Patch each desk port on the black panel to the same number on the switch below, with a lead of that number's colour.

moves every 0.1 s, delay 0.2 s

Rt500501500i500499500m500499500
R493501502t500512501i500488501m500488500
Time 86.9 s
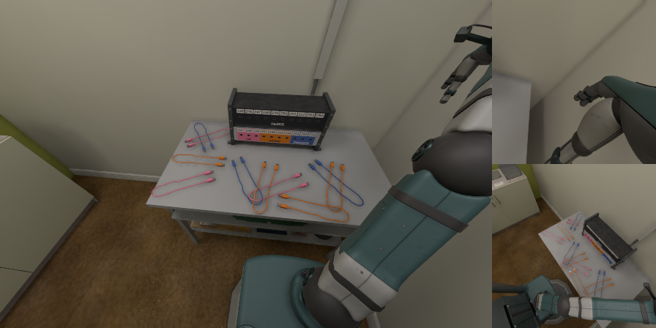C550 R650559371501600499567500575096t515488623i521606624m504606625e580548289 E508549

R481502505501499501500t500511501i500487501
R464504508501498502500t500514501i500487501m500488500
R449505512501496504500t500513500i500488500m500488500
R438507515501495505500t500512500i500489500m500488500
R431508517502494505500t500512500i500490500m500488500
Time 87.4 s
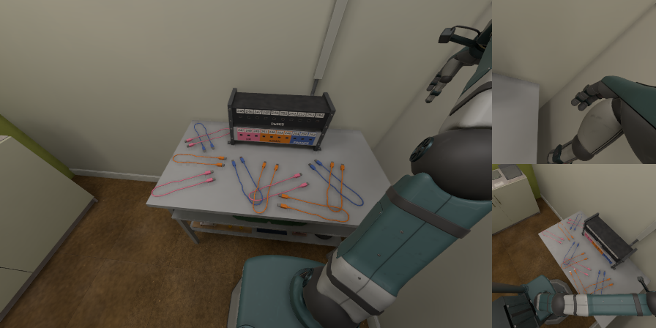C550 R639561374498600501565501576075t515502625i521591626m504593625e575545286 E508549

R427508516502494505500t500501500i500501500m500499500
R425509513501494506500t500509499i500495499m500498499
R425509510501494506500t500503500i500495500m500495500
R424509506501494506500i500495500m500495500
R423509500500494506500t500501500i500498500m500495500
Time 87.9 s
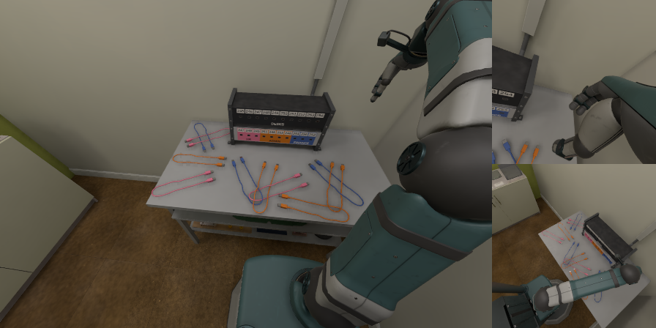C550 R602565381489599502556504583052t515515624i521580625m504583625e559537277 E508549

R424509496500494506500t500509499i500494499
R424509491499494506500t501519497i500488498m500495499
R424509486499493507500t500504500i500497500m500498500
R425510481499493506500t500493501i500505501m500500501
R427510476498493507500
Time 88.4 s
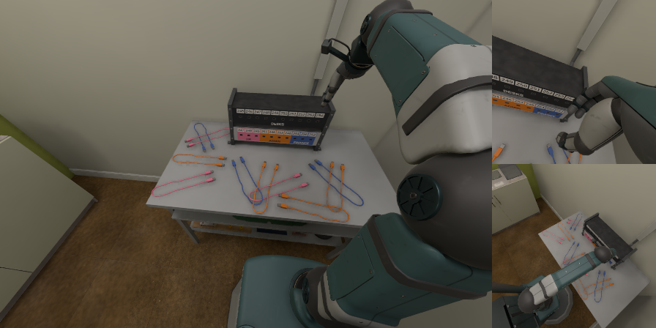C550 R562570378478598500545510589029t516527623i521569624m504575625e550534265 E508549

R429510471498493507500m500501500
R431510466498493507500
R435510464497493506500
R441509466497493505500
R453507473497494504500
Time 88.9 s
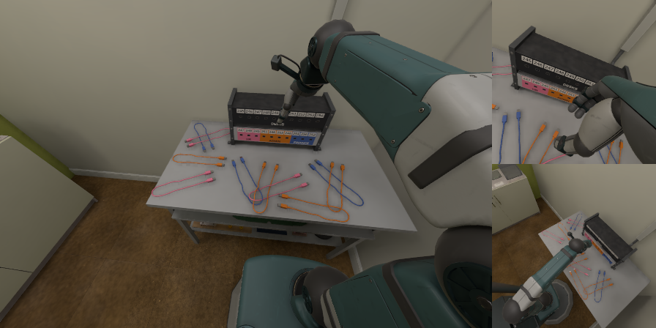C550 R526576362468594494532516593044t515517624i521576626m504576625e548533251 E508549

R466504480498496503500
R478503488499498502500
R489501495499499501500
hold
hold
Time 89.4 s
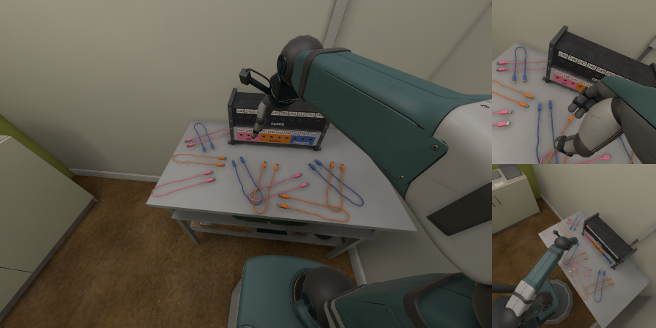C550 R508579351463592488523521595044t515517624i521576626m504576625e551534244 E508549

hold
hold
R500499500
R500497500
R500493500e500493499
R500488500e500486499
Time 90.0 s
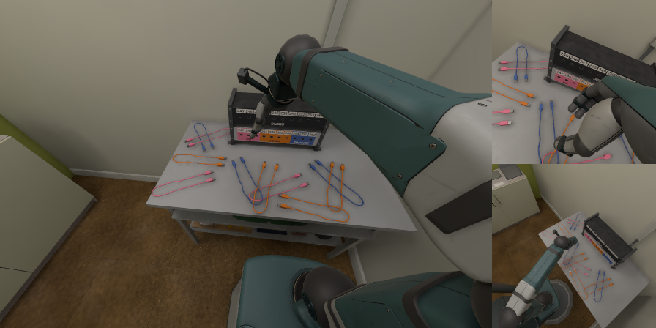C550 R507579350463592488523522595044t515517624i521576626m504576625e551534244 E508549

R500483500e500482499
R500480500e500481499
R500476500e500480500
R500475500e500480500
R500478500e500480499
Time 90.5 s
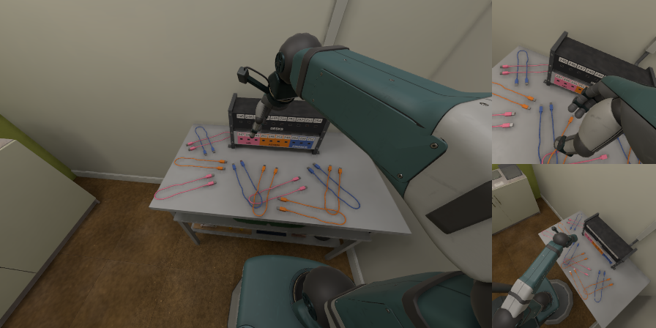C550 R507578350463592488523522595044t515517624i521576626m504576625e551535244 E508549

R500481500e500480499
R500480500e500480499
R500479500e500480499
R500480500e500480499
R500480500e500480499
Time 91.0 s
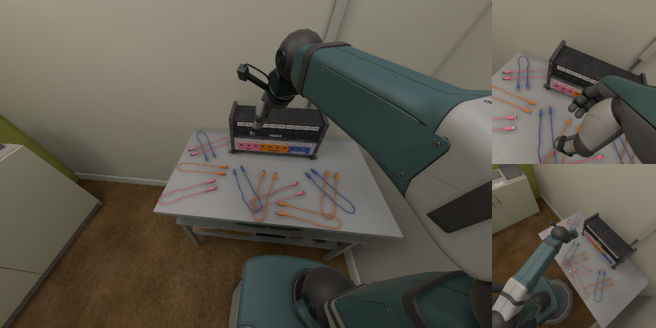C550 R507577350463592488523522595044t515517624i521576626m504576625e551535245 E508549

R501481500e500480499
R501479500e500480499
R500480500e500480500
R500481500e500480500
R500480500e500480500
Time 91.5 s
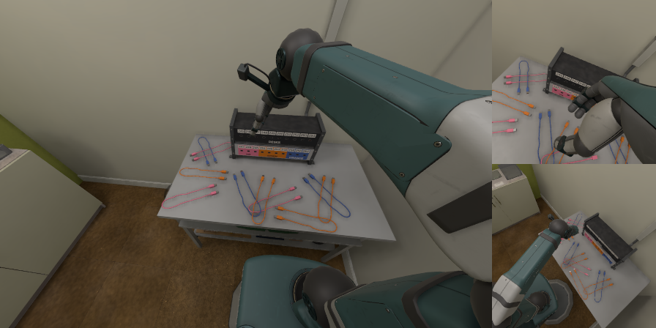C550 R507577350463592488523522595044t515517624i521576626m504576625e551534244 E508549

R500480500e500480499
R500480500e500480500
R500480500e500480500
R500480500e500480500
R500481500e500480499
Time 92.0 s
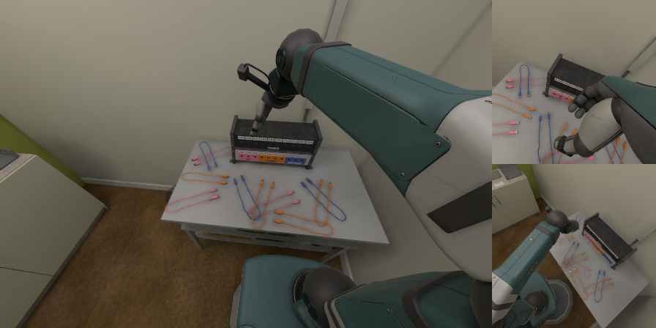C550 R507577350463592488523522595044t515517624i521576626m504576625e551535244 E508549

R500480500e500480499
R500480500e500480499
R500481500e500480499
R500480500e500480500
R500481500e500480499
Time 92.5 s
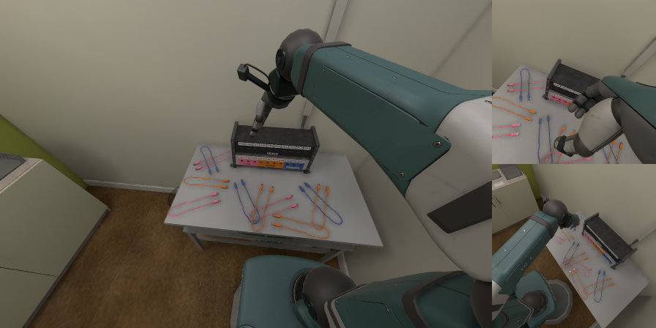C550 R507577350463592488523522595044t515517624i521576626m504576625e551535244 E508549

R500485500e500480499
R500489500e500484499
R500494500e500491499
hold
hold
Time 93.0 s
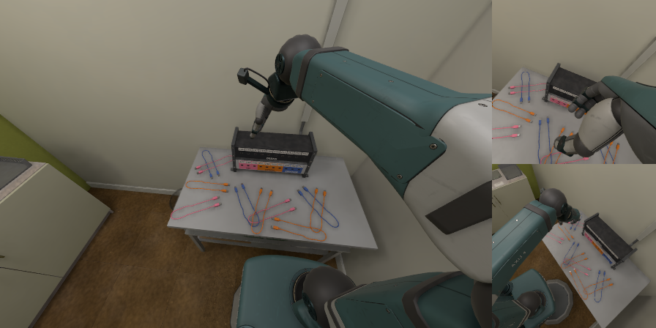C550 R507579350463592488523522595044t515517624i521576626m504576625e551534244 E508549

hold
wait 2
B500500496
B500500490
B500500483
B500500476
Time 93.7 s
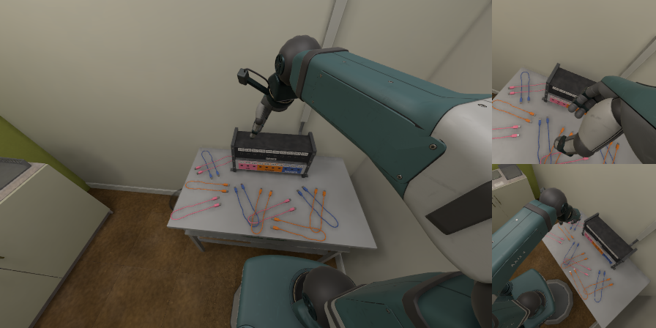C550 R507579350463592488523522595044t515517624i521576626m504576625e551534244 E508549

R501500500 B500500469
B500500462
B500500456
B500500450
B500500445
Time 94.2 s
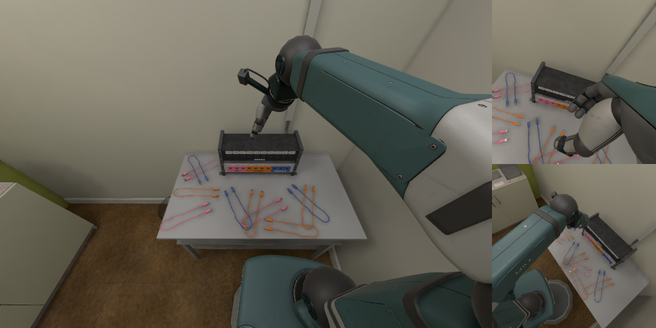C550 R507579350463592488523522595044t515517624i521576626m504576625e551534244 E508549

R501499500 B500500440
B500500435
B500500431
B500500427
B500500424
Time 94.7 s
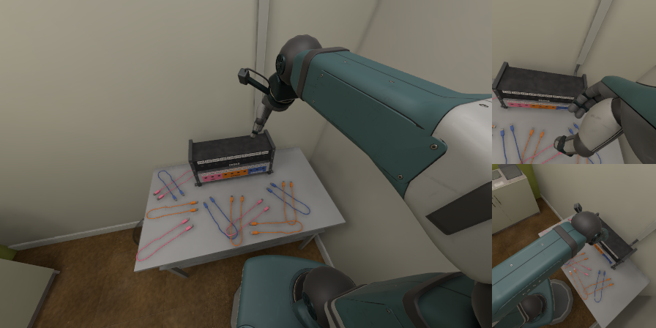C550 R507579350463592488523522595044t515517624i521576626m504576625e551534244 E508549

B500500421
B500500418
R501500501 B500500417
B500500416
B500500416
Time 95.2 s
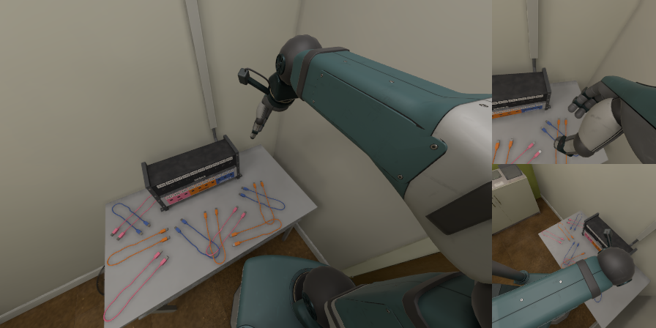C550 R507579350463592488523522595044t515517624i521576626m504576625e551534244 E508549

B500500415
B500500416
B500500417
B500500420
B500500422
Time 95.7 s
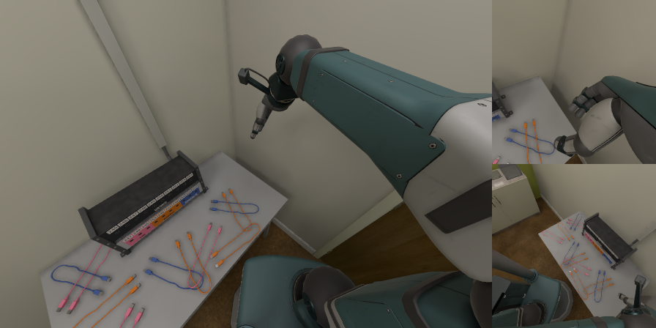C550 R508579351464592488523522595044t515517624i521576626m504576625e550534245 E508549

B500500426
B500500429
B500500433
R500500499 B500500438
B500500443
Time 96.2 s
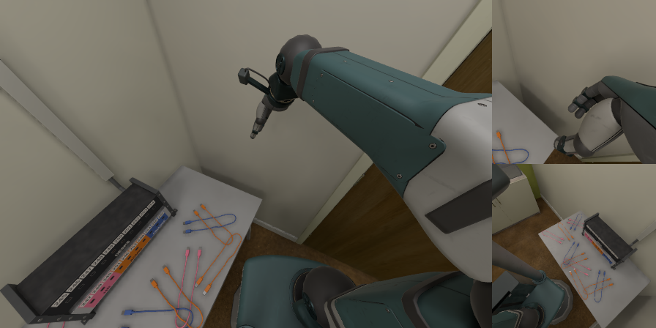C550 R508579351464592488523522595044t515517624i521576626m504576625e551534245 E508549

B500500448
B500500454
B500500461
R500500500 B500500467
B500500474
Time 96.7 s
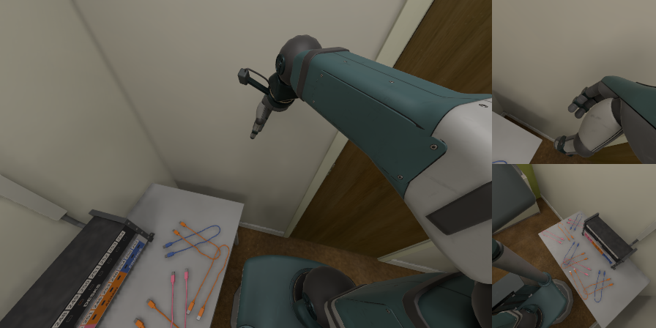C550 R507579350463592488523522595044t515517624i521576626m504576625e551534244 E508549

B500500481
R500500500 B500500487
R499500500
hold
hold
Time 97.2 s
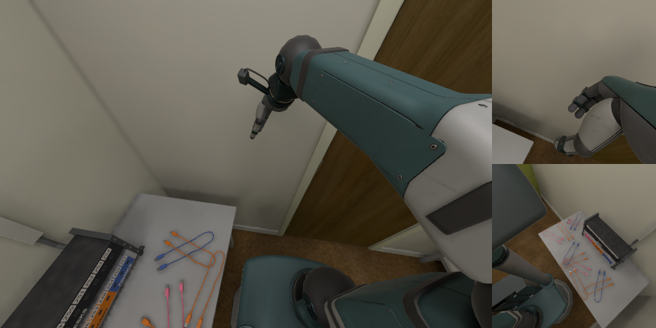C550 R507579350463592488523522595044t515517624i521576626m504576625e551534244 E508549

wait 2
E505501
E523505
E552512
E586520
E615526
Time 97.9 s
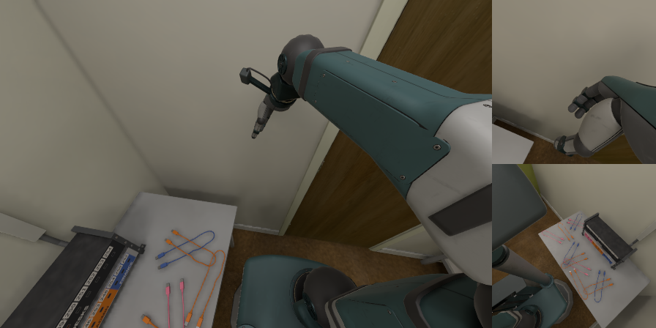C550 R510579350463592489525522594044t515517624i521576626m504576625e551534243 E509549

E635530
E643532
E637531
E618527
E589520
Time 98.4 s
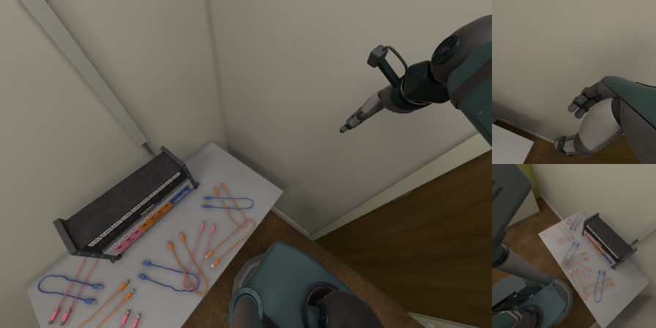C558 R576577326463592511574522564044t515517624i521576626m504576625e550531214 E543557

E554512
hold
hold
hold
hold
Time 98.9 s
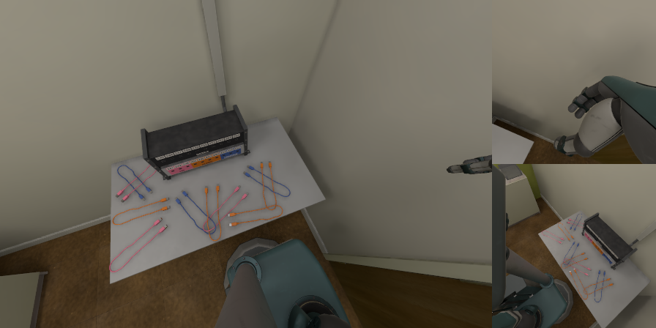C564 R611575284472592527594522525044t515517624i521576626m504576625e538529196 E569563

hold
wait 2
B496500499
B490500499
B483500500
B476500500
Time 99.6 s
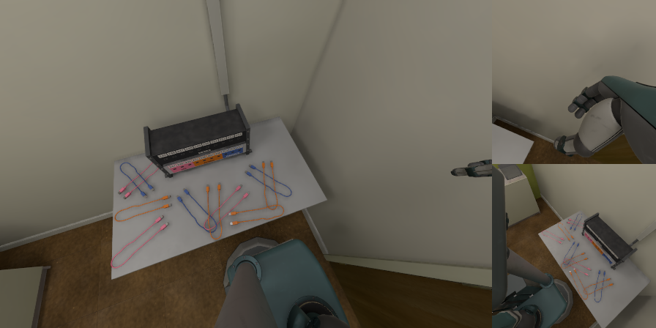C564 R611575283472592527595522524044t515517624i521576626m504576625e537529195 E570563

B469500500
B463500500
B457500500
B451500499
B447500499
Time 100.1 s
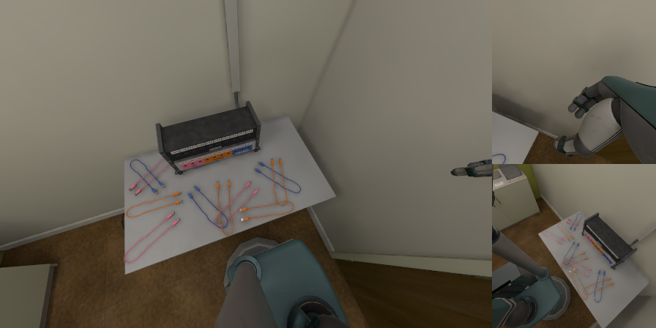C564 R611575283472592527595522524044t515517624i521576626m504576625e539529196 E570563

B442500499
B438500499
B434500499
B432500499
B430500499
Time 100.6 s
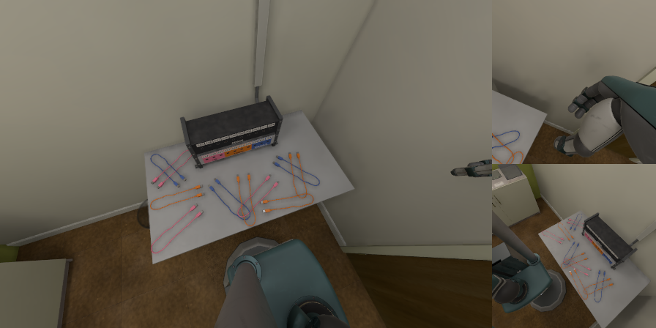C564 R611575283472592527595522524044t515517624i521576626m504576625e541529197 E570563

B429500499
B428500500
B428500500
B429500499
B430500499
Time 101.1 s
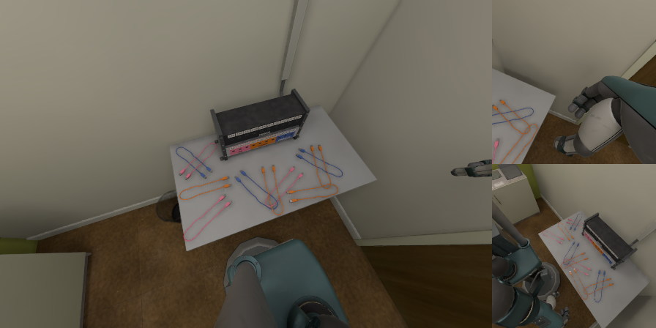C564 R611575283472592527595522524044t515517624i521576626m504576625e541529197 E570563

B432500499
B435500499
B439500499
B443500499
B448500500
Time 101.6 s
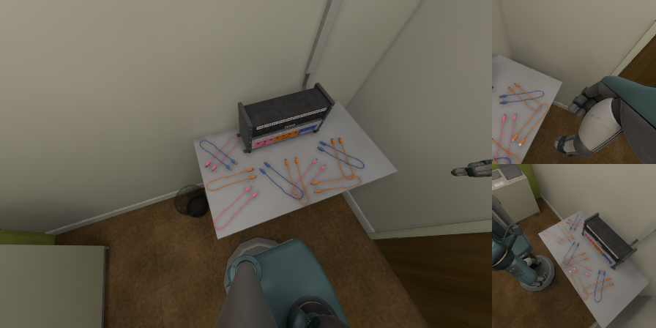C564 R611574283472592527595522524044t515517624i521576626m504576625e541529197 E570563

B453500500
B458500500
B464500499
B470500499
B477500500
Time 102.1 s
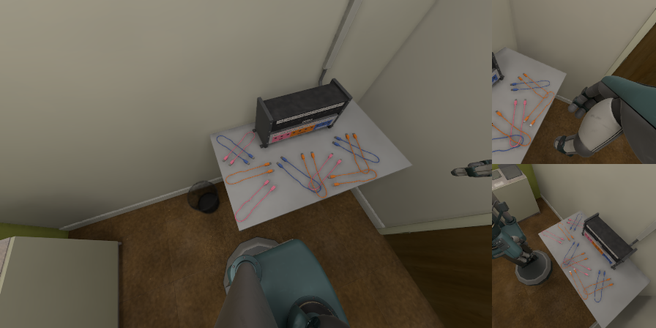C564 R611574283472592527595522524044t515517624i521576626m504576625e540529196 E570563

B485500500
B492500500
hold
hold
hold
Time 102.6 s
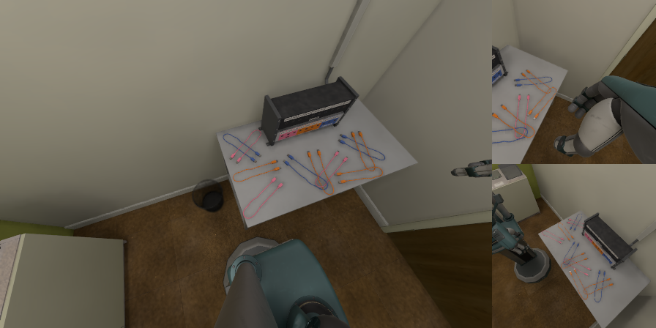C564 R611575283472592527595522524044t515517624i521576626m504576625e538529195 E570563

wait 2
Ri500501500
Rt500494501i499508501m500491495
Rt500484501i497517501m500478482
Rt500476500i495525499m501470463
Rt500477498i495518498m502477460
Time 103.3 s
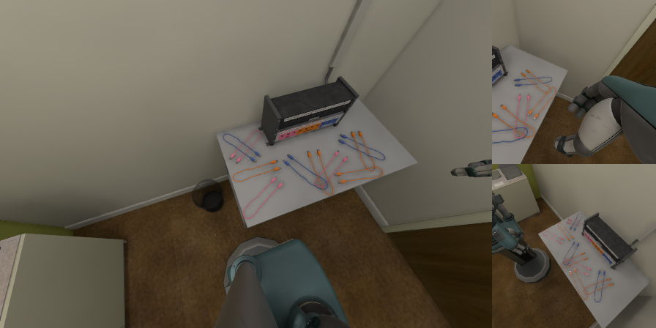C564 R611575283472592527595522524045t515516625i521578626m504574624e537529195 E570563

Rt500485497i497512497m502490469
Rm501497487
Rm500499494
Rm500500497
hold
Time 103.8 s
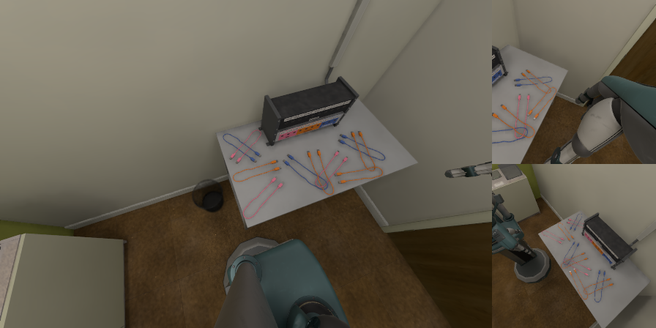C564 R611575283472592527595522524070t515488623i515604624m506543577e538529195 E570563

hold
hold
R500502501t500502501i500499501
R500511506502500499500t500517501i500488501
R499522513505501498500i500489501
R499537521508502498500i499486500
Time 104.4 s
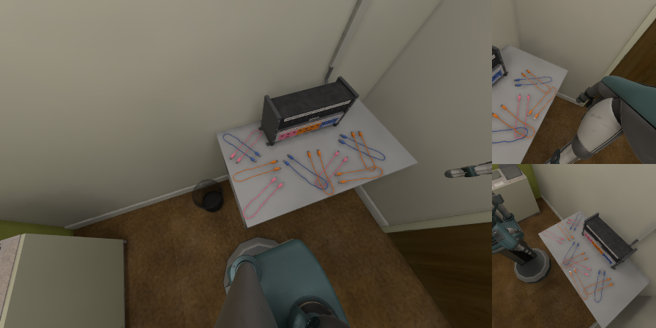C564 R611575283472592527595522524071t515488623i515605624m506543574e538529196 E570563

R499550528510502497500t500511500i500487500
R499560534513502497500t500513500i500487500
R498564537514502497500t500507500i500489500
R498565537515502497500t500504500i500495500
R498566537515502498500t500503500i500496500
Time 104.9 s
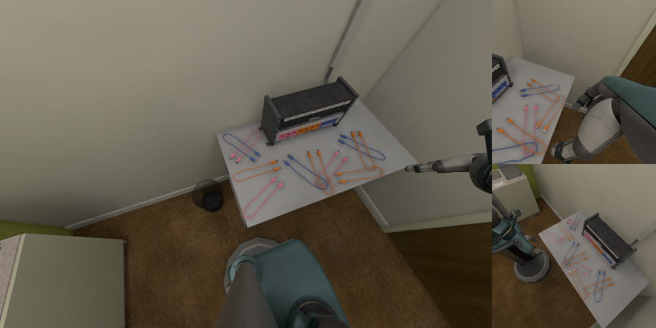C564 R611600299478587544596513524035t515512624i515582625m506543574e543529201 E570563

R498566537516502499500
R499567538516502499500t500503500
R499567537516502500500t500504500i500495500m500500499
R499566536516502500500t500499500i500499500m500501500
R499562534516502500500t500501500i500501500m500500501
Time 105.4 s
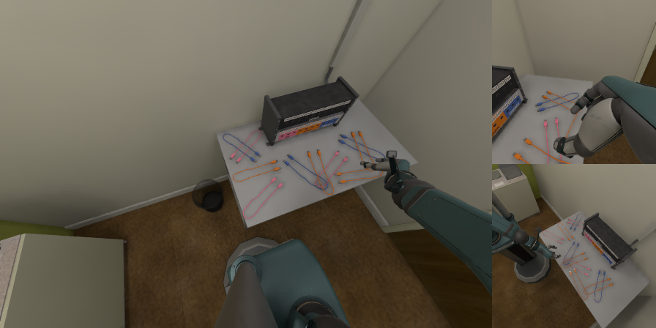C564 R610631318481574564597504523029t515516624i515576625m506543574e557532222 E570563

R499556530514501501500t500499500m500500501
R500542522510501501500
R500527515507501501500
R500513507504500500500
hold
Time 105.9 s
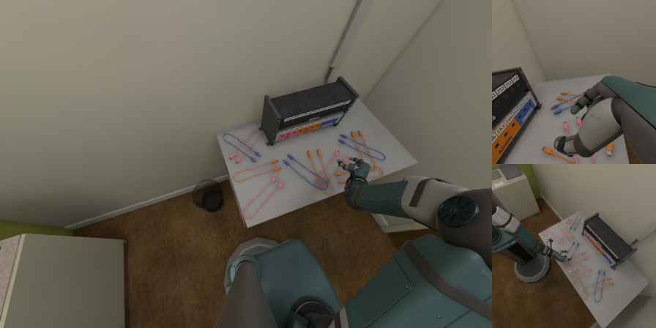C564 R609661335482556581598500521028t515517624i515576625m506544575e574553254 E570563

hold
hold
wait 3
R501500500
hold
hold
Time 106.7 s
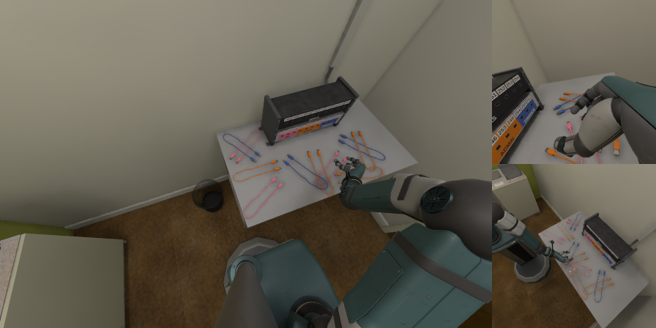C564 R609664337482553583598500521028t515517624i515576625m506544575e576557258 E570563

hold
R501509506
R503520514
R505532523500499501500
R507541529500499501500
R508548533500499501500
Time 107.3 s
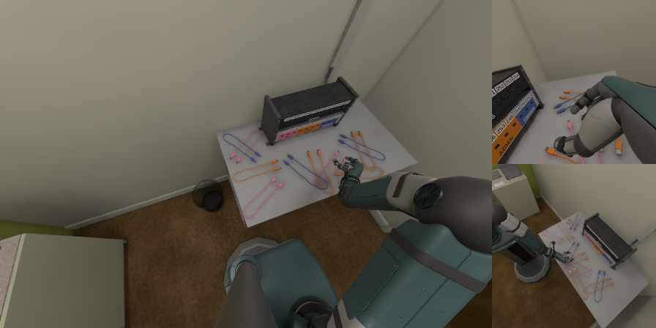C564 R610669340482553583598500522028t515517624i515576625m506544575e577561261 E570563

R508551534500499500500
R508549532500499500500
R508544528500499500500
R506534519
R504523511500500500500
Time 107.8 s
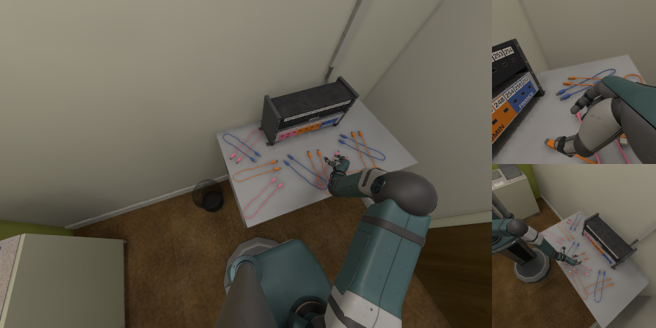C564 R613693357479553582597501524028t515517624i515576625m506544575e581587274 E570563

R502512504
hold
hold
hold
R497504510500499500500t500505500i500495500
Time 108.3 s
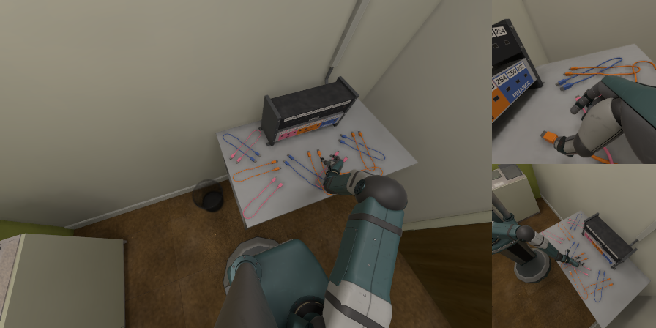C564 R615705363478553582597502525028t515517624i515576625m506544575e582600278 E570563

R494508519500498500500
R493512522500497500500t500505500
R494514520500498500500t500504500i500496500
R496514515500498500500t500504500i500496500
R497512510t500504500i500496500
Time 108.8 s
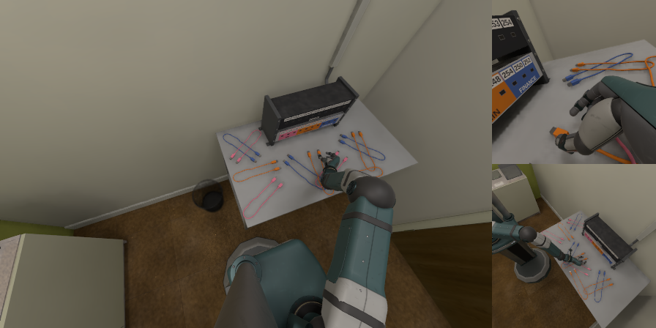C564 R612709371475553581596502528021t515522624i515572625m506544575e580605279 E570563

R499508505t500507499i500493499m500500499
Rt500502500i500498500
Rt501507498i501493498m500500498
R500499499t500498500i500502500m500500501
Rm500500501
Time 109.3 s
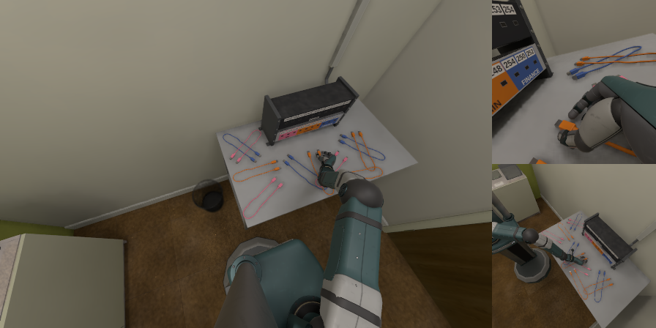C564 R611713375474553581596502530012t515528624i516566625m506544574e579613280 E570563

R500501500i499504501
R500502500
R500503500
R500502500
R500502500
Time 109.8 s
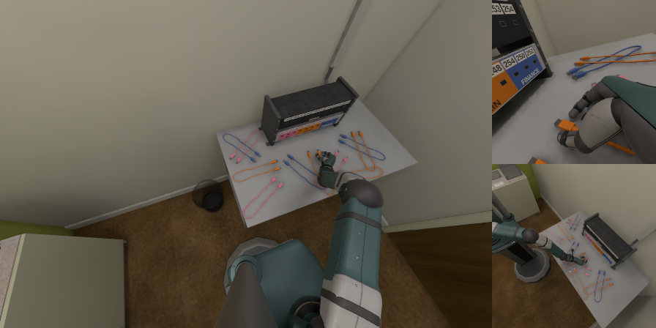C564 R611714375474553581596502530014t515526624i515567625m506544574e579613280 E570563

R500502500
R500503499
hold
R500502499
R500503500t500502500i500498500m500500499
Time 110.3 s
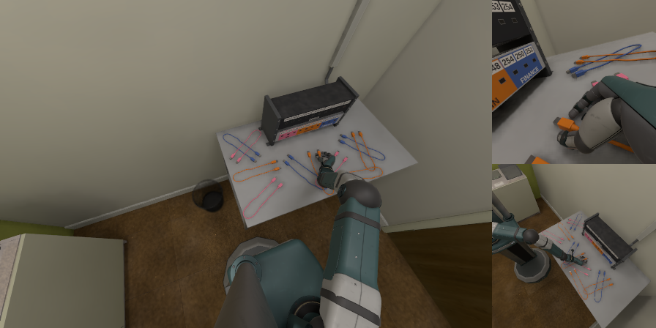C564 R611715375474553581596502530014t515526624i515567625m506544574e579614280 E570563

R500504500t500506499i500494499m500500497
R500505500t500507499
R500500500t500507499i500494499m500500497
Ri500494499m500500497
R499500500m500500497
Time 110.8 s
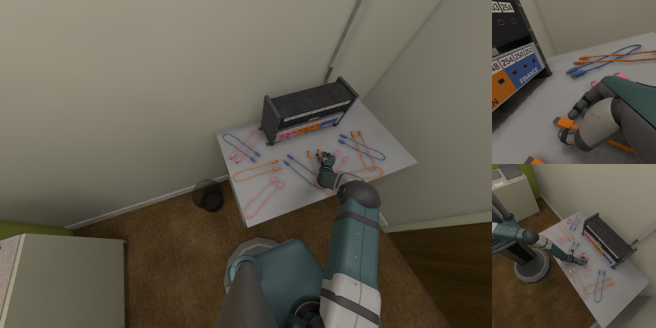C564 R612715375474553581596501529006t516532623i516563625m506544571e579615280 E570563

Rt500504499i500496499m500500497
Rm500500497
Rm500500497
Rt500501500i500499500m500500497
R499499500m500501499
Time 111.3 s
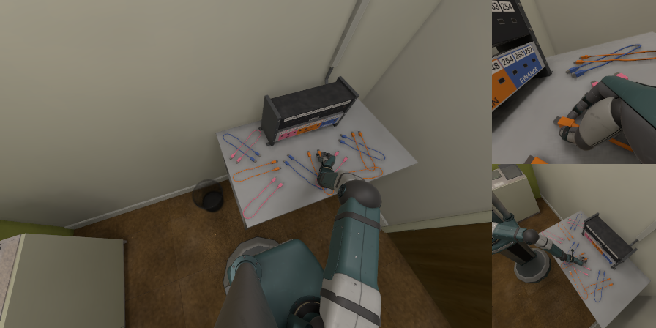C564 R611715375474553581596502529004t516533623i516561624m507544567e579614280 E570563

R498498499
R499498500t500502500i500498500m500500501
hold
hold
Rt500503499i501496499m500500501
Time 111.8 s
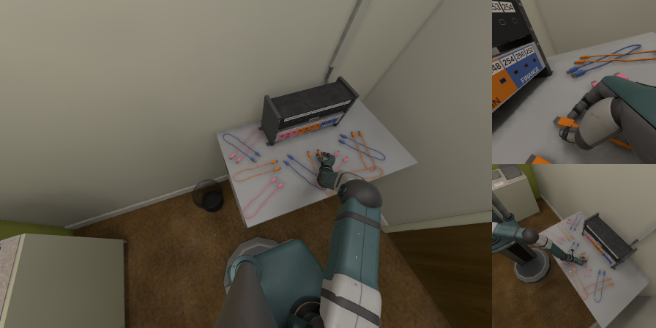C564 R611714375474553581596502530005t516533624i515562625m507544566e579614280 E570563

hold
hold
R500491500t500504500i500495499
R499480499499500500500t500505499m500500499
R496468495m500500498
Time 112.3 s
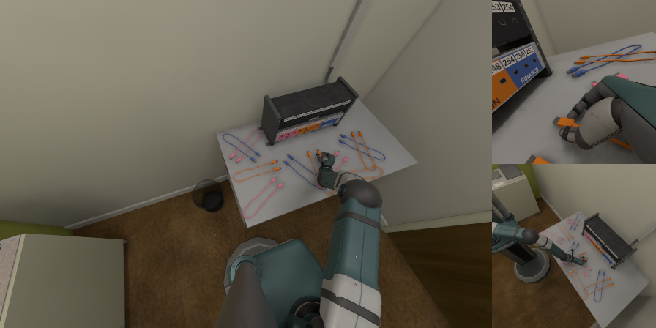C564 R611714375474553581596502530004t515534623i516561625m507544567e579614280 E570563

R492464490498499499500t501506498i501494498m500501498
R485475481495497497500i501493498m500501498
R479490474494496497500t501508498i501491497
R481499477495496498500t501509498i501490497
R486502484496497498500t502511497i502489496m500500499
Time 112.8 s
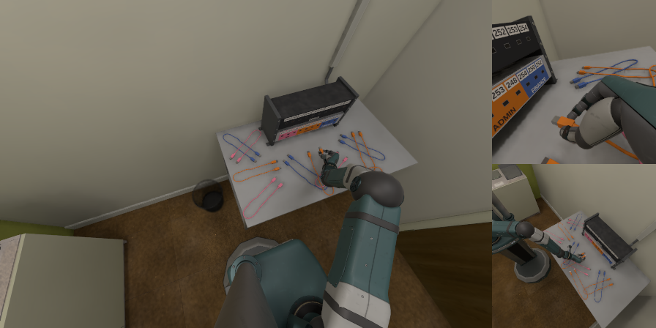C564 R607700368473558577595501532003t515534624i516560625m507545564e578596279 E570563

R492502492t502509497i502490497
Rt501505499i501494499
hold
hold
hold
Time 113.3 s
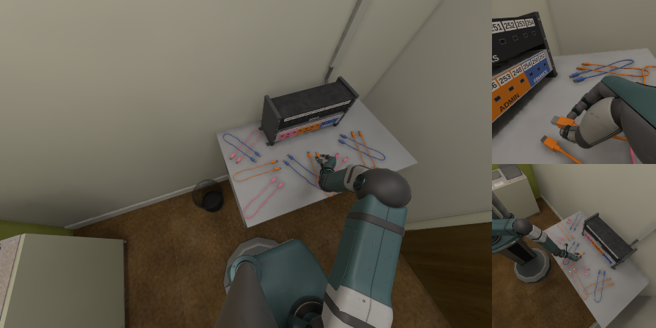C564 R602701362472562574594500535003t515534624i516560625m507545563e576591278 E570563

hold
B504500505
B515500519
R500501500 B529501537
B538502549
R500501501 B538502549
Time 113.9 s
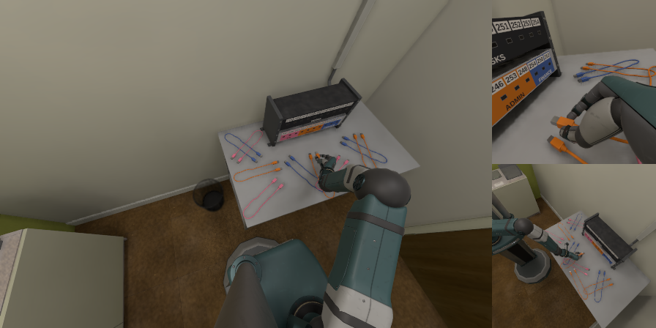C564 R602701362472561574593500535003t515534624i516560626m507545563e577591277 E570563

B530501538
B516500519
R501499498 B509500498
B516500476
B529499458
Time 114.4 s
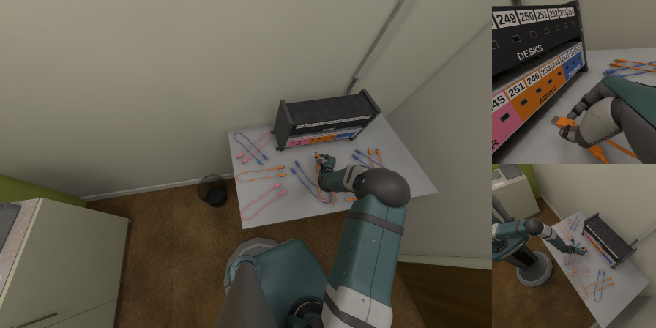C564 R601701362472562574593500536003t515534624i516560626m507545563e575591278 E570563

R505502501 B537498448
B536498450
B528499463
B514500482
R498499500
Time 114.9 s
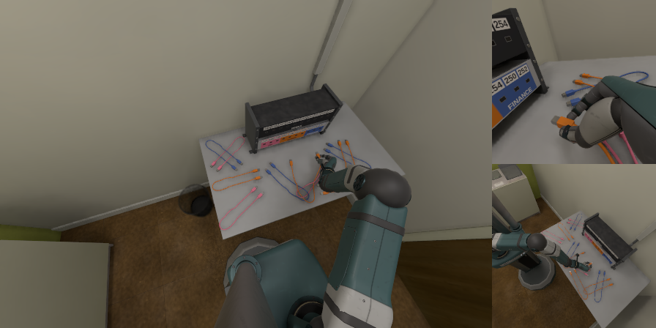C564 R602701362472562574594500535004t515534624i516560626m507545563e573591278 E570563

R497499500
hold
hold
hold
hold
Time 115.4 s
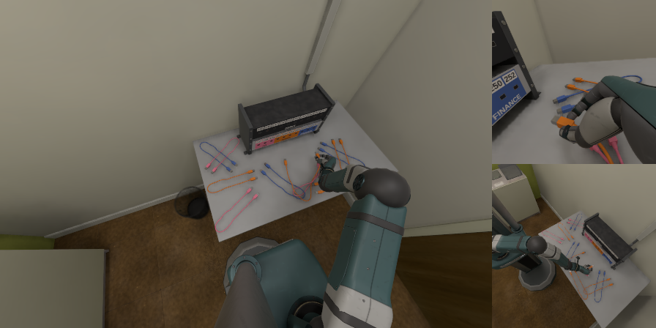C564 R602701362472562574593500535004t516534624i516560626m507545563e576591278 E570563

hold
hold
hold
hold
hold
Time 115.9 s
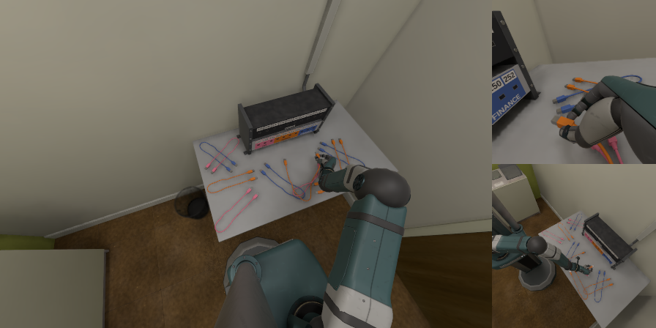C564 R602701362472562574593500535004t516534624i516560626m507545563e576591278 E570563

hold
hold
hold
hold
hold
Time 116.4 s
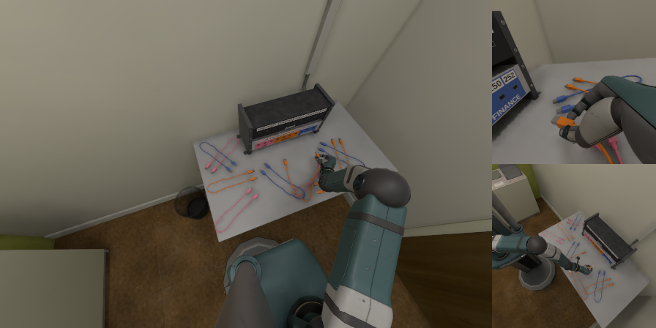C564 R602701362472562574593500535004t516534624i516560626m507545563e576591278 E570563

hold
hold
hold
hold
hold
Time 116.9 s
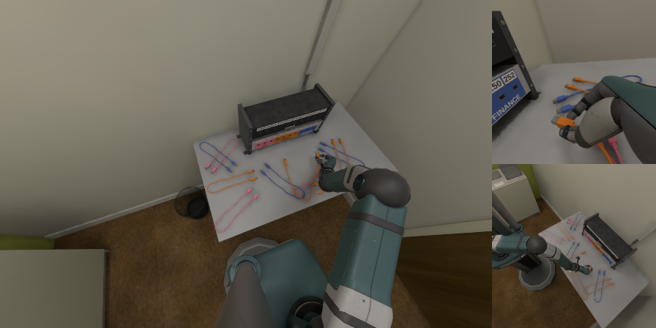C564 R602701362472562574593500535004t516534624i516560626m507545563e576591278 E570563

hold
hold
R493496506500498500500
R485491514500496499500t502506499i501494498
R475485522500494498500
R468480529500492498500
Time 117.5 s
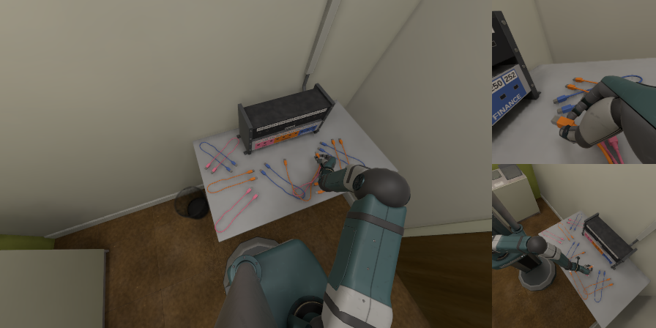C564 R600700363471562573593500536004t516534624i516560626m507545563e575591278 E570563

R465481534500492499500
R466486536500492499500
R474499533500494499500t500507498
R484508528501496500500
R491512521t500508497i501492497
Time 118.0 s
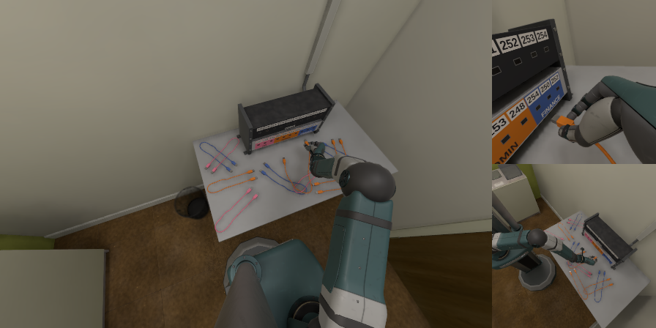C564 R584692379464563569588498548004t517534625i516560625m507545563e566588281 E570563

R494510516501499500500t501510497i501490497
R497506509501499500500t501508497i501492497
Rt501505498i501494498
Rt500505498
hold
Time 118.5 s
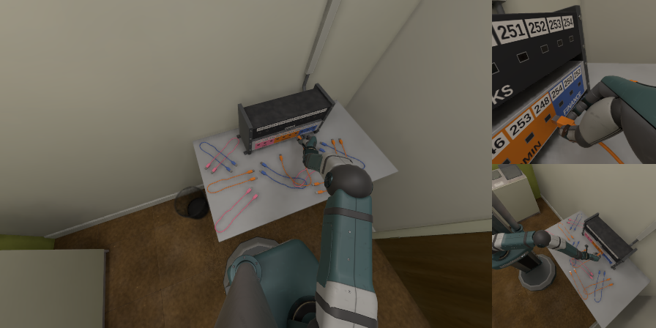C564 R578697389461562568585497552003t516534624i516560625m507545563e563598284 E570563

hold
hold
hold
hold
R498499503499498498500i500495499
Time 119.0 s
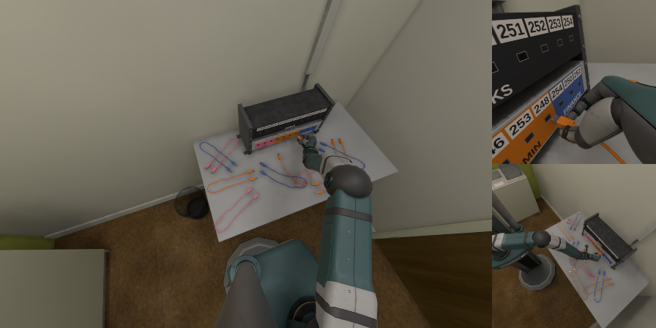C564 R579697389461562568585497552004t516534624i516560625m507545563e563598284 E570563

R496499506498497496500t500505499i500496499m500500501
R497499506498497497500t500504499m500500502
R498499505i500496499m500499502
R499499504t500503499m500499502
R499500503501501502500i500497499
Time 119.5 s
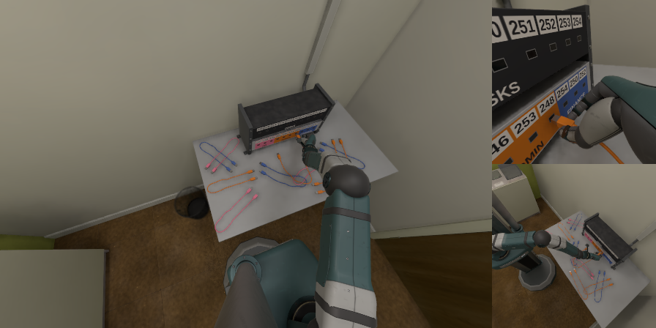C564 R577697391461565565583494555004t516534624i516560625m507545564e563599284 E570563

R498501501506505509500m500500502
R497502499511509516500
R498501500509506512500
R499500502
R499500502501500501500t501504499i501495499
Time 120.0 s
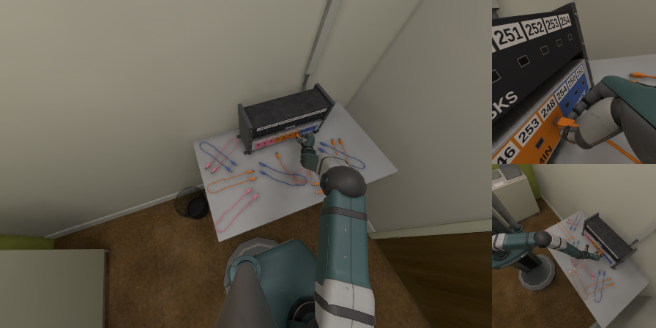C564 R576697392458552574588503548004t515534624i515561625m507544567e562602285 E570563

Rt502505499
Rt502506499i501494498m500500499
Ri501493498m500501498
Rt502510497i502490496
Rt502520493i503481493
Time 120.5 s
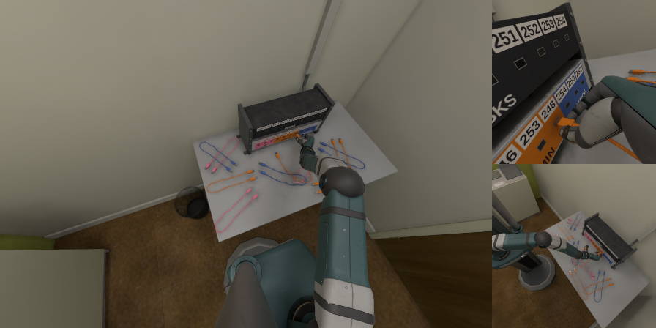C564 R576697393458550576588503547003t516534624i516560625m507544566e562603285 E570563

R499499502t504529487i505473487
R498499503m500500499
R498500504i506472487m500500498
R497500505
R496500506
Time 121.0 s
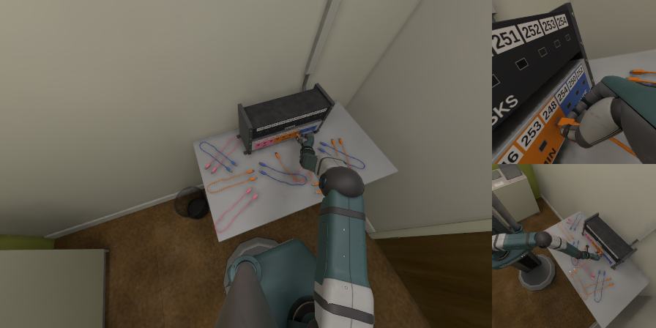C564 R576696394458550576588503547001t516536623i516560625m507545565e562603285 E570563

R496500507500499500500
R496500508
R496500506
hold
R497500505
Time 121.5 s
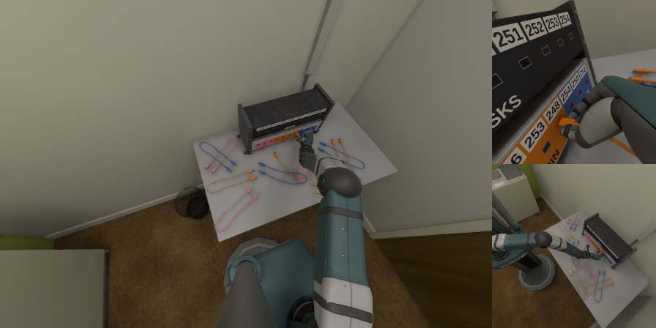C564 R575697396457550575588504548001t515536623i516559625m507545563e562605286 E570563

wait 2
R499500502t502514495i502485495
R500500499t500501500i500499500
R500500499t500498500i500502500
R500499499t500496500i500504500
R501492495499500500500t500489500i500510500m500500502
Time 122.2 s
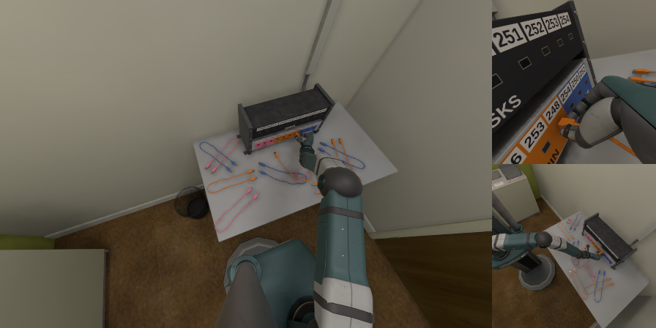C564 R576696395457549576588504547002t515535624i515560625m507545563e562604285 E570563

R503484490t500482500i500517499m499501504
R506478482500501500500t500486500i500512500m499500506
R510476475500502499500t500492500i500506500m499500506
R517481470497502498500m500499505
R524489468494503496500m500499504
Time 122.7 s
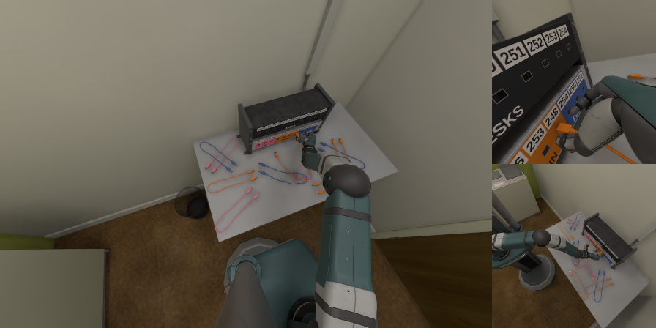C564 R577691391458550576589504546026t515519624i515576625m506545567e563596284 E570563

R523497474494502496500m500499504
R517501484495501497500
R509502493
hold
R501500499
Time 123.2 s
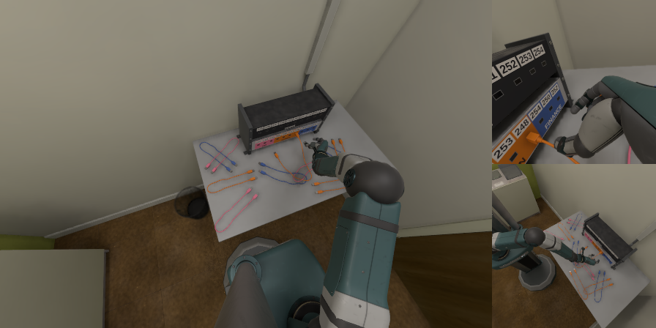C564 R588686377464558573590502543028t515517624i515577625m506544574e567583279 E570563

hold
B499500500
B493500500
B481500501
B467500502
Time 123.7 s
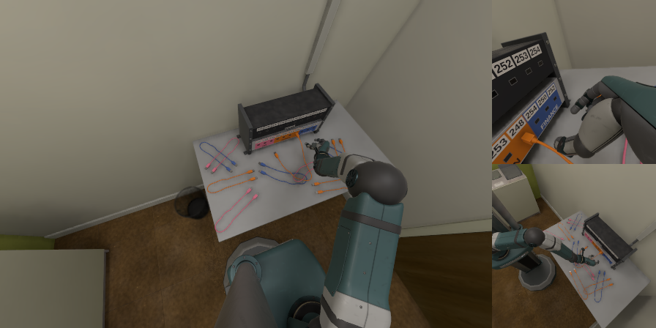C564 R589686376464559573590502543028t515517624i515577625m506544574e568583278 E570563

B455500505
B446499505
B440499505
B438499502
B440500501
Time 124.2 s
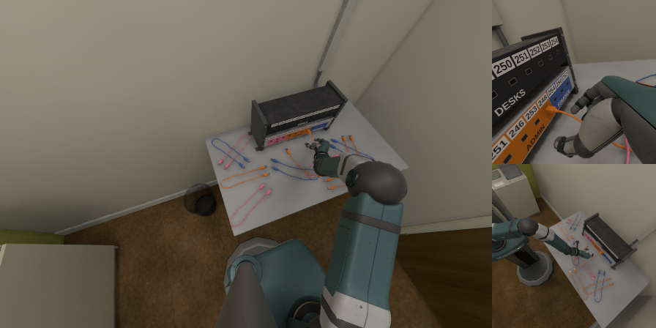C564 R588686376464559573590502543028t515517624i515577625m506544574e571583279 E570563

B444500501
B452499502
B462499502
B475500499
B488500498
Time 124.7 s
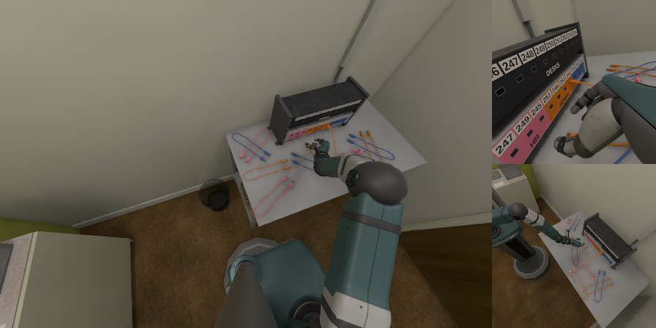C564 R589686376465559573590502543028t515517624i515577625m506544574e571583279 E570563

hold
hold
hold
hold
hold
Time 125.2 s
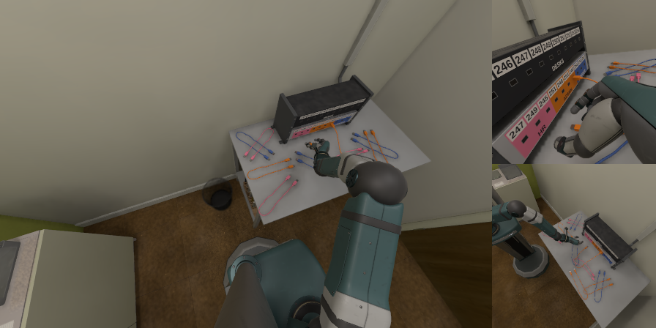C564 R589686376465559573590502543028t515517624i515577625m506544574e568583278 E570563

hold
R507506500500501500500
R515514501500502500500
R524523502500503500500
R530529503500504500500
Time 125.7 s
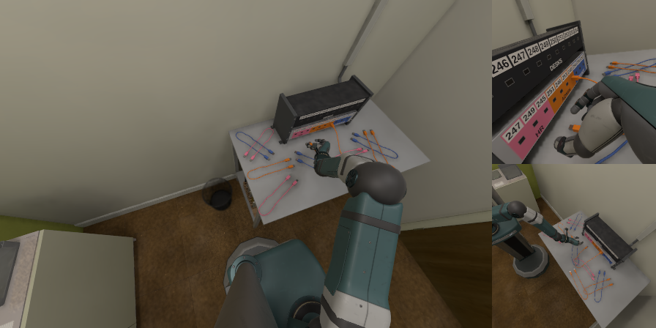C564 R592689377466559573591502541028t515517624i515577625m506544574e570586279 E570563

R531533502500504500500
R527532501500504500500
R520526500500503500500
R512519500
R507510499
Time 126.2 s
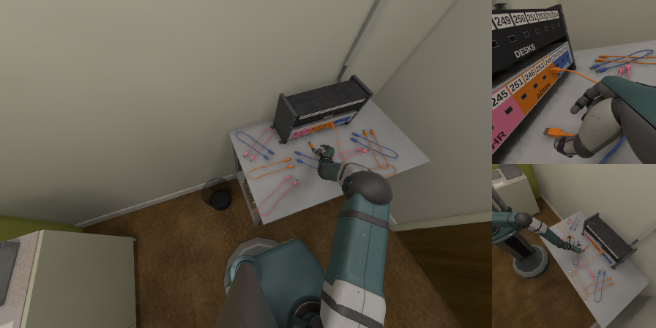C564 R605704378470559575594502535028t515517624i515577625m506544574e575600281 E570563

hold
hold
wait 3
R499500500
hold
hold
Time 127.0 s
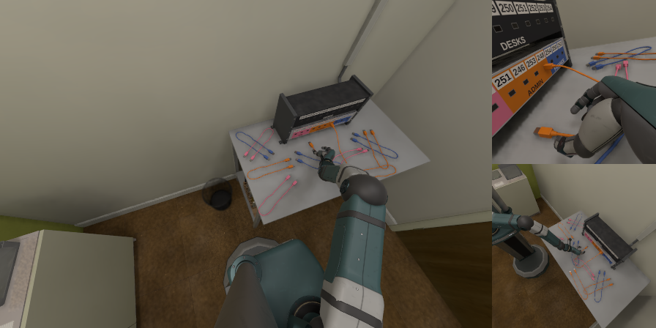C564 R607707378471559575594502534028t515517624i515577625m506544574e577606281 E570563

R500499500
hold
hold
R497503507t500505500i500496500
R494506515500498500500
R492509519500498500500i500496500
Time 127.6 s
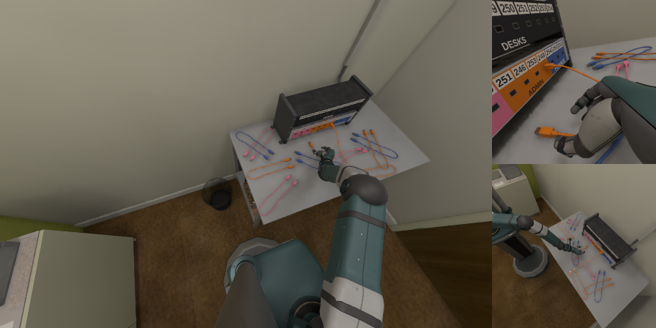C564 R607707379471559575594502535028t515517624i515577625m506544574e576607281 E570563

R493510519500498500500t500503500i500496500
R494510516t500503500i500496500
R496509512501499500500i500496500
R498507508t500503500i500496500
R499505504t500503500i500496500
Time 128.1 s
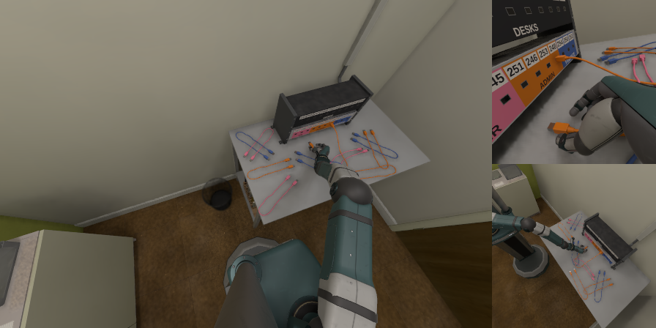C564 R603712387468559574593502538020t515522624i516571625m506544574e574616282 E570563

R499502501500500500500t500503500i500496500
Rt500498500i500496500
Ri500496500
Ri500496500
Ri500495500
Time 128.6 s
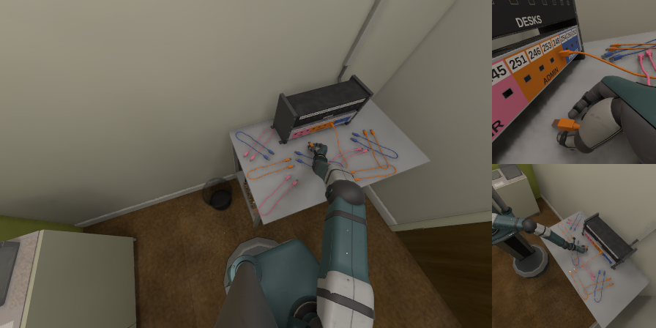C564 R602714390468558574592502538014t515526624i516565625m506544574e573620282 E570563

Ri500495500
Ri500495500
Ri500495500
Ri500495500
Ri501494500
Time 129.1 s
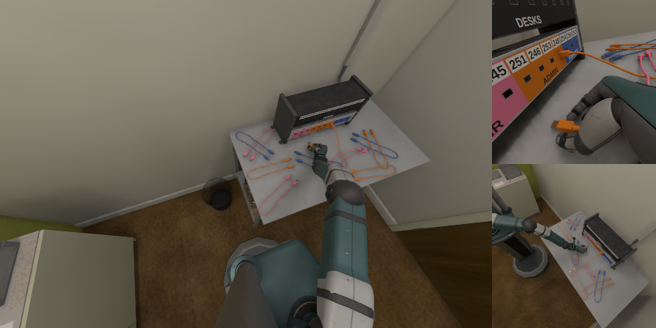C564 R602714390468558574592502538013t515523624i516559626m506544574e573620282 E570563

Rt500501500
Rt500506499i501495498m500500499
R500499500t500503500i500498499m501500500
Ri500498499
Rt500506499i501493498m500500499
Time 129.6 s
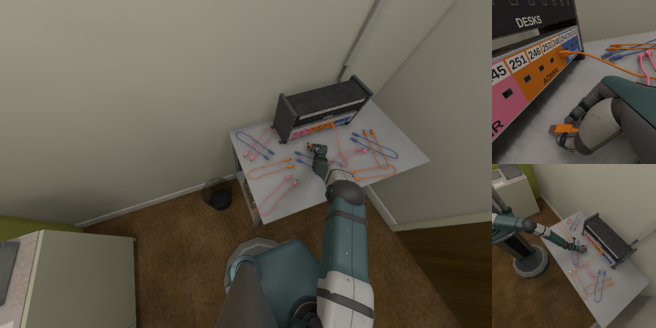C564 R602714390468558574592502538008t515524624i517551625m506544574e573620282 E570563

Rt501511498i502487496m500500497
Rt501513497i502486495
Rm500500497
Rt501514497i502486495m500500497
Rt502516496i503486494m500500497
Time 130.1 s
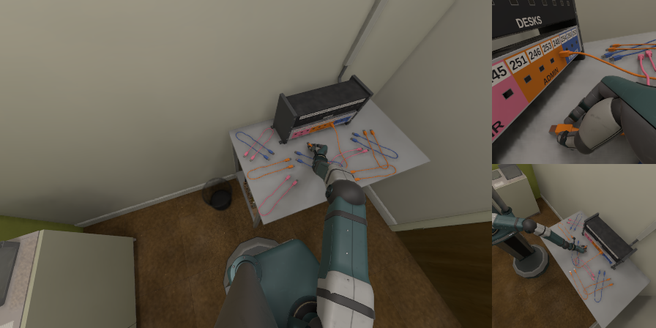C564 R602714390468558574592502538007t515525624i517550625m507544571e573620282 E570563

R500491499t502517496i503485494m500500497
R501479499m500500497
R504463499501501500500m500500497
R507450499502502501500
R510441499502503502500m500500497
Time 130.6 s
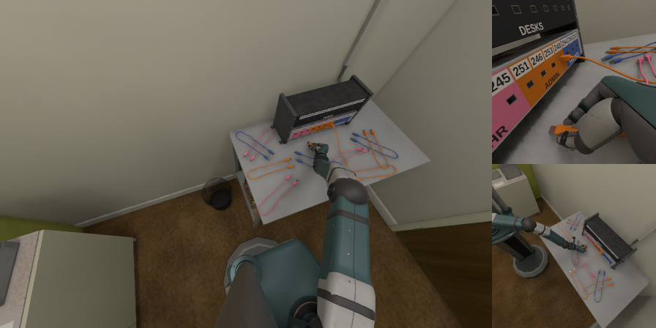C564 R602710389468558575592502538007t514524624i517548625m507544567e573615282 E570563

R512437498503503503500
R512435498503504503500
R511438500503503502500i502487495m500501499
R506457508503502502500
R501480519503500502500
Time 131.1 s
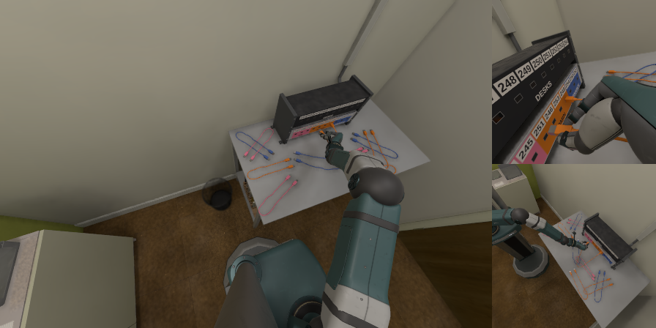C564 R608678389470553579594504533007t514524624i517548625m507544564e574589278 E570563

R497499523502499501500t505519495i497487494
R495508520t508519495
R496507511501499500500
hold
R500501500t506519495i501489495
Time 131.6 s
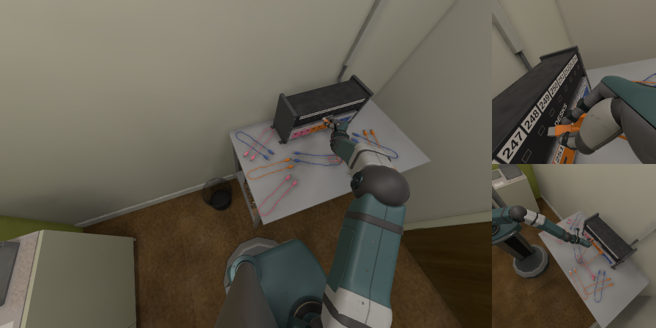C564 R608668397469550581594505533006t512525624i519548625m507545563e573589279 E570563

hold
hold
hold
Rt501516496i503484494
hold
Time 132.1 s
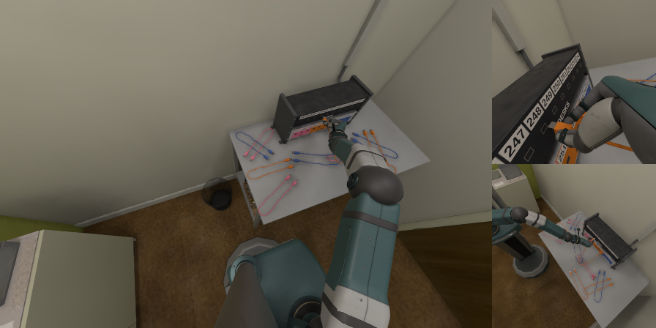C564 R608669398469549581594505533006t518526624i517551625m507545563e573591279 E570563

hold
hold
Rt500516496
hold
hold
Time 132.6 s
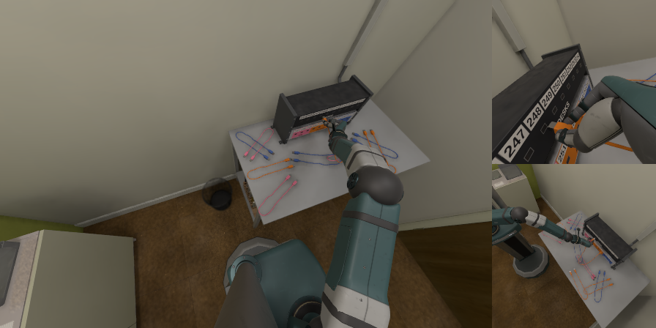C564 R608669398469549581594504533006t518526624i517550625m507545563e573591279 E570563

R500499502498497495500
R499498506496494487500t500517495
R498498507496493486500
R498499506497495489500
R499499505498497494500
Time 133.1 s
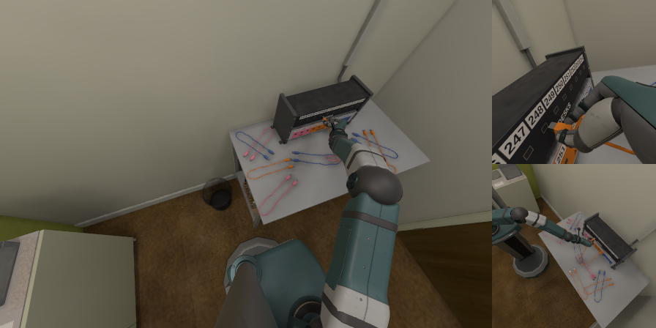C564 R608669400470554579593497538007t518526624i517550625m507545563e573592280 E570563

R499500504
R499500503
R499500503500500500500
R499499502t499517496
hold
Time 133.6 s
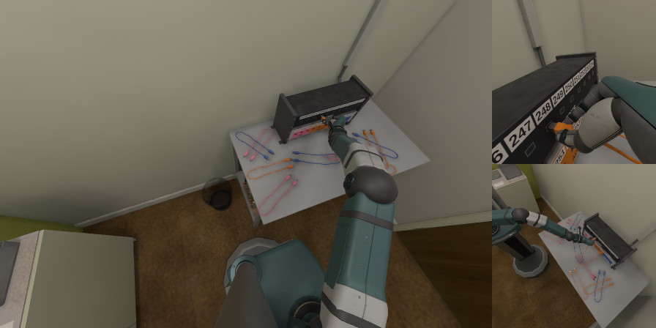C564 R607669402471559575590489543006t517526624i517550625m507545563e573594280 E570563

hold
hold
R498501501503504510500
R497501501505508518500t500515496i502487495
R497501501504506514500t501513496i502488495
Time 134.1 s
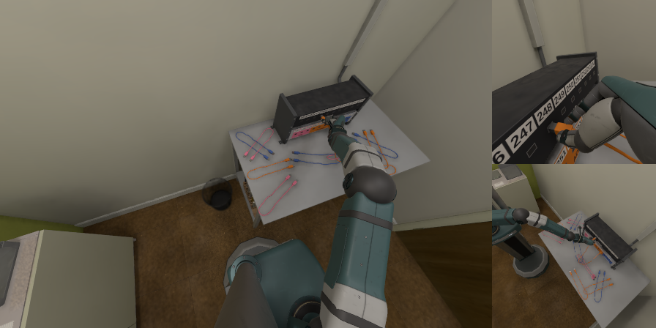C564 R607669403471559575590489543006t516526625i517550625m507545563e572594280 E570563

R498500503t502512497i502489496
R498500503t503511497i502490496
Rt503509498
R498500502i502489496
Rt503508498
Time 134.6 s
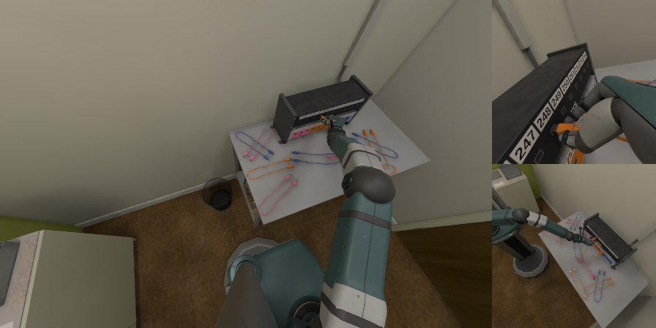C564 R606669403468550580593504535006t514527624i517552626m507545563e572595281 E570563

Ri501490496
Rt502507498
Ri502490497
R500500500
Rt502511498i502486495
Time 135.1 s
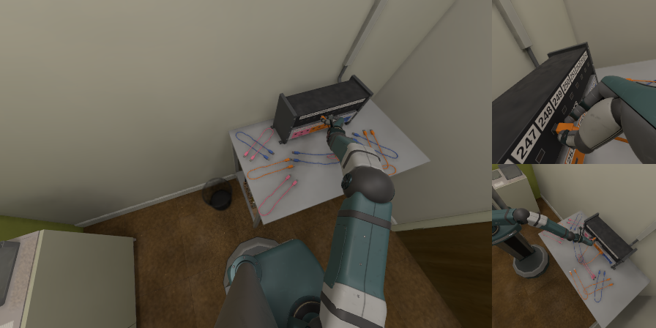C564 R606669403468550580593504536006t515527624i516552626m507545563e572595281 E570563

R499499501t503520494i504477489m500500501
R497498501t504530489i506469483
R496498504
R495499506500499500500t504531488m500500499
R494500507
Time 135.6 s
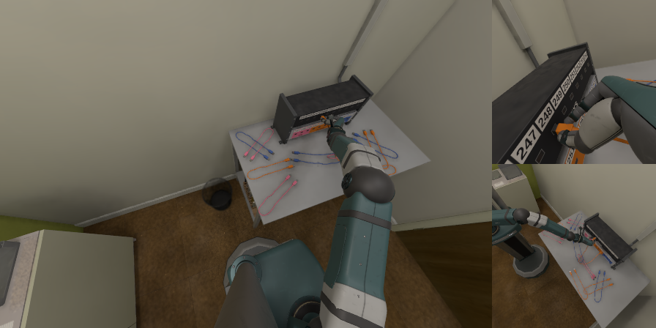C564 R606669403468550580593504536006t515527624i517550625m507545564e572595281 E570563

R494500508
R494500507
hold
hold
R496500505
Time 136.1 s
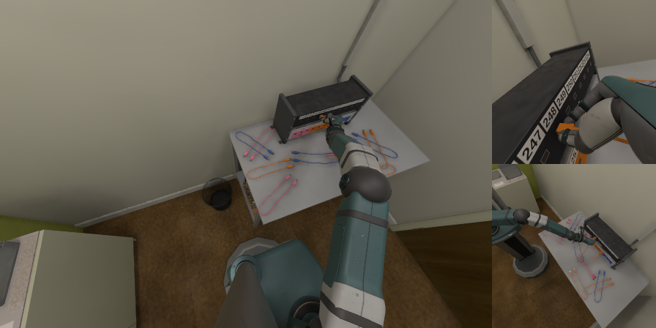C564 R604669405467550580593504536005t514528624i517551625m507545563e571596282 E570563

hold
hold
hold
R497500502t502516496i503484494
R499500499t501500500i500499500
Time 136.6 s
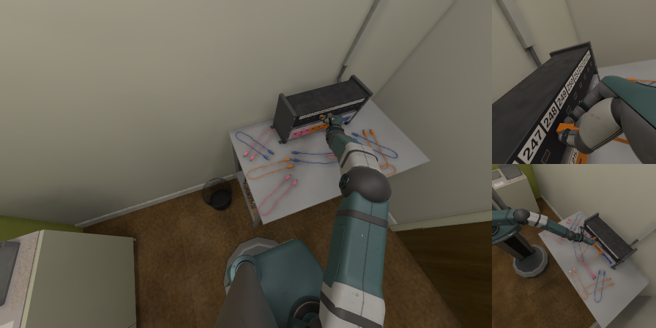C564 R604669405467550580593504536005t514528624i517551625m507545563e571596282 E570563

R499500499t500498500i500502500
R500499498t500496500i499506501
R501492494500500500500t500491500i499515499m500499503
R504483488500501500500t500483500i499525499m500497504
R506474477500502500500t500490500i499520498m500499507
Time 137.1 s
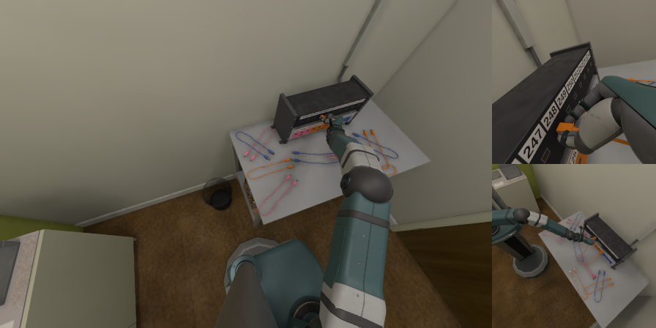C564 R605668404467550580593504536010t515525624i516556626m507545563e572593280 E570563

R503472467498501498500t501498500i500511499m500500504
R484480460492495493500t501504500i500502500m500501506
R462493458485488487500m500500505
R450506459482484485500
R447517462482482485500
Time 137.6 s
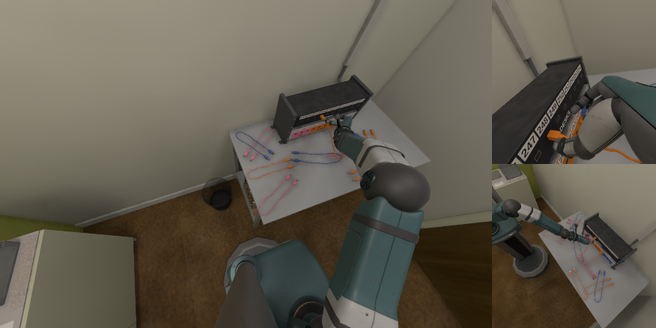C564 R604658390469555577593501537030t515515624i515577625m507543570e571575274 E570563

R448527465483480485500
R449533467484480486500
R450537468485480487500
R450538468486479487500
R451539468487478487500
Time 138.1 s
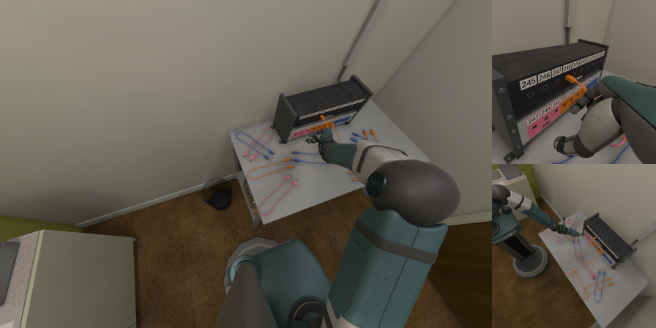C564 R579668368469583546575492566028t515517624i515577625m507543574e561562268 E570563

R451539468487477488500
R453536470488478489500
R457533472490479490500
R467526478492483492500
R478517486495488495500
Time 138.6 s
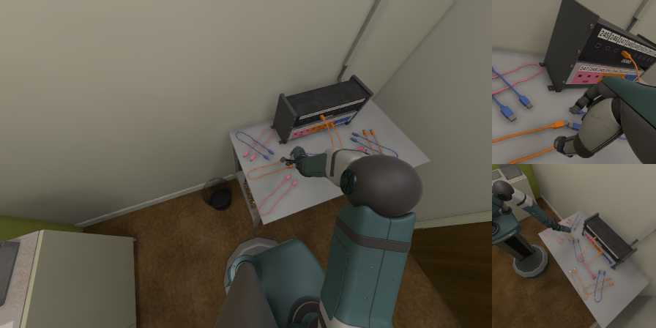C564 R552691348480597510537497593028t515517624i515577625m507543574e550565272 E570563

R488508493497494498500
R495502498
hold
hold
B501500501
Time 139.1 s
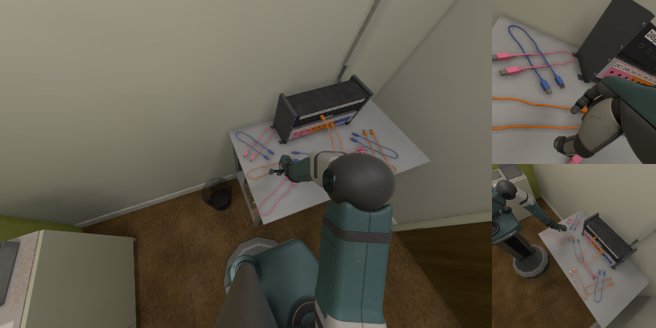C564 R544698342486599501522502597028t515517624i515577625m507543574e547567274 E570563

B509500500
B522500500
B537500500
B549500500
B556500499
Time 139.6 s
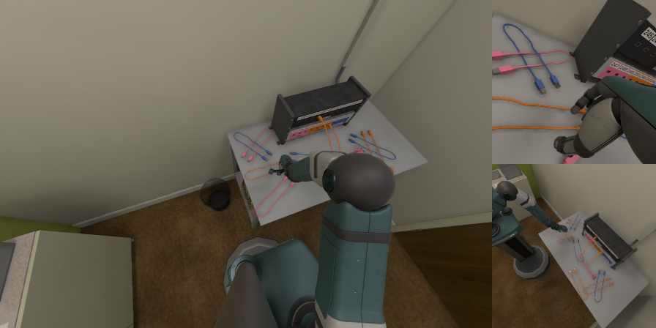C564 R545698342486599501523502597028t516517624i515577625m507543574e546567273 E570563

B556500499
B551500499
B541500499
B528500500
B513500500
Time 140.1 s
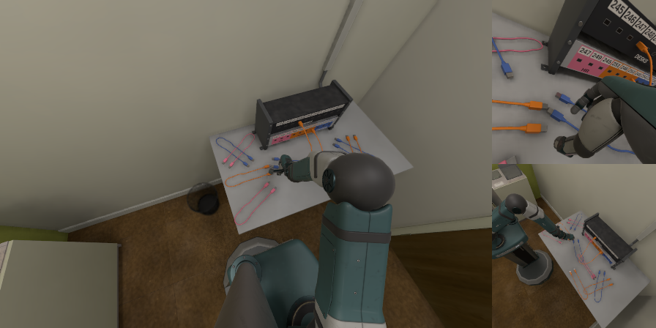C564 R544698342486599501523502597028t515517624i515577625m507543574e544567273 E570563

hold
hold
hold
hold
hold
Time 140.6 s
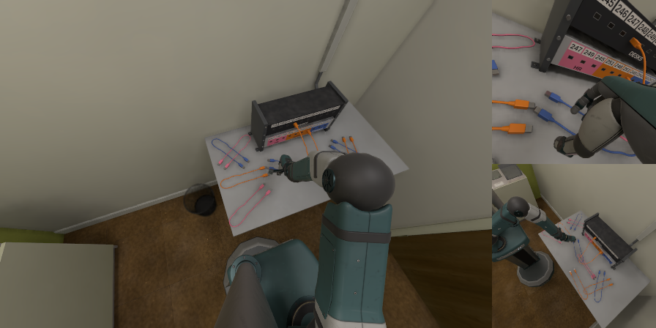C564 R544698342486599501523502597028t515517624i515577625m507543574e547567274 E570563

hold
R500493503
R500489508
R499500512
R499516514
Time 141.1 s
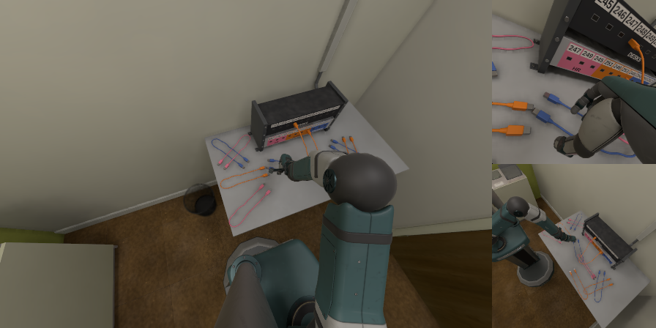C564 R544696343486599501523502597028t515517624i515577625m507543574e547566273 E570563

R500520512
R500516508
R500508504
hold
hold
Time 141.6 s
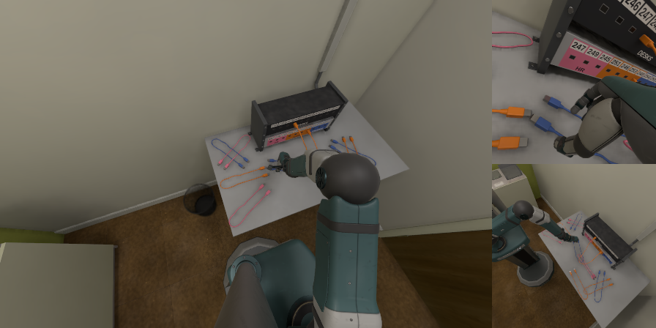C564 R544703349486599501522502597028t515517624i515577625m507543574e547573277 E570563

hold
R496504500500499500500t500504500i500495500
R491509501500498500500
R489513502500497500500
R490516501t500503500i500496500
R492516501500498500500t500503500i500496500
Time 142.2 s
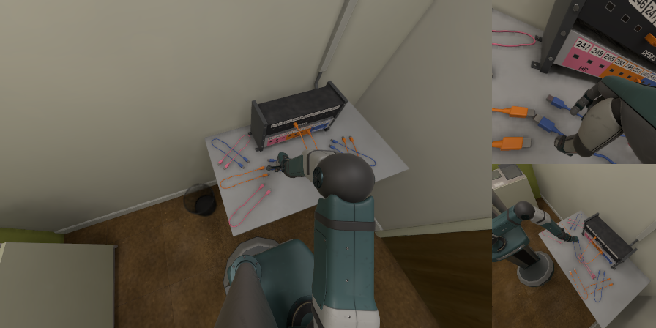C564 R541705350486599501521502598023t516520624i515572625m507543574e545576279 E570563

R493515501i500496500
R495512501t500503500i500495500
R498507500t500503500
R499503500t499503500i500495500
Rt499503500i500495500
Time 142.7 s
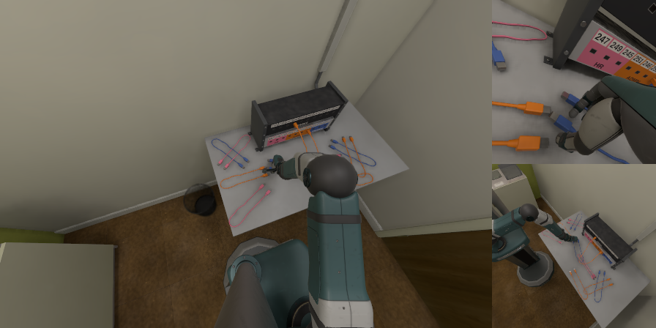C564 R538713350486599500518502598017t516523624i515568625m507543574e544582281 E570563

Rt499504500i500495500
Rt500504500i500495500
Rt500504500i500495500
Rt500504500i501495500
Rt500504500i501495500
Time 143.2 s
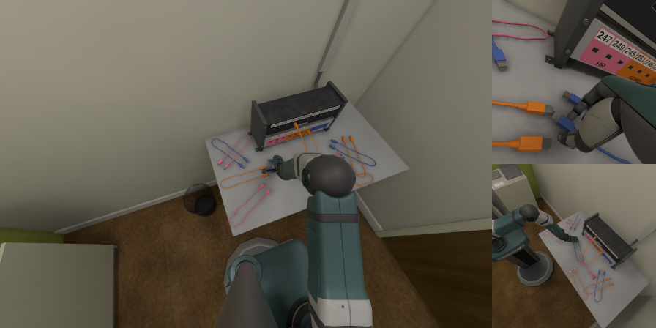C564 R538714350486599500518502598009t515528624i515561626m507543574e544583282 E570563

Rt500501500i500498499
R500499499t501504499i501494498m500500499
Rt501509497i502490496m500500497
Rt501513496i502487495
R500500500m500500497
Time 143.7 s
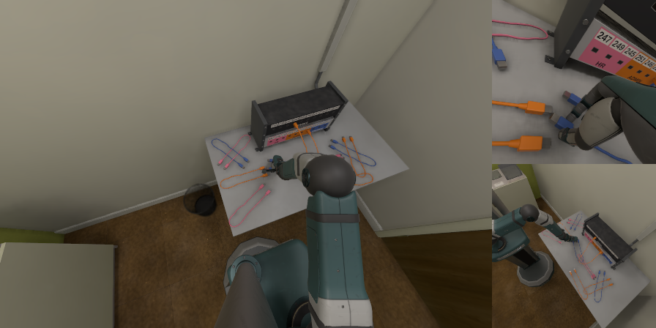C564 R538714350486599500518502598005t515530624i516557626m507543574e544582282 E570563

Rt501513497m500500497
Rm500500497
Rm500500497
Rt501513496m500500497
Rt501511497i502489497m500500497
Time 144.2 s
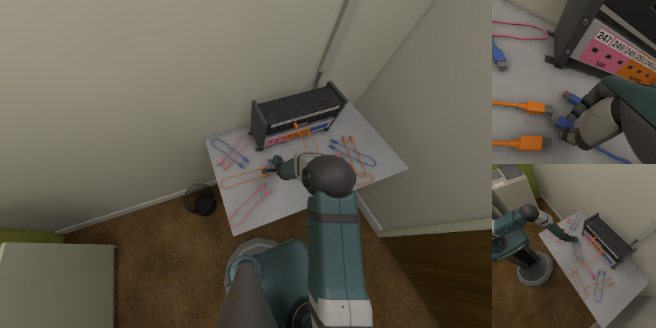C564 R538714350486599500518502598003t515531624i516556625m507543569e544582282 E570563

R501500499502505503500t501508498i501492498m500500497
R501500499503510507500t501506498i501493498
R502501498505517512500t501504499i501495498m500501499
R503502498507522517500t501503499m500501500
R503502497509524520500i501497499m500500502
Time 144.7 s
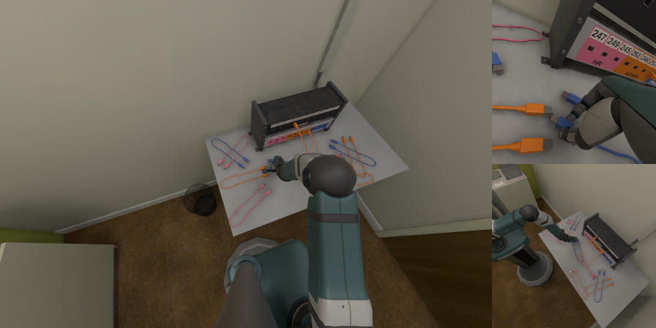C564 R538714350481598504525501597004t515531624i516557626m507543565e544583282 E570563

R503502496512523521500t501503499i500497499m500500503
R503503495516522521500i500498499m499500503
R503504495518520522500t501502499m499500503
R502504496519516520500
R501504496519512518500t500502500m500500502
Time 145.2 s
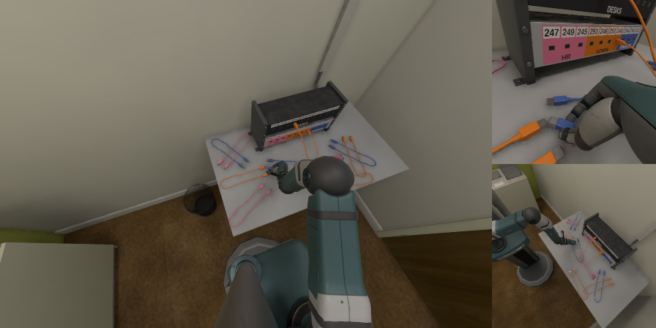C564 R538714350455582536562501578005t515531624i516557626m507544567e546588284 E570563

R501504497515508514500i500498500m500500502
R501503498510505510500
R500501499506502505500
hold
R500500500500500500500
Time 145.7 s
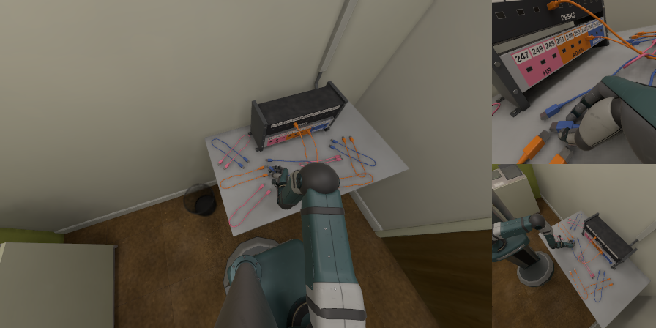C564 R538714349445552565577502564005t515530624i516557626m506544570e546602287 E570563

Rm500500501
hold
Rt501504499i501496499
Rt501508498i501491497m500500499
R501498500t502514496i502486495m500500497
R501488500t502516495i503484494
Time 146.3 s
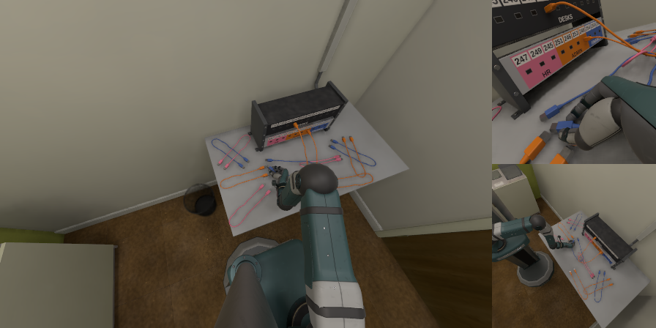C564 R538715349444550566577502564005t515530624i516557626m506544571e546603287 E570563

R503475500500501500500t502517495m500500497
R512460501500502500500m500500497
R522449502499504499500t502516495m500500497
R530443502499505499500m500500497
R533441502499506499500
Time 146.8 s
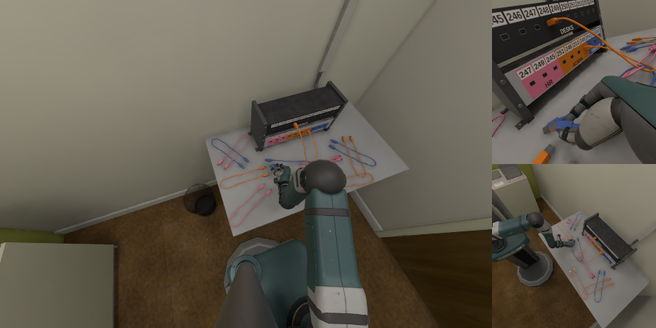C564 R541704349445550567578502562003t515532624i517556626m506544567e548592285 E570563

R534441503499506499500m500501497
R536444503498506498500
R546461503498508498500
R556480504498509498500
R563497505497510498500
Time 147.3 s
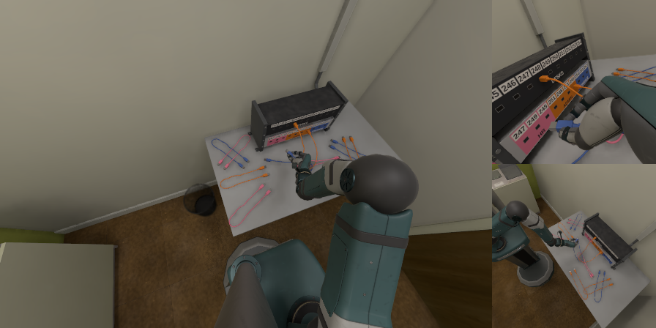C564 R561671351455554572585501552004t515532624i517556626m506545563e557561268 E570563

R566507506497510498500
R568513505497510498500
R567516504497510498500
R560523503498508498500
R550530502498507499500
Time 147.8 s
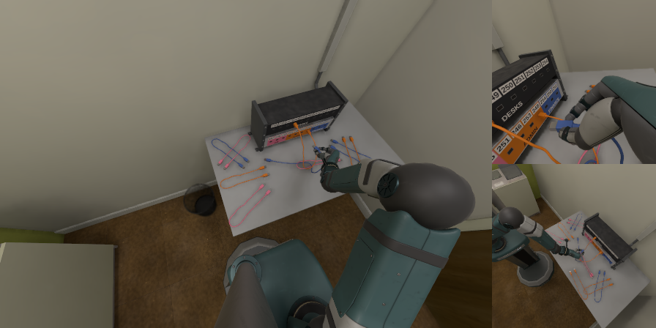C564 R592671355469558575593501538004t515532624i517556626m506545563e569564267 E570563

R535530501498505499500
R521523500
R510513499
R505504498500501500500t503516495
hold
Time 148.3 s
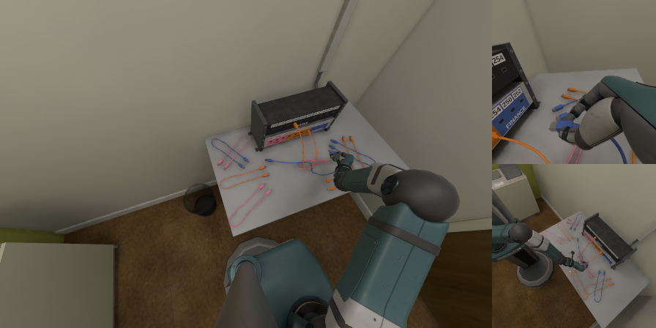C564 R614685357478562576596500528004t515532624i517556626m506545563e580577271 E570563

hold
R500500500
hold
hold
hold
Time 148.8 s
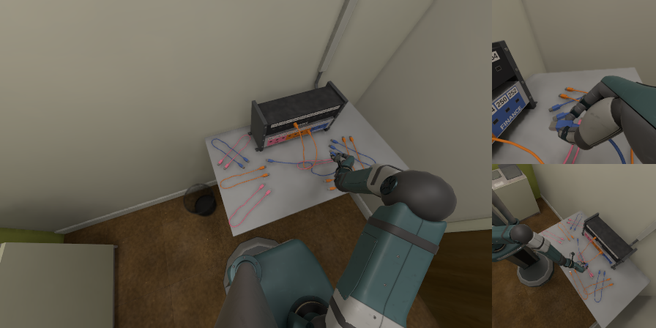C564 R615686356479562576596500527004t517532624i517556626m506545563e581578271 E570563

hold
hold
hold
hold
hold
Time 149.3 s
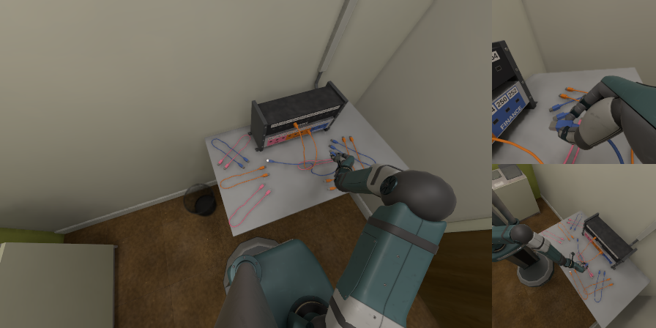C564 R615686356479562576596500527004t517532624i517556626m506545563e581578271 E570563

hold
hold
hold
B506500500
B516500499
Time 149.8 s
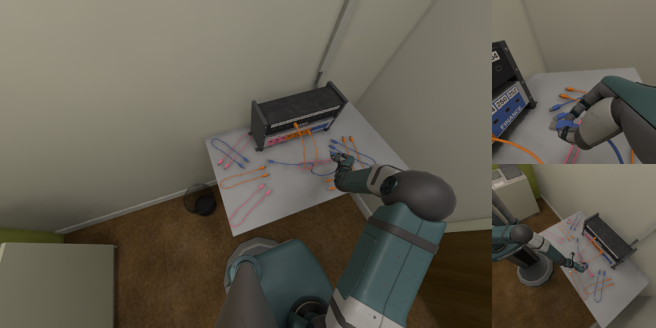C564 R615686356479562576596500527004t517532624i517556626m506545563e581578271 E570563

B523500499
B518500499
hold
hold
hold
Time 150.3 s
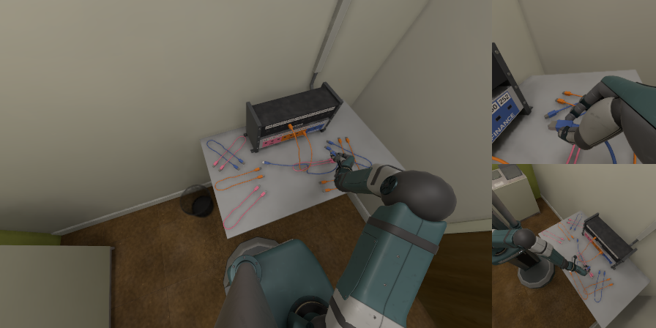C564 R615687356478562576596501527004t517532624i517556626m506545563e579578270 E570563

hold
hold
hold
hold
hold
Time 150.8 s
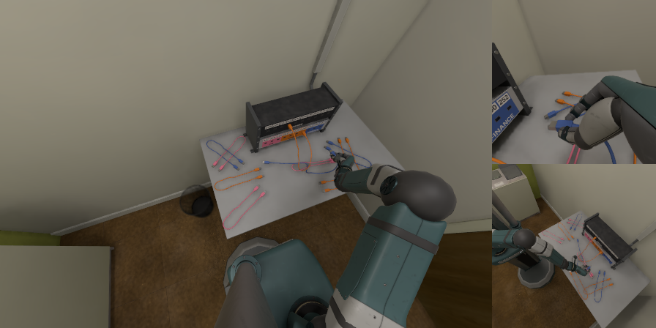C564 R615686356478562576596500527004t517532624i517556626m506545563e580578271 E570563

hold
hold
R508496494502502500500
R517492490505505501500
R519491499507505501500
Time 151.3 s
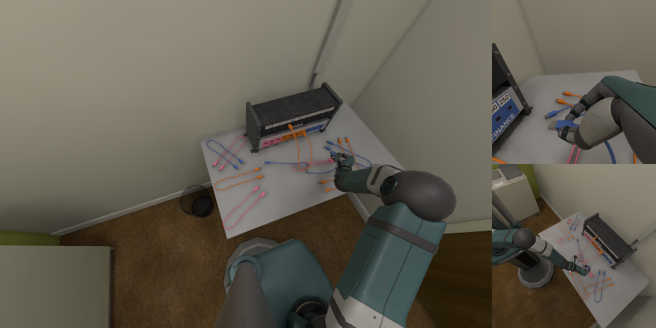C564 R616686356479561576596500527004t517532624i517556626m506545563e581578270 E570563

R516494513508503501500
R505502526505500500500
R494507535502497500500
R488509538501496500500
R486509539501495500500
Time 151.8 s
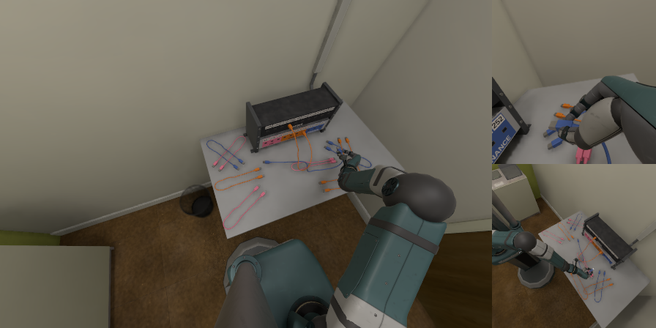C564 R622683361482553583598499522004t517532624i517556626m506545563e583582271 E570563

R487509538500495500500
R487510538500495500500
R488511536500496500500
R488512534500496500500
R490513529501497500500
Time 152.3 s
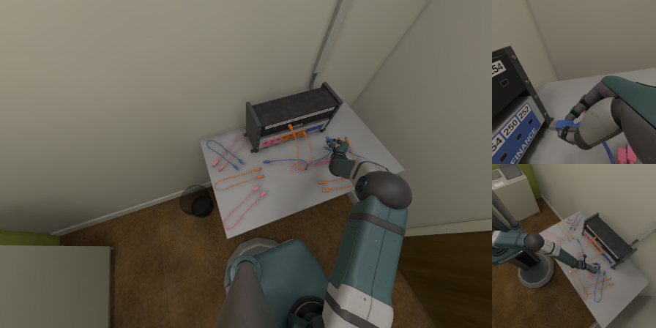C564 R615688381475552581595499530004t517532624i517556626m506545563e579595278 E570563

R491514526501498500500
R493514521501498501500
R495512516
R497506509
hold
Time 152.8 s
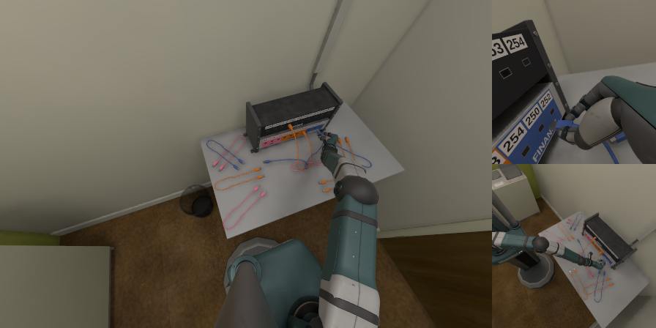C564 R609696397470552580594499535004t517532624i517556626m506545563e575613282 E570563

hold
hold
hold
hold
R499500503501499499500t501514496i501486495
R498501506501499498500t501512497i501488496
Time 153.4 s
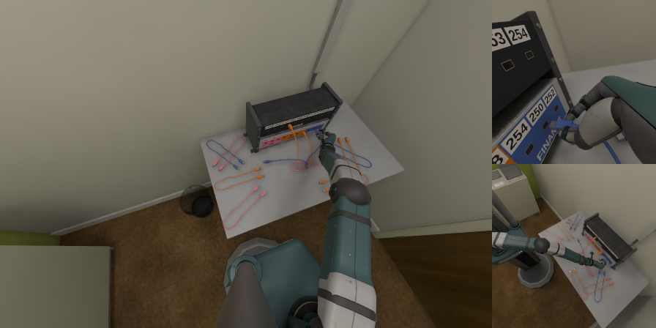C564 R609697399470551580594499535004t517532624i517556626m506545563e574617282 E570563

R498501506t501511497i501489496
R499499505i502490496
R499499504500500500500t500510497
R498499503i501491497
R496498502500501503500
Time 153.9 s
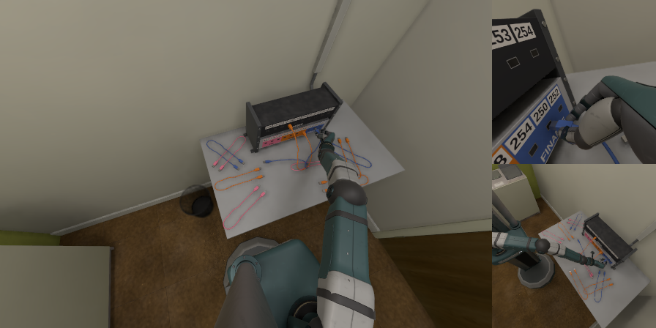C564 R608697402470551580593498537004t517531624i516556626m506545563e574620282 E570563

R494497502499501506500t501510497
R495498503499501504500
R498499503
Rt501509498
hold
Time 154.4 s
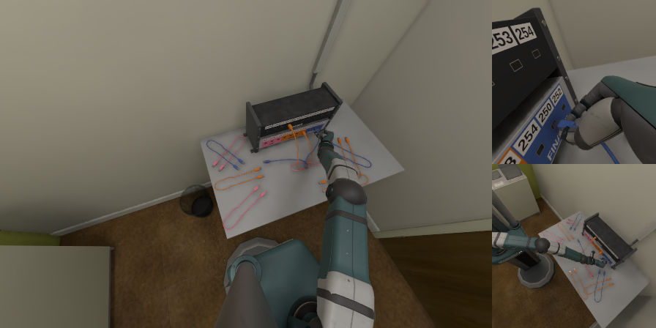C564 R606697403468550580593503535004t516531624i516556626m506545563e573619283 E570563

R499500502
hold
Rt501512497i502489496m500500501
R500500502t502522492i504480491m500500502
R500499503t504530487i506471485m500500501
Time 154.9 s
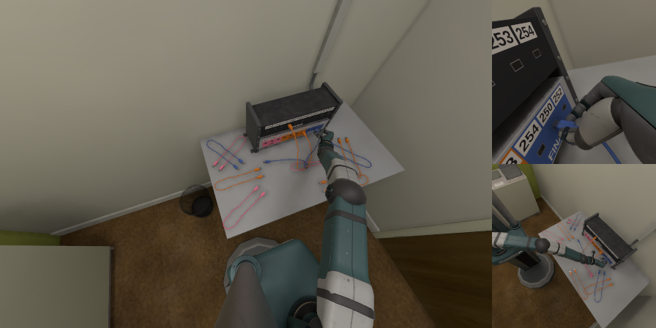C564 R606697403468550580593503535005t516531624i516556626m506545563e573619283 E570563

R499499505t504531487
R497500506i506471485m500500499
R497500507
R497500507500499500500
R496500508
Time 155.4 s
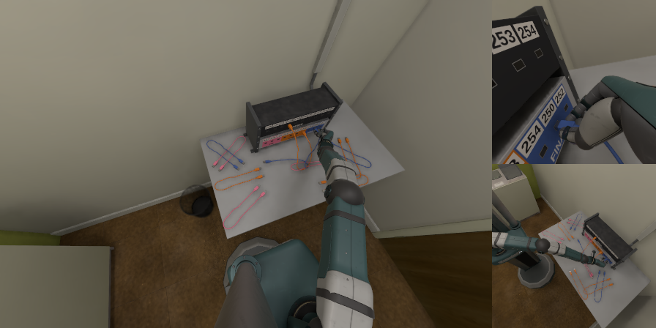C564 R606697404468550580593503536003t515532624i516555625m506545564e573621283 E570563

R496500508
R497500506
hold
hold
R499501502t503516495i503485494
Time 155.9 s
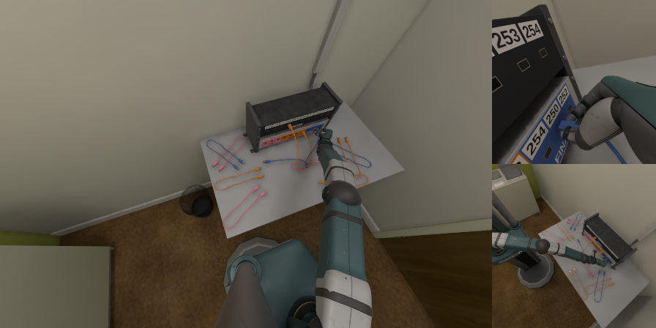C564 R605696406467550580593504536003t514532624i516556625m506545563e572624283 E570563

R501501499t500499500i500499500
R501501499t500498500i500502500
R500499499500500500500t499496500i499504500
R502493494500501500500t500491499i499512499m500500502
R504487487t500483500i499522499m500501504
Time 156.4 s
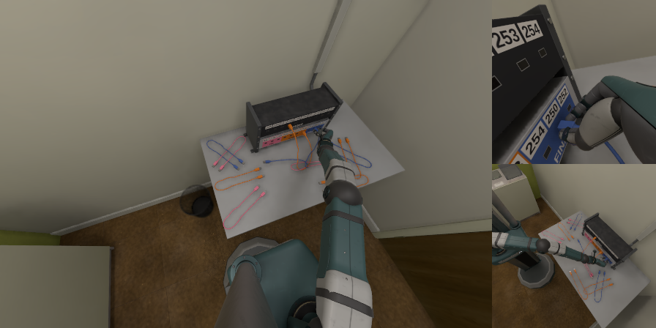C564 R606696405467550580593503536006t514530624i516557626m506545563e572622283 E570563

R508483479500502500500t501489500i499517499m500500505
R510484473500503500500t501495500i500509500m500497506
R511486468500503500500m500498507
R510489466500503500500i500499501
R511490463500504500500
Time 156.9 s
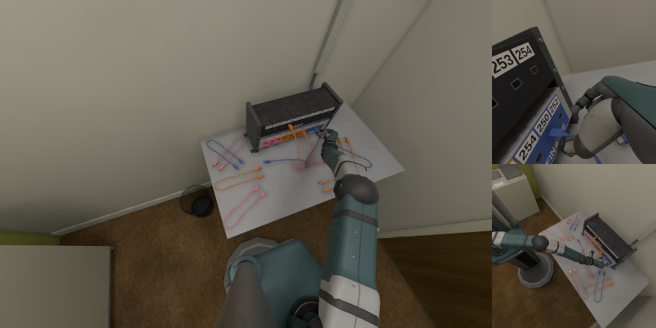C564 R609690397470550581594503533029t515517624i515577625m506544568e575607282 E570563

R513491462500504500500
R513492461500504500500m500500501
R514493460499505500500
R514494460499505501500
R514494460500505500500
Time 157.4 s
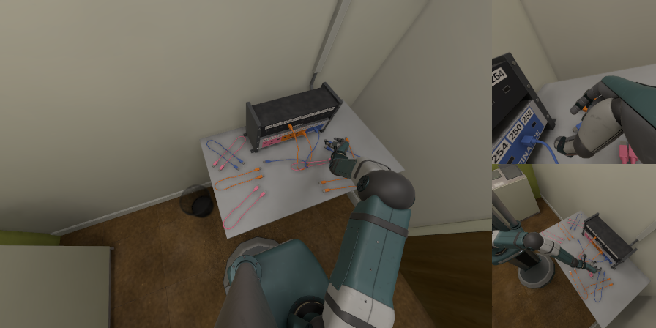C564 R616685377476550583596503526028t515517624i515576626m506543574e579590277 E570563

R513493459500505500500
R508491461498504499500
R487486473492496494500
R464480488485487488500
R448478501481480485500
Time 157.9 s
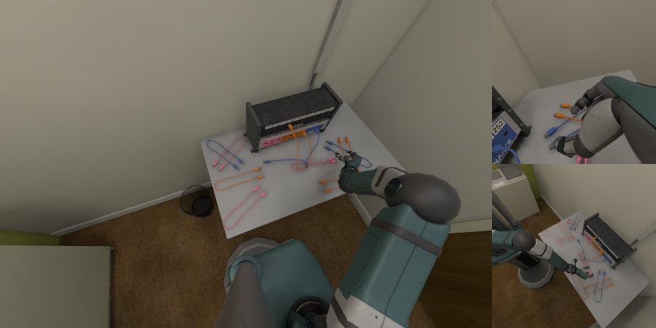C564 R623681355483551584598503518027t515517624i515576626m506543574e583578269 E570563

R440478509480476483500
R437478514481473483500
R435477515481472483500
R433478515482471483500
R433478515484470483500
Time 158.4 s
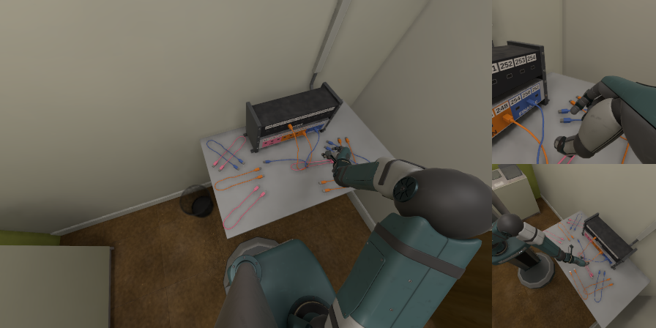C564 R597671353476579556584488553027t515517624i515576626m506543574e569560263 E570563

R433478514485469482500
R432480514485467482500
R430485514486466482500
R432495513488467483500
R446520510491474487500
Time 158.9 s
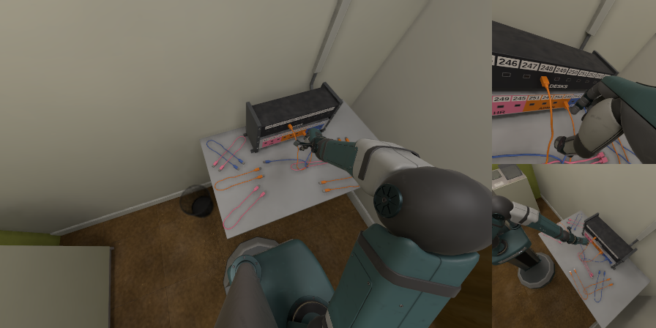C564 R564660358486597518537489592027t515517624i515576626m506543574e554551259 E570563

R463546507494483492500
R477560505497489495500
R484563503499493497500
R488561501499495498500
R490555501499496498500
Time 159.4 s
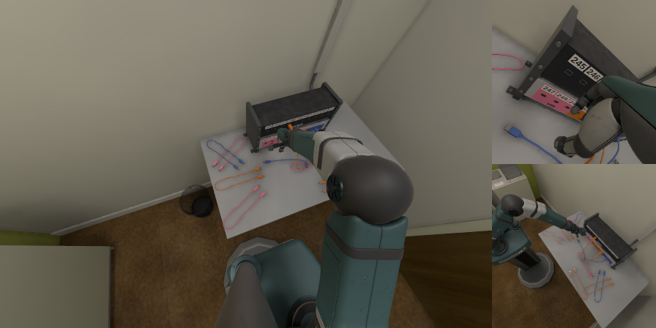C564 R541675362504600500495500600027t515517624i515576626m506543574e544561269 E570563

R493541501500497499500
R496527500500498499500
R498513499
R499504499
hold
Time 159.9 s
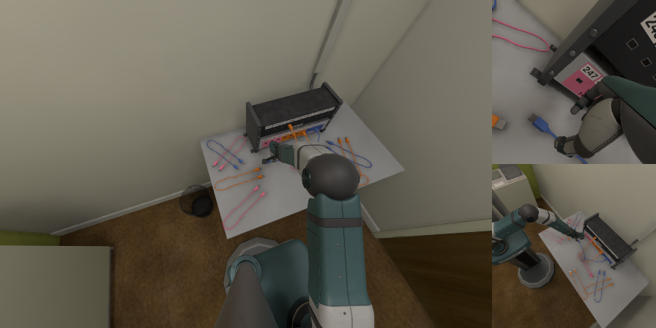C564 R537701362507600499487502599027t515517624i515576626m506543574e542578280 E570563

hold
R497504500t500504501i500494500
R495510499500499500500
R494515499t500504501i500493500
R493516499500499500500t500505500i500493500
R494517499t500505500i500493500
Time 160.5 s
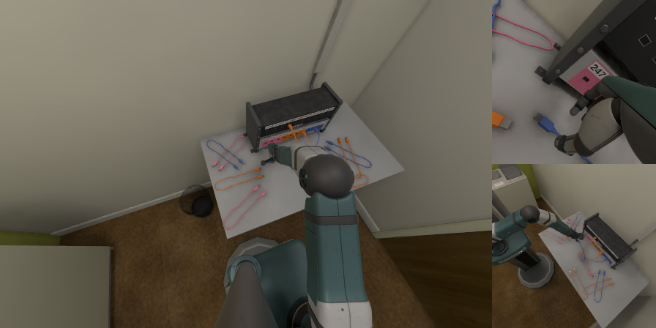C564 R535704362507600499487502599023t515520625i515572626m506543574e541581281 E570563

R496517499t500506500i500493500
R498513499t500505500i501493500
R499508500501500500500t500506500i501493500
Rt500506500i501493500
Rt500506500i501493500
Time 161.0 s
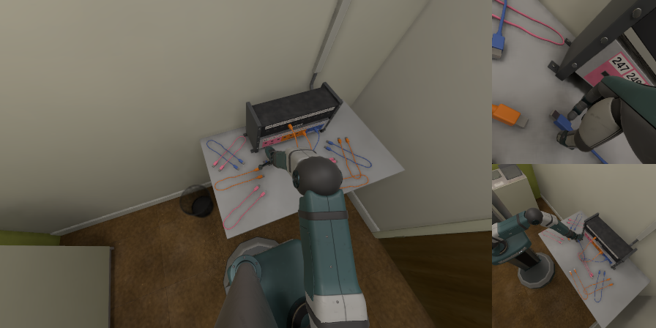C564 R533713362507600499485502599011t515527625i515563626m506543574e540587283 E570563

Rt500503500i500496500
Rt500505498i501494497m500500499
Rt500509497i501491496m500500497
Rt501512496i502488495
Rm500500497
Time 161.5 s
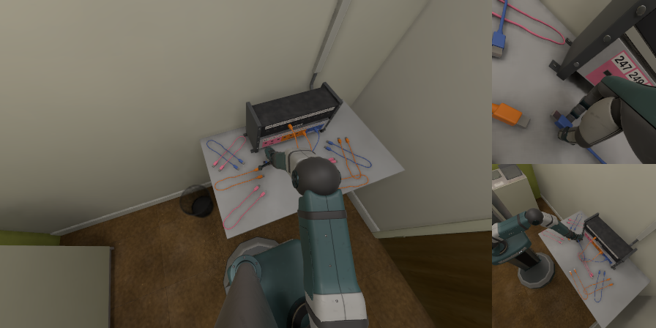C564 R533714362507600500485501599005t515531625i516557627m506543574e540588284 E570563

Rt501510497i501490497m500500497
R500500499500505504500t501507498i501492498m500500497
R500500499500511508500t501505499i501494498m500500497
R500500499500518513500t501504499i501495498m500500497
R501500499501524518500t501504499m500501498
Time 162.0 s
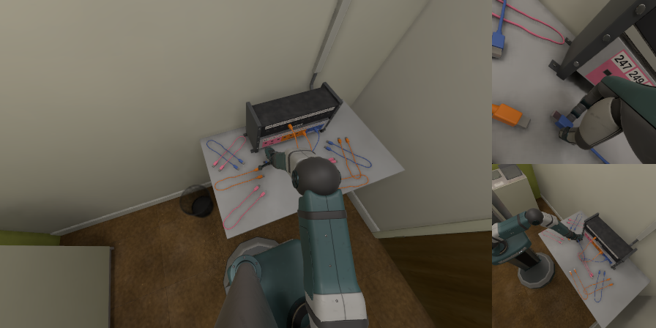C564 R532714361503600499491501600004t515531624i516557626m506543569e540588284 E570563

R501500498504528520500i500496499
R501501496506528522500t500503499i500497499m500500501
R500501495508527523500t501503499m500499502
R499502495511526523500m500499503
R499503495514523524500
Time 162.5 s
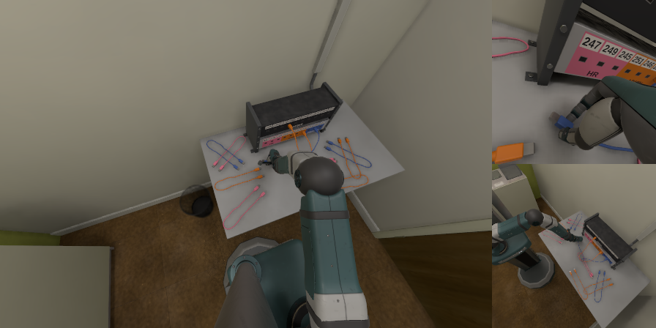C564 R532714361473596509532500595005t515531624i516557626m506544567e541588284 E570563

R499504494517520524500m500500502
R498504494518517523500
R498504495518513521500
R498504496515508516500t501502500i500497499m500500501
R498503497511505511500
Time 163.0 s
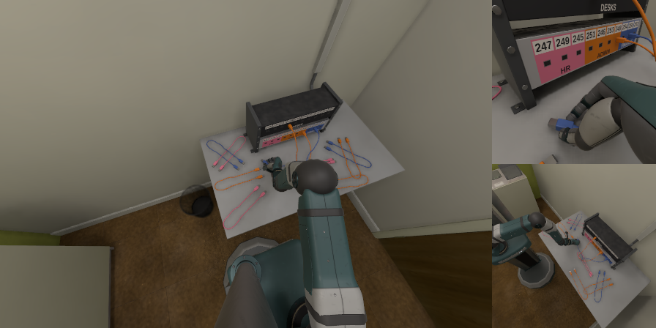C564 R530714360446569548567501574005t515531624i516557626m506543570e541596286 E570563

hold
hold
R500500500501500500500
hold
hold
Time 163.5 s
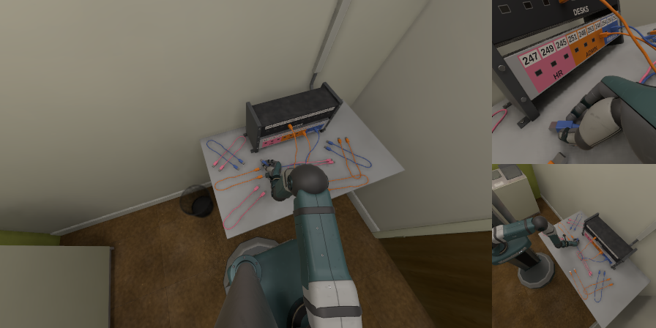C564 R529714359440550562573502568005t515530625i516557626m506543571e541604287 E570563

Rt501505499i501496499
R500498500t501510498i501491498m500500499
R501489500t502515496i502486495m500500497
R503478500t502516495i503483494
R510465502499502500500t502517495i503482493m500500497
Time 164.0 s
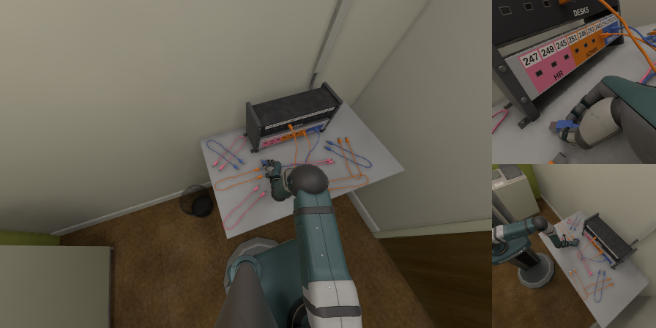C564 R529714359440550563573501568004t515532624i516557626m506543571e541604287 E570563

R518455504499503500500m500500497
R525449506499504499500m500500497
R529447508499505499500m500500497
R530446508499505499500
R531445508499505499500m500501498
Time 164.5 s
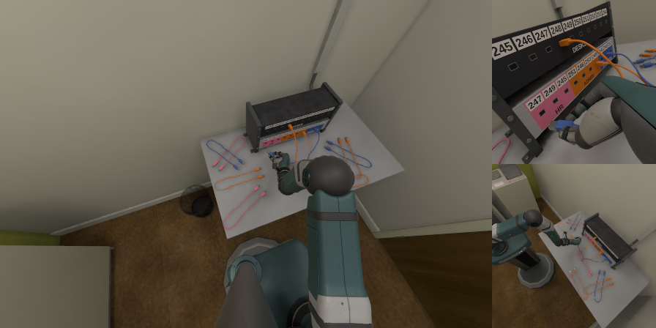C564 R538692361444551565577502564003t515532625i516556626m507544566e545585283 E570563

R532445508499505498500
R533448508499505498500
R540459511498506498500
R549473513498507498500
R556487515498508498500
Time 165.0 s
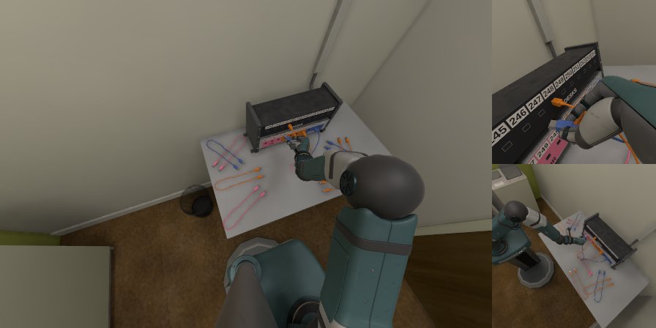C564 R555663366452554569582501557003t515532625i516556626m507545564e552562270 E570563

R560497516498508498500
R562501515498508498500
R563502515498508499500
R559502513497507499500
R553502512498506498500
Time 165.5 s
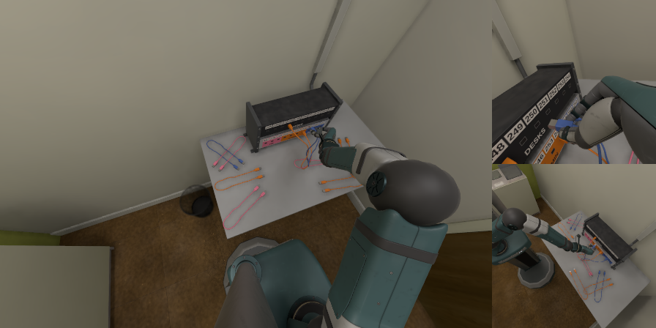C564 R589659376465559573590500543003t516532625i516556626m507545564e565564269 E570563

R541501509499505499500
R528500505499503499500
R515500502
hold
hold
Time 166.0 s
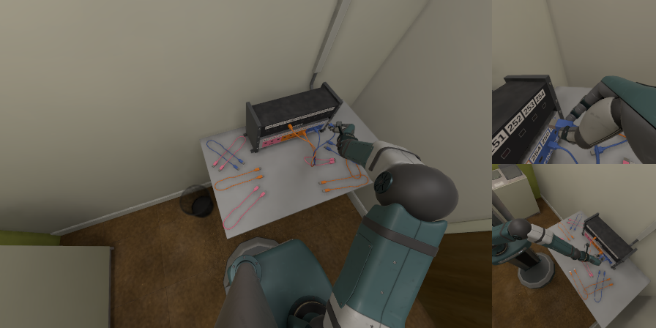C564 R608660381471562573593500536004t516532625i516556626m507545564e572570270 E570563

hold
hold
R500499499500500500500
hold
R500500500 B496500500
B484500500
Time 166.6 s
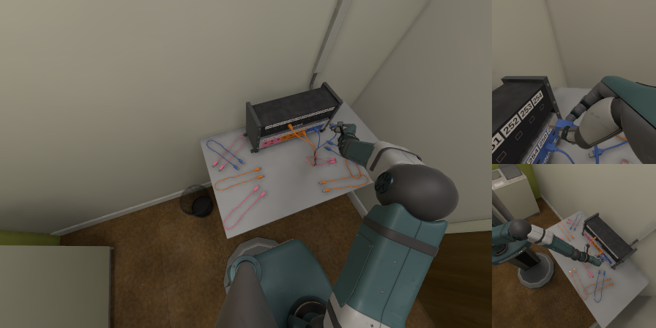C564 R608660381472562573593500536004t516532625i516556626m507545564e572570270 E570563

B469500500
B455500500
B448500500
B446500500
B451500500
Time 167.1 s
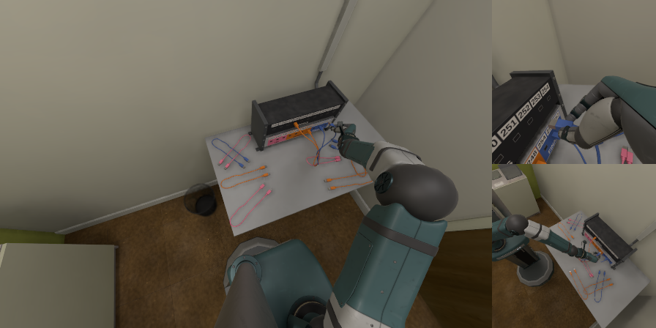C564 R608660381471562573593500536004t516532625i516556626m507545564e570570269 E570563

B461500500
B475500500
hold
hold
hold
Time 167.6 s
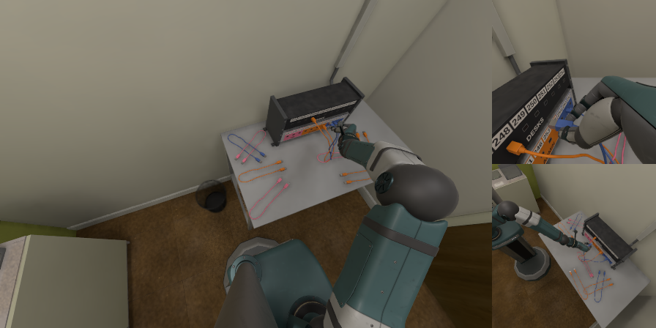C564 R609659381472562574593500536004t516532625i516556626m507545564e573570270 E570563

hold
Rt500517494m500501499
hold
hold
hold
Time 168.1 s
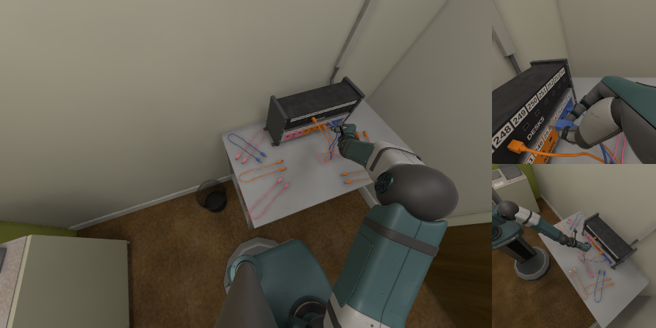C564 R608660381472562573593500536004t516532625i516556626m507545564e573570270 E570563

hold
R507498508500500499500
R515498517500500497500
R519505524499499496500
R519513527500499496500
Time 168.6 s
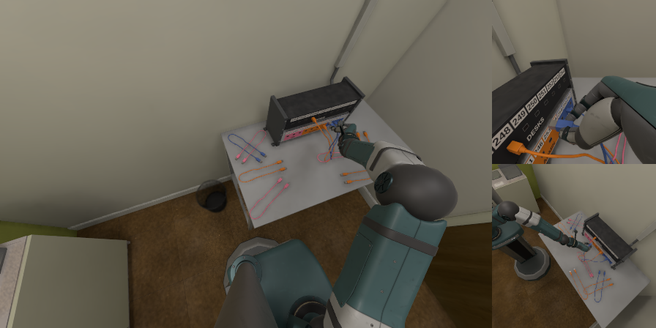C564 R609659383472562574593499536004t515532624i516556626m507546563e573571271 E570563

R510518528501499498500
R499519526501499500500
R494516522501499500500
R495512516501499500500
R498507509
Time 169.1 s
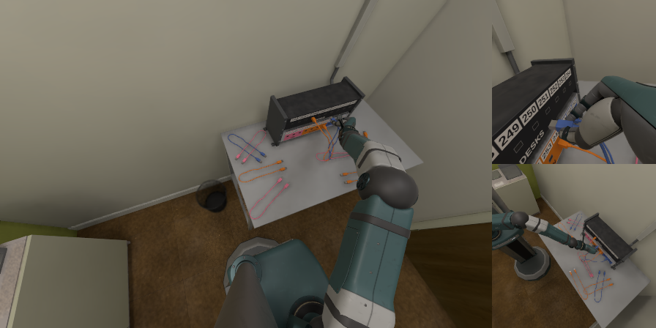C564 R615666397473563573592495539004t515532624i516556626m507546563e575588277 E570563

R499502503501500500500
hold
R500500499
hold
hold
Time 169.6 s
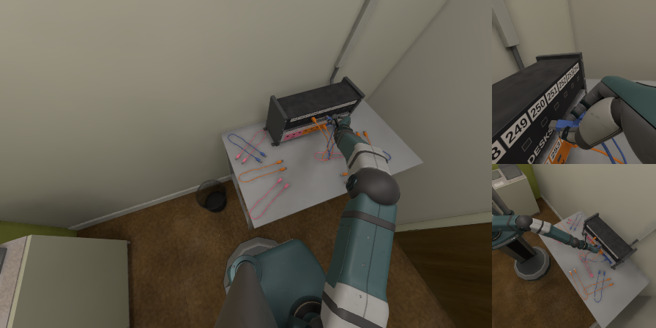C564 R613670402472562573592495540004t515532624i516556626m507546563e575595280 E570563

R500500503502501503500t501514496i503486495
R499501506504503505500t500512497i502488496
R499502506t501511497i502489496
R499500505501500501500t501510498i501490497
R499499504t500510497i501491497
R499499503t500509497i501492497
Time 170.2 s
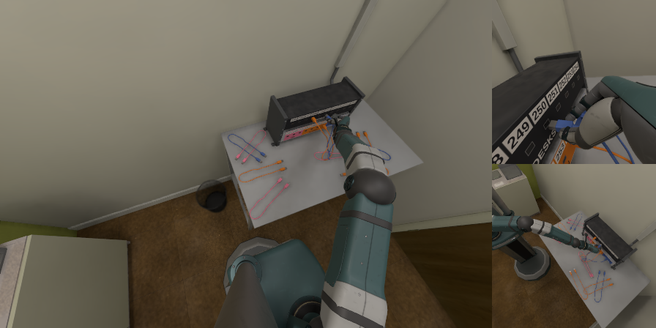C564 R613670403471558576593498537005t515531625i516556626m507546563e575598280 E570563

R497499501502501502500m500499500
R496498499504502505500t501509498m500499501
R496498499505503505500t501508498i501493498
R496498499504502505500
R497499501502501503500m500500501
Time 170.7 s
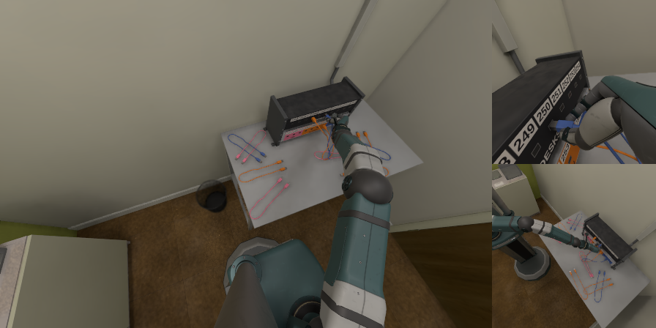C564 R612669405470555578593500536004t514531624i516556626m507545563e574598281 E570563

R498499503
R498500502501500500500
Rt502507498
R499500501500500500500
hold
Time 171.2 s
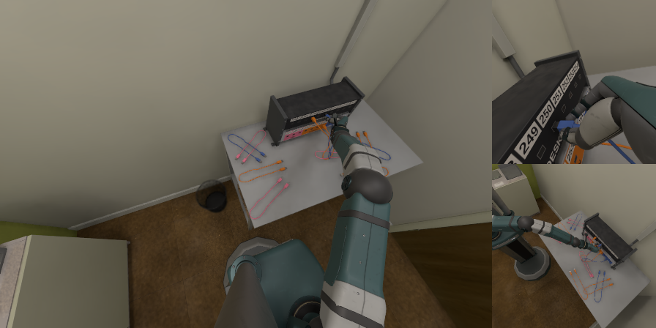C564 R611669405469550581594503534004t514532624i516557626m507545564e574598281 E570563

hold
R498500501t503510498i502489496m500500501
R497500502t504519494i504480492
R497500504t505529489i506471486
R496499506500499500500t504531487i504469484m500500499
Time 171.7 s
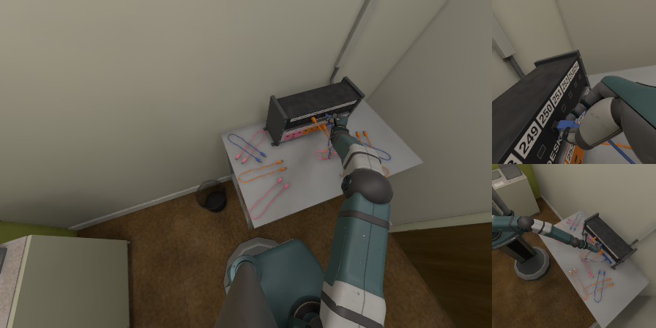C564 R611669405469550581594503534004t514532624i516557626m507545565e574598281 E570563

R495499507t504530487i502468483m500500498
R496500507
R495500508i506469484
R494500509500499500500t507529487
R494500508
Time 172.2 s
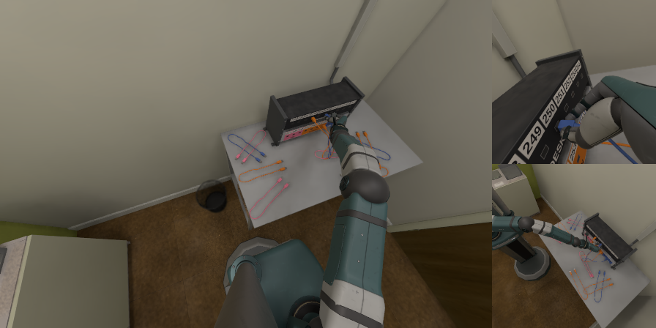C564 R610669407469550581594504534002t513534624i516557626m507545564e573600282 E570563

hold
R496501506t505529487
hold
hold
R498501502t504523492i505475489
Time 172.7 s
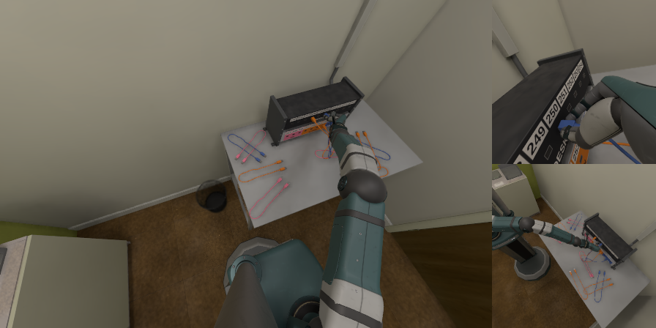C564 R609669408468550581594504534002t514534624i516557626m507545563e573602282 E570563

R499501499t501508498i501491497
R500501499t500499500i500501500
R499499499500500500500t500497500i500503500
R501493496t500496500i500505500
R503485490500501500500t501484500i500518499m500500502
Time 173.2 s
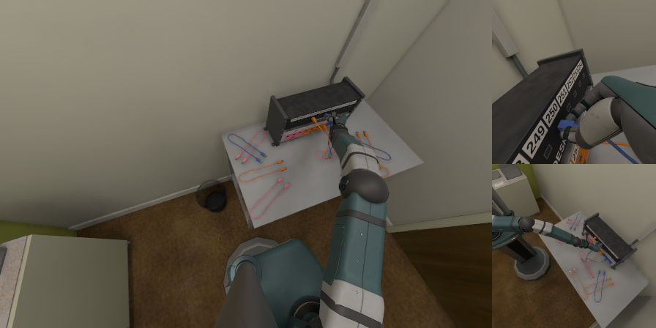C564 R610669407469550581594504534004t514532624i516558626m507545563e573600281 E570563

R507477482500502500500t501486500i499520498m500499507
R510475474499502499500t501490500i499513499
R518481464497503498500t501497500i500504500m499500506
R526490455496504498500m499500505
R531502452494504497500i500499500
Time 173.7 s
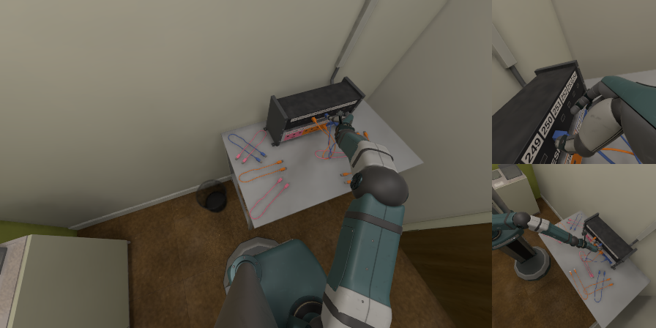C564 R614659398471551581595503531028t514518624i515578625m507544570e575583276 E570563

R533513453493504497500i500499500
R534519454492505497500
R535520454492505497500
R535521454492505497500
R534521454493505498500
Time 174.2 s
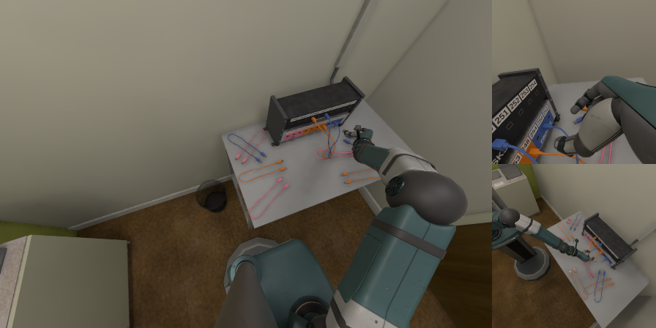C564 R632664372481561577597501523028t515517624i515577625m506544574e583574267 E570563

R532519457493504498500
R529517462494504498500
R522513471495503499500
R515509481496502499500
R508504490
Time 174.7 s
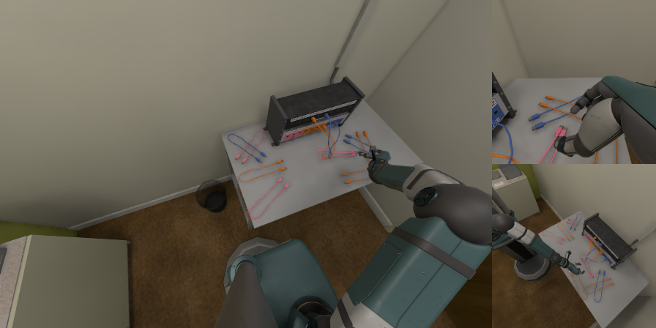C564 R648674352489570571599499516028t515517624i515577625m506544574e590573262 E570563

R503501496
hold
hold
hold
hold
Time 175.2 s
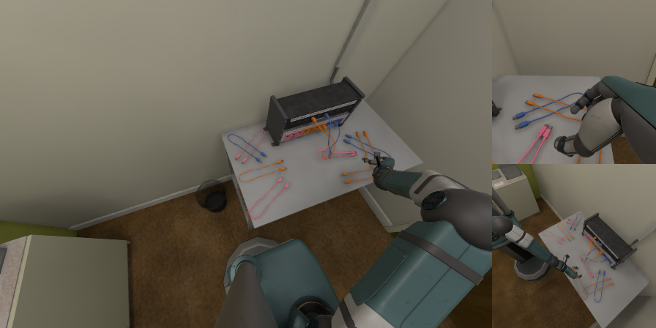C564 R652676346491572568599499514028t515517624i515577625m506544574e592573260 E570563

R492502498499503508500
R482506496498507516500
R470509493496511525500
R461511491493516531500
R455513489489520534500
R450514489485524534500
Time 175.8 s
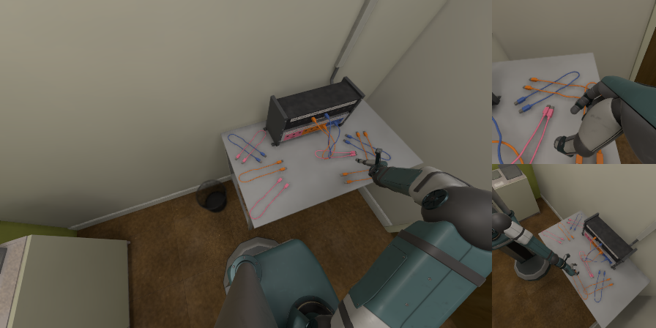C564 R640680343478571567594533497028t515517624i515577625m506544574e588569260 E570563

R448514489482526532500
R447514489478528528500
R445514489475528524500
R444514490471528519500
R444514491468528513500
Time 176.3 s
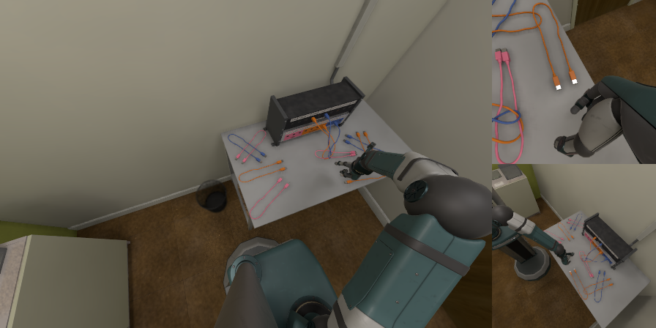C564 R611688336468577555550563440028t515517624i515577625m506544574e579569266 E570563

R445514491466527508500
R448513491466523502500
R453512492469519498500
R465509494476513496500
R478506496483508496500
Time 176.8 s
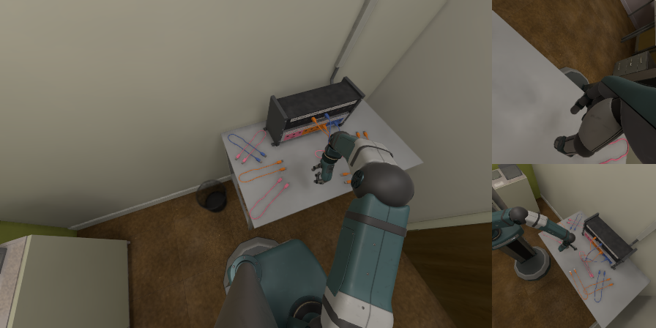C564 R585695330477595520508523403028t515517624i515577625m506544574e571583277 E570563

R490504498491504498500
R498502499
hold
hold
hold
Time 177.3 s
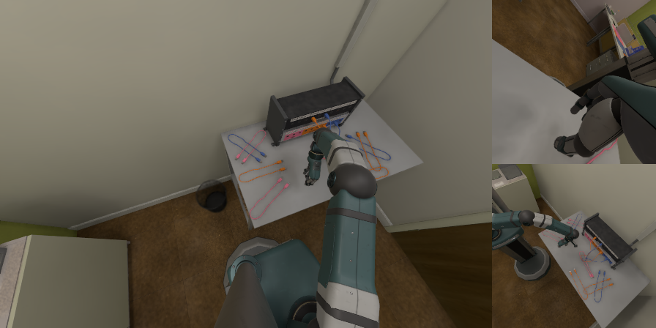C564 R577697328483599502498502400028t515517624i515577625m506544574e565596283 E570563

hold
B502500500
B508500500
B516500500
B524500500
B532500500
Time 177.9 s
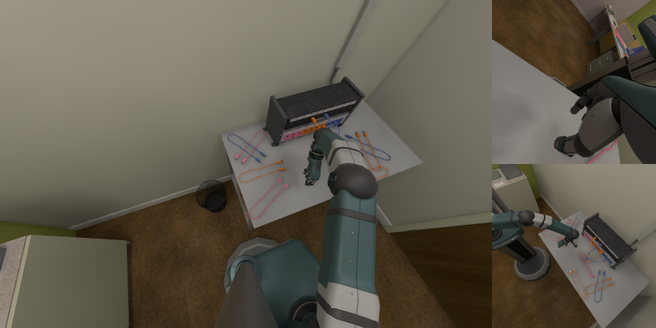C564 R578697328483599502498502400028t515517624i515577625m506544574e565596284 E570563

B540500500
B547500500
B553500500
B558500500
B563500499
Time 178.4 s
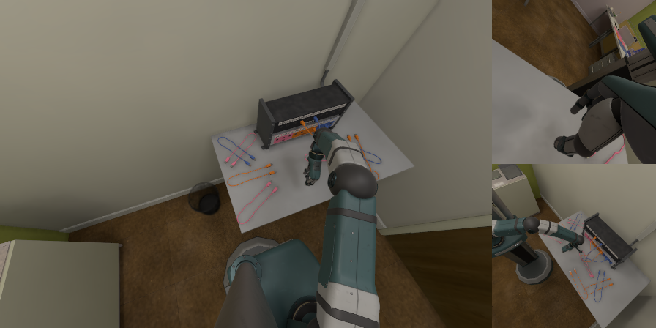C564 R577697328483599502498502400028t515517624i515577625m506544574e568596284 E570563

B567500499
B569500500
B570500500
B570500500
B570500500
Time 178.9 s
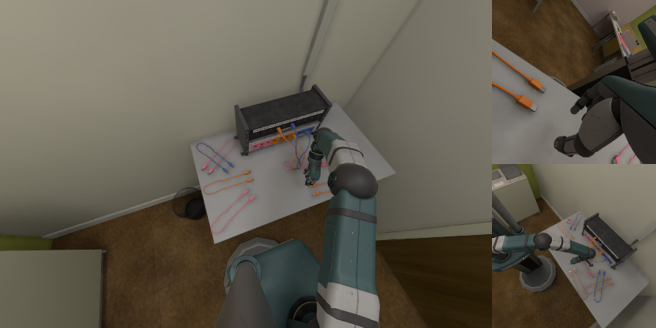C564 R577697328483598502498502400028t515517624i515577625m506544574e565596283 E570563

B568500500
B565500499
B562500499
B558500500
B552500500
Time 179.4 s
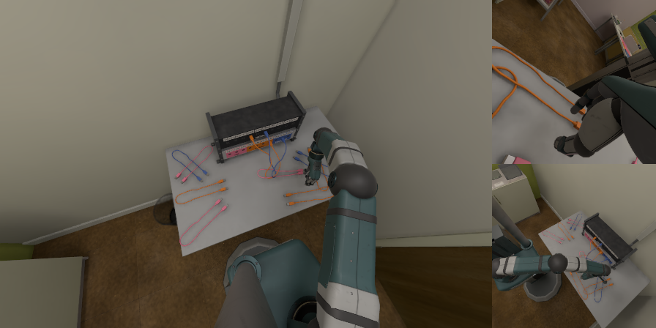C564 R577697328483598502498502400028t515517624i515577625m506544574e564596283 E570563

B546500500
B539500500
B532500500
B523500500
B515500500
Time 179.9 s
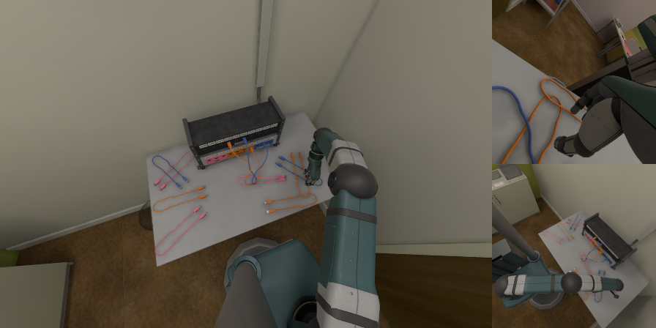C564 R577697328483598502498502400028t515517624i515577625m506544574e565596283 E570563

B507500500
hold
hold
hold
hold
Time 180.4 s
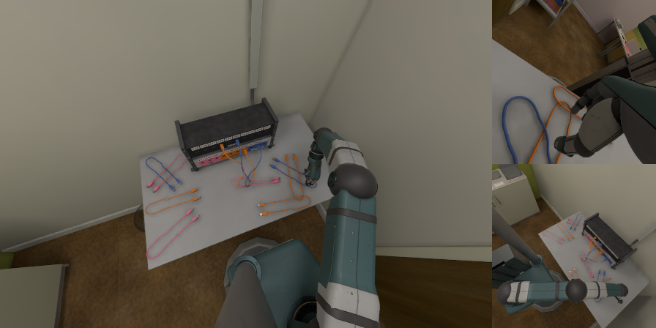C564 R577697328483598502498502400028t515517624i515577625m506544574e565596283 E570563

R491493501500498500500
R480484503500495500500
R466474505500492500500
R456470507500490500500
R448481509500489500500
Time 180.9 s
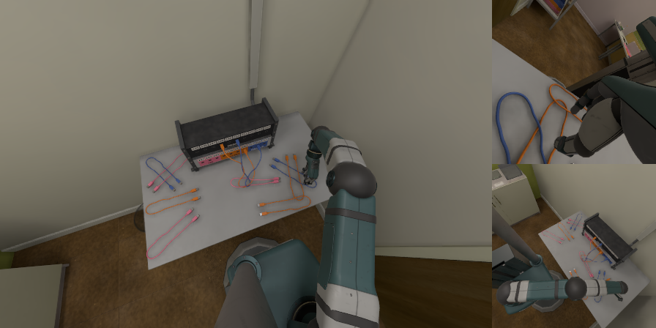C564 R573694329483598502502502400028t515517624i515577625m506544574e562593283 E570563

R446498509500488500500
R455522507500490500500
R469539505500492501500
R482537503500495501500
R489525502500497500500
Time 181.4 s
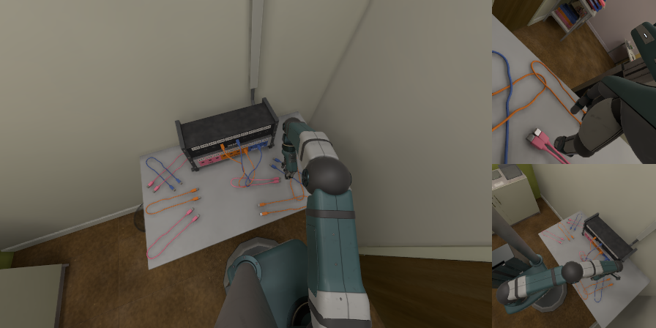C564 R547690333483599498521502402028t515517624i515577625m506544574e545591285 E570563

R495513501
hold
hold
hold
hold
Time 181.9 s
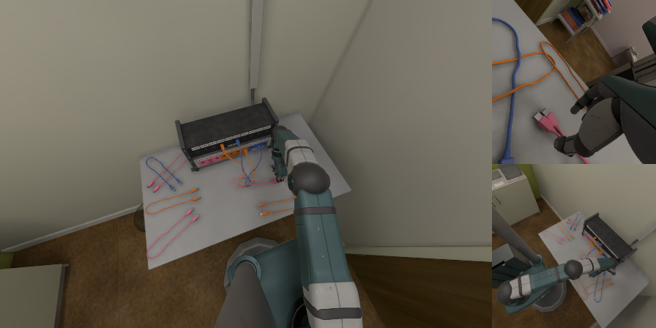C564 R540702334483599497527501404028t515517624i515577625m506544574e541602287 E570563

hold
R493505502500498500500
R486510505500497500500
R483513507500496500500
R484514507500496500500
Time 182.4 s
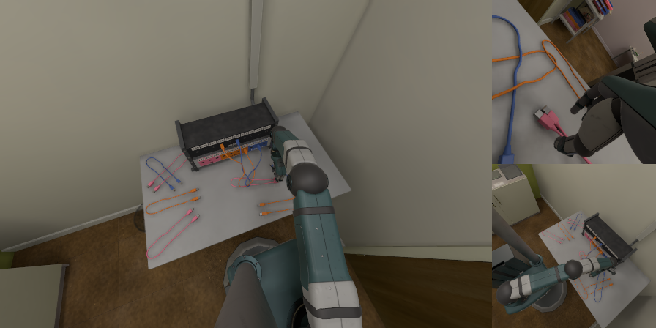C564 R537704335483598497529502404028t515517624i515577625m506544574e539605287 E570563

R488516505
R494516502
R499514499
R503511495
R507507489
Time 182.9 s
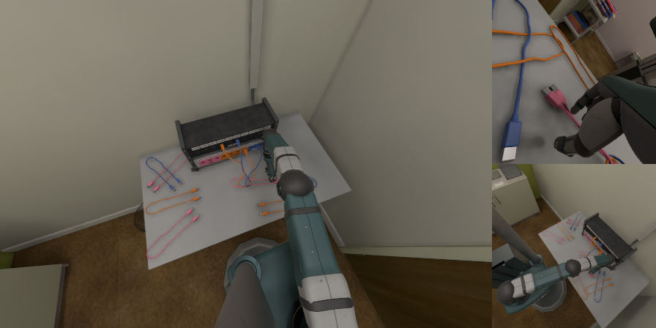C564 R532711337483599496532501405028t515517624i515577625m506544574e536615287 E570563

R510502486500502500500
R514501490500503500500
R518501497500504500500
R517498503500504500500i500503500
R513494505
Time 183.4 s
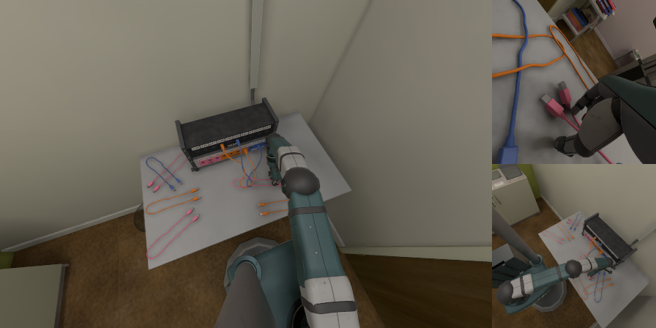C564 R537713333483598496529501404027t515517624i515575625m506544574e538610288 E570563

R506487504501501500500
R499480502
R496478499i500499500
R497481498500499500500
R498489498
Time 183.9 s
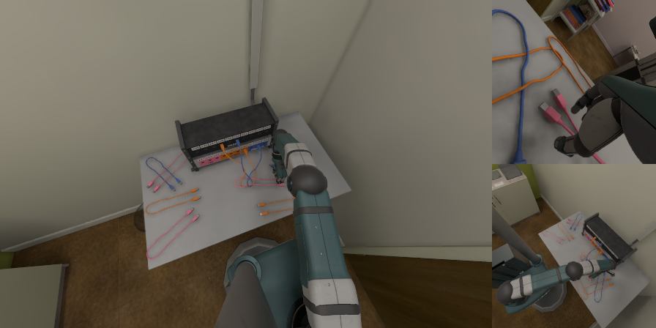C564 R541707334483598498526502404028t515517624i515578625m506544574e542607287 E570563

R499496499
hold
hold
R496508505499499500500
R492515510
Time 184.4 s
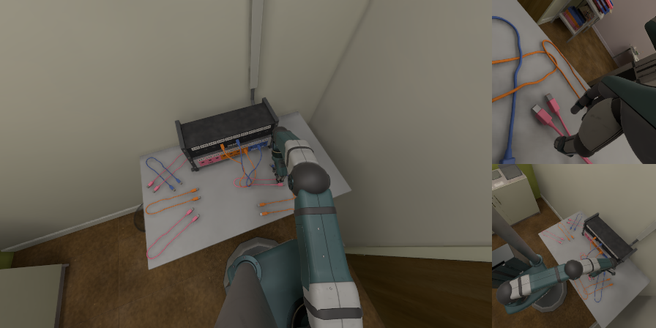C564 R540703334483598497527502404028t515517624i515577625m506544574e541602287 E570563

R492519509500499500500
R496519506501499500500
R501516500
R504512494
R508506488500502500500
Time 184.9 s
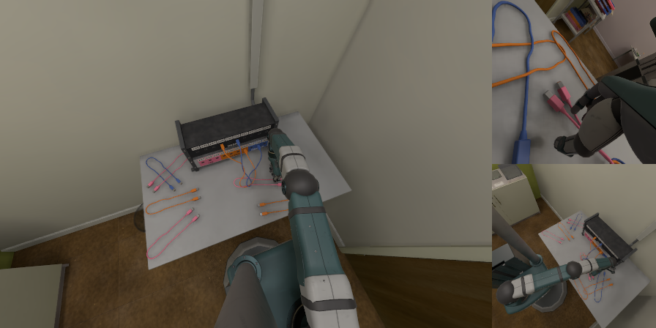C564 R537712337483598497529502404028t515517624i515577625m506544574e539615288 E570563

R511501485
R516499491500503500500
R517496500500504500500
R510488505
R501480504
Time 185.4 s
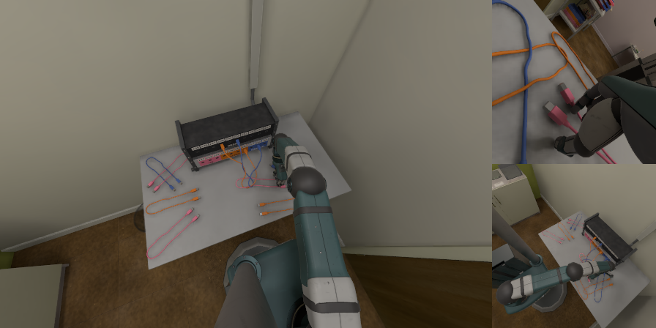C564 R543713333483598497525502403028t515517624i515577625m506544574e542610288 E570563

R496477501
R495479498500499500500
R497487499
hold
hold
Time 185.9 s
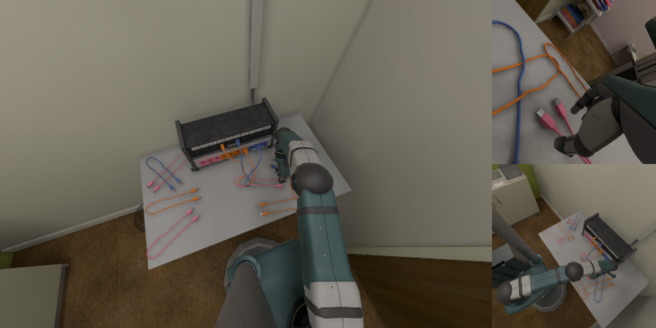C564 R544703334483598498524502403028t515517624i515577625m506544574e543603287 E570563

hold
hold
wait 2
R504507500500501500500t500506500i500495500
R507515501t500503500i500498500
R507518502500501500500t501512498i501488498m500500498
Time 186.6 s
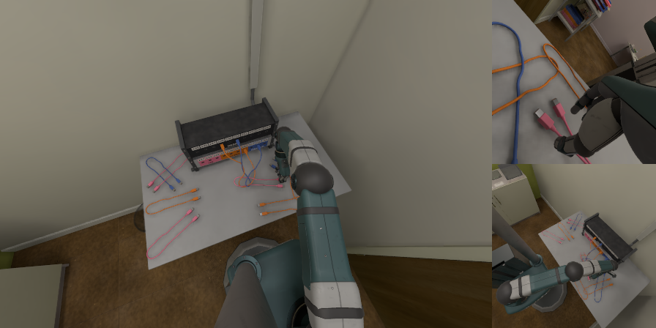C564 R544703334483598497524502403028t515517624i515577625m506544574e543602287 E570563

R504517502500501500500t500504500i500496500m500500501
R502515500t500503500i500497500
R502513499t499501501i499499501
R501507500t500503500
Rt500503500i500496500
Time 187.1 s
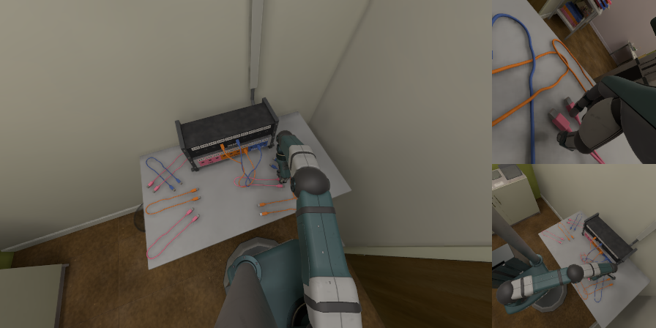C564 R546712334482598497523501403016t515525624i516570625m506543574e545611288 E570563

Rt501506499i501494499m500500499
R500500500t501516495i502484495m500500497
Rt500501500i500499500m501500500
Rt499495501i499505501m500500501
R500499499t500497501i500503501m500500501
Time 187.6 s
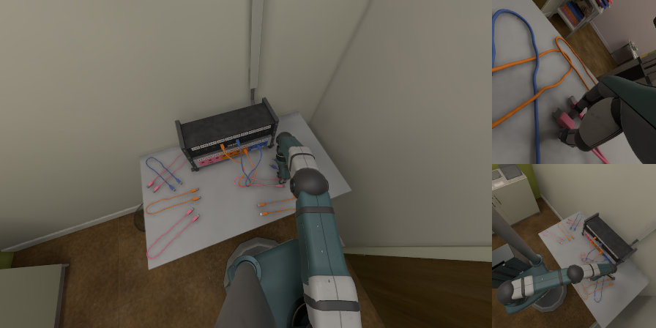C564 R546714334482598498523502403005t516533623i516562624m506543573e545613288 E570563

R500499498t500504499i500495499m500500498
Rt501509498i501491498m500500497
Rt500503501i500498501m500500501
Rt500497501i500504501
Rt500501500i500499500m500500501
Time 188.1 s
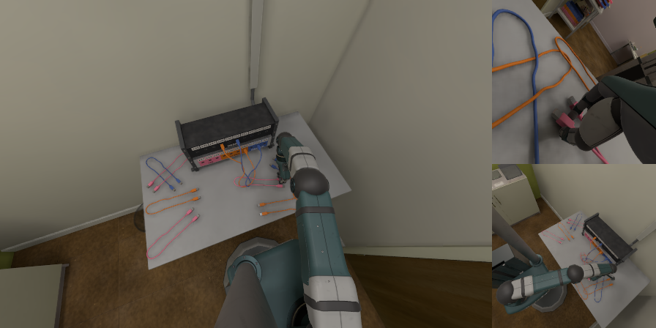C564 R546713334482598498523502403003t516534623i516561624m506543572e545612288 E570563

Rt501508498i501492498m500500497
Rt501510497i501490497
Rm500500497
R501499499t500509497i501491497m500500497
R501489499t500510497i501490497m500500497
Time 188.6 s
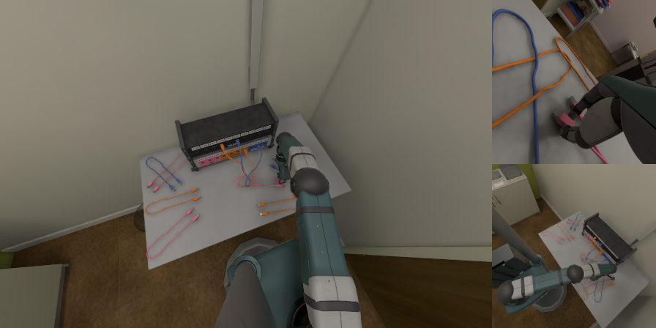C564 R546713334482598498523502403002t516535624i516561625m506543571e545612288 E570563

R500479500501499501500m500500497
R500476499506492506500m500500497
R500477497510483512500t501511497m500500497
R500481495514476516500m500500497
R500486495516471516500
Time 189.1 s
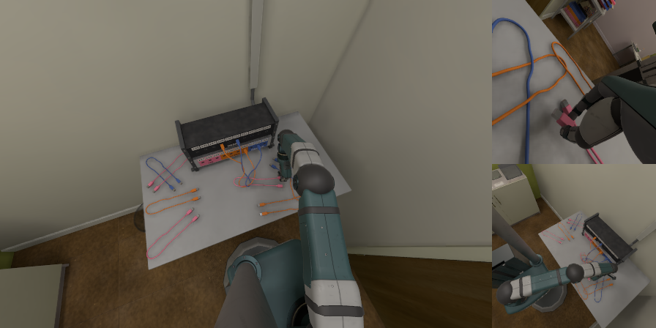C564 R546707334479598500527506404002t515535623i516560625m507543567e545602287 E570563

R499489496518467516500
R499490497519464514500m500501498
R499491497519463511500
R498492497519461508500
R497496498519460505500
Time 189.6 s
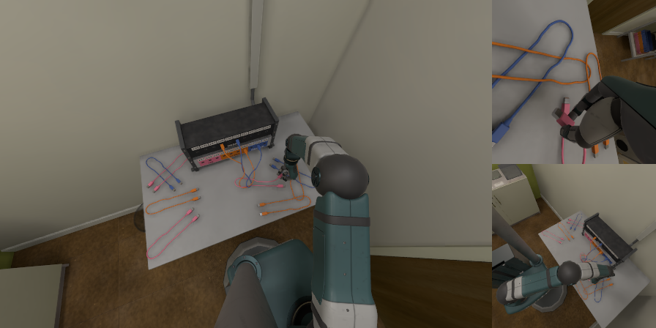C564 R545699332449585507566545439002t515535624i516560625m507544564e548578279 E570563

R497501498518459502500
R497506498518459499500
R496509498518459497500
R495509499518458494500
R494509500518458491500
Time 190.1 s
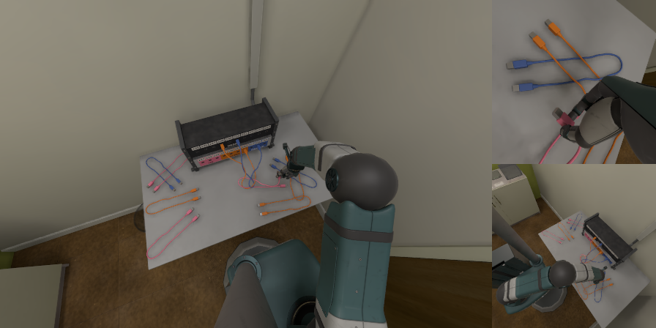C564 R544698330441580492579559516002t515535624i516560625m507544563e549567274 E570563

R492510503518458488500
R490512507518459486500
R487514514518459484500
R484516520517461482500
R482517524515467484500
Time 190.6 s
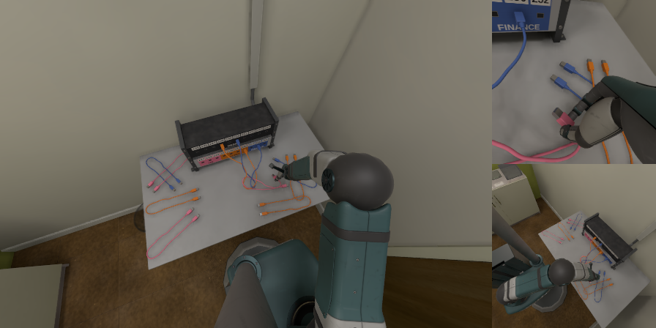C564 R541704331468593484545530584002t515535624i516560625m507544563e547568274 E570563

R482517525512476488500
R485513523507486493500
R490509518
R494505509500499500500
hold
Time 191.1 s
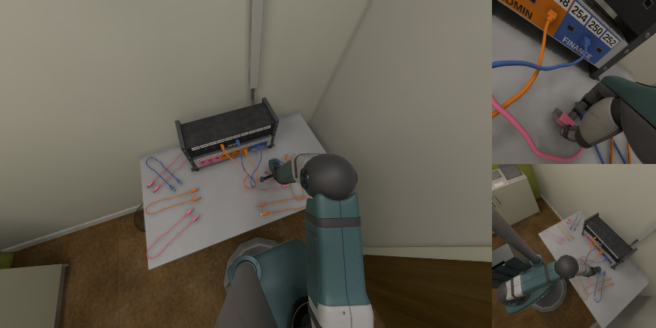C564 R533713344498600498497502600002t515535624i516560625m507544563e540580281 E570563

R499500500
R500500500
Rt500508497i501491497m500501500
R500500501501505503500t500506498i501494498
R500500502501510507500t500504499i501496499
R501500502502516512500t500503499i501497499m500500501
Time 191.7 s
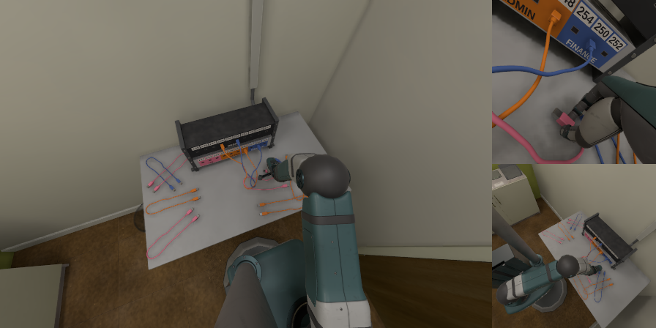C564 R532714346498600498497502600002t515535624i516560625m507545562e540581281 E570563

R501500503503522516500t499502500i500498500m500499503
R501501503505524519500t500501500m500499504
R501501503507525520500i500499500m500499504
R500502502509524521500m500500503
R499502502512522522500t500501500m500500503
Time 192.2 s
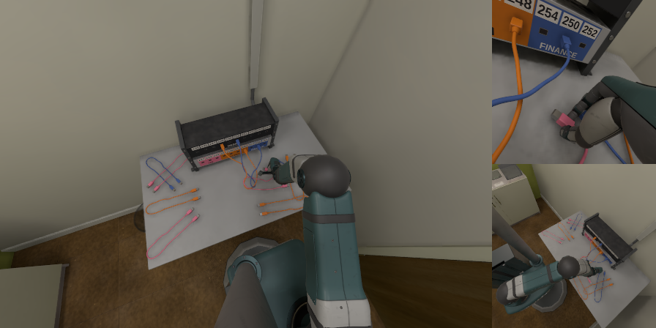C564 R531714348472595510534501594004t515534624i515562625m507544566e541583282 E570563

R499503503515520522500i500497499
R499504503516518522500m500500502
R499504503517514521500i500498500m500500502
R498504503517511518500
R498503502514507514500
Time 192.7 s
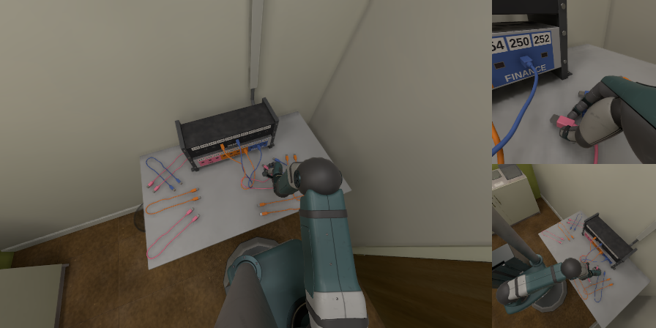C564 R530714351448574542564501577004t515534624i515561625m507544569e541591285 E570563

R499503501509504509500
R499504501504502505500m500500501
hold
hold
hold
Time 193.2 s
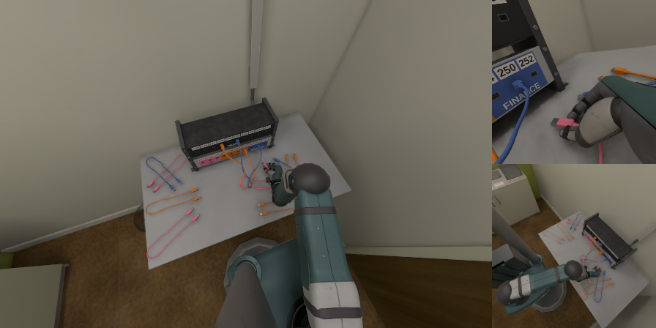C564 R530714353441550563573501568004t515534624i515561626m506543570e541603287 E570563

hold
Rt500505498i501495498
R497502500t501510497i502490496m500501499
R497493500t501515495i502485495m500500497
R497480498i502486495
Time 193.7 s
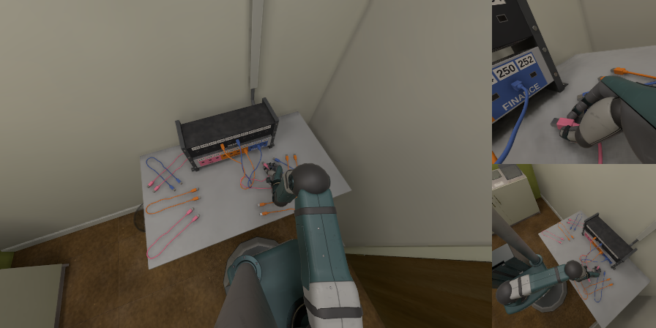C564 R530714353441550563573501568003t515534624i516561625m506543570e541602287 E570563

R499463489499499499500t501512496i501489496m500500497
R501451479498499497500i502489496m500500497
R502446473497498496500t502513496i502488496m500500497
R502444470496498495500t502514495i502486495m500500497
R502445469496498495500m500501498
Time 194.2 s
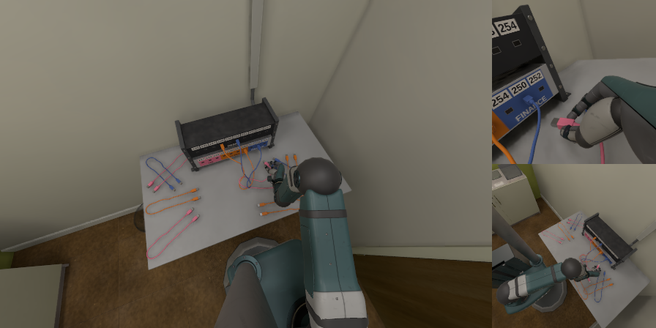C564 R530696347441553561573501569002t515535624i516560625m506544566e542580281 E570563

R502452471496498496500
R501470478497499497500m500501499
R501489486498499498500
R500498494
hold
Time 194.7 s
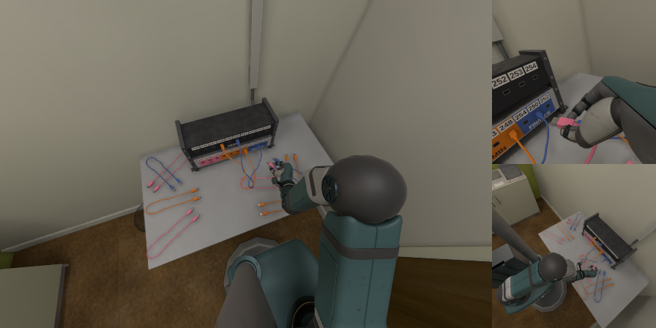C564 R532675333444560557571500570002t515535624i516560625m507545563e543559268 E570563

hold
hold
B497500500
B487500500
B473500500
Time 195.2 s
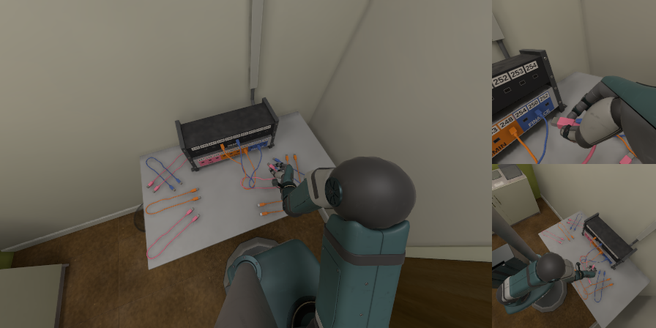C564 R532674331444561556571500571002t515535624i516560625m507545563e543557266 E570563

B460500500
B450500500
B443500499
B439500499
B439500499
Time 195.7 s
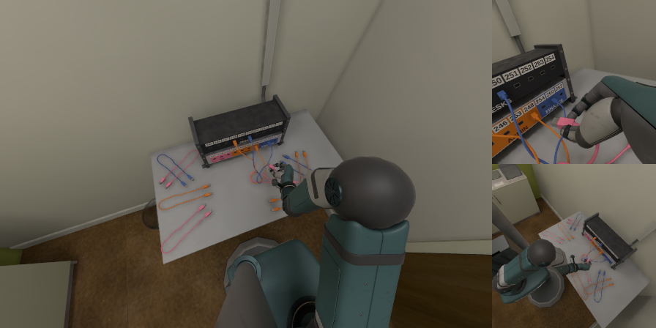C564 R532674331444561556571500571002t515535624i516560625m507545563e542557266 E570563

B443500500
B451500500
B461500500
B474500499
B488500500
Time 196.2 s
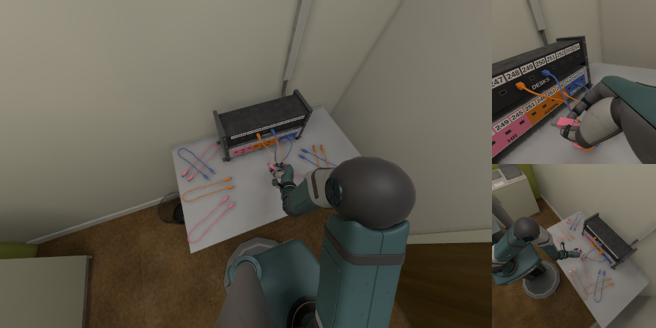C564 R532674331444561556571500571002t515535624i516560625m507545563e543557266 E570563

hold
hold
hold
hold
hold
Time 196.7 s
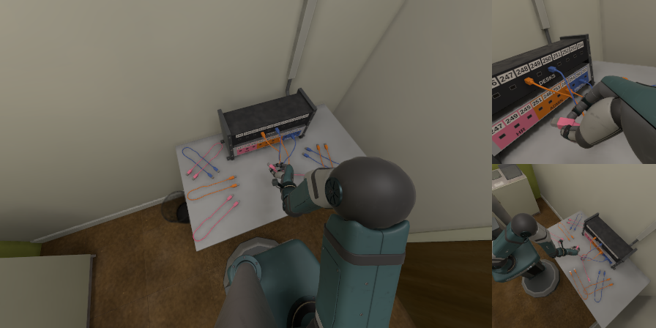C564 R532674331444561556571500571002t514535624i516560625m507545563e542557266 E570563

hold
R511500503500503500500
R524500507500506500500
R540500512500509500500
R553500515500511500500t503514495
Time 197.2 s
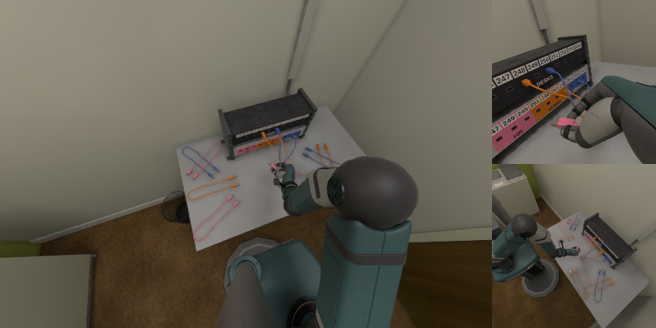C564 R535674332446561557572500569002t514535624i516560625m507545563e544557266 E570563

R560500518500512500500
R563499518500512500500
R562499517500512500500
R558500516500510500500
R545500512500508499500
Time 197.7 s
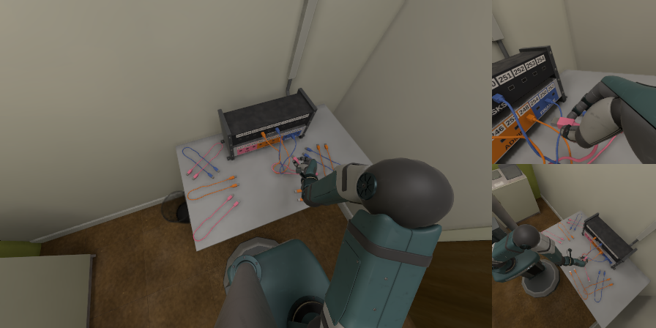C564 R567674343460561568586500551002t515535624i516560625m507545563e559560267 E570563

R531499507500505499500
R516499503
R506500500500501500500
hold
hold
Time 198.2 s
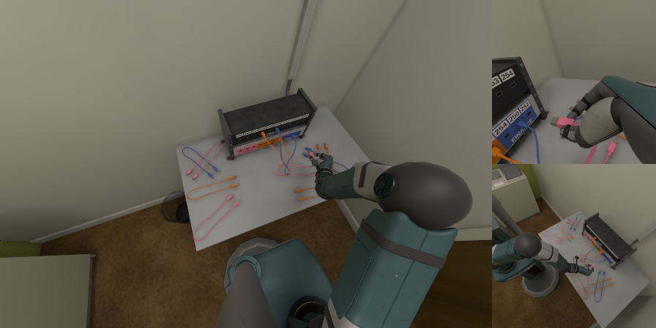C564 R581674348466561571590500544002t515535624i516560625m507545563e565562267 E570563

hold
hold
hold
R501500500
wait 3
B497500500
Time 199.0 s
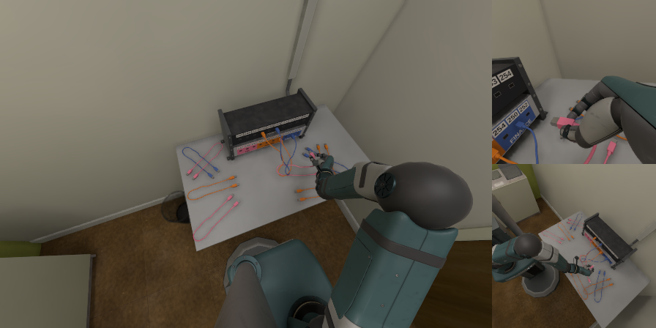C564 R582674347466561571590500543002t515535624i516560625m507545563e565562267 E570563

B487500500
R499499499 B473500500
B460500500
B450500501
B443500501
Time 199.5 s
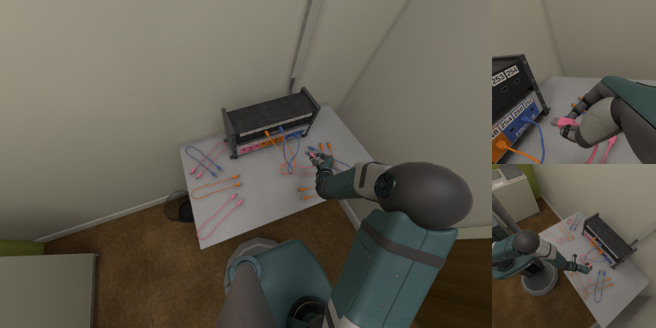C564 R581674347466561571590500543002t515535624i516560625m507545563e567562267 E570563

B440500500
B439500500
B443500501
B450500501
B461500500
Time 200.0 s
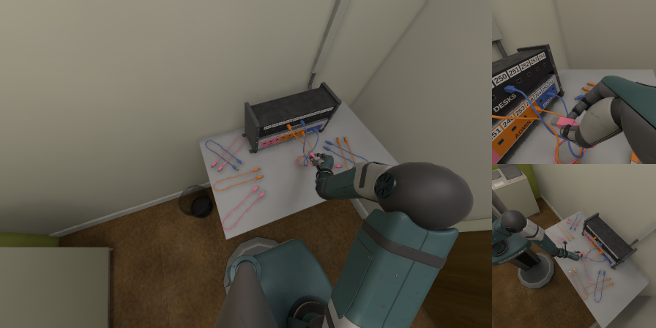C564 R582674347466561571590500543002t515535624i516560625m507545563e568562268 E570563

B473500500
B487500500
hold
hold
hold
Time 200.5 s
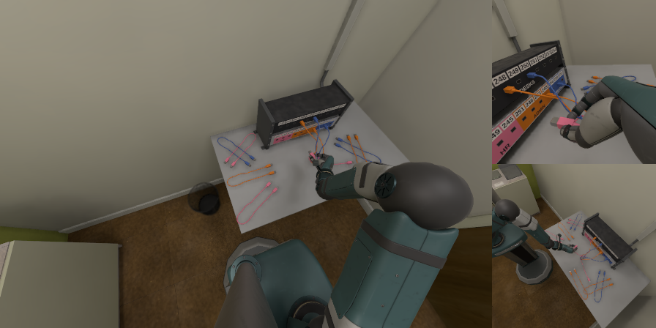C564 R582674347466561571590500543002t515535624i516560625m507545563e566562267 E570563

hold
hold
hold
hold
hold
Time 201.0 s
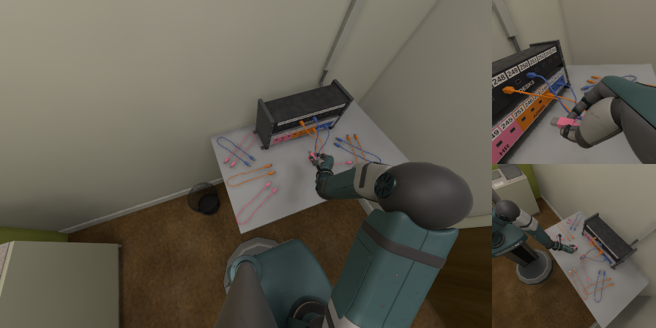C564 R581674347466561571590500543002t515535624i516560625m507545563e565562267 E570563

R502494508
R505487519501500500500
R508479530501499499500
R510473539502499498500
R512470546
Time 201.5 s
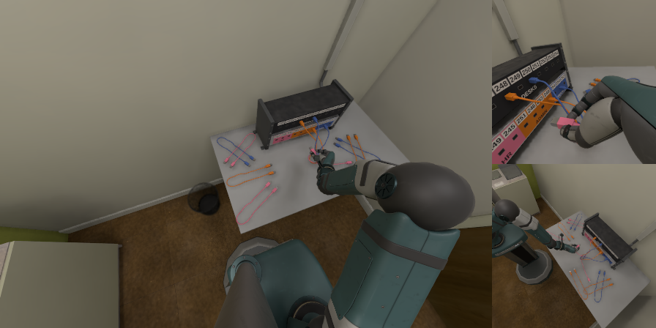C564 R583669355466561572590499544002t515535624i516560625m507545563e565561266 E570563

R513472550502499499500
R512491548503499499500
R509512543503499499500
R502522535
R496522528501498500500
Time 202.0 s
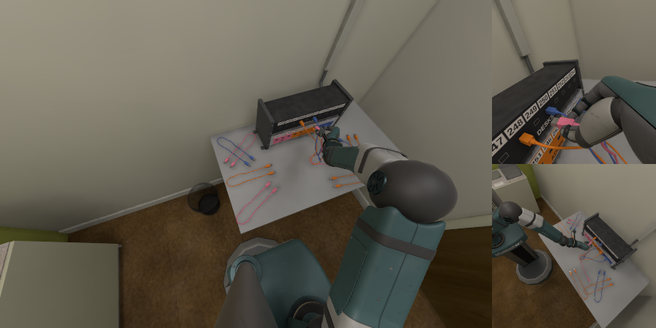C564 R588660378466559573589496545002t515535624i516560625m507545563e565565269 E570563

R495517521
R496513515501499501500
R498507508
R499502502501500500500
hold
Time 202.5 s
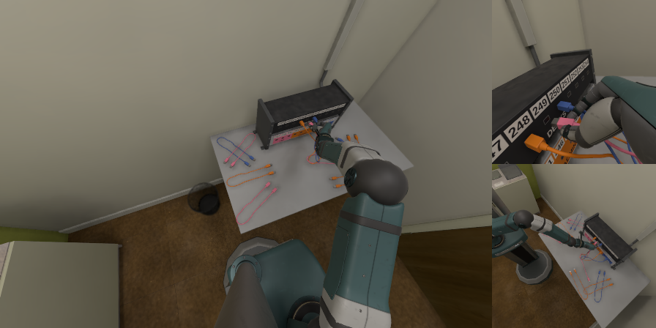C564 R586670391463558573588495548002t515535624i516560625m507545563e565580278 E570563

hold
R499501503503501502500t502513496i502487495
R498501505505502504500t502511497i502489496
R498501505504501503500t502510497i502490497
R499500504t502509497i501491497
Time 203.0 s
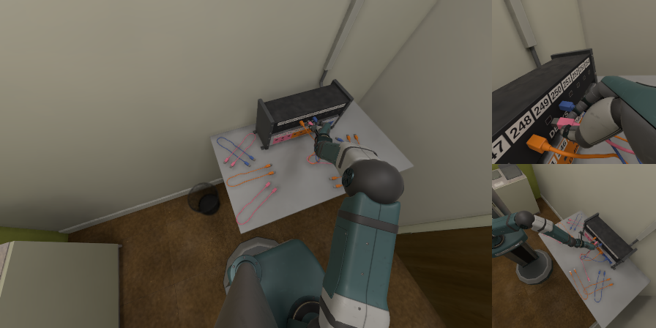C564 R586670392463555575588496547002t515535624i516560625m507545563e565581279 E570563

R499500504t502509498i501492498
R499499503500500501500t502508498
R497498501500501504500i501492498
R494497500499502507500
R495498501499502506500
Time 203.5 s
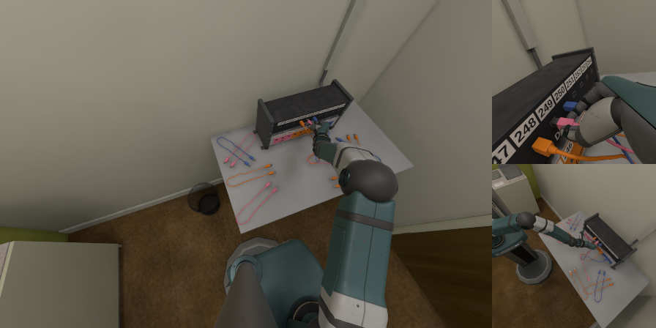C564 R585670394462551577589498545003t515535624i516560625m507545563e564583279 E570563

R497500502
R498500502
Rt501507498i501492498
hold
hold
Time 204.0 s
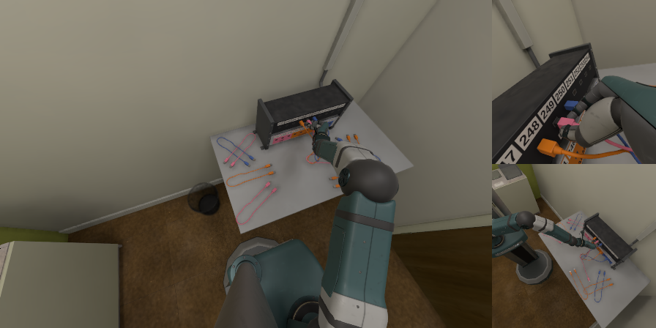C564 R584669395460550577590504544003t516535624i516560625m507545563e564583279 E570563

R498500502t502514495i503485494m500500501
R497500503t503524490i504476489
R497500504t504528487i505472486
R496500505500499500500t504528487
R494499506i501472486m500500499
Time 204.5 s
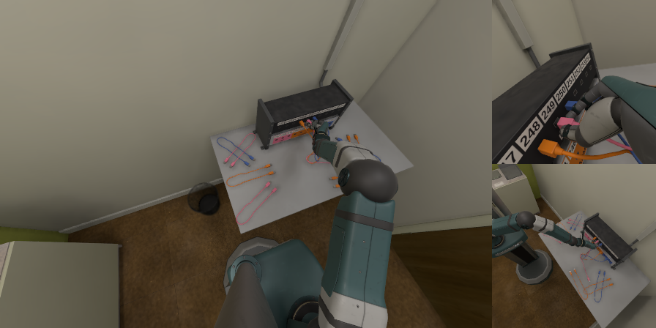C564 R584669395460550577590504544001t516536624i521559625m507545564e564583280 E570563

R494499507
R494500508
R494500508
R495500506500499499500
hold
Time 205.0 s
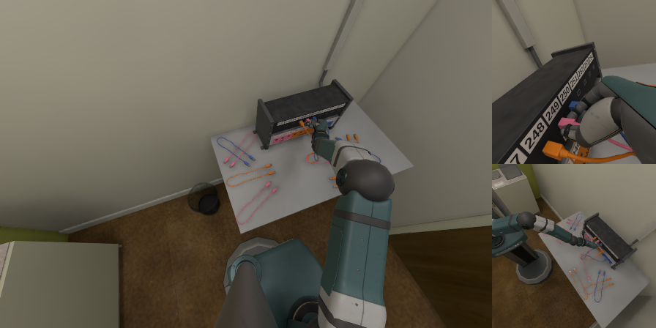C564 R583669398460550577590504544001t514536624i516559625m507545563e563585280 E570563

hold
R497501502t505522491i504479491
R498501499500500500500t501508498i501493498
Rt500499500i500501500
R498498499t499497500i499503500
R500491495500500500500t500495500i500504500
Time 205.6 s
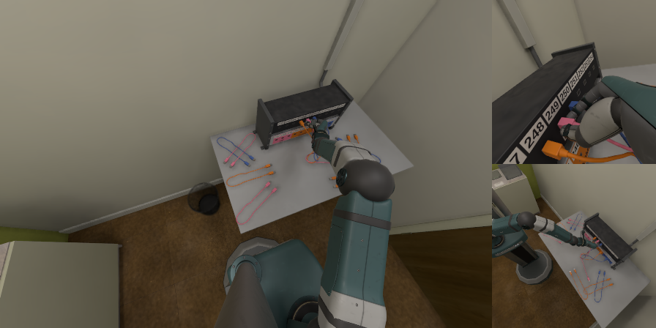C564 R583669397460550577590503544002t515536624i517560625m507545563e563584280 E570563

R502483489500501500500t500481500i500516500m500499505
R506475477499502501500t500484500i499517500m500499504
R509472466496504505500i499510500m500500506
R502481459487509518500m500500506
R492492456477515530500t501499500i500498500m500500506
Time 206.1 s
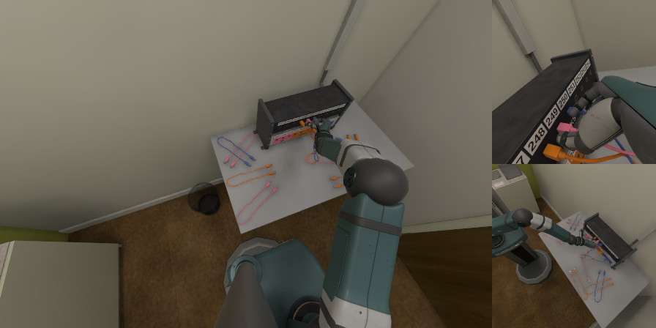C564 R585662391461550577590504543023t515521624i515575625m507544566e564576276 E570563

R486502457472520533500m500500505
R484509460470523531500
R484515461468526528500
R484518461466528524500
R483521461464529520500
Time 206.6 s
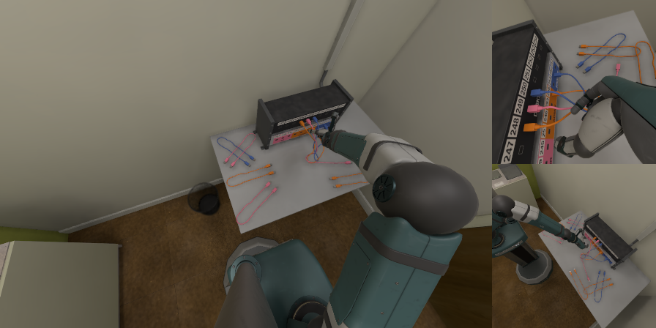C564 R581660369457559568583556504028t515517624i515576625m507544574e561558265 E570563

R483523462464530515500
R482524462463531510500
R482526463461530505500
R483533465462527500500
R485538469465524496500
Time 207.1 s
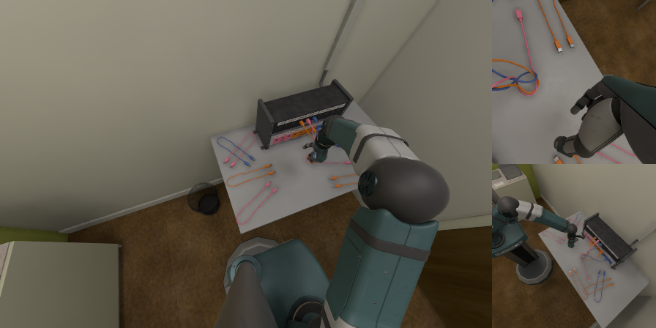C564 R573672347466583544542555428028t515517624i515576625m507544574e559564270 E570563

R488533476472517495500
R492524483481511496500
R496512490490505497500
hold
hold
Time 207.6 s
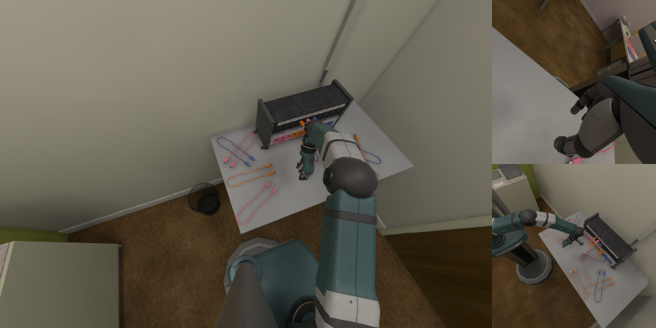C564 R566689330482598502508503400028t515517624i515576625m507544574e557590283 E570563

hold
B502500500
R501500500500500500500 B510500500
B521500500
B531500500
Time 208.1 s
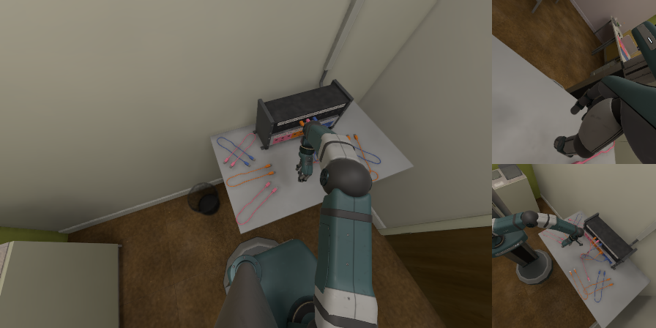C564 R566689330483598500507502400028t515517624i515576625m507544574e558590284 E570563

B540500500
B549500500
B556500501
B561500501
B565500500
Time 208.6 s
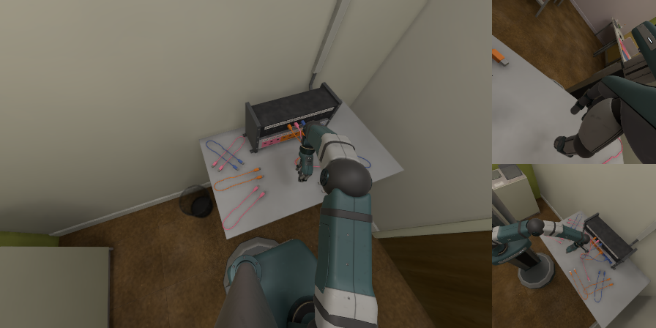C564 R566689330483598500507502400028t515517624i515576625m507544574e555590282 E570563

R500500500 B566500500
B567500500
B566500501
B562500501
B557500500
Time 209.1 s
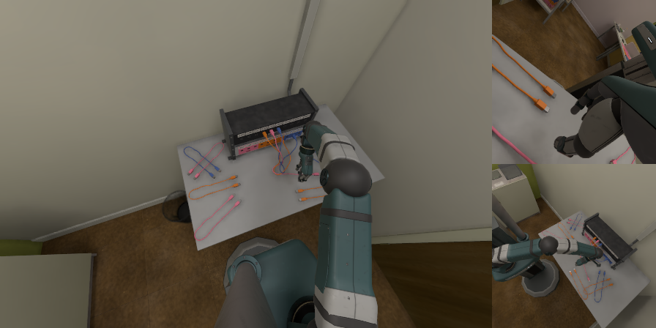C564 R566689330482598500507502400028t515517624i515576625m507544574e554590282 E570563

B550500500
B541500500
B533500500
B523500500
B512500500
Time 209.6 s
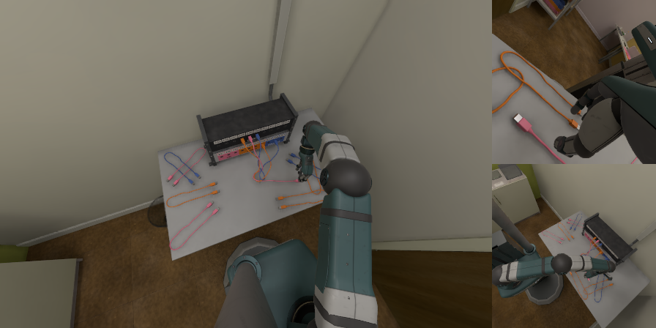C564 R566689330482598500507502400028t515517624i515576625m507544574e555590282 E570563

hold
hold
hold
hold
hold
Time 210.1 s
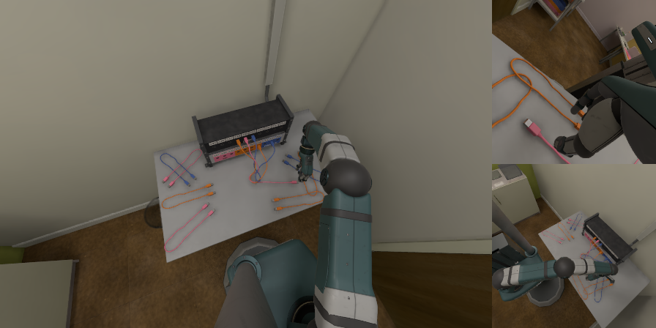C564 R566689330483598500507502400028t515517624i515576625m507544574e558590283 E570563

hold
R498512499
R496525498500499500500
R495529498
R495525497
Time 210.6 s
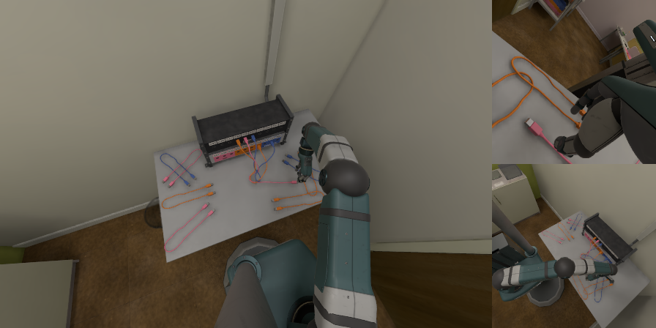C564 R565695330482598500508502400028t515517624i515576625m507544574e557593284 E570563

R497515498
hold
hold
hold
R502504500t500504500i500495500
R504510500
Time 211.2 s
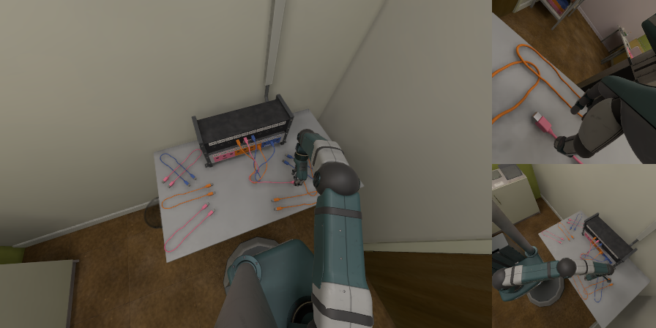C564 R564702329483599500509502400028t515517624i515576625m507544574e556598285 E570563

R504515501500501500500t500504500
R504517501t500503500i500495500
R503518501t500503500
R502517500t500503500i500496500
R502513500t500503500i500495500
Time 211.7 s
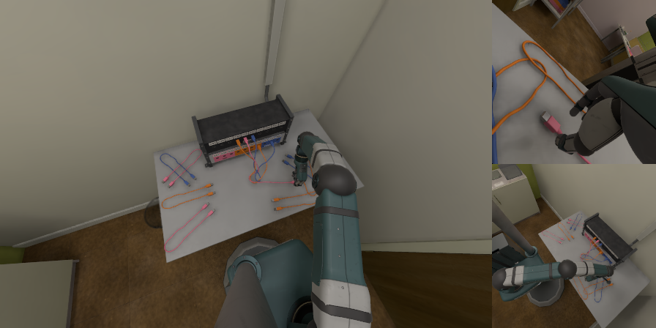C564 R565707329483598500508501400021t515521624i515571625m507544574e557603286 E570563

R501509500t500503500
Rt499503500i500495500
Rt499498500i500495500
Ri501495500
Rt500497500i501495500
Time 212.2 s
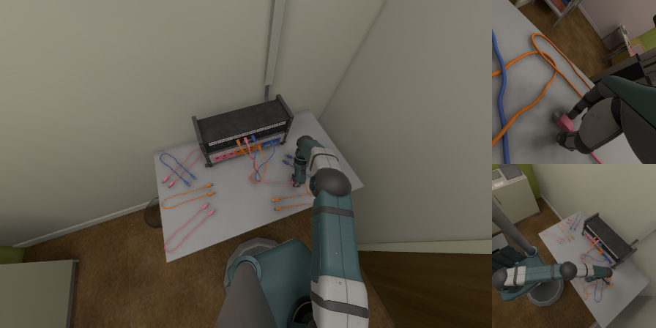C564 R566714330482598500507501400014t515525624i515565625m507544574e558609286 E570563

Ri500495500
Ri500495500
Ri500495500
Ri501494500
Rt500501500
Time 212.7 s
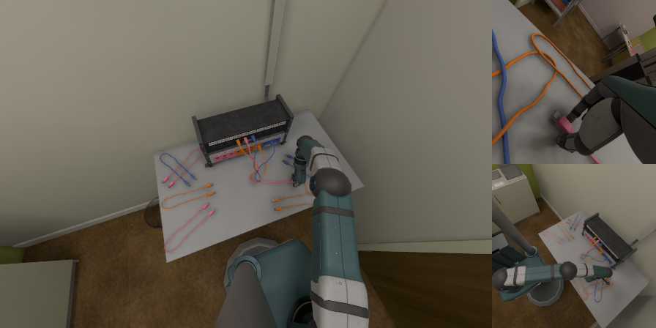C564 R566714330482598500507502400013t515523624i516557626m507544574e558609286 E570563

Rt501506499i501495498m500500499
Rt500506500i500497499m499500500
Rt500501500
R500499500t500504499i501493498
Rt501509498i502487495m500500497
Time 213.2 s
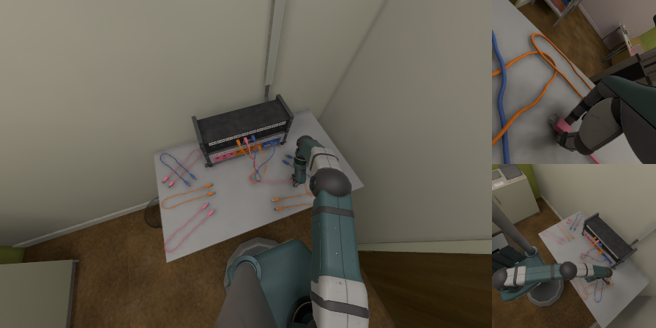C564 R566714330482598500507502400008t515525624i517552625m506544574e558609286 E570563

Rt501513497i502486494
Ri502488495m501500497
Rt501514497m501500497
Rt502514497i502488496m500500497
Rm500500497
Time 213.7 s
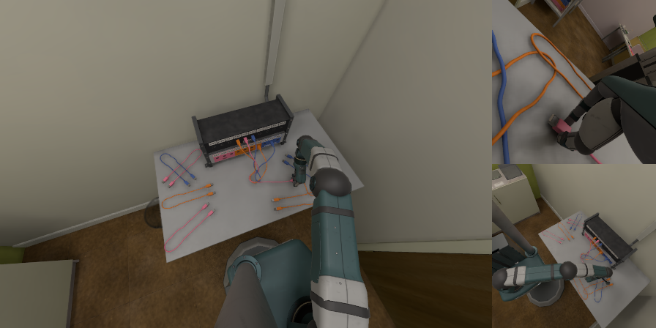C564 R566713330482598500507502400007t514525624i517549625m506544571e558609286 E570563

R501499500
R501490500m500500497
R500480499501499501500
R500476498506492505500
R500478497511483511500m500500497
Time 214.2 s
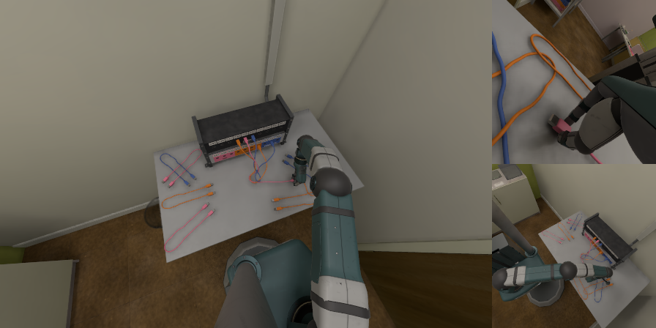C564 R566712330482598500507502400007t514525624i517550625m506544567e558607286 E570563

R501483496515476514500
R501487496517473514500
R500490496518469513500
R499491496519466512500
R499492497519464510500
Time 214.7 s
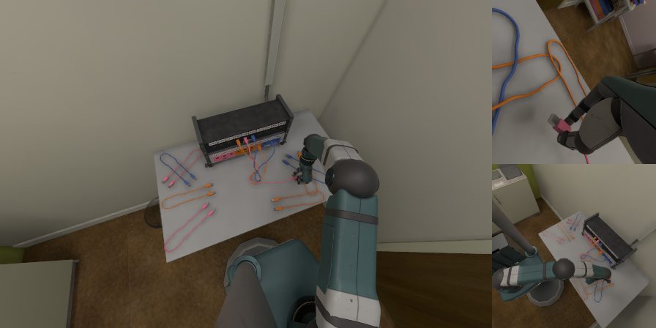C564 R566702329462592512536526411007t514525624i517550625m506544563e559586281 E570563

R499492498519462507500
R498493498519460505500
R497494498518459502500
R497500498517459499500
R497505499517459497500
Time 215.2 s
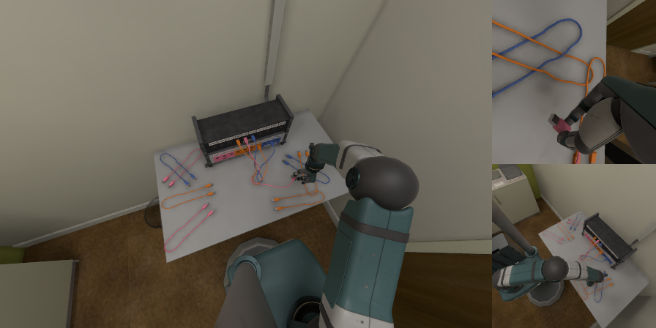C564 R564697327439579504576560475007t515525624i517550625m506544563e560568273 E570563

R497508499516458494500
R496508499515458491500
R495508499515458489500
R493509501515458486500
R491510505514457484500
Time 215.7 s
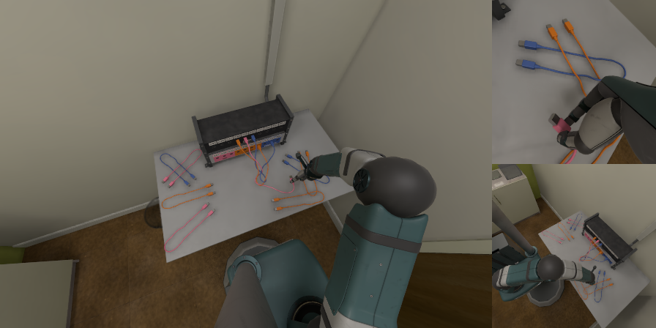C564 R563699326450585486573551546007t515525624i517550625m506544563e560566271 E570563

R490512509513458482500
R489514515513459480500
R487515521513461479500
R487516524511468482500
R487516526509476486500
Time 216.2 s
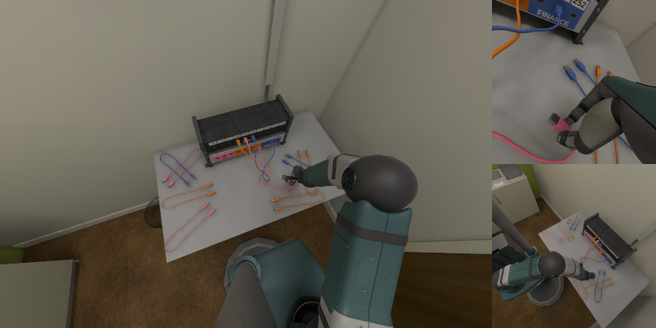C564 R560707331497599487517513598007t515525624i517550625m506544563e555571275 E570563

R490513523505486492500
R493509518
R496504510501499500500
hold
R499500500500500500500
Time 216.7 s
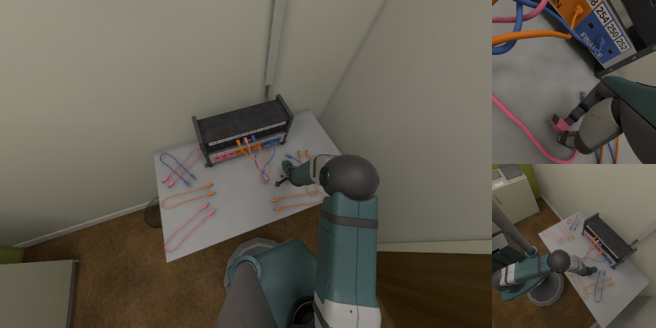C564 R556713342516599500487502599007t515525624i517550625m506544563e551579280 E570563

hold
hold
R500500501500505504500t502512497i502490496m500501500
R501500502501511508500t501509498i501492497
R502500503501517512500t501507499i501494498
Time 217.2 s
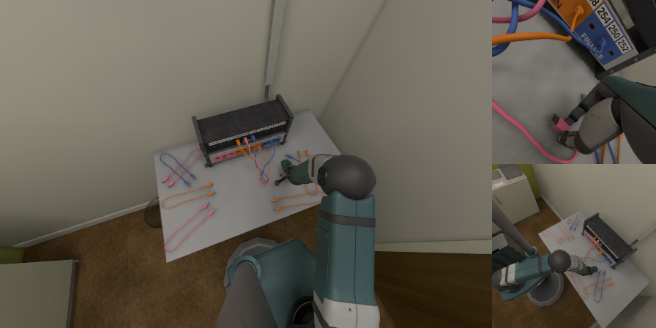C564 R555714343516599500488502599007t515525624i517550625m506544563e551580280 E570563

R502500503501523516500t501505499i501495498m500500501
R502500503503526519500t501504500i501496499m500499502
R502501503505528519500t501503500m500499503
R502501503508528520500i500497499m500499504
R501501502510527520500t500502499
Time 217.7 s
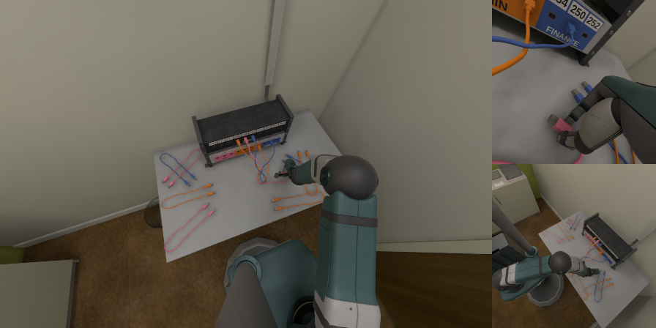C564 R555714345488599503527501596008t516525624i517552626m506544564e553580280 E570563

R501502502512525520500m500500503
R500503502515523520500m500500502
R500503502518521520500i500499500m500500502
R500504502520519519500m500500502
R499504502521515518500
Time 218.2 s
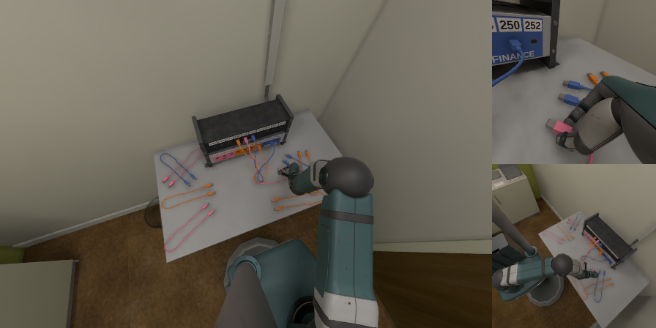C564 R554714348460584536568501573008t515523624i517550625m506544569e554585282 E570563

R499504502520512516500
R499503502516508512500t499503500m500500501
R500502501512505508500
R500501500506502504500t499502500
Rt500502500
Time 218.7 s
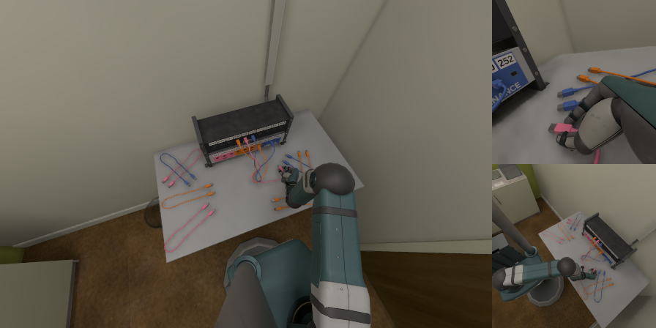C564 R553714350451552570583502556008t515524624i517551626m506544571e555602286 E570563

hold
hold
Rt501506499i501494498
R500498500t501512498i502488496m500500498
R500489500t501517496i503484494m500500497
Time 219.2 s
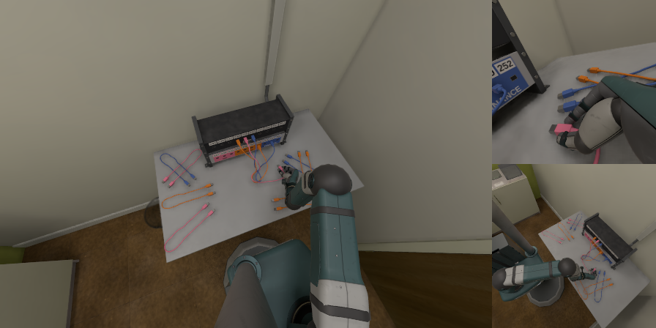C564 R553715350451550571583502556008t515524624i517551626m506544571e555603286 E570563

R500479498m500500497
R501467491499500499500t501518495i503483492m500500497
R502457483498500498500t502518495i503483493m500500497
R502450476496499497500m500500497
R501448472495499496500
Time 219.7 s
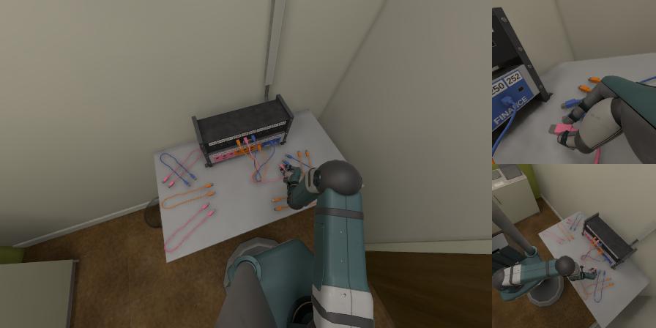C564 R554703348452552571583502555006t514526624i518550625m506544567e555594284 E570563

R501450472495499496500t504518496m500501497
R501458475496499496500
R500481482497499497500
R500503489498499498500
R499508495t504519495i502486494
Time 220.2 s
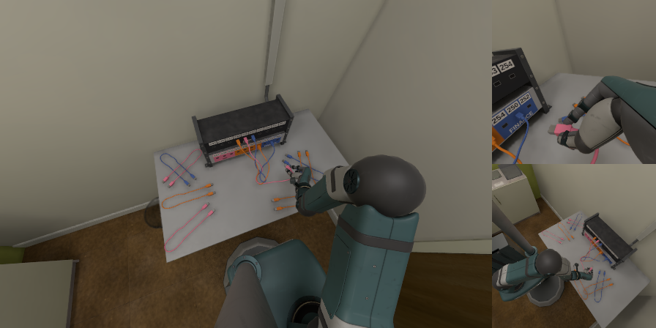C564 R555679334455560566582500557007t514525625i518549625m506545563e555564271 E570563

hold
hold
R500500500
hold
hold
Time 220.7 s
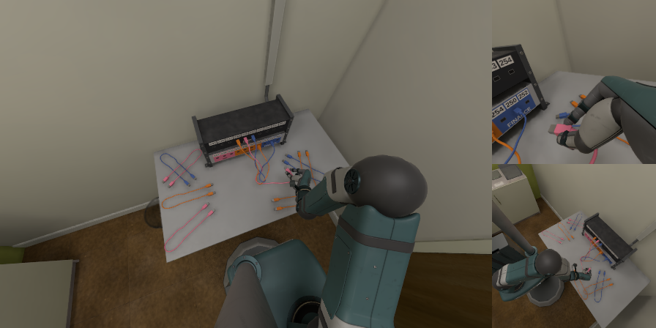C564 R555681332455561565582500557007t514524625i517548625m506545563e555564271 E570563

hold
B497500500
B488500500
B475500500
B463500500
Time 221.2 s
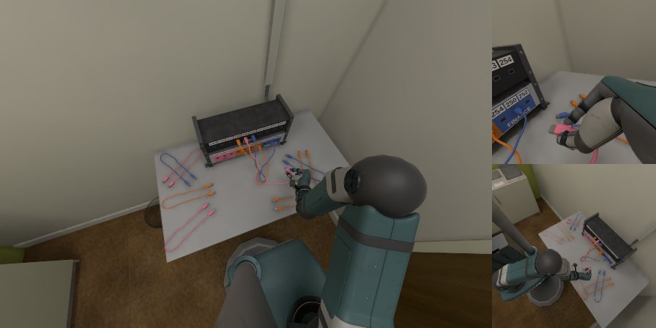C564 R554682331455561565582500557007t514524625i517548625m506545563e554564270 E570563

B452500500
B444500499
B439500499
B437500499
Rt504520495i502488495 B437500500
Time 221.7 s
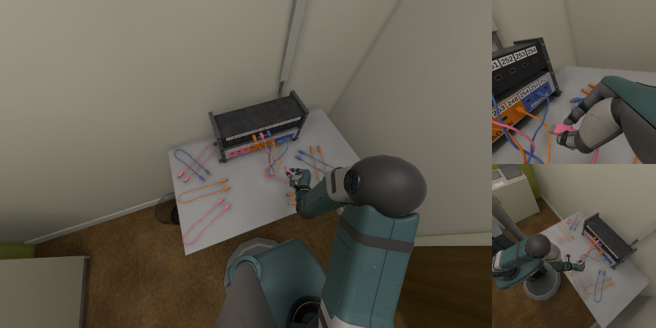C564 R555682332455562565582500557007t514524625i517548625m506545563e555564271 E570563

B440500500
B446500500
Rt506520494i498487494 B455500499
B466500499
Rt509520494 B478500500
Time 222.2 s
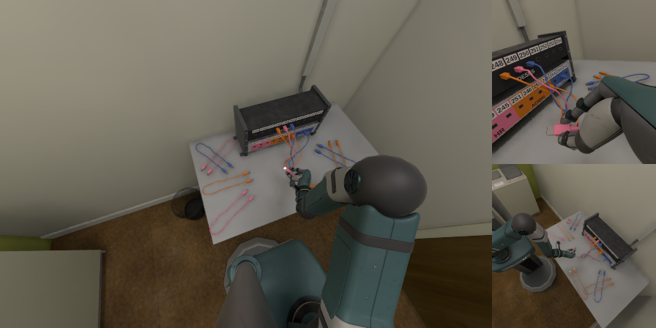C564 R555681332455562565582500557006t512525625i523547624m506545563e558564272 E570563

Ri502490496 B490500500
hold
hold
Rt502520495i500487495
hold
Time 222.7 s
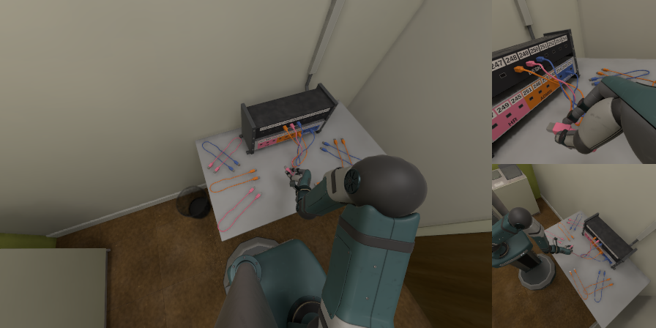C564 R555682332455562565582500557007t518524624i520548625m506545563e555564271 E570563

hold
Rt504519495i498484493
hold
hold
Rt505518495i501485494
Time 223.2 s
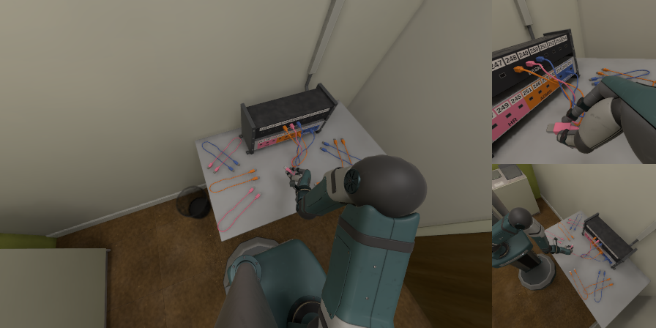C564 R555682332455562565582500557006t516526624i520550625m506545563e555564271 E570563

hold
R501500500
R509500502500502500500
R519501505500504500500
R532502508500507500500
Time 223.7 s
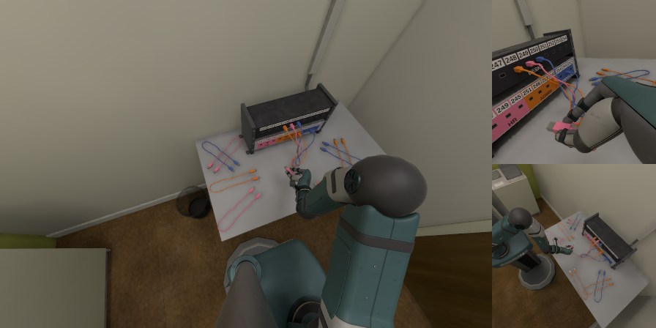C564 R556682332455562565582500557006t518526624i519550625m506545563e555564271 E570563

R544502512500509500500
R552502514500510500500
R557503514500510500500t501519495
R559504514500510500500
R559503514500510500500
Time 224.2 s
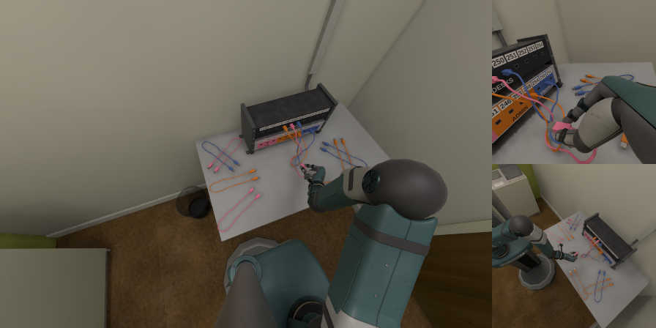C564 R577683338465561571590500544006t519526624i519550625m506545563e564566270 E570563

R556502513500509500500
R550502512500507499500
R539502508500505499500
R527501505500504500500
R515500502
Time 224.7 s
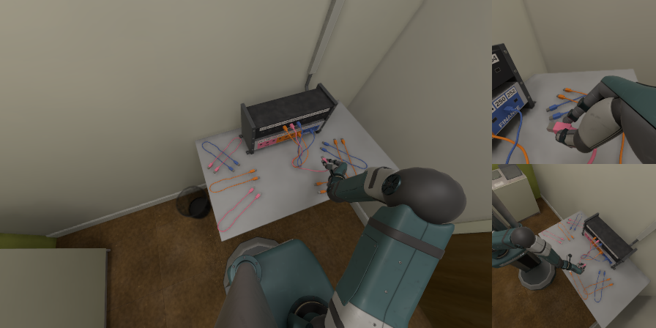C564 R605685347476561575595500530006t518526624i519550625m506545563e576572269 E570563

hold
hold
hold
hold
B494500500
B483500500
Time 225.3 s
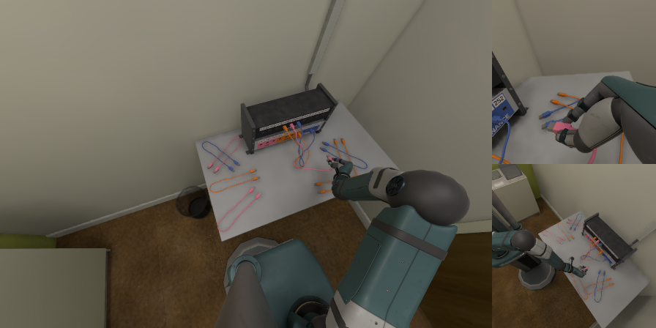C564 R610685348478561576596500527006t518526624i519550625m506545563e579573269 E570563

B470500500
B458500501
B448500501
B442500501
B438500501
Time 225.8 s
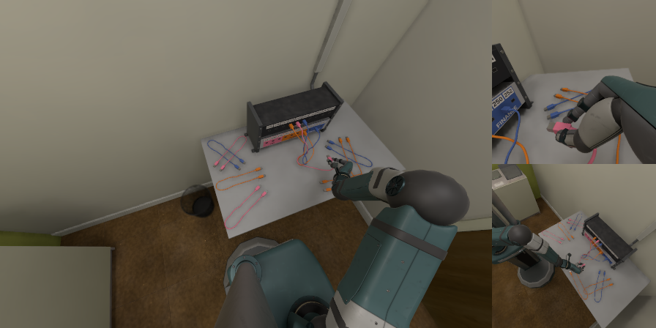C564 R610685348478561576596500527006t518526624i519550625m506545563e579573269 E570563

B437500501
B438500501
B443500501
B451500500
B461500500
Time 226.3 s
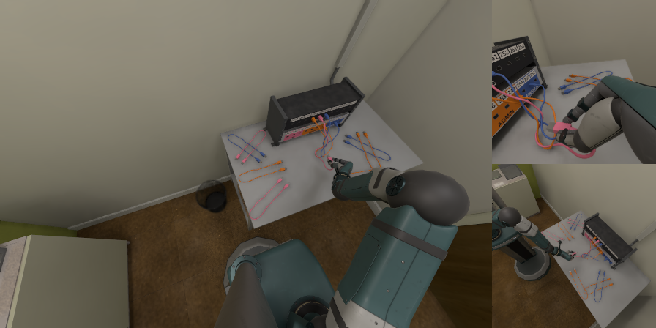C564 R611685348479561576596500527006t517526624i519550625m506545563e577573268 E570563

B472500500
B485500500
hold
hold
hold
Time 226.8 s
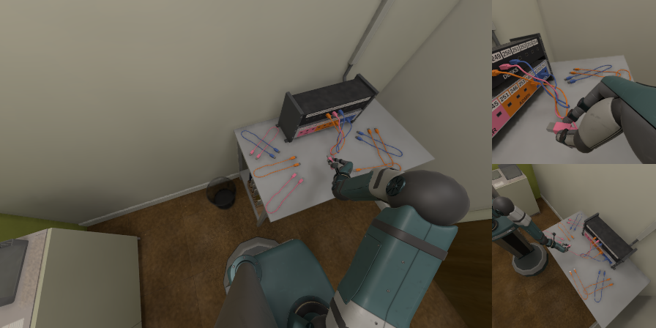C564 R611684348479561576596500527006t517526624i519550625m506545563e580573269 E570563

hold
hold
hold
hold
hold
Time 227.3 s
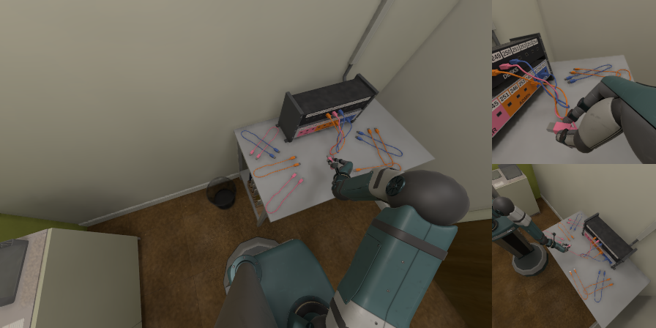C564 R611685348478561576596500527006t517526624i519550625m506545563e579573269 E570563

R507493499502502501500
R513489502505504501500
R505495518504500501500
R493505536502496501500
R486509545501495500500
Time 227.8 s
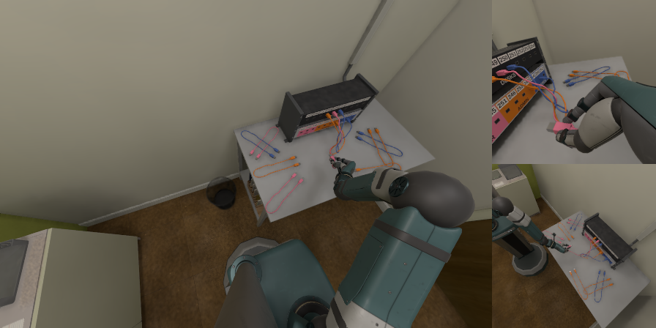C564 R613682348480558579597500525006t517526624i519550625m506545563e580573268 E570563

R486510544500495500500
R486510542500495500500
R485511541500495500500
R485512541500495500500
R487512539501496500500
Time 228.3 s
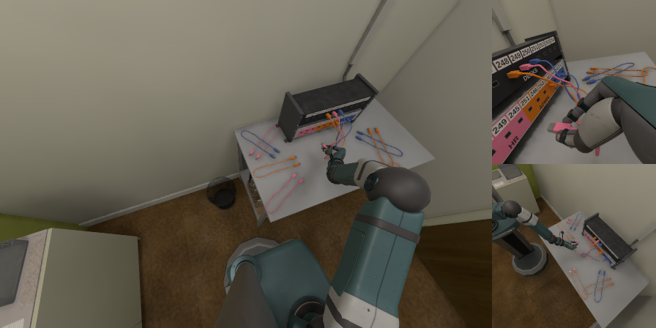C564 R607686370473557578594500533006t517526624i519550625m506545563e576584276 E570563

R489514534501497500500
R490516529501497500500
R492515524501498500500
R494512519501499501500
R497507510
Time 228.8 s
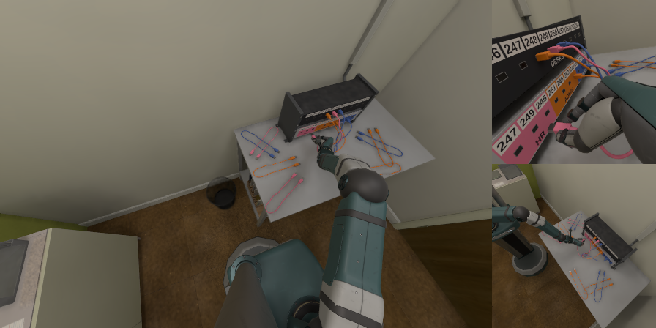C564 R599694390467557576592500540006t517526624i519550625m506545563e572600282 E570563

R499502503501500500500
hold
hold
hold
hold
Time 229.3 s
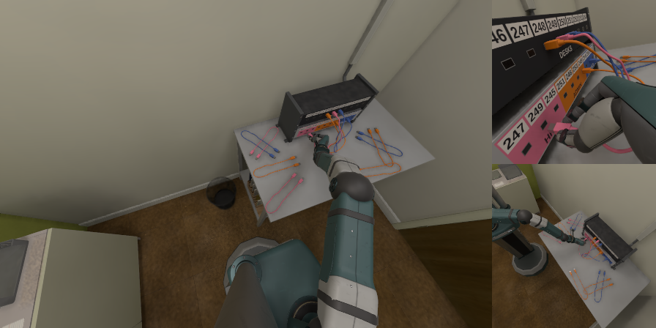C564 R597697395466555576591500541006t517526624i519550625m506545563e571608283 E570563

R500501503503502503500t502517495i500486494
R499501506506503506500t502516496i500487495
R498501505t501514496i499488495
R499500504t502514497i499489496
R499500504t501513497i500491497
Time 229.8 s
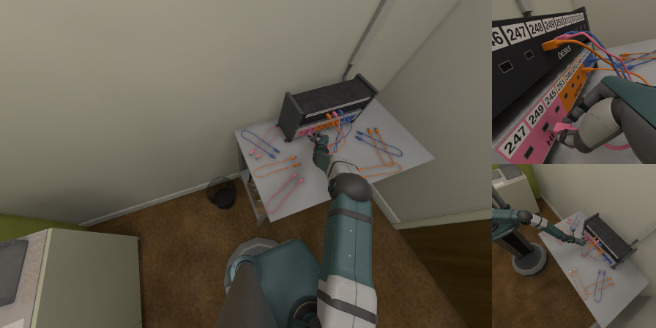C564 R597697396466551579592502539006t517526624i520550625m506545563e571610284 E570563

R498500503
R497499502500500500500t501513497i501492497
R496498501499499500500
R497499502
R498500502
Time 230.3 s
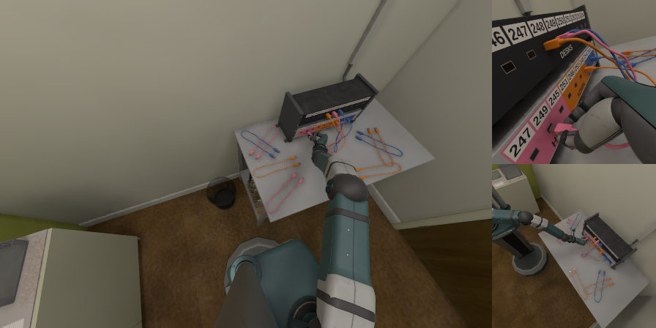C564 R596697398465550579592503539007t516526624i517551625m506545563e570611284 E570563

hold
R499500501t502510498
hold
Rt501510498
Rt501513497i502487495
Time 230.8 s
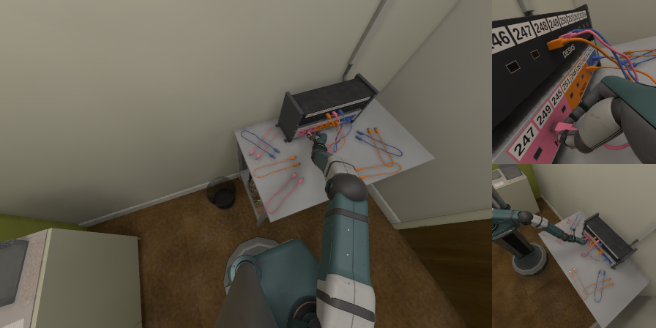C564 R596697399464550579592503539007t516526624i517551626m506545563e569611284 E570563

Rt502523493i504478490m500500501
R498500501t503532488i506469483
R498500502
R497500503m500500499
R496500505i506469483
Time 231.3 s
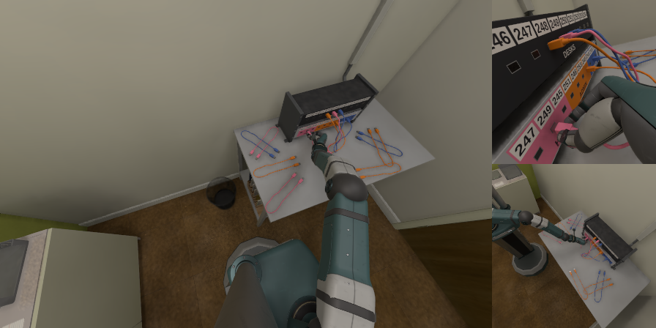C564 R595697399464550579592503539005t515527624i517551625m506545564e569611284 E570563

R496500506500499500500
R496500507
R496500507
R496500505
hold
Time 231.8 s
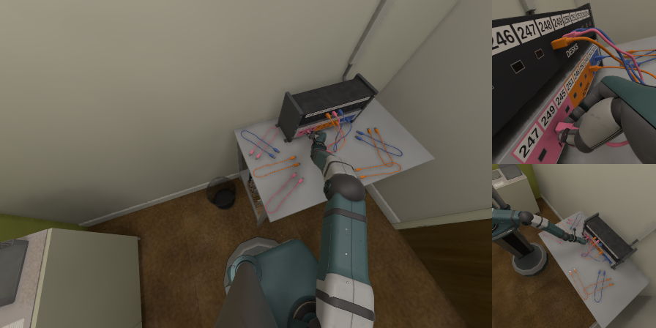C564 R595697401464550579592504540005t515528624i517551625m506545563e569613284 E570563

hold
R498501501t502516495i503484493
R499501499t500501500i500499500
R500501499t500498500i500502500
R501499498500500500500t500496500i500503500
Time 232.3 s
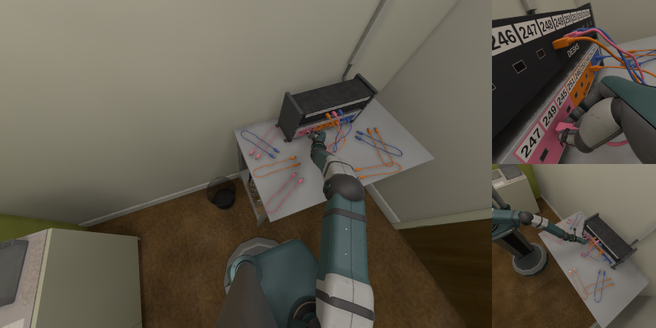C564 R594696401464550579592504540005t515528624i517551626m506545563e569613284 E570563

R502493493500501500500t500491500i499515499m500499503
R504487487t500482500i499527498m500497504
R508483479500502500500t500489500i499523498m500499507
R510484472500503500500t500498500i499511500m500500504
R511487467500503500500t500504500m500501506
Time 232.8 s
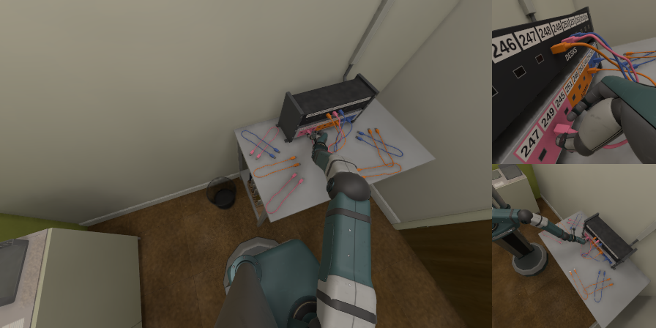C564 R596694398465550579592503539021t515518624i516566625m506543565e570607283 E570563

R512489465500504500500t500504500i500498501m500501505
R512490463500504500500
R512491461500504500500
R513492460500504500500t500501500m500500501
R514493460500505500500
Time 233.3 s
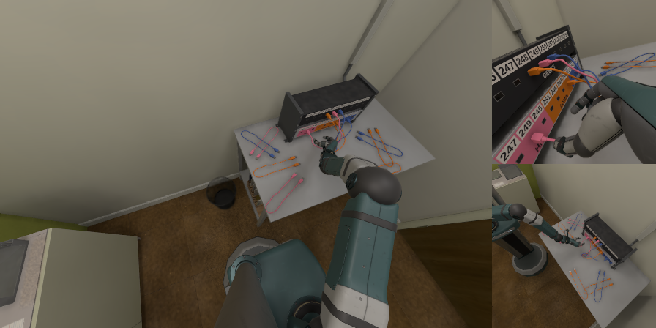C564 R602687380470550581594503533029t515516624i515577625m506544573e574590279 E570563

R514493459500505500500
R514493459499505500500
R515494459498504498500
R517496461496503495500
R518500470489497485500
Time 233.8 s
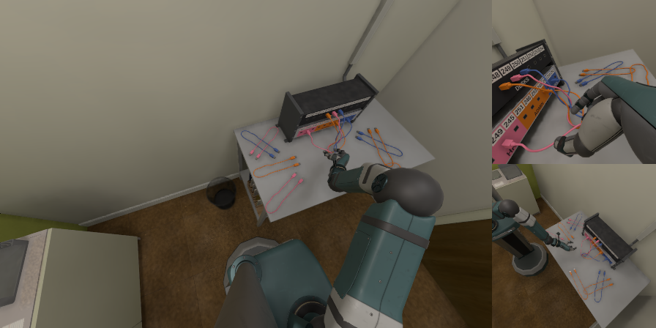C564 R610683358477550583597503525028t515517624i515576625m506544574e578578272 E570563

R519505482481490476500
R520509492476485471500
R519511498474481469500
R517512500474479468500
R516513501473477469500
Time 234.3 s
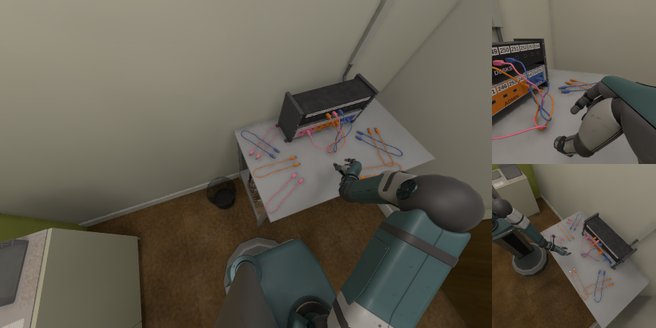C564 R621685344490574566590479538028t515517624i515576625m506544574e583573266 E570563

R516514501473476470500
R516514501474475470500
R516515500474474470500
R516516499475473471500
R515515499476474473500
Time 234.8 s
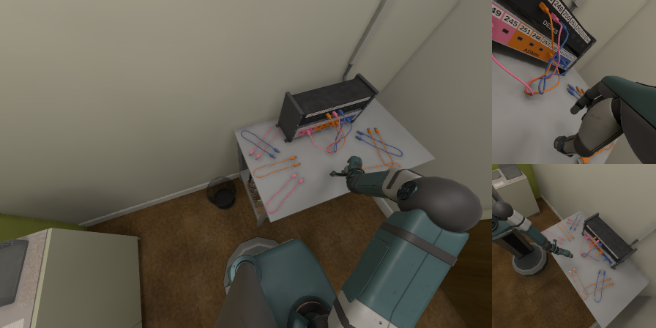C564 R631693343522594525546468583028t515517624i515576625m506544574e586576267 E570563

R514514499479476476500
R510511499484482482500
R507507499489488488500
R503503499494494494500
hold
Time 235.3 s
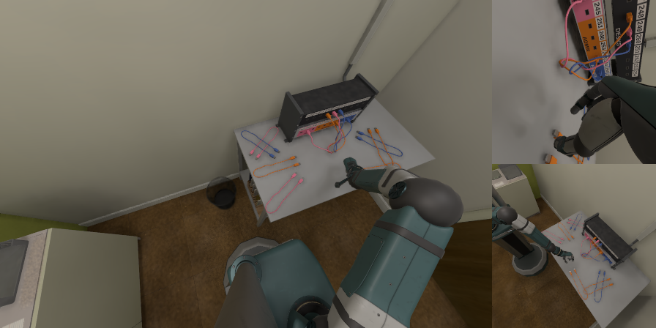C564 R640700342558582506494496600028t515517624i515576625m506544574e588583269 E570563

R500499500500500500500
hold
B501500500
B509500500
B520500500
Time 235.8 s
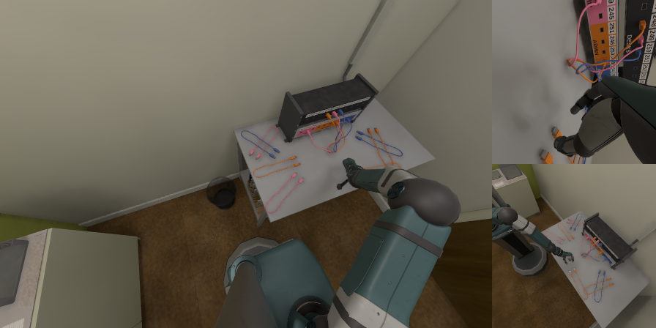C564 R641701342561579506488502599028t515517624i515576625m506544574e588583269 E570563

B526500499
R502502500 B520500499
hold
hold
hold
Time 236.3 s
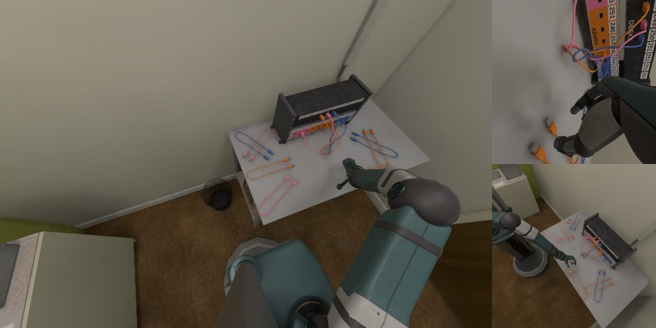C564 R640701342561579506488502599028t515517624i515576625m506544574e586583269 E570563

hold
hold
hold
hold
hold
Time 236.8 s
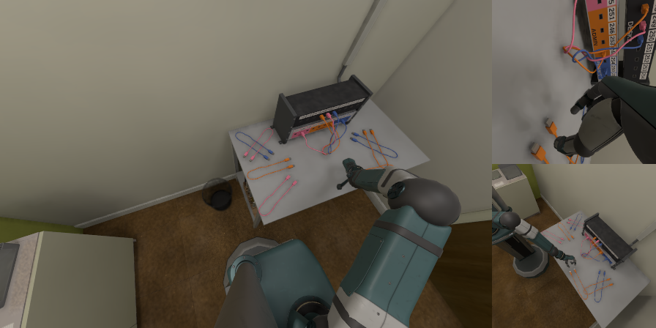C564 R641701342561579506489502599028t515517624i515576625m506544574e588583269 E570563

R508499496500501500500
R515497491500503500500
R522496488500504500500
R526497486500505500500
R520503489500504500500
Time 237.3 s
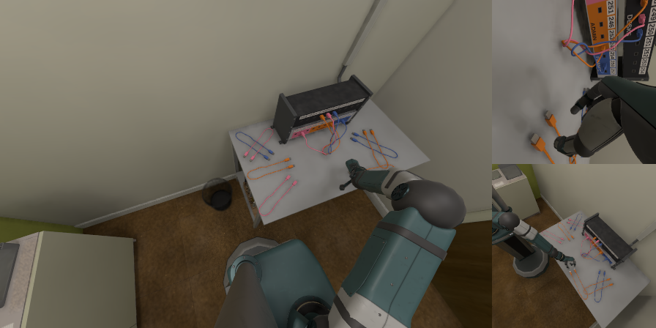C564 R645700339561579504491502600028t515517624i515576625m506544574e589583268 E570563

R510509494
R504508498
hold
hold
hold
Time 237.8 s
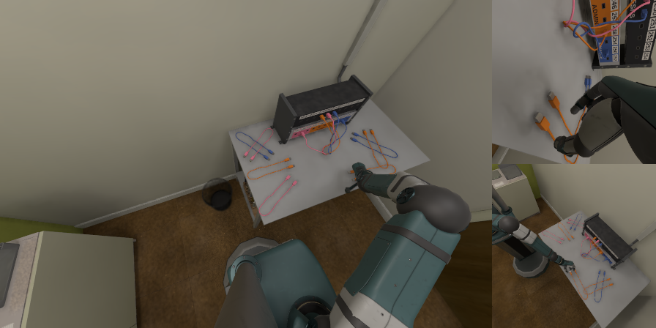C564 R652702336562579501496502600028t515517624i515576625m506544574e593586266 E570563

R502505500t500505500i500495500
R504510500500501500500
R506514499i500495500
R506517499500501500500t500504500i500495500
R505518499t500504500i500495500
R504517499t500504500i500495500
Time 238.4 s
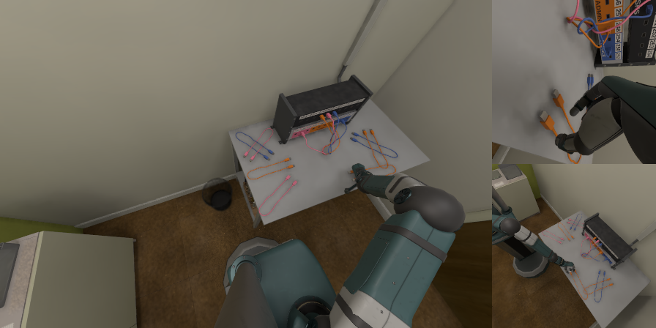C564 R654706335562579500497502600021t515521624i515572625m506544574e594589267 E570563

R502513500t500504500i500495500
R501508500t500504500i500495500
Rt500504500i500495500
Rt499504500i500495500
R500500500t499504500i500495500
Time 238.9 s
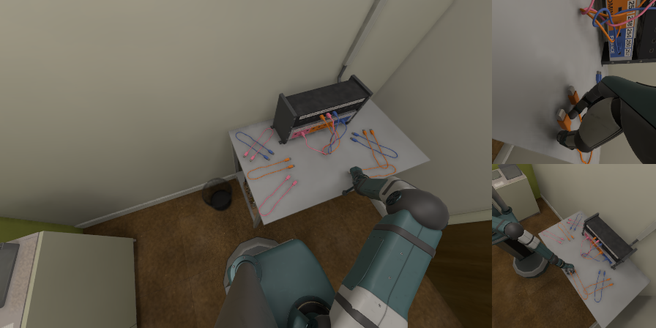C564 R655714335562579500497502600012t516527624i515565626m506544574e596597268 E570563

Rt500504500i501494500
Rt500505500i501494500
Rt500502499i500498499
R500500500500501501500t501505498i501494497m500500499
R502500502501504506500t501507498i501493497m500500497
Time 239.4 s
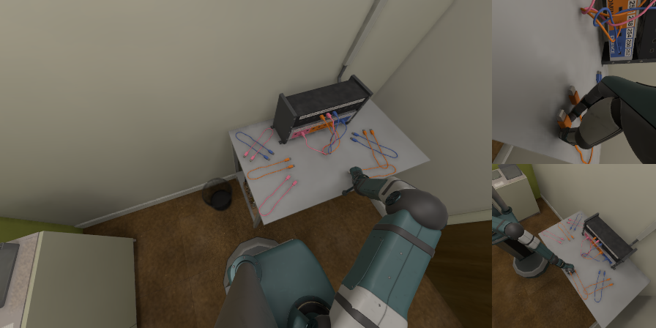C564 R656714335562579500497502600005t515531625i516559626m506544574e596597268 E570563

R505499506501509511500t501505499i501495499
R508498510502515517500t500504499i500497499m500500497
R509498513504521522500t500503499m500500497
R510499514506525524500i500498499m500500497
R510499513508527523500t500503500
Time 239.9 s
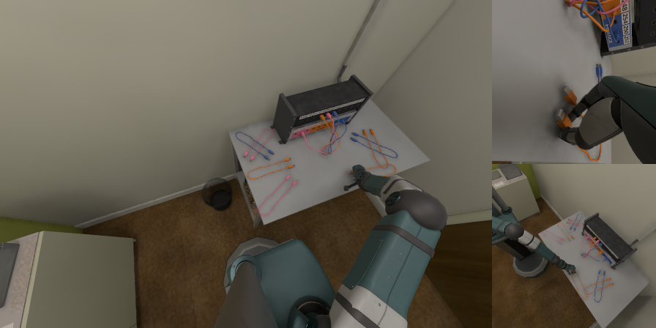C564 R657714338548588494510501599004t515531624i516558626m506544571e597598268 E570563

R510499512510529521500i500499500m500499500
R509500511511530519500t500502500m500500501
R509500509513530517500
R509500508516530515500t501502499m500500501
R508501508518530514500m500500501
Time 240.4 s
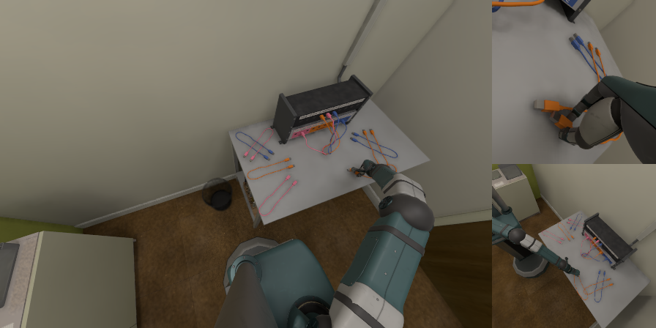C564 R661714345501600498563501578005t515531625i516558625m507544569e600609267 E570563

R507501508520529513500
R506501508522528511500m500500501
R506502508524526509500
R507503509527523508500
R507504510529521506500
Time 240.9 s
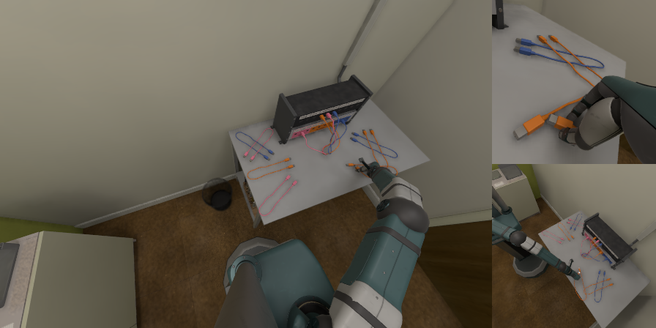C564 R664714351485591538594501534005t515531624i516559626m507544571e601612267 E570563

R506504511529517504500
R505504510528513503500
R504504508522509501500
R503502505516505500500
R502501503508503500500
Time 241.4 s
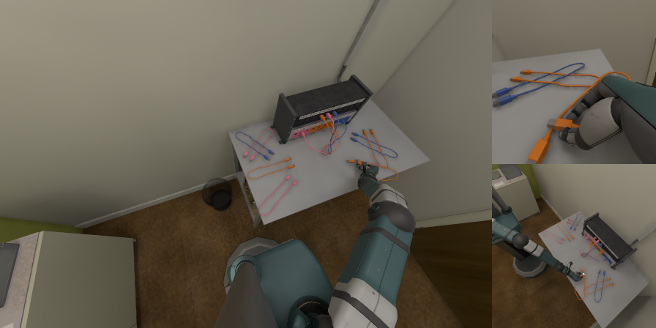C564 R667715358497559581600502503005t515531624i516558626m507544571e600624266 E570563

R501500501503501500500
hold
hold
hold
hold
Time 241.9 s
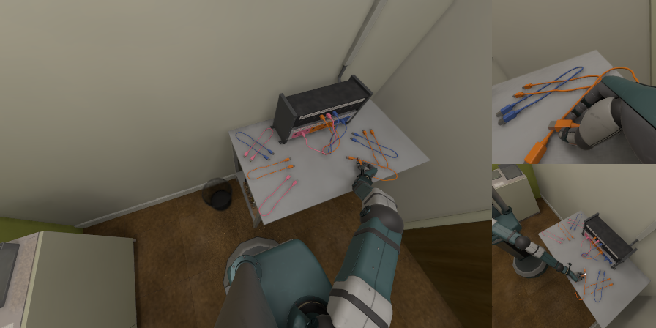C564 R668715360499550587600502500005t515531624i516559626m507544571e599628266 E570563

hold
Rt500504499i501497499
R500498500t500507498i501494498m500500498
R500488500i501493498m500500497
R498476499499500500500m500500497
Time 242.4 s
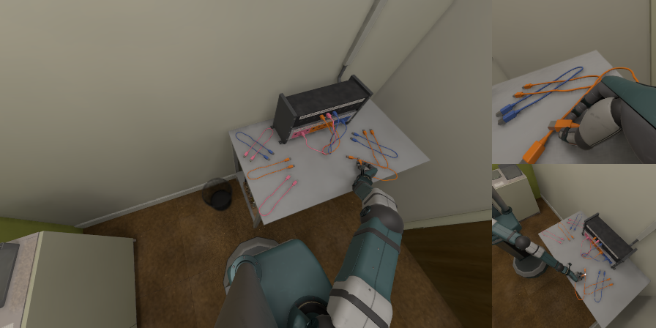C564 R668715360499550587600502500005t515531624i516558625m507544571e599628266 E570563

R489464495498498500500m500500497
R478460491496497499500m500500497
R464475486493495499500t501508498m500500497
R455496482491493499500t501509498i501491497m500500497
R460505485493494499500t501511497i502490496
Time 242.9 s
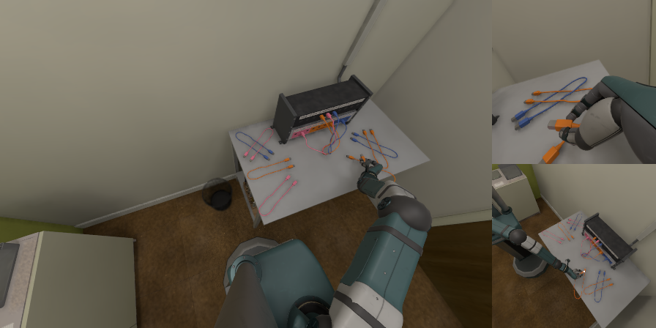C564 R662699357497553585600501503004t515532624i516558625m507544566e599608267 E570563

R472505491495495499500t501512497i502488496m500501498
R485503496t501514496i502487495
R494500499t501509498i501492498
Rt501506498i501494498
hold
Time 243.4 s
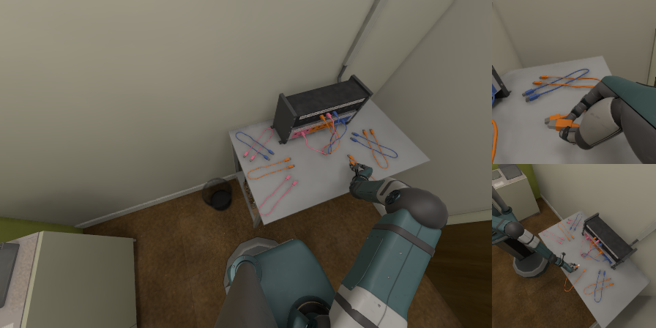C564 R647701350492561579599500510003t515533624i516557625m507545563e595596268 E570563

hold
hold
B504500500
B513500500
B522500499
B521500499
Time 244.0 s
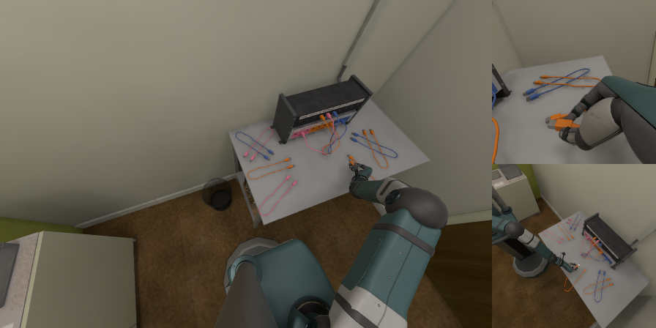C564 R647701350492561579599500511004t515532624i516558625m507545563e596596269 E570563

R501501500 B511500499
hold
hold
hold
hold
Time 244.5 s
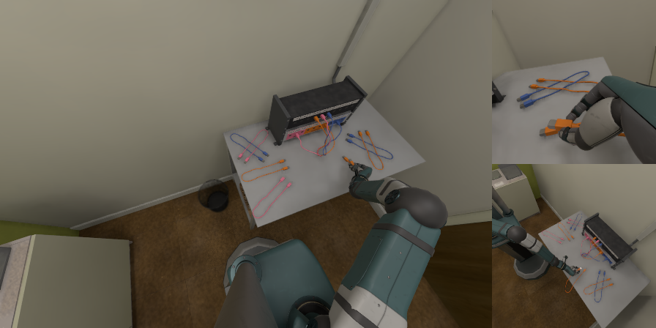C564 R646701350492561578599500511004t515532624i516558625m507545563e595596268 E570563

hold
hold
hold
R499499500
R492491499501499500500
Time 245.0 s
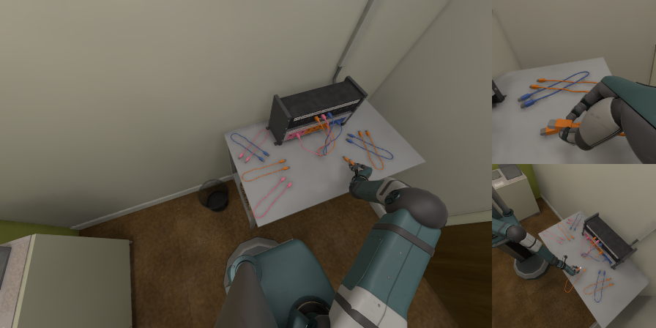C564 R647701350492561579599500511004t515532624i516558625m507545563e595596268 E570563

R483482499501498500500
R472471499502497500500
R464464502502496500500
R461467512502494500500t501508498
R462476524502493500500t501509498i501492497
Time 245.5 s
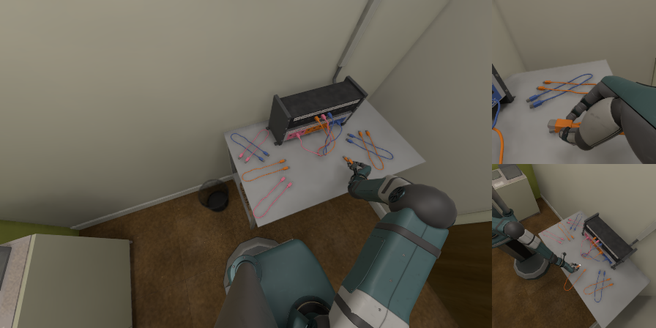C564 R639694350490560579599499513004t515532624i516558625m507545563e592588268 E570563

R470490535501493500500t502511497i502490496
R478502540500493500500t501509498i501492497
R483508541500494500500t501507498i501494498
R485510541501495500500t501509498i501492498
R485510540501495500500t501511497i501491497
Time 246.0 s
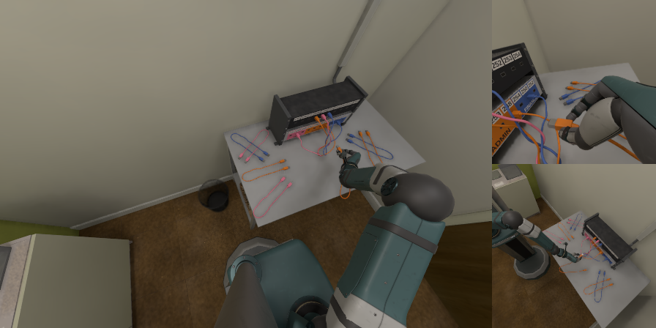C564 R622684363481558579597499525004t515532624i516557625m507545563e583582272 E570563

R486510539500495500500t501512496i502489496
R487511538500496500500t501513496i502487495
R488512535501496500500t501515495i503485494
R490514531501497500500
R491515527501498501500
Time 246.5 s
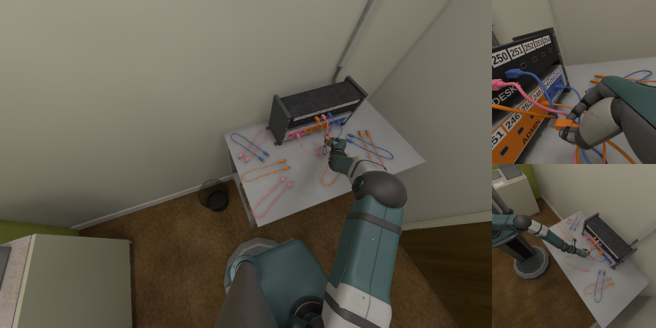C564 R614690385473558577594499533003t515532624i516557625m507545563e578597279 E570563

R493514522501499501500t501510497i501490497m500500499
R495512517501499500500t500506498i500494498
R497508510501499500500
Rt501509498i501492498
Rt501511497i501491497
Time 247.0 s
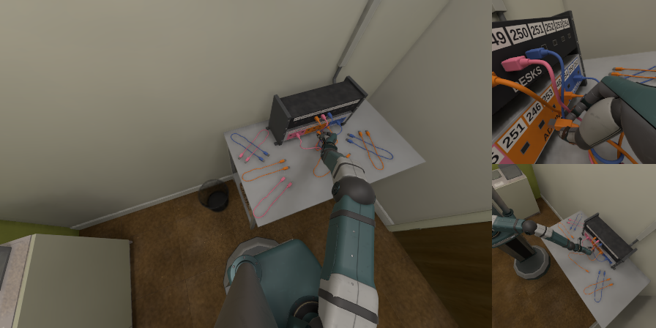C564 R609697399470557577593499537004t515532624i516557625m507545563e575614282 E570563

Rt501513497i501490497
R501502500499500500500t501514496i502489496
R500502504497499500500t501513496i502490496
R500501507495499500500t501511497i502491497
R499502506t501510497i501492497
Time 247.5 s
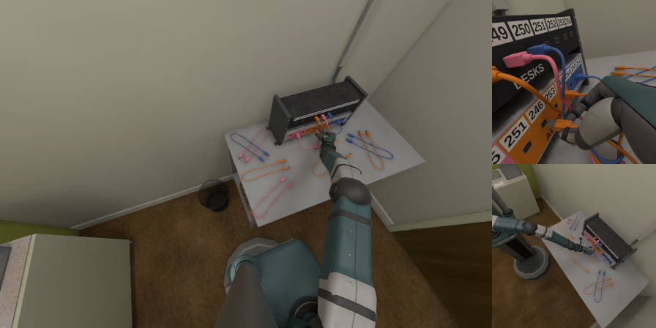C564 R609698400470556577593499537004t515531624i516556625m507545562e574616282 E570563

R499502504t501509498i501493498
R499501503499500500500i500494498
R499501503500500500500t500508498m500500501
R498501502502501502500i500495498
R496500499505502504500
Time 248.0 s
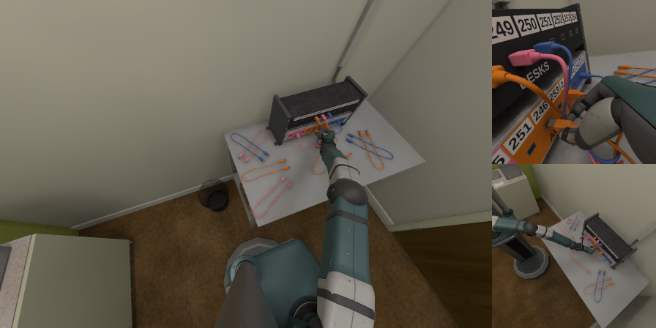C564 R608698402468560574592501539005t515531624i517556625m507545562e574619283 E570563

R495499498506503505500t501508498m500500501
R495498498506502504500
R497499501504501502500m500500501
hold
R499500502m500500501
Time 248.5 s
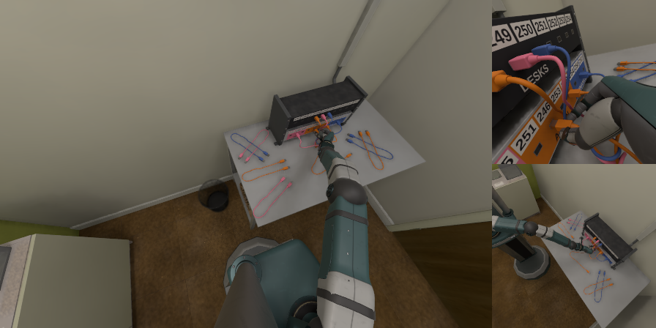C564 R606697402468551580593503536005t515531624i516557625m507545564e573618283 E570563

hold
hold
R498500501t501509498i501492498m500500501
R498500502t502519494i503483493
R497500503t503529488i505473487
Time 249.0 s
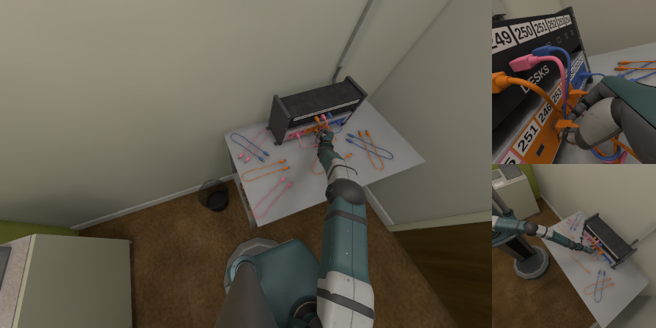C564 R606697403468550580593503535004t515531624i516557625m507545565e573619283 E570563

R497500504t504530487i506471485m500500499
R496500505
R495500506500499500500m500500498
R495500507t504529487i506471485
R495500507i506470485
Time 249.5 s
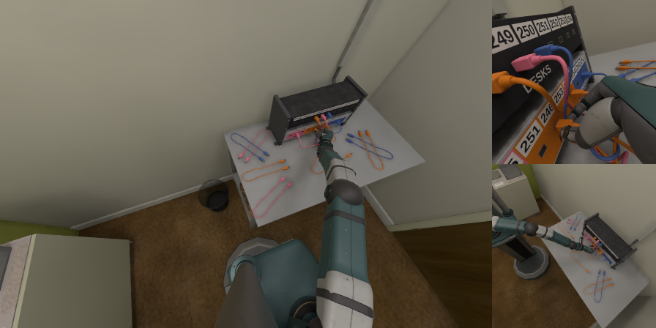C564 R605697404467550580593503536002t514534624i516557625m507545564e572621283 E570563

R496500506
hold
hold
R497501502t505529488i506471485
R499501499500500500500t503519493i503482491m499500502
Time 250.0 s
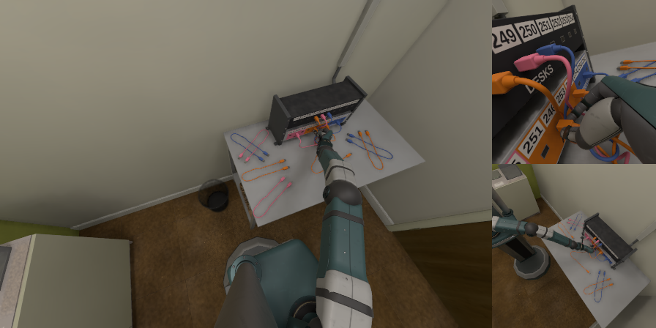C564 R605697405467550580593504536002t514533624i516557625m507545563e572622283 E570563

Rt501499499i500502498m500497504
R499499499t500485501i499518501m499499509
R501493494500500500500t500483501i499520501m500500508
R504486487500501500500t500484501i499521501m500501506
R507483479500502500500t500494500i500514500
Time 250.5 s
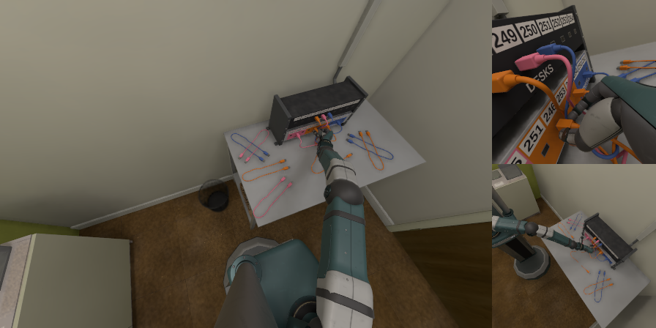C564 R605696404467550580593504536012t515527624i515565625m506543570e573621283 E570563

R510484473500503500500i500508499m500500502
R512486468500503500500
R512488464500504500500i501501500
R512489462500504500500i501498500
R512490461500504500500i501497501
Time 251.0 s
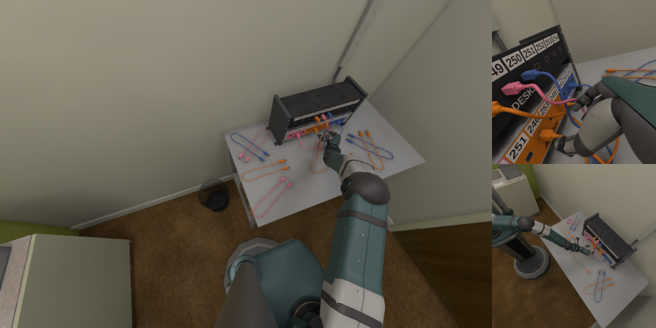C564 R611689390471550582595503531032t515517625i515583625m506543574e576602281 E570563

R513492460500504500500i500495501
R514493459500505500500i500495501
R514493459500505500500
R515493458499505500500i500498500
R516494459499505500500
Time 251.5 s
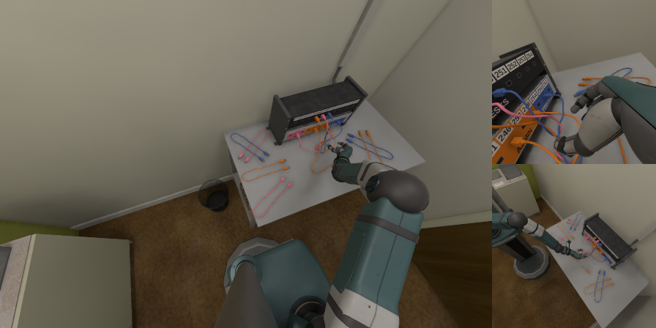C564 R618684369478549584597503523029t515517625i516578626m506544574e580587275 E570563

R519497462500506500500
R532506477500506500500
R546516495499506499500
R554525510498505499500
R554530517498505499500
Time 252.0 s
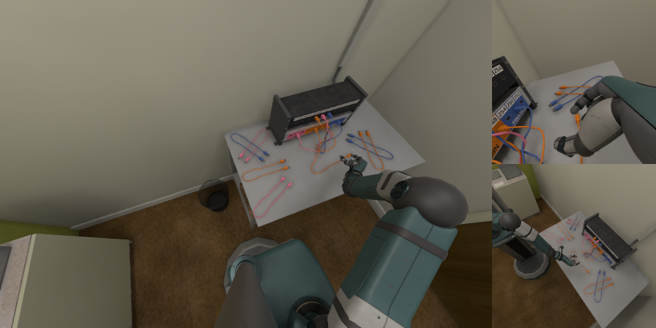C564 R632684353488550586599503513028t515517625i516577626m506544574e587580269 E570563

R544537515
R533542510499503499500
R523536505
R515525502
R508513500
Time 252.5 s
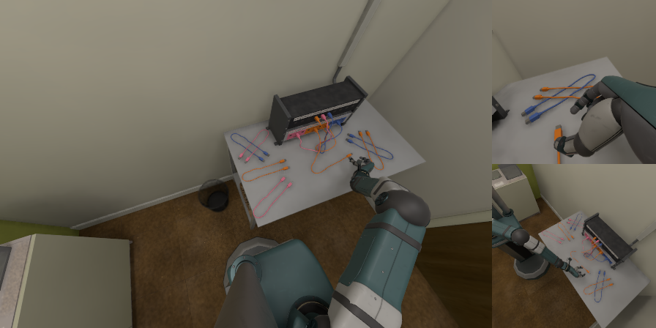C564 R654703360494553585600502506028t515517625i516577626m506544575e596604270 E570563

hold
hold
hold
R495501509497499504500
R490503519495499508500
R489507519495499509500
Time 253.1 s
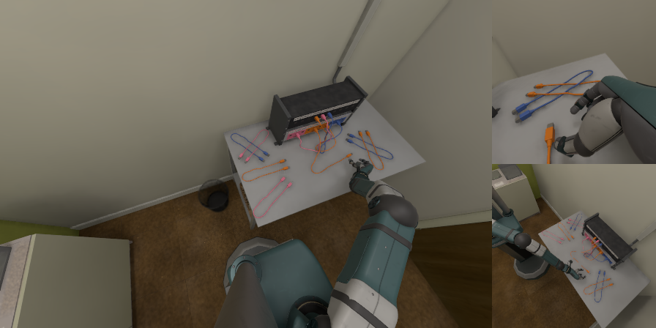C564 R657708360495553585600502505028t515517625i516577626m506544575e597613269 E570563

R491511515496499507500
R493511513
R494508513499498501500
R492504517499497500500
R491501520500497500500
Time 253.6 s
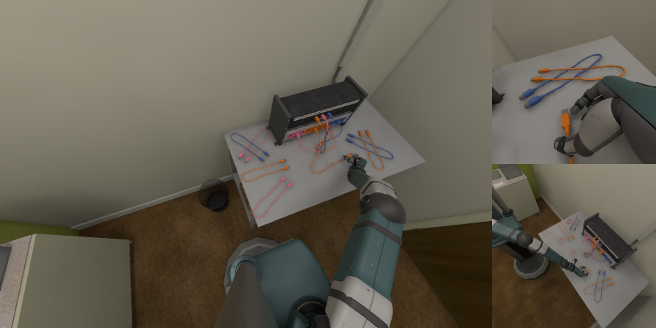C564 R652712369486558581599514507028t515517625i516577626m506544575e594618272 E570563

R489500520501497500500
R487500520500497500500
R484500518500497500500
R483499517500497500500
R483500514500497500500
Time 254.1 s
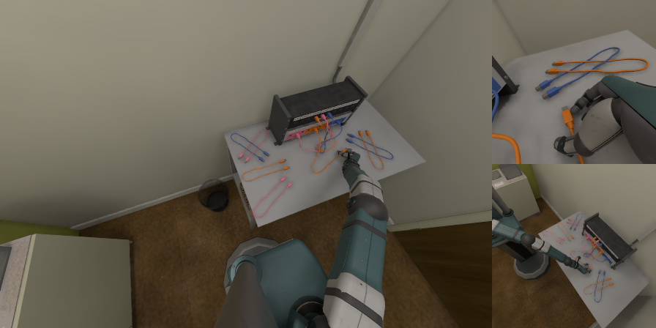C564 R646713379482558579598514512028t515517625i516577626m506544575e590627274 E570563

R485500511500497500500
R490500506
hold
hold
hold
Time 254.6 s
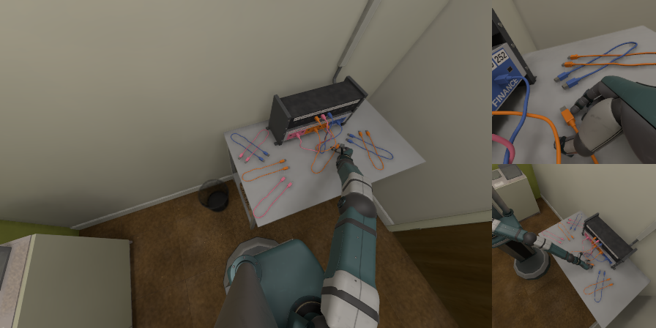C564 R638713386478558578598514517028t515517625i516577626m506544575e586630275 E570563

hold
R492500501500499500500
R485500502500498500500
R481499503500497500500
R480499503500497500500
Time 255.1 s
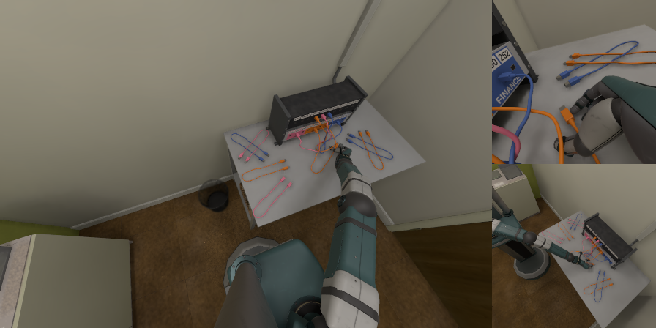C564 R635713386477558578597514518028t515517625i516577626m506544575e585629276 E570563

R480500503500497500500
R483500503
R490499502501499500500
R496500500
Rt501501500
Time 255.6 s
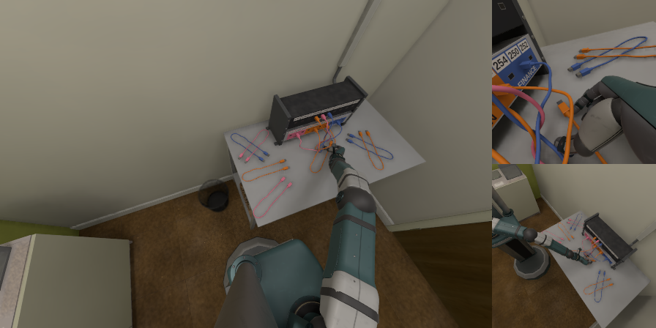C564 R626713387474558577596514522028t515517625i516577626m506544575e582624278 E570563

hold
B501500500
B509500500
B521500500
Rt500499500 B529500500
B524500499
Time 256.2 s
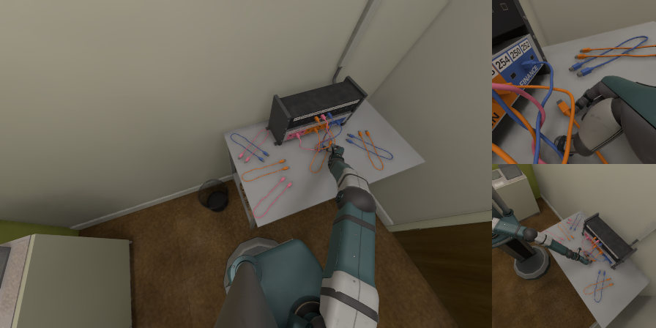C564 R626713388474558577597514522027t515518625i516577626m506544575e583624279 E570563

hold
hold
hold
hold
hold
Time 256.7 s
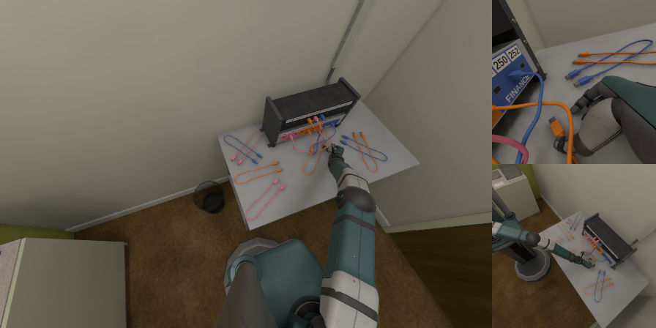C564 R626713388474558577596514522028t515517625i516576626m506544575e582624279 E570563

hold
hold
hold
R495500504500499500500
R489500508500498500500
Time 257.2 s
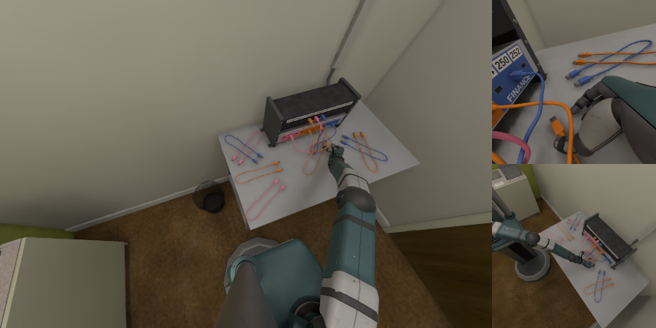C564 R626713387474558577596514522028t515517625i516576626m506544575e582624278 E570563

R486500509499497500500
R485500509499497500500
R486499508
R487500506500498500500
R492500504
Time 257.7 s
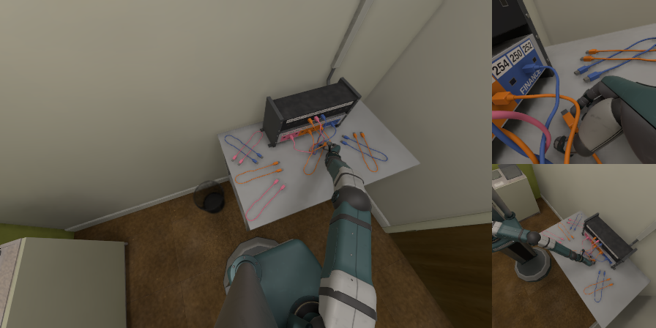C564 R620713391471558576596514526028t515517625i516576626m506544575e579626279 E570563

hold
hold
hold
Rt500501500
hold
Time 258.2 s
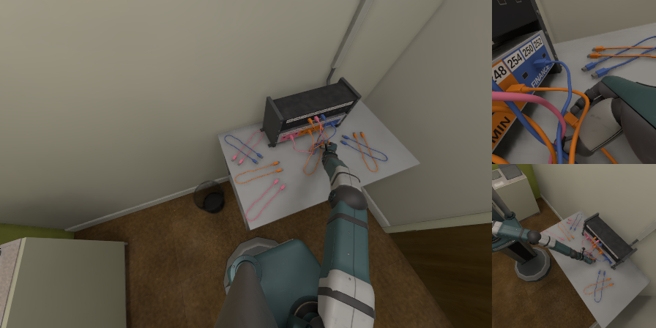C564 R616713393470558575595514527028t515517625i516576626m506544575e578626280 E570563

R501500500501500499500t500505500i500494500
R502501500502500498500t500505500
R502501500503500498500t500505500i500494500
R503501500503500498500t500505500i500493500
R503502500502499497500t500505500i500493500
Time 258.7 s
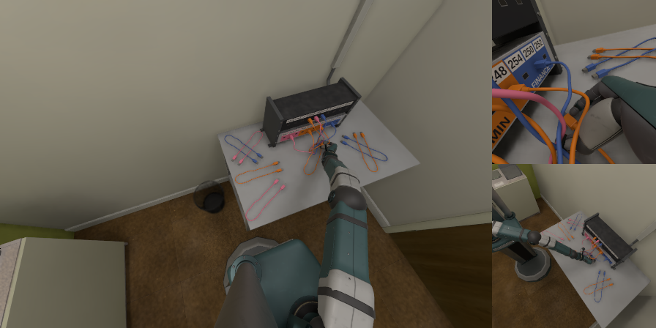C564 R617713393470557577595511528020t515522625i516571626m506544575e578627280 E570563

R503502500502499497500t500505500i500493500
R502501500503500497500t500505500i500493500
R502501500503500498500t500505500i500493500
R503502500503500498500t500505500i501493500
R503501501503500497500t500502499i501496499
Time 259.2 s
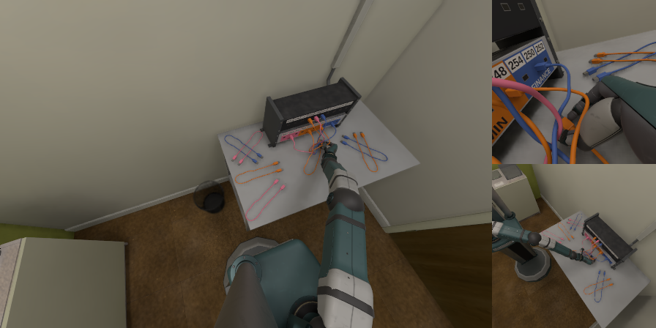C564 R618714393472555579595506529009t515528625i516561626m506544575e578631279 E570563

R502501500t500507498i501491497m500500499
R501501500501500499500t500512497i501488496m500500497
Rt501513497i502487496
Rm500500497
Rm500500497
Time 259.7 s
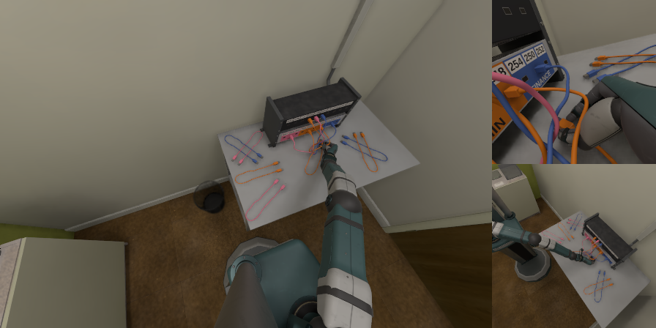C564 R619714394474553581595502530005t516530624i516558626m506544572e578633278 E570563

Rm500500497
Rm500500497
R502500494t501516495i502484494m500500497
R506499484500502500500t501517495i502483493m500500497
R509498475500503500500m500500497
R510497471500503500500m500500497
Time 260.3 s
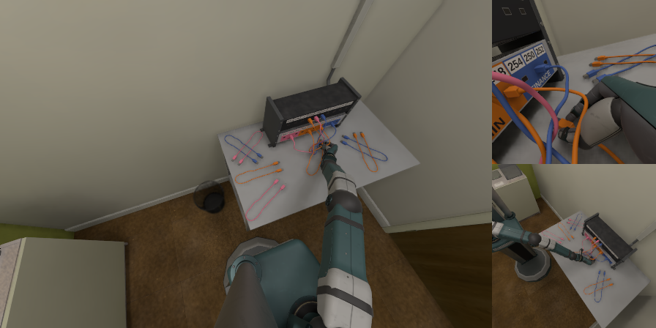C564 R619714392474553581596502529004t516531624i516557626m507544567e579629279 E570563

R511495468500503500500
R512493466500504500500m500501498
R512487466499504500500
R512480465499504500500
R507467471500503500500
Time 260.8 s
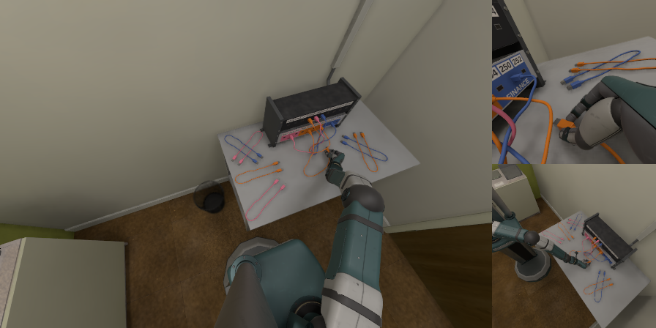C564 R625712377479553583597502523004t514531624i516557626m507544564e584617278 E570563

R502451482
R496440493
R490435500
R478439505499496500500
R462448510498493500500
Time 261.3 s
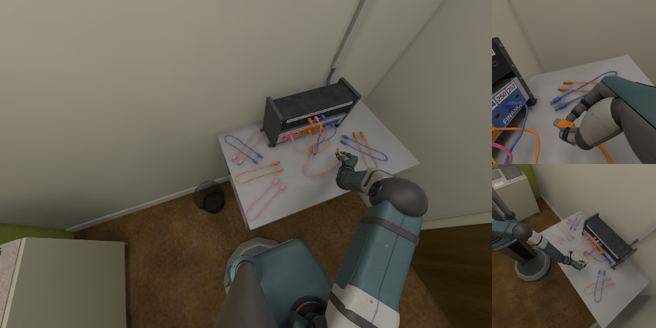C564 R628688364483553583598502519004t514531624i516557626m507545563e585585272 E570563

R449459513498491500500
R441467515499490500500
R438472515499490500500
R437475515499489500500
R436483515498489500500
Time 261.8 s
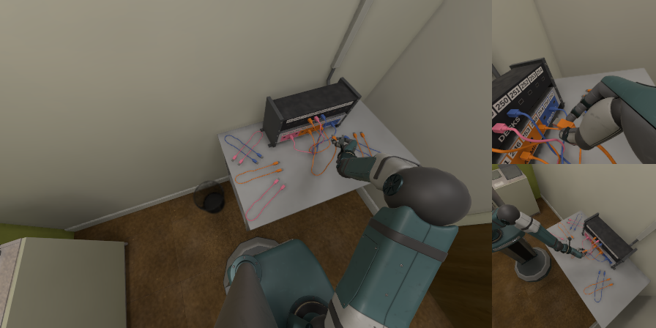C564 R607666368473555579595502531004t514531624i516557626m507545563e573568268 E570563

R437497515498489500500
R448510518499491500500
R467520523500494500500
R482523525501496501500
R489519522
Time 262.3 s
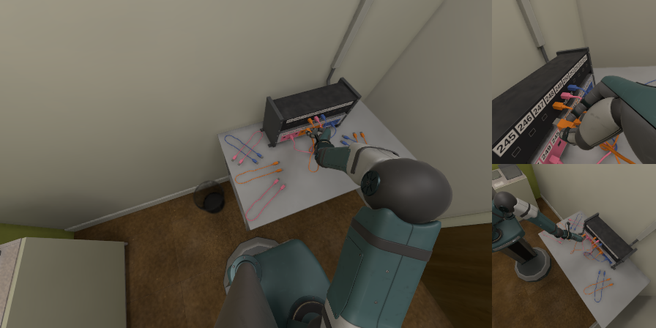C564 R574662377458557571587503549004t514531624i516557626m507545563e559566272 E570563

R494511514501499500500
R498504506
hold
hold
hold
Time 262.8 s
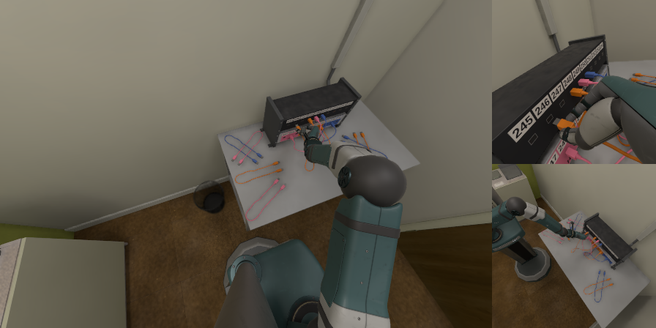C564 R569669385456556570586502552004t514531624i516557626m507545563e558574276 E570563

hold
hold
hold
hold
hold
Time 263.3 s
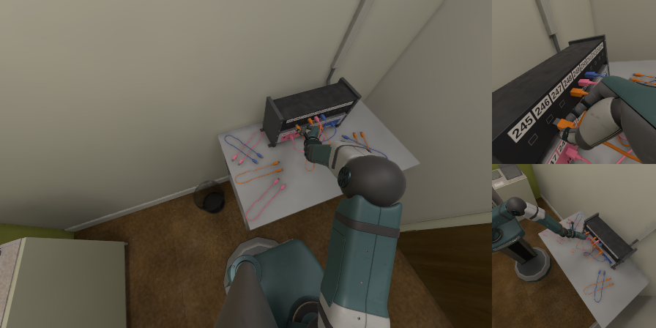C564 R569669385456556570586502552004t514531624i516557626m507545563e558574276 E570563

hold
R500500502499500501500
R499500505499501502500t503514496i502485495m500500499
R499499506t503513496i502487495
R499499505500500501500t503512497i502487496
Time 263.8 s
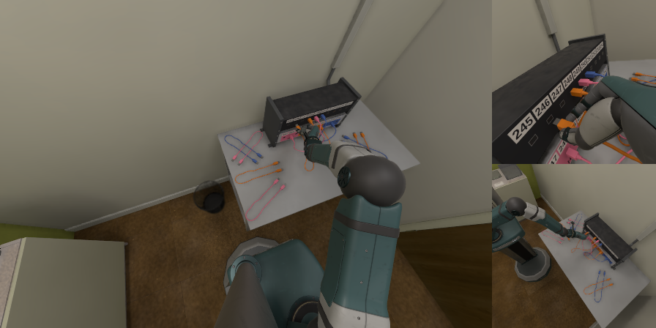C564 R569669386456556570586504551004t514531624i516557626m507545563e558574276 E570563

R499500504t503511497i502488496
R499500503
R499500503t502510498i502489496
R499500503
R500501503503501501500
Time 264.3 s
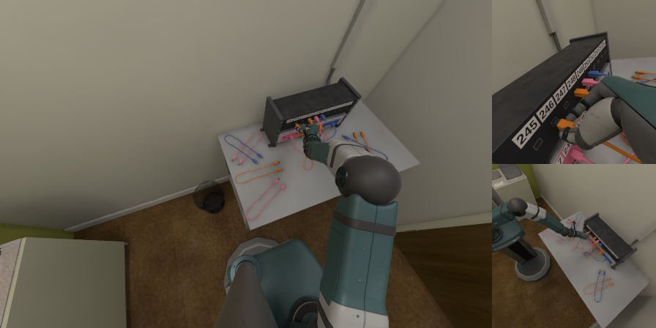C564 R568669388455555570586505551005t515531624i516557626m507545563e558575277 E570563

R501502502506502502500t502510497
R500502502505501502500
R499500502
Ri501490497
R500500502
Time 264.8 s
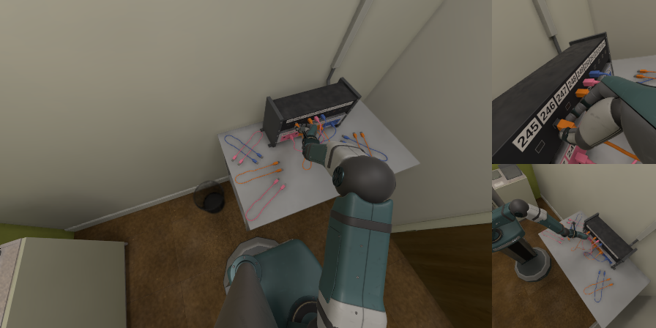C564 R568669390455550574586504550005t514531624i516557626m507545563e558577278 E570563

hold
hold
hold
R500500501t503512497i502487495m500500501
R500500502t504522493i504478491m500500502
R498500505t505531487i506470484
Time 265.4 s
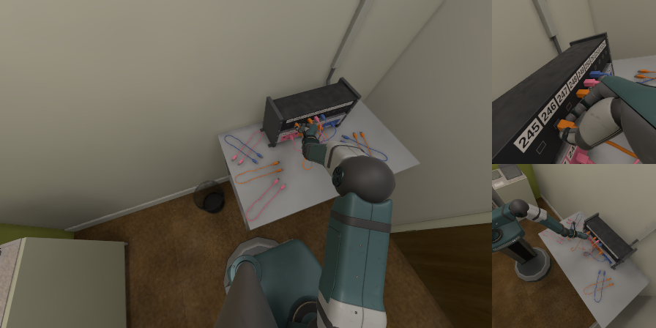C564 R568669390455550574586504550005t514531624i516557626m507545562e558578279 E570563

R497500507i506470484m499500500
R497500507500499500500i506469484m500500499
R496500507
hold
hold
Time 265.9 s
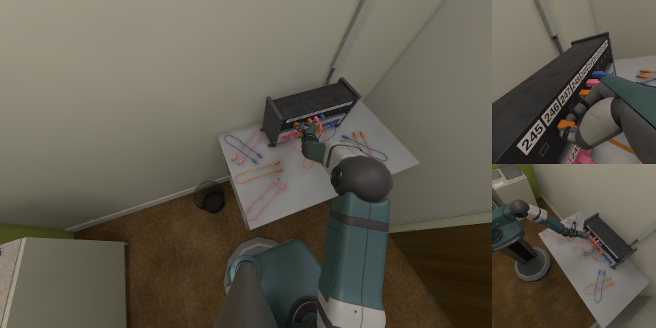C564 R567669392454550573586504551003t514533624i516556626m507545563e557579280 E570563

R498501506
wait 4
R499501502t503516495i503484494
R500501499t500499500i500499500
Rt500498500i500502500
R500499499500500500500t499496500i499504500
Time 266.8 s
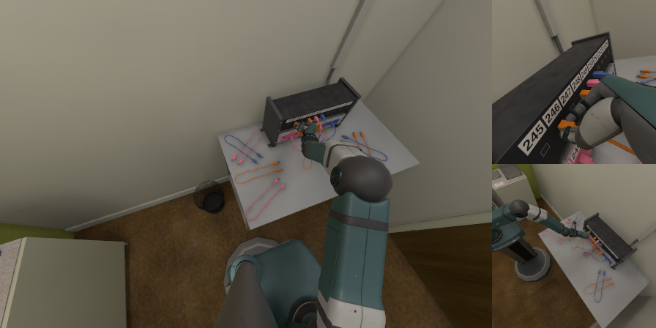C564 R567668392454550574586504551003t514532624i516557626m507545563e557579279 E570563

R502493495t500491500i499512499m500500502
R504485490500501500500t501483500i499521498m500501504
R507478482t501489500i500516499m500500505
R511475476500502500500i500508500m500498508
R523481468500504499500
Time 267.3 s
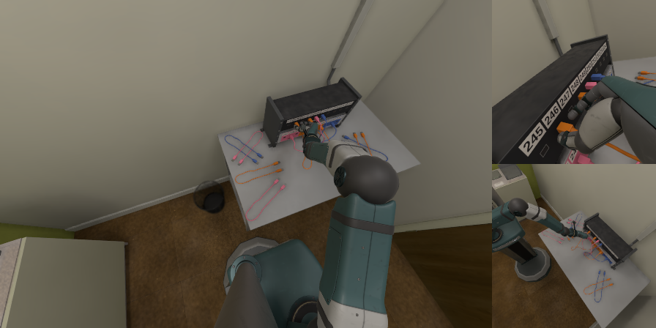C564 R569665389455550574586504550019t514523624i515569625m507545565e558575277 E570563

R534491464499506499500m499499505
R542504466499507499500
R545516469499508499500t501501500
R542524474499508499500
R536527478499506499500
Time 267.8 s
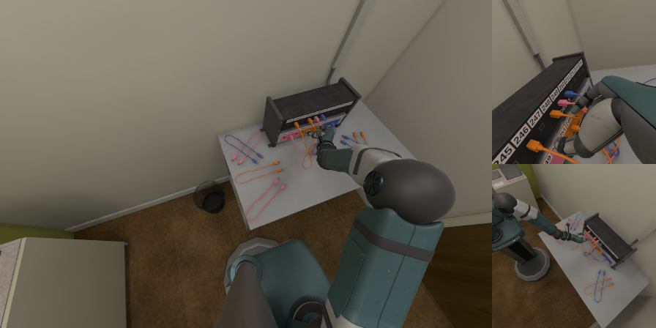C564 R583659373463551577591503542028t515517624i515577625m506543573e563563268 E570563

R527522483499505499500
R518515488
R510508494500502500500
R504503497500501500500
hold
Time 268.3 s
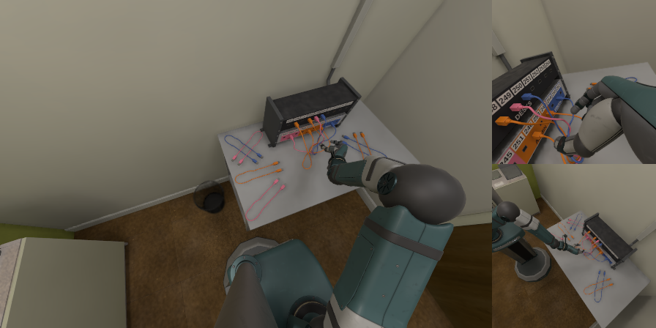C564 R601671362472553580595502532028t515517624i515577625m506543574e572569269 E570563

R500499500
hold
B507500500
B519500500
B532500500
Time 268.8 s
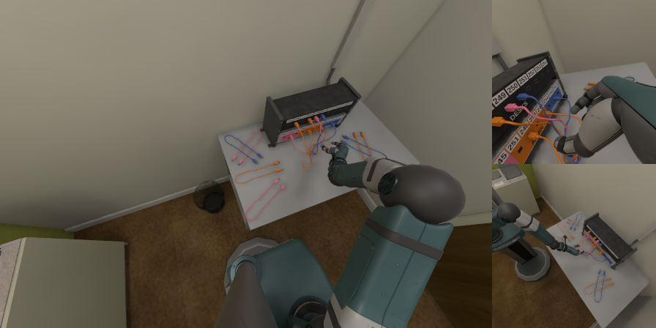C564 R601671362472553580595502532028t515517624i515577625m506543574e572569269 E570563

B543500499
B552500499
B559500499
B563500499
B563500499
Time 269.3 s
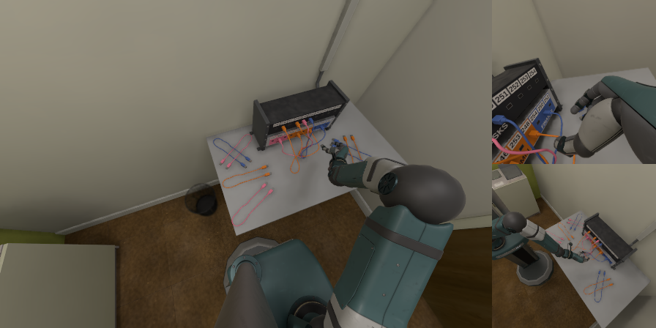C564 R602671362472553580595502532028t515517624i515577625m506543574e570569268 E570563

B560500499
B554500500
B546500500
B536500500
B523500499
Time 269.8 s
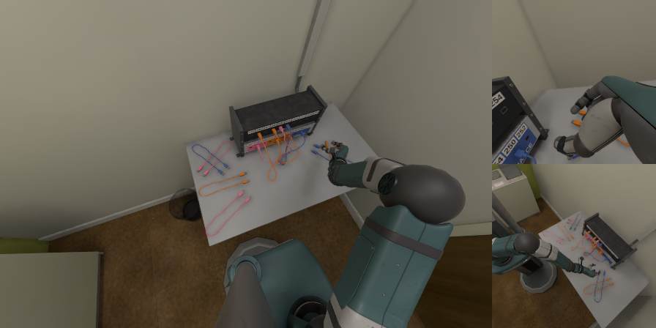C564 R601671362472553580595502532028t515517624i515577625m506543574e569569268 E570563

B510500500
hold
hold
hold
hold
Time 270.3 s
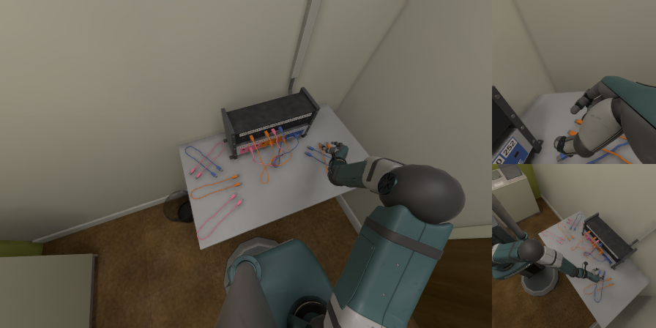C564 R601671362472553580595502532028t515517624i515577625m506543574e573569269 E570563

hold
hold
R505508503
R511517507500501500500
R517528512500502500500
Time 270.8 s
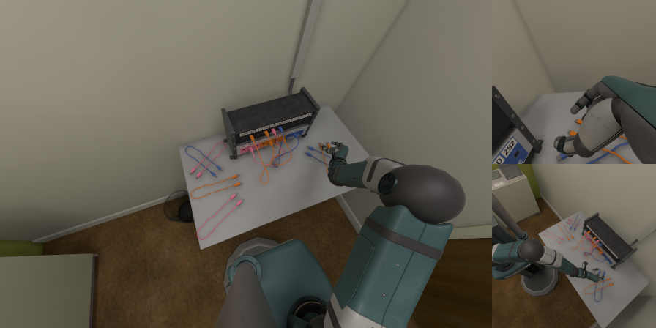C564 R602671362472553580595502532028t515517624i515577625m506543574e572569269 E570563

R521537515500502500500
R524544516500502500500
R526548515500503500500
R524546514
R521541512500502500500
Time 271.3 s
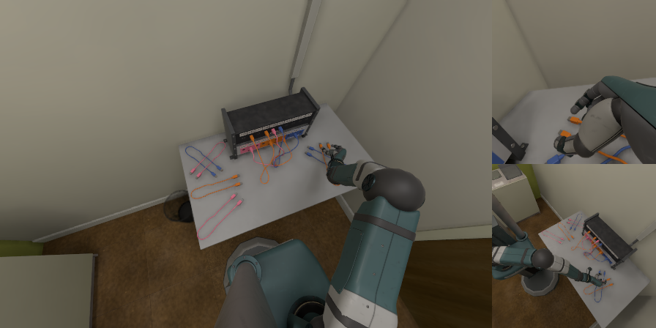C564 R611690370475553581596502528028t515517624i515577625m506543574e578586276 E570563

R517531508
R512520504
R507510502
R503503500
R501500499500500500500
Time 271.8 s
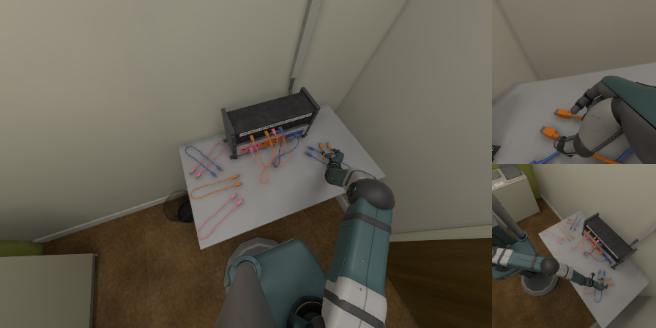C564 R619707375477553581597502526028t515517624i515577625m506543574e582608279 E570563

hold
R500500501t500504500i500495500
R498502508501499500500
R495505515500498500500t500504500i500495500
R494508519500498500500t500504500i500495500
R495510519500498500500i500495500
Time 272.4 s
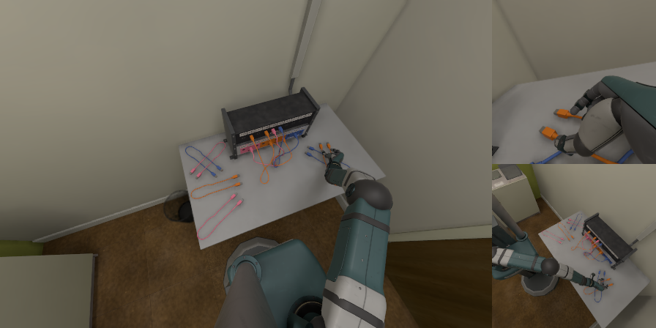C564 R619708377477553582597502526024t515520624i515574625m506543574e582610279 E570563

R495511516500498500500t500503500i500495500
R496510512t500503500i500495500
R498507507t500504500i500495500
R500504503i500495500
R500502501t499504500i500494500
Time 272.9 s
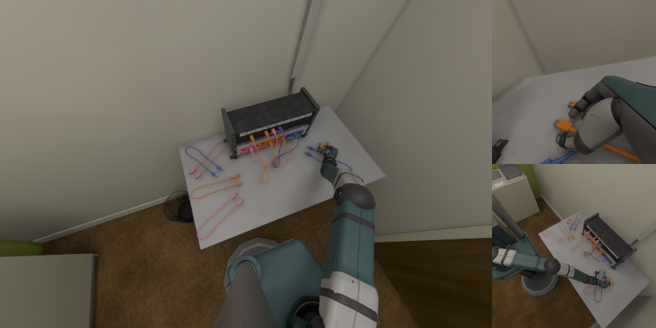C564 R616713386474553581596502530015t516525624i516567626m506543574e579623280 E570563

Rt499504500i500494500
Rt499504500i500494500
Rt500504500i501494500
Rt501500500i500496500
Rt501504499i501495498
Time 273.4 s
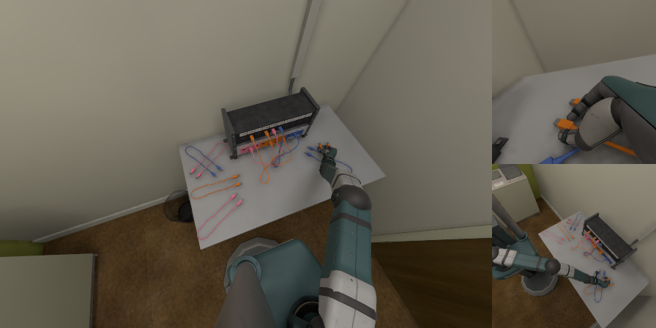C564 R616714387474553581595502530007t515529624i516559626m506543574e579624280 E570563

R500498500t501508497i501491496m500500497
R500489499t501514496i502487495
R500478498t501516495i502486494m501500497
R498465491m501500497
R495455483499500499500i503485495m500500497
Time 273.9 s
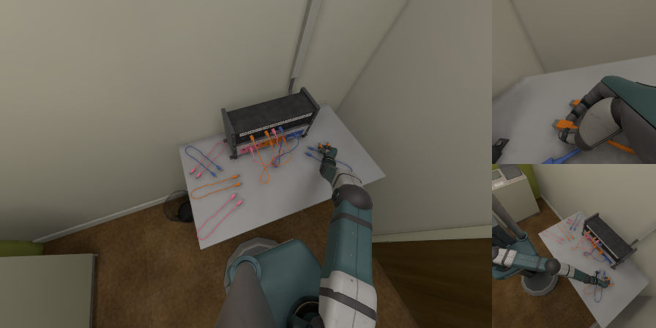C564 R616712387474553581595502530004t515531624i516556625m506544572e579621280 E570563

R493449476498500499500t502515496m500500497
R492449469498500499500m500500497
R489463458497500499500
R486481449497500499500t503514496i501485493m500500497
R485496443496500499500
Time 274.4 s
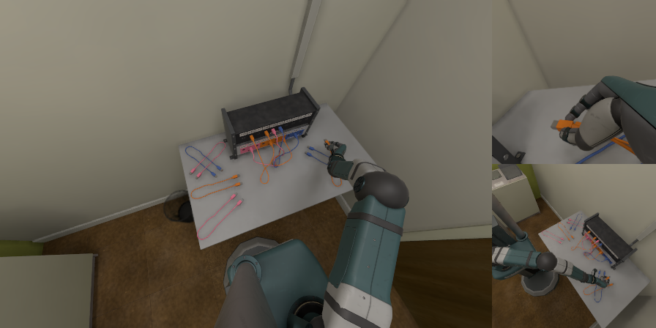C564 R614687374475555580596501529003t514532624i518557626m507544567e579586275 E570563

R485507443496501499500m500500497
R487519450497501499500
R489529460498500499500
R492528473498500499500m500501499
R495520483
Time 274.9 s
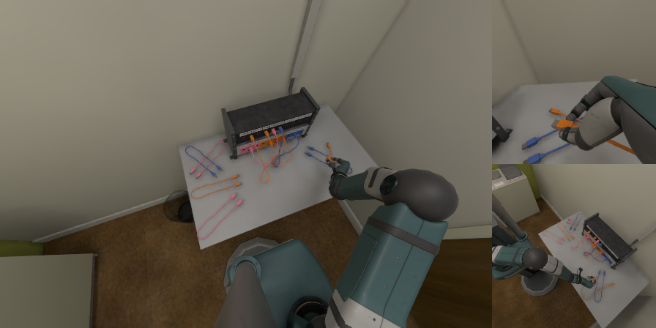C564 R608688347478560577596500528003t515532624i516556625m507544564e579576271 E570563

R497510492499500500500
R499504497
hold
hold
B499500500
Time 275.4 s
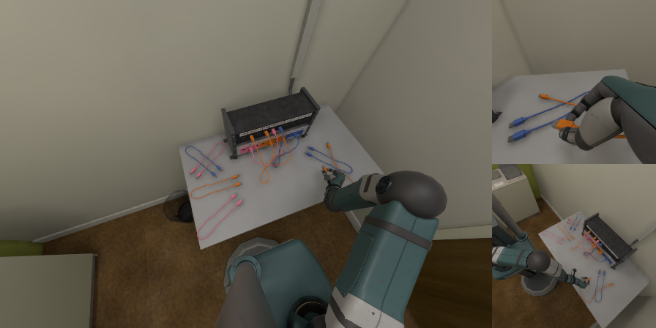C564 R606697339478562576596500528004t515532624i516557625m507545563e581581272 E570563

B490500500
R500499500 B475500501
B461500502
B454500503
B455500502
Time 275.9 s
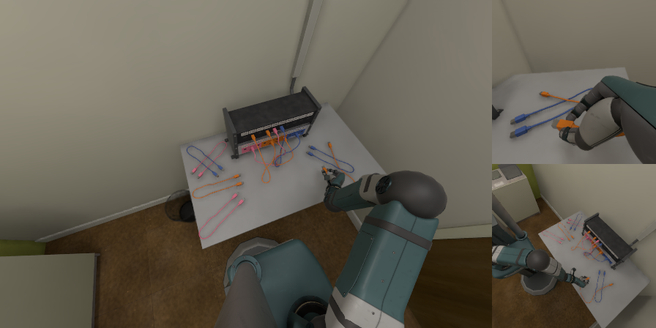C564 R605698339478562576596500528004t515532624i516557625m507545563e580581272 E570563

B464500502
B481500501
hold
hold
hold
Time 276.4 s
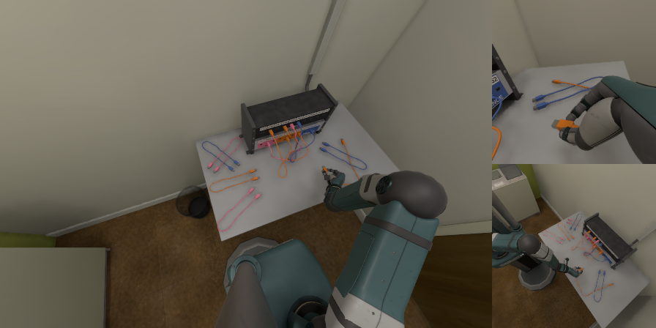C564 R606696339479562576596499527004t515532624i516557625m507545563e582581273 E570563

hold
hold
hold
hold
hold
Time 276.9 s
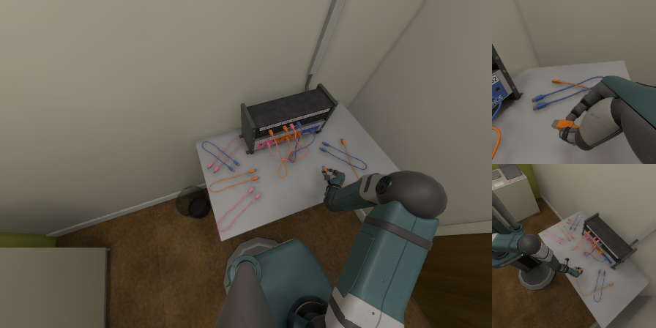C564 R606697339478562576596500528004t515532624i516557625m507545563e581581272 E570563

R493492498502500501500
R485483497504499501500
R476472497506498502500
R469467501508498503500
R467474514507496503500
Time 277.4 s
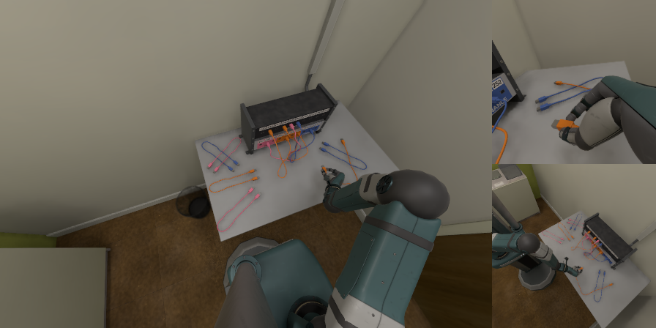C564 R603693338477559577596500528004t515532624i516557625m507545563e579578272 E570563

R470486529505494502500
R476498537503494502500
R482506538501495501500
R485509538500495500500
R486509538500495500500t504515496i503486495
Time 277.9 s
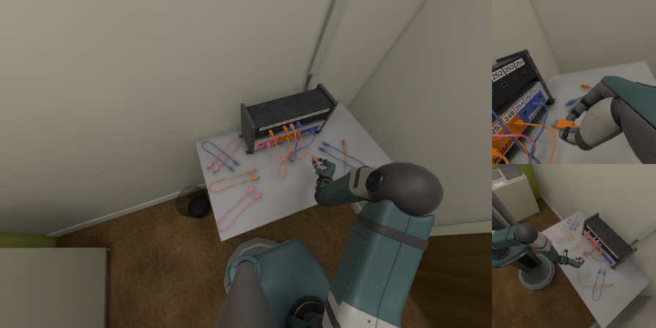C564 R587683348469550581593501536004t515532624i516557625m507545563e570574273 E570563

R487509538500496500500
R488510537500496500500
R488511535500496500500t503514496i502484494
R489512533500497500500
R491513529500498500500
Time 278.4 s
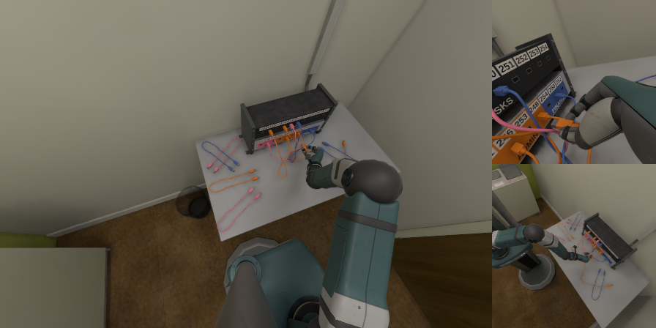C564 R579688369462550578590501544003t516533624i518557626m507545563e565584279 E570563

R493515525501498500500t501515495i501482493
R494514520
R495511516501499500500
R498507509
R500503503500500500500
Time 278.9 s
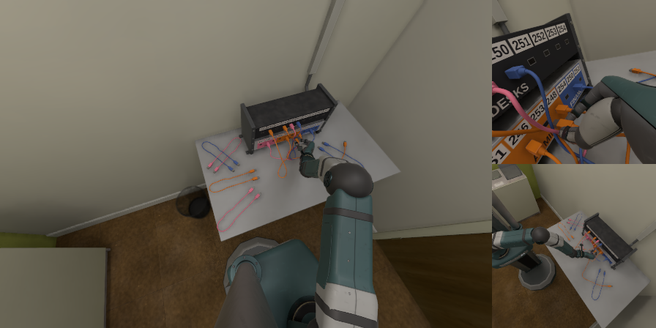C564 R573696385457549576588501548003t515533624i516557626m507545563e561598285 E570563

R501500500
hold
hold
R500500503501500499500t501514496i503483494
R499500505502499498500t501512497i503485495
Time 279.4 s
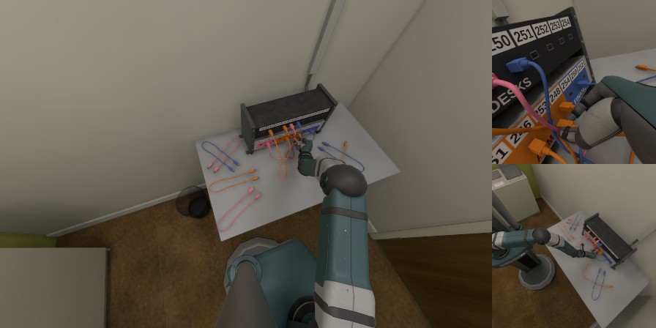C564 R573697386457549576587501548003t515533624i516557626m507545563e561599285 E570563

R498500506t501511497i502486495
R499500505t501511497
R500501504t501511497i502487496
R499501503t501510497i502488496
R498499502497500501500
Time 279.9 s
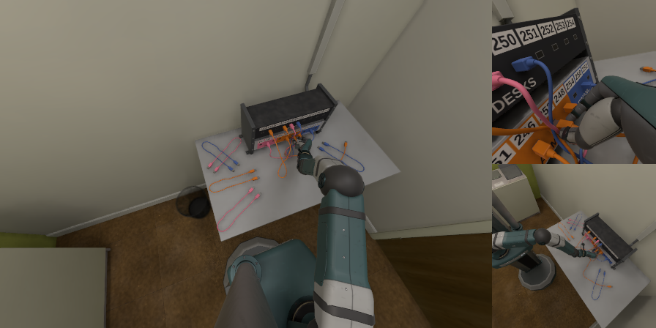C564 R572696389457548577587499549004t515532624i516557626m507545563e561601285 E570563

R497498502496500503500
R497499502497500502500
R498500503
R498500503
Rt501510498i502488496
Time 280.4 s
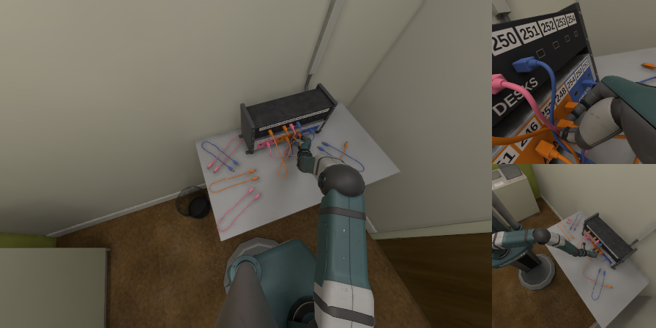C564 R571696390456550575587503549004t515532624i516557626m507545563e560600285 E570563

hold
hold
hold
R498501502t502518495i504481493m500500501
R498501503t503527489i506472486
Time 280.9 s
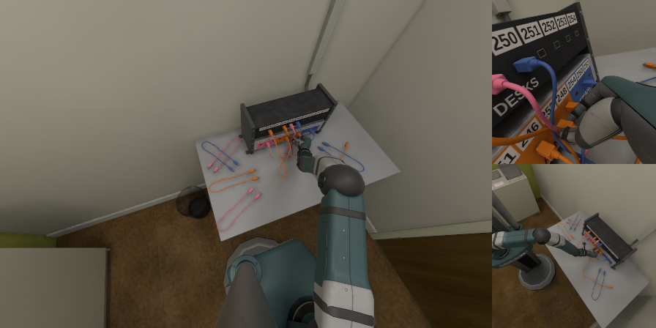C564 R571696390456550574587503549004t515531625i516557626m507545563e560600285 E570563

R497501504t503532486i505467483
R496500506t503531486i503466482
R496501506m500500499
R495501507500499500500
R494501508
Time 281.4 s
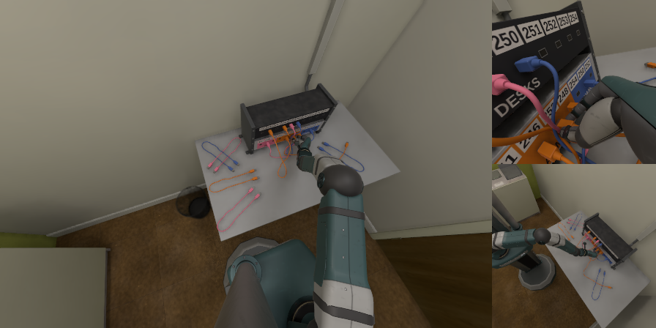C564 R571696391456550574587503549002t515534624i516557626m507545564e560601286 E570563

R495501508
R495501508
hold
hold
hold
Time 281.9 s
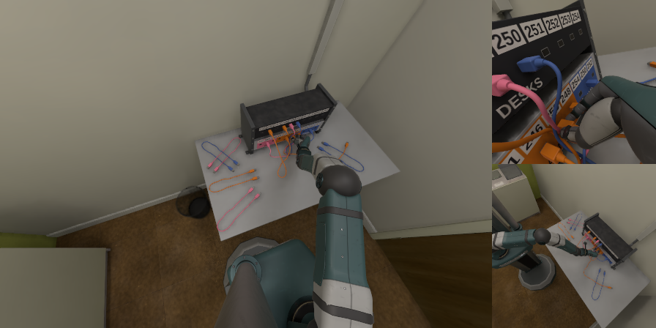C564 R570696393455550574587504550003t514533624i516557626m507545563e559602286 E570563

R496501503t504527489i505471486m500500501
R498501501t502511496i502489495m500499505
R499501500t501491500i499512499m500499508
R499499500500500500500t501484500i499519499m500499509
R500493495t500482500i499520499
R504487487500501500500t500484500i499517499
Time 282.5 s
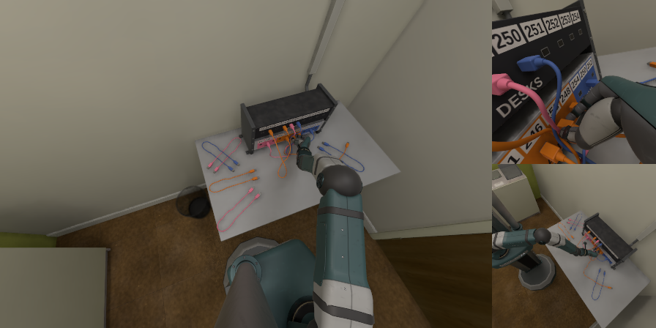C564 R570696392456550574587503550004t515532624i516559626m507544567e560601285 E570563

R508484478500502500500t500486500i499510499m499500502
R510484472500502500500t500489500i499504500
R511486467500503500500i500498501
R511488464500503500500t500501501i500496501
R511490463500503500500t500506501
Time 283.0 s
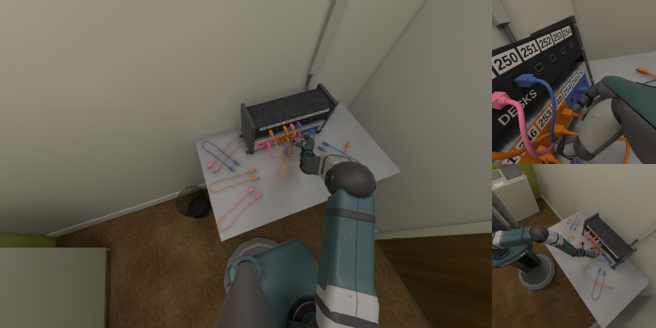C564 R574690383457550576588503547035t515512624i515581624m506543574e562591283 E570563

R513491461500504500500i500498500
R513492460500504500500t500505500
R514493459500504500500
R514493459500505500500
R514494459500505500500
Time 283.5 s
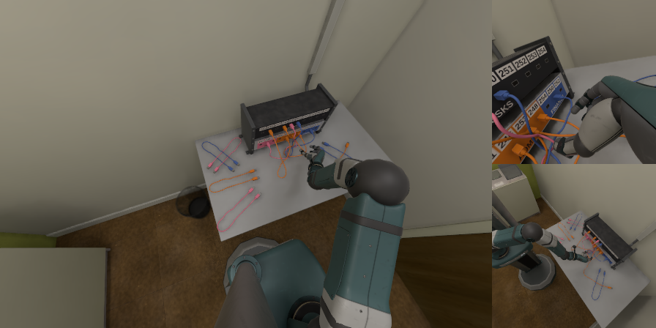C564 R581685363463550578591503541029t515516625i515577625m506543574e566578277 E570563

R515494459500506500500
R520496462500506500500
R535505479499508500500
R549514497499508499500
R557521511499508499500
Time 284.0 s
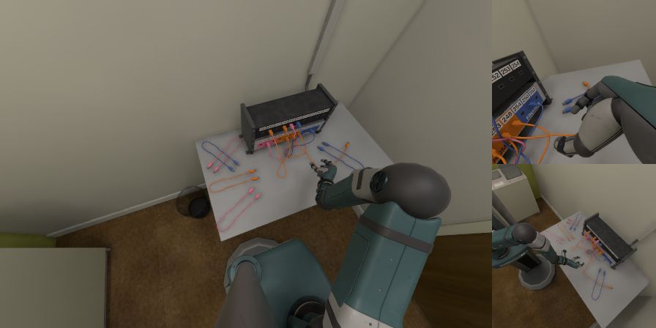C564 R590681341471550582595503532028t515517624i515577625m506543574e572571271 E570563

R558524517498508499500
R554526516498506499500
R548528514499505499500
R535525509499504499500
R522520505
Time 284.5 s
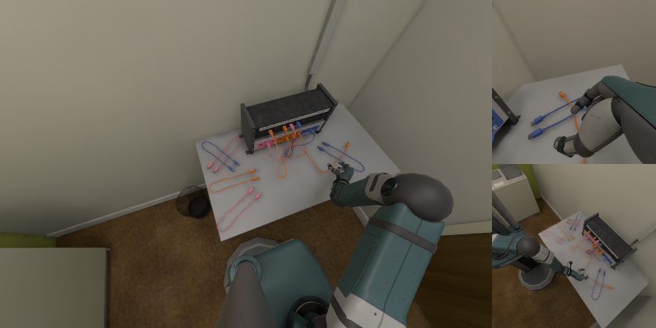C564 R620694347484553584598502518028t515517624i515577625m506543574e587587272 E570563

R511511501
R504503499500501500500
R502500499
hold
B501500500
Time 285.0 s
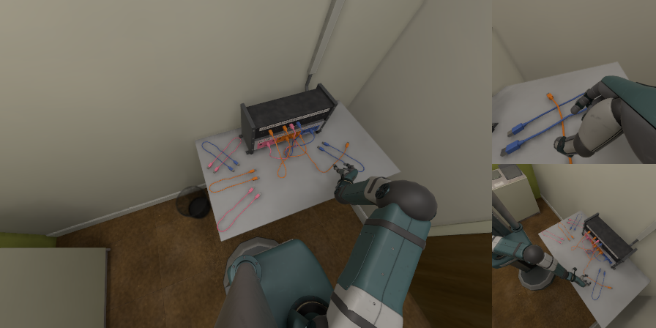C564 R628701349487553584599502515028t515517624i515577625m506543574e589593272 E570563

B510500500
B525500500
B539500500
B546500500
B545500500
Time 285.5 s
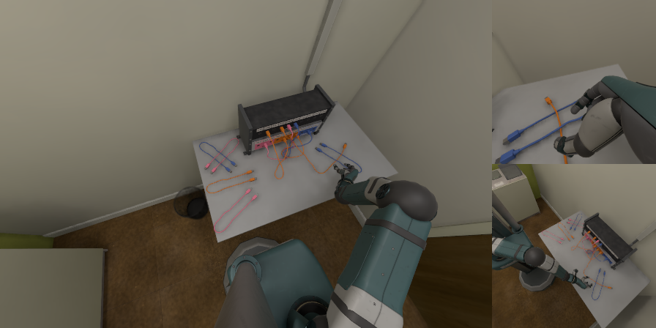C564 R629701349487553584599501514028t515517624i515577625m506543574e588593271 E570563

B535500500
B520500500
hold
hold
hold
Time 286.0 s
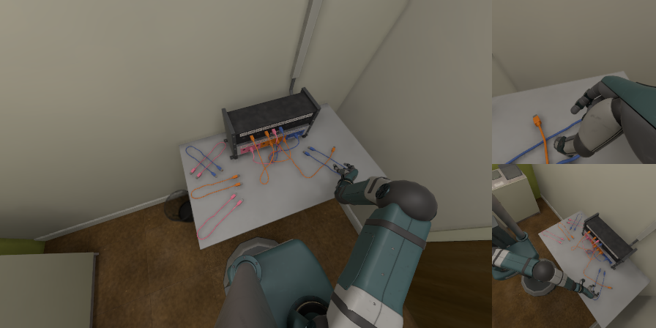C564 R628701349487553584599502514028t515517624i515577625m506543574e588594271 E570563

hold
hold
hold
R500499501
R503496507
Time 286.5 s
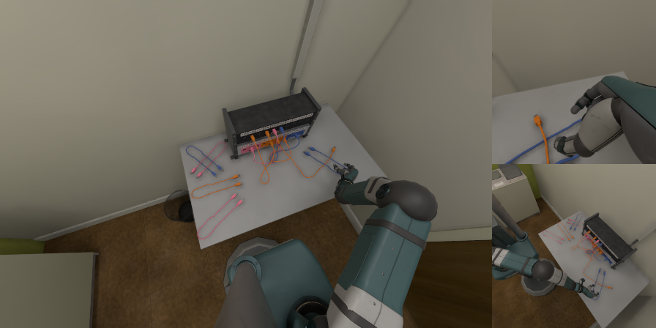C564 R629701349487553584599502514028t515517624i515577625m506543574e589594272 E570563

R507493515
R512495528500499500500
R516499538
R516509537500499500500
R513517530
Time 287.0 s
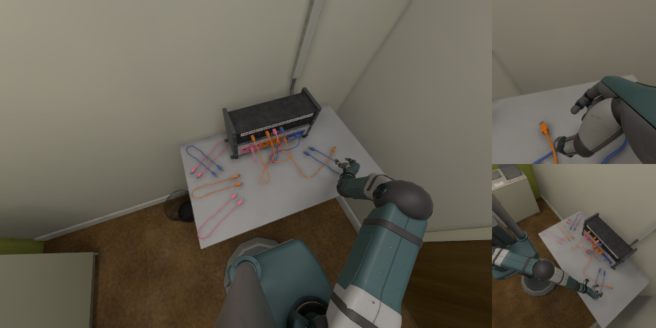C564 R632699359486553584599502515028t515517624i515577625m506543574e589595273 E570563

R509519520
R505516510
R503510503
hold
R501500499500500500500
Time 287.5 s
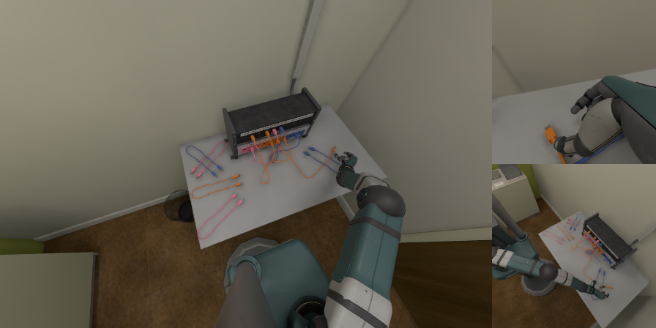C564 R637707370485553583599502517028t515517624i515577625m506543574e589610275 E570563

R500500500
R499500502
R494501510497499503500
R490503518495499507500
R489506520494499507500
R490510517495499506500
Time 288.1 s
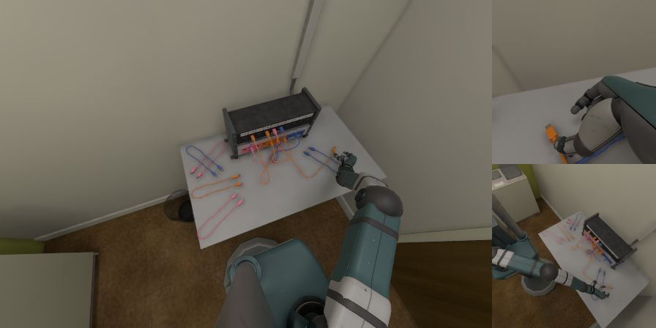C564 R635708374482555582598506517028t515517624i515577625m506543574e587613276 E570563

R490511513497499504500
R490509509499498501500
R486505510500497500500
R482501513500497500500
R481500512500497500500
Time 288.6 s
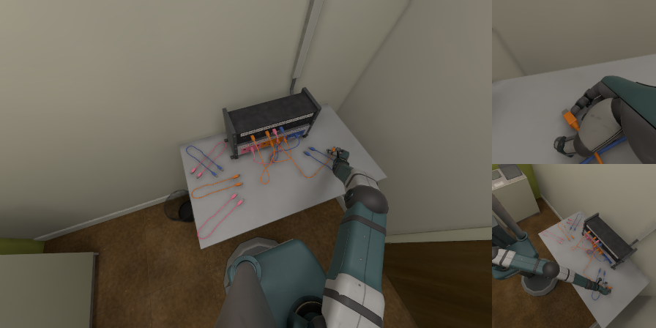C564 R630713381477558578597514519028t515517624i515577625m506543574e585618277 E570563

R483500509500497500500
R489500505
hold
hold
hold
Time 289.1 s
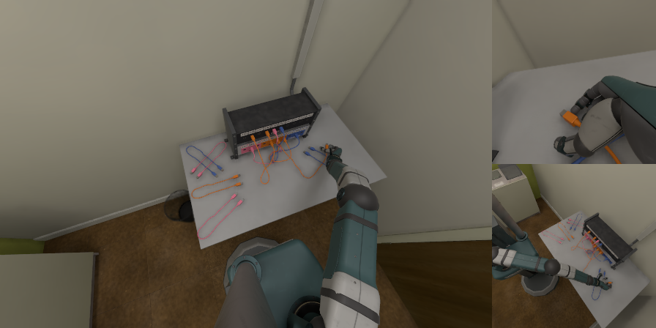C564 R621713386473558577596514524028t515517624i515577625m506543574e581620279 E570563

R501500500501500499500t500504500i500495500
R502501501502499497500
R503501501503499497500t500504500
R503501500503500497500t500504500i500495500
R503501500503500498500t500504500
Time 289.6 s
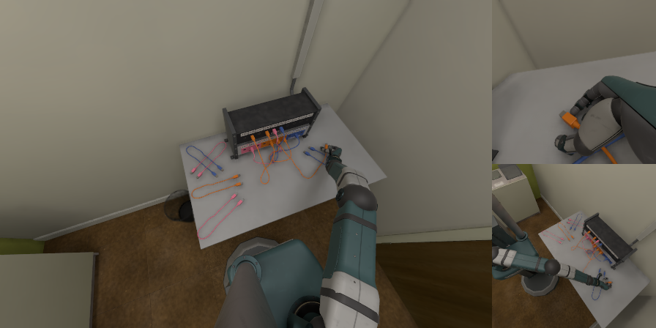C564 R622713386473557577596511525023t515520624i515573625m506543574e581621279 E570563

R503502500503500498500t500504500i500496500
R503501500503500497500t500504500i500495500
R503501501503499497500t500504500
R503501501502500497500t500504500i500495500
R503501500502500498500t500504500i500495500
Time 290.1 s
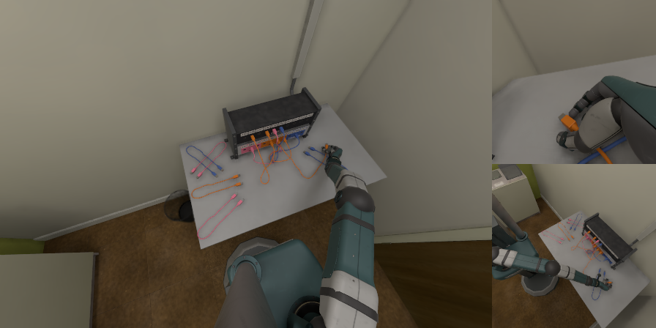C564 R624714386476554580597505526015t515525624i515568625m506543574e581624279 E570563

Rt500504500i500495500
R501500500501500499500t500504500i500495500
R500500500t500504500i500495500
Rt500502499i500497499
Rt500506498i501494498m500500499
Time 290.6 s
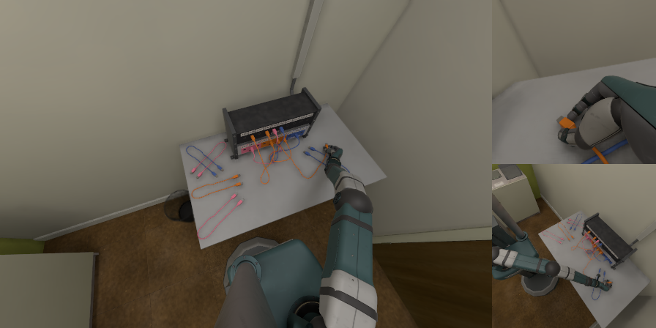C564 R625714387477553582597502526008t515530625i515562626m506543574e581627278 E570563

Rt501509497i502491497m501500497
Rt501510497i502491497
R499500501t501509498i501491497m500500497
R492500508501499500500t501507499i501492498m500500497
R484501515502498501500t500506499i500493498m500500497
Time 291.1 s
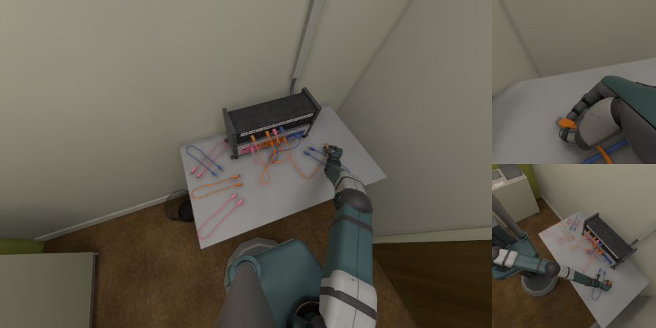C564 R625714387477553582597502526004t515532624i516560625m507543571e581627278 E570563

R482501516502497501500t501505499i501494498m500500497
R483501514502497500500m500500497
R490500509m500500497
Rt501504499i501495499
Ri500495499m500501498
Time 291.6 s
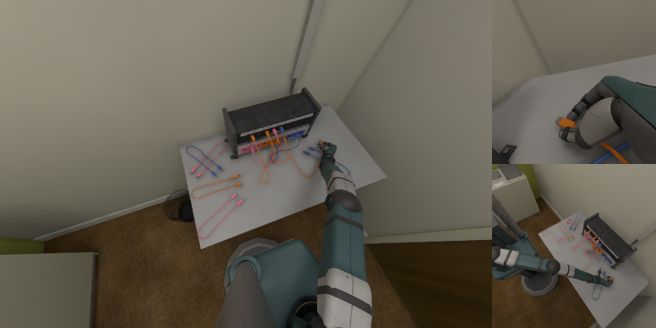C564 R617715394473550582595501530005t515532624i516560625m507544567e578633279 E570563

Rm500501499
hold
Rm500500501
hold
Rt501506499i501494498
Rt501511497i502489496
R500498500t502514495i503485494m500500499
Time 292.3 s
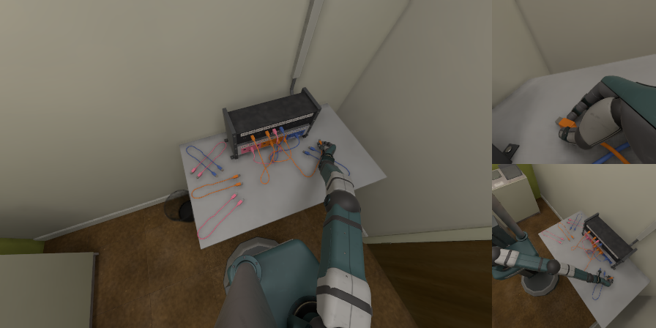C564 R616714394473550582595501530005t515532624i515560626m507544565e577634279 E570563

R499488500m500500498
R497475499t501515496i502485495
R489460496499499500500m500501498
R480450492497497499500t502514496
R473444488496496499500
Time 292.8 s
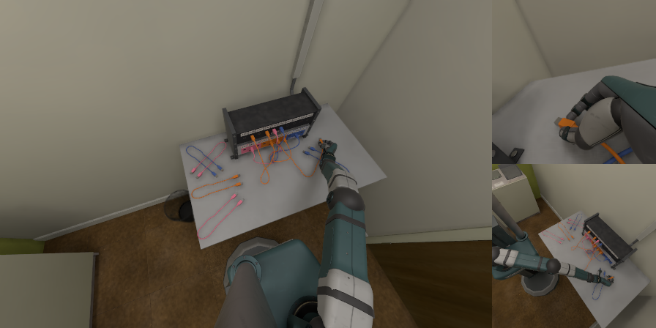C564 R616709394473550582595501530004t515533624i516559625m507544564e577627280 E570563

R467443486496495498500
R460447484495493498500
R453452482495492498500
R451454481495492498500
R452459484495492498500
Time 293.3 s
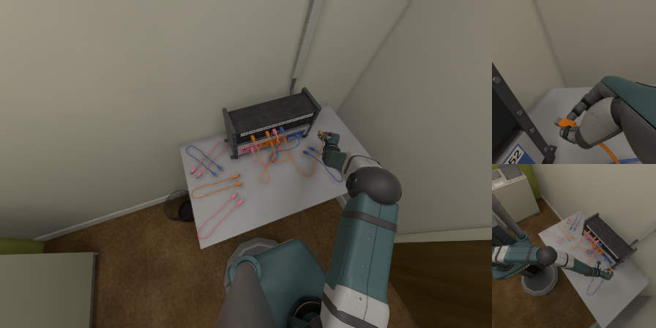C564 R601681387468555577593501538004t515534624i516560625m507545563e572588279 E570563

R458475497496492498500
R467494511498493499500
R479507519
R488511518500498500500
R494507510
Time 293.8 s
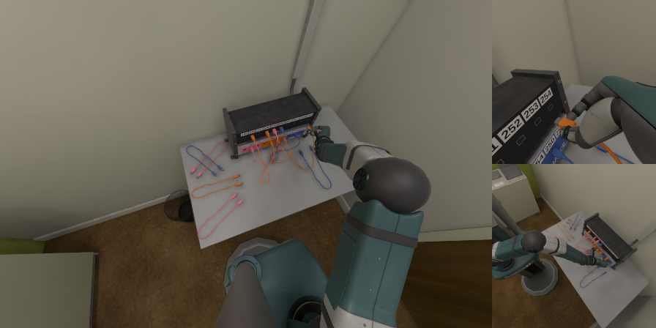C564 R580665382461562568587500550004t515534624i516560625m507545563e562570274 E570563

R498502503
R500499500500500500500
R500500500
R500500500501500500500
R500500503503501501500t503511497i502487496
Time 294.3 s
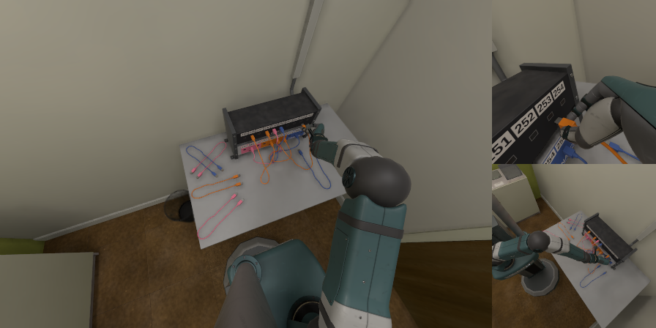C564 R576668387459562567586501551004t515534624i516560625m507545563e561574276 E570563

R500500505505502502500t503509497i502489496
R499500506505501502500
R499500505503501502500t502508498i501490497
R499499504t502508498
R499500504501500500500i501491497
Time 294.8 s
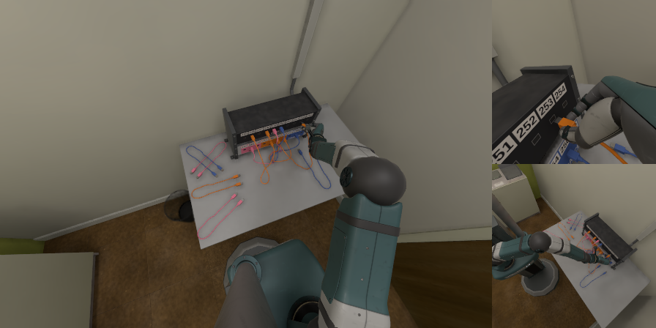C564 R576668389459556572587500550004t516533624i516559625m507545563e561577277 E570563

R499500504
R499500503500500501500t502507498
R500501502502502504500
R502502502504503506500i501492497
R501501503
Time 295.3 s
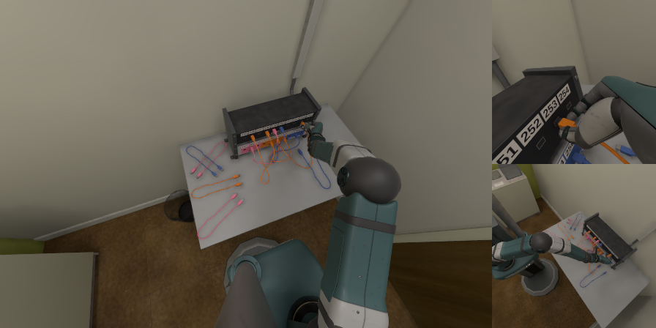C564 R575668391458554573587501550005t516533624i516559625m507545563e561579278 E570563

R500500503t502508498i501493498
hold
hold
hold
R501500501t502510497i501491497
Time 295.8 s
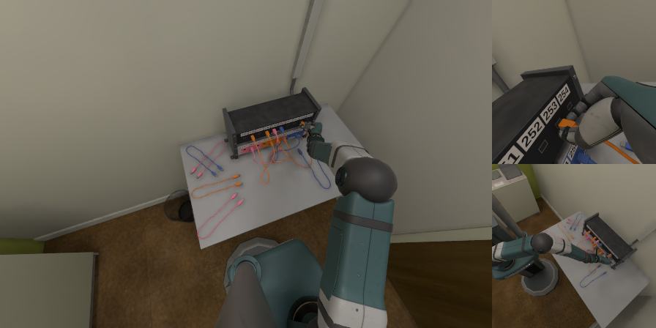C564 R575669392457550575588503548005t516532624i516559625m507545563e561580279 E570563

R501500502t502514495i502487495
R500500503t502515496i502486495
R500500503t503514496
R499500504
R499500504
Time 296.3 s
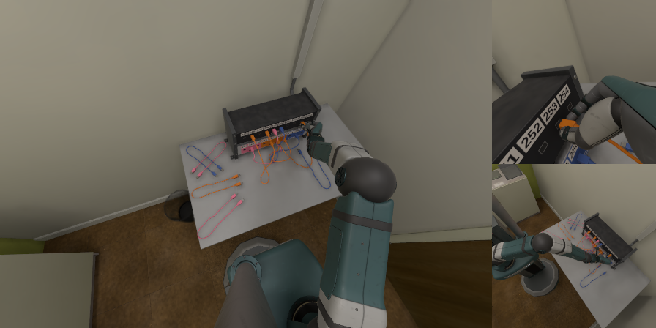C564 R575669393457550575588503548003t515533624i516558625m507545563e561580279 E570563

hold
R499500503
hold
hold
hold
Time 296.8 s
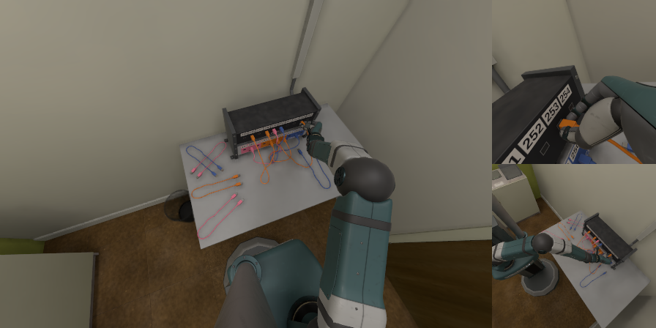C564 R575669394457550575588503548003t515533624i516558625m507545563e560581280 E570563

R500500500t503511497i502489496
Rt501504499i501496499
R501500500t500499500i500501500
R501500499t500497500i500503500
R501501497
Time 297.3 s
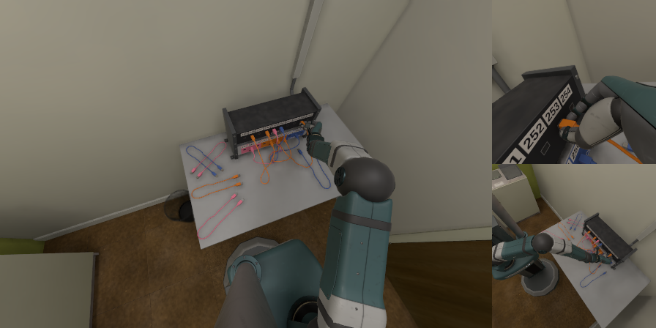C564 R575669394457550575588503548004t515533624i516559625m507545563e560581279 E570563

R501501494501501501500
R500500495
Ri499501500m500500501
hold
R500500499
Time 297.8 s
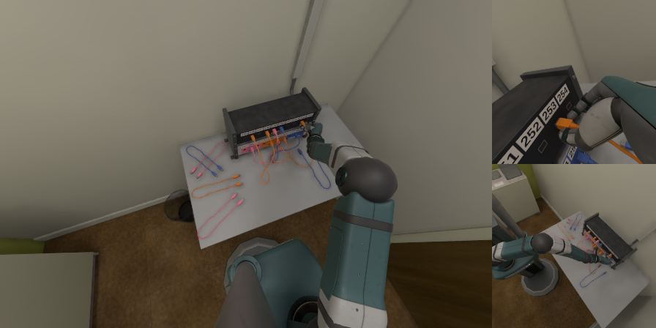C564 R575669392457549576588503547008t515530624i516562625m507545563e561580279 E570563

Rm500499501
Rt500504500i500496500m499498511
hold
Ri500495500
Rt500499500i500499499
Rt501510497i502488496m500500499
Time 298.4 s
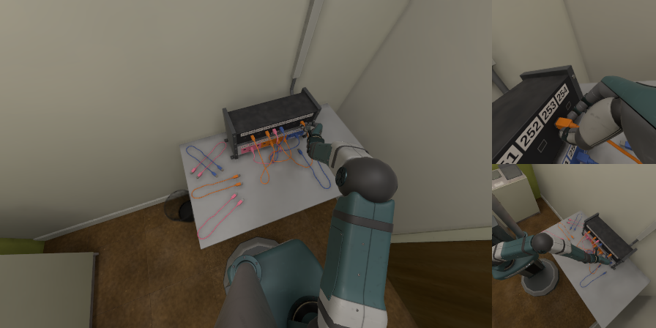C564 R575669392457549576588503547004t515533624i515561626m506543573e561580279 E570563

Rt502521492i504478491m500500497
Rt504529487i506472486
Rm500500497
Rt503528488i505473487m500500497
Rm500500497
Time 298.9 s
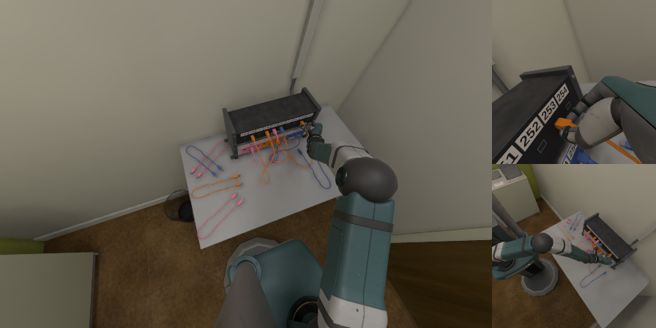C564 R575669392457549576588504547002t515534623i516558625m506543572e561580279 E570563

R499500500m500500497
R499500501
R498499502i505472486m500500497
R497499504500499500500
R496500506t504527488m500500497
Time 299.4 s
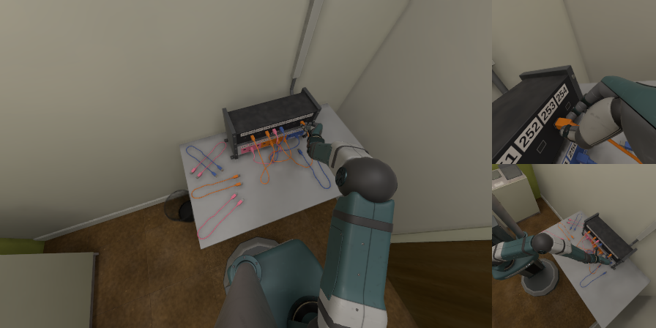C564 R576669392458549576588504547001t515535623i517558625m506544568e561580279 E570563

R495500507
R495500508m500500497
hold
hold
Rm500501499
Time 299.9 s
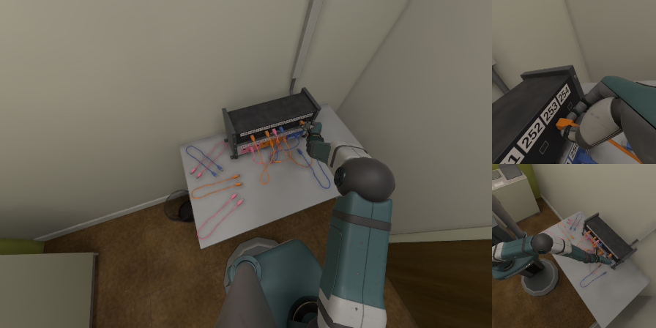C564 R575669394457549576588504547001t514535623i516558625m506544564e560581280 E570563

R496500507
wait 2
R498500504t502514495i503485494
R499500501t501500500i500499500
R499500501t500498500i500502500
R499499500t500496500i500504500
R500493496500500500500t500494500i499506500m500500502
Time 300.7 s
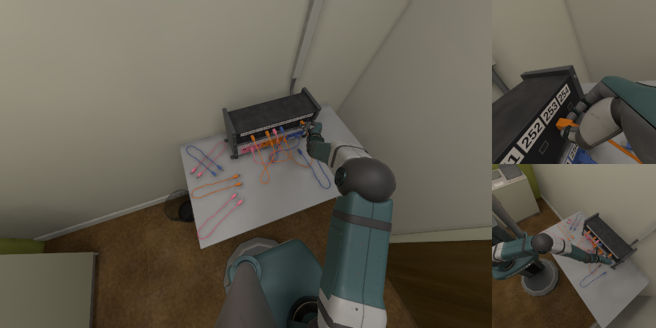C564 R575669393457549576588504547003t514534623i516559625m506545563e560580279 E570563

R503485490500501500500t501494501i500507500m500497504
R507477481500502500500m500500505
R510475473499502500500i500502500m500500504
R514485461497502498500m500500506
R517499450495502496500m500500502
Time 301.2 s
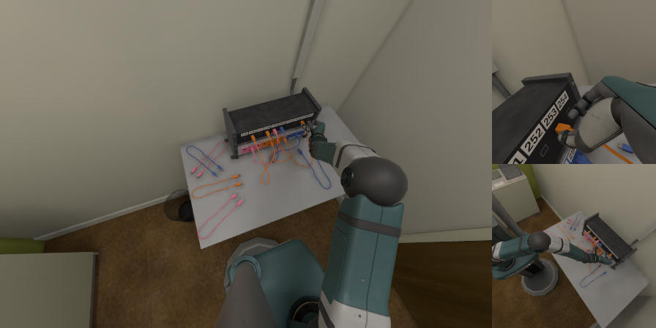C564 R577663388458549577589503546013t515527624i516567625m506543566e561574276 E570563

R518512446493502496500m500500502
R517521447492502496500m500500502
R517530450493502496500m500500502
R516538453494503497500m500500502
R515544458496504498500m500500502
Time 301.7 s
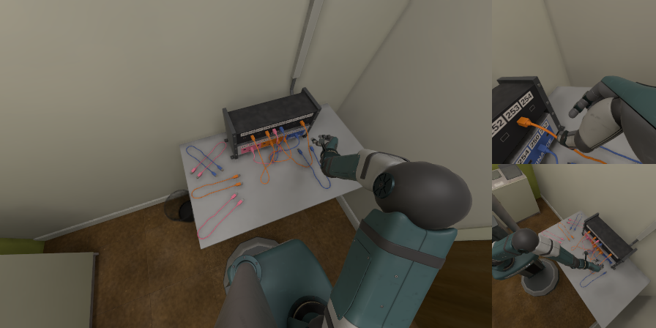C564 R587666360466560573591502541015t515526624i515568625m506543571e566561266 E570563

R513548463498504499500m500500502
R511548468499504500500
R510544472499504500500
R508534479500503500500
R506522486500502500500
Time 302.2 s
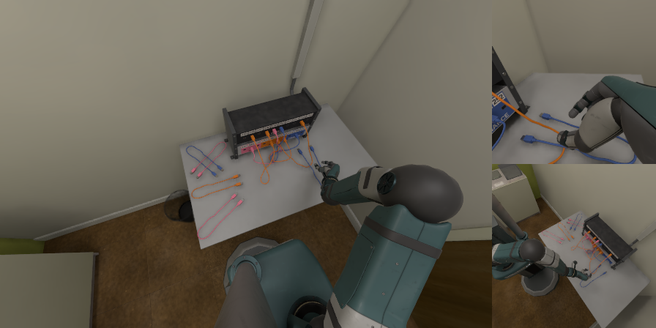C564 R594688341472564572593501536015t515526624i515568625m506543573e573571270 E570563

R503510493
R501503498
hold
hold
B499500500
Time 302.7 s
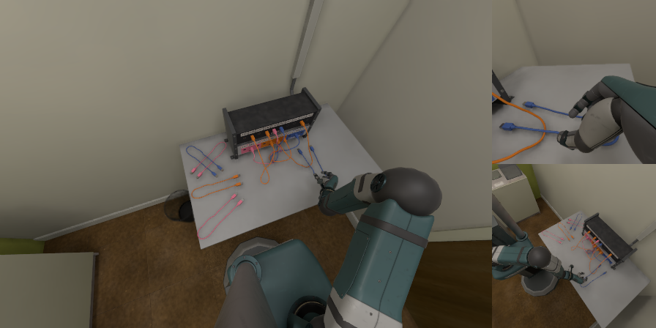C564 R596698335474564572595502532015t515526624i515568625m506543574e578580273 E570563

B491500500
B477500500
B462500500
B451500500
B446500500
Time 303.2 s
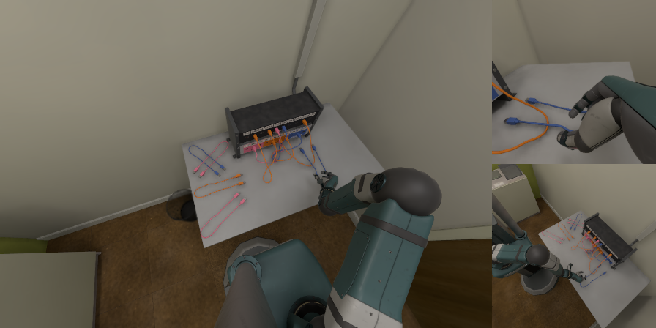C564 R596699335474564572595502533015t515526624i515568625m506543574e579580274 E570563

B447500500
B454500500
B466500500
B483500500
hold
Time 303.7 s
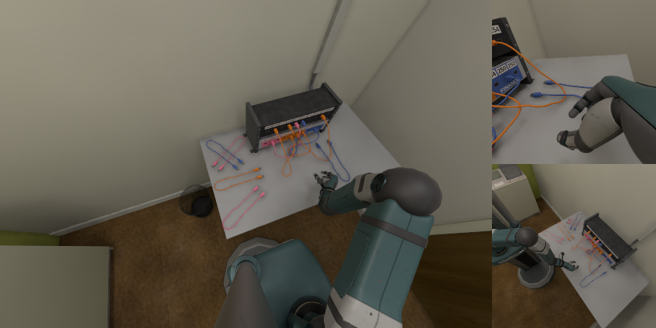C564 R597698335474564572595501532015t515526624i515568625m506543574e580580274 E570563

hold
hold
hold
hold
hold
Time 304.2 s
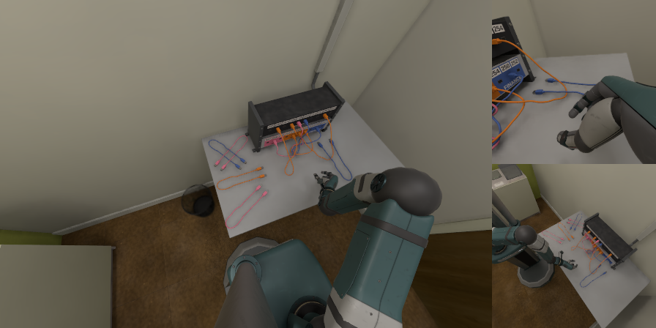C564 R596698335474564572595502532015t515526624i515568625m506543574e578580273 E570563

R508502509500501500500
R516504520
R526508532500502500500
R535510542500502500500
R540511548500502500500
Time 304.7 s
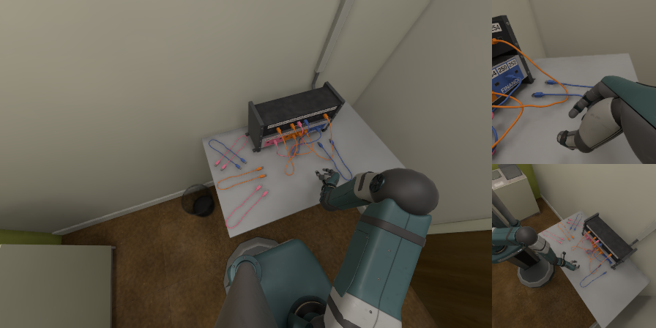C564 R601700341475564572595502532015t515526624i515568625m506543574e578581274 E570563

R539510550500502500500
R532510552
R523509551500499500500
R514507540
R507504526500499500500
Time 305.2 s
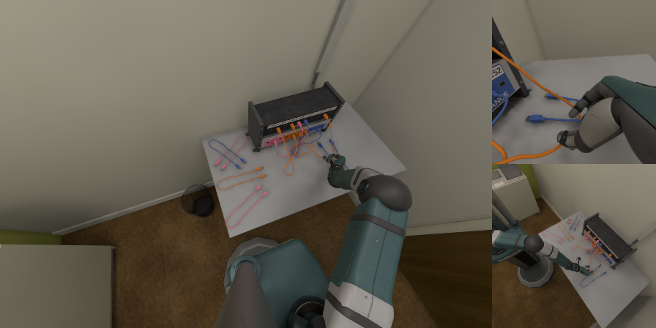C564 R618706369476564573596502529014t515526624i515568625m506543574e582598277 E570563

R503501513
hold
R501500500
hold
R500500501
R497503509499498499500
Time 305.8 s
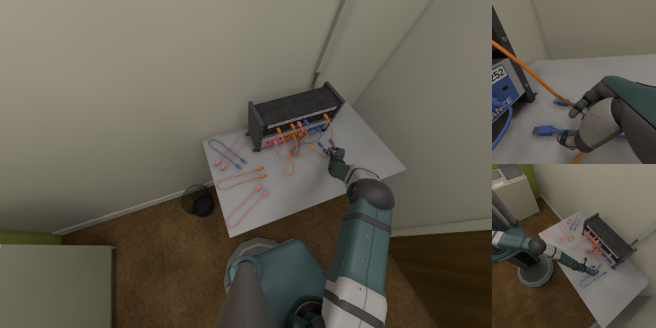C564 R621707379475564572595502530014t515526624i515568625m506543574e582608279 E570563

R494506518498497499500
R493509521498497499500
R493510521498497499500
R494511516
R497511509500499500500
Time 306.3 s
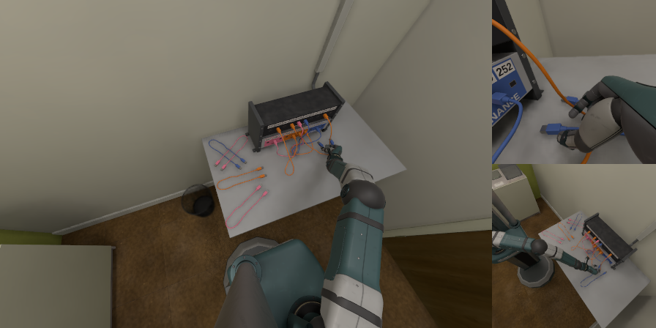C564 R618710386473567570594502534014t515526624i515568625m506543574e580617280 E570563

R499507504
hold
R500500500
hold
Rt500506500i499496500
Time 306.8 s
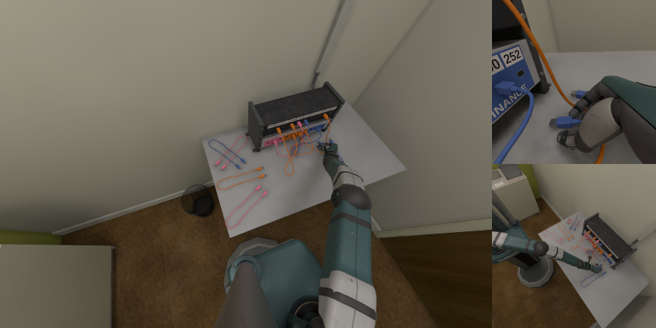C564 R617714390472567569593502536014t515526624i515568625m506543574e579623280 E570563

hold
Ri500496500
Rt500505500i500495500
Rt500505500i500495500
Rt500505500i501495500
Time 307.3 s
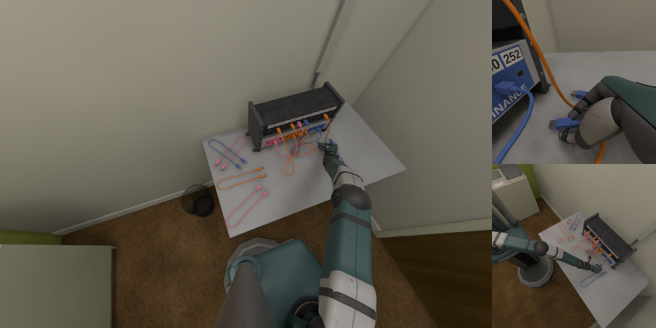C564 R617714390472567569593502536007t515531625i515564625m506543574e579623280 E570563

Rt500502499i500497499
Rt500507498i501493498m500500499
Rt501511497i502489497m500500497
Rt501513496i502488496
Rm500500497
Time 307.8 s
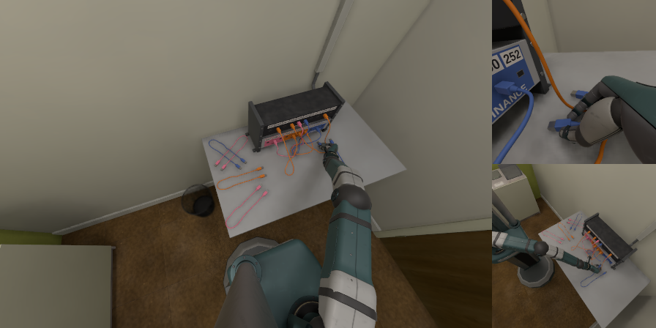C564 R617714390472567569593502536003t515534625i515561625m506543574e579623280 E570563

Rm500500497
Rm500500497
Rm500500497
hold
Rm500500497
hold
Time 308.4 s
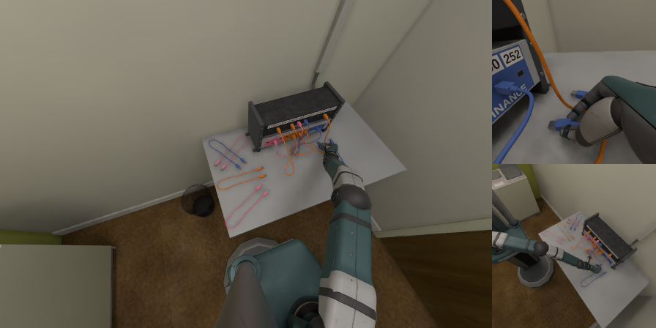C564 R617714390472567569593502536002t515535624i516560625m506544568e579623280 E570563

hold
R503496490500501500500t501515495i502485495m500501498
R506491478500502500500t502516495i503484495m500501498
R508486469500503500500t502517494m500501498
R507482466501504501500i503484494
R501475469505505502500
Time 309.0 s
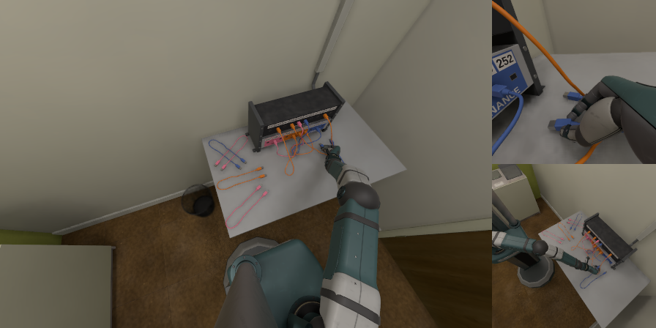C564 R619711382474567570594502533002t515535624i516560626m507545564e581613279 E570563

R493469476508505503500
R486466486510504504500
R481466496511503505500
R479476513509500505500
R478488528506498503500
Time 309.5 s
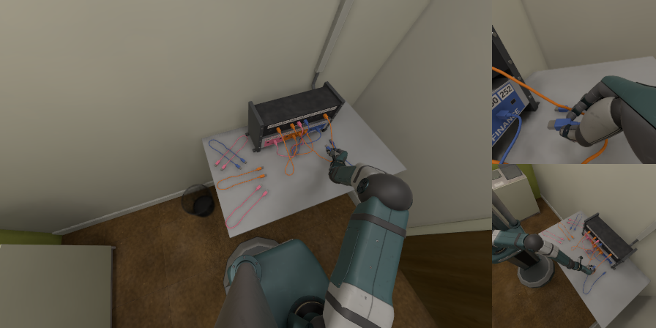C564 R617696371476556580596503527002t515535624i516560625m507545563e581596277 E570563

R480498535504496502500
R483504536503497502500
R486510532502497501500
R490514527501497501500
R492514522
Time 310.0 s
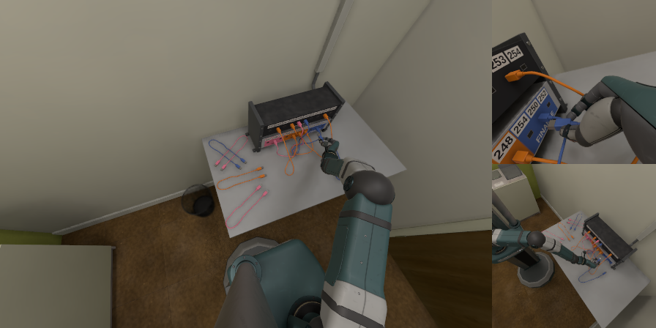C564 R606693388470546583595506532002t515535624i516560625m507545563e575602281 E570563

R495512517501499500500
R497507509501499500500
hold
hold
hold
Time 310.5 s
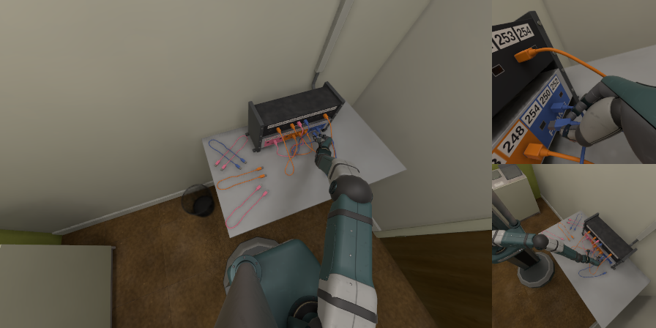C564 R603698396467546583594506534002t515535624i516560625m507545563e573612283 E570563

R500500504501500501500t501515495i502485495
R498500508501500502500t501513496i501488496
R498500508t501511497i501489497
R498500505t501510497i501490497
R499500503t500509497i501491497
R499499503
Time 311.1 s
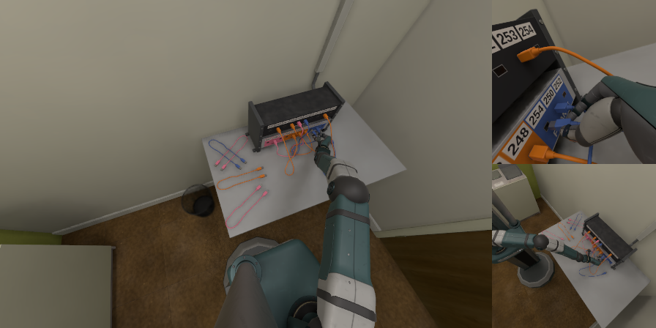C564 R602698398467544583594507534003t515535625i516560626m507545563e572615283 E570563

R497498502499499498500i501492498
R495497500497498497500t501509498
R494497499497497496500t501508498m500500501
R494497500497497496500
hold
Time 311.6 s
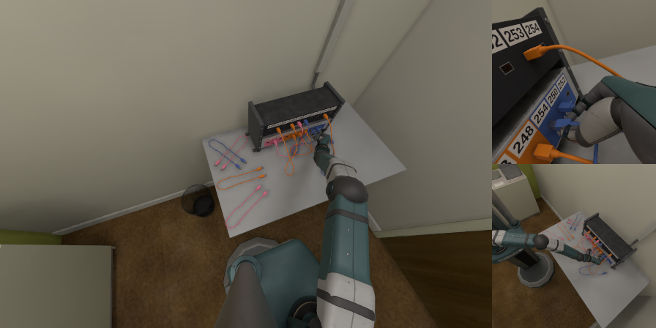C564 R601697399466547582593506535003t515535624i515560626m507545563e571614283 E570563

R498499502m500500501
Ri501492498
hold
hold
hold
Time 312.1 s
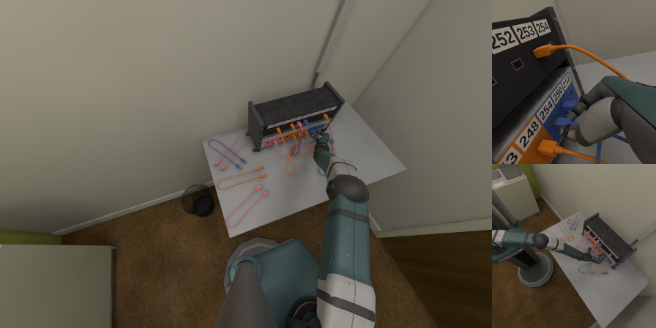C564 R599697399466550580593504538003t516535625i515561626m507545564e571613283 E570563

hold
R499500500
hold
hold
hold
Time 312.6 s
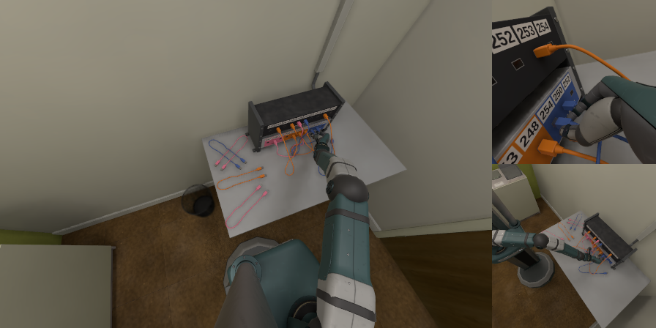C564 R599697400466550580593504538003t516535625i515561626m507545564e571613283 E570563

hold
R499500501t501514496i503485495m500500502
Rt502524490i505475489
R497500504t503531486i506469485m499500500
R496499507500499500500i506469485m500500498
R496499507t503531486
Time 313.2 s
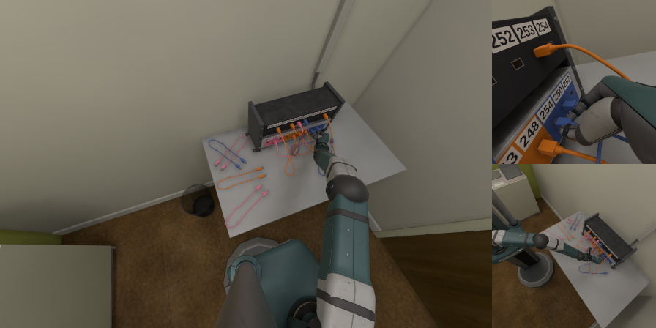C564 R599697400466550580593504538001t516536624i515560626m507545566e571613284 E570563

R496500507m500500498
R496500505
R496500504
hold
hold
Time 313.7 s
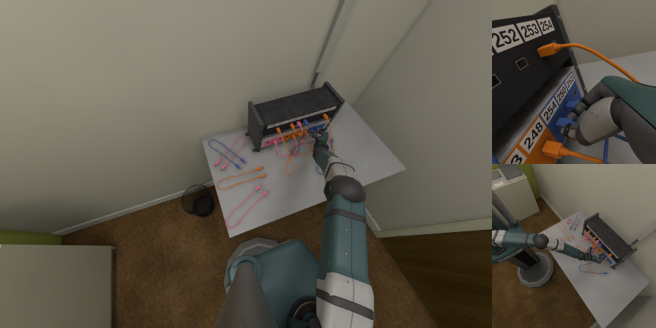C564 R598697402465550579592504538001t515536624i516560626m506545563e570615284 E570563

R498500501t502516494i503483494
R500500498t501500500i500499500
Rt500498500i500502500
R499499498t499496500i499504500
R501493493500500500500t499489499i499509499m500500502
R504486486500501500500t500482500i500517499m500497504
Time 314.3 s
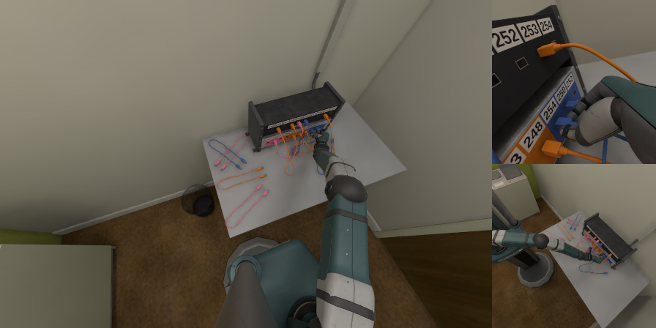C564 R599697401465550579592504538004t516534625i515562626m506545563e571614284 E570563

R507483479500502500500t500486500m500499507
R510484472500503500500i500507500m500500506
R511486467500503500500m500501506
R512488464500503500500i500498500m500500505
R513490462500504500500
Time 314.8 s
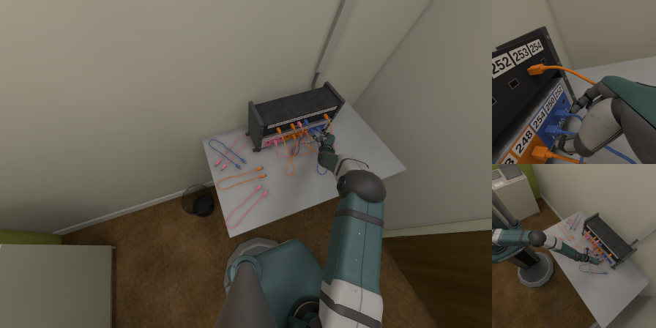C564 R603689390468550581594503535028t515518624i515578625m506543570e573601282 E570563

R513492461500504500500i500499500
R514492460500505500500
R514493459500505500500
R514493458500505500500
R515493459499505500500
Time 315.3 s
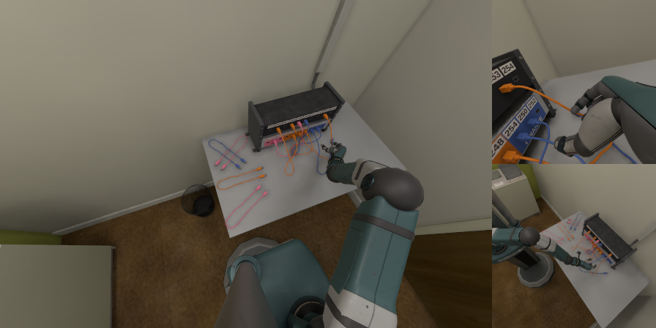C564 R610684369475550583596503527028t515517624i515577625m506543574e577586276 E570563

R518493460498505500500
R521494465496505499500
R530498491489500495500
R538501518482495493500
R534502526483494494500
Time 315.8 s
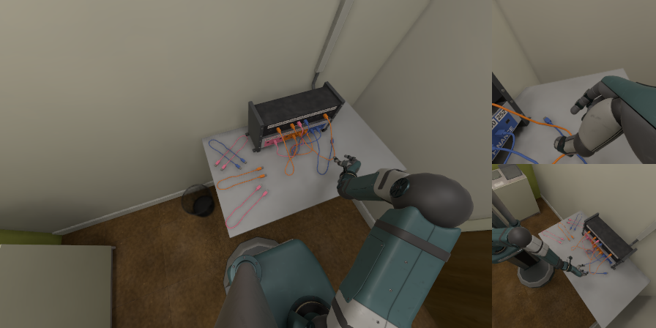C564 R621681349483554582598503519028t515517624i515577625m506543574e582575268 E570563

R523501519488495496500
R512499509494497498500
hold
hold
hold
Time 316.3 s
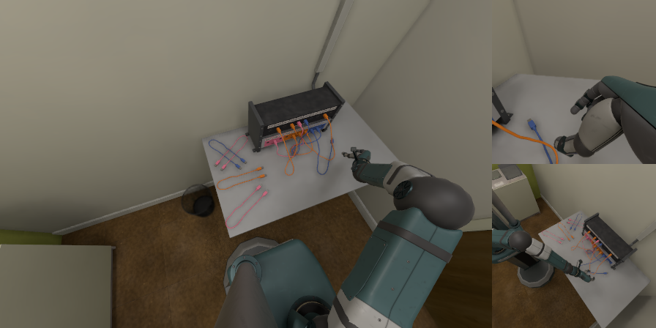C564 R633682358483572567597499526027t515517624i515577625m506543574e586578268 E570563

hold
R500500499500500500500
hold
R501501500
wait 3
R500502499507504502500
R499505498514507504500
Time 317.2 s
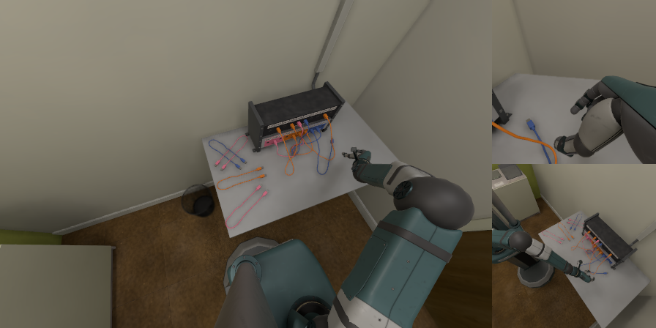C564 R633683358483572567597499526027t515517624i515577625m506543574e586578268 E570563

R499507498516508505500
R499507499514506505500
R500504500509504503500
hold
hold
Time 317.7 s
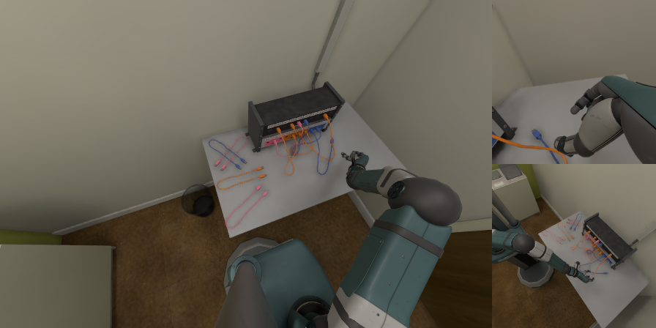C564 R633685358486554583599502516027t515517624i515577625m506543574e587584270 E570563

hold
hold
hold
R500499500
hold
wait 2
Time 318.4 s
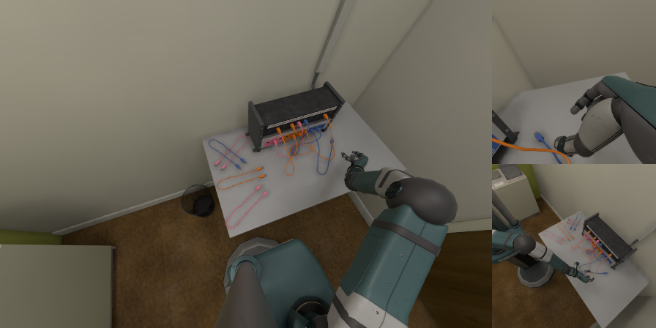C564 R633685359486553584599502515027t515517624i515577625m506543574e587584270 E570563

B504500500
B516500500
B530500500
R503502502500500500500 B537500500
B533500499
B518500499
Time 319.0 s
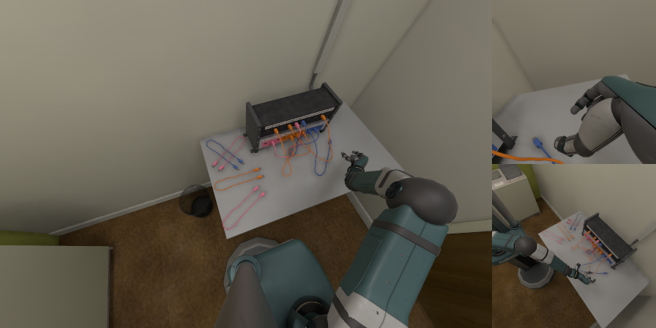C564 R634684359486553584599502515027t515517624i515577625m506543574e588584270 E570563

hold
hold
hold
hold
hold
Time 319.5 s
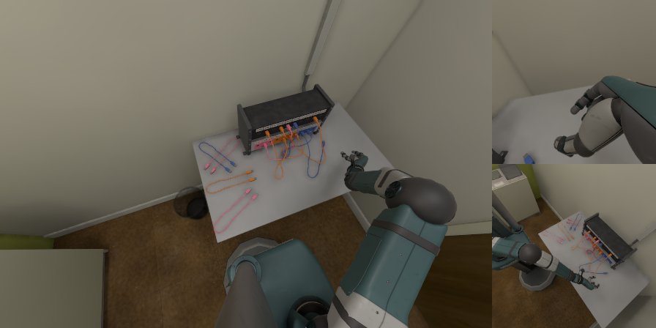C564 R633684359486553584599502515027t515517624i515577625m506543574e588584270 E570563

hold
hold
hold
R498490505500499500500
R495478513500498500500
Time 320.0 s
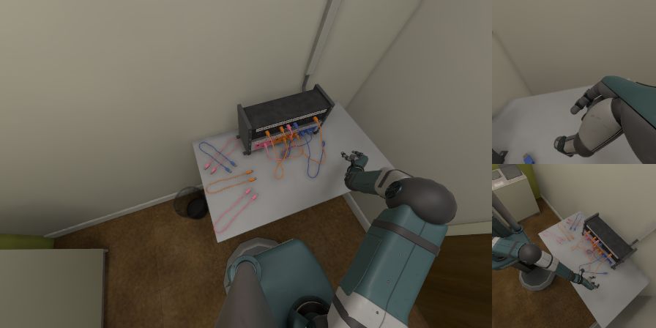C564 R633685359486553584599502515027t515517624i515577625m506543574e587584270 E570563

R491467524500497500500
R488466533500496500500
R487487535500496500500
R488514531500496500500
R493542522500497500500
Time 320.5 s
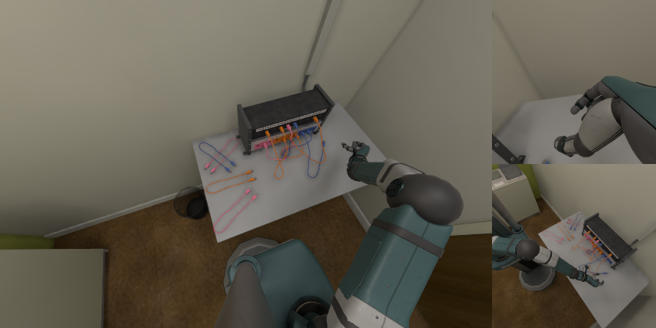C564 R630673368483553583598502519027t515517624i515577625m506543574e583579270 E570563

R496558513
R497562507
R498557505500499500500
R499544503
R499530502
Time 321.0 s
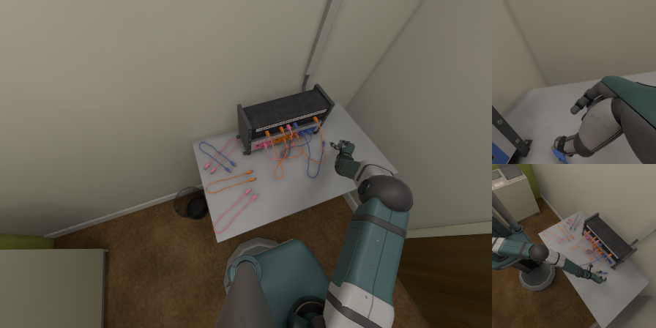C564 R625694379479553582597502524027t515517624i515577625m506543574e583600277 E570563

R500514500
R501504499
hold
hold
R498506506500499500500
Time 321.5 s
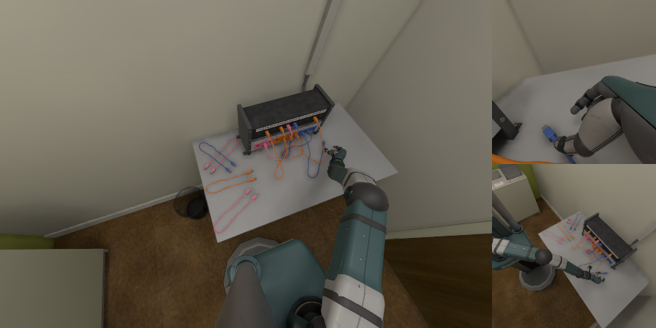C564 R625707381478553582597502525027t515517624i515577625m506543574e583614278 E570563

R496511512
R496515510500499500500
R497515505
R493511505500499500500
R488506508500498500500
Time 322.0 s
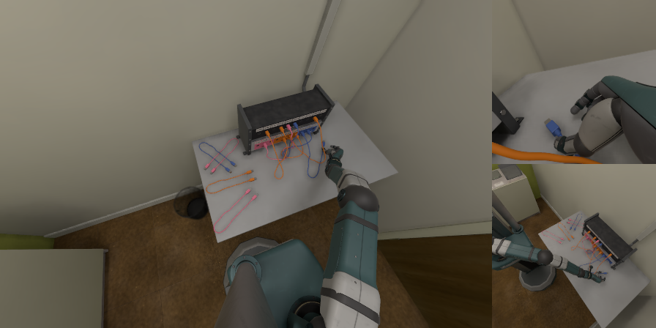C564 R623713384477553581597502526027t515517624i515577625m506543574e582621279 E570563

R489502512500498500500
R494501517500498500500
R500501521
R505499519
R507492509
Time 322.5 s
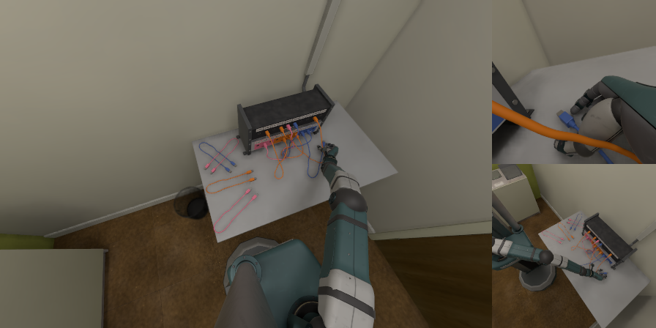C564 R619715391474553581596502529027t515517624i515576625m506543574e579629279 E570563

R508485498501501500500
R507485487501502500500
R505489478500502500500
R503492476
R502493479500502500500
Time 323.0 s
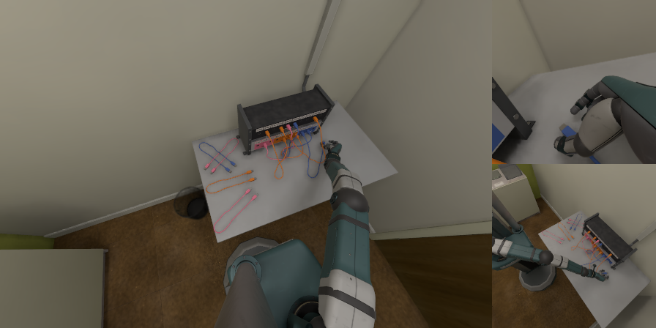C564 R623710391476553581596502528027t515517624i515576625m506543574e580628279 E570563

R501497488
R500499496
hold
hold
R498503508500499500500t500505500i500495500
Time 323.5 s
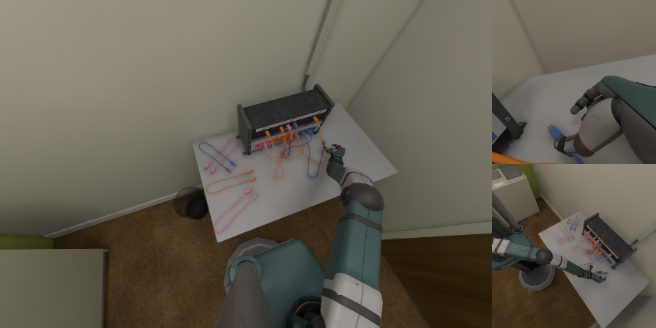C564 R624708384477553582597502526027t515517624i515576625m506543574e582617279 E570563

R496507515500498500500
R495510517t500501500i500499500
R496512514500499500500t501508499i501492499m500500499
R498512510500499500500t500500499i500499500m500501500
R499510506t501507499i501492499m500500499
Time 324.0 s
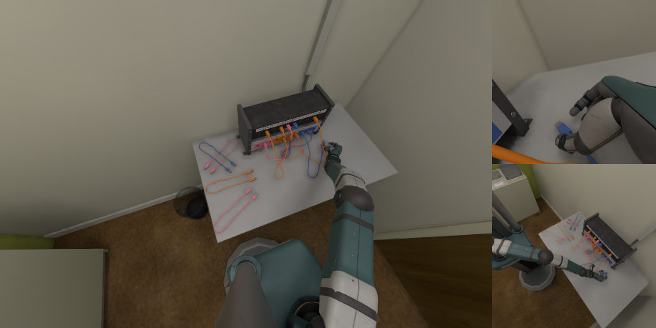C564 R622711390475553581596502528022t515521624i515573626m506543574e580624279 E570563

R499506503t499499500i499502500m500500501
hold
hold
hold
Rt500504500i500496500
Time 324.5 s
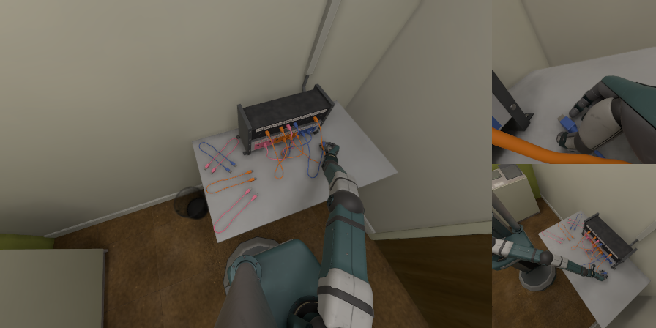C564 R621715392475553581596502529018t515524624i515570625m506543574e579633278 E570563

hold
Ri500496500
Rt500503500i500496500
Ri500496500
Rt500503500i500496500
Ri500495500
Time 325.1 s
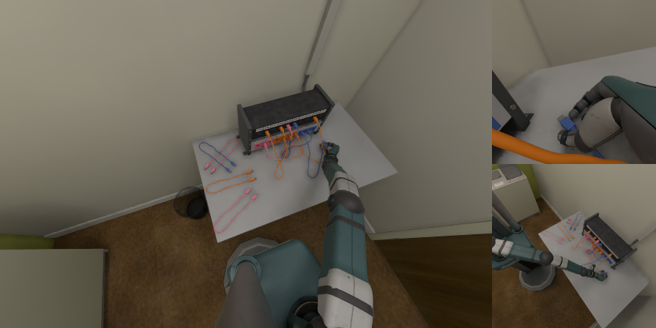C564 R621715392475553581596502529012t515528624i515566625m506543575e579633278 E570563

Rt500503500
Rt500499500i500499500
Rt500503499i500496498m500500499
Rt501507498i501493497m500500497
Rt501510497i501491497
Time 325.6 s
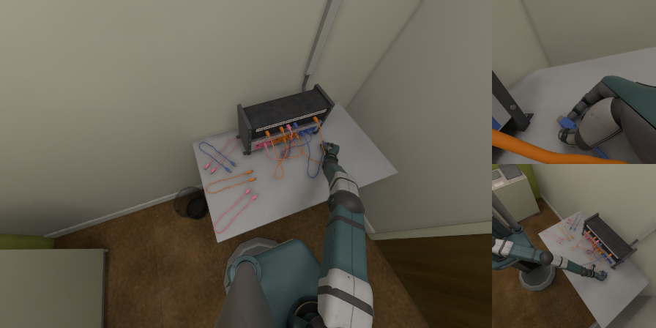C564 R621715392475553581596502529008t515530624i515562626m506543575e579633278 E570563

Rt501509498i501493498m500500497
Rm500500497
Ri501493498m500500497
Ri501492498m500500497
Rm500500497
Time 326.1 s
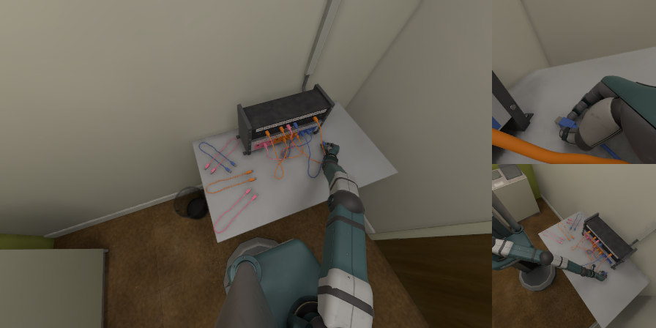C564 R621715392475553581596502529004t515533623i516560625m507544570e579633278 E570563

Rm500500497
hold
Rt501508498i501491497m500500497
hold
R500498500t501510498i502490497m500501497
R500488500t501513496i502487495
R499474499
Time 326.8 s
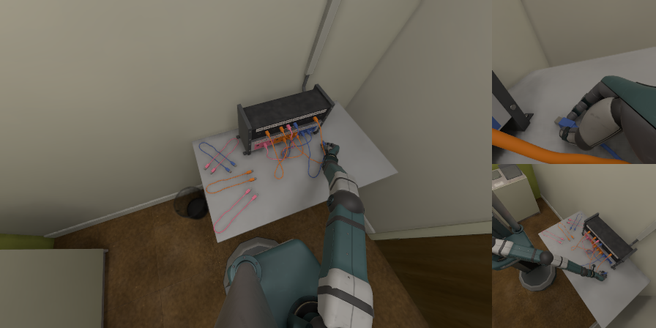C564 R621715392475553581596502529004t515533623i516560625m507544565e579633278 E570563

R497457499t502513496i502486495
R495444498499499499500
R493436497
R491432496499499500500
R490431496499499500500
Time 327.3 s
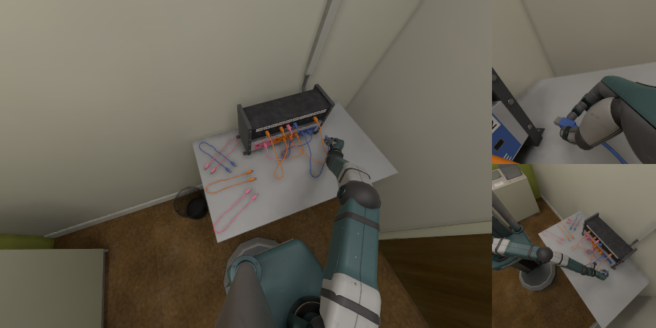C564 R620698392475553581596502529003t515533623i516559625m507545563e580612280 E570563

R487432495499498499500
R475446489497496499500
R461463483496494499500
R451483478496493498500
R449497477496492497500
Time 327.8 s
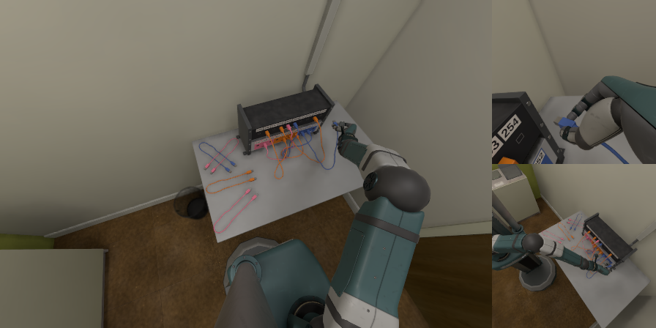C564 R611661387472556578594501533003t515533623i516559625m507545563e573574272 E570563

R457502482496493498500
R470502488497495499500
R483501494
hold
hold
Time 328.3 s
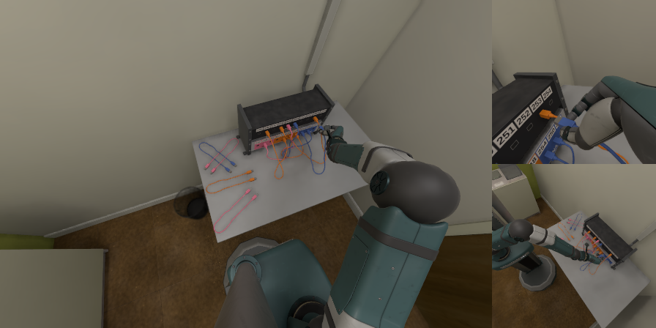C564 R591660377466561571590500543003t515533623i516559625m507545563e566565269 E570563

hold
hold
Rt503513496
R500500500
hold
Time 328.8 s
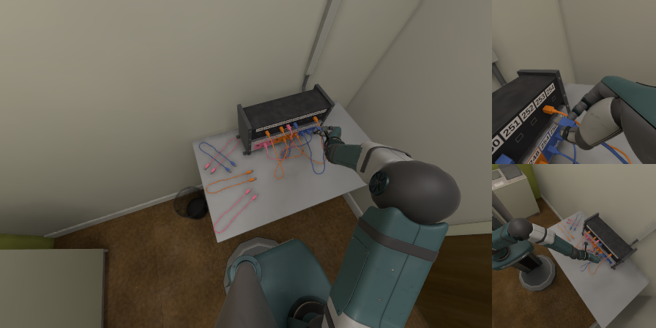C564 R590660376465562571590500544003t515533623i516559625m507545563e565564269 E570563

hold
hold
hold
hold
hold
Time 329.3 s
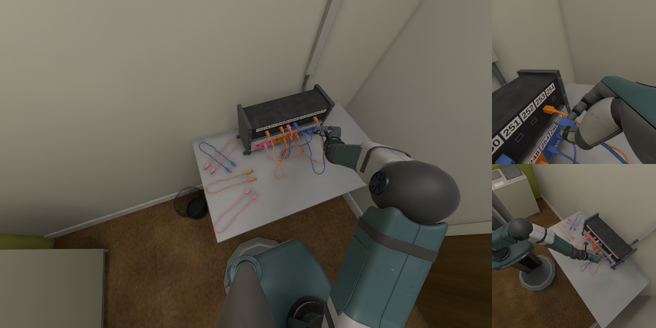C564 R590660376465562571590500544004t515533623i516559625m507545563e565564269 E570563

hold
hold
hold
B506500500
B519500500
B535500500
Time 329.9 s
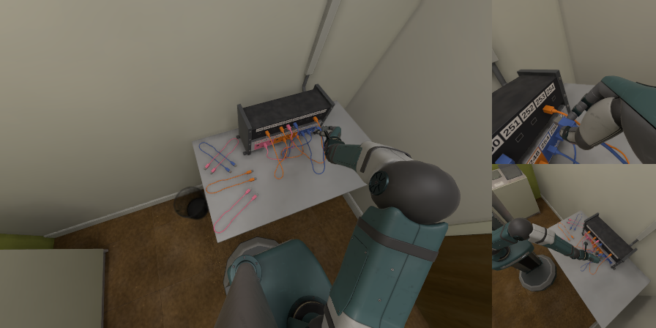C564 R590660376465562571590500544003t515533623i516559625m507545563e565564269 E570563

B546500500
B550500500
B545500500
B533500500
B517500500
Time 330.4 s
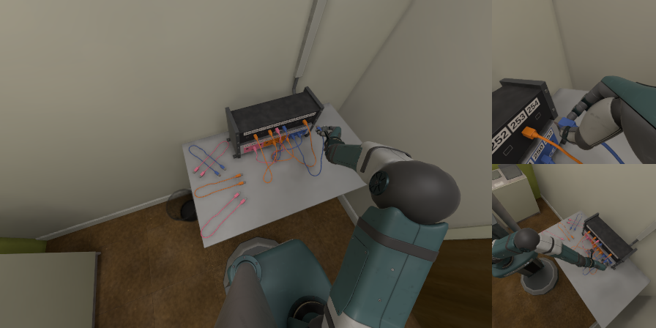C564 R590660376465562571590500544004t515533624i516559625m507545563e565564268 E570563

hold
hold
hold
hold
hold
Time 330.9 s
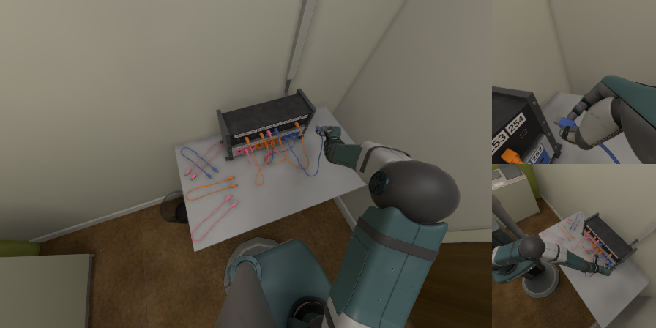C564 R590660376465562571590500544004t515533624i516559625m507545563e566564269 E570563

hold
hold
R494496502500499500500
R487494505500497499500
R481503510500496499500t504514496
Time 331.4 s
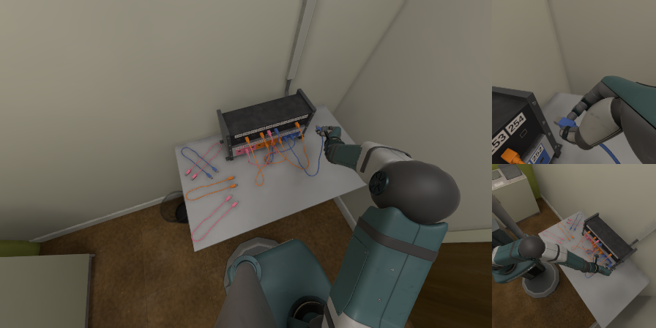C564 R590660376465562571590500544004t515533624i516559625m507545563e565564269 E570563

R481515515500496500500
R485520519500497500500
R489518521501498500500
R492513518501498500500
R495510514501499500500
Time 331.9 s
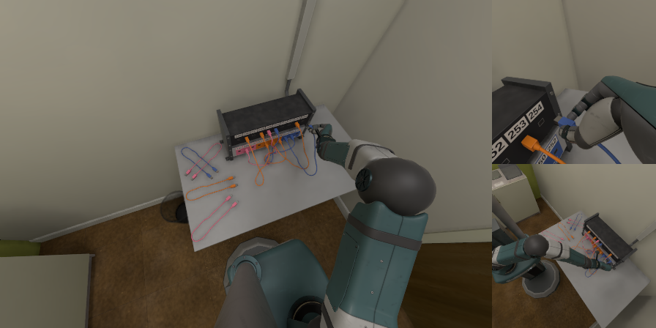C564 R581664383462562568587499549003t517534624i516560625m507545563e562569273 E570563

R498506508t501513496
hold
hold
hold
hold
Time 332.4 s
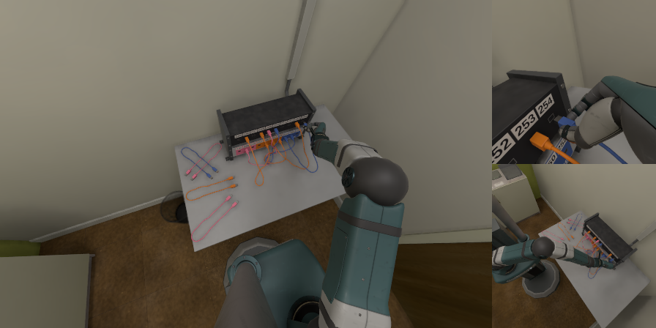C564 R578668389460561569586499551003t517534624i516560625m507545563e562576277 E570563

hold
R499500503501498497500t501512496i502487496
R498500506501496494500t501510497i502489497
R498501506501497495500t501509497i502490497
R498500505t501508498
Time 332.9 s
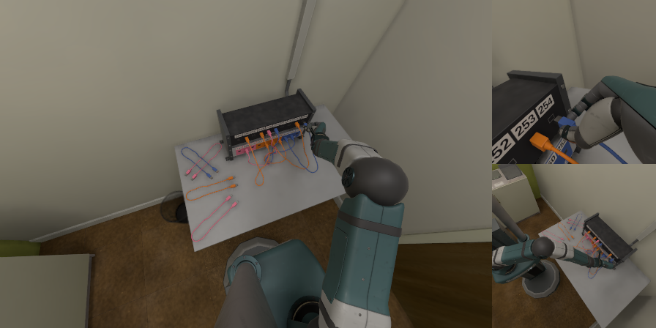C564 R578668390461561569585497552003t516534624i516560625m507545563e562577277 E570563

R498500503t501507498i501491497
R499500503501501502500
R501502502504505509500t501507498
R502503501508508516500i501492497
R501502502506506512500t502507498
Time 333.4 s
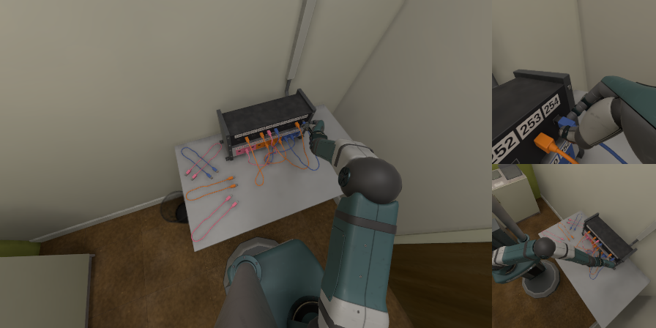C564 R577669392461562569584494554004t516533624i516560625m507545563e561579278 E570563

R499501502502502505500i501493498
hold
hold
hold
hold
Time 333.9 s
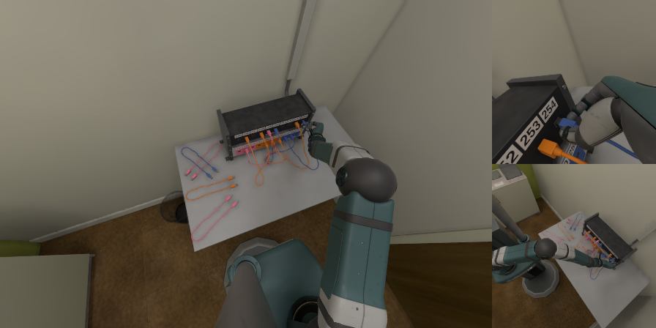C564 R577669393458550576589504546004t515533624i516559625m507545563e561581279 E570563

hold
R500499502t503511497i502489497
R500498503t503513496i502487496
R499498504t503514495i502486495
R498499506t503515495
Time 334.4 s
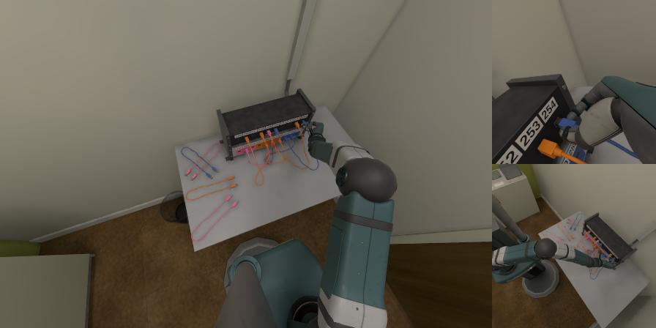C564 R577669393458550576589504546004t515533624i516559625m507545563e561581279 E570563

R498500505
R498500505t503514496
hold
hold
hold
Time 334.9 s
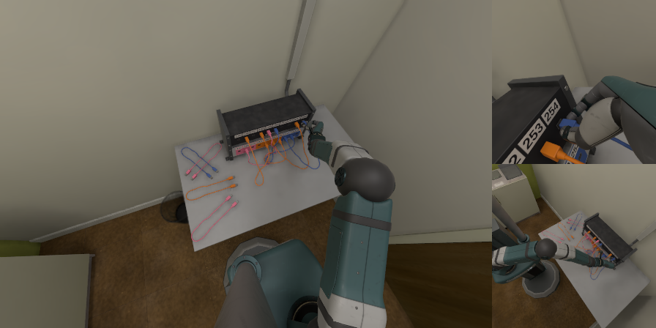C564 R577669395458550576588504547003t515534623i516559625m507545563e561582280 E570563

hold
R499500502t502507498i501493498
R499500500t500500499i500499500
Rt500498500i500502500
R500500500t500497500i500502500
R501500497
R501500493t500499500
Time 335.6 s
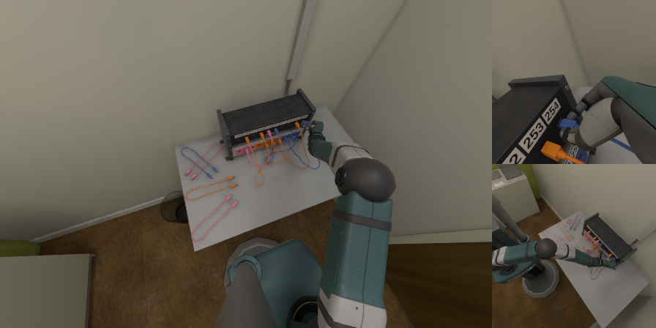C564 R577669394458550576588504547005t514532623i516561625m507545563e561581279 E570563

R501500494t500501500
hold
hold
hold
Rt500502501i500495500m499499511
hold
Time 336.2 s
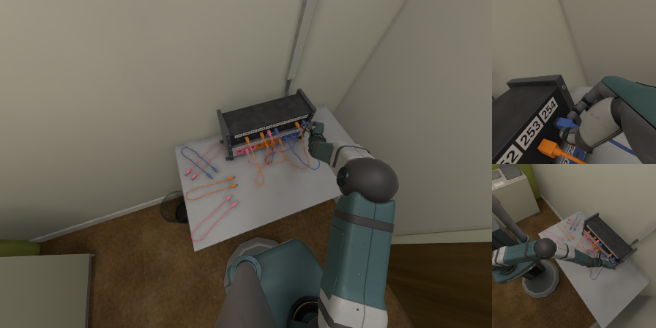C564 R578669392458550576589504546006t514532623i516562625m507545563e562580279 E570563

Rt501503501i500499500
Rt501505499i501493498
Rt502516494i503482493m500500498
Rt503526489i505472487m500500497
Rt504528487i506470485
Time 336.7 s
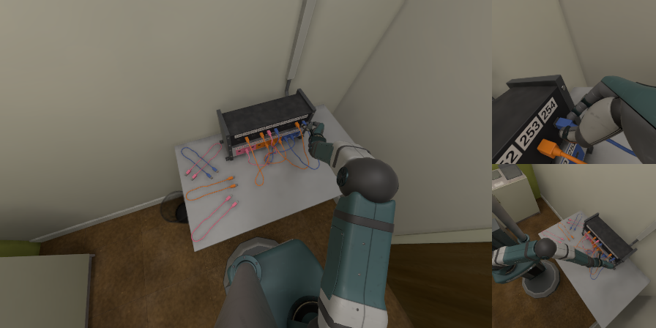C564 R578669392458550576589504546003t515533625i516560626m506544574e562580279 E570563

Rt503529487i506470485m500500497
Rt503528488m500500497
Rm500500497
R499500500m500500497
R498500502
R497499504m500500497
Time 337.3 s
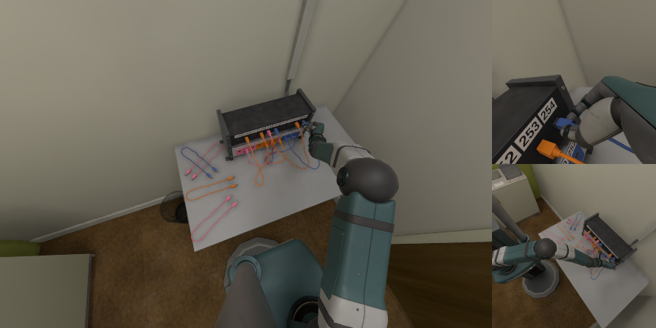C564 R578669392458550576589504546001t515535624i516559625m506544568e562580279 E570563

R496499506
R495500507t504528487m500500497
R495500509500499500500
R495500509
Rm500501499
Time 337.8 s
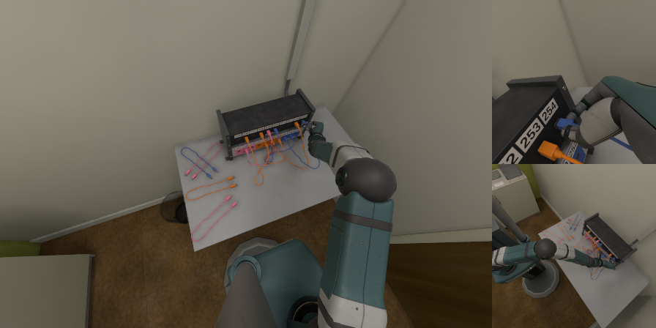C564 R577669394458550576588504547001t514535624i516559625m506544564e561581280 E570563

R496500506
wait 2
R497501503t503514495i503484494
R499501500501500499500t499500500i500499500
R499500500t500498500i500502500
R498499499t499496500i499504500
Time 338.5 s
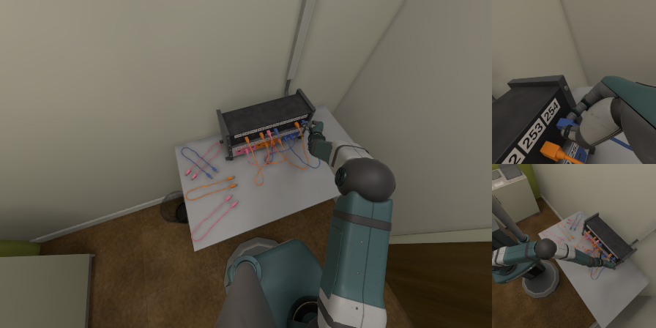C564 R577669394458550576588504547002t514535623i516559625m506545563e561581280 E570563

R500492495t500490500i499510499m500500502
R504483488500501500500t501483500i500518499m500499506
R507474477499502501500t501487500i500515499m500499504
R504471468497503504500t501493500i500507500m500499507
R482479463489504513500m500500506
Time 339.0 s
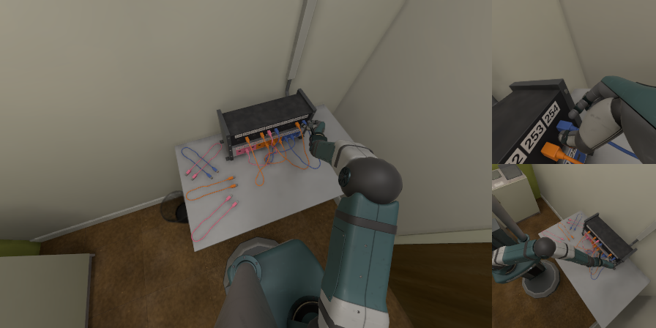C564 R579664390459550576589503546022t514521624i515573625m506544567e562573275 E570563

R458490462481505522500
R444497463476507526500m500500503
R439500465473509525500
R439500466471510522500
R438500466470511518500
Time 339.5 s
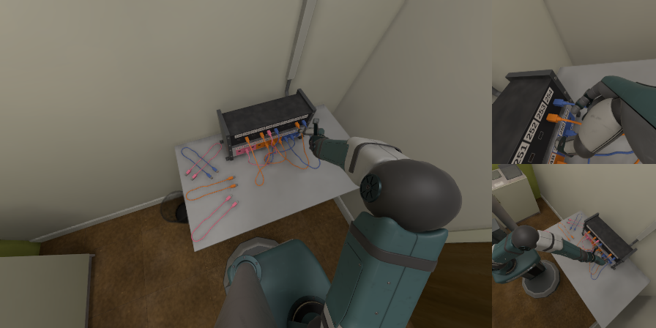C564 R562657370449556566585543529028t515517624i515577625m506544574e553554262 E570563

R437500467469512514500
R437500467469512510500
R436502467468512505500
R436505467468513501500
R436508467469513496500
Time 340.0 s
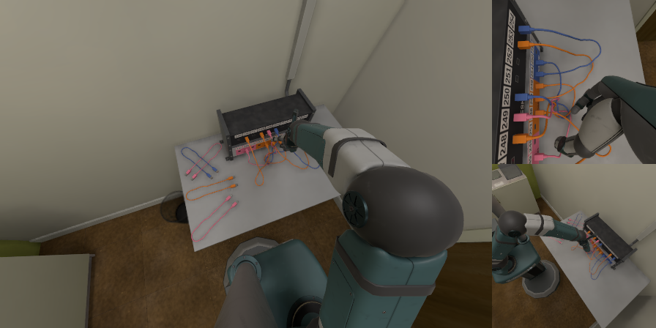C564 R533658352445569546572568484028t515517624i515577625m506544574e542550259 E570563

R438513468471511492500
R446527472475509489500
R456541476480507488500
R463552480484505489500
R468557483486504489500
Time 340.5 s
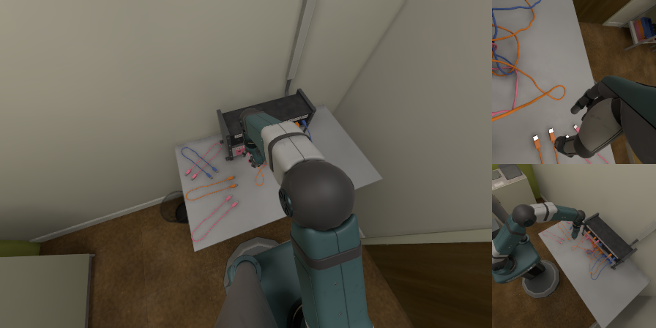C564 R501665334459590514567540438028t515517624i515577625m506544574e524562267 E570563

R471557484488503489500
R474552486491503489500
R480540489494502491500
R488526493496501494500
R495513496
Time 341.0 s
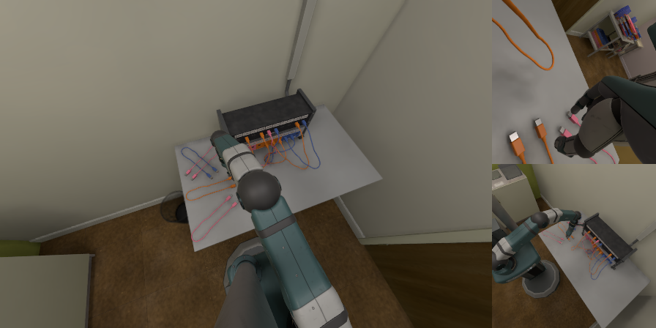C564 R484694323481598493567508427028t515517624i515577625m506544574e507595276 E570563

hold
hold
hold
R502505502501500501500t500504500i500496500
R503510503502500502500
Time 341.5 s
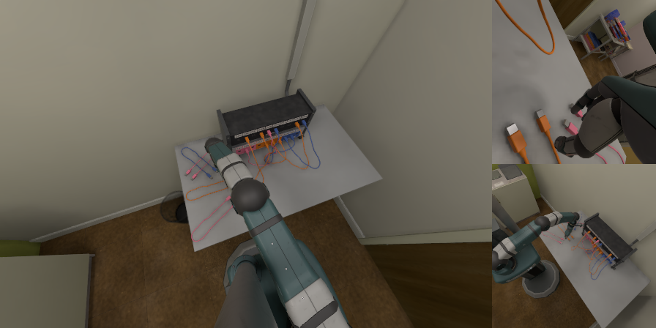C564 R480702321486599490567502426028t515517624i515577625m506544574e503606277 E570563

R503514503502500502500t500504500i500496500
R502517502502500502500t500503500i500496500
R502518502t500503500i500496500
R502517502501500501500i500496500
R501513501t500503500i500496500
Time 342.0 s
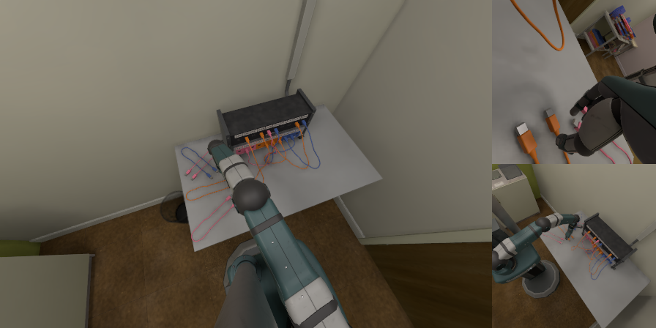C564 R481708322483598493567506426021t515522624i515572625m506544574e504608277 E570563

R500508500t500503500i500496500
R500504500i500496500
Rt500498500i500496500
Ri500496500
Ri500495500
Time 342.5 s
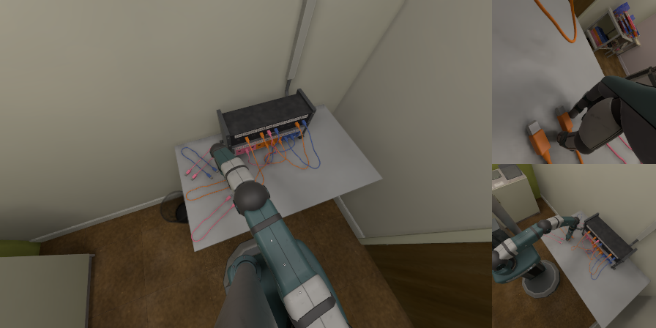C564 R482714323483598493567507426015t515525624i515567625m506544574e504613278 E570563

Ri500495500
Ri500495500
Ri500495500
Ri501495500
Ri501494500
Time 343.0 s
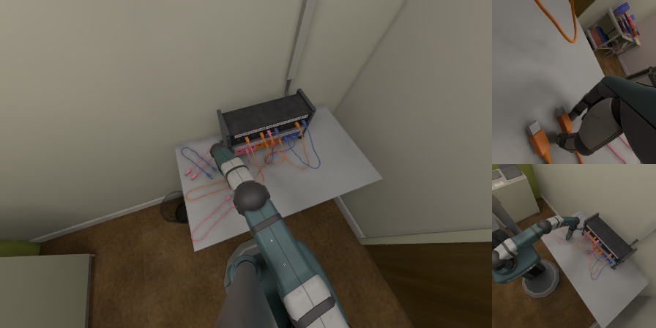C564 R482714323483598493567507426014t515523624i515561626m506544574e504613278 E570563

Ri501494500
Ri500494500
R500499500t500504500i500496499
Rt500509499i501493497m500500498
Rt501512498i502492496m500500497
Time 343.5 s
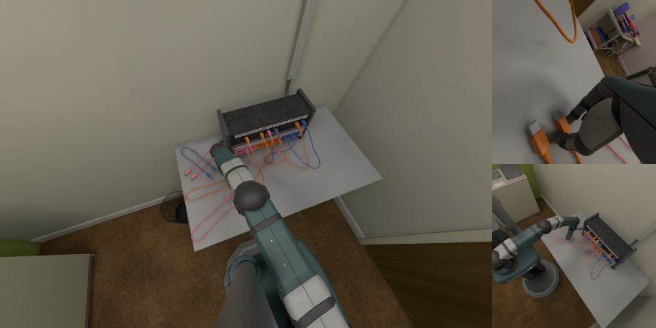C564 R482714323483598493567507426011t515523624i516554626m506544574e504613278 E570563

Rt502512498i501494497m500500497
Rt503517497i502491497m500500497
Ri501492497m500500497
Rm500500497
Ri501490496m500500497
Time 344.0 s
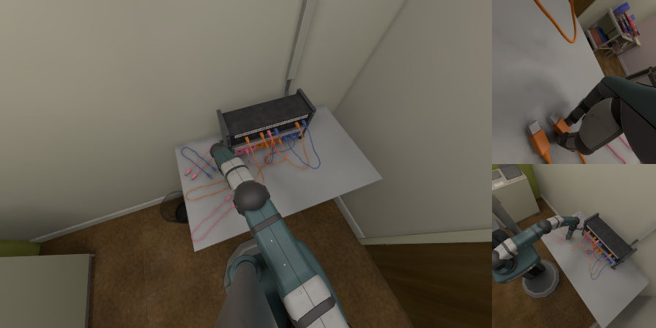C564 R482713323483598493567507426007t514524624i518549625m506544570e504613278 E570563

R500495500i502489496m500500497
R500484500m500500497
R502473498501495504500t504516496m500500497
R506467495502486512500t504517496m500500497
R510465492504477519500t504518496i501489496m500501498
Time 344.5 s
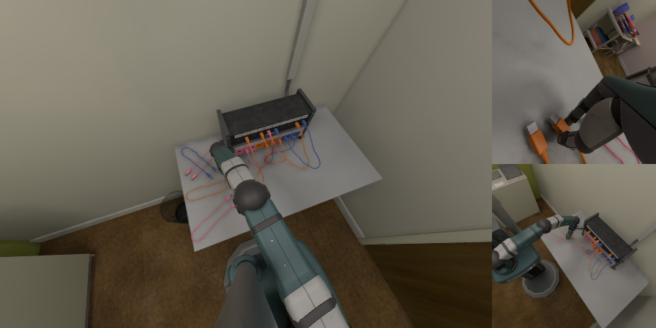C564 R482710323483598493567507426007t514525625i518549625m506544566e505610278 E570563

R513468489506469523500i501488495
R514471488507464523500m500501499
R513472488509461521500t505517496
R512473488511459519500
R511474488512458516500
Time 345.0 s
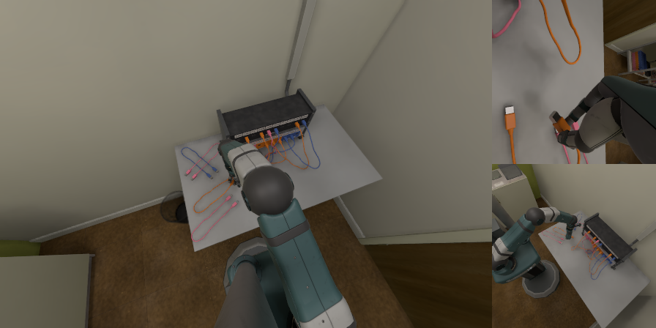C564 R487691318452586485586543471006t514527625i517551626m506545563e515571270 E570563

R511483488514458513500
R510502488515457510500
R509518488516456507500
R509525489517455504500
R508527489519455501500
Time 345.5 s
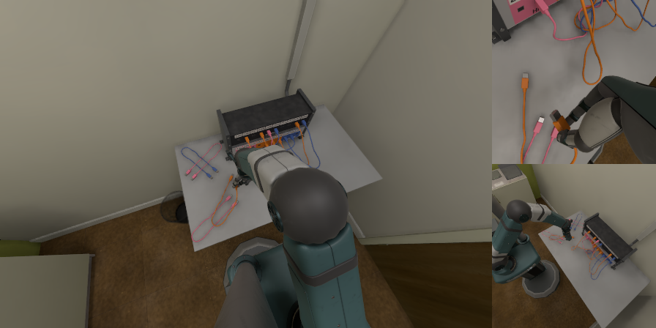C564 R492685311452580465564560549007t515526625i517551626m506545563e522556262 E570563

R506527489520455498500
R503526490521455495500
R498525494522455493500
R492523499523455490500
R485520504524456489500
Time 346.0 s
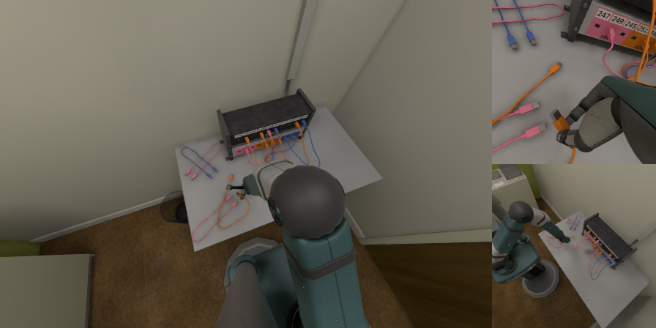C564 R497698306481592466507536593007t516526625i517552626m506545563e521559264 E570563

R479519509522460488500
R475518514519467489500t501516496
R475516516514476492500
R479513514507488496500
R486508510503496499500
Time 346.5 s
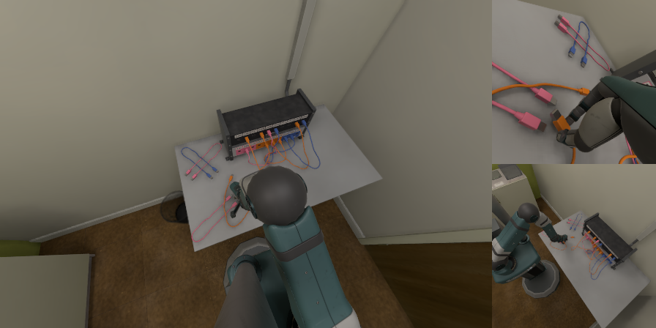C564 R490710311514599505440505580007t516527625i517552626m506545563e512570268 E570563

R493503504
R497501500500500501500
hold
R499500500500500500500
R500500500
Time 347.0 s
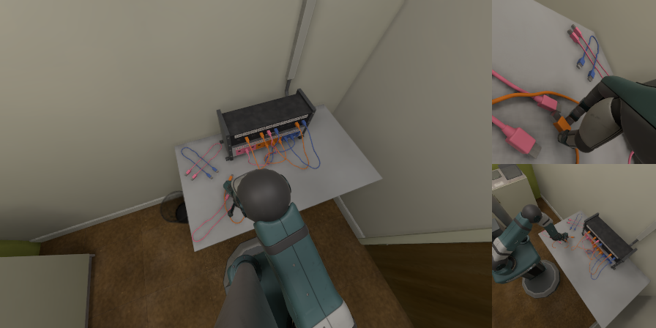C564 R483714316516598513431502572006t514527625i517552626m506545563e508576270 E570563

R500500500499503502500t505513497i502490496
R500500501497508505500t504510498i501492498
R500500503494514508500t503508499i501493498m500500501
R500500504492521512500t502507499i501494498m500500502
R499500505491526516500t502506499m500499503
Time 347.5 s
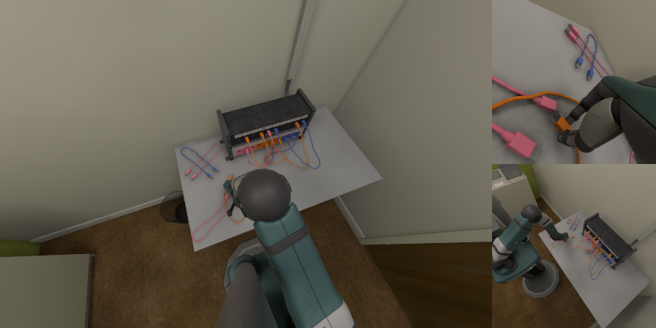C564 R483713316512599509437501578007t514527625i516552626m506545563e509576270 E570563

R499501505492528518500t502505499i501494498m500499503
R500501504494529520500i501495498m500499503
R501501503496529522500i501495499m500500503
R501502502498528523500m500500503
R500503502500526525500t501504499m500500503
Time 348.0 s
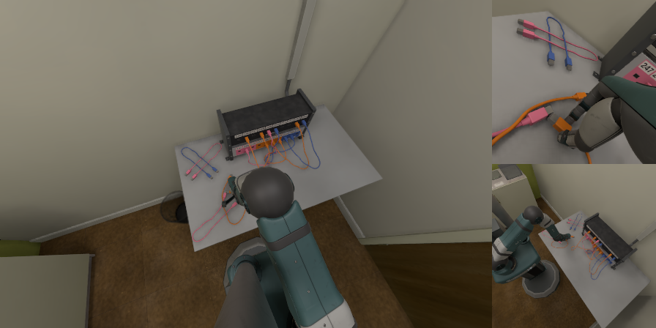C564 R482713318484599496477501597007t514526625i517553626m506544566e511577272 E570563

R499503501502524526500
R499504501505522528500
R499504501507519528500m500500501
R498504501508515527500i500496499
R498504501509511524500m500500501
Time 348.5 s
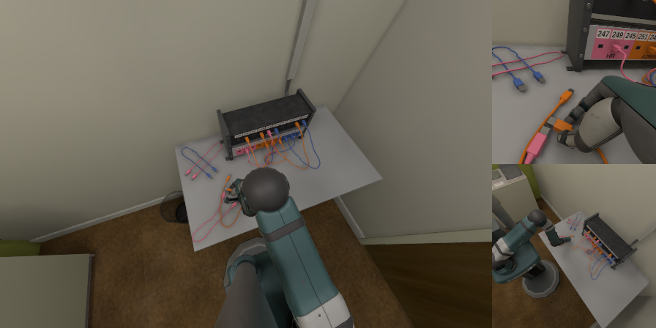C564 R480714319438577517527501596007t515526625i517553626m506544570e510589277 E570563

R499503501508507518500
R499502501505504511500
hold
hold
hold
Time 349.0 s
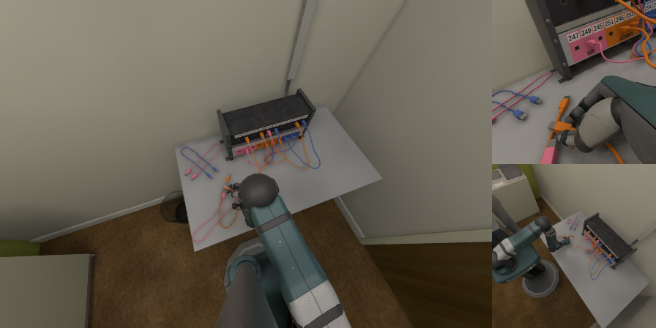C564 R478714321421551534540502591007t515526625i516553626m506544571e508602279 E570563

hold
hold
R500498500t500507499i501491497
R501488500t501513497i503486495m500500498
R503475500t501518495i503481492m500500497
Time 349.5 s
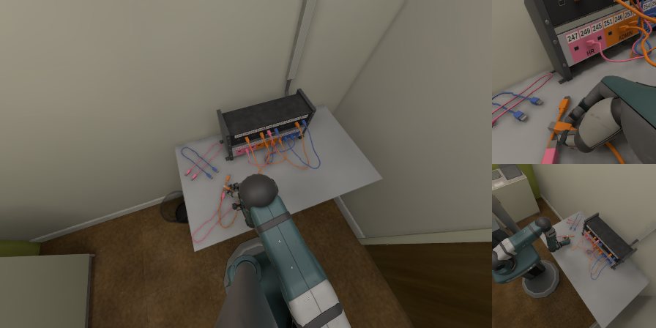C564 R478714321420550534541502591007t515526625i516553626m506544571e508602279 E570563

R512461499500502500500t502518495m500500497
R522450499500504499500m500500497
R530444498500505499500t504518495i500484493m500500497
R534442498500506499500m500500497
R537444498499507499500
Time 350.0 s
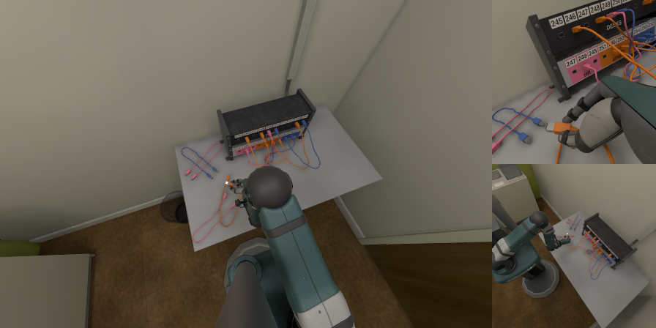C564 R487692320423551539546501589005t513527624i520551626m506544567e515579275 E570563

R542452497499508498500t505518495m500501498
R552478497499511498500
R560505498499513498500
R564521501499514498500
R564526503499515498500
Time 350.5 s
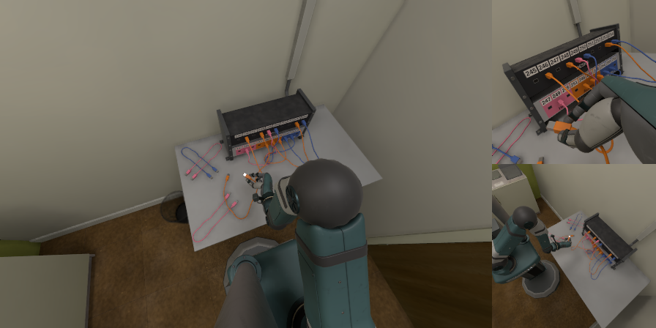C564 R513675320433554551561501579006t515527624i518551626m506545564e532561269 E570563

R565527506498515498500
R567527508498515497500
R567527503498515497500
R566527495498515498500
R562526488498514498500
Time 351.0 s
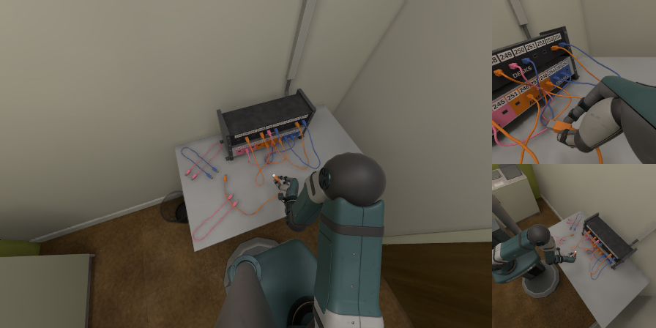C564 R544688323449558564578501562006t516527624i518551626m506545564e548571276 E570563

R556524485498513498500
R543518488499510499500
R530512494499507499500
R516506498
R506502499
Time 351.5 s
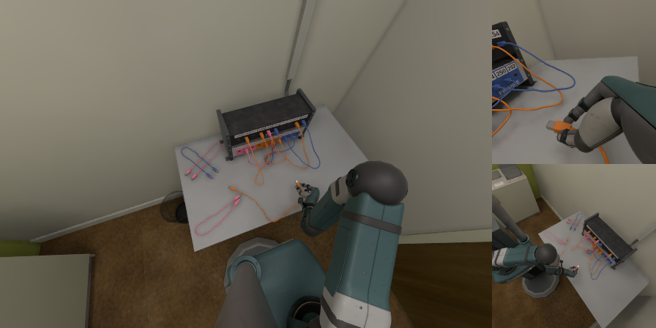C564 R573700318466561572590500543006t516527624i518551626m506545564e569583278 E570563

hold
hold
hold
hold
B499500500
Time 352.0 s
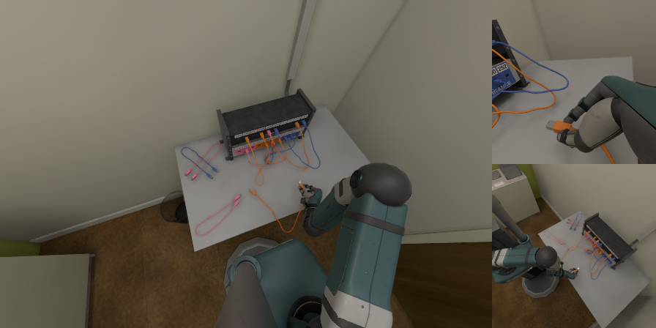C564 R574701318467561572591500542006t516527624i518551626m506545564e570584278 E570563

B493500500
B482500500
B470500500
B458500500
Rt504518495i501484494m500500499 B448500501
B442500501
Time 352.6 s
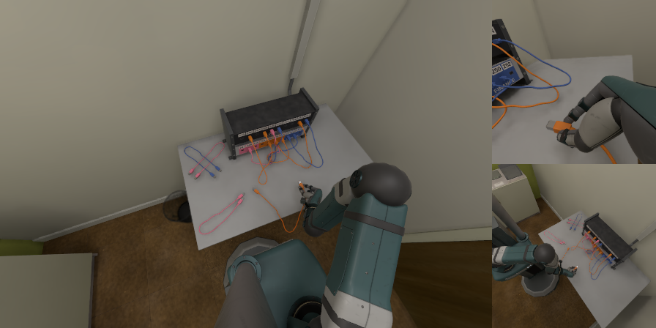C564 R574701318467561572591500542006t516527624i518551626m506545564e570584278 E570563

Ri499482492 B438500501
Rt506518495i494483492 B437500500
Rt509519495 B438500500
Rt509518495i499483493 B443500500
Ri501485494 B450500500
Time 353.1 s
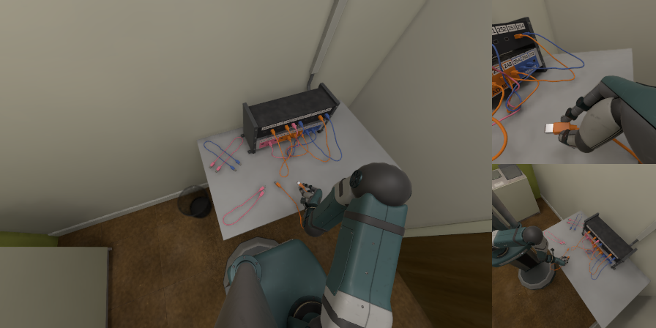C564 R574701318467561572591500542005t514528624i521550626m506545563e570584278 E570563

Rt502519494 B459500500
B470500500
Rt499518495 B483500501
hold
Rt498518495
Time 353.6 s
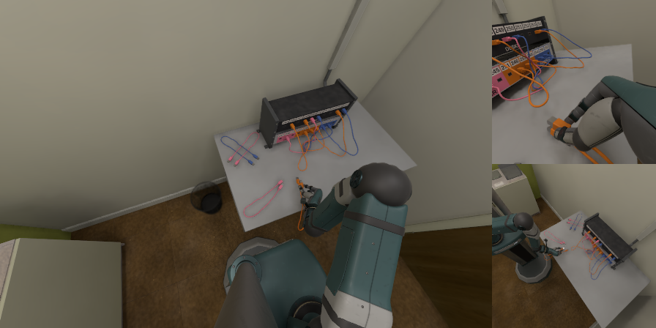C564 R575701318467562572591500542006t521527624i517551626m506545563e571584278 E570563

hold
hold
hold
hold
Rt499518495
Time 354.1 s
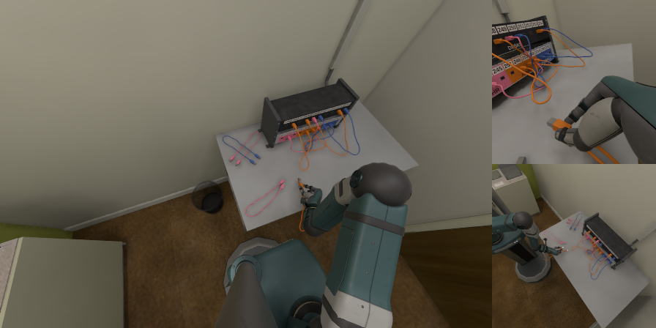C564 R575701318467561572591500542006t519527625i517551626m506545563e570584278 E570563

hold
hold
hold
hold
R508494506500501500500
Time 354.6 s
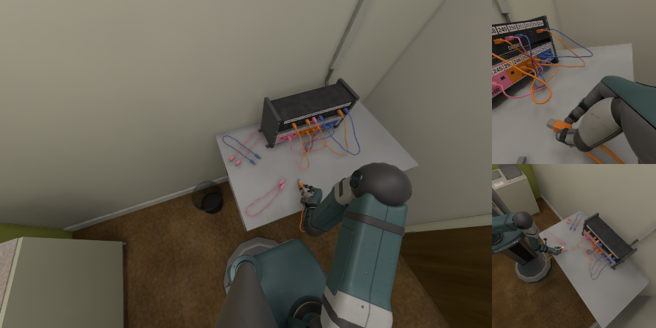C564 R574701318467561572591500542006t517527625i517551626m506545563e570584278 E570563

R518487513499503501500
R530480521499505501500
R539474527498506501500
R544471532498506501500t500518495
R546470534498506501500
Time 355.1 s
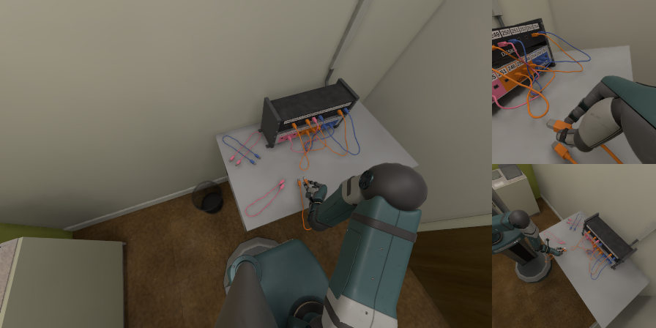C564 R584695325470562573593501537006t517527625i517551626m506545563e573574272 E570563

R538476540498504501500
R526484545498501501500
R509495545499498500500
R496504543500496500500
R489509542500495500500
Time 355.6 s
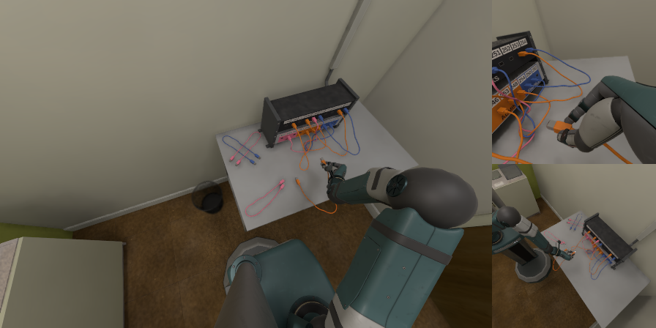C564 R602683348473564572595505531006t515527625i517551626m506545563e575570269 E570563

R487510540500495500500
R486510540500495500500
R486511539501496500500
R486512538501496500500
R487513536501496500500
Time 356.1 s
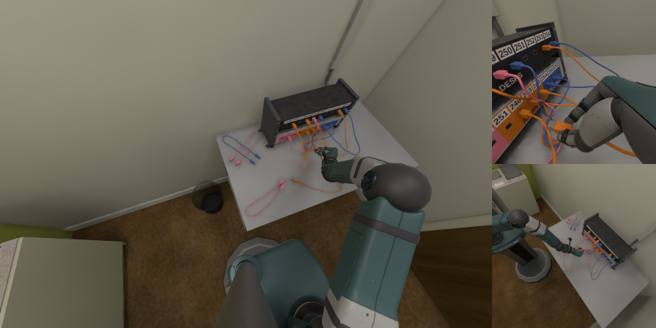C564 R596687368467564569592505539006t515527624i517551626m506545563e571579275 E570563

R489514531501497500500
R490516527501498501500
R492515522501498501500
R494512517
R497507509
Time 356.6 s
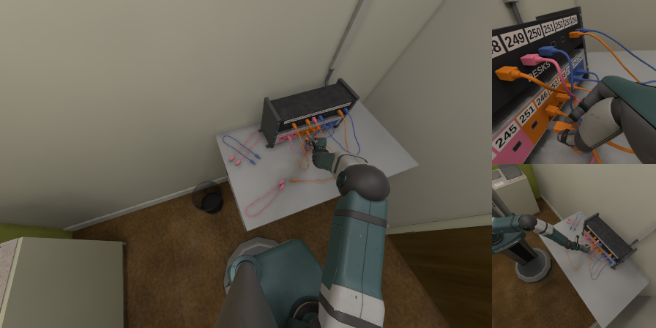C564 R589694387463563568589505545006t515527624i517551626m506545563e568594282 E570563

R499503503
hold
hold
hold
hold
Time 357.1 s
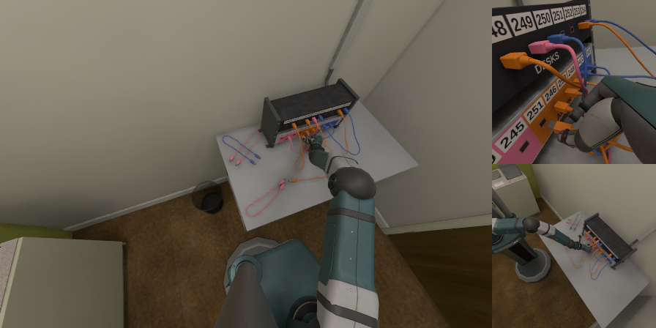C564 R587697392462563568589505546006t515527624i517551626m506545563e567601284 E570563

hold
hold
hold
hold
hold
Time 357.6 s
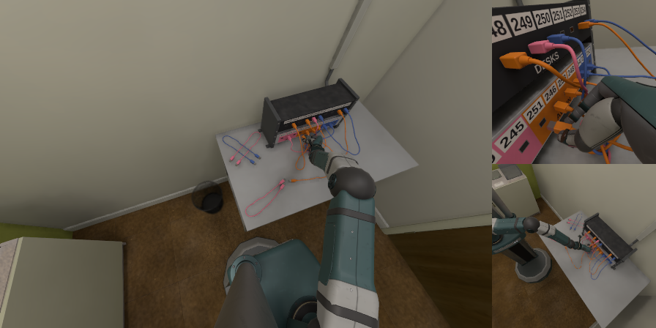C564 R587698391462563568589505546006t515527624i517551626m506545563e567601284 E570563

Rt503519494i503485494
hold
hold
Rt504517495i497483493
hold
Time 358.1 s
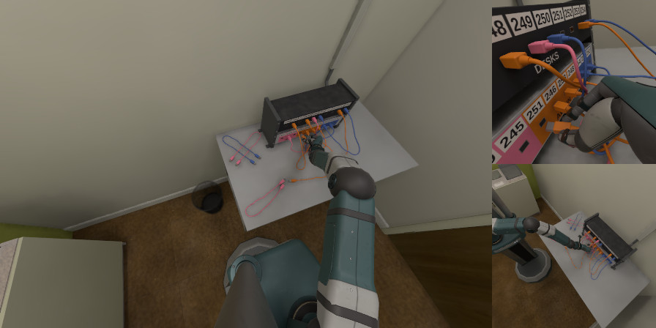C564 R587698391462563568589505546004t514529624i523551626m506545563e567601284 E570563

hold
Rt506517495i503484494
hold
hold
hold
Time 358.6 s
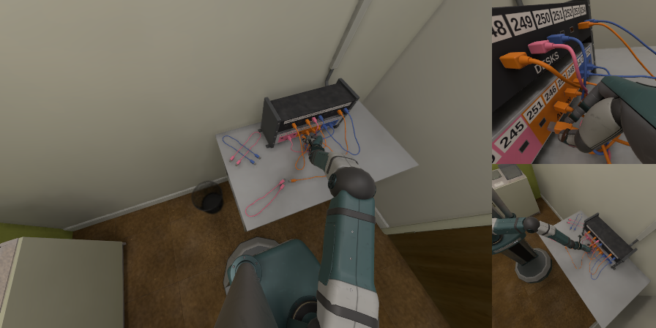C564 R587698391462563568589505546005t515528624i516552626m506545563e567601284 E570563

hold
hold
hold
hold
R500501503504500500500
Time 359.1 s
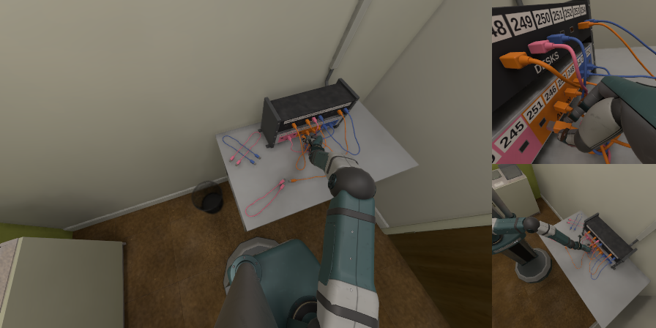C564 R587698391462563568589505546005t516528624i518552626m506545563e567601284 E570563

R500502507507501500500t503515496i501487495
R499501507506500500500t502512497i500488496
R499500505t502511497i500490496
R499500503t502511498i501491497
R499499503t502511498i501492498
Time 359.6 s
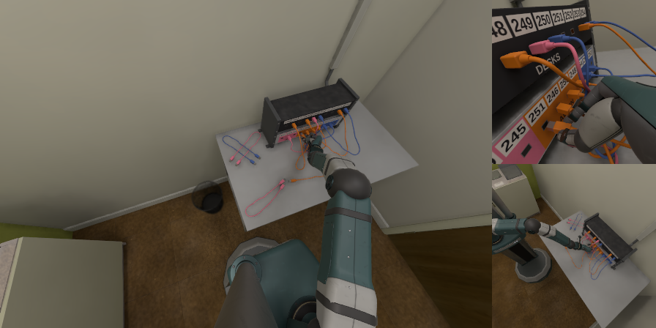C564 R587698394462558572589502545006t516527624i518551626m506545563e567604284 E570563

R497498502502501502500t502511498i501493498
R495497500504501503500i501494498
R494496500505501503500t502510498m500500501
R494496500505501504500t502509498
R496498502t501508498
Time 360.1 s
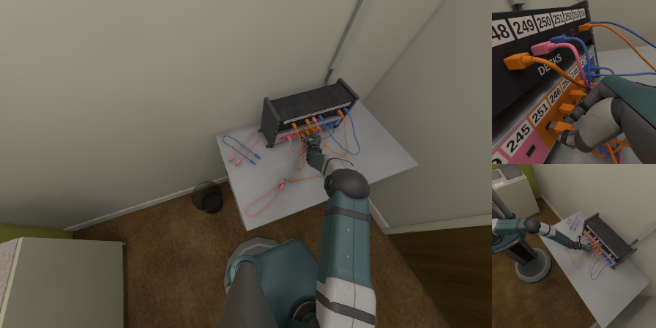C564 R586697394461555574589502545007t515527625i516552626m506545563e566605285 E570563

R498499503m500500501
R498500503501500500500
hold
hold
hold
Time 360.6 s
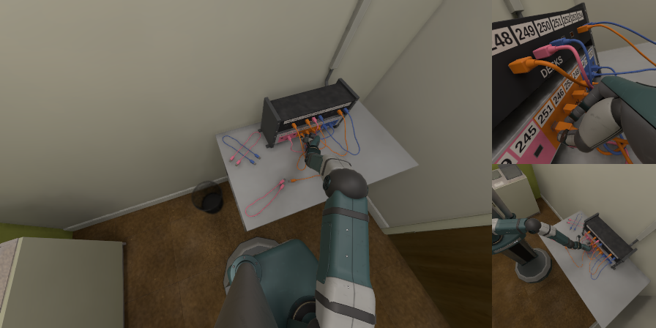C564 R584696395461550577590503544007t515527624i517552626m506545564e565605285 E570563

hold
hold
hold
hold
Rt502515496i503484494m500499502
R498499502t503525492i505474488
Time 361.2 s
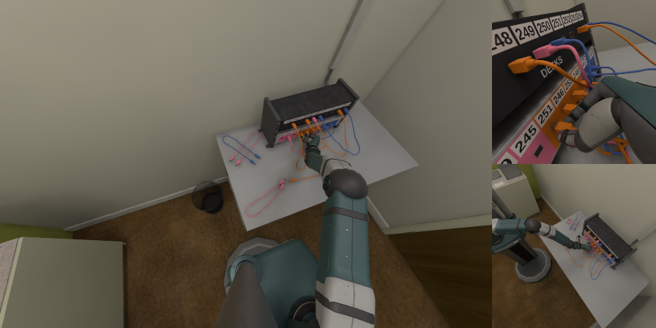C564 R584697395461550577590503544007t515527624i517552626m506545564e565605285 E570563

R498499503t503532488i504467482m501500500
R496499505m500501498
R495500505500499500500i505468482
R495500506m500500498
R495500507t504533487
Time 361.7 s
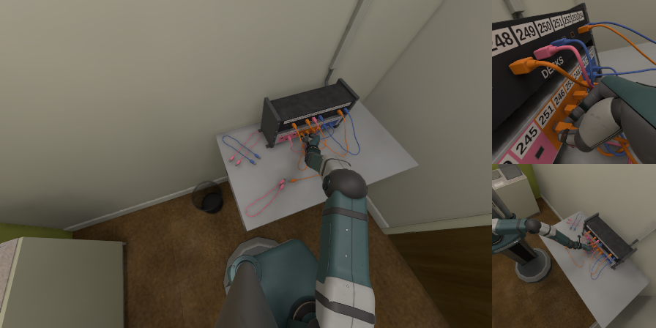C564 R584696396460550577590503544005t515528624i517551626m507545565e565606285 E570563

R495500508500499500500
hold
R496500504
R495500505
hold
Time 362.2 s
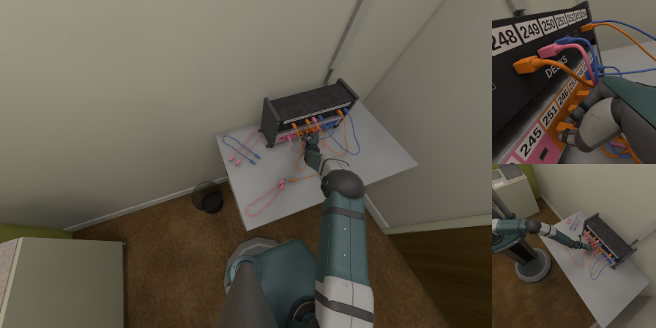C564 R583696398460550577590504544005t514528624i517551626m507544563e565607285 E570563

hold
R497500501t504532488m500501500
R499500498t503523493i504480490m500500502
Rt502504499i500504499m500499507
R499499498500500500500t501490500i499521500m500500508
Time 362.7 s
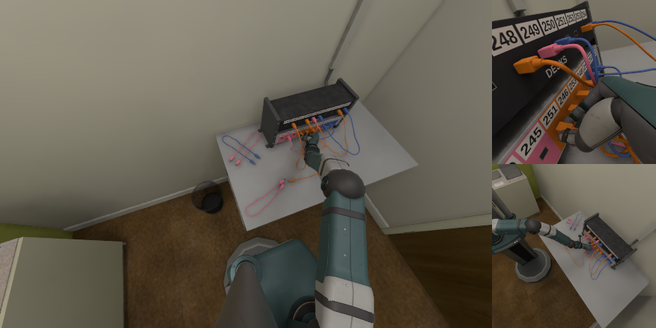C564 R583696397460550577590504544005t514528624i517552626m507545563e565607285 E570563

R501493492t501487500i499522500m499500506
R505486486500501500500t500487500i499522499m499501505
R509483478500502500500t500494500
R511484472500503500500t500499500i500506499m500500502
R511486467500503500500i499500500m500499501
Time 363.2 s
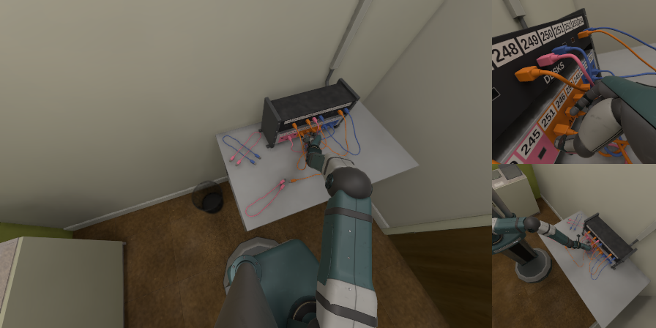C564 R586691391462550578591503542030t515516624i515578625m506545573e566598283 E570563

R510488464499503500500i500498501
R512490461499504500500
R513492460500504500500i500498500
R514493459500504500500
R514493458500505500500i500499500
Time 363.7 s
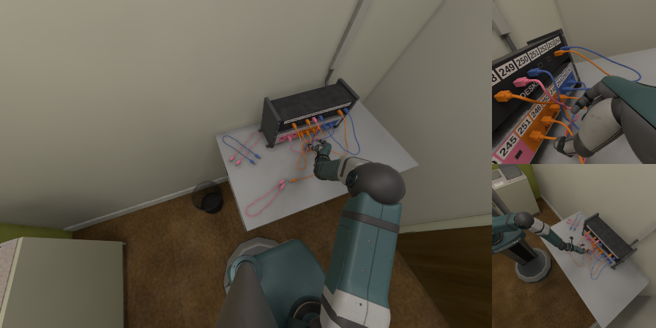C564 R592686373466550580593503537029t515517624i515577626m506544574e569586279 E570563

R514493457500505500500
R514493457499505500500
R511494458497503497500
R505495459493499492500
R491497471485490483500
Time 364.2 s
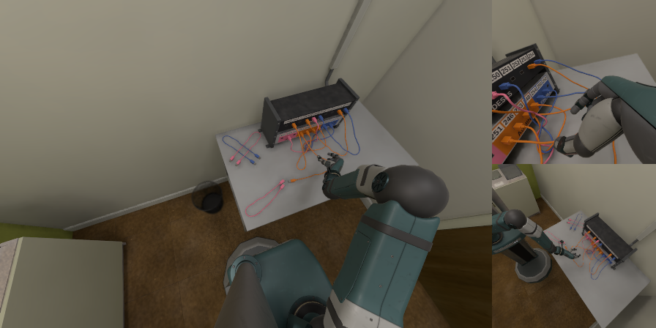C564 R600682350474551582596503528028t515517624i515577625m506544574e574575272 E570563

R478500484479481475500
R470503493476474472500
R467505497475470471500
R466506498476468471500
R465507497477466472500
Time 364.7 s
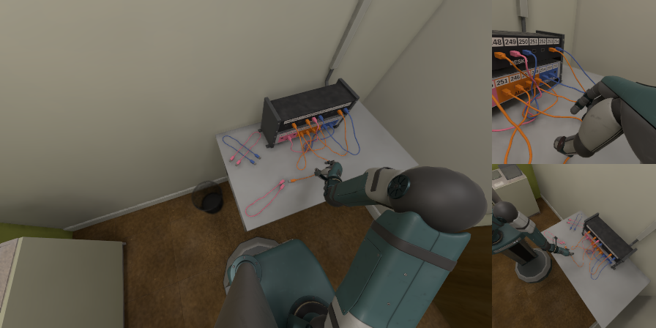C564 R592683338481583553579481558028t515517624i515576625m506544574e572564266 E570563

R464511497479464472500
R464515497481463473500
R466524497482464475500
R469531496484466478500
R476529497489473484500
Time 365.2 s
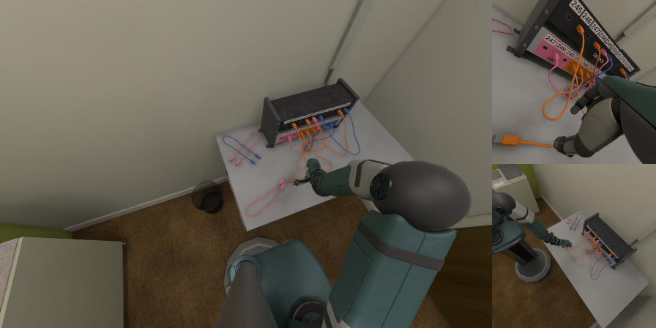C564 R575690334511599513514486598028t515517624i515576625m506544574e562560266 E570563

R483522498493482489500
R491512499497491495500
R496504499
R499500500500500500500
hold
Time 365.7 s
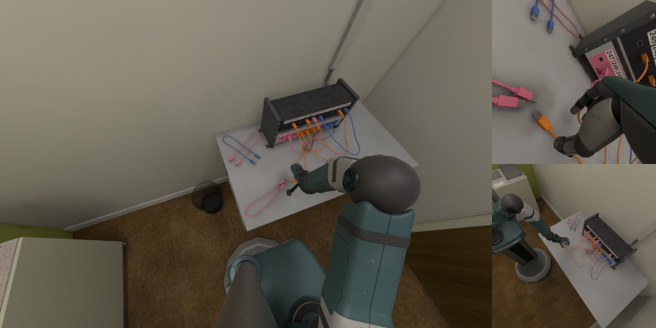C564 R567702332531595505477502597028t515517624i515576625m506544574e556567273 E570563

R500500500t500505500i500495500
R499505499
R499510499i500495500
R499515499t500504500i500495500
R499518499t500504500i500495500
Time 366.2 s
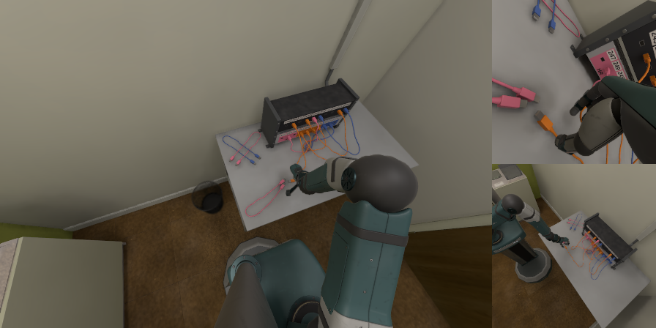C564 R567703332530595505477502597022t515521624i515573625m506544574e556568273 E570563

R499518500t500504500i500495500
R499517500t500504500i500495500
R499514499t500504500i500495500
R499509500t500504500i500494500
Rt500504500i500494500
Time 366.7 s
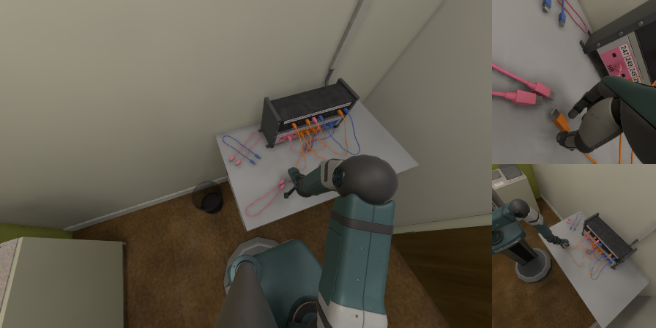C564 R566713332530595505477502597013t515526624i516565626m506544574e557576278 E570563

R500501500500500500500t499504500i500494500
Rt500504500i501494500
R500500499t500504500i501493500
Rt500501500i500497499
Rt500504499i501494498
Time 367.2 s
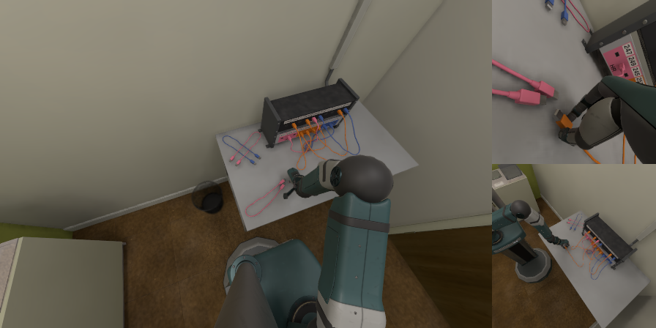C564 R566714332530595506477502597005t515531625i516559626m506544574e557577278 E570563

Rt501508497i502491496m500500497
R501500502500505503500t501505498i501495498
R502500505500510508500t500504499i500496499m500500497
R502500508499517513500i500497499m500500497
R502499510499522517500
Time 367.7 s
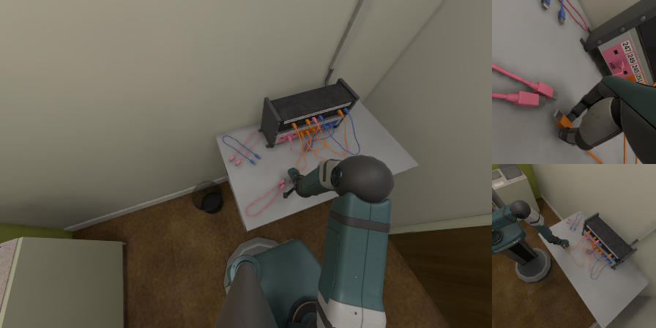C564 R566714333527596504482501598004t515531624i516557625m506544571e557577278 E570563

R503500510501526519500t501504499
R503500510503528519500t501503499i500498499
R503500509505528519500
R502500509507528519500m500500501
R502501509509527519500t500502500
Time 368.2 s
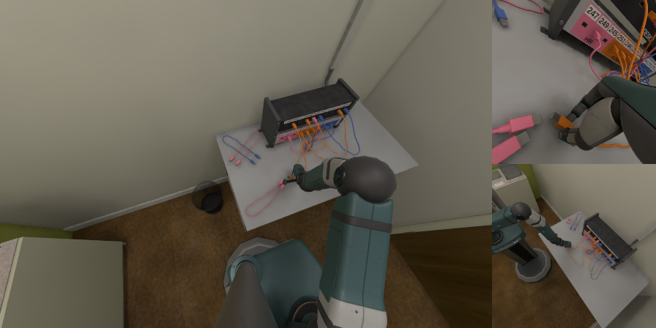C564 R566714338491600502531501595005t515531624i516557625m506544569e559579279 E570563

R502501508512526519500
R502502508515525519500m500500501
R501502508517523519500
R500503509519521518500
R500504510521518518500
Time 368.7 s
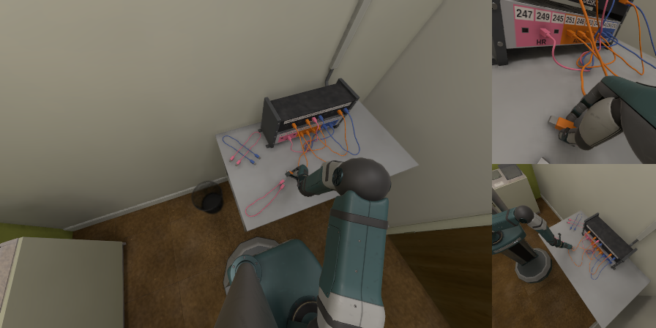C564 R566714344466589531569501573005t515530625i516557625m506544570e561583280 E570563

R500504510522515516500
R500504509522511514500
R500504507517507510500m500500501
R500503505512504507500
R500501503506502504500
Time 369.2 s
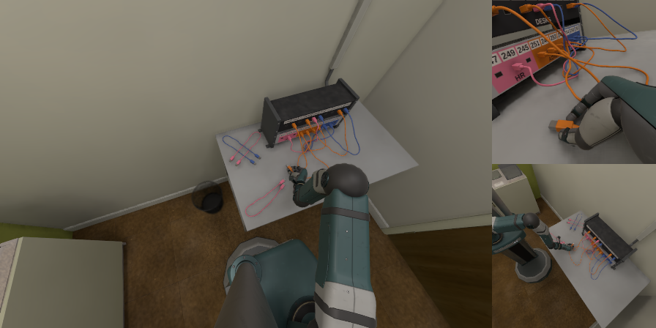C564 R565715350457558570586502551005t515530625i516557625m506544571e561598284 E570563

R500500501502501501500
hold
hold
Rt501504499i501496499
R500498500t501507498i501493498m500500498
R500488500t501508498m500500497
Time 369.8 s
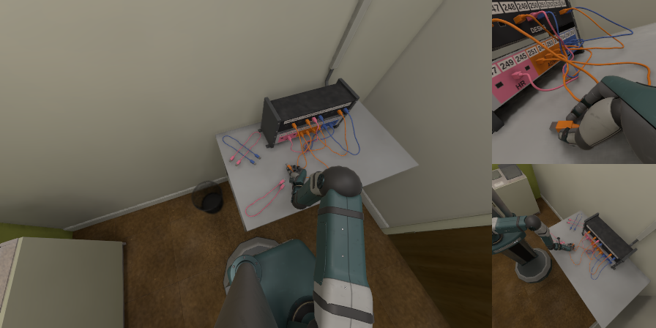C564 R565715351457550575587502549005t515530625i516557625m506544572e561603285 E570563

R501474500i501493498
R503458502m500500497
R504446504m500500497
R505438504500501500500t501509498i501492498m500500497
R507433505t501510497i501490497m500500497
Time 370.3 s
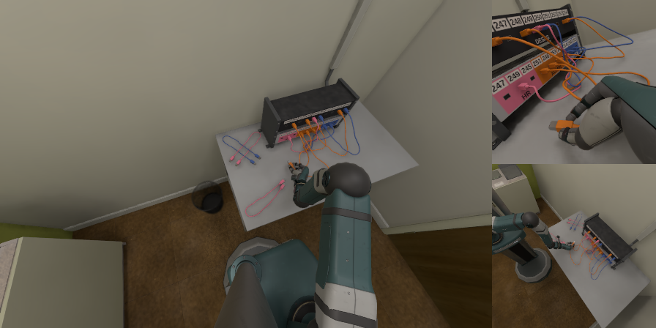C564 R566704352457550575587502549004t515531624i516556625m506544569e561593283 E570563

R508432507500501500500t501512497i502489496m500500497
R512436510500501500500t501511497i502490496
R527453521499503499500t501508498i501493497m500501498
R543471532499505499500i501493498
R552481539499506499500
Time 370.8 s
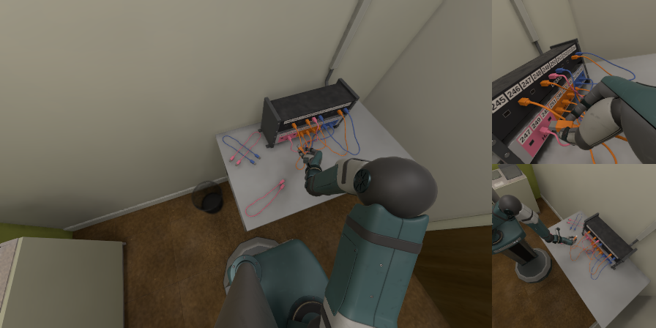C564 R570669356459550576589501547004t515531624i516556625m506544564e560563269 E570563

R554485540499506498500t501510497i502491497
R555490539499506498500t501511497i502489496
R556496539499505498500t501513496i502487495
R556505538499505499500t501514496i502486495
R551513536499504499500t501516495i502485494
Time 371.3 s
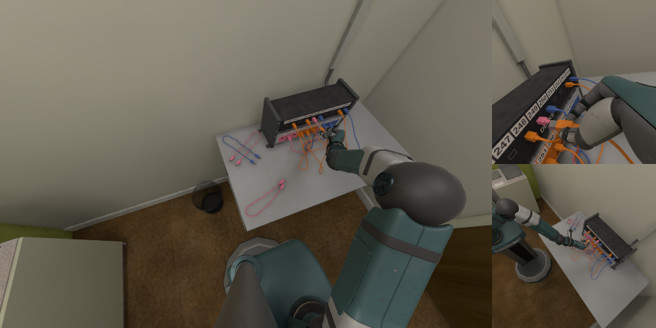C564 R596658376468553579593500537004t515531624i517556626m506545563e568566269 E570563

R530521532500502499500i502484494
R509526528501500500500
R498523523502499500500t502516495
R496517518
R498510509501499500500
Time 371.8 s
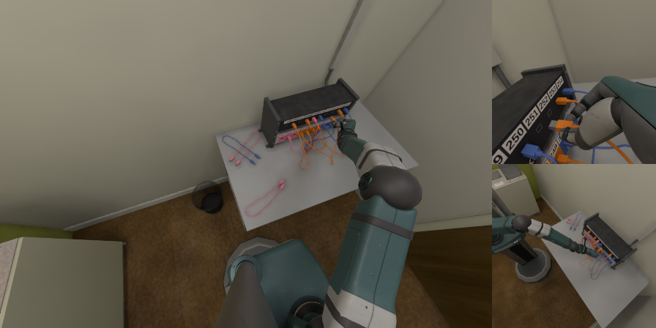C564 R614665395472554579594500533004t515531624i516556625m506545563e575587277 E570563

Rt502514496i503487495
Rt501509498i501491497
Rt501508498i501493497
hold
hold
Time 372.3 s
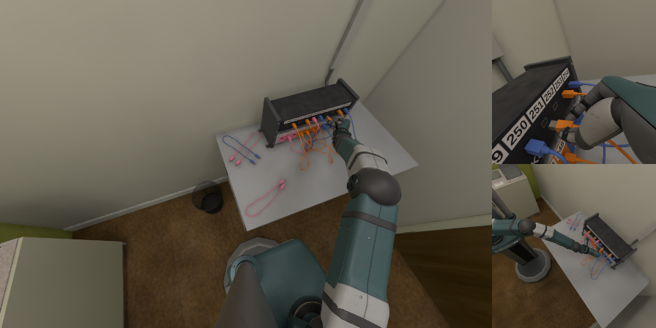C564 R613670400471553580594499534004t515531624i517556626m506545563e575595280 E570563

R500500500i501493498
hold
hold
hold
hold
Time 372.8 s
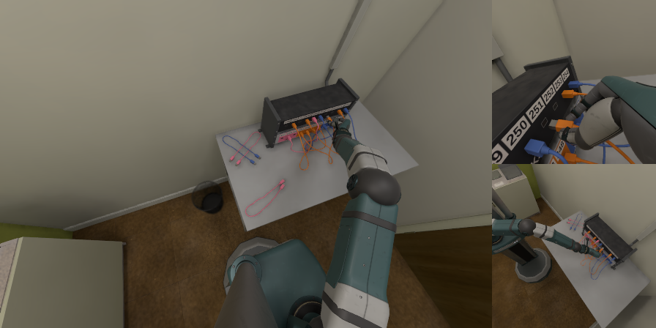C564 R613670400471553580594499534005t515531624i516556625m506545563e575595280 E570563

R501499503497499499500
R501498507495498498500
R501499507495498498500
R500499505496498499500
R499499504
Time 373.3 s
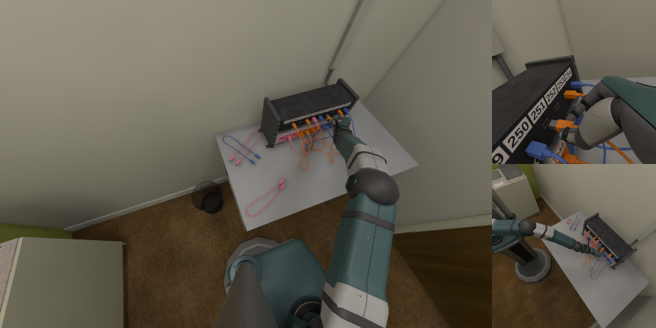C564 R614670402471557577593499536005t515531624i516556626m506545563e575596280 E570563

R499499504
R499500504
R499500503
hold
hold
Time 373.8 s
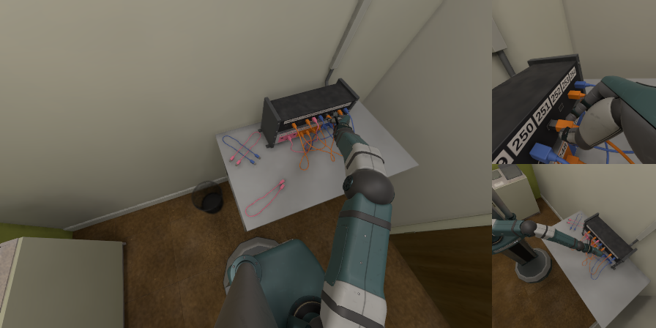C564 R613670404470559575593500537005t515531624i516556626m506545563e575598280 E570563

hold
R498499500503501502500
R497498499505502504500t500507499i501493498m500500501
R496498498506503505500t500506499i501494498m500499502
R496499499506503505500m500499503
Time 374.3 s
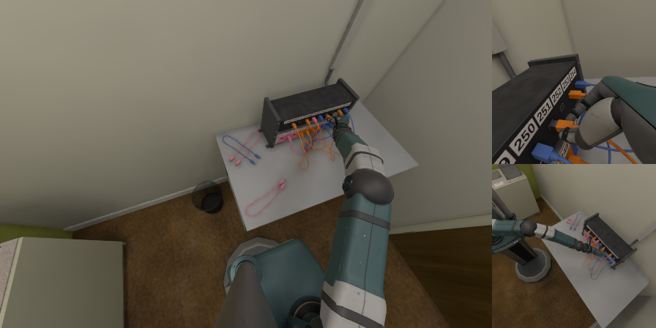C564 R612669404470556577593501536005t515531624i516557626m506545563e574598281 E570563

R497500501t500505498
R498500502t500506498i501493498
R499500502t501507498
Ri501492497m500500499
Rt501508498i501491497
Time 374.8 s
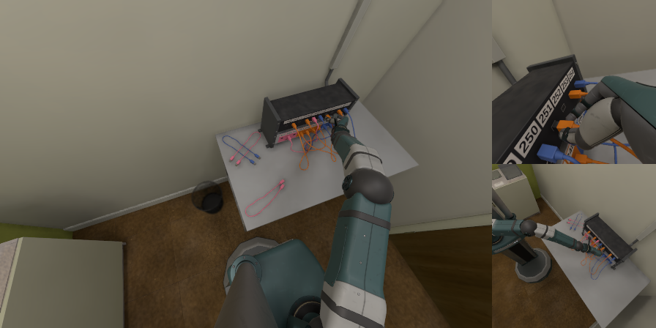C564 R612669404469550581594504533004t514531624i516557626m506544566e574598281 E570563

Rt502509498i502490497m500501498
Rm500501498
hold
Rt501509498
hold
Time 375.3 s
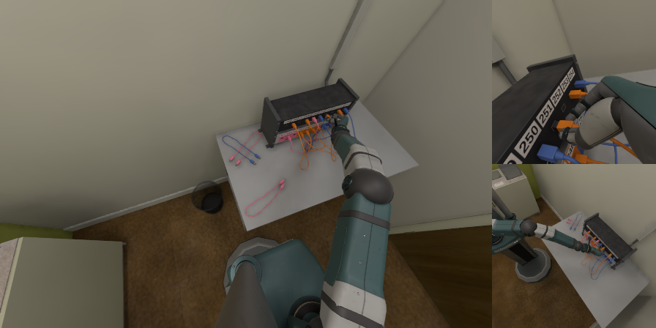C564 R612669405470550581594504533004t515531624i516556626m506545564e574598281 E570563

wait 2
R498500502t502512496i502488495
Rt503521492i504479490m500499501
R497500503t504530487i506470484
R497500505500499500500t504530487m500500499
R496500506
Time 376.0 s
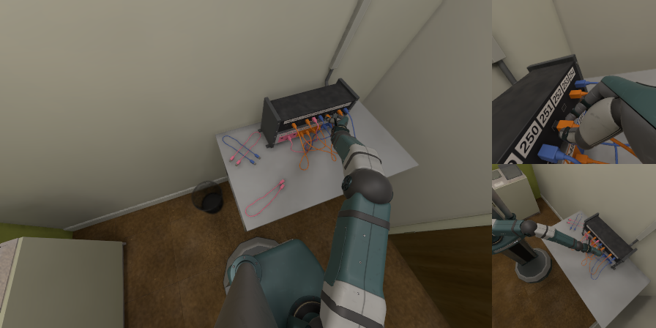C564 R611669405469550581594504533003t515532624i516556625m506545564e574599281 E570563

R496499507
R496499508
R495500508
hold
R496500505
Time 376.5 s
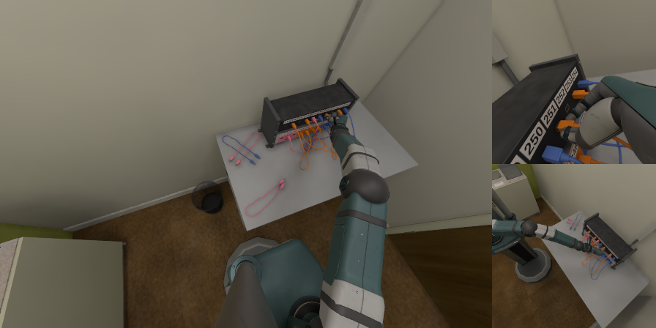C564 R611669407469550581594504534002t514533624i516556625m506545563e573601282 E570563

hold
hold
R497500502t504522492i504477489
R499500499t501508498i501492497
R499500499t500499500i500501500
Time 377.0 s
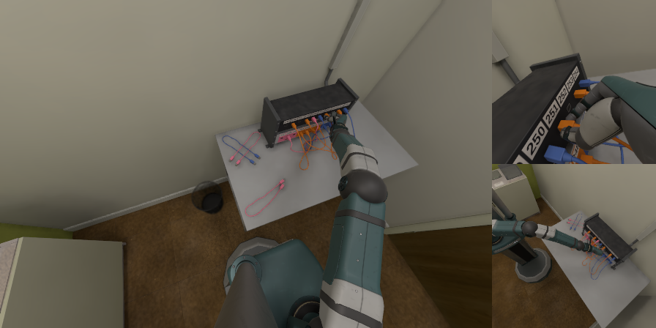C564 R610669408469550581594504534002t514533624i516556625m506545563e573601282 E570563

R500498499t499497500i499503500
R501492495500500500500t500495500i500504500
R503484488500501500500t500483500i499518499m500499505
R506475478500502500500t501486500i499520499m500499504
R504472470t501491500i499514499m500499508
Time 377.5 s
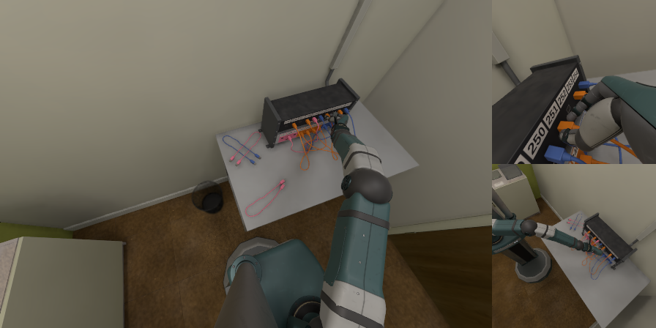C564 R611667405469550581594504534009t514529624i516561626m506545563e574598281 E570563

R481479469496498498500i500504500m500499507
R454489472493492496500m500500506
R439496477492489495500
R435500480492488496500i500499500m500500502
R434501481492487496500m500500501
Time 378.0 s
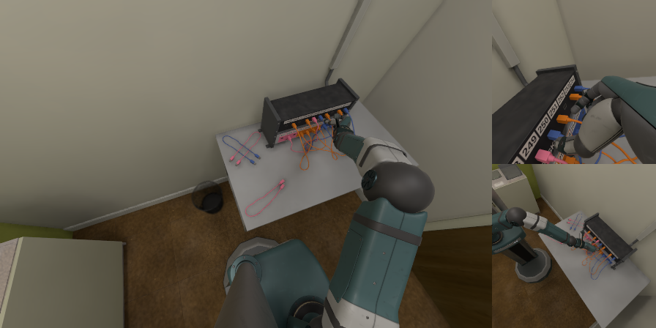C564 R601657390467556576592502538028t514517624i515577625m506543573e571575274 E570563

R433501482492487495500
R432501482492486495500
R433505482492486495500
R439518484493487495500
R446532486494488496500
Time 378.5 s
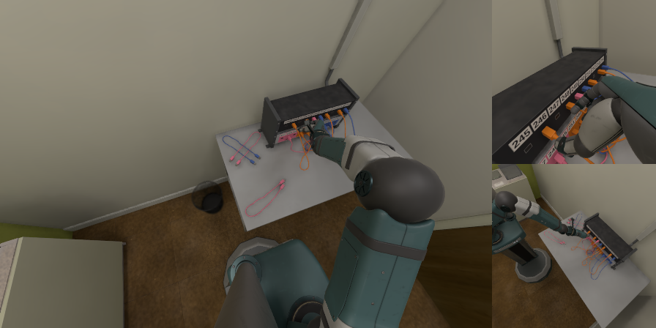C564 R563658377456570557580501560028t515517624i515576625m506543574e555560268 E570563

R454546489495490496500
R461554490496491497500
R464557490497492497500
R466556490497492497500
R468554490497492497500
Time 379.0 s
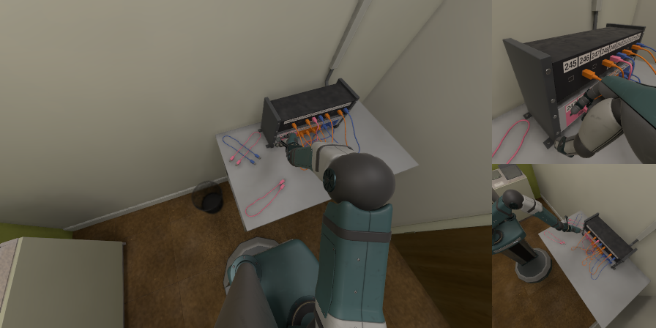C564 R539683370452577542567501574028t515517624i515576625m506543574e546571276 E570563

R471549492498493498500
R477537493498495498500
R485524495499496499500
R493512498
R498504499
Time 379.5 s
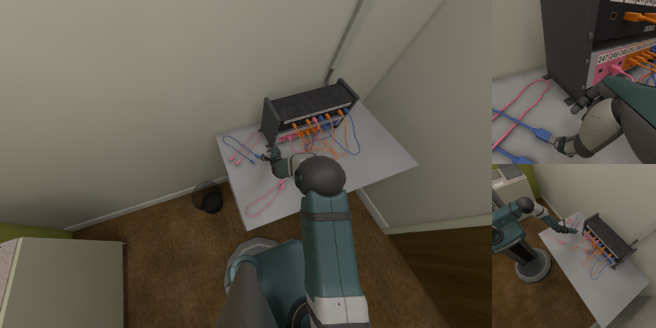C564 R527705366451581533558502581028t515517624i515576625m506543574e541585282 E570563

hold
hold
R494502504500499500500t500505500i500496500
R488505507500498500500
R485508509500497500500i500496500
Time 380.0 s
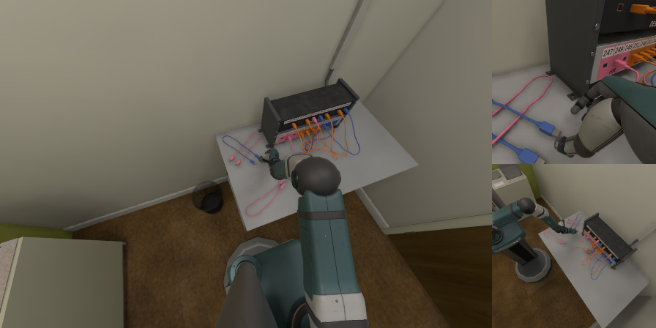C564 R525707366451581533557502582028t515517624i515576625m506543574e539588284 E570563

R485509509t500504500i500496500
R488510507500498500500i500496500
R491510505t500503500i500496500
R494508503500499500500t500504500i500496500
R497504502i500496500
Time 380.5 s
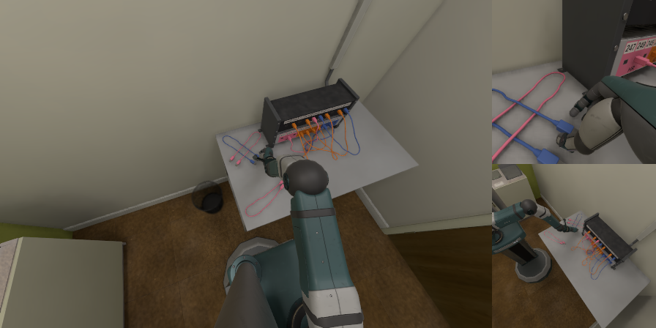C564 R518712370450581531554502584018t515523624i515570625m506543574e536594285 E570563

R499502500t500504500i500496500
R500500500t500504500i500496500
Rt500504500i500496500
Rt500504500i500496500
Rt500504500i500495500
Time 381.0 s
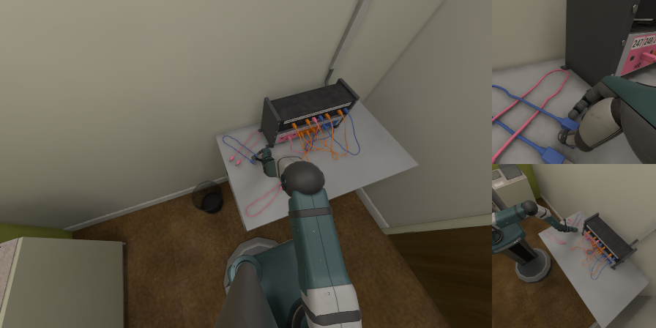C564 R517714371449581530553502585010t515529624i515565625m506543574e535597285 E570563

Rt500504500i500495500
Rt500504500i501495500
Rt500501499i500498499
Rt501506498i501494498m500500499
R500499500t501511496i502489496m500500497
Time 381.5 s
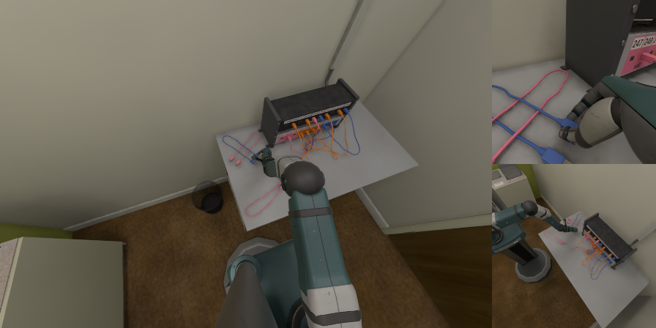C564 R517714371449581530553502585004t515532625i516560626m506543574e535597285 E570563

Rt501513496i502488496
Rm500500497
Ri502488496m500500497
Rm500500497
Rm500500497
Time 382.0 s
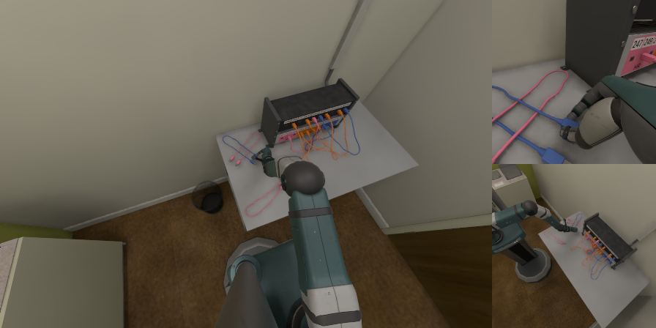C564 R517714371449581530553502585002t515534624i516559625m506544571e535597285 E570563

hold
R501499499t502511497m500500497
R505492494500501500500i501489496m500500497
R511484488500502500500t502510497i501490496m500500497
R519482480500504501500m500500497
R526484473500507503500i501491497m500501498
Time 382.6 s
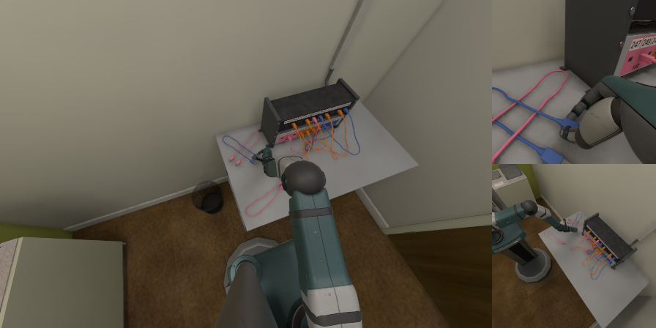C564 R518711369450581531554502584003t515534624i516559625m507544566e536592284 E570563

R533490466501510506500m500501498
R537495461501513507500
R539498459501514508500
R535498459502514508500
R516500457502511509500
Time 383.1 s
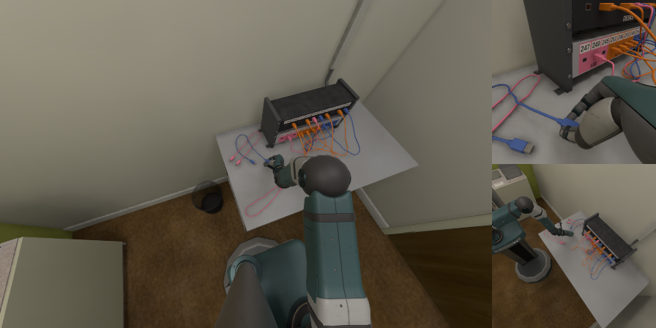C564 R533705355449577539566505575003t515534624i516559625m507545563e543583282 E570563

R493502458502507510500
R471505466502502510500
R456506475501497509500
R449507479501494508500
R449507481501493507500
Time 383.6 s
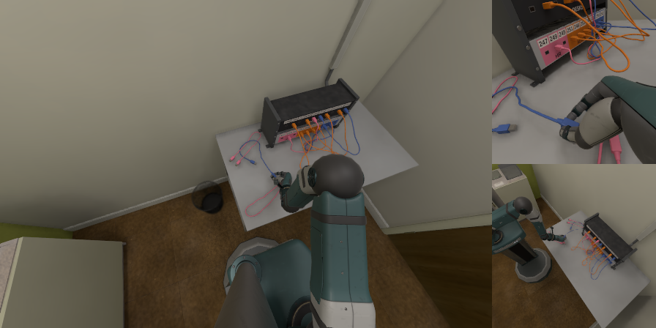C564 R536705334444566550575516564003t515534624i516559625m507545563e545581281 E570563

R453508483500493506500t501509498
R459508487500493505500
R465510490500494503500
R471510492500494501500
R476510493500494500500
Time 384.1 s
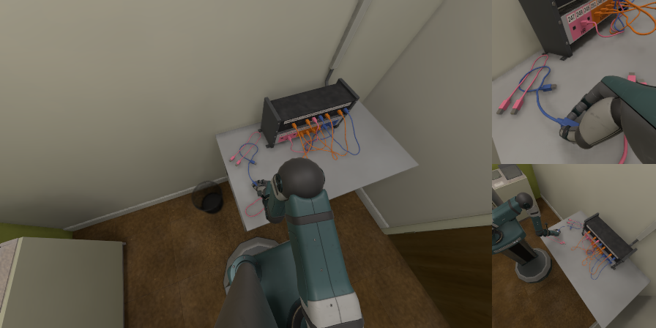C564 R511709324431558544565524572003t515534624i516559625m507545563e529587282 E570563

R480508496500495500500
R488504497
hold
R499500499
hold
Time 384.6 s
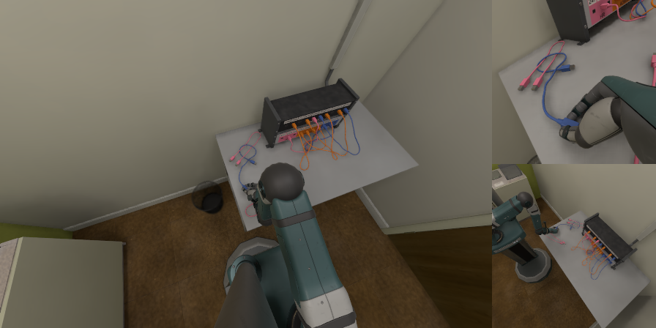C564 R499714320427557537559524577003t516534624i516559625m507545563e521591281 E570563

hold
hold
R500501500t501505499i501495499
Rt499500500i500499500
Rt500498500i500502500
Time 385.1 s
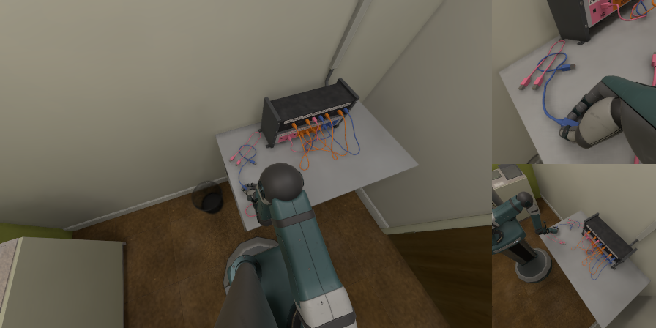C564 R499714320427557537559524577003t516534624i516559625m507545563e520591281 E570563

Rt500496500i500504500
R500499500t500490500i500511500m500500502
R500496500t500483499i500519499m500497504
R500488500t499486499i499519499m500500506
R500479500500498498500t499493500i499510500m500500506
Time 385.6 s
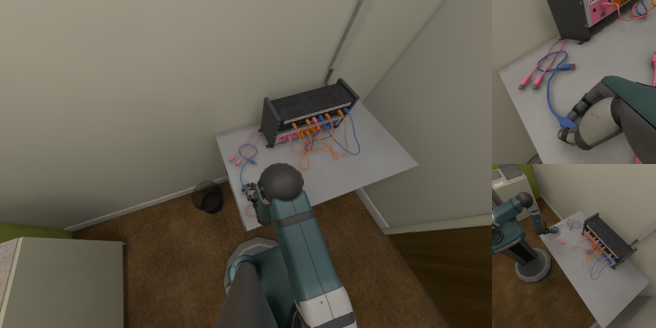C564 R499714320427557537559524577010t516529625i516563625m507545563e520591281 E570563

R501476499501492489500t500499500i500500501m500500506
R503479499502485479500m499500505
R504484499502479473500t500501500m499500504
R504488498502476470500i500498500
R504490498501473468500m500500501
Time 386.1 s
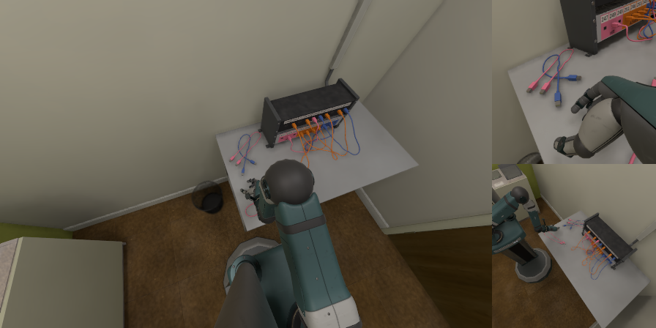C564 R500705320433568530552514584029t515516624i515578626m507543572e522579277 E570563

R504492498501470467500
R503493497501467467500
R503494497501465467500
R503494497501465470500
R503495496501468473500
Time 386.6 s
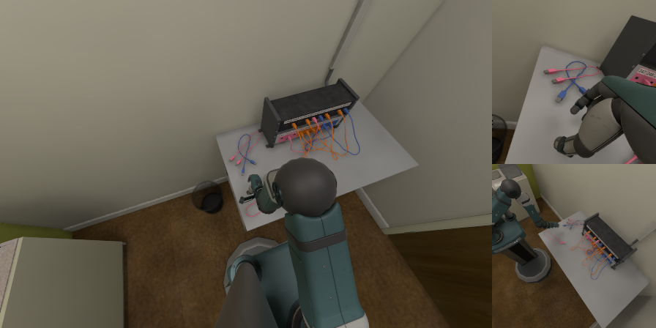C564 R505701318480598506496493600028t515517624i515576626m506544574e525565269 E570563

R502497497501475480500
R501498498500483487500
R501499498500491493500
hold
R500500500
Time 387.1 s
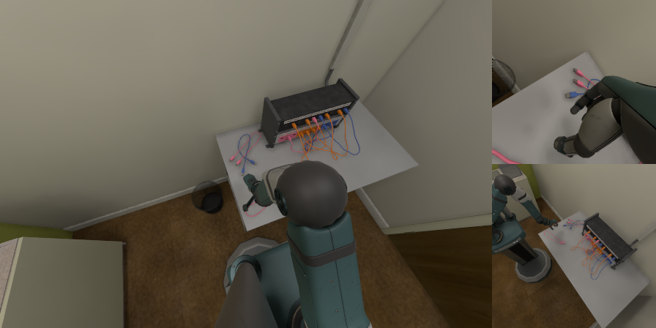C564 R507699317514599507451501587028t515517624i515576626m506544574e524561267 E570563

hold
R500500500500499500500
R497501501503495497500
R494502504506489494500
R490503507511481490500
R486504508515476486500
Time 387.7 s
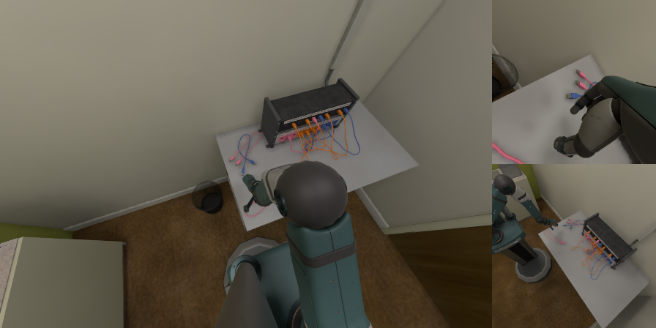C564 R507699317518598511444501583028t515517624i515576626m506544574e523562267 E570563

R485504508516475485500
R487505508516477485500
R490504506513483489500
R493503504509489492500
R496501502505494496500
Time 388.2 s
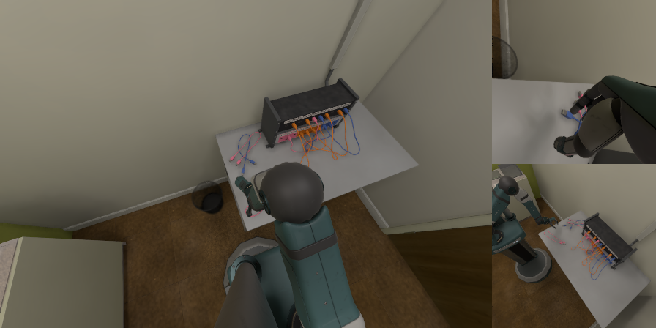C564 R501701322529585544417500556028t515517624i515576626m506544574e518567269 E570563

hold
hold
R500500499
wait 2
B504500500
B517500500
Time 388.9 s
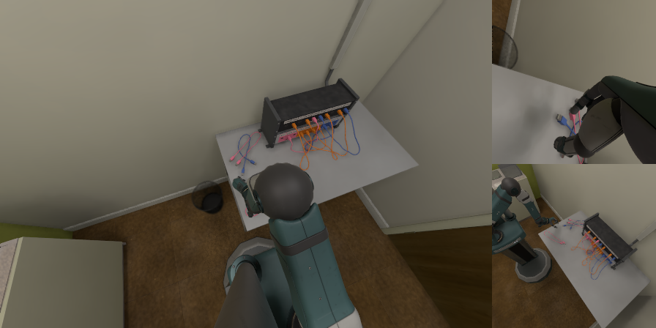C564 R499701324530579554412502547028t515517624i515576626m506544574e516570270 E570563

B533500500
B545500499
B549500499
B545500499
B534500500
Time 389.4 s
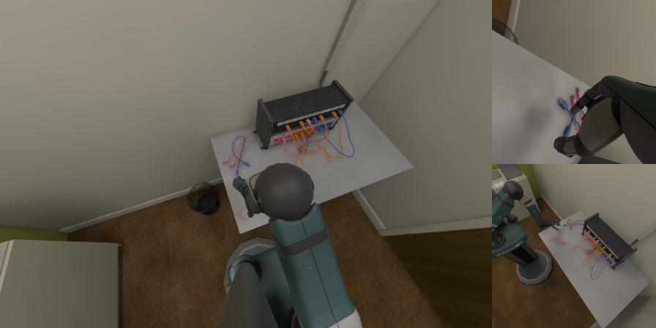C564 R499701324530579554412502547028t515517624i515576626m506544574e516570270 E570563

B518500500
hold
hold
hold
hold
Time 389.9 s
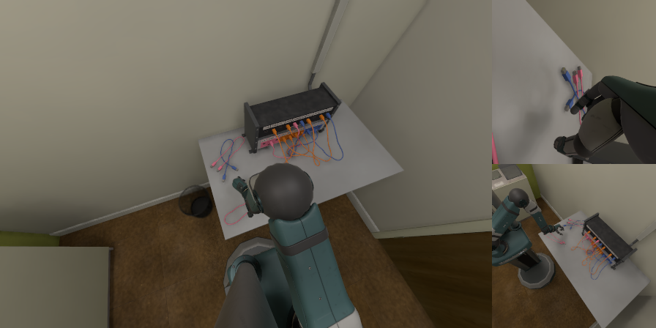C564 R499701324530579554412501547028t515517624i515576626m506544574e516570270 E570563

hold
hold
hold
hold
R491496502500498500500
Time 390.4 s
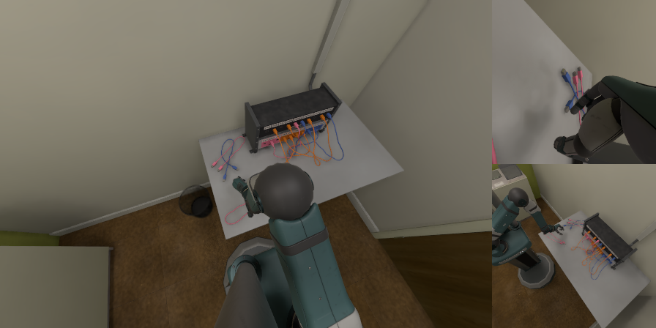C564 R499701324530579554412502547028t515517624i515576626m506544574e517570270 E570563

R480493506500496500500
R466494510500494500500
R454497513500493500500
R449500515500492500500
R452503513500493500500
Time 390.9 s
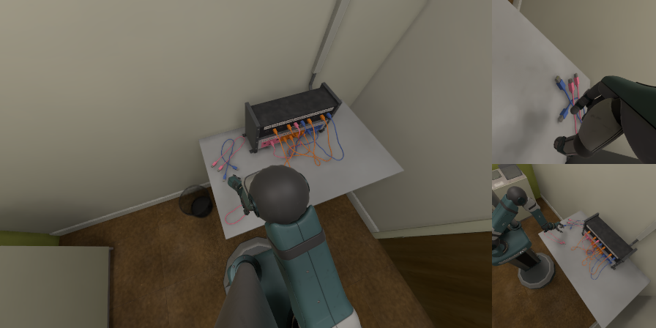C564 R491699326527579555409502542028t515517624i515576626m506544574e513569268 E570563

R465507509500495500500
R478509504500497500500
R489506501
hold
R499500499
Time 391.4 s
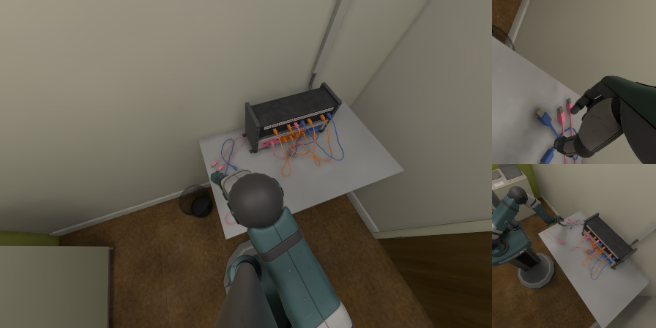C564 R470702333521579558405502532028t515517624i515576626m506544574e505575267 E570563

hold
hold
hold
R501505502t500505500i500495500
R502510505
R502514507500501500500i500494500
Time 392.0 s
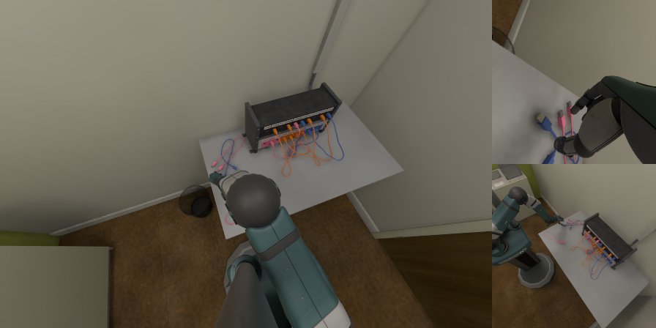C564 R469703333521579558405502532027t515518624i515575626m506544574e504577268 E570563

R502517507t500504500i500494500
R502518506500501500500i500494500
R501517504t500504500i500494500
R501512502t500504500i500494500
R501508501t500504500i500494500
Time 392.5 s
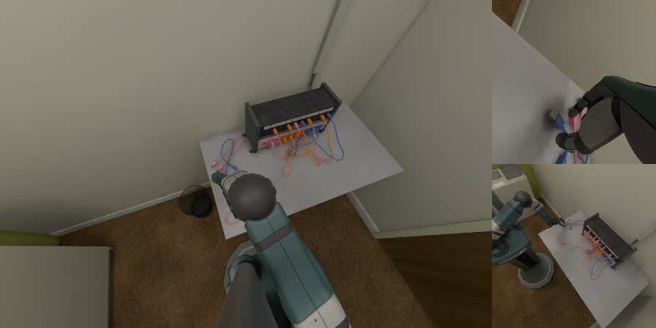C564 R470712336522579557406502533016t515524624i516566626m506544574e503585271 E570563

Rt500504500i500494500
Rt500504500i501494500
Rt500504500i501493500
Rt500504500i501493500
Rt500501500i500497499
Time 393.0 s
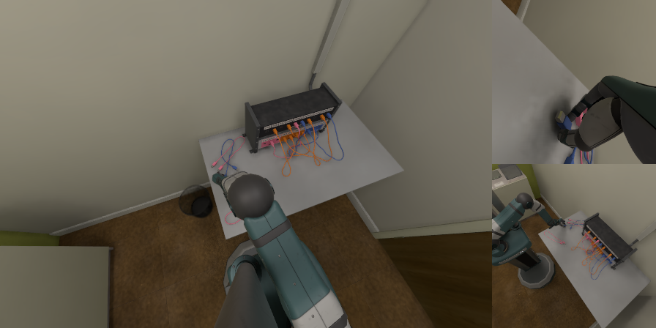C564 R470714337522579557406502533007t515529624i516559626m506544574e503587272 E570563

Rt500504499i500494498
R500500500500501501500t500508498i501491496m500500497
R499499501496504503500t500508498i501493497
R497499502490509505500t501505499i501495498m500500497
R496498504484515508500t501504499i501496499m500500497
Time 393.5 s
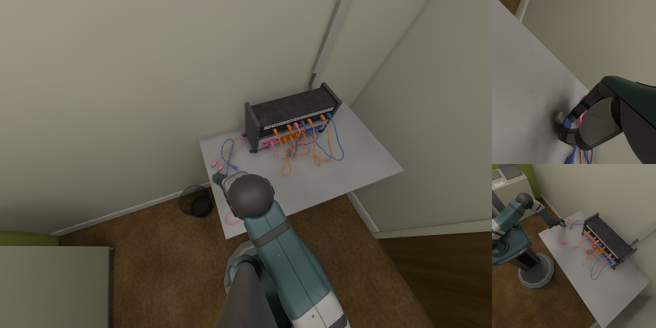C564 R470714337522580556406502534005t515529625i516555626m506544572e503587272 E570563

R495497505480520511500i501497499m500500497
R495498505480525514500t500503499
R496499505482528515500i500498499
R497499504484529517500t500502499m500500501
R497499503486530518500
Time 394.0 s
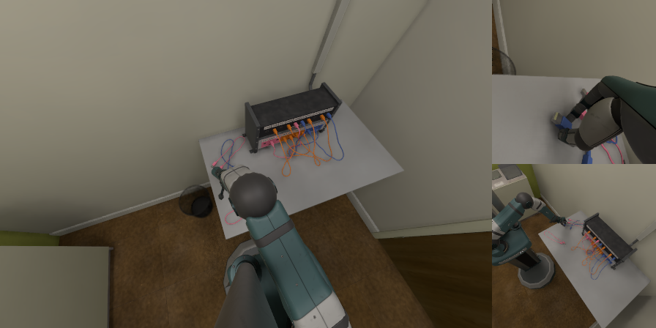C564 R468714338518596520424501565006t515529624i517556626m506544568e504586272 E570563

R498499503488530519500m500500502
R499500502491530520500t501502500
R500500501493530521500
R500501500495529523500i500498500m500500501
R499502499497528524500
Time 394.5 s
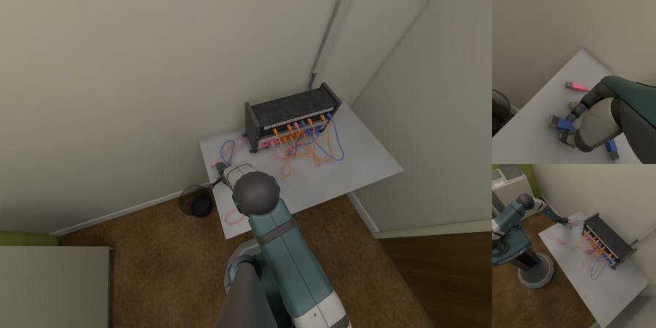C564 R465714338486599495470501595007t515528624i516556625m506544570e506587274 E570563

R499502499499526526500
R499503498502524528500
R498504498505521529500
R497504498507517529500
R497504498508513527500
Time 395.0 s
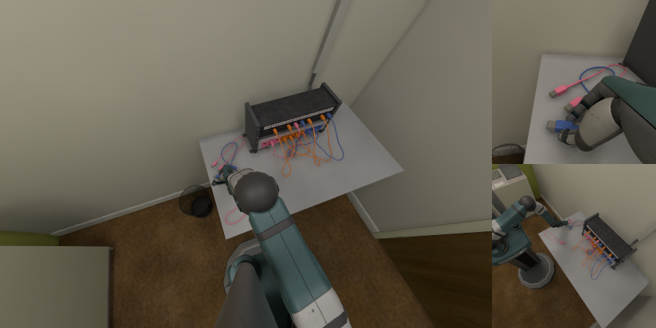C564 R463714338442581510519501598007t515529624i516557626m506544571e506590275 E570563

R497504498507509521500
R498503499505505515500
R499501499503502508500
hold
hold
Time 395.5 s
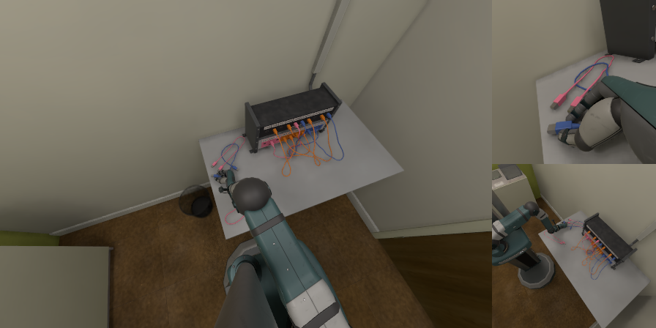C564 R461715338419551530535502593007t515529624i516557626m506544571e504604277 E570563

R501500500500500500500
Rt502504499i501497499
Rt502509498i501492497
R500498500t502513496i502488495m500500497
R501488500t502514496i502487495
R506478498500501499500t501514496m500500497
R522477492500502498500m500500497
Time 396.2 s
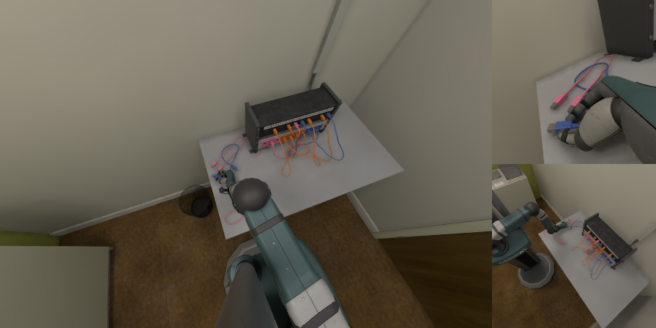C564 R461714338419550530536502593005t515530624i516556625m506544571e504605277 E570563

R538481487499504497500m500500497
R547486484499506497500t502515496i503487495m500500497
R551488482499507496500t502516495i503485494m500500497
R553489482498507496500
R553490483498508496500m500501498
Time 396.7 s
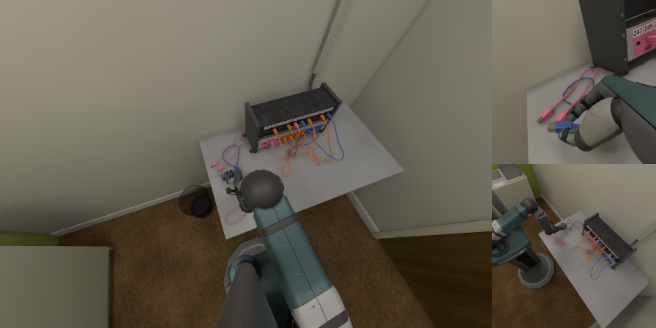C564 R475704334423553534541501591004t515530624i516556625m506544566e510591277 E570563

R554491484499509497500
R554492485499509497500
R555493487499510497500
R556494489499511498500
R556494491499512499500
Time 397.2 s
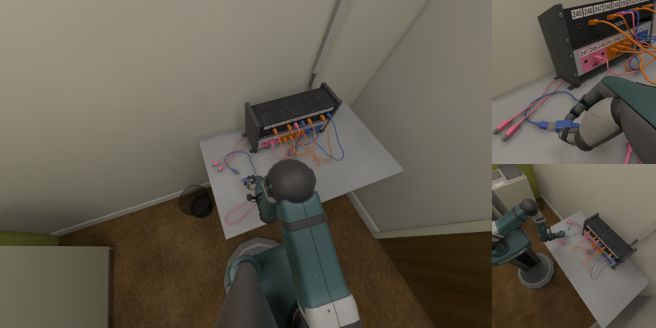C564 R507699324434560545556500583004t515531624i518556626m506545563e529581280 E570563

R557495493499513499500
R558496498500514499500
R558497501500514500500
R558498501500514500500
R558498498500514500500
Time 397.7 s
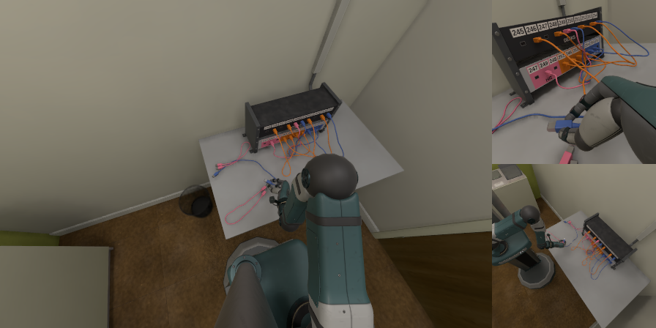C564 R538696322447561558574500567004t515531624i518556626m506545563e548578280 E570563

R558497496500514499500
R557497496500513499500
R557497501500513500500
R557497505500512500500t503515495
R557497509500511500500
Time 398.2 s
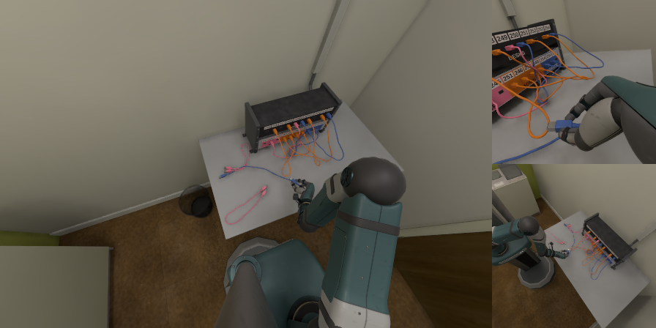C564 R566695322462562569587500549004t516531624i517556626m506545563e564577277 E570563

R556496511500510500500
R555496513500510500500
R553496512500509499500
R542497509499506499500
R530498506499504500500
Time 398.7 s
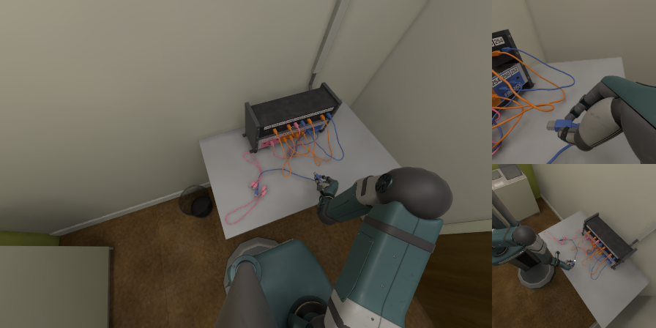C564 R596693328476561575595500530004t517531624i517556626m506545563e578576271 E570563

R516498503500503500500
R506499500
hold
hold
hold
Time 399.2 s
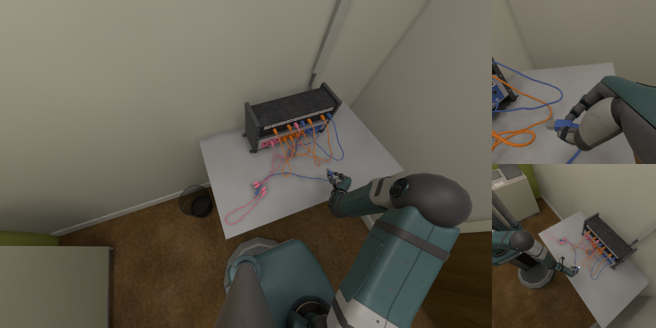C564 R609692332482562577597500523004t517531624i517556626m506545563e583576268 E570563

hold
R511500503500502500500
R524500506500503500500
R534501509500505500500
R540500510500505500500
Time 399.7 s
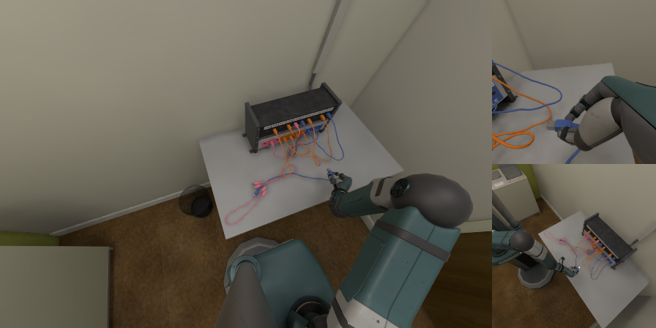C564 R613692333483562577598500521004t517531624i517556626m506545563e585576268 E570563

R543500510500505499500
R544499510500505499500
R545499510500505500500t499515495
R544500510500505500500
R544500510500505500500
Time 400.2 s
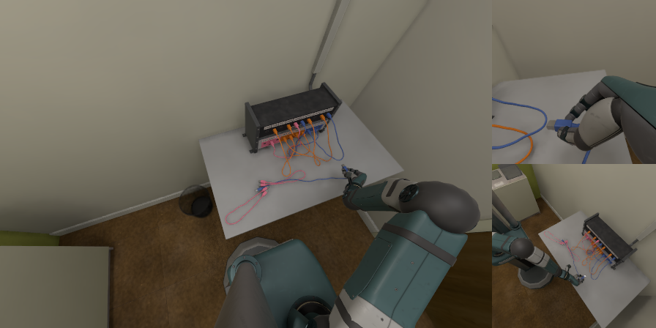C564 R632692338490562578599500513004t518531624i517556625m506545563e590580266 E570563

R544500509500505500500
R544499509500504499500
R542499509500504499500
R535499507500503500500
R527499505500503500500
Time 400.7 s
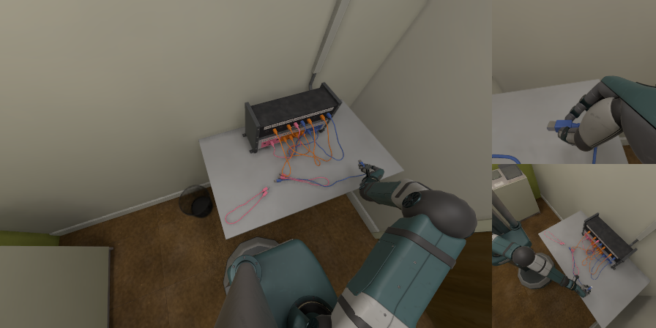C564 R658692345497562579600500504004t517531624i517556625m506545563e599590264 E570563

R515499502
R505500500
hold
hold
hold
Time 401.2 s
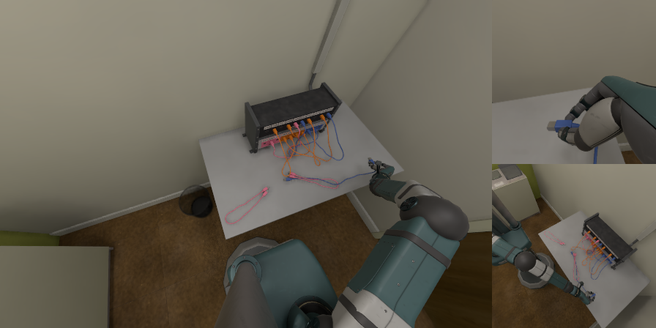C564 R667692348499562579600500501004t517531624i517556625m506545563e601594263 E570563

hold
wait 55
B503500500
B513500499
B523500499
B524500499
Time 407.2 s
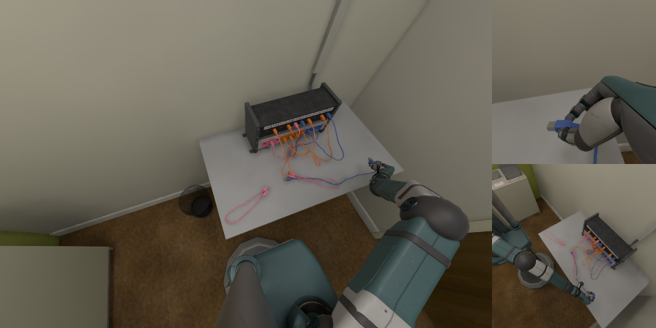C564 R667692348499562579600500501004t517531624i517556625m506545563e601594263 E570563

B514500499
R498498499
hold
hold
hold
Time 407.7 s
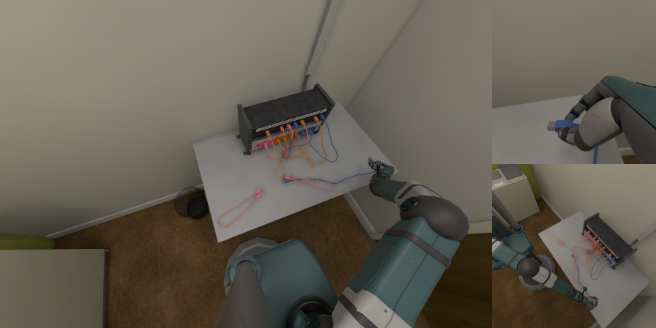C564 R667692348499562579600500501004t517531624i517556625m506545563e601594263 E570563

hold
hold
hold
hold
R489497500501499500500
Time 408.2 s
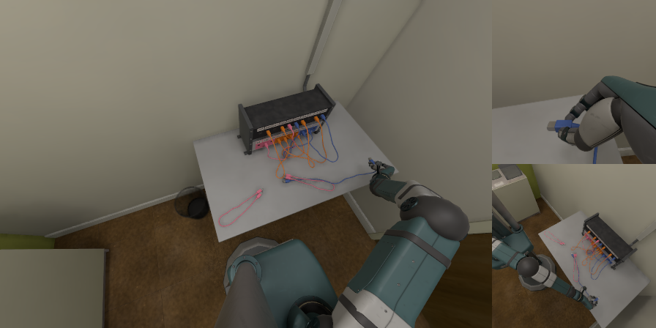C564 R667692348499562579600500501004t517531624i517556625m506545563e601594263 E570563

R476493501502498499500
R461489503503496499500
R449486504504494499500
R441485505505493498500
R439485507506493499500
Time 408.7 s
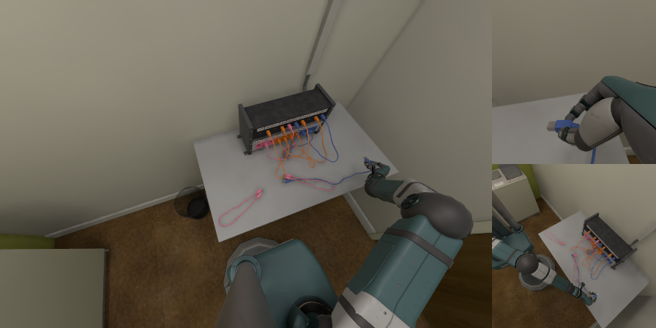C564 R655689348496559581600499506004t516531624i517556626m506545563e595586265 E570563

R445490517505492500500
R453496527503492500500
R465503536502492500500t502515496
R475507540501493500500
R482509540501494500500
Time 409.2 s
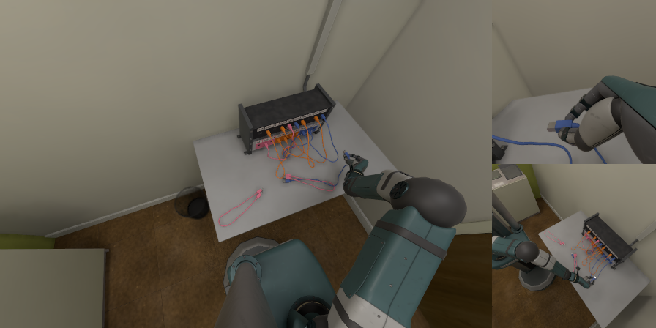C564 R628683355487553584598496518004t516531624i517556626m506545563e586581269 E570563

R485509540500495500500
R486510540500495500500
R486510540500495500500
R487511537500496500500t500516495i502483493
R488512535501496500500
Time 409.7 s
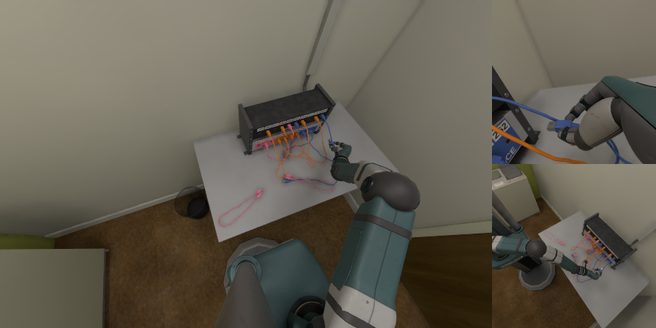C564 R617688376478552582596496529005t516531624i517556625m506545563e580593277 E570563

R490513531501497500500
R491515527501498501500
R494515522501498501500
R496513516
R498507509
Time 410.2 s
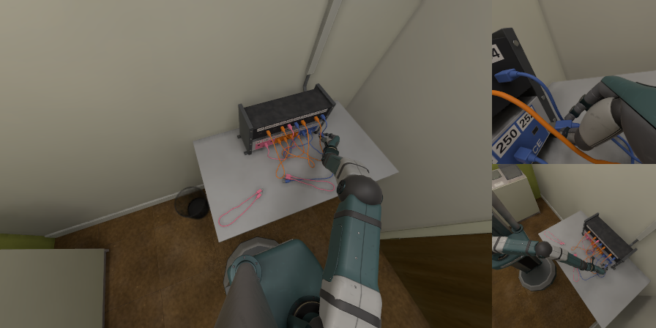C564 R610695395472551581594496535004t515531624i518555625m506545563e576610282 E570563

hold
hold
hold
R500501503501502504500t501513496i501486495
R499501505502503508500t501511497i500488496
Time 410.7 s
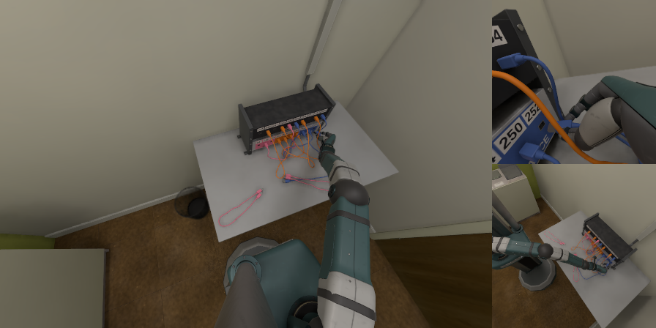C564 R609698399471551581593497536004t515531624i518555625m506545563e574618282 E570563

R499502505502503507500t501510498i500489497
R499501504502502505500t500509498i500490497
R499501504
R499500504500500501500
R499500503i502491497
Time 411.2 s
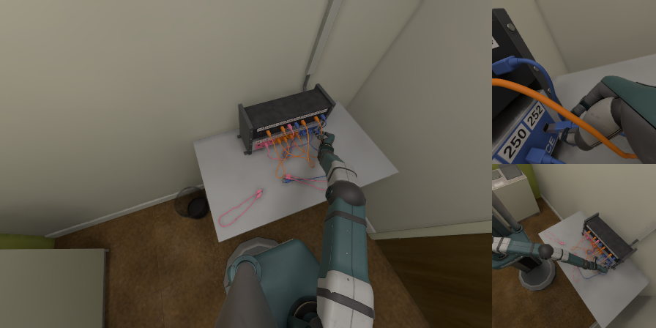C564 R608698402469545584594505532006t515529625i516555626m506545563e574621282 E570563

R499499503t501509498m500500501
R497498502499499499500i501492497
R495497499498498498500
R493496499497498497500
R493496500497498497500
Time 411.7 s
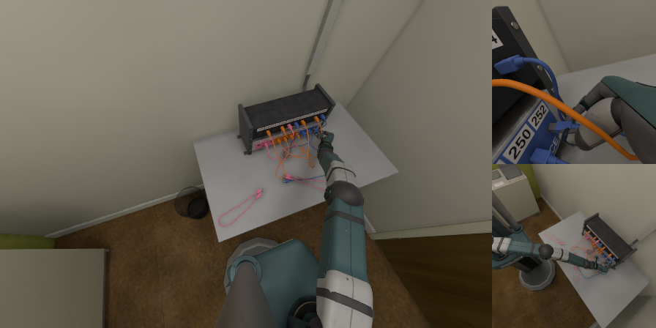C564 R607698403468546583594505533006t514529625i516555626m506545564e573623282 E570563

Rm500499501
R497499503
R498500502500500500500
hold
R498500501
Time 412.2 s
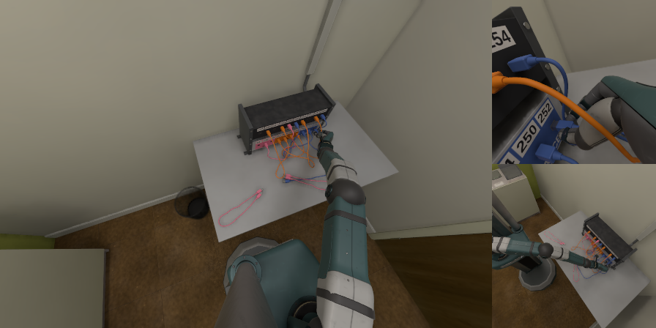C564 R606697403468550580593503535005t515530625i516555626m506544565e573619283 E570563

hold
Rt501511497i502489496m500500501
R498499502t502520494i504480492
R497499502t503530488i506470485
R496499503t504532487i507468484m500500499
R496499505500499500500i507468483m500501498
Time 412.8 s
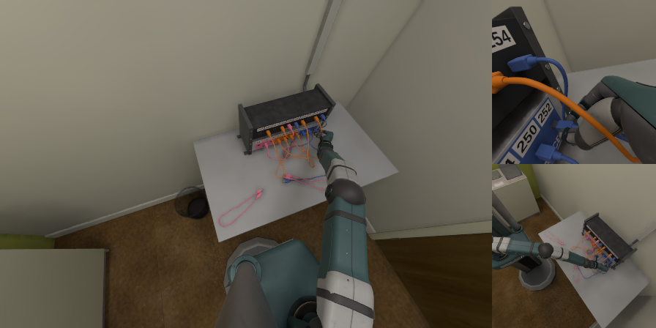C564 R606697403468550580593504535004t515531625i516555626m506544565e573620283 E570563

R495500506t504531487
R494500507t504532487i507467483m500501498
R494500508500499500500
R494500508
R494500507
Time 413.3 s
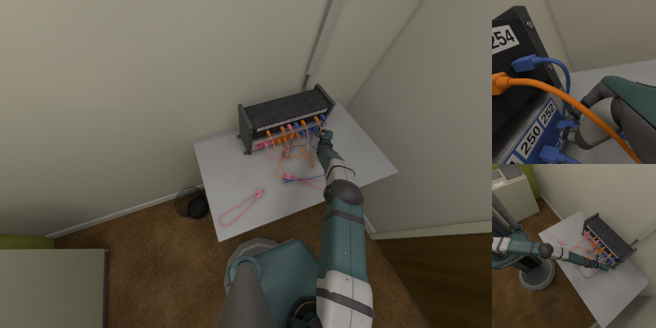C564 R605697405467550580593504536003t514532624i516555626m506545564e572622283 E570563

hold
hold
R496500503i507468484
R497500500t503521492i504478490m500500502
R498501500t502500499i501501498m500498507
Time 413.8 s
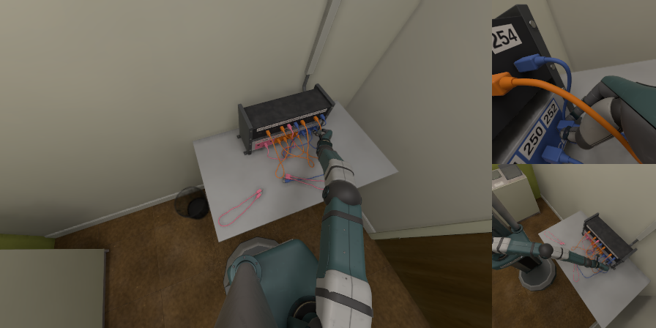C564 R605697406467550580593504536003t514532624i516556626m506545563e572622283 E570563

R498499499t501486500i499518500m500499507
R500493494500500500500t501483500i499521499m500499508
R504486487500501500500i498521498m500500505
R509483478500502500500t500494500i499512498m500499504
R511483471500503500500i500502500m500500502
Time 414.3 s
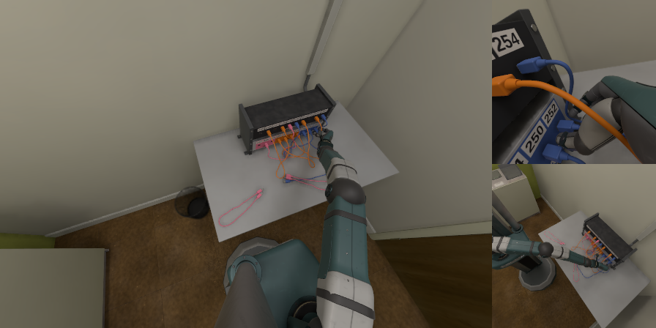C564 R605695403468550580593503536023t515520624i515573626m506544571e573619283 E570563

R512486466500503500500i500498501
R512488463500504500500
R512490461500504500500i500498500
R512491460500504500500
R513493459500504500500
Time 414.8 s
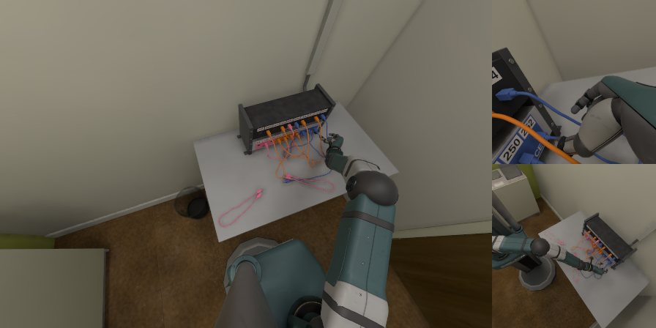C564 R613686384473550583596503529028t515517624i515577625m506544574e577594279 E570563

R514493459499505500500
R515493458499505500500
R514493457499505500500
R510493456498504499500
R500492458494500495500
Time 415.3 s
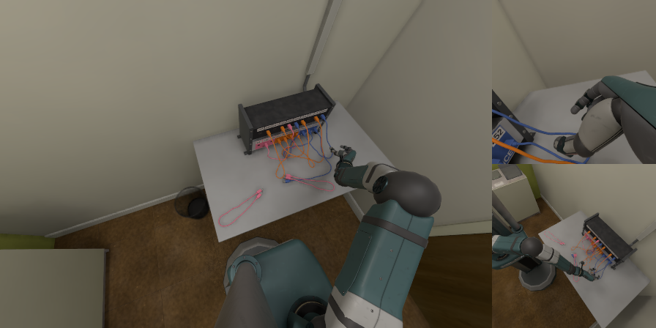C564 R620683363480550584598503521028t515517624i515577625m506544574e581583273 E570563

R475492470483489488500
R450492483474478482500
R437493491471470479500
R433494495471466479500
R433496496472463479500
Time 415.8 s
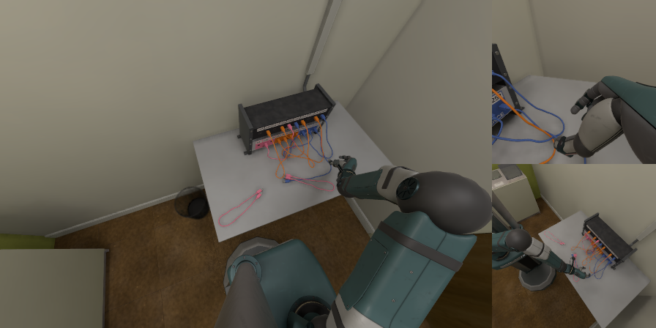C564 R608680346479575563591491540028t515517624i515577625m506544574e578567265 E570563

R433499496474462480500
R436508496478463482500
R444520497481466485500
R462538498487476490500
R478550500494487495500
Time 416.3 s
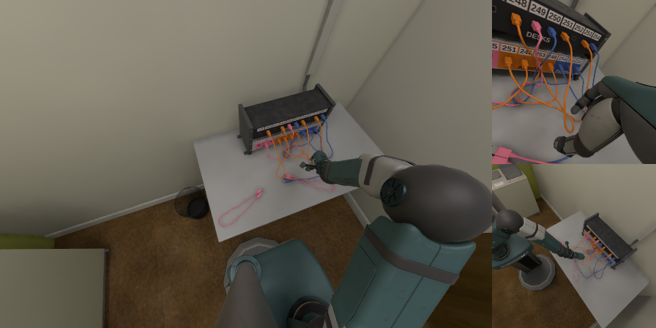C564 R573683340491599506537497593028t515517624i515577625m506544574e560557264 E570563

R489545500498494498500
R493530500499497499500
R496515500
hold
R500500500
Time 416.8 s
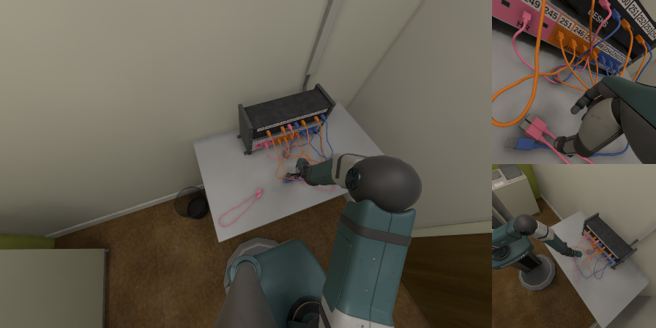C564 R567702339496600499524502597028t515517624i515577625m506544574e559569273 E570563

hold
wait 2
R491504503500499501500
R483509505
R478512507500498502500
R478513507501498502500
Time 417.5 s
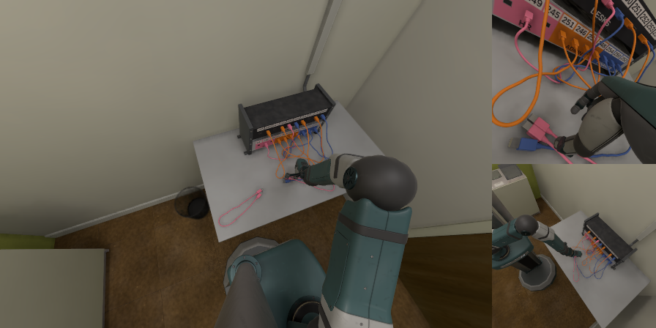C564 R565703340496600499524502597028t515517624i515577625m506544574e558570275 E570563

R483514505
R489516503500499501500
R496515499500500501500
R502512494500501500500
R508507488500502500500
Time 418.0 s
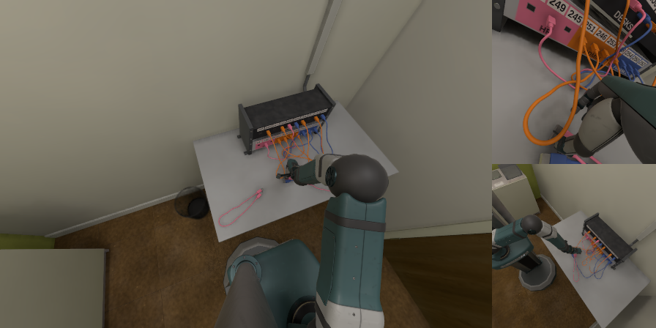C564 R556711342493600499521502598028t515517624i515577625m506544574e553578279 E570563

R511502483500503500500
R510497483501503500500
R508492487500502500500
R507486497
R507481505500501500500
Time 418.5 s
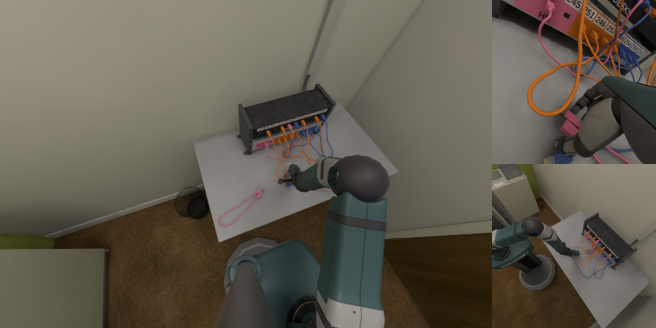C564 R560713335493600501525501597028t516517624i515577625m506544574e556576278 E570563

R509480508500502500500
R510483508
R507490506500501500500
hold
hold
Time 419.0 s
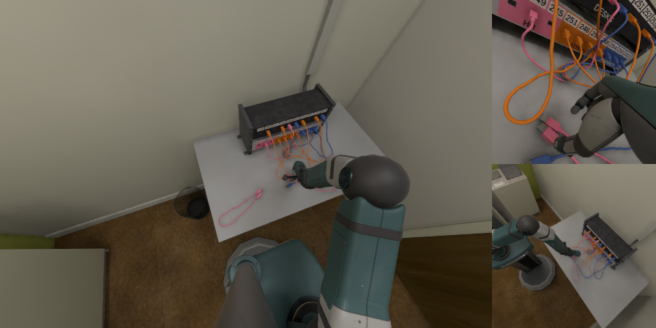C564 R564704338493600500527502596028t515517624i515577625m506544574e558570275 E570563

hold
R506506503500501500500
R512511507500502500500
R513515508500502500500
R510516506500502500500
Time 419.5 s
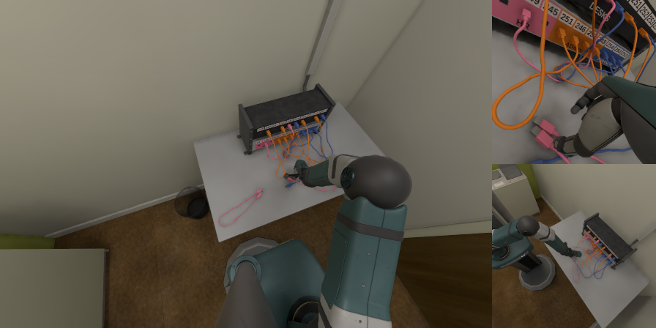C564 R566706340493600500528502596028t515517624i515577625m506544574e558572275 E570563

R505515503
R501514500
R497510493
R493504487500499500500
R488501487500498500500
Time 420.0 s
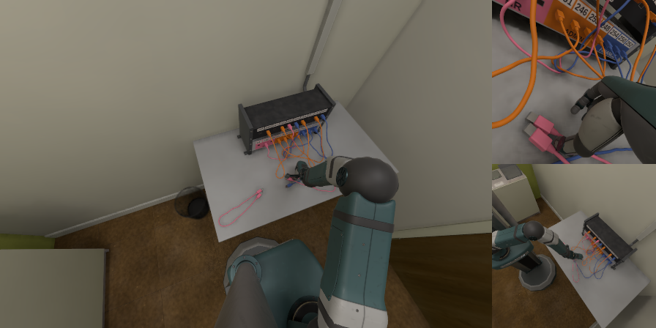C564 R569713341493600500530502595028t515517624i515577625m506544574e561579279 E570563

R485500492500497500500
R486497500500497500500
R489492504500498500500
R496485504
R503481501
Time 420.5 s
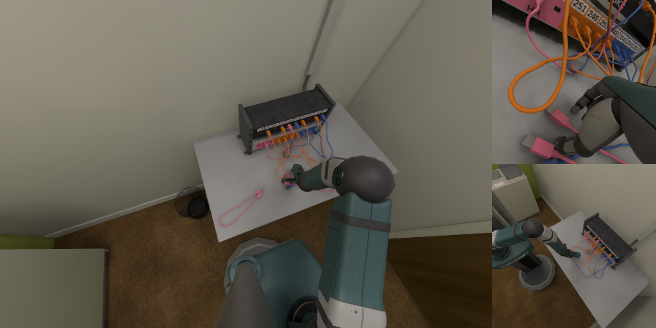C564 R563713338493600500526502596028t515517624i515577625m506544574e558578279 E570563

R507480500500501500500
R507483498500502500500
R504490498
hold
R501500500
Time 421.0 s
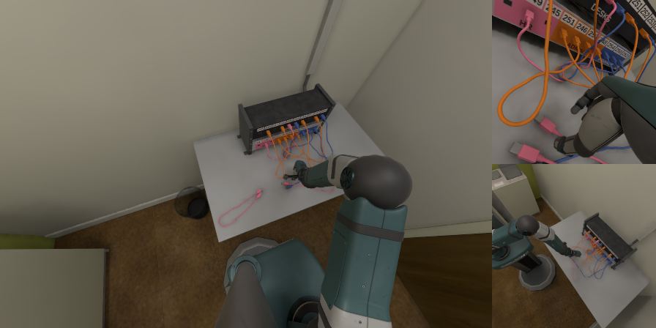C564 R565704338493600501528501596028t515517624i515577625m506544574e558571275 E570563

hold
R500501500t500504500i500496500
R497504500500502502500
R495508500501504503500t500504500i500495500
R494512500502504503500t500504500i500496500
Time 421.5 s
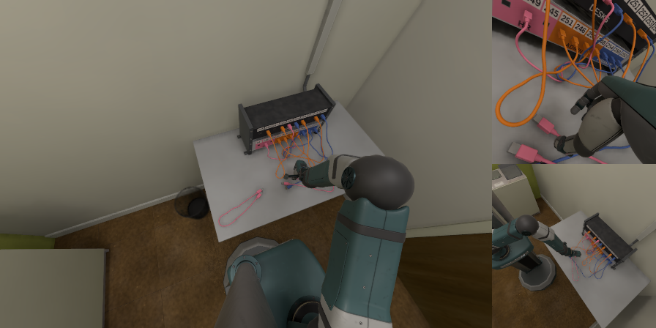C564 R565704338492600501528502596026t515519624i515575625m506544574e558570275 E570563

R493514501501504503500t500504500i500496500
R494515501501503503500i500496500
R496514500t500504500i500496500
R497511499t500504500i500496500
R498506500t500504500i500496500
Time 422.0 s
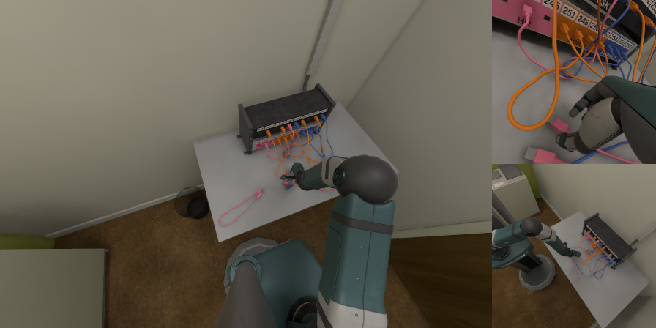C564 R561712338487599503534502594017t516524624i515568625m506544574e557577278 E570563

R499503500t500504500i500496500
Rt499504500i500496500
Rt499504500i500496500
Rt499504500i500495500
Rt500504500i500495500
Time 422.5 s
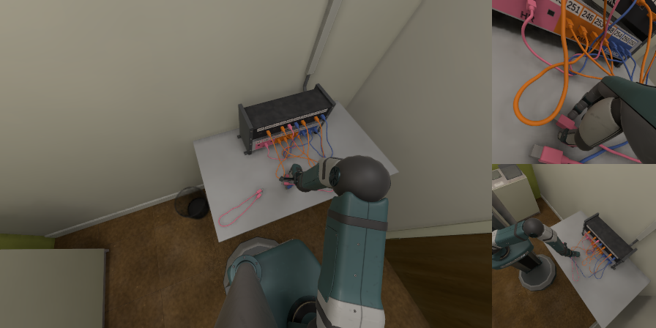C564 R561714338487599503534502594009t515530624i515563625m506544574e557579279 E570563

Rt500504500i500495500
R501500500500501501500t500501499i500498499
R502500501502505504500t501505498i501495498m500500498
R503500503504511507500m500500497
R505500504507517511500i501496499m500500497
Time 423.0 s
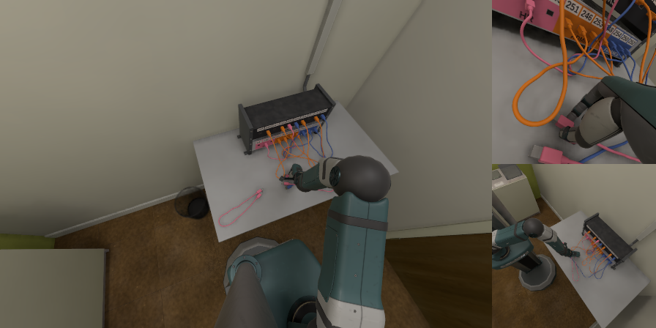C564 R561714338485599504536502593004t515532624i516559626m506544574e557579279 E570563

R507501506510522515500t500503499i500497499m500500497
R507502507513524518500i500498500m500500497
R508503507515524519500t500502500
R508503508518522518500m500500499
R508503509521520518500m500500501
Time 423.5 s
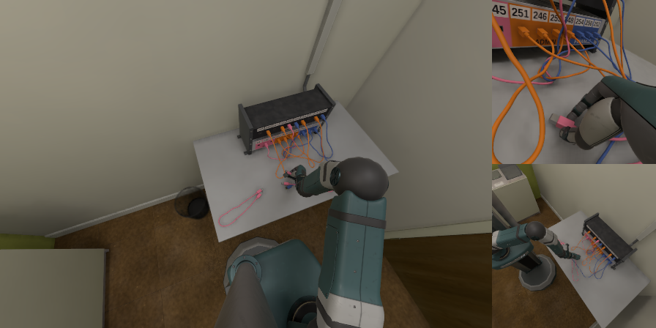C564 R563714343466589530567501574004t515533624i516560626m506544570e559582280 E570563

R508504509523517517500i500498499
R507504508522513515500
R505503506517509511500
R504502504512505507500t500502500m500500501
R502501502507503503500i500499500
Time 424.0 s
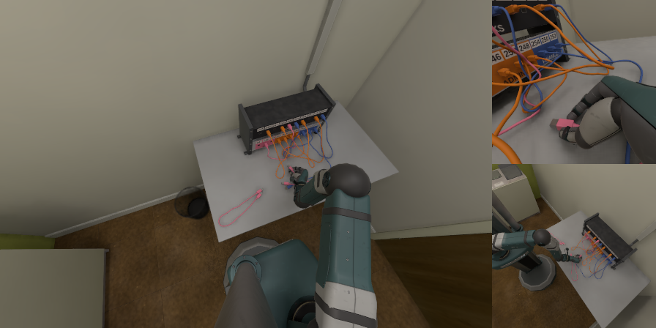C564 R566714349458558570586502550004t515532624i516560625m507544570e562597284 E570563

hold
R501500500500500500500
hold
R501500498t501503499i501496499
R503497490500501500500t501508497i501491497m500500499
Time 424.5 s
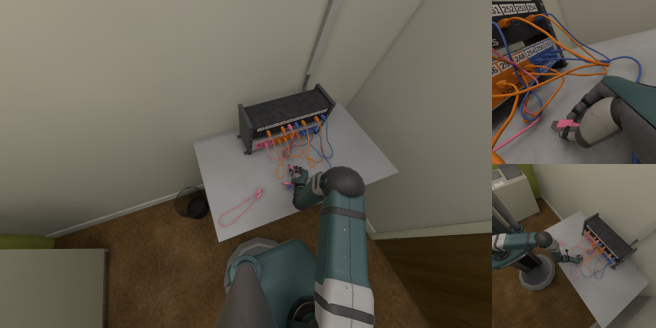C564 R567715350458550576588502547004t515533625i515560626m507544571e562603285 E570563

R506493481500502500500t501513496i502486495m500500497
R509483477500503500500t502515495i503485494
R509471477500503500500t502515495i503485494m500500497
R508457483500502500500m500500497
R508447490500502499500i502486495m500500497
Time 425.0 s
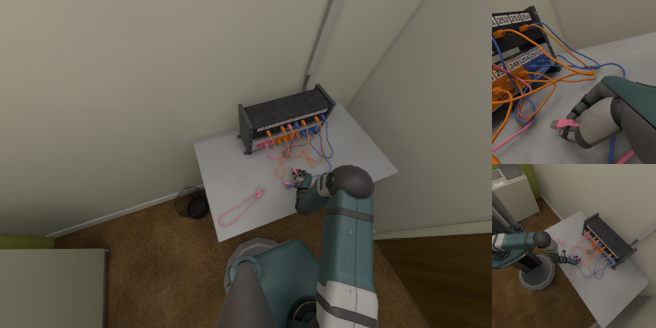C564 R570709342461550577590502544002t515534624i516558625m507544569e565599284 E570563

R514447493499503499500m500500497
R521457493497504499500
R533487490496506498500m500501498
R544518487495507497500
R547533486494508497500
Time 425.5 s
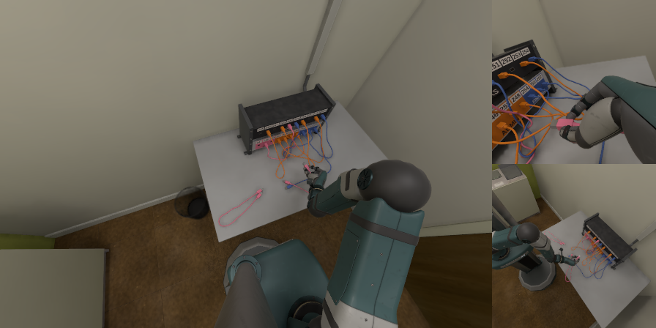C564 R579685337466553578592501539002t515534624i517558625m507544564e567573274 E570563

R543531486495507498500
R533523488496506498500
R523515492
R513508496499502499500
hold
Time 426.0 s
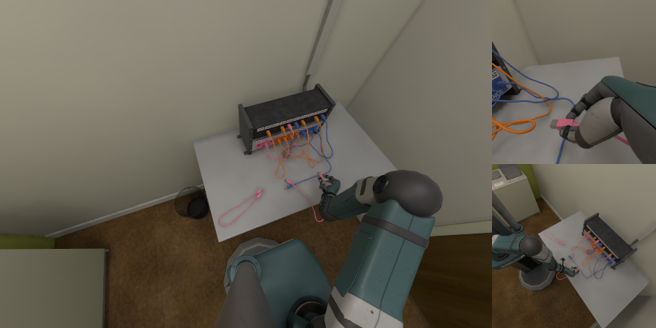C564 R600700330478561576596500528003t515534624i517558625m507545563e580582273 E570563

hold
hold
B499500500
B493500500
B482500500
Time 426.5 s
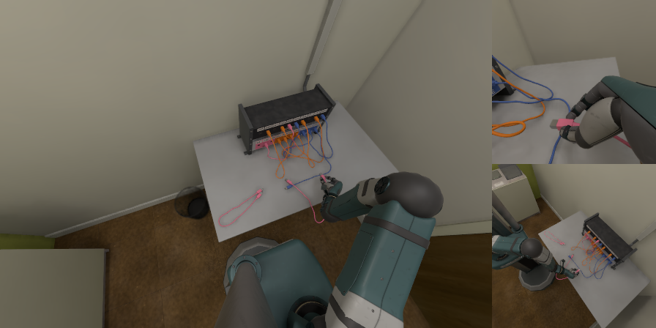C564 R603701329479561576596500526003t515534624i517558625m507545563e582584273 E570563

B469500500
B457500500
B448500500
B442500500
B438500501
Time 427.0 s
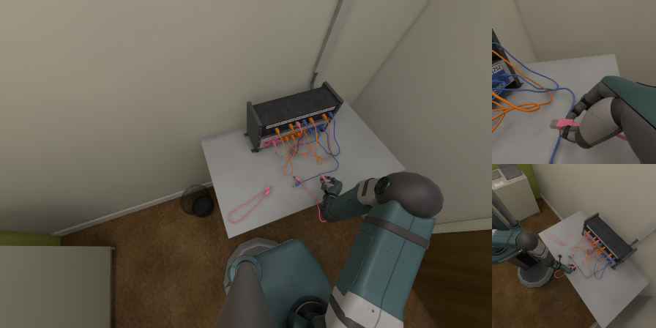C564 R602701329479561576596500526003t515534624i517558625m507545563e585584273 E570563

B437500501
B439500500
B444500500
B452500500
Rt503515495m500500499 B462500500
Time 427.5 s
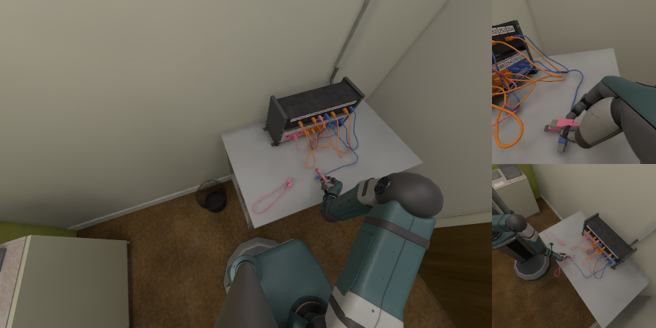C564 R603701329479561576596500526003t515534624i517558625m507545563e583584273 E570563

R501500500 B473500500
B486500500
hold
hold
hold
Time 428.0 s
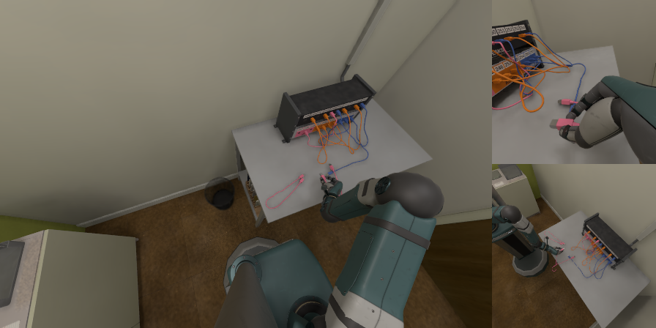C564 R603701329480561576597500526003t516534624i517559625m507545563e583584273 E570563

hold
hold
hold
hold
hold
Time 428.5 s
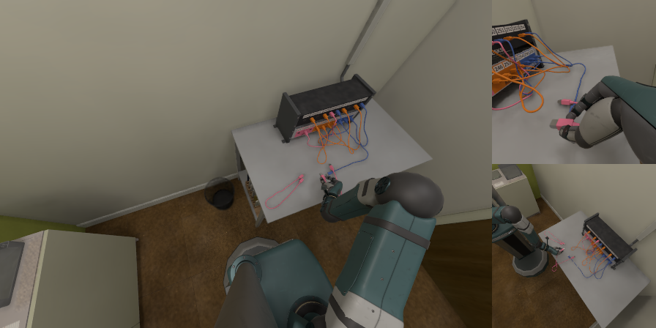C564 R603701329479561576596500526003t516534624i517559625m507545563e582584273 E570563

R507492506501501501500
R515483514502502501500
R523472522503503502500
R529465530505504502500
R528466538505503502500
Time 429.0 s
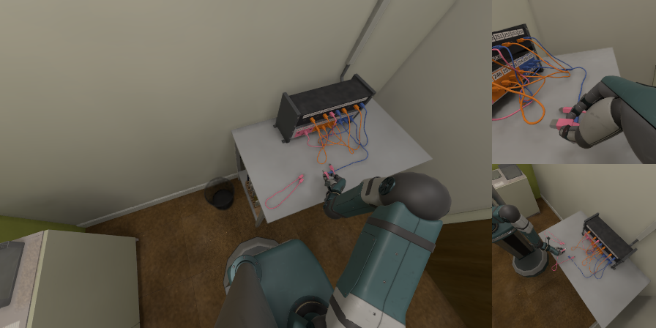C564 R607696334480560578597501524003t516534624i517559625m507545563e582581271 E570563

R521473544504501502500
R507487546502498502500
R495500545501496501500
R489507544501495500500
R487510541500495500500
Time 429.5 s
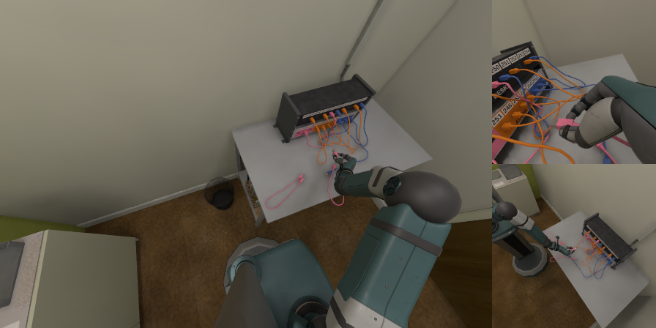C564 R616683357479554582597503523003t516534624i517558625m507545563e581577270 E570563

R485511541500495500500
R485511540500495500500
R486512539500496500500
R487513537501496500500t501515495
R489515532501497500500
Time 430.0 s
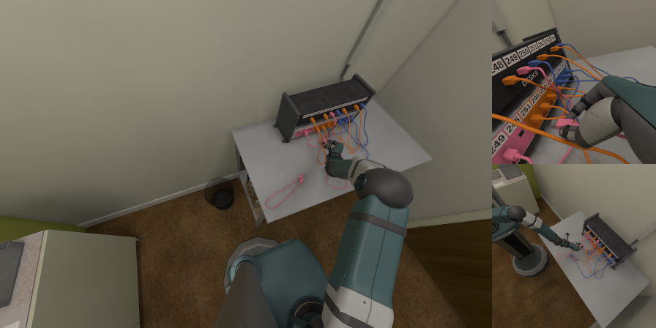C564 R608688379472553580595503532003t516534624i517558625m507545563e576590278 E570563

R490517528501497500500
R492516523501498500500
R494513518
R497508509
R499503502501500500500
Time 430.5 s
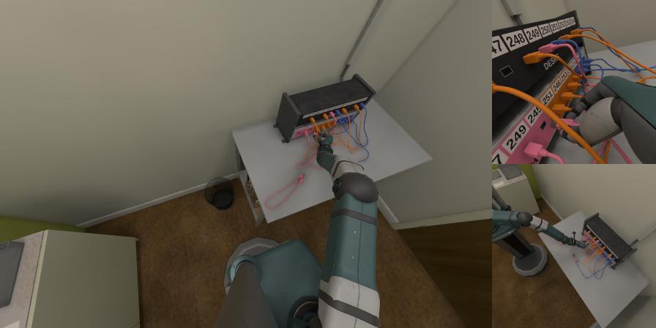C564 R602697396467552579593503537003t516534624i517558625m507545563e572610283 E570563

hold
hold
hold
hold
hold
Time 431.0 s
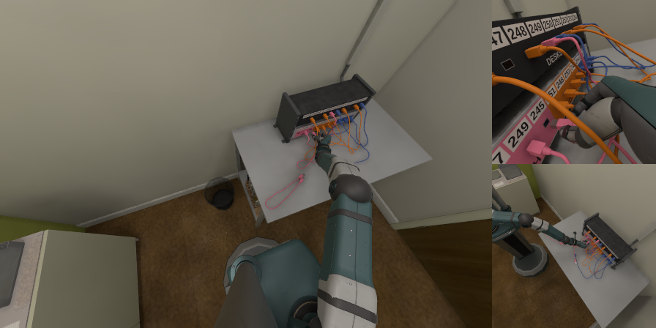C564 R601697397467552579593503537003t516534624i517558625m507545563e572611283 E570563

hold
hold
hold
hold
hold
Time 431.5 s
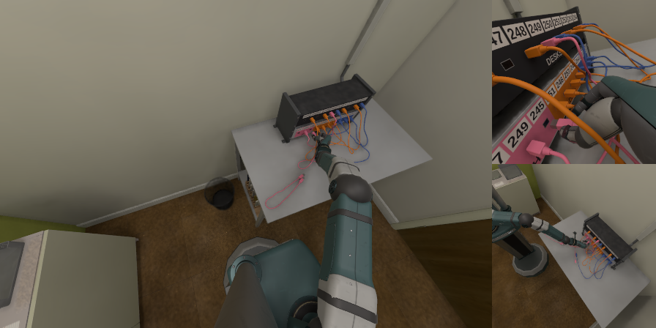C564 R601697397467552579593503537003t516534624i517558625m507545563e572611283 E570563

hold
R499499503501500500500t501514496
R498499506502499499500t501512497i501488496
R498500506t501511497i501489496
R498499505t501510497i501490497
R499499504
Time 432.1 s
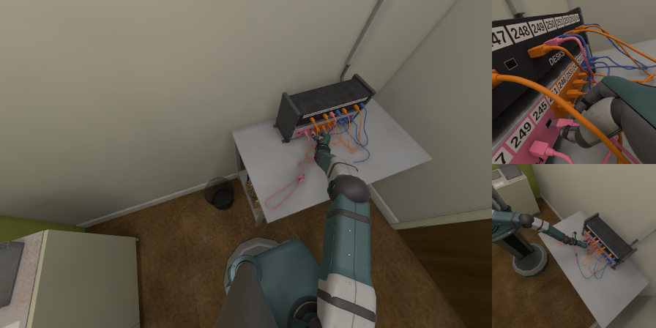C564 R601697399467551580593501538003t515534624i516559625m507545563e572613283 E570563

R499499503t500509497i501491497
R497499502500500501500
R495498501500500502500
hold
R498500502
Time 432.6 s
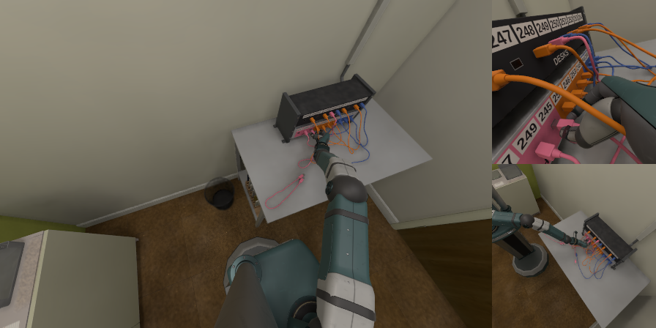C564 R600697400466550580592502538003t515534624i516559625m507545563e571614283 E570563

hold
Rt501508498
Ri501492498
hold
Rt501511496i502489496m500500501
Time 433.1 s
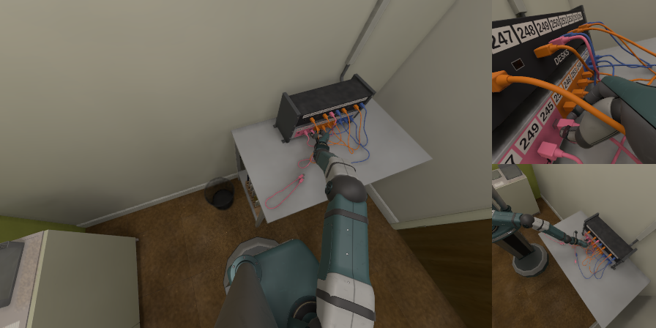C564 R599697401466550580592503538003t515534624i516559625m507545563e571614284 E570563

R498499501t502520492i504479491m500499502
R497499502t504529487i506471485
R497499503m499500500
R496499504m500501499
R496500505500499500500
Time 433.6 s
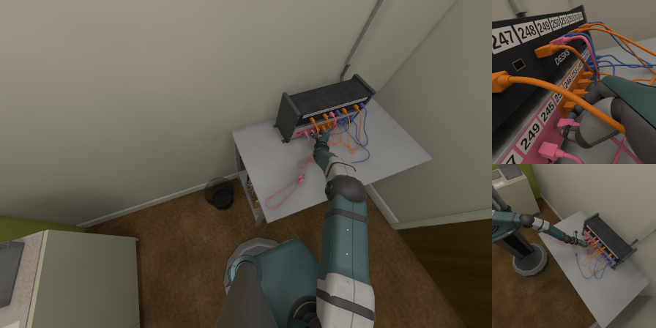C564 R599697401465550580592503538001t515535624i516558625m507544564e570614284 E570563

R495500506
R495500507
R495499508
R495500506
hold
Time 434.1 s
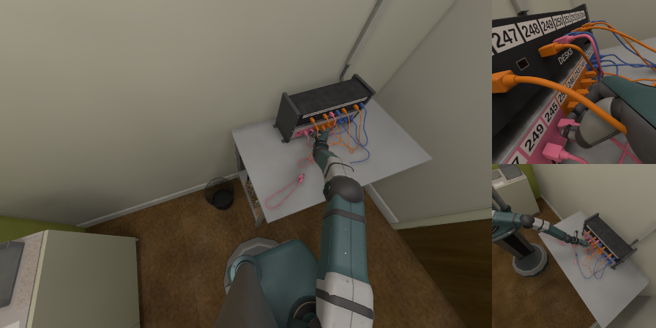C564 R598697403465550579592504539002t515535624i516558625m507545563e570616284 E570563

hold
R497500501t502515495i503485495
R499500499t500499500i500499500
R499500499t500498500i500502500
R499498499t499496500i499504500
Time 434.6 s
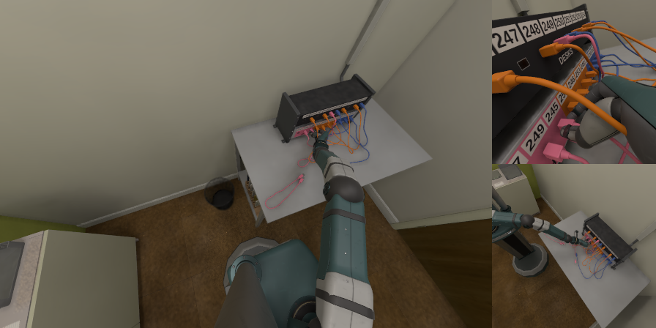C564 R598696403465550579592504539002t515535624i516559625m507545563e570616284 E570563

R501492494500500500500t500490500i500510500m500500502
R504486487500501500500t500484500i499518499m500499506
R507484478500502500500t501487500i500514499m500499504
R510485472500503500500i500507500m499499508
R512486467500503500500
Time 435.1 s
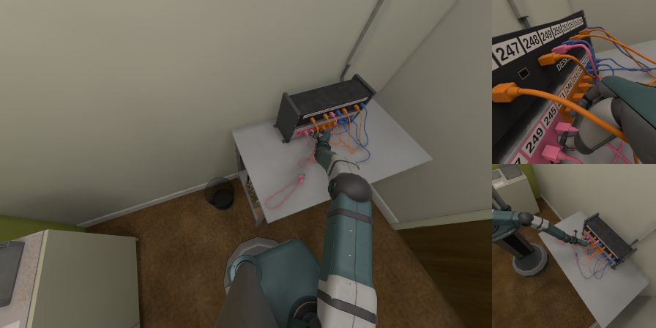C564 R600692398466550580593503537022t515522624i515573625m507544567e571610283 E570563

R511488464500503500500
R512490462500504500500m500500502
R513492461500504500500
R513493460499504500500
R514493459499505500500m500500501
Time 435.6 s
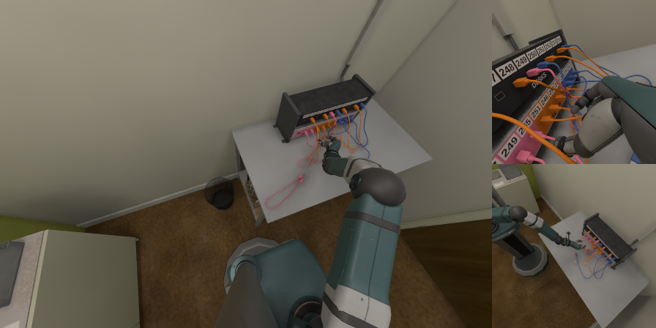C564 R607686380472550582595503531028t515517624i515577625m506544573e575592279 E570563

R514493458500505500500
R514494459500505500500
R517494460499505500500
R521494465496505499500
R532498489489501496500
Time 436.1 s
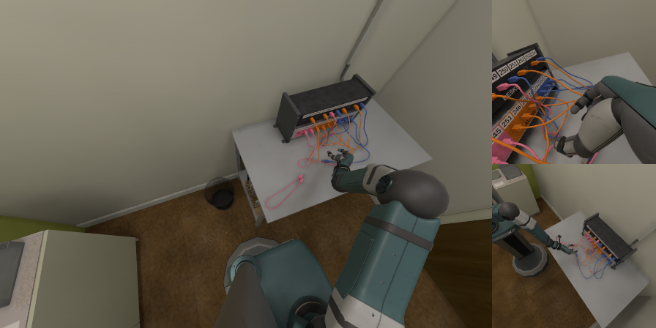C564 R616682355480550584598503521028t515517624i515577625m506544574e581577270 E570563

R540502513482496493500
R535503521483494494500
R524502516488495496500
R512500508494497498500
R505500502498499499500
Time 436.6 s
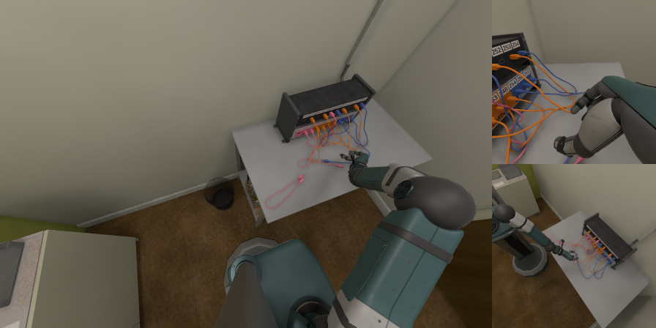C564 R632683358483571568597499525028t515517624i515577625m506544574e586578267 E570563

hold
hold
R494502496495495496500
R486506491488489491500
R477510487482481486500
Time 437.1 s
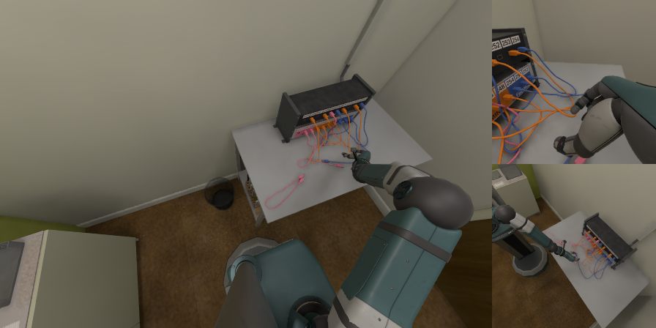C564 R633683358483573566596498527028t515517624i515577625m506544574e586578268 E570563

R470513483477474481500
R466515481475469479500
R464517481474466480500
R465517482475465481500
R468516483479467483500
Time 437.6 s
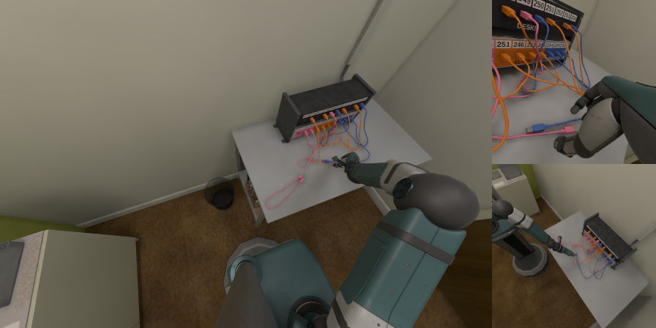C564 R617692347492597521567490574028t515517624i515577625m506544574e580572268 E570563

R475512487484474488500
R483507491490483492500
R491504496495491496500
R497501499
R499500500
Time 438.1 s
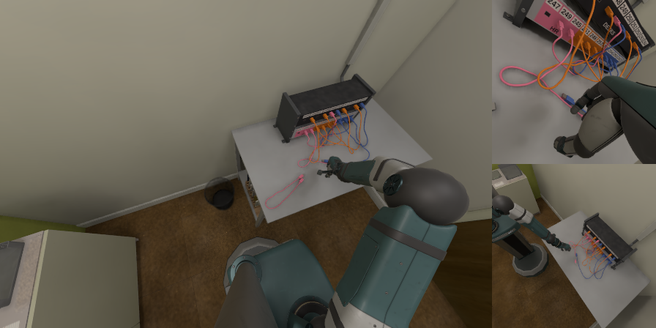C564 R607698339510599496530501595028t515517624i515577625m506544574e576571269 E570563

hold
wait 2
B504500500
B514500500
B529500500
B542500501
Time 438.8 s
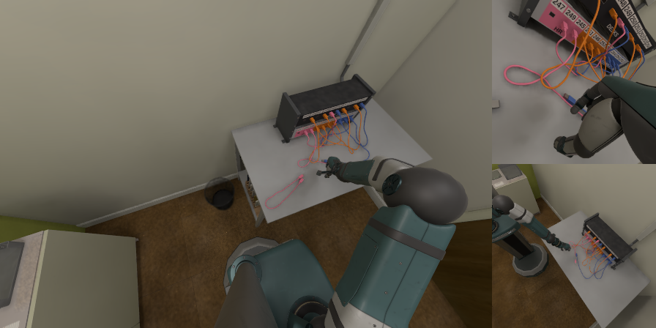C564 R607698339510599496530501595028t515517624i515577625m506544574e576571269 E570563

B552500501
B558500501
B559500501
B554500501
B546500500
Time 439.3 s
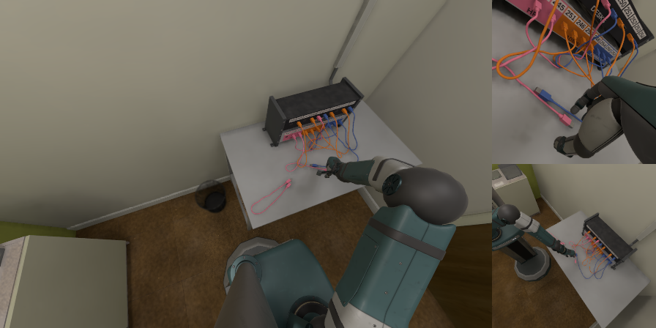C564 R607698339510599496530501595028t515517624i515577625m506544574e576571269 E570563

B535500500
B521500500
hold
hold
hold
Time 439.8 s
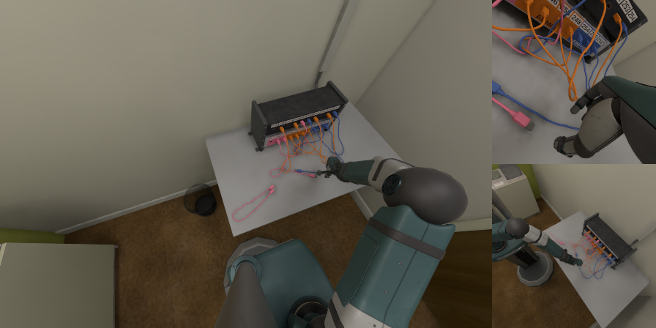C564 R606698339509599495530502595028t515517624i515577625m506544574e575571269 E570563

hold
hold
hold
hold
hold
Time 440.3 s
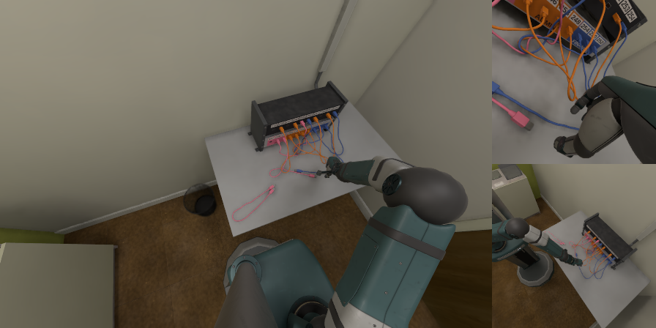C564 R606698339510599496530501595028t515517624i515577625m506544574e576571269 E570563

R496491501500499500500
R489481503500498500500
R478472506500496500500
R468467510500494500500
R460465513500492500500
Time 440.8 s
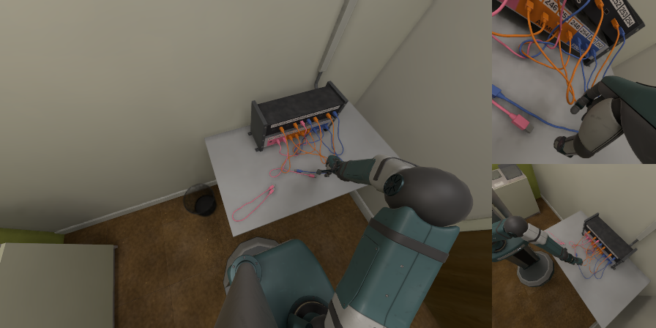C564 R604694340510599496528501596028t515517624i515577625m506544574e574568268 E570563

R457469513499491500500
R465497510499493500500
R476528507500496500500
R486545506500497500500
R491546504
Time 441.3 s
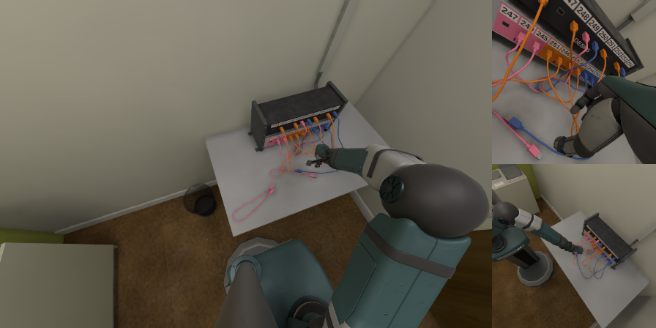C564 R585683346510599497514502599028t515517624i515577625m506544574e563562268 E570563

R494536501
R496524500
R498512500500500500500
hold
hold
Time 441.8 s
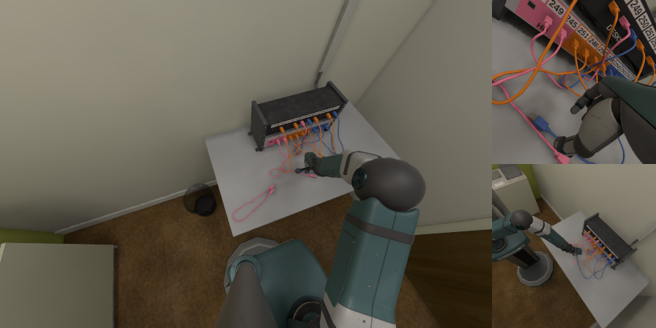C564 R581701347510599497512502599028t515517624i515577625m506544574e564573275 E570563

hold
hold
R508505503500501500500
R515511507500502500500
R519514509500503500500
R519515508501503500500
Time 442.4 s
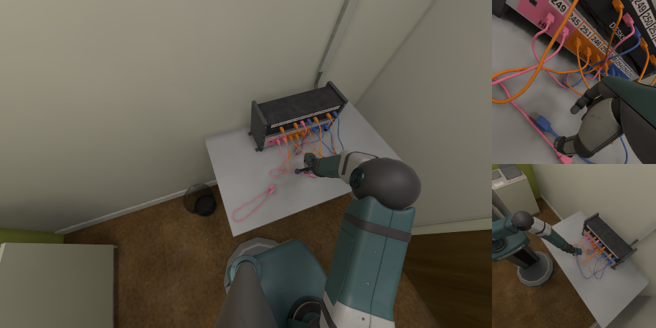C564 R582703347510599497513502599028t515517624i515577625m506544574e565574275 E570563

R514516505
R508516502500501500500
R503514497500501500500
R500510491
R499505484
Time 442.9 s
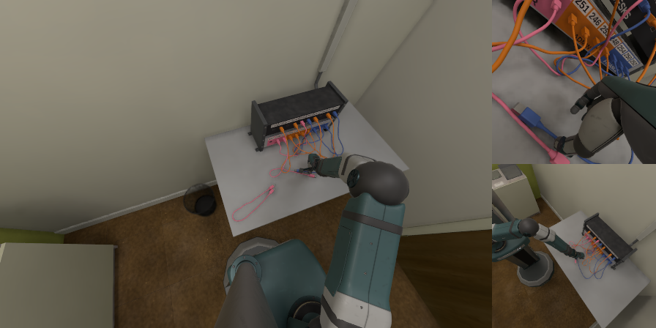C564 R589711351510599496517502599028t515517624i515577625m506544574e569584278 E570563

R497502481
R491500486
R486500494500498500500
R482500501500496500500
R480500506500496500500
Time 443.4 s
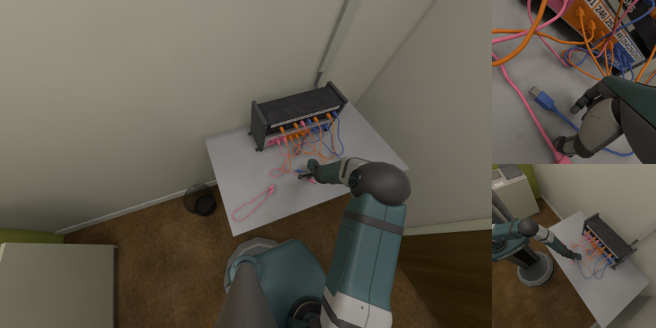C564 R588714344510599497517501598028t515517624i515577625m506544574e569583278 E570563

R480500508500496500500
R482500508500496500500
R489499505
hold
hold
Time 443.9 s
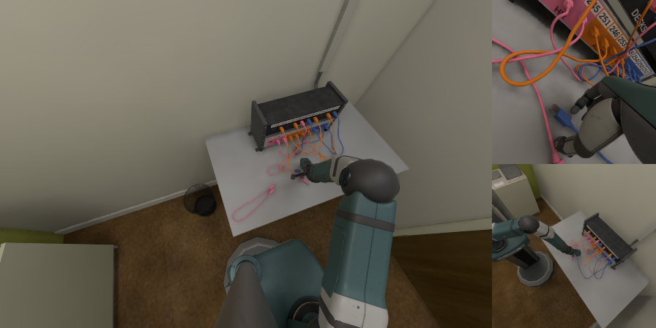C564 R578714346511599498510501599028t515517624i515577625m506544574e564582279 E570563

hold
R500500500500503502500t500505500i500495500
R501500501500505504500
R501500501500504503500i500495500
Rt500503500i500495500
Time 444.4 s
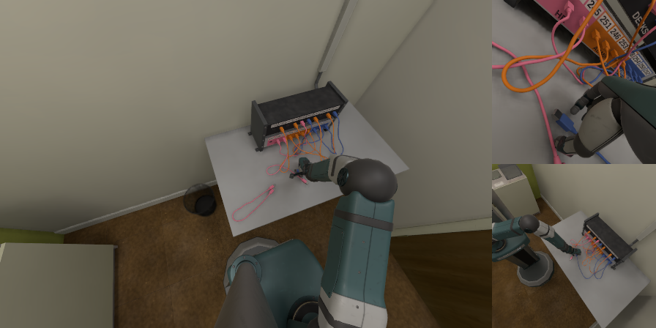C564 R577714347508600497512502599025t515519624i515574625m506544574e563582279 E570563

R500500499t500503500i500495500
Ri500495500
Rt499503500i499495500
Rt499503500i499495500
Rt500503500i500495500
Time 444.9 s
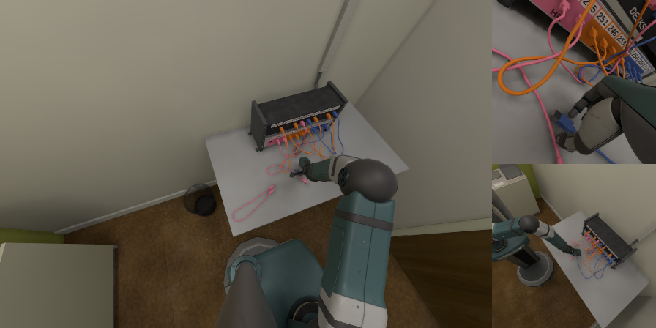C564 R577714347507600497515502599017t516524624i516567625m506544574e563583279 E570563

Rt500504500i500494500
Rt500504500i501494500
Rt500504500i501494500
Rt500504500i501494500
Rt500504500i501494500
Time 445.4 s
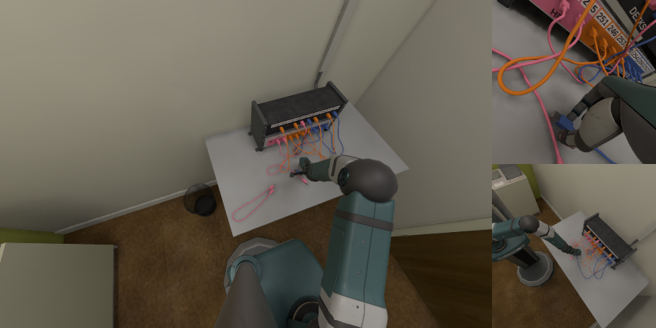C564 R577714347507600497515502599008t515529624i516559626m506544574e563583279 E570563

R500500500500501501500t500501500i500497499
R502500501501506504500t501505498i501493497m500500498
R503500502503512507500i501494497m500500497
R505500504505519512500t501506499m500500497
R507500505507525516500t500505499i500496499m500500497
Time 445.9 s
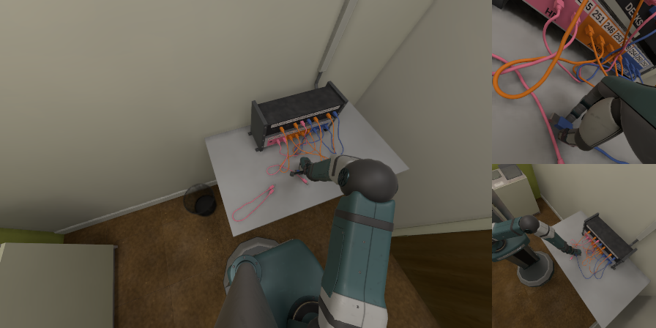C564 R577714347502600498521501598005t515529624i516556626m506544574e564583279 E570563

R508501506509528518500m500500497
R508501506512529519500t500504499
R507502506515528519500m500500499
R507503505518527519500t500503500i500496499
R507503506521524518500m500500501
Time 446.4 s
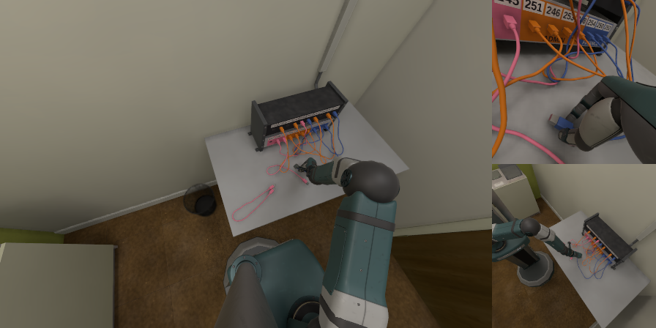C564 R580714352475595521564500577005t515530624i516556626m506544569e566585280 E570563

R507504506523521517500i500497499
R507504506525518516500
R506505506525514514500m500500501
R505504505520510510500
R503503504514506506500
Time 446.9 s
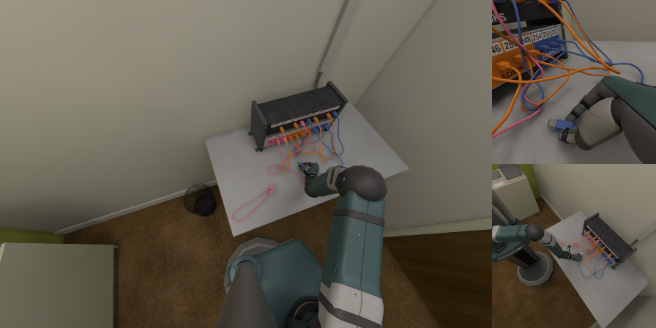C564 R583714357464566566589502546006t515529625i516556626m506544570e569595282 E570563

R502502502508503503500
hold
hold
R500500500
R501500498t501506498i501496499m500500501
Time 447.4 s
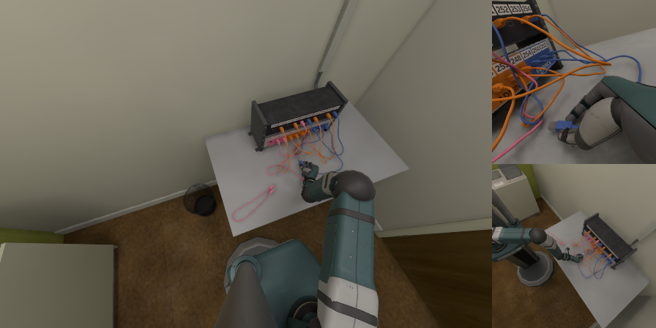C564 R584715359465550579592502539006t515529625i516556626m506544571e570605283 E570563

R504498490500501500500t501511497i501492497m500499500
R507495480500502500500t501516495i502486495m500500497
R509487474500503500500t502517495i503483494
R510478473500503500500m500500497
R508463481500503500500m500500497
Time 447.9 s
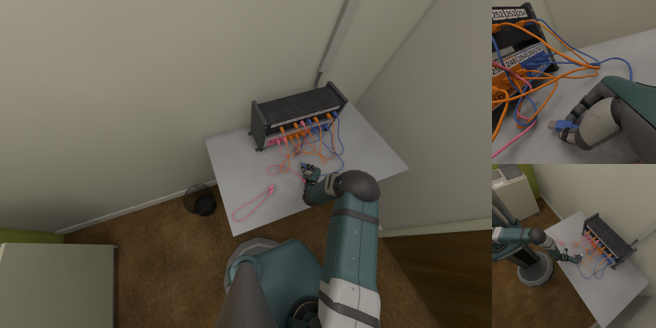C564 R586713353467550580593502537004t515531624i516556626m506544570e571603283 E570563

R506450492t502517495m500500497
R505441501
R505437508m500500497
R508441518499500499500
R513449528498499499500
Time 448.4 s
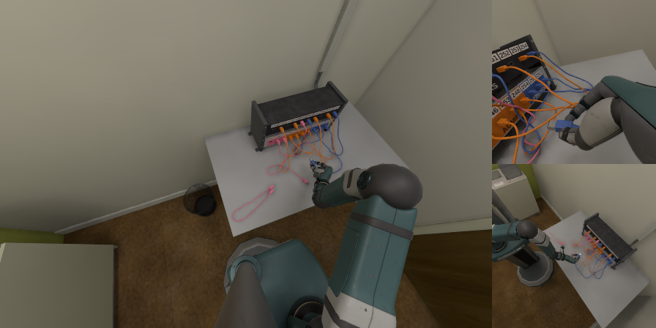C564 R590685348470550581594502534003t515531624i517555626m506544565e572575273 E570563

R519457540497499499500m500501499
R524464548497499498500
R527468552497499498500
R527473552497499498500
R526490550497499498500
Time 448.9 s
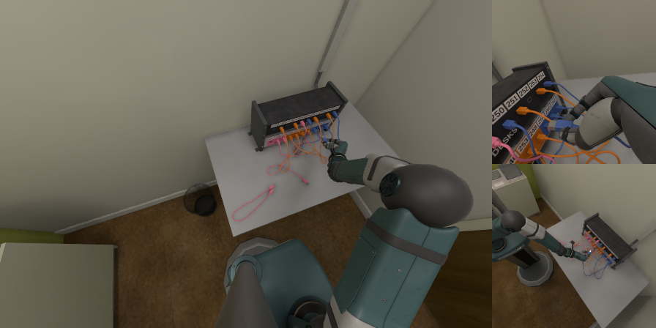C564 R599664367471555578594501535004t515531624i517555626m506545563e570565268 E570563

R523509546
R512521539500499499500
R501524530501498500500
R495521522
R495516516501499500500
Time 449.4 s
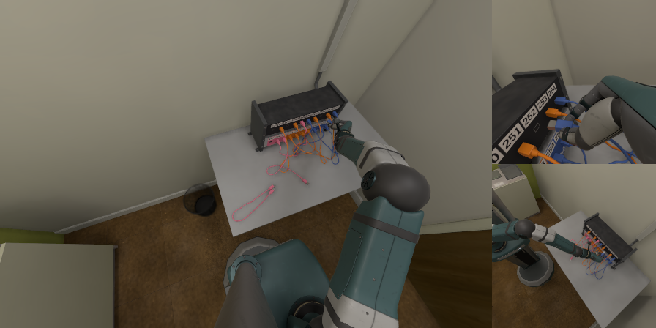C564 R608665391470558576593500537004t515531624i517555626m506545563e573579275 E570563

R498510509
Rt503517495
hold
hold
hold
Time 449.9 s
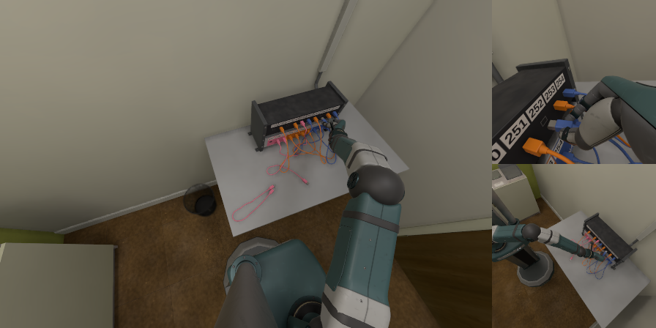C564 R606670398469557576592500538004t515531624i517555626m506545563e573590279 E570563

R501500503499500500500
R501500506
R501501507499499499500
R501501506
R500500505
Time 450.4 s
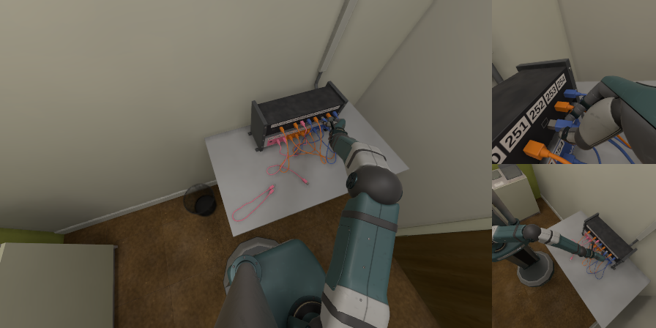C564 R607670399469558575592500538004t516531624i517555626m506545563e573591280 E570563

R499500504
R499500503
R499499503500500500500
hold
hold
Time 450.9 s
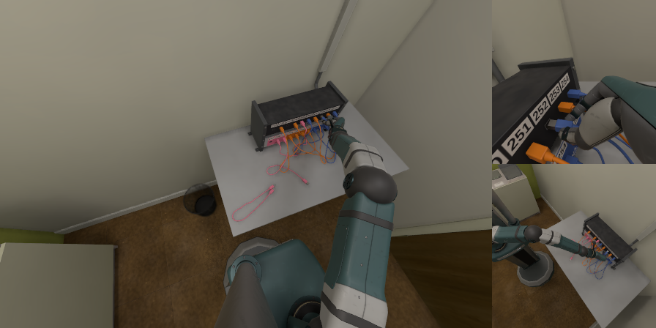C564 R606671402468559575592500539004t515531624i517555626m506545563e572594280 E570563

R500500501
hold
Rt504515495i502486494
R498498499502501502500t504513496i501488495
R495497498504502504500t504511497i501490496
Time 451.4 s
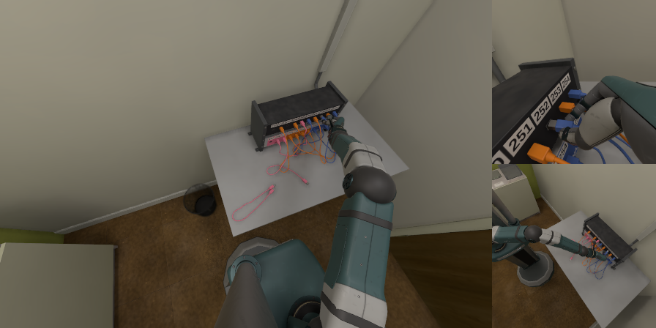C564 R606671402468559575592500539004t515531624i517555626m506545563e572594281 E570563

R494497498506502504500t503510498i501491497
R494497499506502504500t502509498i501491497
R496498501t502508498i501492498
R497499502
R498500502
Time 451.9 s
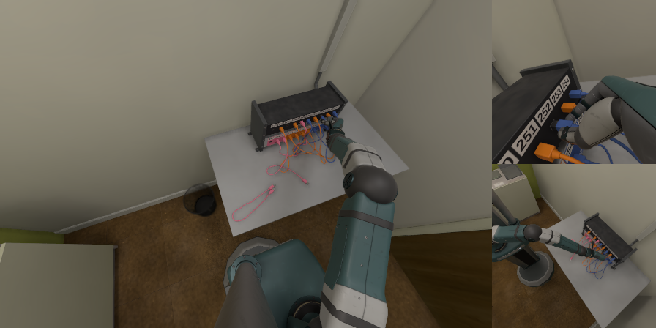C564 R604669401467550580593503536004t516531625i516556626m506545563e572592280 E570563

Rt501507498i501492497m500500501
hold
hold
Rt501510497i501490497m500500501
R498500502t502519494i503481493m500499502
R498500504t503529488i506471486m500500501
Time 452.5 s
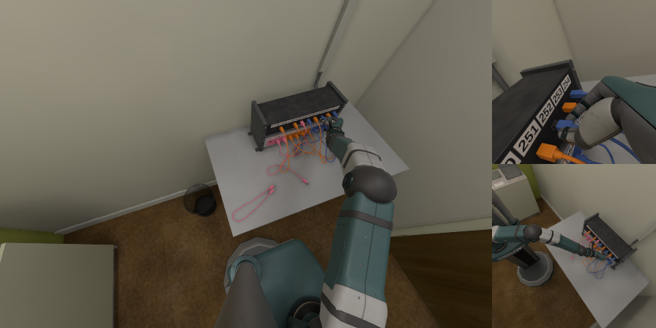C564 R604669402467550580593503536005t516531624i516556626m506545564e572593280 E570563

R497499505t504531487i507469484m500500499
R496499506
R495500506t504531487i507469484
R495500507500499500500m500500499
R495500508
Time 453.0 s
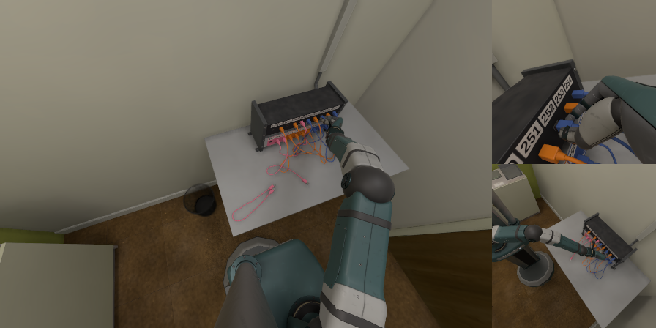C564 R604669403467550580593503536003t516532624i516555626m506545564e571594281 E570563

hold
hold
hold
R498500502t502516495i503483494
R499500499t500499500i500499500
R499500499500500500500t500498500i500502500
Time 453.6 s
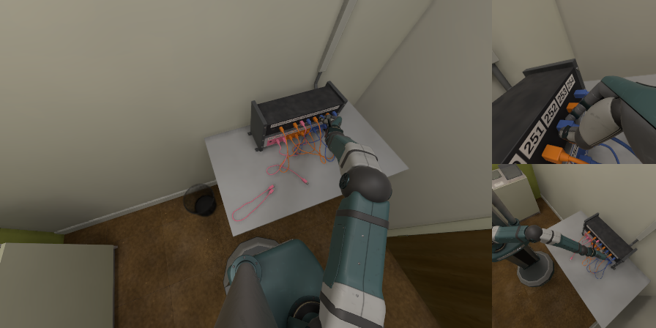C564 R603669405466550580593504537003t515532624i516555626m506545563e571595282 E570563

R499499499t500496500i500503499
R501492495t500491499i499514499m500500502
R503483489500501500500t500483500i500522498m500499505
R507476478499502499500t500489500m500499504
R508472471496500496500i500508499m500499507
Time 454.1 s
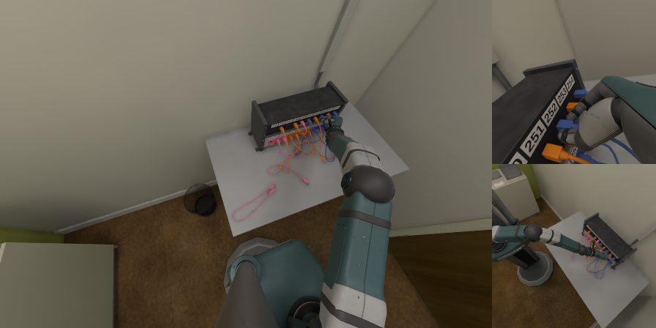C564 R604668403467550580593503536010t515528624i516561626m506545564e571592280 E570563

R502477470486493487500m500500506
R494487473475483477500i500497501m500500505
R487493478469476473500i500498501m500500503
R485496482469473474500t500501500
R485498484470470476500
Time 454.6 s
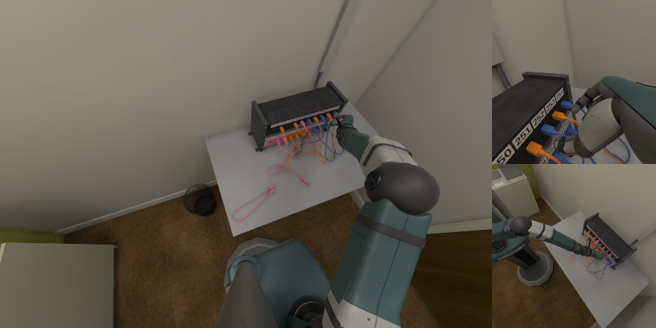C564 R605657389471570565588493546029t515517624i515577625m506543573e571573272 E570563

R486500484471467478500
R485502484472465480500
R484505483474463482500
R484508483475461484500
R484511482475459486500
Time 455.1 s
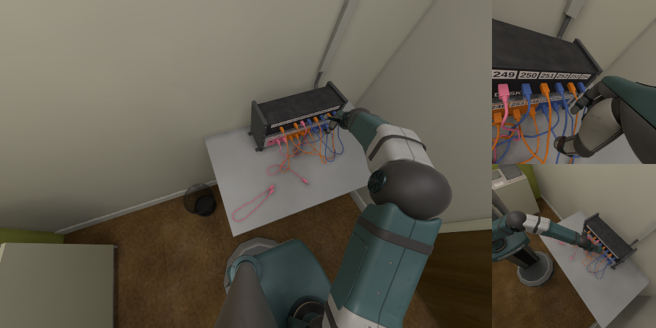C564 R599658377491600505544500590027t515517624i515576626m506543574e568569271 E570563

R484513481476458489500
R484513481478457491500
R484513480479456493500
R484514479479455496500
R486513478480455499500
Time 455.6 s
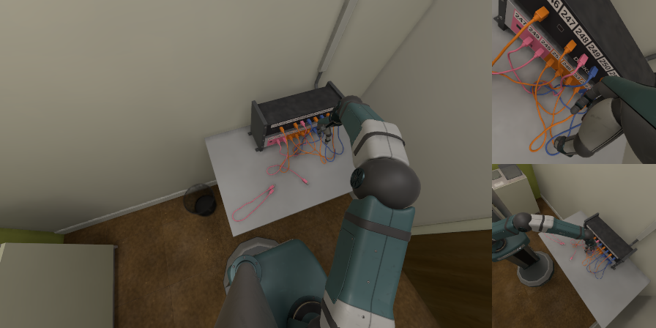C564 R592663365529591469475538589027t515517624i515576626m506543574e565576276 E570563

R486514478481455501500
R486519477481455504500
R487525477482455507500
R488532477483455510500
R489537477483456512500
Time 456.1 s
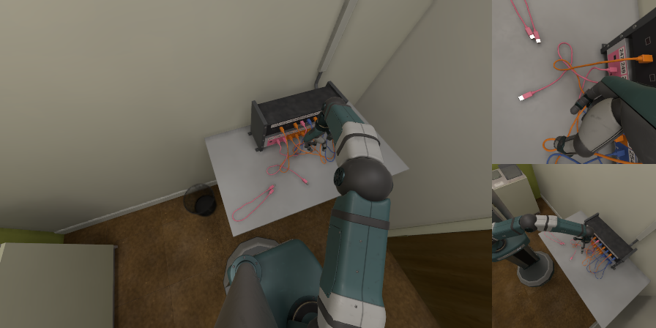C564 R585671354556579476424561523027t515517624i515576626m506543574e561584281 E570563

R490539477484458515500
R490540478485460517500
R491538480486463519500
R492534482487467519500
R494526486491476516500
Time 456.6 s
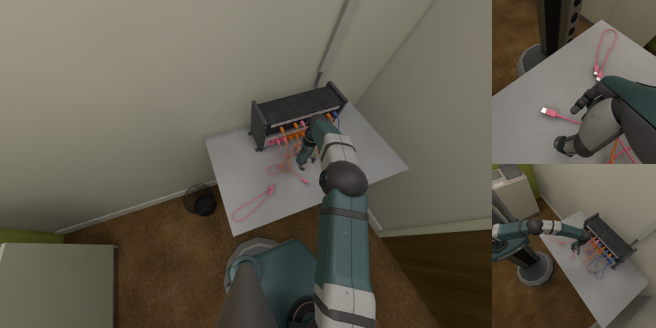C564 R579691342547588495427536442027t515517624i515576626m506543574e559598285 E570563

R496517491494485511500
R498508495497492506500
hold
hold
hold
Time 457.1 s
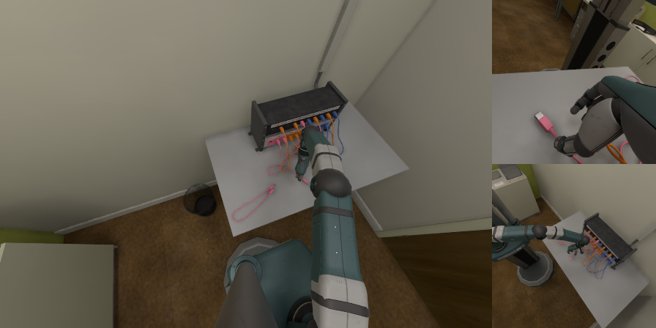C564 R575704335525597495450509414027t515517624i515576626m506543574e559611286 E570563

R504504498500502500500t500504500i500495500
R509509496
R511512495500503500500t500504500i500495500
R510514495t500504500i500494500
R509515496500502500500
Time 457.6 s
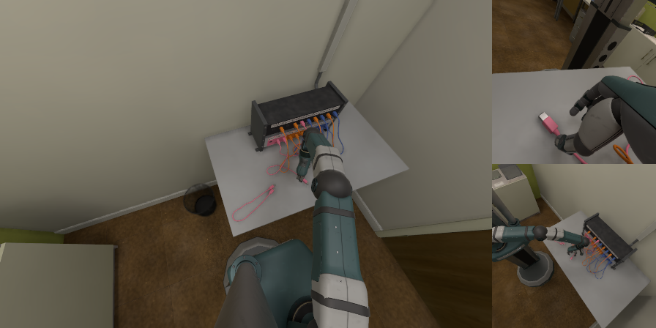C564 R577706334525597494449508414022t515520624i515572626m506543574e560612286 E570563

R507514497500502500500t500504500i500494500
R504511498t500504500i500494500
R501507499i500494500
Rt499504500i500494500
Rt499504500i500494500
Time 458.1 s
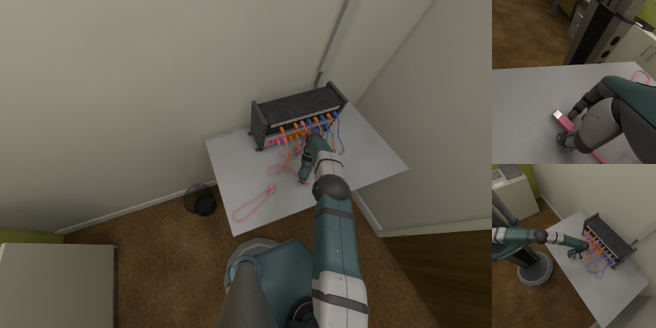C564 R581713333525597494446508416013t516525624i516564626m506543574e563619285 E570563

Rt500504500i501494500
Rt500504500i501493500
Rt500501500i500497499
Rt501505499i501494498m500500499
Rt501509497i502491496m500500497
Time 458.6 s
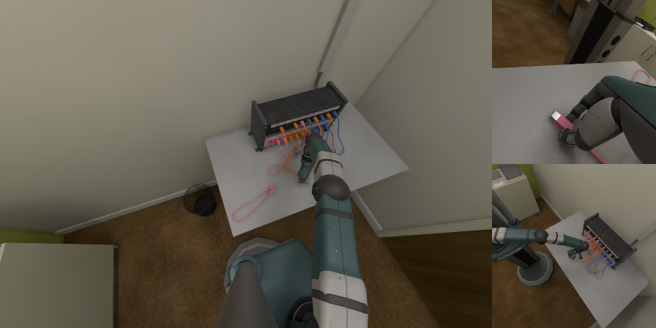C564 R581714333525597494446508416006t515529625i516557627m506543574e563619285 E570563

R501498500t501513496i502489495
R500489500t501513496i502488495m500500497
R499478499501501499500t502513496i502487495m500500497
R494466498503505495500m500500497
R487458497505511490500m500500497
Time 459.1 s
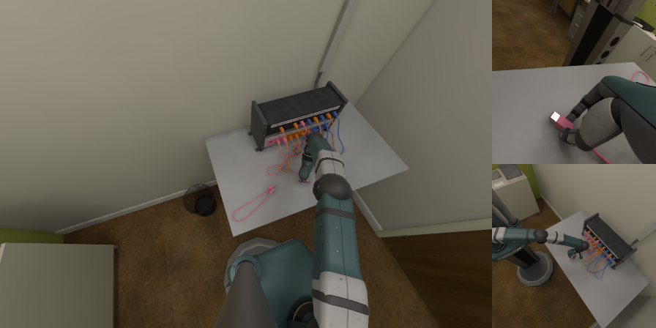C564 R581711333525597494446509416004t515531624i516556625m506543571e563617285 E570563

R477457495508520483500t502512497m500500497
R469462493512528479500
R465474492514533480500m500500497
R466486492516535483500
R468492493517537486500
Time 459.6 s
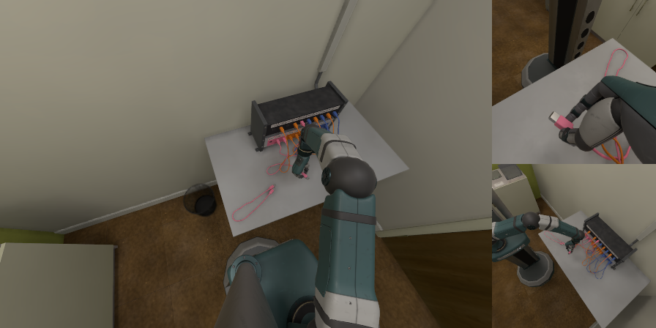C564 R570690330549587496427538443004t515531624i517556625m507544567e556585282 E570563

R468493493518539489500m500501498
R469493493518540493500
R469493493518541497500
R469494494518541500500
R469498494519541504500
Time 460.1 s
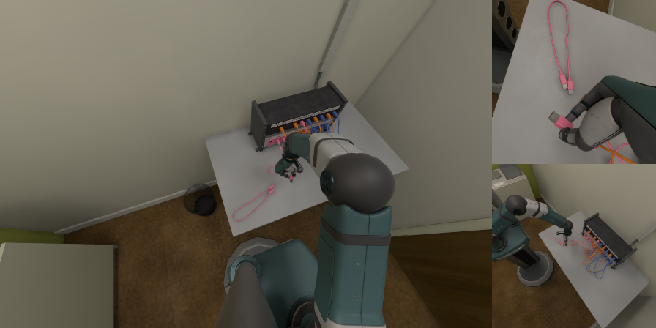C564 R550685326557580481424560525004t515531624i517556625m507545563e544562270 E570563

R469514493519540507500
R469531493518540511500
R472542497517540514500t503513497
R474544503517539517500
R478537510517539520500
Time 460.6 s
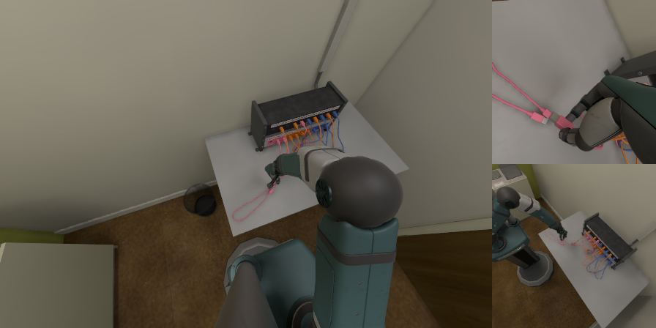C564 R535693322529592476457535583004t515531624i517556625m507545563e539558267 E570563

R482528517517538523500
R484522522514530521500
R485520524510521517500
R486516522505510510500
R489511517502502503500
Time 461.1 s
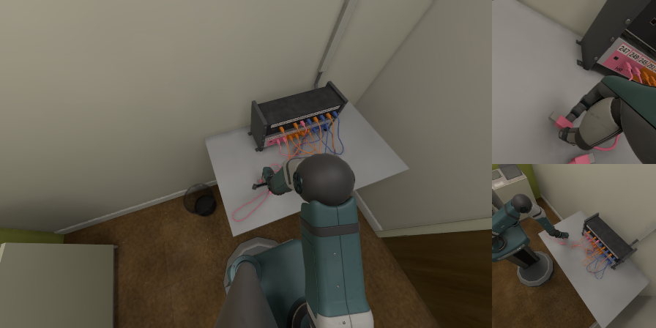C564 R522710331483598498511504599004t515531624i517556625m507545563e535572276 E570563

R494505509
hold
Rt504513496
hold
R500500500501501501500t503511497i501489497
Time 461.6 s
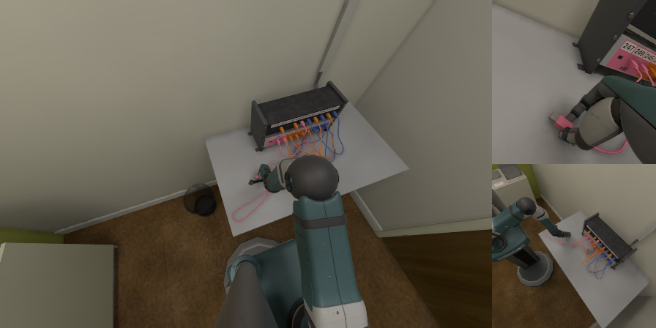C564 R518714337477597502516502599004t515531624i517556625m507545563e533579280 E570563

R500500501502505504500t502508498i500492498
R500501502503511509500t502506499i501493498
R499501503505517515500t501504499i501494498m500500501
R499502503507522521500t501503499i501495498m500500502
R498503504511523525500t500503499i500496499m500500503
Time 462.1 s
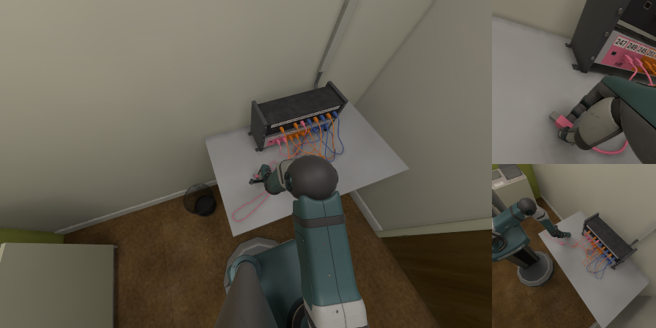C564 R518714338469595508527501596005t517531624i516557626m507545563e533580280 E570563

R497504505514521526500i500497499m500499503
R496504505516517525500t499503499m500499503
R496505505517514524500t499502500m500499503
R497504504515509519500m500500503
R498503503511505513500i500498499
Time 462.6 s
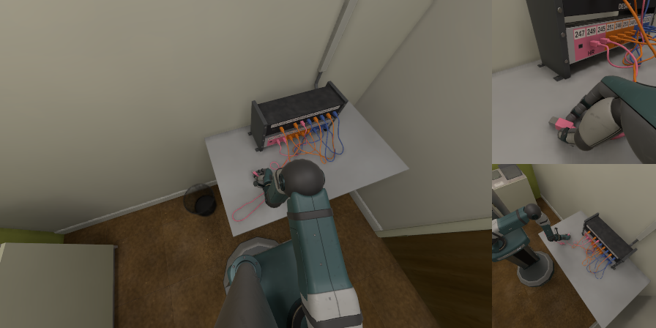C564 R515714342440567544560501580005t516530624i516557626m507544567e533592284 E570563

R500501501505503506500m500500502
R501500500502501502500
hold
hold
Rt501504499i501496499m500500501
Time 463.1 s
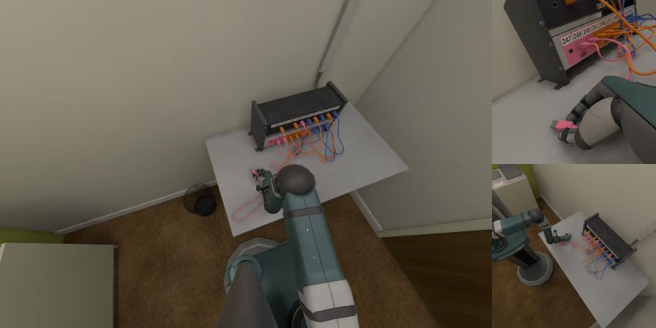C564 R514714343434550556566502576005t515530625i516557626m507543571e532603286 E570563

R500498500t501509498i501492498m499500500
R500489500t501514495i502486495m500500497
R502478501t502516495i503484494
R509465504499502499500t501516495i503483494m500500497
R517455507499503499500m500500497
R523449509499504499500m500500497
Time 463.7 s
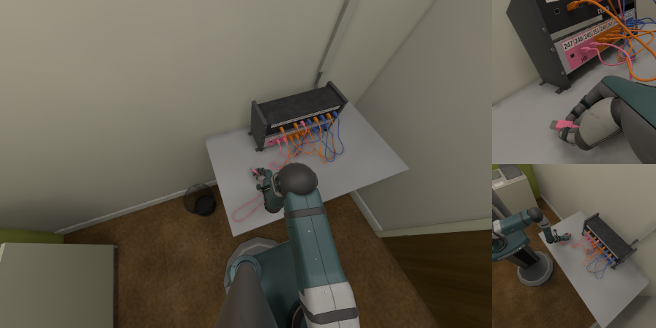C564 R515710344434550556566501575003t516531624i516556626m506543569e532598285 E570563

R528446511499505499500t502516495m500500497
R529446512499505499500
R530445513499505499500m500501498
R531445513499505499500
R532448513499506499500
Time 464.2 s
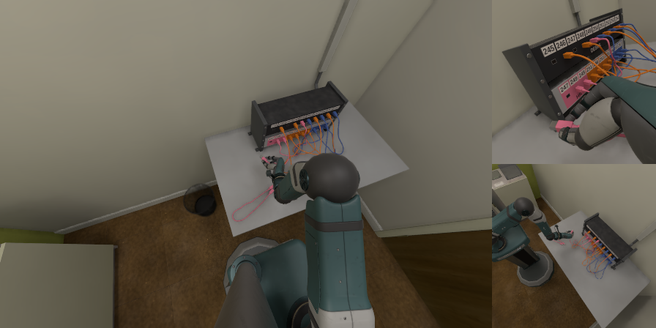C564 R529680350441552561572502569003t515531624i516556626m506544565e542567273 E570563

R539460515499506498500
R547474519499508498500
R554488523498508498500
R558497524498509498500
R560501523498509498500
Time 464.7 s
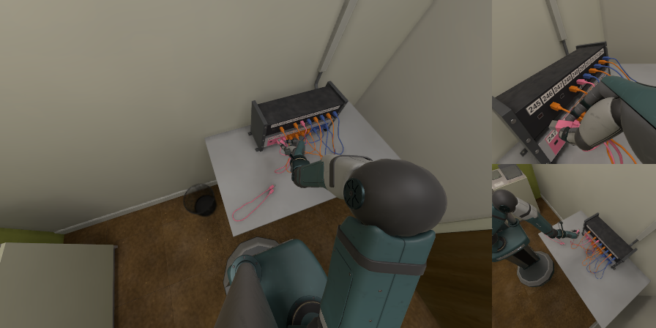C564 R547659358449555566579501561004t515531624i516556626m506545564e549555264 E570563

R560502523498508498500
R556502522498507498500
R551502519498506498500
R540501514498505498500
R527501509499503499500
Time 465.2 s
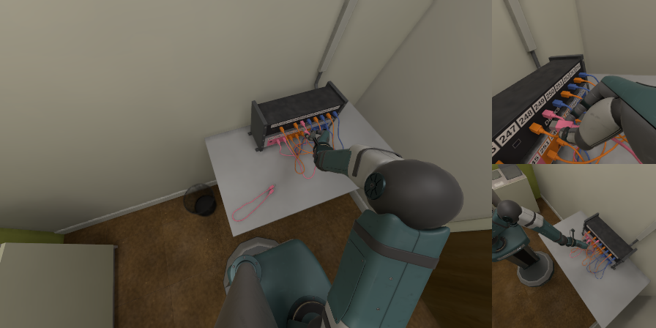C564 R577659371461560570588500548004t515531624i516556626m506545564e561560267 E570563

R514500504
hold
R502500499
hold
R501500500500500500500
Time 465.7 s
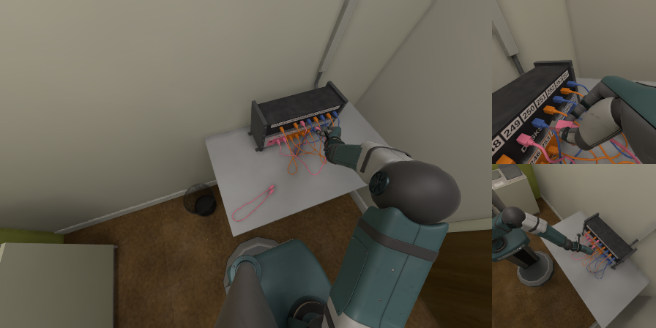C564 R590660376465561571590500544004t515531624i516556626m506545564e565564268 E570563

hold
hold
hold
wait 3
B495500500
B483500500
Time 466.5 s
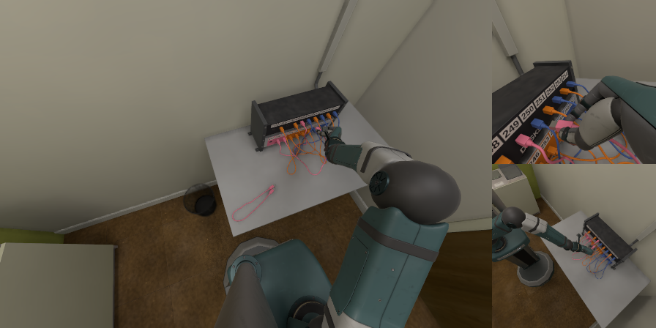C564 R590660376465561571590500544004t515531624i516556626m506545564e565564269 E570563

B469500500
B456500500
B447500500
B442500500
R500499499 B442500500
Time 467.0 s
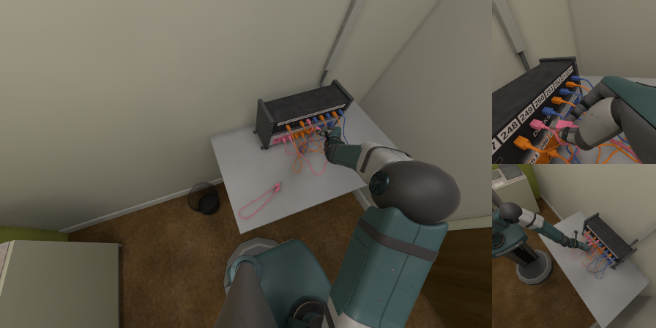C564 R590660376465561571590500544004t515531624i516556626m506545564e565564268 E570563

B446500500
B454500499
B465500499
B480500500
hold
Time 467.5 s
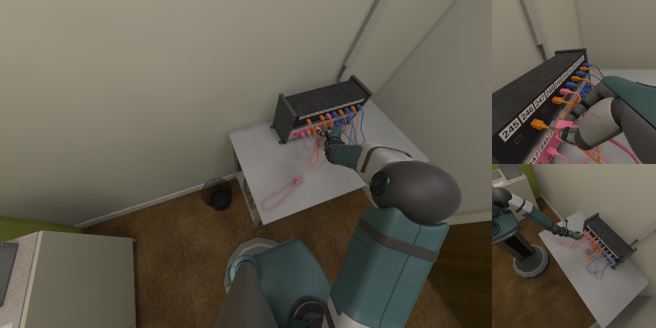C564 R590659376466561571590500544004t515531624i516556626m506545564e565564268 E570563

hold
hold
hold
hold
hold
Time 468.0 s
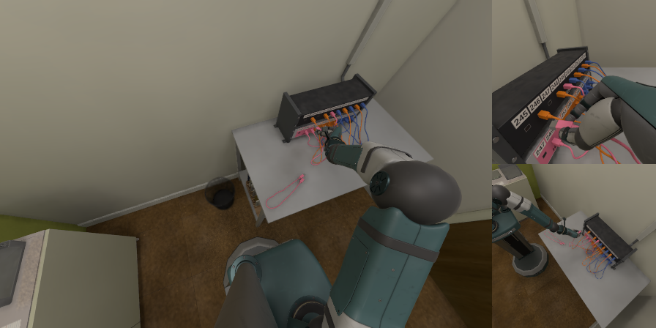C564 R590660376465561571590500544004t515531624i516556626m506545564e565564268 E570563

hold
hold
hold
hold
R497507508505501502500
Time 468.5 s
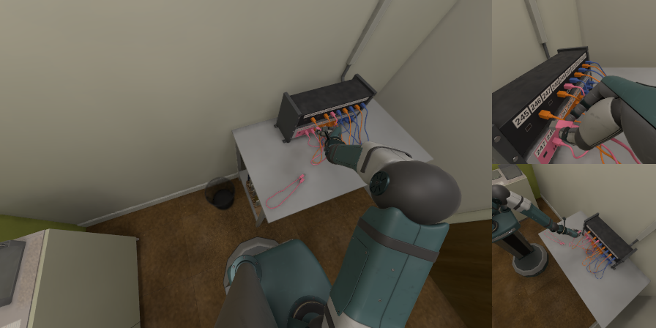C564 R590660376465561571590500544004t515531624i516556626m506545564e565564269 E570563

R493514517509502504500
R491519524508501504500
R491519526505499502500
R493516522503499501500
R494512517502499501500
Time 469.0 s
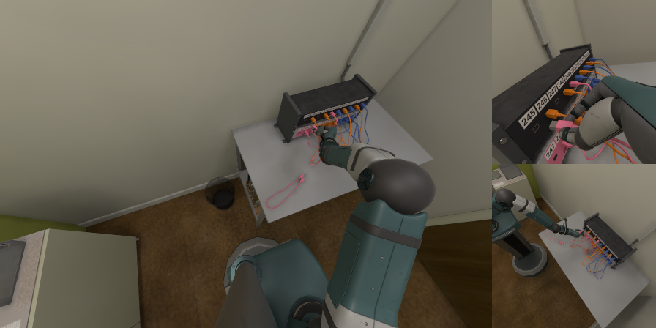C564 R587664383464553576590500543004t515531624i516556626m506545564e565572274 E570563

R497507510
hold
hold
hold
hold
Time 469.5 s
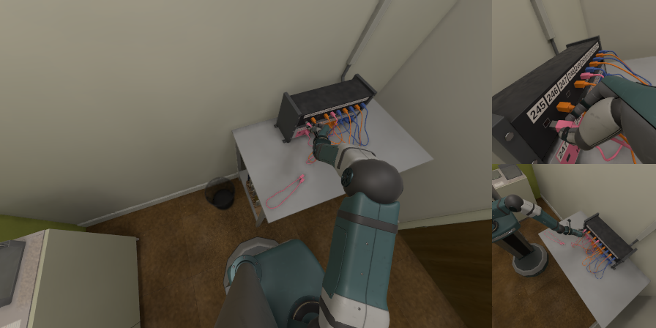C564 R584670391462550577590500544004t515531624i516556626m506545564e564581278 E570563

hold
R500499503t502513497i502487495m500501499
R500499506t502511497i502488496
R499500507t502509497i501490496
R499500505t502509498i502491497
R499500503500500500500t501508498i501492497
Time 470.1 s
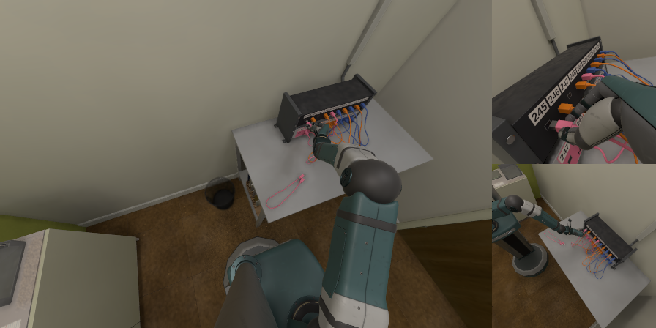C564 R584670392462550577590500545005t516531624i516556626m506545563e564582279 E570563

R498499503t501508498
R497499502500500501500t501508498m500499500
R496498500t501507498i501493498m500499501
R496498499499500502500
R495498500499500502500i501493498
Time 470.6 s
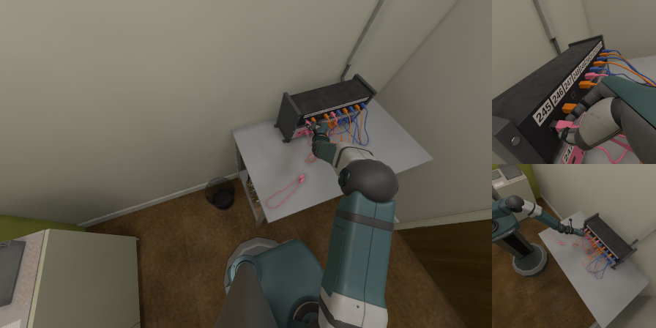C564 R583669394461550577589501545005t516530624i516556626m506545563e564583279 E570563

R496499501499500502500m500500501
R498500502
R498500503t501506499
hold
hold
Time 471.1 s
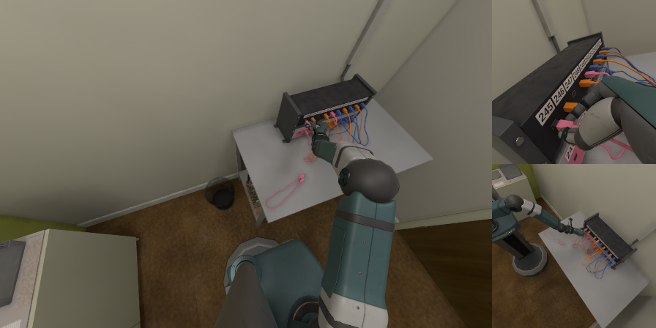C564 R582669394460550577590504544005t516531624i516557626m507545564e563582279 E570563

Rm500500501
hold
Rt501509498i502490497
Rt502518494i504481492m500500501
R497499503t503528489i506471486
R496499504t503530487i504469483m500500499
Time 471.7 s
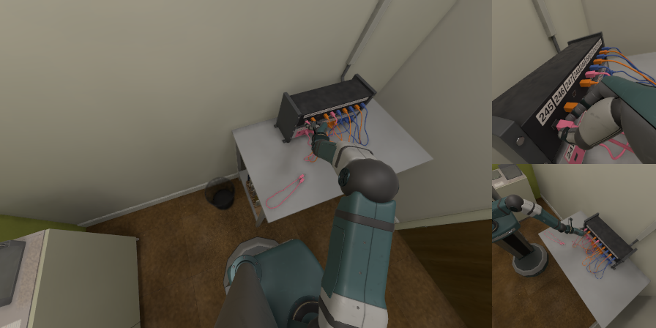C564 R582669394460550577590504544005t516531624i516556626m507545565e563582279 E570563

R495499505i502469483m500500498
R495500506
R495500507500499500500m500500498
R494501508t505529488
R493501509
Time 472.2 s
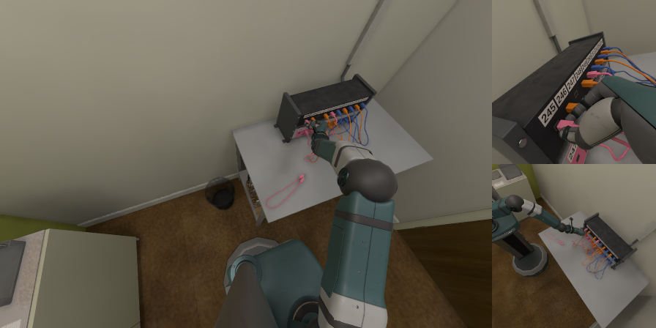C564 R582669395460550577589504545003t515532624i516556626m507545564e563583280 E570563

hold
R495500506501499499500
Rt504529488
hold
hold
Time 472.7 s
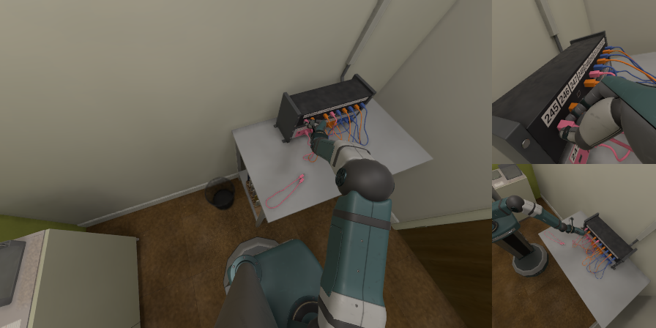C564 R581669397459550576589504545003t515532624i516556626m507545563e562584281 E570563

hold
R497500502500500500500t502515495i503484493
R498500500t501500500i500499500
R498500500t500498500i500502500
R498499499t500496500i500503500
R500492495500500500500t500490500i499512499m500500502
R503484489500501500500t500483500i499521498m500497504
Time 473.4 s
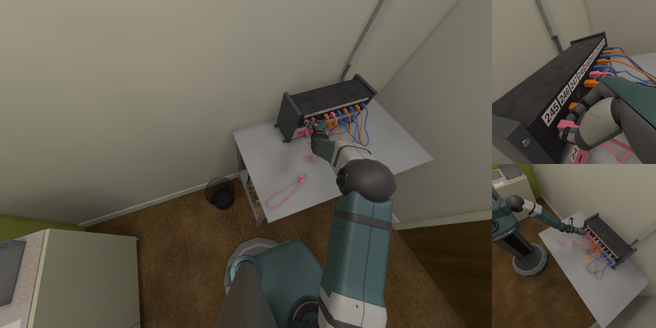C564 R581669396459550577589503545006t515531624i516558626m507545563e563583280 E570563

R507475478500502501500t500489500m500499507
R506473468497503503500t500495500i500509500m500500506
R492480458488505513500i500501501m500501506
R475491450479509523500i500498501m500500505
R463503449473512528500
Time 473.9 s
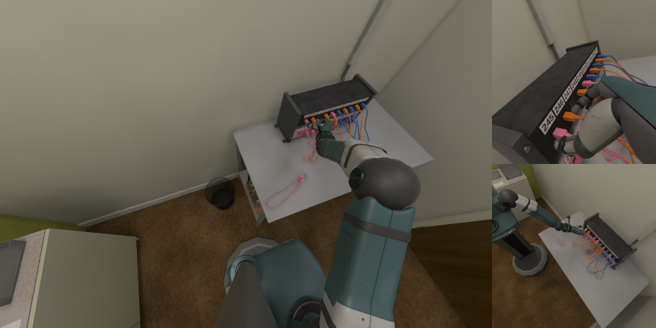C564 R584659387461550577590506542029t515517624i515578625m507543569e563571274 E570563

R458512450470514527500
R458520452468515524500
R459524453467516520500
R459528455467517516500
R460529456467517511500
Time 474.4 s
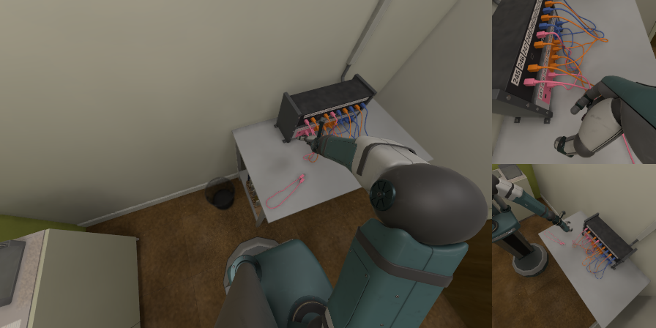C564 R566663360451563560581558506028t515517624i515577626m507543574e555553261 E570563

R460530456467517507500
R460531456466517503500
R459531456466516499500
R460530457467514495500
R462529460469512491500
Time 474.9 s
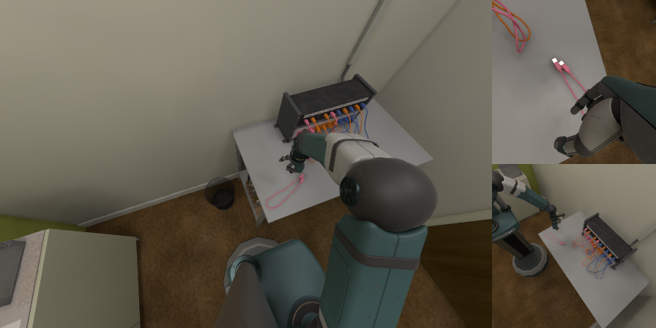C564 R545679335453582532561557445028t515517624i515577626m507543574e547558267 E570563

R466527463471510488500
R475520472478506489500
R484514481486503492500
R493507490493501496500
hold
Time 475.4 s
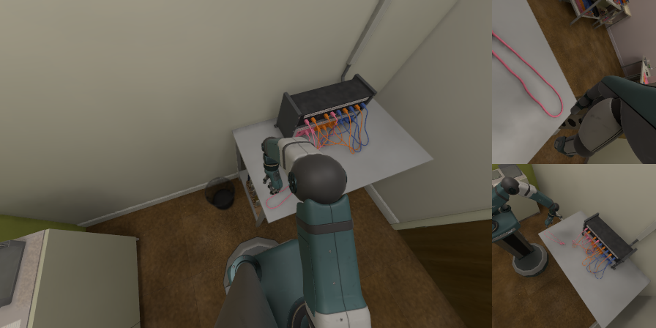C564 R526694312473596491551506414028t515517624i515577626m507543574e532578278 E570563

R501500500
hold
hold
B506500500
B515500500
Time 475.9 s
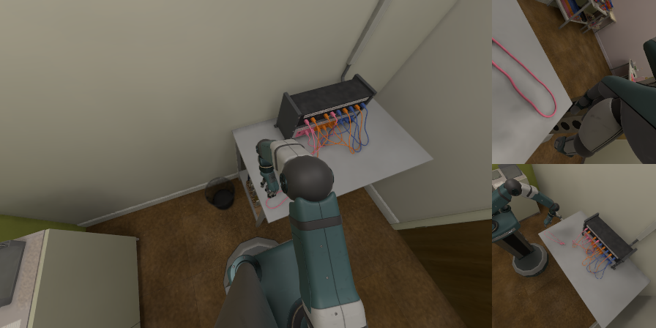C564 R525695310475596488551502414028t515517624i515577626m507543574e531579279 E570563

B527500500
B537500500
B546500500
B553500500
B560500499
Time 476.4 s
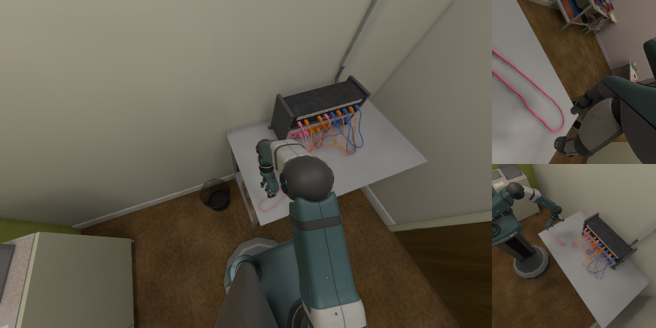C564 R525695310475596488551502414028t515517624i515577626m507543574e529579278 E570563

B564500499
B566500499
B566500500
B566500500
B562500499
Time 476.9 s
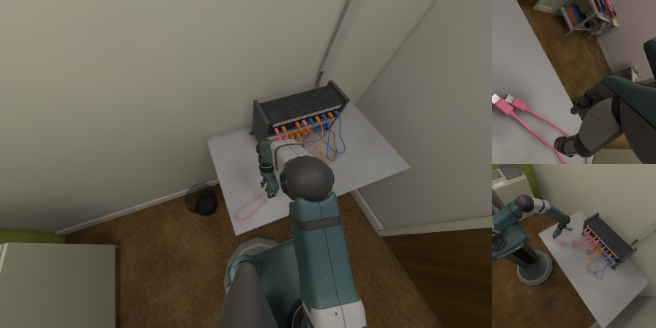C564 R525695310475596488551502414028t515517624i515577626m507543574e527579278 E570563

B557500499
B550500499
B542500500
B533500500
B523500500
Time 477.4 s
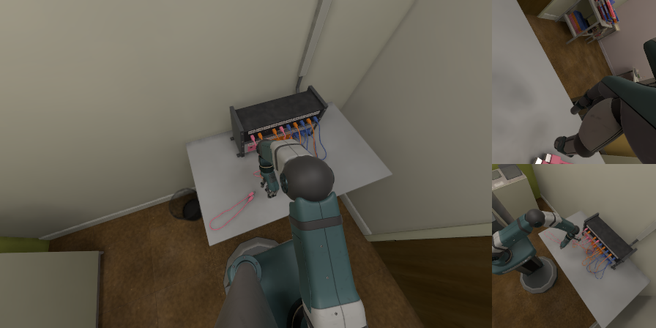C564 R525695310475596488551502414028t515517624i515577626m507543574e528579278 E570563

B511500500
hold
hold
hold
hold
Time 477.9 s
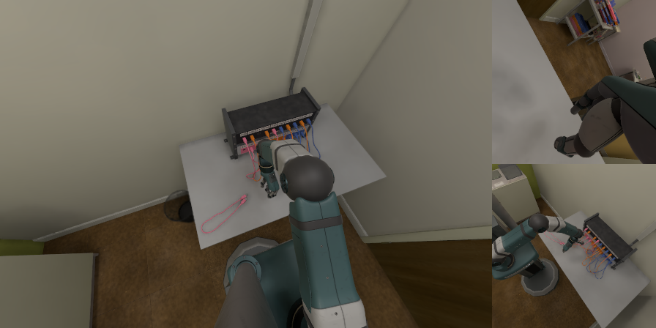C564 R525695310475596488551502414028t515517624i515577626m507543574e531579279 E570563

hold
hold
R489499496500497500500
R477497492499493501500
R462495488499488501500
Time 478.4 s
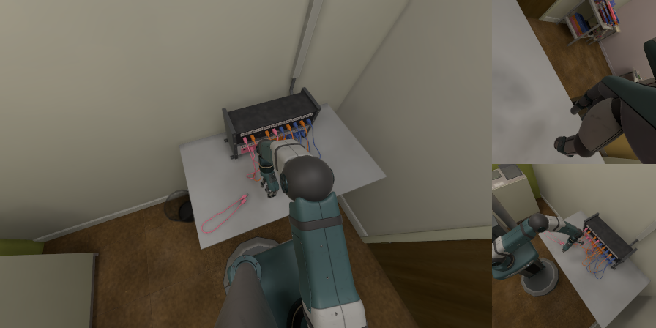C564 R524695310475596488551502414028t515517624i515577626m507543574e531579279 E570563

R452496485499485501500
R453504485499485501500
R460513487499487501500
R475518492499491501500
R488518496499495501500
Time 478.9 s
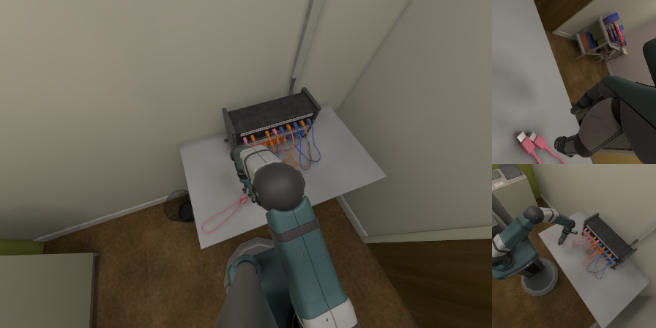C564 R502695303478595480570501429028t515517624i515577626m507543574e516578275 E570563

R497511499
hold
R501500500
hold
R500501499
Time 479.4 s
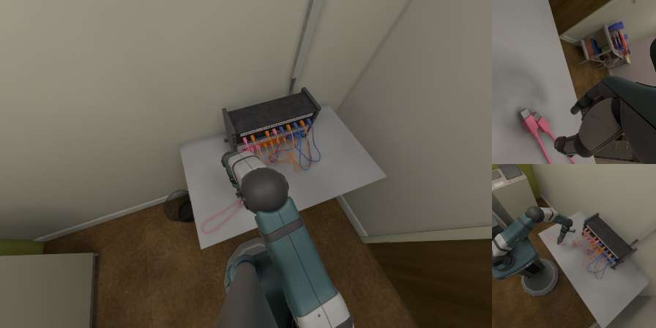C564 R497701301478595478575501433028t515517624i515577626m507543574e510584275 E570563

R499506493501500499500
R497512486502500499500
R495516484502499499500
R496517485501499499500
R498517490501500499500
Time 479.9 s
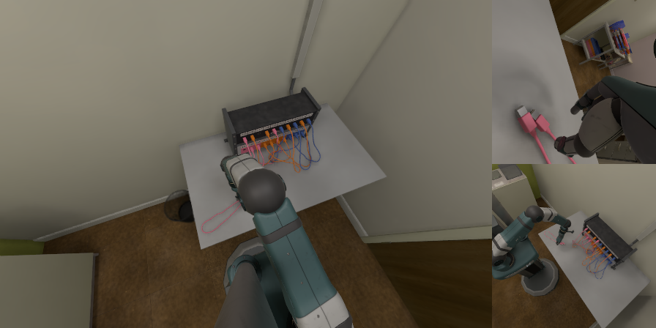C564 R496705297479596479575502434028t515517624i515577626m507543574e509584274 E570563

R499517496
R497513504
R495508509
R495503515
R497501517500501500500
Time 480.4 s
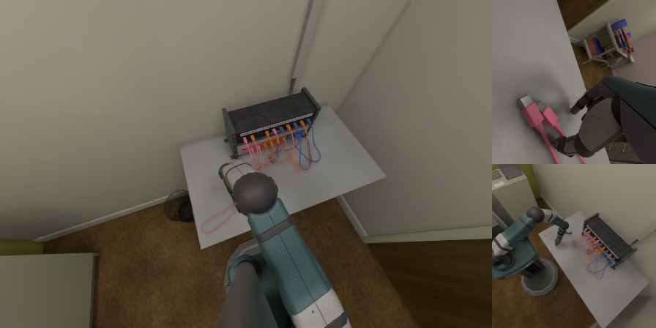C564 R494713295481596480575502434028t515517624i515577626m507543574e505590274 E570563

R504498515500503500500t501500500
R511494510500504500500
R509486504
R505480499
R501478497
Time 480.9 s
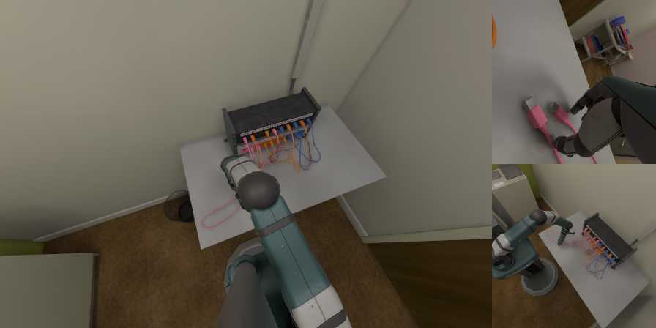C564 R496712302480596481572501431028t515517624i515577626m507543574e508593277 E570563

R500480498
R500488499
hold
R500500500
hold
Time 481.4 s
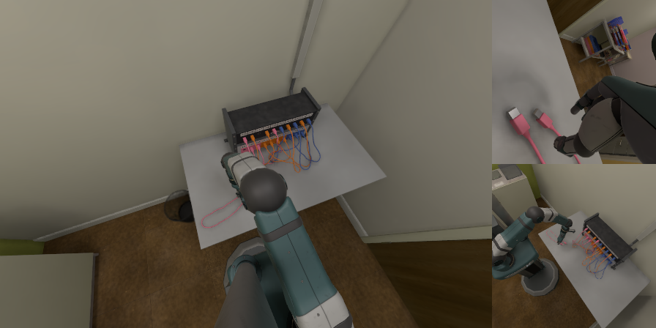C564 R496703301480596481572502431028t515517624i515577626m507543574e509585275 E570563

Rt500505500i501494500
R501504501
R502509502500501500500i500494500
R504513503t500504500i500494500
R504515502500501500500t500504500i500494500
R503516501i500494500
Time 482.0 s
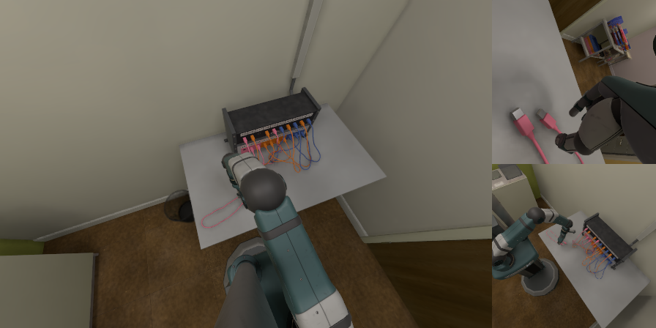C564 R497706302480596481572501430020t515522624i515571626m507543574e510587275 E570563

R502515502501501500500t500504500i500494500
R502511501t499504500i500494500
R501507500t499504500i500494500
Rt500504500i501494500
Rt500505500i501493500
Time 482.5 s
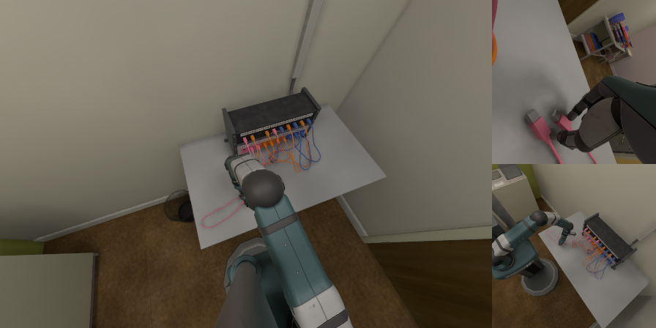C564 R498713303479596482571502429010t515527624i515561626m507543574e510593278 E570563

Rt500505500i501493500
R500500500t500501500i500497499
Rt501505498i501493497m500500499
Rt501509497i502490495m500500497
Rt501513496i501491496
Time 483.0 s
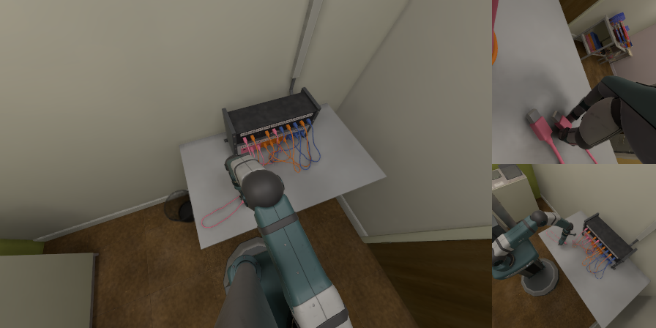C564 R498714303479596482571502429005t515529625i516555626m507543574e510594278 E570563

R500498500t501515496i502491495m500500497
R500489500i502489495m500500497
R500480500500499501500i502487495m500500497
R501477500502492508500m500500497
R502480501503484516500m500500497
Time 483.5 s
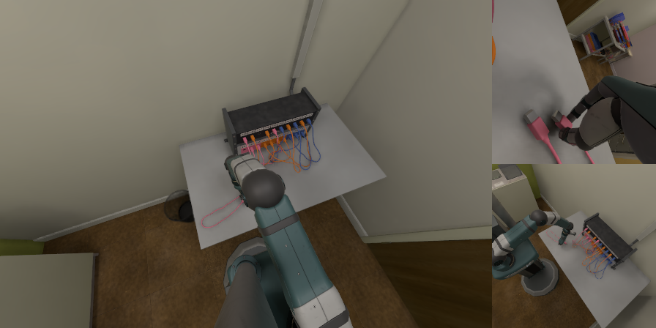C564 R498711303479596482571502429003t515531624i516556626m507543570e510592277 E570563

R502484502505477521500m500500497
R501489503507473522500
R500492503508469522500m500500497
R500493503510466521500
R500493504512464520500
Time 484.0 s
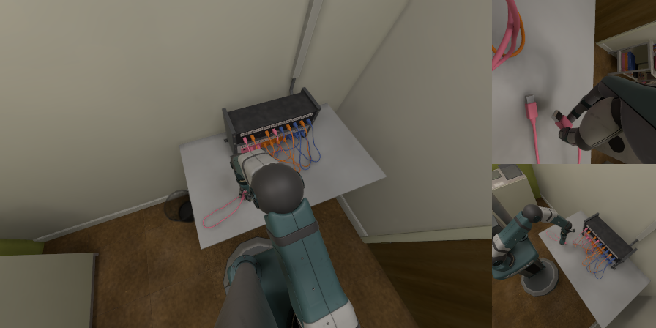C564 R498702304456587477586533461004t515531624i516556626m507544566e515576273 E570563

R499493504513462517500m500501499
R498493504514460515500
R498495503515459512500
R497499503515459509500
R497503503516458506500
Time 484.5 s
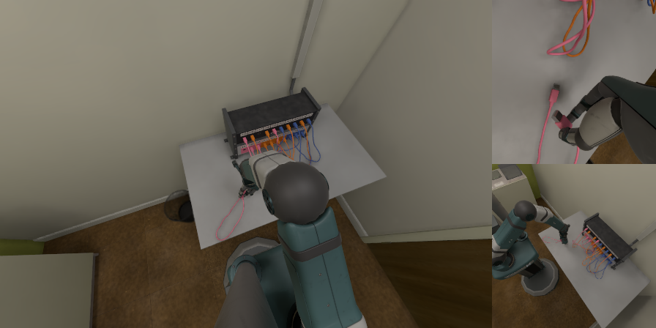C564 R497698305451578461572561533004t515531624i516556626m507544563e520565268 E570563

R496506503518457504500
R496506502519457501500
R495507502520457499500
R492508503521457496500
R489509504522458494500
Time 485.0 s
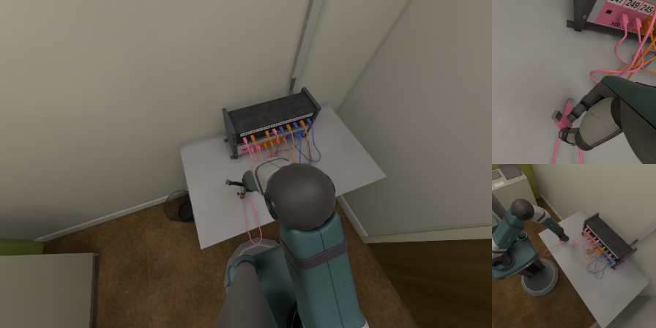C564 R496701307483590461508541591004t515531624i516556626m507545563e520562266 E570563

R487510505522458492500
R483513507523459490500
R479515510523461489500
R476516513520468490500
R475516514516476492500
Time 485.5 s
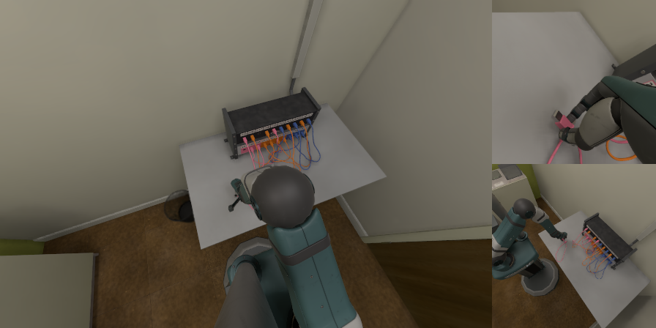C564 R490708313515599501441508580004t515531624i516556626m507545563e513569268 E570563

R479514513509486496500
R483510510
R491508506
R496504502500500500500
hold
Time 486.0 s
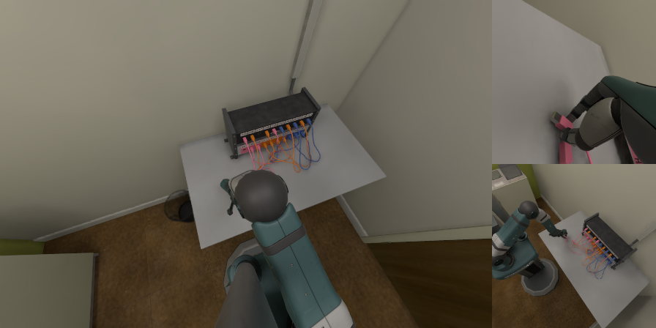C564 R480713320520596520424502565004t514531624i516556626m507545563e507577270 E570563

R499503499
hold
R500503499499502501500t502510497i502488495m500501499
R500502500497506504500t502507498i502491497
R499502502494512507500t502505499i501493498
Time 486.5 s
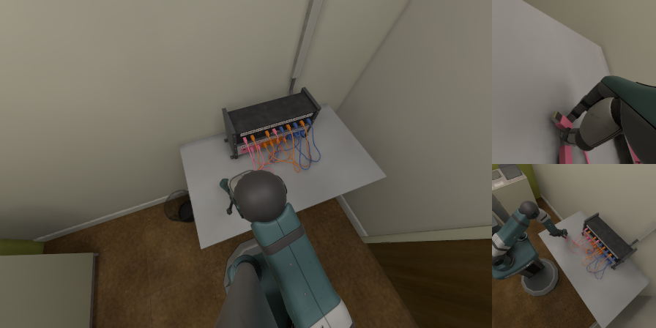C564 R480713320520596520424502564004t514531624i516556626m507545563e507577270 E570563

R499502504491520512500t502504499i501494498m500499501
R499500505489527516500t501503499i501495498m500499503
R499499504489530518500t500503500i500496499m500499504
R500500504490531520500t500503500i500497499m500499504
R500501504493531522500t500503500m500499503
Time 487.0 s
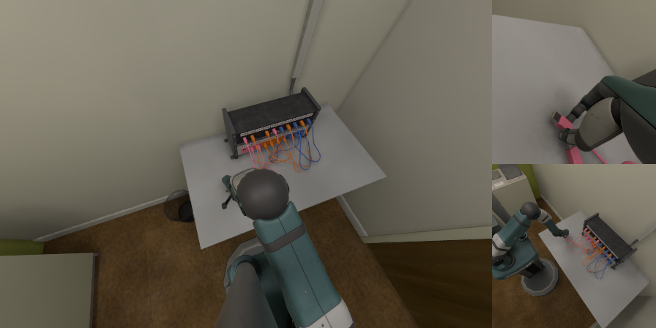C564 R479714321503600502449500586005t515530624i516556625m507545564e508578271 E570563

R501501503495530523500i500498499m499500503
R501501502498529524500t500503499
R500502502500527526500m500500502
R500503502503525528500t501502499
R499504501505522529500m500500502
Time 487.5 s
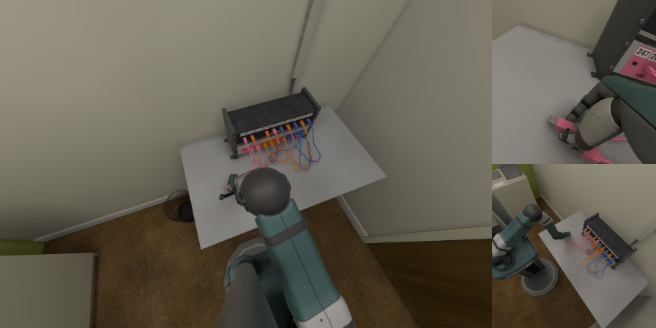C564 R477714323456590503508501600006t514530624i516557626m506544569e510582274 E570563

R498504501508518530500
R498504501509514528500t500502500
R499504501508509522500
R499503501506506515500
R500501500503503508500
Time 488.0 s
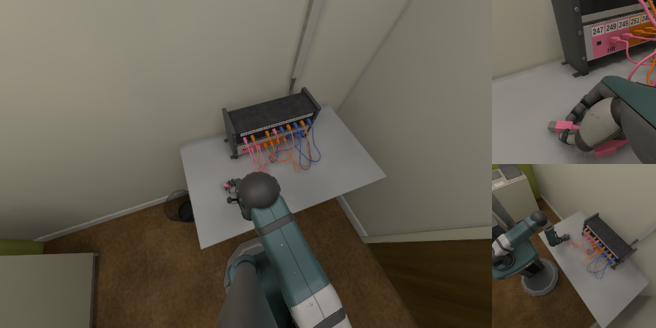C564 R475714324425559529537502593006t514529624i516556626m506544571e508596277 E570563

hold
R500500500
hold
hold
hold
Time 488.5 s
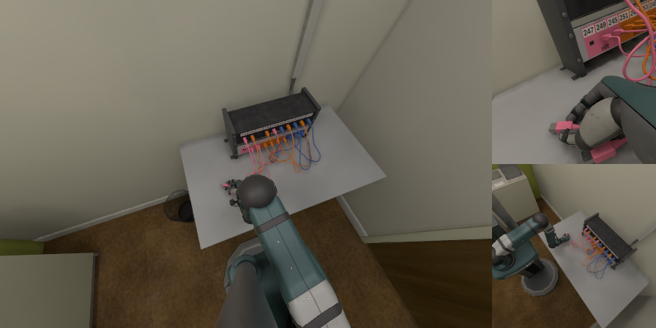C564 R475714325420550534540502592006t514529624i516556625m506544571e507602278 E570563

hold
hold
hold
hold
R500498500t501506498i501494498
R501489500t501512497i502489496m500500498
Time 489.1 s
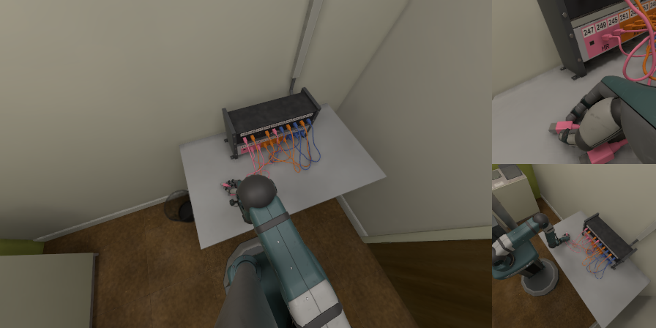C564 R475714325420550534540502592006t514529624i516556625m506544571e507602278 E570563

R503477500t502516495i503484494m500500497
R510464499500502500500m500500497
R519454498500503499500m500500497
R527447497500504499500m500500497
R531445497500505499500m500500497
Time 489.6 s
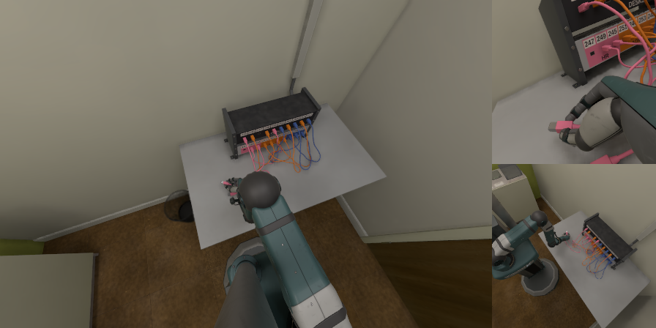C564 R477705325421550535541502591004t514531624i517555625m506544569e509593277 E570563

R533445497499506499500
R535448497499507499500m500500497
R543464496500508498500
R552484495499510498500
R557503495499512498500
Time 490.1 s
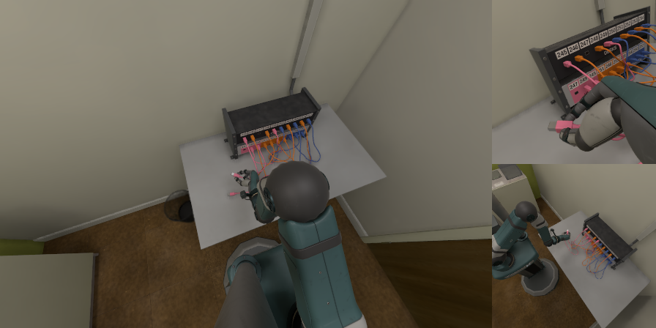C564 R494676323426552542550502586004t514531624i517555625m506544565e522563267 E570563

R560517495499513498500
R560524497499513498500
R560526498499514498500
R561526502498514498500
R562527504498514498500
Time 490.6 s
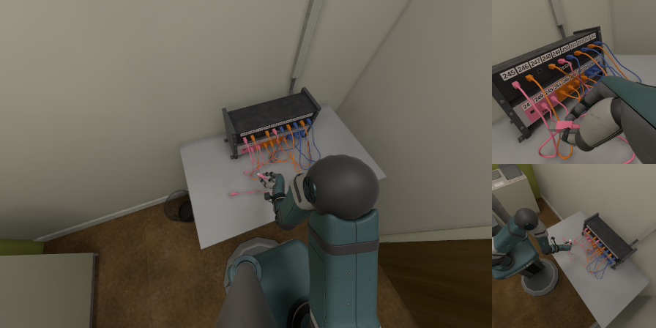C564 R524678322439556556568501574004t514531624i517555625m506544563e538563271 E570563

R561527500499514498500
R560526493498514498500
R556525488498513498500
R550523486498512498500
R538517490499509499500
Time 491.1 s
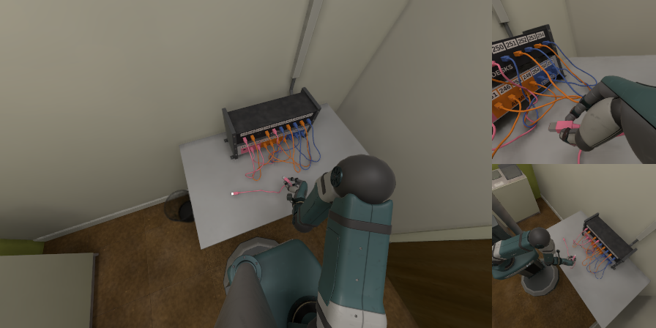C564 R556693322456559567584501554004t514531624i517555625m506544563e558576278 E570563

R526511495499506499500
R514506497
R506502499t503515495m500501499
hold
hold
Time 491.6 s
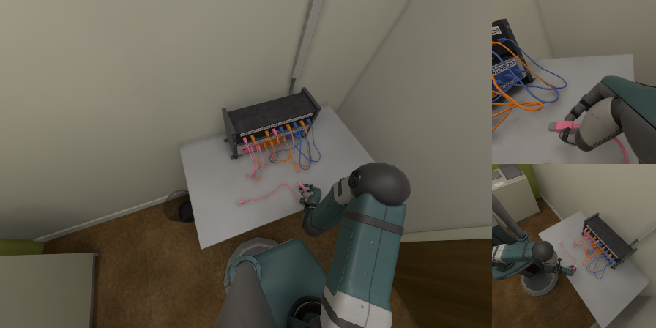C564 R574701318467561572591500542004t514531624i517555625m506544563e570584278 E570563

hold
hold
B495500500
B487500500
B478500500
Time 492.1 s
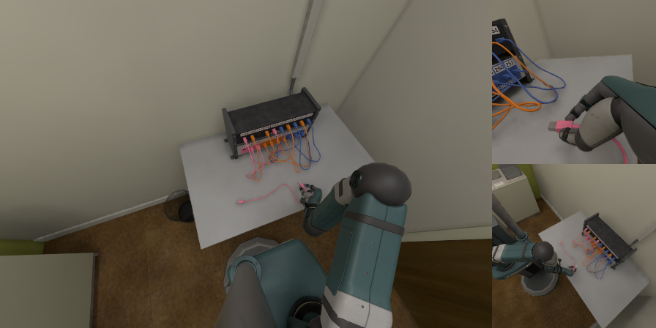C564 R574701318467562572591500542004t515531624i517555625m506545562e570584278 E570563

B469500500
B460500500
B453500499
R499499499 B446500499
B441500500
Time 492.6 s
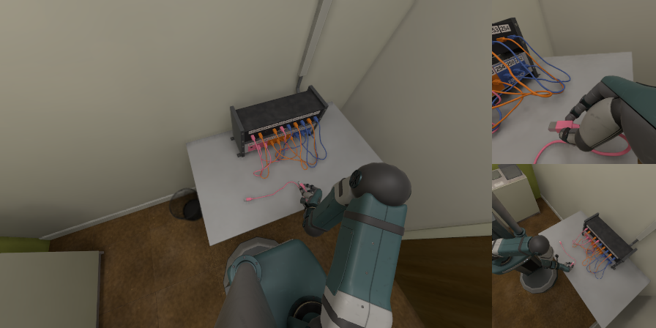C564 R574701318467562571591500542004t515531624i517555625m506545562e570584278 E570563

B437500500
B434500500
B432500499
B430500499
B431500499
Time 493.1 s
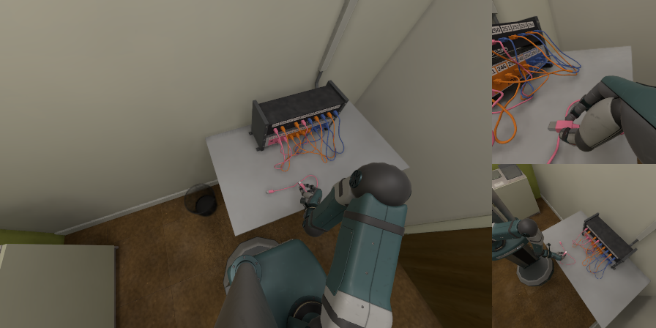C564 R574701318467562572591500542004t515531624i517555625m506545562e570584278 E570563

B433500500
B436500500
B441500500
B446500499
B453500499
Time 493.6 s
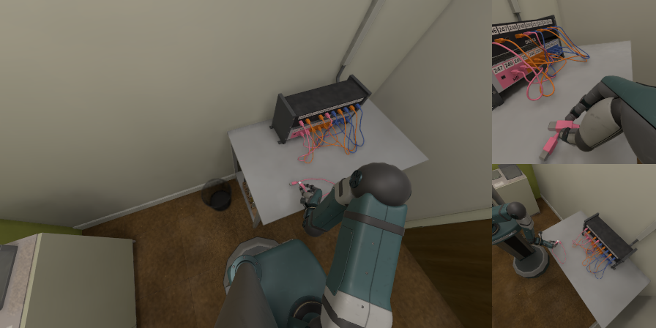C564 R574701318467562572591500542004t514531624i517555625m506545562e570584278 E570563

B460500500
B468500500
B477500500
B486500500
hold
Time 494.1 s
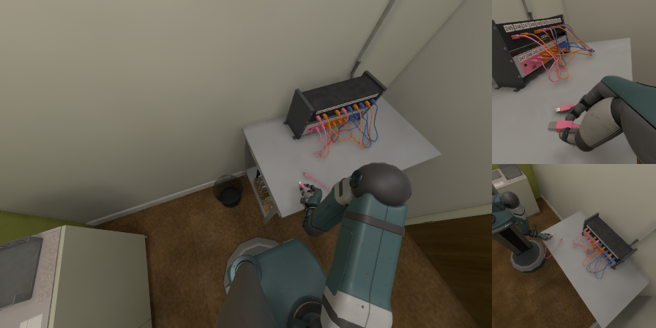C564 R575701318467562572591500542004t514531624i517555625m506545562e571584278 E570563

hold
B500500500
hold
hold
R507497503500501500500
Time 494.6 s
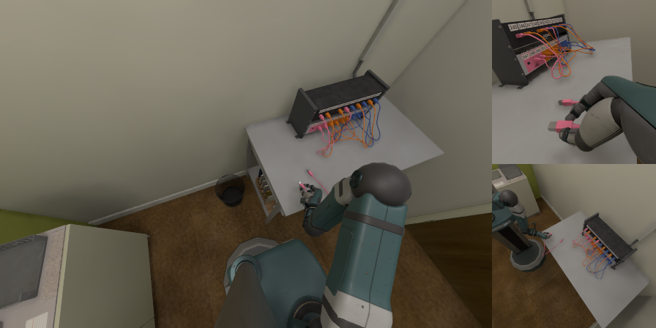C564 R574701318467562572591500542004t514531624i517555625m506545562e570584278 E570563

R517494509501503501500
R529488517501506501500
R541484525502508502500
R550480530502509502500
R555479531502509502500
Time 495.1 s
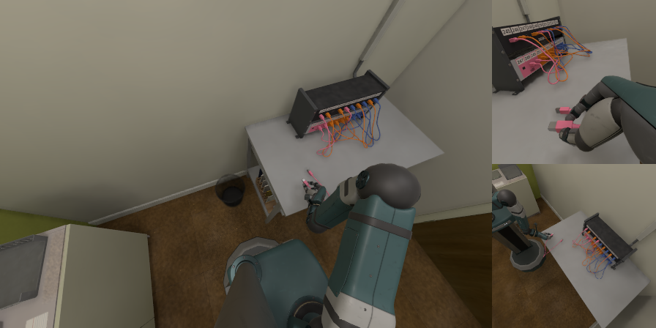C564 R581698322470561574593500538004t514531624i517555625m506545562e573581276 E570563

R557478531502509502500
R557478531503509502500
R552480535503507502500
R544484540502504502500
R527493543501501501500
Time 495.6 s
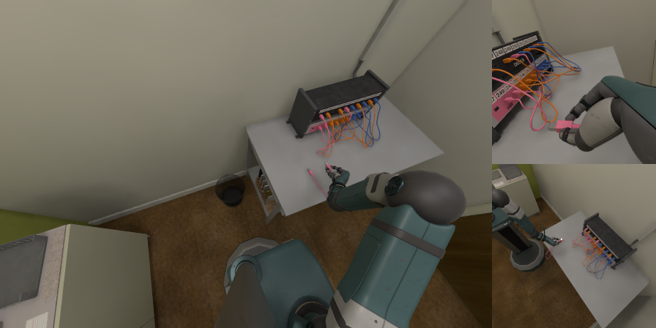C564 R612686343481555581598504521004t515531624i517555625m506545562e582575268 E570563

R508502544501498500500
R494508544501496500500
R488510543500495500500
R485511542500495500500
R484511541500495500500
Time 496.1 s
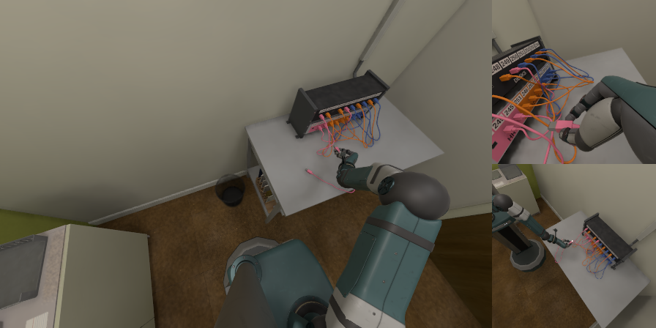C564 R620684364479553582597505522004t515531624i517555625m506545562e582583272 E570563

R484512540500495500500
R484513539500495500500
R486515535501496500500
R488517530501497500500
R491517525501498500500
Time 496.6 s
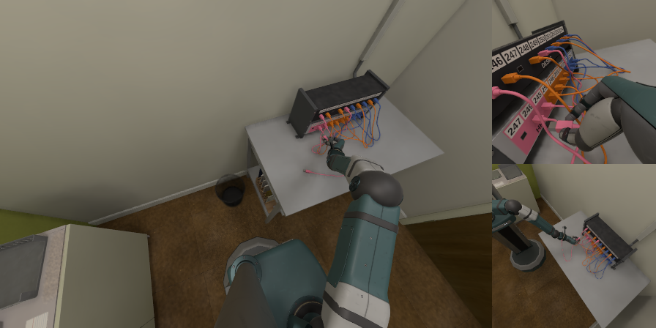C564 R612690387471554579595505531004t514531624i517555625m506545562e577598280 E570563

R492515521501498500500
R494510513501499500500
R498504505
hold
hold
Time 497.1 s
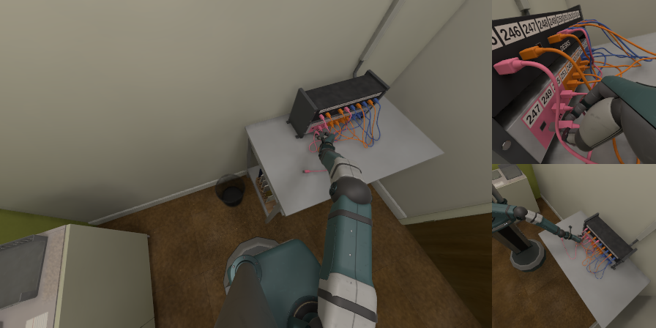C564 R607698399468553579594505535004t515531624i517555625m506545562e574615282 E570563

R500501500
R499500503502500501500t502512497i502487495
R498500506503500501500t501510498i501489496
R498500506t501509498i500490497
R499500505t501509498i500491497
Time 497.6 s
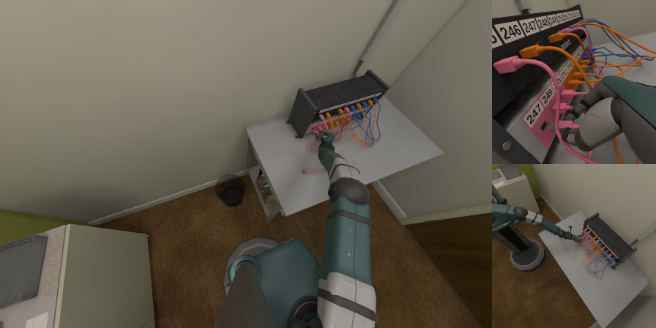C564 R607698400468551580594505535004t515531624i517555625m506545562e573616283 E570563

R499499504t501509498i501492497
R498500503m500500501
R496499503t501508498
R494497502501499499500i501493498
R493496501m500500501
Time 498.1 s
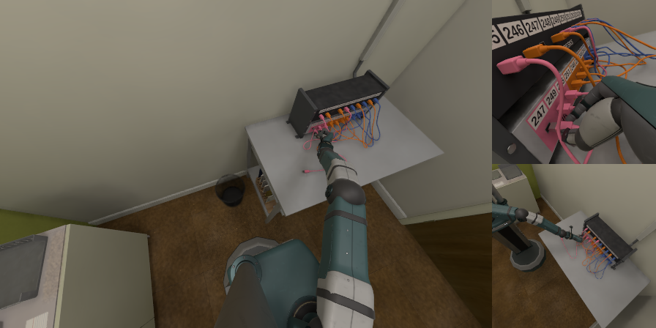C564 R606698402468550580594505535005t514530624i516555625m507545562e573620283 E570563

R493497501500499499500
R495498503m500500502
hold
R498500503t502507499
hold
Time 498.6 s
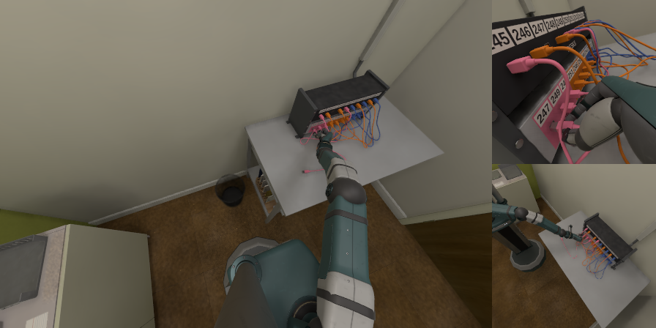C564 R604697402467550580593504536005t513530624i516556626m507545564e572618283 E570563

hold
hold
hold
hold
hold
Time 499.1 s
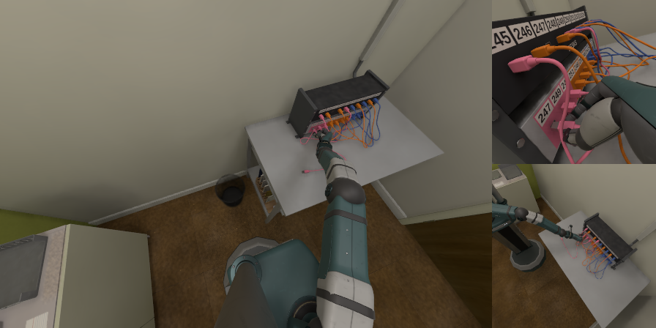C564 R604697403467550580593504536004t512531624i516556626m507545565e572618283 E570563

R503500498497500501500t503510497i502488496m500499501
R506500494494501502500t504516496i503483494m500499500
R506500495t503517495i503483493m500500499
R503500497498500501500i503483493m500501498
Ri503482493
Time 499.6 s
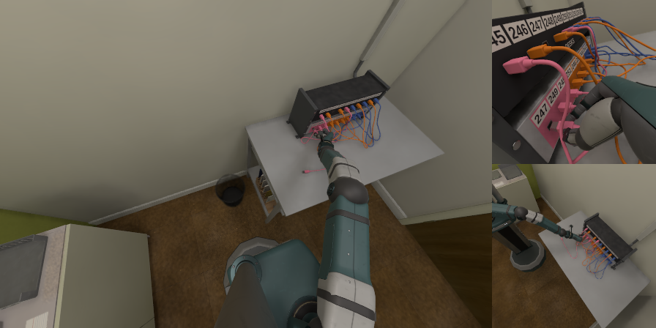C564 R606697401467553578593507535004t513531624i516555626m507544565e573616283 E570563

R500500500500500500500
hold
hold
hold
hold
hold
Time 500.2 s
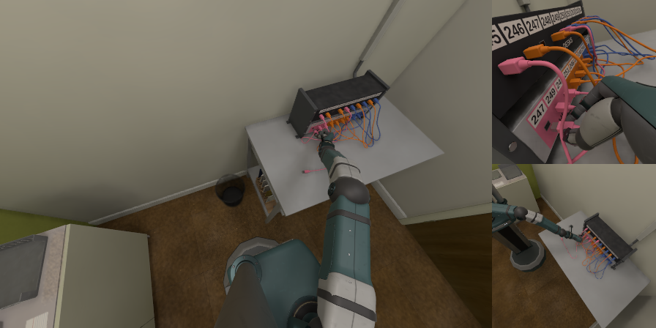C564 R606697401467554577593508535004t513531624i516555626m507545563e573615283 E570563

hold
hold
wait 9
R499499501502501501500
R498499503503501502500
R498500504
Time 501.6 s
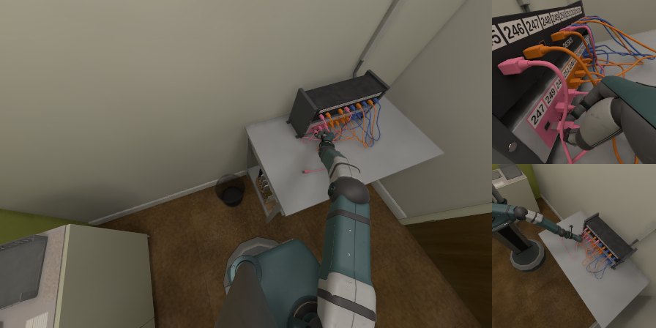C564 R606697401467554578593508535004t512531624i516555626m507545563e573616283 E570563

R498500504
R499500503
R499500503
hold
R499499501
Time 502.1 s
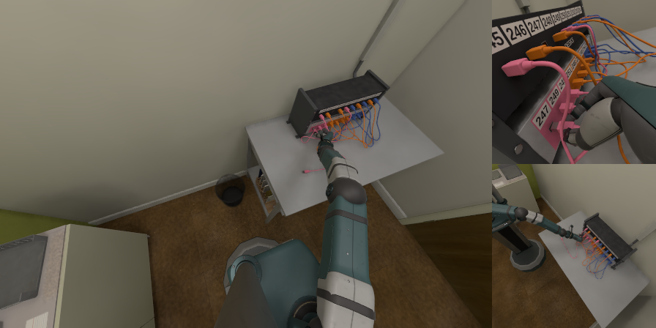C564 R605697403466551579594509534004t512531624i516555626m507545563e573618283 E570563

hold
hold
R500500501
hold
hold
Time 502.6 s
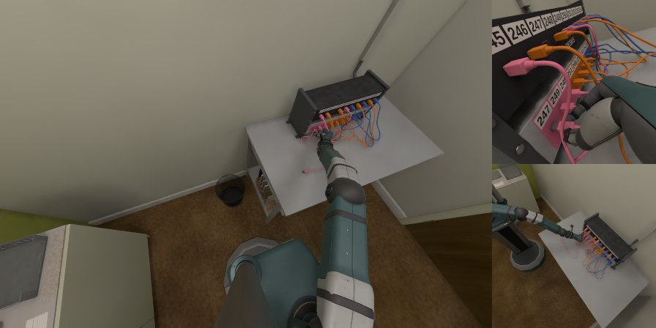C564 R605697403466551579593509534004t512531624i516555626m507545563e572618283 E570563

R498500500502499498500t505516496i503484494m500500499
R497499500504498496500t504514497i502486495
R497499502t504512497i501487495
R498499503501499499500t504511498i501487496
R498500503t504510497i502488496
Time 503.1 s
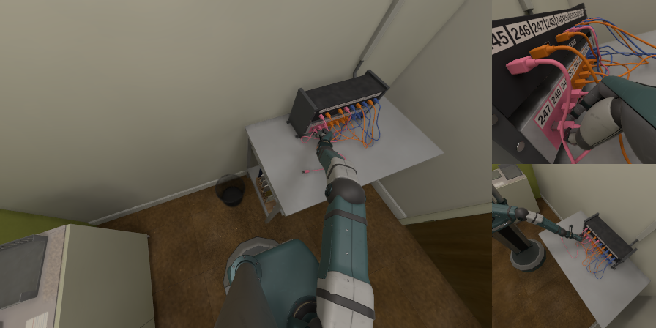C564 R604697403467550580593505536004t512532624i517556626m507545563e572618283 E570563

Rt504509498i502488496
Ri502488496
Rm500500501
Rt504511497i503486495m500499502
R498500502t505521494i504477491m500499503
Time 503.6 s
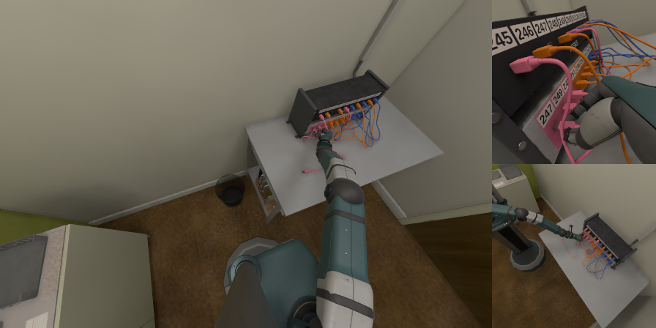C564 R604697404467550580593504536004t512532624i516556627m507545562e572619283 E570563

R497499502t506531488i506467484m500500501
R496499504t506532486i506465482
R496499506m500501498
R496500506500499500500
R495500507t507531487
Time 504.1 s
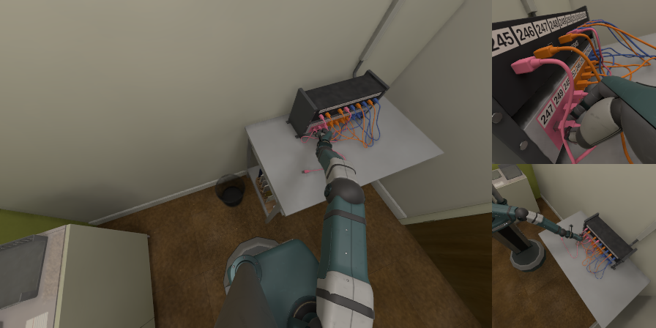C564 R603696404467550580593504536002t512534624i516556627m507545565e572619283 E570563

R494500509
R494500510
R493500510
R493500510501499499500
hold
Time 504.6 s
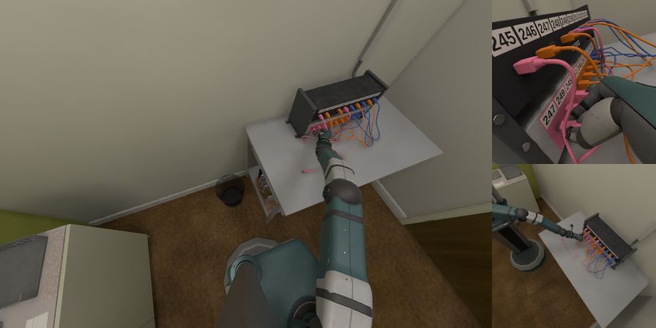C564 R603696406466550580593504537001t510534624i516557627m507545563e571621284 E570563

R493501510
hold
hold
R493501512t509531486i508462480
R492500513
hold
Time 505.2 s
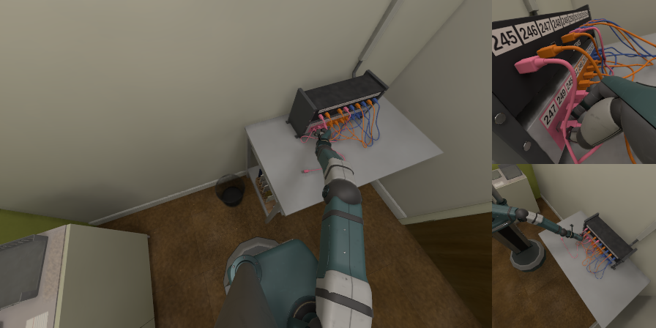C563 R603696406466550579593504537001t510535623i516557627m507545563e571621284 E570563

hold
R494501512
hold
hold
R492501511
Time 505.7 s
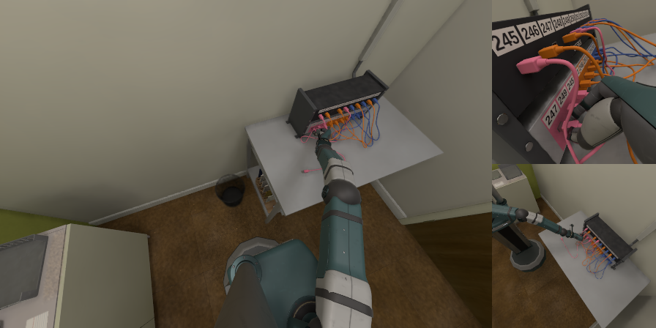C563 R603696407466550579593504537001t508536623i516557627m507545563e571622284 E570563

R490501510501499499500
R491500510
R492498511
R494499511
R496500512
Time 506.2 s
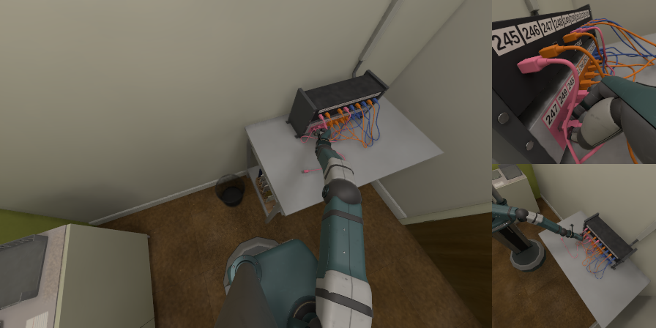C564 R602696406466551579593504537001t508536623i516558627m507545563e571621284 E570563

R496502512
R495504512
R493505511
R491504510
R491502510
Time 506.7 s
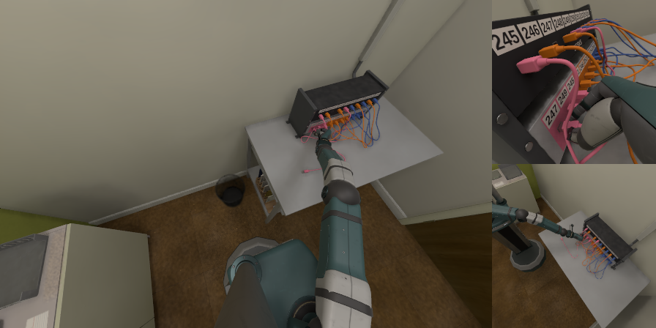C563 R603696407466551579593504537001t508535623i516557627m507545563e571623285 E570563

R492501511
hold
hold
R492501512501499500500
R492501514
hold
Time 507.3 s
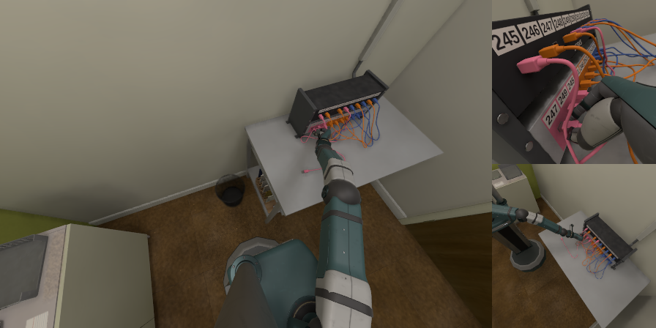C563 R602696407466550579593504537001t508535623i516557627m507545563e571622284 E570563

hold
hold
R495502506t511528490i507466483m500500501
R497501501501500499500t509515496i503481492m500500503
R497502501t508500501i500502499m500497507
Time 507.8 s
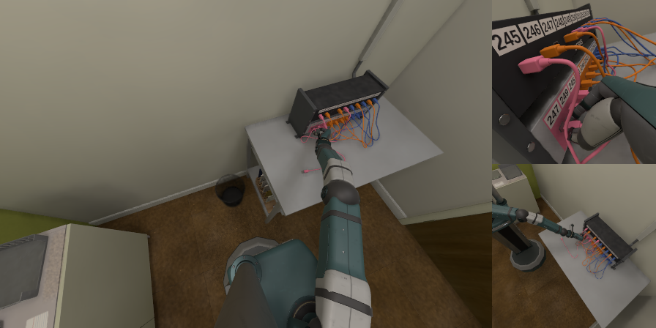C563 R602696407466550579593505537001t507535623i516557627m507545563e571623284 E570563

R496501501t507494501i500507498m500499506
R499501496t507493501i499507498
R504502490500501500500t504493501i500504498m499500502
R505501490i500502499m499500502
Rt500499500i500500501m500500502
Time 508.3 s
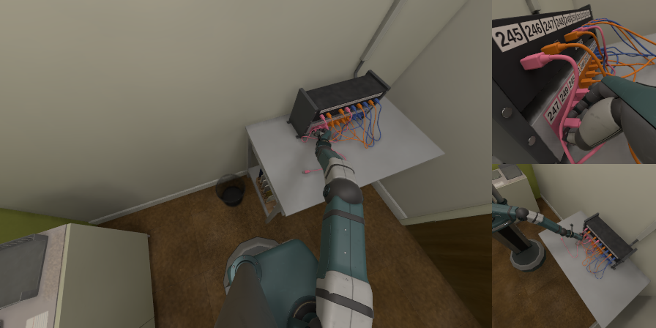C564 R603696404466550580593503537009t515530624i515565625m507544570e572620283 E570563

Rt499501500i500499501m500500502
Rm500500502
Rm500500502
R499500500m500500503
R497500501
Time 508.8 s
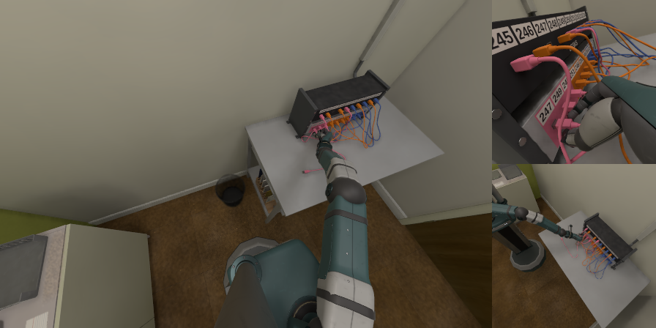C564 R604697402467550580593504536010t515529624i515565626m506543573e572617283 E570563

hold
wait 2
Rt500505500i500494500m500500499
hold
Rt500505500i501494500
Rt500505500i500500499
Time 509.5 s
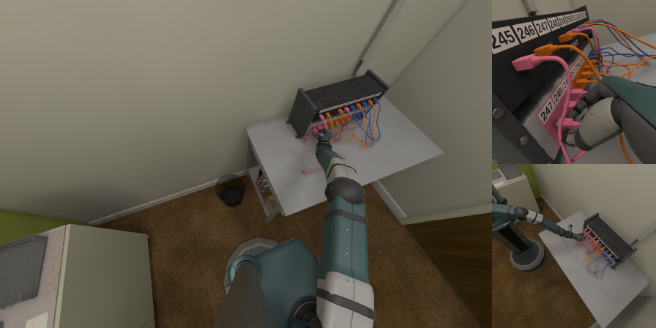C564 R603697403467550580593504537009t515530624i515564626m506543575e572617283 E570563

Rt500506499i501492498
Rt501517494i503480493m500500497
R499500502t503527488i506470487
R498500504t504530486i507468484m500500497
R496500505500499500500m500500497
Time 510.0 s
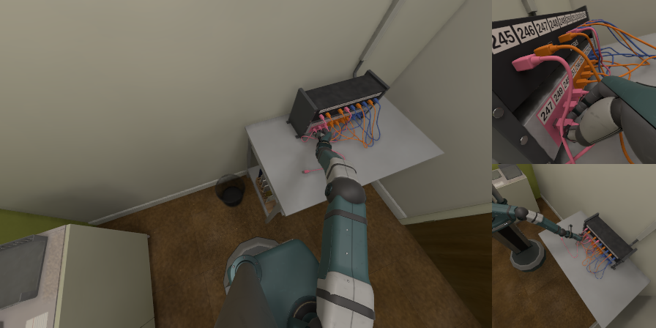C564 R603697403467550580593504536001t515535624i516559626m506543573e572618283 E570563

R496500507m500500497
R495500508i506468484m500500497
R495500509m500500497
R495501508
R495500506m500500497
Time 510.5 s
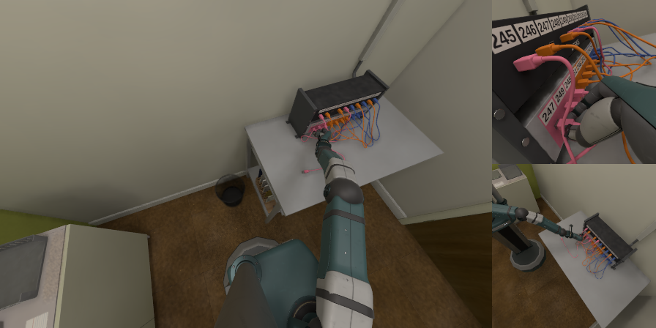C564 R602697404466550580593504537000t514536624i516559626m507544569e571619284 E570563

hold
Rm500500497
hold
hold
R497501503t504525489i505472487m500501500
R499501499t502508496i502489495m500501503
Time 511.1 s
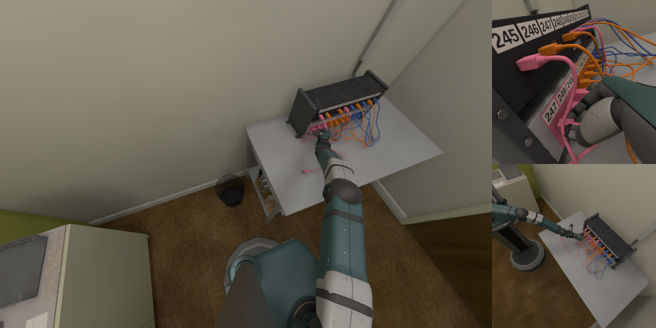C564 R602697405466550580593504537000t514536624i516559626m507544564e571620284 E570563

R499501500t501489500i500509499m500500509
R499500499t500482501i499517500m500500506
R501493494500500500500t500480501i499519500
R505486486500501500500t500487500m499500502
R509483478501502500500t500496500i499508500m499499504
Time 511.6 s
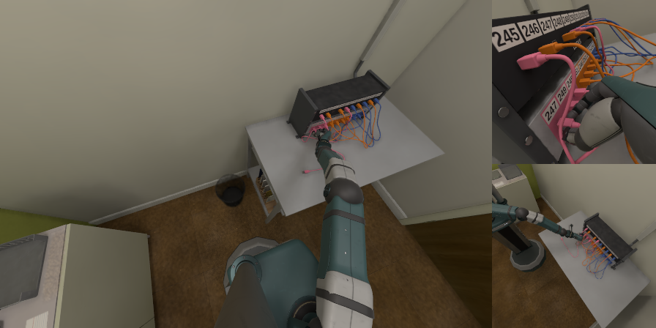C564 R603696404466550580593504537011t515528624i516566625m507544571e572619283 E570563

R510484472500503500500i500501500
R511486468500503500500i500498500m500500502
R512488464500504500500t501500500
R513490462500504500500t501500500i500498500
R513491461500504500500
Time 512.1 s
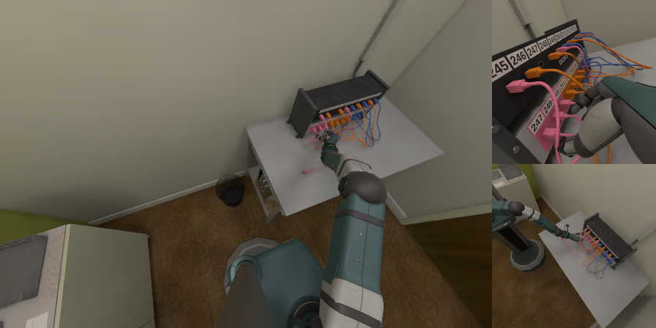C564 R608689392470550581594503533029t515517624i515578625m506543574e575601281 E570563

R513492460499504500500
R514493459499505501500
R514493458500505501500
R514493458500505500500
R512494458497504497500
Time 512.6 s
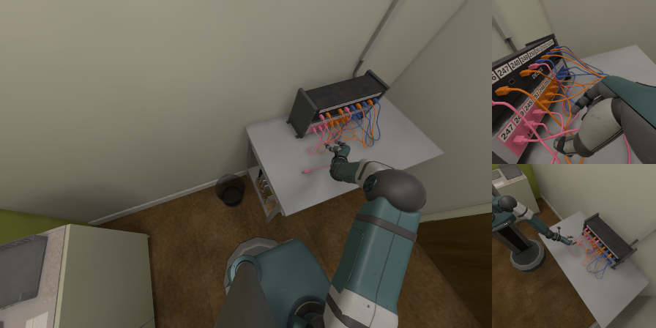C564 R615684370477550583597504525028t515517624i515577625m506544574e579585275 E570563

R508496458494501494500
R496500467485492486500
R483505478476483478500
R474509487472476474500
R470510491472472473500
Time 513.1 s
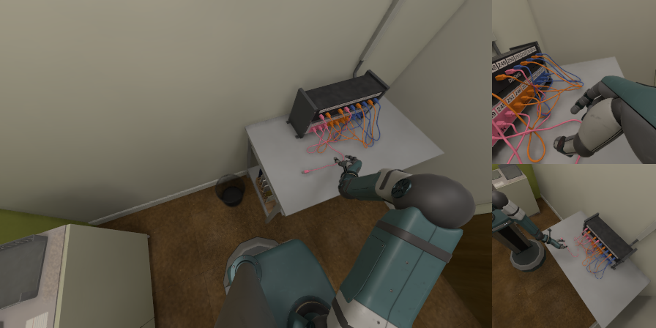C564 R620682348484561578597495524028t515517624i515577625m506544574e582574267 E570563

R469511493473470473500
R469511493474468474500
R468512493475466475500
R468512493476465476500
R469512492478465477500
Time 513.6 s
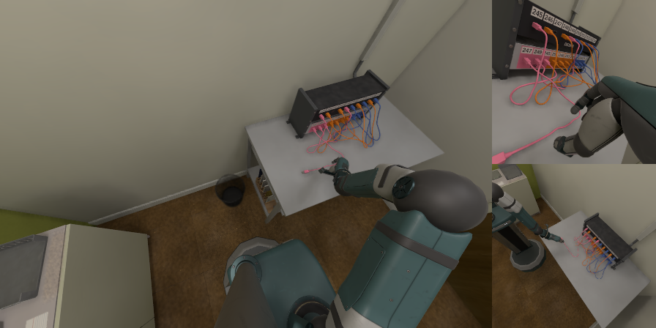C564 R605689340497595531562478576028t515517624i515576625m506544574e576567266 E570563

R472511492482467480500
R478509494487474485500
R485506496491483491500
R492503498495491496500
hold
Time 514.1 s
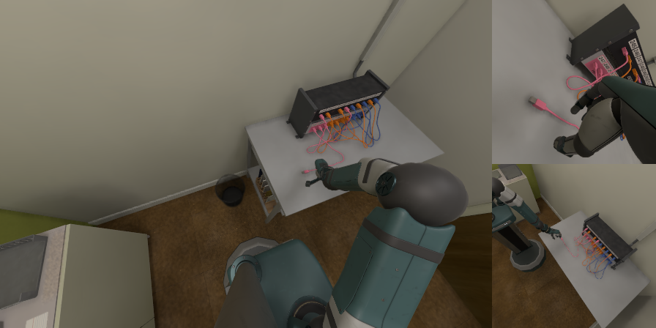C564 R591695335529596502498499600028t515517624i515576625m506544574e567565268 E570563

hold
hold
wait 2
R501499500
R502499500500500500500
R501500500
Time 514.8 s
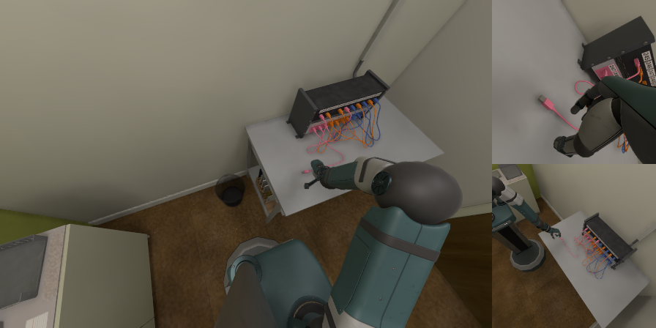C564 R590696334531595500493502600028t515517624i515576625m506544574e567565269 E570563

hold
hold
B501500500
B509500501
B522500502
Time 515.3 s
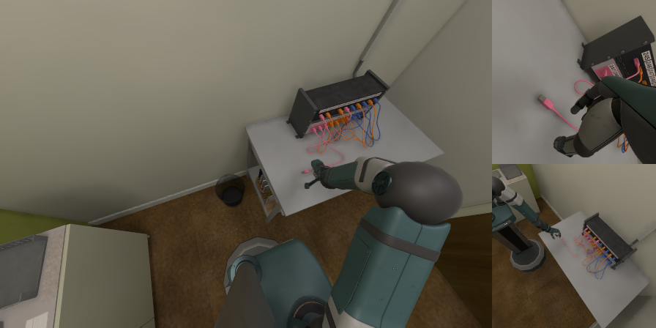C564 R590696334531595500493502600028t515517624i515576625m506544574e567565269 E570563

B530500503
B527500502
B514500501
hold
hold
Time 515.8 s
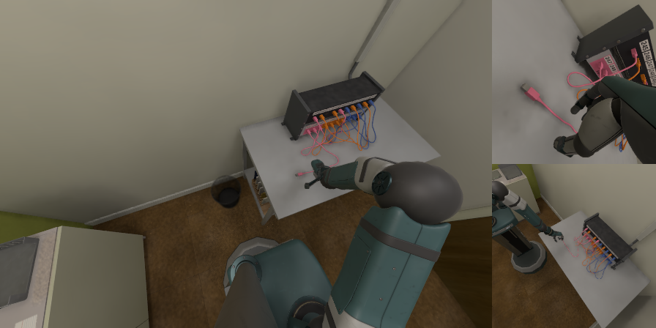C564 R590696334530595500493502600028t515517624i515576625m506544574e565565268 E570563

hold
hold
hold
hold
hold
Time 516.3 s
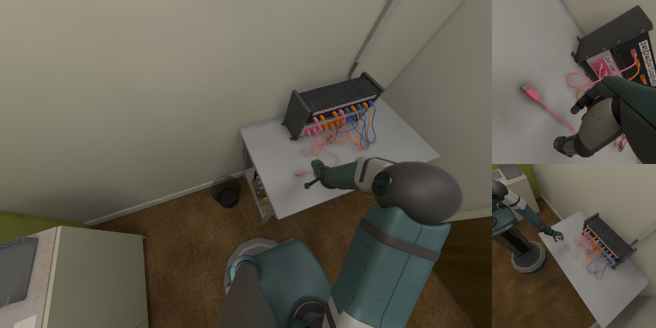C564 R590696334531595500493502600028t515517624i515576625m506544574e567565269 E570563

hold
R497491502
R493484504500498500500
R486485508500496500500
R479493513500495500500
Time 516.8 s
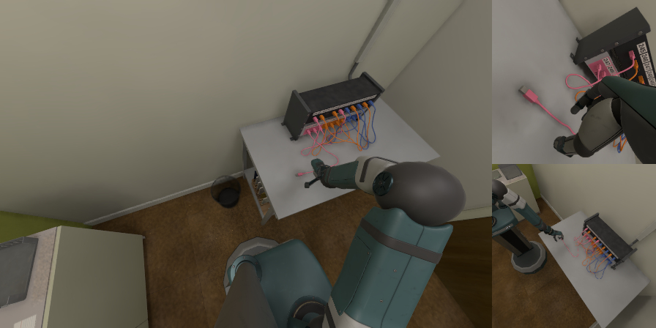C564 R589693335531595500493502600028t515517624i515576625m506544574e566564268 E570563

R478511514500495500500
R481527511500496500500
R486528508501497500500
R491520506501498500500
R495509503
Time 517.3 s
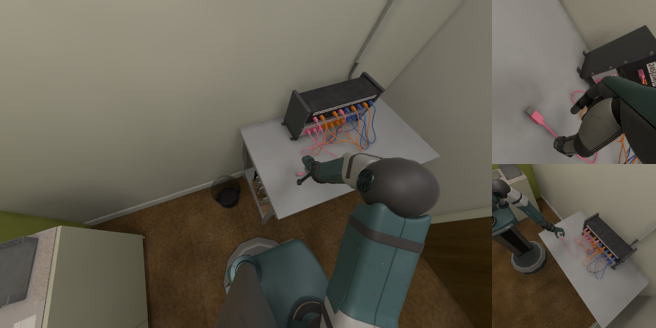C564 R580698341531595503485502599028t515517624i515576625m506544574e562567271 E570563

hold
R499500500
hold
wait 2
R500505499500499499500t500505500i500496500
R499510499500498498500
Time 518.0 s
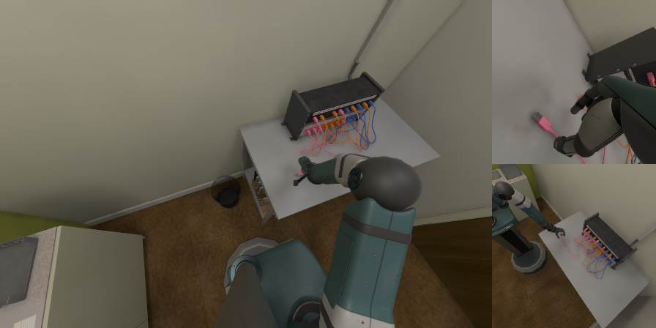C564 R578702342531595504484501599028t515517624i515576625m506544574e561571274 E570563

R498515499500498498500i500496500
R499518499500498498500t500504500i500496500
R499519500t500504500i500496500
R499518499500499499500i500496500
R499513500t500504500i500496500
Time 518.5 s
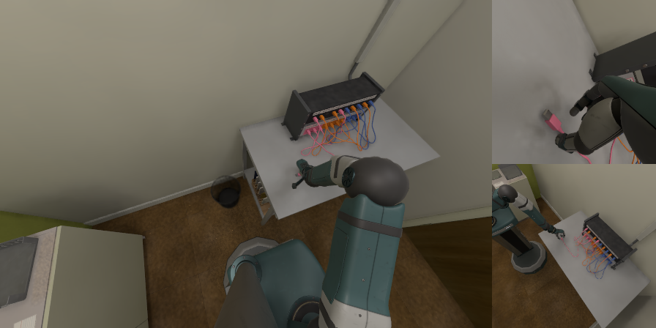C564 R578709342533594505480502598020t516522624i515572625m506544574e562576277 E570563

R499508500t500504500i500496500
Rt500504500i500496500
Rt500504500i500496500
R500500500t500504500i500496500
Rt499504500i500496500
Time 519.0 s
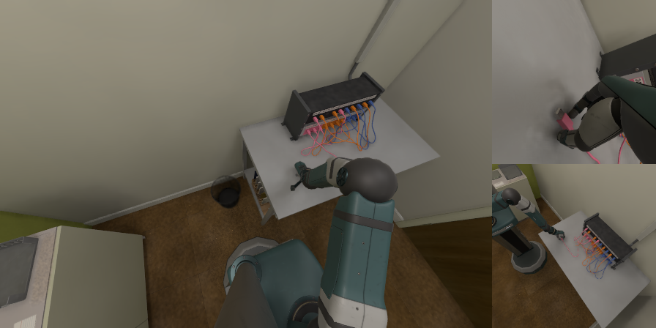C564 R577714342534594505479502598012t516528624i516566625m506544574e562581279 E570563

Rt499504500i500496500
Rt499504500i500495500
Rt500505500i500495500
Rt500501500i500498500
Rt501505498i501495498m500500499
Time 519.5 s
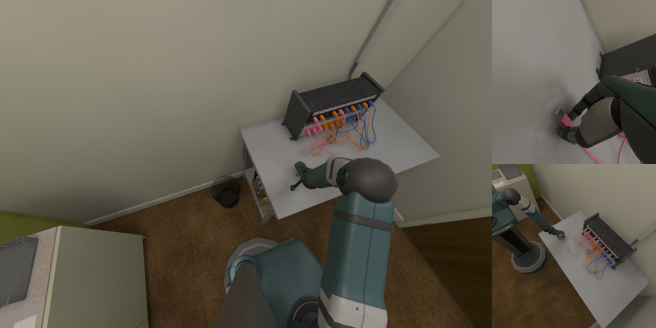C564 R577714342534594505479502598004t515533625i515561626m506544574e562581279 E570563

R501499500t501509497i502491497m500500497
Rt501513495i502487495
R500500499t501509497i501492497m500500497
Rt500505499i500495499m500500497
R500500500m500500497
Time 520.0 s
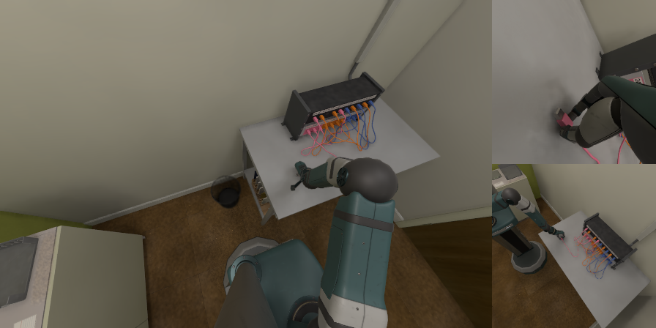C564 R577714342534594505479502598002t515535624i516559625m506544572e562581279 E570563

Rm500500497
Ri501495498m500500497
Rt501504498i501496498m500500497
R501500502500505504500t501503499i501497499
R502499505500511508500i500497499m501500500
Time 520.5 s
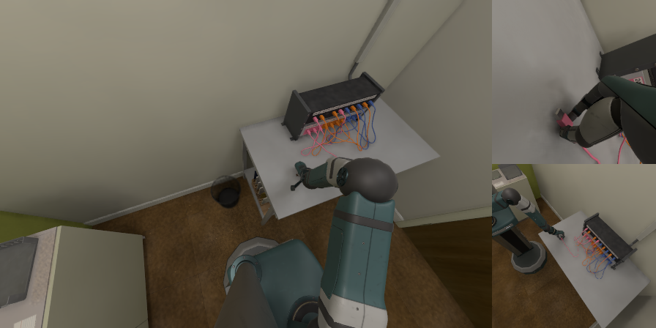C564 R577714342534594505479502598003t515534624i516560625m506544568e562581279 E570563

R503499508500517513500t500503499m500500501
R504499511500523517500
R505500511502527520500
R506500511503529520500i500498500m500500501
R505500510505529520500t500502500m500500502
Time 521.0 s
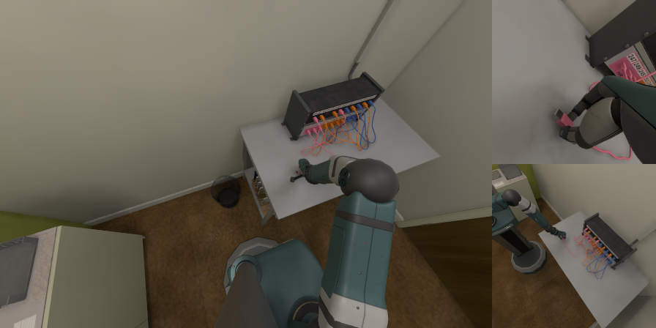C564 R578714346512599498509500600004t515533624i516560625m506544567e563582279 E570563

R505500510508529519500
R505501509511528518500m500500502
R505501509513527518500i500499499
R504502509515526518500m500500502
R503502509518524518500
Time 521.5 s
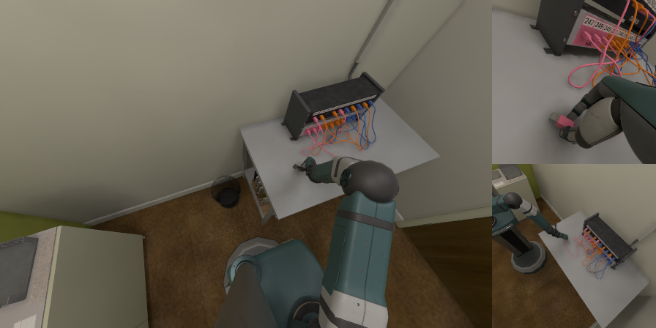C564 R579714352478596516558500581004t515533624i515560626m506544569e566585280 E570563

R503503509521522517500
R503504510523519516500t501501500
R503504511524516515500
R503504510523512513500
R502503508518508510500
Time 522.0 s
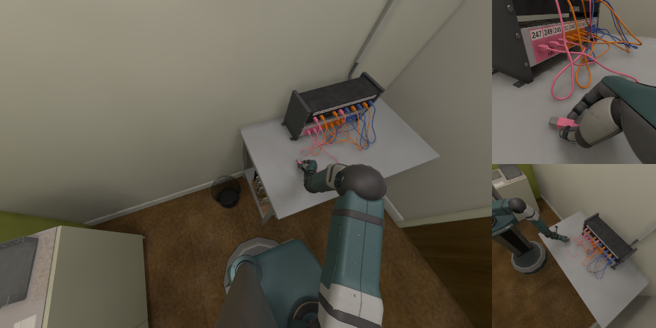C564 R580714359464572559586501551004t515533625i515561625m506544571e567594282 E570563

R501502505512505506500t500502499
R501501502507502503500
hold
hold
hold
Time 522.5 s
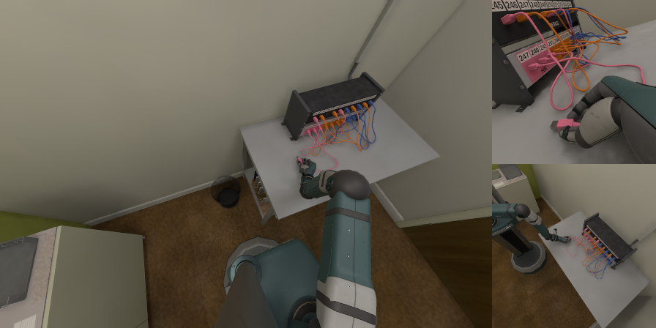C564 R581715363463550578591502542004t515533624i515561625m506544571e568606284 E570563

R500500500t500505499i501495499
R500498500t500507498i501493498m500500497
R500488500
R501474501t501507498m500500497
R503457502m500500497
R505445503500501500500m500500497
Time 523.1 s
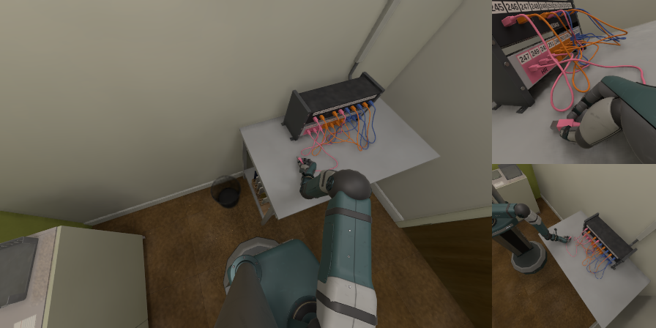C564 R581713363463550578591502542003t515534624i516560625m507544569e568604284 E570563

R506437504t501507498i501493498m500500497
R506433505m500500497
R507431506499501500500t501509498i501492498m500501498
R510434508t501506498i501494498
R522447517499502499500
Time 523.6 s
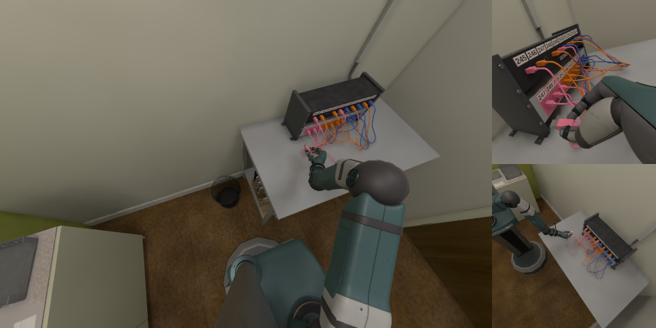C564 R584683365464550579591501541003t515534624i516560625m507544565e567578276 E570563

R536462528499503499500
R547480535499504499500
R553494538499505498500t500507498
R555505538499504498500t500509498i501492498
R550512537499504498500t500511497i501490497m500500499
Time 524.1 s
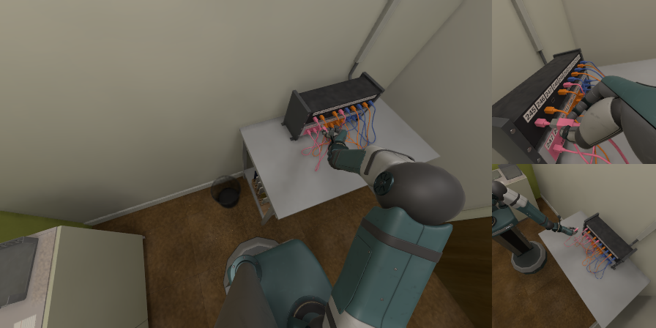C564 R598658377469552579593501536003t515534624i516560625m507545564e569566269 E570563

R530521532500502499500t501512497i502489497
R508526527501500500500t501513496i502487496
R498524523501499500500t501514495i502486495
R496518518501499500500
R497510509
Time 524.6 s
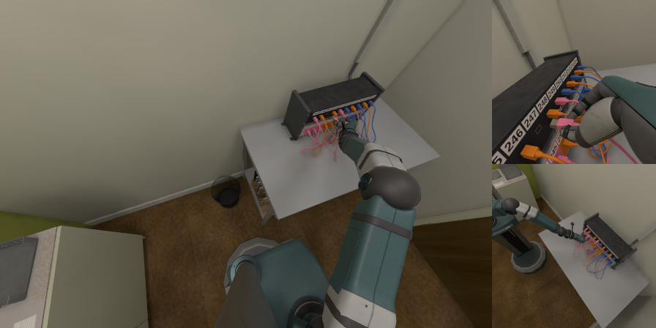C564 R616665396473554580595500532003t515535624i516560625m507545563e576588277 E570563

R499503502t501512496i502488496
Rt501507498i501493498
Rt501506498i501494498
hold
Ri501494498m500500501
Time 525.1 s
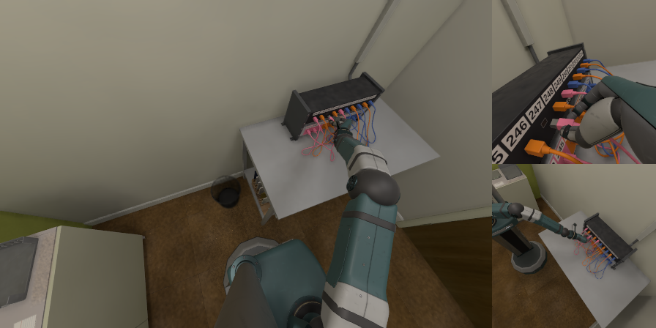C564 R615670401472553580594500533003t515535624i516560625m507545563e576596280 E570563

hold
R500499502499499499500
R499499505497498498500
R499499506496497497500
R499498506496498497500
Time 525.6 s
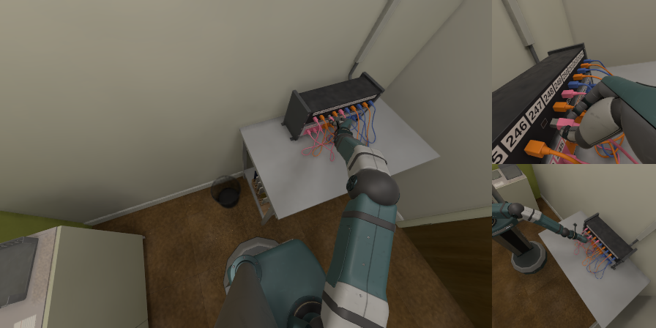C564 R615670401472554579594499534003t515534624i516560625m507545563e576596280 E570563

R499499505
R499500504499499500500
R498500504
R498499503
R499499502
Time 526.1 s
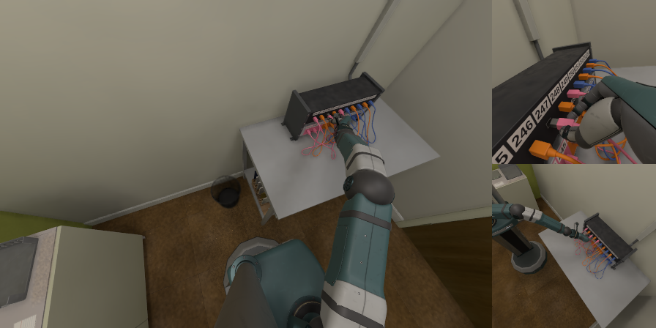C564 R614670404471559576593498537003t515534624i516560625m507545564e575599280 E570563

hold
hold
R498499500502501502500t500505499
R497499499505503504500t500504499i501496499m500499501
R496498498506503505500m500499502
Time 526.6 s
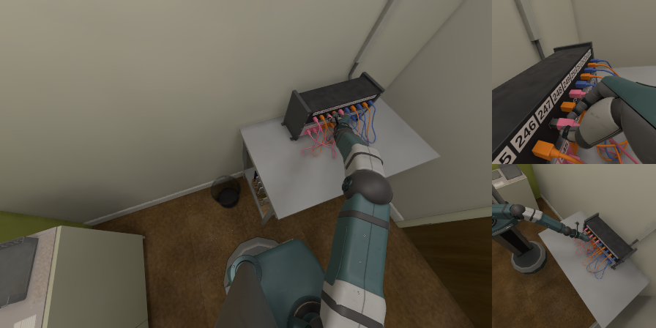C564 R614670405471558576593499537003t515534624i516560625m507545564e575600281 E570563

R496498499505503505500t500504499i500497499m500499503
R497499501
R498500502t500503499m500500502
R499500502500500501500
hold
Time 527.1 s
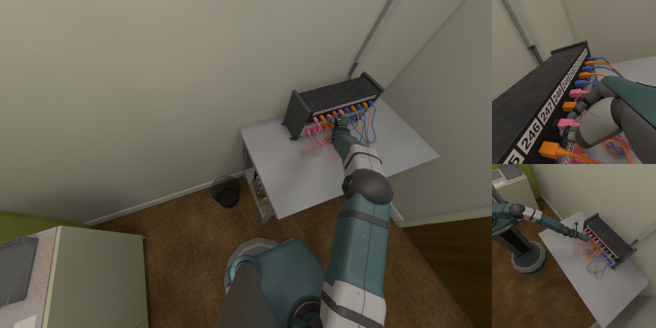C564 R612669405470550581594503533003t515534624i516560625m507544566e574599281 E570563

hold
hold
Rt501504499i501495499
Rt501505499
Ri501494499m500500499
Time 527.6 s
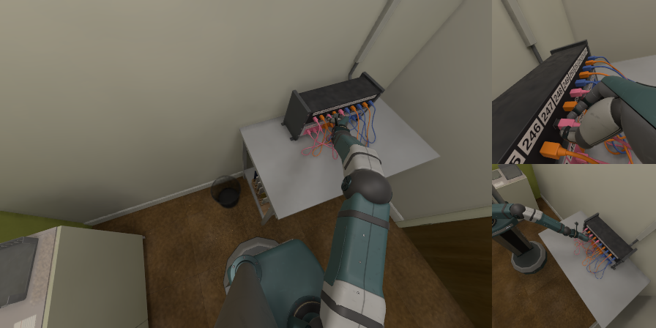C564 R612669405470550581594504533003t515534624i516560625m507544567e574599281 E570563

hold
hold
hold
hold
Rt501508498i501492497
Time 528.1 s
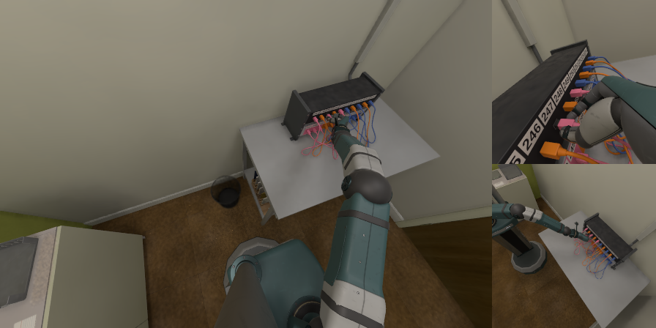C564 R612669405470550581594504533003t515534624i516560625m507544566e574599281 E570563

R499500501t503517494i503483493
R499500503t504527489i505474488m500501499
R498499504t504529487i505472487m500501498
R497500504
R497500505500499500500m500500498
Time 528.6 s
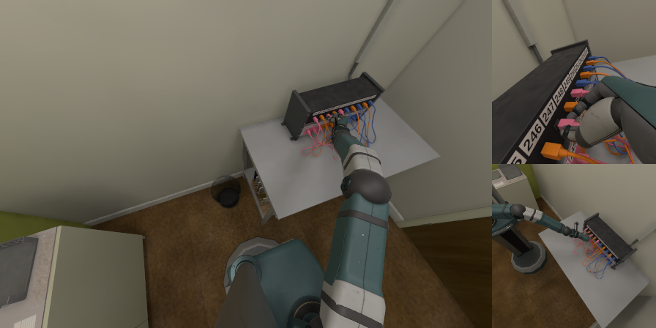C564 R612669406470550581594504533001t515535624i516559625m507544566e574600281 E570563

R496500507i505472486
R496500507t505527488
R497500505
hold
hold
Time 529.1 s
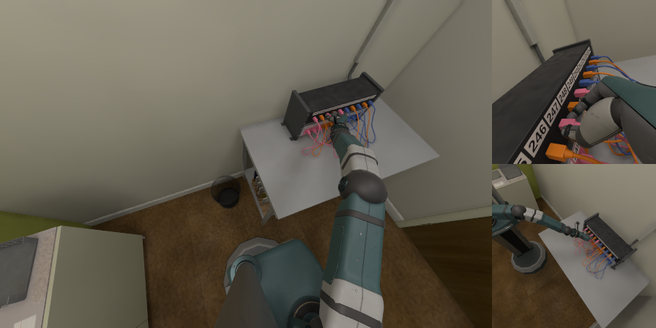C564 R611669408469550581594504534001t514536623i516559625m507545563e574602282 E570563

R499500501t503514495i503485494
R500500498t500499500i500499500
R500500498t500498500i500502500
R500499498500500500500t499496500i499504500
R502492494t500489500i500510500m500500502
R504484488500501500500t501483500i500517499m500499505
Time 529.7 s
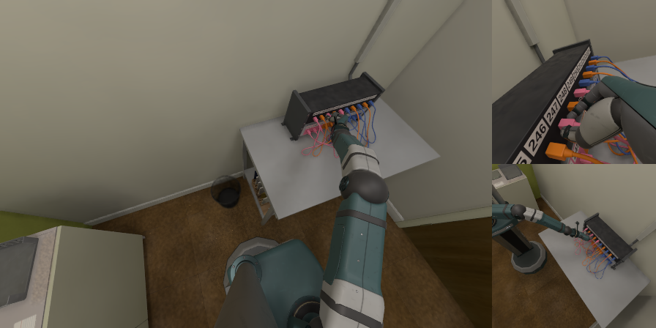C564 R612669407469550581594504534004t514534624i516561625m507545563e574601281 E570563

R507476479500502500500t501486501i500512500m500499504
R512473470500503500500i500506500m499499507
R522479460498504499500m499500506
R531488452495505499500m499500506
R536495448494506499500
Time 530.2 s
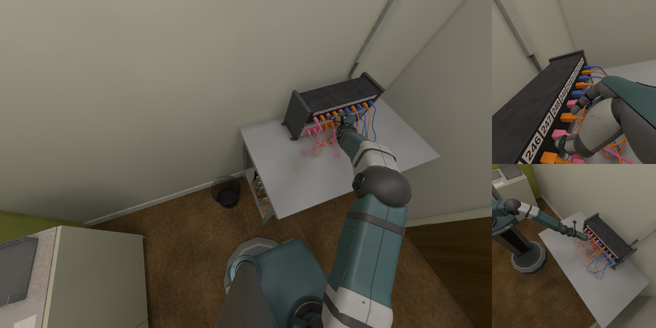C564 R615659398472550582595503531027t515518624i515577625m507543568e575586277 E570563

R539499447494507499500
R540501447494507499500
R540501448493507499500
R538501451494507499500
R535501455494506500500
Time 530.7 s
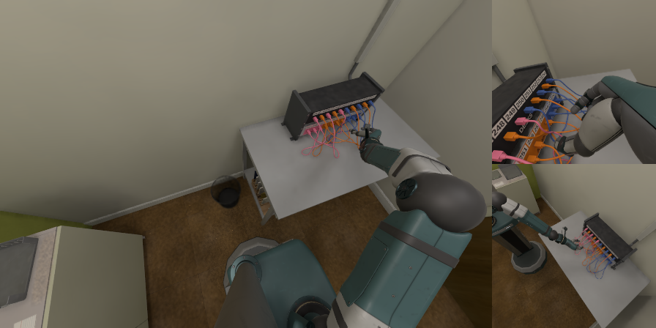C564 R635657371483558580598503519028t515517625i515577625m506543574e582570265 E570563

R527500465495505500500
R519500477497503500500
R510500489
R504501496
R501500499500500500500
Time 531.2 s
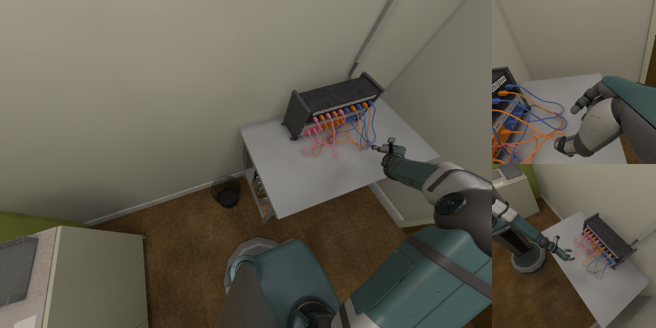C564 R652657350491565576600504509028t515517625i515577625m506543574e588564256 E570563

hold
hold
hold
hold
hold
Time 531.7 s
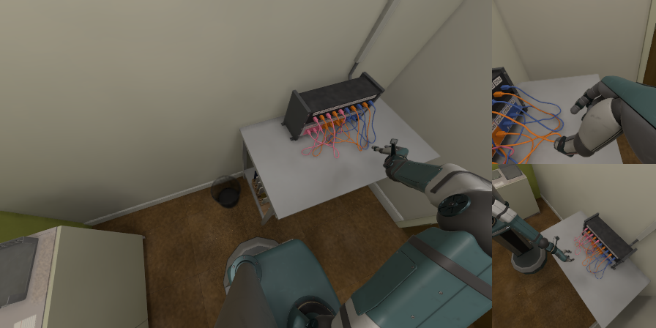C564 R652657350491565575600504508028t515517625i515577625m506543574e588564256 E570563

hold
hold
hold
hold
hold
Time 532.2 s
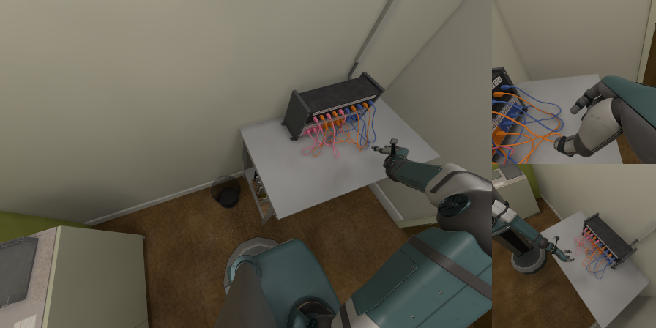C564 R652657350491565575600504508028t515517625i515577625m506543574e588564256 E570563

done
